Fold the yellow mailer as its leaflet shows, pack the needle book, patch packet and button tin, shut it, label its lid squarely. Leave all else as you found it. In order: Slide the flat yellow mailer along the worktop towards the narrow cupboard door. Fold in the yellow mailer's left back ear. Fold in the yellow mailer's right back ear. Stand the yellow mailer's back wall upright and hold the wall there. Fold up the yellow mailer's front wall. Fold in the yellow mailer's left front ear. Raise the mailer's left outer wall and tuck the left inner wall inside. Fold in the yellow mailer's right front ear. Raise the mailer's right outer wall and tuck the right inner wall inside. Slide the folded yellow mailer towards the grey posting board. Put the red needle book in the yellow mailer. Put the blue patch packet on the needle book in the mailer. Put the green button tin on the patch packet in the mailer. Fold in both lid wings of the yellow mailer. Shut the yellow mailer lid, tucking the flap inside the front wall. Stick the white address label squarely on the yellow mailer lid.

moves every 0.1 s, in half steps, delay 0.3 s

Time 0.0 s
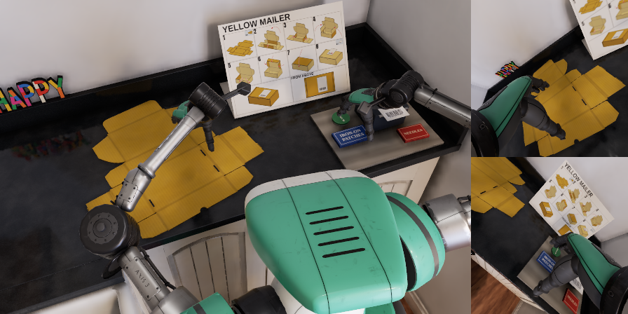C549 R571717465500600501448499586096t515488623i521606624m504606625r487607622l472604602e641671381 L469709451500600499551500414096t515512623i521394624m504394625r487393622l472396602e432685363

hold
R500494498 L500494498
R500484498e508500503 L500482498e503476494
R502470498e513492508 L502466498e506456489
R502456498502500500500e513478508 L503452496502500500500e510444487
R503448496e511472510 L503448496e510442487
R500444498e508470511 L500446498e512440490
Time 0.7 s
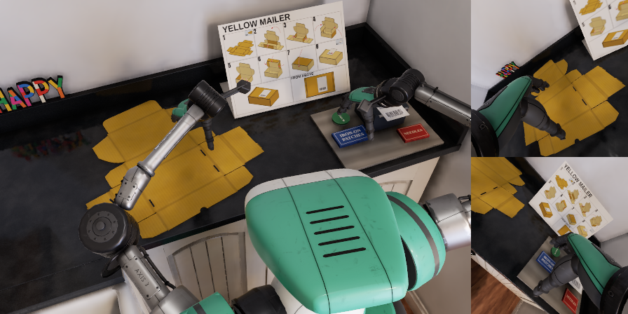C549 R571715465500600501448499586096t515488623i521606624m504606625r487607622l472604602e641671381 L468706451500600499551499414096t515512623i521394624m504394625r487393622l472396602e432683363

R498450502e507468509 L498452500e512444490
R498462502e505470507 L498462502e509454491
R498468500e505472507 L500466502e507460493
R500460500e505470507 L500462500e509456493
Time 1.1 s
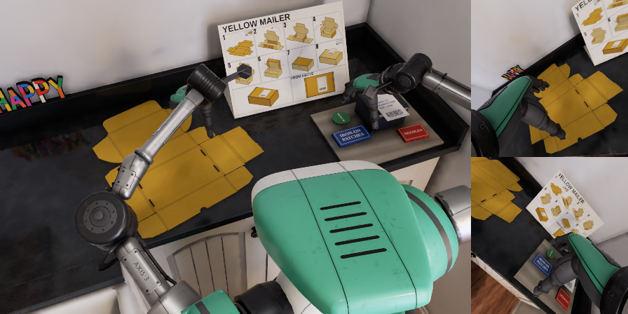C549 R571703464499600502448498586096t515488623i521606624m504606625r487607622l472604602e644666383 L469694450500600500551500414096t515512623i521394624m504394625r487393622l472396602e435671360

R500460500e505466507 L500460500e507456493
R500460500e503464507 L500460500e507454495
R500460500e503464507 L500460500e507452495
R500458500e503464507 L500460500e507452495
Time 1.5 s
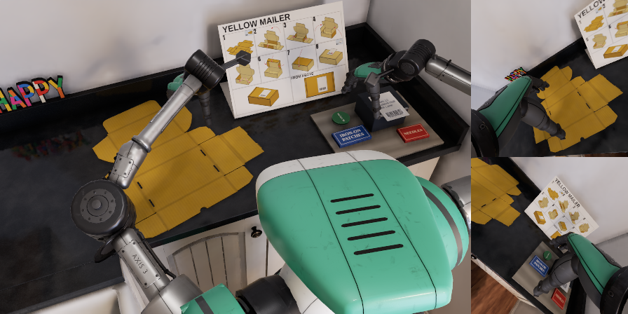C549 R571695465499600502448498586096t515488623i521606624m504606625r487607622l472604602e645660385 L469686450499600500551500414096t515512623i521394624m504394625r487393622l472396602e436661358

R498456502e503462507 L498458502e507450495
R498460502e501460506 L498462502e507450495
R500472500e502460502 L500472500e503458494
R500486500498500500500e502476502 L500486500e502476498
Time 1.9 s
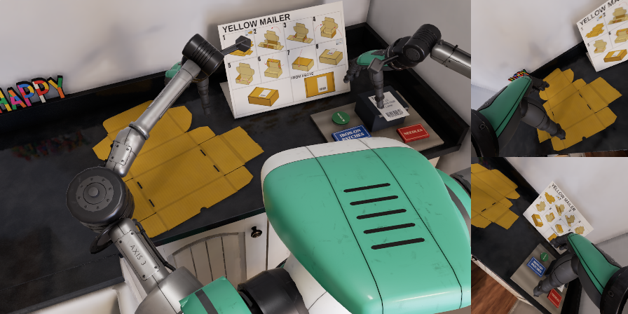C549 R571685465499600501448498586096t515488623i521606624m504606625r487607622l472604602e646650386 L469676450500600500551500414096t515512623i521394624m504394625r487393622l472396602e438648357

L498498500498500500500e502490500
hold
L500496502
R500496500
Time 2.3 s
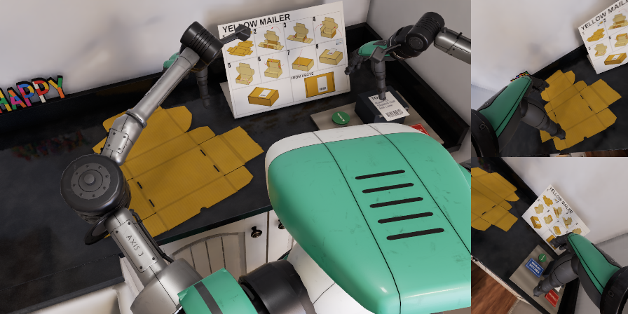C549 R571681465499600501448499586096t515488623i521606624m504606625r487607622l472604602e646644387 L469672450500600500551500414096t515512623i521394624m504394625r487393622l472396602e439642356

hold
R500498498
L506500499501500496500
L514506500500502490500
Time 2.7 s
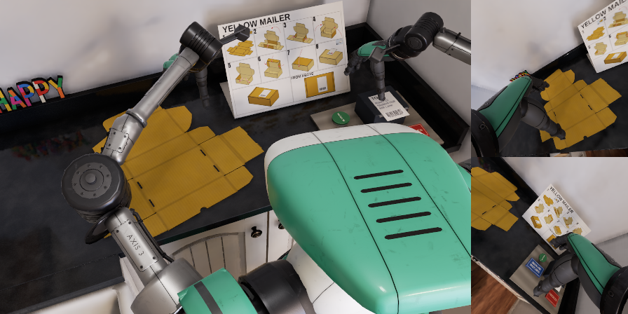C549 R571681465500600501448499586096t515488623i521606624m504606625r487607622l472604602e646645387 L469673451500600499551499414096t515512623i521394624m504394625r487393622l472396602e439642356

L522512501499506484500
L532514501500506476500e494510499
L543516499499508467500e490514496
L553516496498508461500e490520498
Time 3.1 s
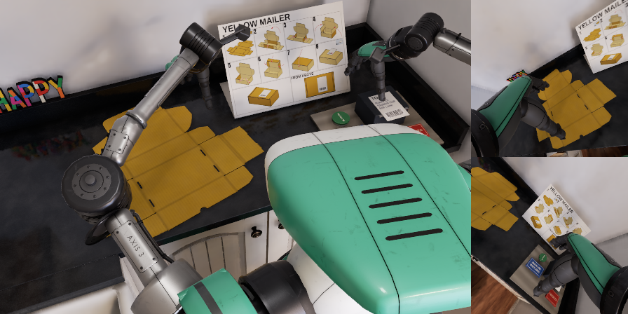C549 R571681465499600501448499586096t515488623i521606624m504606625r487607622l472604602e646645387 L472674451506600498549495413096t515512623i521394624m504394625r487393622l472396602e439644357

L563512496497508453500e490522498
L572504495497508445500e488526496
L574496493498506439500e486532496
L576484494496504433500e488534498
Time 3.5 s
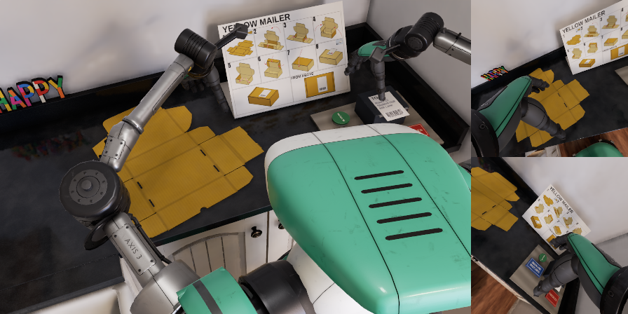C549 R571681465499600501448499586096t515488623i521606624m504606625r487607622l472604602e646645387 L482677450529596497543484411096t515512623i521394624m504394625r487393622l472396602e437646356

Re498496500 L574470493496502424500e486538496
L565450496495498418500e485540492
Re500506502 L553438498492494412500e485546492
L534420503490490407500e485544490
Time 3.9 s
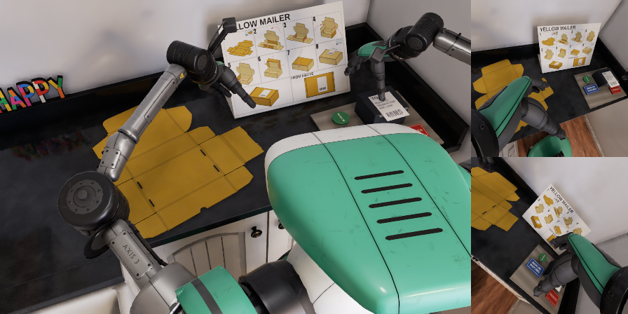C549 R571681465499600501448499586096t515488623i521606624m504606625r487607622l472604602e646644387 L502673449574567492524462411096t515512623i521394624m504394625r487393622l472396602e434654356

L511412510487486403500e486550488
L481402519483482400500e486550484
L451404527478476397500e487552482
L421408536476472395500e490552484
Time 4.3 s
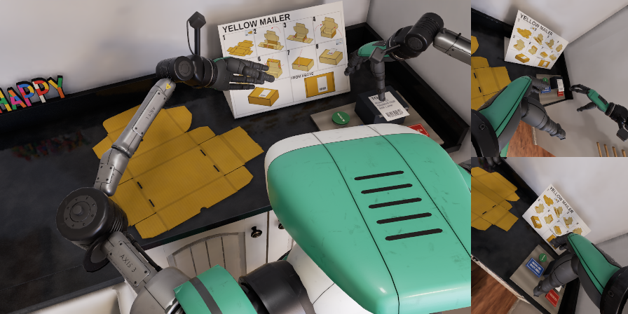C549 R571681465499600501448499586096t515488623i521606624m504606625r487607622l472604602e646645387 L511658449599515494503449414096t515512623i521394624m504394625r487393622l472396602e432661354

L390422545474470393500e493554483
L362446551468468392500e495554481
L342482552462466395500e495554479
L330520550456466396500e496552475
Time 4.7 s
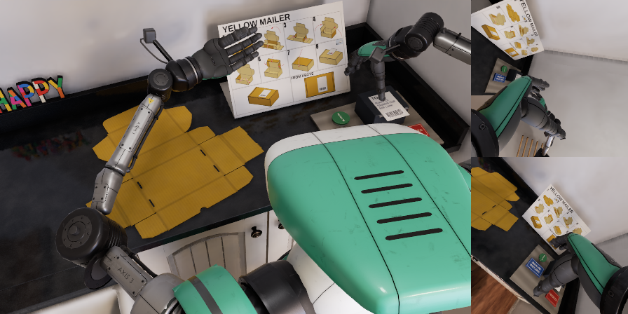C549 R571681465499600501448499586096t515488623i521606624m504606625r487607622l472604602e646645387 L495633458575437519473444422096t515512623i521394624m504394625r487393622l472396602e429674350

L327560544449468397500
L332596536443470398500
L344618526439470397500e503546478
L366614513441470400500e508536489
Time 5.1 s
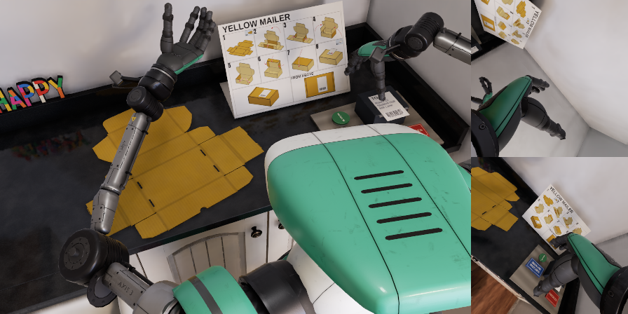C549 R571681465499600501448499586096t515488623i521606624m504606625r487607622l472604602e646645387 L462633469516415551452448429096t515512623i521394624m504394625r487393622l472396602e428682347

L393602499446470404500e509524497
L413592486452468409500
L423596472454466410500
L422608455458460406500
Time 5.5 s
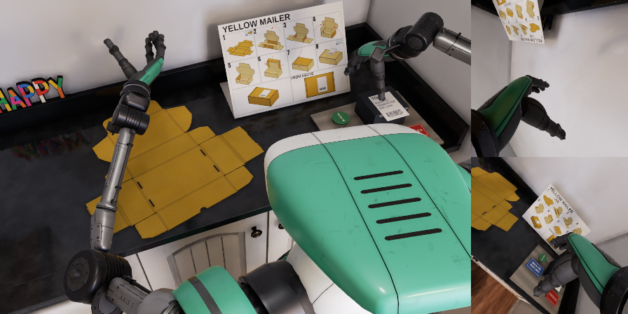C549 R571681465499600501448499586096t515488623i521606624m504606625r487607622l472604602e646645387 L429658475452457576433462436096t515512623i521394624m504394625r487393622l472396602e429690342

L420616441464452405500
L426616432469448412500e504516490
L437606427472446419500e500512488
L449596425475446425500
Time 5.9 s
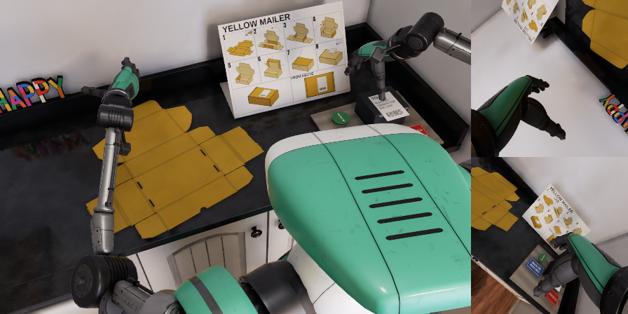C549 R571681465499600501448499586096t515488623i521606624m504606625r487607622l472604602e646645387 L408686465425533558436490424096t515512623i521394624m504394625r487393622l472396602e431696342

L463588427478446432500
L474574431479448440500
L482564434480452448500
L487556439483456455500
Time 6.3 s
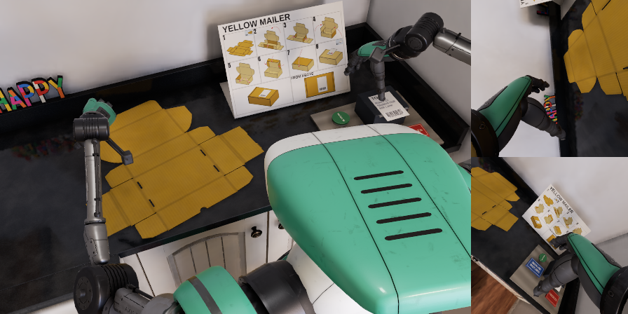C549 R571681465500600501448499586096t515488623i521606624m504606625r487607622l472604602e646645387 L398707450439576524464501407096t515512623i521394624m504394625r487393622l472396602e431698340

L492548446484460461500
L497536455487466470500
L500530464488472476500
L498522471491478480500
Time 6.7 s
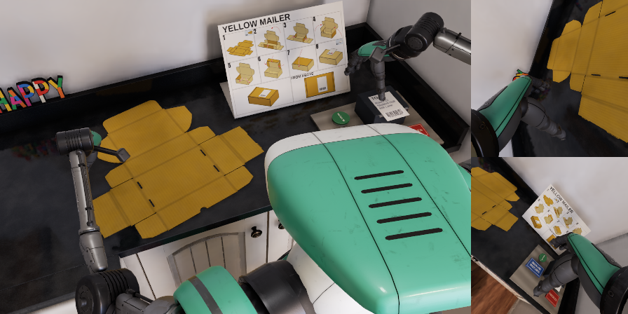C549 R571681465499600501448499586096t515488623i521606624m504606625r487607622l472604602e646645387 L396722434472596493501493400096t515512623i521394624m504394625r487393622l472396602e431701338

L501514480494484485500
L500508488495490491500
hold
hold
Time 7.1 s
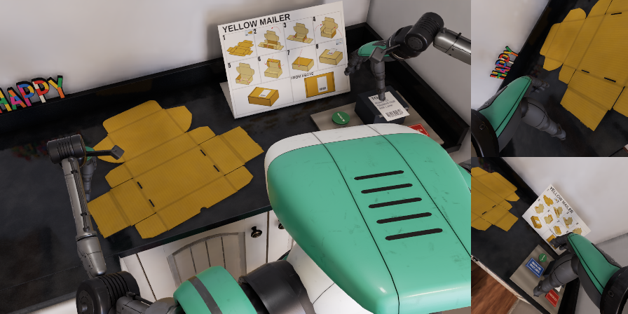C549 R571681465499600501448499586096t515488623i521606624m504606625r487607622l472604602e646645387 L396728427488598484515486402096t515512623i521394624m504394625r487393622l472396602e431702337

hold
hold
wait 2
R497500506502498500500
R494500513
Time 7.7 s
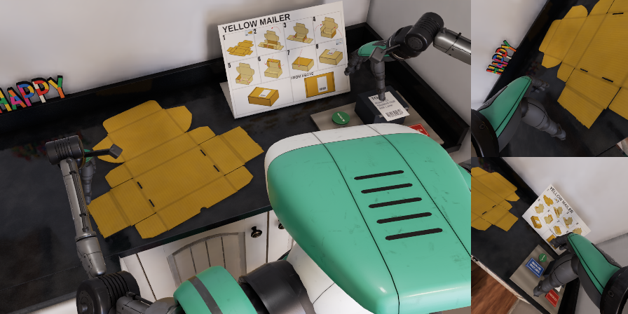C549 R571681465499600501448499586096t515488623i521606624m504606625r487607622l472604602e646645387 L396728426490598482518484403096t515512623i521394624m504394625r487393622l472396602e431702337

R491500521504496499500e496522524
R485502528506496499500e495532532
R482504536508494499500e490536539
R477506543508494501500e485538544
R472508548510494502500e480546549
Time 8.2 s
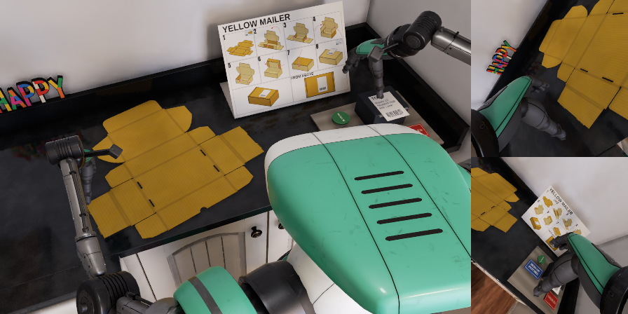C549 R569681468500600503446497584096t515488623i521606624m504606625r487607622l472604602e645649392 L396728426490598482518484403096t515512623i521394624m504394625r487393622l472396602e431702337

R468510552510494500500
R461514555510494500500
R455520556510494500500
R451524557510496500500
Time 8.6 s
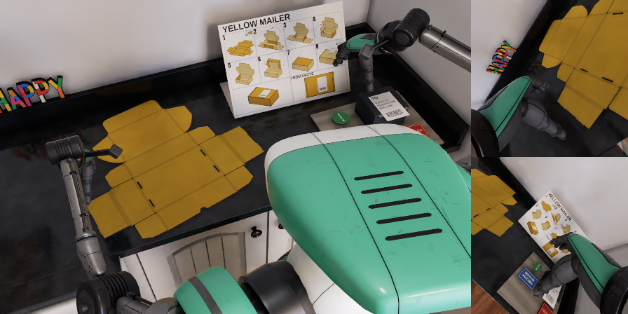C549 R565682476499600508443493582096t515488623i521606624m504606625r487607622l472604602e642656399 L396728426490598482518484403096t515512623i521394624m504394625r487393622l472396602e431702337

R445528556508498501500
R439534551506498501500e433566550
R434540546504498499500e422572546
R427546541e415568541
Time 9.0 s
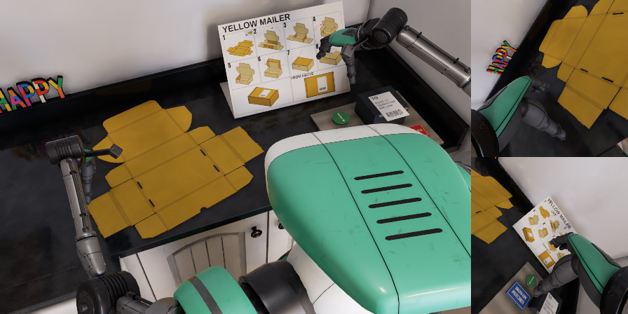C549 R556686489499599515440487579096t515488623i521606624m504606625r487607622l472604602e633669412 L396728426490598482518484403096t515512623i521394624m504394625r487393622l472396602e431702337

R422552534501498496500e410566532
R417556523e405564525
R413558513499498496500e402558515
R411560502495498493500e399552508
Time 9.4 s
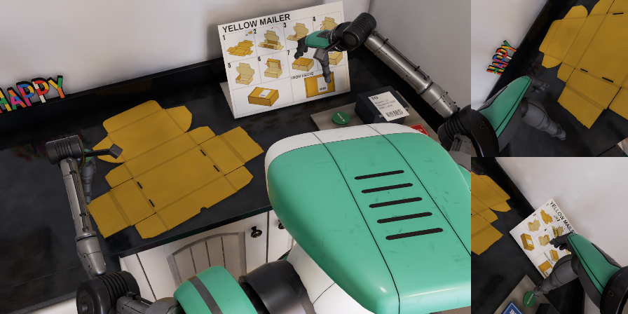C549 R540696500499599517439486578096t515488623i521606624m504606625r487607622l472604602e612687424 L396728426490598482518484403096t515512623i521394624m504394625r487393622l472396602e431702337

R410558494495498493500e401546501
R411558484493498491500e404540495
R413552476493496491500e407532487
R418548469493496491500e414528482
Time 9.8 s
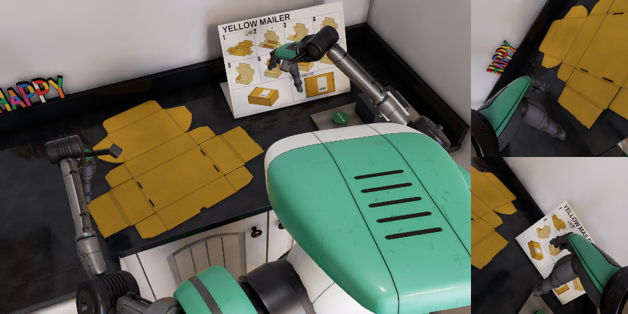C549 R522709503503599513437491578096t515488623i521606624m504606625r487607622l472604602e590698426 L396728426490598482518484403096t515512623i521394624m504394625r487393622l472396602e431702337

R425544464493494491500e422522480
R431540463493494491500e430518479
R437532464495494491500e438512480
R447526465495496493500e449510480
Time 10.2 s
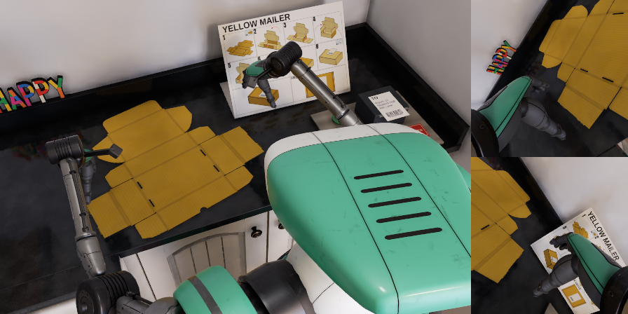C549 R506719498508599508435499576096t515488623i521606624m504606625r487607622l472604602e575703424 L396728427490598482518484403096t515512623i521394624m504394625r487393622l472396602e431702337

R458520469497496495500e458506483
R468514475497496495500e470504485
R478510482e479502491
R489504492e488502496
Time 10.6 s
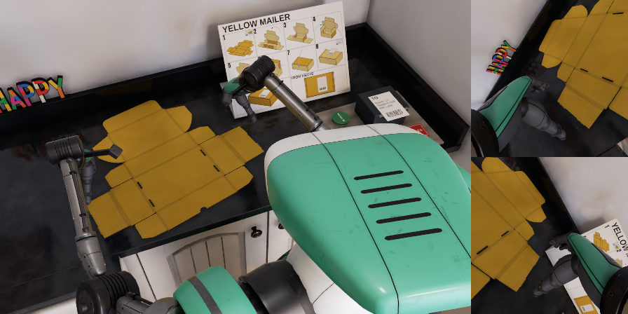C549 R491727489515599504432507573096t515488623i521606624m504606625r487607622l472604602e560706418 L396728426490598482518484403096t515512623i521394624m504394625r487393622l472396602e431702337

hold
hold
hold
hold
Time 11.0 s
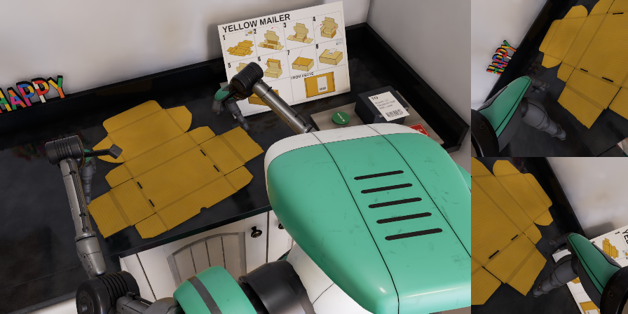C549 R487729486516599503432509572096t515488623i521606624m504606625r487607622l472604602e557707417 L396728426490598482518484403096t515512623i521394624m504394625r487393622l472396602e431702337

R494526515e503490509 L493526517
R489554533e496482514 L488554535
R488568539e487484508 L488566539
R489566533500498500500 L489566533
R493560519 L491560519502500502500
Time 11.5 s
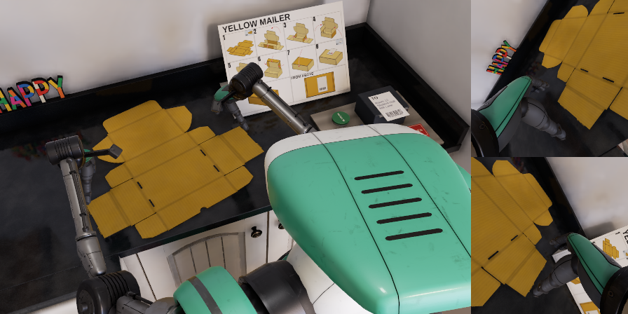C549 R486733488517599503431509572096t515488623i521606624m504606625r487607622l472604602e557705418 L396732429491598482517484403096t515512623i521394624m504394625r487393622l472396602e433701340

R497550508 L497552508
R498532500 L500532500
hold
hold
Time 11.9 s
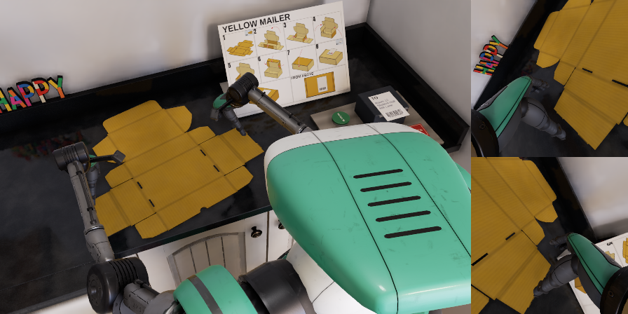C549 R484746494517599502431510572096t515488623i521606624m504606625r487607622l472604602e554703418 L393745435490598482518484403096t515512623i521394624m504394625r487393622l472396602e436701344

hold
R504516499 L505518497
R509534497 L509534495
R507538497 L507536497
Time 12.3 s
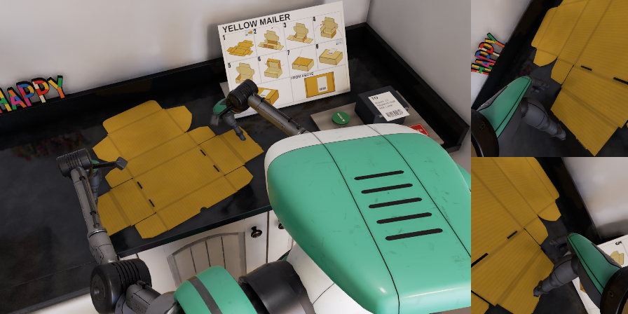C549 R484749494517599503431510572096t515488623i521606624m504606625r487607622l472604602e554704418 L393748435490598482518484403096t515512623i521394624m504394625r487393622l472396602e436701344

R504528499 L502528498
R500514500 L500516500
hold
hold
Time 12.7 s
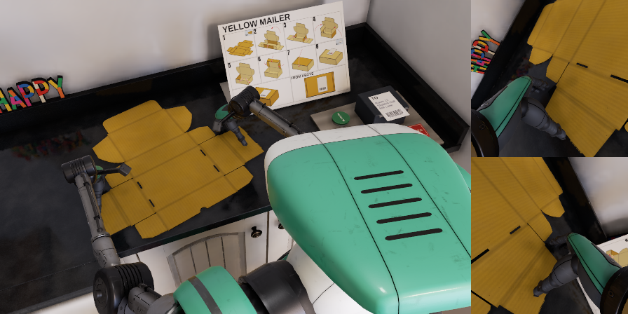C549 R485755494517599503431510572096t515488623i521606624m504606625r487607622l472604602e554705417 L395754434490598482518484403096t515512623i521394624m504394625r487393622l472396602e437704343

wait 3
R500500500 L500500498
R500502500 L500502498
R500504498 L500504500
R502504498 L502504498
R511504492 L513504496500502500500
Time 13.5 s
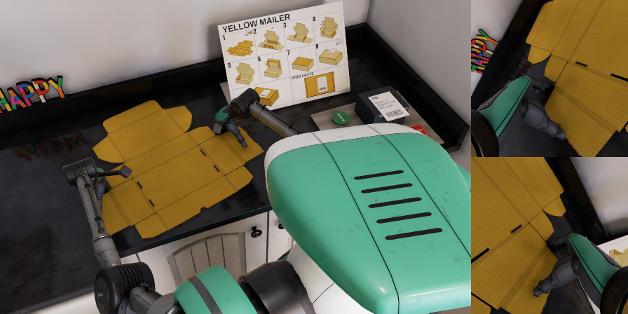C549 R485757494517599503431510572096t515488623i521606624m504606625r487607622l472604602e554706416 L395756434490598482518484403096t515512623i521394624m504394625r487393622l472396602e437704343

R523504483498502500500 L524504490500504500500
R537504473498504500500 L540504480500506500500
R548504463498506498500 L553504472500506500500
R558504454498506498500m500497501 L564504468498508500500
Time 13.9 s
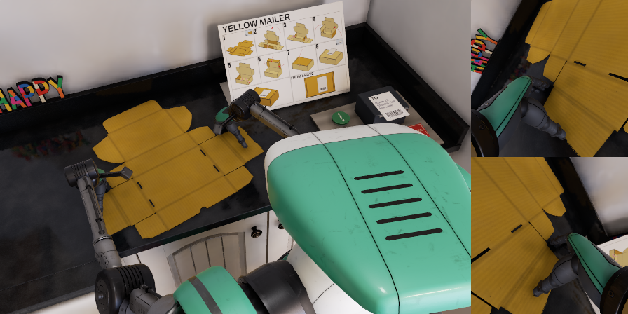C549 R486757493516599503431509572096t515488623i521606624m504608625r487607622l472604602e555707416 L396756434490598482517484403096t515512623i521394624m504394625r487393622l472396602e438705342

R562504451498506500500 L566504466498508500500
R565506449496508499500m501496501 L570504467498508498500
R567506450496508497500 L572504465498510498500
R567506448496506497500 L574504467498510498500i501500500
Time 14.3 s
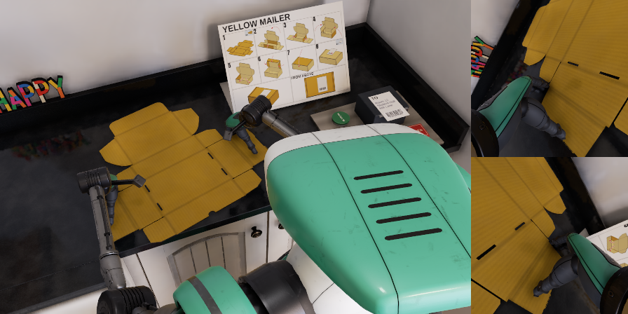C549 R495757487516599503434509574096t515488623i521606624m504608625r487607622l472604602e567716412 L405757428488598483513485402096t515512623i520394624m504393625r487393622l472396602e438713333

R567506448496506497500m500496501 L571504471496510497500i502500500
R567506448496506497500 L569504474496510497500m501501501
R567506450496506497500i503499501 L566506480498510498500i504499500
R566506452494506497500 L566506482498510500500
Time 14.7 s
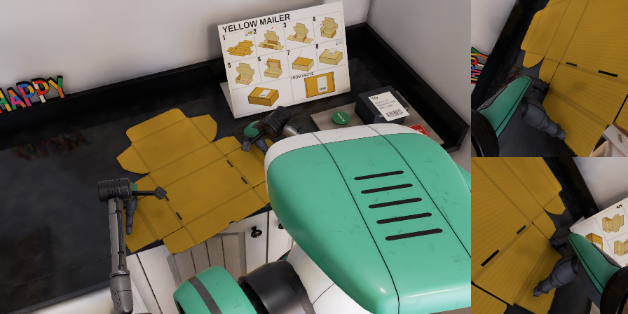C549 R509757476516599503437508578096t515488623i520606624m505608625r487607622l472604602e581723405 L420757421487598485507486401096t515512623i519395624m504393625r487393622l472396602e440719323

R566506454494508497500i503498501 L565506484496510499500i504498499m501502500
R566508454496508497500i503498501m500498500 L555504486496510497500i505497499
R568508456496506497500 L540504488i505496499
R565506458494506497500i502498501 L523506494496504497500m501501500
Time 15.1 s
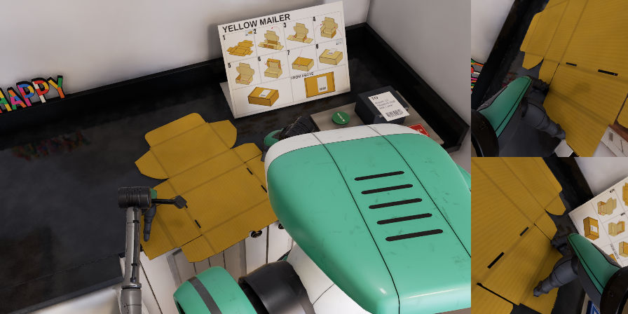C549 R524757465516599502442508581096t515488623i520606624m504605626r487607622l472604602e599726395 L435757416486598486501486401096t515512623i519396625m503393626r487393622l472396602e443723316

R559506463494506497500 Li503495498
R547508471 L502504500i500499499
R534508479496504497500i500497501 Li499500500
R518506489i499497501 Li498499500m502500501
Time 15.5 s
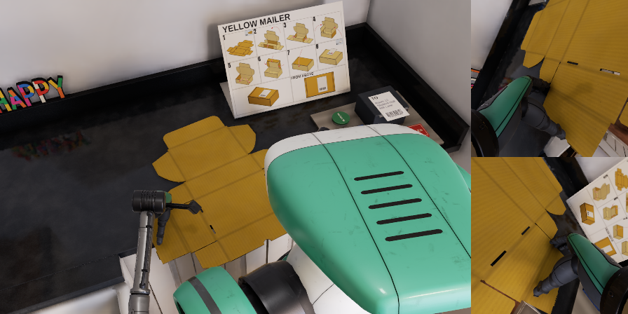C549 R536757457516599501446508584096t515488623i522607624m504606625r487607622l472604602e609726388 L441757414486598486497485401096t515512623i523394624m503394625r487393622l472396602e444724315

R509506495i499496501 Li498498499
Ri498496502m500498501
Li499500500
R502508500i498495502
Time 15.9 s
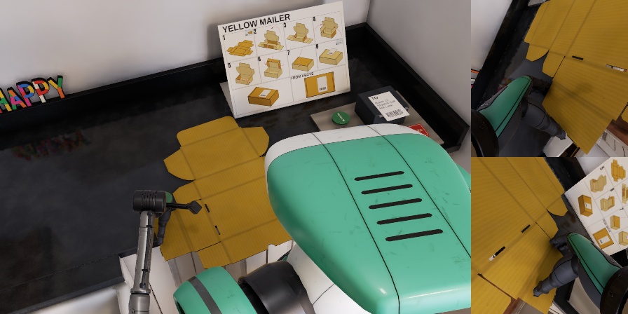C549 R543757453516599501448508585096t515488623i523607624m504606625r487607622l472604602e615725383 L442757414486598486497485401096t515512623i522394624m504394625r487393622l472396602e444724315

R496508501496500497500 L496504499 B499499498
R488508502496498497500 L488504496 B498498495
R479508503496496497500i499497501 L481504493498498500500m502499500 B496497491
R471508506496496497500 L475504490498494500500 B494496488
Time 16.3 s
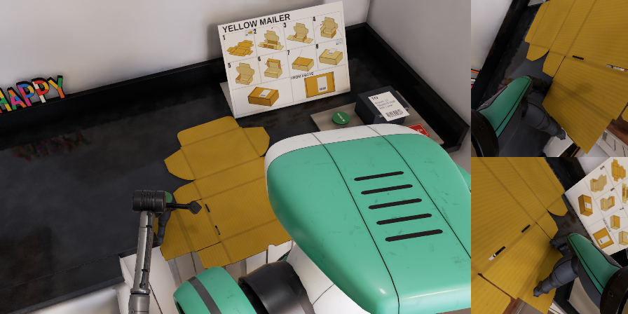C549 R543756453516599501448508585096t515488623i521605624m504605626r487607622l472604602e615725384 L441757414486598486497485401096t515512623i521394624m504394626r487393622l472396602e444724315

R461508506496496497500m501500500 L468504487498494500500 B493495485
R454508507496494499500i499498501 L462504484496494499500 B492494483
R448508508496492499500 L456504483496492499500 B491493481
R444508509496492497500 L452504482498492500500 B490493479
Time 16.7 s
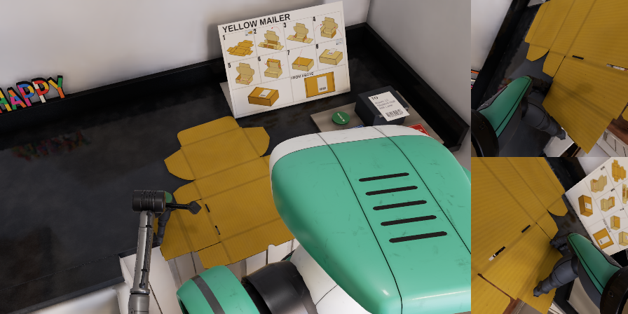C549 R543756453516599501448508585096t515488623i521605624m504605626r487607622l472604602e615726383 L441757414486598486497485401096t515512623i521394624m504394625r487393622l472396602e445724315

R440508509496492497500 L451504480498492500500 B490493478
R440508509496492497500 L451504480498492500500 B490493477
R440508509496490497500 L451504480498492500500 B490493478
R444508509496492497500 L452504482498492500500m500499500 B490493479
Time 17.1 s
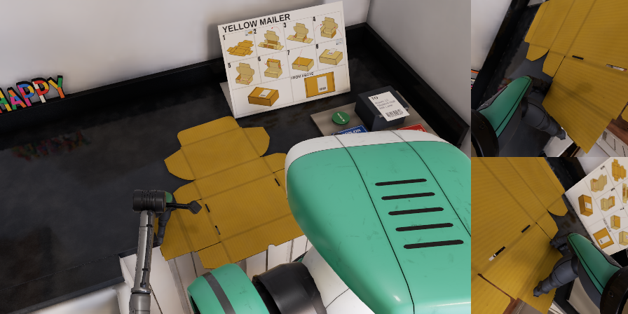C549 R543756453516599500448508585096t515488623i521605624m504606625r487607622l472604602e613727383 L441757414486598486497485401096t515512623i521394624m505394625r487393622l472396602e446722315

R448508508498492500500i500499500 L456504483498492500500 B491493480
R452508507498494500500m500500501 L462502484498492500500 B492494482
R461506506496494497500m500499500 L466502486498494500500 B493495485
R469506505496496497500 L471502491498496500500 B494496488
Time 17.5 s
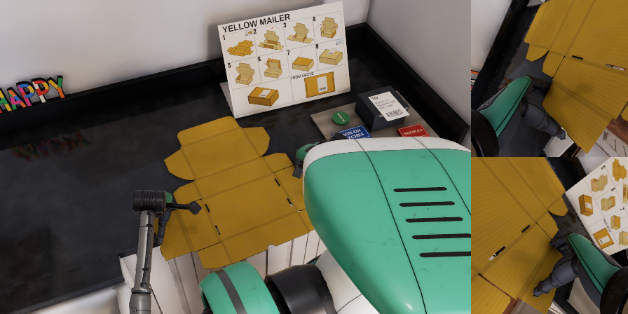C549 R543756453517599500448509585096t515488623i521605624m504606625r487607622l472604602e612728381 L442757414486598486496485401096t515512623i521394624m505394625r487393622l472396602e447721314

R477508502i500501500 L479502495 B496497491
R488508502498498500500m499499500 L488502498498498500500 B498498495
R496506501i500501500
R500506502496500497500 L498502502
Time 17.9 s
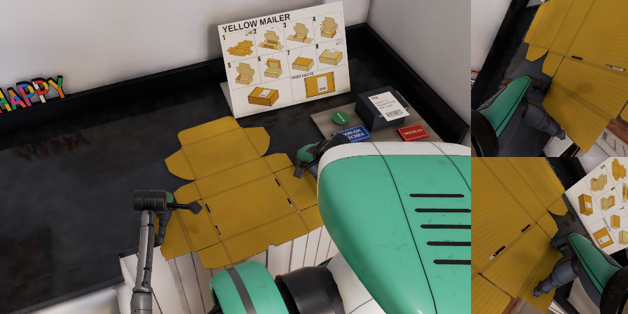C549 R543756453516599500448509585096t515488623i521604625m504607625r487607622l472604602e611728380 L442757414486598486496485401096t515512623i521394624m504393625r487393622l472396602e448720314

Ri501501500
hold
Rm500499501
hold
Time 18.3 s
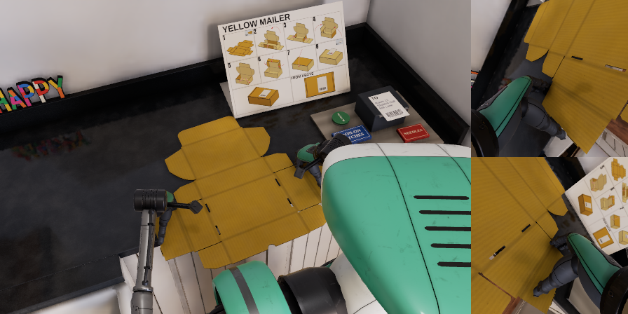C549 R543757453516599500448509585096t515488623i520605624m504607625r487607622l472604602e611728379 L442757414486598485496485401096t515512623i521394624m504394625r487393622l472396602e448719315

hold
R501486504500498500500 L500500502500500500500
R503474509498496500500i501502499
R504476523496488499500 Lm499500499
R505488533496482497500i500501499m500500499
R505498535496480497500 Lm499500500
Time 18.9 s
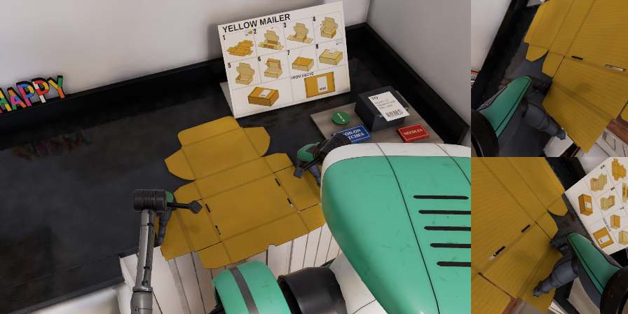C549 R543756453516599500448508585096t515488623i521605625m504606626r487607622l472604602e611728380 L442757414486598485496485401096t515512623i521394624m505394625r487393622l472396602e448719314

R506504529496484497500
R503512517498490500500m500501500
R501518504
R500514498 Lm501500500
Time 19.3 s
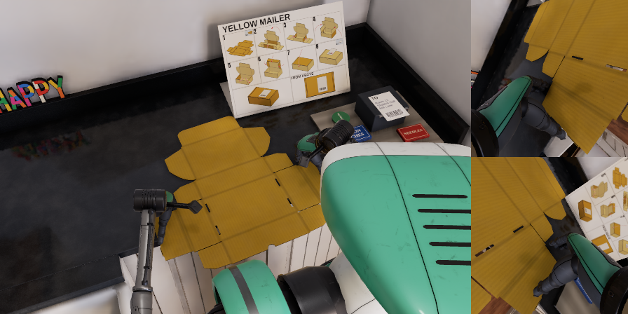C549 R544753459518598500439511578096t515488623i521602625m504606625r487607622l472604602e610724385 L442757414486598485496485401096t515512623i521394624m504394625r487393622l472396602e448719314

hold
R500500500
hold
hold
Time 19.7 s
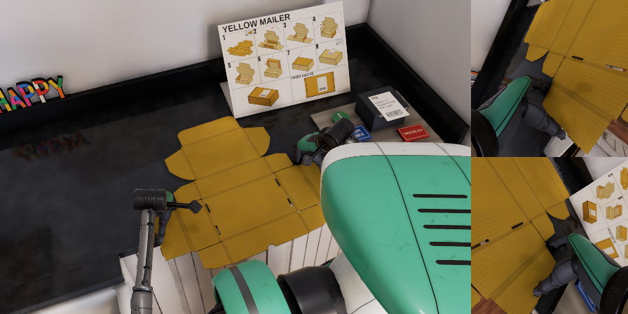C549 R545755461518598499435512575096t515488623i521601626m504607625r487607622l472604602e610724386 L442757414486598485496485401096t515512623i521394624m504394625r487393622l472396602e448719314

R500504500 L500502500
R498508500500500498500 L500504500m499500500
R498510500 L500506498
R498508498498500500500
R499506492498500500500i500506498
R496504485i500507498 L498506500
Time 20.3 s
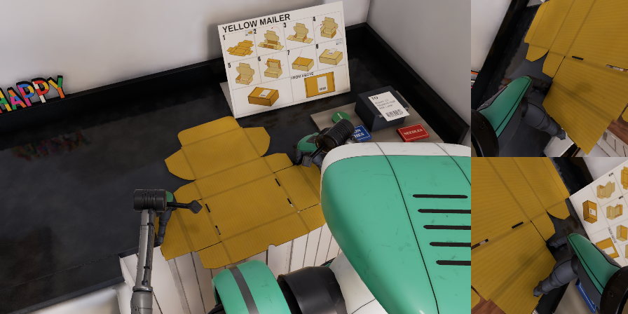C549 R545756461518598500436512575096t515488623i521601626m503606625r487607622l472604602e610724386 L442757414486598486496485401096t515512623i521394624m504394625r487393622l472396602e448719314

R495506483i500506498m502499501 L496506497
R493506483 L493506495m501499501
R493506481i500499500 L491506493498502500500
R493506481496502499500i500498501m503497501 L489506492
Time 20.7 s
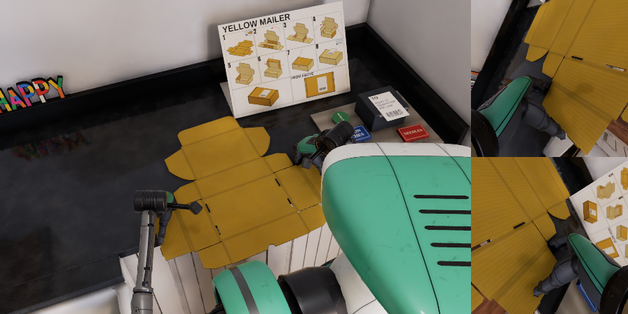C549 R544756459518598500436512576096t515488623i521607624m503608625r487607622l472604602e611725384 L442757414486598486496486401096t515512623i521394624m504394625r487393622l472396602e448719314

R491506482i501498501m503496501 L489506492m499501501
R493506483 L491506493496500499500m498502501
R496506487498500498500m502496501 L493506495m498503501
R497506493m502496501 Lm498504501
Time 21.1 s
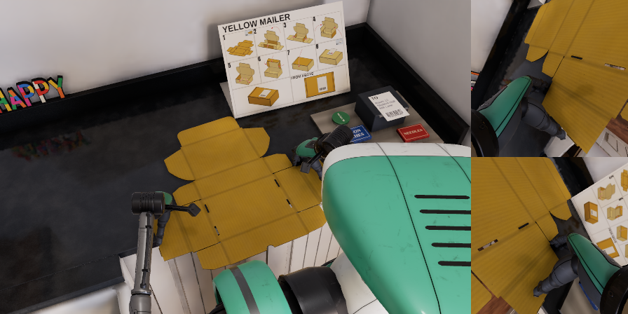C549 R543756456518598500436511576096t515488623i520607624m503609625r487607622l472604602e611725383 L441757413486598487495486401096t515512623i521394624m505391625r487393622l472396602e448719313

Rm502495501 Lm498505501
Ri501499500 Lm498505501
R498502498t500502501i500497501m501495500r500497500l500498501 L496500497t500498501i500503501m499507501r500503500l500502501
R491476493496498499500t500508501i500497501m500491500r500492500l500494503 L487468494t500492501i500508501m500511500r500508500l500506503
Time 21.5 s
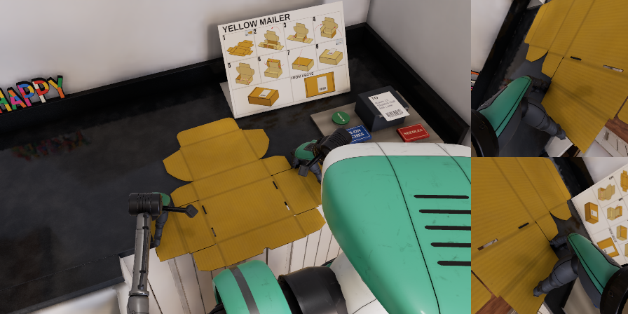C549 R542756454518598501437511577096t515488623i521606624m504607625r487607622l472604602e611726382 L440757412486598487494486401096t515512623i521394624m504391625r487393622l472396602e447719312

R480450483496496501500t500512501i500498501m499487500r500488500l500492504 L479434491500502500500t500488501i500513501m501512500r500512500l500508504
R455454467499496506500t500513501m499488500r500488500 L481428495506506499500t500487501i500513500m501511500r500512500
R433478447500494510500m500488500r500488500l501495502 L489448502512510498500i500512500m500512500r500512500l501505502
R421494437500492512500m500489500r500489500l501493503 L496468512521516495500i500510500m500512500r500512500l501507503
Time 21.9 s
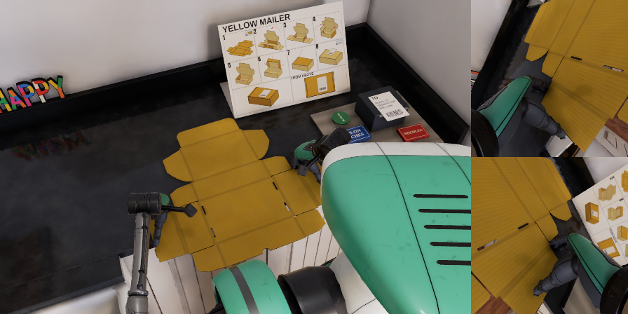C549 R542755454518598499437512576096t515490624i521604625m505602625r488603622l472602604e610726383 L439755412486598486494485401096t515510624i521398625m503398626r488397622l472398604e446718312

R419498439500492514500t500503498i500501500m500495500r500495500l500489503 L501482516529520494500t500497498i500505500m500505500r500505500l500511503
R419500439502492514500t500508499m500496500r500496500 L503492519531520495500t500492499i500503500m500504500r500504500
R421500439502492512500t500506500i500495501r500503500l500501500e476506488 L505494519529520494500t500494500i500505500m500503500
R428502444500492512500t500501500i500499500r500498500l500500499e486500502 L505494519529522494500t500499500i500501500m500502500
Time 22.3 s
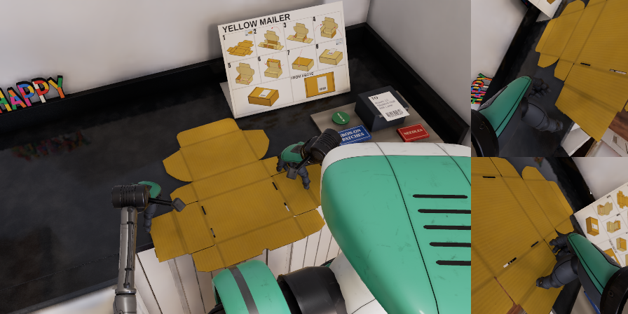C549 R529749444511599500433508574076t515504625i521603625m504586625r488587622l472594607e605727381 L436743413487599496487495401067t515496625i521414625m504414625r488413622l473406607e443715310

R440510454500494510500t500502500i500496499e488502498 L505494521529522494500t500498500i500501500
R464528472i500495499l500497500 L505498521529520494500i500499500
R484540487499498504500i500494499 L505496521530520493500i500499500
R497540495i500491499 L503496519530520493500
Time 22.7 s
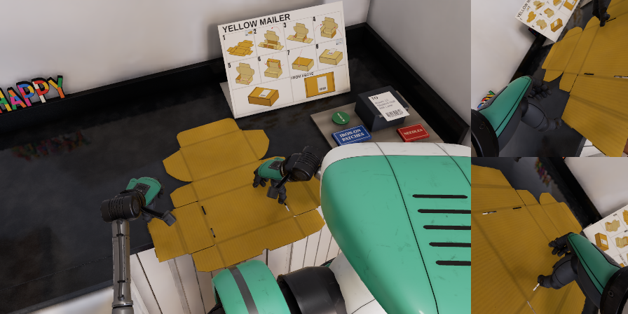C549 R510749430501600501428500569065t515509624i521597627m504583625r488585622l472586609e599729379 L437741418493597523470520407058t515491624i521419625m504418625r488417622l472416610e446718305

R500530498i500490499 L505496521531520495500
R502522500502500500500t500510499i500498500m500497499 L503496521531520497500
R502518500506500501500t501521498i500495501m500495500 L503496521529520494500
R502518498512500504500t500513499i500500501m500497500 L502498523529520494500
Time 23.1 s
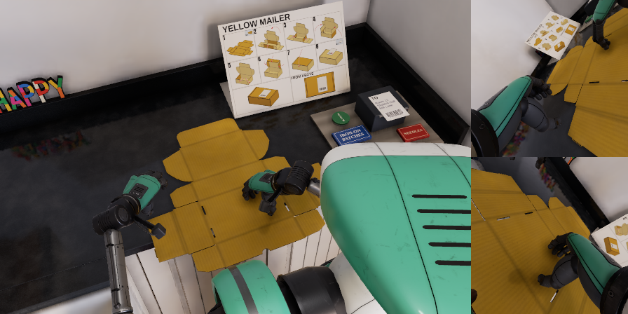C549 R506756427499600501427498568060t515511624i521590626m504582625r488583622l472585609e599730376 L438740423502591542460539417056t515489624i521418625m504418625r488417622l472416610e448720305

R503518496517500507500t500502500i500501500m500501500 L502500525529522494500
R503520496519500505500t500496500e520514463 L500500524529522494500
R502520498521500505500t500494501e516514460 L500500524529520494500
R505520497523500506500m500502501e522512465 L501502522527518496500
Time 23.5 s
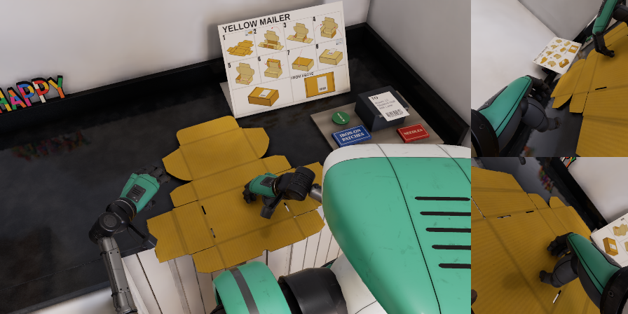C549 R506757427495600508427491568046t515521624i521585626m504578625r488583622l472585609e602732373 L440739428514577562450560437056t515489624i521418625m504418625r488417622l472416610e454724312

R505520497523502506500t500495501i501503500e525510470 L501506520525516496500
R505520497521502507500t500494500 L501514516519512497500
R504520499519500507500i500503500 L502526514511508498500
R504518501514500502500 L499538508504504501500
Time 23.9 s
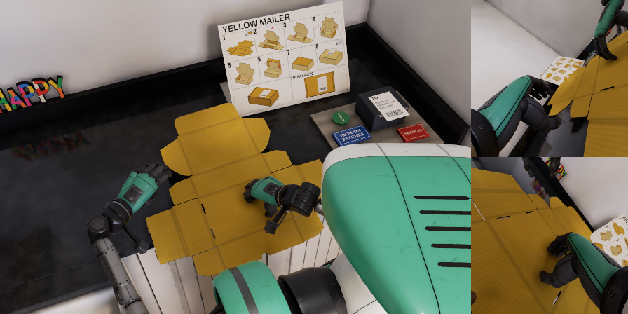C549 R506758427490597523428477565048t515519624i520583625m504581625r488583622l472585609e605733368 L441738433526564573445572457056t515489624i521418625m504418625r488417622l472416610e456724320

Ri500501500 L499542504
Rt500494501 L500528502500500500500
hold
Rt500493501
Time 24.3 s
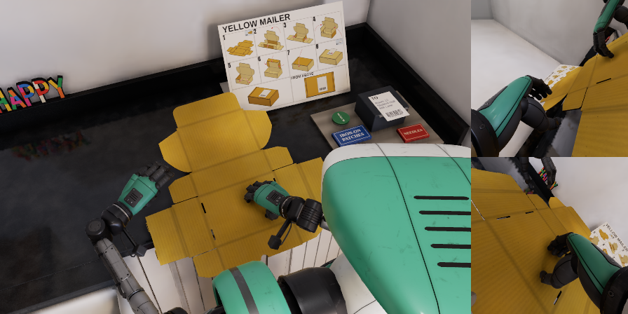C549 R506758426485592537430464561050t515519623i521586625m504581625r488583622l472585609e609735362 L441744435532556577444576468056t515489624i521418625m504418625r488417622l472416610e458723328

hold
hold
hold
L497502504
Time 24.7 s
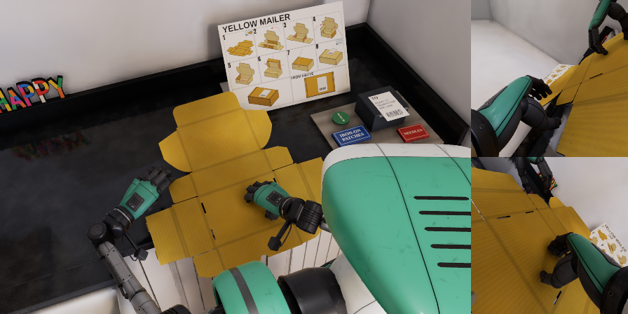C549 R506758426485592537430464561050t515519623i521586625m504581625r488583622l472585609e609735362 L441746435532555577444576468056t515489624i521418625m504418625r488417622l472416610e458723328

hold
L497502504
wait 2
L515508506502500502500
L531516509504502503500
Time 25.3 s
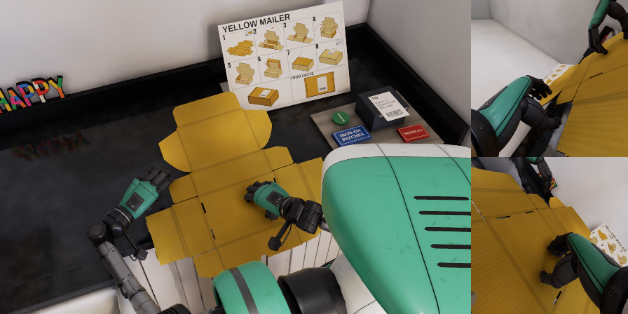C549 R506758426485592537430464561050t515519623i521586625m504581625r488583622l472585609e609735362 L441746436532555577444576468056t515489624i521418625m504418625r488417622l472416610e458723328

L537514512
L534504514
L528498513498498502500
L525492508
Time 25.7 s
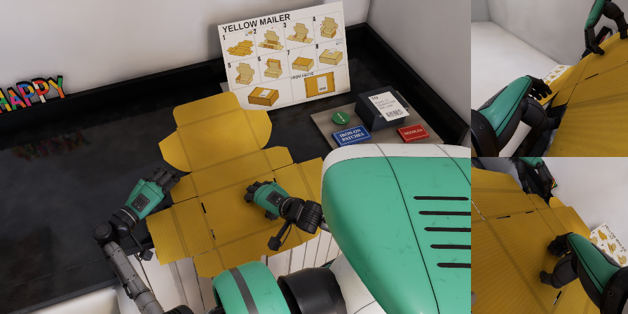C549 R506758426485592537430464561050t515518623i521586625m504581625r488583622l472585609e609735362 L446748437532554578443576470056t515489624i521418625m504418625r488417622l472416610e460725328

L520484503495498503500
L514476500493498505500
L511474496493496505500
L513472496491498505500
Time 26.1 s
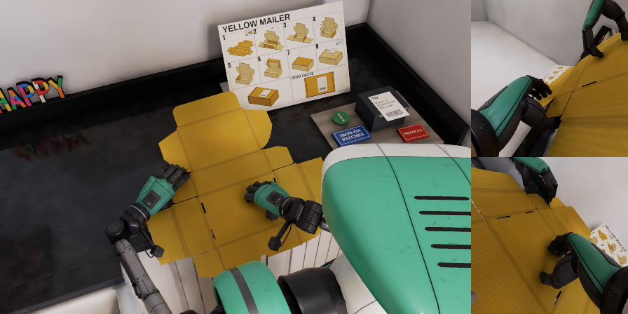C549 R506758426485592537429464561052t514517624i521587625m504581625r488583622l472585609e609735362 L451747438530556577442575468056t515489624i521418625m504418625r488417622l472416610e463727327

L516474499488502510500
R501516504496500497500 L520476503483506516500t501498500
R501514506489500494500 L520484511479506515500
R501514508479500493500 L519494521474504510500t501497500
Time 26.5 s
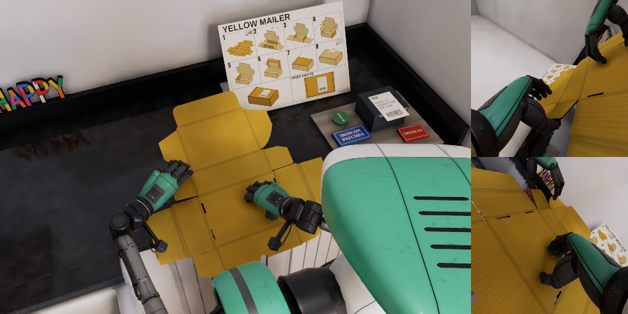C549 R506758426485592537430464561052t514517624i521587625m504581625r488583622l472585609e609735362 L454740437526563573438569462058t515490624i521418625m504418625r488417622l472416610e461727321

R500514510475500490500 L520502527472502510500
R500514510475500490500 L521506532470502507500
R501516508475500490500 L521506532471504506500
R501516508476500488500 L523508532473506502500t500497500
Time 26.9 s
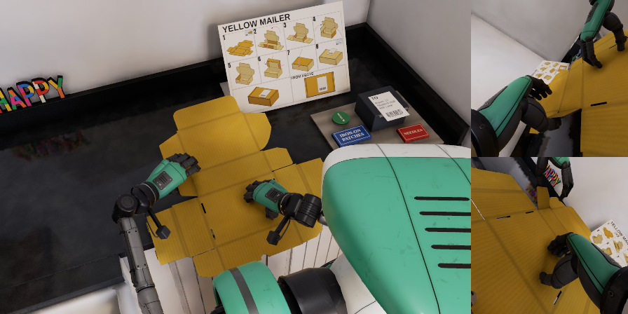C549 R506758426488595529429471564052t514516624i521587625m504581625r488583622l472585609e607734365 L458739439522576562431557455057t515489624i521418625m504418625r488417622l472416610e457725323

R501516508476500488500 L525512534474506500500
R501516506475500490500e485486534 L527514535474506500500
R501518504480500489500e492484537 L530514529477506502500
R504518503483500489500e493484531 L533514523481506503500t499498500
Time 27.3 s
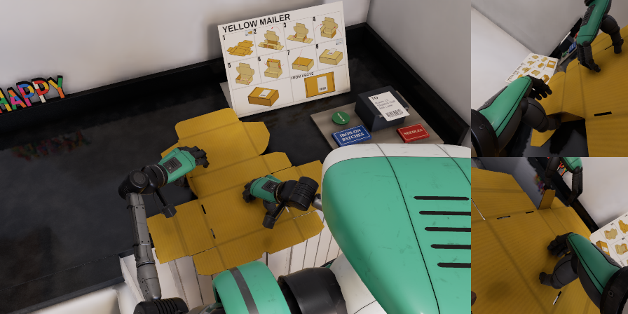C549 R506757427494599513427487567052t515516624i521587625m504580625r488583622l472585609e602733370 L463741444521587544428544447056t516489624i521418625m504418625r488417622l472416610e454719332

R504518501486500488500e492486525 L535514520483508503500
R504518501488500488500e492486523 L534516517485508504500
R502520500490500488500i500495500e492488523 L532522515487508504500
R504520501490500486500i500494500m500502500e490488523 L528526515489508504500
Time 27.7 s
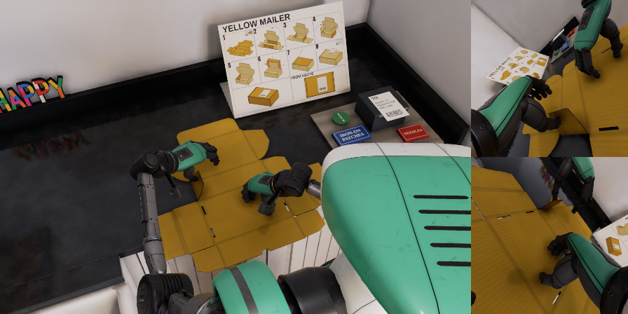C549 R505757428500600500427500568053t515515624i521587625m504580625r488583622l472585609e599730378 L470744449521594528424534444056t515489624i521418625m504418625r488417622l472416610e456714343

R504522501490500488500i500493500e492492515 L522524512491506503500t501498501
Ri500493501m500504501 L509512507
Ri500493501
Ri500493501 Lt501499500
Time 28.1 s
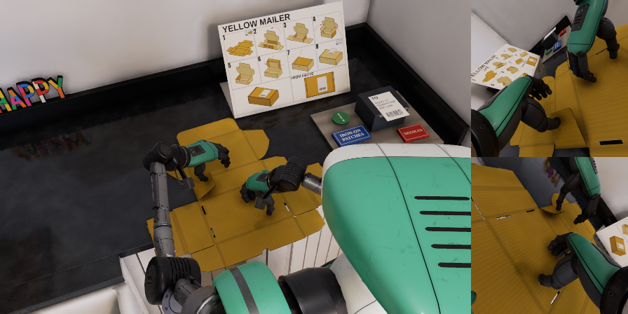C549 R505757428504600496427506568056t515512624i521586625m504581625r488583622l472585609e598727383 L477749452520596518420526446056t514488624i521418625m504418625r488417622l472416610e459710350

R500500502500500500500i500492501m500504501
L500502502t501500499
hold
Ri500503500m500499500 Lt501501499
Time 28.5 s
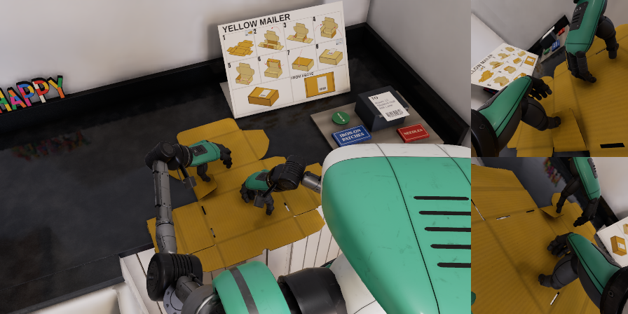C549 R505757428503600496427506568055t515512624i521582626m504582625r488583622l472585609e598726383 L477750452519597517419526446055t515487625i521418625m504418625r488417622l472416610e460710352

Ri500504499
Ri500505499
hold
R502510498497500495500i500501500 L504506503498502502500
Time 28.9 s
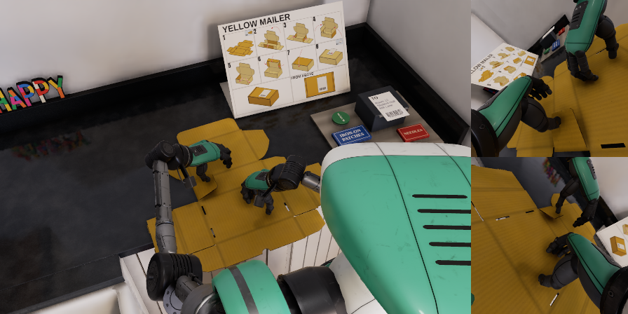C549 R505756428504600495427506568055t515512624i521580626m504584625r488583622l472585609e598726384 L477750452519597517420526446055t515488624i521418625m504418625r488417622l472416610e460710352

R507520495492500489500m500498500 L512514502493504503500t500501501
R509524493492500489500 L512516502494504501500
R509526493493500491500
Ri500498501 L502504502500502500500
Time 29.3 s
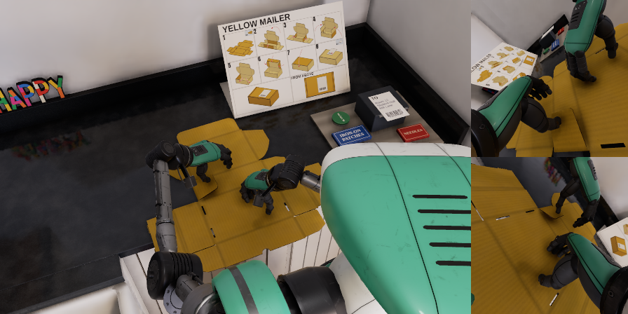C549 R505756428506600494427508568057t515512624i521583625m504584625r488583622l472585609e596726384 L478751452518597515418523447056t516489624i521418625m504418625r488417622l472416610e461709353

Rm500496501 L500500502
Rm500495501 L500500502t499499500
Ri500497501
hold
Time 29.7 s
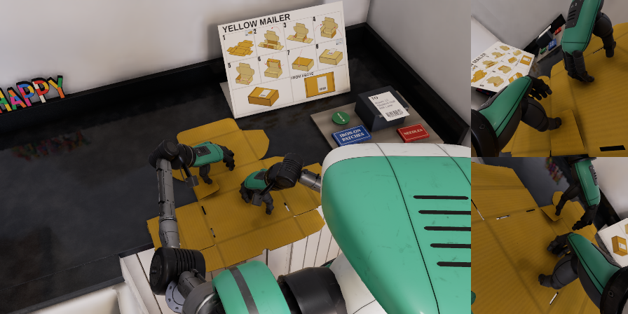C549 R505756428507600494427509568057t515512624i521584625m504585625r488583622l472585609e596726384 L479752452519597514418523448057t516489625i521418625m504418625r488417622l472416610e461708354

R509522497 L499496496
R510502500i500496500 L494480473496502501500t500499499
R512482502 L494466448493506505500
R512466504i500494500m500501500 L503458430493510509500
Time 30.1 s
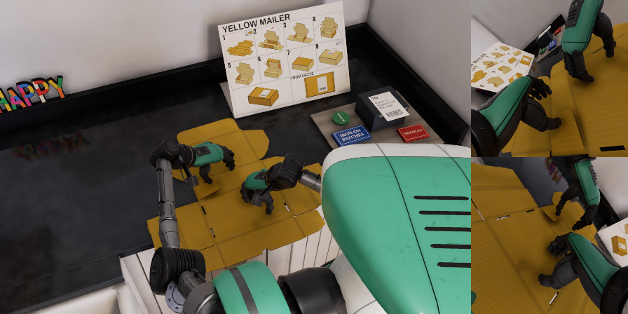C549 R505756428506600494427509568056t515512624i521584626m504581626r488583622l472585609e596726384 L479752452518597514418523448057t515489625i521418625m504418625r488417622l472416610e461708354

R514456502498502500500i500500499m500502500 L512462423493506509500
R523466496498502502500i500502500 L516476436491494507500
R534478489496502501500 L517490456491480507500
R541490486495502503500 L516500474493470505500t500501501
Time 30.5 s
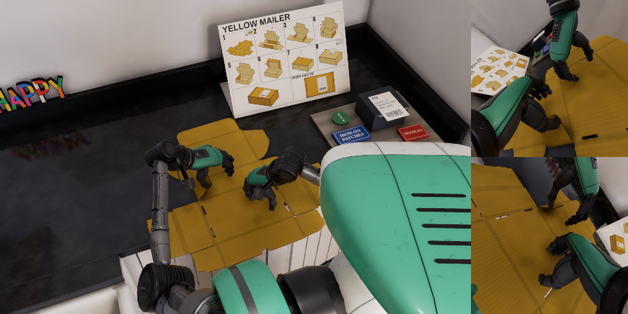C549 R508751429509599491428513568053t515512624i521580625m504581626r488583622l472585609e596724386 L479744438513599508414516451056t515488624i521418625m504418625r488417622l472416610e454713343

R545496485495504505500 L515506482493466503500
R549502481495504505500 L515508484493464503500
R549500481495504505500 L513508484493464505500
R548500481495504505500 L513508484493462503500
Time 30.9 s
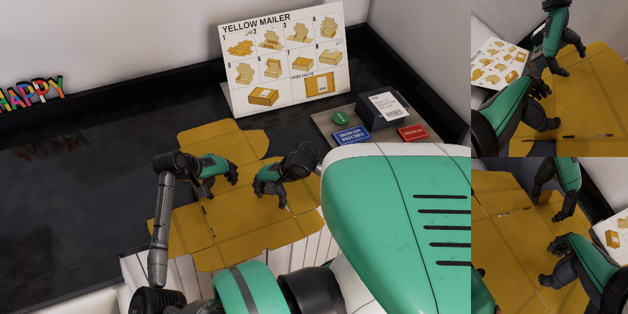C549 R516748426506599488429512569055t515512624i521582626m504582626r488583622l472585609e604726384 L482743431508600505425510434056t515489625i521418625m504418625r488417622l472416610e452717334

R548500481495504505500 L515508484493462503500
R548500481495504505500 L514508486493464505500
R548500481495502505500 L512508486493464505500
R549500481493502505500 L512508486493464503500
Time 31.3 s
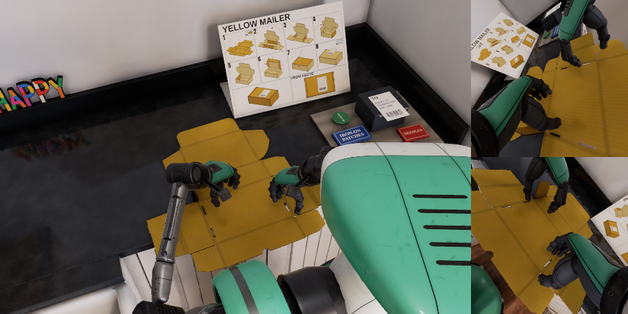C549 R525748422502599486430511570055t515512624i521582626m504582626r488583622l472585609e612727380 L484745428505600502443505418057t515489625i521418625m504418625r488417622l472416610e452719329

R549500481493504505500 L515510484493464503500
R548500481495504505500 L515508484493464505500
R548500481495504505500 L512512486493464505500
R548498481495504505500 L510518487495470503500
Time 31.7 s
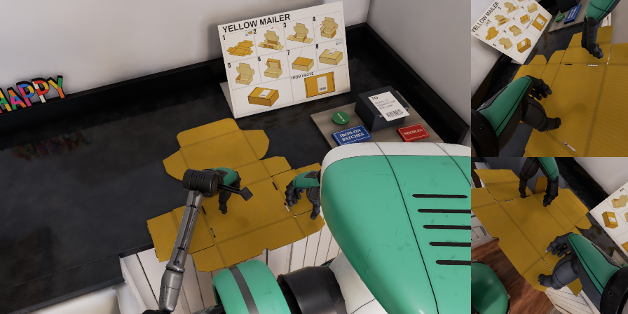C549 R536747417496598481431511572055t515512624i521582626m504582626r488583622l472585609e626727373 L487747424502600497470498404057t515489625i521418625m504418625r488417622l472416610e455723325

R548500481495504503500 L510528489495478503500
R541504484495502503500 L505536495498488502500
R534510487495502503500 L500540498
R522516491497502504500 L498536500
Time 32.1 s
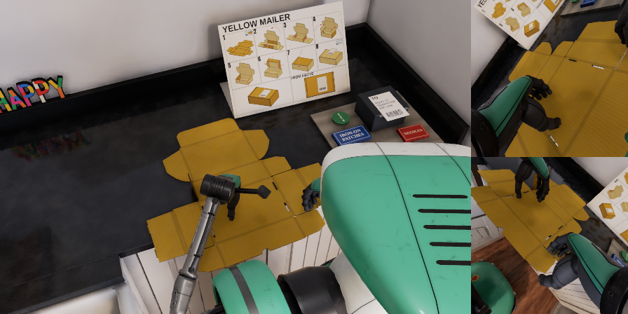C549 R545747414492598479433510573055t515512624i521582626m504582626r488583622l472585609e634725367 L489750421500600494491494401057t515489625i521418625m504418625r488417622l472416610e458725324

R513524494 L500526500
R507528497 L500520500
R502534500 L500524498
R498538502 L498524498
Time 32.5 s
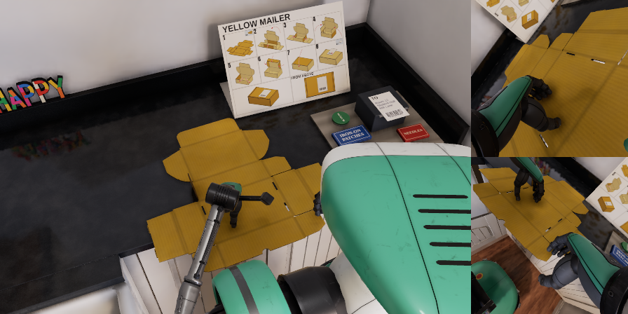C549 R551750411489597477434510574055t515512624i521582626m504582626r488583622l472585609e642722361 L490757421500600494494494400056t515489625i521418625m504418625r488417622l472416610e460727322

R498542502 L498524498494500501500m500497501
R495540503 Li501497501
R493538503 Lm500496501
R490536498 Li501496501
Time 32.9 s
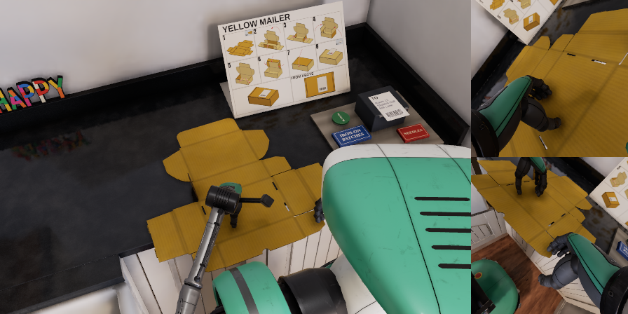C549 R552757411490597477434510574055t515512624i521582626m504582626r488583622l472585609e643722358 L490758422500600496494496400054t515489625i521420625m504420625r488417622l472416610e460727321

R490528498 Li501495501m500495501
R496506501
R503480505i500501500 Lm500495501
R507454507 Li501494501m500495501
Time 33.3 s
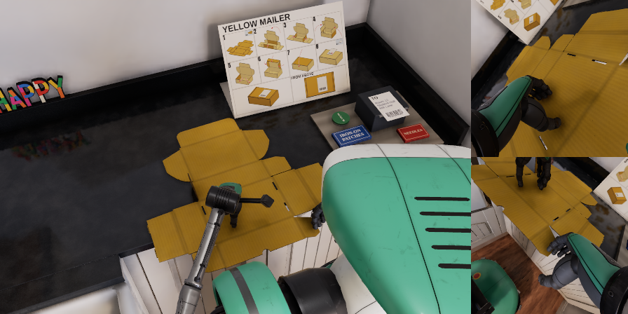C549 R551765410490597477434510574055t515512624i521582626m504582626r488583622l472585609e642723356 L490758422500600497495497400054t515489625i521420625m504420625r488417622l472416610e460727321

R508438511500500500500 L499524496494500501500m500495501
R505434521504496503500 L499522494504502501500i501493501m500495501
R501442535511492508500 L499522494514502502500
R500460553518488513500 L501522494517500505500
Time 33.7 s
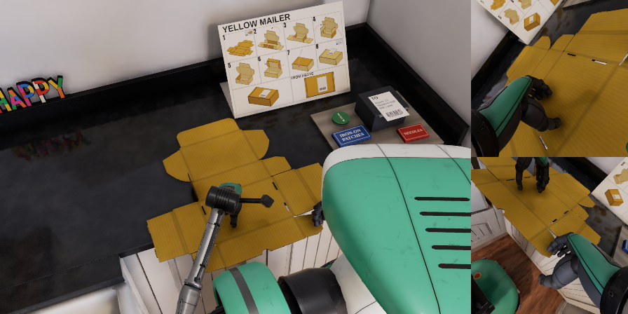C549 R551759411489597478434510574055t515512624i521582626m504582626r488583622l472585609e642723357 L490758422500600497495497400055t515489625i521420625m504418625r488417622l472416610e460727321

R500474567524484516500 L501522494519500509500m500497501
R501482573527482519500 L501524496519500509500t501498500i500498500m500499501
R500484575527482520500 L501524496519500509500t501494500i499503500m500502500
R498484575527482519500 L501524496521500509500t501491499i499504499
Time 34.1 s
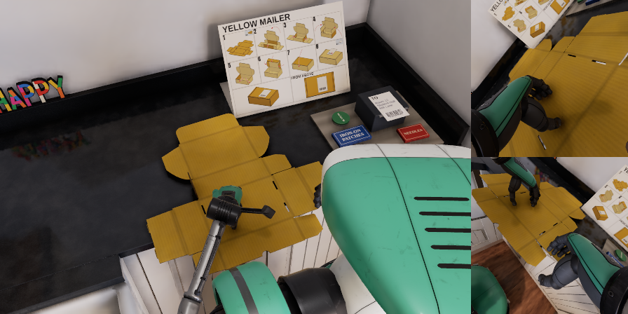C549 R552747421483598489427495568055t515512624i521583626m504582626r488583622l472585609e645720362 L490758421498599512495512401057t515489625i522417626m504416625r488417622l472416610e460728313

R498484575527482519500 L500524498521502509500m500502500
R495486570525482518500 L498524498521502509500t501492500
R492488566525482518500 L498524500519500509500t501494500m500502500
R486488561527482519500e477512517 Lt501497500i500501500
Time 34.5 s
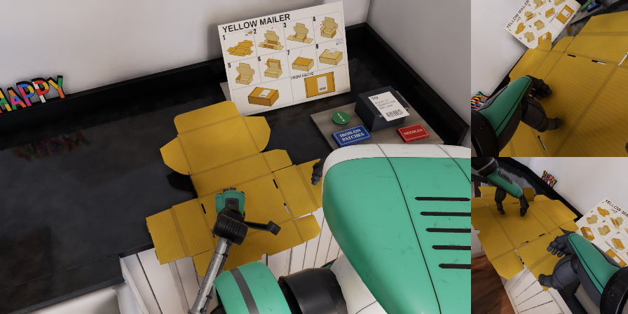C549 R551743437470595505421472554055t515512624i521583626m504582626r488583622l472585609e646717366 L490758420491595529493528404056t514488624i521418625m504417625r488417622l472416610e462729304

R481490558527482519500 L497522504t501498500
R473492554527482519500 Lt501499500i501500500
R468492552529480521500 Lm501501500
R464492547529480521500
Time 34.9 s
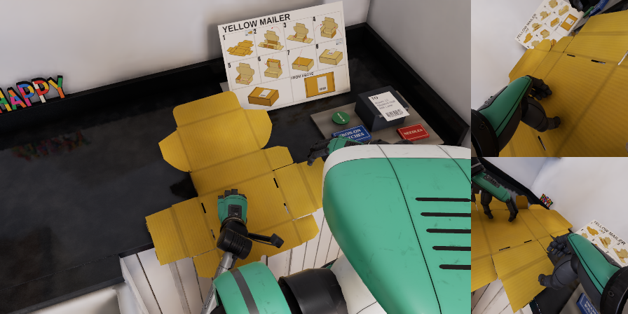C549 R549740450456588518420452536055t515512624i521583626m504582626r488583622l472585609e641719370 L490758420488592538492537407054t514487624i520419625m503417625r488417622l472416610e464730300

R463492545529482519500 Lt501500501
R461494544528482517500 Lt501500500i500499501m500500501
R463496543528482517500
R465496541525482518500
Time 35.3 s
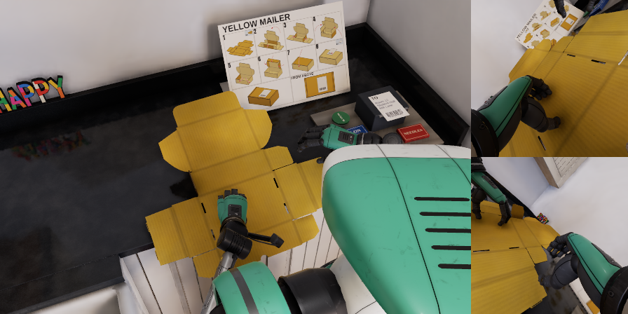C549 R542738459442577527424437516055t515512624i521583626m504582626r488583622l472585609e633723373 L490758420488592538492537407054t514487624i521419625m504418624r488417622l472416610e464730300

R468502537524486516500
R475514528519490511500
R485528520511494506500
R494540511
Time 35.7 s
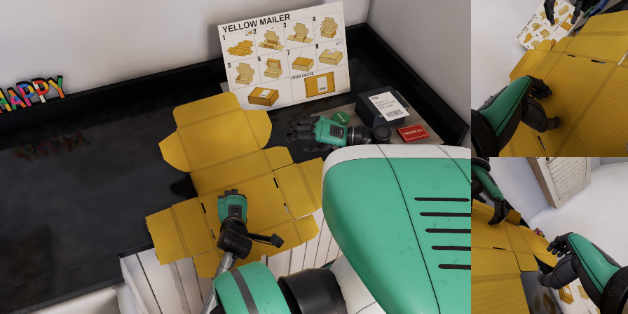C549 R534736467429563532432427493055t515512624i521583626m504582626r488583622l472585609e619726380 L490758420488592538492537407054t514487624i520419625m504418625r488417622l472416610e464730300

R497540506 Lt501501501
R499526504500500500500
R499510504
hold
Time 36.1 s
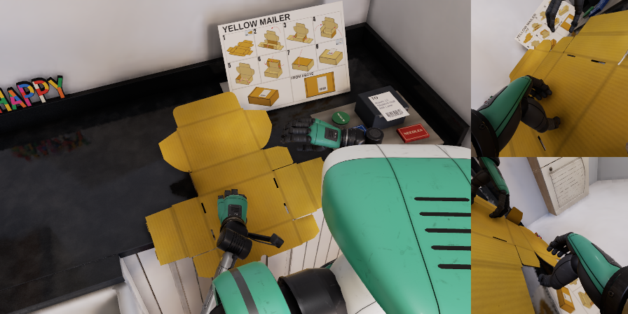C549 R531743470425557534436425485055t515512624i521583626m504582626r488583622l472585609e610726383 L490758420488592538492537407054t514487624i520419625m504418625r488417622l472416610e464730300

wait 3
R499504506
R497506508
R497504508
hold
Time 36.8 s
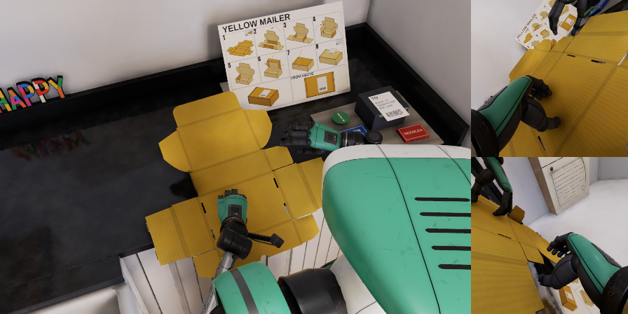C549 R531744470425557534436425485055t515512624i521583626m504582626r488583622l472585609e609726383 L490758420488592538492537407054t514487624i520419625m504418625r488417622l472416610e464730300

hold
R484510501502498502500
R468516497503498505500
R460512494
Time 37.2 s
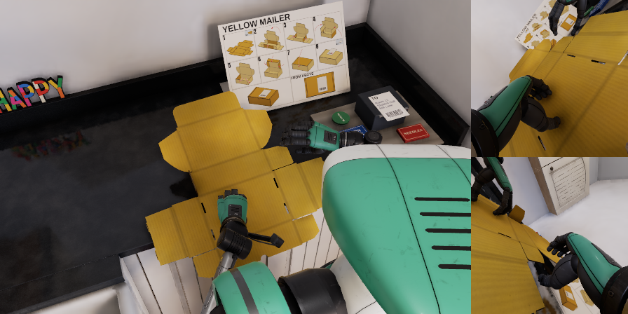C549 R531744470425557534436425485055t515512624i521583626m504582626r488583622l472585609e609726384 L490758420488592538492537407054t514487624i520419625m504418625r488417622l472416610e464730300

R465504492
R471500491
R477494490498502498500
R483484491499502494500
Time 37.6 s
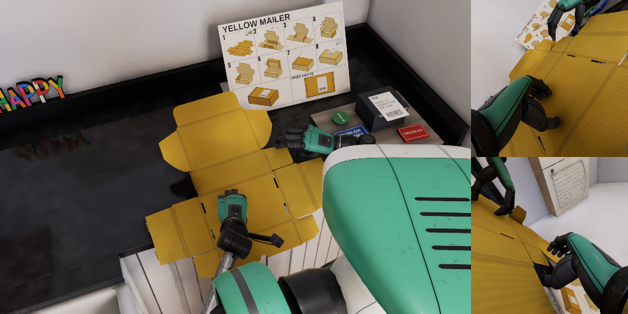C549 R525746469424555534438424483055t515512624i521583626m504582626r488583622l472585609e604726383 L490758420488592538492537407054t514487624i520419625m504418625r488417622l472416610e464730300

R489478492499502492500
R493476491498502489500
R493474491498502489500e528496500
R487474490499498484500t501502501
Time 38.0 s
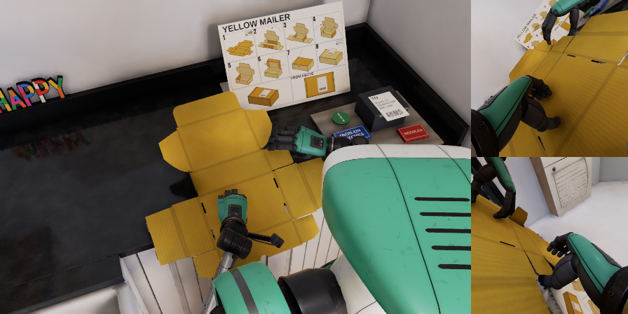C549 R521743466426557535435426484057t514510624i521583626m504582626r488583622l472585609e606728381 L490758420488592538492537407054t514487624i520419625m504418625r488417622l472416610e464730300

R485478490498494477500t502502501
R478488497494494475500 L495520505488500498500
R471498504490496474500 L495520507479500495500
R466506509486498473500t500502500 L494520509475500492500
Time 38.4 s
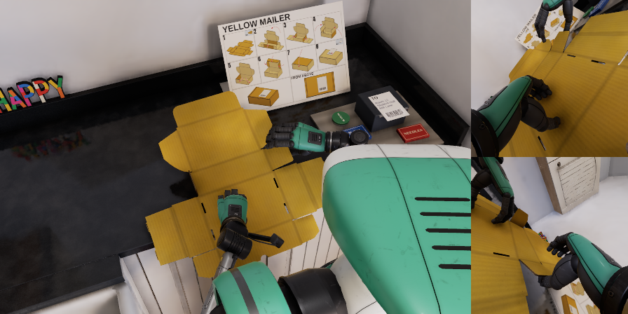C549 R520738463432565534428433484057t515510624i521583626m504582626r488583622l472585609e612725383 L490758420488592538492537407054t514487624i520419625m504418625r488417622l472416610e464730300

R464510509486498473500 L493520507473500492500
R464510509486496475500 L493520507473500492500
R462510508483494479500 L495520507473500492500
R458514508481494481500 L495520505473500492500
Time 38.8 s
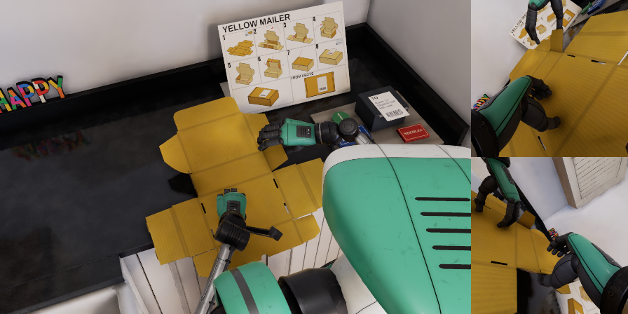C549 R515737463443578528418445486056t516511625i521583626m504582626r488583622l472585609e611721390 L490758420491595528493528404054t514487624i520419625m504418625r488417622l472416610e462729305

R457518505481494481500t500503499 L495520503475500492500
R459516502485492481500 L495522503477498494500
R460514496488492484500 L496522501480498497500
R461514492492492487500 L498522500482500499500
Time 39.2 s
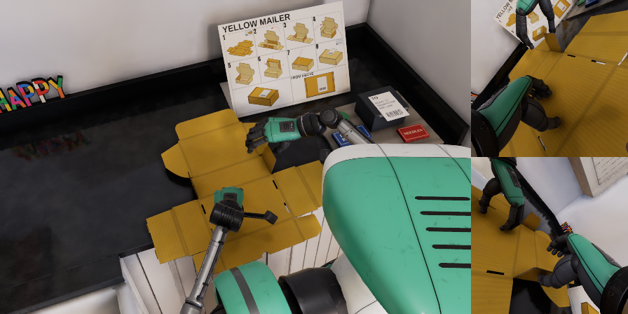C549 R506741463457589514410459489056t515511625i521583626m504582626r488583622l472585609e599713400 L490758421498600510494509401054t514487624i520419625m504418625r488417622l472416610e460728315

R463518490494492489500 L498522500484500499500
R465520488494492489500 L498522498484500501500
R469526491494492487500t500501500 L498522498484500501500
R473530494496492487500 L498524498484500501500i501497501
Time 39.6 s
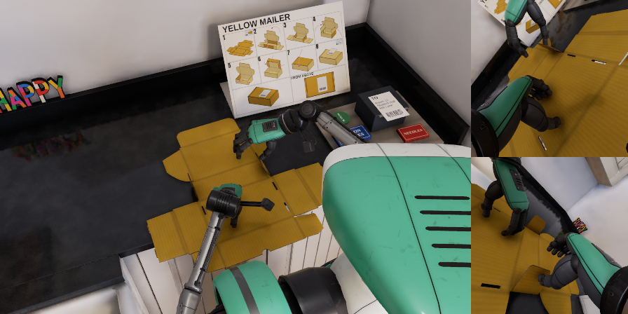C549 R499744461467594504406468487055t515512624i521583626m504582626r488583622l472585609e588707403 L490758422500600498494498400054t515488625i521420625m504418625r488417622l472416610e460727320

R477530494496494489500 L496524497486500502500
R484520498497496493500 L497526495i501496501m500498501
L499526494490500500500i500495501
Rt501500501 L499526494
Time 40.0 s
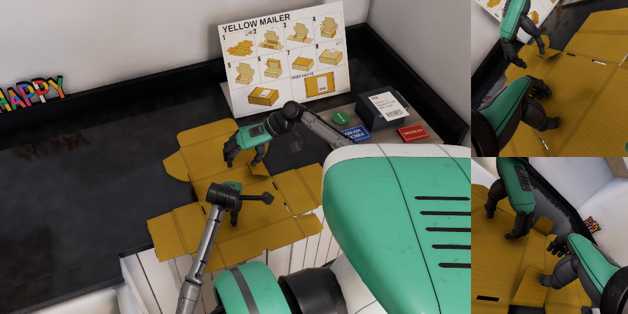C549 R493750459476597498405476482055t515512624i521583626m504582626r488583622l472585609e578701404 L490757422500600493494493400054t515488625i521420625m504419625r488417622l472416610e461726324

Li500494501m500498501
R502500502t500503501i500497500m500497500r500497500l500498500 Lm500498501
R516490501495498493500t500505500i500495500m500494500r500495500l500495500 L499528494492500501500
R533480499490494484500i500495500r500495500 L499530494494500501500i500493500
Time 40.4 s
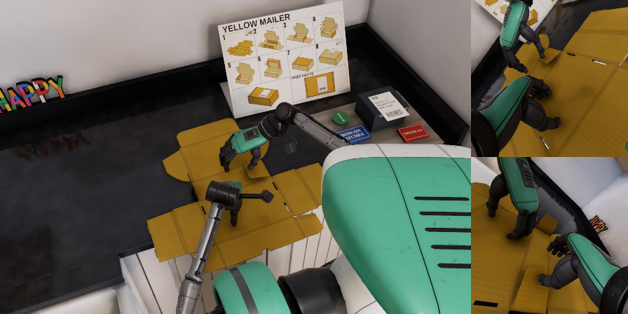C549 R492751458478597497404477481055t515512624i521583626m504582626r488583622l472585609e577700404 L490757422500600492494492400054t515488625i521420625m504418625r488417622l472416610e461726324

R540480502491494482500t500504500i500495500m500494500r500495500l500496500 L499530494496500501500m500497501
R540490504493498483500t500504500i500495500m500494500r500495500l500496500 L499532494496500501500i500492500
R540498506495500483500t500504500i500495500m500494500r500495500l500495500 L499532496496500501500
R537502508494498485500t500505500i500494500m500494500r500495500l500496500 L497532495496500501500
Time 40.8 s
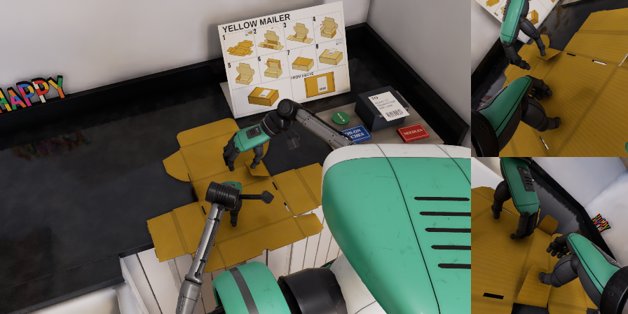C549 R497748457485599493404483479045t515517625i521578626m504576626r488578622l472580609e579698406 L490757422500600494495494400054t515488625i521420625m504418625r488417622l472416610e461727322

R533504509496498487500t500505500i500494500m500494500r500495500l500495500 L497532495496502501500i501491501
R525504508498498489500t500505500i500494500m500494500r500495500l500495500 L497532495494502501500
R519504509497500491500t500506500i500494500m500494500r500495500l500495500 L499534496494500501500
R517504511497500493500t500506500i500494500m500494500r500495500l500495500 L499534496496500499500t500501500i500491501
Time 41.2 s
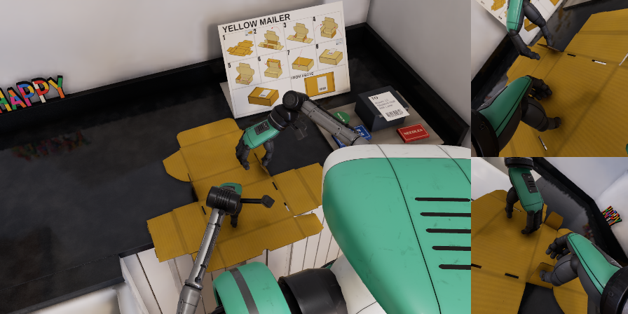C549 R505747457495599489403493479035t515521625i521572626m504569626r488572622l472575609e581697407 L490758422500600498495498400055t515488625i521420625m504418625r488417622l472416610e461727321

R517504511499500496500t500506500i500494500m500494500r500495500l500495500 Li500490500
R517506509499500494500t500506500i500494500m500494500r500495500l500494500 L498534498494500501500
R517506509499500494500t500506500i500494500m500494500r500495500l501494500 Lt500502500m501498501
R515504510499498496500t500506499i500494499m500494499r500495500l501494500
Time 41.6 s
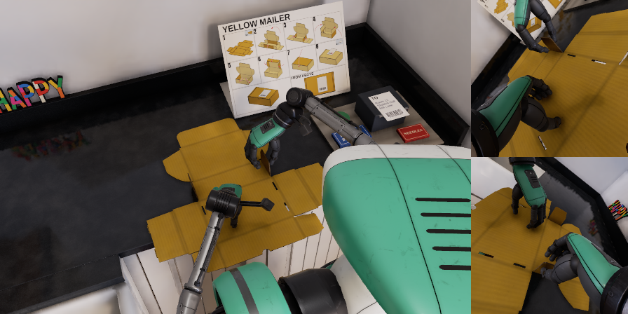C549 R510747458501599488402498478020t515527625i521564626m504562626r488566622l472569609e582696408 L490758421501600500494501400055t515488624i521419626m504417625r488417622l472416610e460727319

R509504507498498498500t500506499i500494499m500494499r500495500l500494500
R501504504498500498500t500506500i500494500r500495500l500495500 Lt500502500
Rt500501500m500500499r500494500l500494500
Rt501506498i500499499m500497499r500492500l500492500 Li500494500
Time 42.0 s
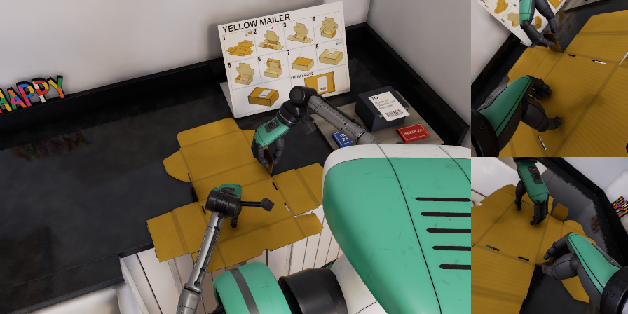C549 R514748459504599487402502478006t515535625i521557626m504554626r488560622l473562609e584696409 L490758421500600500494500400056t515488624i521417626m504418625r488417622l472416610e460727319

R499504504500500500500t502518493i499494496m500494497r500497499 Li500495500
R503502496510500504500t504529487i499489494m500491496r501494497l501497499
R506502489521500507500t504532485i499489495r501493497l502496499e570542491 Li500496500
R507500483525502510500m501491495r501494497 Lt499502501
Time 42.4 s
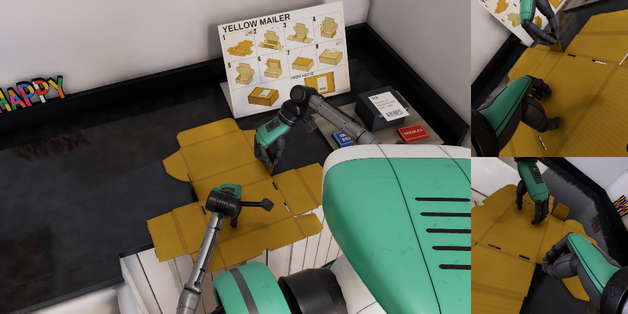C549 R515748459505599487403502478002t514535625i521551625m504553625r487554623l472554610e584696409 L490758421500600500494501400057t515488624i521416625m504418625r488417622l472416610e460727319

R507502481524502512500 Li500496500m500497502
R507504479524504512500r501494497 L499534496t499501501i500496500
R506508477524504512500t506531486i500490495l503495498 Li500496500
R505512470521506509500
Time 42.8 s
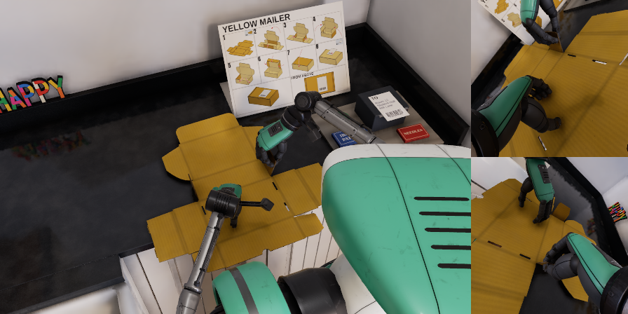C549 R515747458501600500403501477000t513537624i520548623m503552625r487554622l471553610e595702407 L490758422501600500494500400057t515489624i521416625m504418625r488417622l472416610e460727319

R502518464517510509500 Li500497500m499495501
R498528459511518510500 Lt501499500
R496538459503524509500i500491496m501492497r501496498 Lm499493501
R493546467497526508500t509532486i500491496m501493497l503494498
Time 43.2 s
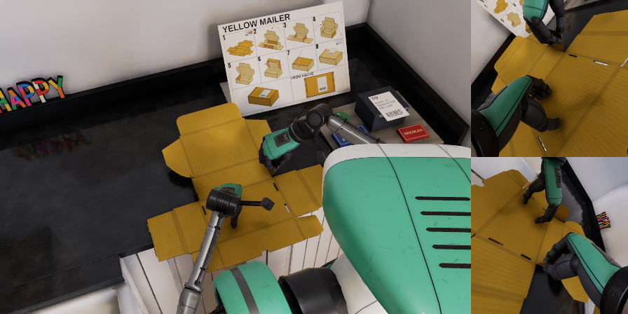C549 R517747454493598519402497479000t513537624i520548623m503551625r487553622l471553610e607709402 L490758422500600500494500400057t514490625i521417625m505420625r488417622l472416610e460727319

R492550476493528507500t511532486i500492496 Li500498501m499494502
R492552487493528507500l502492498 Lt502499501i500499501m499494502
R495552495491526507500 Li500500501
R499554504491520505500 Li500501500
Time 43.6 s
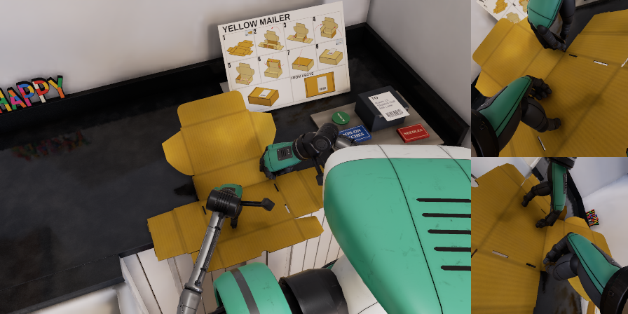C549 R515749447489595528401491491000t505537623i520546623m504550625r487554622l471557611e615715395 L490758421500600500494500400057t514489624i521415625m504418625r488417622l472416610e460727319

R503556509r501496498 Lt503501500
Rl499490497 Li500503499
Lt503502500i500504499m499496501
R505542517r500497499 Li500504500
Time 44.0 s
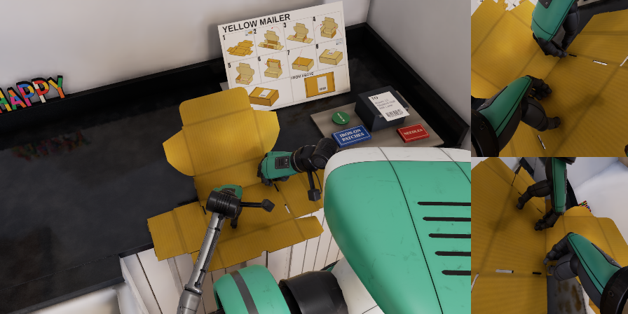C549 R513752443488594531401486506000t502537623i519545622m504549624r487554622l474560612e615719391 L490758421500600500494500400057t514487625i521414626m504417625r488417622l472416610e460727319

Rl497493498 Lt504502500m499497501
Lt504503501
Lm498497502
R507542517 Lt504503501
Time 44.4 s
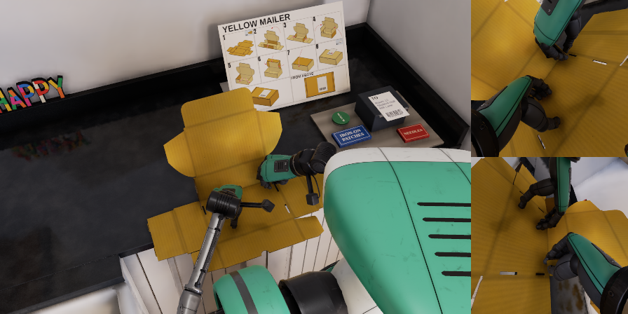C549 R513753443489594531401487507000t502538622i519547623m504550625r488553621l475557610e615719390 L490758421500600500494500400056t514487624i521417625m504416625r488417622l472416610e460727319

Lm499498502
R509544518
R509542520 Lt504503500m499499501
R509542520490504500500 Lm499499501
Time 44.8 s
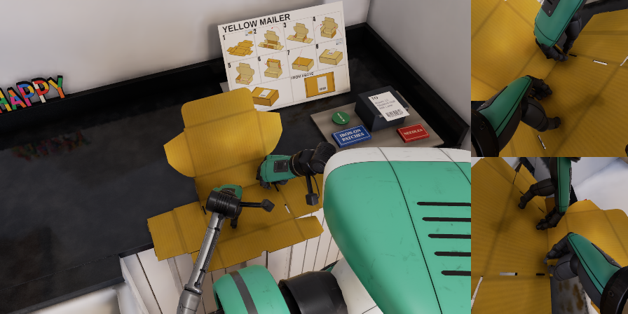C549 R513753442489594531401486507000t502538622i519547623m504550625r487553621l475558610e615719390 L490758421500600500494500400056t514488624i521418625m503416625r488417622l472416610e460727319

R507538521 Lt504503500i499499500
R509534520
Lm500499502
Lt505502501
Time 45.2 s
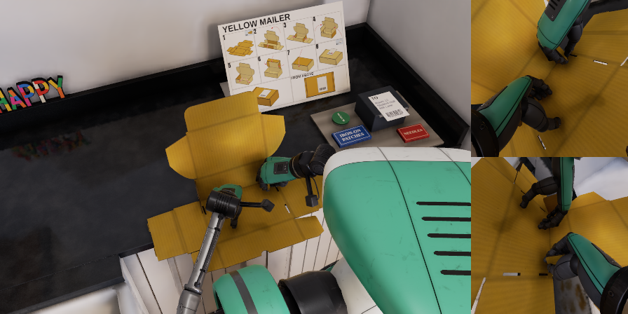C549 R513756442489595529401486507000t505541622i519552625m504552626r487553621l474556610e615720390 L490758421500600500494500400056t515489624i521419625m504417625r488417622l472416610e460727319

hold
Li500498500
R509528518
R509532518t510522490i500484493m501490495l500497499
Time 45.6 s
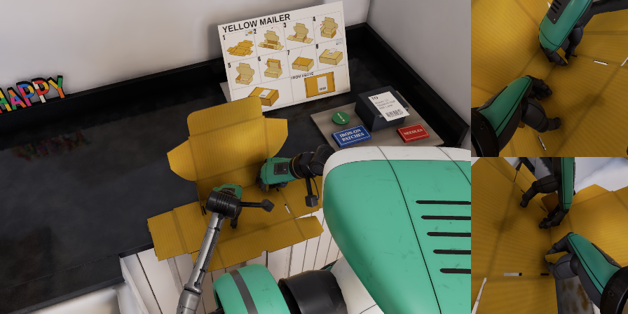C549 R513757442488595528401486508000t507543622i519555626m503553626r487553621l473554610e615720390 L490758421500600501494501400056t515489624i521419625m504417625r488417622l472416610e460727319

R508526515t504510497i500493498m501495498r500499499l500499500 Li500499500m499499501
R506518511t500499500i500501500m500501500r500501500l500501500
R508508511495498495500r500501500l500501500 Li500501500m499499501
R512496512493492493500t500498500i500501500m500501500r500501500l500502500
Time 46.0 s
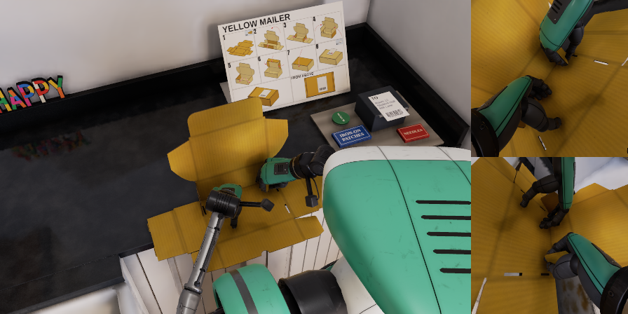C549 R513757442488595528401485508000t507543622i519555626m503553626r487553621l473554610e615720389 L490758421500600500494500400057t515489624i521417625m504417625r488417622l472416610e460727319

R514488516487486490500t500498500i500502500m500502500r500502500l500501499 Lt504500500
R515482519483482489500t500497500i500504500m500504500r500503500l500502499 Li501499500
R511482520481482489500t504492501i501507500m500509499r500505500l500508499 Lt504498500i501498500m499496501
R507486519480480489500t506492502m500507499r500507500l500507499 Lm499496502
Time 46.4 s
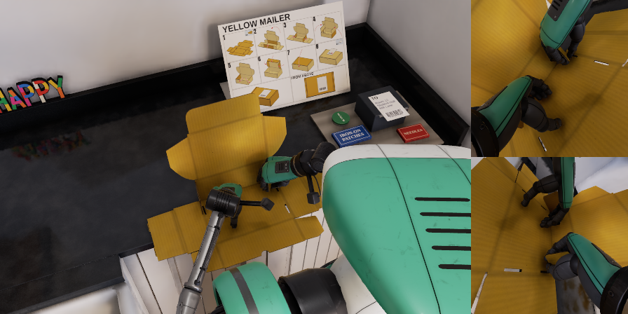C549 R515756443490596526401488506001t507540622i519556626m503555627r487556622l473558610e615719391 L490758422500600500494500400057t515491625i521419625m504419625r488417622l472416610e460727320

R505488521477482490500t506495502i501503500 Lt504497501i501498501m499495502
R502490523475484490500l500501500
R502490525475486490500 Lt504497501
R500490526475488490500t501500500 Lt504497500
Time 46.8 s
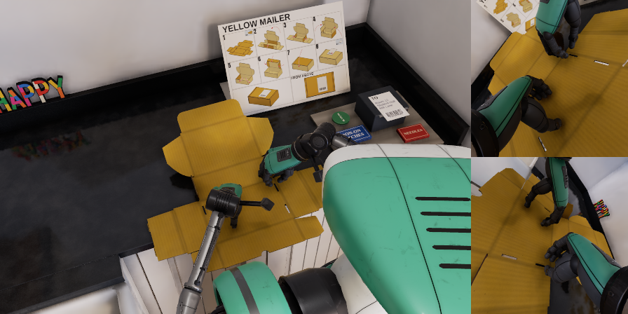C549 R518753446496599512400496493015t511532623i520563626m504563626r487561622l473565609e611713398 L490758422500600500494500400057t515491624i521418625m504419625r488417622l472416610e460727319

R501494520481492493500m500499500
Lt503496500
Li500498500
Lt503495500i500497500
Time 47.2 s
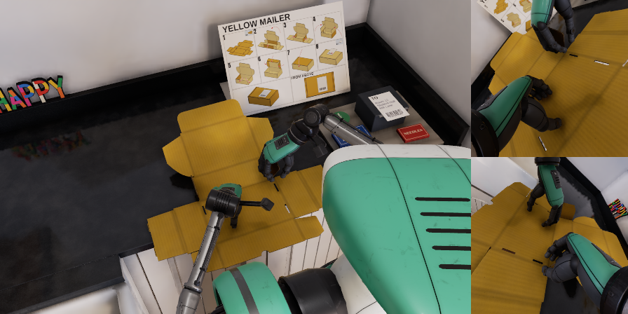C549 R519750449502600494402501482018t514531624i520563626m504564626r487564622l473566609e601707404 L490758422500600500494500400057t516490625i521418626m504417625r488417622l472416610e460727319

hold
R496500512496500497500 Lt503495500
R493496517492500497500
R490492523492500497500 Lm500498501
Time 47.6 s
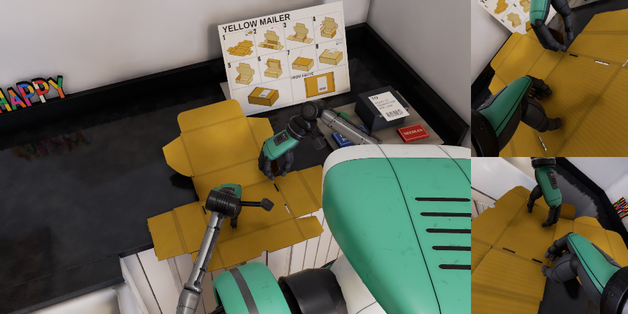C549 R519750450503599490402501481017t514531624i520563626m504563626r487564622l473566609e599706405 L490758422500600500494500400058t515490624i521418625m504417625r488417622l472416610e460727319

R492494523492502497500 Lt502494500
R492492523490502496500
R492492523490500496500 Lm500499501
R495496519494500497500
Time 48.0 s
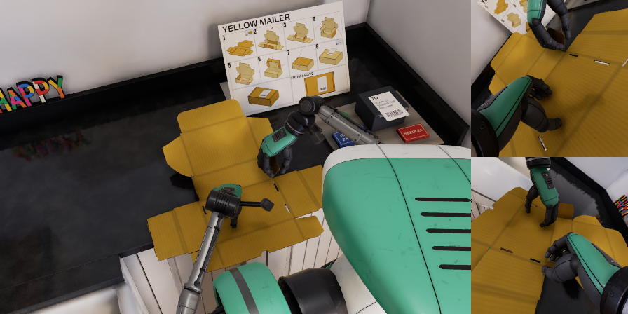C549 R518748452505599486402503481017t514531624i520563626m504563626r487564622l473566609e594702407 L490758421500600500494500400058t516490624i521418625m504416625r488417622l472416610e460727319

R496500510
Lt502493500
Lm500500501
Rt501501500i501498500m500498500r500498500l500499500
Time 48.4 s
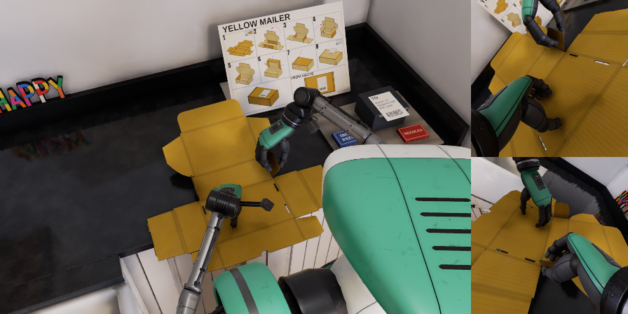C549 R517747455507598481402503481017t514531624i520563626m504563626r487564622l473566609e588698409 L490758421500600500494500400058t515490624i521418625m504416625r488417622l472416610e460727319

Rt501504500i501494500m500494500r500494500l500495500
Ri500494500 Lm501501502
Rt500504500i500494499m500494499r500494500l500495500 Lt502492501
Rt500504500i500493499m500494499r500494500l500495500
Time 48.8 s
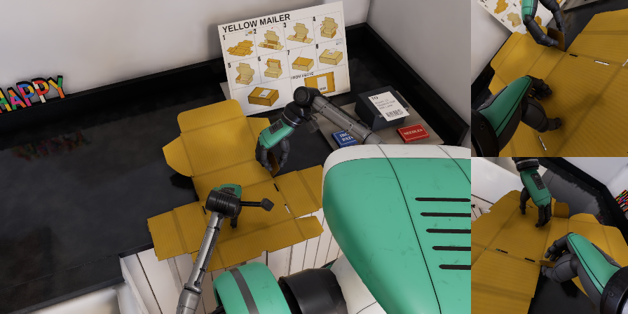C549 R517746455507598481402504481016t515531624i521562626m504562626r487563622l473566609e588698409 L490758421500600500494500400058t515490624i521418625m504416625r488417622l472416610e460727319

Rt500502500m500495500r501499500l500495500 Li499498500
Rt500499500i500496500m501495500l500495500 Lm500501501
Rt501510497i499498499m501499499r501497499l500499500
Rt502523491i499493496m501497497r500496498l500499499 Lt501491499
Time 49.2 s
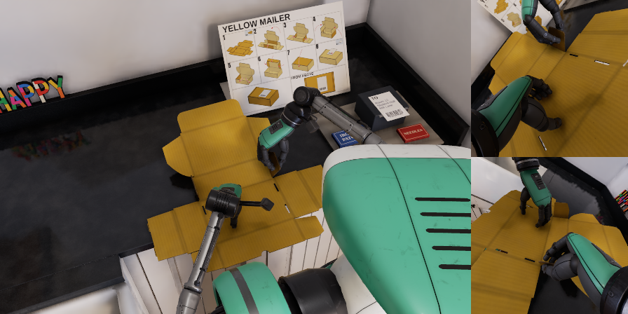C549 R517746455507598481402504481005t515534625i521554625m503554625r487557623l473559609e588698408 L489758422500600500494500400058t516490625i521417626m504417625r488417622l472416610e460727319

Rt504534485i499488493m500494496r500496498l500498499 Li500501500m501502501
Ri499489494m500492495r500494498
Rt504529487i499488495m500491496r501494498l501497499 Lt501490499
Rl501496499
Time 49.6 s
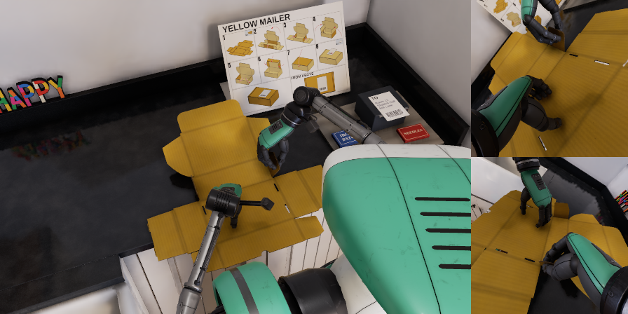C549 R517746455507598481402503481000t515537624i521550624m504554625r487557622l472559609e588698409 L490758422500600500494500400059t516490625i521416625m504417625r488417622l472416610e460727319

Ri499488494r501493497
Rm501491495l501497499 Lt500489499
Lt500489500i500502501
Lt500489500
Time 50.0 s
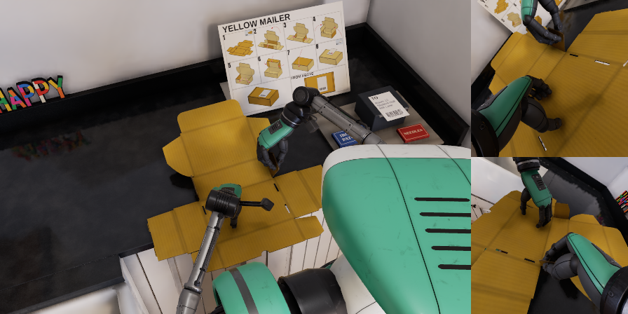C549 R517746455507598481402503480000t515538624i522549624m503554625r488557622l472558609e588698409 L489758422500600500494500400059t516490624i521416625m504417625r488417622l472416610e460727319

Li500502500m500503501
hold
Li500502500
R502504502508502501500 Lt500494500
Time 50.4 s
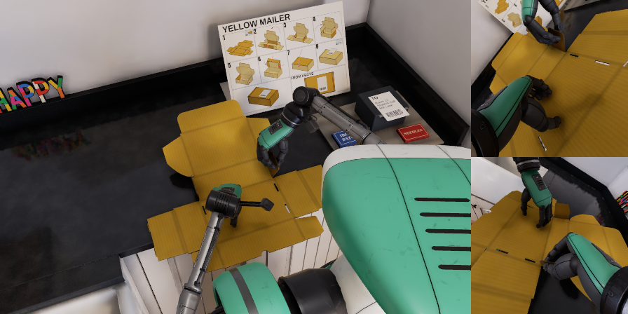C549 R517746455507598481402503480000t514538624i517550623m503554625r487557622l472558609e588698409 L490758422500600501495501400054t515486624i521417626m504417626r488417622l472416610e460727319

R505504495519504507500 Li500503500
R508504489527504510500 Lt500494500
R508506487529504511500 Lt500495500
R506508489529504511500
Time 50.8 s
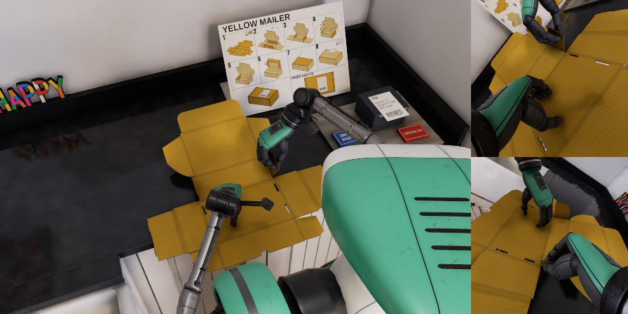C549 R517746454505599487402503481000t514538624i517550623m503554625r487557622l472558609e593701407 L490758422500600500494500400054t515486624i521417626m504417625r488417622l472416610e460727319

R504508488527506510500 Lt500496500
R504510486527506510500
R502512484527508510500 Li501503499
R501518480520512511500t506528487r501494498l500497499 Lt500497500
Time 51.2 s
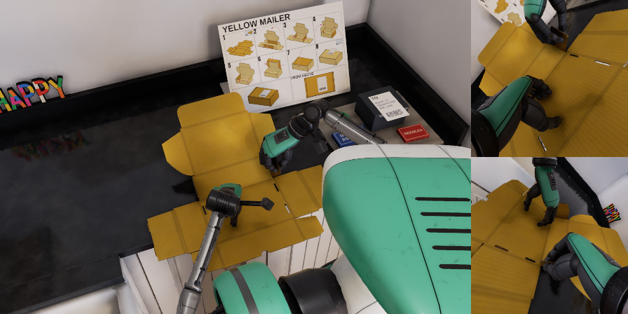C549 R518747452498600505402499482000t514538624i517550623m503554625r487557622l472558609e603707404 L490758422500600500495500400054t515487624i521417626m504418625r488417622l472416610e460727319

R496526473513518510500 Li501502500
R497524479505518507500 Lt499498500i500499500
R500520490 Li499498500
Li499498500
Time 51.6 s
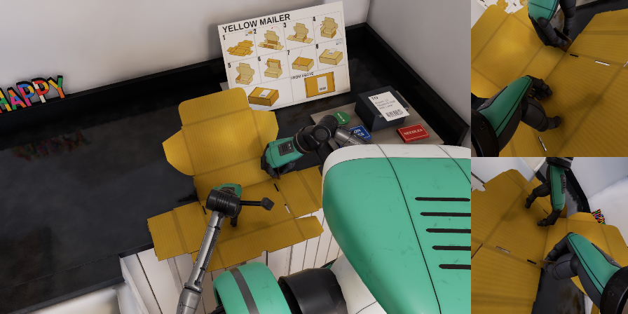C549 R518748447491597524401494489000t513538624i517550623m503553625r487557622l472559609e615713397 L490758422500600500495500400053t515487624i522420625m504417625r488417622l472416610e460727319

R504514503t508528487i502487494l498496499 Lt499499501
R504514503 Lt499499501
R499522496498512502500 Lt499500501i500499501
R494532489497522506500
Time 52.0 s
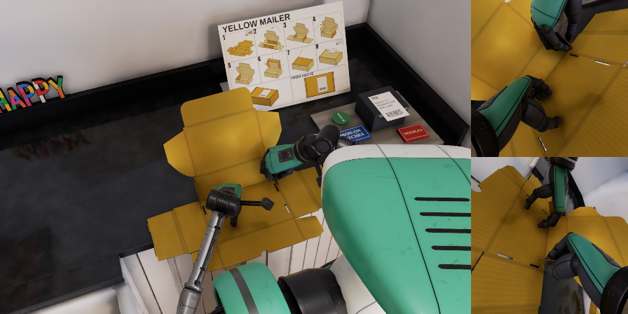C549 R517749445491596526401493492000t512539624i517550623m503553624r487556622l473559609e616715395 L490758422500600500495500400054t515487624i521419625m504418625r488417622l472416610e460727319

R492540487497528508500 Lt499501500
R493542495497526508500t509527487i503485493m501493497l498496500
R496540501495520505500 Lt499502500m501503501
R501538506i503483492l498497500 Lt499503500i501499500
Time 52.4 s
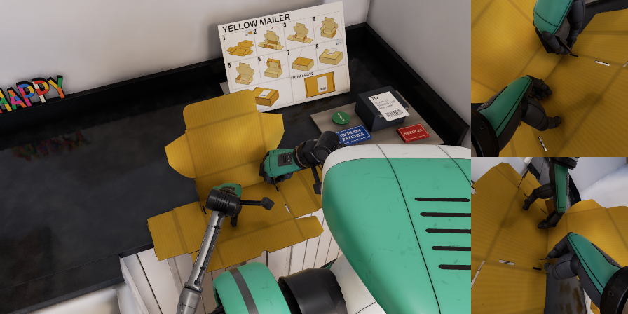C549 R515752443490596528401489503000t512539623i517551624m503553624r488556622l472559609e617718392 L490758422500600500495500400054t515486625i521418626m504417625r488417622l472416610e460727320

R503532509t507525488i503482491m501492497l499497499
Rt505527487i503486494m501493497l501497500
Lt499504501
Lt499505501
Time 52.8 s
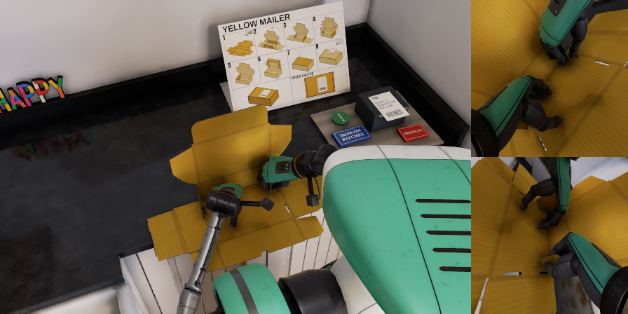C549 R514755442489595528402486511000t514541623i518552624m503553624r488554621l472556609e616720389 L490758422500600500495500400054t515486624i521418626m504417626r488417622l472416610e460727319

hold
Lt499506500i500500499
R505528509
R505534509 Lt499507500
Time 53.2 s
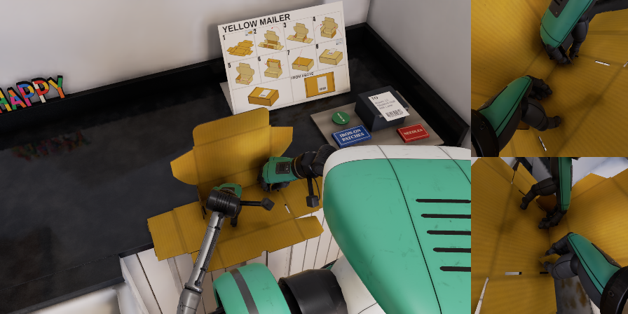C549 R514755442489595529402485511000t515541623i522553625m503553624r488554621l474555610e616720389 L490758422500600500495500400054t515486625i521418626m504417626r488417622l472416610e460727320

R505538509
R505540509494502497500 Lt499507500m501503500
R507540509 Lt499508500i500500501
R507542509t504526487i498485493l498498499
R504542511 Lt499509500
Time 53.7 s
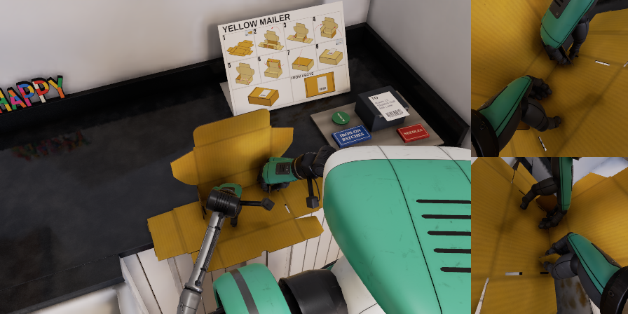C549 R514755442488595530402485511000t515541623i522553625m503553624r488554621l475554609e616720388 L490758422500600500495500400054t515486624i521418625m504417626r488417622l472416610e460727320

R504544511 Lt499510500
Li500501500
hold
Lt500512501i500501500m500502501
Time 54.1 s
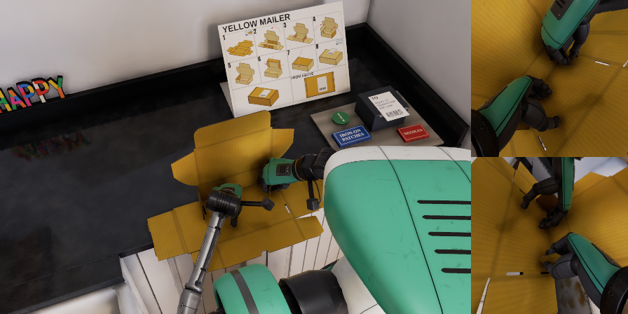C549 R514756442488594531402484511000t515542622i523553625m503553624r488554621l475554609e617721388 L490758421500600500495500400053t514486624i521417625m505418625r488417622l472416610e461727320

hold
Lt500508500i500502500m500503500r500501500
R506544511 L499502494t501501500i500501500m500501500r500503500l500503500
L501458492t501494500i500504500m500503500
L502414498t501483498i500508499m500504499
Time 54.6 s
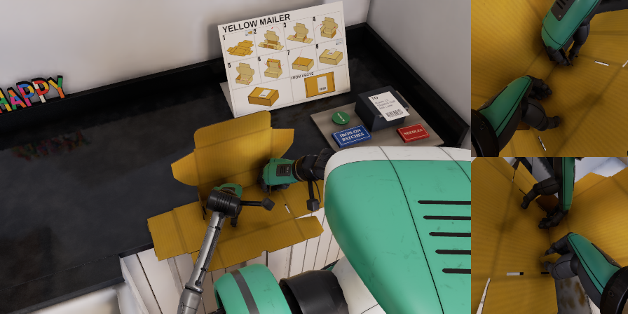C549 R514756442487594532402483511000t515542622i523553625m503553624r488554621l475554609e617721388 L490758422500600500495500400053t514486625i521418625m504419625r488417622l472416610e461727320

R507544509 L502396500t501480497i500510499m500505499
L501408504502502498500t500505500i500499500m500499500
L501424508511504498500i500495501
L498438512521508497500
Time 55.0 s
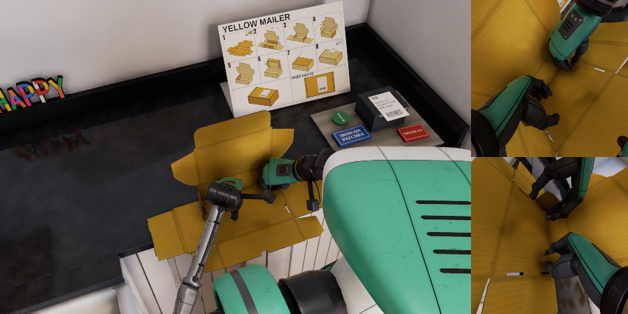C549 R514756442487594532402483511000t515542622i523554625m503553624r488554621l475554609e617721388 L490746419500600499494499400039t515477624i521424625m504422625r488420622l472419610e459726321

L494452513527512496500
L494462515532514493500
L493466517535514493500
L495468519535514493500
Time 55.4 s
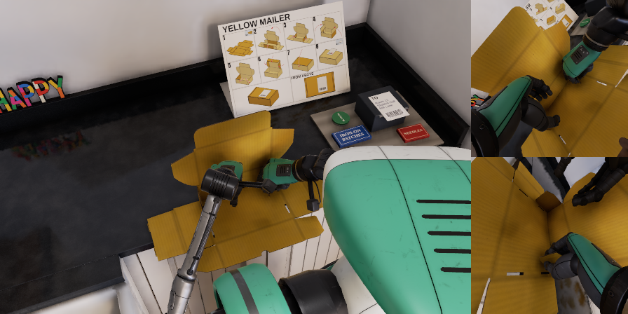C549 R514756442487594532402483511000t515542622i523554625m503553624r488554621l475554609e617721388 L491729419502599510490510401049t515485624i521421626m504421625r488420622l472419610e457724324

L493470519533514495500
L490474523529512494500
L489480531525508496500
L485490544517506497500
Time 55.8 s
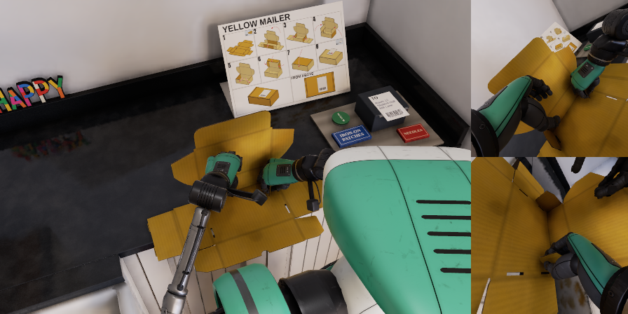C549 R514756442487594532402483511000t515542622i523554625m503553624r488554621l475554609e617721388 L490721422508593535481536408050t515485624i521421626m504421625r488420622l472419610e455724316

L481500556
L478504561
L478504563
L478506561l500499499
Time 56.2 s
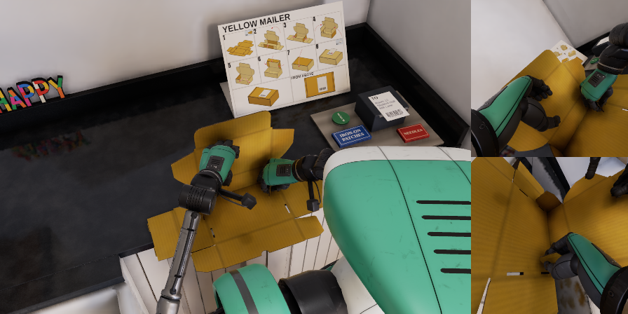C549 R514756442487594532402483511000t515542622i523554625m503553624r488554621l475554609e617721388 L488716429513586549477550417050t515485624i521421626m504421625r488420622l472419610e453724313

R507544509 L478506559l500498499
L479512557l499497499
L480520551
L482528548l499499500
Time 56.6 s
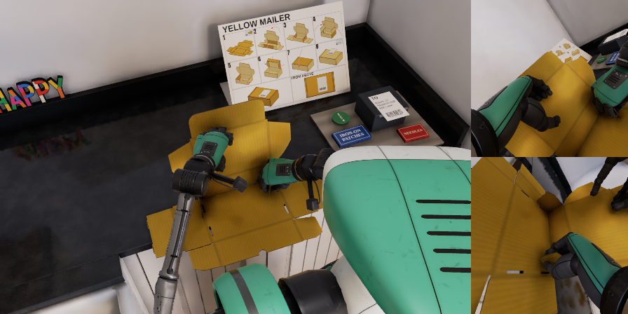C549 R514756442488594531402484511000t515542622i523554625m503553624r488554621l475554609e617721388 L484716440513586548477550417050t515485624i521421626m504421625r488421622l473420609e453722322

L483528546r499498500l500501501
L492522523
L504512488
L518500452
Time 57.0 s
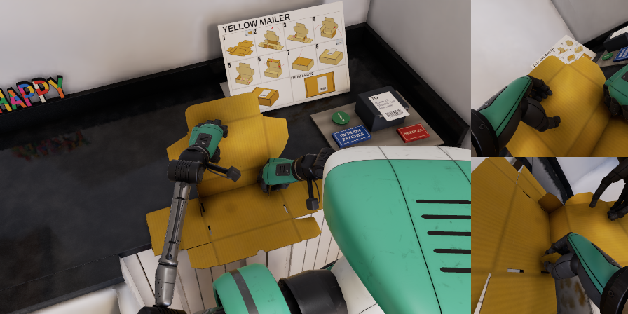C549 R514756442488594531402484511000t515542622i523554625m503554624r488554621l475554609e617721388 L480720450513586549477550417050t515486624i521421626m504421625r488421621l472417609e454720330

L530490424
L534486410r500499501
L533488408496500499500r500500501
R507544509 L513506415488496498500r500501500
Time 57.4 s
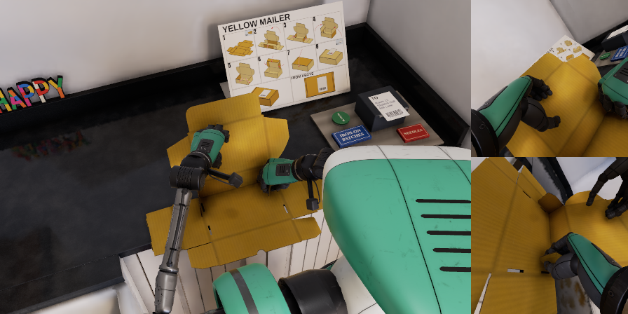C549 R514756442488594531402484511000t515542622i523554625m503554624r488554621l476553609e617721388 L483720442513586549477551417050t515486624i521421626m504421625r487420621l473418610e454722325

L490528421477494494500
L469546424469492491500
L459554427467490491500
L457558428465490492500
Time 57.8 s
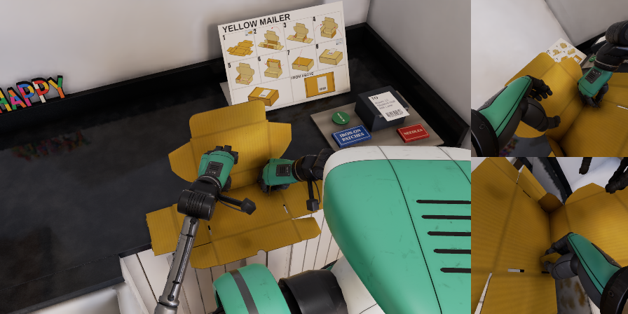C549 R514756442487594532402483510000t515542622i523554625m503554624r488554621l476554609e617721388 L487720420513589543481545413050t515486624i521421626m504421625r487420622l473418610e451723306

L457560428465490492500
L457560428465490492500
L457560428465490492500e495472441
L455558428465490492500e499474445
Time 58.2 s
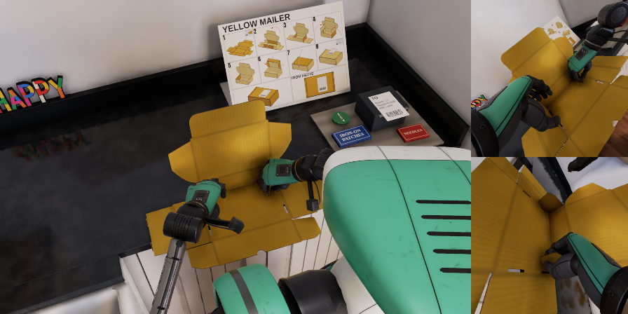C549 R514756442487594532402483511000t515542622i523554625m503554624r488554621l476553609e617721388 L478731402516596522490524404050t515486624i521421626m504421625r487420622l473418610e448717291

L457558428465490492500e502474450
L464556444471492493500
L473554463479494495500
L482554483486498498500
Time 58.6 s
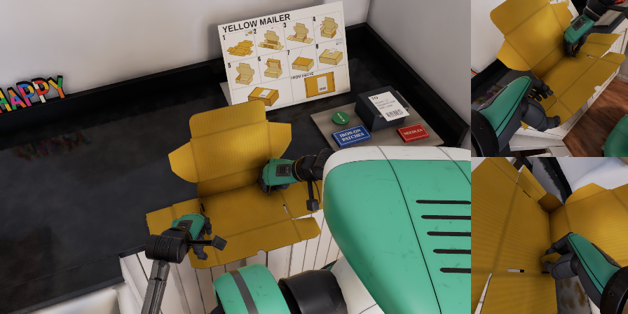C549 R514756442487594532402483511000t515542622i523554625m503554624r488554621l476554609e617721388 L470743384521598500498501400050t515486624i521421626m504421625r487420622l473418610e447711278

L492554499
L497552506
L499548508
L501542508
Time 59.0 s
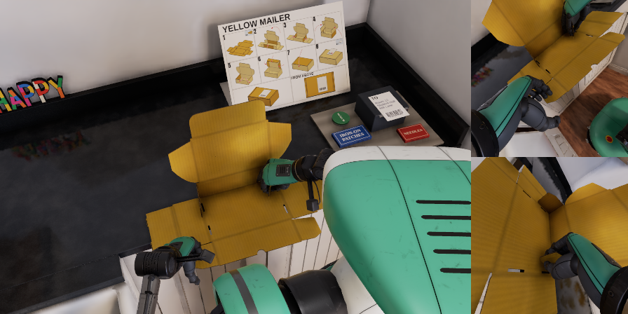C549 R514756442488594532402483511000t515542622i523554625m503554624r488554621l476553609e617721388 L466754377524597491500491400050t515486624i521421626m504421625r487420622l473418610e449710274

L502538511
L506538511
L510534512
L503510509
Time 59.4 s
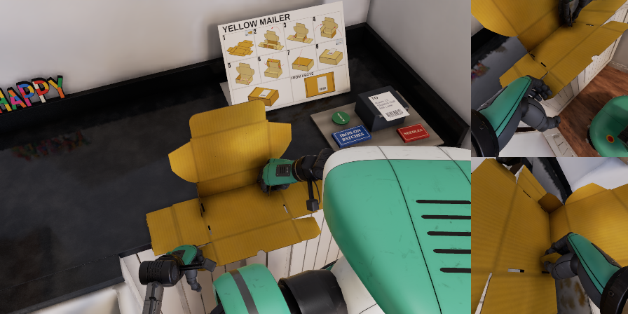C549 R514756442488594532402483511000t515542622i523554625m503554624r488554621l476554609e617721388 L467762377523597491500491400050t515486624i521420626m504420625r487420622l473418610e450712274

L489476502
L486448502
L493432505500500500500
L510438512508500501500
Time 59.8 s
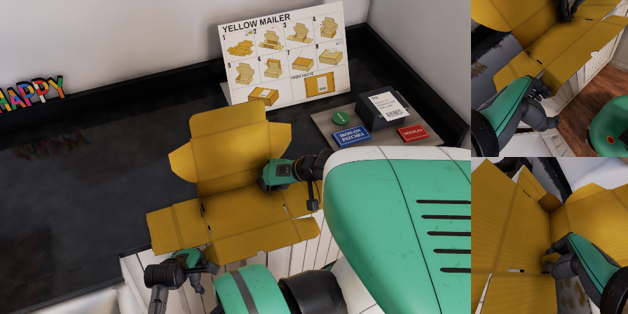C549 R514756442487594532402483511000t515542622i523554625m503554624r488554621l476553609e617721388 L468765378523597491500491400050t515486624i521421626m504420625r487420622l473418610e452714275

L526456514518502503500
L540478516526502504500
L549492520532504505500
L553498523536504506500
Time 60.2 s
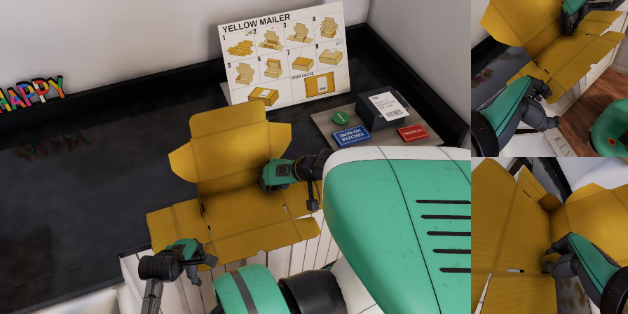C549 R514756442487594532402483511000t515542622i523554625m503554624r488554621l476553609e617721388 L469752378522598498500498400050t515486624i521421626m504420625r487420622l473418610e451710272

L553498521538504506500
L538500516526502504500
L514502512
L500502510502500498500
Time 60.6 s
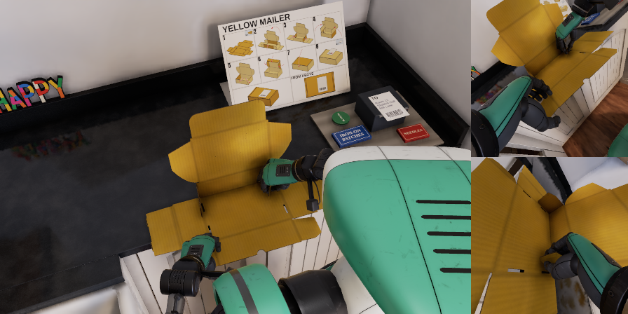C549 R514756442488594532402483511000t515542622i523554625m503554624r488554621l476553609e617721388 L479750381518596519497520402050t515486624i521421626m504420625r487420622l473418610e458713267

hold
hold
hold
hold
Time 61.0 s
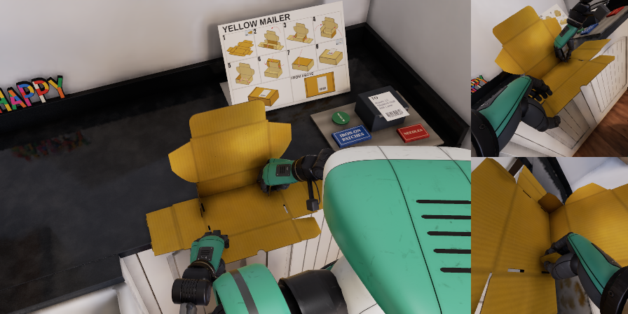C549 R514756442488594532402483511000t515542622i523554625m503554624r488554621l476553609e617721388 L482749382517594528497529404050t515486624i521421626m504420625r487420622l473418610e464714263

hold
L498504512
hold
L496504512
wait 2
L520502511514502502500
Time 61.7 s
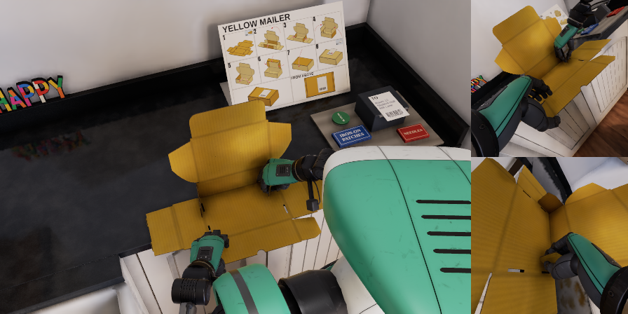C549 R514756442488594532402483511000t515542622i523554625m503554624r488554621l476554609e617721388 L482749383517594528497529404050t515486624i521421626m504420625r487420622l473418610e464714264

L542502515530504505500
L550504514538504506500
L548508514538504506500
L545510513536504506500
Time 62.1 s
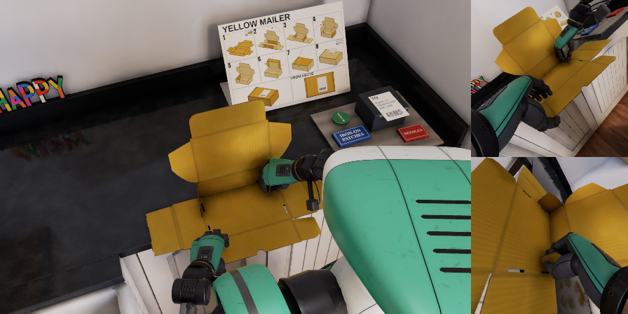C549 R514756442488594532402483511000t515542622i523554625m503553624r488554621l476553609e617721388 L484749384517593532496533406050t515486624i521421626m504420625r487420622l473418610e465714263

L541512511536504506500
L535520510532504505500
L527528510526502504500
L514542514516502501500
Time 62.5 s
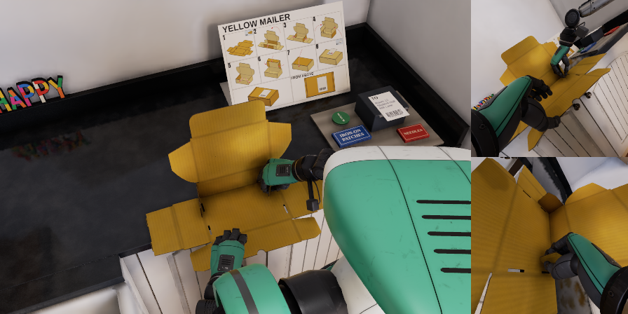C549 R514756442488594532402483511000t515542622i523554625m503554624r488554621l476554609e617721388 L495750386514580558491560420050t515486624i521421626m504420625r487420622l473418610e474714257

L503552517506502499500
L496538515
L496516510
hold
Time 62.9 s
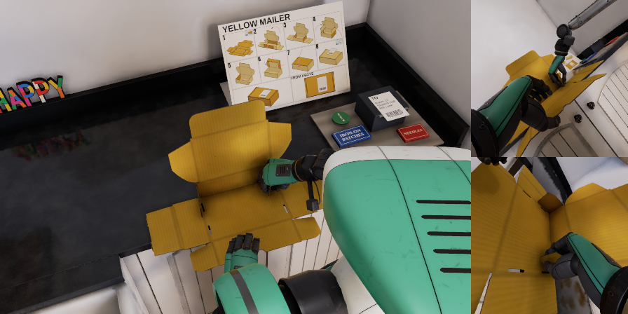C549 R514756442488594532402483511000t515542622i523554625m503554624r488554621l476554609e617721388 L500755387512570570488572431050t515486624i521421626m504420625r487420622l473418610e473715259

hold
L486502524500502500500
L475502541500504500500
L470500548498504500500
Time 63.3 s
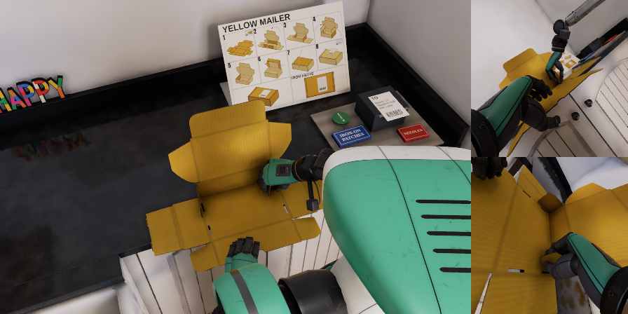C549 R514756442487594532402483511000t515542622i523554625m503554624r488554621l476554609e617721388 L500759388513569571488572432050t515486624i521421626m504420625r487420622l473418610e472717261

L473498544498504500500
L481492533496502501500
L490482525494500501500
L495470519490496500500
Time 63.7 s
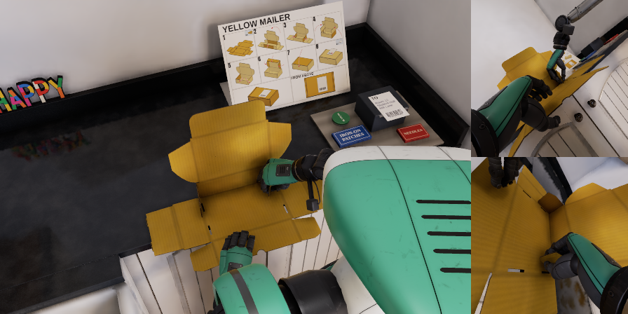C549 R514756442488594532402483511000t515542622i523554625m503554624r488554621l476553609e617721388 L496759395515569571486572432050t515486624i521421626m504420625r487420622l473418610e465718268

R507544507489502494500 L497462520486494502500
L498456526481492503500t500496500
L496452536477490504500t500495500
L493454545477488504500t500493500e574550544
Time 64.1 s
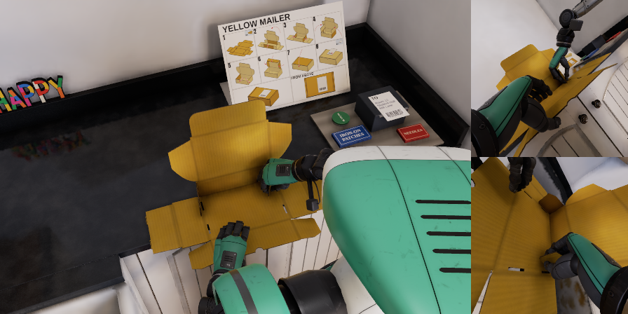C549 R514756442488594532402483511000t515542622i523554625m503554624r488554621l476553609e617721388 L494755398514572568486569429053t515489624i521421626m504420625r487420622l473418610e466719269

L490462553477488504500t501492500
L489472559477488502500t501491500
L488480563478488501500t502489500
R507544505 L488490563478488501500t502488500
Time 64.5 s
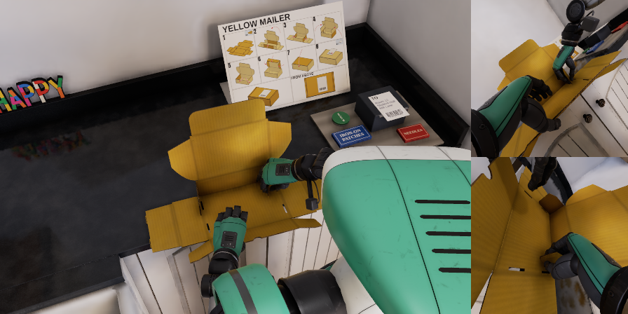C549 R514756442488594531402484511000t515543622i523554625m503554624r488554621l475554609e617721388 L493747403508582557489557419055t514491624i521421626m504420625r487420622l473418610e478727273

L488498563478490501500t502488500e501520593
L488510563478490501500t502488500e480510590
L486520563480490501500e469502580
R508544503 L488526553482490501500t502492499e470496564
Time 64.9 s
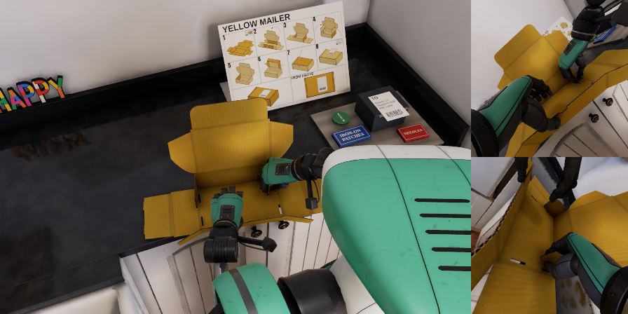C549 R514757443488595530402484511000t515543622i523555626m503554625r488554621l475554609e616721388 L491743413503590543495543410054t514489625i521421626m504420625r487420622l473418610e485735291

R508546503 L489528543486492500500e482496548
L491524531490494500500t501497499
L494520523494496501500t500499500
L495514517t500501500
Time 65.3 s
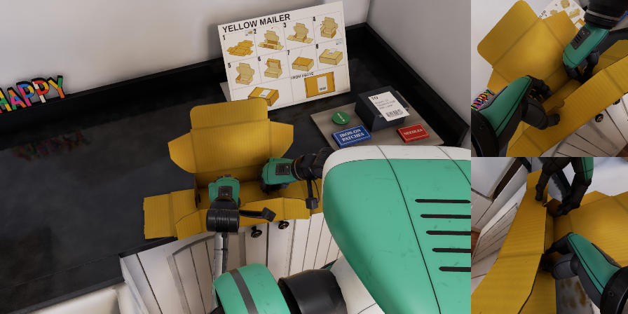C549 R514757443488595530402484511000t515543622i523555626m503554625r488554621l475554609e616721388 L488746424500596528502528404045t516480624i521421626m504420625r487420622l473418610e479736310

L496510512t499502500
Lt499503500
Lt499503500
Lt499504501
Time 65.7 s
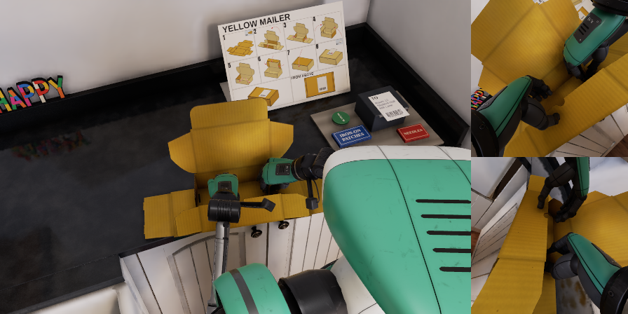C549 R514757442488595530402484511000t515543622i523555626m503554625r488554621l475554609e616721388 L487748427499597524504524403045t516480624i521421626m504420625r487420622l473418610e479736313

L497506506
L501492494498504500500t499503501
L507472479498508500500t499502500
L510452465500508498500t499502500
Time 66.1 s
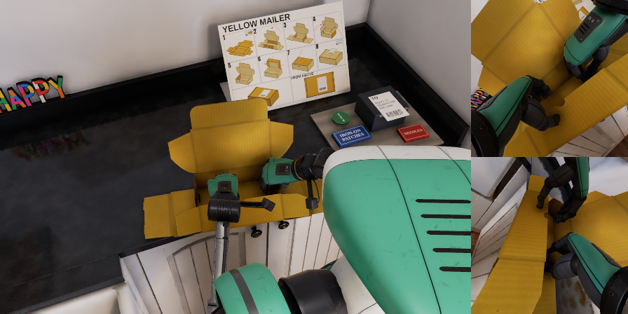C549 R514757442488595530402484511000t514543622i523555626m503554625r488554621l475554609e616721388 L487748427499597524504524403048t516483624i521421626m504420625r487420622l473418610e479736313

L505438458499508496500
L492448446493510493500t499498500
L476470435488510486500
L463492425483508481500t500498500
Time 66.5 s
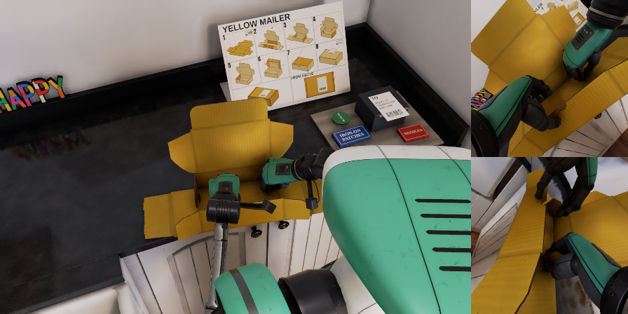C549 R514757443488595530402484511000t515543622i523555626m503554625r488554621l475554609e616721388 L489742422500597524500524403053t515488625i521421626m504420625r487420622l473418610e477735311

L454504420479506478500
L450510417477508476500
L450512417477508476500e489486444
L453516424477506478500e496488451
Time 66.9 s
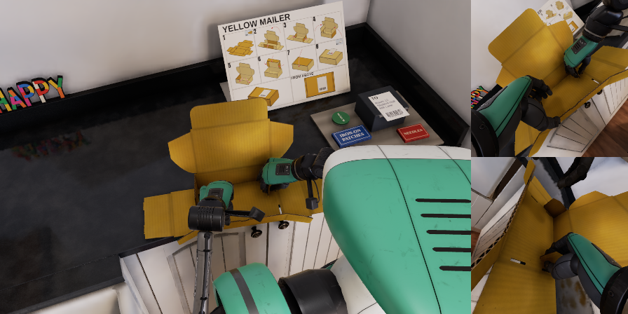C549 R514757443488595530402484511000t515543622i523555626m503554625r488554621l475554609e616721388 L485735407510598517496518402051t514486625i521421626m504420625r487420622l473418610e472734303

L458520431479506480500
L470536449482506483500
L480554471486504486500
L490568488489504490500
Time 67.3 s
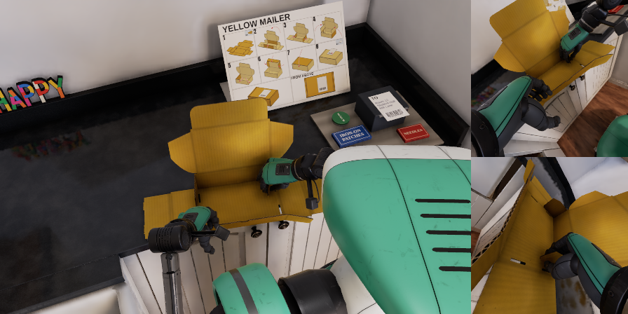C549 R514757443488595530402484511000t515543622i523555626m503554625r488554621l475554609e616721388 L476737388527596502493503400050t515486625i521421626m504420625r487420622l473418610e469731291

L496574497491502493500
L500554502493502495500
L499524504
hold
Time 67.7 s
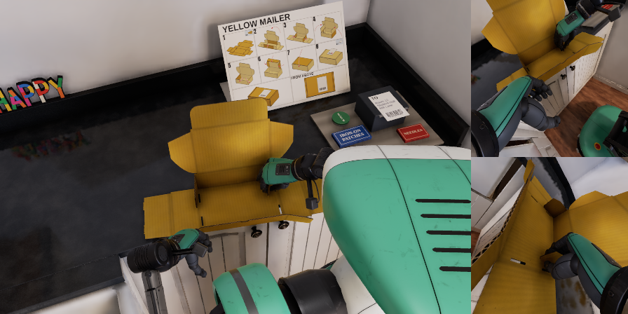C549 R514757443488595530402484511000t515543622i523555626m503554625r488554621l475554609e616721388 L472749379537592491489494401050t515486625i521421626m504420625r487420622l473418610e471730284

hold
hold
hold
hold
hold
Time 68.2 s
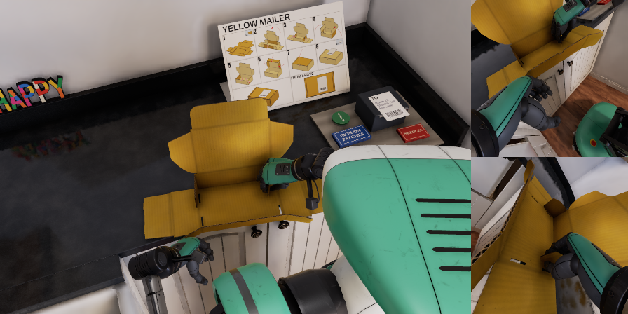C549 R514757443488595530402484511000t515543622i523555626m503554625r488554621l475554609e616721388 L472754378539592488489492401050t515486625i521421626m504420625r487420622l473418610e472730284

L499454506
L499412508e478500523
L502408512504500501500
L507430519508500503500
L517456533517502509500
L525480546526502512500
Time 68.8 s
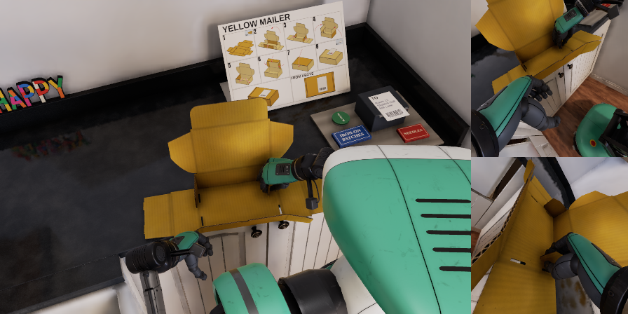C549 R514757443488595530402484511000t515543622i523555626m503554625r488554621l475554609e616721388 L472744378538592489489493401050t515486625i521421626m504420625r487420622l473418610e469729286

L528498553532502515500
L530506555534504515500
L530510555534504515500
L530510555534504515500
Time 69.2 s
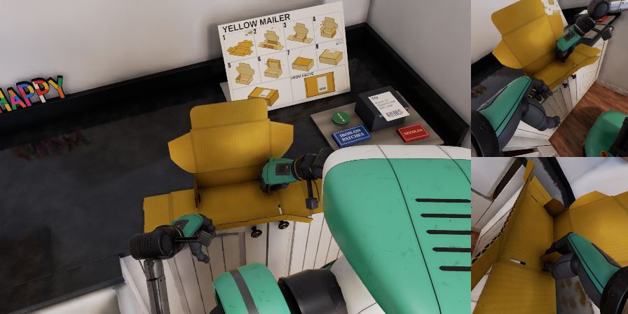C549 R514757443488595530402484511000t515543622i523555626m503554625r488554621l475554609e616721388 L475733384533594500488504401050t515486625i521421626m504420625r487420622l473418610e469730290

L532510556534502515500
L530514553534502515500
L525524548530502515500
L518534541522502512500e532506491
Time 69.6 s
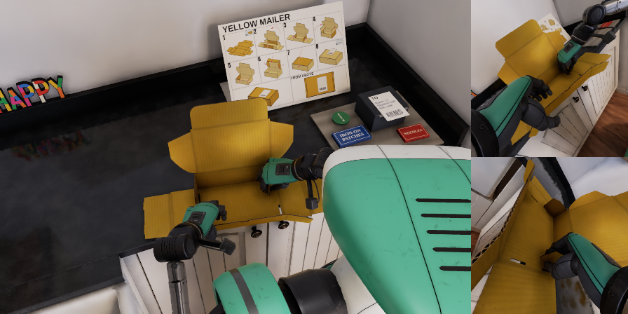C549 R514757443488595530402484511000t515543622i523555626m503554625r488554621l475554609e616721388 L482734397520594527483530406050t515486625i521421626m504420625r487420622l473418610e477732288

L509546532513500506500
L500550524508500501500
L495528530504498499500
L491500543502496498500
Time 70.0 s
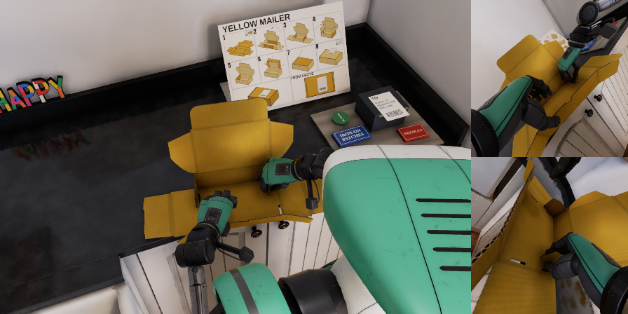C549 R514757443488595530402484511000t514543622i523555626m503554625r488554621l475554609e616721388 L487738405512589543479545413050t515486625i521421626m504420625r487420622l473418610e482733286

L493488556494494501500
L494492562483490503500e496514578
L494502564479490503500e481506580
L494510562479490503500t501497499e470500576
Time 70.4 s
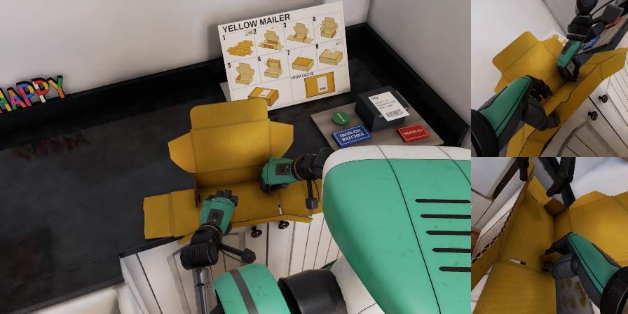C549 R514757442488595530402484511000t514543622i523555626m503554625r488554621l475554609e616721388 L486743411511587548480549415051t515486625i521421626m504420625r487420622l473418610e483734289

L493516558479490503500e469494568
L492520551481490503500t501494499e482494560
L494520540488492502500
L497520530492496501500t500492500
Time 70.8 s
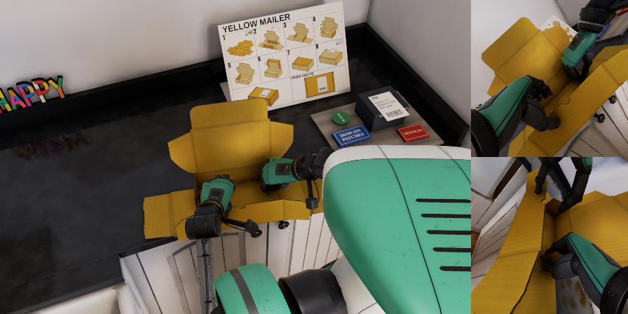C549 R514757443488595530402484511000t514543622i523555626m503554625r488554621l475554609e616721388 L486743422507593536484537408054t514490625i521421626m504420625r487420622l473418610e480736305

L496518524494498501500t500492500
L495516521496496501500t500491500e490496515
L496512515
L496510512498500500500t500490500
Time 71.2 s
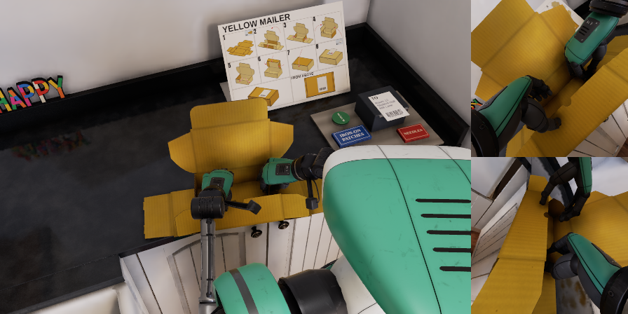C549 R514757443488595530402484511000t514543622i523555626m503554625r488554621l475554609e616721388 L485747430503597526489526404053t515489624i521421626m504420625r487420622l473418610e478735316

Lt499489499
hold
L499506506t499492500i500496500m500496501r500496500l500496500
L503488492502506498500t499499500i500490500m500491500r500490500l500493500
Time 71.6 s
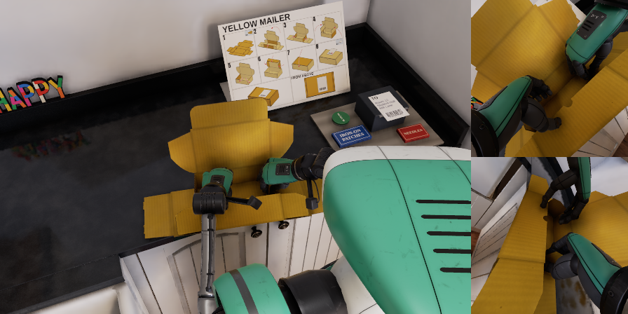C549 R514757443488595530402484511000t514543622i523555626m503554625r488554621l475554609e616721388 L484748431502597523490523403054t516489625i521421626m504420625r487420622l473418610e476734318

L508466475502510498500t499507501i500486500m500486500r500486500l500490498
L504442464500510500500t499510501l500493498
L492430460498510502500t500510500l500494498
L461442467491508505500t500507499
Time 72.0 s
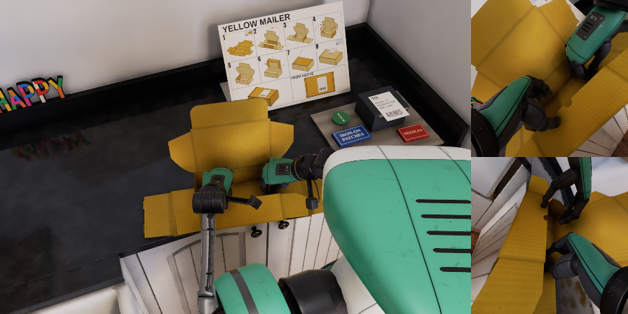C549 R514757443488595530402483511000t514543622i523555626m503554625r488554621l475553609e616721388 L485747430503597524489524403056t515487625i521416626m504416626r487416622l472414610e476734317

L429460477485506508500t500504499
L409474484483506507500
L403480489482506509500t501500500
L401486499480504511500
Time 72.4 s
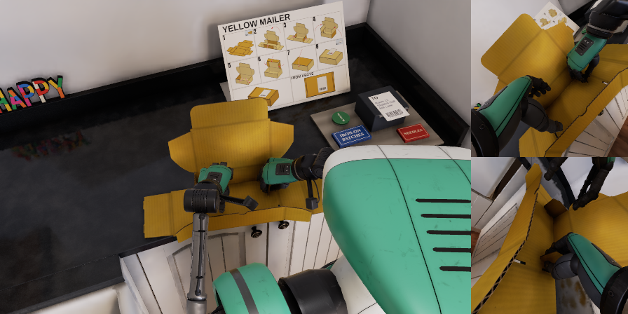C549 R514757443488595530402483511000t514543622i523555626m503554625r488554621l475554609e616721388 L482734421502598522483522404079t515499625i521406626m504406625r487406622l473405607e470732315

L405490513480502511500e458466538
L409498536480502509500
L414506555482504509500
L415510566482504509500
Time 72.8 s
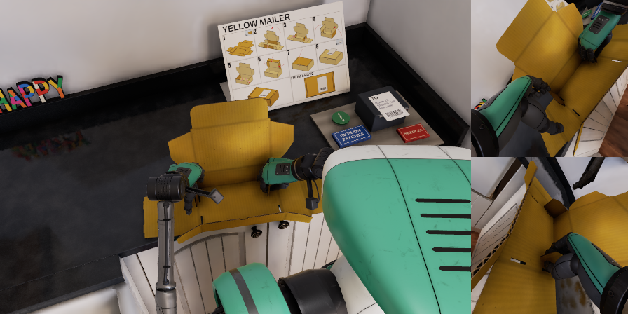C549 R514757443488595530402483512000t514543622i523555626m503554625r488554621l475554609e616721388 L462729417496600509478508403080t515501624i521406626m504406625r487405622l472404607e458726319

L418512568484502510500
L434520558486502510500
L452532547491502509500
L471550532495500505500
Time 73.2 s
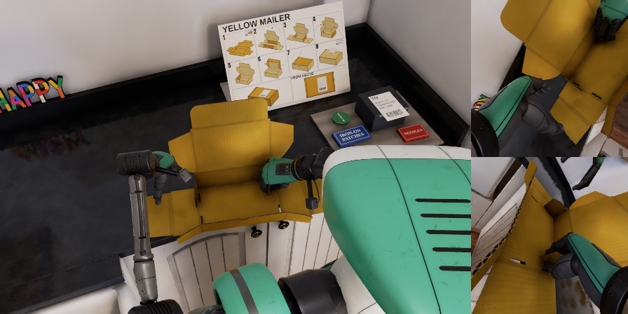C549 R514757443488595530402483511000t515543622i523555626m503554625r488554621l475553609e616721388 L443729426489599496475493403080t515501624i521406626m504406625r487405622l472404607e451716332

L485564520498500502500
L494572511
L497570508
L499566506
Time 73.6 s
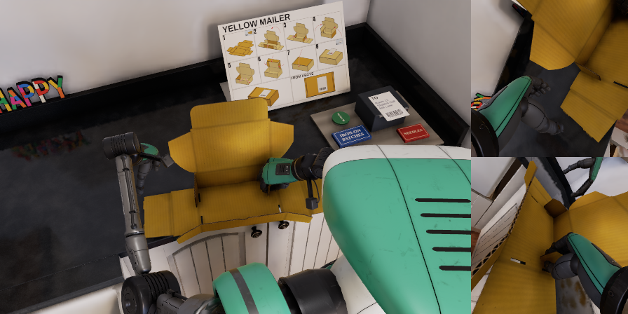C549 R514757443488595530402483511000t515543622i523555626m503554625r488553621l475553609e616721388 L432736434484598488475484405080t515501624i521406626m504406625r487405622l472404607e450710342

L499562506
L499552506
L499540506
L499522506
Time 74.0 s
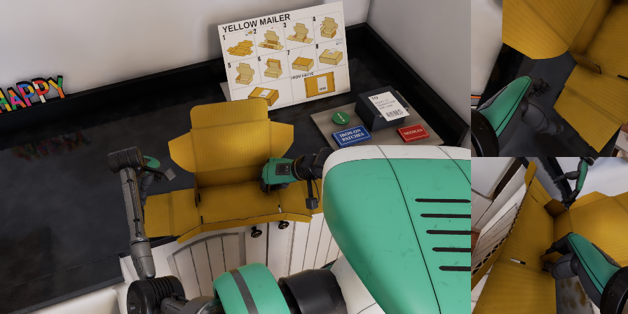C549 R514757443488595530402483511000t515543622i523555626m503554625r488553621l475553609e616721388 L432748435484598488475484405080t515501624i521406626m504406625r487405622l472404607e452713340

hold
hold
hold
L499504506
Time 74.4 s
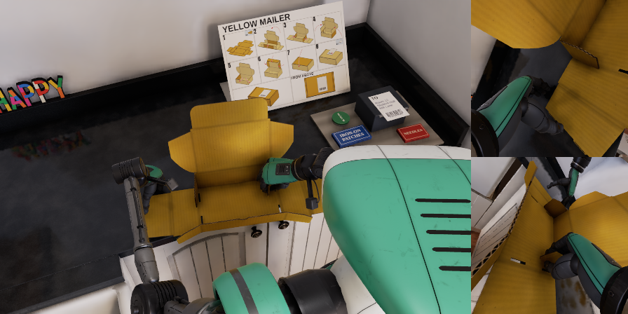C549 R514757443488595530402483511000t515543622i523555626m503554625r488553621l475553609e616721388 L432756435484598488475484405080t515501624i521406626m504406625r487405622l472404607e453714339

L499506506
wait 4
L499508506
L499510506
L497510506
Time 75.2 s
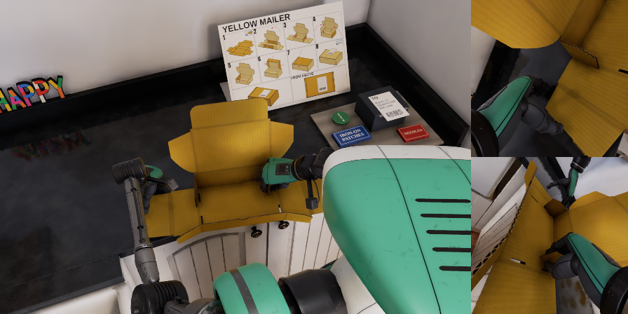C549 R514757443488595530402483511000t515543622i523555626m503554625r488553621l475553609e616721388 L432756435484598488475484405080t515501624i521406626m504406625r487405622l472404607e453714339

L498512500
L502512486498496502500
L506510477498494502500
L506510473496492499500
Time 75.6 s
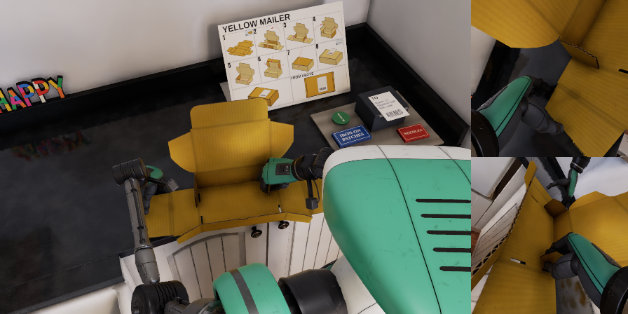C549 R514757443488595530402483511000t514543622i523555626m503554625r488553621l475554609e616721388 L432757435484598489475485404080t515501624i521406626m504406625r487405622l472404607e453714339

L504510472496490499500i501503500
L506510473496490499500i502505501
L508512473496490499500i502507501
L510512473496490499500i502508501m500502500
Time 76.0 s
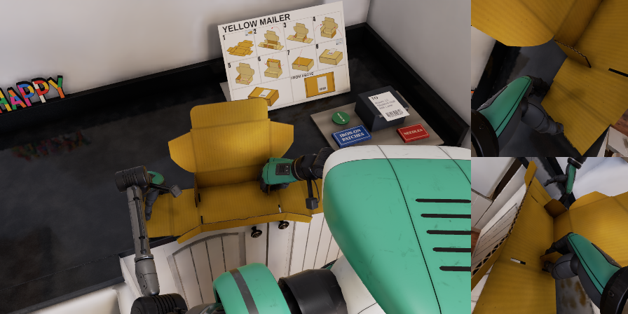C549 R514757443488595530402483511000t514543622i523555626m503554625r488553621l475554609e616721388 L433757430485598488480485403083t515501624i520401625m504406625r487405622l472404607e453717334

L511512471496490499500
L511512471494492499500i502509501m500502500
L510512473494492499500i502509502
L512512474494490499500i502510502
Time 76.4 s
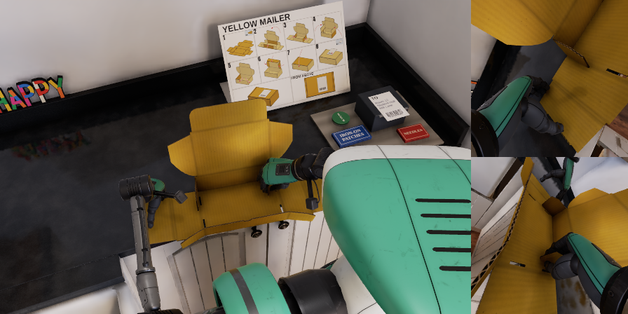C549 R514757442488594530402484511000t514543622i523555625m503554625r488554621l475554609e616721388 L435757424486598488487486402083t515501624i520402624m504405625r487405622l472404607e453720327

L513512472494490499500
L515512472494492499500i503511502
L514514474496492501500
L514514474494492499500i503511501
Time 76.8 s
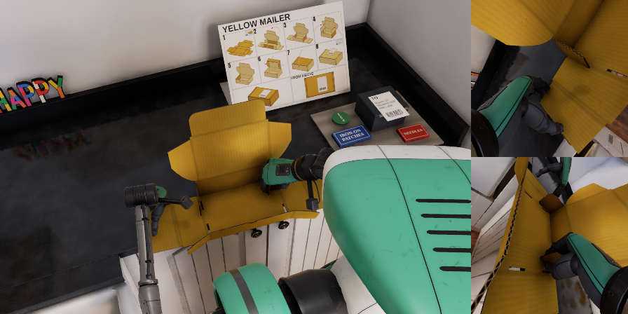C549 R514757442488594531402484511000t514543622i523554625m503554625r488554621l476554609e617721388 L437757417487598487495486401082t515501624i520403625m504406625r487405622l472404607e454723321

L511512480494494499500
Li503511501
L502512498494500499500
hold
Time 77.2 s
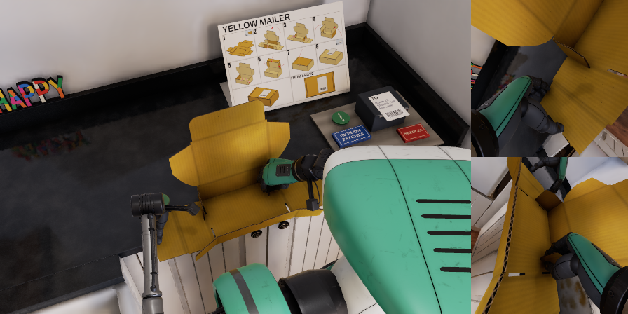C549 R514757442488594532402484510000t514543622i523554625m503554625r488554621l476555609e617721388 L440757412487598486502486401081t515501624i521405625m504406625r487405622l472404607e455725315

hold
L495494507t500495500i500503501m500506500r500506500l500503501
L488474510t500489500i500502500m500511500r500511500l500508503
L489444508t500489500i499500500m500512500r500512500l500508502
L497424504t500490500i499498500m500505500r500505500l500508501
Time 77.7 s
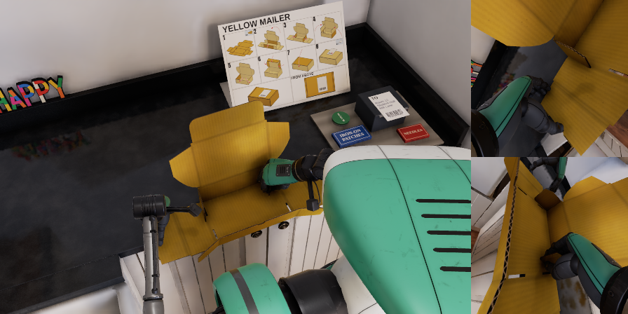C549 R514757442488594532402483510000t513543622i523554625m503554625r488555621l476555609e617721388 L441757411487598486503486401080t515501624i521406625m504406625r487405622l472404607e455725314

L509420491499500496500t500497500i500498500m500504500r500505500l500505500
L522430479499500492500t499497500m500503500r500503500l500504500
L540456464500500486500t500499500i500501500m500501500r500499500l500499500
L559486449501500478500t500488498i500507500m500503499r500498500l500499500
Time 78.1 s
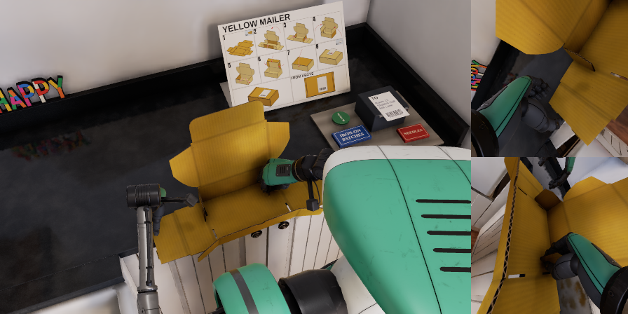C549 R514757442487594532402483510000t513543622i523554625m503554625r488555621l476555609e617721388 L440746411487598484502485401062t516489625i521407626m504418625r487417622l473414609e452723317

L570508438502498472500t500498500i500504500m500501500r500501500l500502500
L575516435502498472500t500501500i500507500l500503500
L577518435501500470500i500510500e558530430
L579520436501500470500t500492499i500503500m500502499e564526427
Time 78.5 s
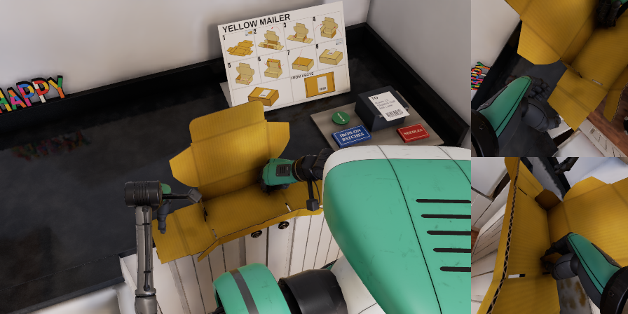C549 R514757442487594532402483510000t513543622i523554625m503554625r488555621l476555609e617721388 L450735400500599487501487401051t515482624i521410626m504421625r487418622l473415609e455725308

L575522437502500472500t500501500m500499500e567520421
L568528442502500472500i500503499m500499500
L549542459502500476500i500505500
L528562476499500480500i500504500
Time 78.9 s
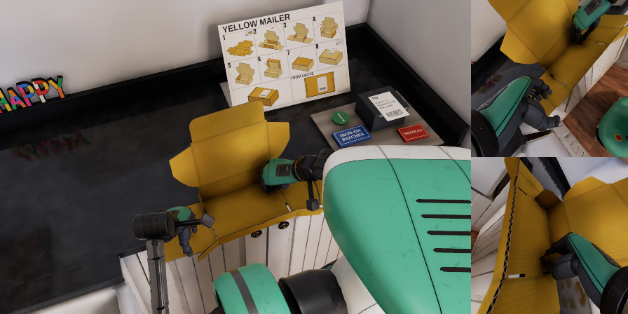C549 R514757442488594532402483510000t513543622i523554625m503554625r488555621l476555609e617721388 L466738387518598489499489401049t515483624i521418626m504421625r487420622l473418609e464729297

L510576489499500484500
L502582498500500488500r500494501
L499558508499500492500m499493502r500491501
L498526512m499491502
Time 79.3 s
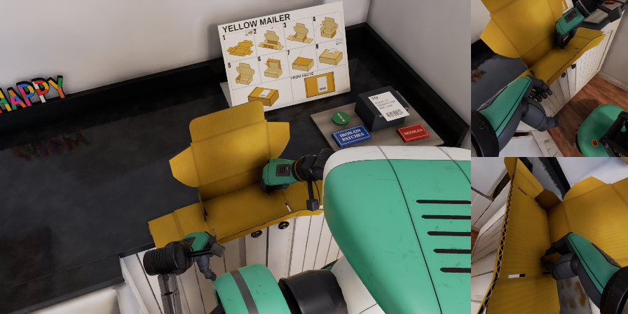C549 R514757442488594532402483511000t513543622i523554625m503554625r488555621l476555609e617721388 L478745376534594492498492400049t515485624i521420625m504423625r488425621l473418609e477731282

Lm500490502r500499500
Lm500490502r500501500
L496498510i500498500m500489502
L496484514i500498500m500488502r500501500
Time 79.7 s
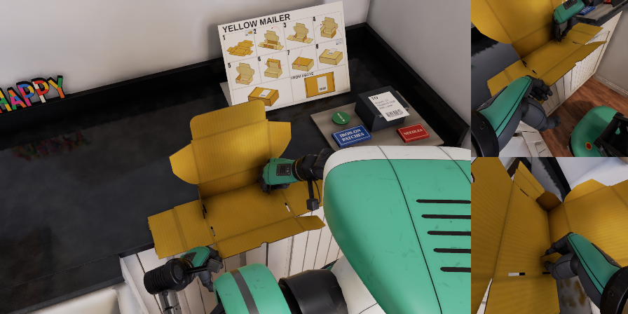C549 R514757443487594532402483511000t513543622i523554625m503554625r488554621l476554609e617721388 L478756374540591492498493400046t515486624i521422625m504426624r487419622l473418609e482730278

L494468515i500499500
L492456513m500492501
L493454509m500496500
L497452504m500501500e490502515
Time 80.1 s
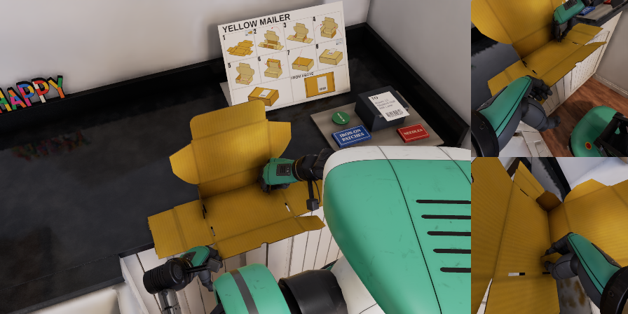C549 R514757443487594532402483511000t513543622i523554625m503554625r488554621l476554609e617721388 L478755374540591492498493400050t515486624i521421625m504420625r487420622l473418609e481730278

L502450498m500506499e494502511
L507450491m500507499
L508458485
L506476491
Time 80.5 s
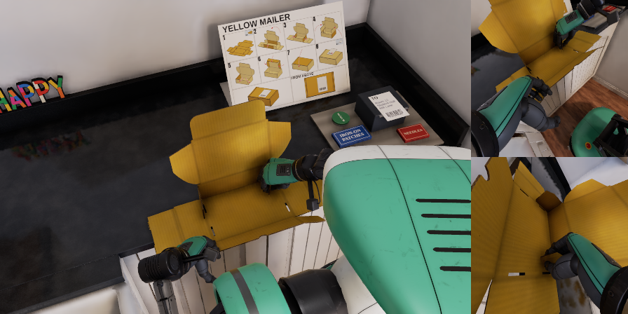C549 R514757443487594532402483511000t513543622i523554625m503554625r488554621l476554609e617721387 L477744375540591492498493400054t515486624i521420625m504413626r487420622l473418609e478731281

Lm500501500
hold
hold
hold
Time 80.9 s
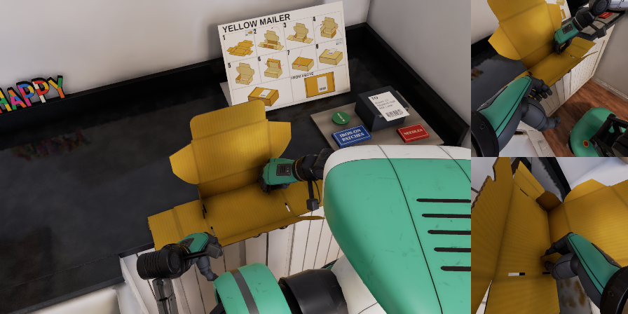C549 R514757443487594532402483511000t513543622i523554625m503554625r488554621l476554609e617721387 L479735371540591492498493400051t515486624i521420625m504420625r487420622l473418609e477730281

hold
L494500509
hold
L497502508
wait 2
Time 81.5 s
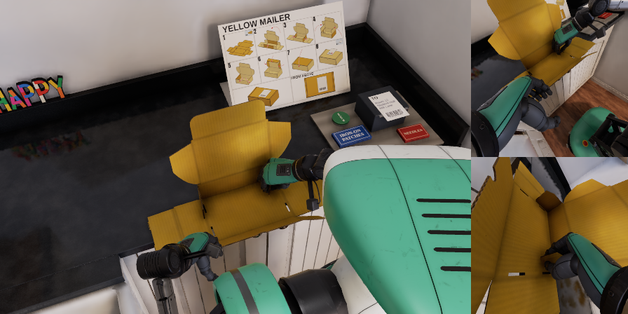C549 R514757443487594532402483511000t513543622i523554625m503554625r488554621l476554609e617721387 L479735372540591492498492400051t515486624i521420625m504420625r487420622l473418609e476730282

L509502522514504504500
L520502538529510511500
L526502543535512512500
L524502542535510512500
L524504542535510512500
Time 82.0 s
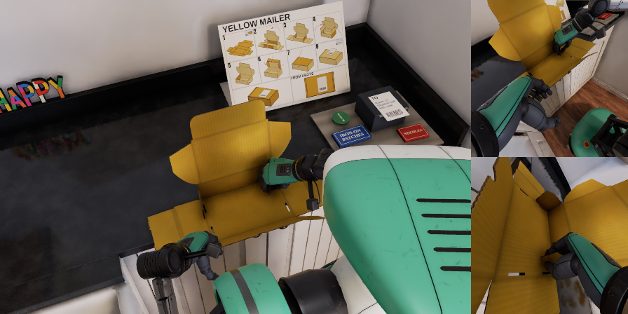C549 R514757443487594532402483511000t513543622i523554625m503554625r488554621l476554609e617721387 L480735373539592495497496400051t515486624i521420625m504420625r487420622l473418609e478730281

L524504542535512510500
L524504542535512510500
L524504542535510512500e532500489
L524504542535510512500
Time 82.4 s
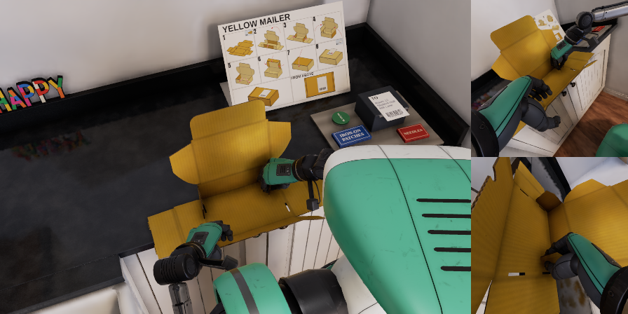C549 R514757443487594532402483511000t513543622i523554625m503554625r488554621l476554609e617721387 L486735382530593520486524404050t515486624i521420625m504420625r487420622l473418609e485730277

L524506542535512512500e500494488
L520514538531510509500e476490484
L517524533525508508500e480490487
L510542524515506504500e491494491
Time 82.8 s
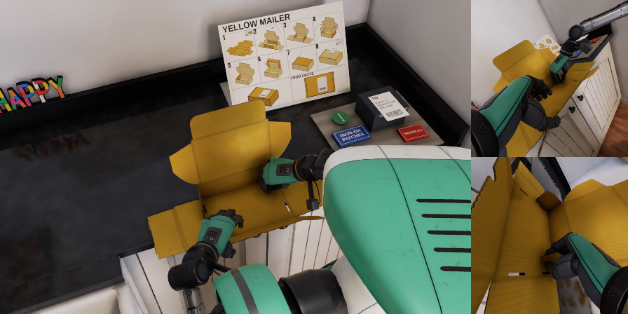C549 R514757443487594532402483511000t513543622i523554625m503554625r488554621l476554609e617721387 L491735390525589539477544413050t515486624i521420625m504420625r487420622l473418609e490730276

L501554516508502501500e499496492
L496556514502498500500e505500497
L493542517498494500500
L492514527494486501500
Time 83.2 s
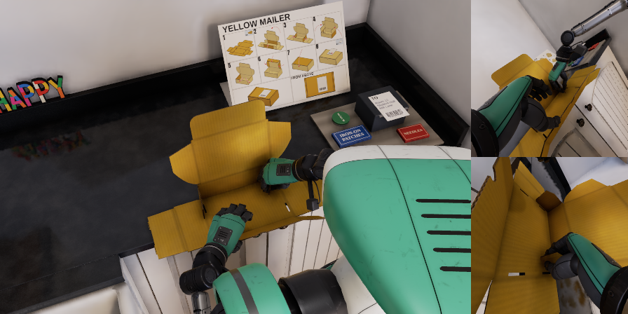C549 R514757443487594532402483511000t513543622i523554625m503554625r488554621l476554609e617721387 L495740396522582553469558425050t515486624i521420625m504420625r487420622l473418609e486729273

L492492535491478503500e532516525
L494482538491474503500e538516528
L494484536489470502500e548514530
L493486533490468500500e556512531
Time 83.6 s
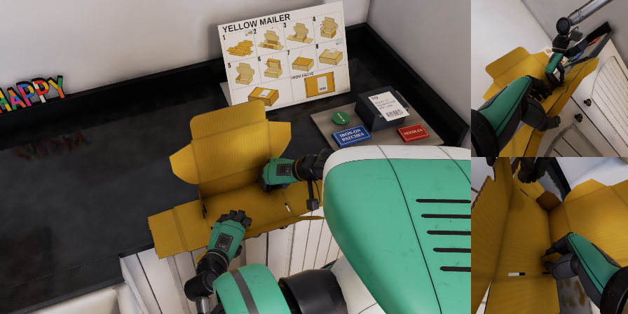C549 R514757443487594532402483511000t513543622i523554625m503554625r488554621l476554609e617721387 L494748399519582554472557423050t515486624i521420625m504420625r487420622l473418609e489730274

L493488533492470501500e555510535
L493490543488478502500e534514552
L494494552484484501500t500498500e509518568
L495500558482488501500e492518576
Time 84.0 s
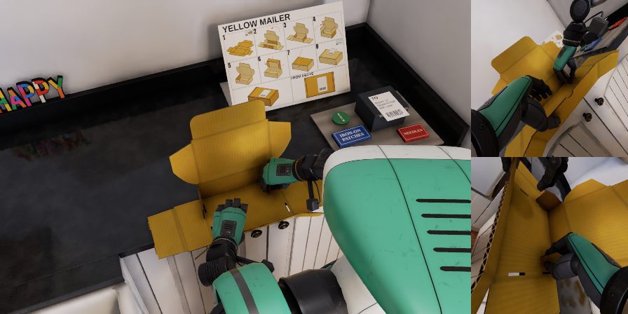C549 R514757443487594532402483511000t513543622i523554625m503554625r488554621l476554609e617721387 L493744406506586551491551414052t515487624i521420625m504420625r487420622l473418609e501733282

L495508560480490501500t500496500e480516578
L493512560482492499500e472512577
L493518558482492499500t501495500e469506570
L492524551482492499500t501494500e466502559
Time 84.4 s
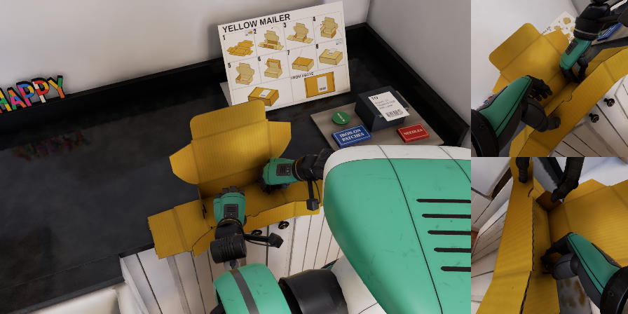C549 R514757443487594532402483511000t513543622i523554625m503554625r488554621l476554609e617721387 L492743415500591540501540409053t514488624i521420625m504420625r487420622l473418609e501737298

L489528545484492499500t502493500e466498549
L489528533490494498500e471498530
L490524525496496499500t502492500e477498515
L491526521498496500500e481498505
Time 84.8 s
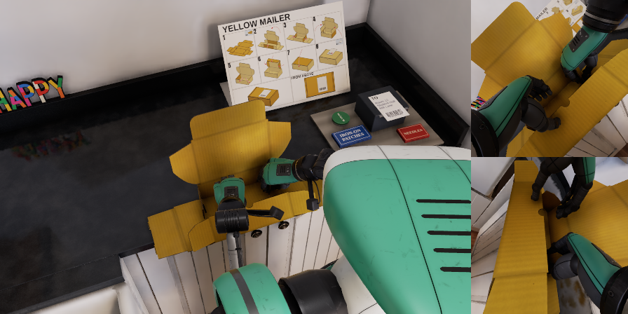C549 R514757443487594532402483511000t513543622i523554625m503554625r488554621l476554609e617721388 L491745423498596529506529404054t514489624i521420625m504420625r487420622l473418609e496738309

L491530521t501488499e484498501
R504546503 L491530517500498500500t501485499e488500496
Lt501483499e496502489
R504548503 Lt501481499
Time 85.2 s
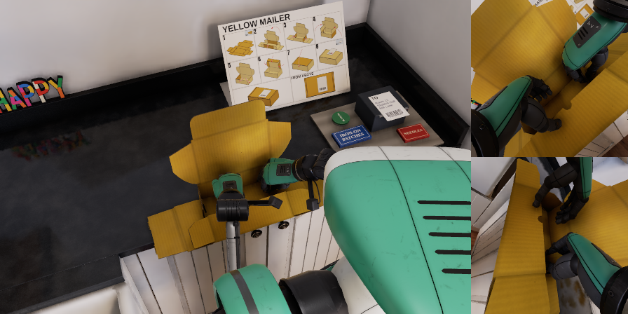C549 R514757443487594532402483511000t513543622i523555625m503554625r488554621l476555609e617721388 L490748427498597523510524403058t515493624i521420625m504420625r487420622l473418609e490737315

Lt501479499
L494524511t501478499
L500508500504506501500t502477499e469500477
L508486485506512499500t502476498e436494470
L509454469506514499500t503479498e432490471
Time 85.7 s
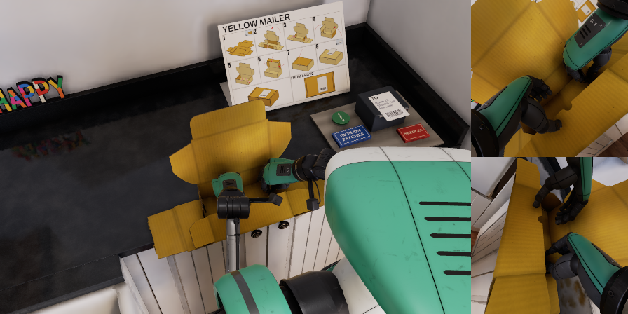C549 R514757443487594532402483511000t513543622i523555625m503554625r488554621l476555609e616721388 L490748428497598522511522403058t515493624i521420625m504420625r487420622l473418609e489737316

L505434454501512496500t501489498e451490474
L496440439493512491500t500497500e466492470
R506546503 L484458425488512484500t499511501
L471478414481510477500t498515502
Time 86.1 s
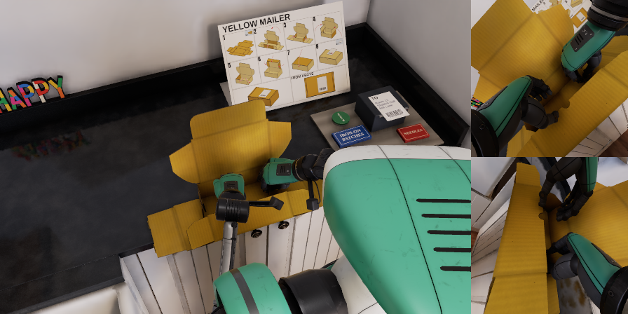C549 R514757443487594532402483511000t513543622i523555625m503554625r488554621l476554609e617721387 L491744423498597524506524403038t517473623i521420625m504420625r487420622l473418609e479736312

L462492407476510472500t499514501
L461500403474510470500
L461502403472510469500
L461500403472510469500e498490447
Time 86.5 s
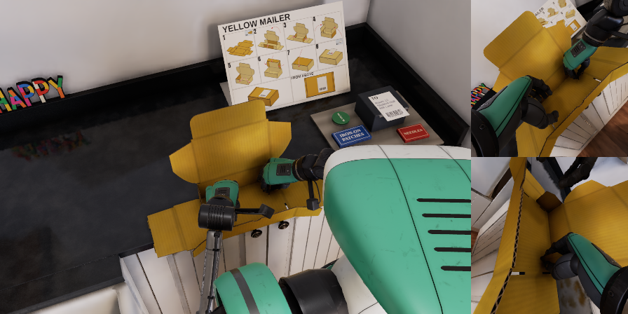C549 R514757443487594532402483511000t513543622i523555625m503554625r488554621l476554609e617721388 L488733404513598514501514401045t515480624i521420625m504420625r487420622l473418609e472733301

L464500409476508472500
L476502446485506481500
L491502482
hold
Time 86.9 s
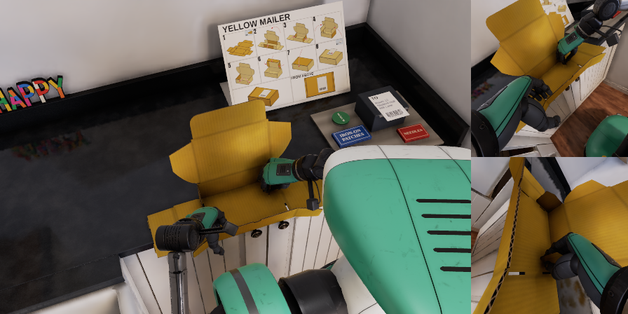C549 R514757443487594532402483511000t513543622i523555625m503554625r488554621l476554609e617721387 L481733384532595497496498400050t515485624i521420625m504420625r487420622l473418609e471731292

hold
hold
hold
Le485492494
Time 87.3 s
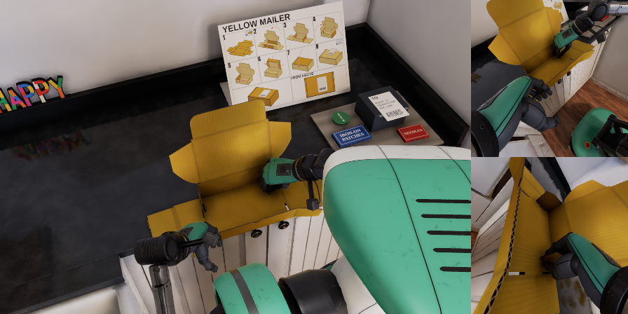C549 R514757443487594532402483511000t513543622i523555625m503554625r488554621l476554609e617721387 L479733376539592491494493400050t515485624i521420625m504421625r487420622l473418609e471731288

Le459476479
Le442462469
L497502508e440456470
Le441452475
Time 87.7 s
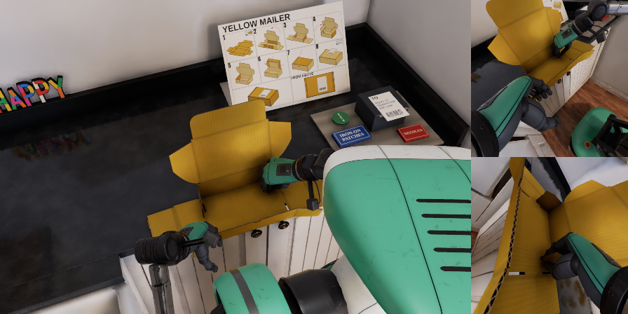C549 R514757443487594532402483511000t513543622i523555625m503554625r488554621l476554609e617721388 L479733376539592491493493400050t515485624i521420625m504421625r487420622l473418609e470730287

Le441448477
Le445444479
Le458454485
L499502508
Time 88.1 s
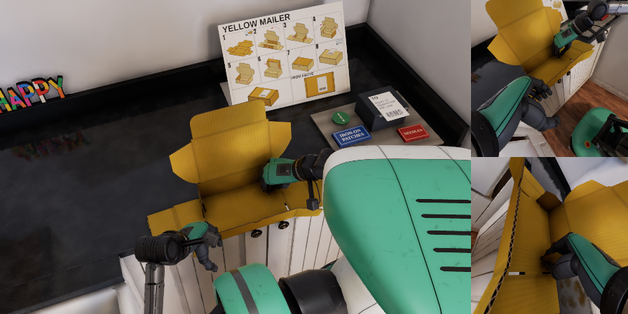C549 R514757443487594532402483511000t513543622i523555625m503554625r488554621l476554609e617721388 L479733376539592490494492401050t515485624i521420625m504420625r487420622l473418609e457721281

hold
hold
hold
L491536505498502500500
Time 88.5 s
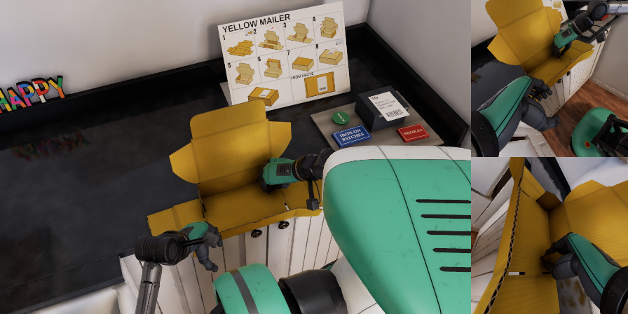C549 R514757443487594532402483511000t513543622i523555625m503554625r488554621l476554609e617721388 L479733376539592490494492400050t515485624i521420625m504421625r487420622l473418609e449712278

L488568502
L487582504
L491576509
L489564517500500502500
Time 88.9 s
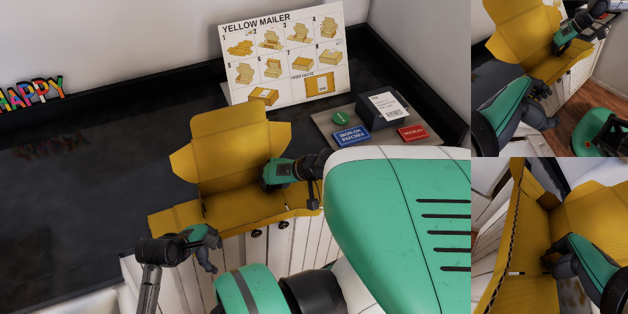C549 R514757443487594532402483511000t513543622i523555625m503554625r488554621l476554609e617721388 L478739376539591490493492401050t515485624i521420625m504420625r487420622l473418609e451713276

L488550524499498504500
L476526539501494506500
L466502549503492507500
L457488552505492505500
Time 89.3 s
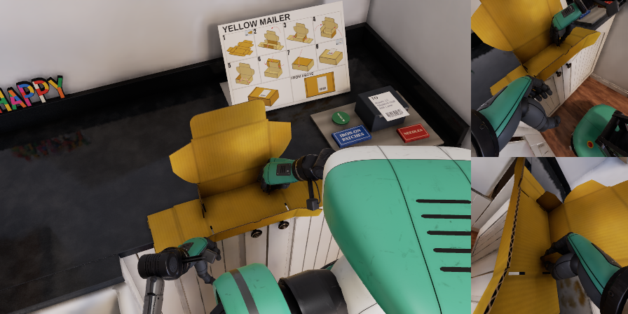C549 R514757443487594532402483511000t513543622i523555625m503554625r488554621l476554609e617721388 L476752377539592490493492401050t515485624i521420625m504421625r488420622l473418609e453715275

L455486552
L463486555502498500500
L476486561
L494488564
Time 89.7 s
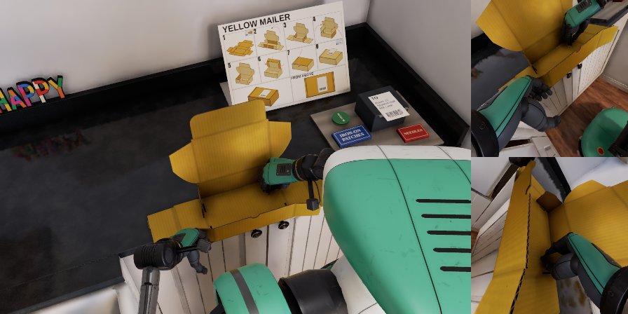C549 R514757443487594532402483511000t513543622i523555625m503554625r488554621l476554609e617721388 L469752386535593494498494400050t515485624i521420625m504421625r488420622l473418609e451717281

L513490561m500499500
L532492554i500499500
L548496542
L557502525i500498500
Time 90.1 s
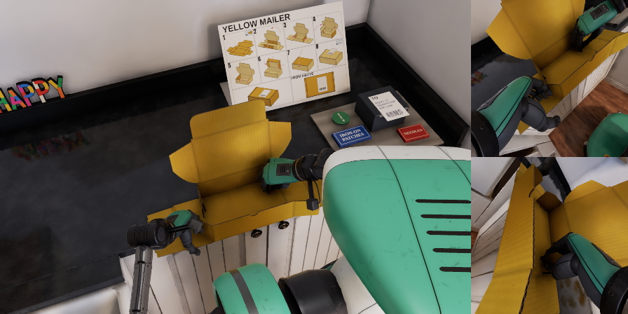C549 R514757443487594532402483511000t513543622i523555625m503554625r488554621l476554609e617721388 L467749399535593495498495400049t515485624i521423625m504421625r487420622l473418609e448718295

L557506509i501497500
L548510493
L535512485
L522508491
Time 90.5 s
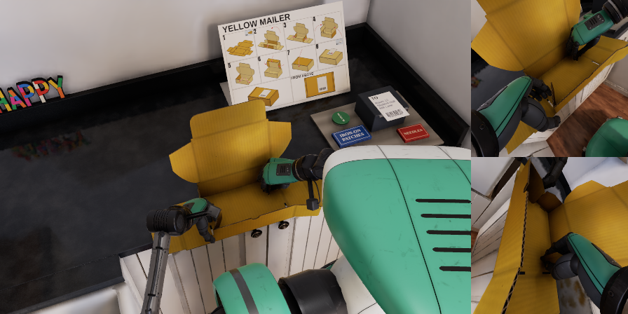C549 R514757443487594532402483511000t513543622i523555625m503554625r488554621l476554609e617721388 L478748403535594495498495400050t515485624i521421625m504420625r487420622l473418609e450722301

L510506504
L499504520
L489500533
L484498538i500501500
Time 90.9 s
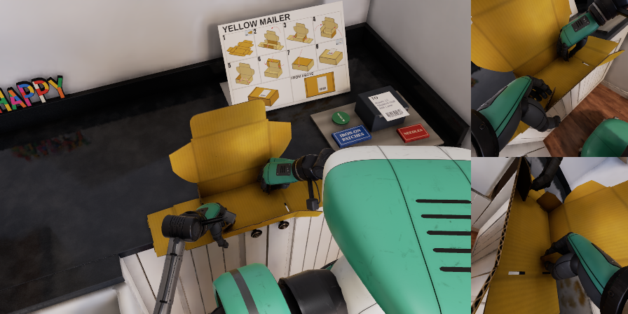C549 R514757443487594532402483511000t513543622i523555625m503554625r488554621l476554609e617721388 L484749400535593495498495400051t515485624i521420625m504420625r487420622l473418609e452723298

L486498536
L486498536t499500500
L487494532
L494470513
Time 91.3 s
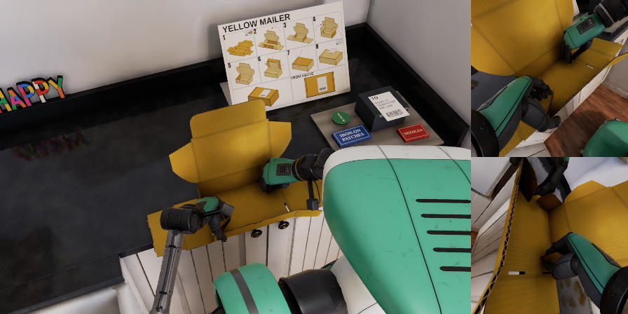C549 R514757443487594532402483511000t513543622i523555625m503554625r488554621l476554609e617721388 L482749406535593495498495400051t516486624i521420625m504420625r487420622l473418609e452723303

L501444492502500500500t499498500
L495448481508504501500i500501500e492492476
L485470477516510502500
L475494476524516504500
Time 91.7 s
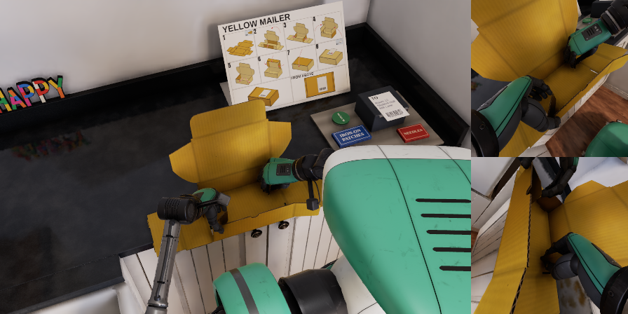C549 R514757443487594532402483511000t513543622i523555625m503554625r488554621l476554609e617721388 L481743409535593495498495400052t515487624i521420625m504420625r487420622l473418609e451722308

L470508473529518507500
L466514472531520507500t500501500
L466516474531520507500
L465516476532520505500
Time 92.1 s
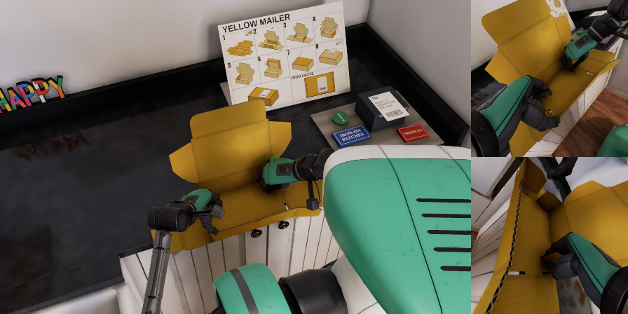C549 R514757443487594532402483511000t513543622i523555625m503554625r488554621l476554609e617721387 L478738403533594506490510401050t515485624i521421625m504420625r487420622l473418609e449720299

L466516474531520507500e525496443
L466516474531520507500
L466518474531520507500
L465520476529518507500
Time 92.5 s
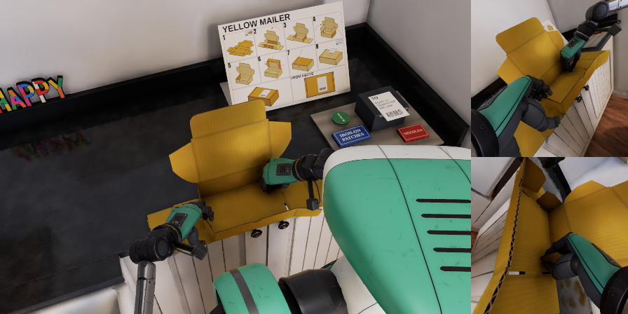C549 R514757443487594532402483511000t513543622i523555625m503554625r488554621l476554609e617721387 L470740396530592527474535410050t515486624i521421625m504420625r487420622l473418609e453717280

L469522477529514507500
L475530480528504502500
L482540483526494500500
L490550486525482498500
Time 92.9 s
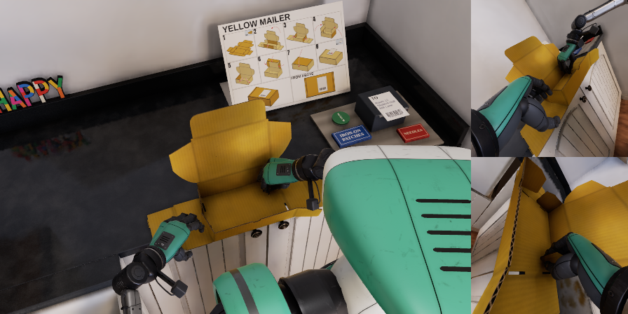C549 R514757443487594532402483511000t513543622i523555625m503554625r488554621l476554609e617721388 L464743390530586542462551423050t515486624i521421625m504420625r487420622l473418609e458718274

L496556487521474495500
L500560488519470493500
L502562490519470493500e591516498
L501560492519470493500e571508499
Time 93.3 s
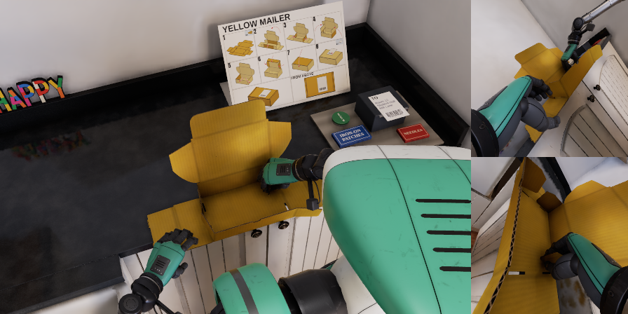C549 R514757443487594532402483511000t513543622i523555625m503554625r488554621l476554609e617721387 L460752385525574563471567432050t515486624i521421625m504420625r487420622l473418609e479725269

L499560492519470493500e558504503
L493558495515466496500e557504509
L490558498508466499500e556506517
L490556500504466501500e555508523
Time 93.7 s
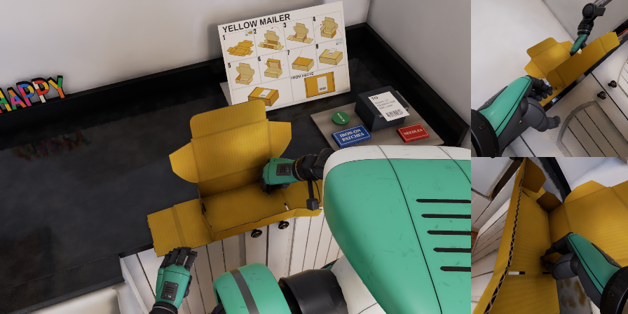C549 R514757443487594532402483511000t513543622i523555625m503554625r488554621l476554609e617721388 L461763383514563576488577438050t515486624i521421625m504420625r487420622l473418609e493727269

L492552501504466501500e551506526
L493534503502478500500
hold
hold
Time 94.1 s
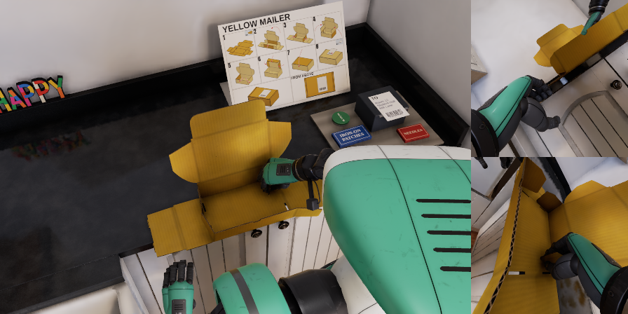C549 R514757443487594532402483511000t513543622i523555625m503554625r488554621l476554609e617721388 L458774382495558581504582442050t515486624i521421625m504420625r487420622l473418609e505729273

hold
hold
hold
L499502504
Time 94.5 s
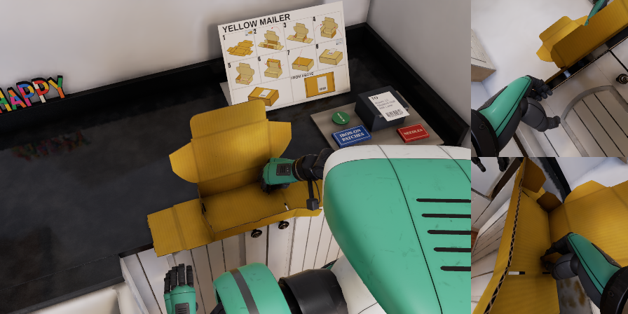C549 R514757443487594532402483511000t513543622i523555625m503554625r488554621l476554609e617721387 L458777381489557581507582443051t515486624i521421625m504420625r487420622l473418609e509729275

hold
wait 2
L488516524e474510508
L477528543e456518523
L470532550
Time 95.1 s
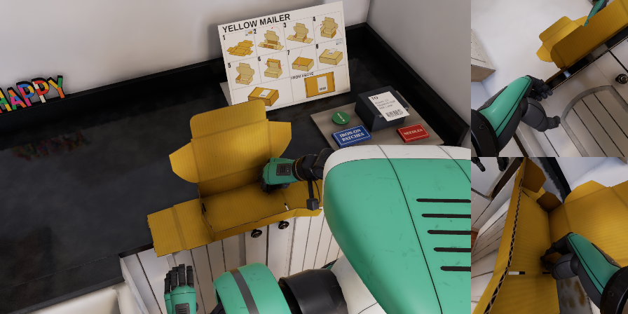C549 R514757443487594532402483511000t513543622i523555625m503554625r488554621l476554609e617721387 L458777381489557581507582443051t515486624i521421625m504420625r487420622l473418609e509729275

L472528550
L476514549
L479494545498502500500
L483470528496504499500
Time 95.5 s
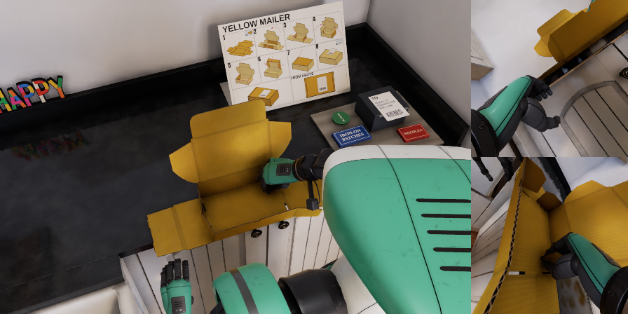C549 R514757443487594532402483511000t513543622i523555625m503554625r488554621l476554609e617721387 L453782390490557582507582444051t515486624i521421625m504420625r487420622l473418609e501733282

L486452510496504499500e473490467
L491444503496508499500
L499442506498514500500
L501444508500520500500
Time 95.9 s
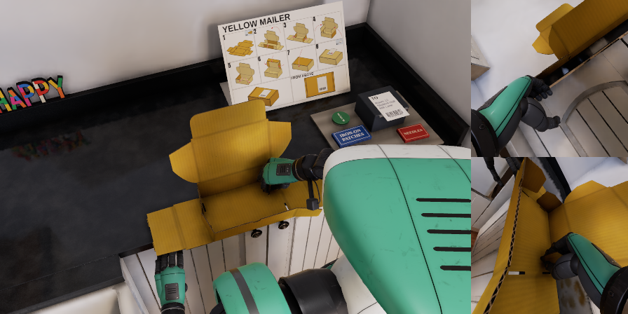C549 R514757443487594531402483511000t513543622i523555625m503554625r488554621l476554609e617721387 L450778395491558581506581442050t515486624i521421625m504420625r487420622l473418609e497734284

L501446508500524500500
L499444506498530500500
L499446504498532500500i500498500
L499450504498534500500
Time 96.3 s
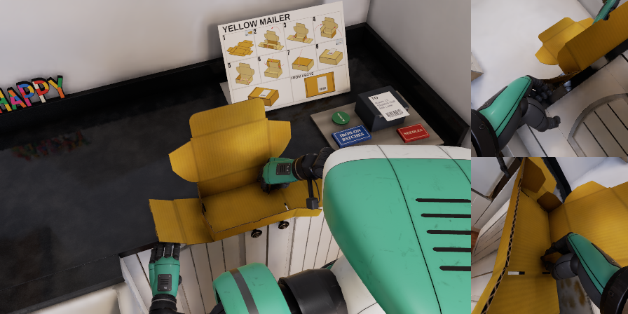C549 R514757443487594531402483511000t513543621i523555625m503554625r488554621l475554609e617721388 L450766395500559581499581441050t515486624i521422625m504421625r487420622l473418609e489731277

L499450506498534500500
L497450508496534499500i500498500
L498452510498532500500
L502462514500532500500i500498500
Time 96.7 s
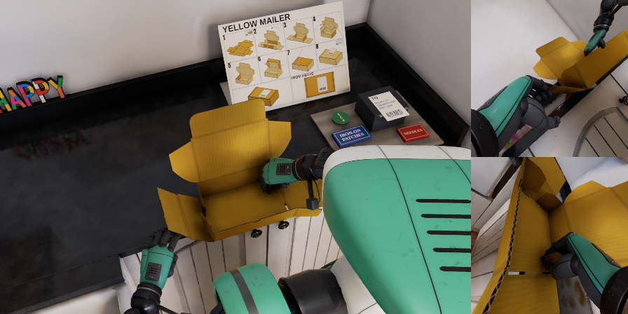C549 R514757443487594531402483511000t513543621i523555625m503554625r488554621l475554609e617721388 L451754395519559578485580442050t515486624i521422625m504420625r487420622l473418609e473725273

L502472523500534498500
L504478529500534498500i500498500
L505482531500534498500e453490555
L505484531500532498500e456490560
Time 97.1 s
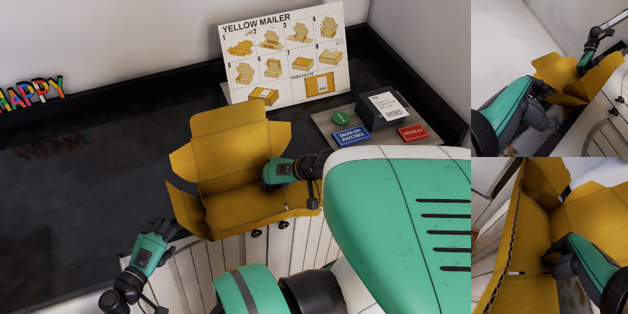C549 R514757443487594531402483511000t513543621i523555625m503554625r488554621l475554609e617721388 L452744396540560570470580448050t515486624i521421625m504420625r487420622l473418609e457720279

L505484531500532498500
L507484532500532498500
L509484534500532498500
L518486537500532500500
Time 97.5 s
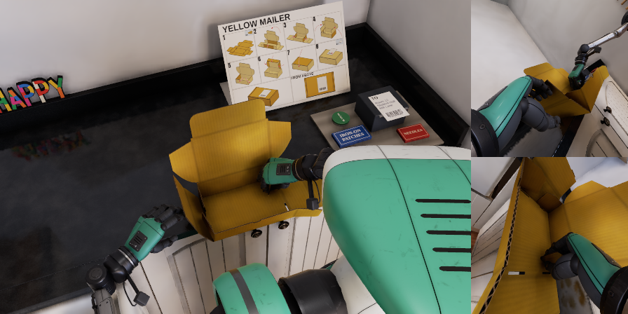C549 R514757443487594531402483511000t513543621i523555625m503554625r488554621l475554609e617721388 L454740400555558560461581457051t515486624i521421625m504420625r487420622l473418609e450719288

L532486543498528500500
L539488547498522502500
L541490545495518505500
L536494538492512511500
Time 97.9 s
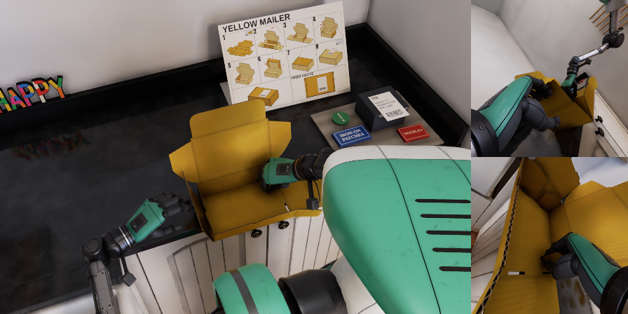C549 R514757443487594531402483511000t513543621i523555625m503554625r488554621l475554609e617721388 L459736406568557546452582468051t515486624i521421625m504420625r487420622l473418609e446718304

L532498531491506517500
L523504522488502522500e483482503
L518508517486500524500
L514512514486500526500i500498501
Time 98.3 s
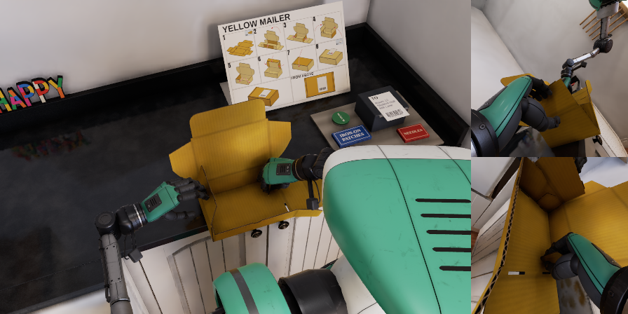C549 R514757443487594531402483511000t513543621i523555625m503554625r488554621l475554609e617721388 L467734413570563535444578472051t515486624i521421625m504420625r487420622l473418609e445717315

L512516514488502524500i500499501
L506512511494502515500
L501508508497500506500i500502500
Li500503500
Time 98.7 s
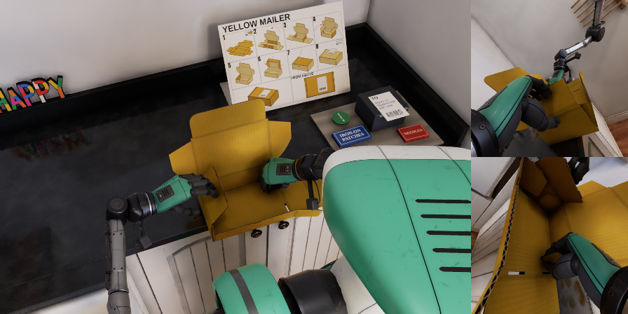C549 R514757443487594531402483511000t513543621i523555625m503554625r488554621l475554609e617721388 L471736415557577528431563466052t515486624i521418626m504420625r487420622l473418609e442713316

hold
L499506506498498500500t500504500i499500499m500496500r500496500l500497500
L499504504497492504500t500509500i499493499m500491500r500490500l500491500
L500504502495486507500t500514500i499485499m500486500r500486500l500488498
L502502502495484507500t500517500i500478499m500483500r500486500l500487496
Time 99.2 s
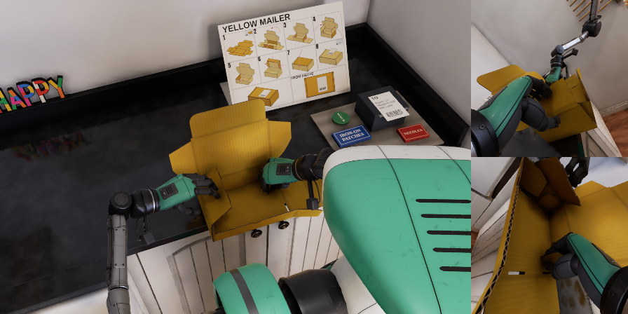C549 R514757443487594531402483511000t513543621i523555625m503554625r488554621l475554609e617721388 L471736415553580526427560465052t515486624i521418626m504420625r487420622l473418609e441712317

L502502502495482507500t500513500i500479498m500487500r500489500l500490496
L500502498494474511500i501486497r500493500
L501502494492468515500i501495499r500496500
L503502492490466515500i500504502m500498500
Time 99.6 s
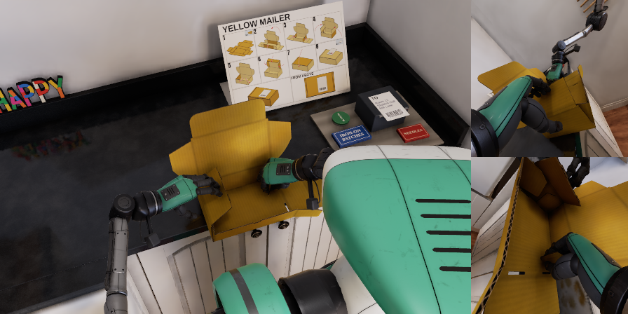C549 R514757443487594531402483511000t513543621i523555625m503554625r488554621l475554609e617721388 L472736414547583529429555457088t514504625i520399625m504403625r487404622l473403606e439711310

L503500494490466513500i500508503e472454457
L503500494490466513500i500509503
L505502493488466510500i500508502m500501500
L505504493493466507500i500508502
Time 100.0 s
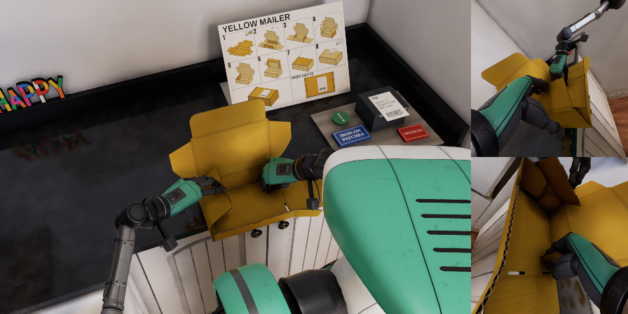C549 R514757443487594531402483511000t513543621i523555626m503554625r488554621l475554609e617721388 L472736412533589532435546440096t514508624i521391623m504398625r487398622l473400605e436706302

L506506491497466506500i499507502
L507508491499468504500i500506501
L511508494500468502500i500506501
L511508494500466502500i500506501
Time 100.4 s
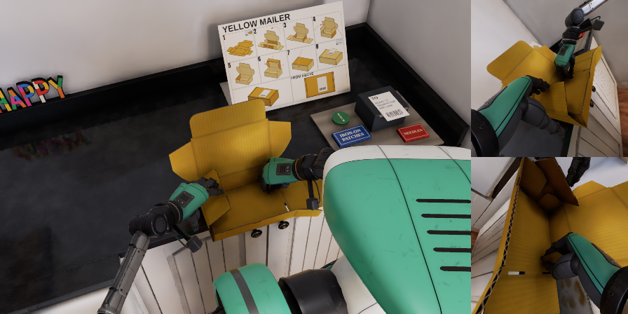C549 R514757443487594531402483511000t513543621i523555626m503554625r488554621l475554609e617721388 L472735409517593534452538421095t514508624i521397625m504398625r487398622l473400605e430694293

L511506496499464504500
L511506498499464504500i500501501
L510506500499464504500
L510506500501466504500i501500500
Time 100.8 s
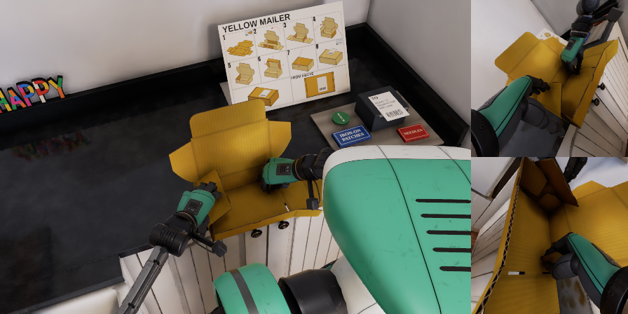C549 R514757443487594531402483511000t513543621i523555625m503554625r488554621l475554609e617721388 L475736406508593537469538413092t514508624i521402626m504399625r487398622l473400605e432697289

L512506504501466504500i501500500
L513506506499464504500i501499500
L513506506501466504500
L511510508507474507500i500499500
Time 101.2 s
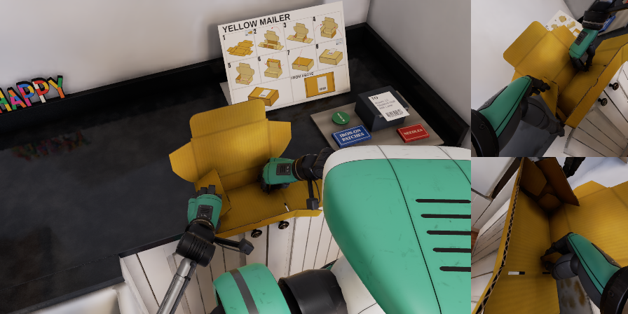C549 R514757443487594531402483511000t513543621i523555626m503554625r488554621l475554609e617721388 L477736404496592539491538408093t514508624i520401626m504399625r487398622l473400605e445713286

L507514509515484508500
L502516511519488509500i500499499
L503516509519488509500
L505516509519488509500i501499499
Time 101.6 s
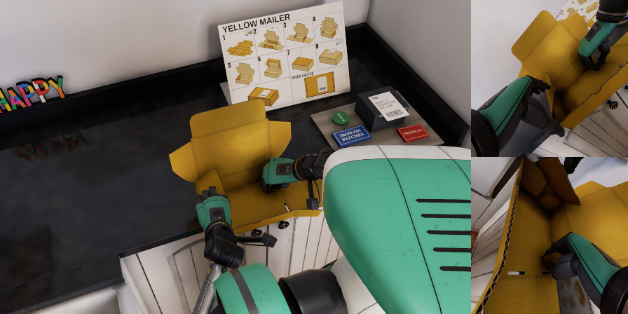C549 R514757443487594531402483511000t513543621i523555626m503554625r488554621l475554609e617721388 L480737404482590541512543411093t514508624i521400626m504399625r487398622l473400605e462726285

L505516509517490507500i501496498
L503512509509494506500i501496498
L499508508i501495497
L497504508500500500500i501495497
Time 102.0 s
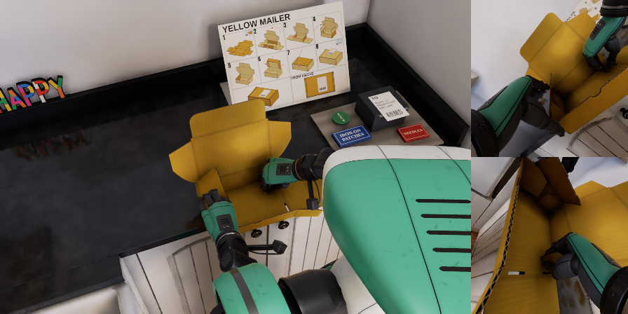C549 R514757443487594531402483511000t513543621i523555626m503554625r488554621l475554609e617721388 L481739405473581552517557420093t514508624i521401626m504399625r487398622l473400605e474729280

Li501493497
Li501492496
Li501492496
Li501492496
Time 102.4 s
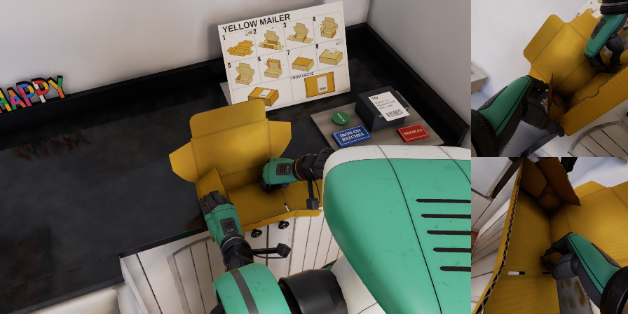C549 R514757443487594531402483511000t513543621i523555626m503554625r488554621l475554609e617721388 L481739405470579554517560422094t514508624i521399626m504399625r487398622l473400605e475729280

L499504508i501492496
L498504510i501493496
Li501493496
Li501494496
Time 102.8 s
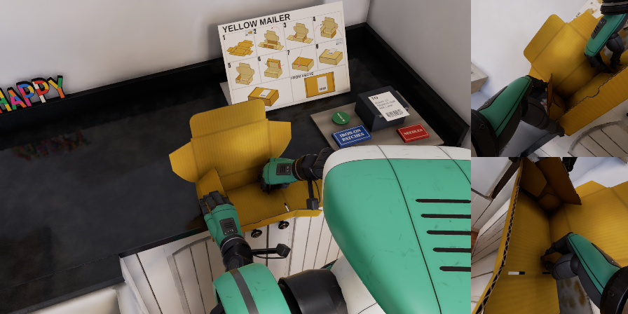C549 R514757443487594531402483511000t513543621i523555625m503554625r488554621l475554609e617721388 L481739405471579554518560422096t514508624i521395624m504399625r487398622l473400605e475729280

Li501495496
Li501496497
L495504505502500500500t501495500i500508502m500506500r500505500l500504502
L493504505506502503500t501489500i499516505m500511500r500510500
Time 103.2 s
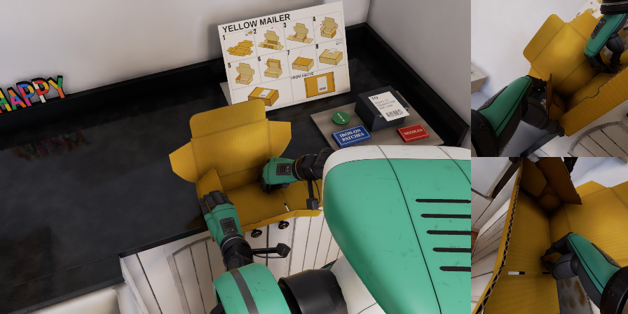C549 R514757443487594531402483511000t513543621i523555625m503554625r488554621l475554609e617721388 L481739406471579554518560422096t514507624i521391623m504399625r487398622l473400605e476730280

L493504505508502503500i499518505m500505500r500510500l500504502e494492489
L495506507508504503500t500502500m500505500r500504500l500504502
L497506508510506504500i501508501r500502500
L497506508509506506500i501506500
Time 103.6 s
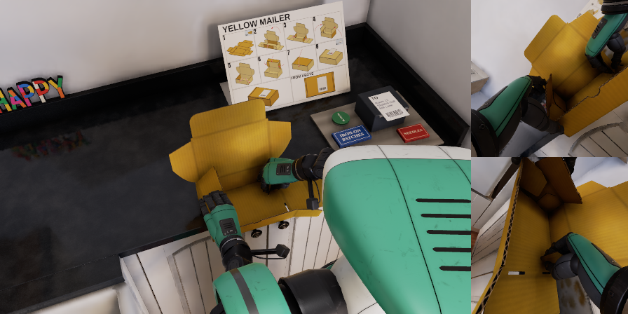C549 R514757443487594531402483511000t513543621i523555626m503554625r488554621l475554609e617721388 L480739406470577557516563424084t515500625i521397624m504406625r487406622l473404606e475729278

L497506508509508506500i501506500
L499506508510510504500t500496501i500502501m500501500
L499506508510510504500t500491501i500503501m500502500r500504500l500504501
L497506508510512504500
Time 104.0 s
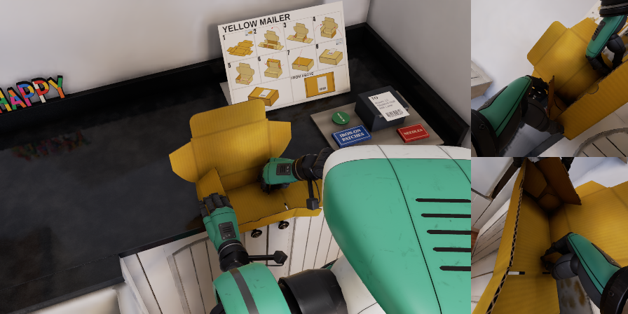C549 R514757443487594531402483511000t513543621i523555625m503554625r488554621l475554609e617721388 L480740406470572562512568428082t515504625i521406625m504409625r487409622l473407608e476728276

L499506508510516502500
L499506508510518502500m500501500
L498506510504518503500i501502500m500501500r500501500
L498506514490514500500t500497500i501502500
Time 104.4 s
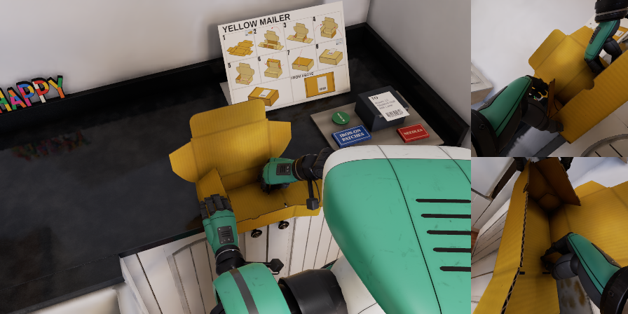C549 R514757443487594531402483511000t513543621i523555625m503554625r488554621l475554609e617721388 L480740406473566570505574432075t515499625i520408626m504411625r487412622l473411609e477727274

L498506516480510501500m500501500l500501500
L499508516476510500500t500496500i501502500m500501500r500501500
L499508518476508500500m500502500r500502500l499502500
L497508518475508502500t501496500i500502500
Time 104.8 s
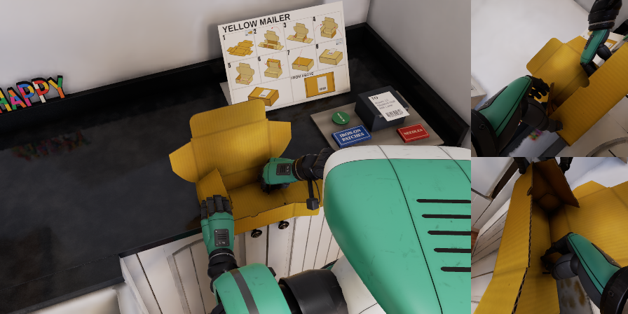C549 R514757443487594531402483511000t513543621i523555626m503554625r488554621l475554609e617721388 L480740407481566573496573432072t515497625i520410626m504412625r488413622l473411609e464722275

L498510516473506504500i500502500m500502500r500502500
L498512516473500504500t501495500i500502500m500502500r500502500l500501500
L498512516473496506500i500503500m500502500l500502500
L498512516474494508500m500502500r500502500
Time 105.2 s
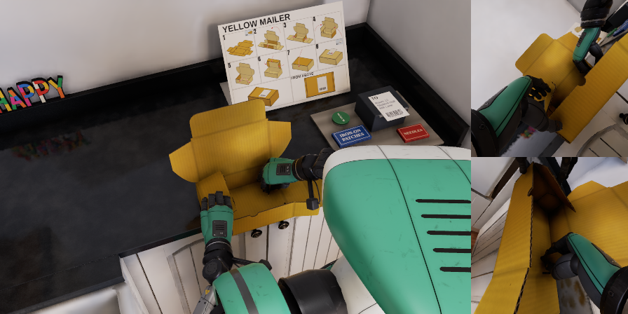C549 R514757443487594531402483511000t513543621i523555626m503554625r488554621l475554609e617721388 L481742408485576563491563423069t514496625i521411626m504413625r488415622l472413609e451717282

L498514514474494508500t500498500r500502500l500502500
L498518512476494510500t500499500r500502500l500502500
L496520512478492513500t500501500i500501500
L496520514479492517500m500501500r500502500l500502500
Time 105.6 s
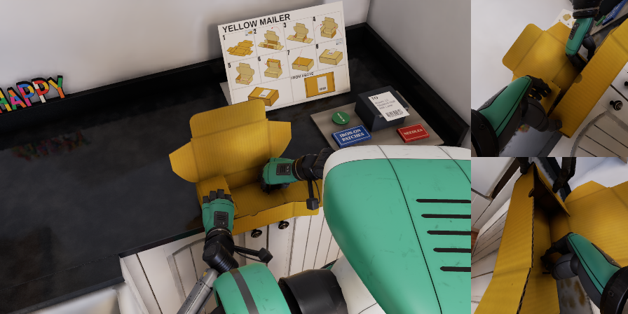C549 R514757443487594531402483511000t513543621i523555626m503554625r488554621l475554609e617721388 L481743410480585549490548413065t515494625i521413625m504416625r488417622l472415609e444714291

L494518511484494514500l500501500
L495514507491496507500
hold
hold
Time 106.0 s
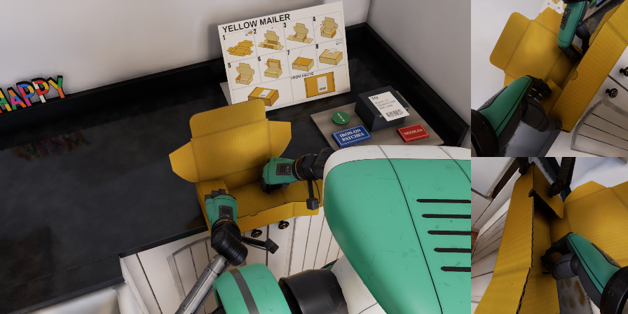C549 R514757443487594531402483511000t513543621i523555626m503554625r488554621l475554609e617721388 L481746410469589534490532406064t515495625i521414625m504417625r488419622l472418609e446718301

L489510506490510498500
L483508503485520496500t500501500i500498500m500498501r500497500l500498500
L481508503483524493500t500503499i500496500m500494501r500491500l500494500
L481506505483524493500t499503499i500494500m500491501l500489499
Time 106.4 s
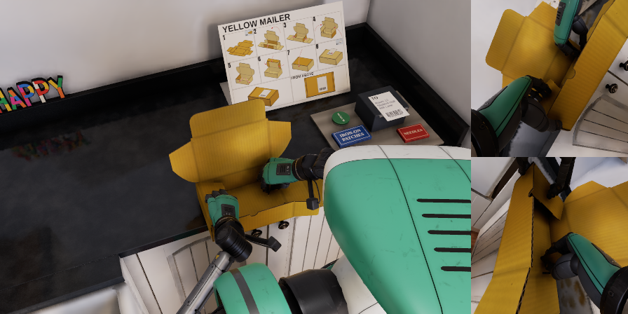C549 R514757443487594531402483511000t513543621i523555626m503554625r488554621l475554609e617721388 L481746410467589532491531405065t515495625i521414625m504417625r488420622l472418609e447718301

L480506509485526494500r500491500l500493499
L480506511487528492500t499502500m500495500
L480506511487528492500l500499499
L482506511489528494500
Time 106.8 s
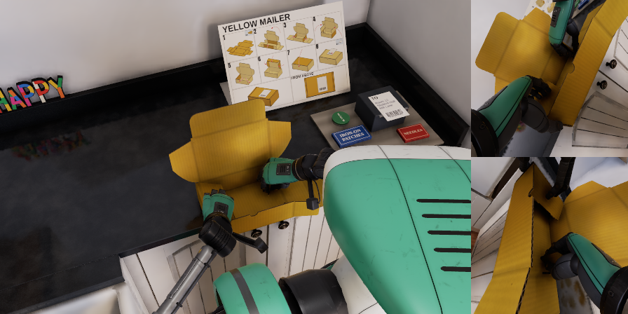C549 R514757443487594531402483511000t513543621i523555626m503554625r488554621l475554609e617721388 L478746410475593529476523406072t516498624i521410625m504411625r488413622l472411609e439711301

L484506512489530494500t500499500
L484506512489530494500m499501501
L483504516488528496500
L487506520490528500500m499502501
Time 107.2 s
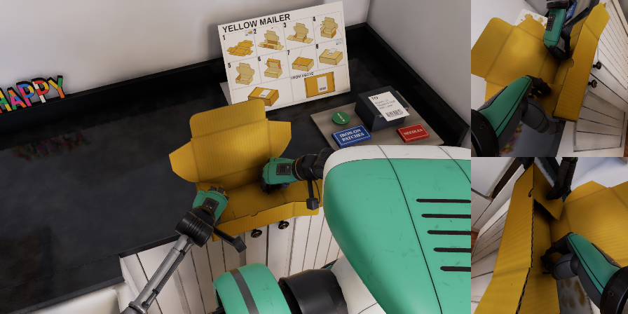C549 R514757443487594531402483511000t513543621i523555626m503554625r488554621l475554609e617721388 L476746411485595526458518411078t515500624i521408625m504405625r488408622l473410609e433702302

L488506522491530505500m500503500
L488506522493532505500
L488504524493530505500m500503500
L488504524493530505500
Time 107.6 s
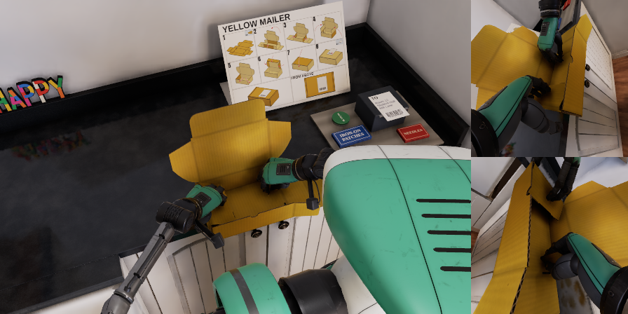C549 R514757443487594531402483511000t513543621i523555626m503554625r488554621l475554609e617721388 L473746413493597523438513423077t515499624i521408625m504406625r488408622l473410609e430697308

L490504525493530505500
L490504525493528505500
L488504524493528505500i501500500
L488504522493530507500
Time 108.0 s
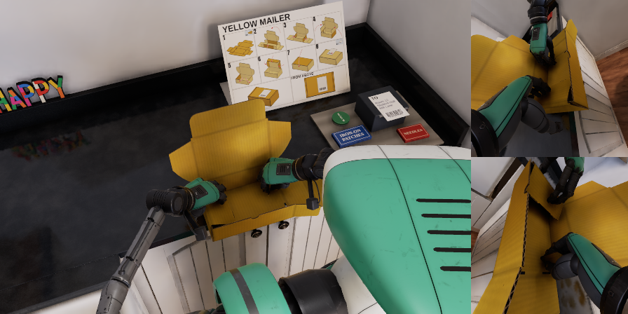C549 R514757443487594531402483511000t513543621i523555626m503554625r488554621l475554609e617721388 L472746417494598521421508439076t515499624i521408625m504408625r488408622l473410609e431698315

L490504523493530507500
L490504523493526505500i500501500
L491504517495516503500m500500501
Li499502500
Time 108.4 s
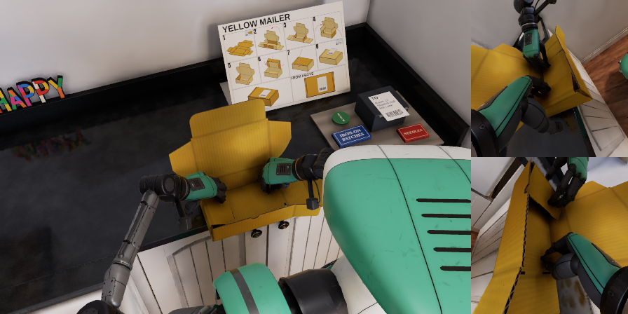C549 R514757443487594531402483511000t513543621i523555626m503554625r488554621l475554609e617721388 L470746420494598519411503455076t515499624i522407625m504408625r488408622l473410609e433699322

hold
hold
L499506508t500494500m500500499r500504500l499504500
L503506509500500500500i500501500l499504500
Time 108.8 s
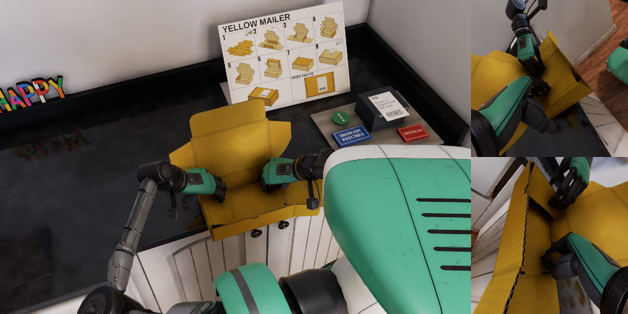C549 R514757443487594531402483511000t513543621i523555626m503554625r488554621l475554609e617721388 L469746422494598517405500468076t515499624i521407625m504408626r488408622l473410609e435699328

L505508509t500494500r500504500l499503500
L505508509t500495500m500499500r500504500l499499499
L505508509500500500500t500495500r500504500l499497498
L505506509t500495500r500504500
L505506507502500502500t500496500r500505500l499492498
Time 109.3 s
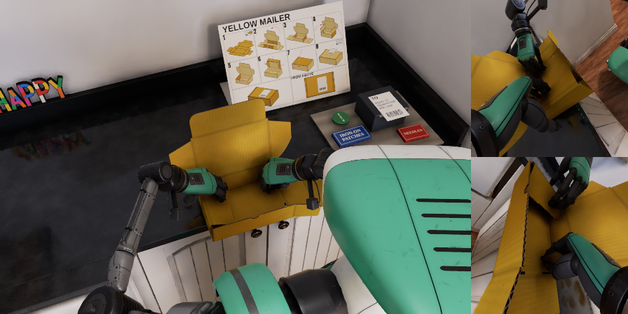C549 R514757443487594531402483511000t513543621i523555626m503554625r488554621l475554609e617721388 L470746422494598517405500467070t515492624i521408625m504408625r488412622l473417611e435700328

L503506509t500496500r500505500
L503506509t500496500r500505500
L505506509500500500500r500505500
L505506509502500500500t500497500r500505500
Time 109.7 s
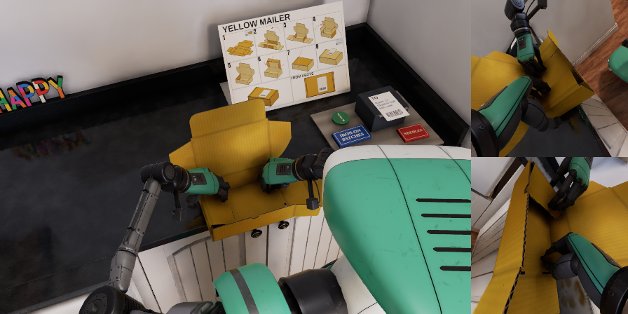C549 R514757443487594531402483511000t513543621i523555626m503554625r488554621l475554609e617721388 L471747423493598519405500467065t515487624i521408625m504407625r488418622l473414610e435700328

L503508507t500497500r500506500
L497512506502500500500r500506500
L493518507504500503500t500498500r500506499
L489520506506500503500t500498500r500503499
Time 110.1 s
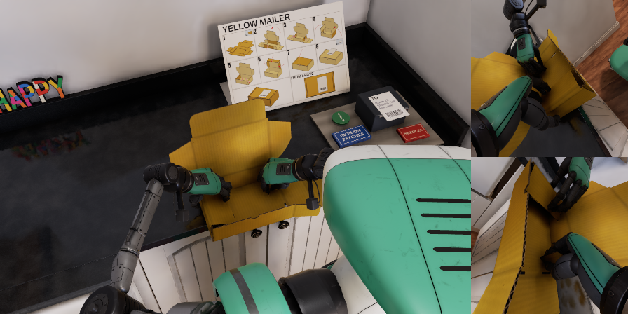C549 R514757443487594531402483511000t513543621i523555626m503554625r488554621l475554609e617721388 L473747423493598520405500467061t515483624i521408625m504407625r488424622l472410609e436701328

L489518506506500503500r500501499
L489518506504500503500t499498500
L489520506504500503500r500500501e495498493
L489520506504500501500t500498500r500499500
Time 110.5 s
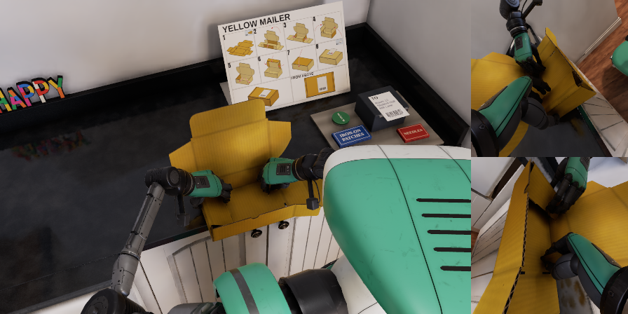C549 R514757443487594531402483511000t513543621i523555626m503554625r488554621l475554609e617721388 L472749423492597523405500468059t516481624i521408625m504407625r488427622l472410609e436701327

L489518508506500501500t500498500
L489518508506498503500t500498500r500501500
L489520506504498503500t500498500r500500501
L489520506504500503500t500498500
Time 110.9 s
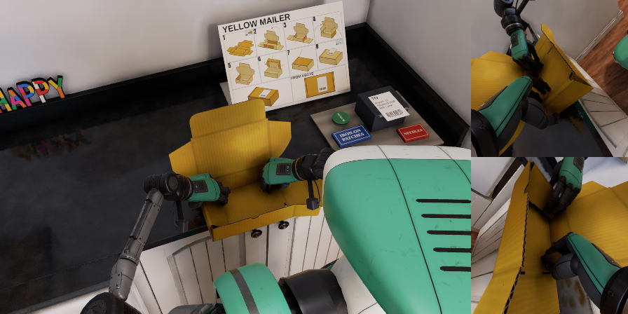C549 R514757443487594531402483511000t513543621i523555626m503554625r488554621l475554609e617721388 L470752424491596527405500468057t515479624i521408625m504407625r488425622l472410609e435701325

L491518507504500501500t500498500
L493514507502500500500r500501499
L495508505500500498500t500498500
L495504505501500492500
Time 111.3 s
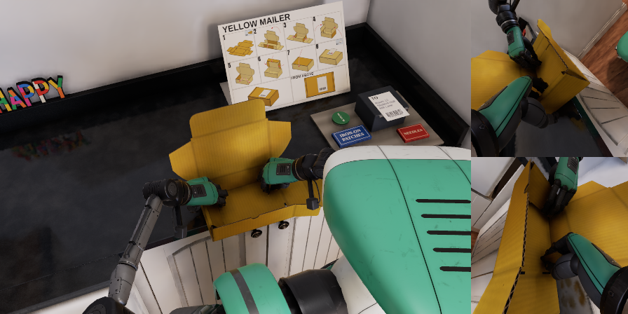C549 R514757443487594531402483511000t513543621i523555626m503554625r488554621l475554609e617721388 L469755424489594532405500468054t515476624i521408625m504407625r487423622l472410609e435702323

L493502505504500485500t500498500r500500501
L493500505507500481500r500500501
L495500505507500479500t500498500r500501500
L495502505505500479500r500501499
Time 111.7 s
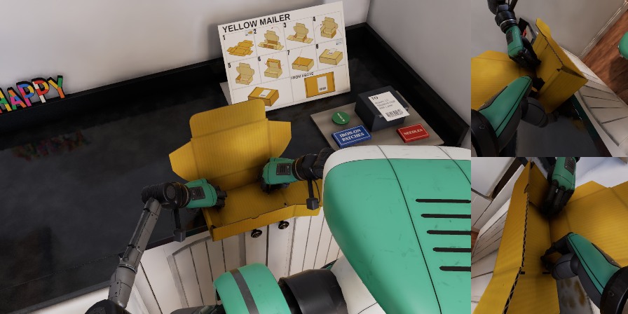C549 R514757443487594531402483511000t513543621i523555626m503554625r488554621l475554609e617721388 L468756424493594534405504468052t515474624i521408625m504407625r487422621l472410609e435703321

L495502505505500481500
L495502505504498486500t500499500r500501499
Lt500499500r500501500
Lr500501500
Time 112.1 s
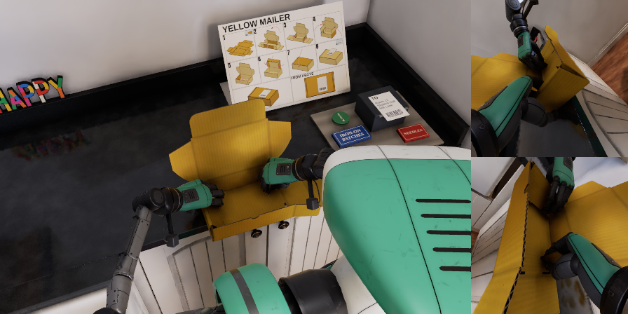C549 R514757443487594531402483511000t513543621i523555626m503554625r488554621l475554609e617721388 L468755424505592538407518469050t515473624i521408625m504407625r487419622l472410609e436705319

Lt499499500r501500500
hold
Lt500502500
Lt501491497i500509501m500504500r500498500
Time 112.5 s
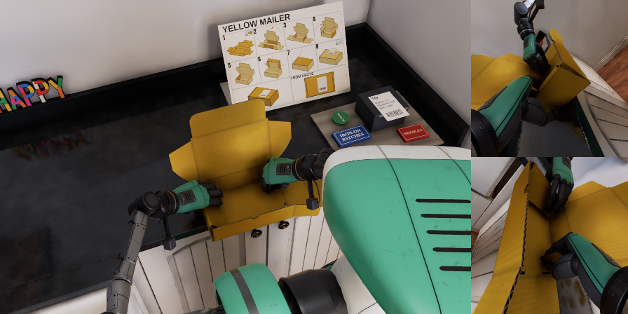C549 R514757443487594531402483511000t513543621i523555626m503554625r488554621l475554609e617721388 L468755424510591540408524468049t516471624i521408625m504407625r487417622l472410609e436706318

L497504506498500498500t502479493i500515501m500508500r500499500l500501500
L497504506499502496500t503472488i499519499m500510499r500501500
L497502506501502494500t502479491r500503500l500502500
Lt503478491i500514498m500507499r500504500l500502501
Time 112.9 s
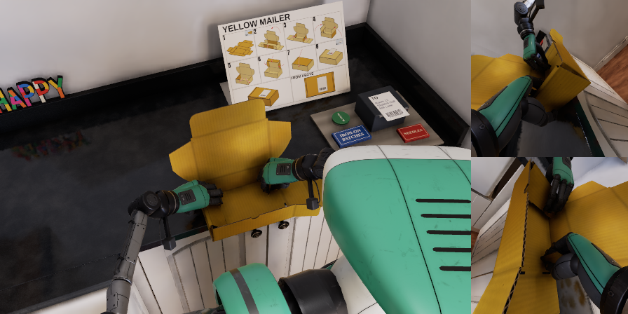C549 R514757443487594531402483511000t513543621i523555626m503554625r488554621l475554609e617721388 L468755424510591540408524468046t515470624i521409625m504408625r488415622l472410609e436706318

L505496509501500494500t503479491m500506499r500504500l500503501
Lt503479491i500509499m500506500r500504499l500502500
L509498509501500496500t502478490i499508498m500505500r500504499l500499500
Lt502478490i499508498m500504500r500504500l500499500
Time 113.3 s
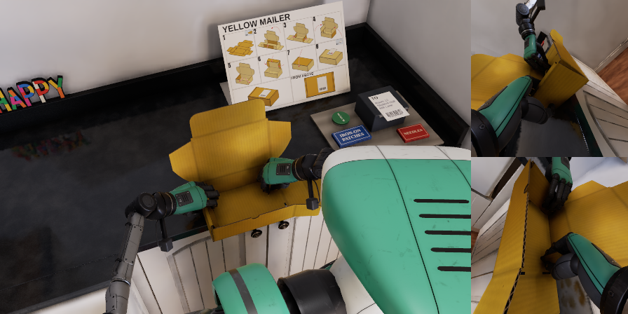C549 R514757443487594531402483511000t513543621i523555625m503554625r488554621l475554609e617721388 L467756424513591540409527469021t516457620i521425625m504419624r488417622l472412609e437706318

Lt502477489i500508498m500504499r500504500
L511496510i500508498l501500500
Lr500504500l500499500
hold
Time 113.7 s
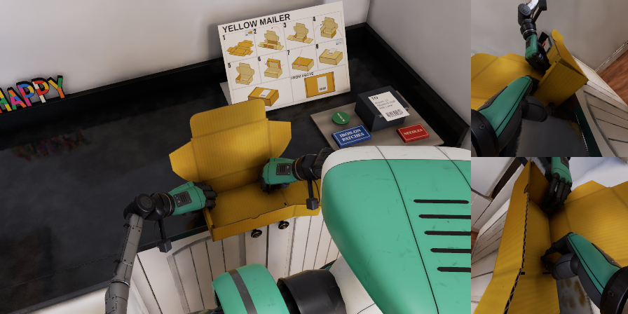C549 R514757443487594531402483512000t513543621i523555625m503554625r488554621l475554609e617721388 L466756424514590541410528468012t516455621i521429624m504426624r488422621l472412610e437707318

L511498510503502494500r500503500l500499500
L511496510504502490500i500506499r500503500
L511496510504500488500
L511496510504500486500t503477488r500502500
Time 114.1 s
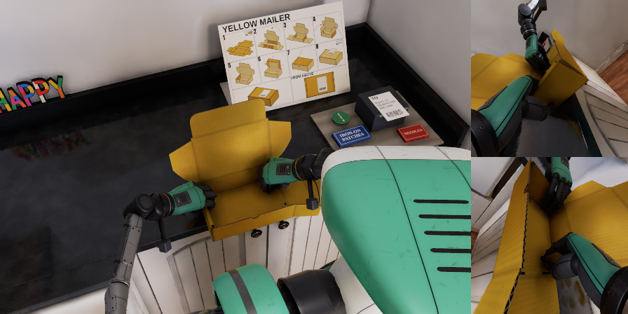C549 R514757443487594531402483512000t513543621i523555625m503554625r488554621l475554609e617721388 L466756423514590541410528468010t516454621i521430624m504427623r488426621l473412610e437707318

L509496509504502486500r500501500
L509494509504502486500r500500499
Li500504499
Lr500501499
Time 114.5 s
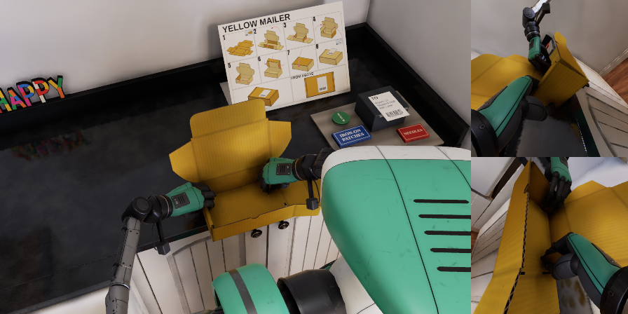C549 R514757443487594531402483512000t513543621i523555625m503554625r488554621l475554609e617721388 L466755423519588543412535469011t516455622i521431624m504428623r488427622l473411609e438708317

Lt503475486r500503500
hold
Lt503479490i500503500m500500501
Lt502485494i500499501m500498501r500501500
Lt501490496i500496501m500497501r500500499
L511498510499502506500t500492497i500496501m500496501
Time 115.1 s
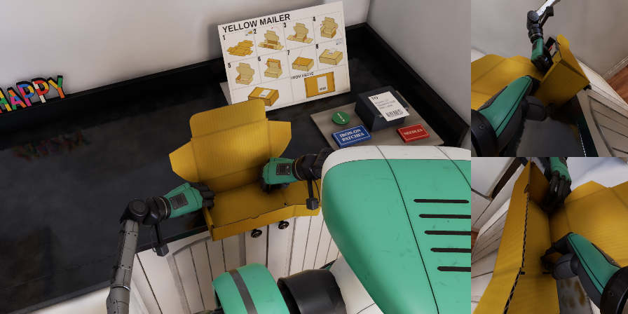C549 R514757443487594531402483512000t513543621i523555625m503554625r488554621l475554609e617721388 L467755424523587544413538469011t515456622i521431624m504428623r488427621l473411609e438709317

L510500512495500517500t500493497i500496500r500501500
L510502512492500523500t501494498i500500499m500497501r500501500l500499500
L509504509490500525500t500495498m500498500
L509506509490500525500i500501500
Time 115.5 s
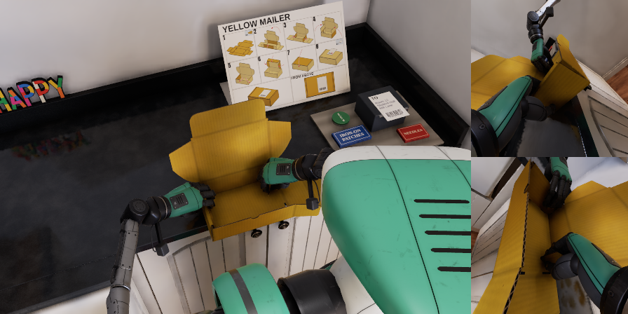C549 R514757443487594531402483512000t513543621i523555625m503554625r488554621l475554609e617721388 L467755424520588543411535469018t515459623i521427625m504424625r488425621l473411609e437708317

L509508509490500527500t500496499i500499501
L507510509490500527500e493480519
L507510509490502525500
L505508509494502515500t501496499m500499500
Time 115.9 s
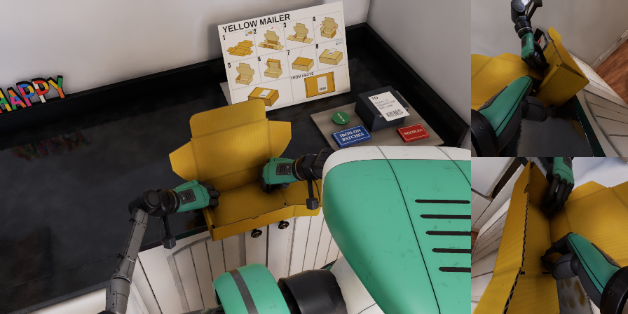C549 R514757443487594531402483511000t513543621i523555625m503554625r488554621l475554609e617721388 L467755424503593537407516467021t515460623i521425625m504422625r488426621l473411609e435704320

L505506509497500506500
hold
L501506506
Lt501493498i500502499m500501500
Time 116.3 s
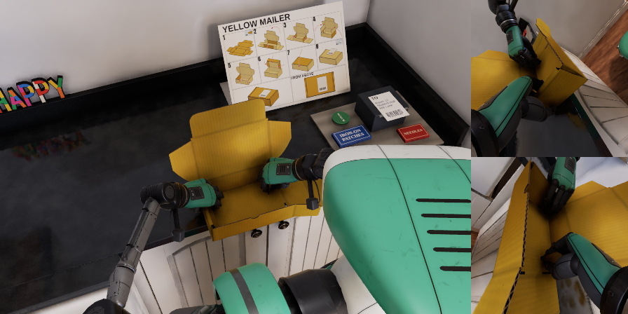C549 R514757443487594531402483511000t513543621i523555625m503554625r488554621l475554609e617721388 L468756424489594533405501468023t515461624i521424626m504422625r488426621l473411609e435702322

Lt502484494i499507499m500503500r500501500
Lt504474488i499513498m501506499r500503500
Lt504471485i499514497m501507498r500503500l499500500
Lt505472486i500512497m500506499r500503500
L511502510r500503500
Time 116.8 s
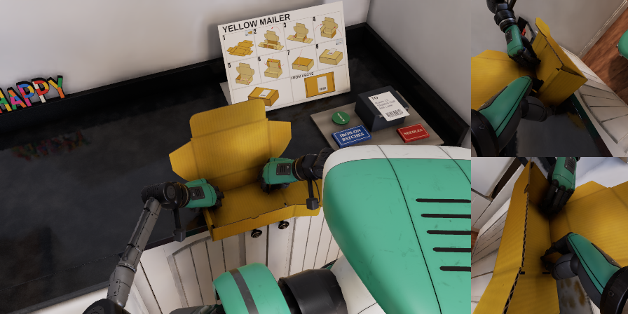C549 R514757443487594531402483511000t513543621i523555625m503554625r488554621l475554609e617721388 L468756424489594533406500467021t515460624i521425625m504422625r488426621l473411609e435702322

Lt504476488m500502500r500503500
L513500508504502486500r500501500
L509498507509502471500r500498500
L509496507512502463500t504476487
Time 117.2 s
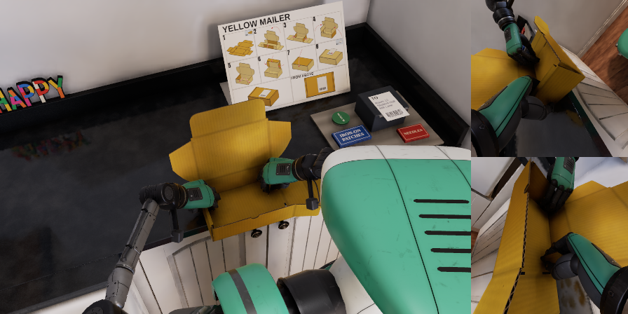C549 R514757443487594531402483512000t513543621i523555625m503554625r488554621l475554609e617721388 L466756424488594533406500467006t515453622i521434624m504430624r488431621l472413610e434701322

L509494509512502463500r500499500
L511494510508500475500r500502500
L511496510504500488500r500503499
Lr500502500l500499500
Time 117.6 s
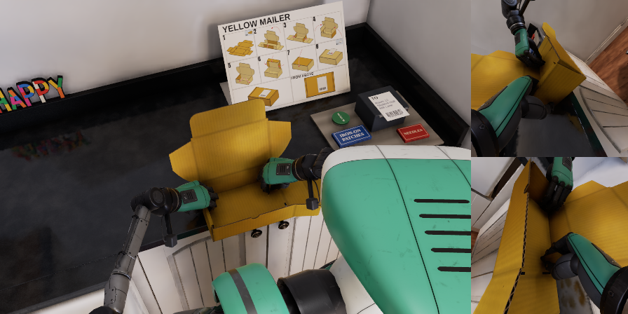C549 R514757443487594531402483512000t513543622i523555625m503554625r488554621l475554609e617721388 L466756423506592538407519468006t515453622i521434624m504431623r488429621l472413610e436705318

Lr500501500
Lt503478488i500504499
Lt503481491i500502500m500499501r500500499
Lt502484492i499500500m500498500
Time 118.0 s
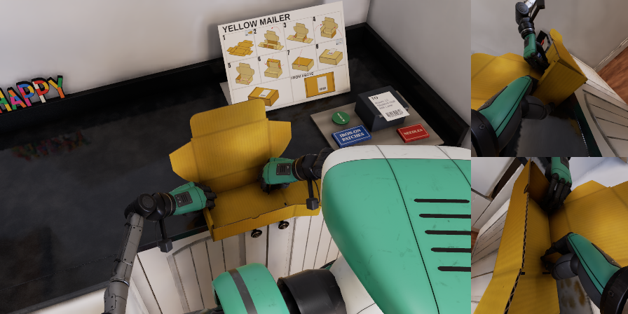C549 R514757443487594531402483512000t513543622i523555625m503554625r488554621l475554609e617721388 L466756423512591540409526468006t515454622i521435624m504431623r488430621l472411609e436705318

L512494512506502503500t502486493i500499500m500498500
L512494512513500510500t502487494m500498500r500501500
L510496512516498515500t501486494i500499500r500500501
L510496514516498517500m500499501
L510496514516498517500t499486494
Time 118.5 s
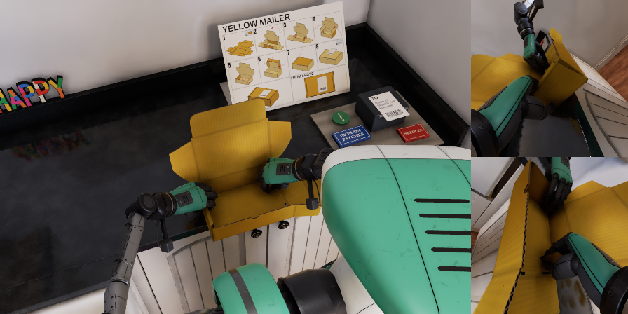C549 R514757443487594531402483512000t513543622i523555625m503554625r488554621l475554609e617721388 L467756424509590543408524469011t516456623i521433624m504429624r488429621l472411609e436705317

L510496514516498517500m500499500r500501500
L508496513516498517500
L508496513516498517500t498486494
L508496513516498517500
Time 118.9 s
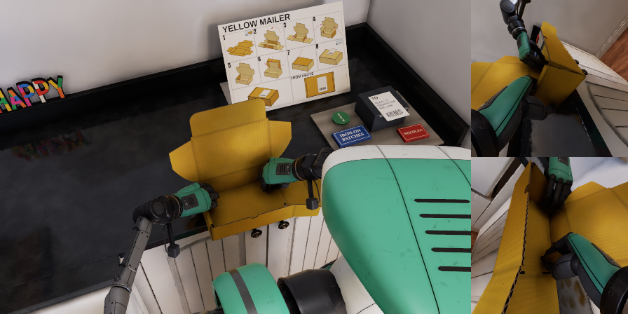C549 R514757443487594531402483512000t513543621i523555626m503554625r488554621l475554609e617721388 L466755425496584553406515469013t517457624i521431624m504427624r488429622l472411609e435704313

R506546499 L508498513515498519500
L508498513515498519500i501500500r500499500
L508496513516498517500t497486494
L508502513511500510500
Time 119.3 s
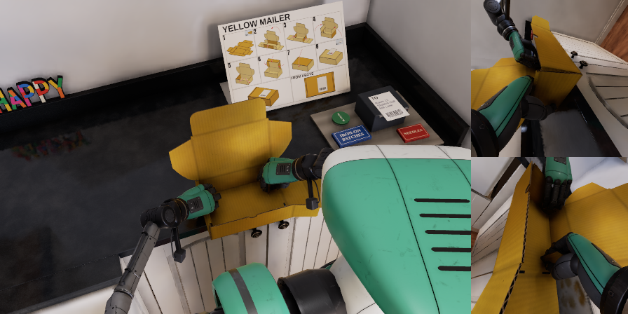C549 R514757443487594531402483512000t514543621i523555626m503554625r488554621l475554609e617721388 L466755426485578561405507468014t517457624i521431624m504427624r488430622l472411609e434704311

L506510511r500501500
L507516509t496487494
L507524509
L507530509t497487495
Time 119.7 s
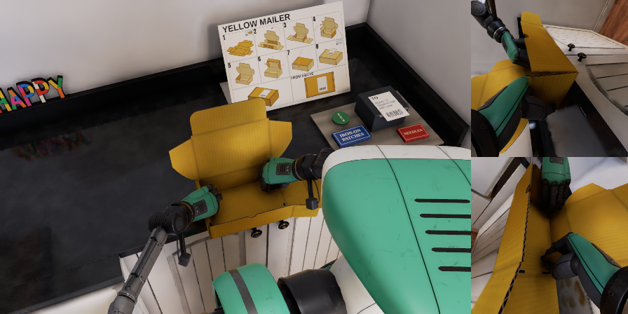C549 R514757443487594531402482512000t514543621i523555626m503554625r488554621l475554609e617721387 L466755426477571567405500467014t518457623i522430624m504427624r488429622l472411609e434703310

L505534509t501487495i499503500r500499500e503508505
L504534511
hold
hold
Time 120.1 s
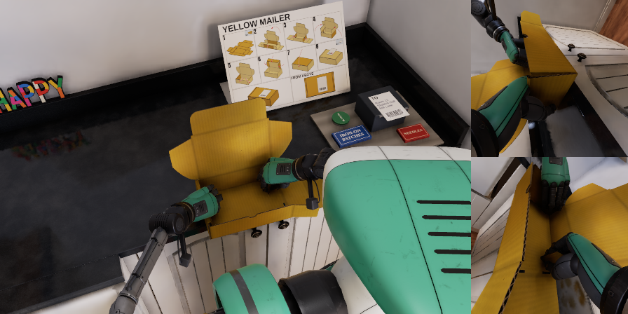C549 R514757443487594531402483512000t513543621i523555626m503554625r488554621l475554609e617721388 L466756426477572566406501467015t515458623i522430624m504427624r488430622l472411609e434704310

R506532499t504519491i497486494m501493497r500498499 Lt502486495r500501500
R508518499t502507497i499494498m501497499r500499500l499499500
R506514499t501500500i501501500m500500499r501500500l501500500
Rt501499500i501502500m500501500r500501500l501501500
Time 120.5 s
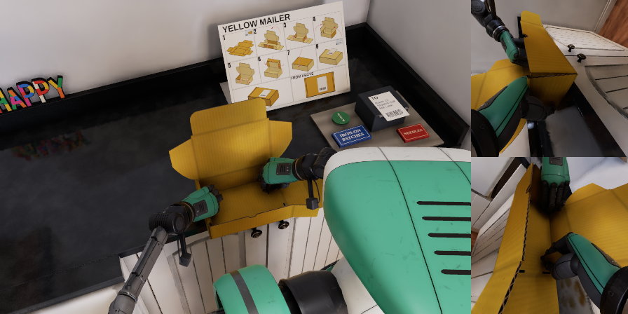C549 R514757443487594531402483512000t513543621i523555626m503554625r488554621l475554609e616721388 L466756426478572565406501467014t515458623i521431624m504427624r488429622l472411609e434703311

Rt501499500i501502500m500502500r500502500l500502500 Lr500499500
R500514502t500498500i501503500m500502500r500502500l501501499
Rt501495500i501507500m500506499r500506500l499506499
Rt501492502i500507500m500505500l498508500
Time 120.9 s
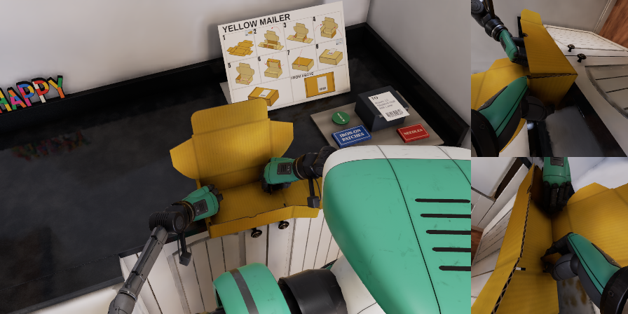C549 R515757442489595528402485512001t513541622i522557625m503556625r488556622l475556610e617721388 L466756427478573565406501467014t515458623i521431625m504427624r488430622l472411609e434704311

Rt501492502i499507500 Lr500501500
Rt502493502i499507501r500502500
Rt503492503i499504501m501501500l499501500 Lt503483493i500503499m500501500
Rt503490503i499499501 L503522507t504474487i500509497m500504499
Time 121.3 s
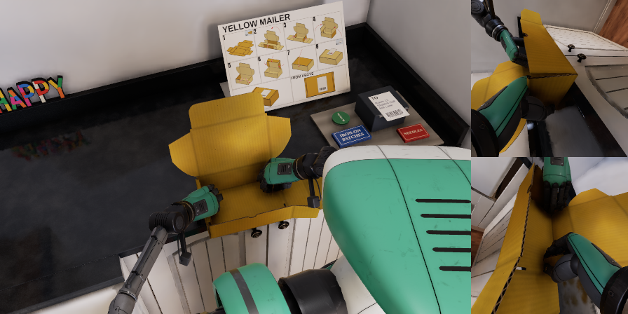C549 R515757442490595528402486512009t513537622i522560624m503561625r488561622l474563609e617721388 L466756427478573565406501467014t515458623i521431625m504427624r488429622l472411609e434704311

Rt504490503i500497500 L501514506t504472485i500510497
Rt504489503 L501506506t504471485i500511497m500504499r500502499
Rt505488503 L501500504t504472486
Rt504487503 L503498505509502497500
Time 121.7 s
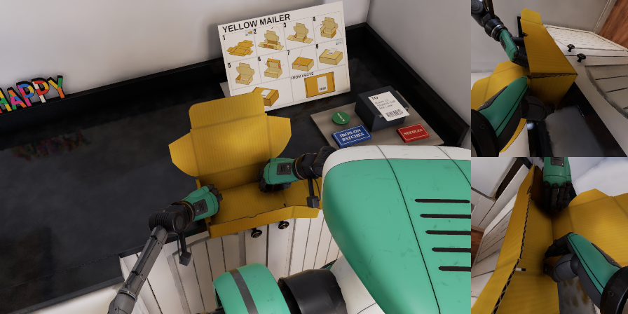C549 R515757442490595528402486512013t513535623i521565626m504562625r488563622l473565609e617721388 L466756427478573565406500467011t515457623i521431624m504429624r488430622l472411609e434703311

Rt504487503 L503498505509502491500i499512497r500502500
Rt504487502 L504498503510504487500
Rt504486502 L502498500510504487500
L502498500508504487500i499509498r500501500
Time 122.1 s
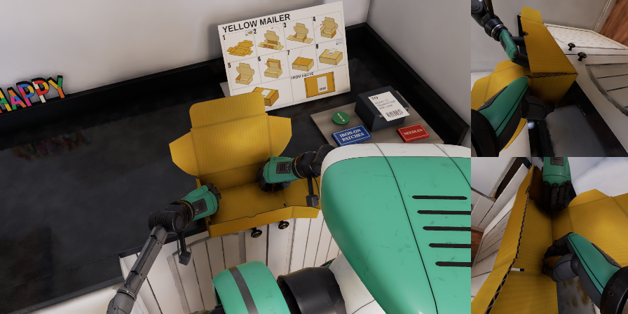C549 R515756443490596528402486512014t515533624i521563625m504563625r488563622l473565609e617721389 L466756427478572566406502466009t516455623i522432624m504430623r488430621l472411609e433703310

Rt502491502 L502498500508504487500
Rt501499501i500498500m500499500
Rt501504499i500496499m500498499 Lm500501500r500502499
Rt501507498i499495498r500495500l499495500 Lr500503499
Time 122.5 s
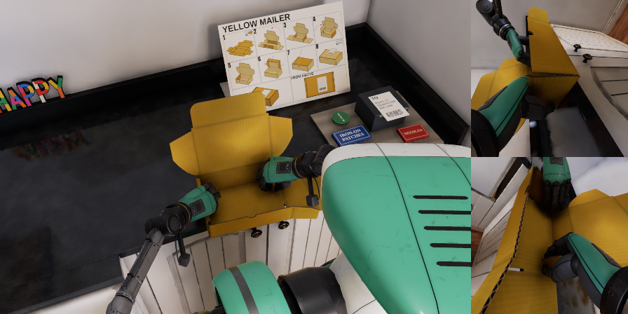C549 R515756443490595528402486512015t515533623i521563625m504563625r488563622l473565609e617721389 L466755428483572568407511466008t515456623i521434624m504431623r488430622l472411609e434703309

Rm500498500r499500500l499500500
Rt501494503i500503501m500501501r500501500l500501500 Lt503474486i500507498r500504499
Rt501491504m500502501 L502504500502504498500t503477488i500505498m499500500r500503499
Rt502489504i501504502l500502500 L504508501502504502500t502479489i500504498m500499500
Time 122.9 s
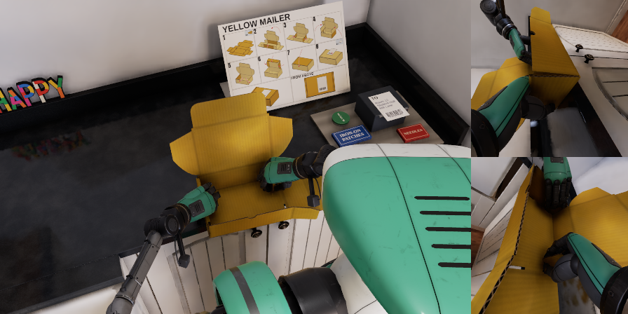C549 R516757443490596528402486512006t514538622i520558624m504561624r487560622l472562609e617720388 L466755427484571568407511466009t515456623i521434624m504430624r488430622l472411609e434703308

Rt502489503l500501500 L504514501501506506500t502480490i499504499
Rt502489503 L504518501501506508500t502482491i499504499
Rt503488503 L504522501501504508500t501483492
Rt503487503 L504526501501504508500i500504499m500499500
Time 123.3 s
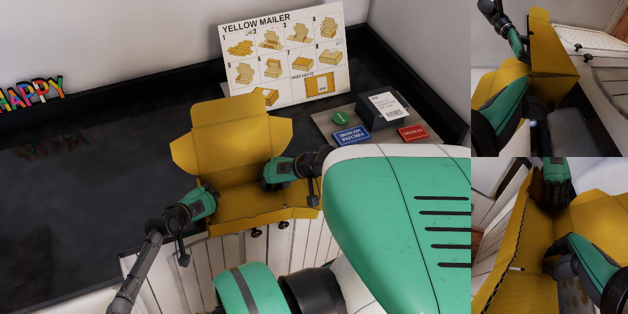C549 R515756443490596528402486512011t514536623i521562626m504562625r488563622l472565609e617720389 L466755427482571568407509465009t515455623i521433624m504430624r488430621l472411609e434703309

L504530501501504508500t502484492r500502500
Rt504486502 L504534501502504511500t502482493i500506499m500501500
Rt504486502 L504534499t502483493
Rt505486502 Li500505499r500502500
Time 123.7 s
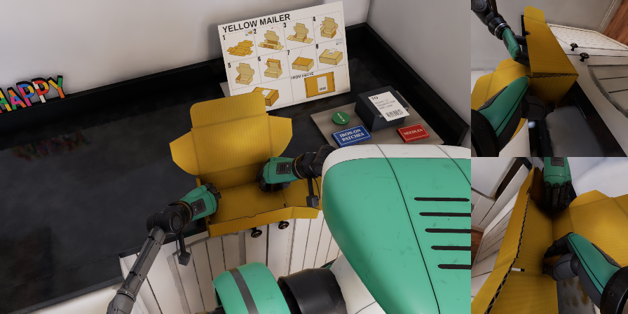C549 R515756442490595528402486512012t514535624i521562626m504562625r488563622l473565609e617720389 L466756428479573566406504466009t515455623i521432624m504429624r487430621l472411609e434703310

Rt505486502
Rt505485502 Lr500503499
hold
Rt504486503 L502536500
Rt504486503
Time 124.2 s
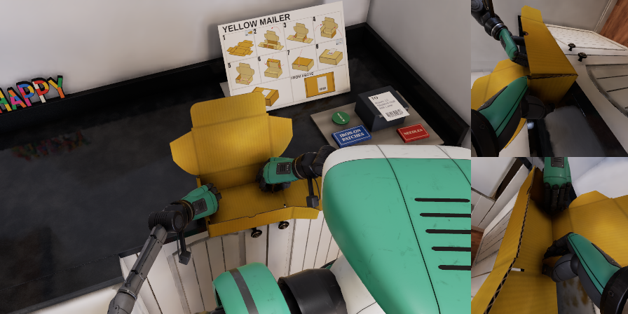C549 R515756442490595528402486512014t514533624i521562626m504562625r488563622l473565609e617721389 L466756428478573565406501467009t514455623i521432624m504430624r487431622l472411609e434703311

L502538498
Lr501502500
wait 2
L502538500
hold
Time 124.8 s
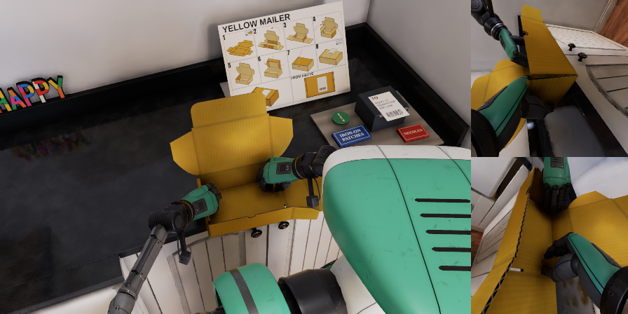C549 R515756442490595528402486512016t515531624i521562626m504562625r488563622l473565609e617721389 L466756428478573565406501466009t514455623i521432624m504430624r488431622l472411609e434704311

hold
L500528498t503487495i500503500m500499501
L500518498t502489496i500501500m500498501r500502500l500499500
L500508498t502492497i500501500
Rt503486502 L500500498506504503500t502493497i501500500m500498500r500501500
L502494502504506503500t501494498
Rl499500500 L505490507500510500500t501495498
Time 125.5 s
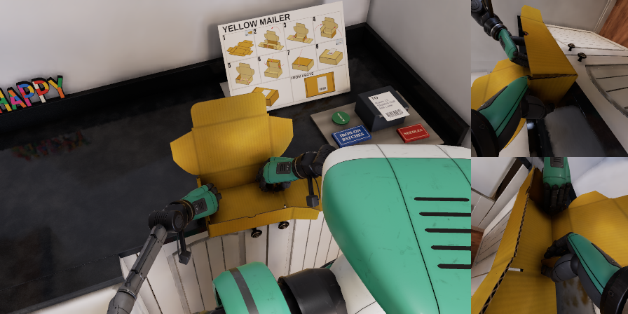C549 R515756443490596528402486512016t516531624i521562626m504562625r488563622l473565609e617721389 L466756427478573565406500467010t514455623i521431625m504428625r488430622l472411609e433703311

Rt502487502 L509488509498512498500t500496498i499501500
L510488512496512497500t500495498i499500500
Rt502488502 L509494509498508500500t500494498m500499500
L505496505i500499500
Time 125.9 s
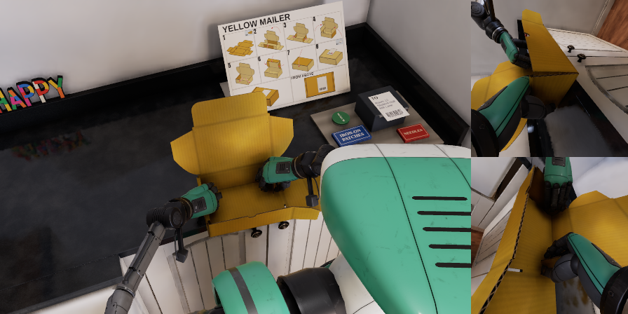C549 R515756443490596528402486512017t516530624i521562626m504562625r488563622l473564609e617721389 L466754428481574565404500472014t516457624i521430625m504427625r488431622l472411609e433703312

Rt502489502 Ll500498499
hold
Rt502490502 Li500501500
Lt500489496i500503499m500501500
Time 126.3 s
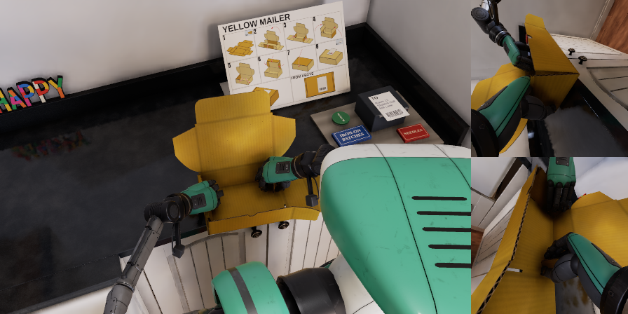C549 R515756443490596528402486512018t515529624i521562626m504562625r488563622l473565609e617720389 L467753429483574565403500476017t516459625i521428625m504426625r488431622l472411609e433703314

Rt502491502 Lt501479492i500508499m500504500l499498499
Lt503469485i500514497m500506499r500502499
Rt501491502 Lt503467483i500514496m500506498
Rt502493502 Lt503468484i500512497m500505499r500504499
hold
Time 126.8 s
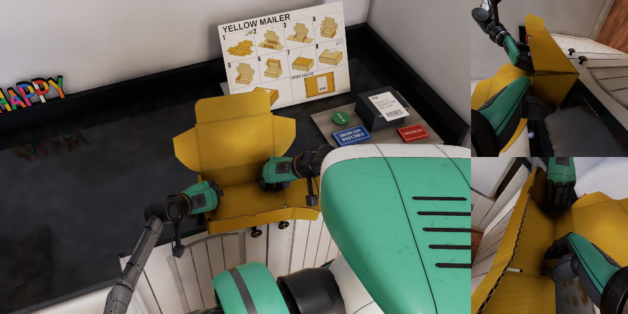C549 R515756443490596528402486512018t515529625i521562626m504562625r488563622l472565609e617720389 L467753429483574565403500476012t515457624i521431625m504429625r488431622l473413610e433702313

Rt502494501 Li499509498
Li499509497m500502499
Rt502495500
hold
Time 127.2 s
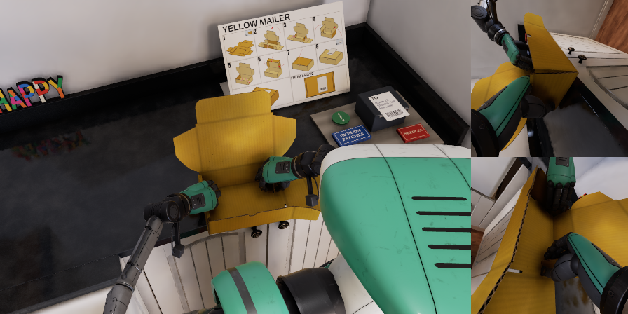C549 R515756442490596528402486512018t515529626i521562626m504562625r488563622l472565609e617720389 L466753429482574565403499475005t516454624i521435624m504433624r488433621l473414610e433702314

Ll500497499
Rt502496501
hold
Rt503497501 L510500502
L510504502502502498500
Rt503497501 L510510502504502499500
Rt503498501 L510514502506502499500
L510512502508502499500
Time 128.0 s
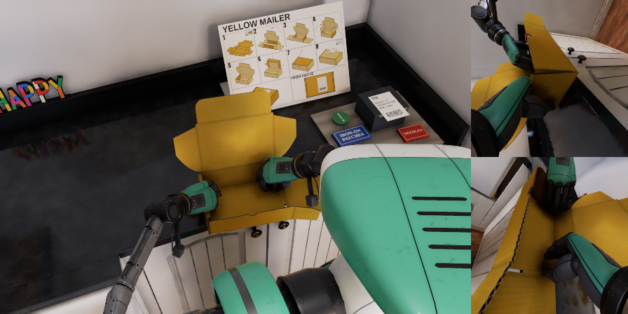C549 R515756442490596528402487512018t515529624i521562626m504562625r488563622l472565609e617720389 L466753429482574565403499475005t515454624i521435624m504433623r488433621l473414610e433702314

Rt503499501 L510512502508502499500
Rt503500501 L510518500508504501500
L508522499508504501500t503470483
L508528499508504501500t503470484i500510497r500503499
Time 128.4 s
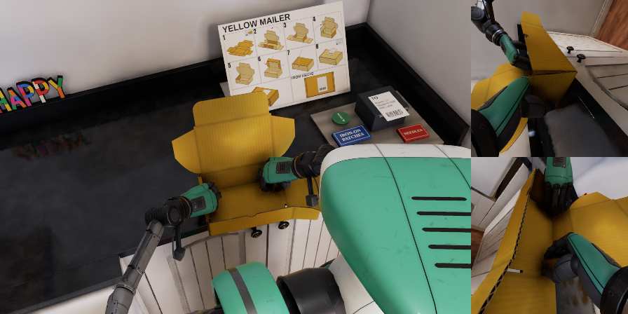C549 R515756443491596528402487512018t514529624i521562626m504562625r488563622l472565609e617720389 L466755429482572567403500475005t516454624i521435624m504433623r488433621l473414610e434703312

Rt504499501
hold
hold
L508530499
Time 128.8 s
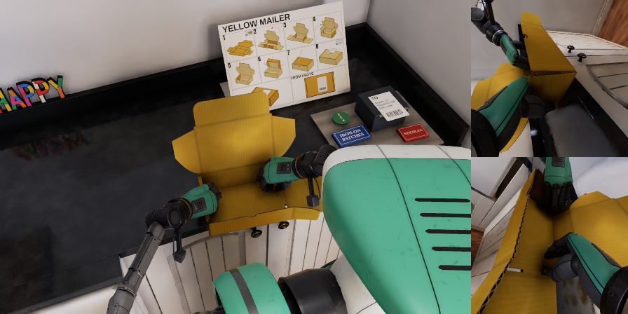C549 R515756442490596528402487512016t514531625i521562626m504562625r488563622l472565609e617720389 L466755429481570569403500474005t516454624i521435624m504433623r488434621l473413610e434704312

L510534500
Rt505499500 L510538500
L508540499
L508540499510506502500
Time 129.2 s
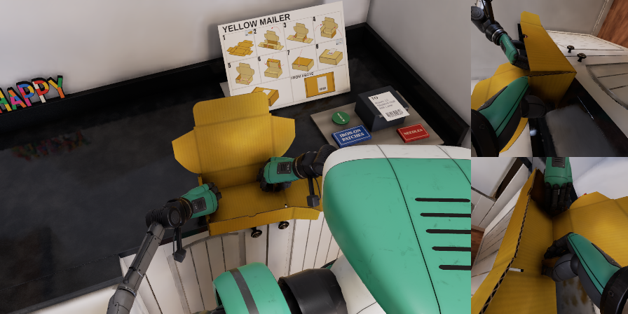C549 R515756442490596528402487512016t514531625i521562626m504562625r488563622l472565609e617720389 L466755429482571568403500474005t515454624i521435624m504433623r488434621l473413610e434704312

hold
hold
Lt504473486i499509498m500501500
Rt505498501 Lt503476488i499507498m500500501r500502500
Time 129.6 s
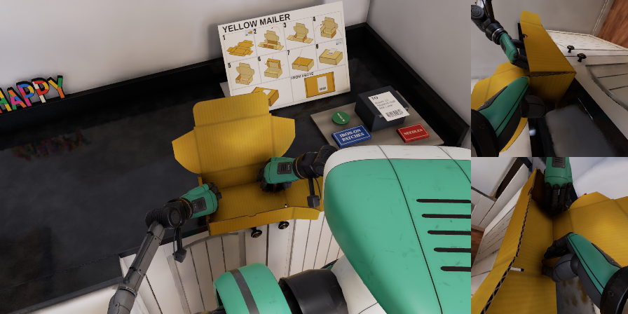C549 R516756442490596528402486512016t514532624i521562626m504562625r488563622l472565609e617720389 L466755429481571567404500473004t515454624i521435624m504433623r488434621l473413610e434704313

Lt503479490i499505498m500499500
Lt503481491i500504498m500499500
Rt506497500 L508540499t503482492i500503499m500499500r500501500
L508542499t502483493l499498499
L508544499m500499500
Lt502484493i500502499
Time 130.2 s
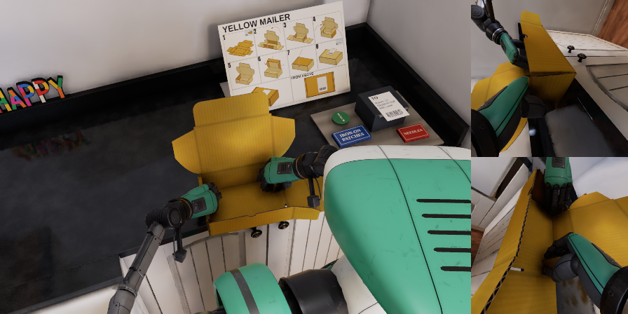C549 R516756442490595528402486512016t514532624i521562626m504562625r488563622l472565609e617720389 L466756429482572567404500473006t515455624i521435624m504432624r488433622l473413610e434704313

Li500502500
Rt506498502 Lt503484494l500496499
hold
hold
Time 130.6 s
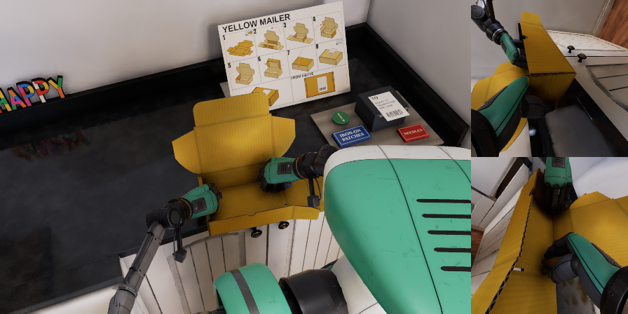C549 R516756442490595528402486512016t515531623i521562626m504562625r488563622l472565609e617720389 L467756429482572567404501473007t514455624i521435624m504431624r488433622l473414610e434704313

Lt503484494m500499501
Rt507497501
R498514502t507495501i500502500m500502500r500502500l500502500 L506542499t502488495i500501499
R503494492t507488501i500508500m500508500r500508500l500508500 L502532498t501496499i500501500m500501500r500500499
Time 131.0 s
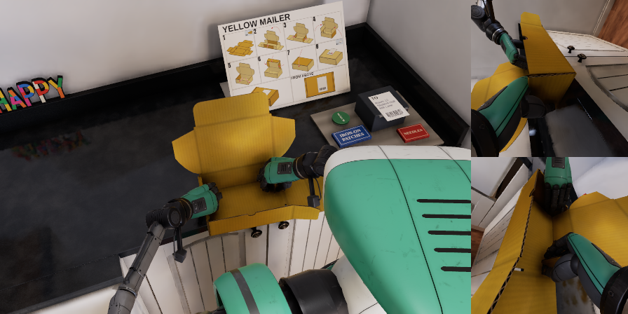C549 R516756442490595528402486512016t515532624i521562626m504562625r488563622l472565609e617720389 L467756429482572567404501474007t514455624i521435624m504431624r488433622l473410609e434704313

R509472483t506481500i500513499m500513500r500513500l500512500 L499522496t500501500i500499500m500500499r500499500
R511454480496504501500t502479499i500514499m500514500r500511500l500514500 L497516495t500502500i500499500m500499499r500499500l500499500
R510448475492508501500t496491499r500510500 L496512497t500502500i500498500m500498499r500498500l500498499
R512452474486514502500t495500499l500505500 L496506497t501503500i500498500m500497500r500497500l500497499
R512458474479522505500t495504500r500503500 L498494500506502503500t501508500i500494500m500494500r500495500l500494498
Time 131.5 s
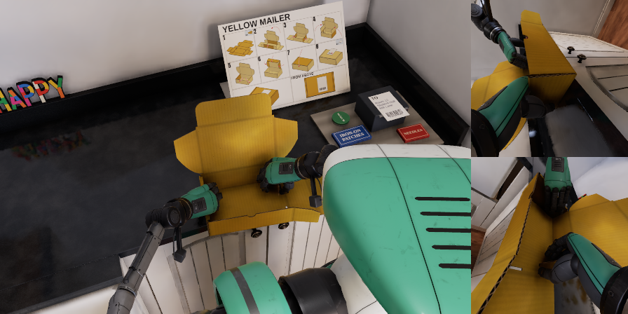C549 R517754440490596527402487512034t521521625i521570626m504570625r488570622l472572609e619720388 L467756429483572568403501475008t514456624i521434624m504431624r487432621l472410609e434704312

R517462470475526506500 L499468504490502498500t501519500i500488500m500488501r500490500l500493497
R522466465475528506500 L503438507475502494500t500525500i500483501m500484501r500488500l500490496
R529472458475528504500 L505422507467502493500t500526500i500481501m500482501r500486500
R536482453475526504500 L509422507465500492500t500522500i500483501m500482501r500483500
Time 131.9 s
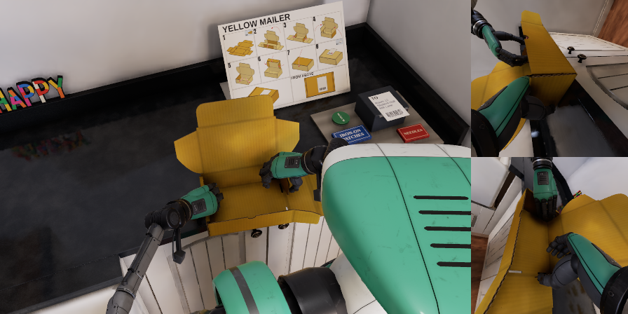C549 R520743434490598519404486524051t516513624i521579625m504579625r488580622l473582609e622720387 L467755428483570569403500476016t514460624i521431624m504427624r487429622l473408608e434703311

R541488448475524504500 L520434511467498491500t501516500i500488500m500487501r500487500l499494497
R544492442475526504500 L540450516471498491500i500495500m500494500r500494500
R546492440475526504500 L565476524477496492500i500501500m500501500r500501500e520496566
R546492440475526506500 L580502529483494493500i500503500m500503500
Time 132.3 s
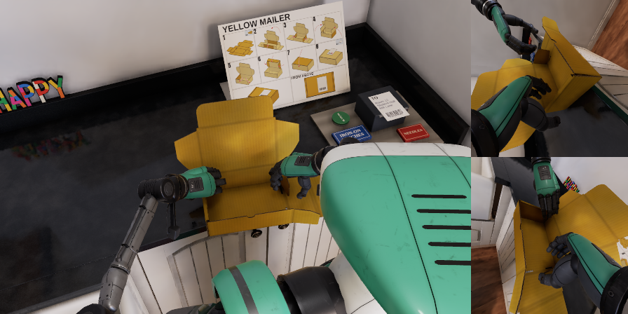C549 R525737425488599503411488545050t515514624i521579625m504579625r488580622l473582609e626721383 L468741429488584552403500477068t514489625i521408626m504405625r487411622l473400605e432698320

R546494438475526506500 L565538522489494494500i500504500m500504500r500502500
R546496440475526504500 L539570512494496497500i500503500m500504500
R539506447477524502500e537496443 L514590502m500505500
R529524460479520503500e529498444 L502592498500500500500m500504500
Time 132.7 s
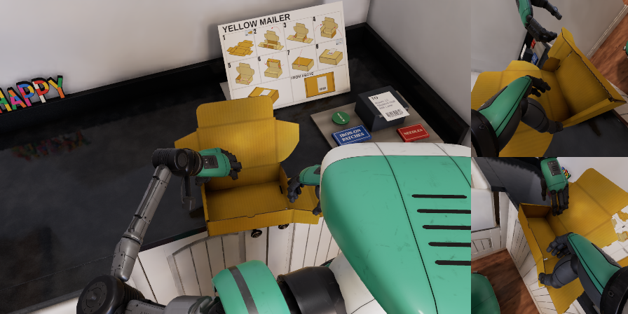C549 R535735412483598487422494563050t515514624i521579625m504579625r488580622l473582609e635721374 L480735433492593536403501475080t515498625i521405626m504401626r487407622l472396602e436698333

R518546477485514504500 L498572500m500503500
R508566489489510502500 L500546500
R503576496492508501500 L500528502
R502572498492508501500 L500524500
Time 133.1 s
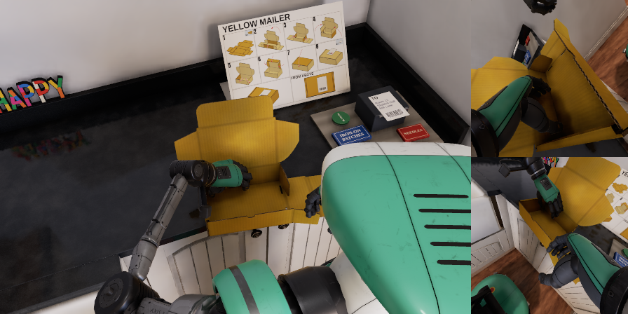C549 R543737400476594475435503576050t515514624i521579625m504579625r488580622l473582609e644720362 L485752435492594533404502473076t515499625i521408626m504407626r487407622l472395602e441704335

R500546498 L498528498
L498534500l500502501
L496536501t501494500i501502500m500501499l500506503
Lt502490501i502503501m500502500l500509505
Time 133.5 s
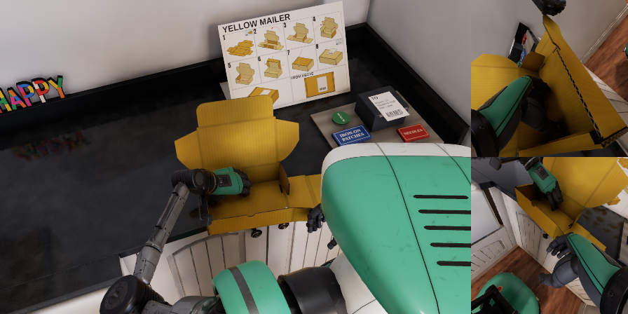C549 R544753398472591470441509580050t515514624i521579625m504579625r488580622l473582609e646721353 L486758435493594534404503473076t514499624i520408626m504408626r487407622l472396602e443706335

R499502508 Lm500502500l500508504
Lt502493501i502503500m500501500
Lt502495500i502503500
Lm500499500
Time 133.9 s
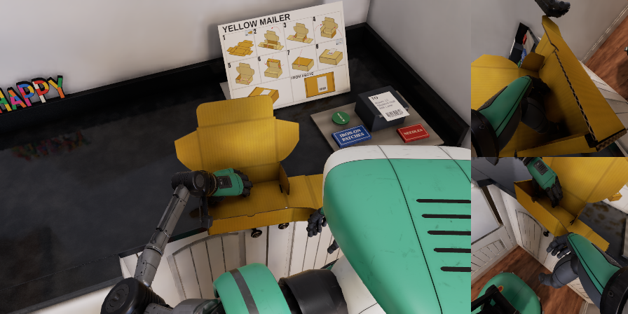C549 R544753398472591470441508580050t515514624i521579625m504579625r488580622l473582609e646721353 L486758434493593535404503473075t513499624i519408625m504409625r487407622l472401605e443707335

R497500506e480518475 Lt502496501i502502501
Re461534451 Lt502496501
Re450538444 Lt502497501i502501501
R497502508e446534445
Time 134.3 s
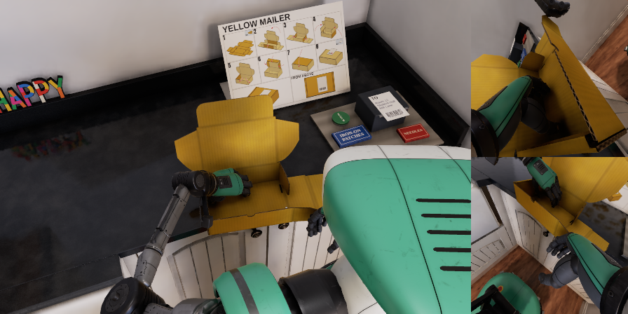C549 R544753398472591470441508580050t515514624i521579625m504579625r488580622l473582609e644722351 L486758435493594535404503473075t513499624i519408625m504410625r487407622l472406608e443707335

Re442530446 Lm500499500
R497502508500500500500e437526448 Li502500500
Re435524449 Lt502498500
R497500506e442516458 Lt502497500
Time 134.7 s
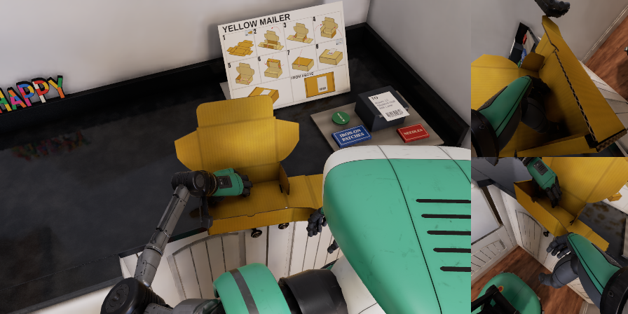C549 R544753398472591470441508580050t515514624i521579625m504579625r488580622l473582609e636728342 L486758434493593535404503473075t513499624i519409625m504409625r487407622l472406608e443707335

Re465508478
Lt502498501
hold
hold
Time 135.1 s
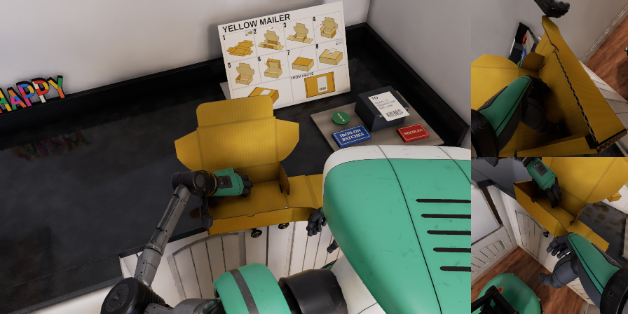C549 R544753398472591470441508580050t515514624i521579625m504579625r488580622l473582609e623733331 L486758435493593535404503473076t513499624i519408625m504408625r487407622l472406608e443707335

hold
R484490526503510496500
R474480547505520493500e477512541
R482484560507516495500e495508556
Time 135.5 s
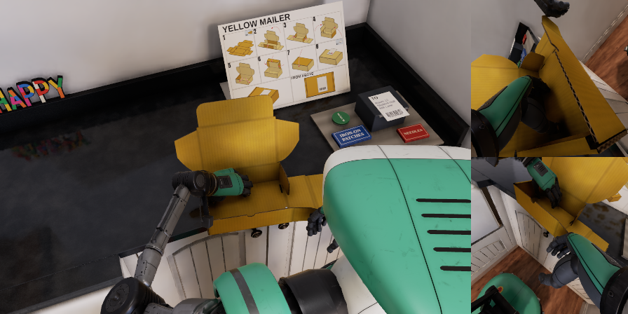C549 R544753398472591470441508580050t515514624i521579625m504579625r488580622l473582609e622733331 L486758435493594535404503473076t513500624i519409625m504408625r487407622l472406608e443707335

R498494564506508499500e504504549
R501498569504504501500
R491498569m500501500
R474500563
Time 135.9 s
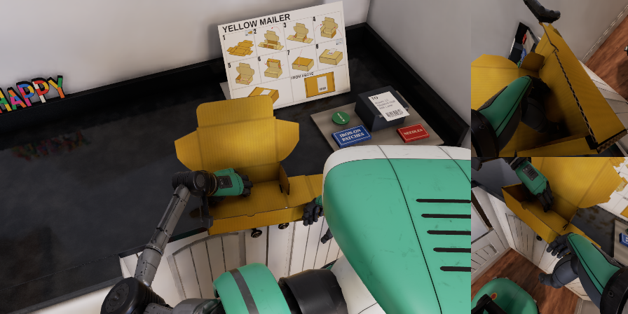C549 R541750405472593476449507586049t515514624i521579625m504579625r488580622l473582609e619735338 L486758435493593535404503473076t513499624i519409625m504408625r487407622l472406608e443707335

R459500552
R446500534e469502544
R440500519i500502501e483498544
R439502499e483498528
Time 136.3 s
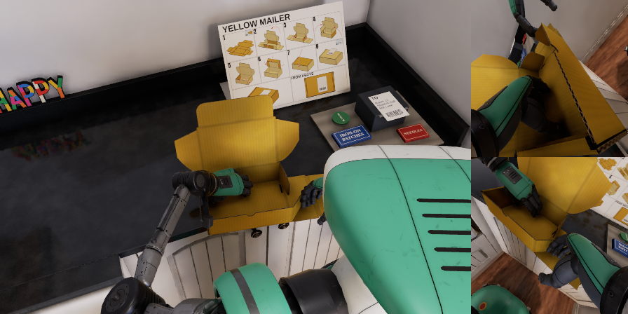C549 R540749418471593478450505587049t515514624i521578625m504579625r488580622l473582609e616736348 L486758435493593535404503473076t513500624i519409625m504408625r487407622l472406608e443707335

R444502483e478502509
R454502472i500501500e492500501
R470502473e511498506
R489492490e513496510
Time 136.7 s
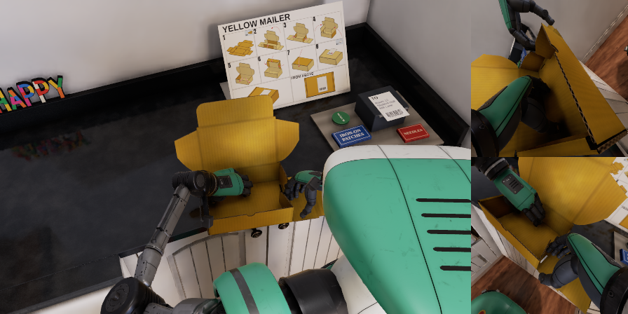C549 R527749421472593478450505587050t515514624i521579626m504580625r488580622l473582609e609736357 L486758435493594535404503473076t513500624i519409625m504408625r487407622l472406608e443707335

R504480513e506496515
R519462531e504494525
R534452542
R539452535504496503500i500499500
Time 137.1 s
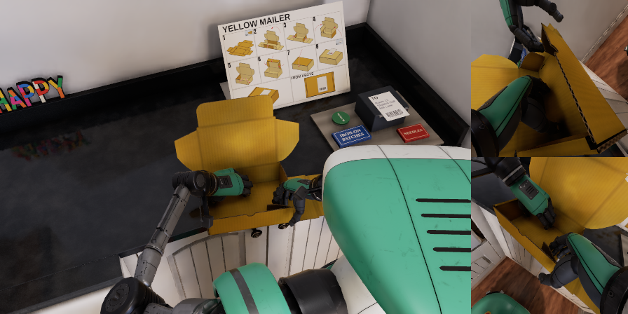C549 R522748416471593479450505587050t515514624i521580626m504580625r488580622l473582609e610735359 L486758435493594535404503473076t513500624i519409625m504408625r487407622l472406608e443706335

R539462520512492504500
R538486502519488505500
R538506492527484508500
R536516488531482511500
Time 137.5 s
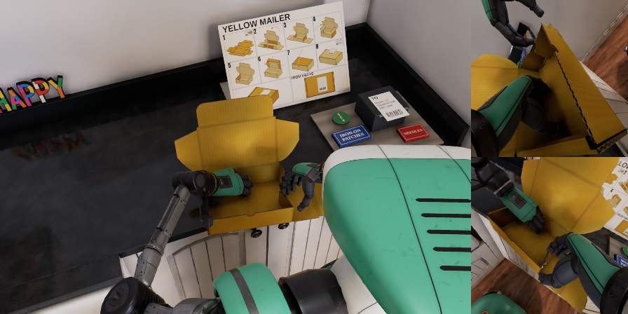C549 R530737422470593480449502586050t515514624i521580626m504580625r488580622l473582609e614733363 L486758435493594535404503473076t513500624i519409625m504408625r487407622l472406608e443706335

R536518488531480511500
R534518487531480509500
R534518487531482509500
R534518487531482511500
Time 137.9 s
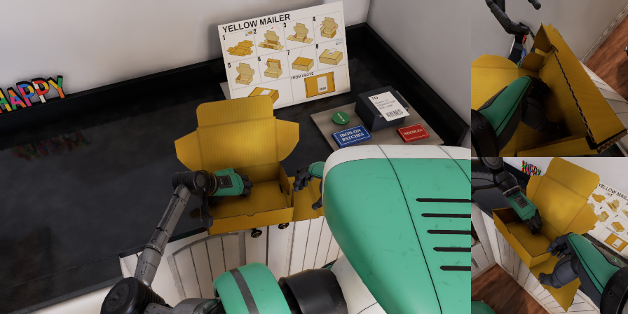C549 R538738420466594496439481577050t515514624i521580626m504580625r488580622l473582609e630731352 L486758435493594535404503473076t513500624i519409625m504408625r487407622l472406608e443707335

R536518488531482511500
R536520488531482511500
R532522487531482511500
R528530488528490515500
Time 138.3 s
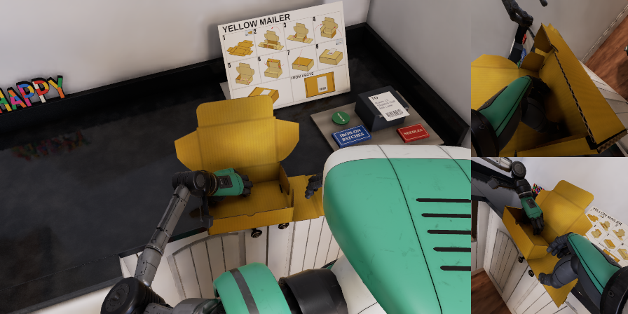C549 R545740417460591511432462563050t515514624i521580626m504580625r488580622l473582609e642724343 L486758435493594535404503473076t513500624i519409625m504408625r487407622l472406608e443706335

R526542492525498518500
R523556494523508522500
R523566494521516523500
R520570491518518525500
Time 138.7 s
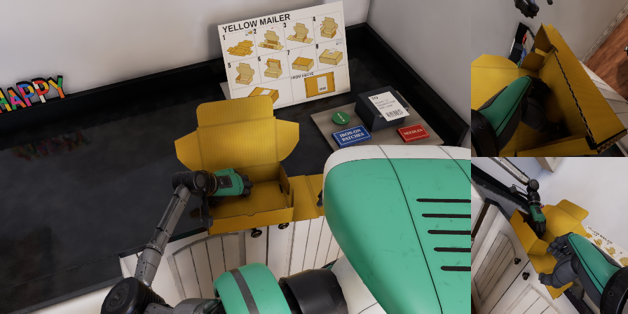C549 R552744413450582526430444544050t515514624i521580626m504580625r488580622l473582609e659707341 L486758435493593535404503473076t513500624i519409625m504408625r487407622l472406608e443706335

R514570490518518527500 L494534501
R509570491517518523500
R509570495511518518500
R512570502506518511500
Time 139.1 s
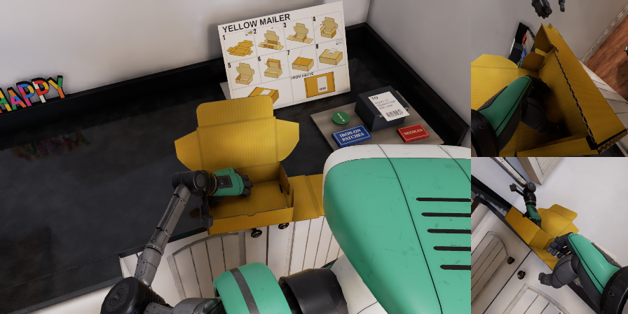C549 R557757411440568543445426539050t515514624i521580626m504580625r488580622l473582609e664699350 L486758435493594535404503473076t513500624i519409625m504408625r487407622l472406608e443706335

R512566504503518505500
R505542505502512500500
hold
hold
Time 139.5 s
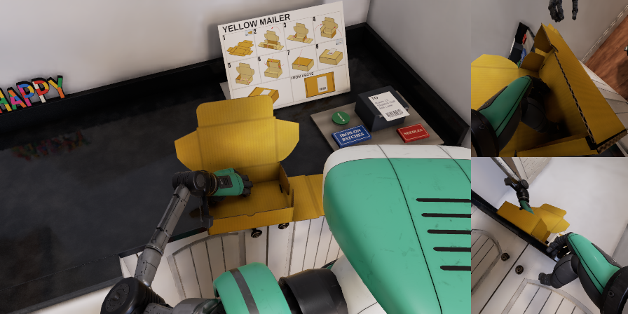C549 R560771409438554558461416537050t515514624i521580626m504580625r488580622l473582609e656712345 L486758435493593535404503473076t513500624i519409625m504408625r487407622l472406608e443707335

R499502506498500500500
hold
hold
hold
hold
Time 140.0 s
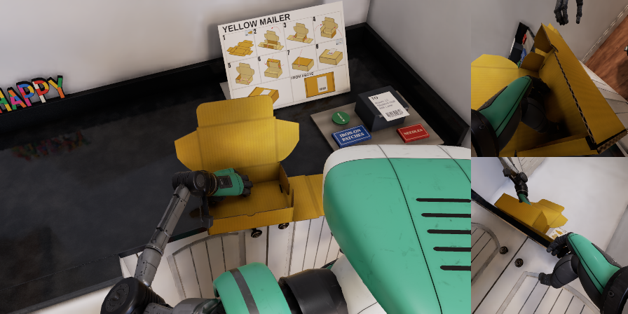C549 R561776409441553561464415538050t515514624i521580626m504580625r488580622l473582609e652715343 L486758435493593535404503473076t513500624i519409625m504408625r487407622l472406608e443706335

R497500506
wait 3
R497500506e497504491
R495500505e487510466
Re477516444
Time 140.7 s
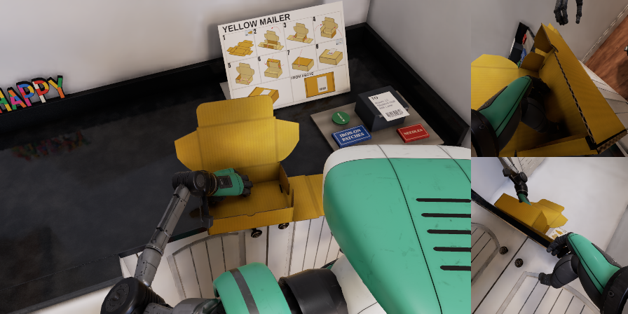C549 R561776409441553561464415538050t515514624i521580626m504580625r488580622l473582609e652715343 L486758435493593535404503473076t513500624i519409625m504408625r487407622l472406608e443706335

Re472516437
Re467516440
Re462516443
Re460516447
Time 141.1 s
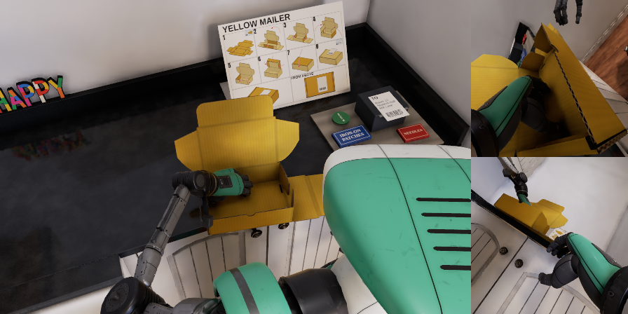C549 R561776409441553561464415538050t515514624i521580626m504580625r488580622l473582609e648718333 L486758435493593535404503473076t512500624i519409625m504408625r487407622l472406608e443707335

R499502506e457516451
Re453514454
R497500508e450512458
R497502506500500500500e447512461
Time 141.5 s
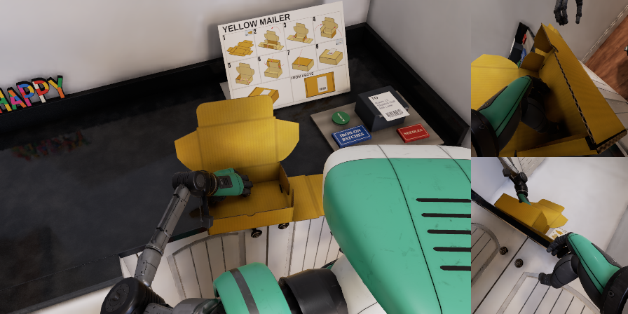C549 R561776409441553561464415538050t515514624i521580626m504580625r488580622l473582609e642720324 L486758435493593535404503473076t512500624i519409625m504408625r487407622l472406608e443707335

R497502506e443512463
Re439510464
Re451508474
hold
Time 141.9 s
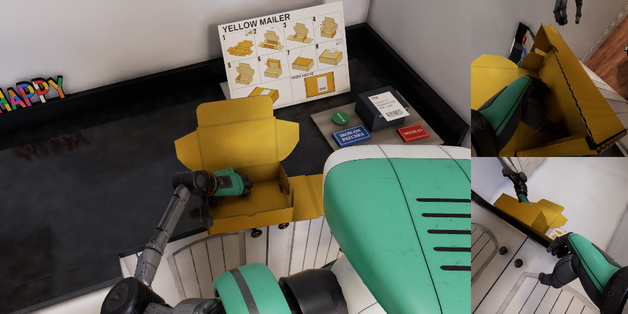C549 R561776409441553561464415538050t515514624i521580626m504580625r488580622l473582609e632723315 L486758435493593535404503473076t512500624i519409625m504408625r487407622l472406608e443706335

hold
hold
R490512525
R481522546
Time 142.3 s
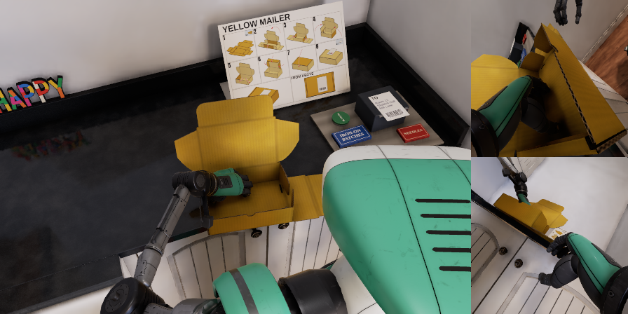C549 R561776409441553561464415538050t515514624i521580626m504580625r488580622l473582609e623725309 L486758435493593535404503473076t512499624i519409625m504408625r487407622l472406608e443707335

R477528555 Lt503497500
R479526555
R481516556
R487504555
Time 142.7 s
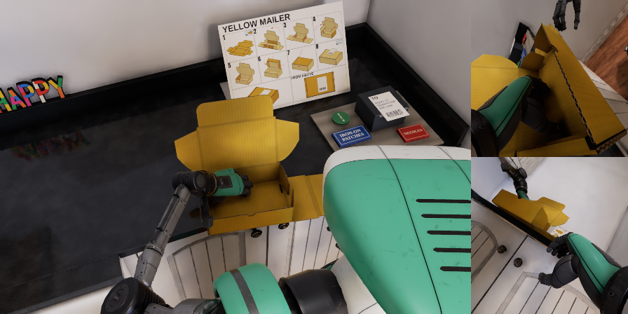C549 R559779415441553561464415538050t515514624i521580626m504580625r488580622l473582609e621727313 L486758435493593535404503473076t512500624i519409625m504408625r487407622l472406608e443707335

R496482538498496498500 Lt503498501
R503460519496492497500
R505448507496488497500
R503444505497484495500
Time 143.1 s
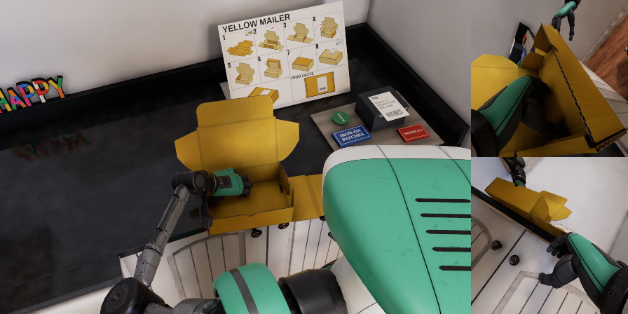C549 R556781426441553561464415538050t515514624i521580626m504580625r488580622l473582609e619732323 L486758435493593535404503473076t513499624i519408625m504408625r487407622l472406608e443707335

R497444504497480495500
R493442503495476495500
R491444505495472495500
R493444507496470497500
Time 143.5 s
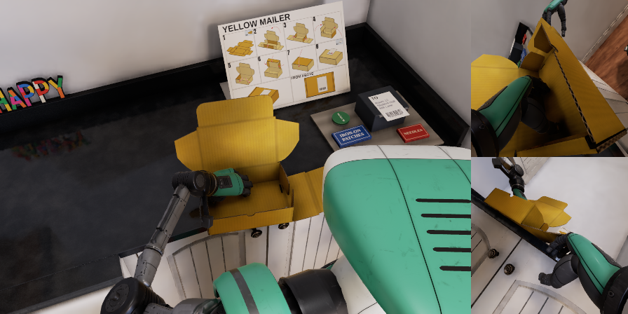C549 R557769426437556553457417536050t515514624i521580626m504579625r488580622l473582609e630729326 L486758435493593535404503473076t513499624i519408625m504408625r487407622l472406608e443707335

R497444508498470498500
R498442510500468498500
R498442510500468498500
R496446512498470500500
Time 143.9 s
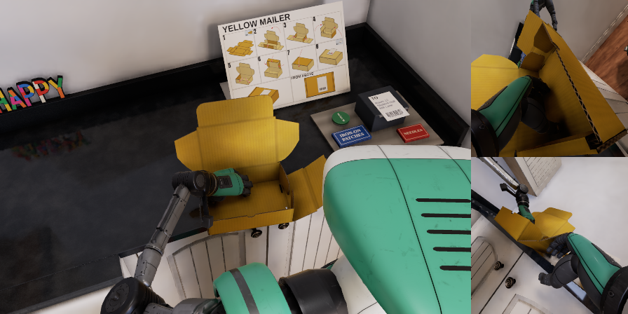C549 R555755425428559536447419527050t515514624i521580626m504579625r488580622l473582609e648719340 L486758435493593535404503473076t513500624i519409625m504408625r487407622l472406608e443707335

R484452514498472502500
R471458516500476502500
R461466516500480502500
R453474517499482504500
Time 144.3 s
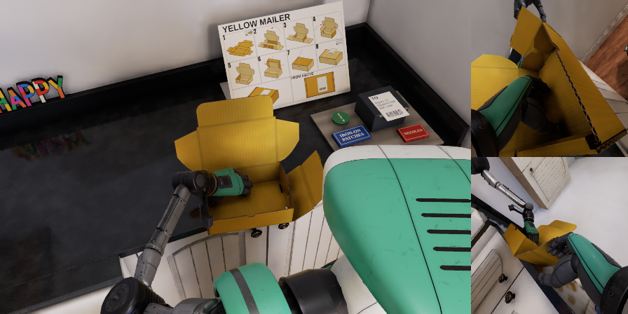C549 R554743426422559519442420515049t515514624i521579626m504579625r488580622l473582609e655711355 L486758435493593535404503473076t513500624i519409625m504408625r487407622l472406608e443707335

R447478518499482504500
R445480518500482502500
R443482517500482500500i500502500
R440486519500484498500
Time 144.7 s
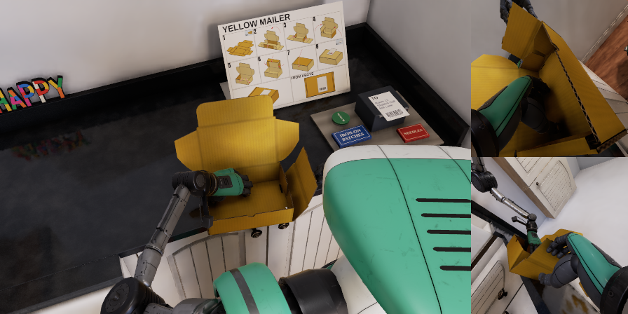C549 R545737428419558508443418506049t515514624i521578626m504580625r488580622l473582609e651712366 L486758435493593535404503473076t513500624i519409625m504408625r487407622l472406608e443707335

R441490517501490494500
R443494513500494488500i500502500
R452498511499496480500
R462502508500498474500
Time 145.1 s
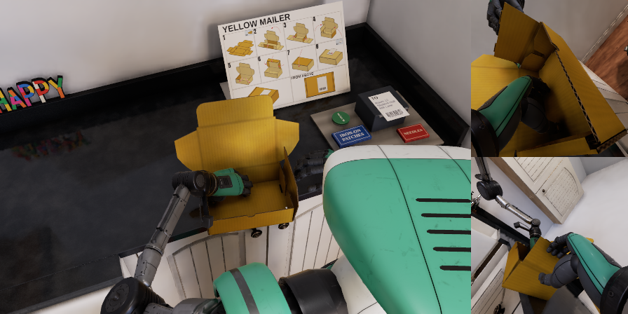C549 R533733430419559499441419499050t515514624i521579625m504580625r488580622l473582609e644714377 L486758435493593535404503473076t513500624i519409625m504408625r487407622l472406608e443707335

R470504509501498470500
R474506510501498470500
R480508513501498470500i500503500
R484510514501498470500
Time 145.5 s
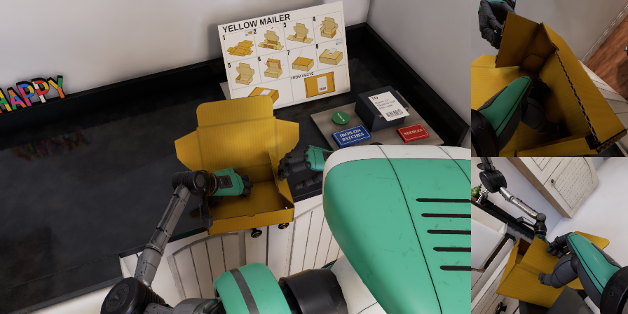C549 R526733430429570497430429497049t515514624i521579625m504580625r488580622l473582609e641710384 L486758435493593535404503473076t513500624i519409625m504408625r487407622l472406608e443707335

R485512516503498470500
R485516516503496470500
R485520516501496470500i500499500
R487524518500496472500i500498500
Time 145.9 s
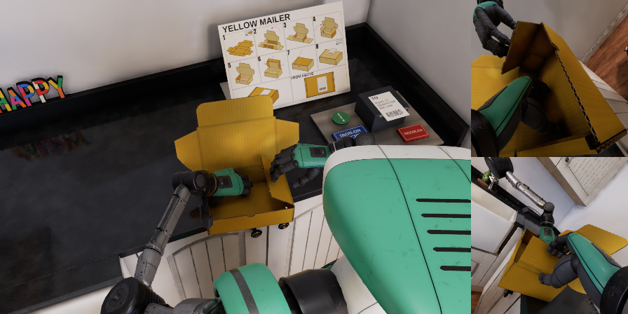C549 R523735432446584496416446495051t515514624i521581625m504580625r488580622l473582609e639701394 L486758435493593535404503473076t513500624i519409625m504408625r487407622l472406608e443707335

R491524517502496474500
R494524515504496474500i500498500
R492520511504496474500m500499500
R494518509504498472500
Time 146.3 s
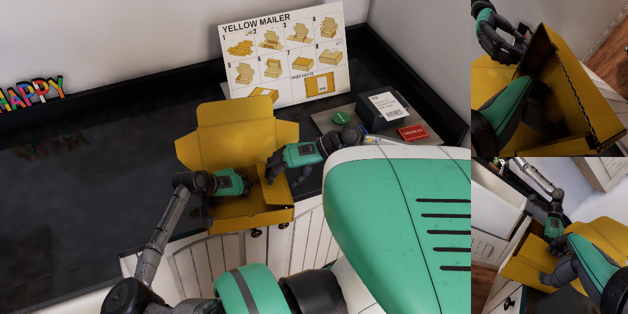C549 R521739434465593496407464492051t515514624i521581625m504580625r488580622l473582609e634696401 L486758435493593535404503473076t513500624i519409625m504408625r487407622l472406608e443707335

R495514507510498475500m499498500
R495514505515498480500
R495514505521498483500
R497516506523498485500
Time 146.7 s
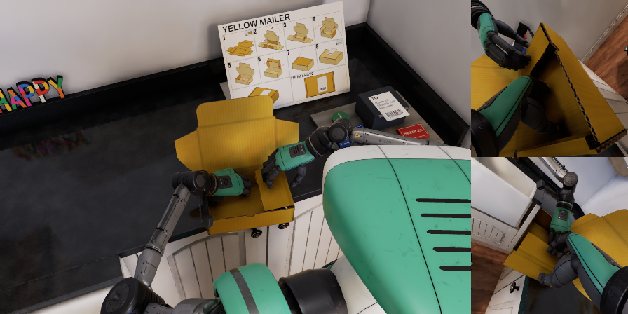C549 R521742435483599500402483489050t515514624i521579625m504580625r488580622l473582609e628693406 L486758435493593535404503473076t513500624i519409625m504408625r487407622l472406608e443707335

R499522506524496490500
R499524506523496494500
R499518508515496496500m501501500
hold
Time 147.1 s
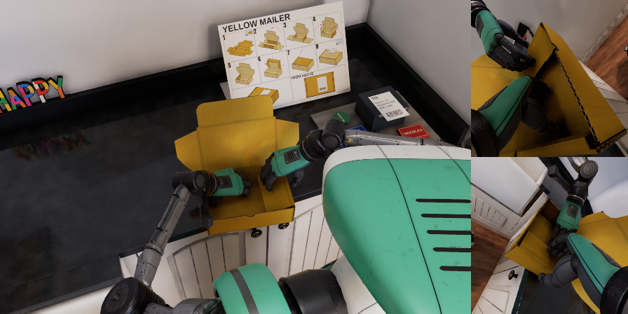C549 R521745436494599515401496486050t515514624i521580625m503579625r488580622l473582609e626691408 L486758435493593535404503473076t513499624i519408625m504408625r487407622l472406608e443707335

hold
hold
R499510508502500500500t500505500i499500500m500495500r500495500l500495500
R501516508i499500500
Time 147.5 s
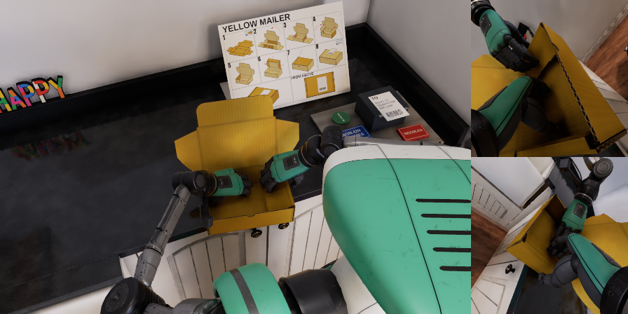C549 R521747436496597524401500483050t515514624i521580625m504579625r488580622l473582609e626691408 L486758435493593535404503473076t513500624i519409625m504408625r487407622l472406608e443707335

R502518511504500501500t500505500i500500501m500495500r500495500l500495500
R502518511t500504500i501500500m500501500r500495500l500495500
R502518511504500501500t500504500r500495500l500495500
R502518511504500499500t500504500r500495500l500495500
R500516510504500499500t500504500r500495500l500495500
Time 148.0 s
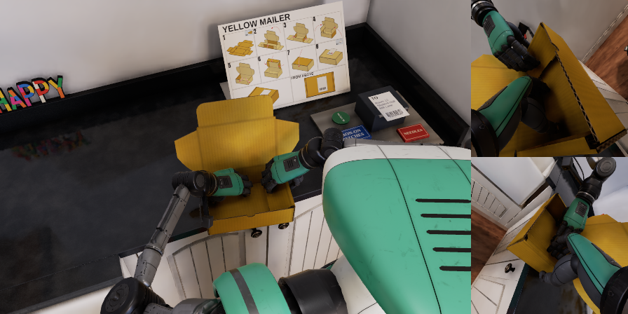C549 R522748437495596526401499483044t515519625i520580625m504576625r488575622l473577609e626691407 L486758435493593535404503473076t513499624i519408625m504408625r487407622l472406608e443707335

R500516510504500501500t500504500r500500499l500495500
R502518511t500504500r500501500l500495500
R502518511502502500500t500504500l500495500
R502518511504502501500t500504500l500495500
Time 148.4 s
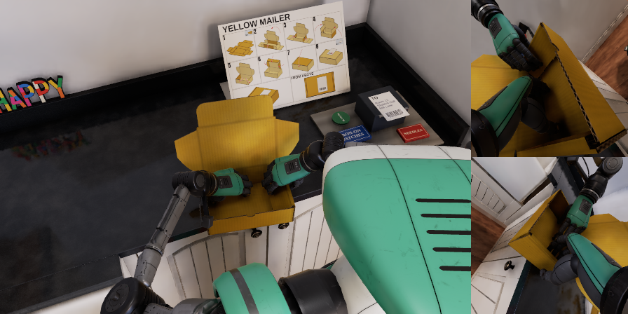C549 R522751438495595530401500483040t515524625i521581625m504578625r488569622l473570609e627693406 L486758435493593535404503473076t512499624i519408625m504408625r487407622l472406608e443707335

R502518511504500501500t500504500l500495500
Rt500504500l500495500
Rt500504500l500501500
R501506506497502508500t500504500l500501500
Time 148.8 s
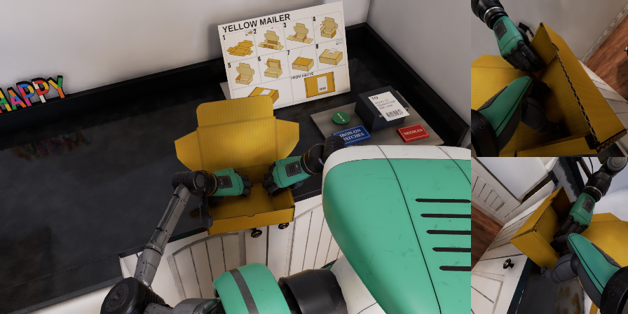C549 R523753439494594533401499484036t515528625i521581625m504578625r488572622l473564609e627693406 L486758435493593535404503473076t513499624i519408625m504408625r487407622l472406608e443707335

R503504509496502515500t500504500
R505502507495500521500t500505498i499497500m500499500r500502500l500512500
R503502507494500523500t501516494i499491499m500495499
R501502506494500523500t503526488i499485498m500492498r500499499
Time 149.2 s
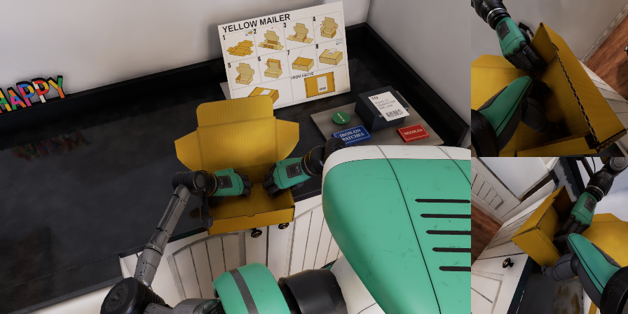C549 R523754439492594534401497483031t515533625i521580625m504578625r488572622l472564609e628694405 L486758435493593535404503473076t512499624i519408625m504408625r487407622l472406608e443707335

R499498506495500521500t504527487i500484497m500491498r500494498
R495498505t504527488i500487498m500493499r500495499l500499500
R493496505t504525488m500493498
Rm500493498
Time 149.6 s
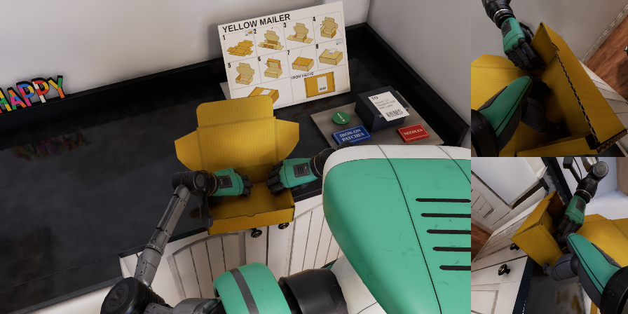C549 R524755439477592531403482483021t515538623i521574625m504574624r488574622l473575609e633695402 L486758435493593535404503473076t513500624i519409625m504408625r487407622l472406608e443707335

Rl500499500
hold
R493496505499502504500l500499500
R493496505499502506500
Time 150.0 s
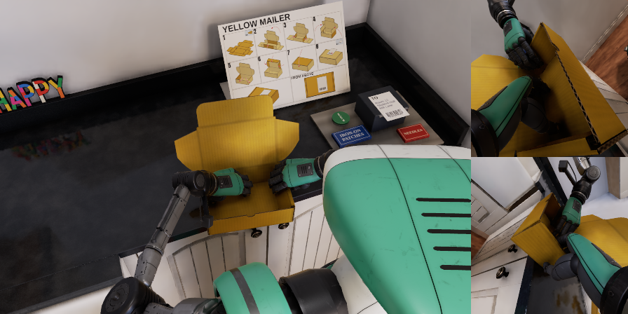C549 R524755439473591530404477483019t515539623i521574625m504573625r487573621l473574609e634695401 L486758435493594535404503473076t513500624i519409625m504408625r487407622l472406608e443707335

R493496505499500508500
hold
R493494505499500506500
R493494505499502506500t504525489l500499500
R493494505499502506500
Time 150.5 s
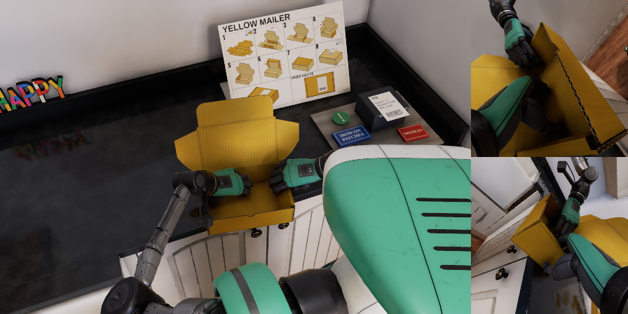C549 R524755439470591530405474484019t515539623i521573625m504573625r487573622l473574609e635696401 L486758435493594535404503473076t513500624i519409625m504408625r487407622l472406608e443707335

Rr500495499
hold
hold
hold
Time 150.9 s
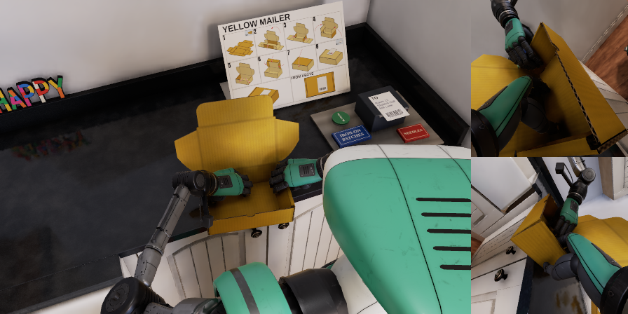C549 R524755440468590530405472484018t515540623i521572625m504573625r487573622l473573609e636696400 L486758435493594535404503473076t513500624i519409625m504408625r487407622l472406608e443707335

R491494505497500506500
R491494505496500512500
R491494505498500514500
R491492505498500514500m500496499
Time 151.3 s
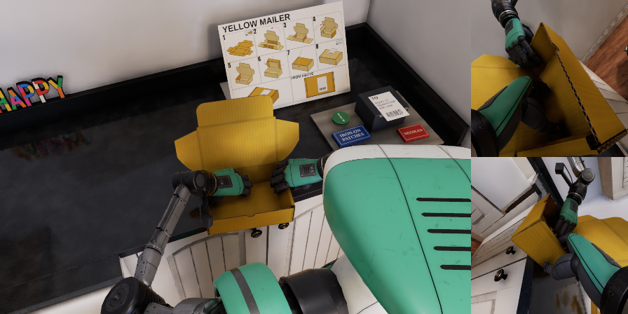C549 R524755440468590529405471484016t515540623i521571625m504571624r487572622l473573609e636696400 L486758435493594535404503473076t513500624i519409625m504408625r487407622l472406608e443707335

R491492505498500514500t504524489i500493498
R491492505498500514500l500498500
hold
Rm500497499l500498500
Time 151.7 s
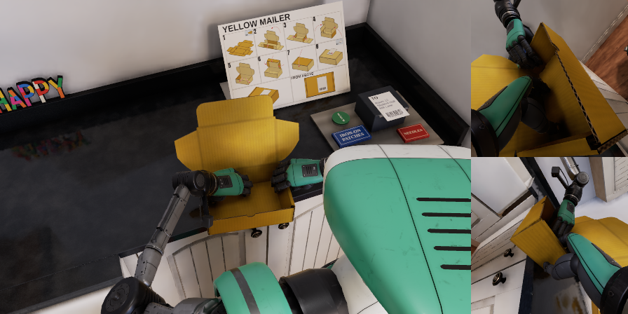C549 R524754440461588527408464484015t515540623i521569625m504571624r487572622l473574609e637699397 L486758435493594535404503473076t513500624i519409625m504408625r487407622l472406608e443707335

Ri499494498
hold
Rt503520491i499496499m500498499l499498500
Rt502513495i500500499m499500500r500497499l499499500
R489492504500502502500t502509497i500502500m500502500r500498499
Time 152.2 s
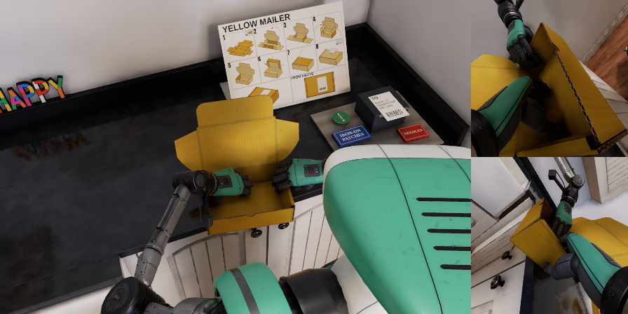C549 R524754440458587527409461484015t515540623i521569624m504571624r487572622l473575609e637700396 L486758435493594535404503473076t513500624i519409625m504408625r487407622l472406608e443707335

R488494502501502492500t502506498i500504500
R488496502503500480500t501507497i500502501r500499500
R488500502504500474500t500506498i500502501m500501501
R488502502504500474500t500505498m500501500
R489502502504500472500i500502500m500501500
R489504504504500472500t500504499m500501500
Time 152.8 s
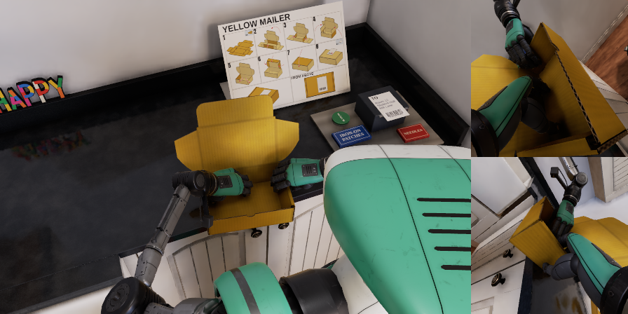C549 R524754440464589528407468484020t516538624i521572624m504572624r487571621l472574609e636696399 L486758435493593535404503473076t513500624i519409625m504408625r487407622l472406608e443707335

R489506504504500472500
R491506505504500472500r501500500e471488520
R493506505501500482500t501504499r500501500
R495504505t501503499
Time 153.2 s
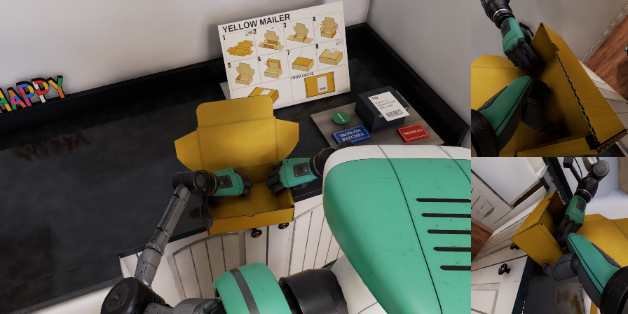C549 R523754440484593532402489484023t515537624i521575625m504574625r487571621l472574609e630693405 L486758435493593535404503473076t513500624i519409625m504408625r487407622l472406608e443707335

Rr499500500
Rr500499500
hold
Rt501506498i500498500
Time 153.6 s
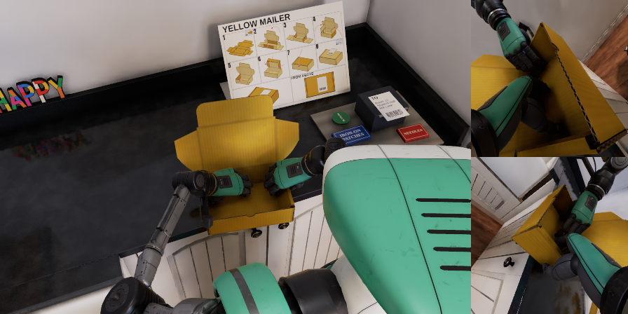C549 R523755439494594534401499483023t515536624i521575625m504574625r487572621l472574609e628692406 L486758435493593535404503473076t513500624i519409625m504408625r487407622l472406608e443707335

Rt502516494i500493499m500497499r500499500l500499500
Rt503526489i500487498m500494499r500498500
Rt504527487i500486497m500493498l500498500
Rt503527488i500486497r500497499
Rm500494499r500497499l500498500
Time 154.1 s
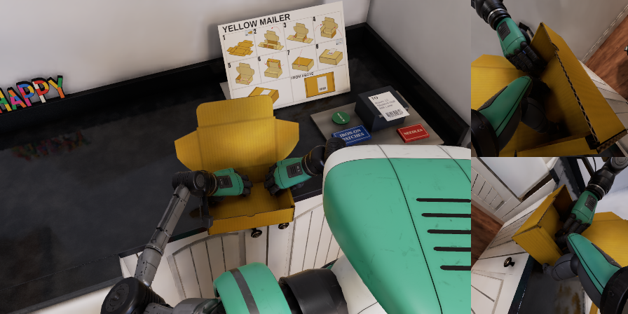C549 R524755440494594534401500484020t515538623i521573625m504573624r487571621l472573609e628692406 L486758435493593535404503473076t513500624i519409625m504408625r487407622l472406608e443707335

R491502503500500502500
R491500503498500516500i499489497m500496499
R493498503493498529500l500501500
R495496503492498537500t504525488
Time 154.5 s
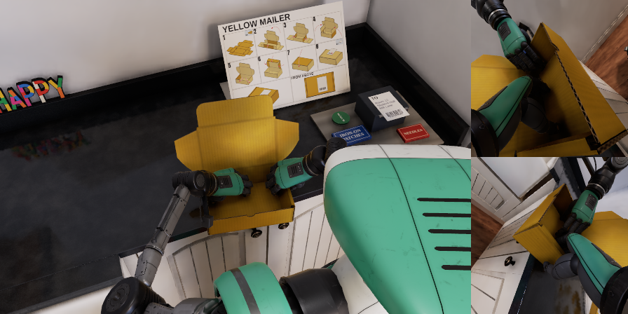C549 R524755440494594534401500484013t515541623i521570625m504569624r487568621l472571609e628692406 L486758435493593535404503473076t513500624i519409625m504408625r487407622l472406608e443707335

R493494503494500536500
R491494505496502524500i500492498l500499500
Ri500493498r501497499
Rr501496499
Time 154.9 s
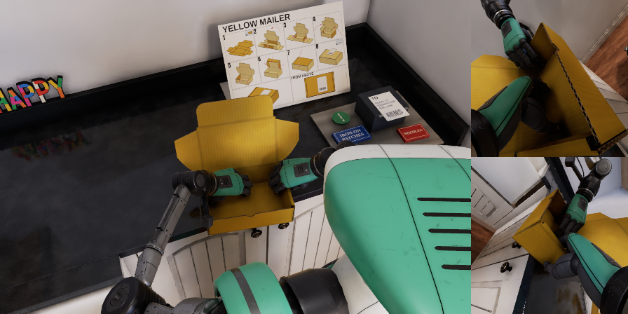C549 R525755440478593530403483483011t515542623i521568624m504569624r487569621l472572609e633693403 L486758435493594535404503473077t513500624i519409625m504408625r487407622l472406608e443707335

hold
Rt504521490i500496499m500498500
Rt503515494i500499500m500501500r500497500
Rt503510496i500502500r500498500l500500499
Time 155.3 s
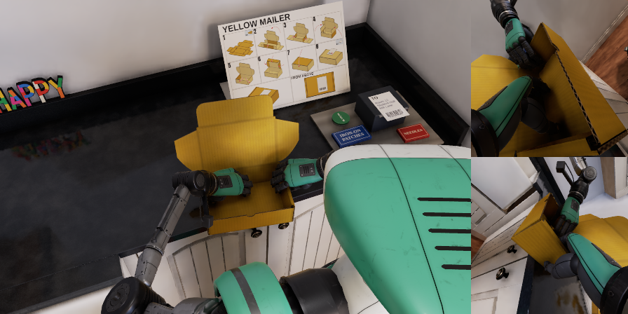C549 R525755440470591529405474485010t515542623i521567624m504568624r488569621l472572609e635694401 L486758435493593535404503473076t513500624i519409625m504408625r487407622l472406608e443707335

R486494502501498496500t502507497i500503500m500502500r500499500
R486498502502498488500t501506498m500502501r500501500l500501500
R488500502503500482500t500506498i500503501m500502501
R488502502503500482500t500505498i500503501m500502501e481488517
R488502502503500482500t500505498
R489502504502500484500t501504499i500502500
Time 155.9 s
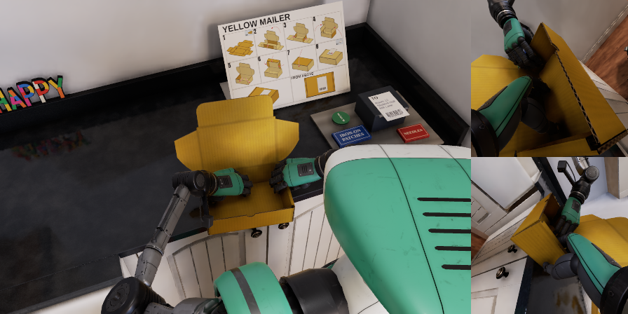C549 R524754440475592530404479484016t515539623i521570624m504571625r488569621l473572609e633693403 L486758435493593535404503473076t513500624i519409625m504408625r487407622l472406608e443707335

Rm500501500
hold
R497502506 L497504506500500500500
hold
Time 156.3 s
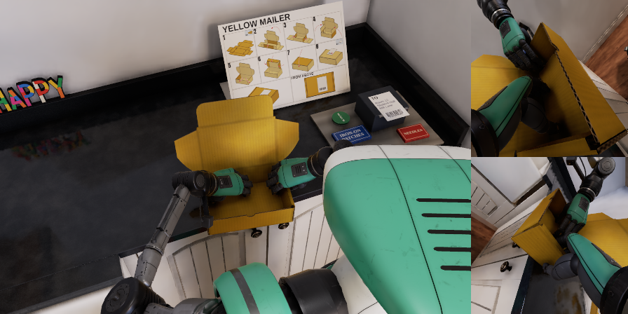C549 R524754439485594532402490484019t515538624i521572625m504572625r488569622l473573609e631691405 L486758435493593535404503473076t513500624i519409625m504408625r487407622l472406608e443707335

Rr500499500 Lt502498500
Rt500503499m500499500
hold
hold
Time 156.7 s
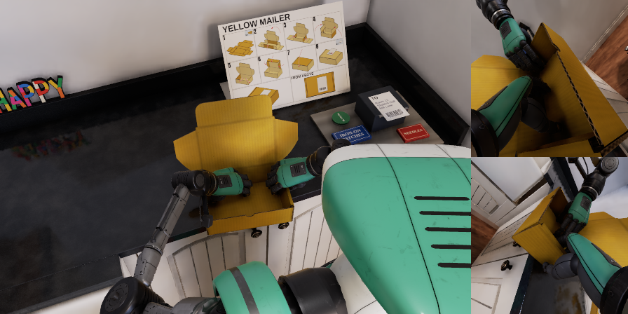C549 R523755440486594532402491484019t516539623i521573625m504573625r488569622l473573609e630691405 L486758435493593535404503473076t514499624i520409625m504408625r487407622l473407608e442707335

L500506500498500500500
R498502498501500496500 L500514498
R497504493502500486500 L500530498496502501500
R495504491502498484500 L498538498
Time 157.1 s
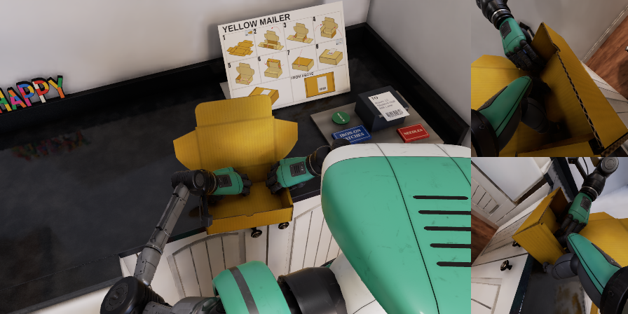C549 R523755440486594532402491484018t516539623i521573625m504572625r488569622l473573609e630691405 L486758435493593535404503473075t514499624i520409625m504408625r487407622l472406608e443707335

R494502497502498490500 L496540497
R495502503501500496500
R497504506
hold
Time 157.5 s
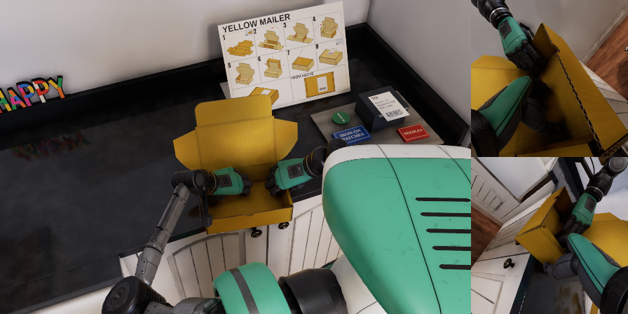C549 R523755439493594533401498483018t515540623i521573625m504572625r488569622l473573609e628691406 L486758435493593535404503473076t512500624i518410625m504408625r487407622l472406608e443707335

hold
hold
Rt501506499i500498500
Rt502515494i500493499m500497499r500499500l500499500
Rt504525488i500487497m500494498r500498499l500498500
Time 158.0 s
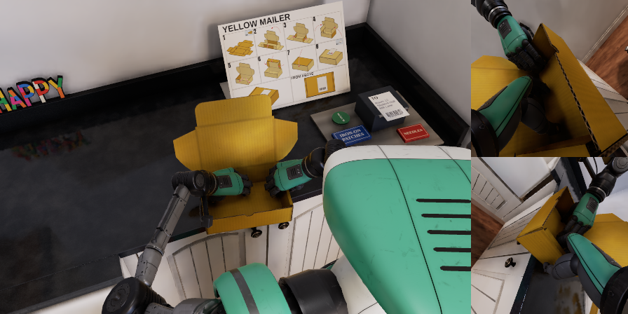C549 R523755438494594534401500483018t515539623i521573625m504572625r488569622l473573609e628691407 L486758435493593535404503473076t512500624i518410625m504408625r487407622l472407608e443707335

Rt504527486i499488497m500494498
Ri499489497m500495498r500496499l500498500
R493500503497500504500m500495499r500497500
R493498503496500515500t504524488l500498500
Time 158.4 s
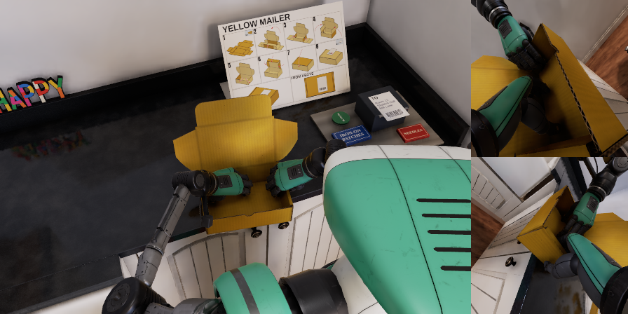C549 R524755439495594534401500483010t515544622i521568624m504568624r488568621l473571609e628691407 L486758435493593535404503473076t512500624i518410625m504408625r487407622l472407608e443707335

R493496503495498530500r500497500
R493492503494498538500t504524488i500492498m500497499l500498500
R493492503494500538500m500496499r500496499
R491490505496502524500l500498500
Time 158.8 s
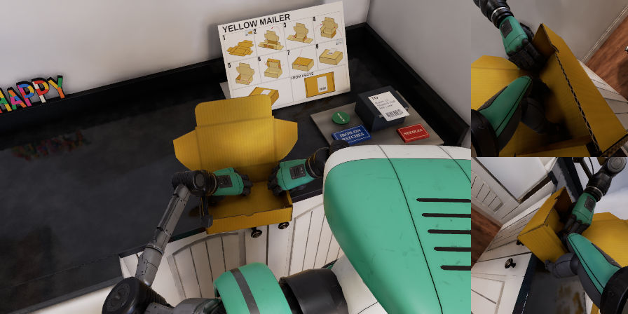C549 R525755439488594532402493484005t514546622i520565623m504566624r488566621l473569609e630692406 L486758435493593535404503473076t512500624i518410625m504408625r487407622l472407608e443707335

R491490505t505526487
R491490505499500506500i500494498
hold
hold
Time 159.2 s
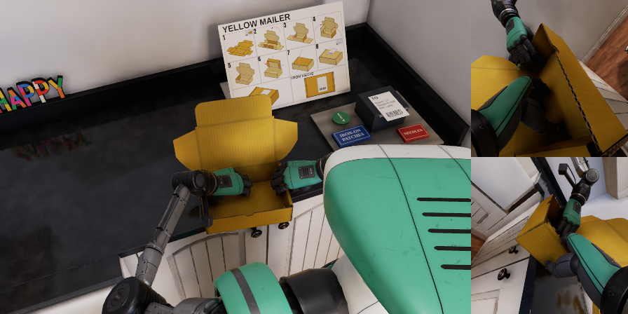C549 R524755438471591529405475484005t514544622i521563624m504565624r488566622l473570609e635693402 L486758435493593535404503473076t512500624i518410625m504408625r487407622l472407608e443707335

Rt505524488i500495499m500498499l499497500
R489492504502500502500t505520490i500497499m500499499
R489492504510502500500t504518492i500499500r500497499
R487492506518502499500t504516493i499500500
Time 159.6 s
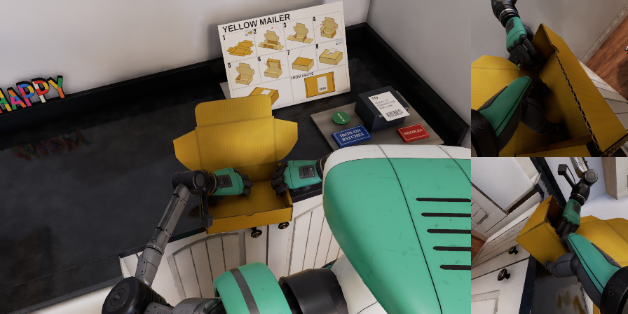C549 R524755438470591529405474484005t514544623i521563624m504565624r488566622l473570610e635693402 L486758435493593535404503473076t512500624i518410625m504408625r487407622l472407608e443707335

R487492506521504497500t503515494m501500500
R487492506523504496500t501514494i500501500
R485494508523504494500t500513494
R485494508523502494500t500514494i500499500m499500500r500498499l501499500
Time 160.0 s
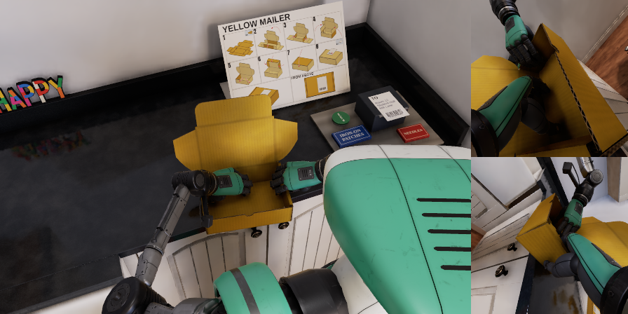C549 R524755439473589537404478482006t516544623i520564624m504565624r488566622l472569610e635693402 L486758435493593535404503473076t512500624i518410625m504408625r487407622l472407608e443707335

R484494510523502494500e493540481
R484494510523504494500t498514494e490548474
R484496510523504494500r500499500e488546474 L496538499494502501500
R484494512523504494500t497514495e486542473
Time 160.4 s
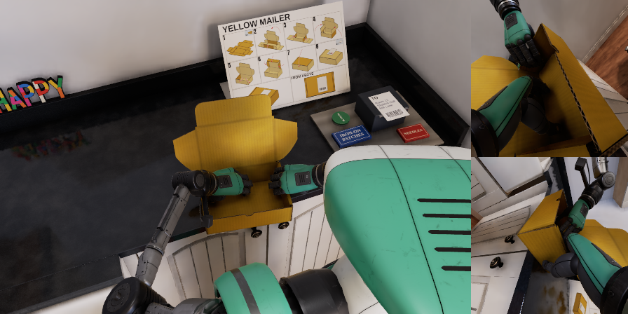C549 R524754439480583551402487482008t519542624i520564624m504566624r488565621l473568610e635697400 L486758435493593535404503473076t512500624i518410625m504408625r487407622l472407608e443707335

R484496510523504494500e484544473
R484496510523502494500e484542473
R487502508515500496500e485534477
R487508508506500499500t497514494e488524484
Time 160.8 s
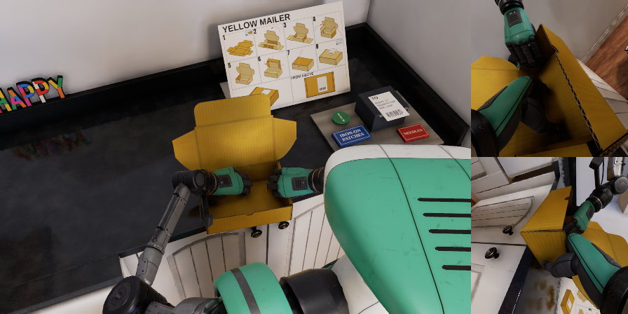C549 R523754441486575565401496484008t520542624i520564624m504566624r487565621l473568610e634706394 L486758435493593535404503473076t512501624i517410625m504408625r487407622l472407608e443707335

R489514508r500501500e490518488
R489518508i500501500e490516488
Re491512491
Rr500499500
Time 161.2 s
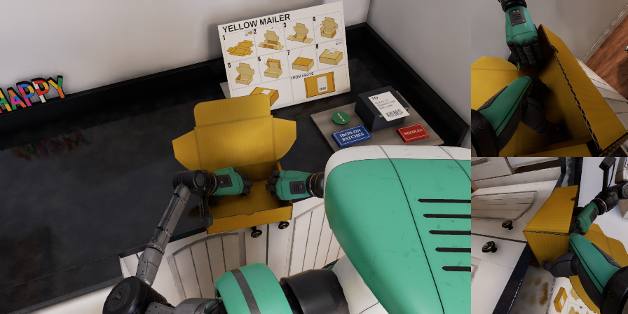C549 R523754441489570571401500484008t520541624i520564624m504566624r488564621l473568610e632713389 L486758435493593535404503473076t512501624i517410625m504408625r487407622l472407608e443707335

hold
hold
Rr500501500
Rr500501500
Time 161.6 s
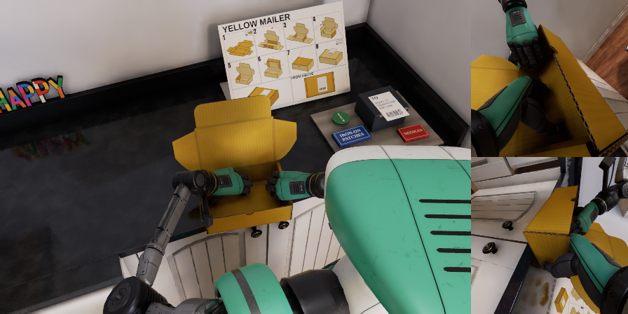C549 R523754441489571570401500484009t518541624i520565624m504566624r488564621l473568610e631714388 L486758435493593535404503473076t511501624i517410625m504408625r487407622l472407608e443707335

R495504507498500500500 L495506507498500500500
Rr500499500
hold
Ri500499500l500499499
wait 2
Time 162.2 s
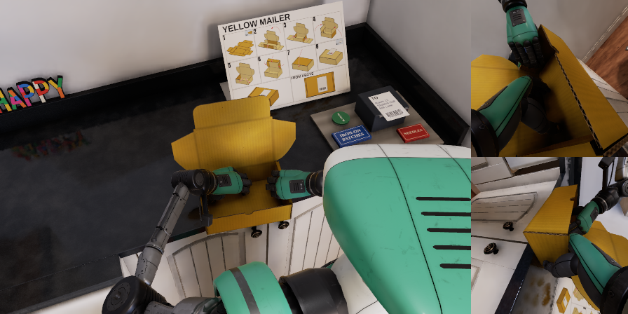C549 R523754441489572568401500485007t517543623i520565624m504566624r487565621l473568610e631713389 L485758436493593535404503472076t514500624i519410625m504408625r487407622l473407608e443707335

Rr500498500
R494508501506498501500 L503518496
R491514503510498502500 L503534492496504501500
R491516503508498499500r500500499e491520482 L504542490
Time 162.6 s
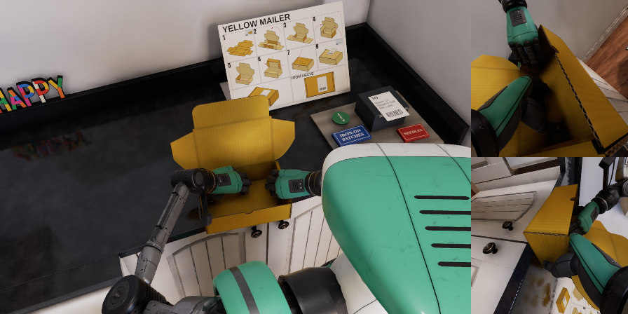C549 R523754442489572569401500485007t517543623i520565624m504566624r487565621l473567609e631714389 L485758436493593535404503472076t514500624i519410625m504408625r487407622l473407608e443707335

R491518503506498499500r500501500e492516485 L501542492
Rr500500499e498512489
Rr500499500
R493516503
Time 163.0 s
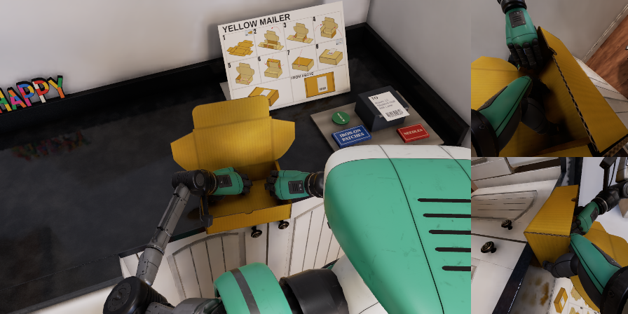C549 R522754442489570571401500484008t517542624i520564624m504566624r487565621l473567609e630715387 L486758436493593536404503473077t511501624i516411625m504408625r487407622l472407608e443707335

hold
R493512503t500515494i500499499 L501516496t504490501i505501501m500503500r500508500l500507501
R496504501t500516494 L500472498t504484501i505504501m500505500
R498500502e501512484 L502426500t504479501i504508501m500507500
Rt501512495i500497500m500499500r501497499e500510486 L499390504t502482499i501509500m500507499r500504500l500503500
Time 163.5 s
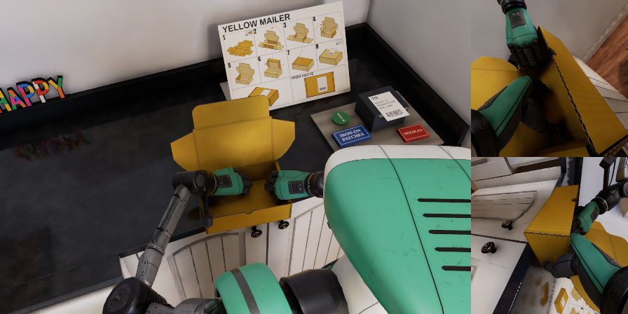C549 R522754442489570570401500484008t517542624i520564624m504566624r487564621l473567609e630715388 L486758436493593536404503472077t511501624i516411625m504408625r487407622l472407608e443707335

R500500498m500498500 L496394499498498498500t501486498i500509499m500508499r500506500l500505500
Ri500496499m500497499 L494426497498496498500t501488497i500510498m500510499r500509500l500509500
Rt501512495i500495498 Lt501490498i500510499m500509500r500510500l500509500
L498496502t499505502i501501501m500501501r500502500l500503500
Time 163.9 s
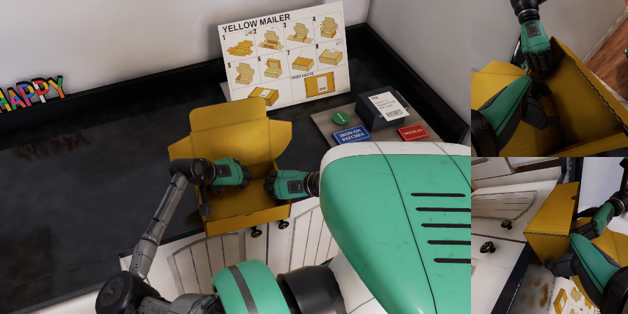C549 R522754442488569571401500484006t516545623i520565624m504567624r487566622l473567609e630716386 L486745436493594533404502474049t515481625i520418626m504415625r488416622l473414609e440703336

Ri500496499r500497499 L498502502t499506502i501502501m500503501r500504500l500505500
Li500502501m500504501r500505500
R500500500 Li500503500m500505500l500504500
Lt500499500i500501500m500501500
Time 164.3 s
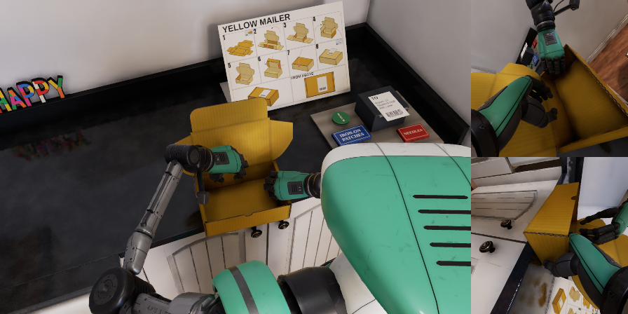C549 R522754442488568572401501484005t517545623i520565624m504566624r488566621l473567609e630717386 L485736435493594533404503472028t516470623i521429625m504425625r488425622l473424609e439700337

R503500505 L492490499498494498500t500501500i500501500m500501500
R506498513498498500500e502498500 L478478497499486494500t500498500i500502500m500501500
R509498518e502500500 L468470497498480489500t500493499i500505499m500503499
R507498517498498502500e502500500 L466468495498478488500t500501500i500499500m500501500
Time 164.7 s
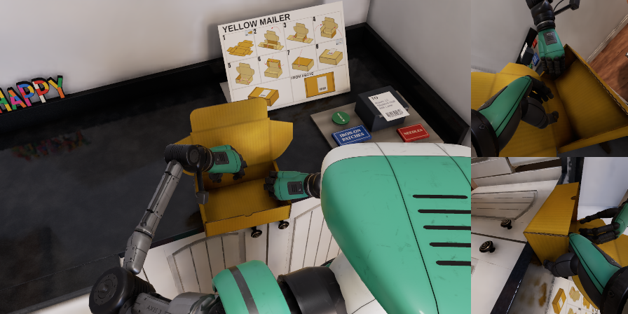C549 R522754442488568572401501484006t517545623i520565624m504566624r488566621l473567609e630717386 L485736435493594533404503472031t515476624i521430625m504429625r488430622l473428609e439700337

R511500530498496502500 L462474494498476488500t500502500i500498500m500501500
R519500549500494502500t501512496i500495499 L453482493496470485500t500504501
R523500562500492500500 L447490492495468483500
R526500567500490500500 L445490491495466483500
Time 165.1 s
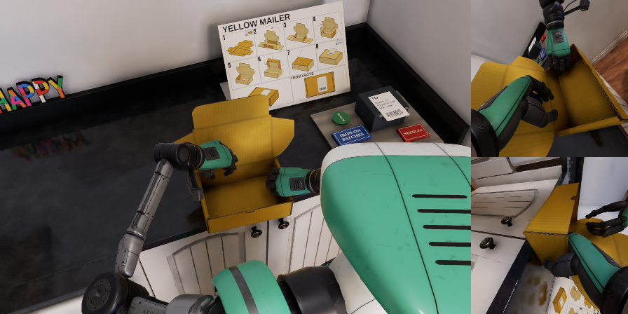C549 R523754445488570571402501482006t517545623i520565624m504566624r488566621l473567609e631716386 L479730435495595530409508460025t515472624i521433625m504431625r488430622l473428609e436698333

R526502567500490500500m501497499 L447492492495466481500
R526502565502490502500i500494498 L447490492497466481500
R522500556502492502500t500510496i500495499m500497500e500466526 L444490493497466483500
R517500543502494500500t500511495i500493498 L445490491495466483500
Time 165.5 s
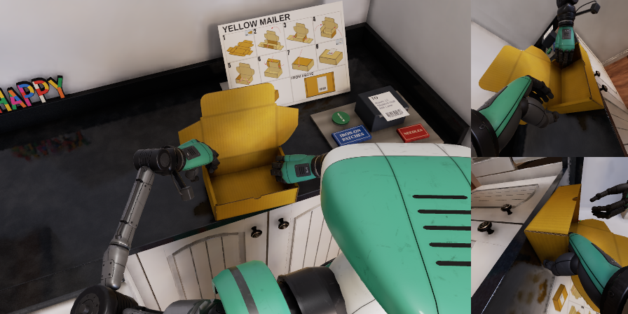C549 R528754456484570569403501476005t517545623i520565624m504566624r488566621l473567609e632710392 L469727433500596527422517439030t515476625i521431625m504431625r488430622l473428609e433697326

R510500526502496500500t499508497i500495499r500499500 L445490491495466483500
Rt499507497i500496499m500498499l499501500 L447490492497468483500
L462492494498478488500
L484496498499490496500
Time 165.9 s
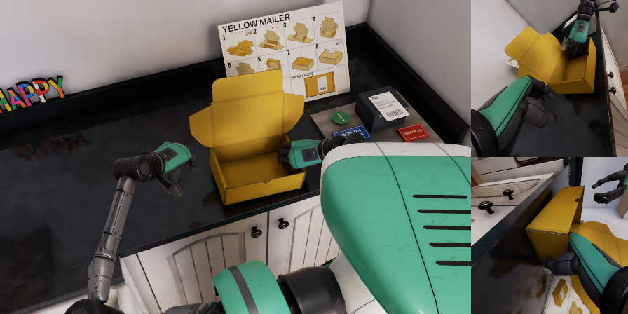C549 R532754468479570568404500471005t518546623i521566624m504566625r488565621l473567609e632703398 L457725431507597524443524421030t515476625i521431625m504431625r488430622l473428609e430695319

L498500500
hold
hold
hold
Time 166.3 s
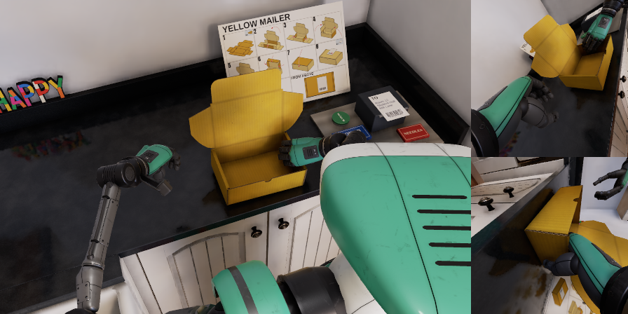C549 R532753469479570568405500470006t517545623i521566624m504566624r488565621l472568609e632703398 L449724430511597523459526413030t515476625i521431625m504431625r488430622l473428609e429693315

Rt500510496i500495498
Rt500512495i500494498m500497499r500498500 L503498496
Rt500513495i500493499 L503496494
R500500500 L503496494
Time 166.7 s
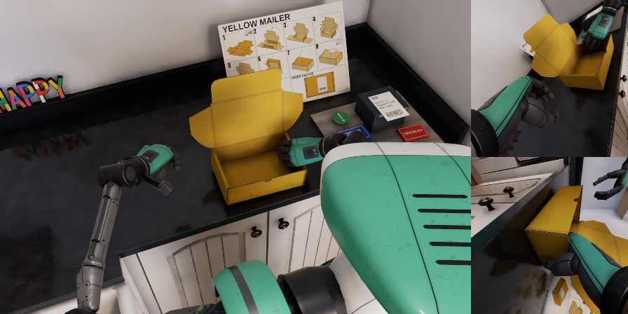C549 R532754469479570568405500470006t517545623i521566624m504566624r488565621l472568609e632703398 L449724430511597523459526413030t515476625i521431625m504431625r488430622l473428609e429693315

Rr500497499
Rm500496499
Rt500511496i500494498m500497499
Rt499508497i500496498m500498499r500498500
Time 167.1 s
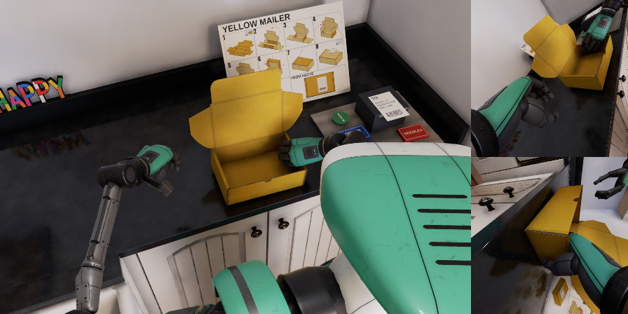C549 R532754469479570568405500470005t517545624i521565625m504566624r488565622l472568609e632703398 L450724429511597524459526413030t515476625i521431625m504431625r488430622l473428609e428693314

Ri500496499 L500500500 B502492500
B507478500
Rr500497499 B511465501
B512462501
Rt500511495i499495498 B510469500
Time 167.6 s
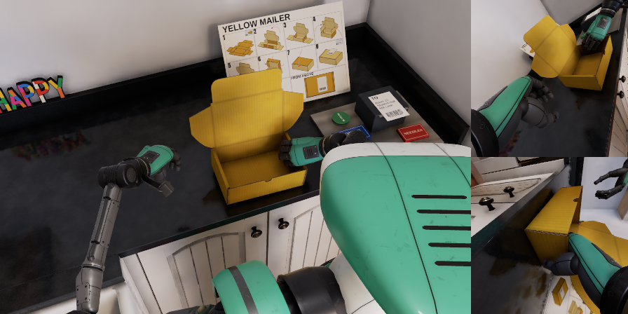C549 R533753470479570569405501470006t517545624i521565624m504565624r487564622l472568609e633703399 L450724429511596524459526413030t515476625i521431625m504431625r488430622l473428609e429692314

Rt500514495i499493498m501497499 B505483500
R489498492t499512495
Rt498511496i500490498
Rt498511495
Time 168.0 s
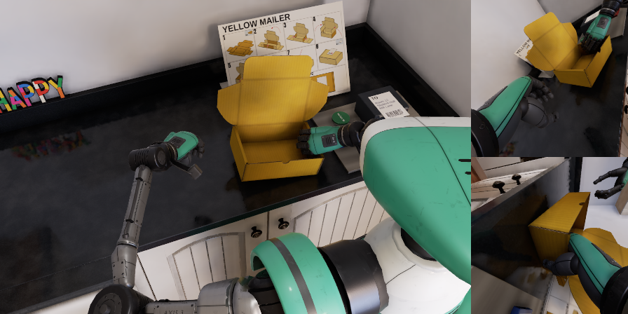C549 R548754481478570568405499470005t518546623i520567625m504564624r487562621l472568609e644703408 L465723440510597523459525412030t515476625i521431625m504431625r488430622l473428609e441693323

Rt499512495i500492498
hold
hold
hold
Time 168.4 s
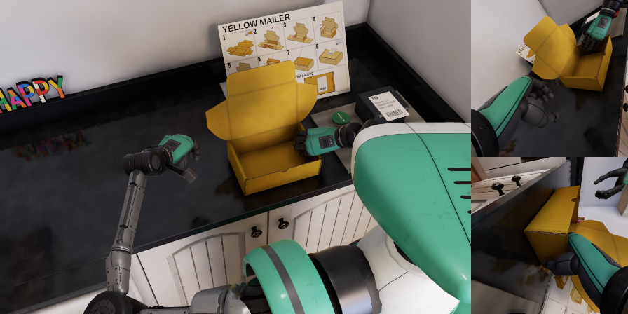C549 R544753479479570568405501470005t517544624i520564625m505565624r487564621l472568609e645703408 L462724438511596524459526413030t515476625i521431625m504431625r488430622l473428609e442692323

hold
hold
R498500502500496498500
R497500506501492496500t499508497i500495498m499499500
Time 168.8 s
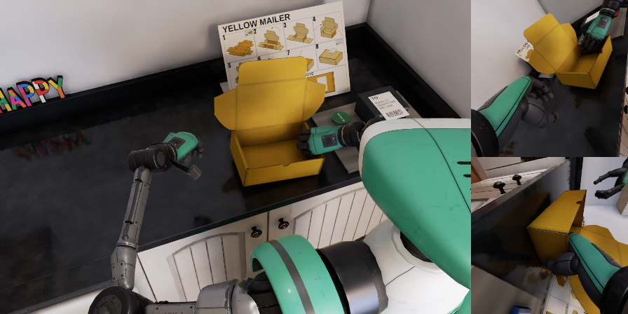C549 R546754480479570568405500470005t517545624i520565625m505564624r487562621l472568609e645703409 L464724439511597523459526413030t515476625i521431625m504431625r488430622l473428609e442693324

R495500507503490494500
R493500505503488494500
R493502505503488496500t499509497
R493500505503490496500
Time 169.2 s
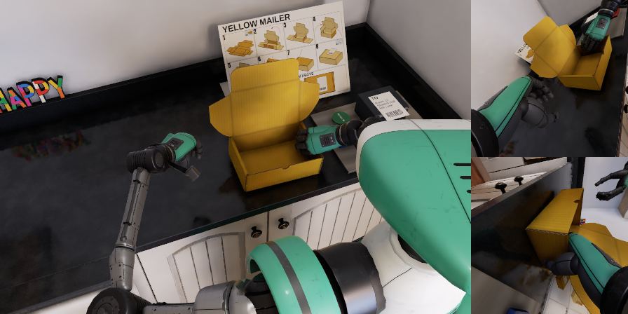C549 R545754480478571567406502467005t517545624i520565624m504565624r487563621l472568609e644702409 L463724439511597523459526413030t515476625i521431625m504431625r488430622l473428609e442693324

hold
R500502502502498500500i500495499
Rt499510496i500494499
R500500500i500495499
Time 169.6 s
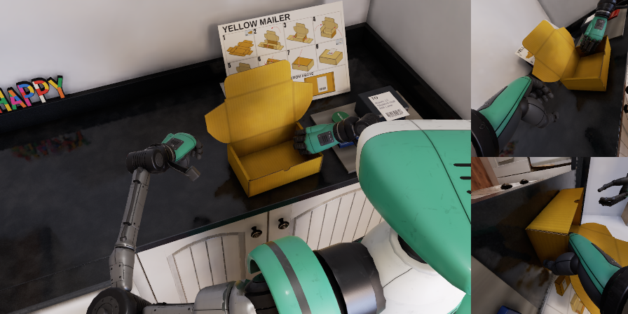C549 R544754481476571566409507460005t517545624i520565624m504565624r487563621l472568609e642702411 L463724439511597524459526413030t515476625i521431625m504431625r488430622l473428609e442692324

Rt499508497i500496499
Rt500502499i500499499m500499500r500499500
R498500500t500499500i500501500m500501500r500501500
Rt500499500i500502500m500502500l500502500
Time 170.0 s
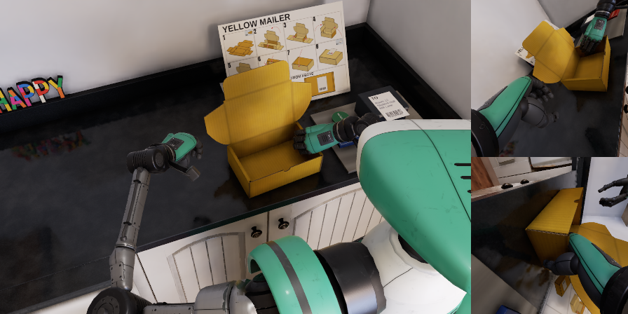C549 R544754481476571566409507459005t517545624i520565625m504565624r487563621l472568609e642701411 L463724439511597524459526413030t515476625i521431625m504431625r488430622l473428609e442692324

R500496498t500499500i500502500m500503500r500502500l500503500
R504470490501502508500t500498500i500503500m500503500r500503500l500503500
R509442483499502518500t499492500i500506500m500506500r500506500l500506500
R512430478499502522500t498481500i500512501m500511501r500510500l500509500
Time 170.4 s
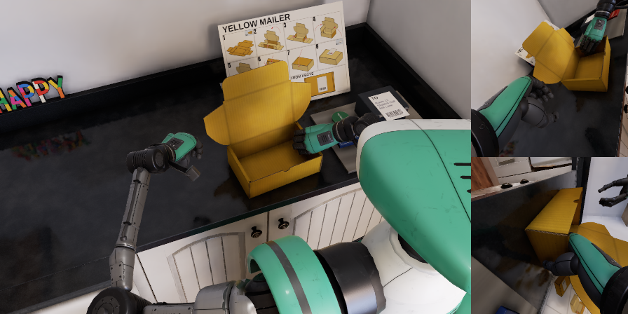C549 R543754481476571566409507459009t517542624i521567625m504566624r487564621l472569609e641702411 L463724439511597523459526413030t515476625i521431625m504431625r488430622l473428609e442693324

R510434475499504522500t498476500i500516501m500515501r500515500l500514501
R510454475498504528500t499476500i500518501m500517501r500516500l501514500
R511474480497504534500t499479500i500518500m500518500r500517500l501513498
R513490482496506536500t500481500i500516500m500518500r501516500l500512496
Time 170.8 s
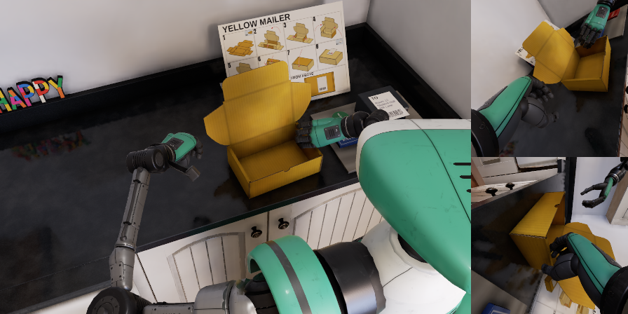C549 R545742477468568566408495461031t516530625i521577625m504576625r487573622l472578609e648699409 L463724439511597523459526413030t515476625i521431625m504431625r488430622l473428609e442693324

R513496482496506536500t500485500m500513500r501512500l499510496
R513500482496506538500i500505499m501506499l499507497
R511500481496506538500i500501500m501500500r500501500l500503499
R513500482496506538500i500499500m500497500l500499500
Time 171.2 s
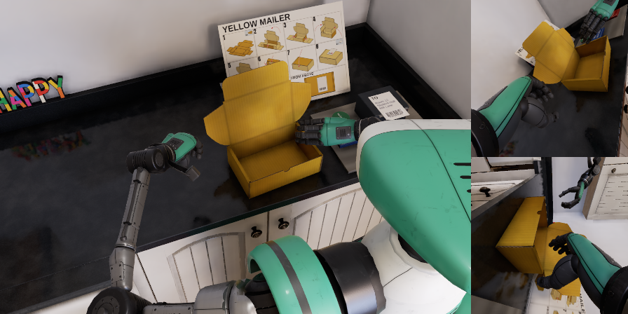C549 R547736472455560566411472465082t515503625i521601626m503599626r487595622l473596607e655701403 L463724439511597523459526413030t515476625i521431625m504431625r488430622l473428609e442693324

R513500480496506538500i500501499m500496500
R513500480496506538500i500498500
R511500481496506538500i500497500m500498500l499502499
R511500481498508538500
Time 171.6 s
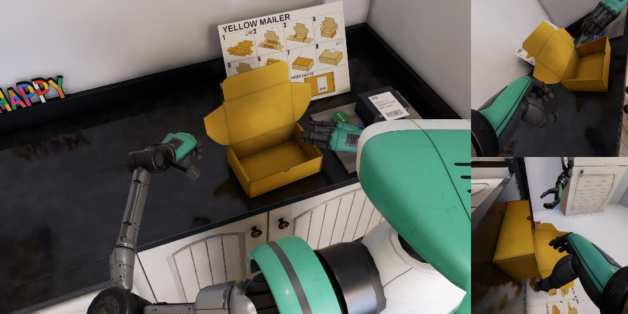C549 R549736468441546566422445470088t515496625i521600626m504599625r488598622l473596606e653719384 L463724439511597523459526413030t515476625i521431625m504431625r488430622l473428609e442693324

R511500481496508538500
R511500481496506538500
R511498481495508534500
R511496483488514524500
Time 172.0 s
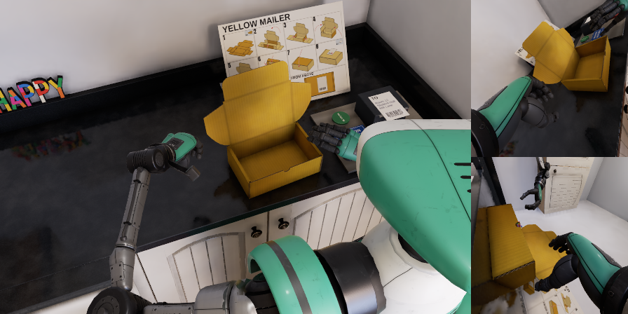C549 R552735464434530569440424475086t515496625i521597626m504598625r488598622l473596607e643730369 L463724439511597523459526413030t515476625i521431625m504431625r488430622l473428609e442693324

R508494485481518515500
R508492487477520506500
R510490487473524502500
R510490489472524500500
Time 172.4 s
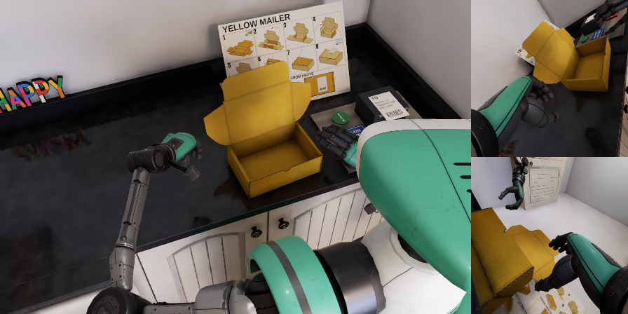C549 R554734461434523572453413485086t515496625i521597626m504597625r488598622l473596607e637734360 L463724439511597523459526413030t515476625i521431625m504431625r488430622l473428609e442693324

R510490489470524499500
R510492489470524499500
R512490490472526500500
R509490491472526500500
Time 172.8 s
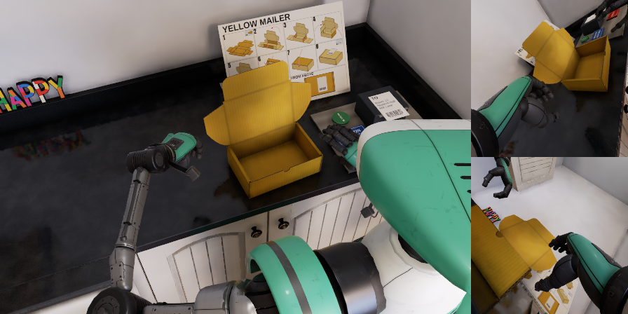C549 R557733459447537576454412510086t515496625i521597626m504597625r488598622l473596607e638733351 L463724439511597524459526413030t515476625i521431625m504431625r488430622l473428609e442692324

R509490491472524500500
R509490493472524498500
R511492494470526497500
R511492494470526499500e498502514
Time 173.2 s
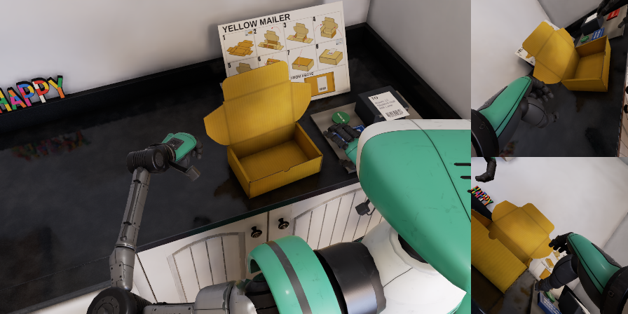C549 R559732457461553575458417537086t515496625i521597626m504597625r488598622l473596607e642731347 L463724439511597523459526413030t515476625i521431625m504431625r488430622l473428609e442693324

R511490494472524500500
R511490492472524500500
R511492494470524497500
R516492499470524497500
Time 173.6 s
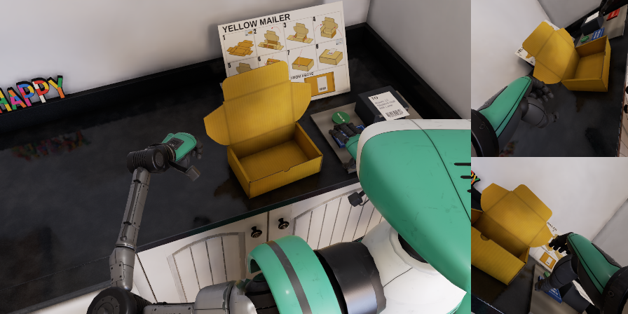C549 R562730455476571566468430564086t515496625i521597626m504597625r488598622l473596607e643731350 L463724439511597524459526413030t515476625i521431625m504431625r488430622l473428609e442692324

R525492506470522497500
R538494516472516498500
R551496526476510496500
R566498541479504495500
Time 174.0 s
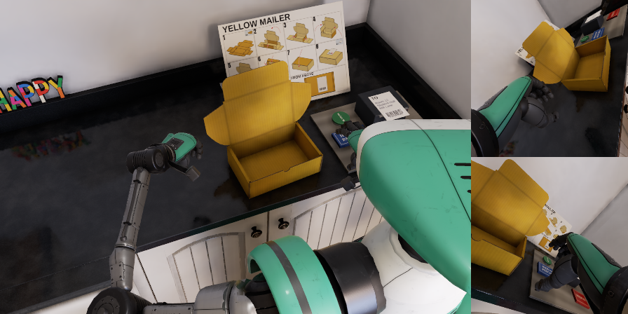C549 R567729454487584552481446582086t515496625i521597626m504597625r488598622l473596607e635734354 L463724439511597524459526413030t515476625i521431625m504431625r488430622l473428609e442692324

R581500553481500495500
R590500561481496495500
R591502563481496495500
R591500563481496495500
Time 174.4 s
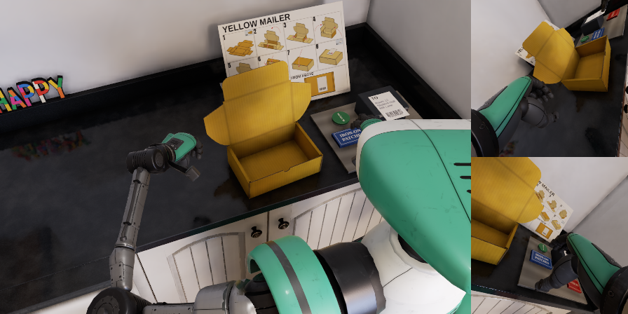C549 R578729460491591540483459590086t515496625i521597626m504597625r488598622l473596607e636734361 L463724439511597524459526413030t515476625i521431625m504431625r488430622l473428609e442692324

R591500563483496495500
R591500563483496493500
R591500563481498493500
R591500563481498495500
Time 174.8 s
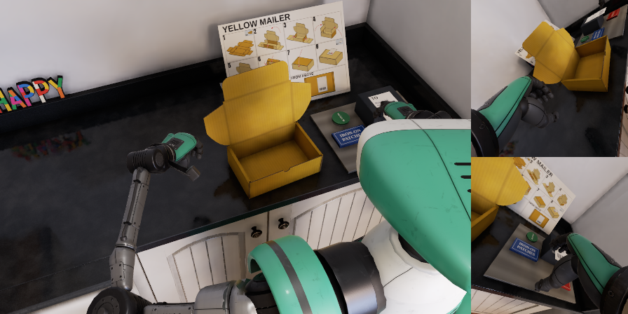C549 R598729473493596526479474594086t515496625i521597626m504597625r488598622l473596607e645728372 L463724439511597524459526413030t515476625i521431625m504431625r488430622l473428609e442692324

R592500561483496495500
R590502559483496495500
R582506556485496496500
R560526542488498496500
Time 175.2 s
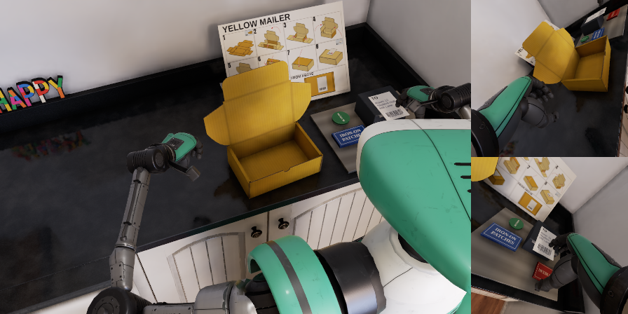C549 R617730486497599511476488596086t515496625i521597626m504597625r488598622l473596607e651720383 L463724439511597524459526413030t515476625i521431625m504431625r488430622l473428609e442692324

R537550524492500497500
R515568510
R504572503
R500548498
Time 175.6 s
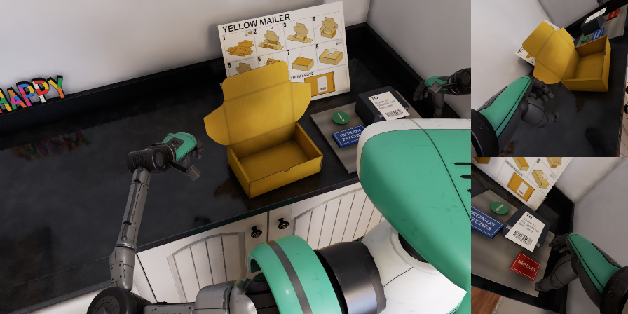C549 R633734496499600500473499596086t515496625i521597626m504597625r488598622l473596607e653712394 L463724439511597523459526413030t515476625i521431625m504431625r488430622l473428609e442692324

hold
hold
hold
R498500500
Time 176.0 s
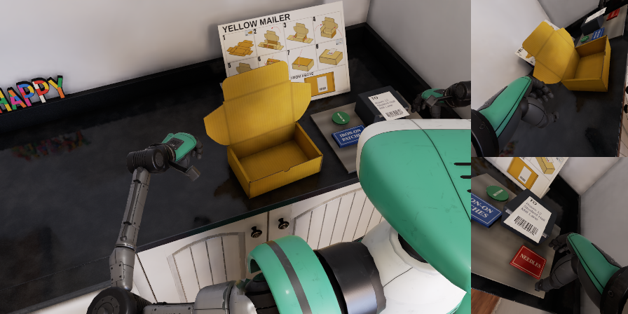C549 R634745496500600500473500596086t515496625i521597626m504597625r488598622l473596607e652714392 L463724439511597523459526413030t515476625i521431625m504431625r488430622l473428609e442692324

hold
R500498498
R503498496
R503498496
hold
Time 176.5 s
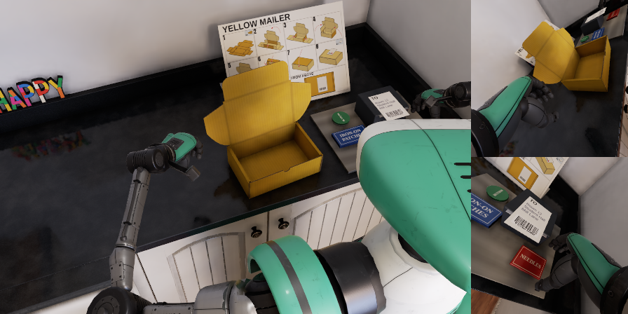C549 R634745496500600500473500596086t515496625i521597626m504597625r488598622l473596607e652714392 L463724439511597523459526413030t515476625i521431625m504431625r488430622l473428609e442692324

hold
R498516498t500499500m500499500l500498501
R499532496t500505500i500494500m500494500r500494500l500493503
R499538494t500510500i500489500m500488500r500489500l500488502
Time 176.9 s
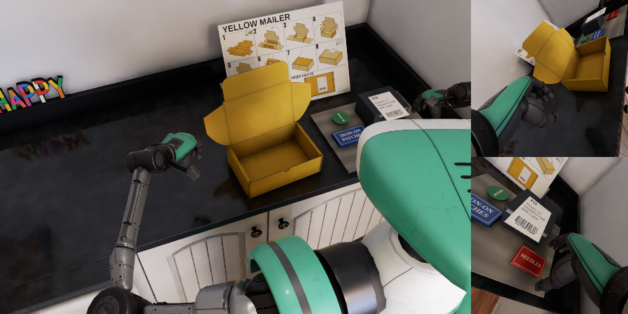C549 R634745496500600500473500596086t515496625i521597626m504597625r488598622l473596607e652714392 L463724439511597523459526413030t515476625i521431625m504431625r488430622l473428609e442692324

R499532496500502500500t500510500i500490500m500488500r500489500l500488501
R498526498t500509500i500490500m500488500r500489500l500489500
R498522498t500509500i500489500m500488500r500488500l499496500
R500514498t500509500i500490500m500493500r500489500l500496500
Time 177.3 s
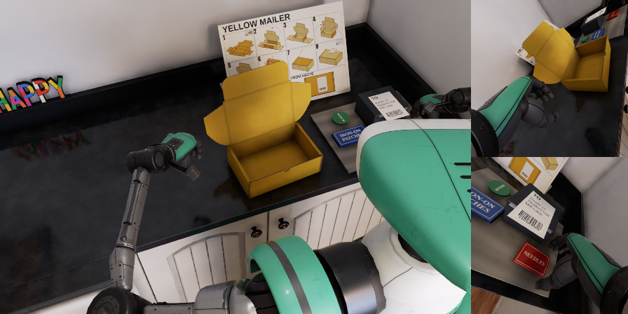C549 R634750495500600500473500596075t515501625i521591626m504591626r488592622l473588609e652716390 L463724439511597523459526413030t515476625i521431625m504431625r488430622l473428609e442692324

Rt500508500i500495500m500495500r500495500
Rt500500499i500499499m500499499r500496500l500497500
Rt500506499i500496499m500497499
Rt500512499i500493499m500496499
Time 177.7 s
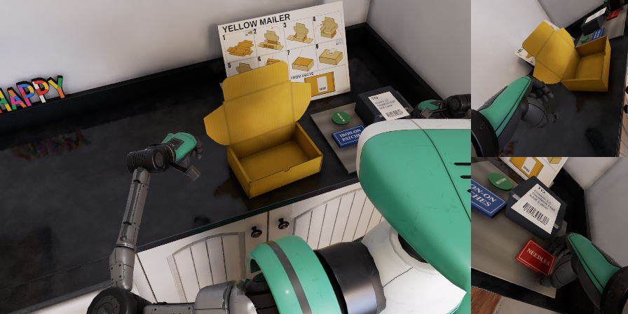C549 R634755495500600500474500597053t515511625i521579626m504578626r488577622l473578609e651717389 L463724439511597523459526413030t515476625i521431625m504431625r488430622l473428609e442692324

hold
Rt501515498i500491499m500493499r500498500l500498500
Ri500490499r500497500l500497500
hold
Rm500493499
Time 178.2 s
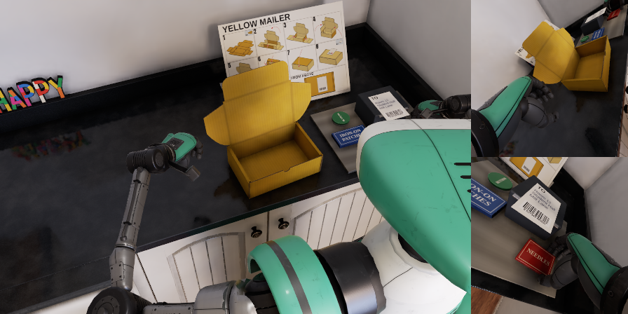C549 R634755495500600500474500597052t515512625i521578625m504578625r488573622l473575609e651717389 L463724439511597523459526413030t515476625i521431625m504431625r488430622l473428609e442692324

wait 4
R502500500
hold
hold
hold
R500474500
R500446500
R498418500
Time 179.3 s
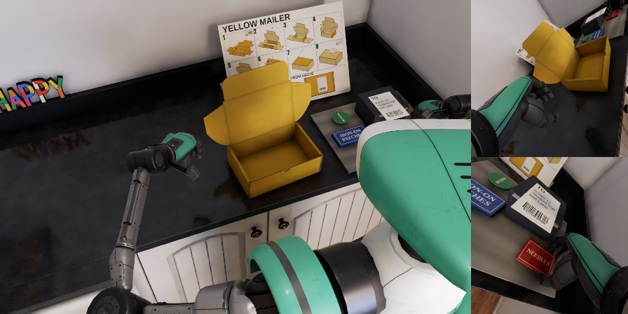C549 R634755495500600500474500597051t515511624i521578625m504577625r488570622l473572609e651717389 L463724439511597524459526413030t515476625i521431625m504431625r488430622l473428609e442692324

R492408497
R469420491500498500500
R444448485
R418476479500496500500
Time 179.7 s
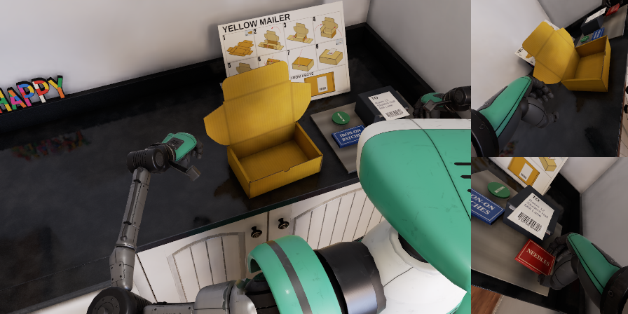C549 R634743495500600500474500597051t515511624i521577625m504577626r488570622l473572609e653714392 L463724439511597523459526413030t515476625i521431625m504431625r488430622l473428609e442692324

R400492476500494500500
R387500472
R391498473500496500500
R393498471500494502500
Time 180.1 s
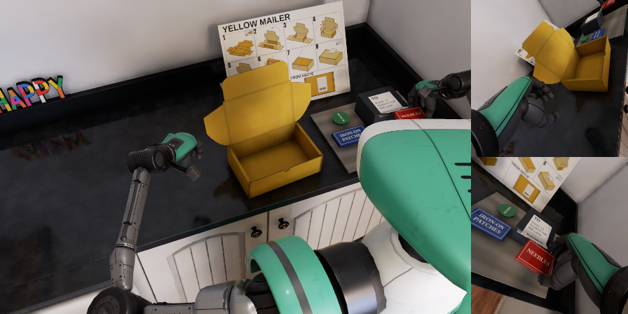C549 R624733492501600501473500596051t515511624i520577625m504577626r488570622l473572609e652714393 L463724439511597523459526413030t515476625i521431625m504431625r488430622l473428609e442692324

R395500471500494502500
R395500473500496500500
R393498473500496500500
R393498473500494500500
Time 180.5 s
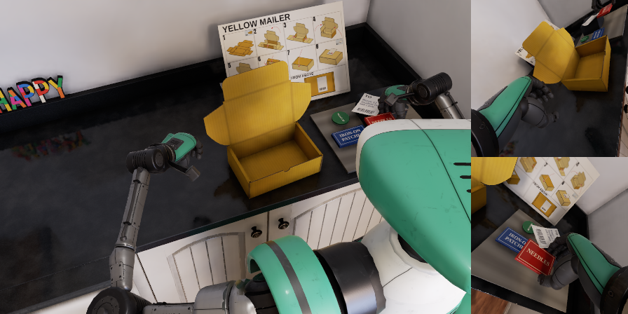C549 R600733486500600500469500595051t515511624i521577625m504577626r488570622l473572609e644717394 L463724439511597523459526413030t515476625i521431625m504431625r488430622l473428609e442692324

R395500471t500515499
R395500473500496502500
R395498473500494502500
R395498473500494500500
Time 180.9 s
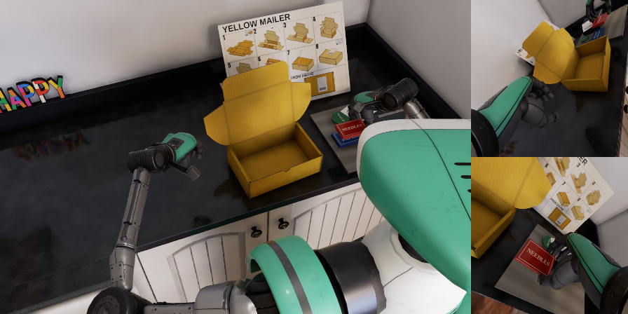C549 R577733480500600500466500594051t515511624i521577625m504577626r488570622l473572609e634720398 L463724439511597523459526413030t515476625i521431625m504431625r488430622l473428609e442692324

R395500471500496500500
R395500471500496500500
R397500474500496500500
R407506475502496500500e453484517
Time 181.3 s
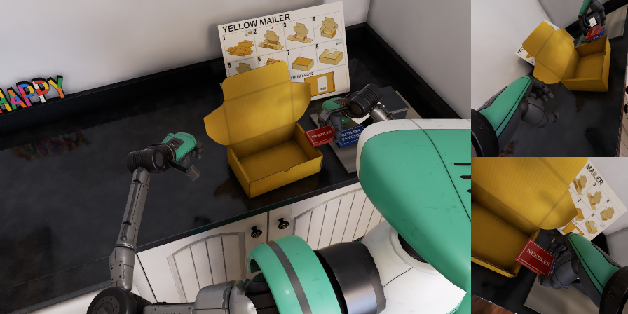C549 R552733474500600500462500593051t515511624i521577625m504577626r488570622l473572609e617721401 L463724439511597523459526413030t515476625i521431625m504431625r488430622l473428609e442692324

R422520480502496502500e478478523
R453548489e500488514
R481572495e507506495
R498582498
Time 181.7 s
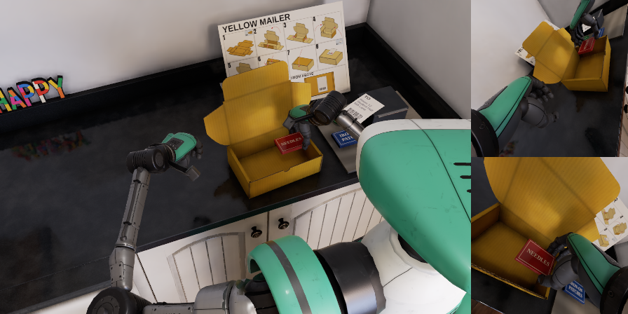C549 R532734469500600500460500592051t515511624i521577625m504577626r488570622l473572609e607719403 L463724439511597523459526413030t515476625i521431625m504431625r488430622l473428609e442692324

R500576498
R502558498500500500500
R500536500
R500518500
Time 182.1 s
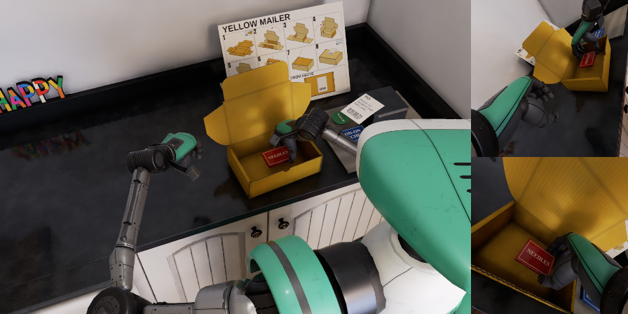C549 R526747467500600500459500591051t515511624i521577625m504577626r488570622l473572609e608719403 L463724439511597523459526413030t515476625i521431625m504431625r488430622l473428609e442693324

hold
hold
hold
hold
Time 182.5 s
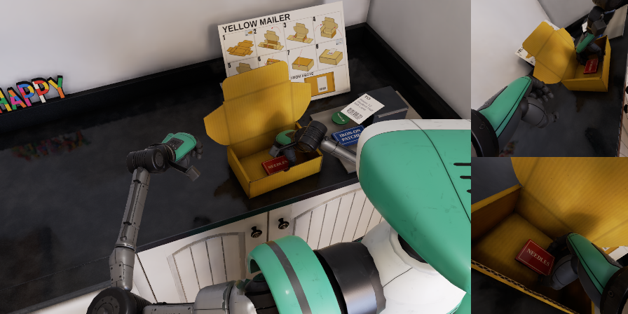C549 R526756467500600500459500591051t515511624i521577625m504577626r488570622l473572609e608721401 L463724439511597523459526413030t515476625i521431625m504431625r488430622l473428609e442692324

Rt500512499i500494499m500495499
Rt500504500i500498500m500498500
Rt500499500i500501500m500501500r500501500l500501500
Rt500499500i500501500m500501500r500502500l500502500
Rt500498500i500502500m500502500r500503500l500503500
Rt500498500i500502500m500503500r500503500l500503500
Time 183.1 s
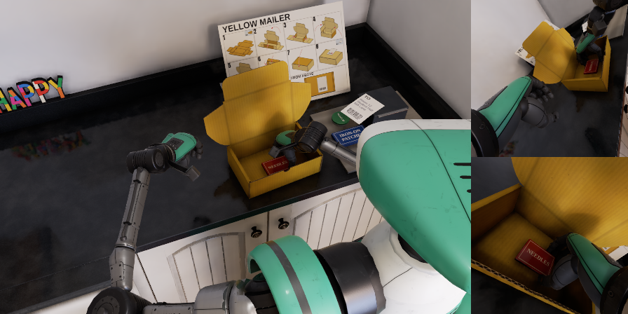C549 R526756467500600500459500591053t515510624i521578625m504577626r488570622l473573609e608721401 L463724439511597523459526413030t515476625i521431625m504431625r488430622l473428609e442693324

Rt500495500i500506500m500507500r500507500l500507500
Rt500492500i500511500m500512500r500514500l500514500
Ri500511500m500511500r500515500l500515499
Rt500497500r500513500
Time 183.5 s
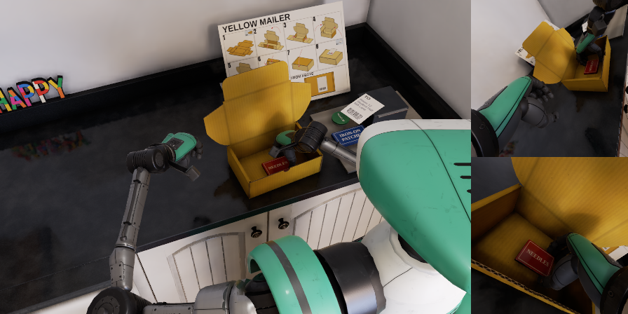C549 R526756467500600500459500591058t515508624i521580625m504580626r488574622l473576609e608721401 L463724439511597523459526413030t515476625i521431625m504431625r488430622l473428609e442693324

Rl500505498
hold
hold
hold
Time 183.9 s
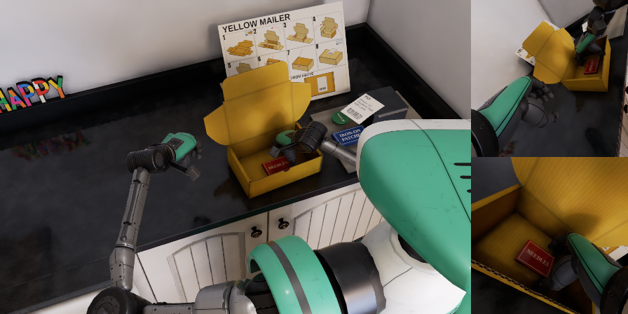C549 R526756467500600500459500591076t515501624i521592625m504592626r488592622l473591608e608721401 L463724439511597523459526413030t515476625i521431625m504431625r488430622l473428609e442693324

R500492500
R500456500500498498500
R500418500503496496500
R504404501505494497500
R514412502505494495500
R541440507507490491500
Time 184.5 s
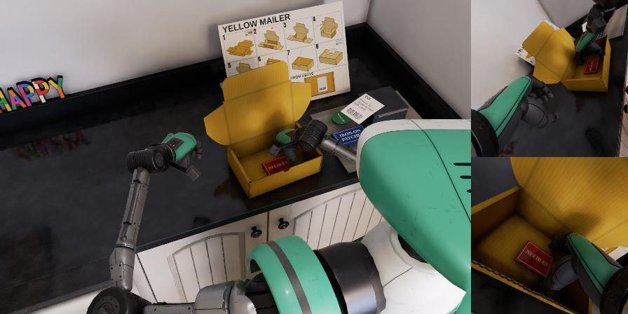C549 R526753467500600500458500591076t515501624i521592625m504592626r488592622l473592608e608720402 L463724439511597523459526413030t515476625i521431625m504431625r488430622l473428609e442693324

R569468511510484487500
R589488514512480486500e582494505
R596498517512480486500
R592504523512480486500
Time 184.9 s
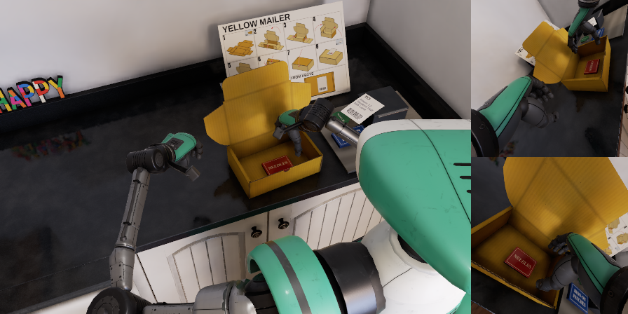C549 R532734468506600506452497588076t515501624i521592625m504592626r488592622l473592608e613716406 L463724439511597524459526413030t515476625i521431625m504431625r488430622l473428609e442693324

R582506529512482488500
R568512543510484489500
R556520555507488491500
R547524560507490491500
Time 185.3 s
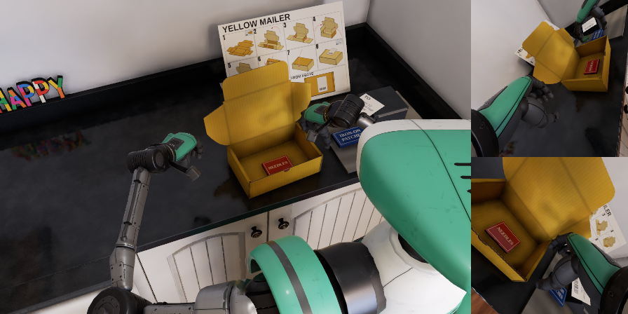C549 R549734472513598516441495580076t515501624i521592625m504592626r488592622l473592608e628715406 L463724439511597523459526413030t515476625i521431625m504431625r488430622l473428609e442693324

R537526559507492493500
R522530556505494497500
R508536550
R499540544
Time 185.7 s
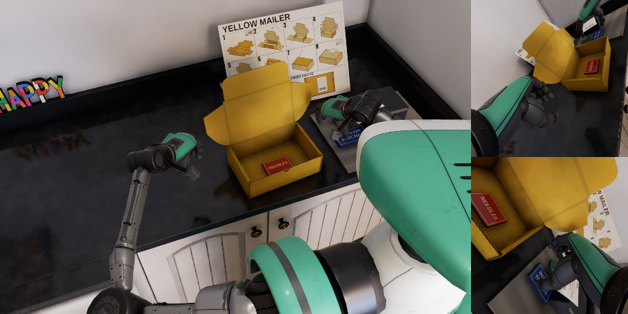C549 R564738485519595525432494573076t515501624i521592625m504592626r488592622l473592608e637712406 L463724439511597524459526413030t515476625i521431625m504431625r488430622l473428609e442693324

R496538540
R496524524
R499508508
hold
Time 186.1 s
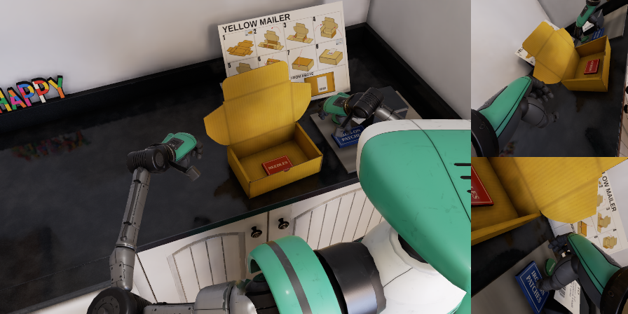C549 R565746496519595526431494572076t515501624i521592625m504592626r488592622l473592608e632711408 L463724439511597523459526413030t515476625i521431625m504431625r488430622l473428609e442693324

hold
hold
R500508500
R500516500
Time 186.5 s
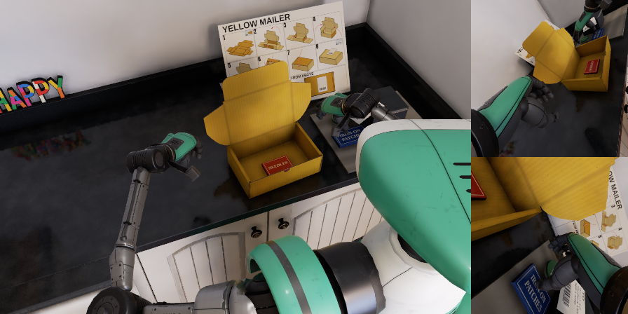C549 R565748498519595526431494572076t515501624i521592625m504592626r488592622l473592608e631711408 L463724439511597523459526413030t515476625i521431625m504431625r488430622l473428609e442693324

R500520500
R500516500
R500510498
R500504498
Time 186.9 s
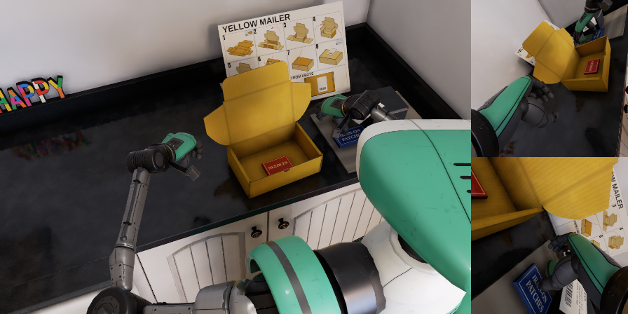C549 R565750498519595526431494572076t515501624i521592625m504592626r488592622l473592608e631712408 L463724439511597523459526413030t515476625i521431625m504431625r488430622l473428609e442693324

hold
hold
hold
R500502500
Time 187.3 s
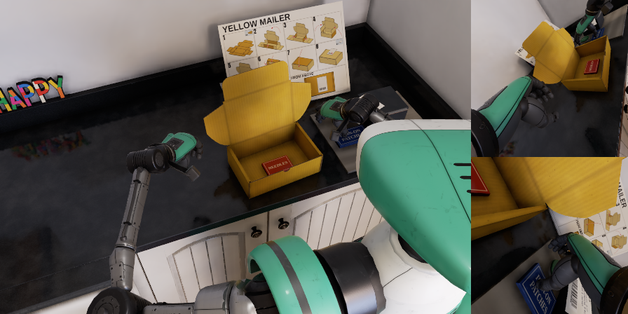C549 R565752498519594526431494572076t514501624i521592625m504592626r488592622l473592608e631713407 L463724439511597524459526413030t515476625i521431625m504431625r488430622l473428609e442693324

hold
R502504500t501501500
R501504494
R500502486t502501500
R499502478
R499502469
R497502465t504499500
R495502465t504498500
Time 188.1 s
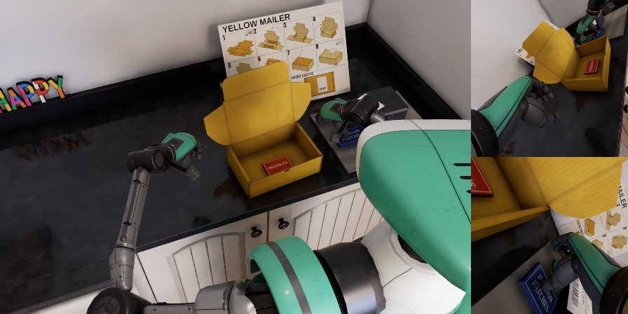C549 R565752496519594526431494572075t513502624i521592625m504592626r488592622l473592608e631713407 L463724439511597523459526413030t515476625i521431625m504431625r488430622l473428609e442693324

R497502465500500500500t504498500
R500502464t501499500
R502500462
R502500460t498500500
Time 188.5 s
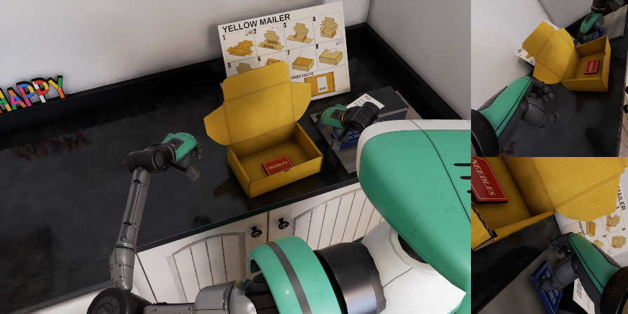C549 R564752489519594526431494572076t516502624i521592625m504592626r488592622l473592608e634715404 L463724439511597523459526413030t515476625i521431625m504431625r488430622l473428609e442693324

R502502462
R501502466
R501504470
R500504474
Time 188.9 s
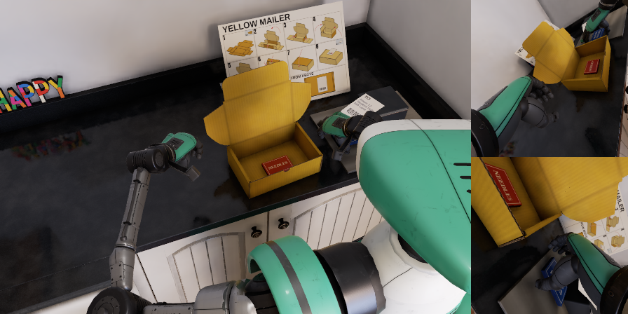C549 R564753481520594527431494572076t516501624i521592625m504592626r488592622l473592608e639716400 L463724439511597523459526413030t515476625i521431625m504431625r488430622l473428609e442693324

R501502482
R502502490
hold
hold
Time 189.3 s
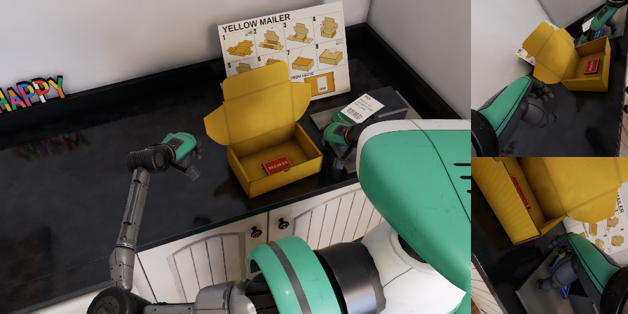C549 R565754474520594527431494572076t515501624i521592625m504592626r488592622l473592608e642718397 L463724439511597523459526413030t515476625i521431625m504431625r488430622l473428609e442693324

hold
R495488532501512508500t500495500i500506500m500505500r500506500l499507497
R490476563501526518500t500490500i500510500m500511500r500512500l500507497
R488472577501532522500t500488499i500509500m500513500l499510495
R490476575503530521500i500507498r500508499
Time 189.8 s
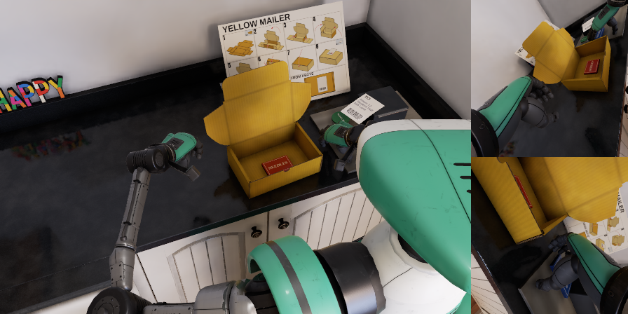C549 R565754474519595526431494572077t515501624i521593625m504593626r488593622l473592608e642718396 L463724439511597523459526413030t515476625i521431625m504431625r488430622l473428609e442693324

R493482572506526515500m500504499l499506497
R496488566509522507500
R496492564512518502500i500504499
R497494560512516500500
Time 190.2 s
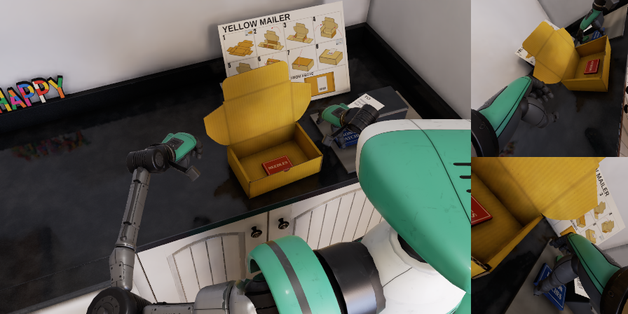C549 R562749490510597524450484585096t515489623i521602625m504606626r488605622l473600604e633718401 L463724439511597523459526413030t515476625i521431625m504431625r488430622l473428609e442693324

R498498554511514498500
R498500548509510497500
R500504540507508495500
R503506533505506493500
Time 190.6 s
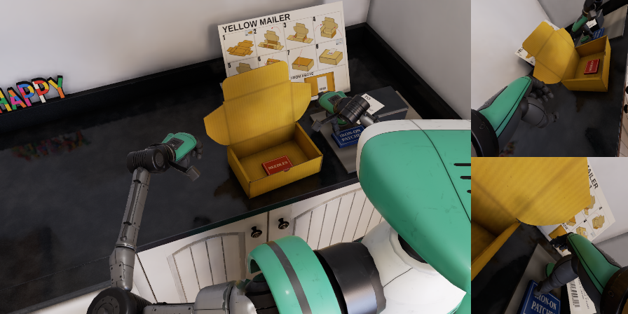C549 R561747504512595529462477590096t515488623i521605624m504607625r488607621l472604602e623717405 L463724439511597523459526413030t515476625i521431625m504431625r488430622l473428609e442693324

R501510520503504494500
R502514512501502496500
R501518506498502498500
R502514502
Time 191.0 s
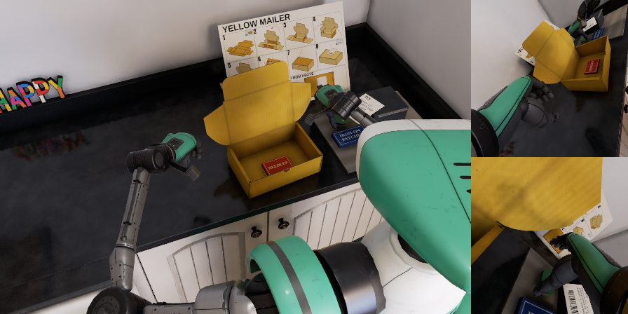C549 R562748512517593532466475591096t515488623i521606624m504607625r488607621l472604602e617714409 L463724439511597523459526413030t515476625i521431625m504431625r488430622l473428609e442693324

R502508500
hold
hold
hold
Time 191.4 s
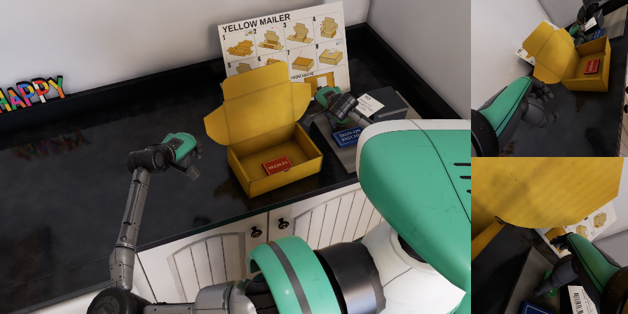C549 R562752513519593531467476591096t515488623i521606624m504607625r488607621l472604602e614713409 L463724439511597523459526413030t515476625i521431625m504431625r488430622l473428609e442693324

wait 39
R501502496498500500500
R503504492
R504504488496500499500
R502504484
R499502480498496502500
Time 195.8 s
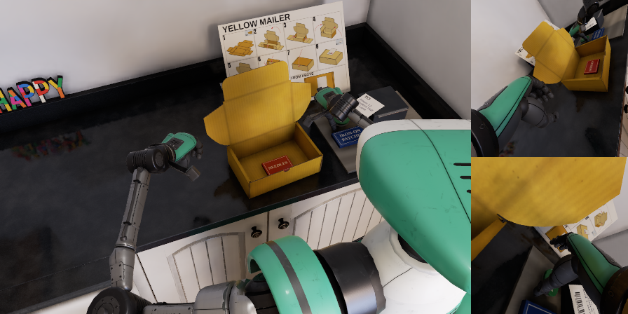C549 R562752513519593530467477592096t515488623i521606624m504607625r488607621l472604602e614713409 L463724439511597523459526413030t515476625i521431625m504431625r488430622l473428609e442693324

R498502473495492503500
R494500471495492503500
R495500467495492503500
R493500465497488506500
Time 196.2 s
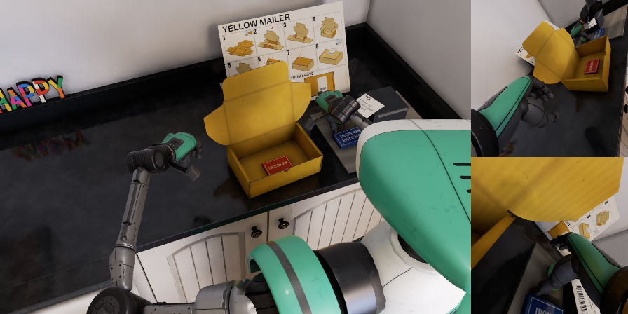C549 R562753508517594528464479591096t515488623i521606624m504607625r488607621l472604602e618715407 L463724439511597523459526413030t515476625i521431625m504431625r488430622l473428609e442693324

R494500463497486506500e535508485
R496500461497484506500e536504488
R496500459495482505500
R496502459493480505500
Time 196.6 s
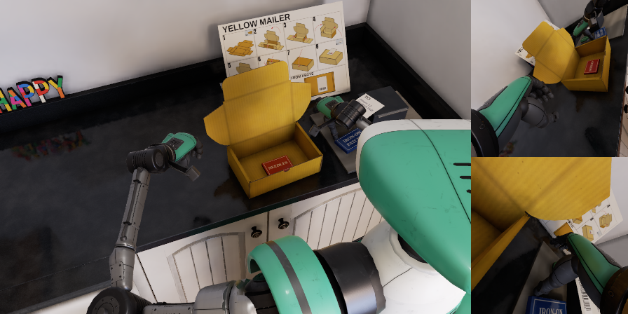C549 R561753502513595528459480589096t515488623i521606624m504607625r488607621l472604602e621717405 L463724439511597523459526413030t515476625i521431625m504431625r488430622l473428609e442693324

R498502461493478503500
R499500465496478501500
R501500468498478500500
R503500470498478500500
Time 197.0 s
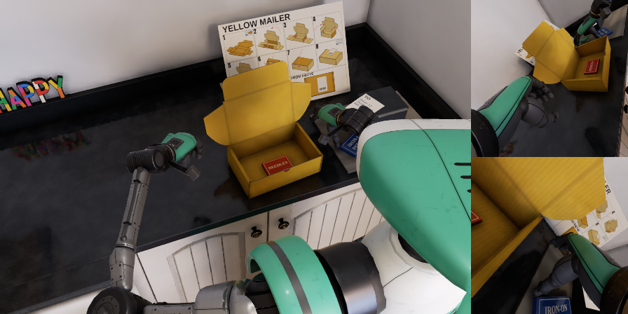C549 R559753492505597525446481582096t515488623i521606624m504607625r488607621l472604602e631718401 L463724439511597523459526413030t515476625i521431625m504431625r488430622l473428609e442692324

R503502470496480499500
R501500480498488500500
hold
hold
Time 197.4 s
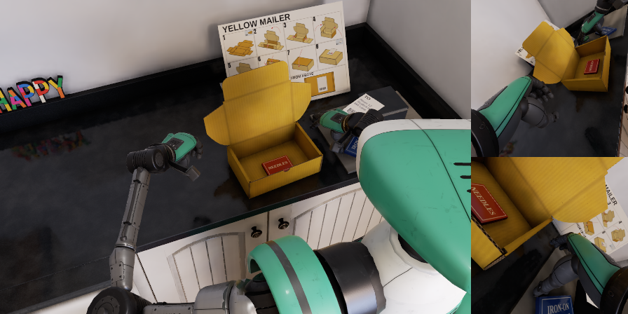C549 R560753485502597524433483573096t515488623i521606624m504607625r488607621l472604602e637717399 L463724439511597523459526413030t515476625i521431625m504431625r488430622l473428609e442692324

R500500502
hold
hold
hold
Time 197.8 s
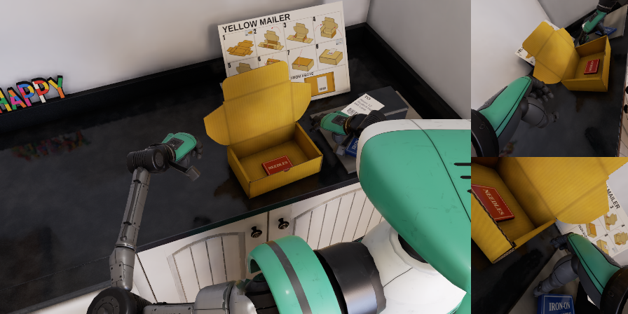C549 R560753484501597525432483571096t515488623i521606624m504607625r488607621l472604602e638717399 L463724439511597523459526413030t515476625i521431625m504431625r488430622l473428609e442692324

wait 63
R501486494500498500500t500506501i500495501m500498500r500498500l500499501
R506474489498496498500t500509501i500490501m500492500r500492500l500495503
R523480483499490492500t500508501i500492501m500487500r500487500l500492504
R540492478498484488500t500506500i500495500m500489500l501492504
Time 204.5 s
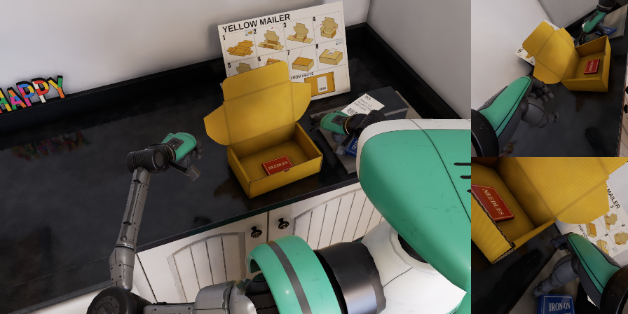C549 R559752484501597524432483571096t515489623i521604625m504606625r488606621l472604602e638717399 L463724439511597523459526413030t515476625i521431625m504431625r488430622l473428609e442692324

R553502474496480485500t500505500i500496500l500498501
R559504473496478485500i500498500m500500501l500497501
R559506473497476483500t500509501i500495501m500498501l500498501
R554506476499478484500t500501500i500499500m500499500
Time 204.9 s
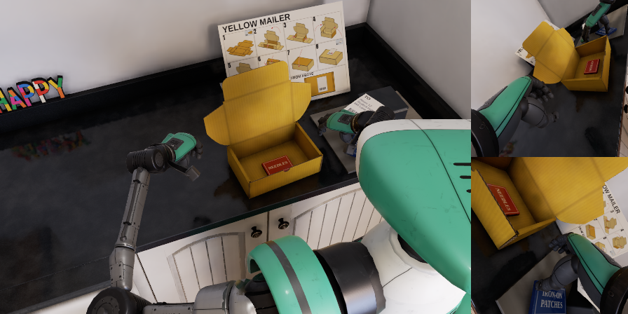C549 R565750480506597524425488565081t515499624i521595625m504594625r488594621l472596607e644714399 L463724439511597523459526413030t515476625i521431625m504431625r488430622l473428609e442692324

R542508490498486489500
R527508506497492493500
R513504510
Rt500499500
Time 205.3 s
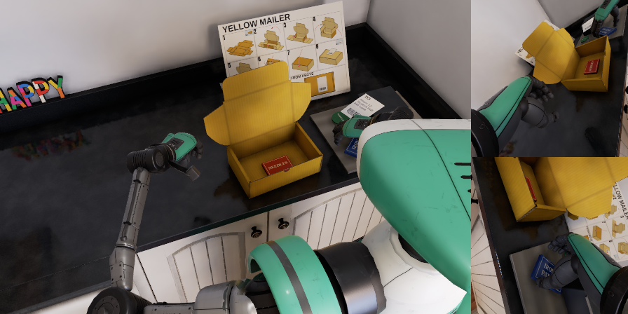C549 R578751475513596524415498552073t515504625i521592626m504592626r488593621l472594608e655708397 L463724439511597524459526413030t515476625i521431625m504431625r488430622l473428609e442692324

R502500500
hold
R500500500t500503500i500497500m500497500r500497500l500497501
R500506502t500509500i500492500m500492500r500491500l500492502
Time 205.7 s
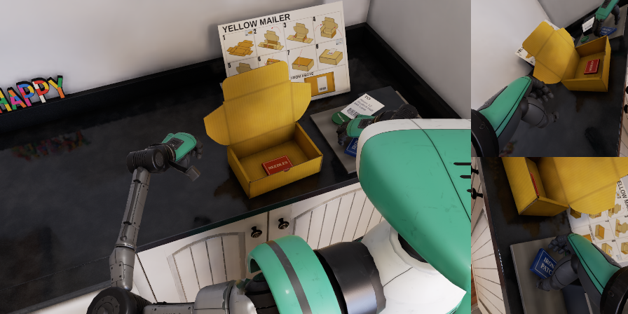C549 R580752477514596523414501551076t515501624i521593625m504592625r488593621l472594607e656706397 L463724439511597523459526413030t515476625i521431625m504431625r488430622l473428609e442692324

R500512502500502500500t500512500i500488500m500488500r500488500l500490501
R500516502500504500500t500512500i500488500m500488500r500488500l500488500
R498514502t500501500i500499500m500499500r500495500l500496500
Rt501505500i500498500m500501500r500497500l500498500
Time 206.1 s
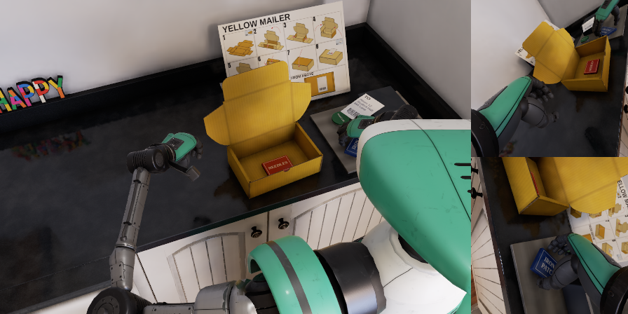C549 R580753477514596523414501551065t515507624i521587625m504587625r488587621l473588609e656707397 L463724439511597524459526413030t515476625i521431625m504431625r488430622l473428609e442692324

R500506500t501512499i500497499m500500499
Rt501514499i500495500m500497500
Rt501514499i500493500m500495500r500499500l500499500
Ri500492500r500497500l500497500
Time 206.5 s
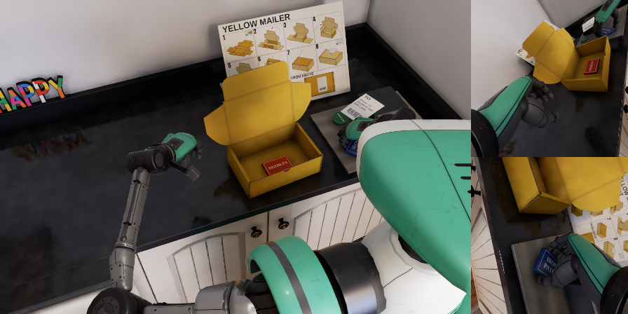C549 R580755477514596523415500552054t515513624i521582625m504582625r488578621l473580609e655708397 L463724439511597524459526413030t515476625i521431625m504431625r488430622l473428609e442692324

Rm500495499
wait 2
R497502495
R494500489
R488496484500502500500
R487494482500504500500
R479490478500506500500
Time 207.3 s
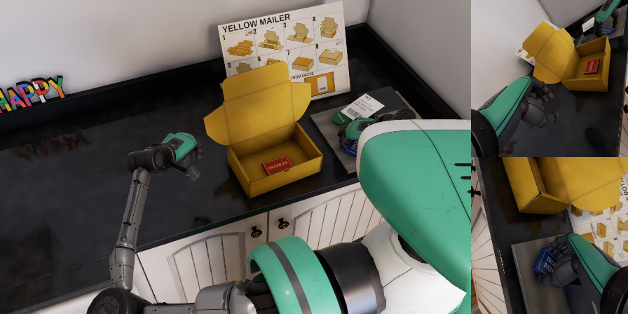C549 R580755477514596523415500552053t515513625i520581625m504581625r488576621l473577609e655708397 L463724439511597524459526413030t515476625i521431625m504431625r488430622l473428609e442692324

R473486476500510500500
R472480475500512500500
R471474477500514500500
R471466481500516500500
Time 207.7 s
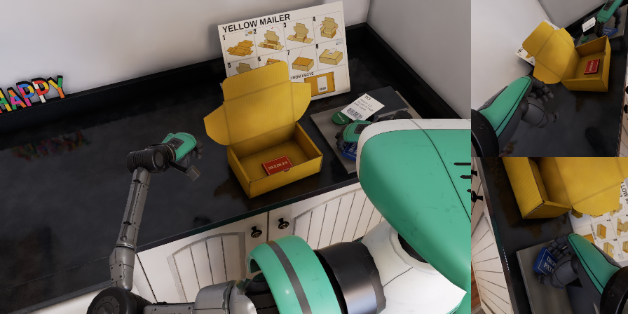C549 R576753472515596523417500555053t515513625i521581626m504581625r488576621l473577609e654709396 L463724439511597523459526413030t515476625i521431625m504431625r488430622l473428609e442692324

R472460483500518498500
R472454483500518498500i500490499m500499500
R474454484500516500500
R483470489500510500500
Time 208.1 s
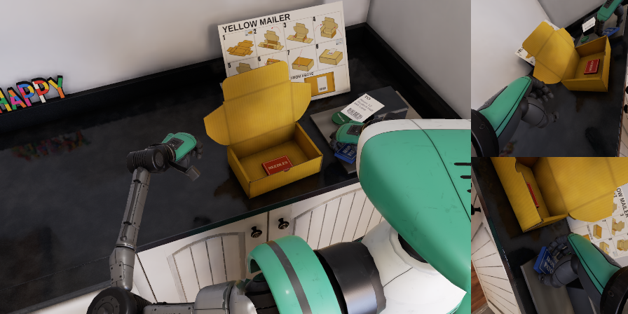C549 R571749468517596521422500563051t515514625i521582626m504579625r488576621l473577609e651711396 L463724439511597523459526413030t515476625i521431625m504431625r488430622l473428609e442692324

hold
hold
hold
hold
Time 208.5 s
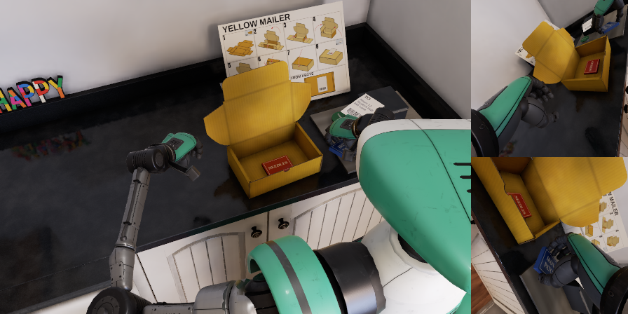C549 R566740465520596519430500571051t515514625i521582626m504579625r488576621l473577609e646713399 L463724439511597523459526413030t515476625i521431625m504431625r488430622l473428609e442692324

R484476499500508498500
R466454499503516496500
R447450502505520497500
R435464504503520494500
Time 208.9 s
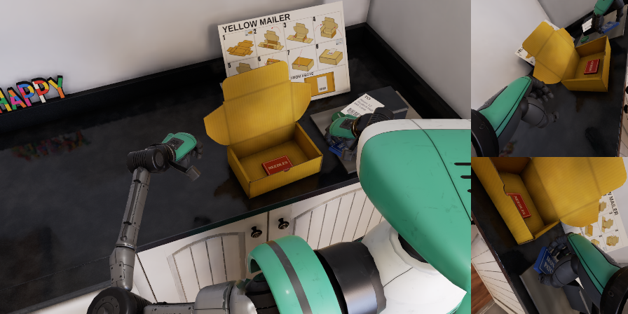C549 R566740465520596519430501572051t515514625i521582626m504579625r488576621l473577609e644713400 L463724439511597523459526413030t515476625i521431625m504431625r488430622l473428609e442692324

R418478503503518496500
R408488504503516496500
R404494503503514496500
R404494503505514497500
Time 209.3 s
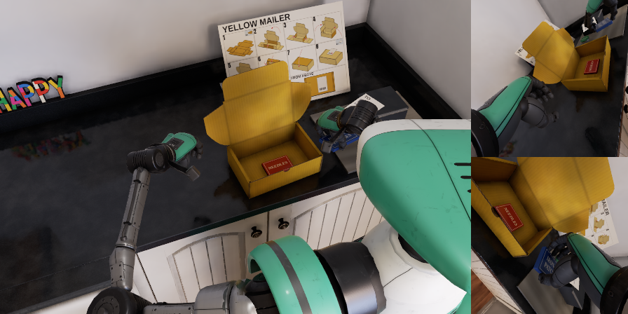C549 R554731465526595517442501581051t515514625i521582626m504579625r488576621l473577609e627714407 L463724439511597523459526413030t515476625i521431625m504431625r488430622l473428609e442692324

R405498497505514497500
R407504489502514498500
R412510482502510498500
R422520482504508499500e431482491
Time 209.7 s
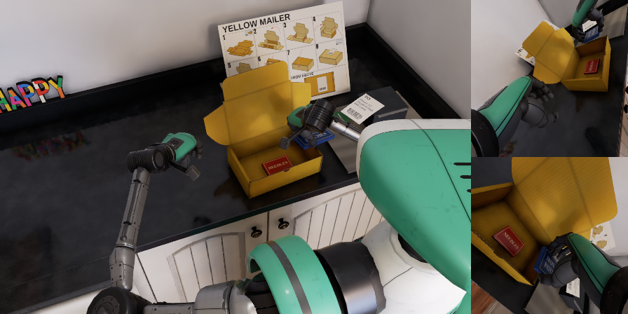C549 R536730466529594516450501586051t515514625i521582626m504579625r488576621l473577609e610712410 L463724439511597523459526413030t515476625i521431625m504431625r488430622l473428609e442692324

R444538485502506500500
R465554490502504500500
R485566496
R496570497
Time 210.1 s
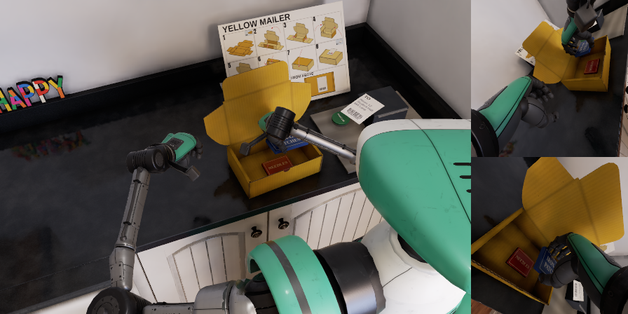C549 R516733463533593515458500591051t515514625i521582626m504579625r488576621l473577609e589708408 L463724439511597523459526413030t515476625i521431625m504431625r488430622l473428609e442692324

R502556500
R502538500
R500528498
R500524498
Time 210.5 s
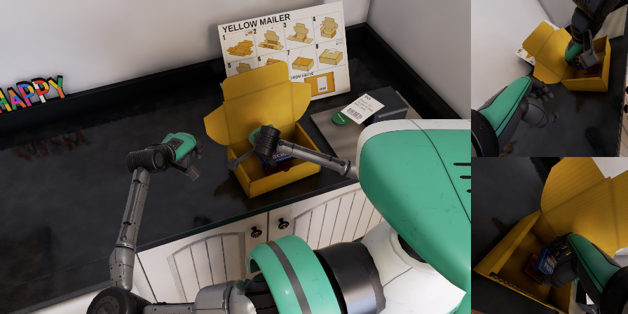C549 R513746462533593515459500591051t515514625i522582626m504579625r488576621l473577609e587710406 L463724439511597523459526413030t515476625i521431625m504431625r488430622l473428609e442692324

R500514500
hold
Rt502512498i498491499m501500501
hold
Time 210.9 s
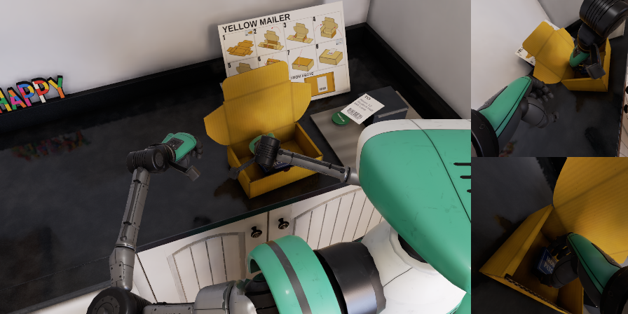C549 R513753462533593515459500591051t515514625i522582626m503579625r488576621l473577609e588712404 L463724439511597523459526413030t515476625i521431625m504431625r488430622l473428609e442692324

Rt501509499i499493499 Lt500502500i500497500m500497500r500497500l500498500
Rt500503500i500497500m500499500 Lt500503500l500497500
Rt500499500i501500500m500500499r500501500l500501500
Rt500498500i501501500m500501500r500502500l500502500
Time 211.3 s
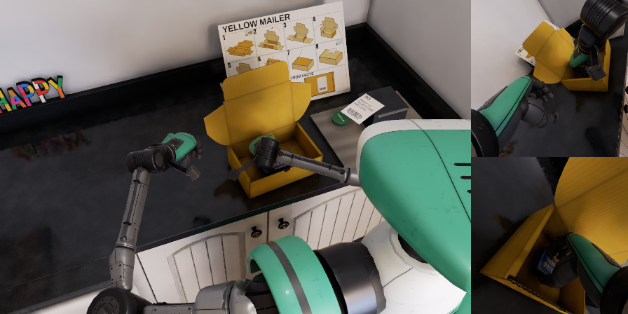C549 R513753462533593515459500591051t515514624i521582626m504579625r488576621l473577609e588712404 L463724439511597524459526413030t515476625i521431625m504431625r488430622l473428609e442692324

Rt500498500i500502500m500503500r500503500l500503500
Rt500498500i500502500m500504500r500503500l500503500
Rt500494500i500505500m500507500r500507500l500507500
Rt500492500i500507500m500509501r500512500l500510500
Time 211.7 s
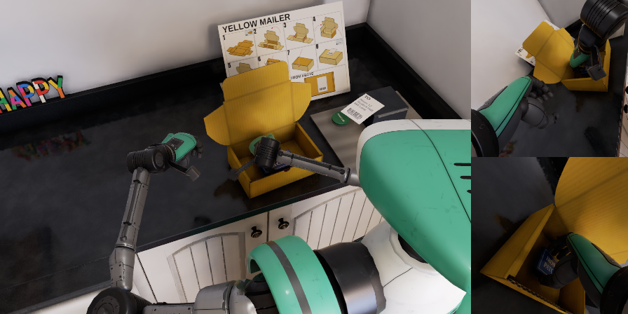C549 R513753462533593515459500591054t515512624i522583626m504579624r488576621l473578609e588712404 L463724439511597523459526413036t515479625i521428625m504428625r488428622l473425609e442692324

Ri500505500
Ri500502500r500506500
Rl500502499
Rr500501500l500502499
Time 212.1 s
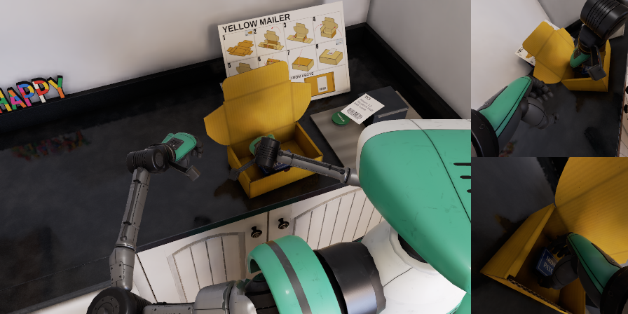C549 R513754462533593515459500591066t515507624i522589626m504586625r488585622l473587609e588712404 L463724439511597523459526413036t515479625i521428625m504428625r488428622l473425609e442692324

R500496500
R500478500
R502458500
R508436501
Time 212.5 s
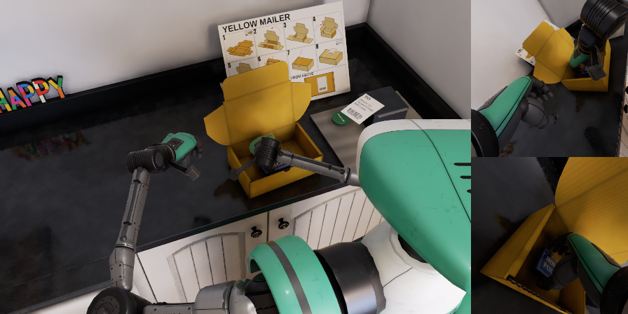C549 R513754462533593515459500591072t515503624i522591626m503590625r488590622l473589609e588712404 L463724439511597523459526413036t515479625i521428625m504428625r488428622l473425609e442692324

R517426505 L504500501500502502500
R531430509498500502500e523486524 L524506504501512508500
R544446515 L545512507501524516500
R561468524498502502500 L557514509503530521500
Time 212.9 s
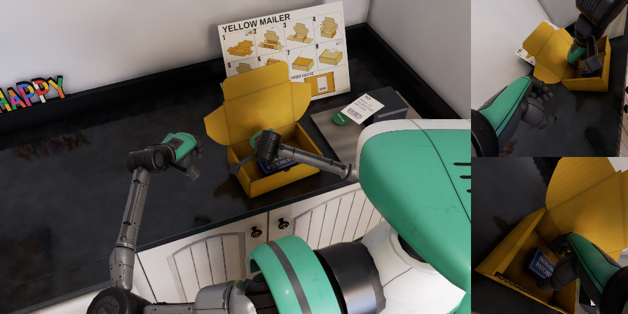C549 R513746462533593515459500591072t515503624i522591626m503590625r488591622l474589609e588711405 L463724439511597523459526413036t515479625i521428625m504428625r488428622l473425609e442692324

R575484528497502504500 L557514509503532521500
R580494529497502506500 L556516507503532521500
R580496529 L556516507503530521500
R575498528497502504500 L556516507503530521500
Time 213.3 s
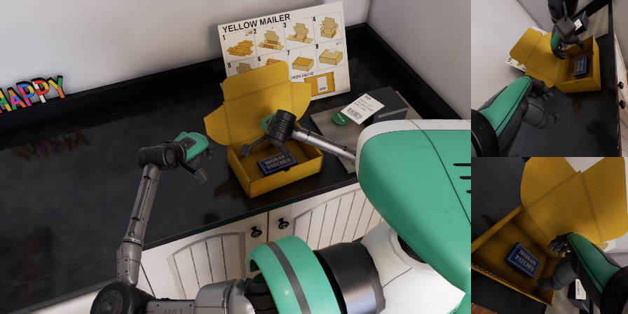C549 R522734465531594514459500591072t515503624i522591626m503590625r488591622l474589609e595709410 L471726440505597524444522420036t515479625i521428625m504428625r488428622l473425609e444694328

R569500527497502504500 L556516507503530519500
R564502530497502504500 L555516509503530519500
R558502531e546496503 L553516508503530519500
R554504531500502502500e540494502 L545520509503526517500
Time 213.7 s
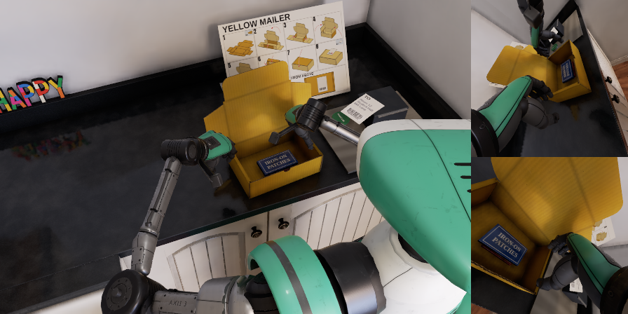C549 R541733472528595512461500592072t515503624i522591626m503590625r488591622l474589609e612712410 L484730442494596526423512438036t515479625i521428625m504428625r488428622l473425609e447698336

R550504532e535494499 L533524509502520512500
R546506532500502502500 L517532511501512508500
R542506529 L504540513
R526504516 L498546514
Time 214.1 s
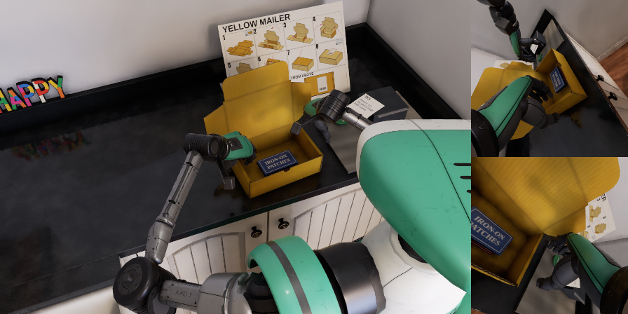C549 R552733478526596511461500592072t515503624i522591626m503590625r488591622l474589609e620712410 L493733444488595530411503454036t515479625i521428625m504428625r488427622l473425609e450699342

R509500506500502500500 L494546515500500500500
L494546515
L492542513
L495524507
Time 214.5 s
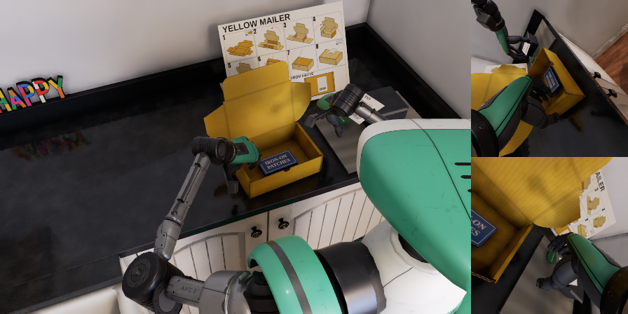C549 R560734483525596510462500593072t515503624i522591626m503590625r488591622l474589609e625711410 L495741446486594531409500459036t515479625i521428625m504428625r488427622l473425609e453701345

R500500500 L500508502
L500500500
hold
hold
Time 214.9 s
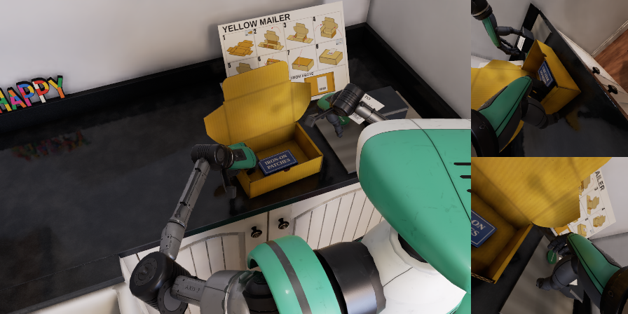C549 R560735483525596510463500593072t515503624i522591626m503590625r488591622l474589609e625711410 L494750449486594531409500459036t515479625i521428625m504428625r488427622l473425609e455704346

hold
L500498500
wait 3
Lt500493500i500504500m500505500r500506500l500505500
hold
Lt500494500i500504500m500505500r500506500l500505500
Lt500495500i500504500m500505500r500506500l500505500
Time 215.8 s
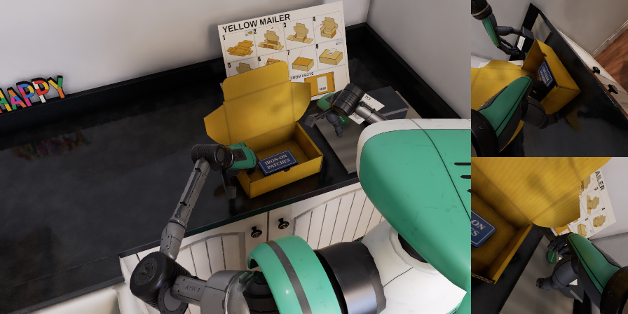C549 R560735483526596510463500593072t515503624i522591626m503590625r488591622l474589609e625711410 L494749449486594531409500459036t515479625i521428625m504428625r488428622l473425609e455704346

Lt500495500i500504500m500505500r500506500l500505500
Lt500495500i500504500m500505500r500506500l500505500
Lt500495500i500505500m500505500r500506500l500504500
Lt500495500i500505500m500505500r500501499l500504500
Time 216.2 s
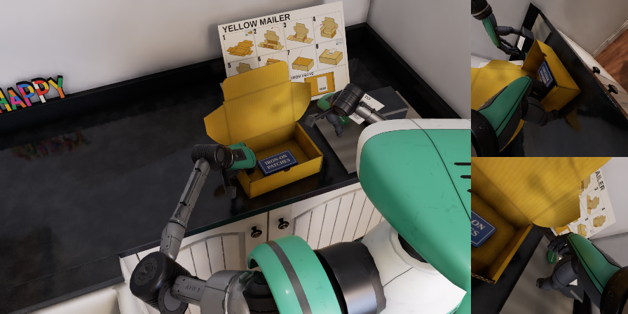C549 R560735483526596510463500593072t515503624i522591626m503590625r488591622l474589609e625711410 L494749449486594531409500459023t515471625i521433625m504434625r488435622l473431609e455704346

Lt500495500i500505500m500505500l500504500
Lt500495500i500505500m500505500l500504500
Lt500500499i500505500m500500499r500499500l500504500
L500500502t500497499i500501500m500502499l500506500
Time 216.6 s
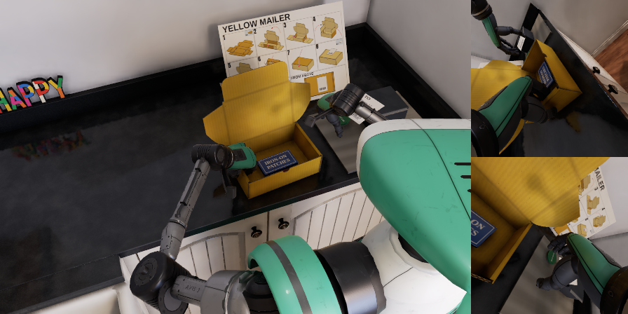C549 R560735483525596510463500593072t515503624i522591626m503590625r488591622l474589609e625711410 L494749449486594531409500459010t515465625i521439625m504440625r487441622l473437609e455704346

Lt501490496i500503498m500504498
Lt501483494i499506497m500505498r500501500
Lt502479493i499508497m501505498l500501500
Lt502481493m501505498
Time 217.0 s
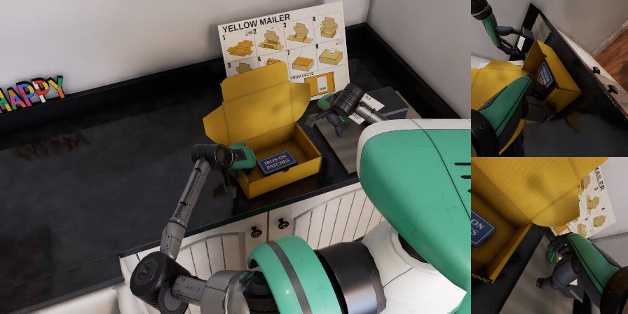C549 R560735483525596510463500593072t515503624i522591626m503590625r488591622l474589609e625711410 L494749449486594531409500459008t515465625i521442626m504441625r487439621l473443609e455704346

Lt501482494r500501500l501502499
Lt501483494i500509497m500506498
Lr500501500
Lr500501500l501501500
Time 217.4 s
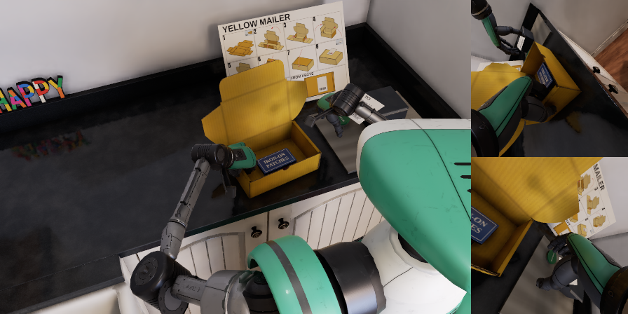C549 R560735483526596510463500593072t515503624i522591626m503590625r488591622l474589609e625711410 L494750449486594531409500459005t516462624i521442625m504442626r487440621l472444610e455704346

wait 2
R499504504500500498500 L492498497
R498512516501500494500 L481498491
R496518524504502490500 L466500486500500500500
R494518523506502491500 L452500482
R496520524504502490500 L443500479
R496520524504502490500 L439498476
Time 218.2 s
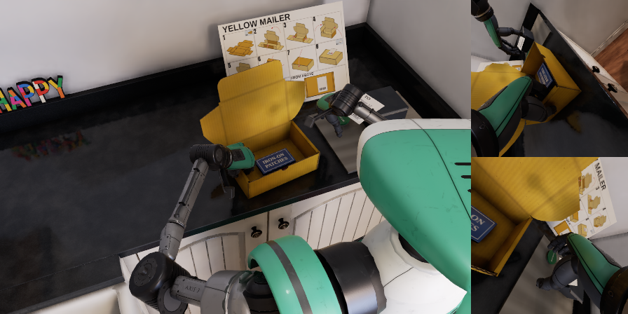C549 R560736486528595511463501593072t515503624i522591626m503590625r488591622l474589609e622711411 L491749448486594531409500459005t516462624i521442625m504442626r487441621l473444609e454703344

R496520526506502491500 L439498478
R496520524506502491500 L441500478
R496520524504502490500 L448498482
R496520524504500490500 L460498486
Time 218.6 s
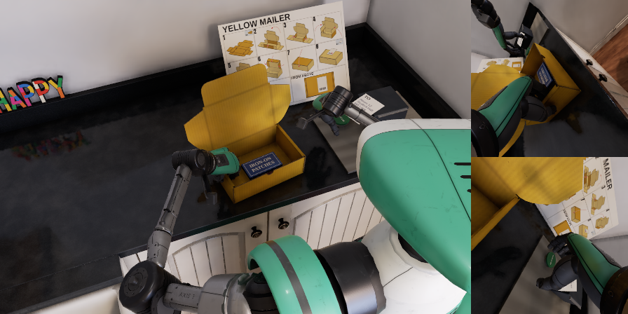C549 R559740490535593512465501594072t515503624i522591626m503590625r488591622l474589609e619710412 L481749445486594531409500459005t516462624i521442625m504442626r487442621l473444609e451702340

R497514518503500492500 L475500490
R498506510 L489500494
hold
hold
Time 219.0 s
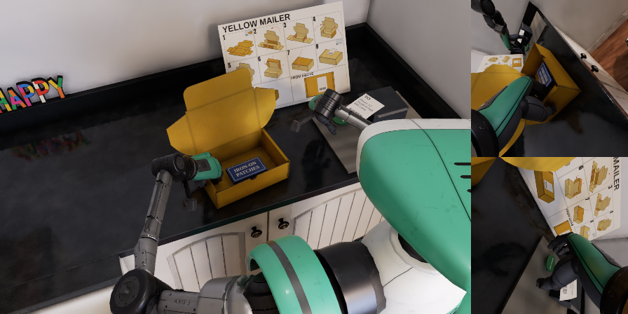C549 R559745496542590515466501594072t515503624i522591626m503590625r488591622l474589609e613708413 L469749440486594531409500459005t516462624i521442625m504442626r487442621l473444609e448700335

L502498500
Lt500484494r500501500l500502499
hold
L502500500
hold
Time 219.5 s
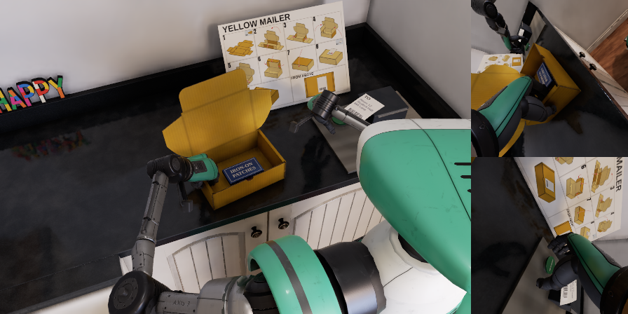C549 R558746497543589515466501594072t515503624i522591626m503590625r488591622l474589609e612708413 L468749440486594531409500459005t516462624i521442625m504442626r487442621l473444609e448700335

L502498500r500502499l501501500
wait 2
R502510511508502489500
R506520523513504480500
R508524528516504476500
R508524528516504474500
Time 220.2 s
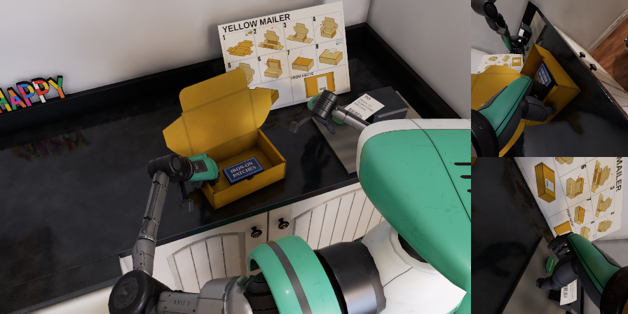C549 R559746498545588516466500594072t515503624i522591626m503590625r488591622l474589609e611708414 L469749440486594531409500459005t516462624i521442625m504443626r487443621l473444609e448700335

R508524526514504476500
R510520524514502478500
R517516521514502478500
R522512518511504480500
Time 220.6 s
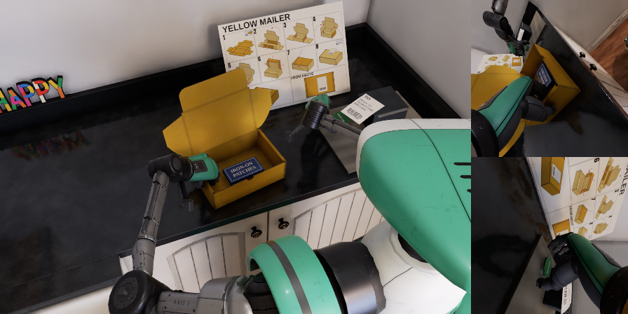C549 R561752504561576523469496595072t515503624i522591626m503590625r488591622l474589609e604706414 L469749440486594531409500459005t516462624i521442625m504443626r487443621l473444609e448700335

R526508514507504483500
R527508510506502485500
R525506510504502488500
R521502507503500492500
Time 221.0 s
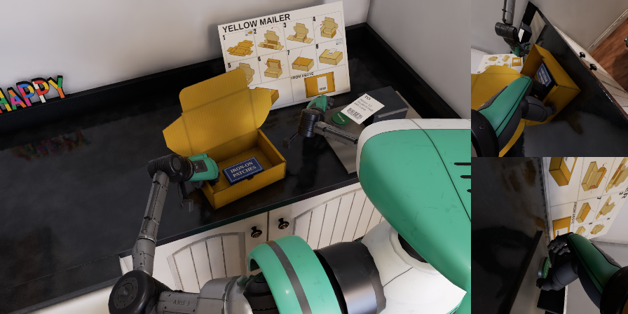C549 R566754508572564527471493595072t515503624i522591626m503590625r488591622l474589609e598704414 L469749440486594531409500459005t516462624i521442625m504443626r487443621l473444609e448700335

R519500507503500494500
R519502505
R512500504
hold
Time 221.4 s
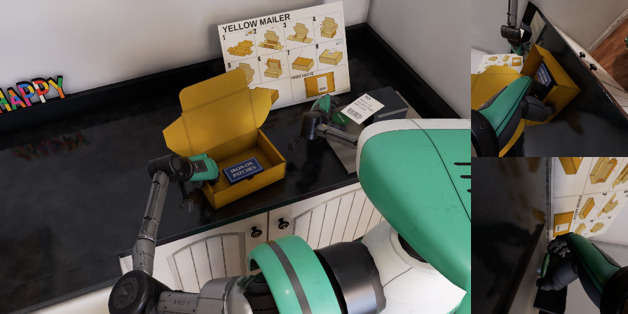C549 R571755510577558528471492595072t515503624i522591626m503590625r488591622l474589609e598704414 L469749440486594531409500459005t516462624i521442625m504443626r487443621l473444609e448700335

hold
Lt499484494
Rt500503500i499498500m501497500r500497500l499499500
R502500500t500509500i499493500m500492500r500492500l499494500
R504502499t500512500i500489500m500488500r500488500l499491500
Rt500511500i500489500m500489500r500489500
R502502500t500504500i500496500m500495500r500495500l500499499
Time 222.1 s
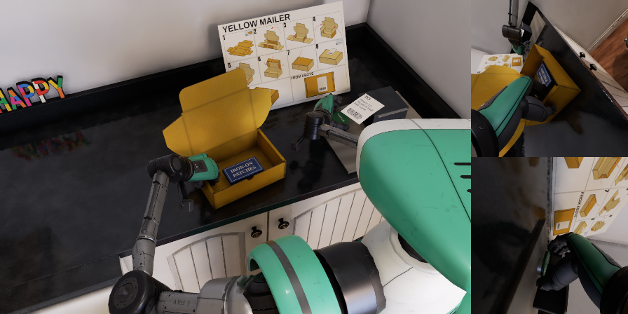C549 R572755510577558528471492595071t515504624i521590626m504590625r488590622l474588610e599704414 L469749440486594531409500459005t516462624i521442625m504443626r487443621l473444609e448700335

Ri500499500m500501500r500497500l500499500
Rt501508499i500496499m500501499
Rt502515498i500492499m500498499
Rt502516498i500491499
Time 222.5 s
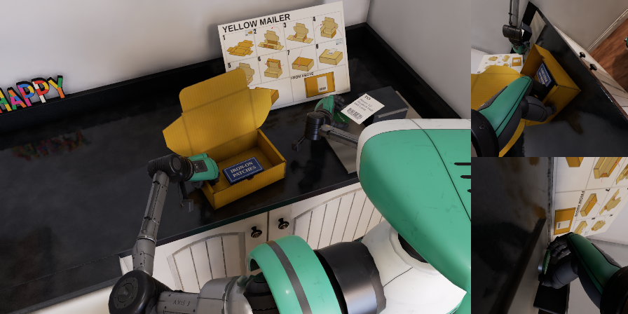C549 R573755511577558528471492595052t515513625i521581626m504577625r488578622l473580609e599705414 L469749440486594531409500459005t516462624i521442625m504443626r487443621l473444609e448700335

Rt502517498i500488499m500495500r500498500l500498500
Ri499487499r500496500l500496500
Ri499486499m500497500
hold
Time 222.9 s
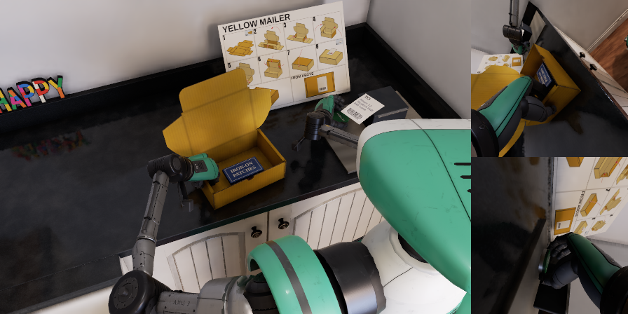C549 R573755511577558528471492595048t515516624i521582625m504576624r488576622l473578610e599705414 L469749440486594531409500459005t516462624i521442625m504443626r487443621l473444609e448700335

R498498498t501513498i500487499
R492496497i500488499
R485494494t501512498i500489499
R477490490497500504500t502511499i499489499m500501500 Lt498485494r501500500l501502499
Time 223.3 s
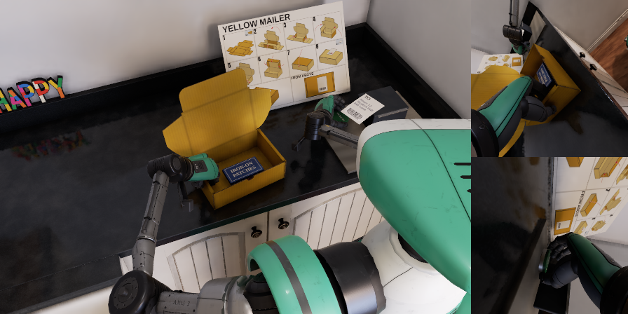C549 R573755510577558528471492595046t515516624i521583626m504572624r488572622l473575610e599705414 L469749440486594531409500459005t516462624i521442625m504443626r487443621l473444609e448700335

R474486488496500510500
R472480487493500517500t502510499
R472478485493500521500i499488499
R471474481493500521500
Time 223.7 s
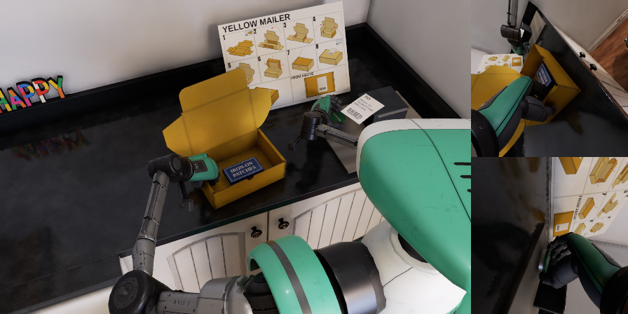C549 R569754509576559527471493595047t515516624i521583626m504573624r488572622l473575610e598704414 L469749440486594531409500459005t515462624i521442625m504443626r488443621l473445609e448700335

R470472475493498519500e521502505
R473466467494496513500i500489499 Le496494499
R476462462497496506500
R478460458497494504500
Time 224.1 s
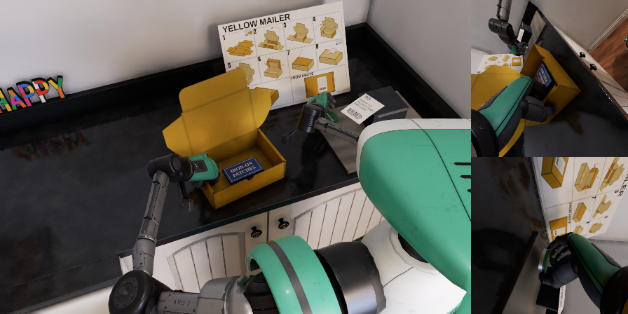C549 R561749504564573524471493596047t515516625i521582626m504573624r488572622l473575610e602705414 L469749440486594531409500459005t515462624i521442625m504443626r488443621l473445609e448700335

R481460456497494504500
R483460453500496502500
R487460451500496500500
R490460450 Ll500501500
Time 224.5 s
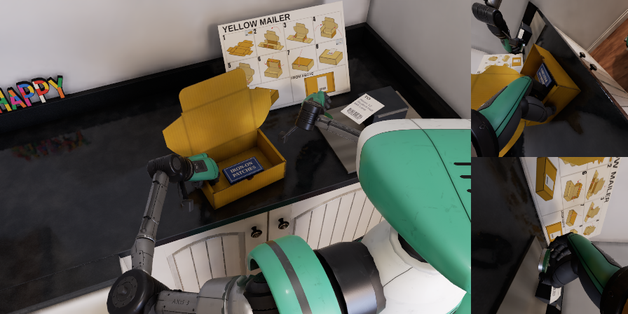C549 R557742497561575525468494595047t515516625i521582626m504573624r488572622l473575610e606706414 L469749440486594531409500459005t515462624i521442625m504443626r488443621l473445609e448699335

R491462452498496500500
R494476471
R500492490
hold
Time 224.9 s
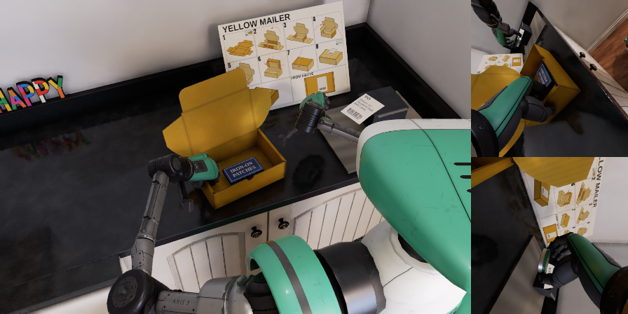C549 R554733487559576527465494594047t515516625i521582626m504573624r488572622l473575610e609708413 L469749440486594531409500459005t515462624i521442625m504443626r488443621l473445609e448699335

hold
R496498489500502500500 L512500504500502500500
R494498477 L523498510500506500500
R493498470 L532498515500508500500
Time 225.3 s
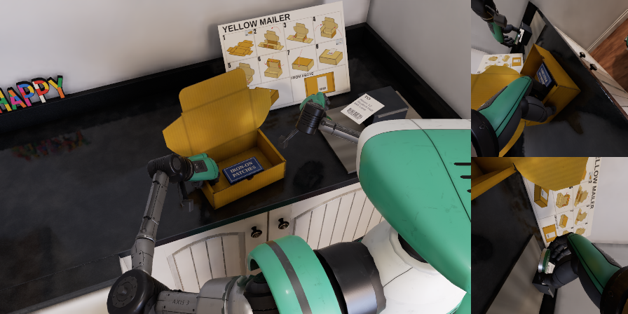C549 R554732484559576527464494593047t515516625i521582626m504573624r488572622l473575610e610708413 L469749440486594531409500459005t515462624i521442625m504443626r488443621l472445609e448699335

R494498473500502498500 L538498518500508500500
R492500476 L543500521500510500500
R487500478500502500500 L543500523500510500500
R485500481500502500500 L543500521500510500500
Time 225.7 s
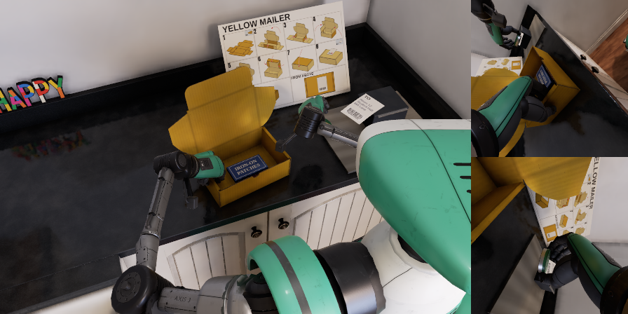C549 R552731480559576527465494594047t515516625i521582626m504573624r488572622l473575610e610709412 L473749443487594532407500463005t515462624i521442625m504443626r488443621l473446609e449700338

R482500485500502498500 L542500519500510500500
R480498487 L534498515500508500500
R481500489502502498500 L526498512500506500500
R487500494 L515500506500504500500
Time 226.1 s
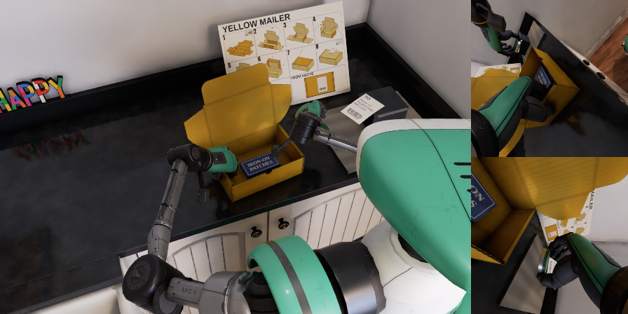C549 R549731475561575526467494594047t515516625i521582626m504573624r488572622l473575610e607710411 L484750448490594532405500470005t515462624i521442625m504443626r488443621l473446609e454702345

hold
L500498500
hold
Lt498486495i499510496
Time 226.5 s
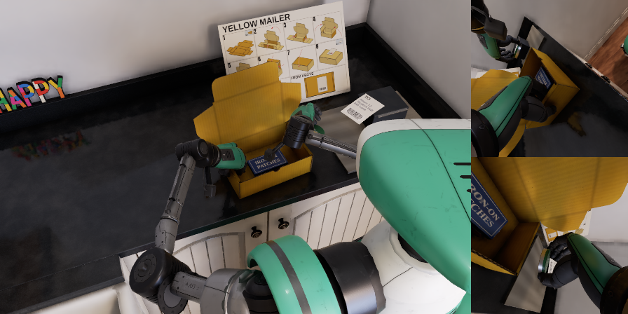C549 R546731474561574526467494594047t515516625i521582626m504573624r488572622l473575610e604710411 L487749449491594533404500473004t515462624i521442625m504443626r488443621l473446609e455703348

hold
Lt499493498i500505498m500502499
Lt501500500i501500500m500501500
Lt500501500i501499500m500499500r500499500l500499500
Lt500501500i500498500m500498500r500498500l500498500
Lt499502500i500498500m500497500r500497500l500497500
Lt499502500i500498500m500497500r500496500l500496500
Lt499509500i500493500m500492500r500491500l498488500
Lt500513500i500489500m500489500r500490500l500488501
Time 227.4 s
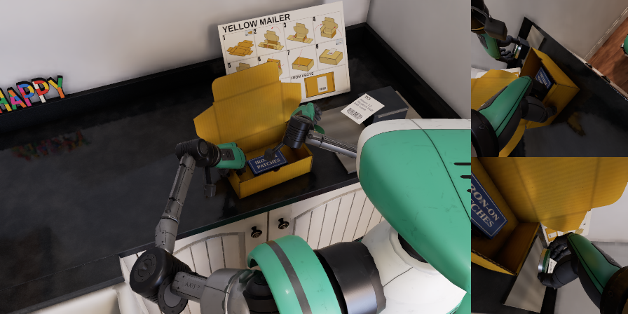C549 R546731474561574526467494594047t515516625i521582626m504573624r488572622l473575610e604710411 L487749450491594533404500473008t516464625i521440626m504442626r488442621l473445609e455702348

Li500492500r499491501l501489501
Ll501492500
hold
hold
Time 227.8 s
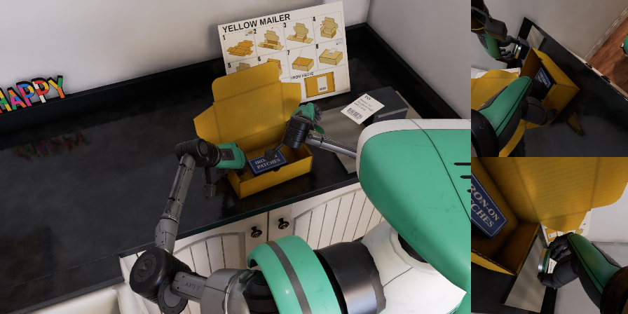C549 R546731474561574526467494594047t515516625i521582626m504573624r488572622l473575610e604710411 L487749450491594533404500473024t515472625i521432626m504434626r488433621l472434609e455702348

hold
hold
hold
hold
L501482494
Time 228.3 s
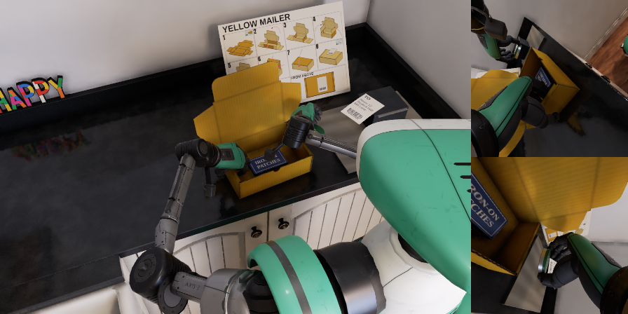C549 R546731474561574526467494594047t515516625i521582626m504573624r488572622l473575610e604710411 L487749450491594533404500473034t515478625i521429626m504429626r487428622l473426609e455702348

L504448485
L501428480500498498500
L493430479501492496500
R494498497500498500500 L481448481499486494500
R483498495500494502500 L466466483498476488500
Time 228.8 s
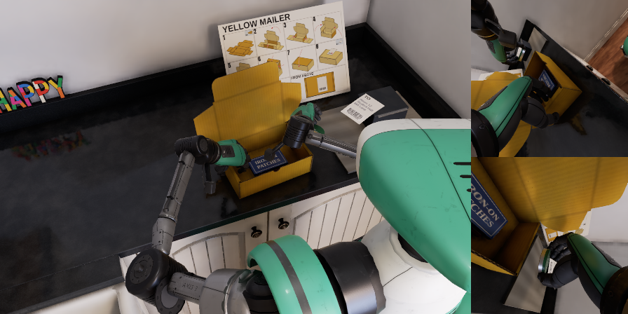C549 R546732474561574526467494594047t515516625i521582626m504573624r488572622l473575610e604710411 L488742448491594533404500473034t515478625i521429626m504429626r487428622l473426609e454701347

R472498496498492502500 L458480485497470483500e477486464
R468498495498490502500 L455482487497468483500
R465498492500490502500 L456482485497468483500
R459496491500490502500 L456482485497468483500
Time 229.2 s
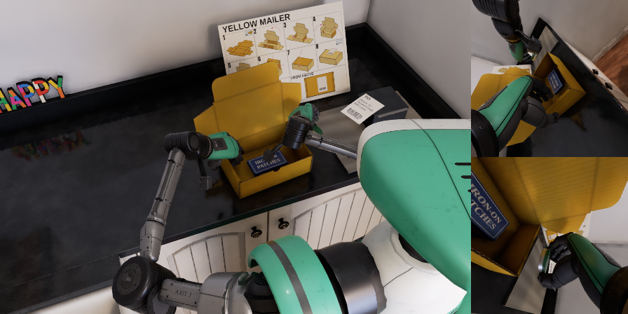C549 R544731473560575528465494593047t515516625i521582626m504573624r488572622l473575610e604710411 L483733444493595531409506460034t515478625i521429626m504429626r487428622l473426609e449698341

R453496491500490502500e471488502 L456482485499468484500
R449498490500490502500 L456484485498468486500
R443502489500490502500 L456482485496468485500
R441506489500490502500 L454482487497468483500
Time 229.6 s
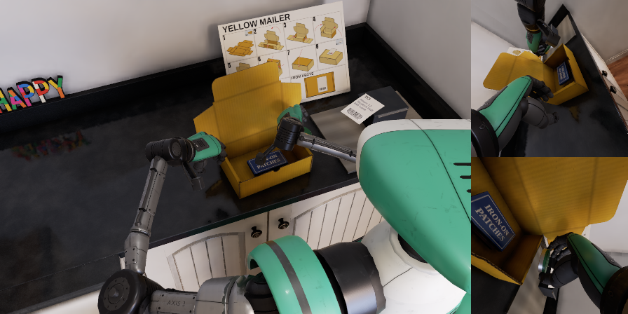C549 R534731472557576532457494590047t515516625i521582626m504573624r488572622l473575610e598709411 L472729440499596527424517437034t515478625i521429626m504429626r487428622l473426609e444695331

R443510487500490500500 L456482485497470483500
R446516483502490498500 L456482485498470486500
R454524485502492498500e469492491 L456482485498468486500
R465534488503494496500e478488499 L456482485497468483500
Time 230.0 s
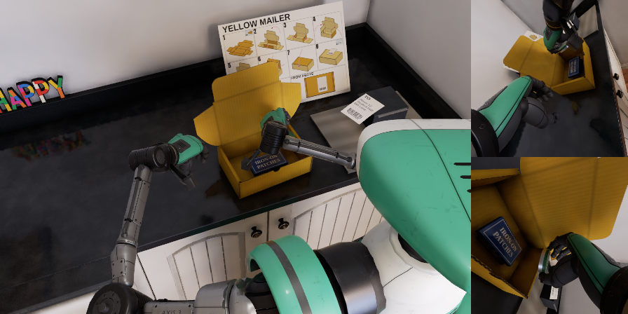C549 R523732470554576535452494587047t515516625i521582626m504573624r488572622l473575610e592707410 L463725437503597525441522422034t515478625i521429626m504429626r487428622l473426609e442692326

R479544495503494496500e486488502 L467486489498476488500
R488554496505496497500e492494501 L485494496499488496500
R496548499505498497500e494496499 L496498499
R500538500e496498501 L502500500500500500500
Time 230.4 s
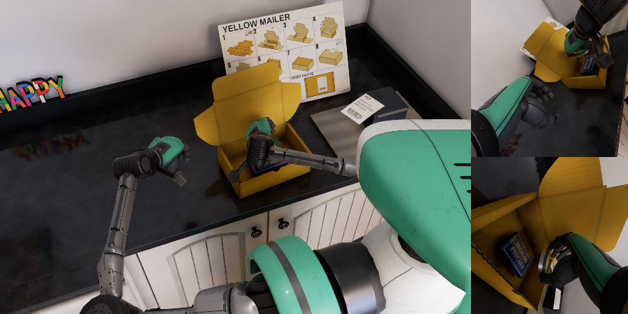C549 R514738467554574539447494585047t515516625i521582626m504573624r488572622l473575610e584705408 L454722434509597524463526411034t515478625i521429626m504429626r487428622l473426609e440688319

R500524500e498496502
R500518498e498496502
R500512498e498496502
hold
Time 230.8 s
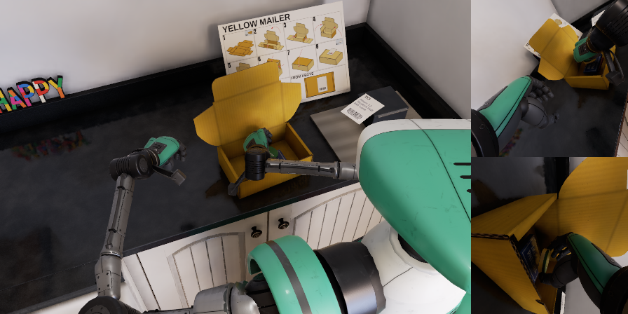C549 R513748467556572542446493584047t515516625i521582626m504573624r488572622l473575610e583704408 L453721434509597524466526410034t515478625i521429626m504429626r487428622l473426609e440687317

hold
L500500500
hold
hold
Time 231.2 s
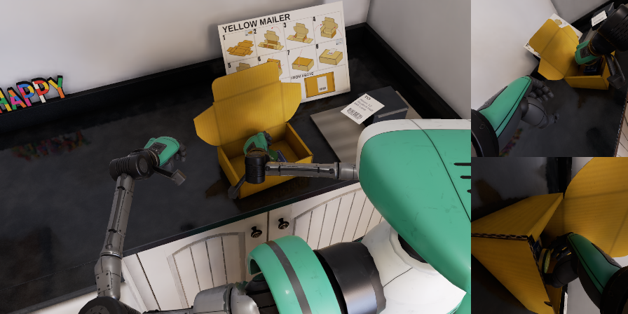C549 R513750467555572542446493584047t515516625i521582626m504573624r488572622l473575610e582703408 L453721434509597525466526410034t515478625i521429626m504429626r487428622l473426609e440687317

hold
L500500498
hold
L500500500
L500500500
hold
Rt501508499i499492499
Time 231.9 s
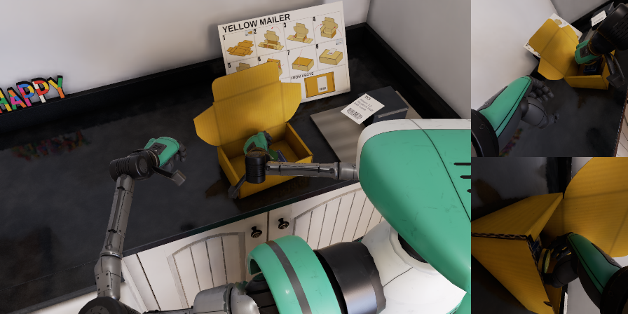C549 R513750467555572542446493584047t515516625i521582626m504573624r488572622l473575610e583703408 L453722434509597525466526410034t515478625i521429626m504429626r487428622l473426609e440687317

Rt500503500i500497500
Rt500499500i500501500r500501500l500501500
Rt500499500i500501500m500502500r500502500l500502500
Rt500498500i500502500m500503500r500503500l500503500
Rt500498500i500502500m500503500r500503500l500503500
Rt500494500i500505500m500507500r500507500l500507500
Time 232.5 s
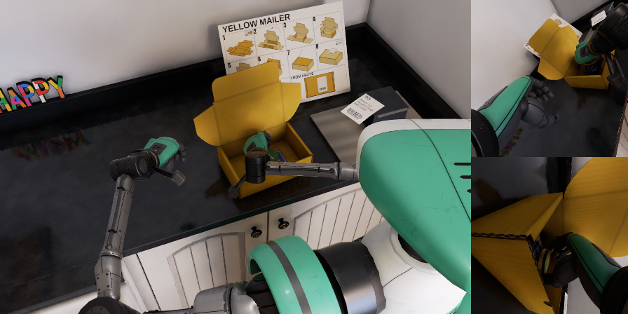C549 R513750467555572542446493584049t515515625i521583626m504573624r488573622l473575610e583703408 L453722434509597524466526410034t515478625i521429626m504429626r487428622l473426609e440687317

Rt500491500i500508500m500512501r500514500l500512499
Rt500493500i500505500r500512500l500511499
Ri500501500
Rt500499500i500497500
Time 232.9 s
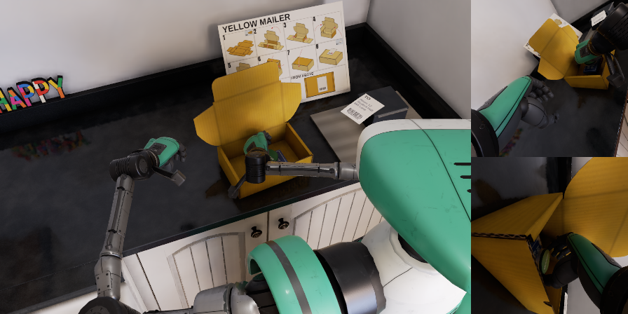C549 R513750467555572542446493584059t515510625i521588626m504580625r488579622l473582610e583703408 L453722434509597524466526410034t515478625i521429626m504429626r487428622l473426609e440687317

hold
R500496500
R500474500e502482514
R500456500e504472523
R500466500
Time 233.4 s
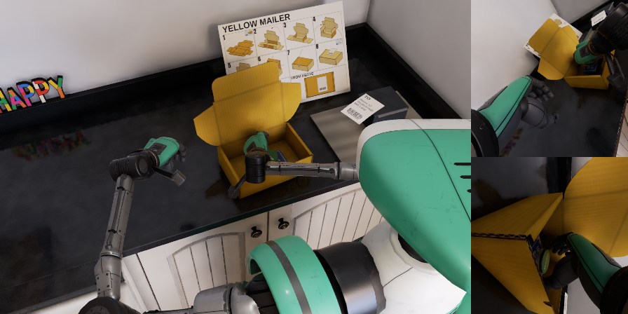C549 R513750467555572542446493584069t515505625i521589626m504588626r488589622l473591609e583703408 L453722434509597524466526410034t515478625i521429626m504429626r487428622l473426609e440687317

hold
R500496500
hold
hold
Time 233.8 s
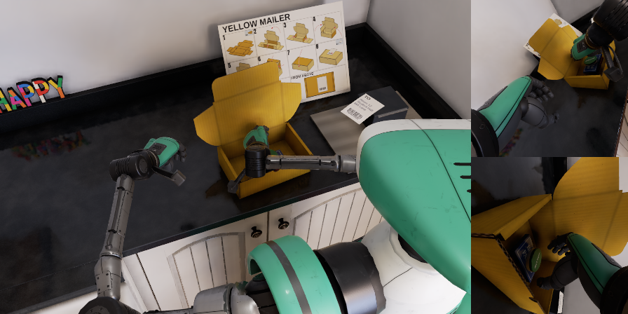C549 R513744467555572542446493584069t515505625i521589626m504588626r488589622l473591609e583700411 L453722434509597524466526410034t515478625i521429626m504429626r487428622l473426609e440687317

hold
R510474504492502511500t500505500i500495500m500494500r500495500l500494500 L504490511497490493500
R521450509486504524500t500510500i500490500m500489500r500489500l500488500 L507480519494482489500
R534440517483504530500t500511500i500489500m500488500r500488500l499488500 L510476524494478487500
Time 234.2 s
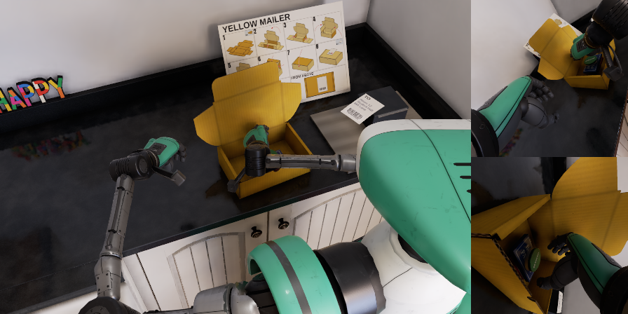C549 R513743467555572542446493584069t515505625i521589626m504588626r488589622l473591609e583700411 L453722434509597525466526410034t515478625i521429626m504429626r487428622l473426609e440687317

R541446521481504529500t500510500i500489500m500489500r500488500l499495500 L512478526494478487500
R542456519484504526500t500509500i500495500m500494500r500495500l500495500 L512478526494478487500
R536468516489504520500t500503500i500495500m500497500r500496500l500496500 L508476524494478487500
R532476515489504517500t500503500 L508478524494478485500
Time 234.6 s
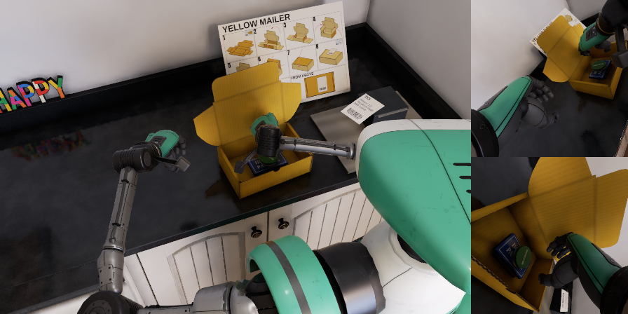C549 R519733469540586531449493586045t515516625i521577626m504575626r488576622l472578609e595699417 L455717438515596522482524405034t515478625i521429626m504429626r487428622l473426609e440688322

R534476515489504519500t500503499i500497499m500498499 L508478526494476485500
R545468521486504524500t500508498i500495499m500497499e557498509 L510480528494476487500
R558460527483504530500t500501500i500499500m501500500e568496507 L511482530494478487500
R564458530481506531500i500501500m500501500 L513486532492478487500
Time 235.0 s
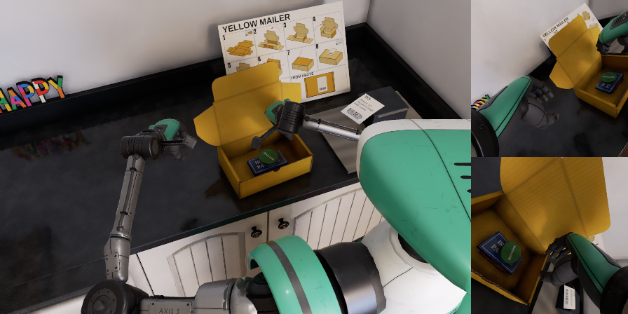C549 R525727472530593524452493588036t515521625i521572626m504572626r488572622l472574609e603700418 L457713443521596520498521402034t515478625i521429626m504429626r487428622l473426609e441689326

R562458530481506531500 L511486534494478487500
R554460533481506533500i500501500 L511488536494478487500
R545462537479506533500 L509490536494478485500
R529466547481504531500 L508494538494480485500
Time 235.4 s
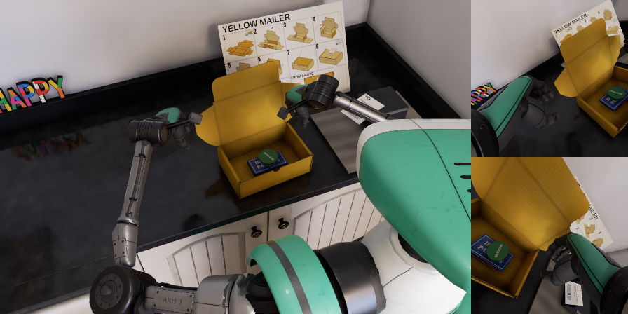C549 R536719477509599511457494590033t515523624i521571625m504571625r488572622l472574609e616699419 L460710450527594519516515402034t515478625i521429626m504429626r487428622l473426609e443690334

R514472553481504531500 L510496542494480487500
R497478560481506531500 L509496544494478487500
R481480566483506532500 L509496544494478487500
R473482571483506532500 L509498544494478487500
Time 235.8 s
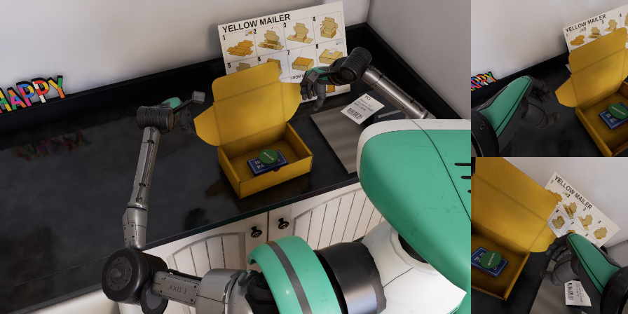C549 R543711487482598495461498592034t515522624i521571625m504571625r488572622l472574609e623698419 L462708459535592519535506406034t515478625i521429626m504429626r487428622l473426609e447690345

R473484569483506530500 L510498542494480489500
R481490542491504519500 L506498525497486493500
hold
R500498500
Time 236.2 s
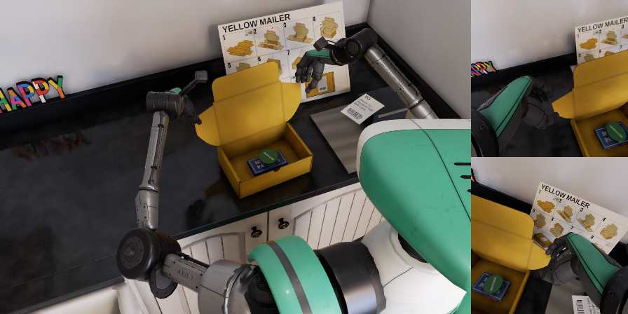C549 R538707501460590483465502594034t515522624i521571625m504571625r488572622l472574609e613693422 L464707469540589520549498413034t515478625i521429626m504429626r487428622l473426609e452689355

hold
hold
R494512497t500503500i500498500m500498500r500497500l500497500 L506512503500502500500t500495500i500503500m500504500r500504500l500503500
R489524494498504498500t500505500i500496500m500496500r500495500l500495500 L511524506t500493500i500506500m500507500r500506500l500505500
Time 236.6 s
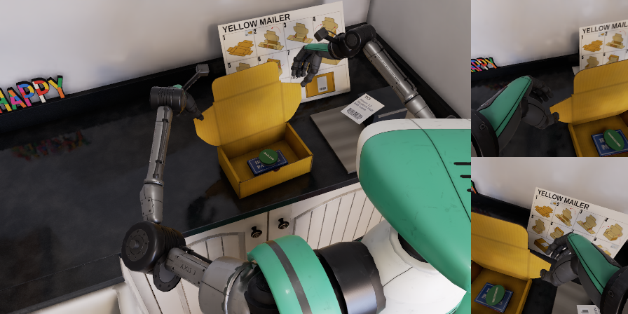C549 R537706503457588482466502594034t515522624i521571625m504571625r488572622l472574609e612692423 L465707469540589521551497414034t515478625i521429626m504429626r487428622l473426609e453689356

R485528492t500505500i500496500r500495500l500495500 L515528506500502500500r500506500l500505500
R485526490498504500500t500505500i500496500m500496500r500495500l500495500 L515526504t500494500i500506500m500507499r500506500l500505500
R485526490500504500500t500505500i500496500m500496500r500495500l500495500 L516526502502502500500t499495500i500506500m500507499r500506500l500505500e500506498
R487524492500504498500t500504500i500496500m500496500r500495500l500495500 L514524502t499495500i500506500r500506500l500505500
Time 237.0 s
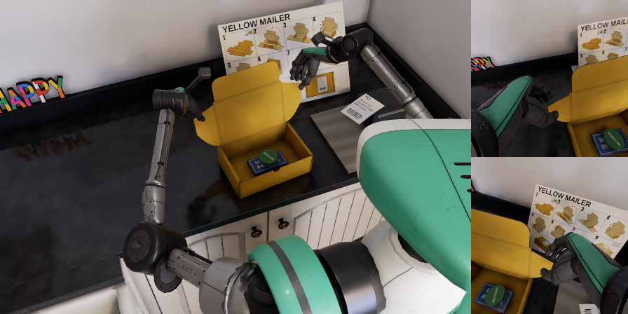C549 R536710502457589482467503594028t515526625i521568625m504568625r488568622l472570609e611693422 L466710470541589521551497414025t516473625i521433626m504434626r487433622l473430609e453690356

R493516495t500504500i500496500m500496500r500495500l500495500 L508516501t500495500i500506500m500505500r500506500l500505500
Rt500505500i500496500m500496500r500495500l500495500 Lt500495500i500506500m500505500r500506500l500505500
Rt500505500i500496500m500496500r500494500l500495500 Lt500494500i500506500m500505500r500506499l500505500
Rt500505500i500495500m500496500r500494500l500495500 Lt500494500i500507500m500506500r500506499l500505500
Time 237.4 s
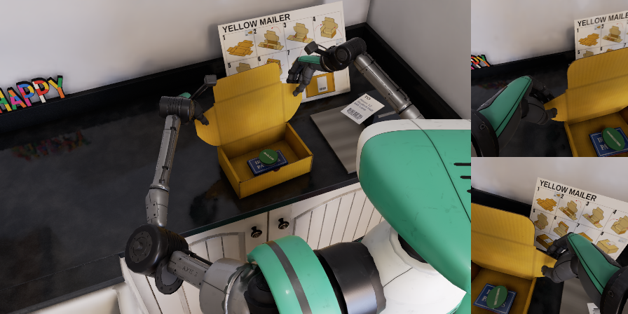C549 R533715500458589483470504595016t515532625i521563625m504563625r488562622l472563609e610696421 L469716471541589521550498413010t515466625i521441626m504441625r487441622l472437609e454692356

Rt500505500i500495500m500496500r500494500l500495500 Lt500494500m500505500l500505500
Rt500505500i500495500m500496500r500499499l500495500 Lt501490496i499506497m501502498r501501500l500508500
Rt500505500i500495500m500496500r500501499l500496500 Lt502479491i499510495m501504497r501503499
Rt500500499i500495500m500495500 Lt504471485i498514493m501506496r501504498
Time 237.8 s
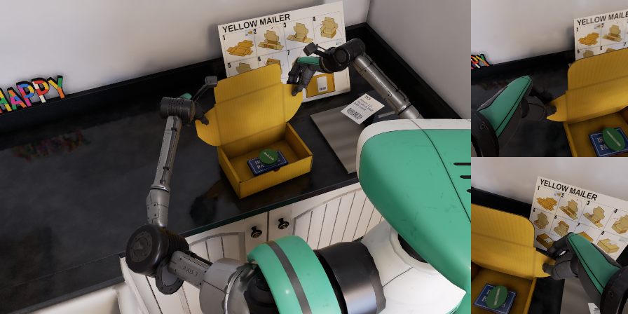C549 R533715500458589483470504595006t515537625i521558625m504559625r488556622l472558609e610696421 L469716471541589521550498413001t515462625i521446627m504447626r487446622l472442609e454692356

Ri500500499m500495500
Rt501512496i499494498m500499499r500499500l500498500 Lt503473487i499516493m500508496l500502500
Rt502524491i499490496m500498498r500498499
Rt503531486i499485494m501495496r500497499
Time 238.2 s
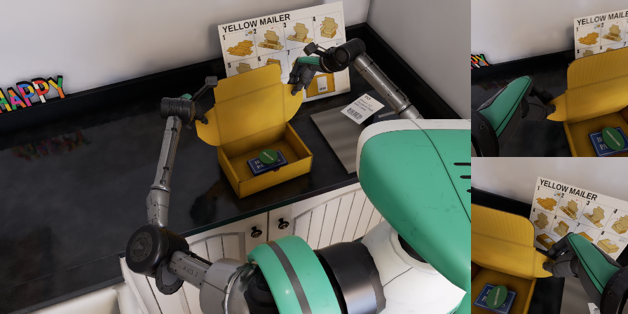C549 R533715500458589483470504595001t515538625i521554626m504554626r488556621l472553609e610696421 L470716471541589521549498413000t515459624i520447626m504447625r488447622l472449609e454693356

Rt503528487i499484493m501493496 L500498500
Rm501492496
Rr501496499
hold
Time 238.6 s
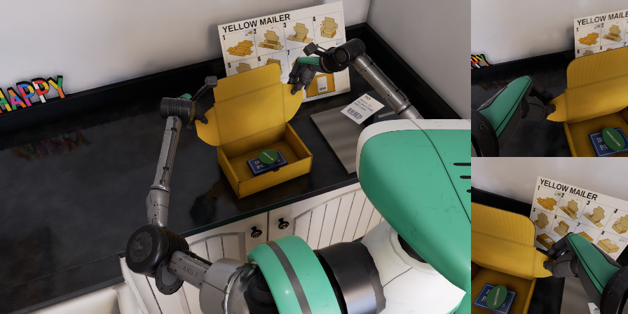C549 R533715500458589483470504595000t516542624i523554626m504555625r487556621l472551609e610696421 L469716471541589521550498413000t515459624i522447626m504447625r488447621l472451609e454693356

hold
hold
R498498498
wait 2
R501496492496514497500 L505498493494486499500
R504496485493528495500t502526487i496483492r500496498 L510496485490472496500
R505496481491534494500 L513496484490466496500
R503496478493536495500e507506497 L513498484490464498500
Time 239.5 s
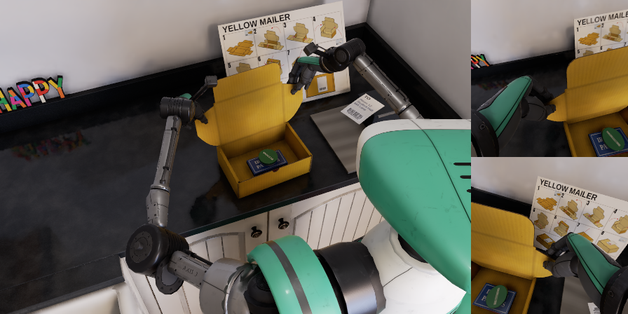C549 R533715500458589483470504595000t516542624i524554626m505555625r488555622l472551609e610696421 L469716471541589521550498413000t515459624i522447626m504447625r488447621l472451609e454692356

R501496478496536497500 L515498484492462499500
R499498480500538498500t504528487 L516498486496462499500
R497498479502538498500 L516500486500462502500
R497498479504536499500 L516500486501462504500
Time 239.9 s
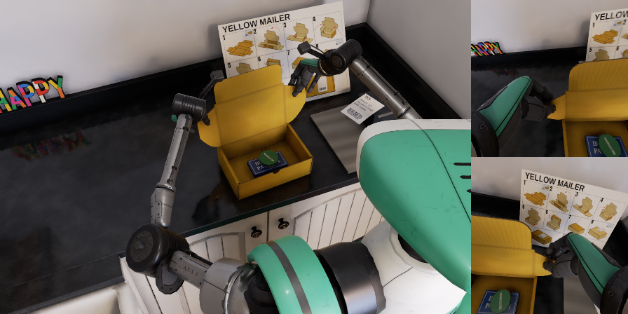C549 R534714497458590488492509599000t516541624i528551625m505554625r487556622l472551609e612698420 L471716468537590524568492427000t515459624i522447625m504447625r488447622l472451609e454693356

R496500477504536499500i492485492m500493496 L518500489501462504500
R495498479506536501500 L518500491504462503500
R495498481506536501500 L518500491504462503500
R495500481504538501500t509528487i502488495r501494497 L518500491503462505500e521502522
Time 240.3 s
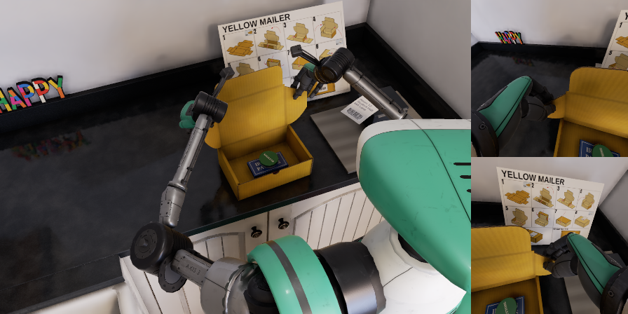C549 R534714494458591501519508598000t515541624i528551625m505554625r487557622l472551609e612701418 L473715465528591532585492448000t515459624i522447626m504447625r488447621l472451609e456694358

R495500481502538500500 L518500491504462503500e523500524
R495500481502536502500 L516500490504464499500
R495502483499536506500i499485493r501495498 L517502493503464492500
R495502483494536509500e478494501 L517502493504464488500
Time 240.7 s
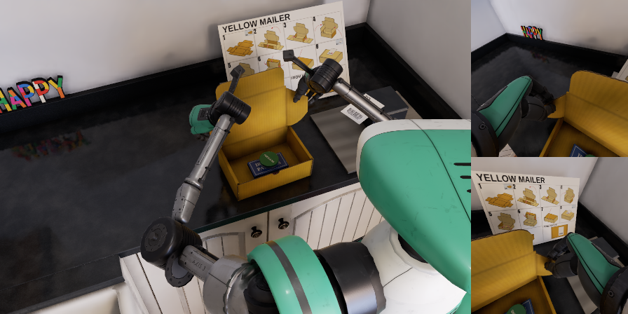C549 R534714491460590515544505590000t512542624i518553625m505555625r487556621l472551609e608703417 L476715464515590540596496473000t515459624i522447626m504447625r488447621l472451609e460695362

R495502483492534513500e487486506 L515502494506466487500
R494502485492530515500e491486507 L515504496506468485500
R495502491494520509500e493492503 L511502498504480488500
hold
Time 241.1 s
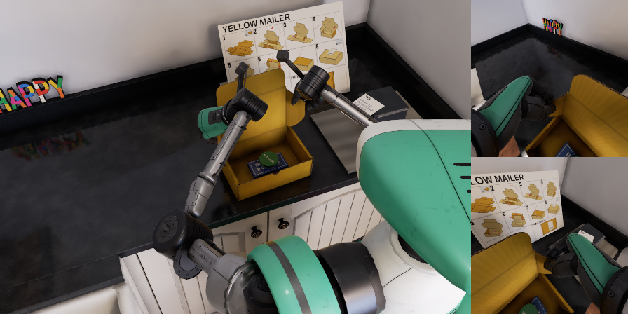C549 R533714487461589524565508576000t514542624i519554625m505555625r488555621l472551609e603703416 L479715462507589545600492499000t515460624i522447626m504447625r488447621l472451609e466696366

hold
hold
R494500497497496506500t505514495i501493498m500496499r500499500 L506500503501502494500t502486495i499508497m500503499r500501500
R491498494494492509500t500499500i500499500m500499500r500501500 L510498504504506490500t501500500i500501500m500501500r500501500
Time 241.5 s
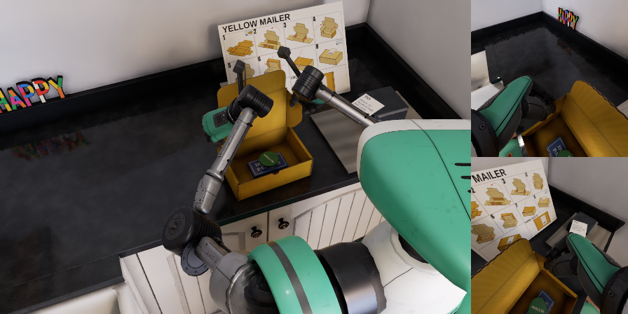C549 R532714485459587527575515565000t514541624i519554625m505554624r488555620l472551609e601701417 L481716462507587549598485513000t515460624i522448625m504448624r488448621l472451609e469698368

R487496492492492511500i499500500m500501500l500501500 L514496502504508488500t500501500i500499500m500499500r500499500l500499500
R485496490490492511500t500498500i499500499m500502500r500503500l500502500 L516496502504510486500t499501500i500499500m500498500r500497500l500498500
R485498490490490511500t500498500i500500499m500502500r500503500l500503500 L515496504502510486500t499501500i500500499m500497500r500496500l500497500
R487498490492490511500t500498500i500499499m500503500r500503500l500504500 L515496504502510486500t499502500i500501499m500497500r500496500l500496500
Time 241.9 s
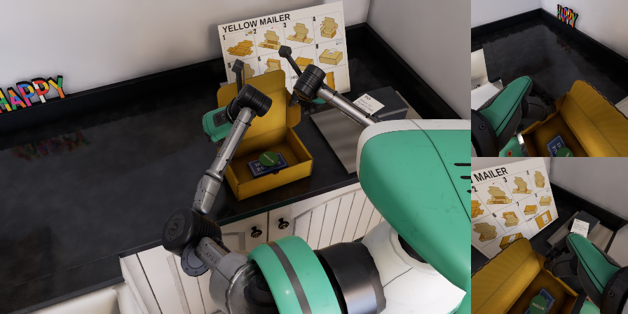C549 R531714485455586524572519567000t514540624i519556626m505555625r488555620l472551609e602702417 L483715462512586549598481510000t516462625i522445626m503447625r488449621l472451609e469698368

R487498490492490511500t500490500i501505499m500508500r500509501l500513500 L517496505504510486500t499509499i499494498m500492500r500491500l499489500
R485498490492490511500t500485499i502507498r500510501l500511500 L515496504504510488500t499514499i499488499m500489501r500488501l500483500
R485498490492490511500t501488499i502506497m500508500l500511500e506500501 L515496504502510488500i499492497
R487498490493490509500t501495500i502503498m500504500l500507500e510496504 L514498502502510488500t500504500i499497497l501492500
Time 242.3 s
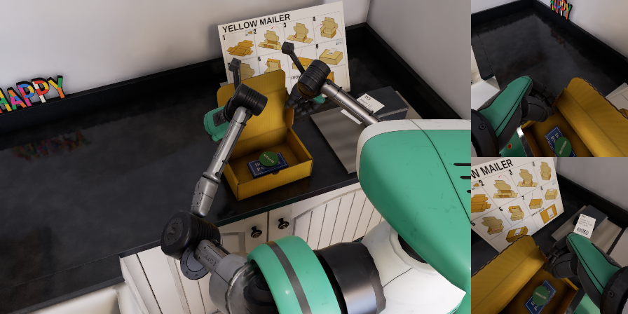C549 R528713483448584517567528569007t514538625i518562627m505558625r488558620l473554609e602702416 L485715463522584549596472505007t515463625i522439627m503444625r488445621l472448609e468699367

R491498493495494505500t501500501i502498499l500504500e506496503 L510500502i499502498m501498500r500498500l501497500
Ri502495499 L504500501i499506499
R504500501507502493500i502492500 L495502495499498508500i500508499
R512502504513504484500t500501500i501490500 L487502490497494520500t500499500i500509499
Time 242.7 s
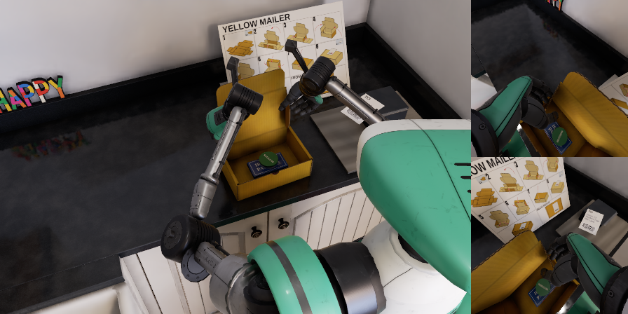C549 R526713481441581509560536571031t515525624i520575624m505567625r488568621l473568609e603702417 L489714463532581549593464498032t514476624i521425625m503433626r488433622l472432609e468700366

R517500507517506480500i500491500 L483502489496492526500i500509500
R521502509517506480500i499492499 L481502491496494526500i500507500
R522504516517504480500 L474504496496496526500i501506500
R519502521517498482500m499500500 L472504500498500526500i501504500e488486500
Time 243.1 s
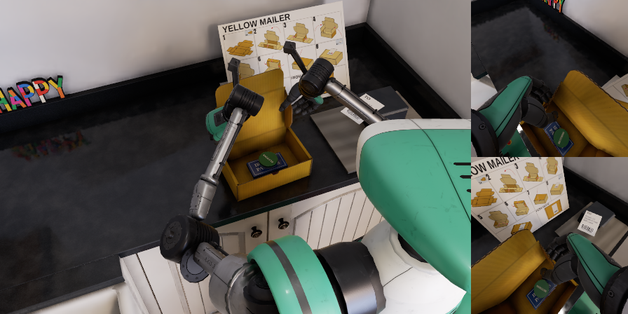C549 R528713482447584514563528572028t515526625i523570625m505567625r488568621l473570609e604702417 L487714462524584549596472500028t515474624i520430624m504432626r488432622l473431609e468699366

R520492517517488484500i499498500 L474494496499512522500
R523480510514476488500i499502501 L477480490499524518500i500500501
R523472506511468492500 L482470485502532514500i500497501
R524470504509466493500 L482468485502534511500
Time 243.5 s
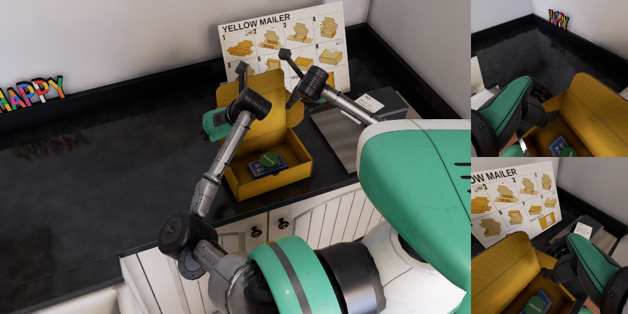C549 R532714485458587524567512573025t515526625i522565624m504567625r488568621l473570609e605701418 L482715461509587548599488503025t515474624i521436624m504432626r488432622l473431609e467698366

R521470507505464497500i500501500 L480470489501536506500i500497500
R520474511500462500500e548486504 L477472492500538502500
R518480515498462502500e546486503 L477478494500538498500
R518484517497464506500 L476484496501536496500
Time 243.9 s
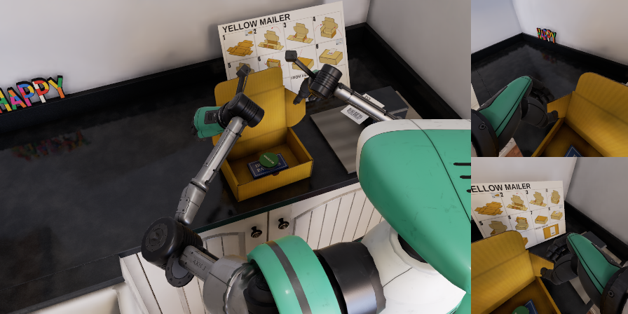C549 R536709487459588523551500586026t515526625i521566625m504567625r488568621l473570609e614700419 L477710459509588546598499482026t515474624i521434625m504432626r488432622l473431609e459696360

R515498521494466511500 L475498502504534490500
R512510524494466515500 L474508508506534485500
R510520526493468519500 L472520510509532481500e480500460
R508522528491470521500 L472524512509532481500
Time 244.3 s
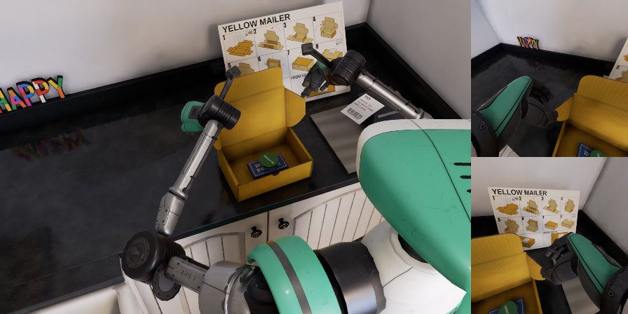C549 R540705489454588511525501597026t515526625i521567625m504567625r488568621l473570609e623698419 L473706458522588542589499455026t515474624i521432625m504432626r488432622l473431609e452693352

R507522530491470521500 L472524512509532481500
R507522530491468519500 L473522514509532479500
R508522528491468519500 L473524514509530479500
R506522527493468519500 L473524514509530481500
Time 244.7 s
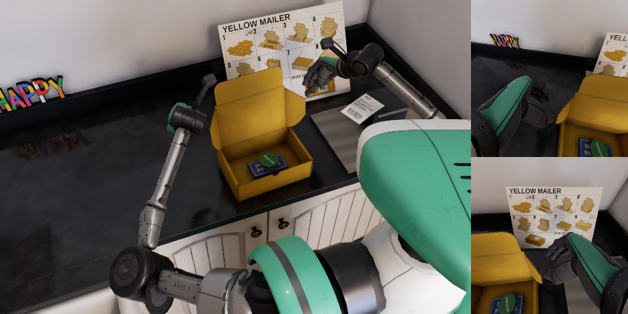C549 R542708495441580491498510600026t515526625i521567625m504567625r488568621l473570609e627699418 L468709460545581538573491432026t515474624i521432625m504432626r488432622l473431609e448694343

R506524527491468519500 L473524514507530481500
R502524525491472517500 L480524513507530483500
R488528510496480514500 L500530514506522487500
R477534494499488508500 L520534513505512493500
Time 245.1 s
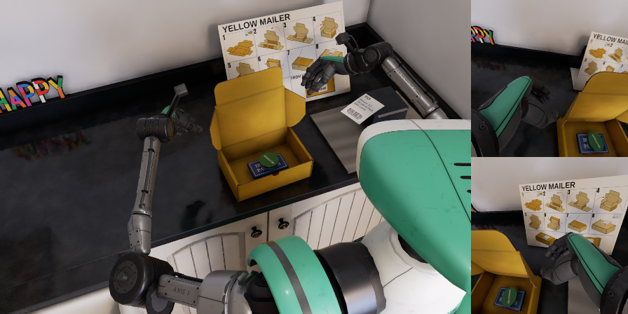C549 R543713500435570471473514595026t515526625i521567625m504567625r488568621l473570609e621697420 L463714463564570530554486417026t515474624i521432625m504432626r488432622l473431609e449696345

R483522489 L521522507502504498500
R495508493
hold
hold
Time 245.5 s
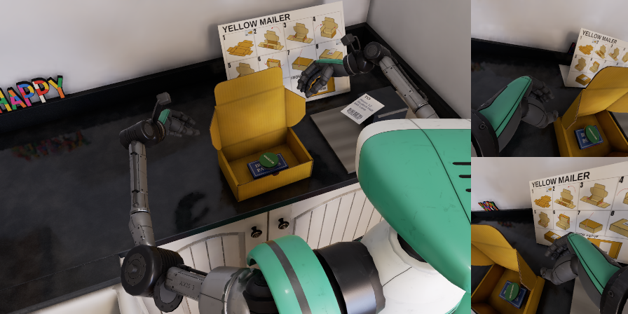C549 R541718502434564460459514590026t515526625i521567625m504567625r488568621l473570609e615695421 L463719465574563523541486410026t515474624i521432625m504432626r488432622l473431609e453698349

R487500478502504500500 L522500501502504500500
R475500455502506500500 L544500505504508503500
R467500452502506500500 L551500508
R463498466 L545498511
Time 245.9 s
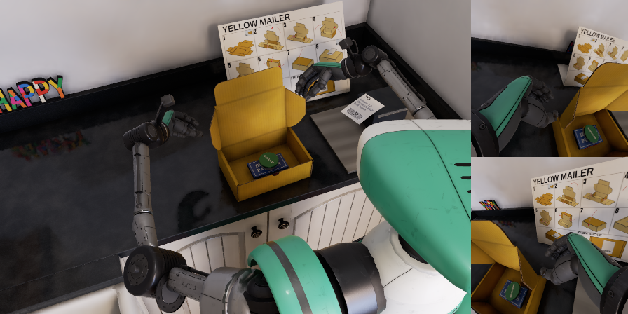C549 R540719501434564460459514590026t515526625i521567625m504567625r488568621l473570609e615696421 L464720465574564523541486410026t515474624i521432625m504432626r488432622l473431609e453698349

R457498475 L540498514
R454500481 L538500518
R454500483 L538500518t502500500
R456500483 L538500516
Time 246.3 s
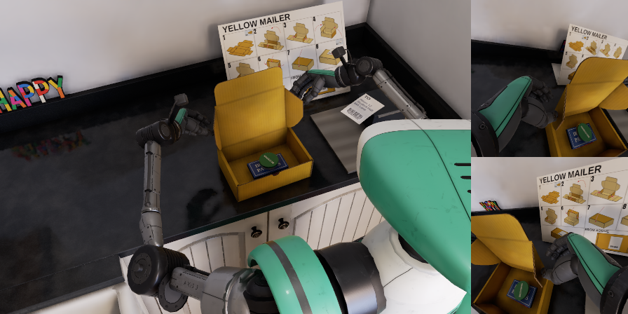C549 R534719493432564464462512592026t514526625i521567625m504567625r488568621l473570609e619703417 L474720467574564522538488408026t514474624i521432625m504432626r488432622l473431609e455700350

R460500482 L537498512
R468500483t502500499 L531498511t503499501
R479498491t503500499 L517500507t503499501
R490498496
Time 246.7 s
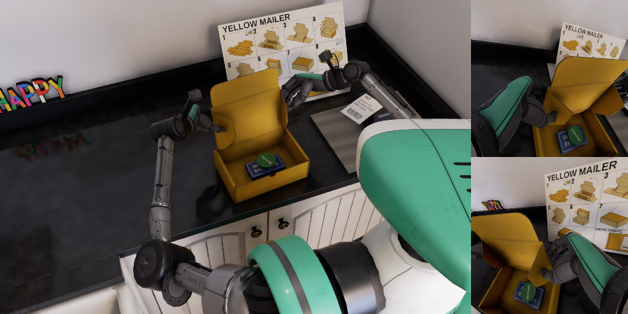C549 R524719489432564463462513592027t513526625i521568625m504568625r488568621l473570609e614704417 L482720471574564522538488408027t513474624i521432625m504432626r488432622l473431609e457701354

Rr500498500l500499500 Lt502498500
Rt502505500i500498500m500499500r500495500l500495500 Li500501500
Rt501507499i500497499 Lt500497499i500503500m500503499r500503500l500503500
R496498499 L496498499i499500500m500506500r500505500l500505500
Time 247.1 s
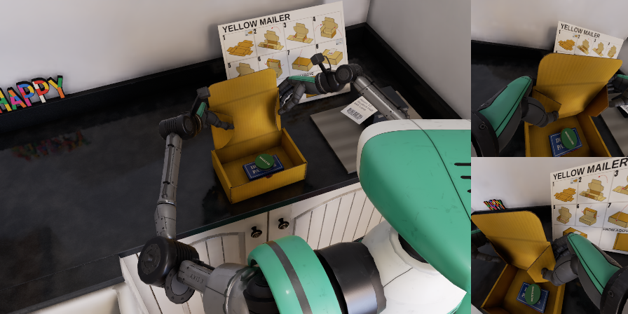C549 R520719487432564463462513592027t514526624i521568625m504568625r488568621l473570609e613704416 L485720472574564522538488408027t515475625i521432625m504432626r488432622l473431609e458701354

R490498500i500495499m501498499 L492498501i500501500m500501500r500505500l500505500
R488498502t502507499m501497499 L488498502t501486497i500506499m500502499
R488500502t502508499i500494499 L488498502498500498500t502474491i500512496m500504497r500503499
R490500500t502509498r500498500l500499500 L488498502t503468487i499516495m500507497r500505498
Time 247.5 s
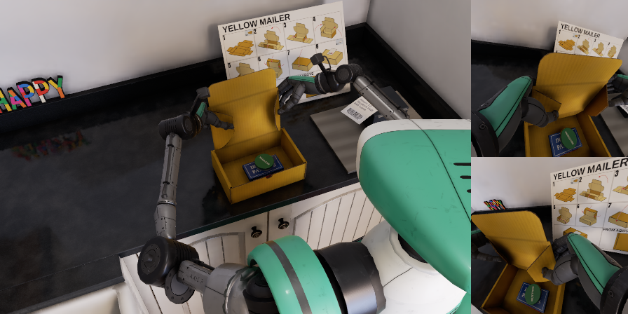C549 R520719487432564463462513592025t513528624i521568625m504567625r488564622l473565609e613704416 L485720472574564522538488408025t515474625i521433626m504434626r488435622l473433609e458701354

R490498500t502509498i500493499m500496500l500498500 L490498500t502479491i499514495
R490498500498502500500t502510497i499492498m500495499 L488498500i499516494m500506498l500502500
R490498500t502510498i499492498r500498499 L488498500t502484493i499517494m500507498
R494500501t502511497i499491497m500495498l500498500 L492498501t502483493l500503500
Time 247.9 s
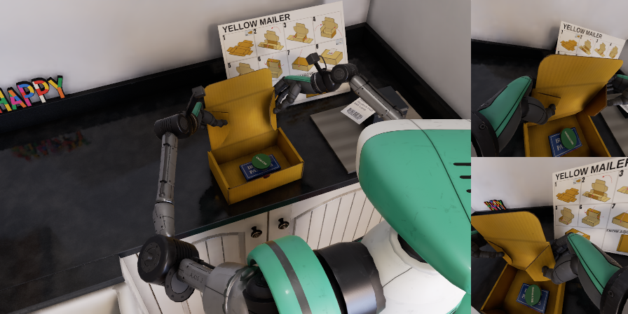C549 R517719487432564463462513592020t514531623i521566625m505566625r488563622l473565609e611703417 L483720472574564521537487408005t516458620i521438624m504438624r488439621l473436609e458700355

Rt502511497 Lt502481492m500507498
R503502496504500501500t501511497i500491498m500495499e510502500 L501502496502500502500i500517494l500502500
R505502493508500503500t501511497i500491498l500499500 L503504492506500503500t502480491m500507497l500502500
R506502487511500506500t501512496i500490497m500495499l500499500 L504504486511500506500
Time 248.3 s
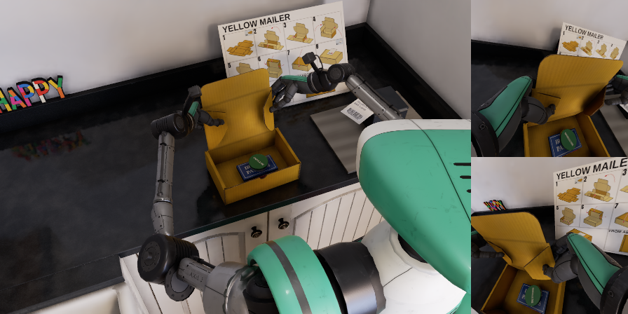C549 R515719488432564463463514592014t515535623i521563625m504563625r488560621l473563609e609702417 L481720473574563521537487408004t516459621i520440624m504440624r487440621l472438609e458700356

R507500483515500506500t501513495i500489496m500494498l500498500 L505502483517500507500t502479491i500518493m501508497
R507498481519500507500t501514495i499488496m500494498l500498500 L507502481519500507500l500502499e486514461
R507498481521500509500r500499500 L507502481519500509500
R507500481521500509500 L507502479521500509500
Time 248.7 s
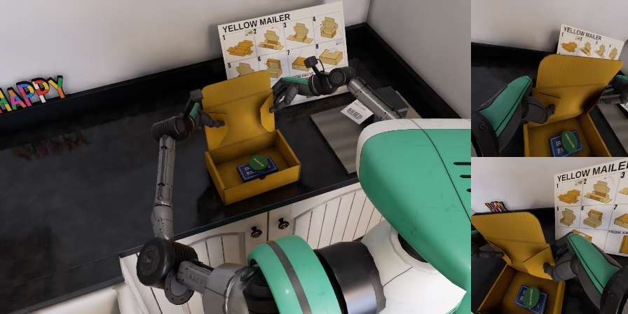C549 R516720486431564467462507592007t515539622i521561625m504560624r488560621l473561609e613706415 L481720471572564525538494408004t516459622i520440625m504440624r487440620l472440609e457702351

R509500483519500509500t500512496i500489497m500496499l500498500 L507502481521500509500
R506500489513498506500 L504502486t501480491i501519492m500509496r500502500
R503500494t499512495i500489496r500499500l500498500
Rt499514495i499488496m500496499l500498500 L500502500500500500500
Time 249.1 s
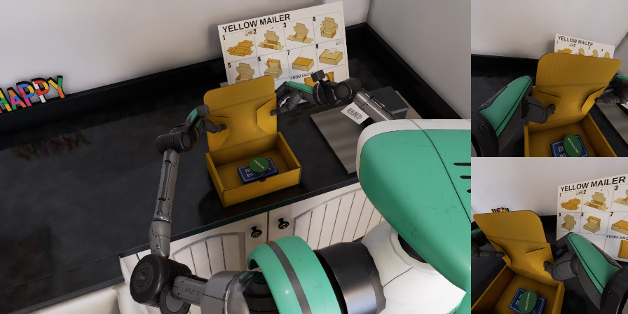C549 R517720483427564476463492592001t516542622i520558624m504557623r488559621l473559609e618710411 L482720468569564534538508408004t516458622i519440625m504440625r488440620l472441609e455705345

Rt499515494
Rt500518492i499486495m500495498r500499500
Rt499511495i500491496m500497498 Lt499485494i498514495m500506497
Rt500504499i500497499m500499500 Lt500495498i499505498m500502499r500501500l500501500
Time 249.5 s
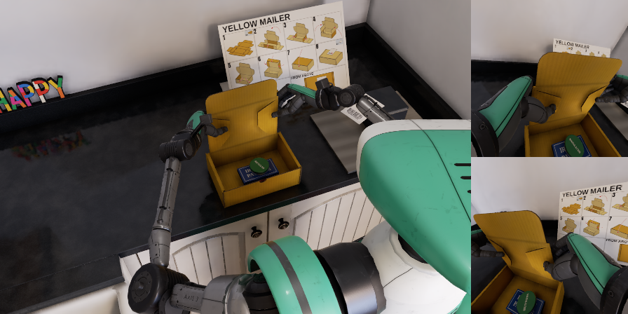C549 R518720482426564479462486592000t516541622i521557624m504556624r488558621l473557609e620712410 L483721467568564537537514408004t517459622i523440625m504441624r487441621l472441609e455706342

Rt500499500i500501500m500501500r500501500l500501500 Lt500501500i500499500m500499500r500499500l500499500
Rt500499500i500501500m500501500r500502500l500502500 Lt500501500i500499500m500499500r500498500l500498500
R500500500t500498500i500502500m500502500r500503500l500503500 Lt500502500i500498500m500498500r500497500l500497500
Rt500499500i500502500m500502500r500504500l500503500 Lt500502500i500498500m500498500r500497500l500497500
Rt500494500i500505500m500506500r500506500l500507500 Lt499507501i500496500m500495500r500495500l500494500
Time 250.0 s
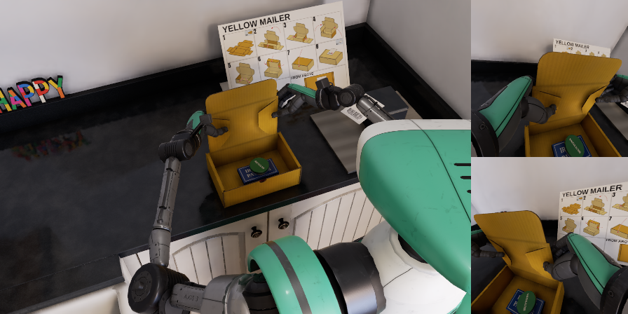C549 R518720482426564479462486592004t516539623i520559625m504557624r488559621l473557609e620712410 L483721467568564537537514408007t517460622i523438626m504439625r487440621l472440609e455706342

Rt500485501i500512500m501510500r500510501l500514500 Lt499510501i499496499m500495500l500493500
Rt500477500i500517499m500514500r500511501l500514501 Lt498511501m500497500
Rt500471499i500518500m500515501r500516501l499517500 Lt498509501i498498499r500498501
Rt501470497i500517500m500516501r500519500l500519499 Lt499506501i498499500
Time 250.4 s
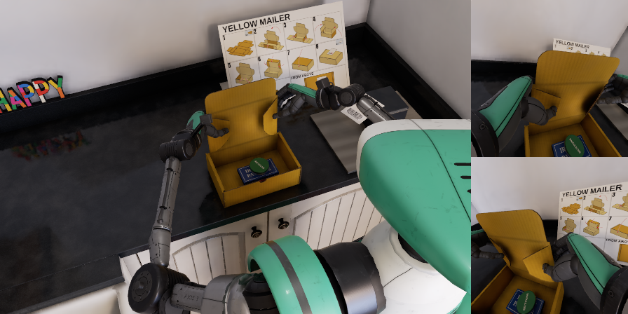C549 R518720482426564479462486592013t515534623i520564625m504562624r488564621l473562609e620712410 L483721467568564537537514408016t516466623i523434626m504435625r487436621l473435609e455706342

Rt501472496i501514500m500518500r500516501l500517498 Lt500497500i499499500r500503500l500503500
Rt500489499i501508500m500513500r500511500 Lt502487498i500502500m500502500
Rt500505502l500504499 Lt502479495i500507499m500504499
Rt500511503 Lt502480494i500509498r500501500
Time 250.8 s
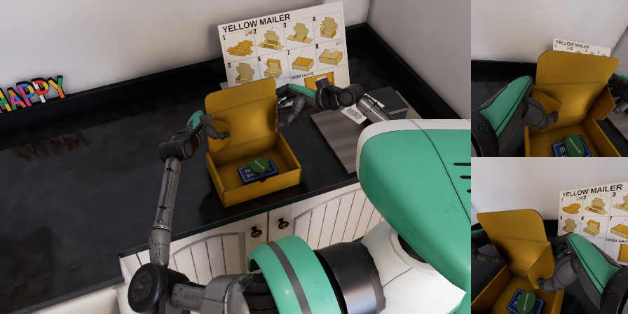C549 R518720482426564479462486592069t515500622i520586625m504581625r488585622l472587609e620712410 L483721467568564537537513408029t515477624i520431625m504433625r487433622l473432609e455706342

Rt500511502 Lt500491497i500506499
Lt499501501i500503500m500501500r500502500l500502500
R506500499t500504501 L497498495t499506502i500500501
R514500498 L494498489t499506502r500502500l500502500
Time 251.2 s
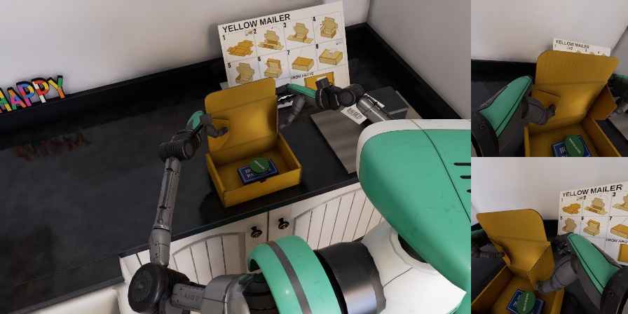C549 R518720482426564479462486592077t515499624i521592625m504591625r488592622l472593608e620712410 L483721467568564537537513408007t516459620i520437624m504437624r487437621l473435609e455706342

R522498501t500500501 L486500486t499505502m500500501r500502500l500502500
R527498506t500498500 L476500484i501500500
R537498512 L464500482t499502501
R544500515 L454498481r500501500l500501500
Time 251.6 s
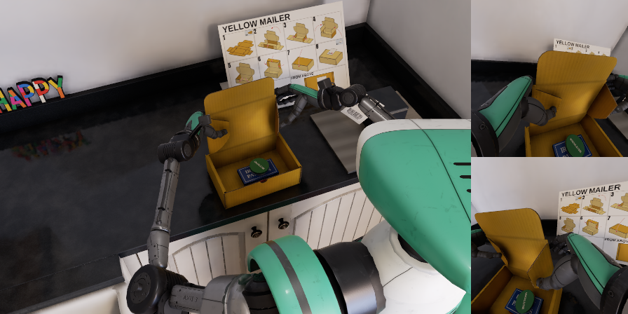C549 R520720482426564479462486592073t515504625i521592625m504591625r488592622l472593608e622713409 L481721465568564537537514408015t515466623i520435625m504437625r487439621l473437609e454706341

R548500520 L451498480
R548494520 L451500476502500500500
R541462511500502498500 L454502468504502503500
R530428503503502494500 L462506462507506505500t501499500r500501500
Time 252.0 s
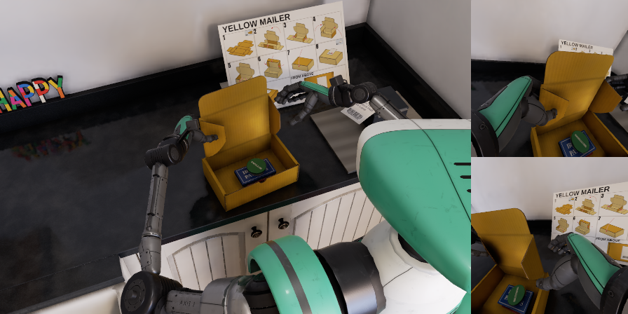C549 R528720484426564479462486592075t515502625i521592625m504591625r488592622l472593608e626712409 L474721462568564537537514408019t515469624i522434625m504437625r487440621l473438609e452705338

R503412509510504487500 L481510467517510511500t501504500i499500500m500496500r500493500l500493500
R477414517517506480500 L497512479524514516500
R462420524522508475500 L506514487525518518500m500497500
R457422528522510473500 L507514491525518518500
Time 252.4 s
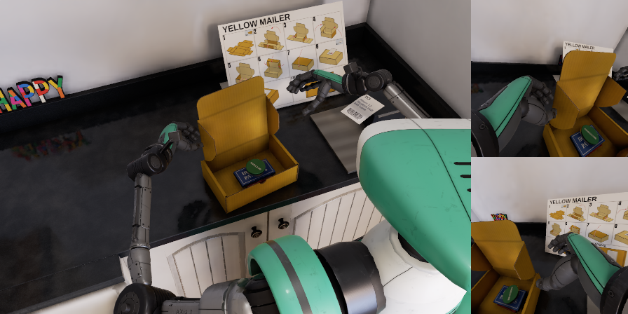C549 R535707487428567483463485592075t515502625i521592625m504591625r488592622l472593608e630707412 L465722454566564539533521408019t515469624i521434625m504436625r487439621l473437609e450705330

R455422525523510471500 L510516489525518518500
R454424523522510473500 L510516489525516518500
R451430519522510473500 L510514487527516519500i501501500
R446442510522510475500 L510512489527518519500
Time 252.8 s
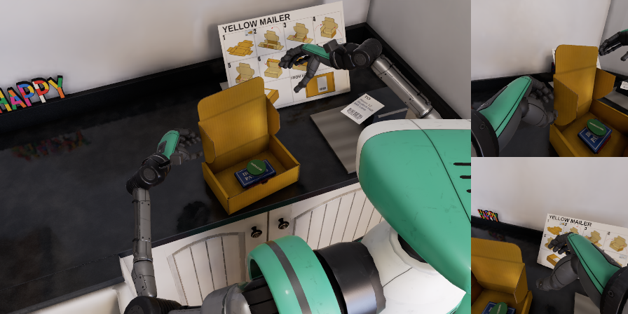C549 R528693492440580496465478591075t515502625i521592625m504591625r488592622l472593608e624699419 L466724453563565543520540410024t515472624i521433626m504434625r487434621l473432609e453709328

R438458498520508477500 L510514489525518518500
R429476489520508479500 L510516489525518518500
R422488480517508480500e436464498 L510516489525518518500
R418498471517506482500e432470493 L510514489525516518500i500501499
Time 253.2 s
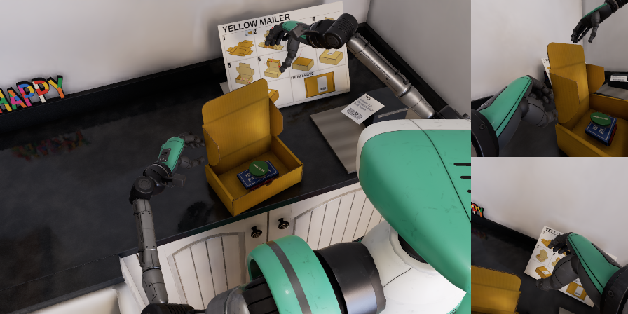C549 R517680496457589513467470590075t515502625i521592625m504591625r488592622l472593608e610686425 L467727450560564548503559419024t515472624i521433626m504434625r487434621l473432609e459716328

R416500468517506482500e427470486 L510514489525516518500
R414502468515506482500 L510516489525518518500
R414500468515506482500 L508512489525518518500i500501500
R420502471515506484500e424454470 L510514489525516518500
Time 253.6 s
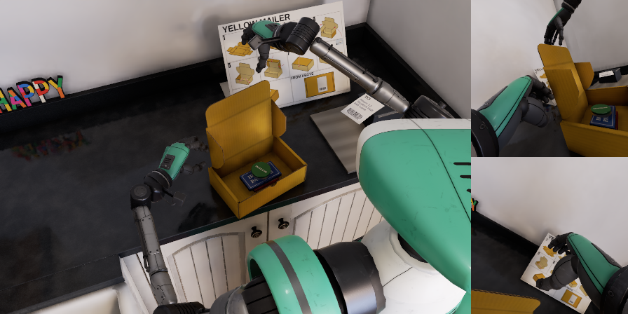C549 R499679491473592528466464587075t515502625i521592625m504591625r488592622l472593608e592677424 L469731448558562554483573434024t515472624i521434625m504434625r487434621l473432609e465721330

R452500482510504489500e454462481 L512516490524516516500
R486498496 L518522491520514513500
L531528495513510510500
L539532496
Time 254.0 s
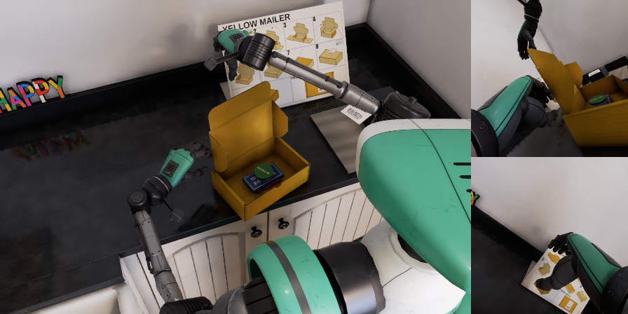C549 R484679486484592537465460585075t515502625i521592625m504591625r488592622l472593608e578670419 L471734446557559558468580450023t515472624i521434625m504434625r487434621l473432609e467722333

L527522498i500498501
R500498498 L508508499500500500500
hold
Li500499500
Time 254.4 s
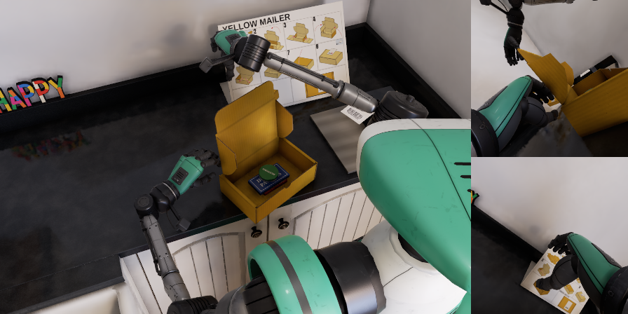C549 R484679486485592537465460585075t515502625i521592625m504591625r488592622l472593608e576668418 L477739445557557559460582459023t515472624i521435625m504434625r487434621l473432609e470724334

L500498500
hold
R502500500
R502500500
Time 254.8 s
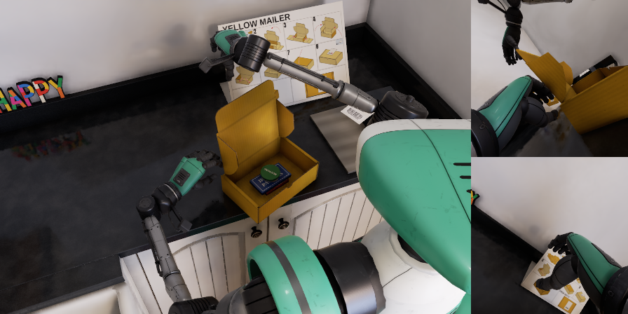C549 R483679486485592537465460585075t515502625i521592625m504591625r488592622l472593608e577668418 L477740445557557559460582459024t515472624i521434625m504434625r487434621l473432609e471724334

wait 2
L484498483t500505500i500495500m500495500r500495500l500495500
L471496465499500504500e481496469
L484494445496500510500r500496500e477498440
L510490435491498517500t500502500
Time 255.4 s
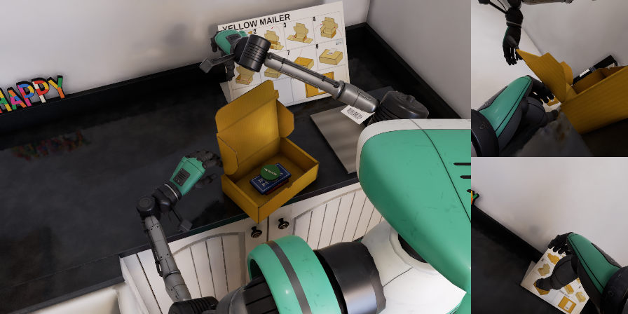C549 R484679486485592537465460585075t515502625i521592625m504591625r488592622l472593608e577668418 L477740445557557559460582459024t515472624i521433625m504434625r487434621l473432609e471724334

L528488438488498526500
L536488449485498532500
L539488458485498534500
L540490462485498534500
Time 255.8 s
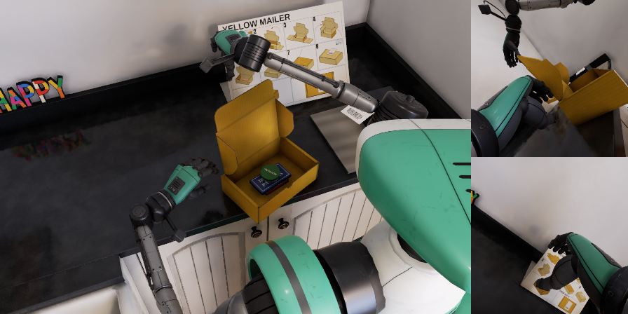C549 R483679486485592537465460585075t515502625i521592625m504591625r488592622l472593608e577668418 L474739435552563558455578456034t515477624i521429625m504429625r487429621l473427609e467724322

L540490466485498532500
L539490470485498532500
L540490476485498534500
L543492483485498534500
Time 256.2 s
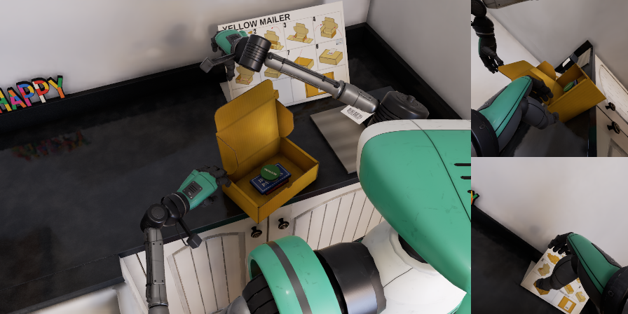C549 R484679486485592537465460585075t515502625i521592625m504591625r488592622l472593608e577668418 L482737423530582549438556446034t515478624i521428625m504429625r487428621l473427609e458715305

L544492491485498534500
L543494499485496534500
L540498506485496534500
L537502512485496532500
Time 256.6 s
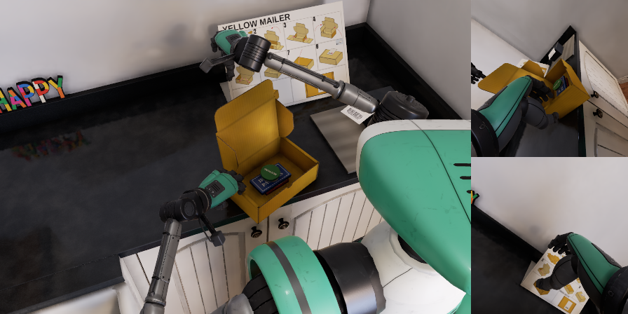C549 R484679486485592537465460585075t515502625i521592625m504591625r488592622l472593608e577668418 L489736418511591541428535440034t515478624i521428625m504429625r487428621l473427609e452708304

L527510522488496524500
L515522531493498519500
L502534525
L496542512499500504500
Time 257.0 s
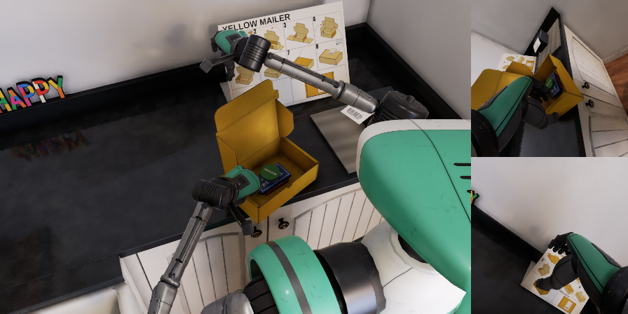C549 R484679486485592537465460585075t515502625i521592625m504591625r488592622l472593608e577668418 L498736419484594529424507435034t515478624i521428625m504429625r487428621l473427609e453711319

L493544505
L495540503
L498526502
hold
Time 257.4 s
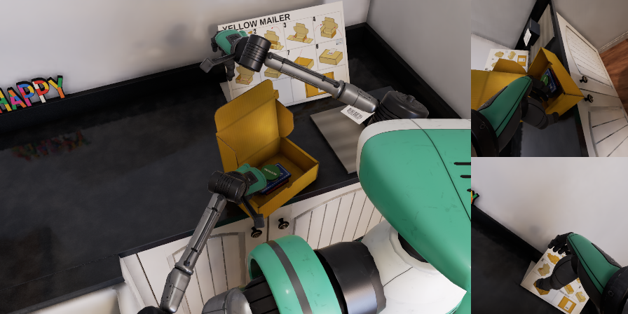C549 R484679486485592537465460585075t515502625i521592625m504591625r488592622l472593608e577668418 L498744424477594526424500435034t515478624i521428625m504429625r487428621l473427609e455713322

hold
hold
Lt500497500i500503500m500503500r500502500l500503500
Lt500495500i500505500m500505500r500505500l500505500
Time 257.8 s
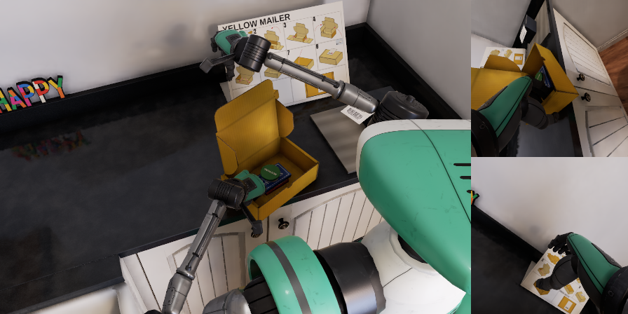C549 R484679486485592537465460585075t515502625i521592625m504591625r488592622l472593608e577668418 L497749424477594526424500435034t515478624i521428625m504429625r487428621l473427609e456714321

Li500505500m500505500
Lt500496500i500505500m500505500r500505500l500505500
Lt500497500i500505500m500505500r500505500l500504500
Lt500497500i500505500m500505500r500505500l500504500
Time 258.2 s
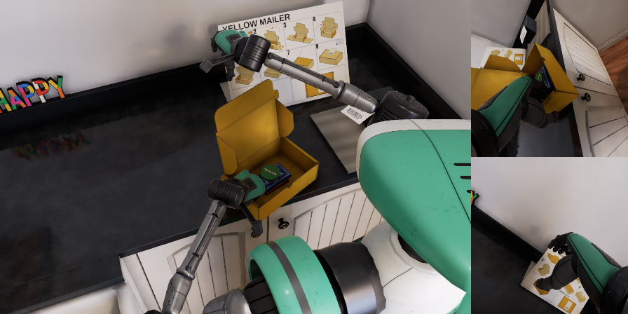C549 R484679486485592537465460585075t515502625i521592625m504591625r488592622l472593608e577668418 L497748424478594526424500435026t515474624i521433625m504433625r487433621l473431609e456714321

Lt500496500i500506500m500505500r500505500l500504500
Lt500496500i500506500m500505500r500505500l499504500
Lt500496500i500506500m500505500r500505500l499504500
Lt500496500i500501500m500505500r500505500l500504500
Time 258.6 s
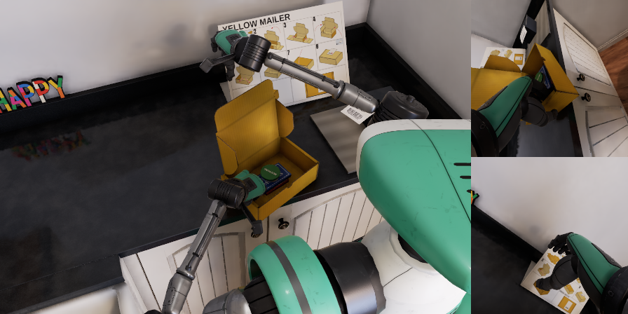C549 R484679486485592537465460585075t515502625i521592625m504591625r488592622l472593608e577668418 L497748424478594526424500435017t515470624i521438626m504438625r487438621l473435609e456714321

L500500500t500496500m500506499r500505500l500504500
Lt500499500i500502500m500501500r500506500l500505500
Lt500493498i500506499m500501499r500501499l500507500
Lt501486495i500509497m501503498r501503499
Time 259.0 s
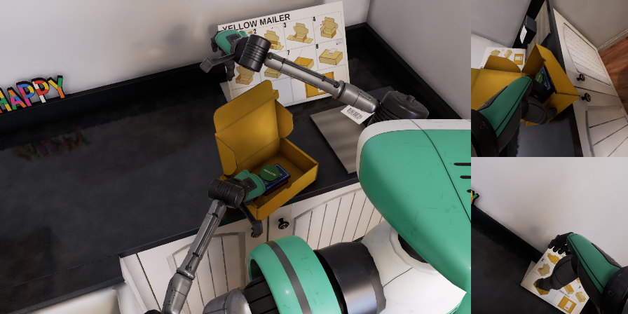C549 R484679486485592537465460585075t515502625i521592625m504591625r488592622l472593608e577668418 L497748424478594526424500435008t515467625i521442626m504444626r487444622l472441609e456714321

Lt502482493i499509496
Lm500504498r501502499
Lt501483494i499509497m500505498r500503499
hold
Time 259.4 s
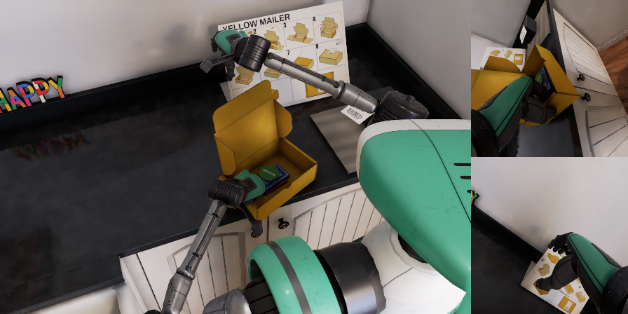C549 R484679486485592537465460585075t515502625i521592625m504591625r488592622l472593608e577668418 L497749424477594526424500435005t515465624i521445625m504445625r487445622l472447609e456714321

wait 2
R500500502 L500500502
R505502509 L494500511498506500500
R508502515500502500500e504490503 L488500522498514500500
R509504520e506488503 L483500534500520500500
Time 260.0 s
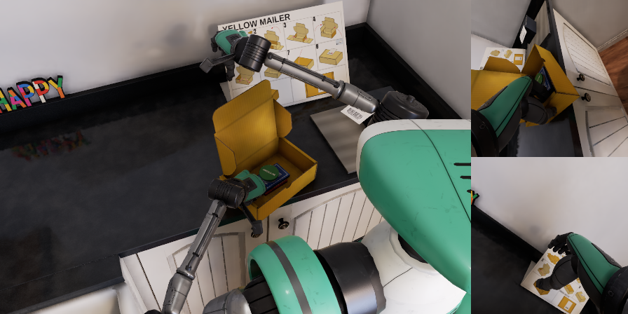C549 R484679486485592537465460585075t515502625i521592625m504591625r488592622l472593608e577668418 L497749424478594526424500435005t515465624i521446626m504445625r487445622l472448609e456714321

R509502522500502500500e504488503 L477500543500524500500
R511504522500502500500e504492503 L474500547500526500500
R509504522500502500500e504490501 L474500547500526500500
R509502522500502500500e502486500 L477498545500526500500
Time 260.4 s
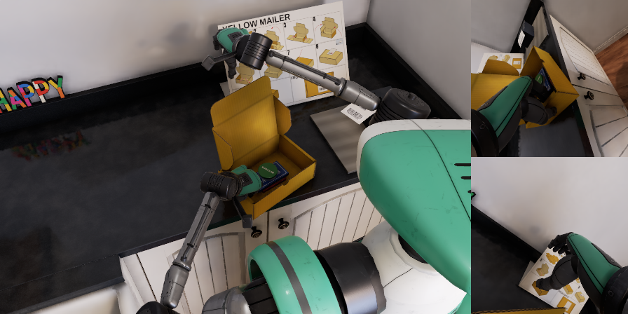C549 R485679489485592537466460585075t515502625i521592625m504591625r488592622l472593608e577667418 L495749429481594528417500444005t516465624i521445626m504445625r487446622l472448609e455713325

R509504520500502500500e502490500 L477500543500526498500
R509502520500502500500e500490500 L480500537500522498500
R507500519502502500500e498490500 L485498528500518500500
R506502511500502500500 L494498515
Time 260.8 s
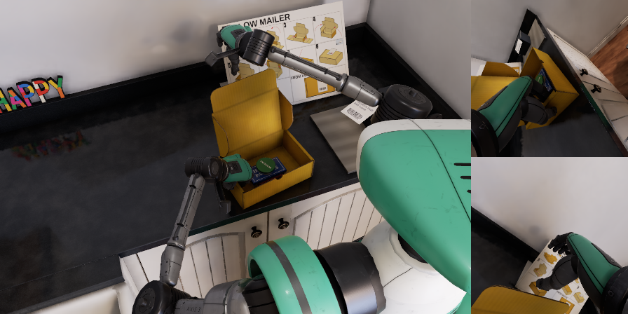C549 R487680495486592538468460586075t515502625i521592625m504591625r488592622l472593608e578664419 L489749440488594532407500464005t516465624i521445626m504446625r487447622l472448609e457711338

hold
hold
R500498498
hold
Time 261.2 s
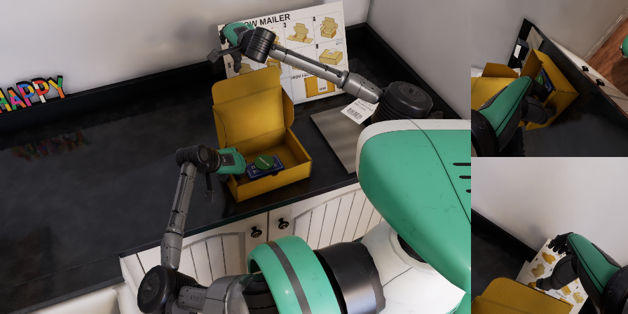C549 R488681497486592538469460586075t515502625i521592625m504591625r488592622l472593608e578663419 L487749444491594532404500472005t516465624i521445626m504446625r487447622l472448609e458710343

L500500500i500510496m500503499r501503499
R498500500
hold
R498498500
hold
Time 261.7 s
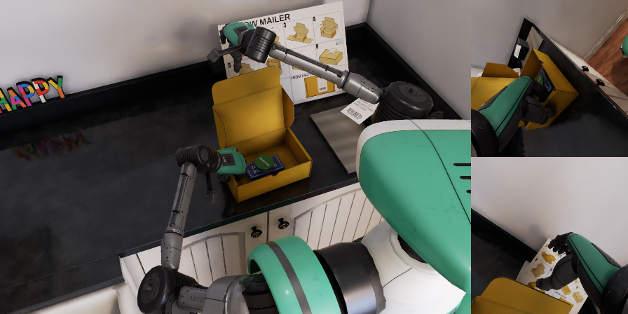C549 R488681497486592538469460586075t515502625i521592625m504591625r488592622l472593608e578663419 L488749444490594532404500471005t516465624i521445626m504445625r488447622l472448609e458710343

hold
hold
R498500502502500500500t500494500i500506500m500506500r500506500l500505498 Lt500492497i499505498m500502499r500501499
R493500503504498501500t500489499i500510500m500512500r500511500l500508496 Lt500499500i500500501m500501500r500500501
R493500505504498501500t500487498i499509500m500513500l499510495e496492497 Lt500501500i500499500m500499500r500499500l500499500
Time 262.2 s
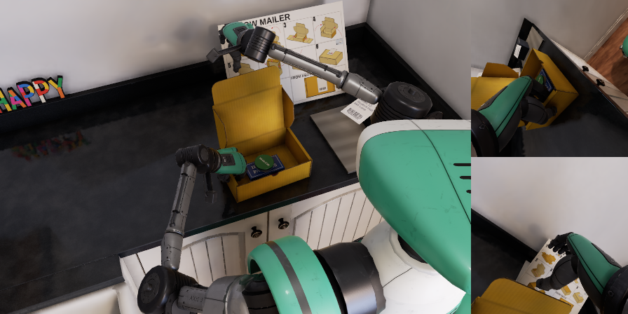C549 R488681497486592538469460586075t515502625i521592625m504591625r488592622l472593608e577662418 L488749444490594533404500471005t516465624i522445626m504446625r488447622l472448609e458710343

R493500505504498503500m500509500r500508499e498490500 L500494498t500501500i500499500m500498500r500498500l500498500
R493500505504498503500i500504499l499505497e496492499 L501474496t500502500i500497500m500497500r500497500l500497500
R493504505504498501500r500503500e494496497 L501450492t500502500i500497500m500497500r500497500l500496500
R491500505504498501500e491494494 L500440490502500498500t499508500i500490499m500490500r500489500l500491500
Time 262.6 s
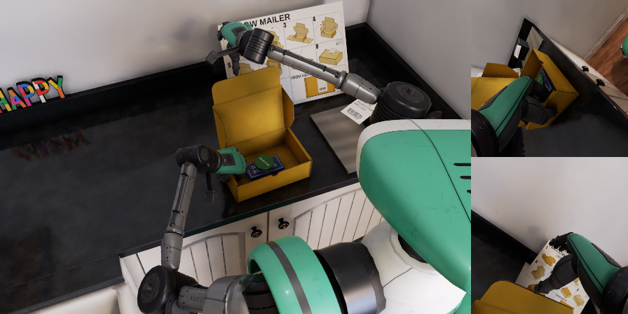C549 R487680498485590540468457584096t515489623i521603625m504605626r488604622l472603603e576661418 L488748444490594532404500471009t516467624i522443626m504444625r488446622l473447609e458710342

R493500505504498503500e494494497 L498448489503498492500t499508500i500490499m500489500r500491499l500486500
R493498505504498503500e496494497 L495466493505494483500t499505500r500492500l500490500
R493498507504498503500e497492495 L490482496506492473500i499497500r500495500l500492500
R491502505 L488496496505492468500
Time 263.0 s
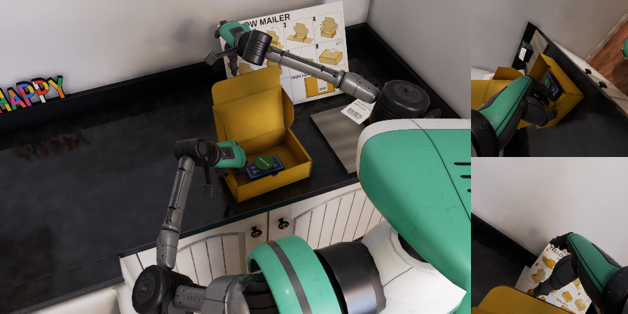C549 R485681499483589542467455583096t515488623i521606624m504606626r488607622l472601604e575660417 L488738442492594534404503471024t515474624i522435626m504435625r488436622l473437609e456707341

R493500505504498501500 L486496498507490467500
R493500503 L486498498507488467500
R495502503 L486498496507488467500
R496504501502500502500 L488496496509490467500
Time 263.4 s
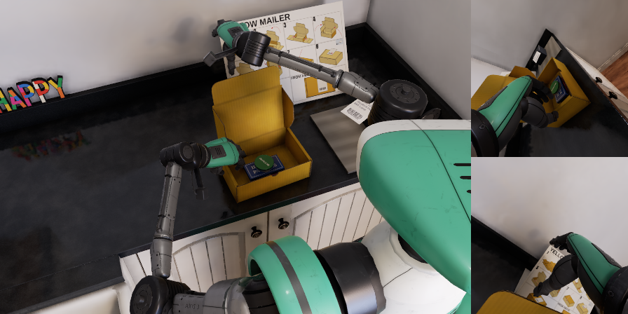C549 R483681501482588544467452581096t515488623i521606624m504606626r488607622l472601604e574659416 L486735442510592538410525465029t515475624i521431626m504431626r488432622l473430609e456710336

R498506502 L488498498509490467500
R498506502502498500500 L488502500507490469500
R498506502 L489506502507490469500
R500506502 L491512507507490469500
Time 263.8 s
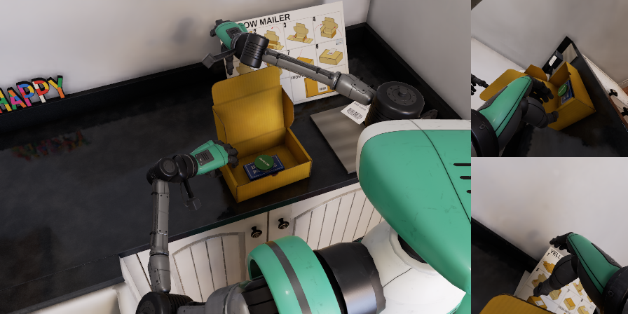C549 R482682501481587545467451581096t515488623i521606624m504606626r488607622l472601604e572660415 L484734442529584545422548460029t515475624i521431626m504431626r488432622l473429609e458715331

R500506500 L493516509507490469500
R500508500498500500500 L492518511507490469500
R502508500 L492520511507490471500
R500508500 L492520511509490471500
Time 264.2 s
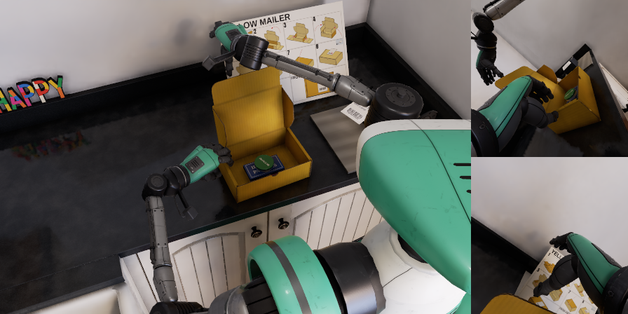C549 R482683502481587545466451580096t515488623i521606624m504606626r488607622l472601604e572661415 L482735443542575551436565458029t515475624i521431626m504431626r488432622l473429609e462719330

R500506498 L494518511506490473500
R500504498 L497512508505494483500
hold
hold
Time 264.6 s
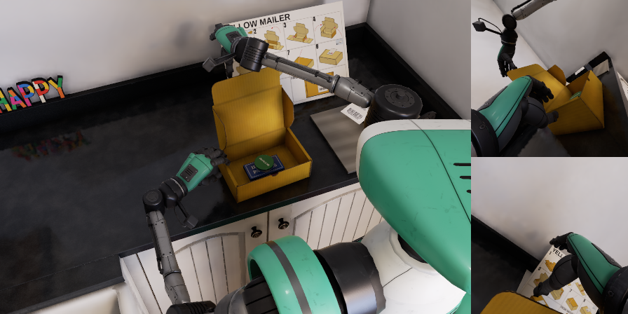C549 R482685502481587545466451580096t515488623i521606624m504606626r488607622l472602604e572661415 L481739445554561558456579458029t515475624i521431626m504431626r488432622l473429609e469724332

hold
hold
hold
hold
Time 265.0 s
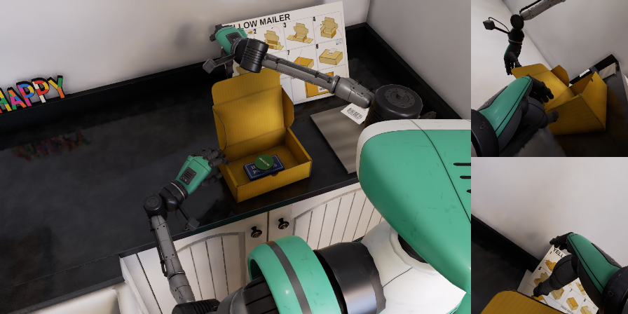C549 R482686502481587545466451580096t515488623i521606624m504606626r488607622l472602604e572662415 L481740446556557560461582459029t515475624i521431626m504431626r488432622l473429609e472725333

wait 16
L500512500t500498500i500501500m500501500r500502500l500502500
R503500496 L500526502t500494499i500503499m500502499
R511504480496500497500 L502528502t500498500i500502500m500502500r500501500
R523508457492500497500e559496534 L502524502t500497500i500502500
R533504432492500497500e577492538 L502522500t500501500i500500501
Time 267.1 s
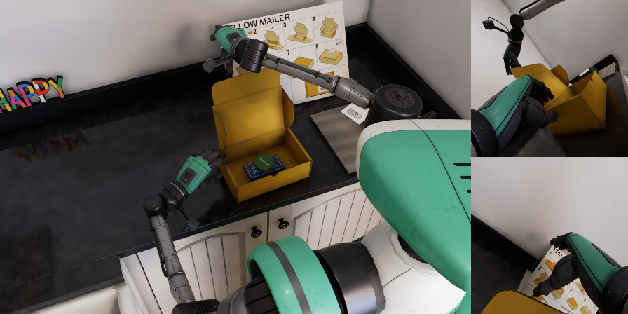C549 R482686502481587545466451580096t515488623i521606624m504606626r488607622l472603603e572662415 L481741446556557560460582459028t515475624i521432626m504431625r488432622l473430609e472725333

R540498415494500497500e580494535 L500524498498500500500t500501500i500501500
R538502411494500497500e567498527 L502522500m501503499
R536514415492500497500e558504519 Li500505499m501506499
R535524418492500497500e550502514
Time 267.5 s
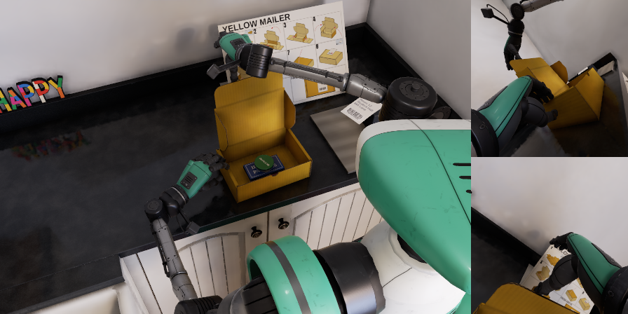C549 R486686493482589542465455582096t515488623i521606624m504606626r488607622l472603603e583661421 L481745447556557560461583459025t515471624i521432626m504431626r488433622l473431609e473725335

R535530420 Li500508498m501509498
R535540422496500497500 Li500509498m500510498
R532550424 Li500509498m500511498
R529558430 Li500509498m500511498
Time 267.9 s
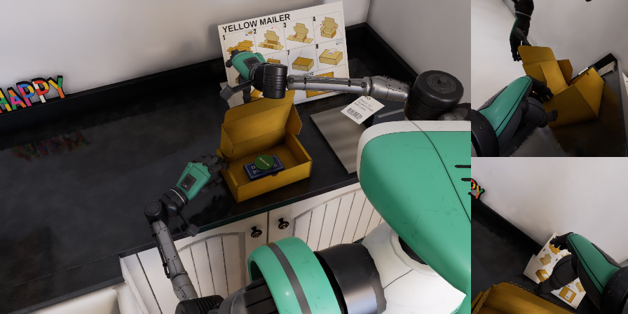C549 R494688474483591539465458583096t515488623i521606624m504606626r488607622l472603603e596661426 L480746446557556561462583460029t515472624i521429626m504428626r488433622l473431609e474725335

R526564435t500497499e520522503 Li500510498m501512497
R525572443 Lm501512497
R522578449t500497498 Li499510498m501512497
R519580458498500500500 Li499510498m501513497
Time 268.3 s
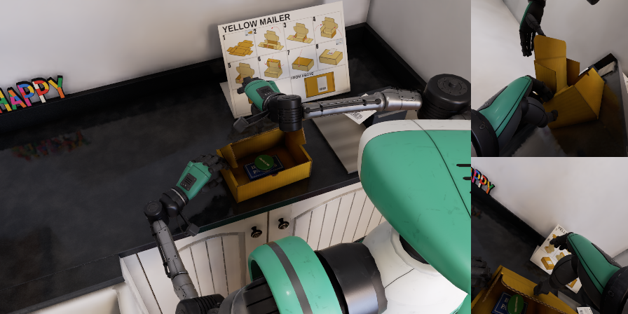C549 R501698457484591538465458584096t515490623i521606624m504606626r488607622l472603603e603666427 L481746446557555561462583460027t515472624i521431626m504430626r488433622l473431609e474725336

R514580466t500498499e505532497 Li499510498m501513497
R510576475t501500500 Lm501513496
R507570483t500502501 Li499510498m500514496
R504566488t500503501
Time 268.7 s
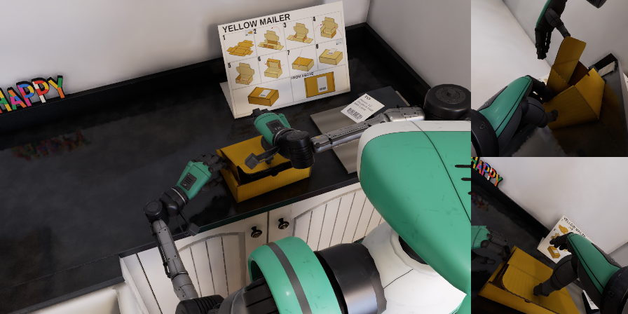C549 R506714446484591538465459584096t516489622i521606624m504606626r488607622l472603603e606673427 L481745447557555561462583460026t515472624i521432625m504431626r488433622l473431609e474726336

R501560492
R500552502e495518495 Lm501514495
R496544510 Li500510497
R494540513502500500500 Lm502515495
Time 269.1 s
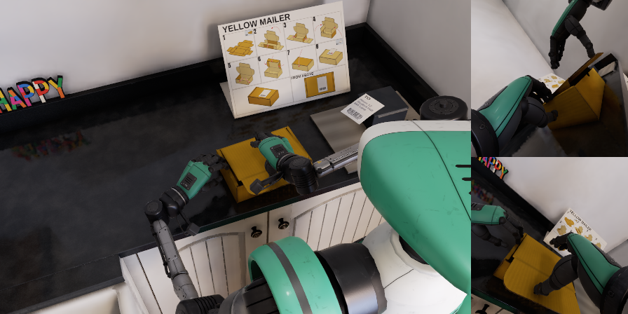C549 R508730441484591538465459584096t516492623i521606624m504606626r488607622l472603603e605682425 L481745447557555561462583460025t515472624i521433626m503432626r488433622l473431609e474726336

R494544511506500503500
R499538504515500506500
R505530493523500510500 Lm501515494
R506524491527500510500
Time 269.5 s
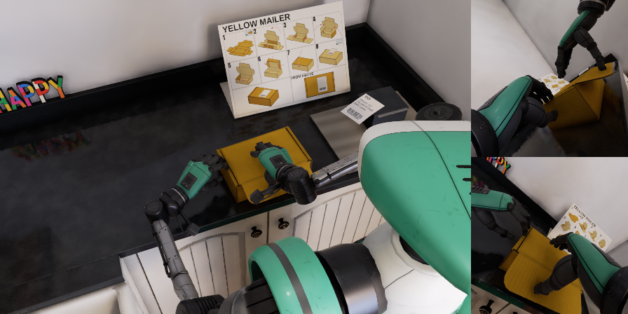C549 R508738442484591538464459584096t515492623i521606624m504606626r488607622l472603603e605684425 L481745447557555561462583460025t515472624i521434625m504432626r488433622l473431609e474726336

R503520496529500511500e487520490 Li500509498m500515494
R497516506528500513500e483516491 Lm500513495
R496516512526500512500t501498500
R496514514517500507500 Lm500513496
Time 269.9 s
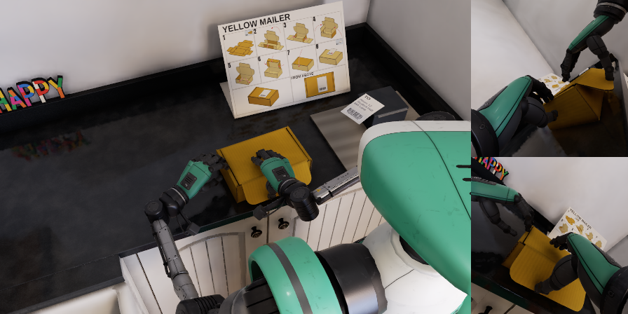C549 R508743440479584549467446578096t515493624i521606624m504606626r488607622l472603603e604689423 L481745447557555561462583460023t515472624i521434625m505434625r488433622l473431609e474726336

R498514516t503499500
Rt504499500
R498516516 Lm501512496
R498516516506502501500t505499500
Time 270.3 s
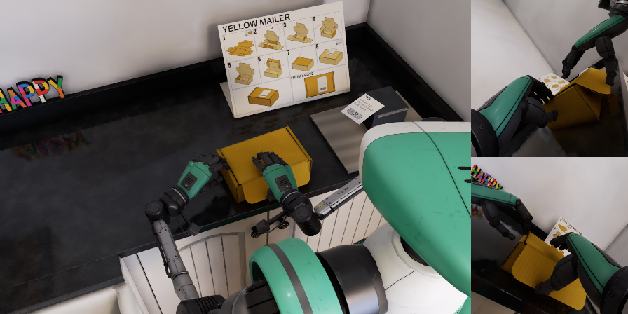C549 R508743440473574562471433568096t513493623i521606624m504606626r488607622l472603603e601691422 L481745447556555561462583460024t515473624i521434625m504435625r488433622l473431609e474726336

hold
Rt505499500 Lm501511496
hold
R496514515t505499500
Rt506499500
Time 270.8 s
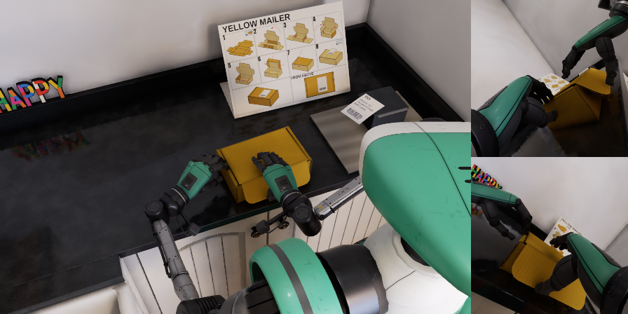C549 R508744440473574562471433568096t515493623i521606624m504606626r488607622l472603603e601692422 L481745447556555561462583460023t515472624i521434625m504435625r488433622l473431609e474726336

hold
Lm500510496
hold
Rt507499500
hold
hold
Lm501509497
hold
Rt507499501
hold
Lm500509497
Rt508499500 Lm500508497
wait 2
Lm501508498
Li500509497
hold
Lm500508498
Rt508499500
Lm500507498
hold
Rt507499500 Li499510498m501507498
hold
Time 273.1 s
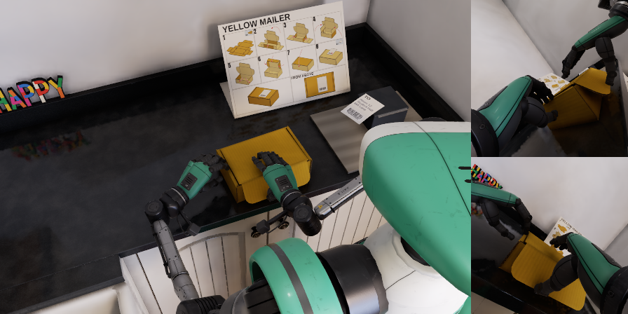C549 R508743440473574562471433568096t515492623i521606624m504606626r488607622l472603603e601691422 L481745446556556561462583460024t515473624i520433626m504434625r488433622l473431609e474726336

Rt506499500
hold
Rt506499500 Li500510497
Rt506499500
hold
Rt505499500
hold
Li501510497
Lm500507498
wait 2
R493508519494502497500
R490504525485502494500t505499500 Li499511498
R488498524483502493500
R488496522483500493500 Lm501506499
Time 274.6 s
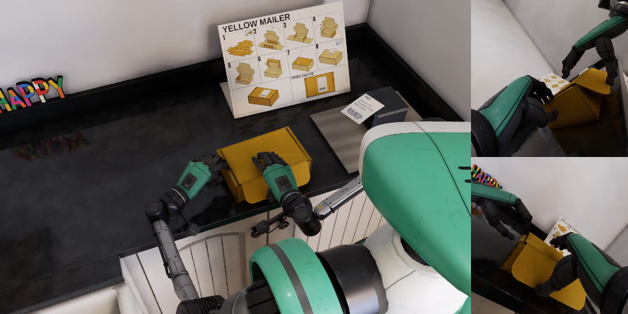C549 R508744441475576560470435570096t515492622i521606624m504606626r488607622l472603603e602691422 L481745446556556561462583460024t515472624i522433625m504434625r488433622l473431609e474726336

R488492522487500494500t504502501e499482506
R490490525488502496500e497482506
R490492523490502496500 Lm500506498
R490494523492502497500t501505501
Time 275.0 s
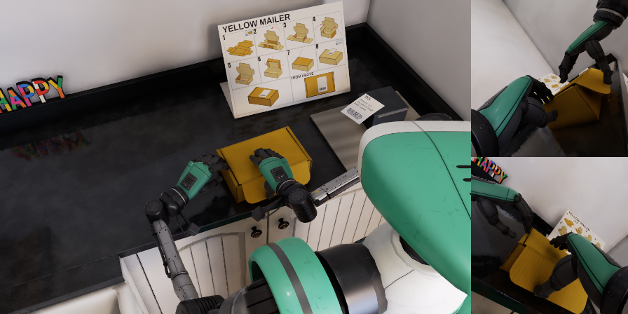C549 R507743443479584550467446577096t517489622i521606624m504606626r488607622l472603603e603689423 L481745446557555561462583460024t515473624i521433626m504434625r488433622l473431609e474726336

R490492525494500499500t500505501
R490492525494500499500
hold
Rt499505501 Li500512496
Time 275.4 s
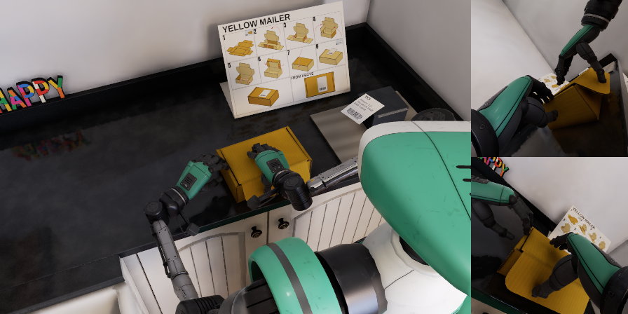C549 R505742446482588543465453581096t518486622i521606624m504606626r488607622l472603603e602686424 L481745446557555561462583460024t515473624i521433626m504434625r488433622l473431609e474726336

hold
hold
Rt499506501 Lm500506499
Li500512497
Rt498506501
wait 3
Li499513497m499506499
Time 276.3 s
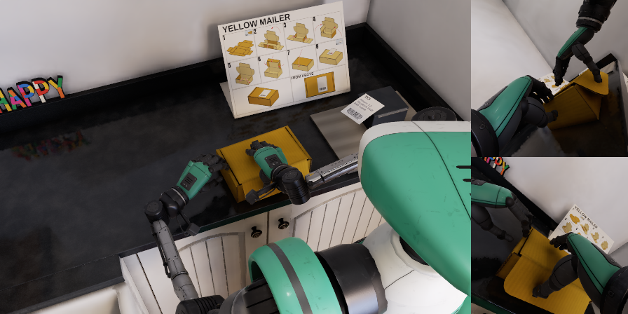C549 R505741447482589541465455582096t517487622i521606624m504606626r488607622l472603603e602686424 L481745446557555561462583460024t515473624i521433625m504433625r488433622l473431609e474726336

Rt498505501
hold
Rt499505501
Li500513496m501506498
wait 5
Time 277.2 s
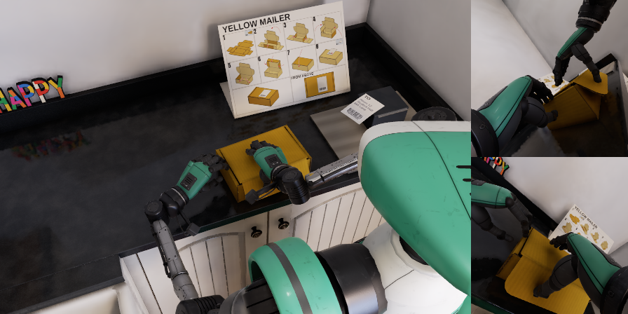C549 R505741447482589541465455582096t515487622i521606624m504606626r488607622l472603603e602686424 L481745447557555561462583460024t515473624i521433625m504434625r488433622l473431609e474726336

hold
Rt499505501
hold
hold
hold
Li500514496
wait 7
Rt498505501
hold
hold
hold
R498500510t499505501
hold
hold
hold
hold
hold
Lm500505498
hold
hold
R502502502498500498500
R507506491496498497500
R511508481504498501500
R514510476512500504500e504506499
R512512476517500507500
R509512479521500509500t500501500 Li499515496m500505499
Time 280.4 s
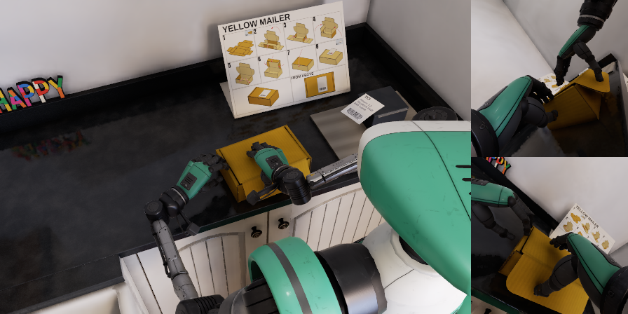C549 R506742444482590541464456582096t515491623i521606624m504606626r488607622l472603603e604686424 L481745447557555561462583460024t515473624i521433625m504434625r488433622l473431609e474726336

R507514483525500510500
R504514490525500510500t501500500
R500512500525500510500
R499508506524500512500t502500500 Li500515495
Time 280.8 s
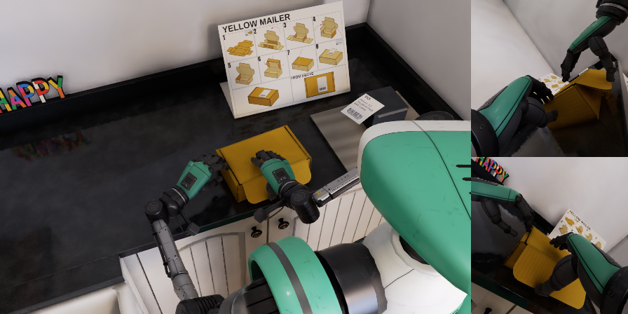C549 R508744440478583551467444576096t514492623i521606624m504606626r488607622l472603603e603688423 L481745447557555561462583460024t515472624i521433625m504434625r488433622l473431609e474725336

R497506504517500509500t501498501
Rt500496501
hold
Rm500499500
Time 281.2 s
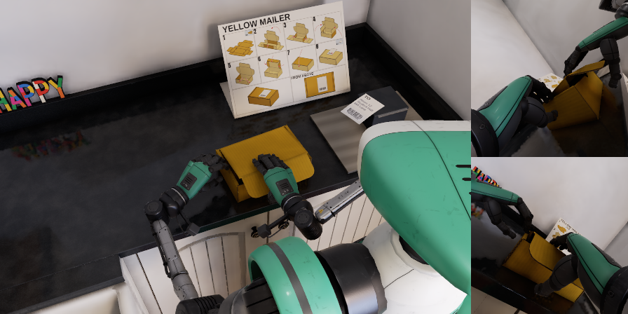C549 R508745440472571565472429565096t515492623i521606624m504607625r488607622l472603603e601693421 L481745447557555561462583460024t515473624i521433625m504434625r488433622l473431609e474725336

hold
Rm501498500
hold
R497502506
Ri499499501
Ri500499500
Rm500499500 Li499515496m501505500
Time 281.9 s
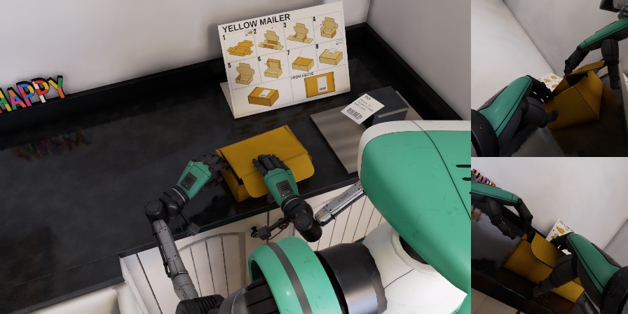C549 R508745440471570566473428564096t515488623i521606624m504607625r488607622l472603603e601694421 L481745447557555561462583460024t515472624i521433625m504434625r488433622l473431609e474725336

hold
R499500504496500497500
R499490508487500494500e506476511 Lm500505499
R498480510479498491500m499499500e514468514
R498476510476498488500e518468515 Li500516495
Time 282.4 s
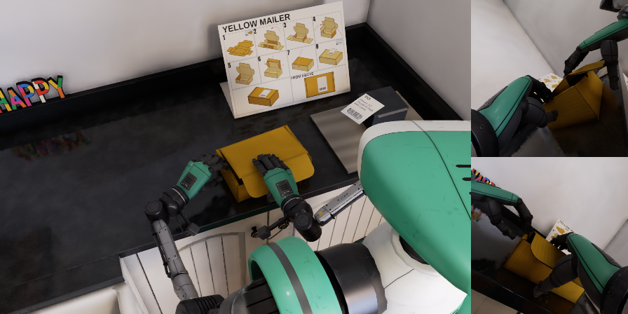C549 R508745440471570566472428564096t515488623i521606624m504606625r488607622l472603603e601694421 L481745447557555561462583460024t515473624i521433626m504434626r488433622l473431609e474726336

R496478512476500488500
R494480515479500491500
R493482519481500493500m500499501 Lm500505498
R492488523483500493500
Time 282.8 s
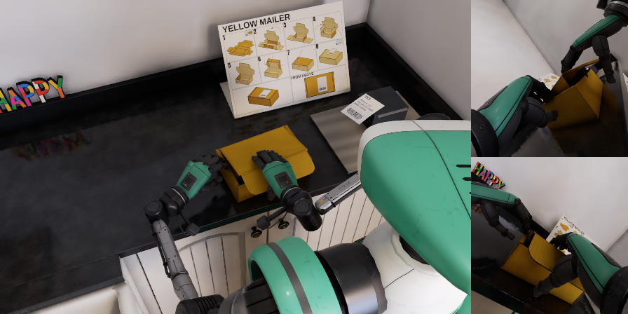C549 R508741441476580555467440573096t515488623i521606624m504606625r488607622l472603603e604687424 L481745447557555561462583460024t515472624i521433626m504433626r488433622l473431609e474725336

R490492527485502494500
R489496529487502494500
R489498531487500494500
R489502533487500494500t500504502i500497501m501496501
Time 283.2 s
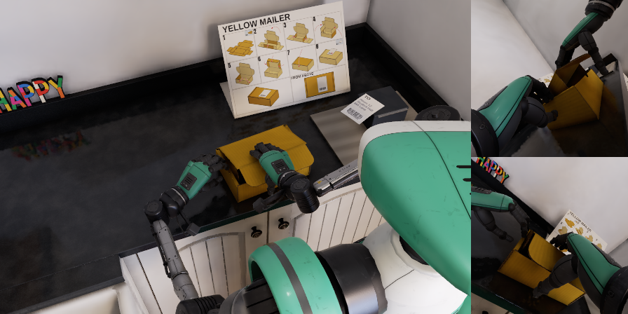C549 R507738442479587545465450579096t515486623i521607624m504607625r488607622l472603603e605685425 L481745447557555561462583460024t515473624i521434625m504434626r488433622l473431609e474725336

R488506535487502494500t501506502i500494501r500499500
R486510534485502492500t501508503i500492503m501494502 Lm500504498
R486508534485502492500t501510504i499489504m500493502e489486502
R489510533485502494500t501510504i499486505m500492502r500497501
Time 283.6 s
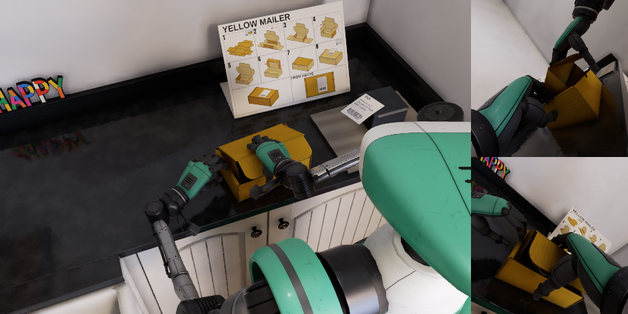C549 R506735446482590539463457582096t514483621i521609623m504610624r488608621l472603603e605682425 L481745446556556561462583460024t515473624i521434625m504434625r488433622l473431609e474725336

R489510529485502494500t501510503i499486504m500491502r500496501 Lm500504499
R492508527485502494500i500485504m500491502
R492512525485502494500t502512504m500491502r500497501
Ri500487503l500501499 Lm501503499
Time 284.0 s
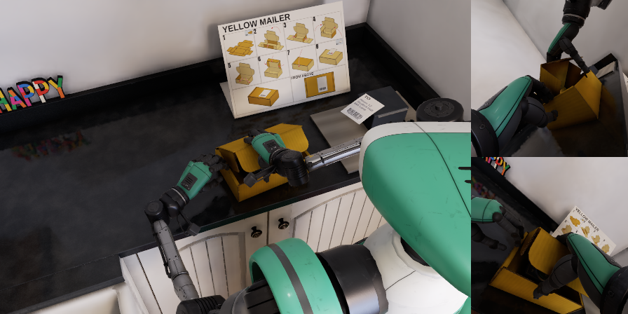C549 R503733451484592535462462584096t514484622i521608623m504609625r487608621l472604603e603679426 L481745446557555561462583460024t515473624i521434625m504434625r488433622l473431609e474726336

R498518512t501509503i500487503
Ri500487503m500494501l500502499
Rt500510503r500501500
Rl499503498
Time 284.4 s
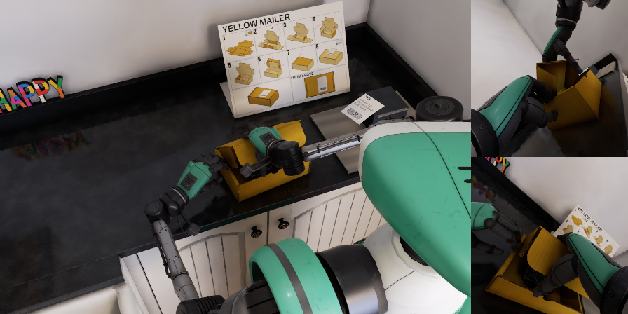C549 R502731453485594532462465586096t516487623i521604624m504606626r487606622l472604603e603679426 L481745446557555561462583460024t515472624i521434625m504434625r488433622l473431609e474726336

Rm500495501
Lm500503500
R501518504495500495500
R507514493500498498500t499507502m500496501
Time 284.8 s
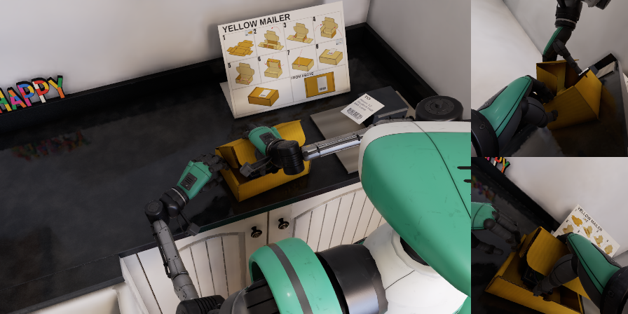C549 R502731453485594531462465586096t516489623i521604624m504605626r487606622l472605602e603679426 L481745446557555561462583460024t515473624i521433625m504434625r488433622l473431609e474726336

R511510483506498501500i501487503
R511504480508498503500l499503498
R512498478508498503500t499506501m500496500
R513500472506498503500t498505501i500488503e510498502 Lm499503499
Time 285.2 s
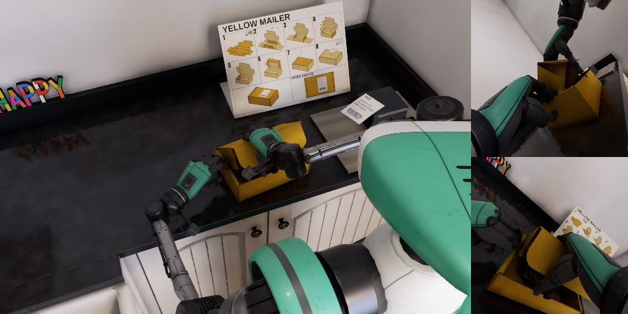C549 R503732451484592535461461584096t516489624i521604625m504605626r487606622l472603603e604679426 L481745447557555561462583460024t515473624i521433625m504434625r488433622l473431609e474726336

R515504472t498503501m500498500l500502499
R512502478l500501499 Li499517494
R509502481492500497500t498502501m500501500
R506500487483500491500t498501500m500503499
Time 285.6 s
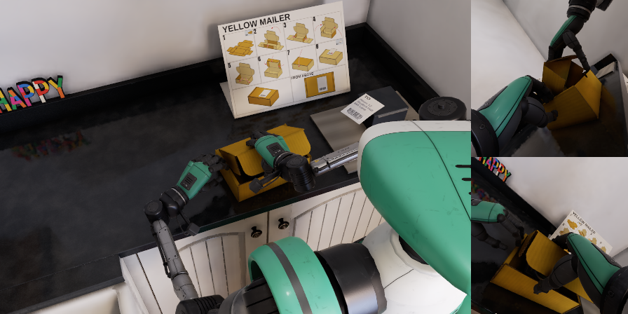C549 R506731445481590540461456581096t516491624i522601626m504603626r487606622l472604602e606680426 L481745446557555561462583460024t515473624i521433625m504433625r488433622l473431609e474726336

R503498494478500488500i499492501m500503499l500499501
R499498504477500490500t499501500l500498501
R497500508481500491500m500501500l500499501 Li499517495m501503499
Ri499491502l500501500
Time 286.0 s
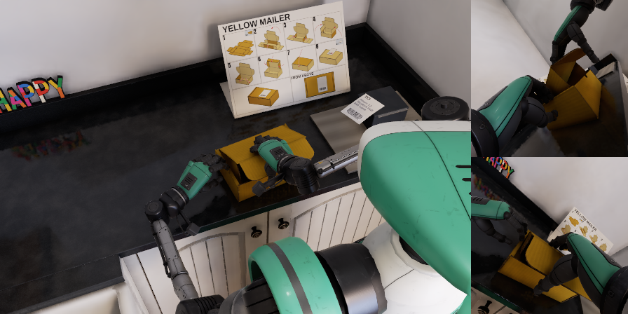C549 R508731441485594531460465585096t515489623i522600626m504605625r487606622l472605602e607679426 L481745447557555561462583460024t515473624i521433625m503434625r488433622l473431609e474726336

hold
R499504506
Rt501505501i499490502
R499502504494500497500e500490502
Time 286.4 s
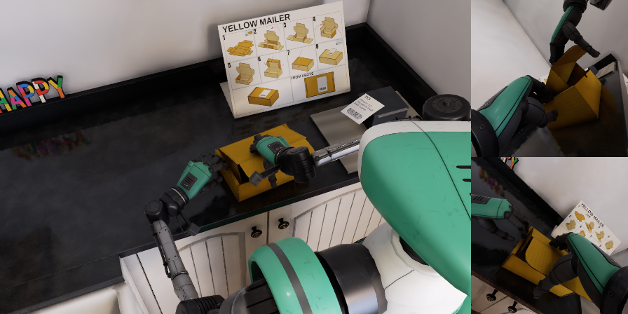C549 R508730441489596524459473587096t514487622i521601625m504606625r487606622l472604603e607678426 L481745446557555561462583460024t515473624i521433625m504433625r488433622l473431609e474726336

R500496502489500494500t501504501
R498490500483500493500t500504502
R496488499481500491500t499502501 Li499518495
R495488503479500491500t499499500
R495492505479500491500t499497499i500492502
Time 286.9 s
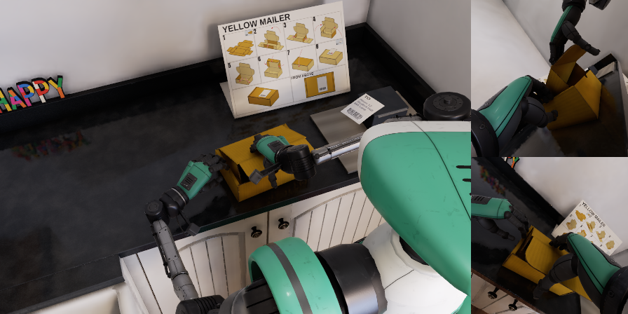C549 R508729441490597521458476588096t515486621i521601625m504606625r487606622l473603603e607677427 L481745446557555561462583460024t515473624i521433625m504433625r488433622l473431609e474726336

R494494509479500491500t500496498i500493501
R494494513481500491500t501500500i500497500
R494496513485500492500t501503502i500501500 Li500518494
Ri500501500 Lm500504499
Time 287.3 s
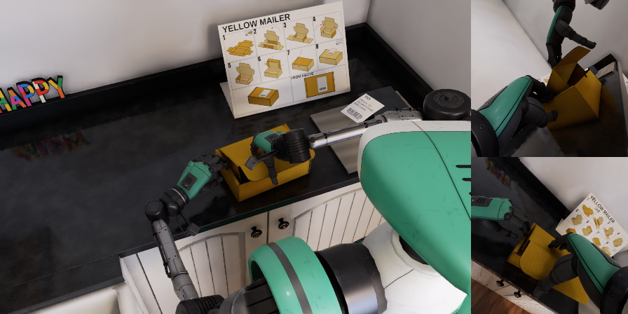C549 R508727440496600508457491590096t514486622i520593627m504606625r487606622l473603603e605675427 L481745446557555561462583460024t515473624i521433626m504433625r488433622l473431609e474726336

Ri501511498
Ri501512497 Lm500504500
R499500504498500500500i501511497 Li499518494
hold
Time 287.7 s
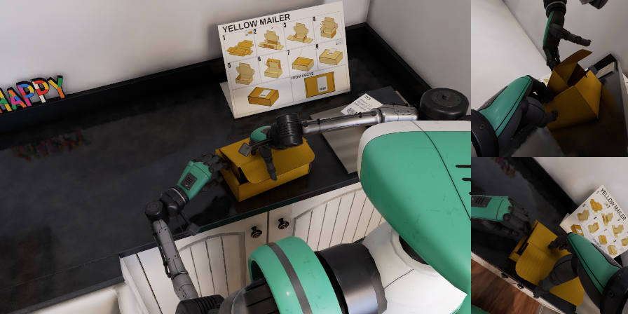C549 R507726442501600497457503590096t515487623i520592627m504606625r487606622l473603603e603674427 L481745447557555561462583460024t515472624i521433626m504433625r488433622l473431609e474726336

R497502504
Ri500501500
hold
hold
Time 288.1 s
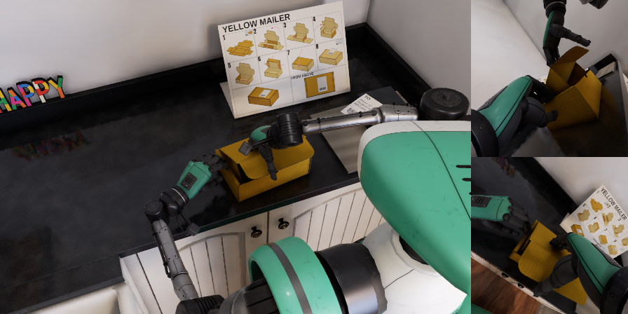C549 R508726442501600497457504590096t515488623i521605624m504606625r487606622l473603603e603674427 L481745447557555561462583460024t515473624i521434625m504434626r488433622l473431609e474726336

hold
R499504504508500503500 Lm500503499
R499506506515500506500
R496508510515500506500
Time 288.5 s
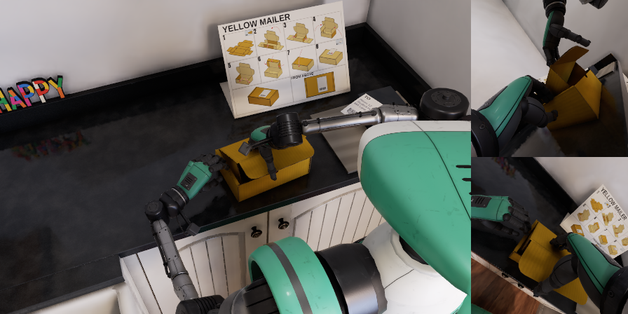C549 R507726442501600497457503590096t515488623i521606624m504606625r487606622l473603603e603674427 L481745447557555561462583460024t515473624i521434625m504434626r488433622l473431609e474726336

R492510513513500506500e502498500
R491512517515500508500
R491514517517500509500 Li500518494
R491518519517500509500t500502501
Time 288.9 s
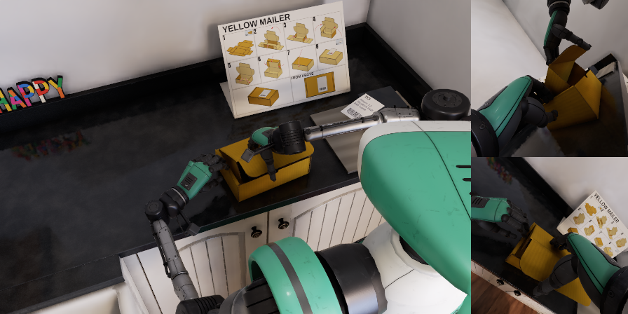C549 R507727443497600506457493590096t515487623i521606624m504606625r487606622l473603603e604675427 L481745447557555561462583460024t515473624i521434625m504434625r488433622l473431609e474726336

R490522523517500509500
R488522524513500506500t501504501
R488522526508500503500t501505502
R488520526t500506502
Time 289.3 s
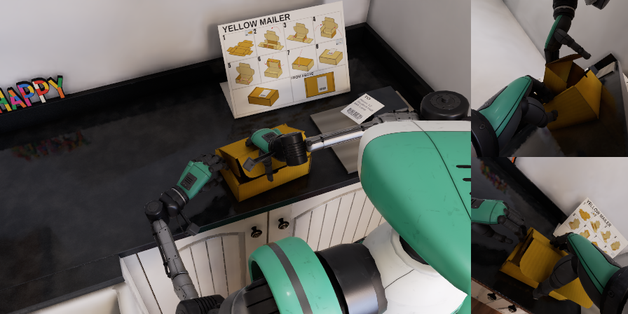C549 R505730446491598518458480588096t515485622i521606624m504606625r487606622l473603603e605676427 L481745447557555561462583460024t515473624i521434625m504434625r488433622l473431609e474726336

R488518526498500500500t501507502
R488516524494500497500t500507502
R488512522492500497500m500499501
R492508515492500497500t501507503 Lm499503499
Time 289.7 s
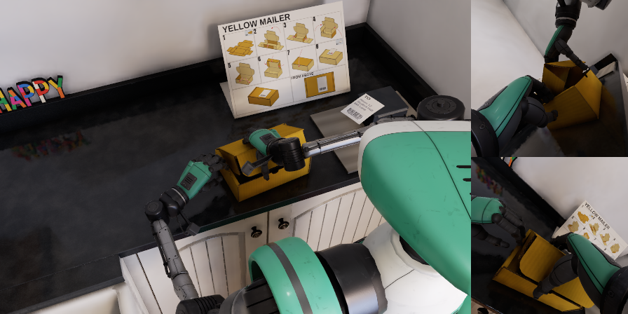C549 R503733451489597523458474587096t515485622i521606624m504607625r487606622l473603603e604679426 L481745447557555561462583460024t515472624i521434625m504434625r488433622l473431609e474726336

Ri500498501
R497504506t501506502
hold
Rt500506502i500498501r500498500l500498501
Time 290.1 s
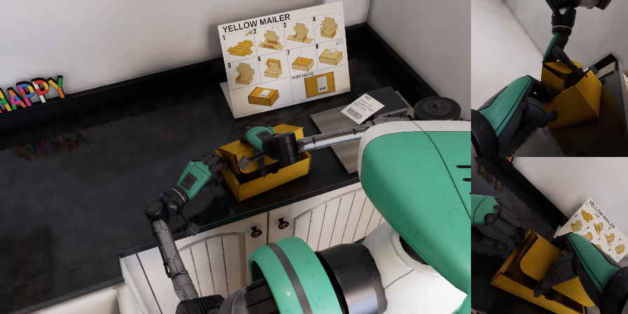C549 R502735454490598520458478588096t515488623i521607624m504608625r487606622l473603603e602679426 L481745447557555561462583460024t515473624i521434625m504434625r488433622l473431609e474726336

R500502502t499508502i500495501m500496500r500495500 Lm501503498
R500500502500502500500
R500498502r500499500 Lm501503499
R502498500500500500500t501506502i500499501r500499500
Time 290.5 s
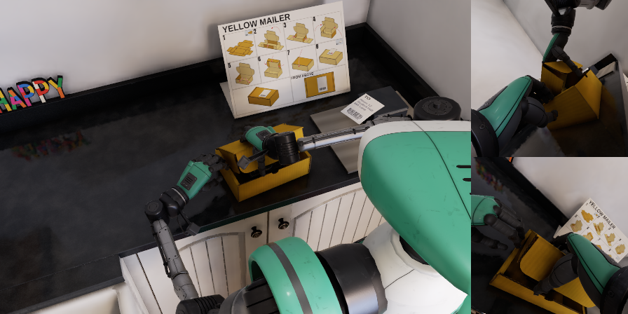C549 R502735454490597520458478588096t515490624i521606624m504607625r488604622l473600605e602679426 L481745447557555561462583460024t515472624i521434625m503434625r488433622l473431609e474726336

R502496500t501504501 Lm500499501
R502496500500500500500t500505501i499497501m500497500l499500500 Li498519493m500497501
R500494502502500500500i499495501e500490502 Li498520493
R500496502t499505501
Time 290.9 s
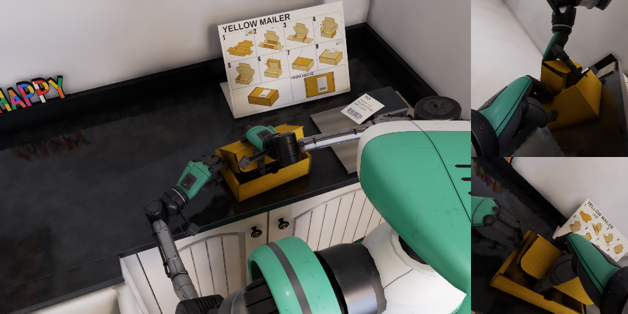C549 R502734454489597521458476588096t515494625i521604625m504605625r488602622l473599605e602679426 L481745447557555561462583460023t515473624i522433626m504437624r488433622l473431609e474726336

R500506500504500501500i500496501m500497501
R502518498t499505501i500496502l500501500 Lm500498501
R505520493498500500500
R508516487490500496500m500497500 Li500521493m500497501
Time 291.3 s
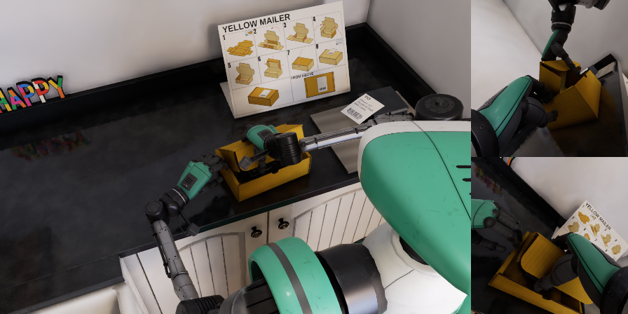C549 R502732453489597523458475587092t516496625i521602625m504603625r488602622l473597606e602678426 L481745446557555561462583460024t515473624i520433625m504435624r488433622l473431609e474726336

R509512483483500491500
R509508483479500491500
R506504485477500490500 Lm500497502
R506506487476500488500t500505500 Lm500497502
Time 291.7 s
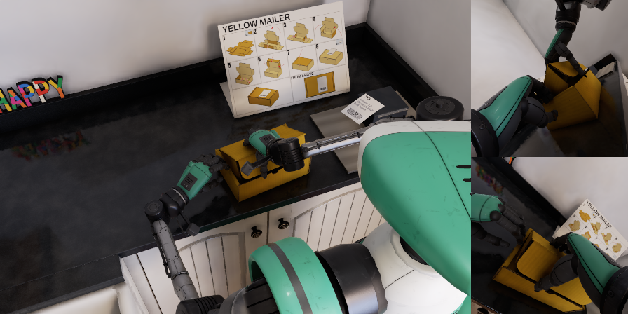C549 R504735450491598519458479588090t515496625i521601626m504602625r488602622l473598606e603679426 L481745446557555561462583460024t515472624i521433625m504435624r488433622l473431609e474726336

R504510490480500489500 Lm500496502
R503516492485500492500t500503500 Li500522493
R503520492t500503500i500498500m500498500r500499500l500499501
R503518496496500497500t500504500i500497500e498500500 Li499522493
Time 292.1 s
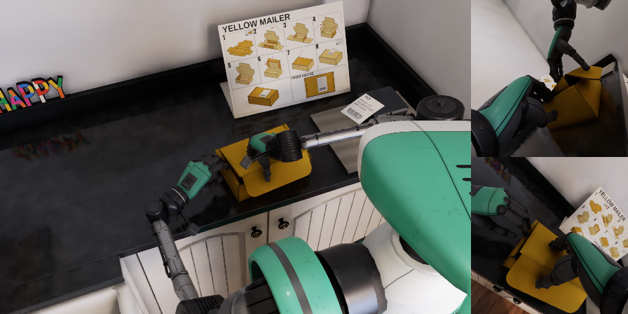C549 R506736447497600505457494590083t515501626i521599626m504600625r488602622l473598606e603679426 L481745446557555561462583460024t515473624i521433625m504435625r488433622l473431609e474726336

Rt500505500m500497500r500499500
R500500502500500500500t500505500i500497500m500496501r500499500 L500502502500500500500i498523492m499496501
Rt500506500i500496500m500494501r500498500l499500500
Rt500506500i500496500 Lm500497501
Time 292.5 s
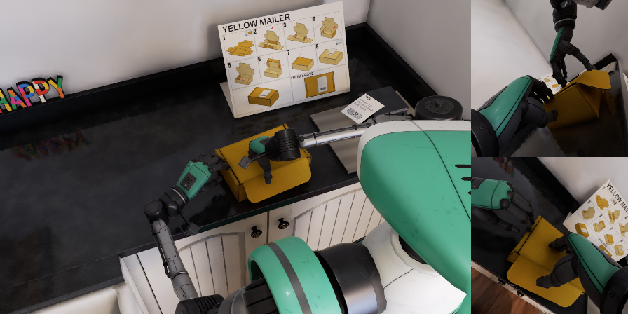C549 R506738445500600501457498590077t515506626i520596627m504601625r488601622l473595607e602678426 L481745447557555561462583460024t515473624i522432626m504434625r488433622l473431609e474726336

Rt500507500i500497499m500496500r500498500l499499500 Lm500502499
Rt500507500i500497499m500496500r500498500 Li498514494
Rt500506499i500495499m500496500r500498500 Li498513495
R498504502i500494499m500496500r500498500 Lm500501500
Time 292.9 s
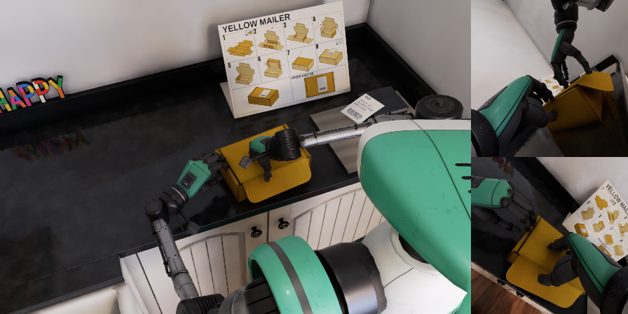C549 R506738445499600502457498590065t515513626i520591628m504595626r488599622l473593608e602678426 L481744447558554561463584461022t515473624i522439624m504431626r488433622l473431609e474726336

R498512500498500498500t500484499i501503499m500499500r500495500 L496522499495500503500i500511496
R500524498494500497500i501503498 L496536499493498507500i500510496
R501528496i501504498 L498540500491498507500i500510496
Li500514496
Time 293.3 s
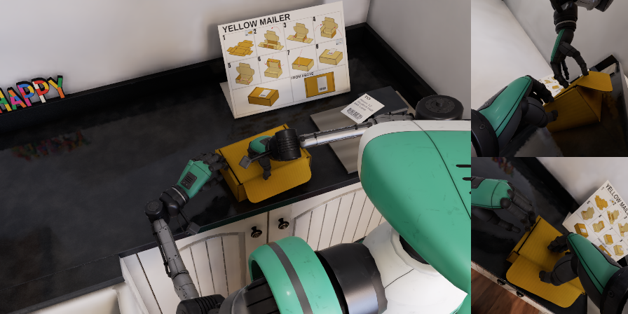C549 R506738445499600502457498590060t515515625i520589626m504591625r488596622l473591609e602678426 L481744447558555561462584461022t515472624i520438624m504433625r488433622l473431609e474726336

hold
R500524502 L503528507i501519495
Ri501500501m501497502 Li501520495
Rt500499500i501501501r500501500 Li500521495
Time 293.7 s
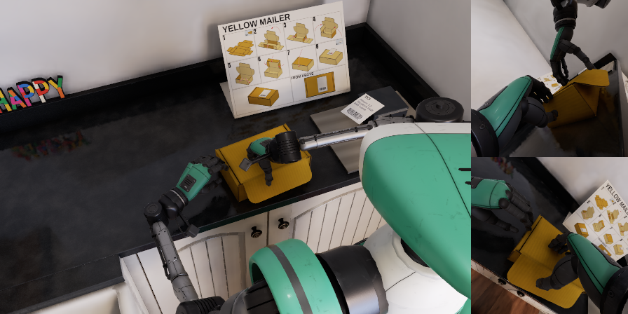C549 R506739445499600503457497590076t515502625i521593624m503594624r488593622l473591609e602679426 L480746446556556561462583459026t515472624i520430626m504433625r488433622l473431609e474726335

R502520500492500497500t500493500i501507501m502503503r500506500l499508497 Li500522494
R503516496494500497500t500488499i501514499m502508502r500512500l500509496 Li500523494
R503512496t500488499i500513498m502511502r500509500l499512494 Li500523493
R503506496496500499500t500493498i499505499m502513501r500507500l500507496 Li499524493
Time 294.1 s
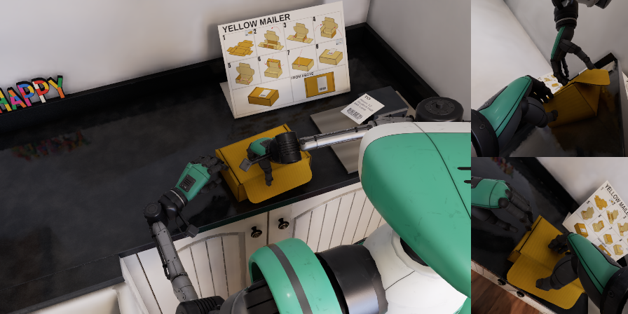C549 R506739444499600503457497590080t515500625i522595625m503595624r488595622l473592608e602679426 L480746446556556561462583459026t515473624i521429626m504433625r488433622l473431609e474726335

R503502496t500497499m502514500l499506497
R502498498500500500500m501510499 Li499525492
R502490498502500500500l499504498 Li500526492
R500488498504498503500m500501500
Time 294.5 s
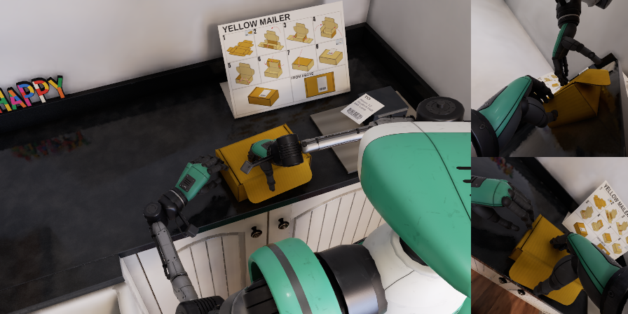C549 R507738442499600503458497591096t515488623i521607624m505609626r488606622l473601604e603679426 L480746446557556561462583459026t515473624i521430626m504433625r488433622l473431609e474726335

R500488500506498503500 Li499527491
R500488498508500503500i500499500m499498500
R501486496507500505500m499494500 Li497527490
R500486498507500505500m499494500 Li497527490
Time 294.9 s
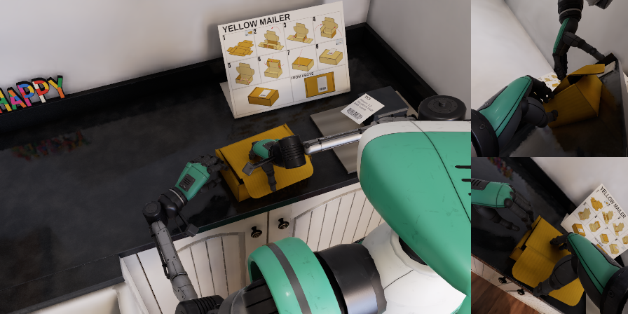C549 R508736441497600506457493590096t515488623i521607624m505613625r488607622l472604602e604679426 L480746446557556561462583459026t515473624i523431626m504433625r488433622l473431609e474726335

R500486498508500503500i500499501 L508530503i498528490
R500488500508500503500 Li499528490
R500492502
Li499528489
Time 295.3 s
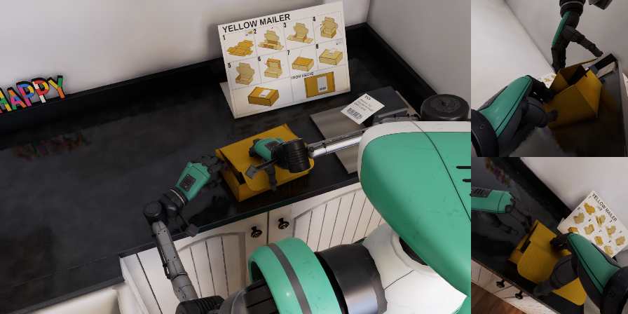C549 R508733440494599512458486590096t515488623i521606624m504608625r488607622l472605602e605678426 L480746446557556561462583459025t515473624i521432626m504433625r488433622l473431609e474726335

R497502504
Li499529489
R497502504500500500500
R500502502m500499500
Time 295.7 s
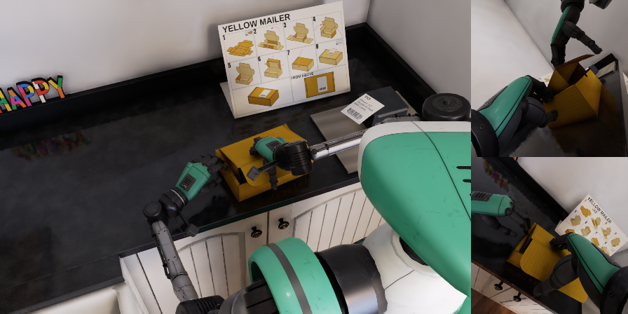C549 R508731440493599515458483589096t515488623i521606624m504607625r488607622l472605602e606677426 L480745447556555561463583459025t515473624i524432626m504433625r488433622l473431609e474725336

Li492528488
Li492528488
hold
hold
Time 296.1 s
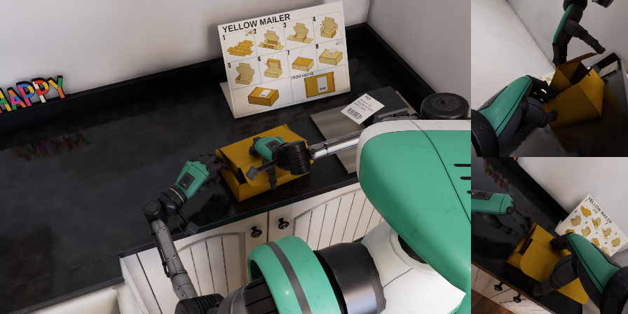C549 R508731440493599516458483589096t515488623i521605624m504607625r488607622l472605602e606678427 L480745447557555561463583459025t515473624i524433626m504433625r488433622l473431609e474726336

hold
hold
Li501528489
hold
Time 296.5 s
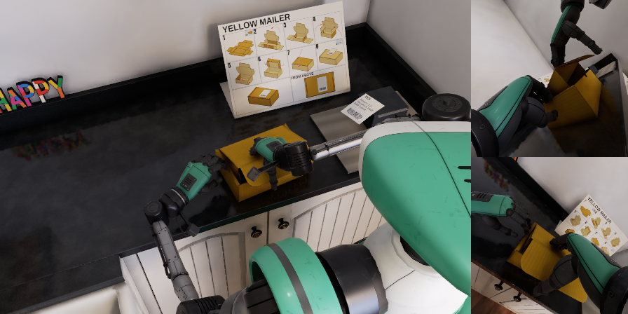C549 R508731440493598516458483589096t515488623i521605624m504606625r488607622l472605602e606678426 L480745446557556561462583459024t515473624i519433625m504433625r488433622l473431609e474726335

Li502528490
hold
hold
hold
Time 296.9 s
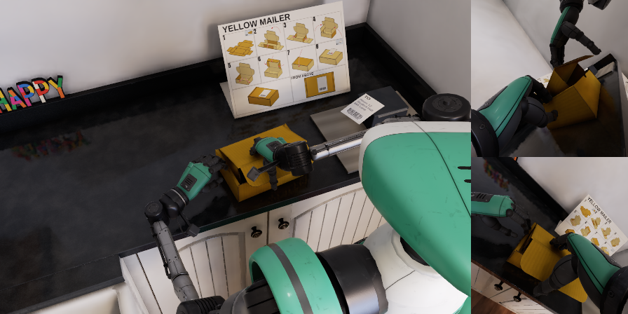C549 R508731439492598516458483589096t515488623i521605624m504606625r488607622l472605602e606678426 L481745446557556561462583460024t515473624i517433625m503433625r488433622l473431609e474726335

hold
hold
hold
Li498529488
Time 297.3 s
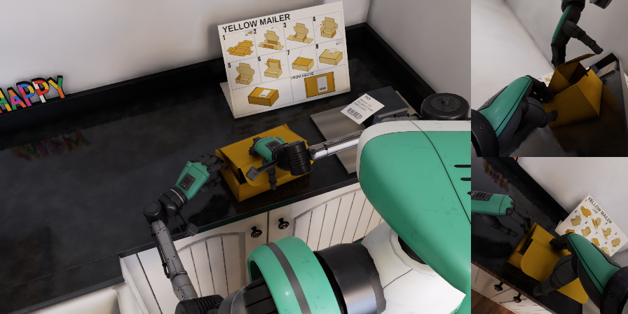C549 R508731440493598516458483589096t515488623i521605624m504606625r488607622l472605602e606678427 L480746447556556561463583459025t515473624i522432626m504433625r488433622l473431609e474726336

hold
hold
hold
hold
hold
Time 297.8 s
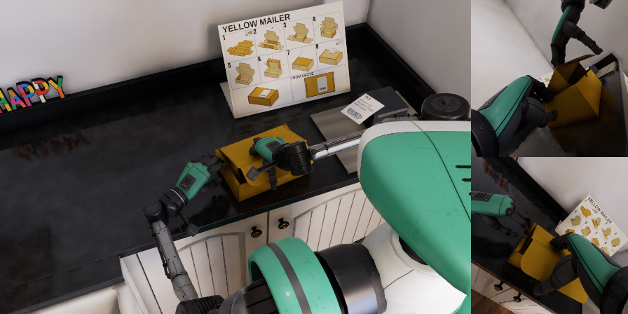C549 R508731440493598516458483589096t515488623i521605624m504606625r488607622l472605602e606678426 L480746446557556561462583459025t515473624i519433625m504433625r488433622l473431609e474726335

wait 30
R496504510500500500500
R494506515502500500500
R491504519
R491500521
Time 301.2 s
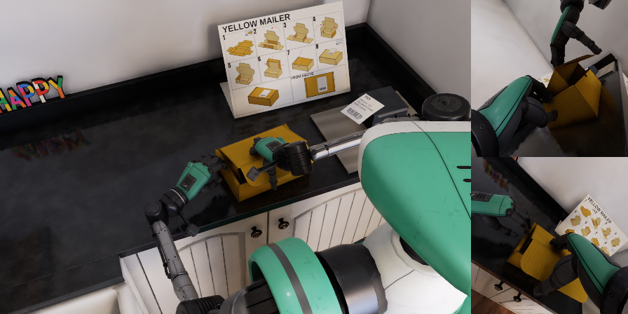C549 R508731440492598516458482589096t515488623i521605624m504606625r488607622l472605602e606678426 L480746446557556561462583460024t515473624i518433625m504433625r488433622l473431609e474726336

R490498523502500500500
R488500524504498503500
R488506526506498503500e496498499
R487512528506500503500e492498499
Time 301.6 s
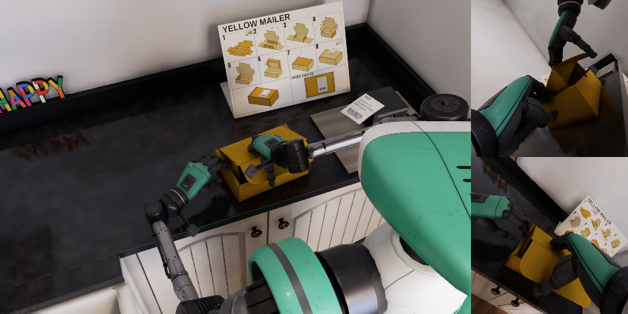C549 R506731443492598517458481589096t515487623i521605624m504606625r488607622l472605602e605678426 L480746446557556561462583460024t515473624i518433625m504433625r488433622l473431609e474726336

R485514532
R485518532t499503501i500501500
R485518530496500499500
R487516528494500497500t500505501
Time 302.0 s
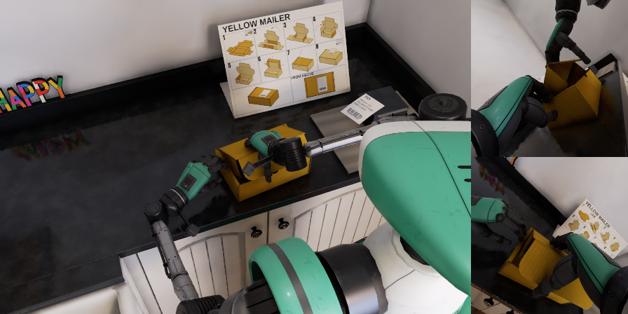C549 R504732447490597521458477588096t515486622i521605624m504606625r488607622l472605602e604677426 L480746446557556561462583459024t515473624i518433625m504433625r488433622l473431609e474725336

R488514526492500497500
R488512524490500496500t500506501
R493510519t500505501i500499500
Rt500504501
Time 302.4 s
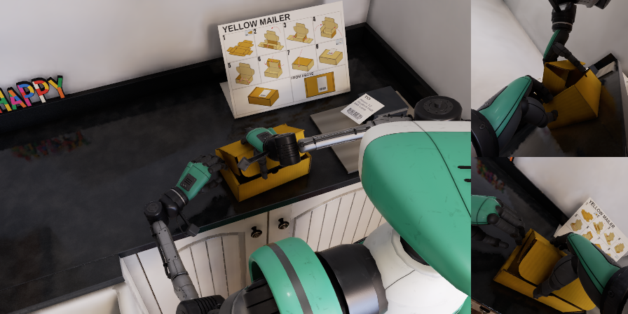C549 R502734452491598519458479588096t515485622i521606624m504607625r488607622l472605602e602678426 L480746446557556561462583459024t515473624i518433625m504433625r488433622l473431609e474725336

Rt500505502
hold
Rt500505501m499499501
Rt500504500
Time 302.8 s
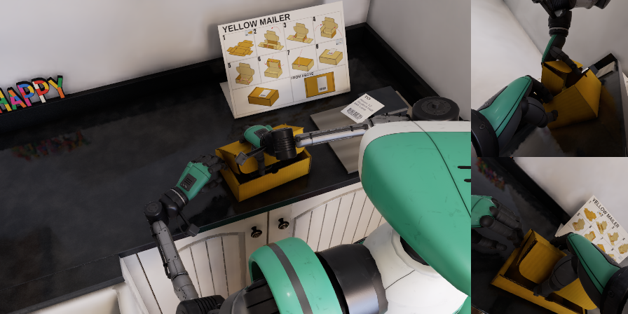C549 R501735455492598516457482589096t515489622i521605624m504607625r488607622l472605602e600679425 L480746446557556561462583459024t515473624i518433625m504433625r488433622l473431609e474725336

Rm499498501
Rt499503500m500498500
Rt499502501i501501500
hold
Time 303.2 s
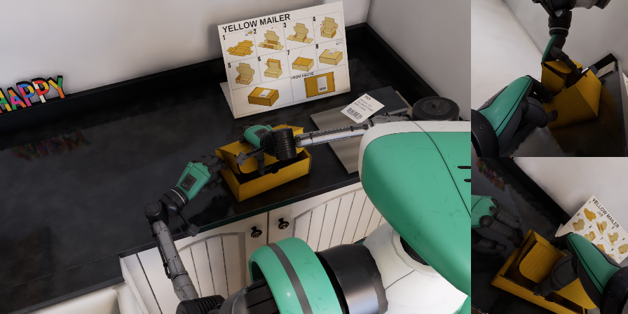C549 R501735455492598516457482589096t516490623i521605624m504607626r488607622l472605602e600679425 L480746446557556561462583459024t515473624i518433625m504433625r488433622l473431609e474725336

hold
hold
hold
Rt500503500
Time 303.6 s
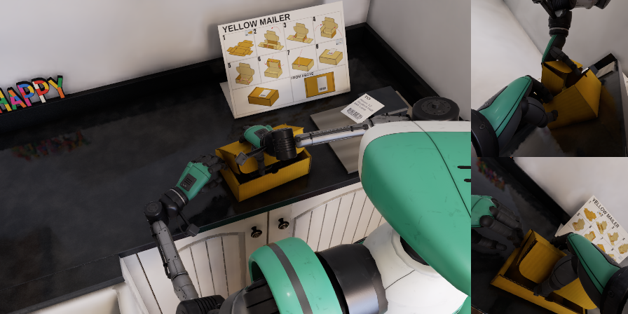C549 R501735455492598516457482589096t515489623i522606624m504607625r488607622l472605602e600679425 L480746446557556561462583460024t515473624i518433625m504433625r488433622l473431609e474725336

Ri500499500
hold
Ri499499500m500497500
Rm500497501
Rt499502501
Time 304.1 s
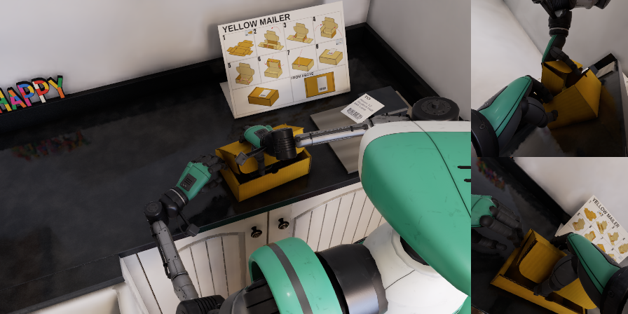C549 R501735455492598516457482589096t516490623i522606624m504607625r488607622l472605602e600679425 L480746446557556561462583460024t515473624i518433625m504433625r488433622l473431609e474725336

hold
Rt499503501
Rt500516504i500496501r500495500l500496502
R500504502t500522503i500493502m500497500r500493500l500495503
R500504502498500498500t500524503i500491503m500495501
R500504502500500498500t500512501m500494501r500498500
R500504500r500498500
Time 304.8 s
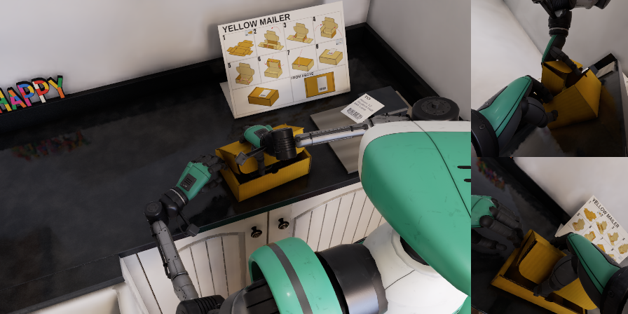C549 R501735455492598516457482589096t515490623i521605624m504606625r488605622l472603603e600679425 L480746446557556561462583460024t515473624i518433625m504433625r488433622l473431609e474725336

R500502500498502500500t500507500i499491502r500497501
R500500500t500509500i499490502 Li501529488
R500500498500500500500t500510500i499488503m500493500r500497501l500499500
R500500498t500512500i500487503m500491500l500498501
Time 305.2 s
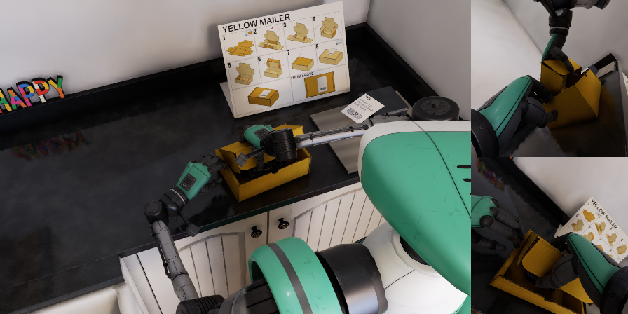C549 R501734455492598518457481588086t516502625i521603625m504605626r488601622l472600605e600679425 L480746446557556561462583460024t515473624i518433625m504433625r488433622l473431609e474725336

R502498498t500513500i500486503
R503496496500500500500
R501496496
R500502498500500500500t501514500i499486502m500493501r500498500l500498501
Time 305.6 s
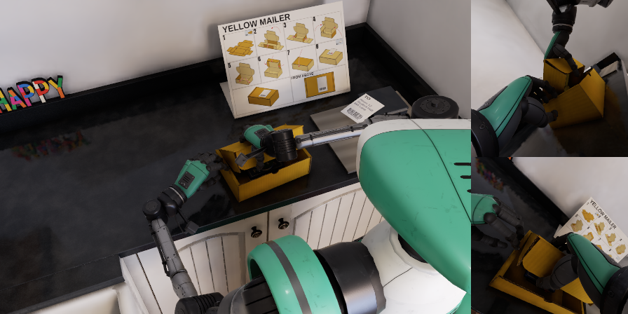C549 R501734455491598518458480588084t515504625i521602625m504603626r488600622l472598605e601678426 L479745448556555561464583459023t515473624i532435625m504433625r488433622l473431609e474725336

R498508498500500500500
R501514496500500500500
R501518496
R501520496494500497500
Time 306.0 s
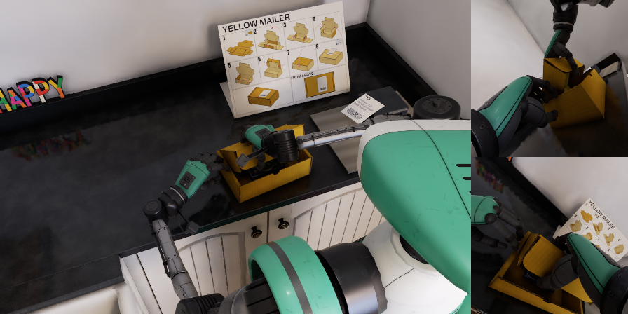C549 R501733454491598520458478588080t515506625i521600626m504601625r488599622l472597606e601678426 L480745447557555561464583458023t515473624i533436625m504433625r488433622l473431609e474725336

R501520496487500494500t501513500i500485502m500492501r500497500e492496501
R501520496485500494500
Ri500485502r500496501
hold
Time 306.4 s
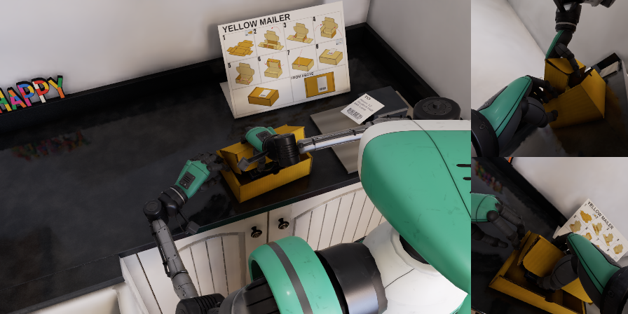C549 R502735453490597521458477588081t515506625i521602625m504602625r487600622l472596607e601679426 L480745447557555561464583458023t515473624i533436625m504433625r488433622l473431609e474725336

hold
R498520500487500494500t500506500i500492502m500495501r500497500
R497518504t500501500i500500501m500500501r500500499
R497516506t500499500i500501500m500501500r500501500l500501500
R497514508t500499500i500501500m500501500r500502501l500502499
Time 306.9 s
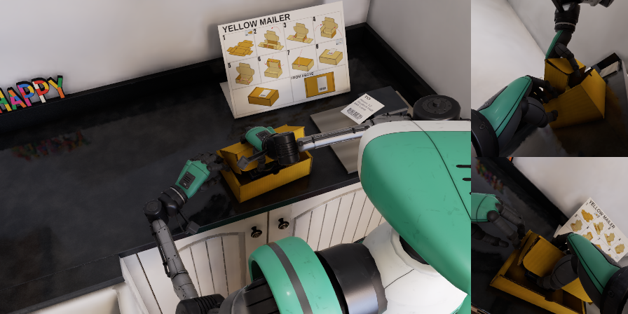C549 R502734453491598519458479588081t515506625i521602624m503603625r487600622l472596607e601678426 L480745447556555561464583458023t515473624i533436625m504433625r488433622l473431609e474726336

R496510510488502496500t500499500m500500501r500501501l500503499
R496506510i500502500m500501501r500502500l500504498
R496504510492500497500t501491500i501502499r500503500l499507496
R496504510492500497500t501487499m501499501l500506497
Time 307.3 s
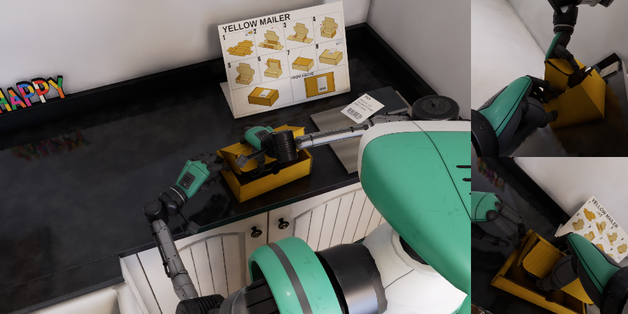C549 R501735454492598517457481588089t515502624i520605624m503606624r487603621l472596607e600678426 L480745447557555561464583458023t515473624i533436625m504433625r488433622l473431609e474726336

R496504510491500494500t501487496i501500500r500502500
R497506508487500494500t501492497i500499501l500502499
R497508506483500491500m501498500
R497512506483500491500t500501500i500498501m501497500
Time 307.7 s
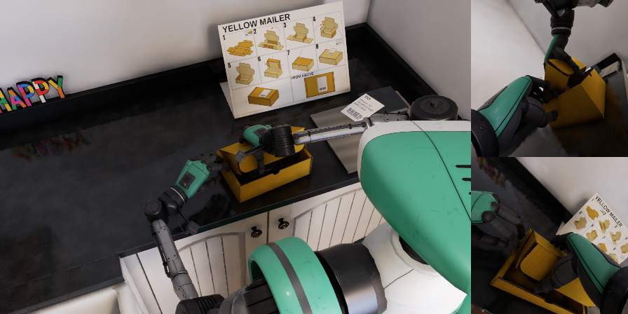C549 R501736455494599513457486589096t515490624i521607623m503608625r487607621l472603603e599678425 L480745447557555561464583458023t515473624i533436625m504433625r488433622l473431609e474726336

R499516504485500494500t500504501i500497501
R500518502487500494500t500506502i500495502m501494501r501499501
R500522502487500494500t500508503i500494502m501493502
R500524502485500494500t500509503i500493503m501492503 Li487525489
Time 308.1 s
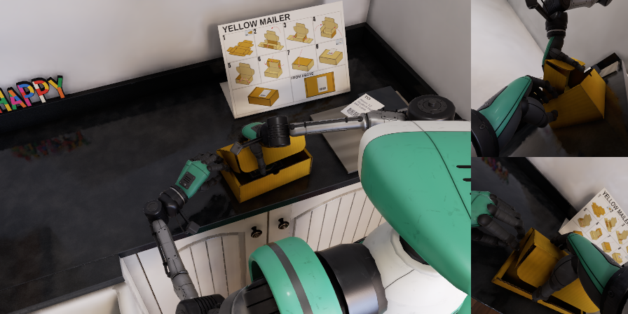C549 R501735456499600504457496590096t516482620i521610623m504610624r487608621l472605602e597677425 L480745447556555561464583458023t515473624i533436625m504433625r488433622l473431609e474726336

R500524500t500510503i500492503m501491503r500497501
Rt500511503i500491503m501490503
Ri500490503m501489503r500496501
Ri500490504m501488503r501496501
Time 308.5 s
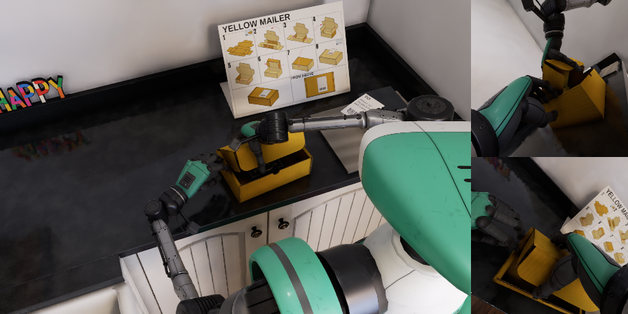C549 R501735456499600501457499590096t516485622i521610622m504611623r487609621l472605602e596677425 L480745447556555561464583458023t515473624i533436625m504433625r488433622l473431609e474726336

Rt500506502i500489504r501496501
Rt500504501i500488504m501487504r501496501
Rr501495501
Rt500503500i500487504m501486503
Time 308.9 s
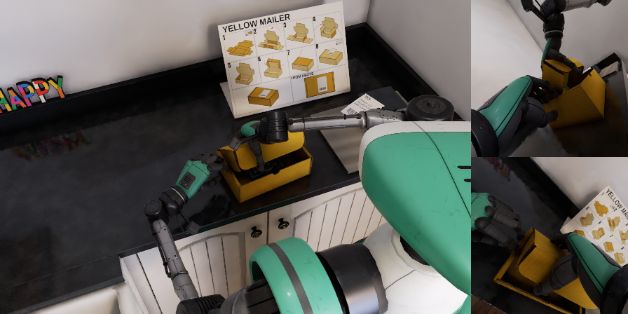C549 R500735456499600501457499590096t515490623i521609623m504610624r487608621l472605602e596677425 L480745447556555561464583458023t515473624i533436625m504433625r488433622l473431609e474726336

Rt500503500m501486503
Ri500488504
Ri500487504m501486503r500497501
Rt499503501 Li487525490
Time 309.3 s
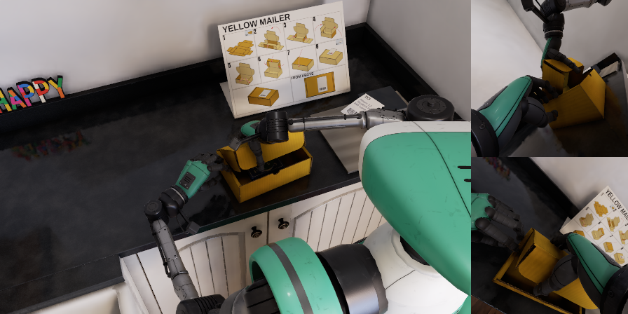C549 R500734456499600501457498590096t515489623i521608623m504609625r488607621l472605602e596677425 L480745447556555561464583458023t515473624i533436625m504433625r488433622l473431609e474726336

hold
Rm502486502 Li487525490
hold
Rr501498501
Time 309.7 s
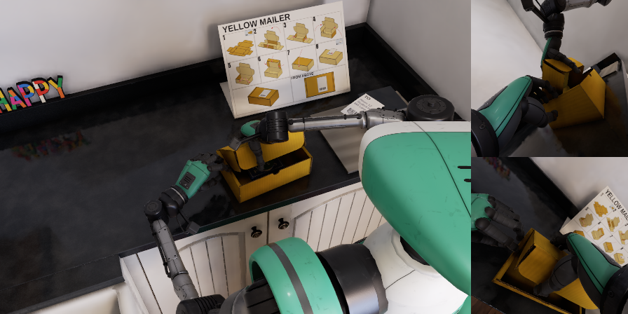C549 R500734456499600502457498590096t515489622i521607624m504608625r487606622l472605602e596677425 L480745447556555561464583458023t515473624i533436625m504433625r488433622l473431609e474726336

Rt500504501i500487504m502485503
Rr500499501
hold
Rr500499500
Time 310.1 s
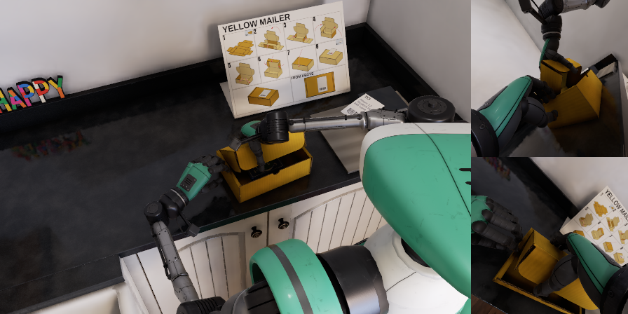C549 R501734456499600502457498590096t515489623i521606624m504607625r488606622l472605602e596677425 L481745445557556560463583459024t515473624i526434626m504433625r488433622l473431609e474726335

Rm501485502
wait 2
Ri501487504m502485502r501500500
hold
Li494527488
hold
Rr499501500 Li495528488
hold
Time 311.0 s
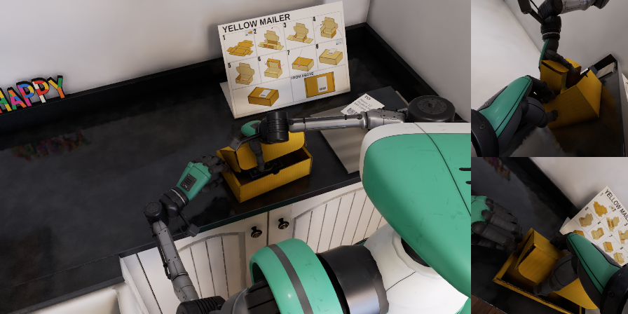C549 R501734456499600502457498590096t515490623i521606624m504607625r488606622l472605602e596677425 L481745446557556560462583459024t515473624i526434626m504433625r488433622l473431609e474726336

Rm501485501 Li497527489
hold
Ri500488503
Lm501500500
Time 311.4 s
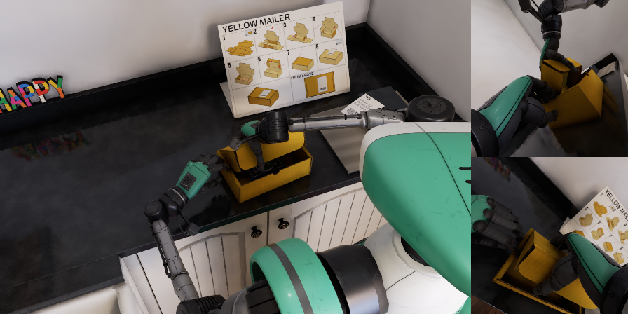C549 R501734456499600502457498590096t516490623i521605624m504606625r487607622l472605602e596677425 L480745447557555561462583459023t515473624i527435625m504433625r488433622l473431609e474726336

Rm501485502
Li505526490
hold
Li504526490
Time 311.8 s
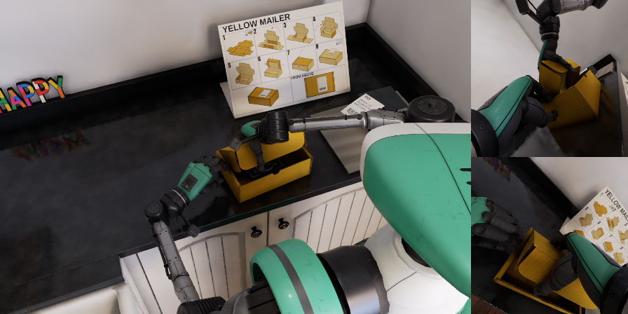C549 R501734456499600502457498590096t516490623i521605624m504606625r487607622l472605602e596677425 L481745445557556561461583460023t515473624i515435624m504434625r488433622l473431609e474726335

Li501527490
hold
hold
hold
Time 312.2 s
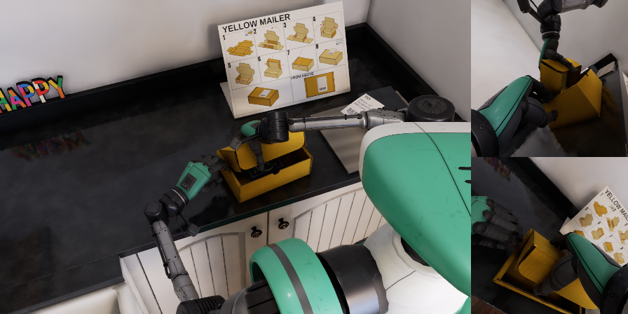C549 R501734456499600502457498590096t515490623i521605624m504606625r487607622l472605602e596677425 L481745446557556561462583460024t515473624i518434625m504434625r488433622l473431609e474726336

hold
hold
Ri500489503 Li505526490
Rm502486502
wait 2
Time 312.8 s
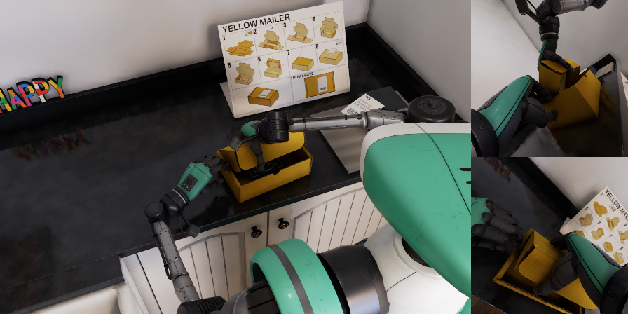C549 R501734456499600502457498590096t515490623i521605624m504606625r487607622l472605602e596677425 L481745445557556561461583460024t515473624i515434625m504434625r488433622l473431609e474726335

R503522496493502495500t500513503i500493502m501494501r500494500l500496502
R503514494500502498500t500514503i500494502m500496501r500492500l500495503
R503512492500500498500
R503508492t500509501m500495501r500499500
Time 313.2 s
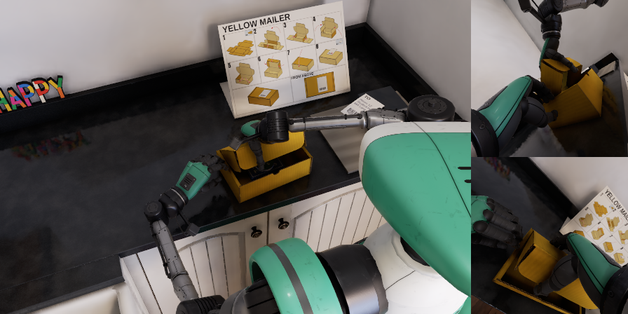C549 R501734456498600502457498590096t515490623i521605624m504606625r487607622l472604602e596677425 L480745446556556561462583459024t515473624i521434626m504434625r488433622l473431609e474726336

R503506492494500497500r500498501
R504504490496500497500
R506504489
R506504489498500500500i500491503r501498501
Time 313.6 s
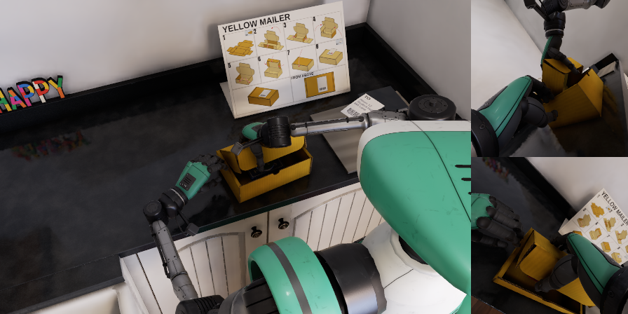C549 R501735455498600505457494590096t515497624i521607624m504609625r487605621l472600605e598677425 L480745447557555561463583459024t515473624i522433626m504434625r488433622l473431609e474726335

R504504490 Li498528489
R503502494t500504501i500494502
R501502496500500500500e500490502
R501502496r500501500e500490502
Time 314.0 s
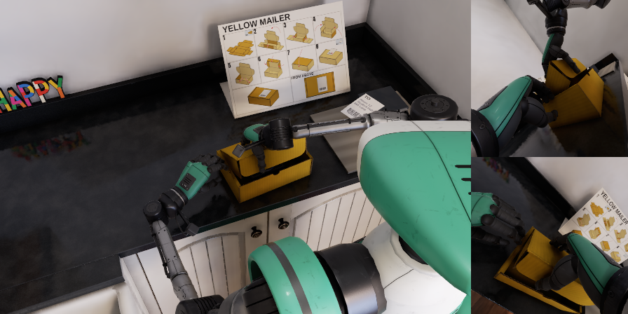C549 R502734453497600506457494590091t515499625i521604625m504605626r488603622l472600605e599678425 L480745446557555561463583459024t515473624i522433626m504434625r488433622l473431609e474726336

Re502498500
Li498528488
hold
hold
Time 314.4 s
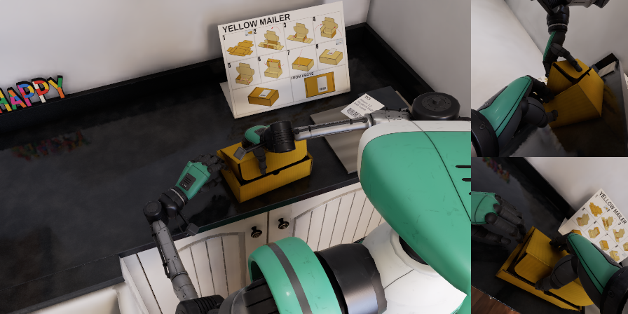C549 R503734452497600507457493590091t515498625i521603625m504605626r488604622l472600605e600676426 L480745446557555561463583459024t515473624i522433626m504434625r488433622l473431609e474726336

R499508504500502500500
R499512504502502500500 Li497529488
R499514504504502501500
R500514502504500503500
R502514500504500503500
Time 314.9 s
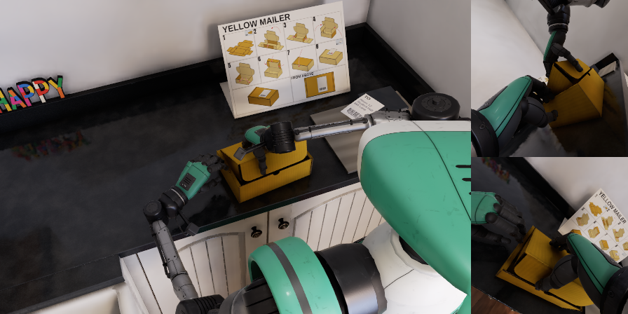C549 R503735452497600507458492590091t515498625i521603625m504604626r488604622l472600605e600677426 L480745447557555561463583459024t515473624i523433626m504434625r488433622l473431609e474726336

R505514497504500503500
R505512497504500501500
R505510497502500500500
R502506498t500507501i500497501m500499500
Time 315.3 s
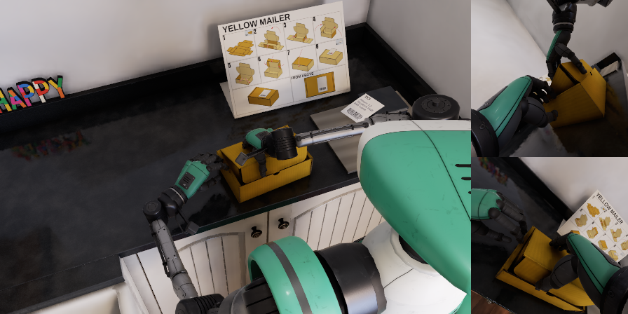C549 R503736451494599512458486590090t515498625i521602625m504604626r488604622l472600605e601678426 L479745447556555561464583458024t515473624i529434626m504434625r488433622l473431609e474725336

Rt500508501i500496501m500498500 Li491528487
Rt500509501
Rt500510501i500494502
R500504500t500510500i500493502m500496500l500499500
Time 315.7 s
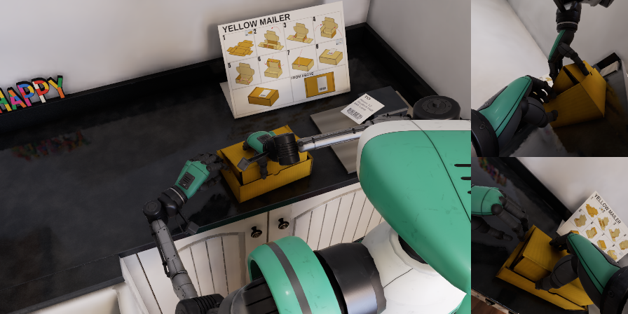C549 R503737451493599514458485590090t515499625i521603625m504605626r488604622l472600605e602679426 L479745447556555561464583458024t515473624i529434625m504434625r488433622l473431609e474725336

R503500494t500511500i500492502m500495500
R506498489494502497500t500511500i499491502
R507500483489502494500t500512500i499489503m500493501r500499500l500499501
R507504481483500491500t500513499i500487502m500492501l500497502 Li496528488
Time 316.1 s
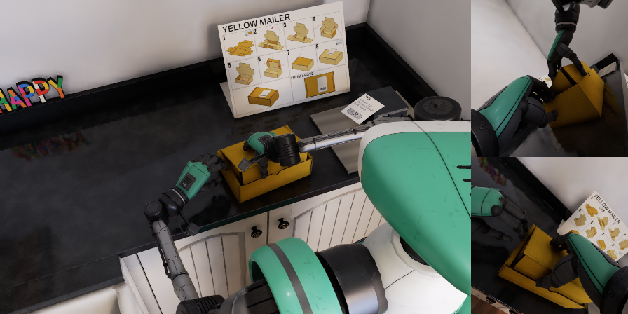C549 R504737449493599514458485590083t516505626i521603625m504605625r488604622l472598605e602679426 L480745447557555561463583459024t515473624i524434625m504434625r488433622l473431609e474726336

R507508481483500491500t500506499i500484500m500486500l500495502
R507512483485500494500t499488499i501496498m500491499r500487499l500494503
R504518488489500494500t499482500i500504498m500498500r500489499l500498501
R500520498i500505498
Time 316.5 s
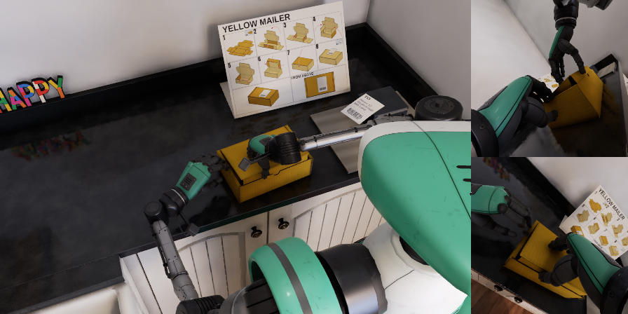C549 R506737445497600506458493591061t516519625i521593627m504596626r488603622l472597606e602678426 L481745446557555560462583459024t515473624i519434625m504434625r488433622l473431609e474726336

Ri500501499
R497506506498500500500i500499500m499500500
hold
L497504506500500500500
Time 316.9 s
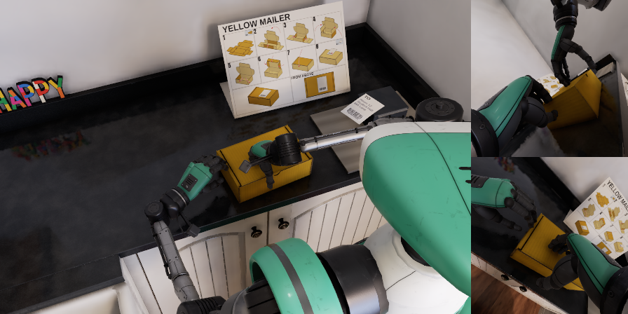C549 R507739442500600500458500591075t515502625i521593625m504592626r488592621l472593608e602679426 L481745445557556560461583460023t515473624i515434624m504434625r488433622l473431609e474726335

Li505527489
Rm500501500 Li504523490
Li503512495
Rm501502500 L494516501i503510496
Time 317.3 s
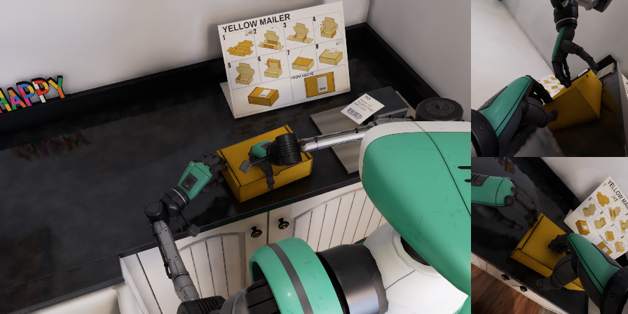C549 R507739442500600500458500591075t515502625i521592625m504591625r488592621l472593608e602680426 L482744446558554561462584462019t515473624i516443622m504434625r488433622l473431609e474726335

Li503509497
R498508502 L496526501493498503500i502508497
R498516500500500500500 L496542501489496504500i501507498
R498518500 L498544502489496504500i501507498
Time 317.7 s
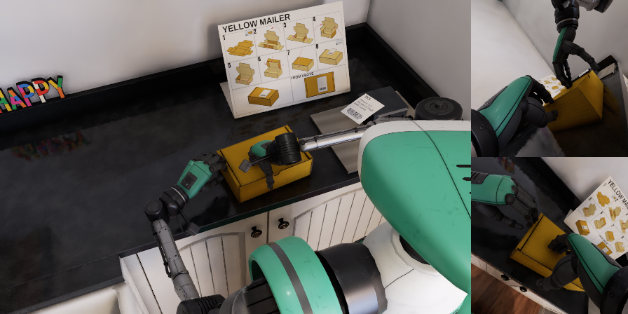C549 R507739442500600500458500591075t515502625i521592625m504592625r488592621l472593608e602680426 L481744446558554561462584461019t515473624i518443623m504434625r488433622l473431609e474726336

hold
Li501514497
hold
Rt500498500i501496501m501498502r499498500l500499500 Li500512497m500501500r500501500l500501500
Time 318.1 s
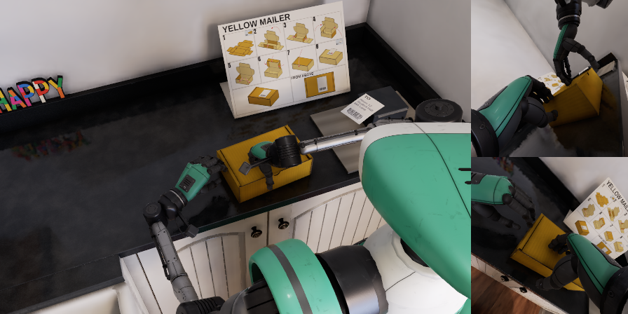C549 R507740442500600502459498591077t515502625i521593625m504593624r488592621l472593608e602680425 L480746445556556561462583458025t515472624i520432625m504434625r488433622l473431609e474726335

Rt500504499i501491500m501493501r499493500l500494501 L501520504t500496500i500505499m500505500r500505500l500505500
R500514502t500509500i501487501m501488501r500487500l500489501 L492506499i500503499
R502494502t500510499i500487500m500488500r500487500l500485501 L488480498t500496500i500504499m500504500r500505500l500504500
R504464499496500497500t500511500i500487500m500488500r500488500l500487500 L490450500495500505500t500501500i499504499m499500500r500503500l500503500
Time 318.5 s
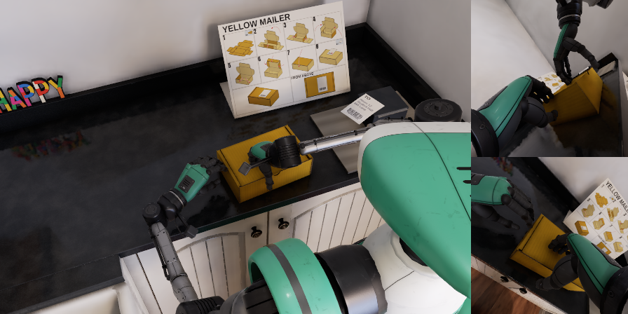C549 R507740442499600502459498591074t515502625i521590625m504591625r487589621l472591608e602680425 L479747445556556560462583458025t515472624i521429626m504436625r488435622l473433609e474726335

R515448506506506501500t500510500i500489500m500489500r500488500l500489500 L506434515493502509500t500496499i499504499m500501499r500501500l500501500
R532454515514512504500t500510500i500490500m500488500r500495500l500495500 L525436536488504514500t500501500i499500500m500501500
R548472528521516507500t500510500i500495500m500490500r500495500l500496500e540484506 L540442557483504518500t500498500i500504500e471464544
R557486539527520510500t500505500i500496500m500495500e544490505 L548446570481504519500t500499501
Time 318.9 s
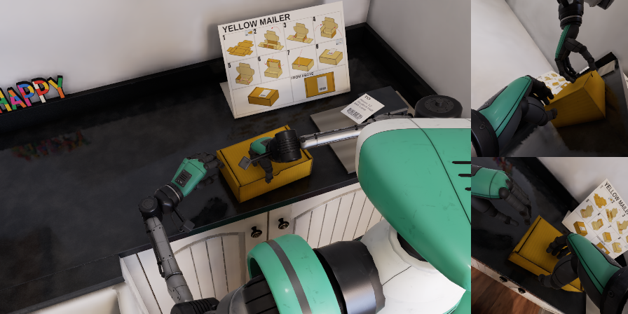C549 R507735443500600502459498591049t515513624i521576625m504579625r487575621l472575609e603679426 L477740446555560558460580455019t515469624i521433625m504439625r488439622l473437609e471725333

R562492542529522511500t500504500m500498500 L551448575478504521500i501504500
R561494540529522509500t500501500 L551448575478504521500t501500500i500499500
R561492540529522509500t501506499i499496499m500498500 L542470557483504518500t501493498i500503499m500502499
R561492538529522509500t500501500i500499500m500501500 L529502537488502512500t499500500i500503500m500499500
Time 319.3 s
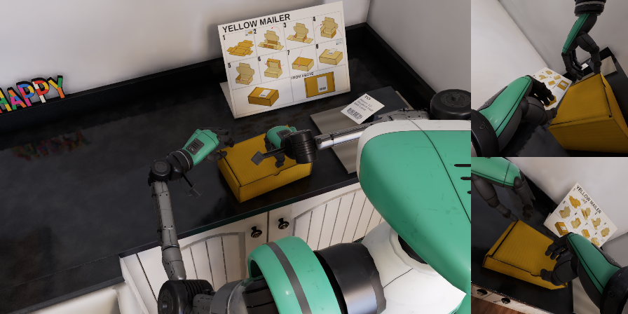C549 R519729451494597522474478594030t515523625i521568626m504568625r487568621l472570609e613676427 L487728460547576546447565446014t515467624i521437625m504440625r488439622l473437609e465715346

R559494538529524509500t500501500m500501500e531504497 L513516518t499501500m500499500
R559494538529524509500m500501500e523500498 L505510507500500502500
R559492540529522509500
R561496540529522509500
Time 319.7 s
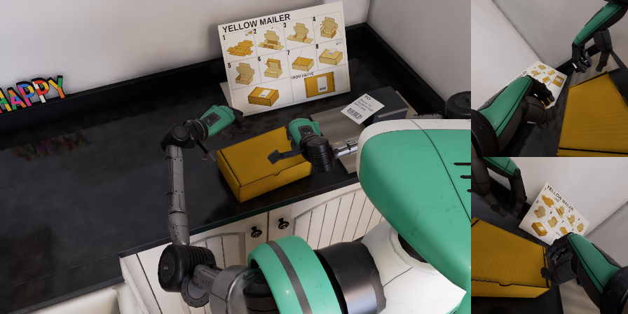C549 R531727459493591540490459591025t515526624i521566625m504567625r487568621l472570609e619677427 L493726468540584537440555442010t515464624i521439625m504440625r488439622l473437609e466709356

R564498541527522508500
R567500539525520508500e528508492
R569506537523518508500e530504493
R570508533519514507500e534504491
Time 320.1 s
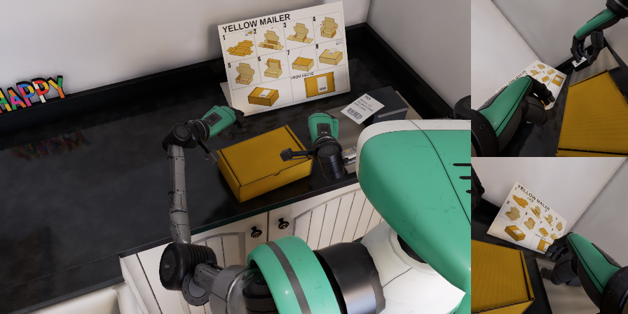C549 R544726469496580560508441580026t515526624i521567626m504568625r487568621l472570609e625678426 L493726469540584538439555442012t515466624i521440625m504439625r488439622l473437609e467709357

R574514532515512504500e540506488
R576518530514510504500e543508485
R580520531514510504500e541504484
R580522529512510504500
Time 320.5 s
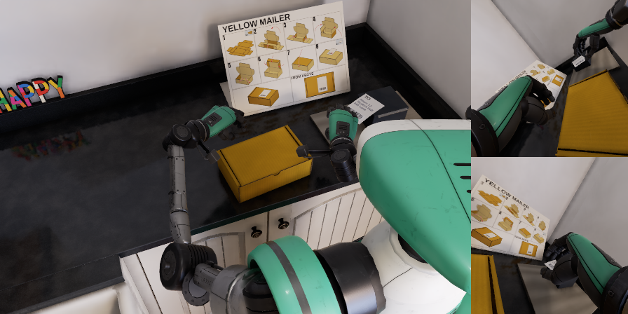C549 R561727478500569572521429567026t515526624i521567626m504568625r487568621l472570609e634680423 L493726468540584538440555442012t515466624i521440625m504439625r488439622l473437609e467709357

R557514521508506503500
R525506508
hold
hold
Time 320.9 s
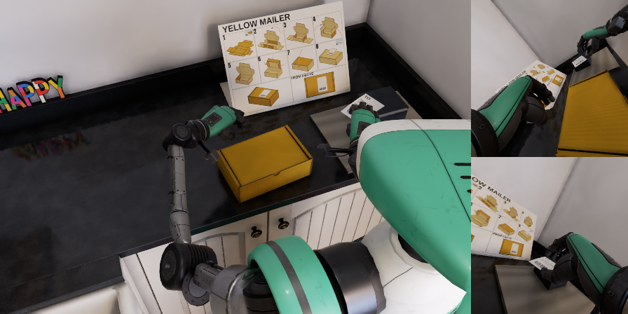C549 R575731484503563577527425560026t515526624i521567626m504568625r487568621l472570609e641681421 L493726469540584538440555442012t515466624i521440625m504439625r488439622l473437609e467709357

hold
hold
hold
R500498498
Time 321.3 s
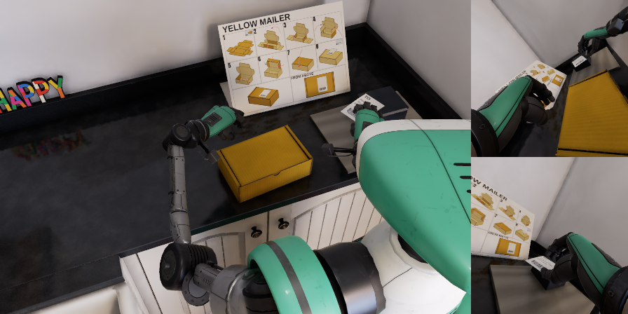C549 R577731484503563578527425560026t515526624i521567626m504568625r487568621l472570609e643681420 L493726468540584538440555442012t515466624i521440625m504439625r488439622l473437609e467709357

R501498496
hold
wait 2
R500500500e503514494
R498500500e510532485
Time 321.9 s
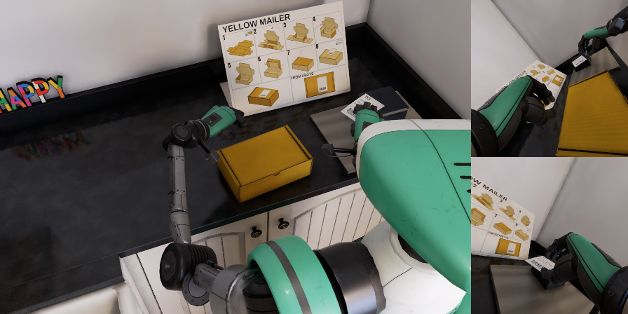C549 R577731484503563578527425560026t515526624i521567626m504568625r487568621l472570609e643681420 L493726468540584538440555442012t515466624i521440625m504439625r488439622l473437609e467709357

Re516544478
Re516548474
Re515550472
Re511550469
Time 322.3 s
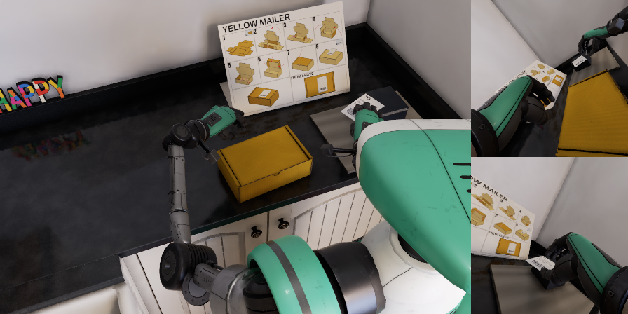C549 R577731484503563578527425560026t515526624i521567626m504568625r487568621l472570609e644684418 L493726469540584538440555442012t515466624i521440625m504439625r488439622l473437609e467709357

Re509548469
Re505548468
R498500498e501550466
Re500550464
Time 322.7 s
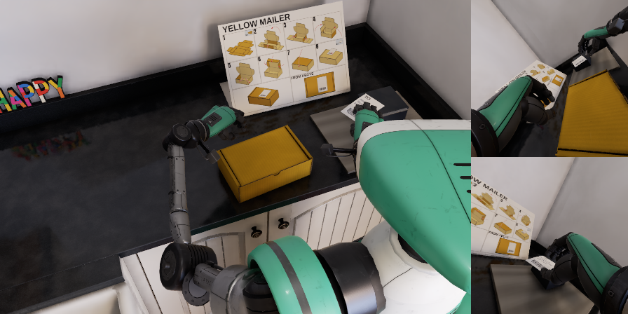C549 R577731484503563578527425560026t515526624i521567626m504568625r487568621l472570609e648694412 L493726469540584538440555442012t515466624i521440625m504439625r488439622l473437609e467709357

Re496548463
Re492550460
Re488550458
Re486546459
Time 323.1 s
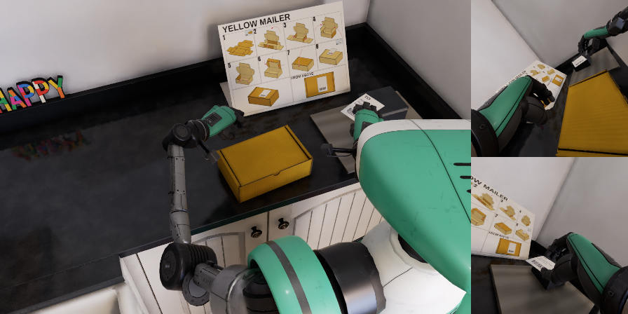C549 R577731484503563578527425560026t515526624i521567626m504568625r487568621l472570609e649705405 L493726469540584538440555442012t515466624i521440625m504439625r488439622l473437609e467709357

hold
hold
hold
hold
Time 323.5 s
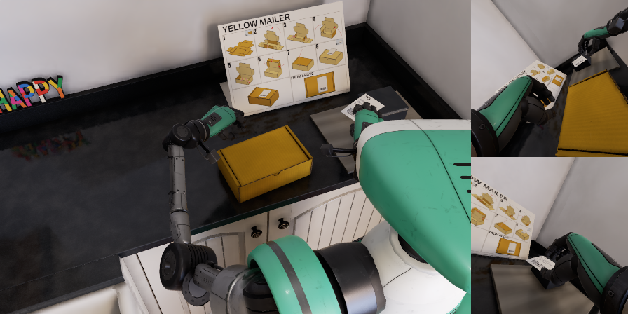C549 R577731484503563578527425560026t515526624i521567626m504568625r487568621l472570609e647715396 L493726468540584538440555442012t515466624i521440625m504439625r488439622l473437609e467709357

R501522508510502500500
R502544514519504497500
R501550516521504495500
R499544518519504495500
R501528522512502498500
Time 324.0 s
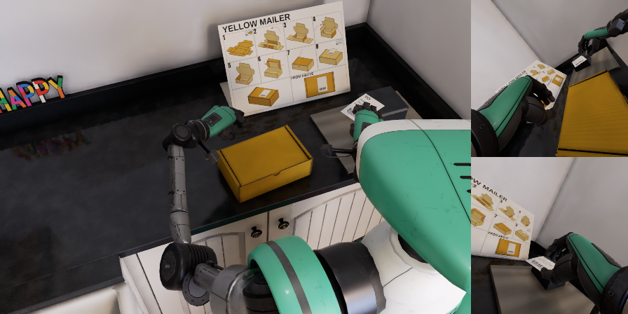C549 R577734485504559581527422556026t515526624i521567626m504568625r487568621l472570609e644717395 L493726468540584538440555442012t515466624i521440625m504439625r488439622l473437609e467709357

R502512527506500499500
R503502531
R503500531
R503498531
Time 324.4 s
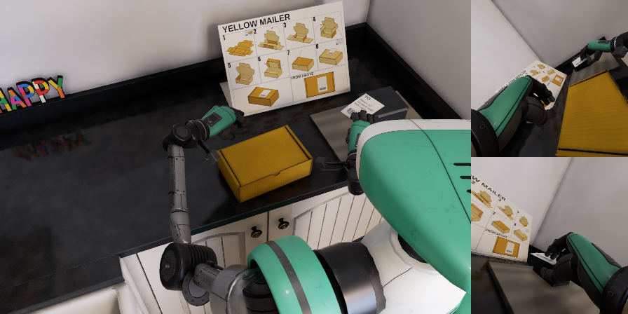C549 R577741490508549587526415546026t515526624i521567626m504568625r487568621l472570609e639720395 L493726469540584538440555442012t515466624i521440625m504439625r488439622l473437609e467709357

R504498527
R501500516
hold
R500498500
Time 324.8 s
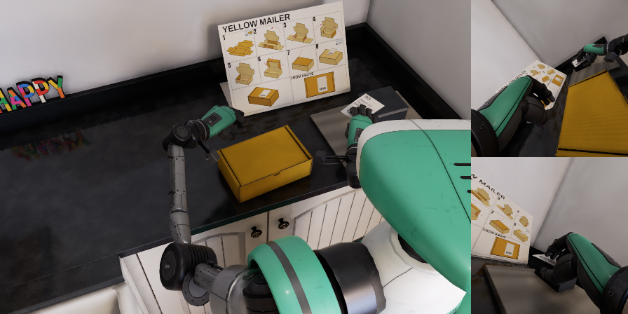C549 R578741496508549587526415545026t515526624i521567626m504568625r487568621l472570609e637719398 L493726469540584538440555442012t515466624i521440625m504439625r488439622l473437609e467709357

hold
Rt500503500i500497500m500497500r500498500l500497500
Rt500505500i500494500m500495500r500496500l500495500
Rt500505500m500495500r500496500l500495500
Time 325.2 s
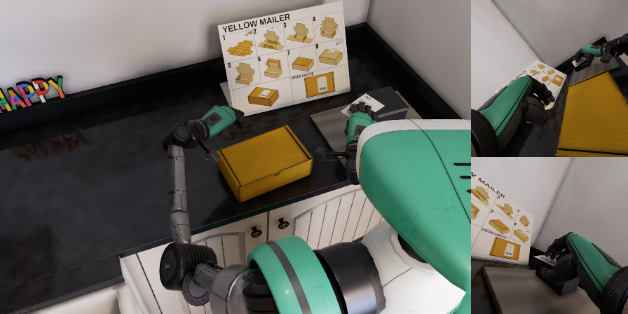C549 R578741498508549587526415545026t515526624i521567626m504568625r487568621l472570609e637719398 L493726469540584538440555442012t515466624i521440625m504439625r488439622l473437609e467709357

Rt500504500i500494500m500495500r500496500l500495500
Rt500504500i500494500m500495500r500501500l500495500
Rt500504500i500494500m500495500l500495500
Rt500504500i500494500m500495500l500495500
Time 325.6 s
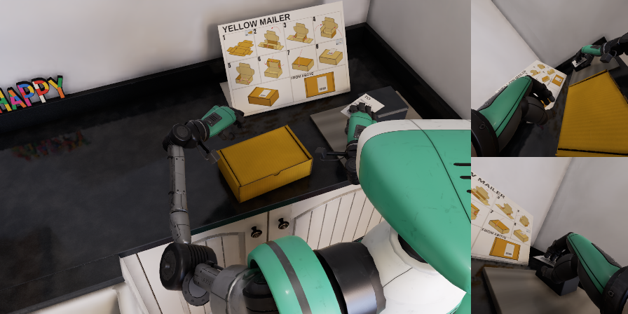C549 R578741498508549587526415546017t515530624i521562626m504563625r487564621l472565609e637719398 L493726469540584538440555442012t515466624i521440625m504439625r488439622l473437609e467709357

Rt500504500i500494500m500495500l500495500
Rt500504500m500495500l500495500
Rt500505500m500495500l500495500
Rt500505500m500496500l500497500
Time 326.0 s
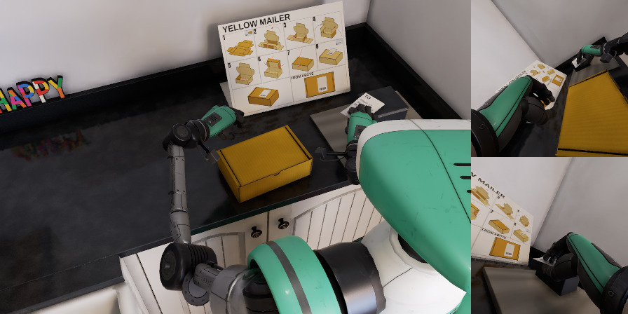C549 R578741498508549587526415546006t515535624i521555626m504557625r487565621l472559609e637719398 L493726469540584538440555442012t515466624i521440625m504439625r488439622l473437609e467709357

Rt500502500i499497499m500499500l500498500
Rt500505498i499493498m500499499l500496500
Rt501511496i499490497m500497498r500499500
Rt501515494i499490496m500496497
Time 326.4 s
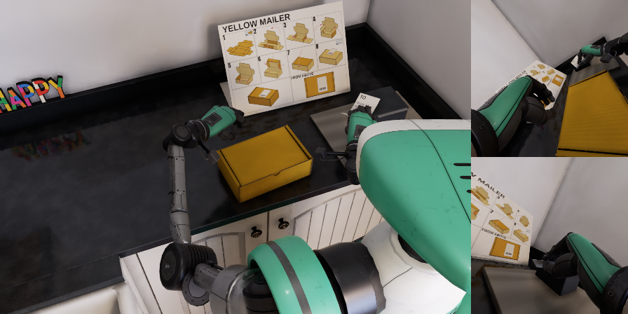C549 R578741498508549587526415546000t515538625i522552626m504552626r487565621l472553609e637719398 L493726469540584538440555442012t515466624i521440625m504439625r488439622l473437609e467709357

Ri499492497
Ri499491497m501495498r500499500
Ri499490496
Rr500499500
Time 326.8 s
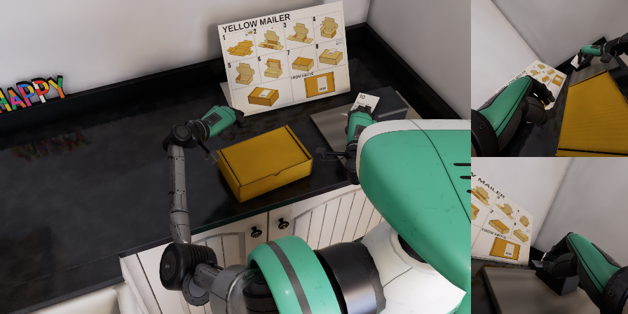C549 R578741498508549587526415546000t515539624i521550625m504552625r487565621l472549609e637719398 L493726469540584538440555442012t515466624i521440625m504439625r488439622l473437609e467709357

R500498500r500499500
R502492500
R504484503
R505480505497500504500
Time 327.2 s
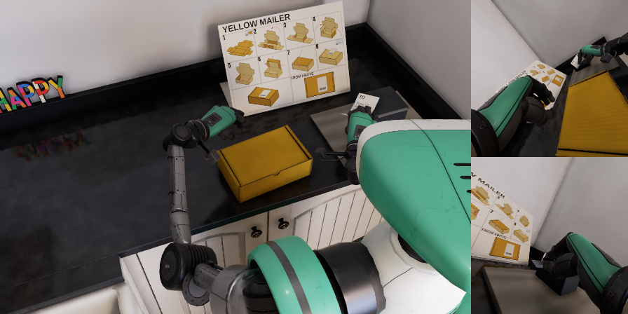C549 R578741498508549587526415546000t515540624i521550625m504552625r487564621l472549609e637719398 L493726469540584538440555442012t515466624i521440625m504439625r488439622l473437609e467709357

R505478505495500507500
R505478505490502513500
R505478505485500518500
R507478505485500520500
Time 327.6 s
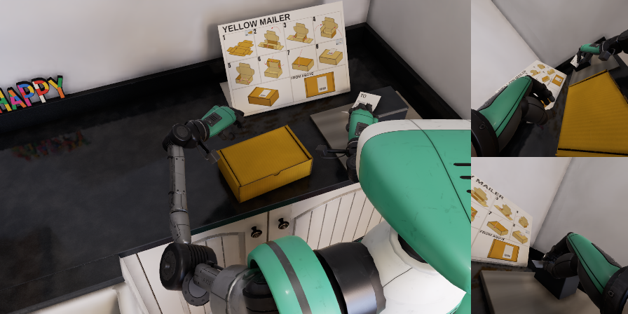C549 R579739498507550587527415546000t515540624i521550625m504552625r487563621l472549609e638718398 L493726469540584538440555442012t515466624i521440625m504439625r488439622l473437609e467709357

R509480506483500520500e515488504
R509480506483500520500e515486506
R509476507483500520500
R513470510483500520500
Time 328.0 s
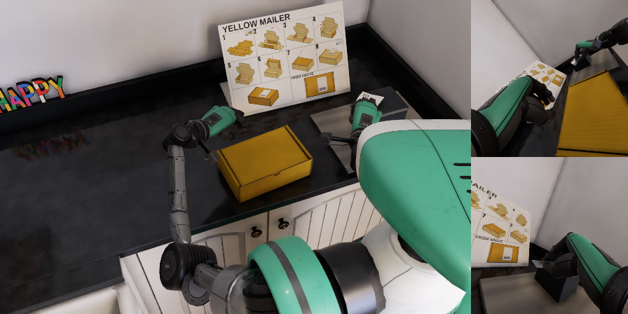C549 R580734499501558582536424553000t515540624i521550625m504552625r487563621l472549609e640717398 L493726469540584538440555442012t515466624i521440625m504439625r488439622l473437609e467709357

R516462513483500520500
R520458515485502520500
R518456515485500518500
R516450513490500513500
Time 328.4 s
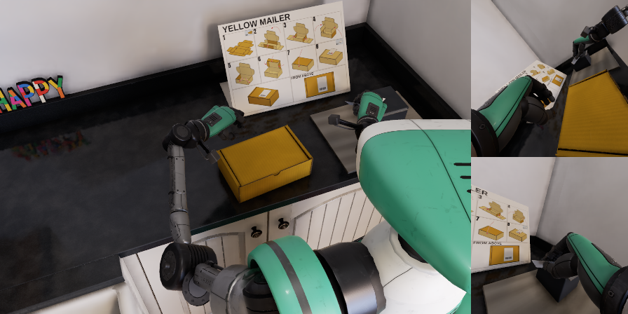C549 R582730501492567574547437563000t515540624i521550625m504552625r487563621l472549609e644714399 L493726469540584538440555442012t515466624i521440625m504439625r488439622l473437609e467709357

R515448510495500505500
R507466507
R502488502
Re504494503
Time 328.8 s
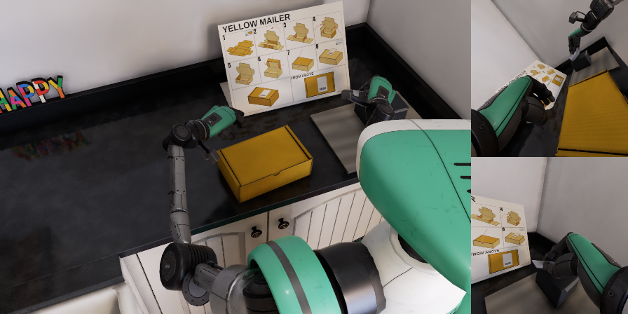C549 R585721503483573566554450568000t515540624i521550625m504552625r487563621l472549609e646711401 L493726469540584538440555442012t515466624i521440625m504439625r488439622l473437609e467709357

Rt502514495i499491497r500499500
hold
R498498498500498500500
R478490484504486501500
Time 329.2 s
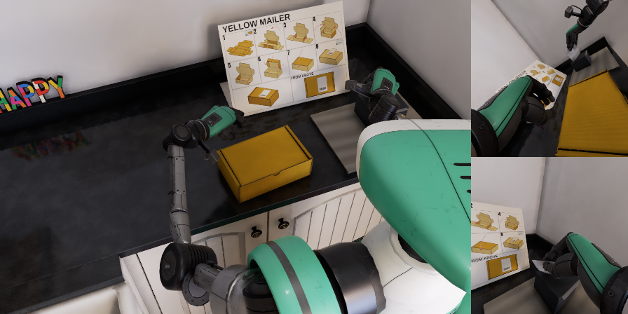C549 R586716504483573566554451569000t515540624i521550625m504552625r487563621l472549609e647709402 L493726469540584538440555442012t515466624i521440625m504439625r488439622l473437609e467709357

R456480473506472503500
R447476465508466503500
R445476463508466503500
R443476465510464502500e521488495
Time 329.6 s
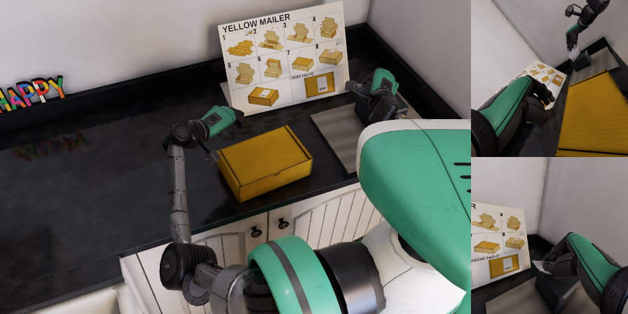C549 R583715502478572566549450571000t515539624i521549625m504552625r487562621l472549609e649708401 L493726469540584538440555442012t515466624i521440625m504439625r488439622l473437609e467709357

R441478464510464502500e521486497
R441482464508464503500
R439484462508466503500 L500498500
R439488462508466503500
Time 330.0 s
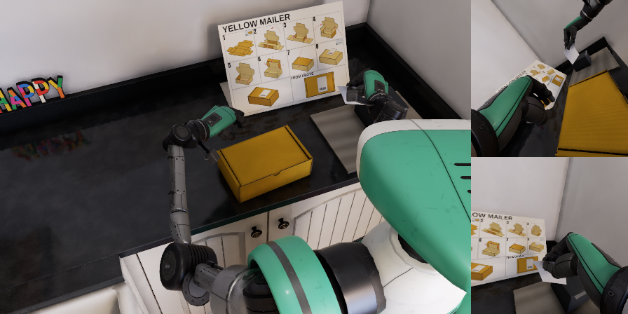C549 R570710495460567562530446578000t515539624i521549625m504552625r487562621l472549609e653706400 L493726468540584538440555442012t515466624i521440625m504439625r488439622l473437609e467709357

R437490462508466503500
R437496464508468503500
R435500463508472503500e489502506
R435504461506472501500e487504508
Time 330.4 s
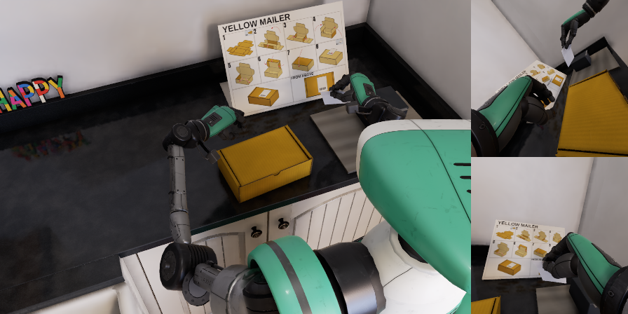C549 R558707487446564555514442580000t515539624i521549625m504552625r487562621l472549609e654706400 L494726469540584538440555442012t515466624i521440625m504439625r488439622l473437609e467709357

R434508459506472501500e481508507
R432512459506472503500t503515494i499493497m500495497r500499500
R429508460508470503500
R430510459508470501500
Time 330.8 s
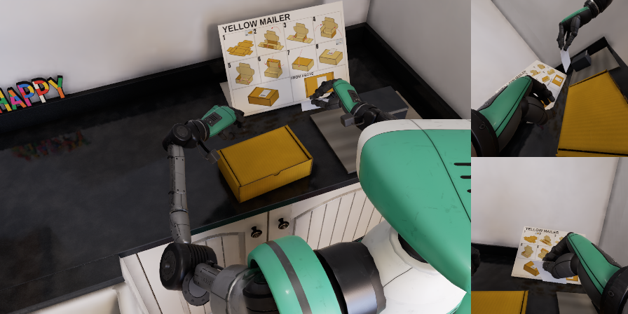C549 R543706479434560545497438578000t515539624i521549625m504552625r487562621l472549609e652707401 L493726469540584538440555442012t515466624i521440625m504439625r488439622l473437609e467709357

R430510459508472501500
R430510459506472503500
R433508461506472503500
R459504475504482501500
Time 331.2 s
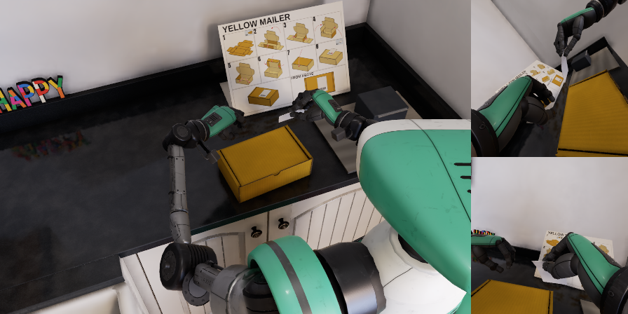C549 R528709470425557533481434573000t515539624i521548625m504551625r487561621l472549609e646709403 L493726469540584538440555442012t515466624i521440625m504439625r488439622l473437609e467709357

R487500492
hold
hold
hold
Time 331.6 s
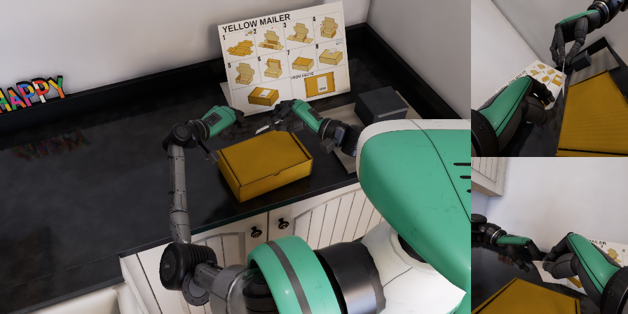C549 R515710462420555522470431565000t515539624i521548625m504551625r487561621l472549609e639711405 L493726469540584538440555442012t515466624i521440625m504439625r488439622l473437609e467709357

hold
R497520504494500513500
R497538506488498524500
R499548506484498524500
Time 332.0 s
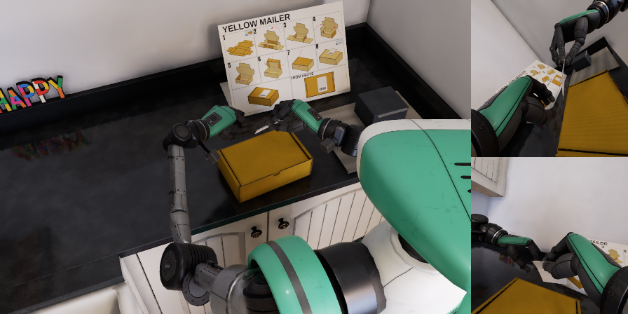C549 R515711462420555521470431565000t515539624i521548625m504551625r487561621l472549609e639710405 L494726469540584538440555442012t515466624i521440625m504439625r488439622l473437609e467709357

R501540504483500518500i499495498m500496498r500499500
R500528498481500505500
R501518494477500494500
R505516495475502490500e526456541
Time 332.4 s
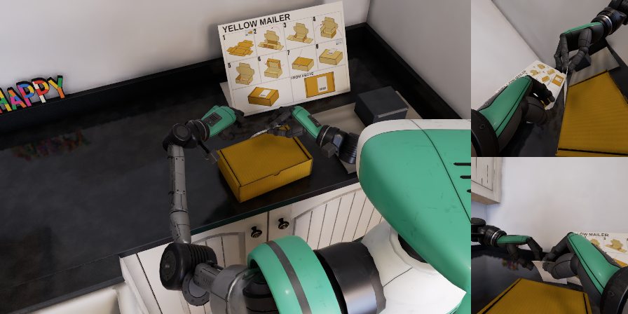C549 R514717463413546517477432570000t515539624i521548625m504551625r487561621l472549609e635719398 L493726469540584538440555442012t515466624i521440625m504439625r488439622l473437609e467709357

R505518493474502488500e524452540
R505518493474500488500
R506518491476498488500
R506518491476498486500
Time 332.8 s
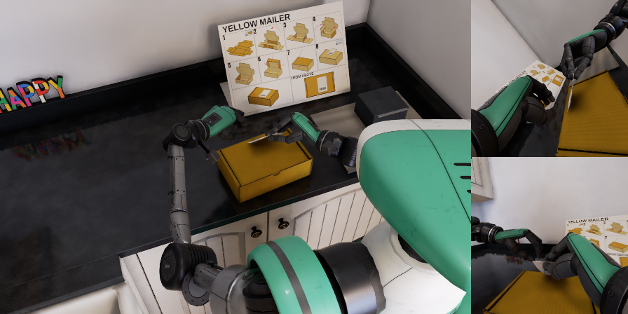C549 R514722462413549509478445580000t515539624i521548625m504551625r487560621l472549609e637716401 L493726469540584538440555442012t515466624i521440625m504439625r488439622l473437609e467709357

R505518493476500486500
R505522495476500488500
R503522494474500488500
R503518496476500488500
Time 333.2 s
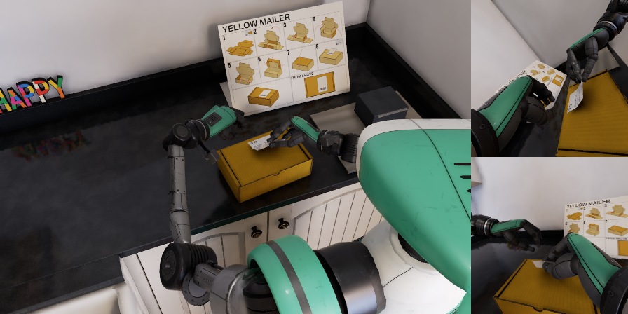C549 R516726459418557499473463589000t515539624i521548625m504551625r487560621l472549609e641707408 L493726469540584538440555442012t515466624i521440625m504439625r488439622l473437609e467709357

R502514498478500488500
R502512498478500488500
R500510498478500488500
hold
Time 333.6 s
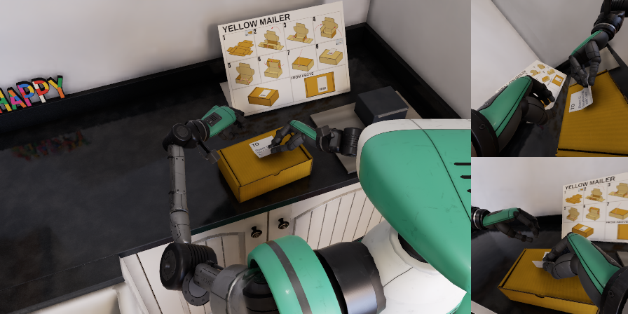C549 R516731458423563488471482594000t515539624i521548625m504551625r487560621l472549609e641700413 L493726469540584538440555442012t515466624i521440625m504439625r488439622l473437609e467709357

R500500498494498497500
hold
R500498500500500500500
hold
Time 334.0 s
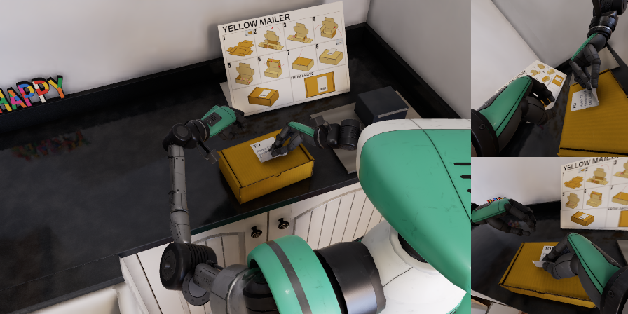C549 R517733458427565479471498596000t515539624i521548625m504551625r487560621l472549609e639695416 L493726469540584538440555442012t515466624i521440625m504439625r488439622l473437609e467709357

hold
L525510506500502500500
L549522512
L562526516
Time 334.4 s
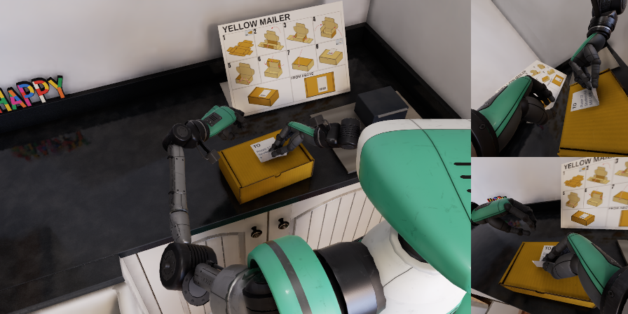C549 R517733458428566478470499595000t515539624i521548625m504551625r487560621l472549609e639694417 L493726469540584538440555442012t515466624i521440625m504439625r488439622l473437609e467709357

L558526515500502500500
L549526512
L535526508
L518526503
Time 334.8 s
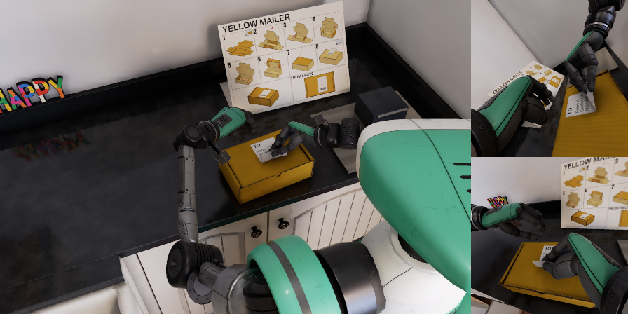C549 R517733458428566478470499595000t515539624i521548625m504551625r487560621l472549609e639694417 L504730471540584537439555443012t515466624i521440625m504439625r488439622l473437609e472711359

L506526501
L500524500
L498522500
L500522500
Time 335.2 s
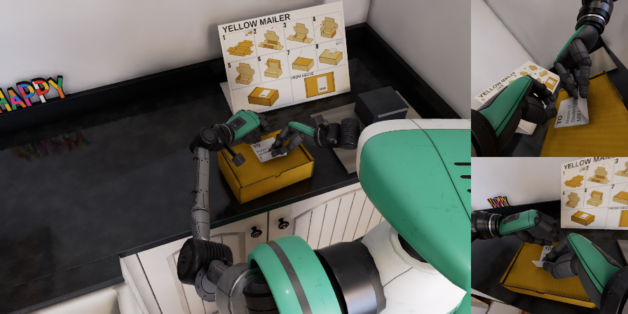C549 R517733458428565478470499595000t515539624i521548625m504551625r487560621l472549609e639694417 L510736473541584537438555443012t515466624i521440625m504439625r488439622l473437609e475713360

L502526500t500504501
L502528500t499508503
L502528500t499512504
Lt498516505
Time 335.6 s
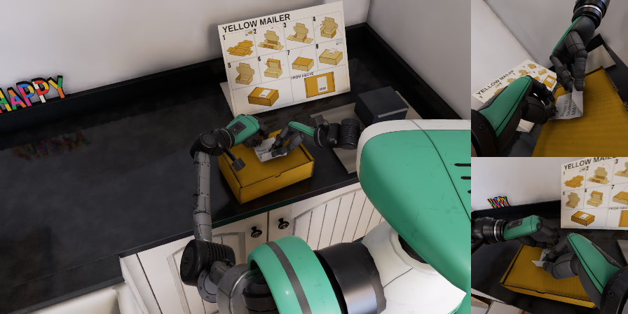C549 R517733457428566478470498595000t515539624i521548625m503552625r487560621l472549609e639694417 L509739472541583537439555443005t516460622i521440625m504439625r488439622l473437609e477713360

Rt502516494i500496498r500499500 Lt498521506
Lt498524507
Lt497526507
Rt502512496i499497499m501496498 Lt497529507
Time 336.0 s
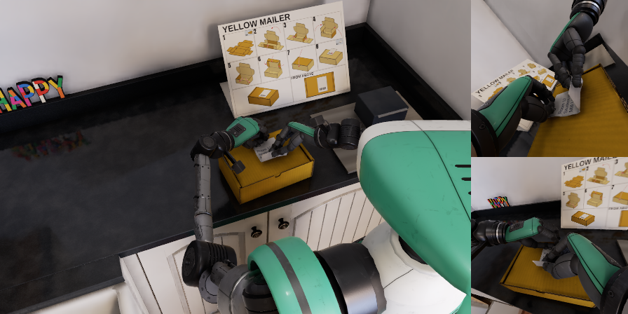C549 R517733457428566479470498595000t515539624i521548625m503552625r487560621l472549609e639694417 L509741472541583538439556444000t517454620i521440625m504439625r488439622l473437609e477714360

R499502504498500500500t500504499i500499500m500499500 Lt497531506
R499502506494500497500t500499500i500501500m500501500r500501500 Lt497533506
R499502508492500497500t500499500r500502500l500502500 Lt497535505
R499502508494500497500t500498500i500502501m500502500r500503500l500503500 Lt497537505
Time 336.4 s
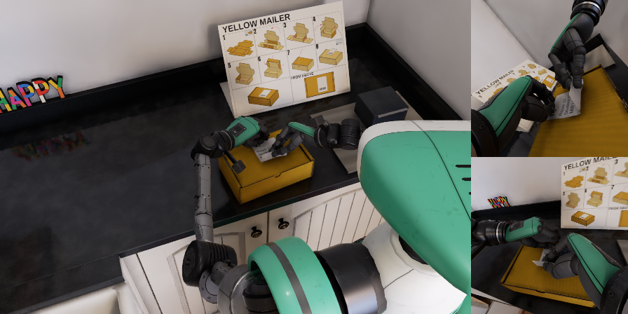C549 R517733457428566479470498595000t515539624i522548625m504552625r487559621l472549609e639694417 L510740472541583538439556444000t516455621i521440625m504439625r488439622l473437609e477714360

R499502508494500497500t500499500i500504502m500503500r500503500l500504500 Lt497538505
R499502508494500497500t500496499i500504500m500506500r500506500l500507500e497486508 Lt497539504
R502502500t500489499i500517500m500511500r500510500l499517501 Lt497540504
R505502495t500486499i500517501m500510500r500510500l500516500 Lt498540504
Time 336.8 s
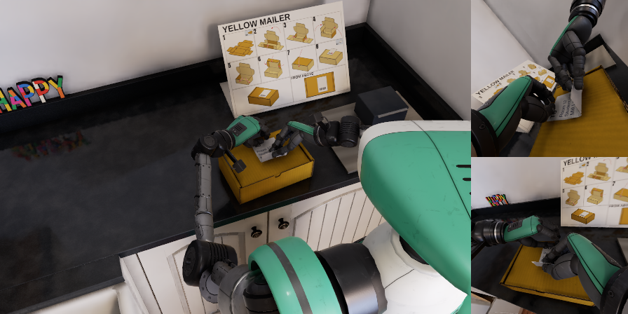C549 R517733458429566476470503595000t515536625i521548625m504554625r487562621l473551609e638693418 L510740473542583538439556444003t516458622i521440625m504439625r488439622l473437609e477713361

R507502491t500488499i500513500m500507500r500505500l499513500 Lt498541503
R508502487t501491499i500504500r500500501l498509500
R507502481r500498500l496508500 Lt496541503
R507504479t502498501i500499500l496502500
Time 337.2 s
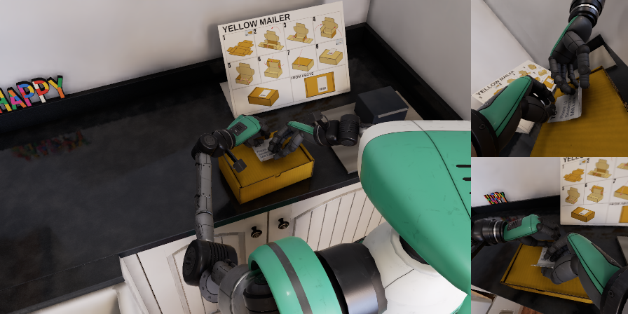C549 R517733457429566475470505595024t514526624i521565626m504565625r487572621l477565609e639692418 L510739473542582538439557444005t516459622i521440625m504439625r488439622l473437609e477713361

R509502479t501508500i499497499m500499499r500495500l498498500 Lt494538503
R509502479t501515499i499494498m501497499l499496500 Lt494537503
R504502488t500502501i500501500m501500500l500497500 Lt493537502
Rt499497501i500502501m500501501
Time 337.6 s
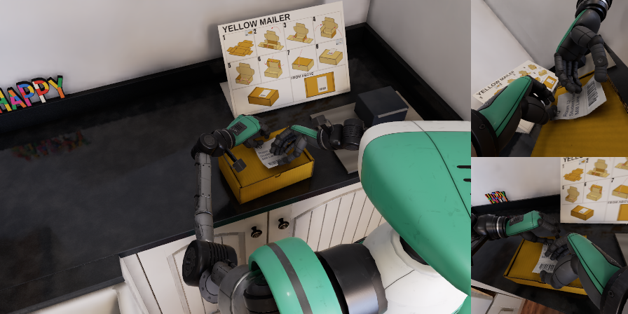C549 R519733453429566475470505595032t515519623i521566626m504566625r488571621l473574609e641692417 L510739473542583538439556444008t518463622i521440625m504439625r488439622l473437609e477713360

Rt500501500i500500501m500500501 Lt493536502
Rt500501500i500501500m500501500 Lt492536503
Lt492535503
hold
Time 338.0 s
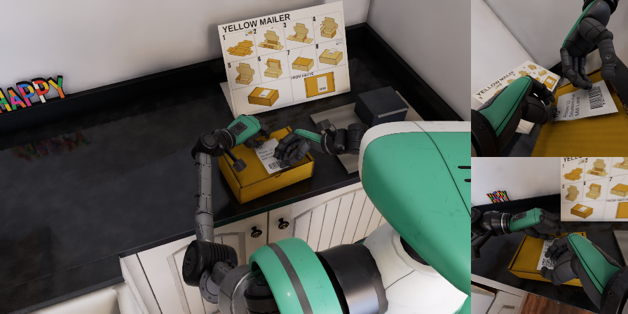C549 R521733449429566475470505595024t515526624i521565625m504565625r488567622l473570609e643693415 L510739472542583538439556444009t517463622i521440625m504439625r488439622l473437609e477713360

R497504506 Lt492535503
R496504510 Lt492534503
R494506509
R495504507 Lt492534503
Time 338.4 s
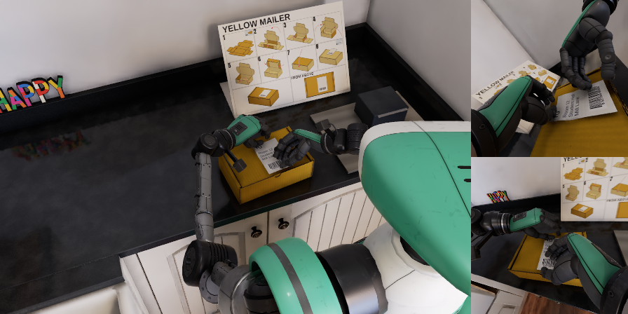C549 R521733450429566475470505595024t515527624i521566625m504566625r488567622l473570609e643693415 L510739472542583538439556444009t517463622i521440625m504439625r488439622l473437609e477713360

Lt492533503
hold
hold
hold
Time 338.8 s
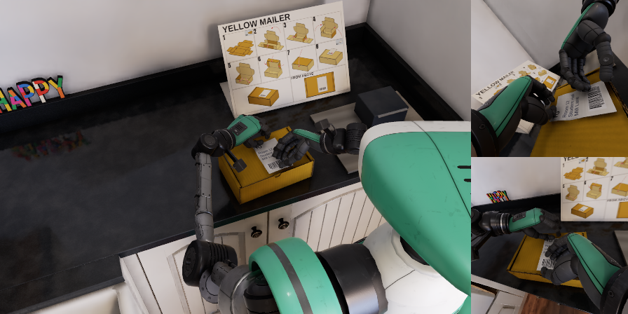C549 R520733450429566474470505595024t515527624i521566625m504566625r488567622l473570609e643693416 L510739472542583538439556444008t516463622i521440625m504439625r488439622l473437609e477713360

Lt492532503
hold
Lt492532504
hold
Lt491532504
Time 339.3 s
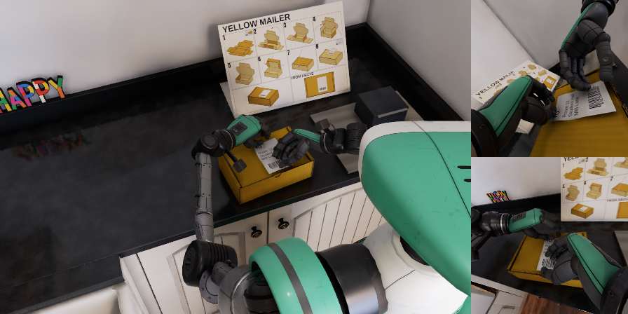C549 R520733450429566475470505595024t515527624i521566625m504566625r488567622l473570609e643693416 L510739472542583538439556444008t516463622i521440625m504439625r488439622l473437609e477713360

R500504500505500497500
R504506488519498493500 L495532503t491533503
R507506479532498489500 L495530503t491534503
R508506477536498488500
R508508477534498487500 L495528503497500504500t491534502
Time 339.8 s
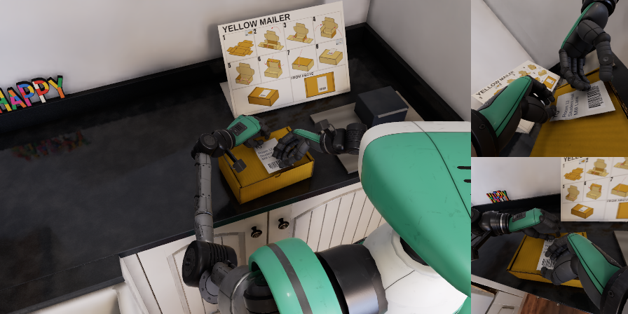C549 R520734450430567476470504595024t515527624i521566625m504566625r488567622l473570609e643693415 L510739472542583538439556444007t516462623i521440625m504439625r488439622l473437609e477713360

R506508477534496487500e508514489 Lt491534501
R506508475536496488500e506512489 L493528503
R506510475536496488500e506516487 Lt491534502
R506512475534498489500e502520486
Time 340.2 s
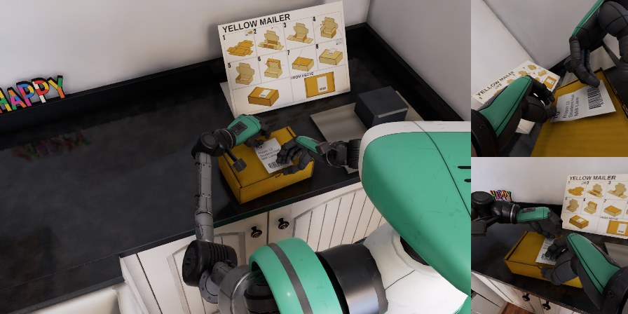C549 R523735445437577493468483593024t515527624i521566625m504566625r488567622l473570609e645697412 L510739472541583538439556444008t516463624i521440625m504439625r488439622l473437609e477713360

R502518476534498489500
R497524479534496487500
R492532485534496487500
R490538486532498489500
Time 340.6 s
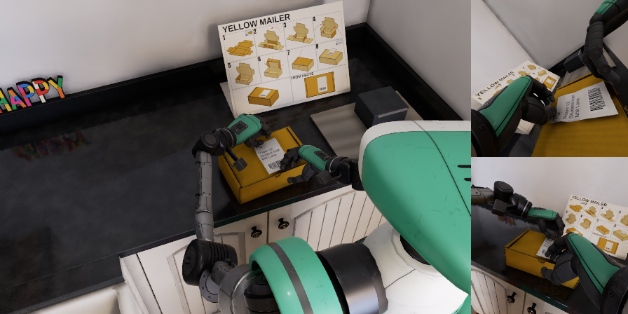C549 R525737438444582515463459584024t515527624i521566625m504566625r488567622l473570609e646702409 L511738472541583537439556444010t516465623i521440625m504439625r488439622l473437609e477713361

R488540486532498489500
R488540486532498489500
R488540488530498489500
R488532498526498490500e481516495 Lt491532501
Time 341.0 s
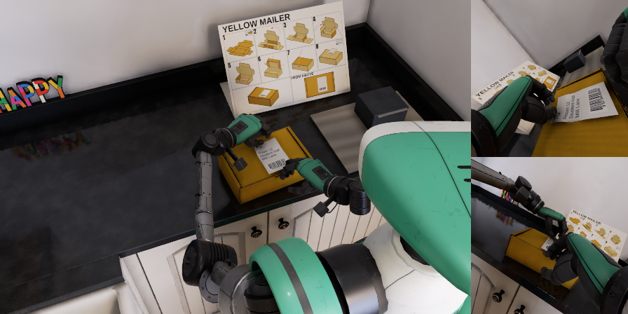C549 R525743435450580533458445572024t515527624i521566625m504566625r488567622l473570609e644707406 L511738472541583537439556444010t516465624i521440625m504439625r488439622l473437609e477713361

R486520512515498494500
R489508520
hold
hold
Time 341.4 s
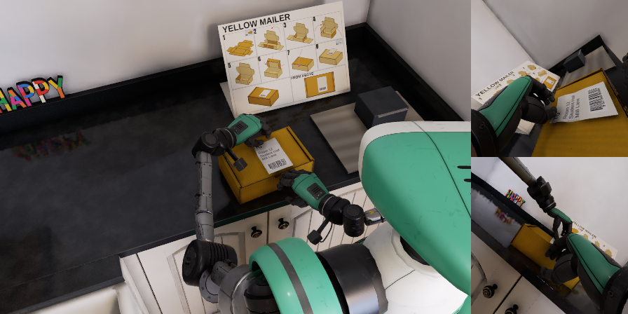C549 R523750433456575549452434558024t515527624i521566625m504566625r488567622l473570609e639712404 L511738472541583537439556444010t516465624i521440625m504439625r488439622l473437609e477713361

hold
hold
hold
hold
L492526499t490531503
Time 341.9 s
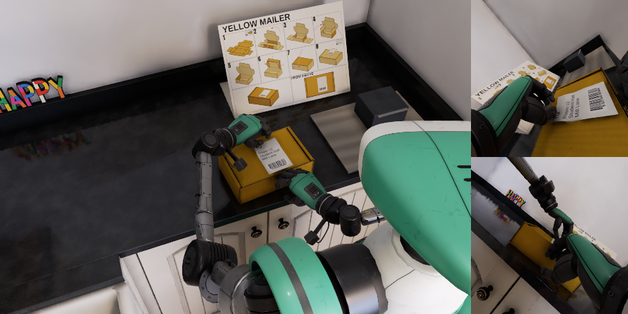C549 R522751435456574551451433556024t515527624i521566625m504566625r488567622l473570609e638712404 L511739472541583537439556444010t516465623i521440625m504439625r488439622l473437609e477713361

L497522493
L500520488
L501520484t493530502
L501520482
L503520482t500529501
L504518485t502528501
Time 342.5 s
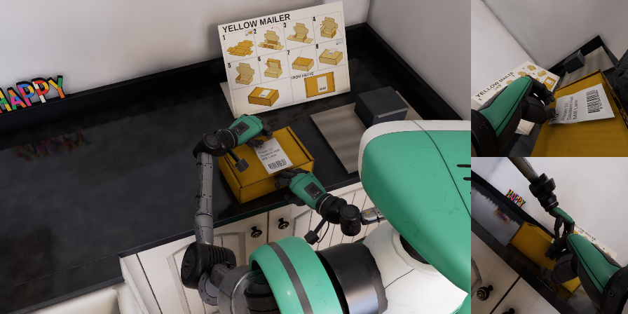C549 R522751435456574551451433556024t515527624i521566625m504566625r488567622l473570609e638712404 L512738471541583538439556444011t510466624i521440625m504439625r488439622l473437609e476714359

Lt504526502
Lt506524502
L499520494t508522503
Lt510521503
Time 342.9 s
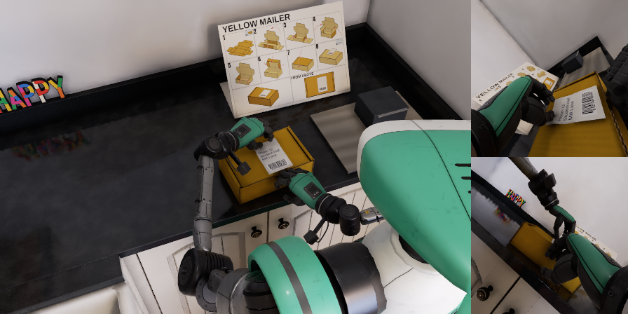C549 R522751435456574551451433556024t515527624i521566625m504566625r488567622l473570609e638712404 L513738469540583538438555444015t506470623i521440625m504439625r488439622l473437609e475716356

L502518490t511520503
L507518481t513520503
L513516470t514519503
L516514464t516518503
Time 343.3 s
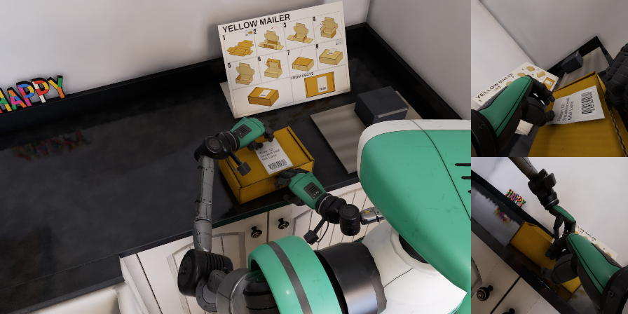C549 R522751435456574551451433556024t515527624i521566625m504566625r488567622l473570609e638712404 L512738468540583538438555444015t507469624i521440625m504439625r488439622l473437609e475716356

Rm499501501r499503500 L518514462t517516503
Rm499502501 L517516466t516514502
Rr499504501 L518516464t517514502
Rr500506502 L520516461t520513502
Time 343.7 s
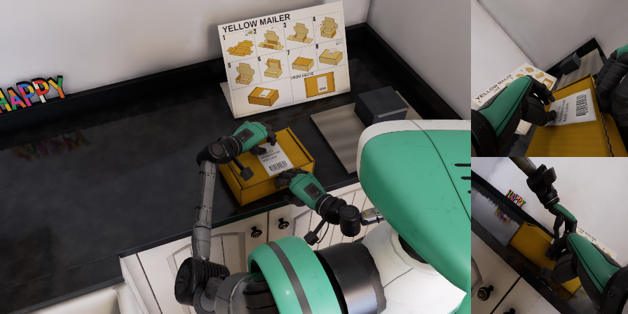C549 R522751435456574551451433556023t515527624i521566625m504565624r488564621l473570609e638713404 L514737463540583539438555444016t510471624i521440625m504439625r488439622l473437609e473718350

Rm500505502 L520516463t517511501
Rr500507502 L520514465t516510501
L519514469t511509501
Rm499504501r499506501 L515512470t509509501
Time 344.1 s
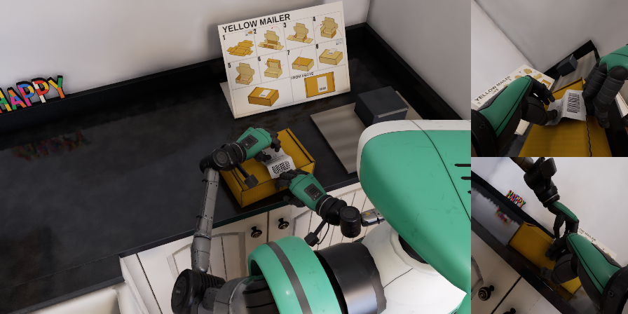C549 R522751434456574551452433556023t515527624i521566625m504564624r488564621l473570609e638713404 L517738457540583538438555444017t517471625i521440625m504439625r488439622l473437609e472720346

Rm499504501 L515514470t508508501
Rm499504501 L515514470t507508501
L514512476t506507501
Rr500505500 L511510483t505508501
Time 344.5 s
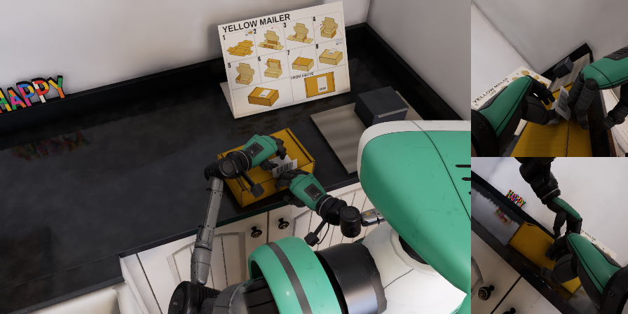C549 R522751434456574551452433556024t515527624i521566625m504566625r488566622l473570609e638713404 L520738451540583538438555444016t522470625i521440625m504439625r488439622l473437609e471722341

Rm500504501 Lt504508501
Rr500506501 Lt503507501
Lt502507502
R503496507r499506501 Lt501506502
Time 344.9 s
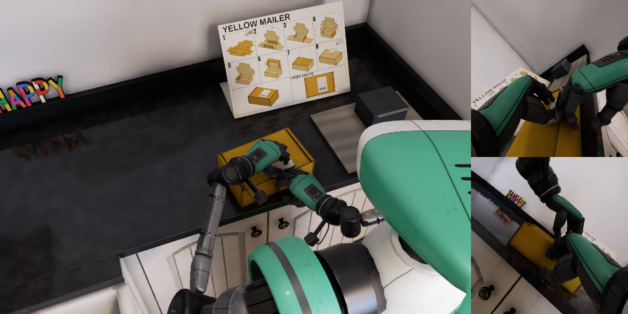C549 R522751434456574551452433556024t515527624i521566625m504566625r488566621l473570609e638713404 L522738447540584538438555444014t520469625i521440625m504439625r488439622l473437609e470723337

R520488501 L500510500t500506501
R538476506498502498500 Lt500506501
R551464524494508497500m500499499r500501500 L500510502t498506501
R554452545495512495500m500497499r501496500e541456512 L499510504t497506501
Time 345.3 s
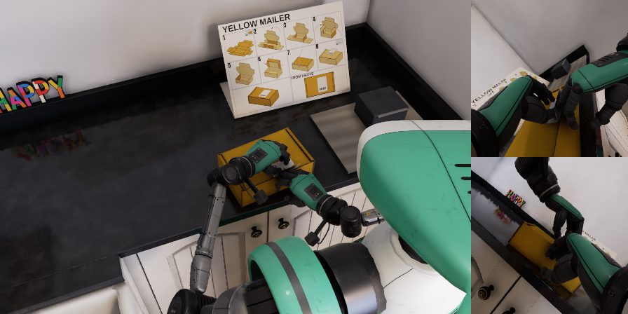C549 R524750434456574551452433556025t515527624i521566625m504569626r487570622l473570609e640712404 L522739447541584537438555443013t519467625i521440625m504439625r488439622l473437609e470723337

R554448557495512495500 Lt496506501
R541452561495512495500r500497500
R516460565494508497500 Lt495508501
R492470564496504497500 Lt495508501
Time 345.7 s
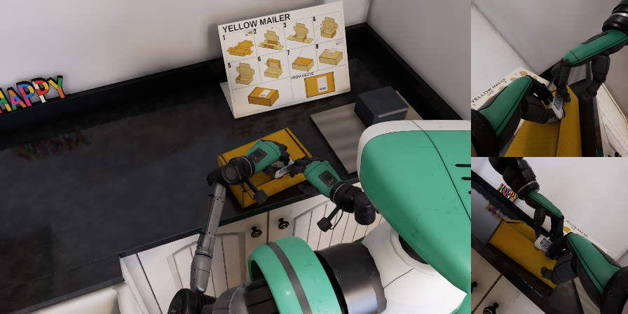C549 R534742440461577551453436561024t515527624i521566625m504566625r488569622l473570609e647706405 L522739447541584537439555443011t519466625i521440625m504439625r488439622l473437609e470723337

R478478565i500504501
R471486554e470494524 Lt496509502
R475498543e473498518
R483510532e478504511
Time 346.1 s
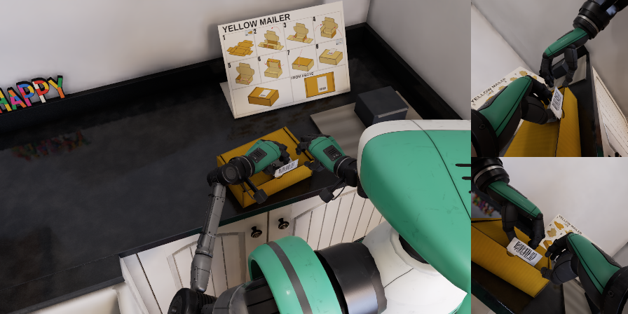C549 R536734454465579551455439565024t515527624i521565625m504566625r487568622l473570609e650699408 L522739448541584537439555443011t516465624i521440625m504439625r488439622l473437609e470723337

R488520522e483508503
R492524515e486510500 Lt496510501
R494524511e490510498
R497522508e494508497 Lt496511501
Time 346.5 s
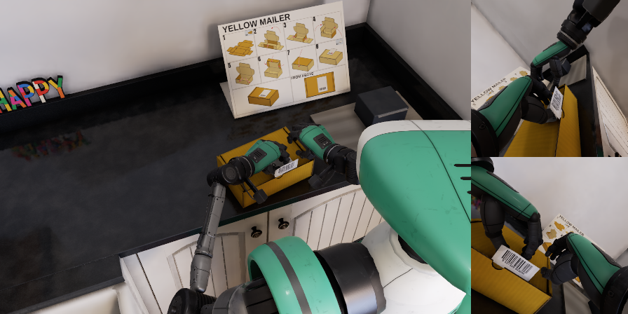C549 R531735462466579551455439565024t515527624i521566625m504566625r487567622l473570609e643700412 L522739448541584537439555443010t515465624i521440625m504439625r488439622l473437609e470723337

R500524502e494508497
R500522502t499494502 Lt497511502
R497520504t499491503
Rt499487504
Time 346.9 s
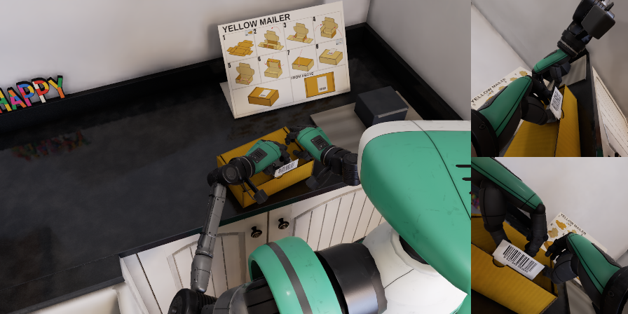C549 R531738464465579551455438565018t516533622i521566625m504566625r487567622l473570609e642701412 L522739447541584537439555443011t514466624i521440625m504439625r488439622l473437609e470723337

Rt499484504 Lt498510502
Rt499481504
Rt499479504 L495510505
Rt499478504 L492510511t499510502
Rt499476504 L490512515
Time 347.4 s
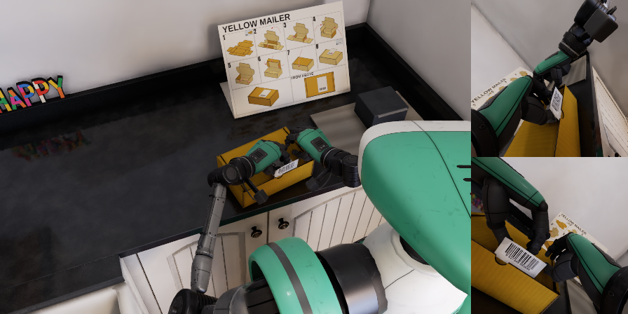C549 R531739463465578551455438565014t515538622i521566625m504566625r487567622l473570609e642701411 L522739447541583537439555443011t514466624i521440625m504439625r488439622l473437609e470723337

Rt499474504 L489512519
Rt499473504 L489512520t495510502
Rt499472504 L489514520t493510502
Rt500470503 L488514522t492510502
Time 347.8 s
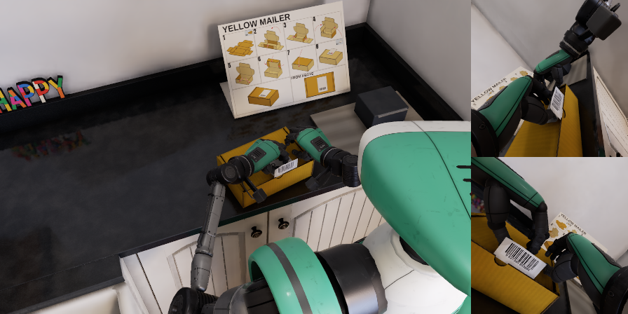C549 R530738464465578551456438564015t515536622i521566625m504566625r487567622l473570609e642701411 L521739448541583537439555443012t517466624i521440625m504439625r488439622l473437609e470723338

Rt500470503 L489512520t492510502
Rt500469502 L489512520t491511502
Rt499467502 L487512520
Rt499466502 L489514520t491512501
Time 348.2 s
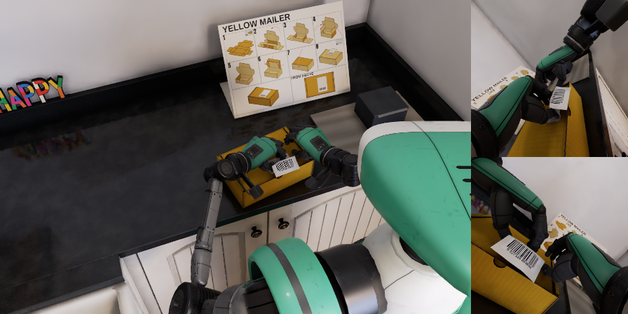C549 R530738464465578552456437564017t515534623i521566625m504566625r487567622l473570609e642701412 L520739451541583537439555443011t518465624i521440625m504439625r488439622l473437609e471722341

Rt499465502 L489514517t489512501
Rt499465501 Lt491513501
Rt500464501 Lt491513502
Lt491514502
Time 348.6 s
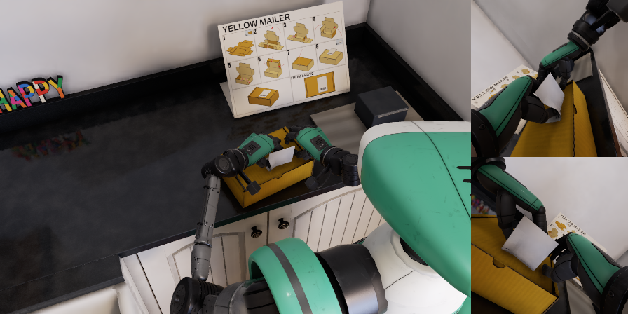C549 R530738464465578552456437564018t515533623i521566625m504566625r487567622l473570609e641701412 L518739454541583537439555443010t517464624i521440625m504439625r488439622l473437609e472721343

Rt499464501
Lt493515502
hold
Rt499465501
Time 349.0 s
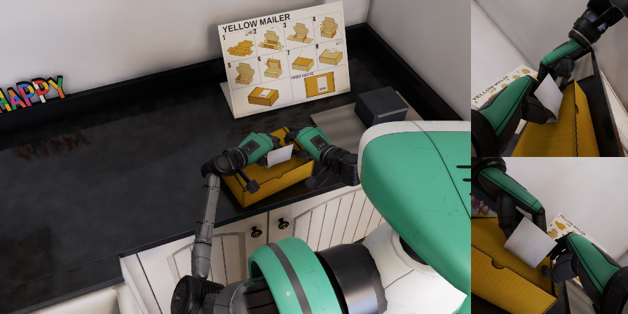C549 R530737464465578552456437564020t516532624i521566625m504566625r487567622l473570609e641701412 L518739455541583537439555443010t514464624i521440625m504439625r488439622l473437609e472721344

Lt495516502
Rt499466500 Lt496516502
Rt499466501
Rt500468501 Lt497516502
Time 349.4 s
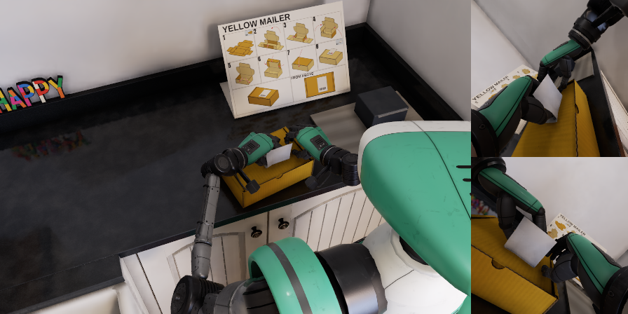C549 R530737464464578552456437564020t516531624i521566625m504566625r487567622l473570609e641701412 L518739455541583537439555443010t513464624i521440625m504439625r488439622l473437609e472721344

L495512507t501504501i500501500r500505500l500504500
Rt500469501 L492512515t503496499i500503499m500501499l500505500
L489510520t502493499i500504499m500502500
L486506524t501495499m500502500
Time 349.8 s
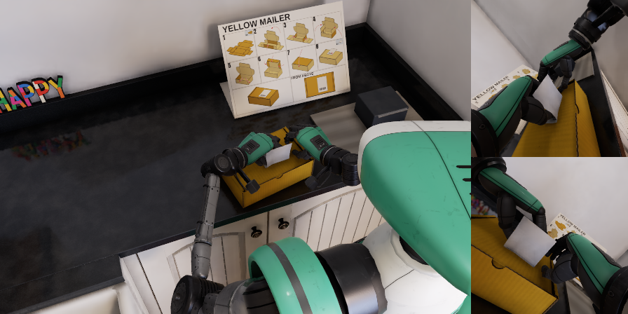C549 R530737464465578552456437564021t516531623i521566625m504566625r487567622l473570609e641701412 L518739455541583537439555444011t512465623i521440625m504439625r488439622l473437609e472721344

L486504524t499507502i500497501m500499501r500496500l500497500
L486504522t499510503r500495500l500495500
Rt499469502 L486506522t498512503
L486508524t497512503
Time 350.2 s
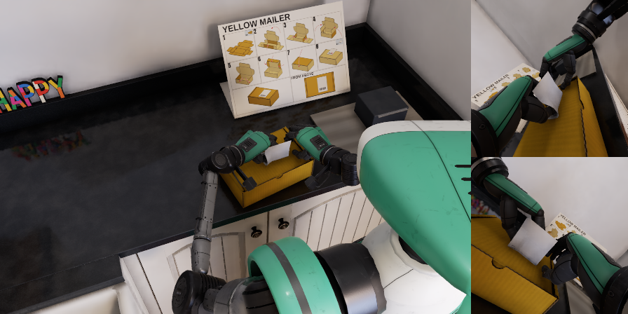C549 R530738464465578552456437564021t516530622i521566625m504566625r487567622l473570609e642701412 L515740458541584537438555443001t516458622i521444624m504441625r488444622l473442609e472720347

Rt499468502 L486510524t495513503
L484512524t494514503
L486510522t492515503
Rt499467502 L492512515t492516503
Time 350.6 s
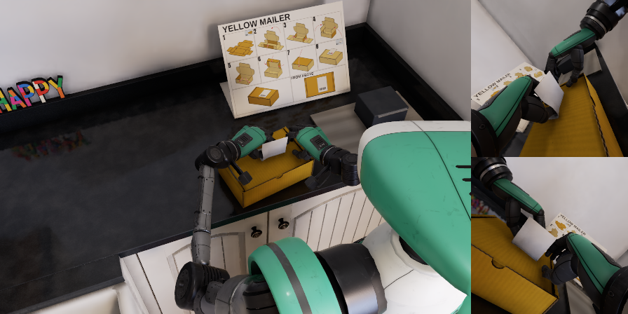C549 R530738464465578552456437564021t516531622i521566625m504566625r487567622l473570609e641701412 L513739463541583537439555444006t519461623i521440625m504439625r488439622l473437609e474718351

Lt491517503
Lt490517503
Rt499467502 Lt490518503
Rt499467502 Lt490518503
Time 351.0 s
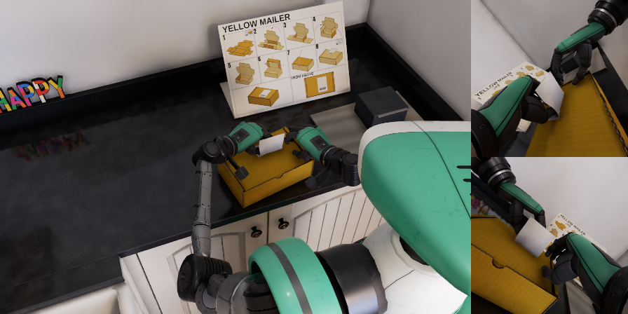C549 R530737464465578552456437564021t516530623i521566625m504566625r487567622l473570609e642701412 L511739466541583537439555444008t519462623i521440625m504439625r488439622l473437609e474717354

Lt490519502
Lt491519502
Lt492520502
L495518505498500502500
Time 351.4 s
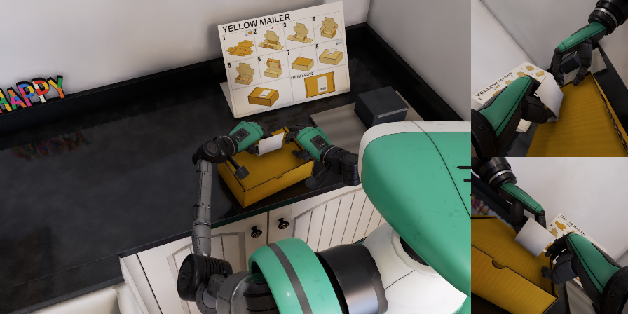C549 R530737464464578552456437564021t516530623i521566625m504566625r487567622l473570609e642701412 L512739466541583537439555444009t516463624i521440625m504439625r488439622l473437609e474717354

Rt499467501 L497520504
Lt497519503
Lt498519503
Lt500519503
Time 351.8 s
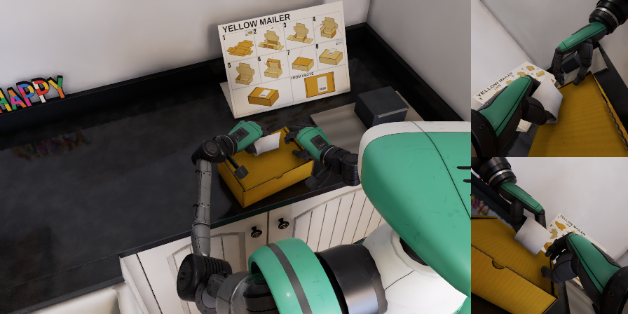C549 R530737464465578552456437564022t515530624i521566625m504566625r487567622l473570609e642701412 L511738466541583537439555444011t511466624i521440625m504439625r488439622l473437609e474717354

hold
Rt499467500 Lt501519502
Lt502520502
Lt503520503
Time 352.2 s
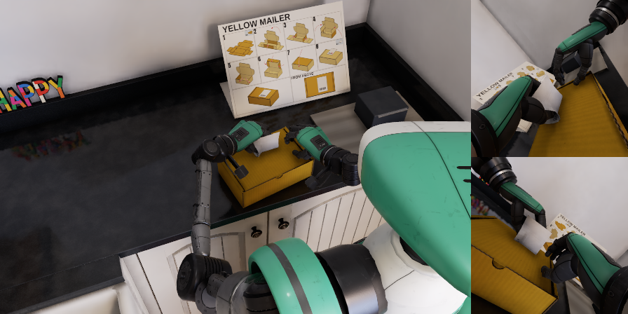C549 R530737464464578552456437564022t515530624i521566625m504566625r487567622l473570609e642701412 L511738466541583537439555444011t511466624i521440625m504439625r488439622l473437609e474717354

Rt499468501 Lt503520503
Rt499469501 Lt503520503
Lt503520503
Lt503520503
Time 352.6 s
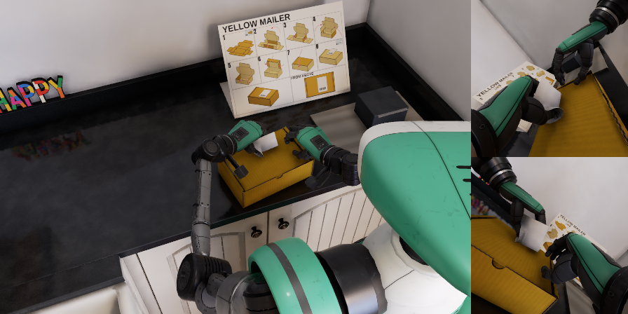C549 R530737464465578552456437564022t516529623i521566625m504566625r487567622l473570609e642701412 L511738466540583537438555444012t512466624i521440625m504439625r488439622l473437609e474717354

Lt504520503
hold
Rt499469502 Lt503520502
hold
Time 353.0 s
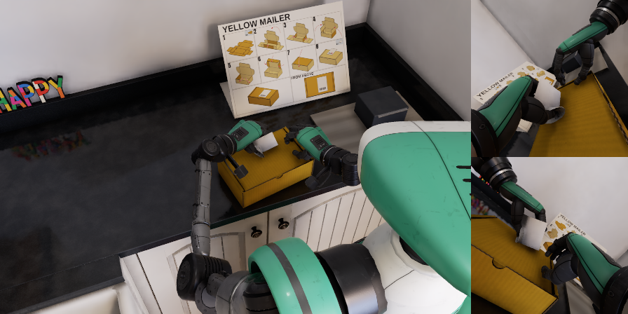C549 R530737464465578552456437564022t516529623i521566625m504566625r487567622l473570609e642701412 L511738466541583538439555444012t514466624i521440625m504439625r488439622l473437609e474716354

hold
Lt502519502
hold
hold
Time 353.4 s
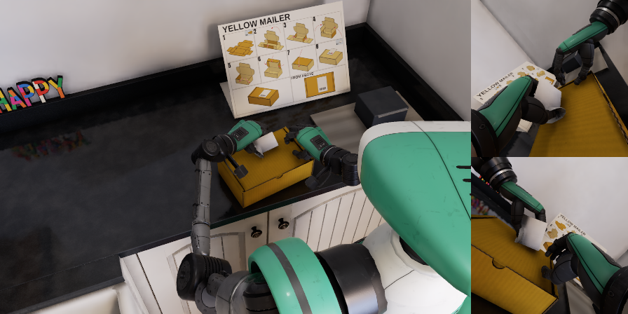C549 R530737464465578552456437564022t515530623i521566625m504566625r487567622l473570609e642701412 L511738466540583537439555444012t515467624i521440625m504439625r488439622l473437609e474716354

Lt501518503
Lt500518503
Lt500517503
Lt499517503
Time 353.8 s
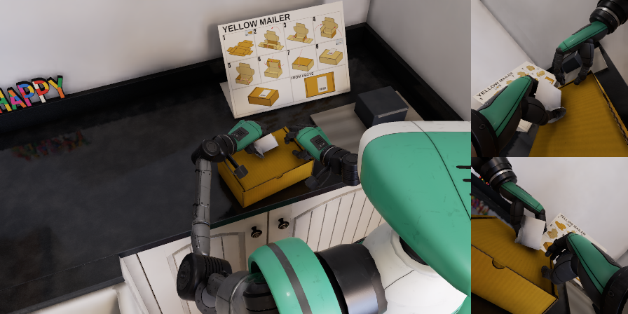C549 R530737464465578552456437564022t515530623i521566625m504566625r487567622l473570609e642701412 L511738466541583537439555444012t517467624i521440625m504439625r488439622l473437609e474716354

hold
Rt499469502 Lt498517503
hold
hold
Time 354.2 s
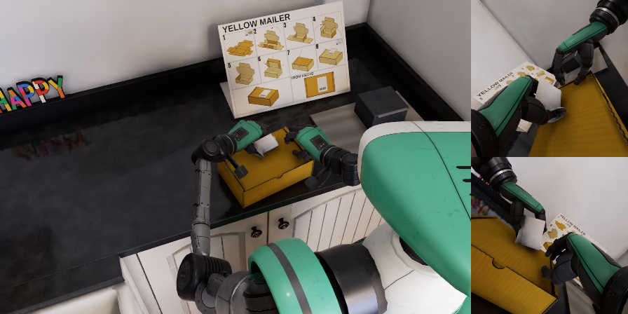C549 R530737464465578552456437564022t515530623i521566625m504566625r487567622l473570609e642701412 L511738466541583537439555444012t517467624i521440625m504439625r488439622l473437609e474717354

Rt499468501 Lt497517502
hold
hold
Lt497518502
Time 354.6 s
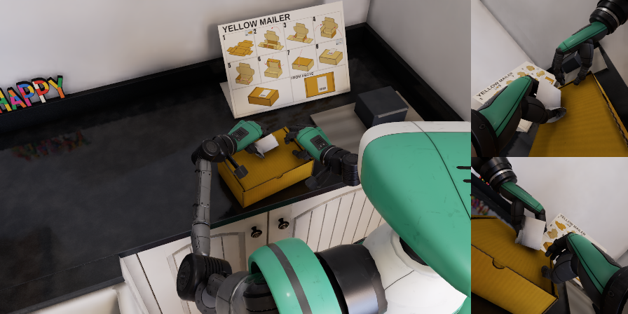C549 R530737464465578552456437564021t515530624i521566625m504566625r487567622l473570609e642701412 L511738466541583537439555444011t517466625i521440625m504439625r488439622l473437609e474717354

hold
Rt499467501 Lt496518502
hold
hold
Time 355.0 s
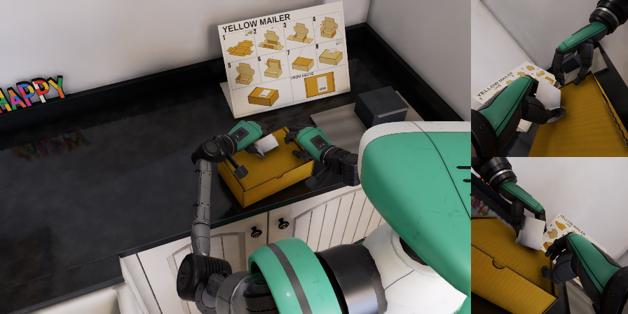C549 R530737464465578552456437564021t515530623i521566625m504566625r487567622l473570609e642701412 L511738466541583537439555444011t516466624i521440625m504439625r488439622l473437609e474717354

hold
hold
hold
hold
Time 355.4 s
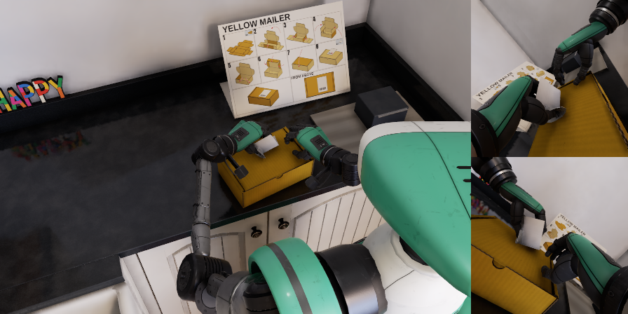C549 R530737464465578552456437564021t515530623i521566625m504566625r487567622l473570609e642701412 L511738466541583537439555444011t515466624i521440625m504439625r488439622l473437609e474717354

hold
Rt499466501
hold
hold
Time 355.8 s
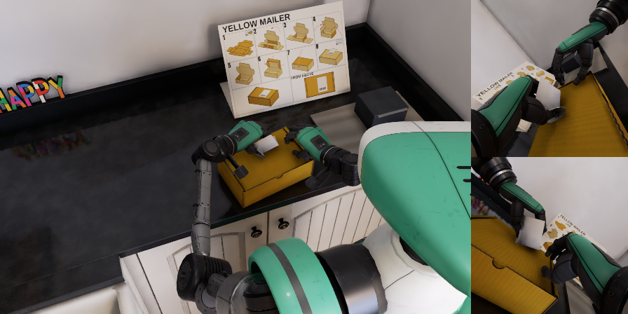C549 R530737464465578552456437564021t515530623i521566625m504566625r487567622l473570609e642701412 L511738466541583537439555444011t515466624i521440625m504439625r488439622l473437609e474717354

hold
hold
hold
hold
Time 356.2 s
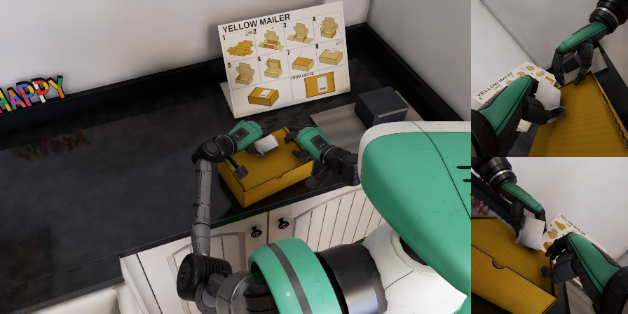C549 R530737464465578552456437564022t515530623i521566625m504566625r487567622l473570609e642701412 L511738466541583537439555444011t515466624i521440625m504439625r488439622l473437609e474717354

hold
hold
hold
Lt498517503
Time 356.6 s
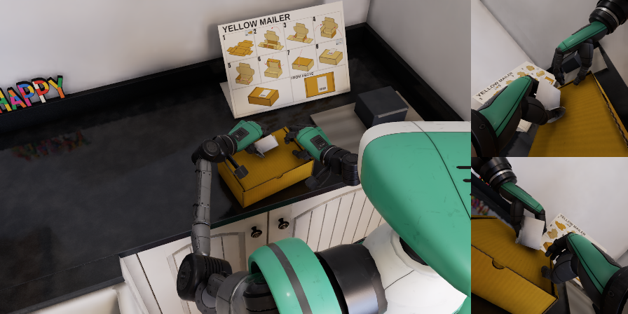C549 R530737464465578552456437564022t515530623i521566625m504566625r487567622l473570609e642701412 L511738466541583537439555444011t515466624i521440625m504439625r488439622l473437609e474717354

hold
hold
hold
Lt499518503
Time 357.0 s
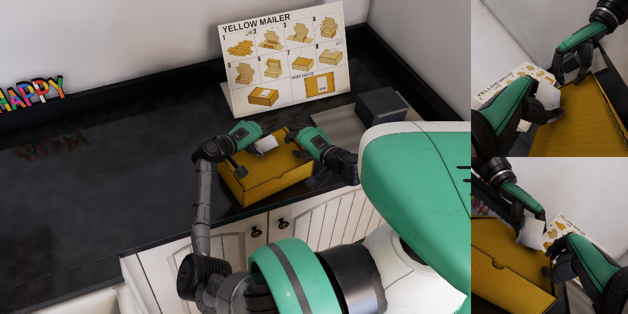C549 R530737464465578552456437564022t515530623i521566625m504566625r487567622l473570609e642701412 L511738466541583537439555444011t515466624i521440625m504439625r488439622l473437609e474717354

Rt499467500
hold
hold
Lt499518502
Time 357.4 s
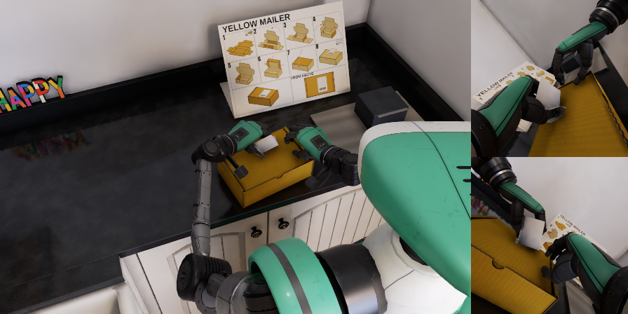C549 R530737464465578552456437564022t515530623i521566625m504566625r487567622l473570609e642701412 L511738466541583537439555444011t515465624i521440625m504439625r488439622l473437609e474717354

Rt499468502
Rt499469502
Rt499470502
Lt499519503
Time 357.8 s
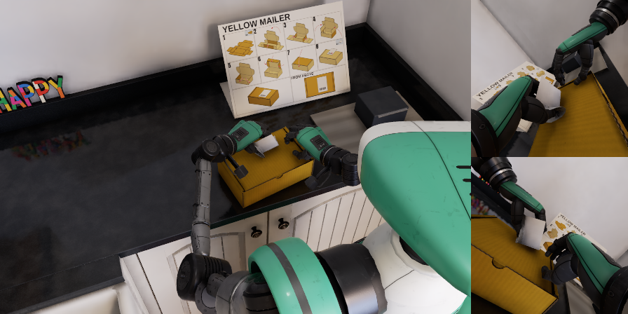C549 R530737464465578552456437564022t516529622i521566625m504566625r487567622l473570609e642701412 L511738466541583537439555444011t515465624i521440625m504439625r488439622l473437609e474717354

hold
hold
Rt499470502 L500518500
L500514498
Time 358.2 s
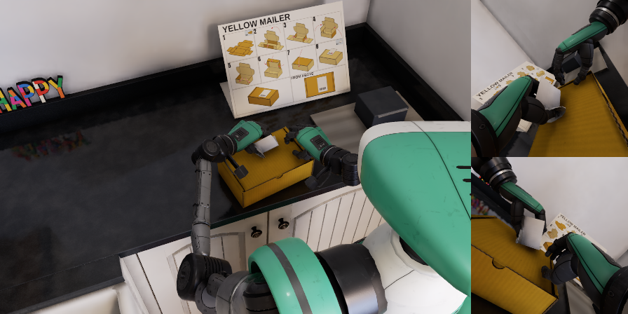C549 R530737464465578552456437564022t515530623i521566625m504566625r487567622l473570609e642701412 L511738466541583537439555444011t515465624i521440625m504439625r488439622l473437609e474717354

L500510498t499518502
L500508500
L500506500t500517502
L498504500t501515502
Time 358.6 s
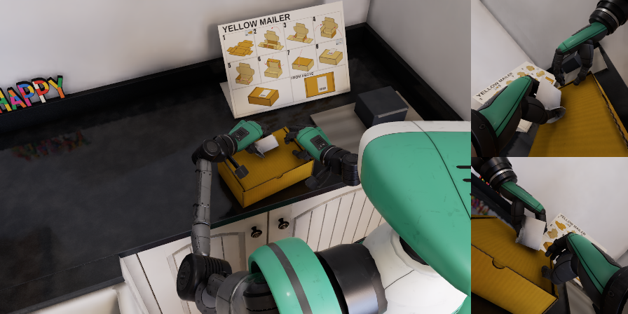C549 R530737464465578552456437564022t515530623i521566625m504566625r487567622l473570609e642701412 L511738466541583537439555444012t514467624i521440625m504439625r488439622l473437609e474717354

L496500499t501512501
Rt499469502 L498498502t501510501
L498494502t501507501
L500492502t501502500
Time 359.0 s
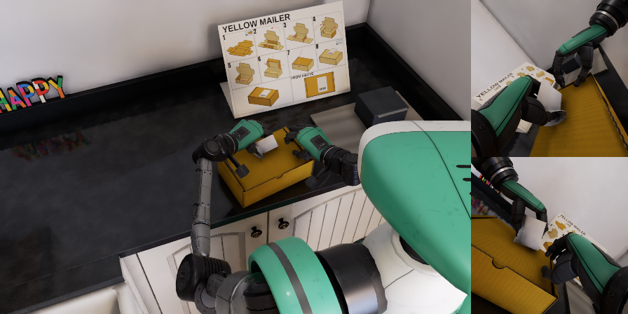C549 R530737464465578552456437564022t516530623i521566625m504566625r487567622l473570609e642701412 L512737466541584537438555443017t514472625i521440625m504439625r488439622l473437609e474717354

Lt501498500
L499498504t500494499
Rt499469501 Lt500493499
Lt500492499
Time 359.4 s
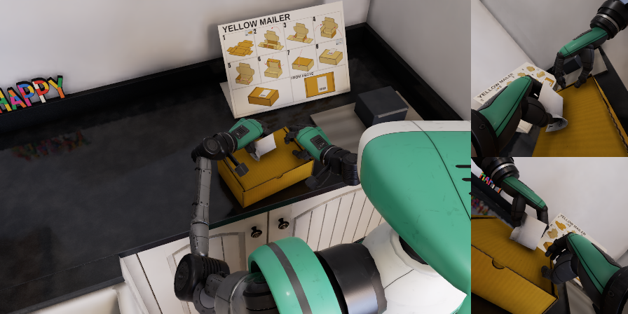C549 R530737464465578551456438564022t515530623i521566625m504566625r487567622l473570609e642701412 L511735465540584537438554443025t515480626i521440625m504439625r488439622l473437609e473716354

Lt500493499
Lt500494499
L499504504t499495499
L497506506
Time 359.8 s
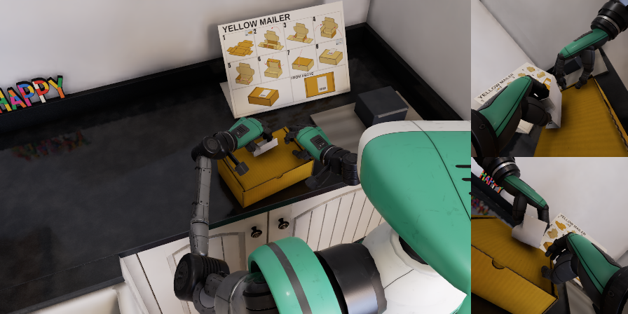C549 R530737464465578551456438564022t516529623i521566625m504566625r487567622l473570609e642701412 L511735465540584537438554443016t516471625i521440625m504439625r488439622l473437609e473716354

hold
hold
hold
hold
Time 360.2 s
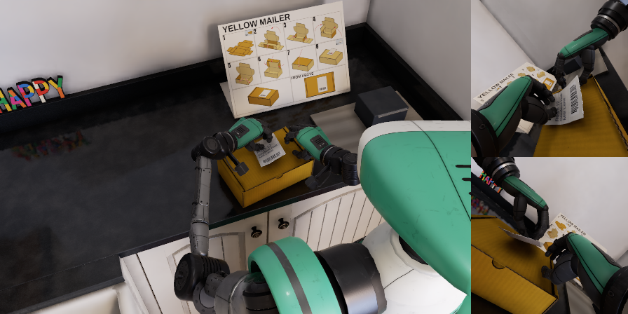C549 R530737464465578551456438564022t516530623i521566625m504566625r487567622l473570609e642701412 L511736466540584536438554443011t515465624i521440625m504439625r488439622l473437609e473716354

hold
Lt500501500
Rt498469502
Rt498470502
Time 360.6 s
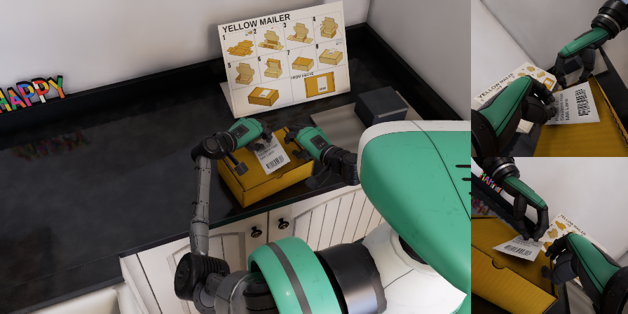C549 R530737464465578551456438564022t516530623i521566625m504566625r487567622l473570609e642701412 L511735466540584537438554443011t515465624i521440625m504439625r488439622l473437609e473716354

hold
Lt501501501
Rt499470502
hold
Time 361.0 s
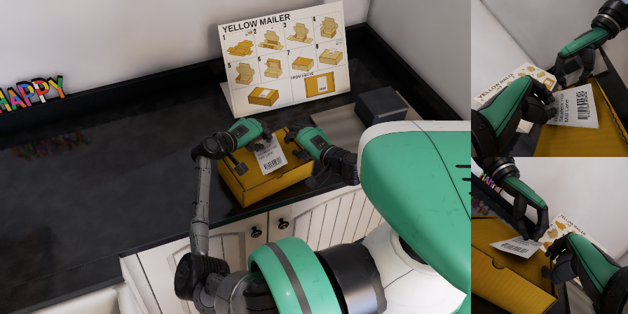C549 R530737464465578551456438564022t515530623i521566625m504566625r487567622l473570609e642701412 L511735466540584537438554443011t515466624i521440625m504439625r488439622l473437609e473716354

hold
hold
hold
Lt500500499
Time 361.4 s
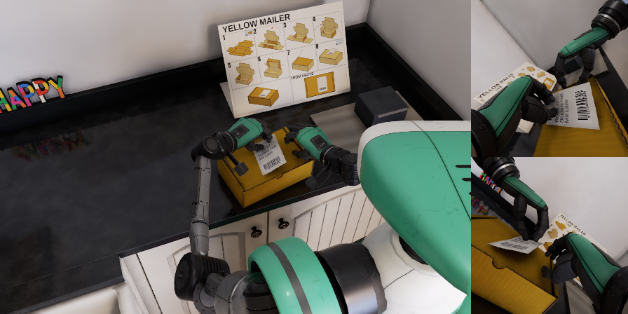C549 R530737464465578551456438564022t515530623i521566625m504566625r487567622l473570609e642701412 L511735466540584537438554443012t515467625i521440625m504439625r488439622l473437609e473716354

Rt499469501
hold
Lt499500500
hold
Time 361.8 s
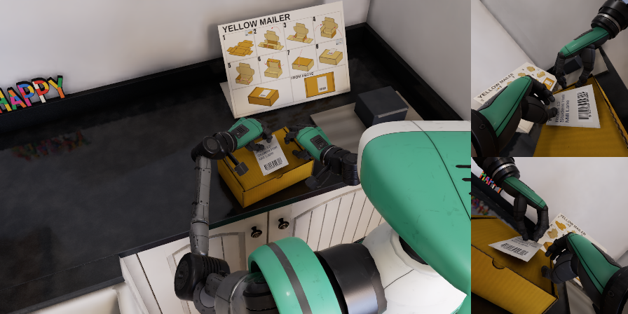C549 R530737464465578551456438564021t515530624i521566625m504566625r487567622l473570609e642701412 L511735466540584537438554443012t516467625i521440625m504439625r488439622l473437609e473716354

hold
hold
hold
hold
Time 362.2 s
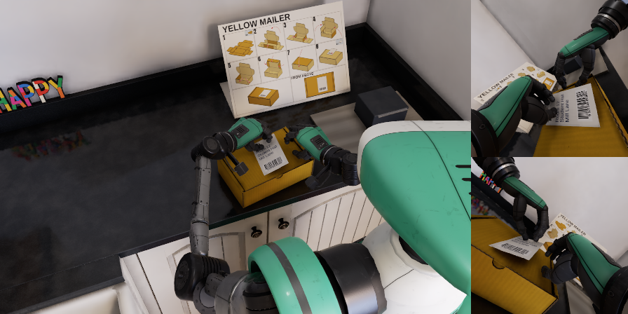C549 R530737464465578551456438564022t515530623i521566625m504566625r487567622l473570609e642701412 L511735466540584537438554443012t515467624i521440625m504439625r488439622l473437609e473716354

Rt499468501
hold
hold
hold
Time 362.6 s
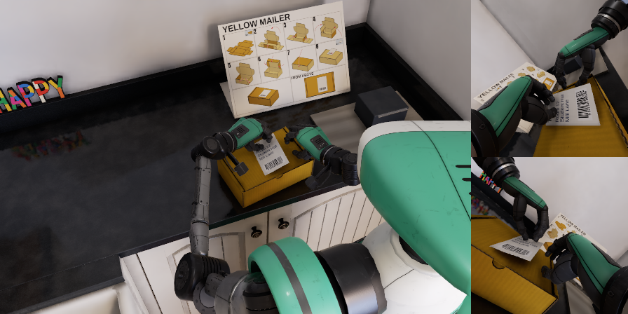C549 R530737464465578551456438564022t515530623i521566625m504566625r487567622l473570609e642701412 L511735466540584537438554443012t515467624i521440625m504439625r488439622l473437609e473716354

hold
Rt499469502
hold
Lt501499500
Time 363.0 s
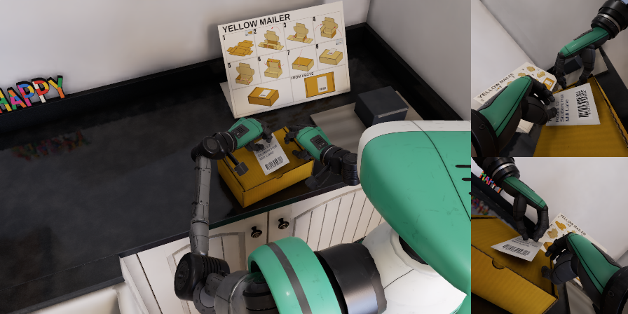C549 R530737464465578551456438564022t515529623i521566625m504566625r487567622l473570609e642701412 L511735466540584537438554443012t515467624i521440625m504439625r488439622l473437609e473716354

hold
hold
hold
hold
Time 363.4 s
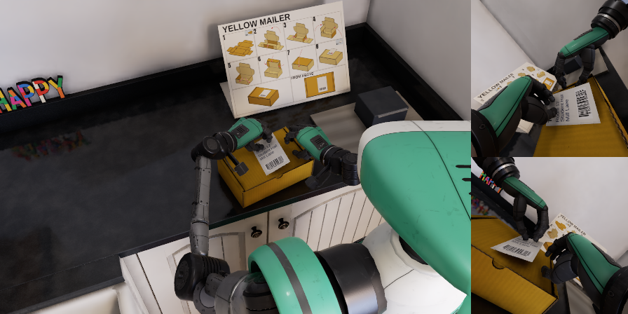C549 R530737464465578551456438564022t515530624i521566625m504566625r487567622l473570609e642701412 L511735466540584537438554443012t515467624i521440625m504439625r488439622l473437609e473716354

Lt500501501
hold
hold
Rt499468501
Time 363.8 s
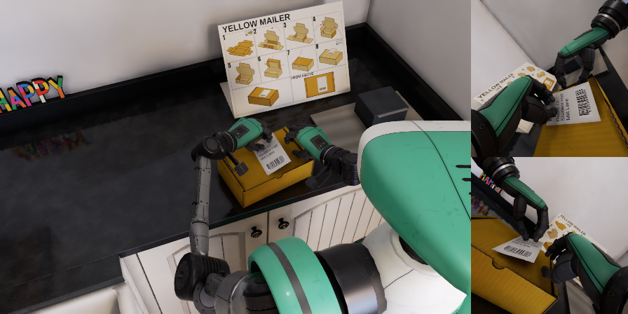C549 R530737464465578551456438564022t515530624i521566625m504566625r487567622l473570609e642701412 L511735466540584537438554443011t516466624i521440625m504439625r488439622l473437609e473716354

Lt499500500
hold
Lt499500499
Lt500500499
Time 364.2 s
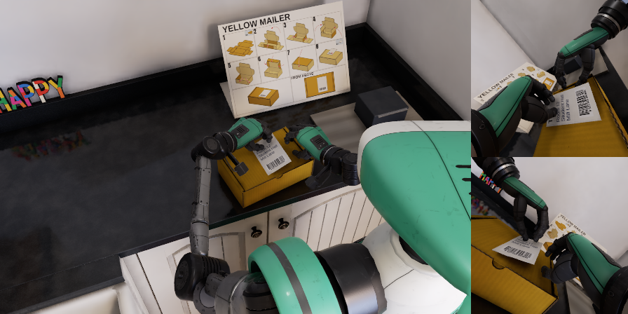C549 R530737464465578551456438564022t515530624i521566625m504566625r487567622l473570609e642701412 L511735466540584537438554443012t515467625i521440625m504439625r488439622l473437609e473716354

hold
Rt499468500
hold
Rt499469501
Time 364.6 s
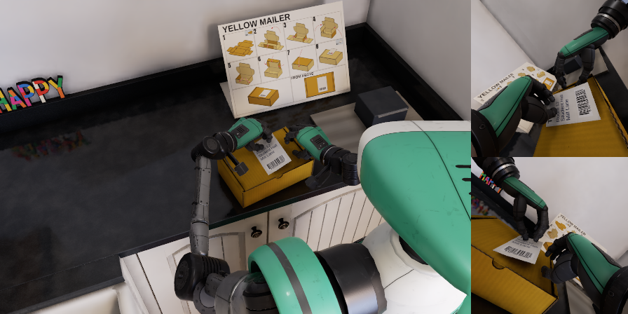C549 R530737464465578551456438564022t515530624i521566625m504566625r487567622l473570609e642701412 L511735466540584537438554443012t515467624i521440625m504439625r488439622l473437609e473716354

hold
Rt499470502
hold
hold
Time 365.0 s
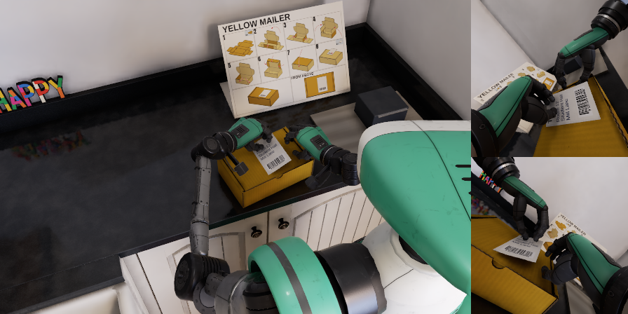C549 R530737464465578551456438564022t516529623i521566625m504566625r487567622l473570609e642701412 L511736466540584537438554443012t515467624i521440625m504439625r488439622l473437609e473716354

Lt501500500
hold
hold
hold
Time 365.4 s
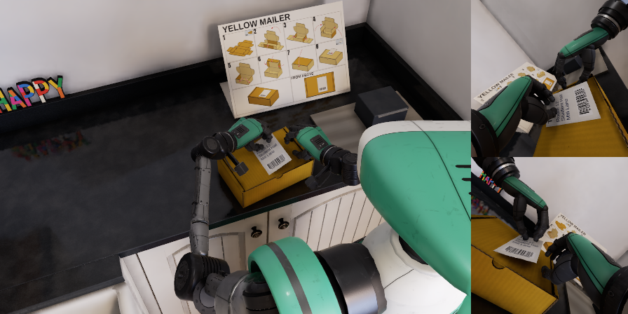C549 R530737464465578551456438564022t515529623i521566625m504566625r487567622l473570609e642701412 L511735466540584537438554443012t515467624i521440625m504439625r488439622l473437609e473716354

Lt500500501
hold
hold
hold
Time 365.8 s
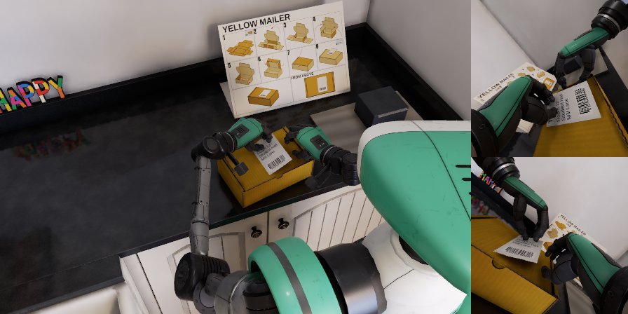C549 R530737464465578551456438564022t516529623i521566625m504566625r487567622l473570609e642701412 L511735466540584537438554443012t515467624i521440625m504439625r488439622l473437609e473716354

hold
Lt500500499
hold
hold
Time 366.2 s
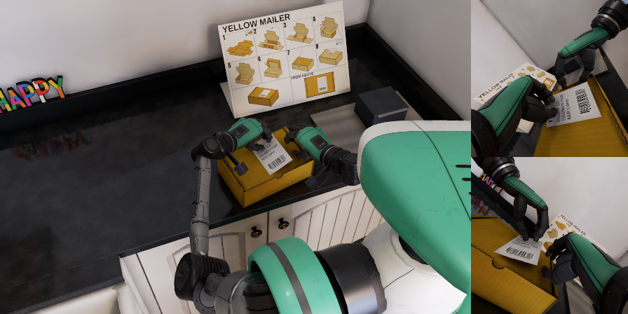C549 R530737464465578551456438564022t516529623i521566625m504566625r487567622l473570609e642701412 L511735466540584537438554443012t515467625i521440625m504439625r488439622l473437609e473716354

Rt499470502 Lt499500500
hold
hold
hold
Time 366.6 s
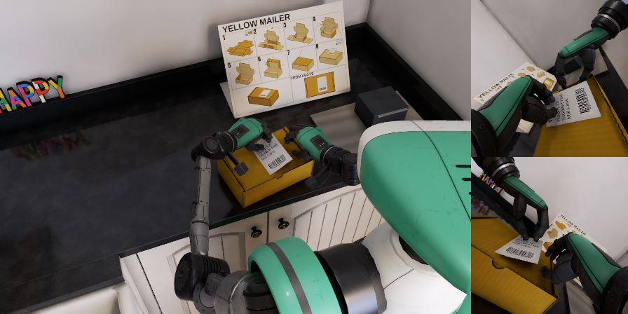C549 R530737464465578551456438564022t516529623i521566625m504566625r487567622l473570609e642701412 L511735466540584537438554443012t515467624i521440625m504439625r488439622l473437609e473716354

Rt499471502
hold
hold
hold
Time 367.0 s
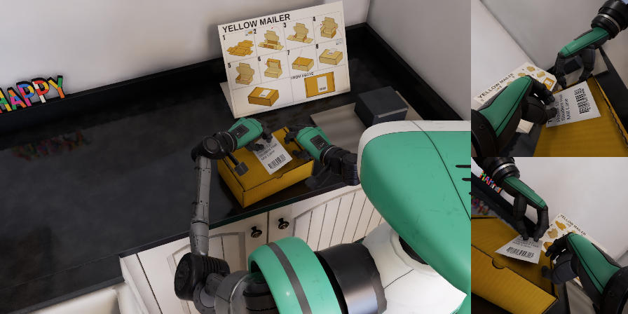C549 R530737464465578551456438564022t515530623i521566625m504566625r487567622l473570609e642701412 L511735466540584537438554443012t515467624i521440625m504439625r488439622l473437609e473716354

hold
Rt499471502
Lt501500500
Rt499472502
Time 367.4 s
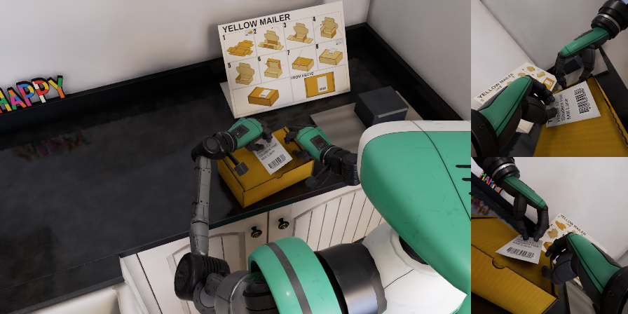C549 R530737464465578551456438564022t515530623i521566625m504566625r487567622l473570609e642701412 L511735466540584537438554443012t515467624i521440625m504439625r488439622l473437609e473716354

hold
hold
hold
hold
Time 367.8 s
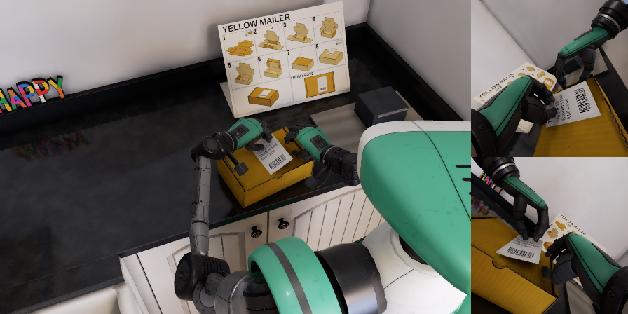C549 R530737464465578551456438564022t515530623i521566625m504566625r487567622l473570609e642701412 L511735466540584537438554443012t515467624i521440625m504439625r488439622l473437609e473716354

hold
Rt499473502
Lt499500500
hold
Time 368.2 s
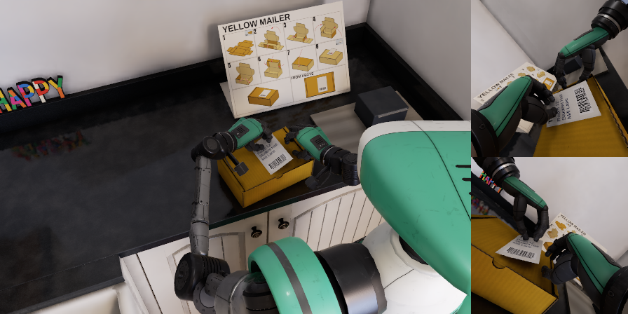C549 R530737464465578551456438564021t515530623i521566625m504566625r487567622l473570609e642701412 L511735466540584537438554443012t515467624i521440625m504439625r488439622l473437609e473716354

Rt499473503
hold
hold
hold
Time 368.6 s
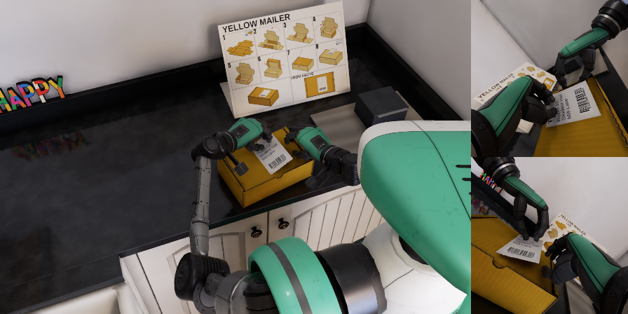C549 R530737464465578551456438564021t516530623i521566625m504566625r487567622l473570609e642701412 L511735466540584537438554443012t515467624i521440625m504439625r488439622l473437609e473716354

R502526502t499472502
Rt499471502
hold
Lt501500500
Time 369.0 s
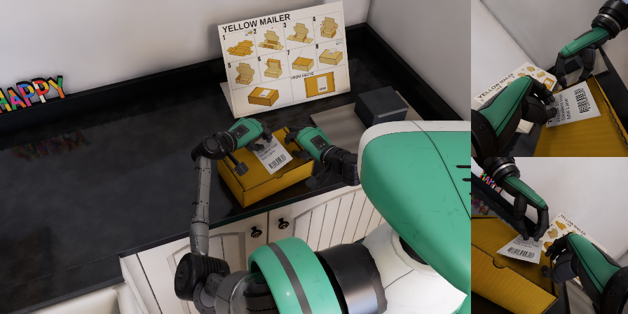C549 R530737464465578551456438564020t515531623i521566625m504566625r487567622l473570609e642701412 L511735466540584537438554443012t515467624i521440625m504439625r488439622l473437609e473716354

hold
Rt498470501
hold
Rt498469501
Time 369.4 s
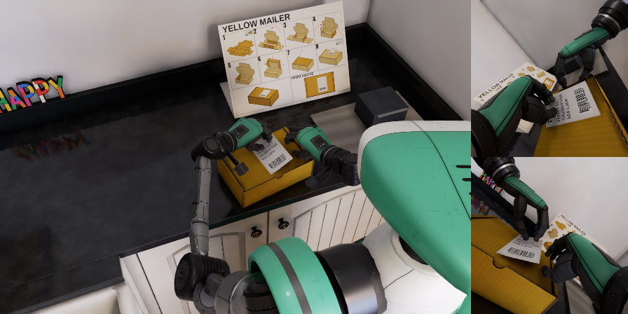C549 R530737464465578551456438564021t515531623i521566625m504566625r487567622l473570609e642701412 L511735466540584537438554443012t515467624i521440625m504439625r488439622l473437609e473716354

hold
hold
Rt498470502
Lt499500500
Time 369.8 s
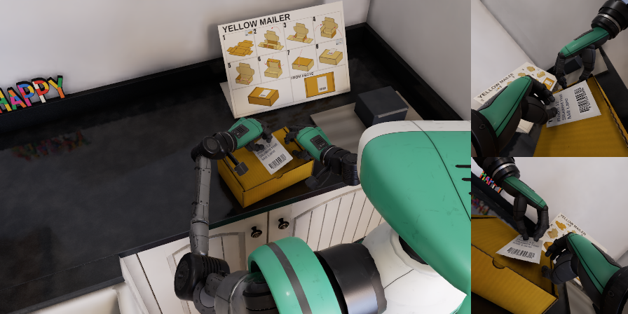C549 R530737464465578551456438564021t515530623i521566625m504566625r487567622l473570609e642701412 L511735466540584537438554443012t515467624i521440625m504439625r488439622l473437609e473716354

hold
hold
Rt498471502
hold
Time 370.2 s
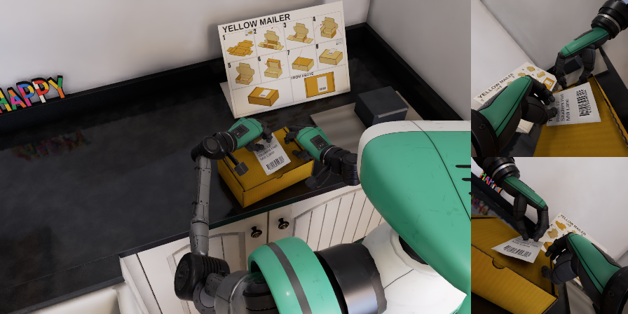C549 R530737464465578551456438564021t515530623i521566625m504566625r487567622l473570609e642701412 L511735466540584537438554443012t515467624i521440625m504439625r488439622l473437609e473716354

hold
hold
hold
hold
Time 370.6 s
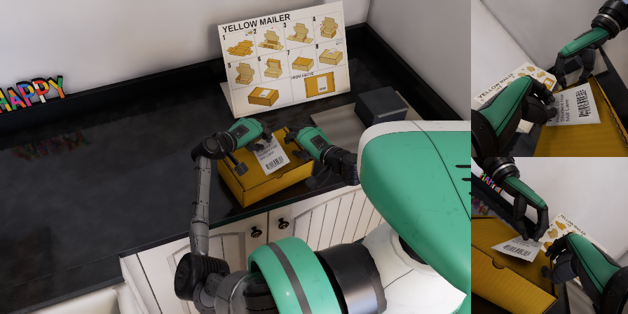C549 R530737464465578551456438564021t515530623i521566625m504566625r487567622l473570609e642701412 L511735466540584537438554443012t515467624i521440625m504439625r488439622l473437609e473716354

hold
hold
hold
Lt501500500
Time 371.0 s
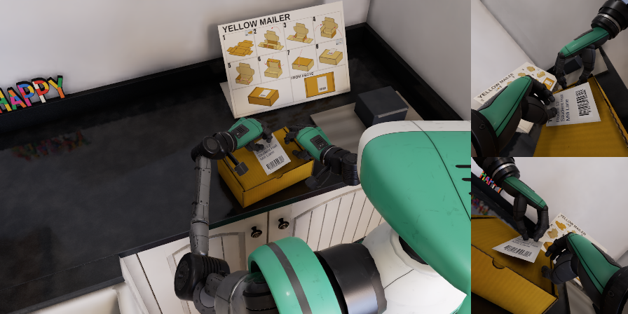C549 R530737464465578551456438564021t515530623i521566625m504566625r487567622l473570609e642701412 L511735466540584537438554443012t515467624i521440625m504439625r488439622l473437609e473716354

hold
hold
hold
hold
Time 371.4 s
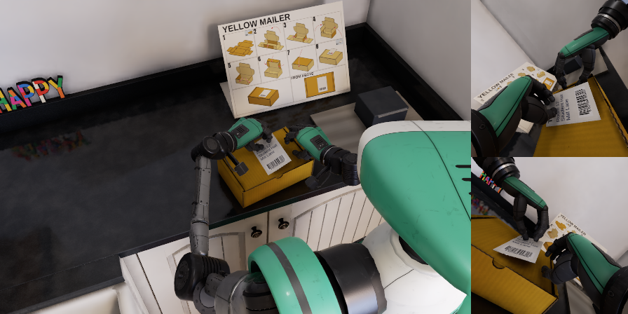C549 R530737464465578551456438564021t515530623i521566625m504566625r487567622l473570609e642701412 L511735466540584537438554443012t515467624i521440625m504439625r488439622l473437609e473716354

hold
Rt498472502
R502524500 Lt499500500
R498516502 L499504504
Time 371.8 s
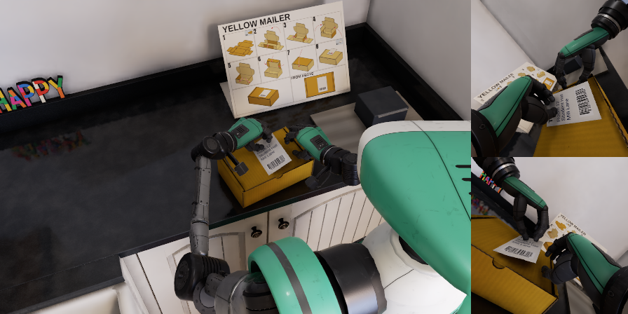C549 R530737464465578551456438564021t515530623i521566625m504566625r487567622l473570609e642701412 L511735466540584537438554443012t515467624i521440625m504439625r488439622l473437609e473716354

R495508503 L499506506
R496504501t498473502 L499508506
R500500500 L499508504
R501490496 L499506504
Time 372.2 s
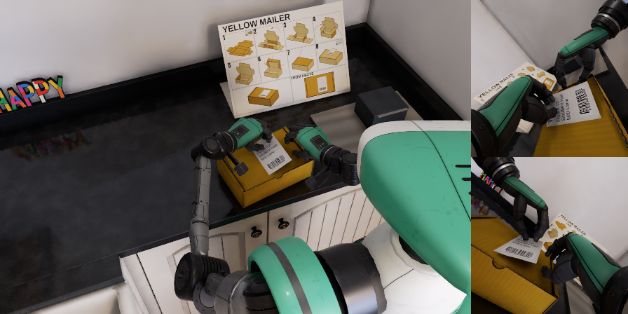C549 R530737464465578551456438565022t515529623i521566625m504566625r487567622l473570609e641701412 L511736466540584537438554443012t515467624i521440625m504439625r488439622l473437609e473716354

R497484491502500500500t499482500 L502506502
R486488484504500503500t500488499 L502506502
R473492478507498505500t501496500 L500506502
R466496472509496506500t501503500 Lt501500501
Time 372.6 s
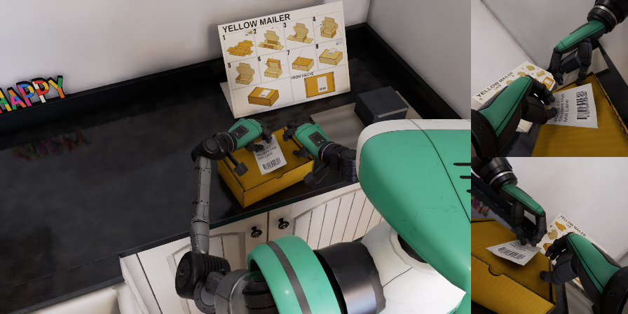C549 R529734464465579551455438565035t513517626i521566625m504566625r487567622l473570609e641700413 L511737467540584536438554443012t515467624i521440625m504439625r488439622l473437609e474716355

R464498470509496507500t502515500e476518498 Lt501501501
R464498470509498507500t502519499e474516500
R468498475509498506500t501515499
R482498485t500508499 Lt500502500
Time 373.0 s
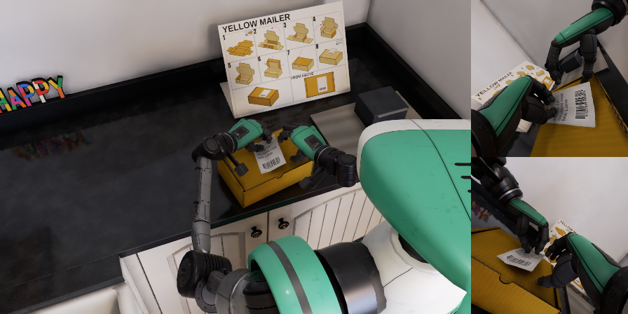C549 R523733459462575554456434561043t513509626i521566625m504566625r487567622l473570609e637704412 L511738467540584536438554443011t515465624i521440625m504439625r488439622l473437609e474716355

R495500495
Rt500502500 Lt500503500
Rt500501500
hold
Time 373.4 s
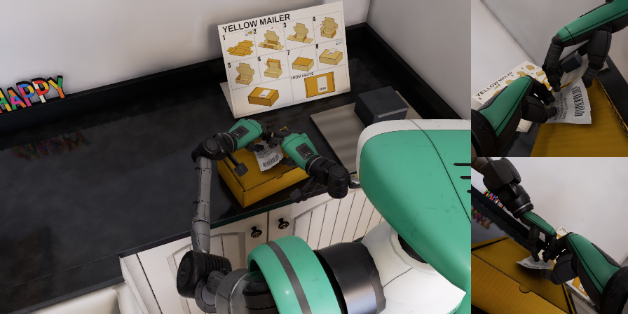C549 R518732455459571557458429557026t515525625i521566625m504566625r487567622l473570609e634706412 L511738467540584536438554443011t515465625i521440625m504439625r488439622l473437609e474716355

hold
R502500498
R503498496 Lt499503500
R503498496
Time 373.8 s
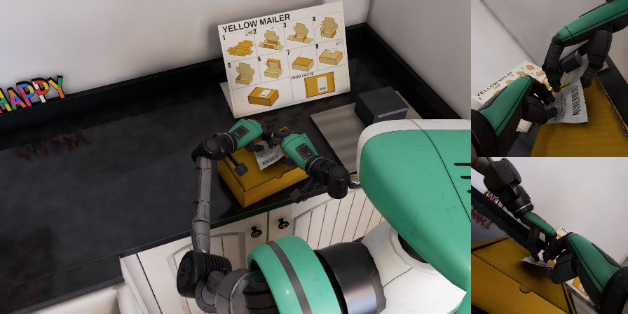C549 R518732455459571557458429557024t515527625i521566625m504566625r487567622l473570609e633706412 L511738467540584536438554443012t515466624i521440625m504439625r488439622l473437609e474716355

hold
Lt499503501
hold
hold
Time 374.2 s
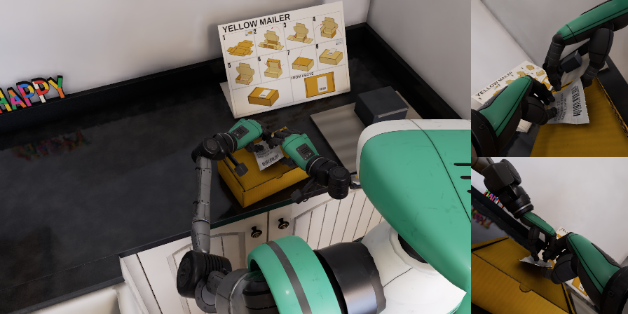C549 R518732455459571557458429557024t515527625i521566625m504566625r487567622l473570609e634706412 L511738467540584536438554443012t515467624i521440625m504439625r488439622l473437609e474716355

Lt500502501
hold
hold
hold
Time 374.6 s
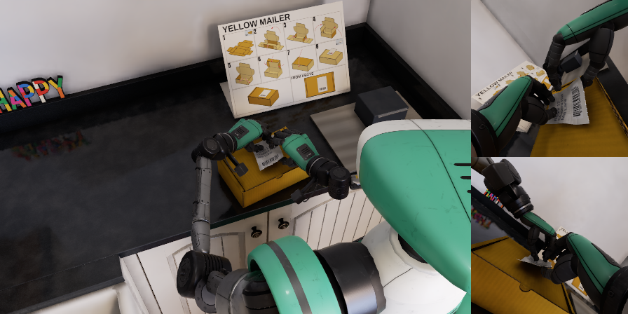C549 R518732455459571557458429557024t515527625i521566625m504566625r487567622l473570609e634706412 L511738467540584536438554443012t515467624i521440625m504439625r488439622l473437609e474716355

hold
hold
hold
hold
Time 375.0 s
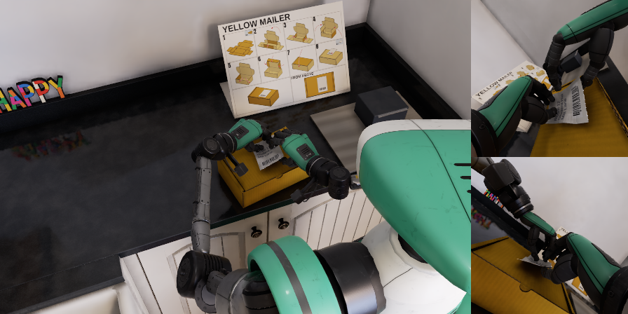C549 R518732455459571557458429557024t515527625i521566625m504566625r487567622l473570609e634706412 L511738467540584536438554443012t515466624i521440625m504439625r488439622l473437609e474716355

Lt500503501
hold
Lt500504501
hold
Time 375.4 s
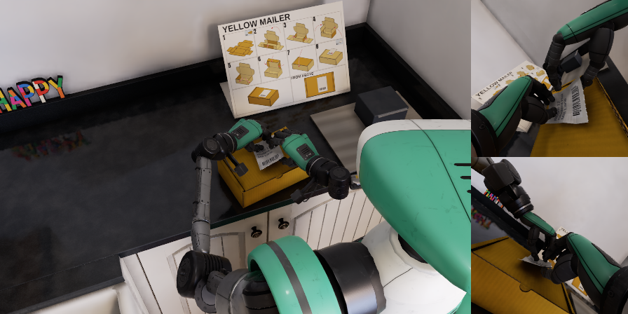C549 R518732455459571557458429557024t515527625i521566625m504566625r487567622l473570609e634706412 L511738467540584536438554443011t515466624i521440625m504439625r488439622l473437609e474716355

hold
hold
Lt499504500
hold
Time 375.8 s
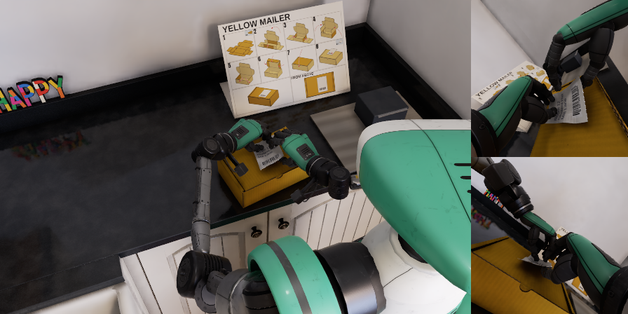C549 R518732455459571557458429557024t515527625i521566625m504566625r487567622l473570609e634706412 L511738467540584536438554443011t515466625i521440625m504439625r488439622l473437609e474716355

hold
Lt499504501
hold
hold
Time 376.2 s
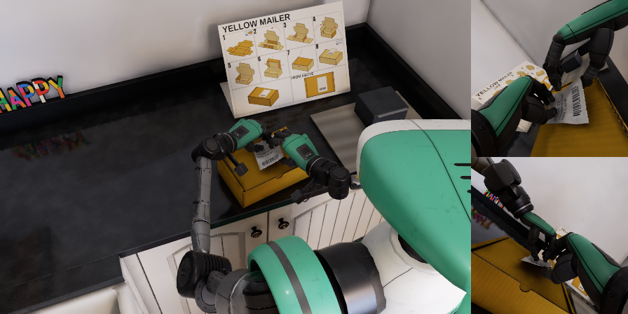C549 R518732455459571557458429557024t515527625i521566625m504566625r487567622l473570609e634706412 L511738467540584536438554443012t515467624i521440625m504439625r488439622l473437609e474716355

hold
hold
hold
Lt500503501
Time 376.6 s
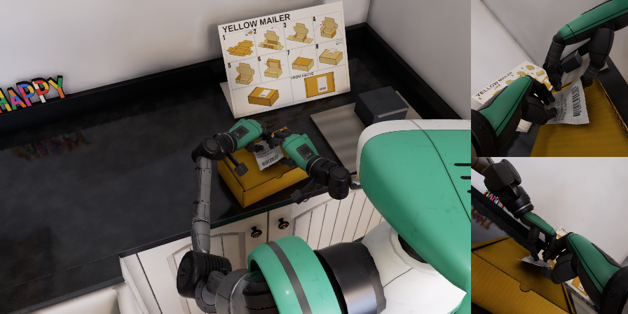C549 R518732455459571557458429557024t515527625i521566625m504566625r487567622l473570609e634706412 L511738467540584536438554443012t515467624i521440625m504439625r488439622l473437609e474716355

hold
hold
hold
hold
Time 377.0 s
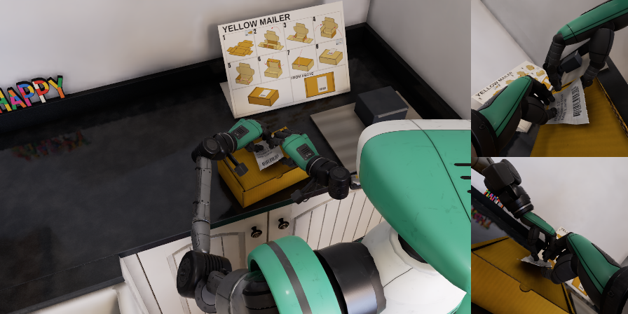C549 R518732455459571557458429557024t515527625i521566625m504566625r487567622l473570609e634706412 L511738467540584536438554443012t515467624i521440625m504439625r488439622l473437609e474716355

hold
hold
hold
hold
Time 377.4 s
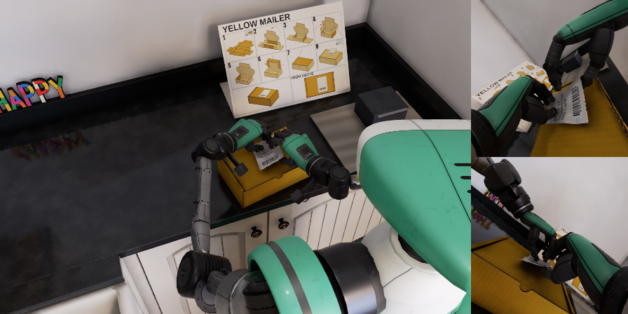C549 R518732455459571557458429557024t515527625i521566625m504566625r487567622l473570609e634706412 L511738467540584536438554443012t515466624i521440625m504439625r488439622l473437609e474716355

hold
hold
hold
hold
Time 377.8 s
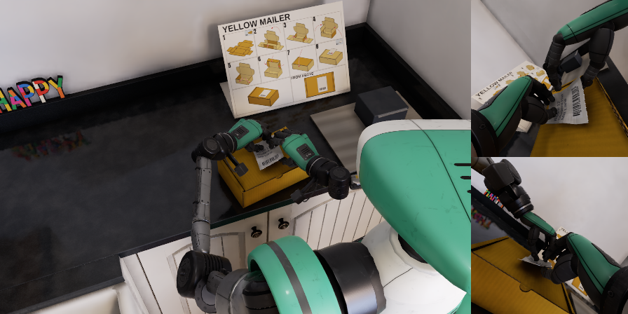C549 R518732455459571557458429557024t515527625i521566625m504566625r487567622l473570609e634706412 L511738467540584536438554443012t515466624i521440625m504439625r488439622l473437609e474716355

hold
hold
hold
hold
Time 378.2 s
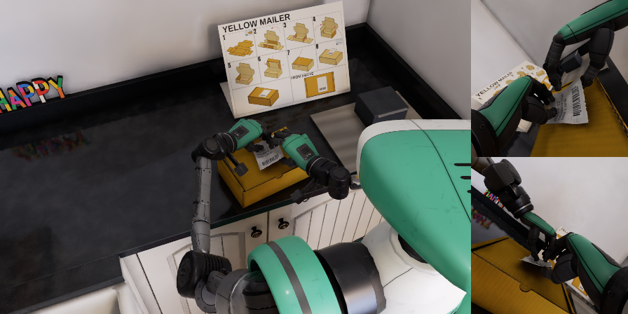C549 R518732455459571557458429557024t515527625i521566625m504566625r487567622l473570609e634706412 L511738467540584536438554443012t515466624i521440625m504439625r488439622l473437609e474716355

hold
hold
Lt500504501
hold
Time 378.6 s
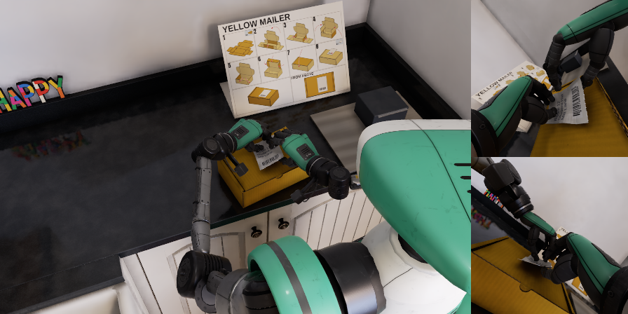C549 R518732455459571557458429557024t515527625i521566625m504566625r487567622l473570609e634706412 L511738467540584536438554443012t515466624i521440625m504439625r488439622l473437609e474716355

hold
hold
Lt500504500
hold
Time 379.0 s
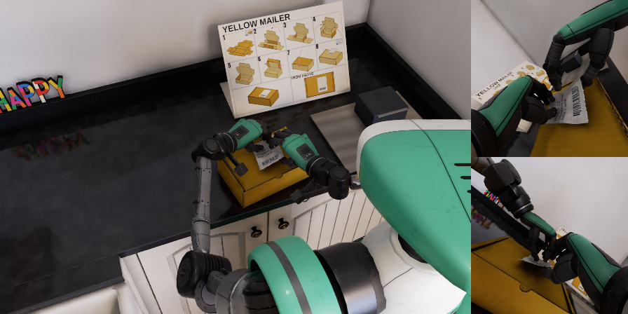C549 R518732455459571557458429557024t515527625i521566625m504566625r487567622l473570609e634706412 L511738467540584536438554443012t515466624i521440625m504439625r488439622l473437609e474716355

hold
Lt500504501
hold
Lt500503501
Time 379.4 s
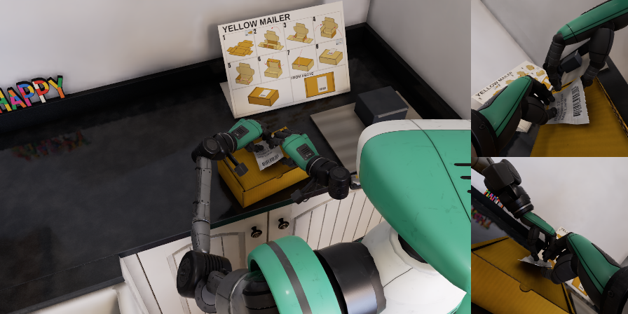C549 R518732455459571557458429557024t515527625i521566625m504566625r487567622l473570609e634706412 L511738467540584536438554443012t515467624i521440625m504439625r488439622l473437609e474716355

hold
hold
Lt500503501
hold
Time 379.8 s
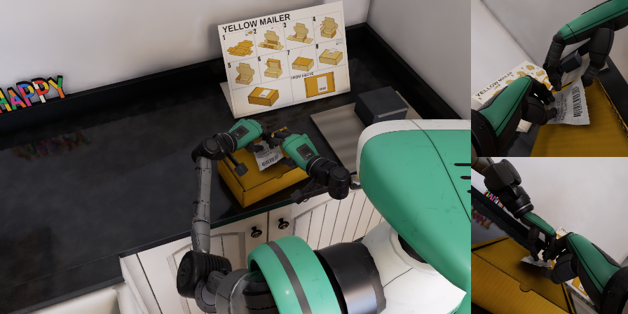C549 R518732455459571557458429557024t515527625i521566625m504566625r487567622l473570609e634706412 L511738467540584536438554443012t515467624i521440625m504439625r488439622l473437609e474716355

hold
Lt500503501
hold
R500502498
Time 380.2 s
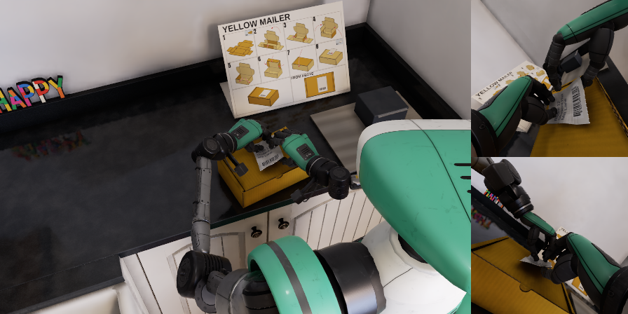C549 R518732455459571557458429557024t515527625i521566625m504566625r487567622l473570609e634706412 L511738467540584536438554443012t515467624i521440625m504439625r488439622l473437609e474716355

R503506492
R506508487 Lt499503501
R511508483
R514506478
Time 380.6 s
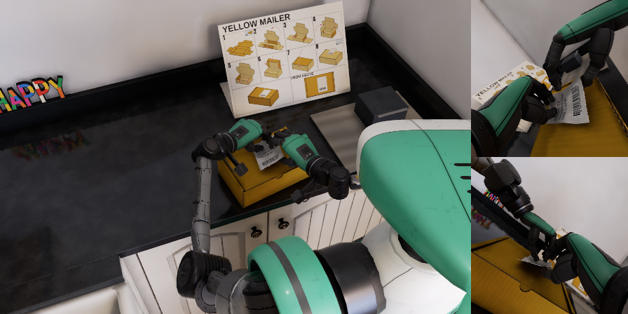C549 R518732455459571557458429557024t515527625i521566625m504566625r487567622l473570609e634706412 L511738467540584536438554443012t515466624i521440625m504439625r488439622l473437609e474716355

R517502472
R515498470
R515496472
R512490478
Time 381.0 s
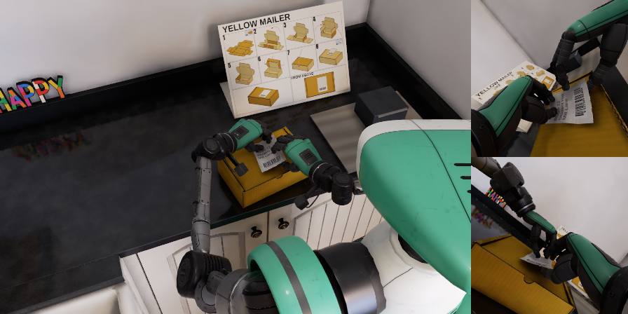C549 R520734451459571557458429557024t515527625i521566625m504566625r487567622l473570609e636707410 L511738467540584536438554443012t515466624i521440625m504439625r488439622l473437609e474716355

R504478485
R499478492e503490507
R498488498 Lt499504501
hold
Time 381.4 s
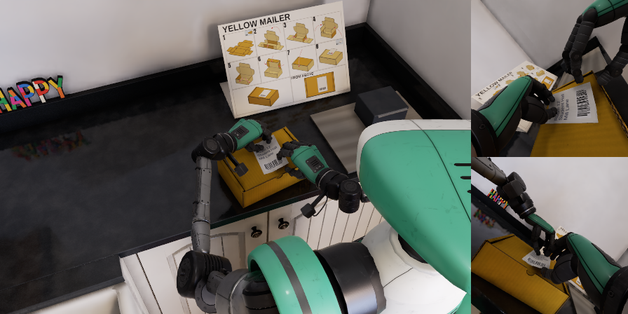C549 R524732445459571557458429557024t515527625i521566625m504566625r487567622l473570609e639707408 L511738467540584536438554443012t515466624i521440625m504439625r488439622l473437609e474716355

hold
Lt499504500
hold
hold
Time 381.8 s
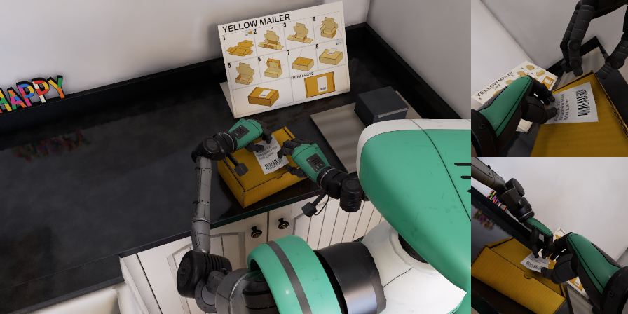C549 R523730444459571557458429557024t515527625i521566625m504566625r487567622l473570609e639706409 L511738467540584536438554443012t515466625i521440625m504439625r488439622l473437609e474716355

hold
Lt500504501
hold
hold
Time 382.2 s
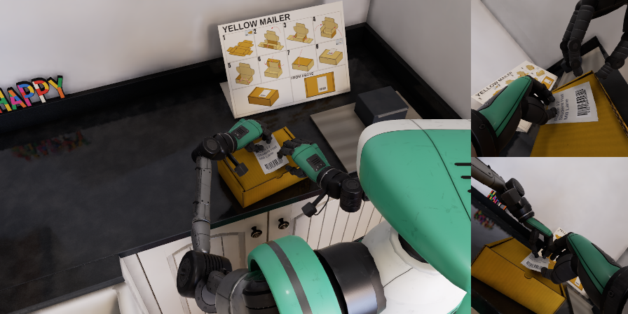C549 R524730444459571557458429557024t515527625i521566625m504566625r487567622l473570609e639706409 L511738467540584536438554443012t515467624i521440625m504439625r488439622l473437609e474716355

hold
hold
hold
Lt500503501
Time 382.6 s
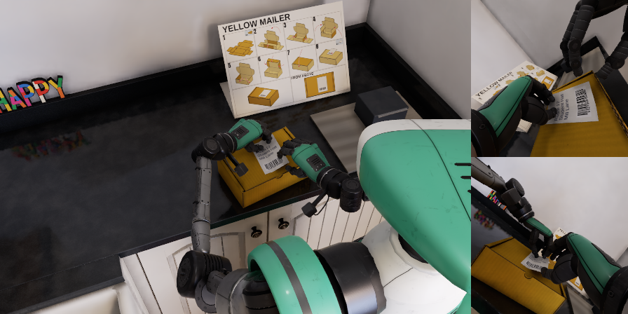C549 R523730444459571557458429557024t515527625i521566625m504566625r487567622l473570609e639706409 L511738467540584536438554443012t515467624i521440625m504439625r488439622l473437609e474716355

hold
hold
hold
hold
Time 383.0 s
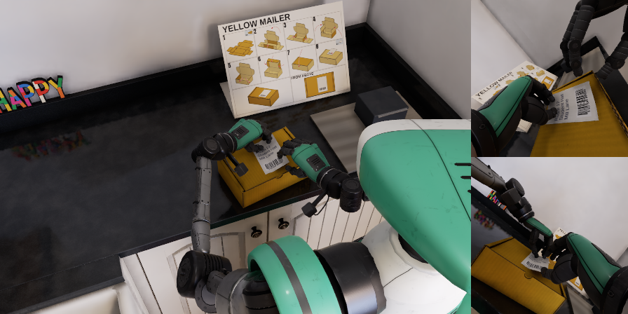C549 R523730444459571557458429557024t515527625i521566625m504566625r487567622l473570609e639706409 L511738467540584536438554443012t515467624i521440625m504439625r488439622l473437609e474716355

hold
hold
hold
hold
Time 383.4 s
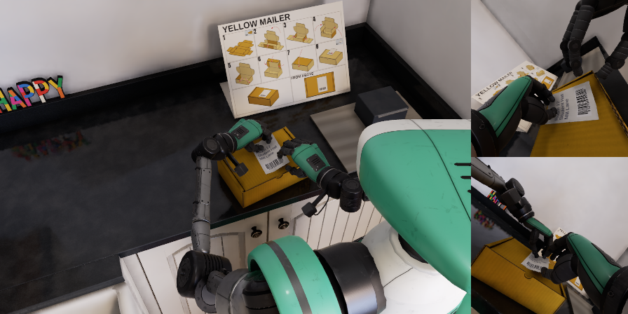C549 R523730444459571557458429557024t515527625i521566625m504566625r487567622l473570609e639706409 L511738467540584536438554443012t515467624i521440625m504439625r488439622l473437609e474716355

hold
Lt500503501
hold
hold
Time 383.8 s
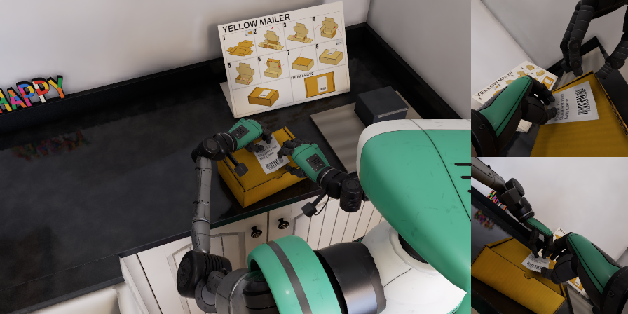C549 R523730444459571557458429557024t515527625i521566625m504566625r487567622l473570609e639706409 L511738467540584536438554443012t515467624i521440625m504439625r488439622l473437609e474716355

hold
hold
hold
hold
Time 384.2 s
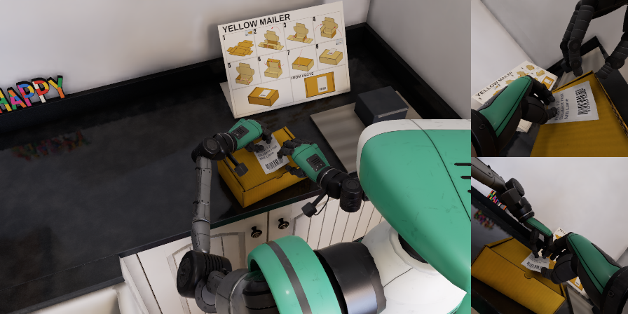C549 R523730444459571557458429557024t515527625i521566625m504566625r487567622l473570609e639706409 L511738467540584536438554443012t515466624i521440625m504439625r488439622l473437609e474716355

hold
hold
Lt500504501
hold
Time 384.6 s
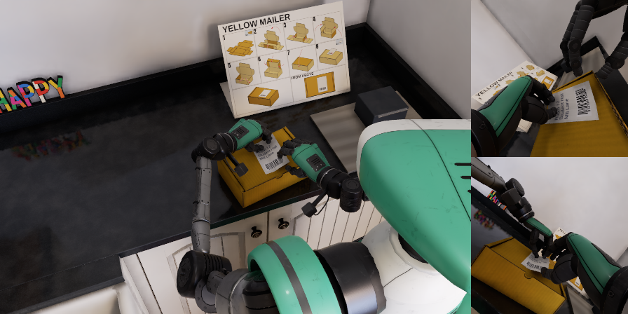C549 R523730444459571557458429557024t515527625i521566625m504566625r487567622l473570609e639706409 L511738467540584536438554443012t515466624i521440625m504439625r488439622l473437609e474716355

hold
hold
Lt499504501
hold
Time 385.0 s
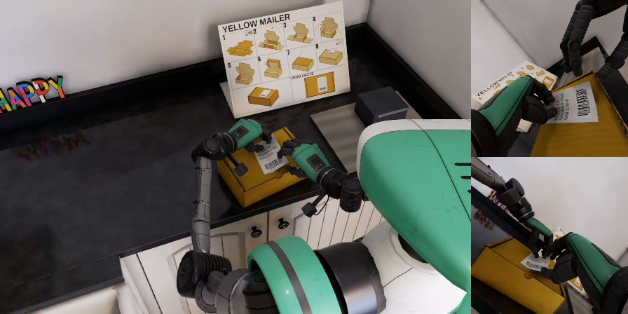C549 R523730444459571557458429557024t515527625i521566625m504566625r487567622l473570609e639706409 L511738467540584536438554443012t515466624i521440625m504439625r488439622l473437609e474716355

hold
hold
hold
hold
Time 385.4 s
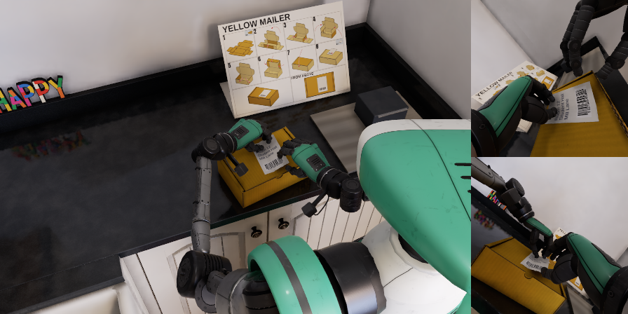C549 R523730444459571557458429557024t515527625i521566625m504566625r487567622l473570609e639706409 L511738467540584536438554443012t515466625i521440625m504439625r488439622l473437609e474716355

Lt499504500
hold
hold
hold
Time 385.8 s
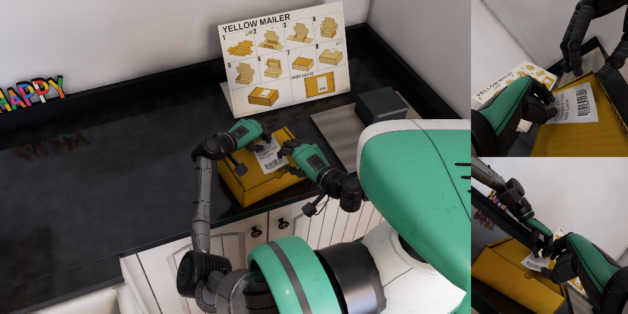C549 R523730444459571557458429557024t515527625i521566625m504566625r487567622l473570609e639706409 L511738467540584536438554443012t515466625i521440625m504439625r488439622l473437609e474716355

hold
hold
hold
hold
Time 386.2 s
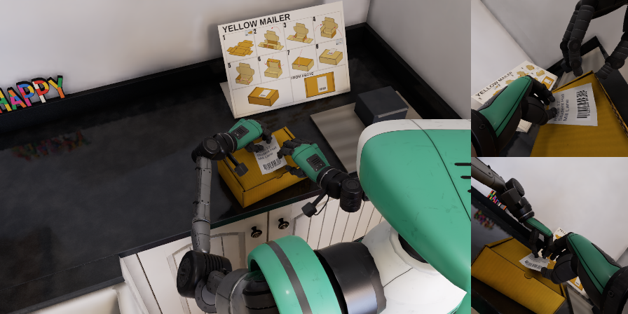C549 R523730444459571557458429557024t515527625i521566625m504566625r487567622l473570609e639706409 L511738467540584536438554443012t515467624i521440625m504439625r488439622l473437609e474716355

Lt500503501
hold
hold
hold
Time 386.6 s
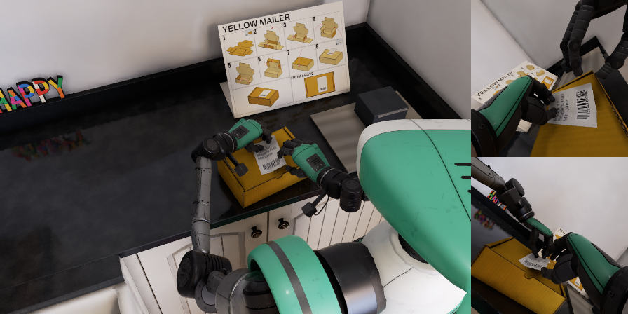C549 R523730444459571557458429557024t515527625i521566625m504566625r487567622l473570609e639706409 L511738467540584536438554443012t515467624i521440625m504439625r488439622l473437609e474716355

hold
hold
hold
hold
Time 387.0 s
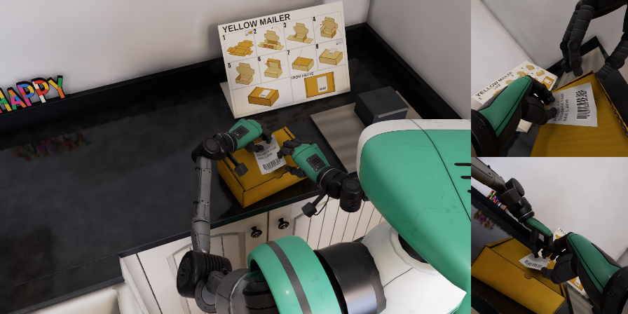C549 R523730444459571557458429557024t515527625i521566625m504566625r487567622l473570609e639706409 L511738467540584536438554443012t515467624i521440625m504439625r488439622l473437609e474716355

Lt501503501
hold
hold
hold
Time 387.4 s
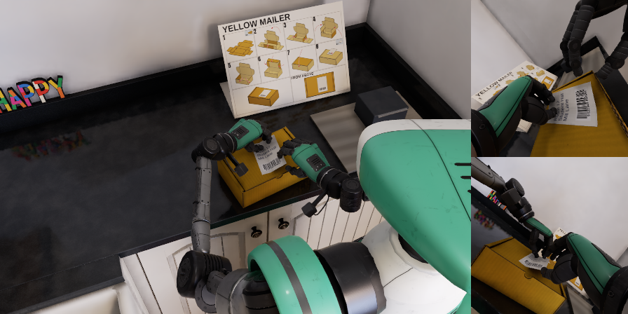C549 R523730444459571557458429557024t515527625i521566625m504566625r487567622l473570609e639706409 L511738467540584536438554443012t515467624i521440625m504439625r488439622l473437609e474716355

Lt500503501
hold
hold
hold
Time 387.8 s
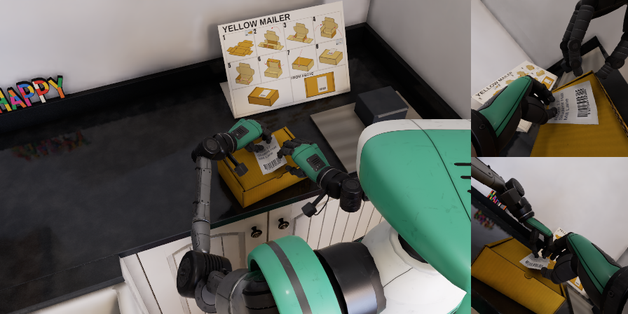C549 R523730444459571557458429557024t515527625i521566625m504566625r487567622l473570609e639706409 L511738467540584536438554443012t516466624i521440625m504439625r488439622l473437609e474716355

hold
Lt499504501
hold
R500500502
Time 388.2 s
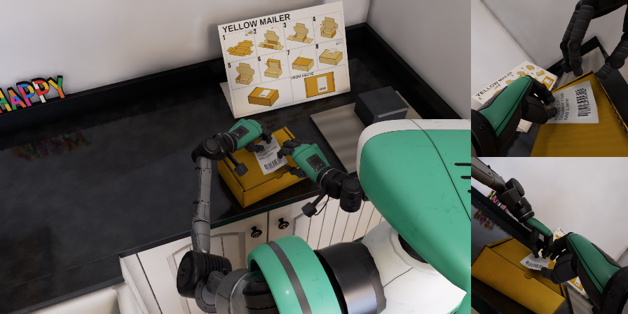C549 R523730444459571557458429557024t515527625i521566625m504566625r487567622l473570609e639706409 L511738467540584536438554443012t516466624i521440625m504439625r488439622l473437609e474716355

R486502514
R467502527
R460504532
R463506531
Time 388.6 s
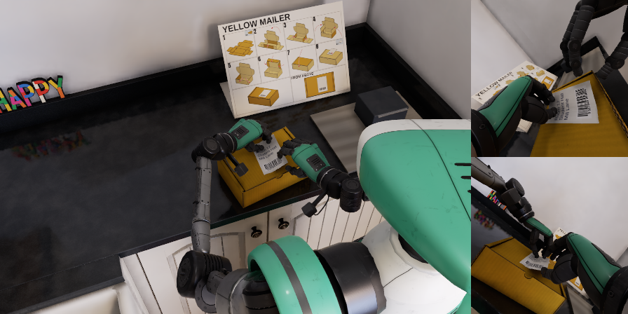C549 R523730444459571557458429557024t515527625i521566625m504566625r487567622l473570609e638706409 L511738467540584536438554443012t515466625i521440625m504439625r488439622l473437609e474716355

R474512522
R486518514
R495522507e494502501
R497520504
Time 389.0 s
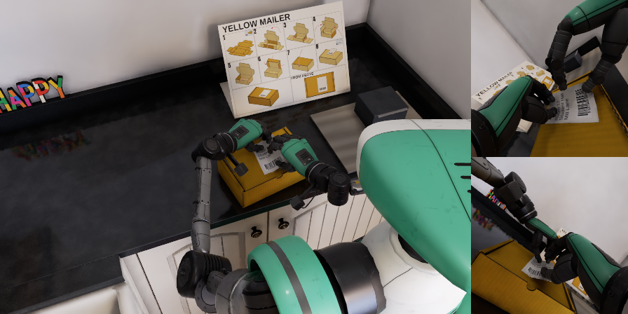C549 R515731451459571557458429557024t515527625i521567625m504566625r487567622l473570609e631708411 L511738467540584536438554443012t515466625i521440625m504439625r488439622l473437609e474716355

R497514504
R500512502 Lt499505500
hold
hold
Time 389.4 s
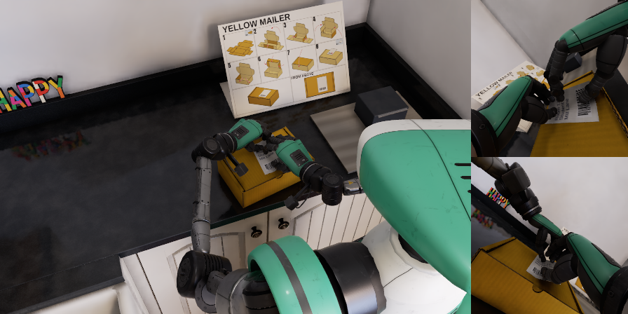C549 R514735452459571557458429557024t515527625i521566625m504566625r487567622l473570609e630709411 L511738467540584536438554443012t515466625i521440625m504439625r488439622l473437609e474716355

Lt499504501
hold
hold
hold
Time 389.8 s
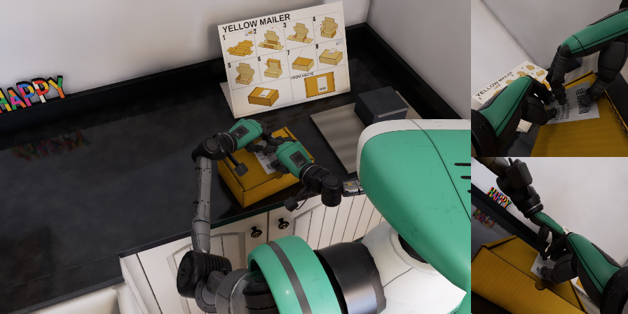C549 R514736452459571557458429557023t515528624i521567625m504566625r487567622l473570609e630709411 L511738467540584536438554443013t515468624i521440625m504439625r488439622l473437609e474716355

Rt500498500 Lt499503501
Lt499502501
Rt499497500
hold
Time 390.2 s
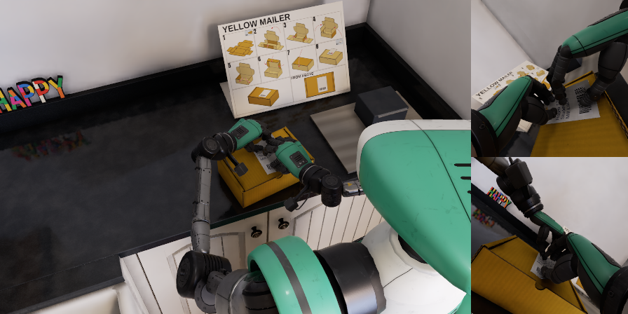C549 R514736452459571557458429557023t515529624i521567625m504566625r487567622l473570609e630709411 L511738467540584536438554443013t515467624i521440625m504439625r488439622l473437609e474716355

hold
Rt499497501
hold
R500502500
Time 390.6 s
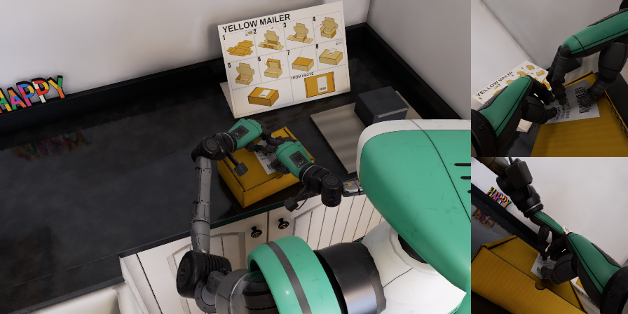C549 R514736452459571557458429557024t515528624i521566625m504566625r487567622l473570609e630709411 L511738467540584536438554443012t515466625i521440625m504439625r488439622l473437609e474716355

R502504502
hold
R505504505t498497500
R505504505 Lt499504500
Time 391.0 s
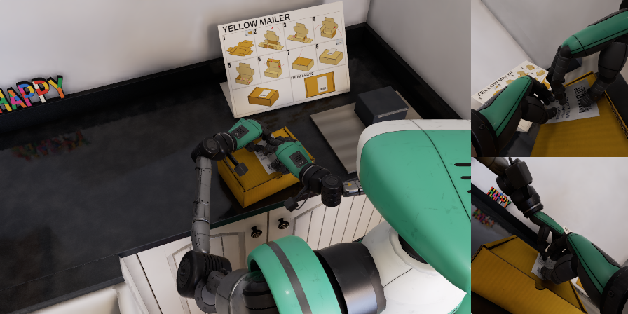C549 R514736452459571557458429557024t515528624i521566625m504566625r487567622l473570609e630709411 L511738467540584536438554443012t515466625i521440625m504439625r488439622l473437609e474716355

R505502505t498496500
R503502505t498495501
Rt498495501
hold
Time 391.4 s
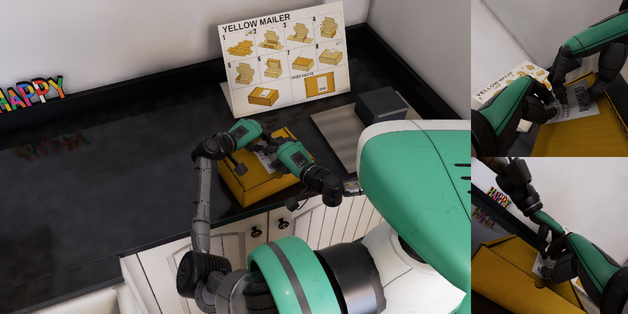C549 R515737453459571557458429557023t515529624i521567625m504566625r487567622l473570609e630709410 L511738467540584536438554443012t515466624i521440625m504439625r488439622l473437609e474716355

Rt498495501
hold
hold
R500506500t498494501
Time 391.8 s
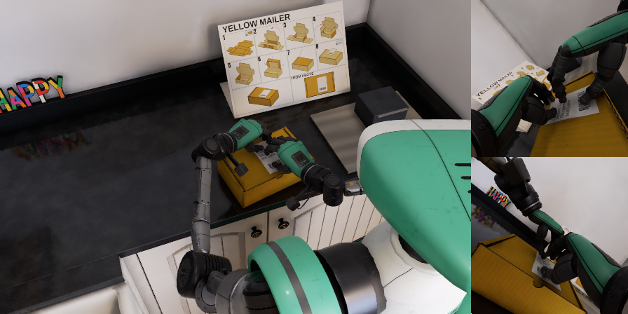C549 R515737453459571557458429557023t515528624i521566625m504566625r487567622l473570609e631709410 L511738467540584536438554443012t515467624i521440625m504439625r488439622l473437609e474716355

L500500502t500503501
L500498502
L500494502
Rt498493501 L500490502
Rt498492501 L498486502
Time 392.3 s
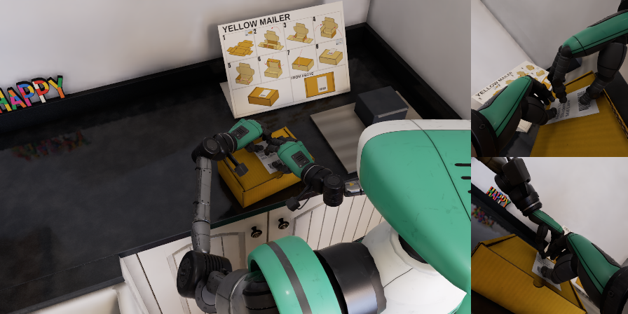C549 R515737453459571557458429557022t515529624i521566625m504566625r487567622l473570609e631709410 L511738467540584536438554443012t515467624i521440625m504439625r488439622l473437609e474716355

L500484502t500498500
L500482502
Rt498491501 L500482502
L500486502
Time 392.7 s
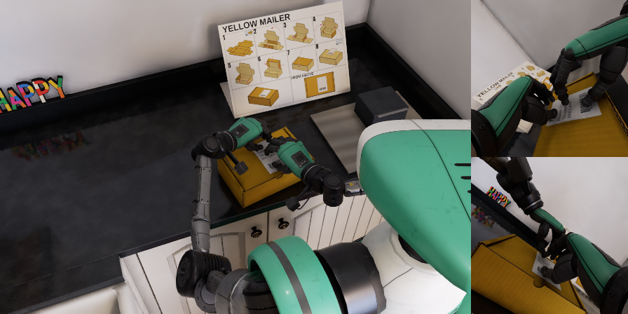C549 R515737453459571557458429557022t515529624i521567625m504566625r487567622l473570609e631709410 L511736467540584536438554443015t514469625i521440625m504439625r488439622l473437609e474716355

L500494502
Rt498491502
Rt498490502
hold
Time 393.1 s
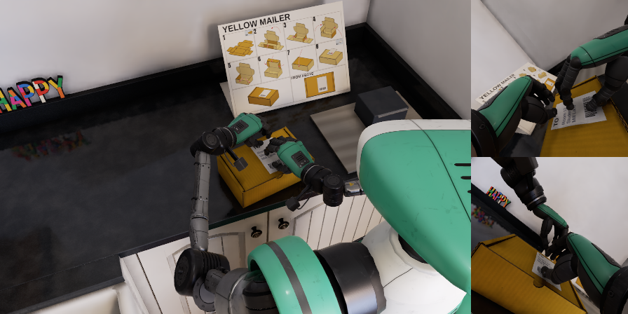C549 R515737453459571557458429557023t515529624i521567625m504566625r487567622l473570609e631709410 L511733468540584536438554443013t515467625i521440625m504439625r488439622l473437609e473715356

hold
hold
Rt498489501
L500498498
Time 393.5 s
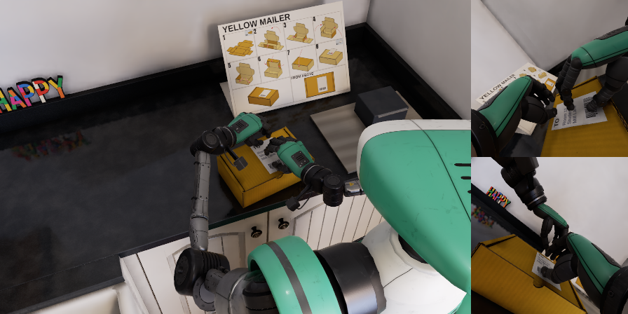C549 R515736453458571557458429557023t515529624i521566625m504566625r487567622l473570609e631709410 L511733468540584536438554443013t515467625i521440625m504439625r488439622l473437609e473715356

hold
hold
hold
Rt498489501 L493508505
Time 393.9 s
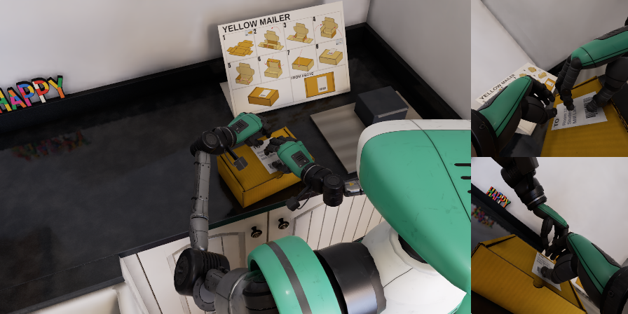C549 R515736453458571557458429557023t515528624i521567625m504566625r487567622l473570609e631709410 L511733467540584536438554443013t515467625i521440625m504439625r488439622l473437609e473715356

L489516508502502498500
Rt498488501 L486518510
L487516508502502498500
L491514507
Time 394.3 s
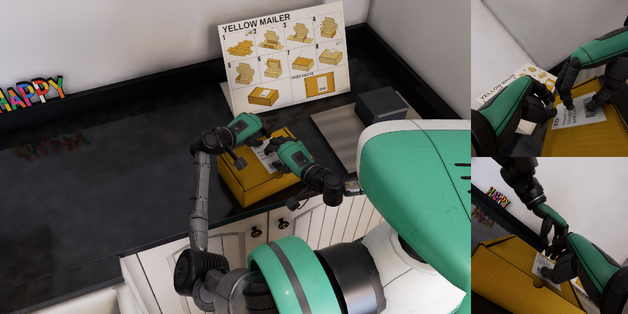C549 R515736453458571557458429557023t515528624i521567625m504566625r487567622l473570609e631709410 L510733468540584536438554443013t515467625i521440625m504439625r488439622l473437609e473715356

L495510503
L500506502
Rt498488502 L504506503
L506504503
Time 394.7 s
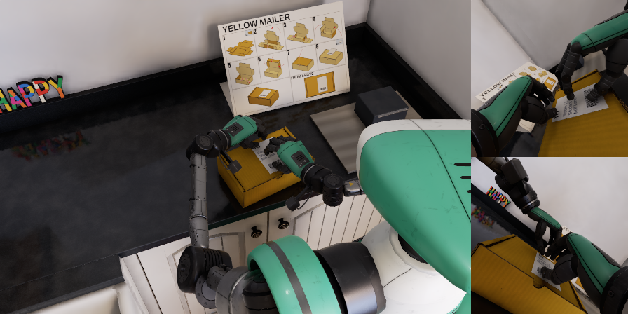C549 R515736453458571557458429557024t515528624i521566625m504566625r487567622l473570609e631709410 L508737469542583537438556445013t515467625i521440625m504439625r488439622l473437609e475715357

L507502505
L509502506t501500500
L509502506
Lt501501500
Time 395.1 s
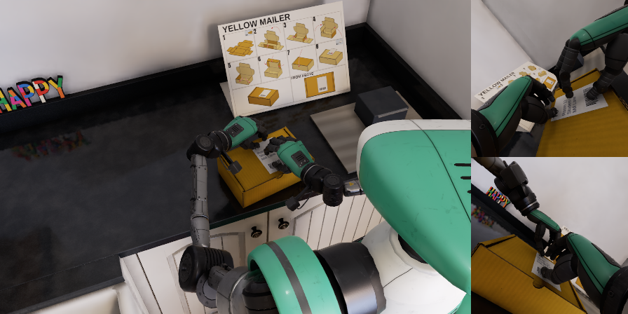C549 R515736453458570558458429557024t515528624i521567625m504566625r487567622l473570609e631709410 L508738470542583537438556445012t515466625i521440625m504439625r488439622l473437609e475715358

hold
L502500502
Lt500502500
hold
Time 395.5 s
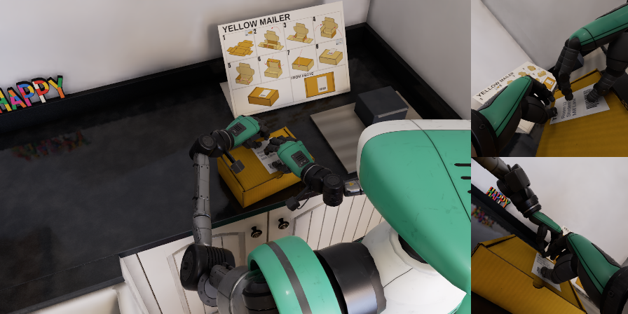C549 R515736453458570557458429557024t515528625i521567625m504566625r487567622l473570609e631709410 L510738470542583537438556445011t515466624i521440625m504439625r488439622l473437609e476715358

hold
L502502502
L504504503
L507504505
L511504506
L513504508t500502501
Rt499488501 L513504508
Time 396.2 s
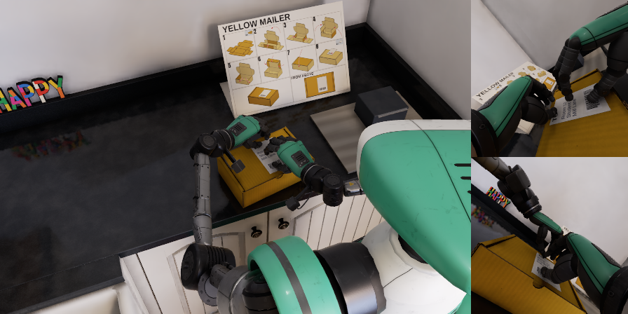C549 R515736453458570558458429557024t515528625i521567625m504566625r487567622l473570609e631709410 L510738471542583537438556445012t515466624i521440625m504439625r488439622l473437609e476714359

Lt500503501
hold
hold
R506506503
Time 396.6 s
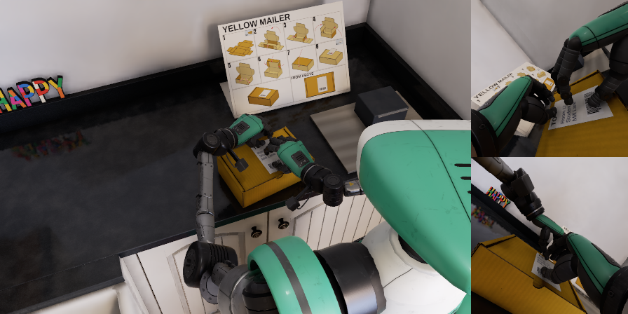C549 R515736453458570558458429557024t515528624i521566625m504566625r487567622l473570609e631709410 L513738472542583537438556445011t515466624i521440625m504439625r488439622l473437609e478714360

R511506506 Lt499504501
R519506509498502500500
R524506514500504500500t496489501
R528506517500506500500
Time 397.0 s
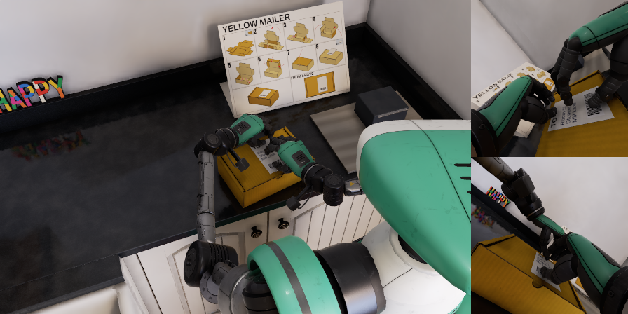C549 R516736453458570557458429557024t517527624i521567625m504566625r487567622l473570609e632708410 L513738472542583537438556445011t515466624i521440625m504439625r488439622l473437609e478714360

R530508517500508500500 Lt500505501
R529508519500510498500t495490500
R529508519500510498500t494491500e514492500
R531508519498508498500
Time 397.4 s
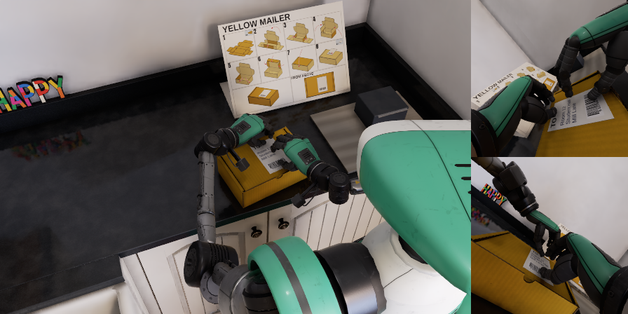C549 R521736456460570559461429558025t517526624i521567625m504566625r487567622l473570609e634708410 L513738472542583537438556445011t515466624i521440625m504439625r488439622l473437609e478714360

R532508517498508498500
R530506517500508500500t495492501
R530506517500510500500 L500506502
R531506519500510500500t497494501 Lt500505501
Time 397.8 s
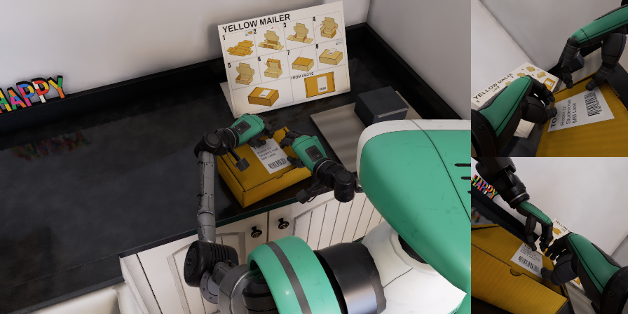C549 R527736459464571561464429561025t515526624i521567625m504566625r487567622l473570609e637707409 L513738472542583537438556445012t515466624i521440625m504439625r488439622l473437609e478714360

R528506517500508498500t497494502
R518506513
R509506507t498494502 Lt499506502
hold
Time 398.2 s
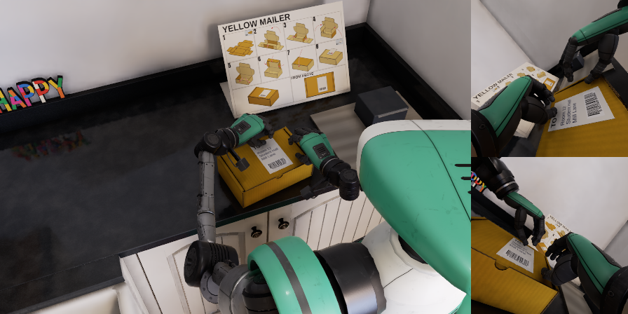C549 R533736462468571563468429563025t514527624i521567625m504566625r487567622l473570609e641706408 L513738472542583537438556445012t515466624i521440625m504439625r488439622l473437609e478714360

hold
R501508504 L509508507
R501510504t497493500 L519508509
L524508502t500506500
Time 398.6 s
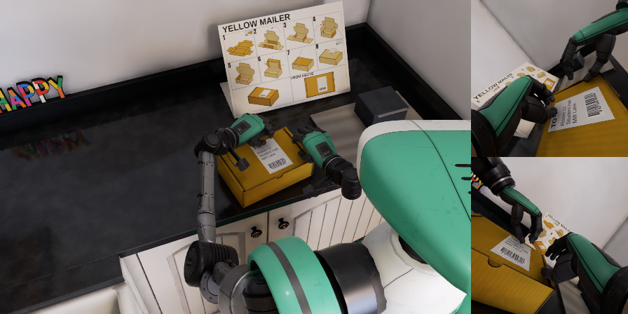C549 R534736463469571563468429563024t515528625i521567625m504566625r487567622l473570609e642706408 L513738472542583537438556445012t515466625i521440625m504439625r488439622l473437609e478714360

L524510490
Rt497492501 L522510475
L521508467
Rt497491501 L520506465
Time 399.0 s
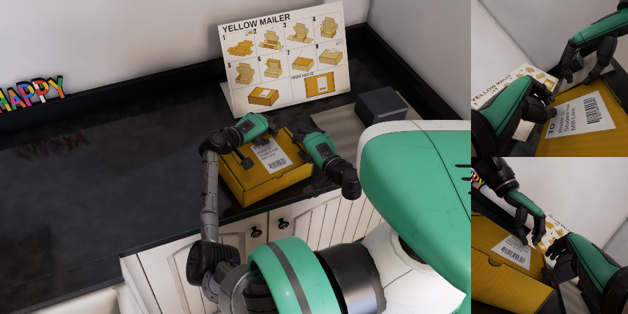C549 R534737463469571563468429563023t515528624i521567625m504566625r487567622l473570609e642706408 L516738472542583538438556445013t514467624i521440625m504439625r488439622l473437609e479714361

L520506465t502505502e483518465
L520506463e483516465
L520508463
L520506465t502505501
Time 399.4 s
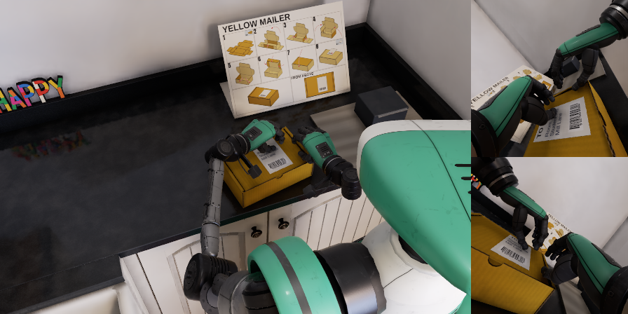C549 R534737463469571563468429563023t515528624i521567625m504566625r487567622l473570609e642706408 L521738466542583538438556445013t514467624i521440625m504439625r488439622l473437609e478718355

L518506464
L509506467t503505501
L498506471
L483506477
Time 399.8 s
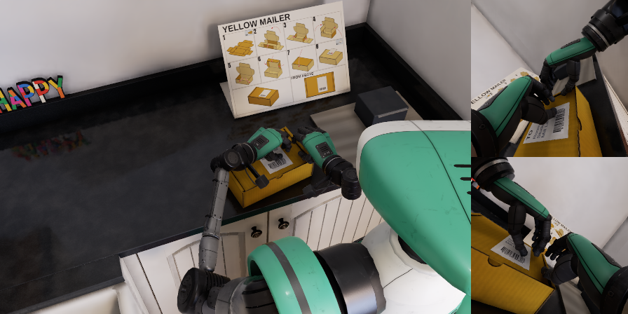C549 R534737463469571563468429563023t515528624i521567625m504566625r487567622l473570609e642706408 L525738457542583538438556445012t515467624i521440625m504439625r488439622l473437609e474722346

L473504481
L469504489t500505501
Rt497491502 L468504497t499505501
L472504512t498505501
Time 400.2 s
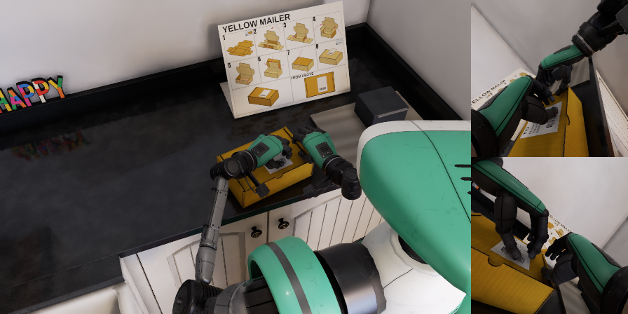C549 R534737463468571563468429563023t515528624i521567625m504566625r487567622l473570609e642706408 L523738452542583538438556445012t517467624i521440625m504439625r488439622l473437609e473723342

L476504527t497505501
L476504535t496505501
L478504539t495505501
Rt498490501 L477504541
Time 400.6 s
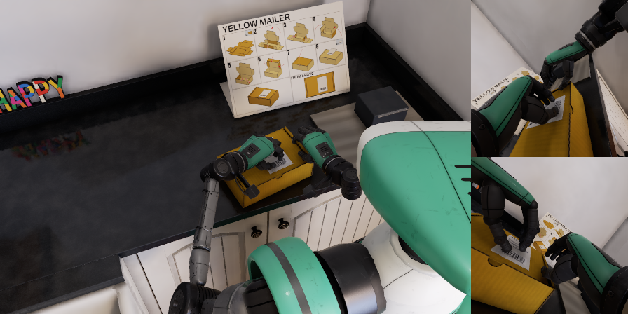C549 R535737463469570564468429563023t515528624i521567625m504566625r487567622l473570609e642706408 L518738452542583537438556445012t518467624i521440625m504439625r488439622l473437609e471722340

L478504539t495506501
L476504539
Rt497489501 L476504539
L478504539t496506501
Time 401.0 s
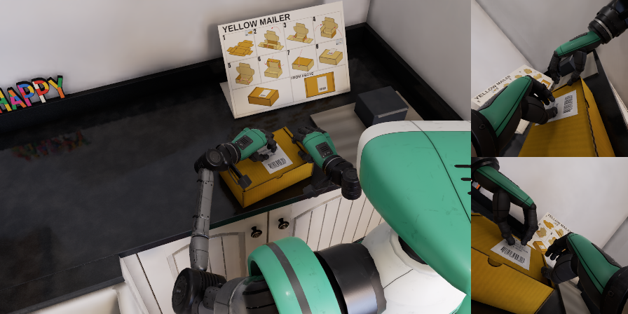C549 R535737463469570564468429563023t515528624i521567625m504566625r487567622l473570609e642706408 L513738460542583537438556445012t516466624i521440625m504439625r488439622l473437609e472720347

L480504537
L486506524
L494506511
hold
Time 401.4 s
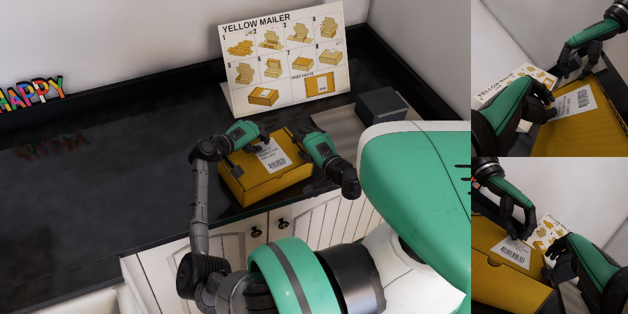C549 R535737463469570564468429563023t515528624i521567625m504566625r487567622l473570609e642706408 L509738467542583537438556445012t515466624i521440625m504439625r488439622l473437609e474716355

hold
R500498500t497482500i500506500m500506500r500506500l500506500 L497490504t498513501i500494500m500494500r500494500l500494500
R500486500t497474500i500512500m500512500r500510500l500511500 L498474502t498520500i500488500m500489500r500491500l500490500
R500476498t498468498i500516500m500515500r500514500l500514500e503488507 L497462495t499525499i500484500m500487500r500486500l500487501
R501472496t499471497i500512500m500512500r500512500e503486509 L492456487t502515499i500483500m500486500r500483500l500483500
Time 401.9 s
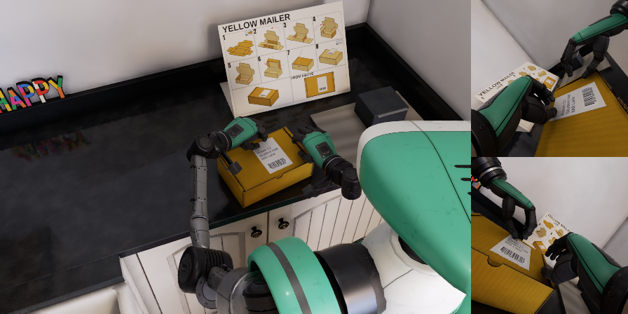C549 R535737463469570564468429563024t515528624i521567625m504567625r487568622l473570609e642706408 L508738469542583537438556445013t514467624i521440625m504439625r488439622l473437609e475715357

R504470490t500478497e507486505 L479454477t502507500i500487500m500486500r500485500l500488500
R508466489t501489498e512488502 L469456467t502500500r500491500
R512456488t501505501l500501500e516484502 L458456457l500497500
R517454484t501514502e520480501 L451454452m500499500
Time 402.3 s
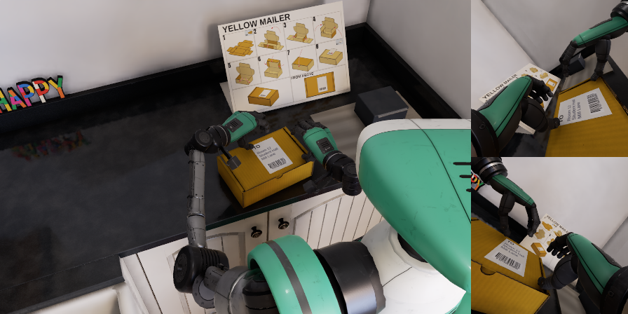C549 R535731463469571563468429563071t513497623i521583625m504583625r487583622l473584609e643704409 L506730468542583537438556445055t513492624i521420625m504423626r488421622l473419610e471714355

R521450481t501516502l500501500e524478500 L449454449
R521448481l500501500e522478499 L451452450500500500500
R521450481e522478499 L451454450
R521454483 L455454454
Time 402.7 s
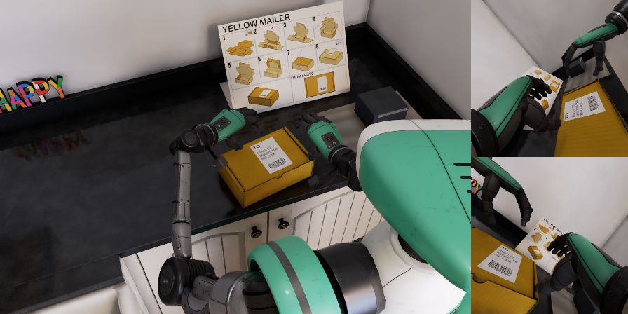C549 R537724460469571563468429563071t514498623i521584625m504584625r487585622l473585609e646701410 L499722460542583537438556445060t515491624i521416625m504416625r488415622l473414610e465713349

R512470490t500501500 L470474471
R505490497 L489490490
hold
L502500502
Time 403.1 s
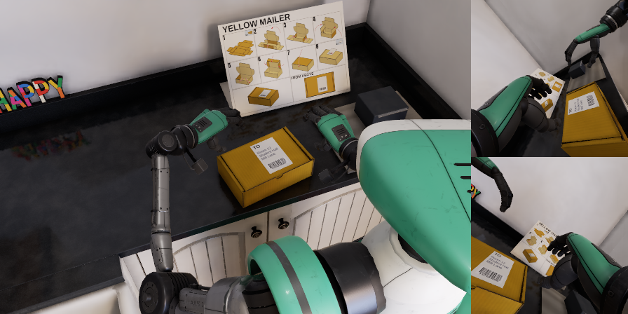C549 R542713456469571564468429563061t515508624i521584625m504584625r487585622l473587609e651696409 L488711449541583538438556445060t515491624i521416625m504416625r488415622l473414610e458710341

hold
hold
hold
hold
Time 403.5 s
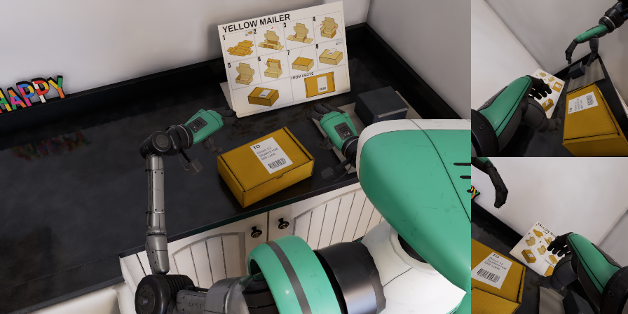C549 R542712456469571564468429563060t515509624i521584625m504584625r487585622l473587609e651696409 L487710448542583537438556445060t515491624i521416625m504416625r488415622l473414610e457710340

hold
hold
hold
hold
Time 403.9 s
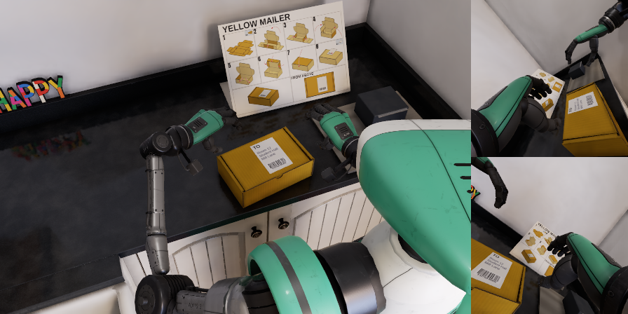C549 R542712456469571564468429563060t515509624i521584625m504584625r487585622l473587609e651696409 L487710448542583537438556445060t515491624i521416625m504416625r488415622l473414610e457710340

hold
hold
hold
hold
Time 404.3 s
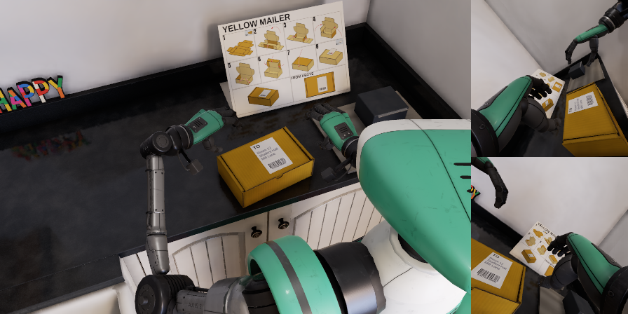C549 R542712456469571564468429563060t515509624i521584625m504584625r487585622l473587609e651696409 L487710448542583537438556445060t515491624i521416625m504416625r488415622l473414610e457710340

hold
hold
hold
hold
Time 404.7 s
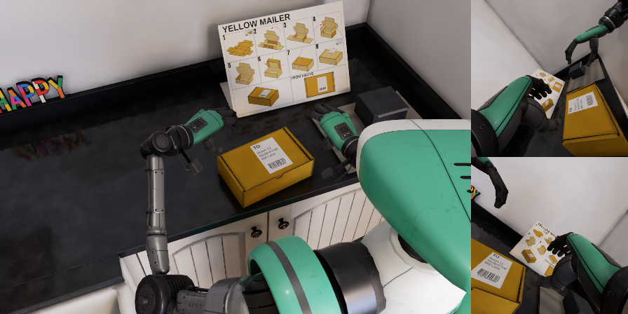C549 R542712456469571564468429563060t515509624i521584625m504584625r487585622l473587609e651696409 L487710448542583537438556445060t515491624i521416625m504416625r488415622l473414610e457710340

done
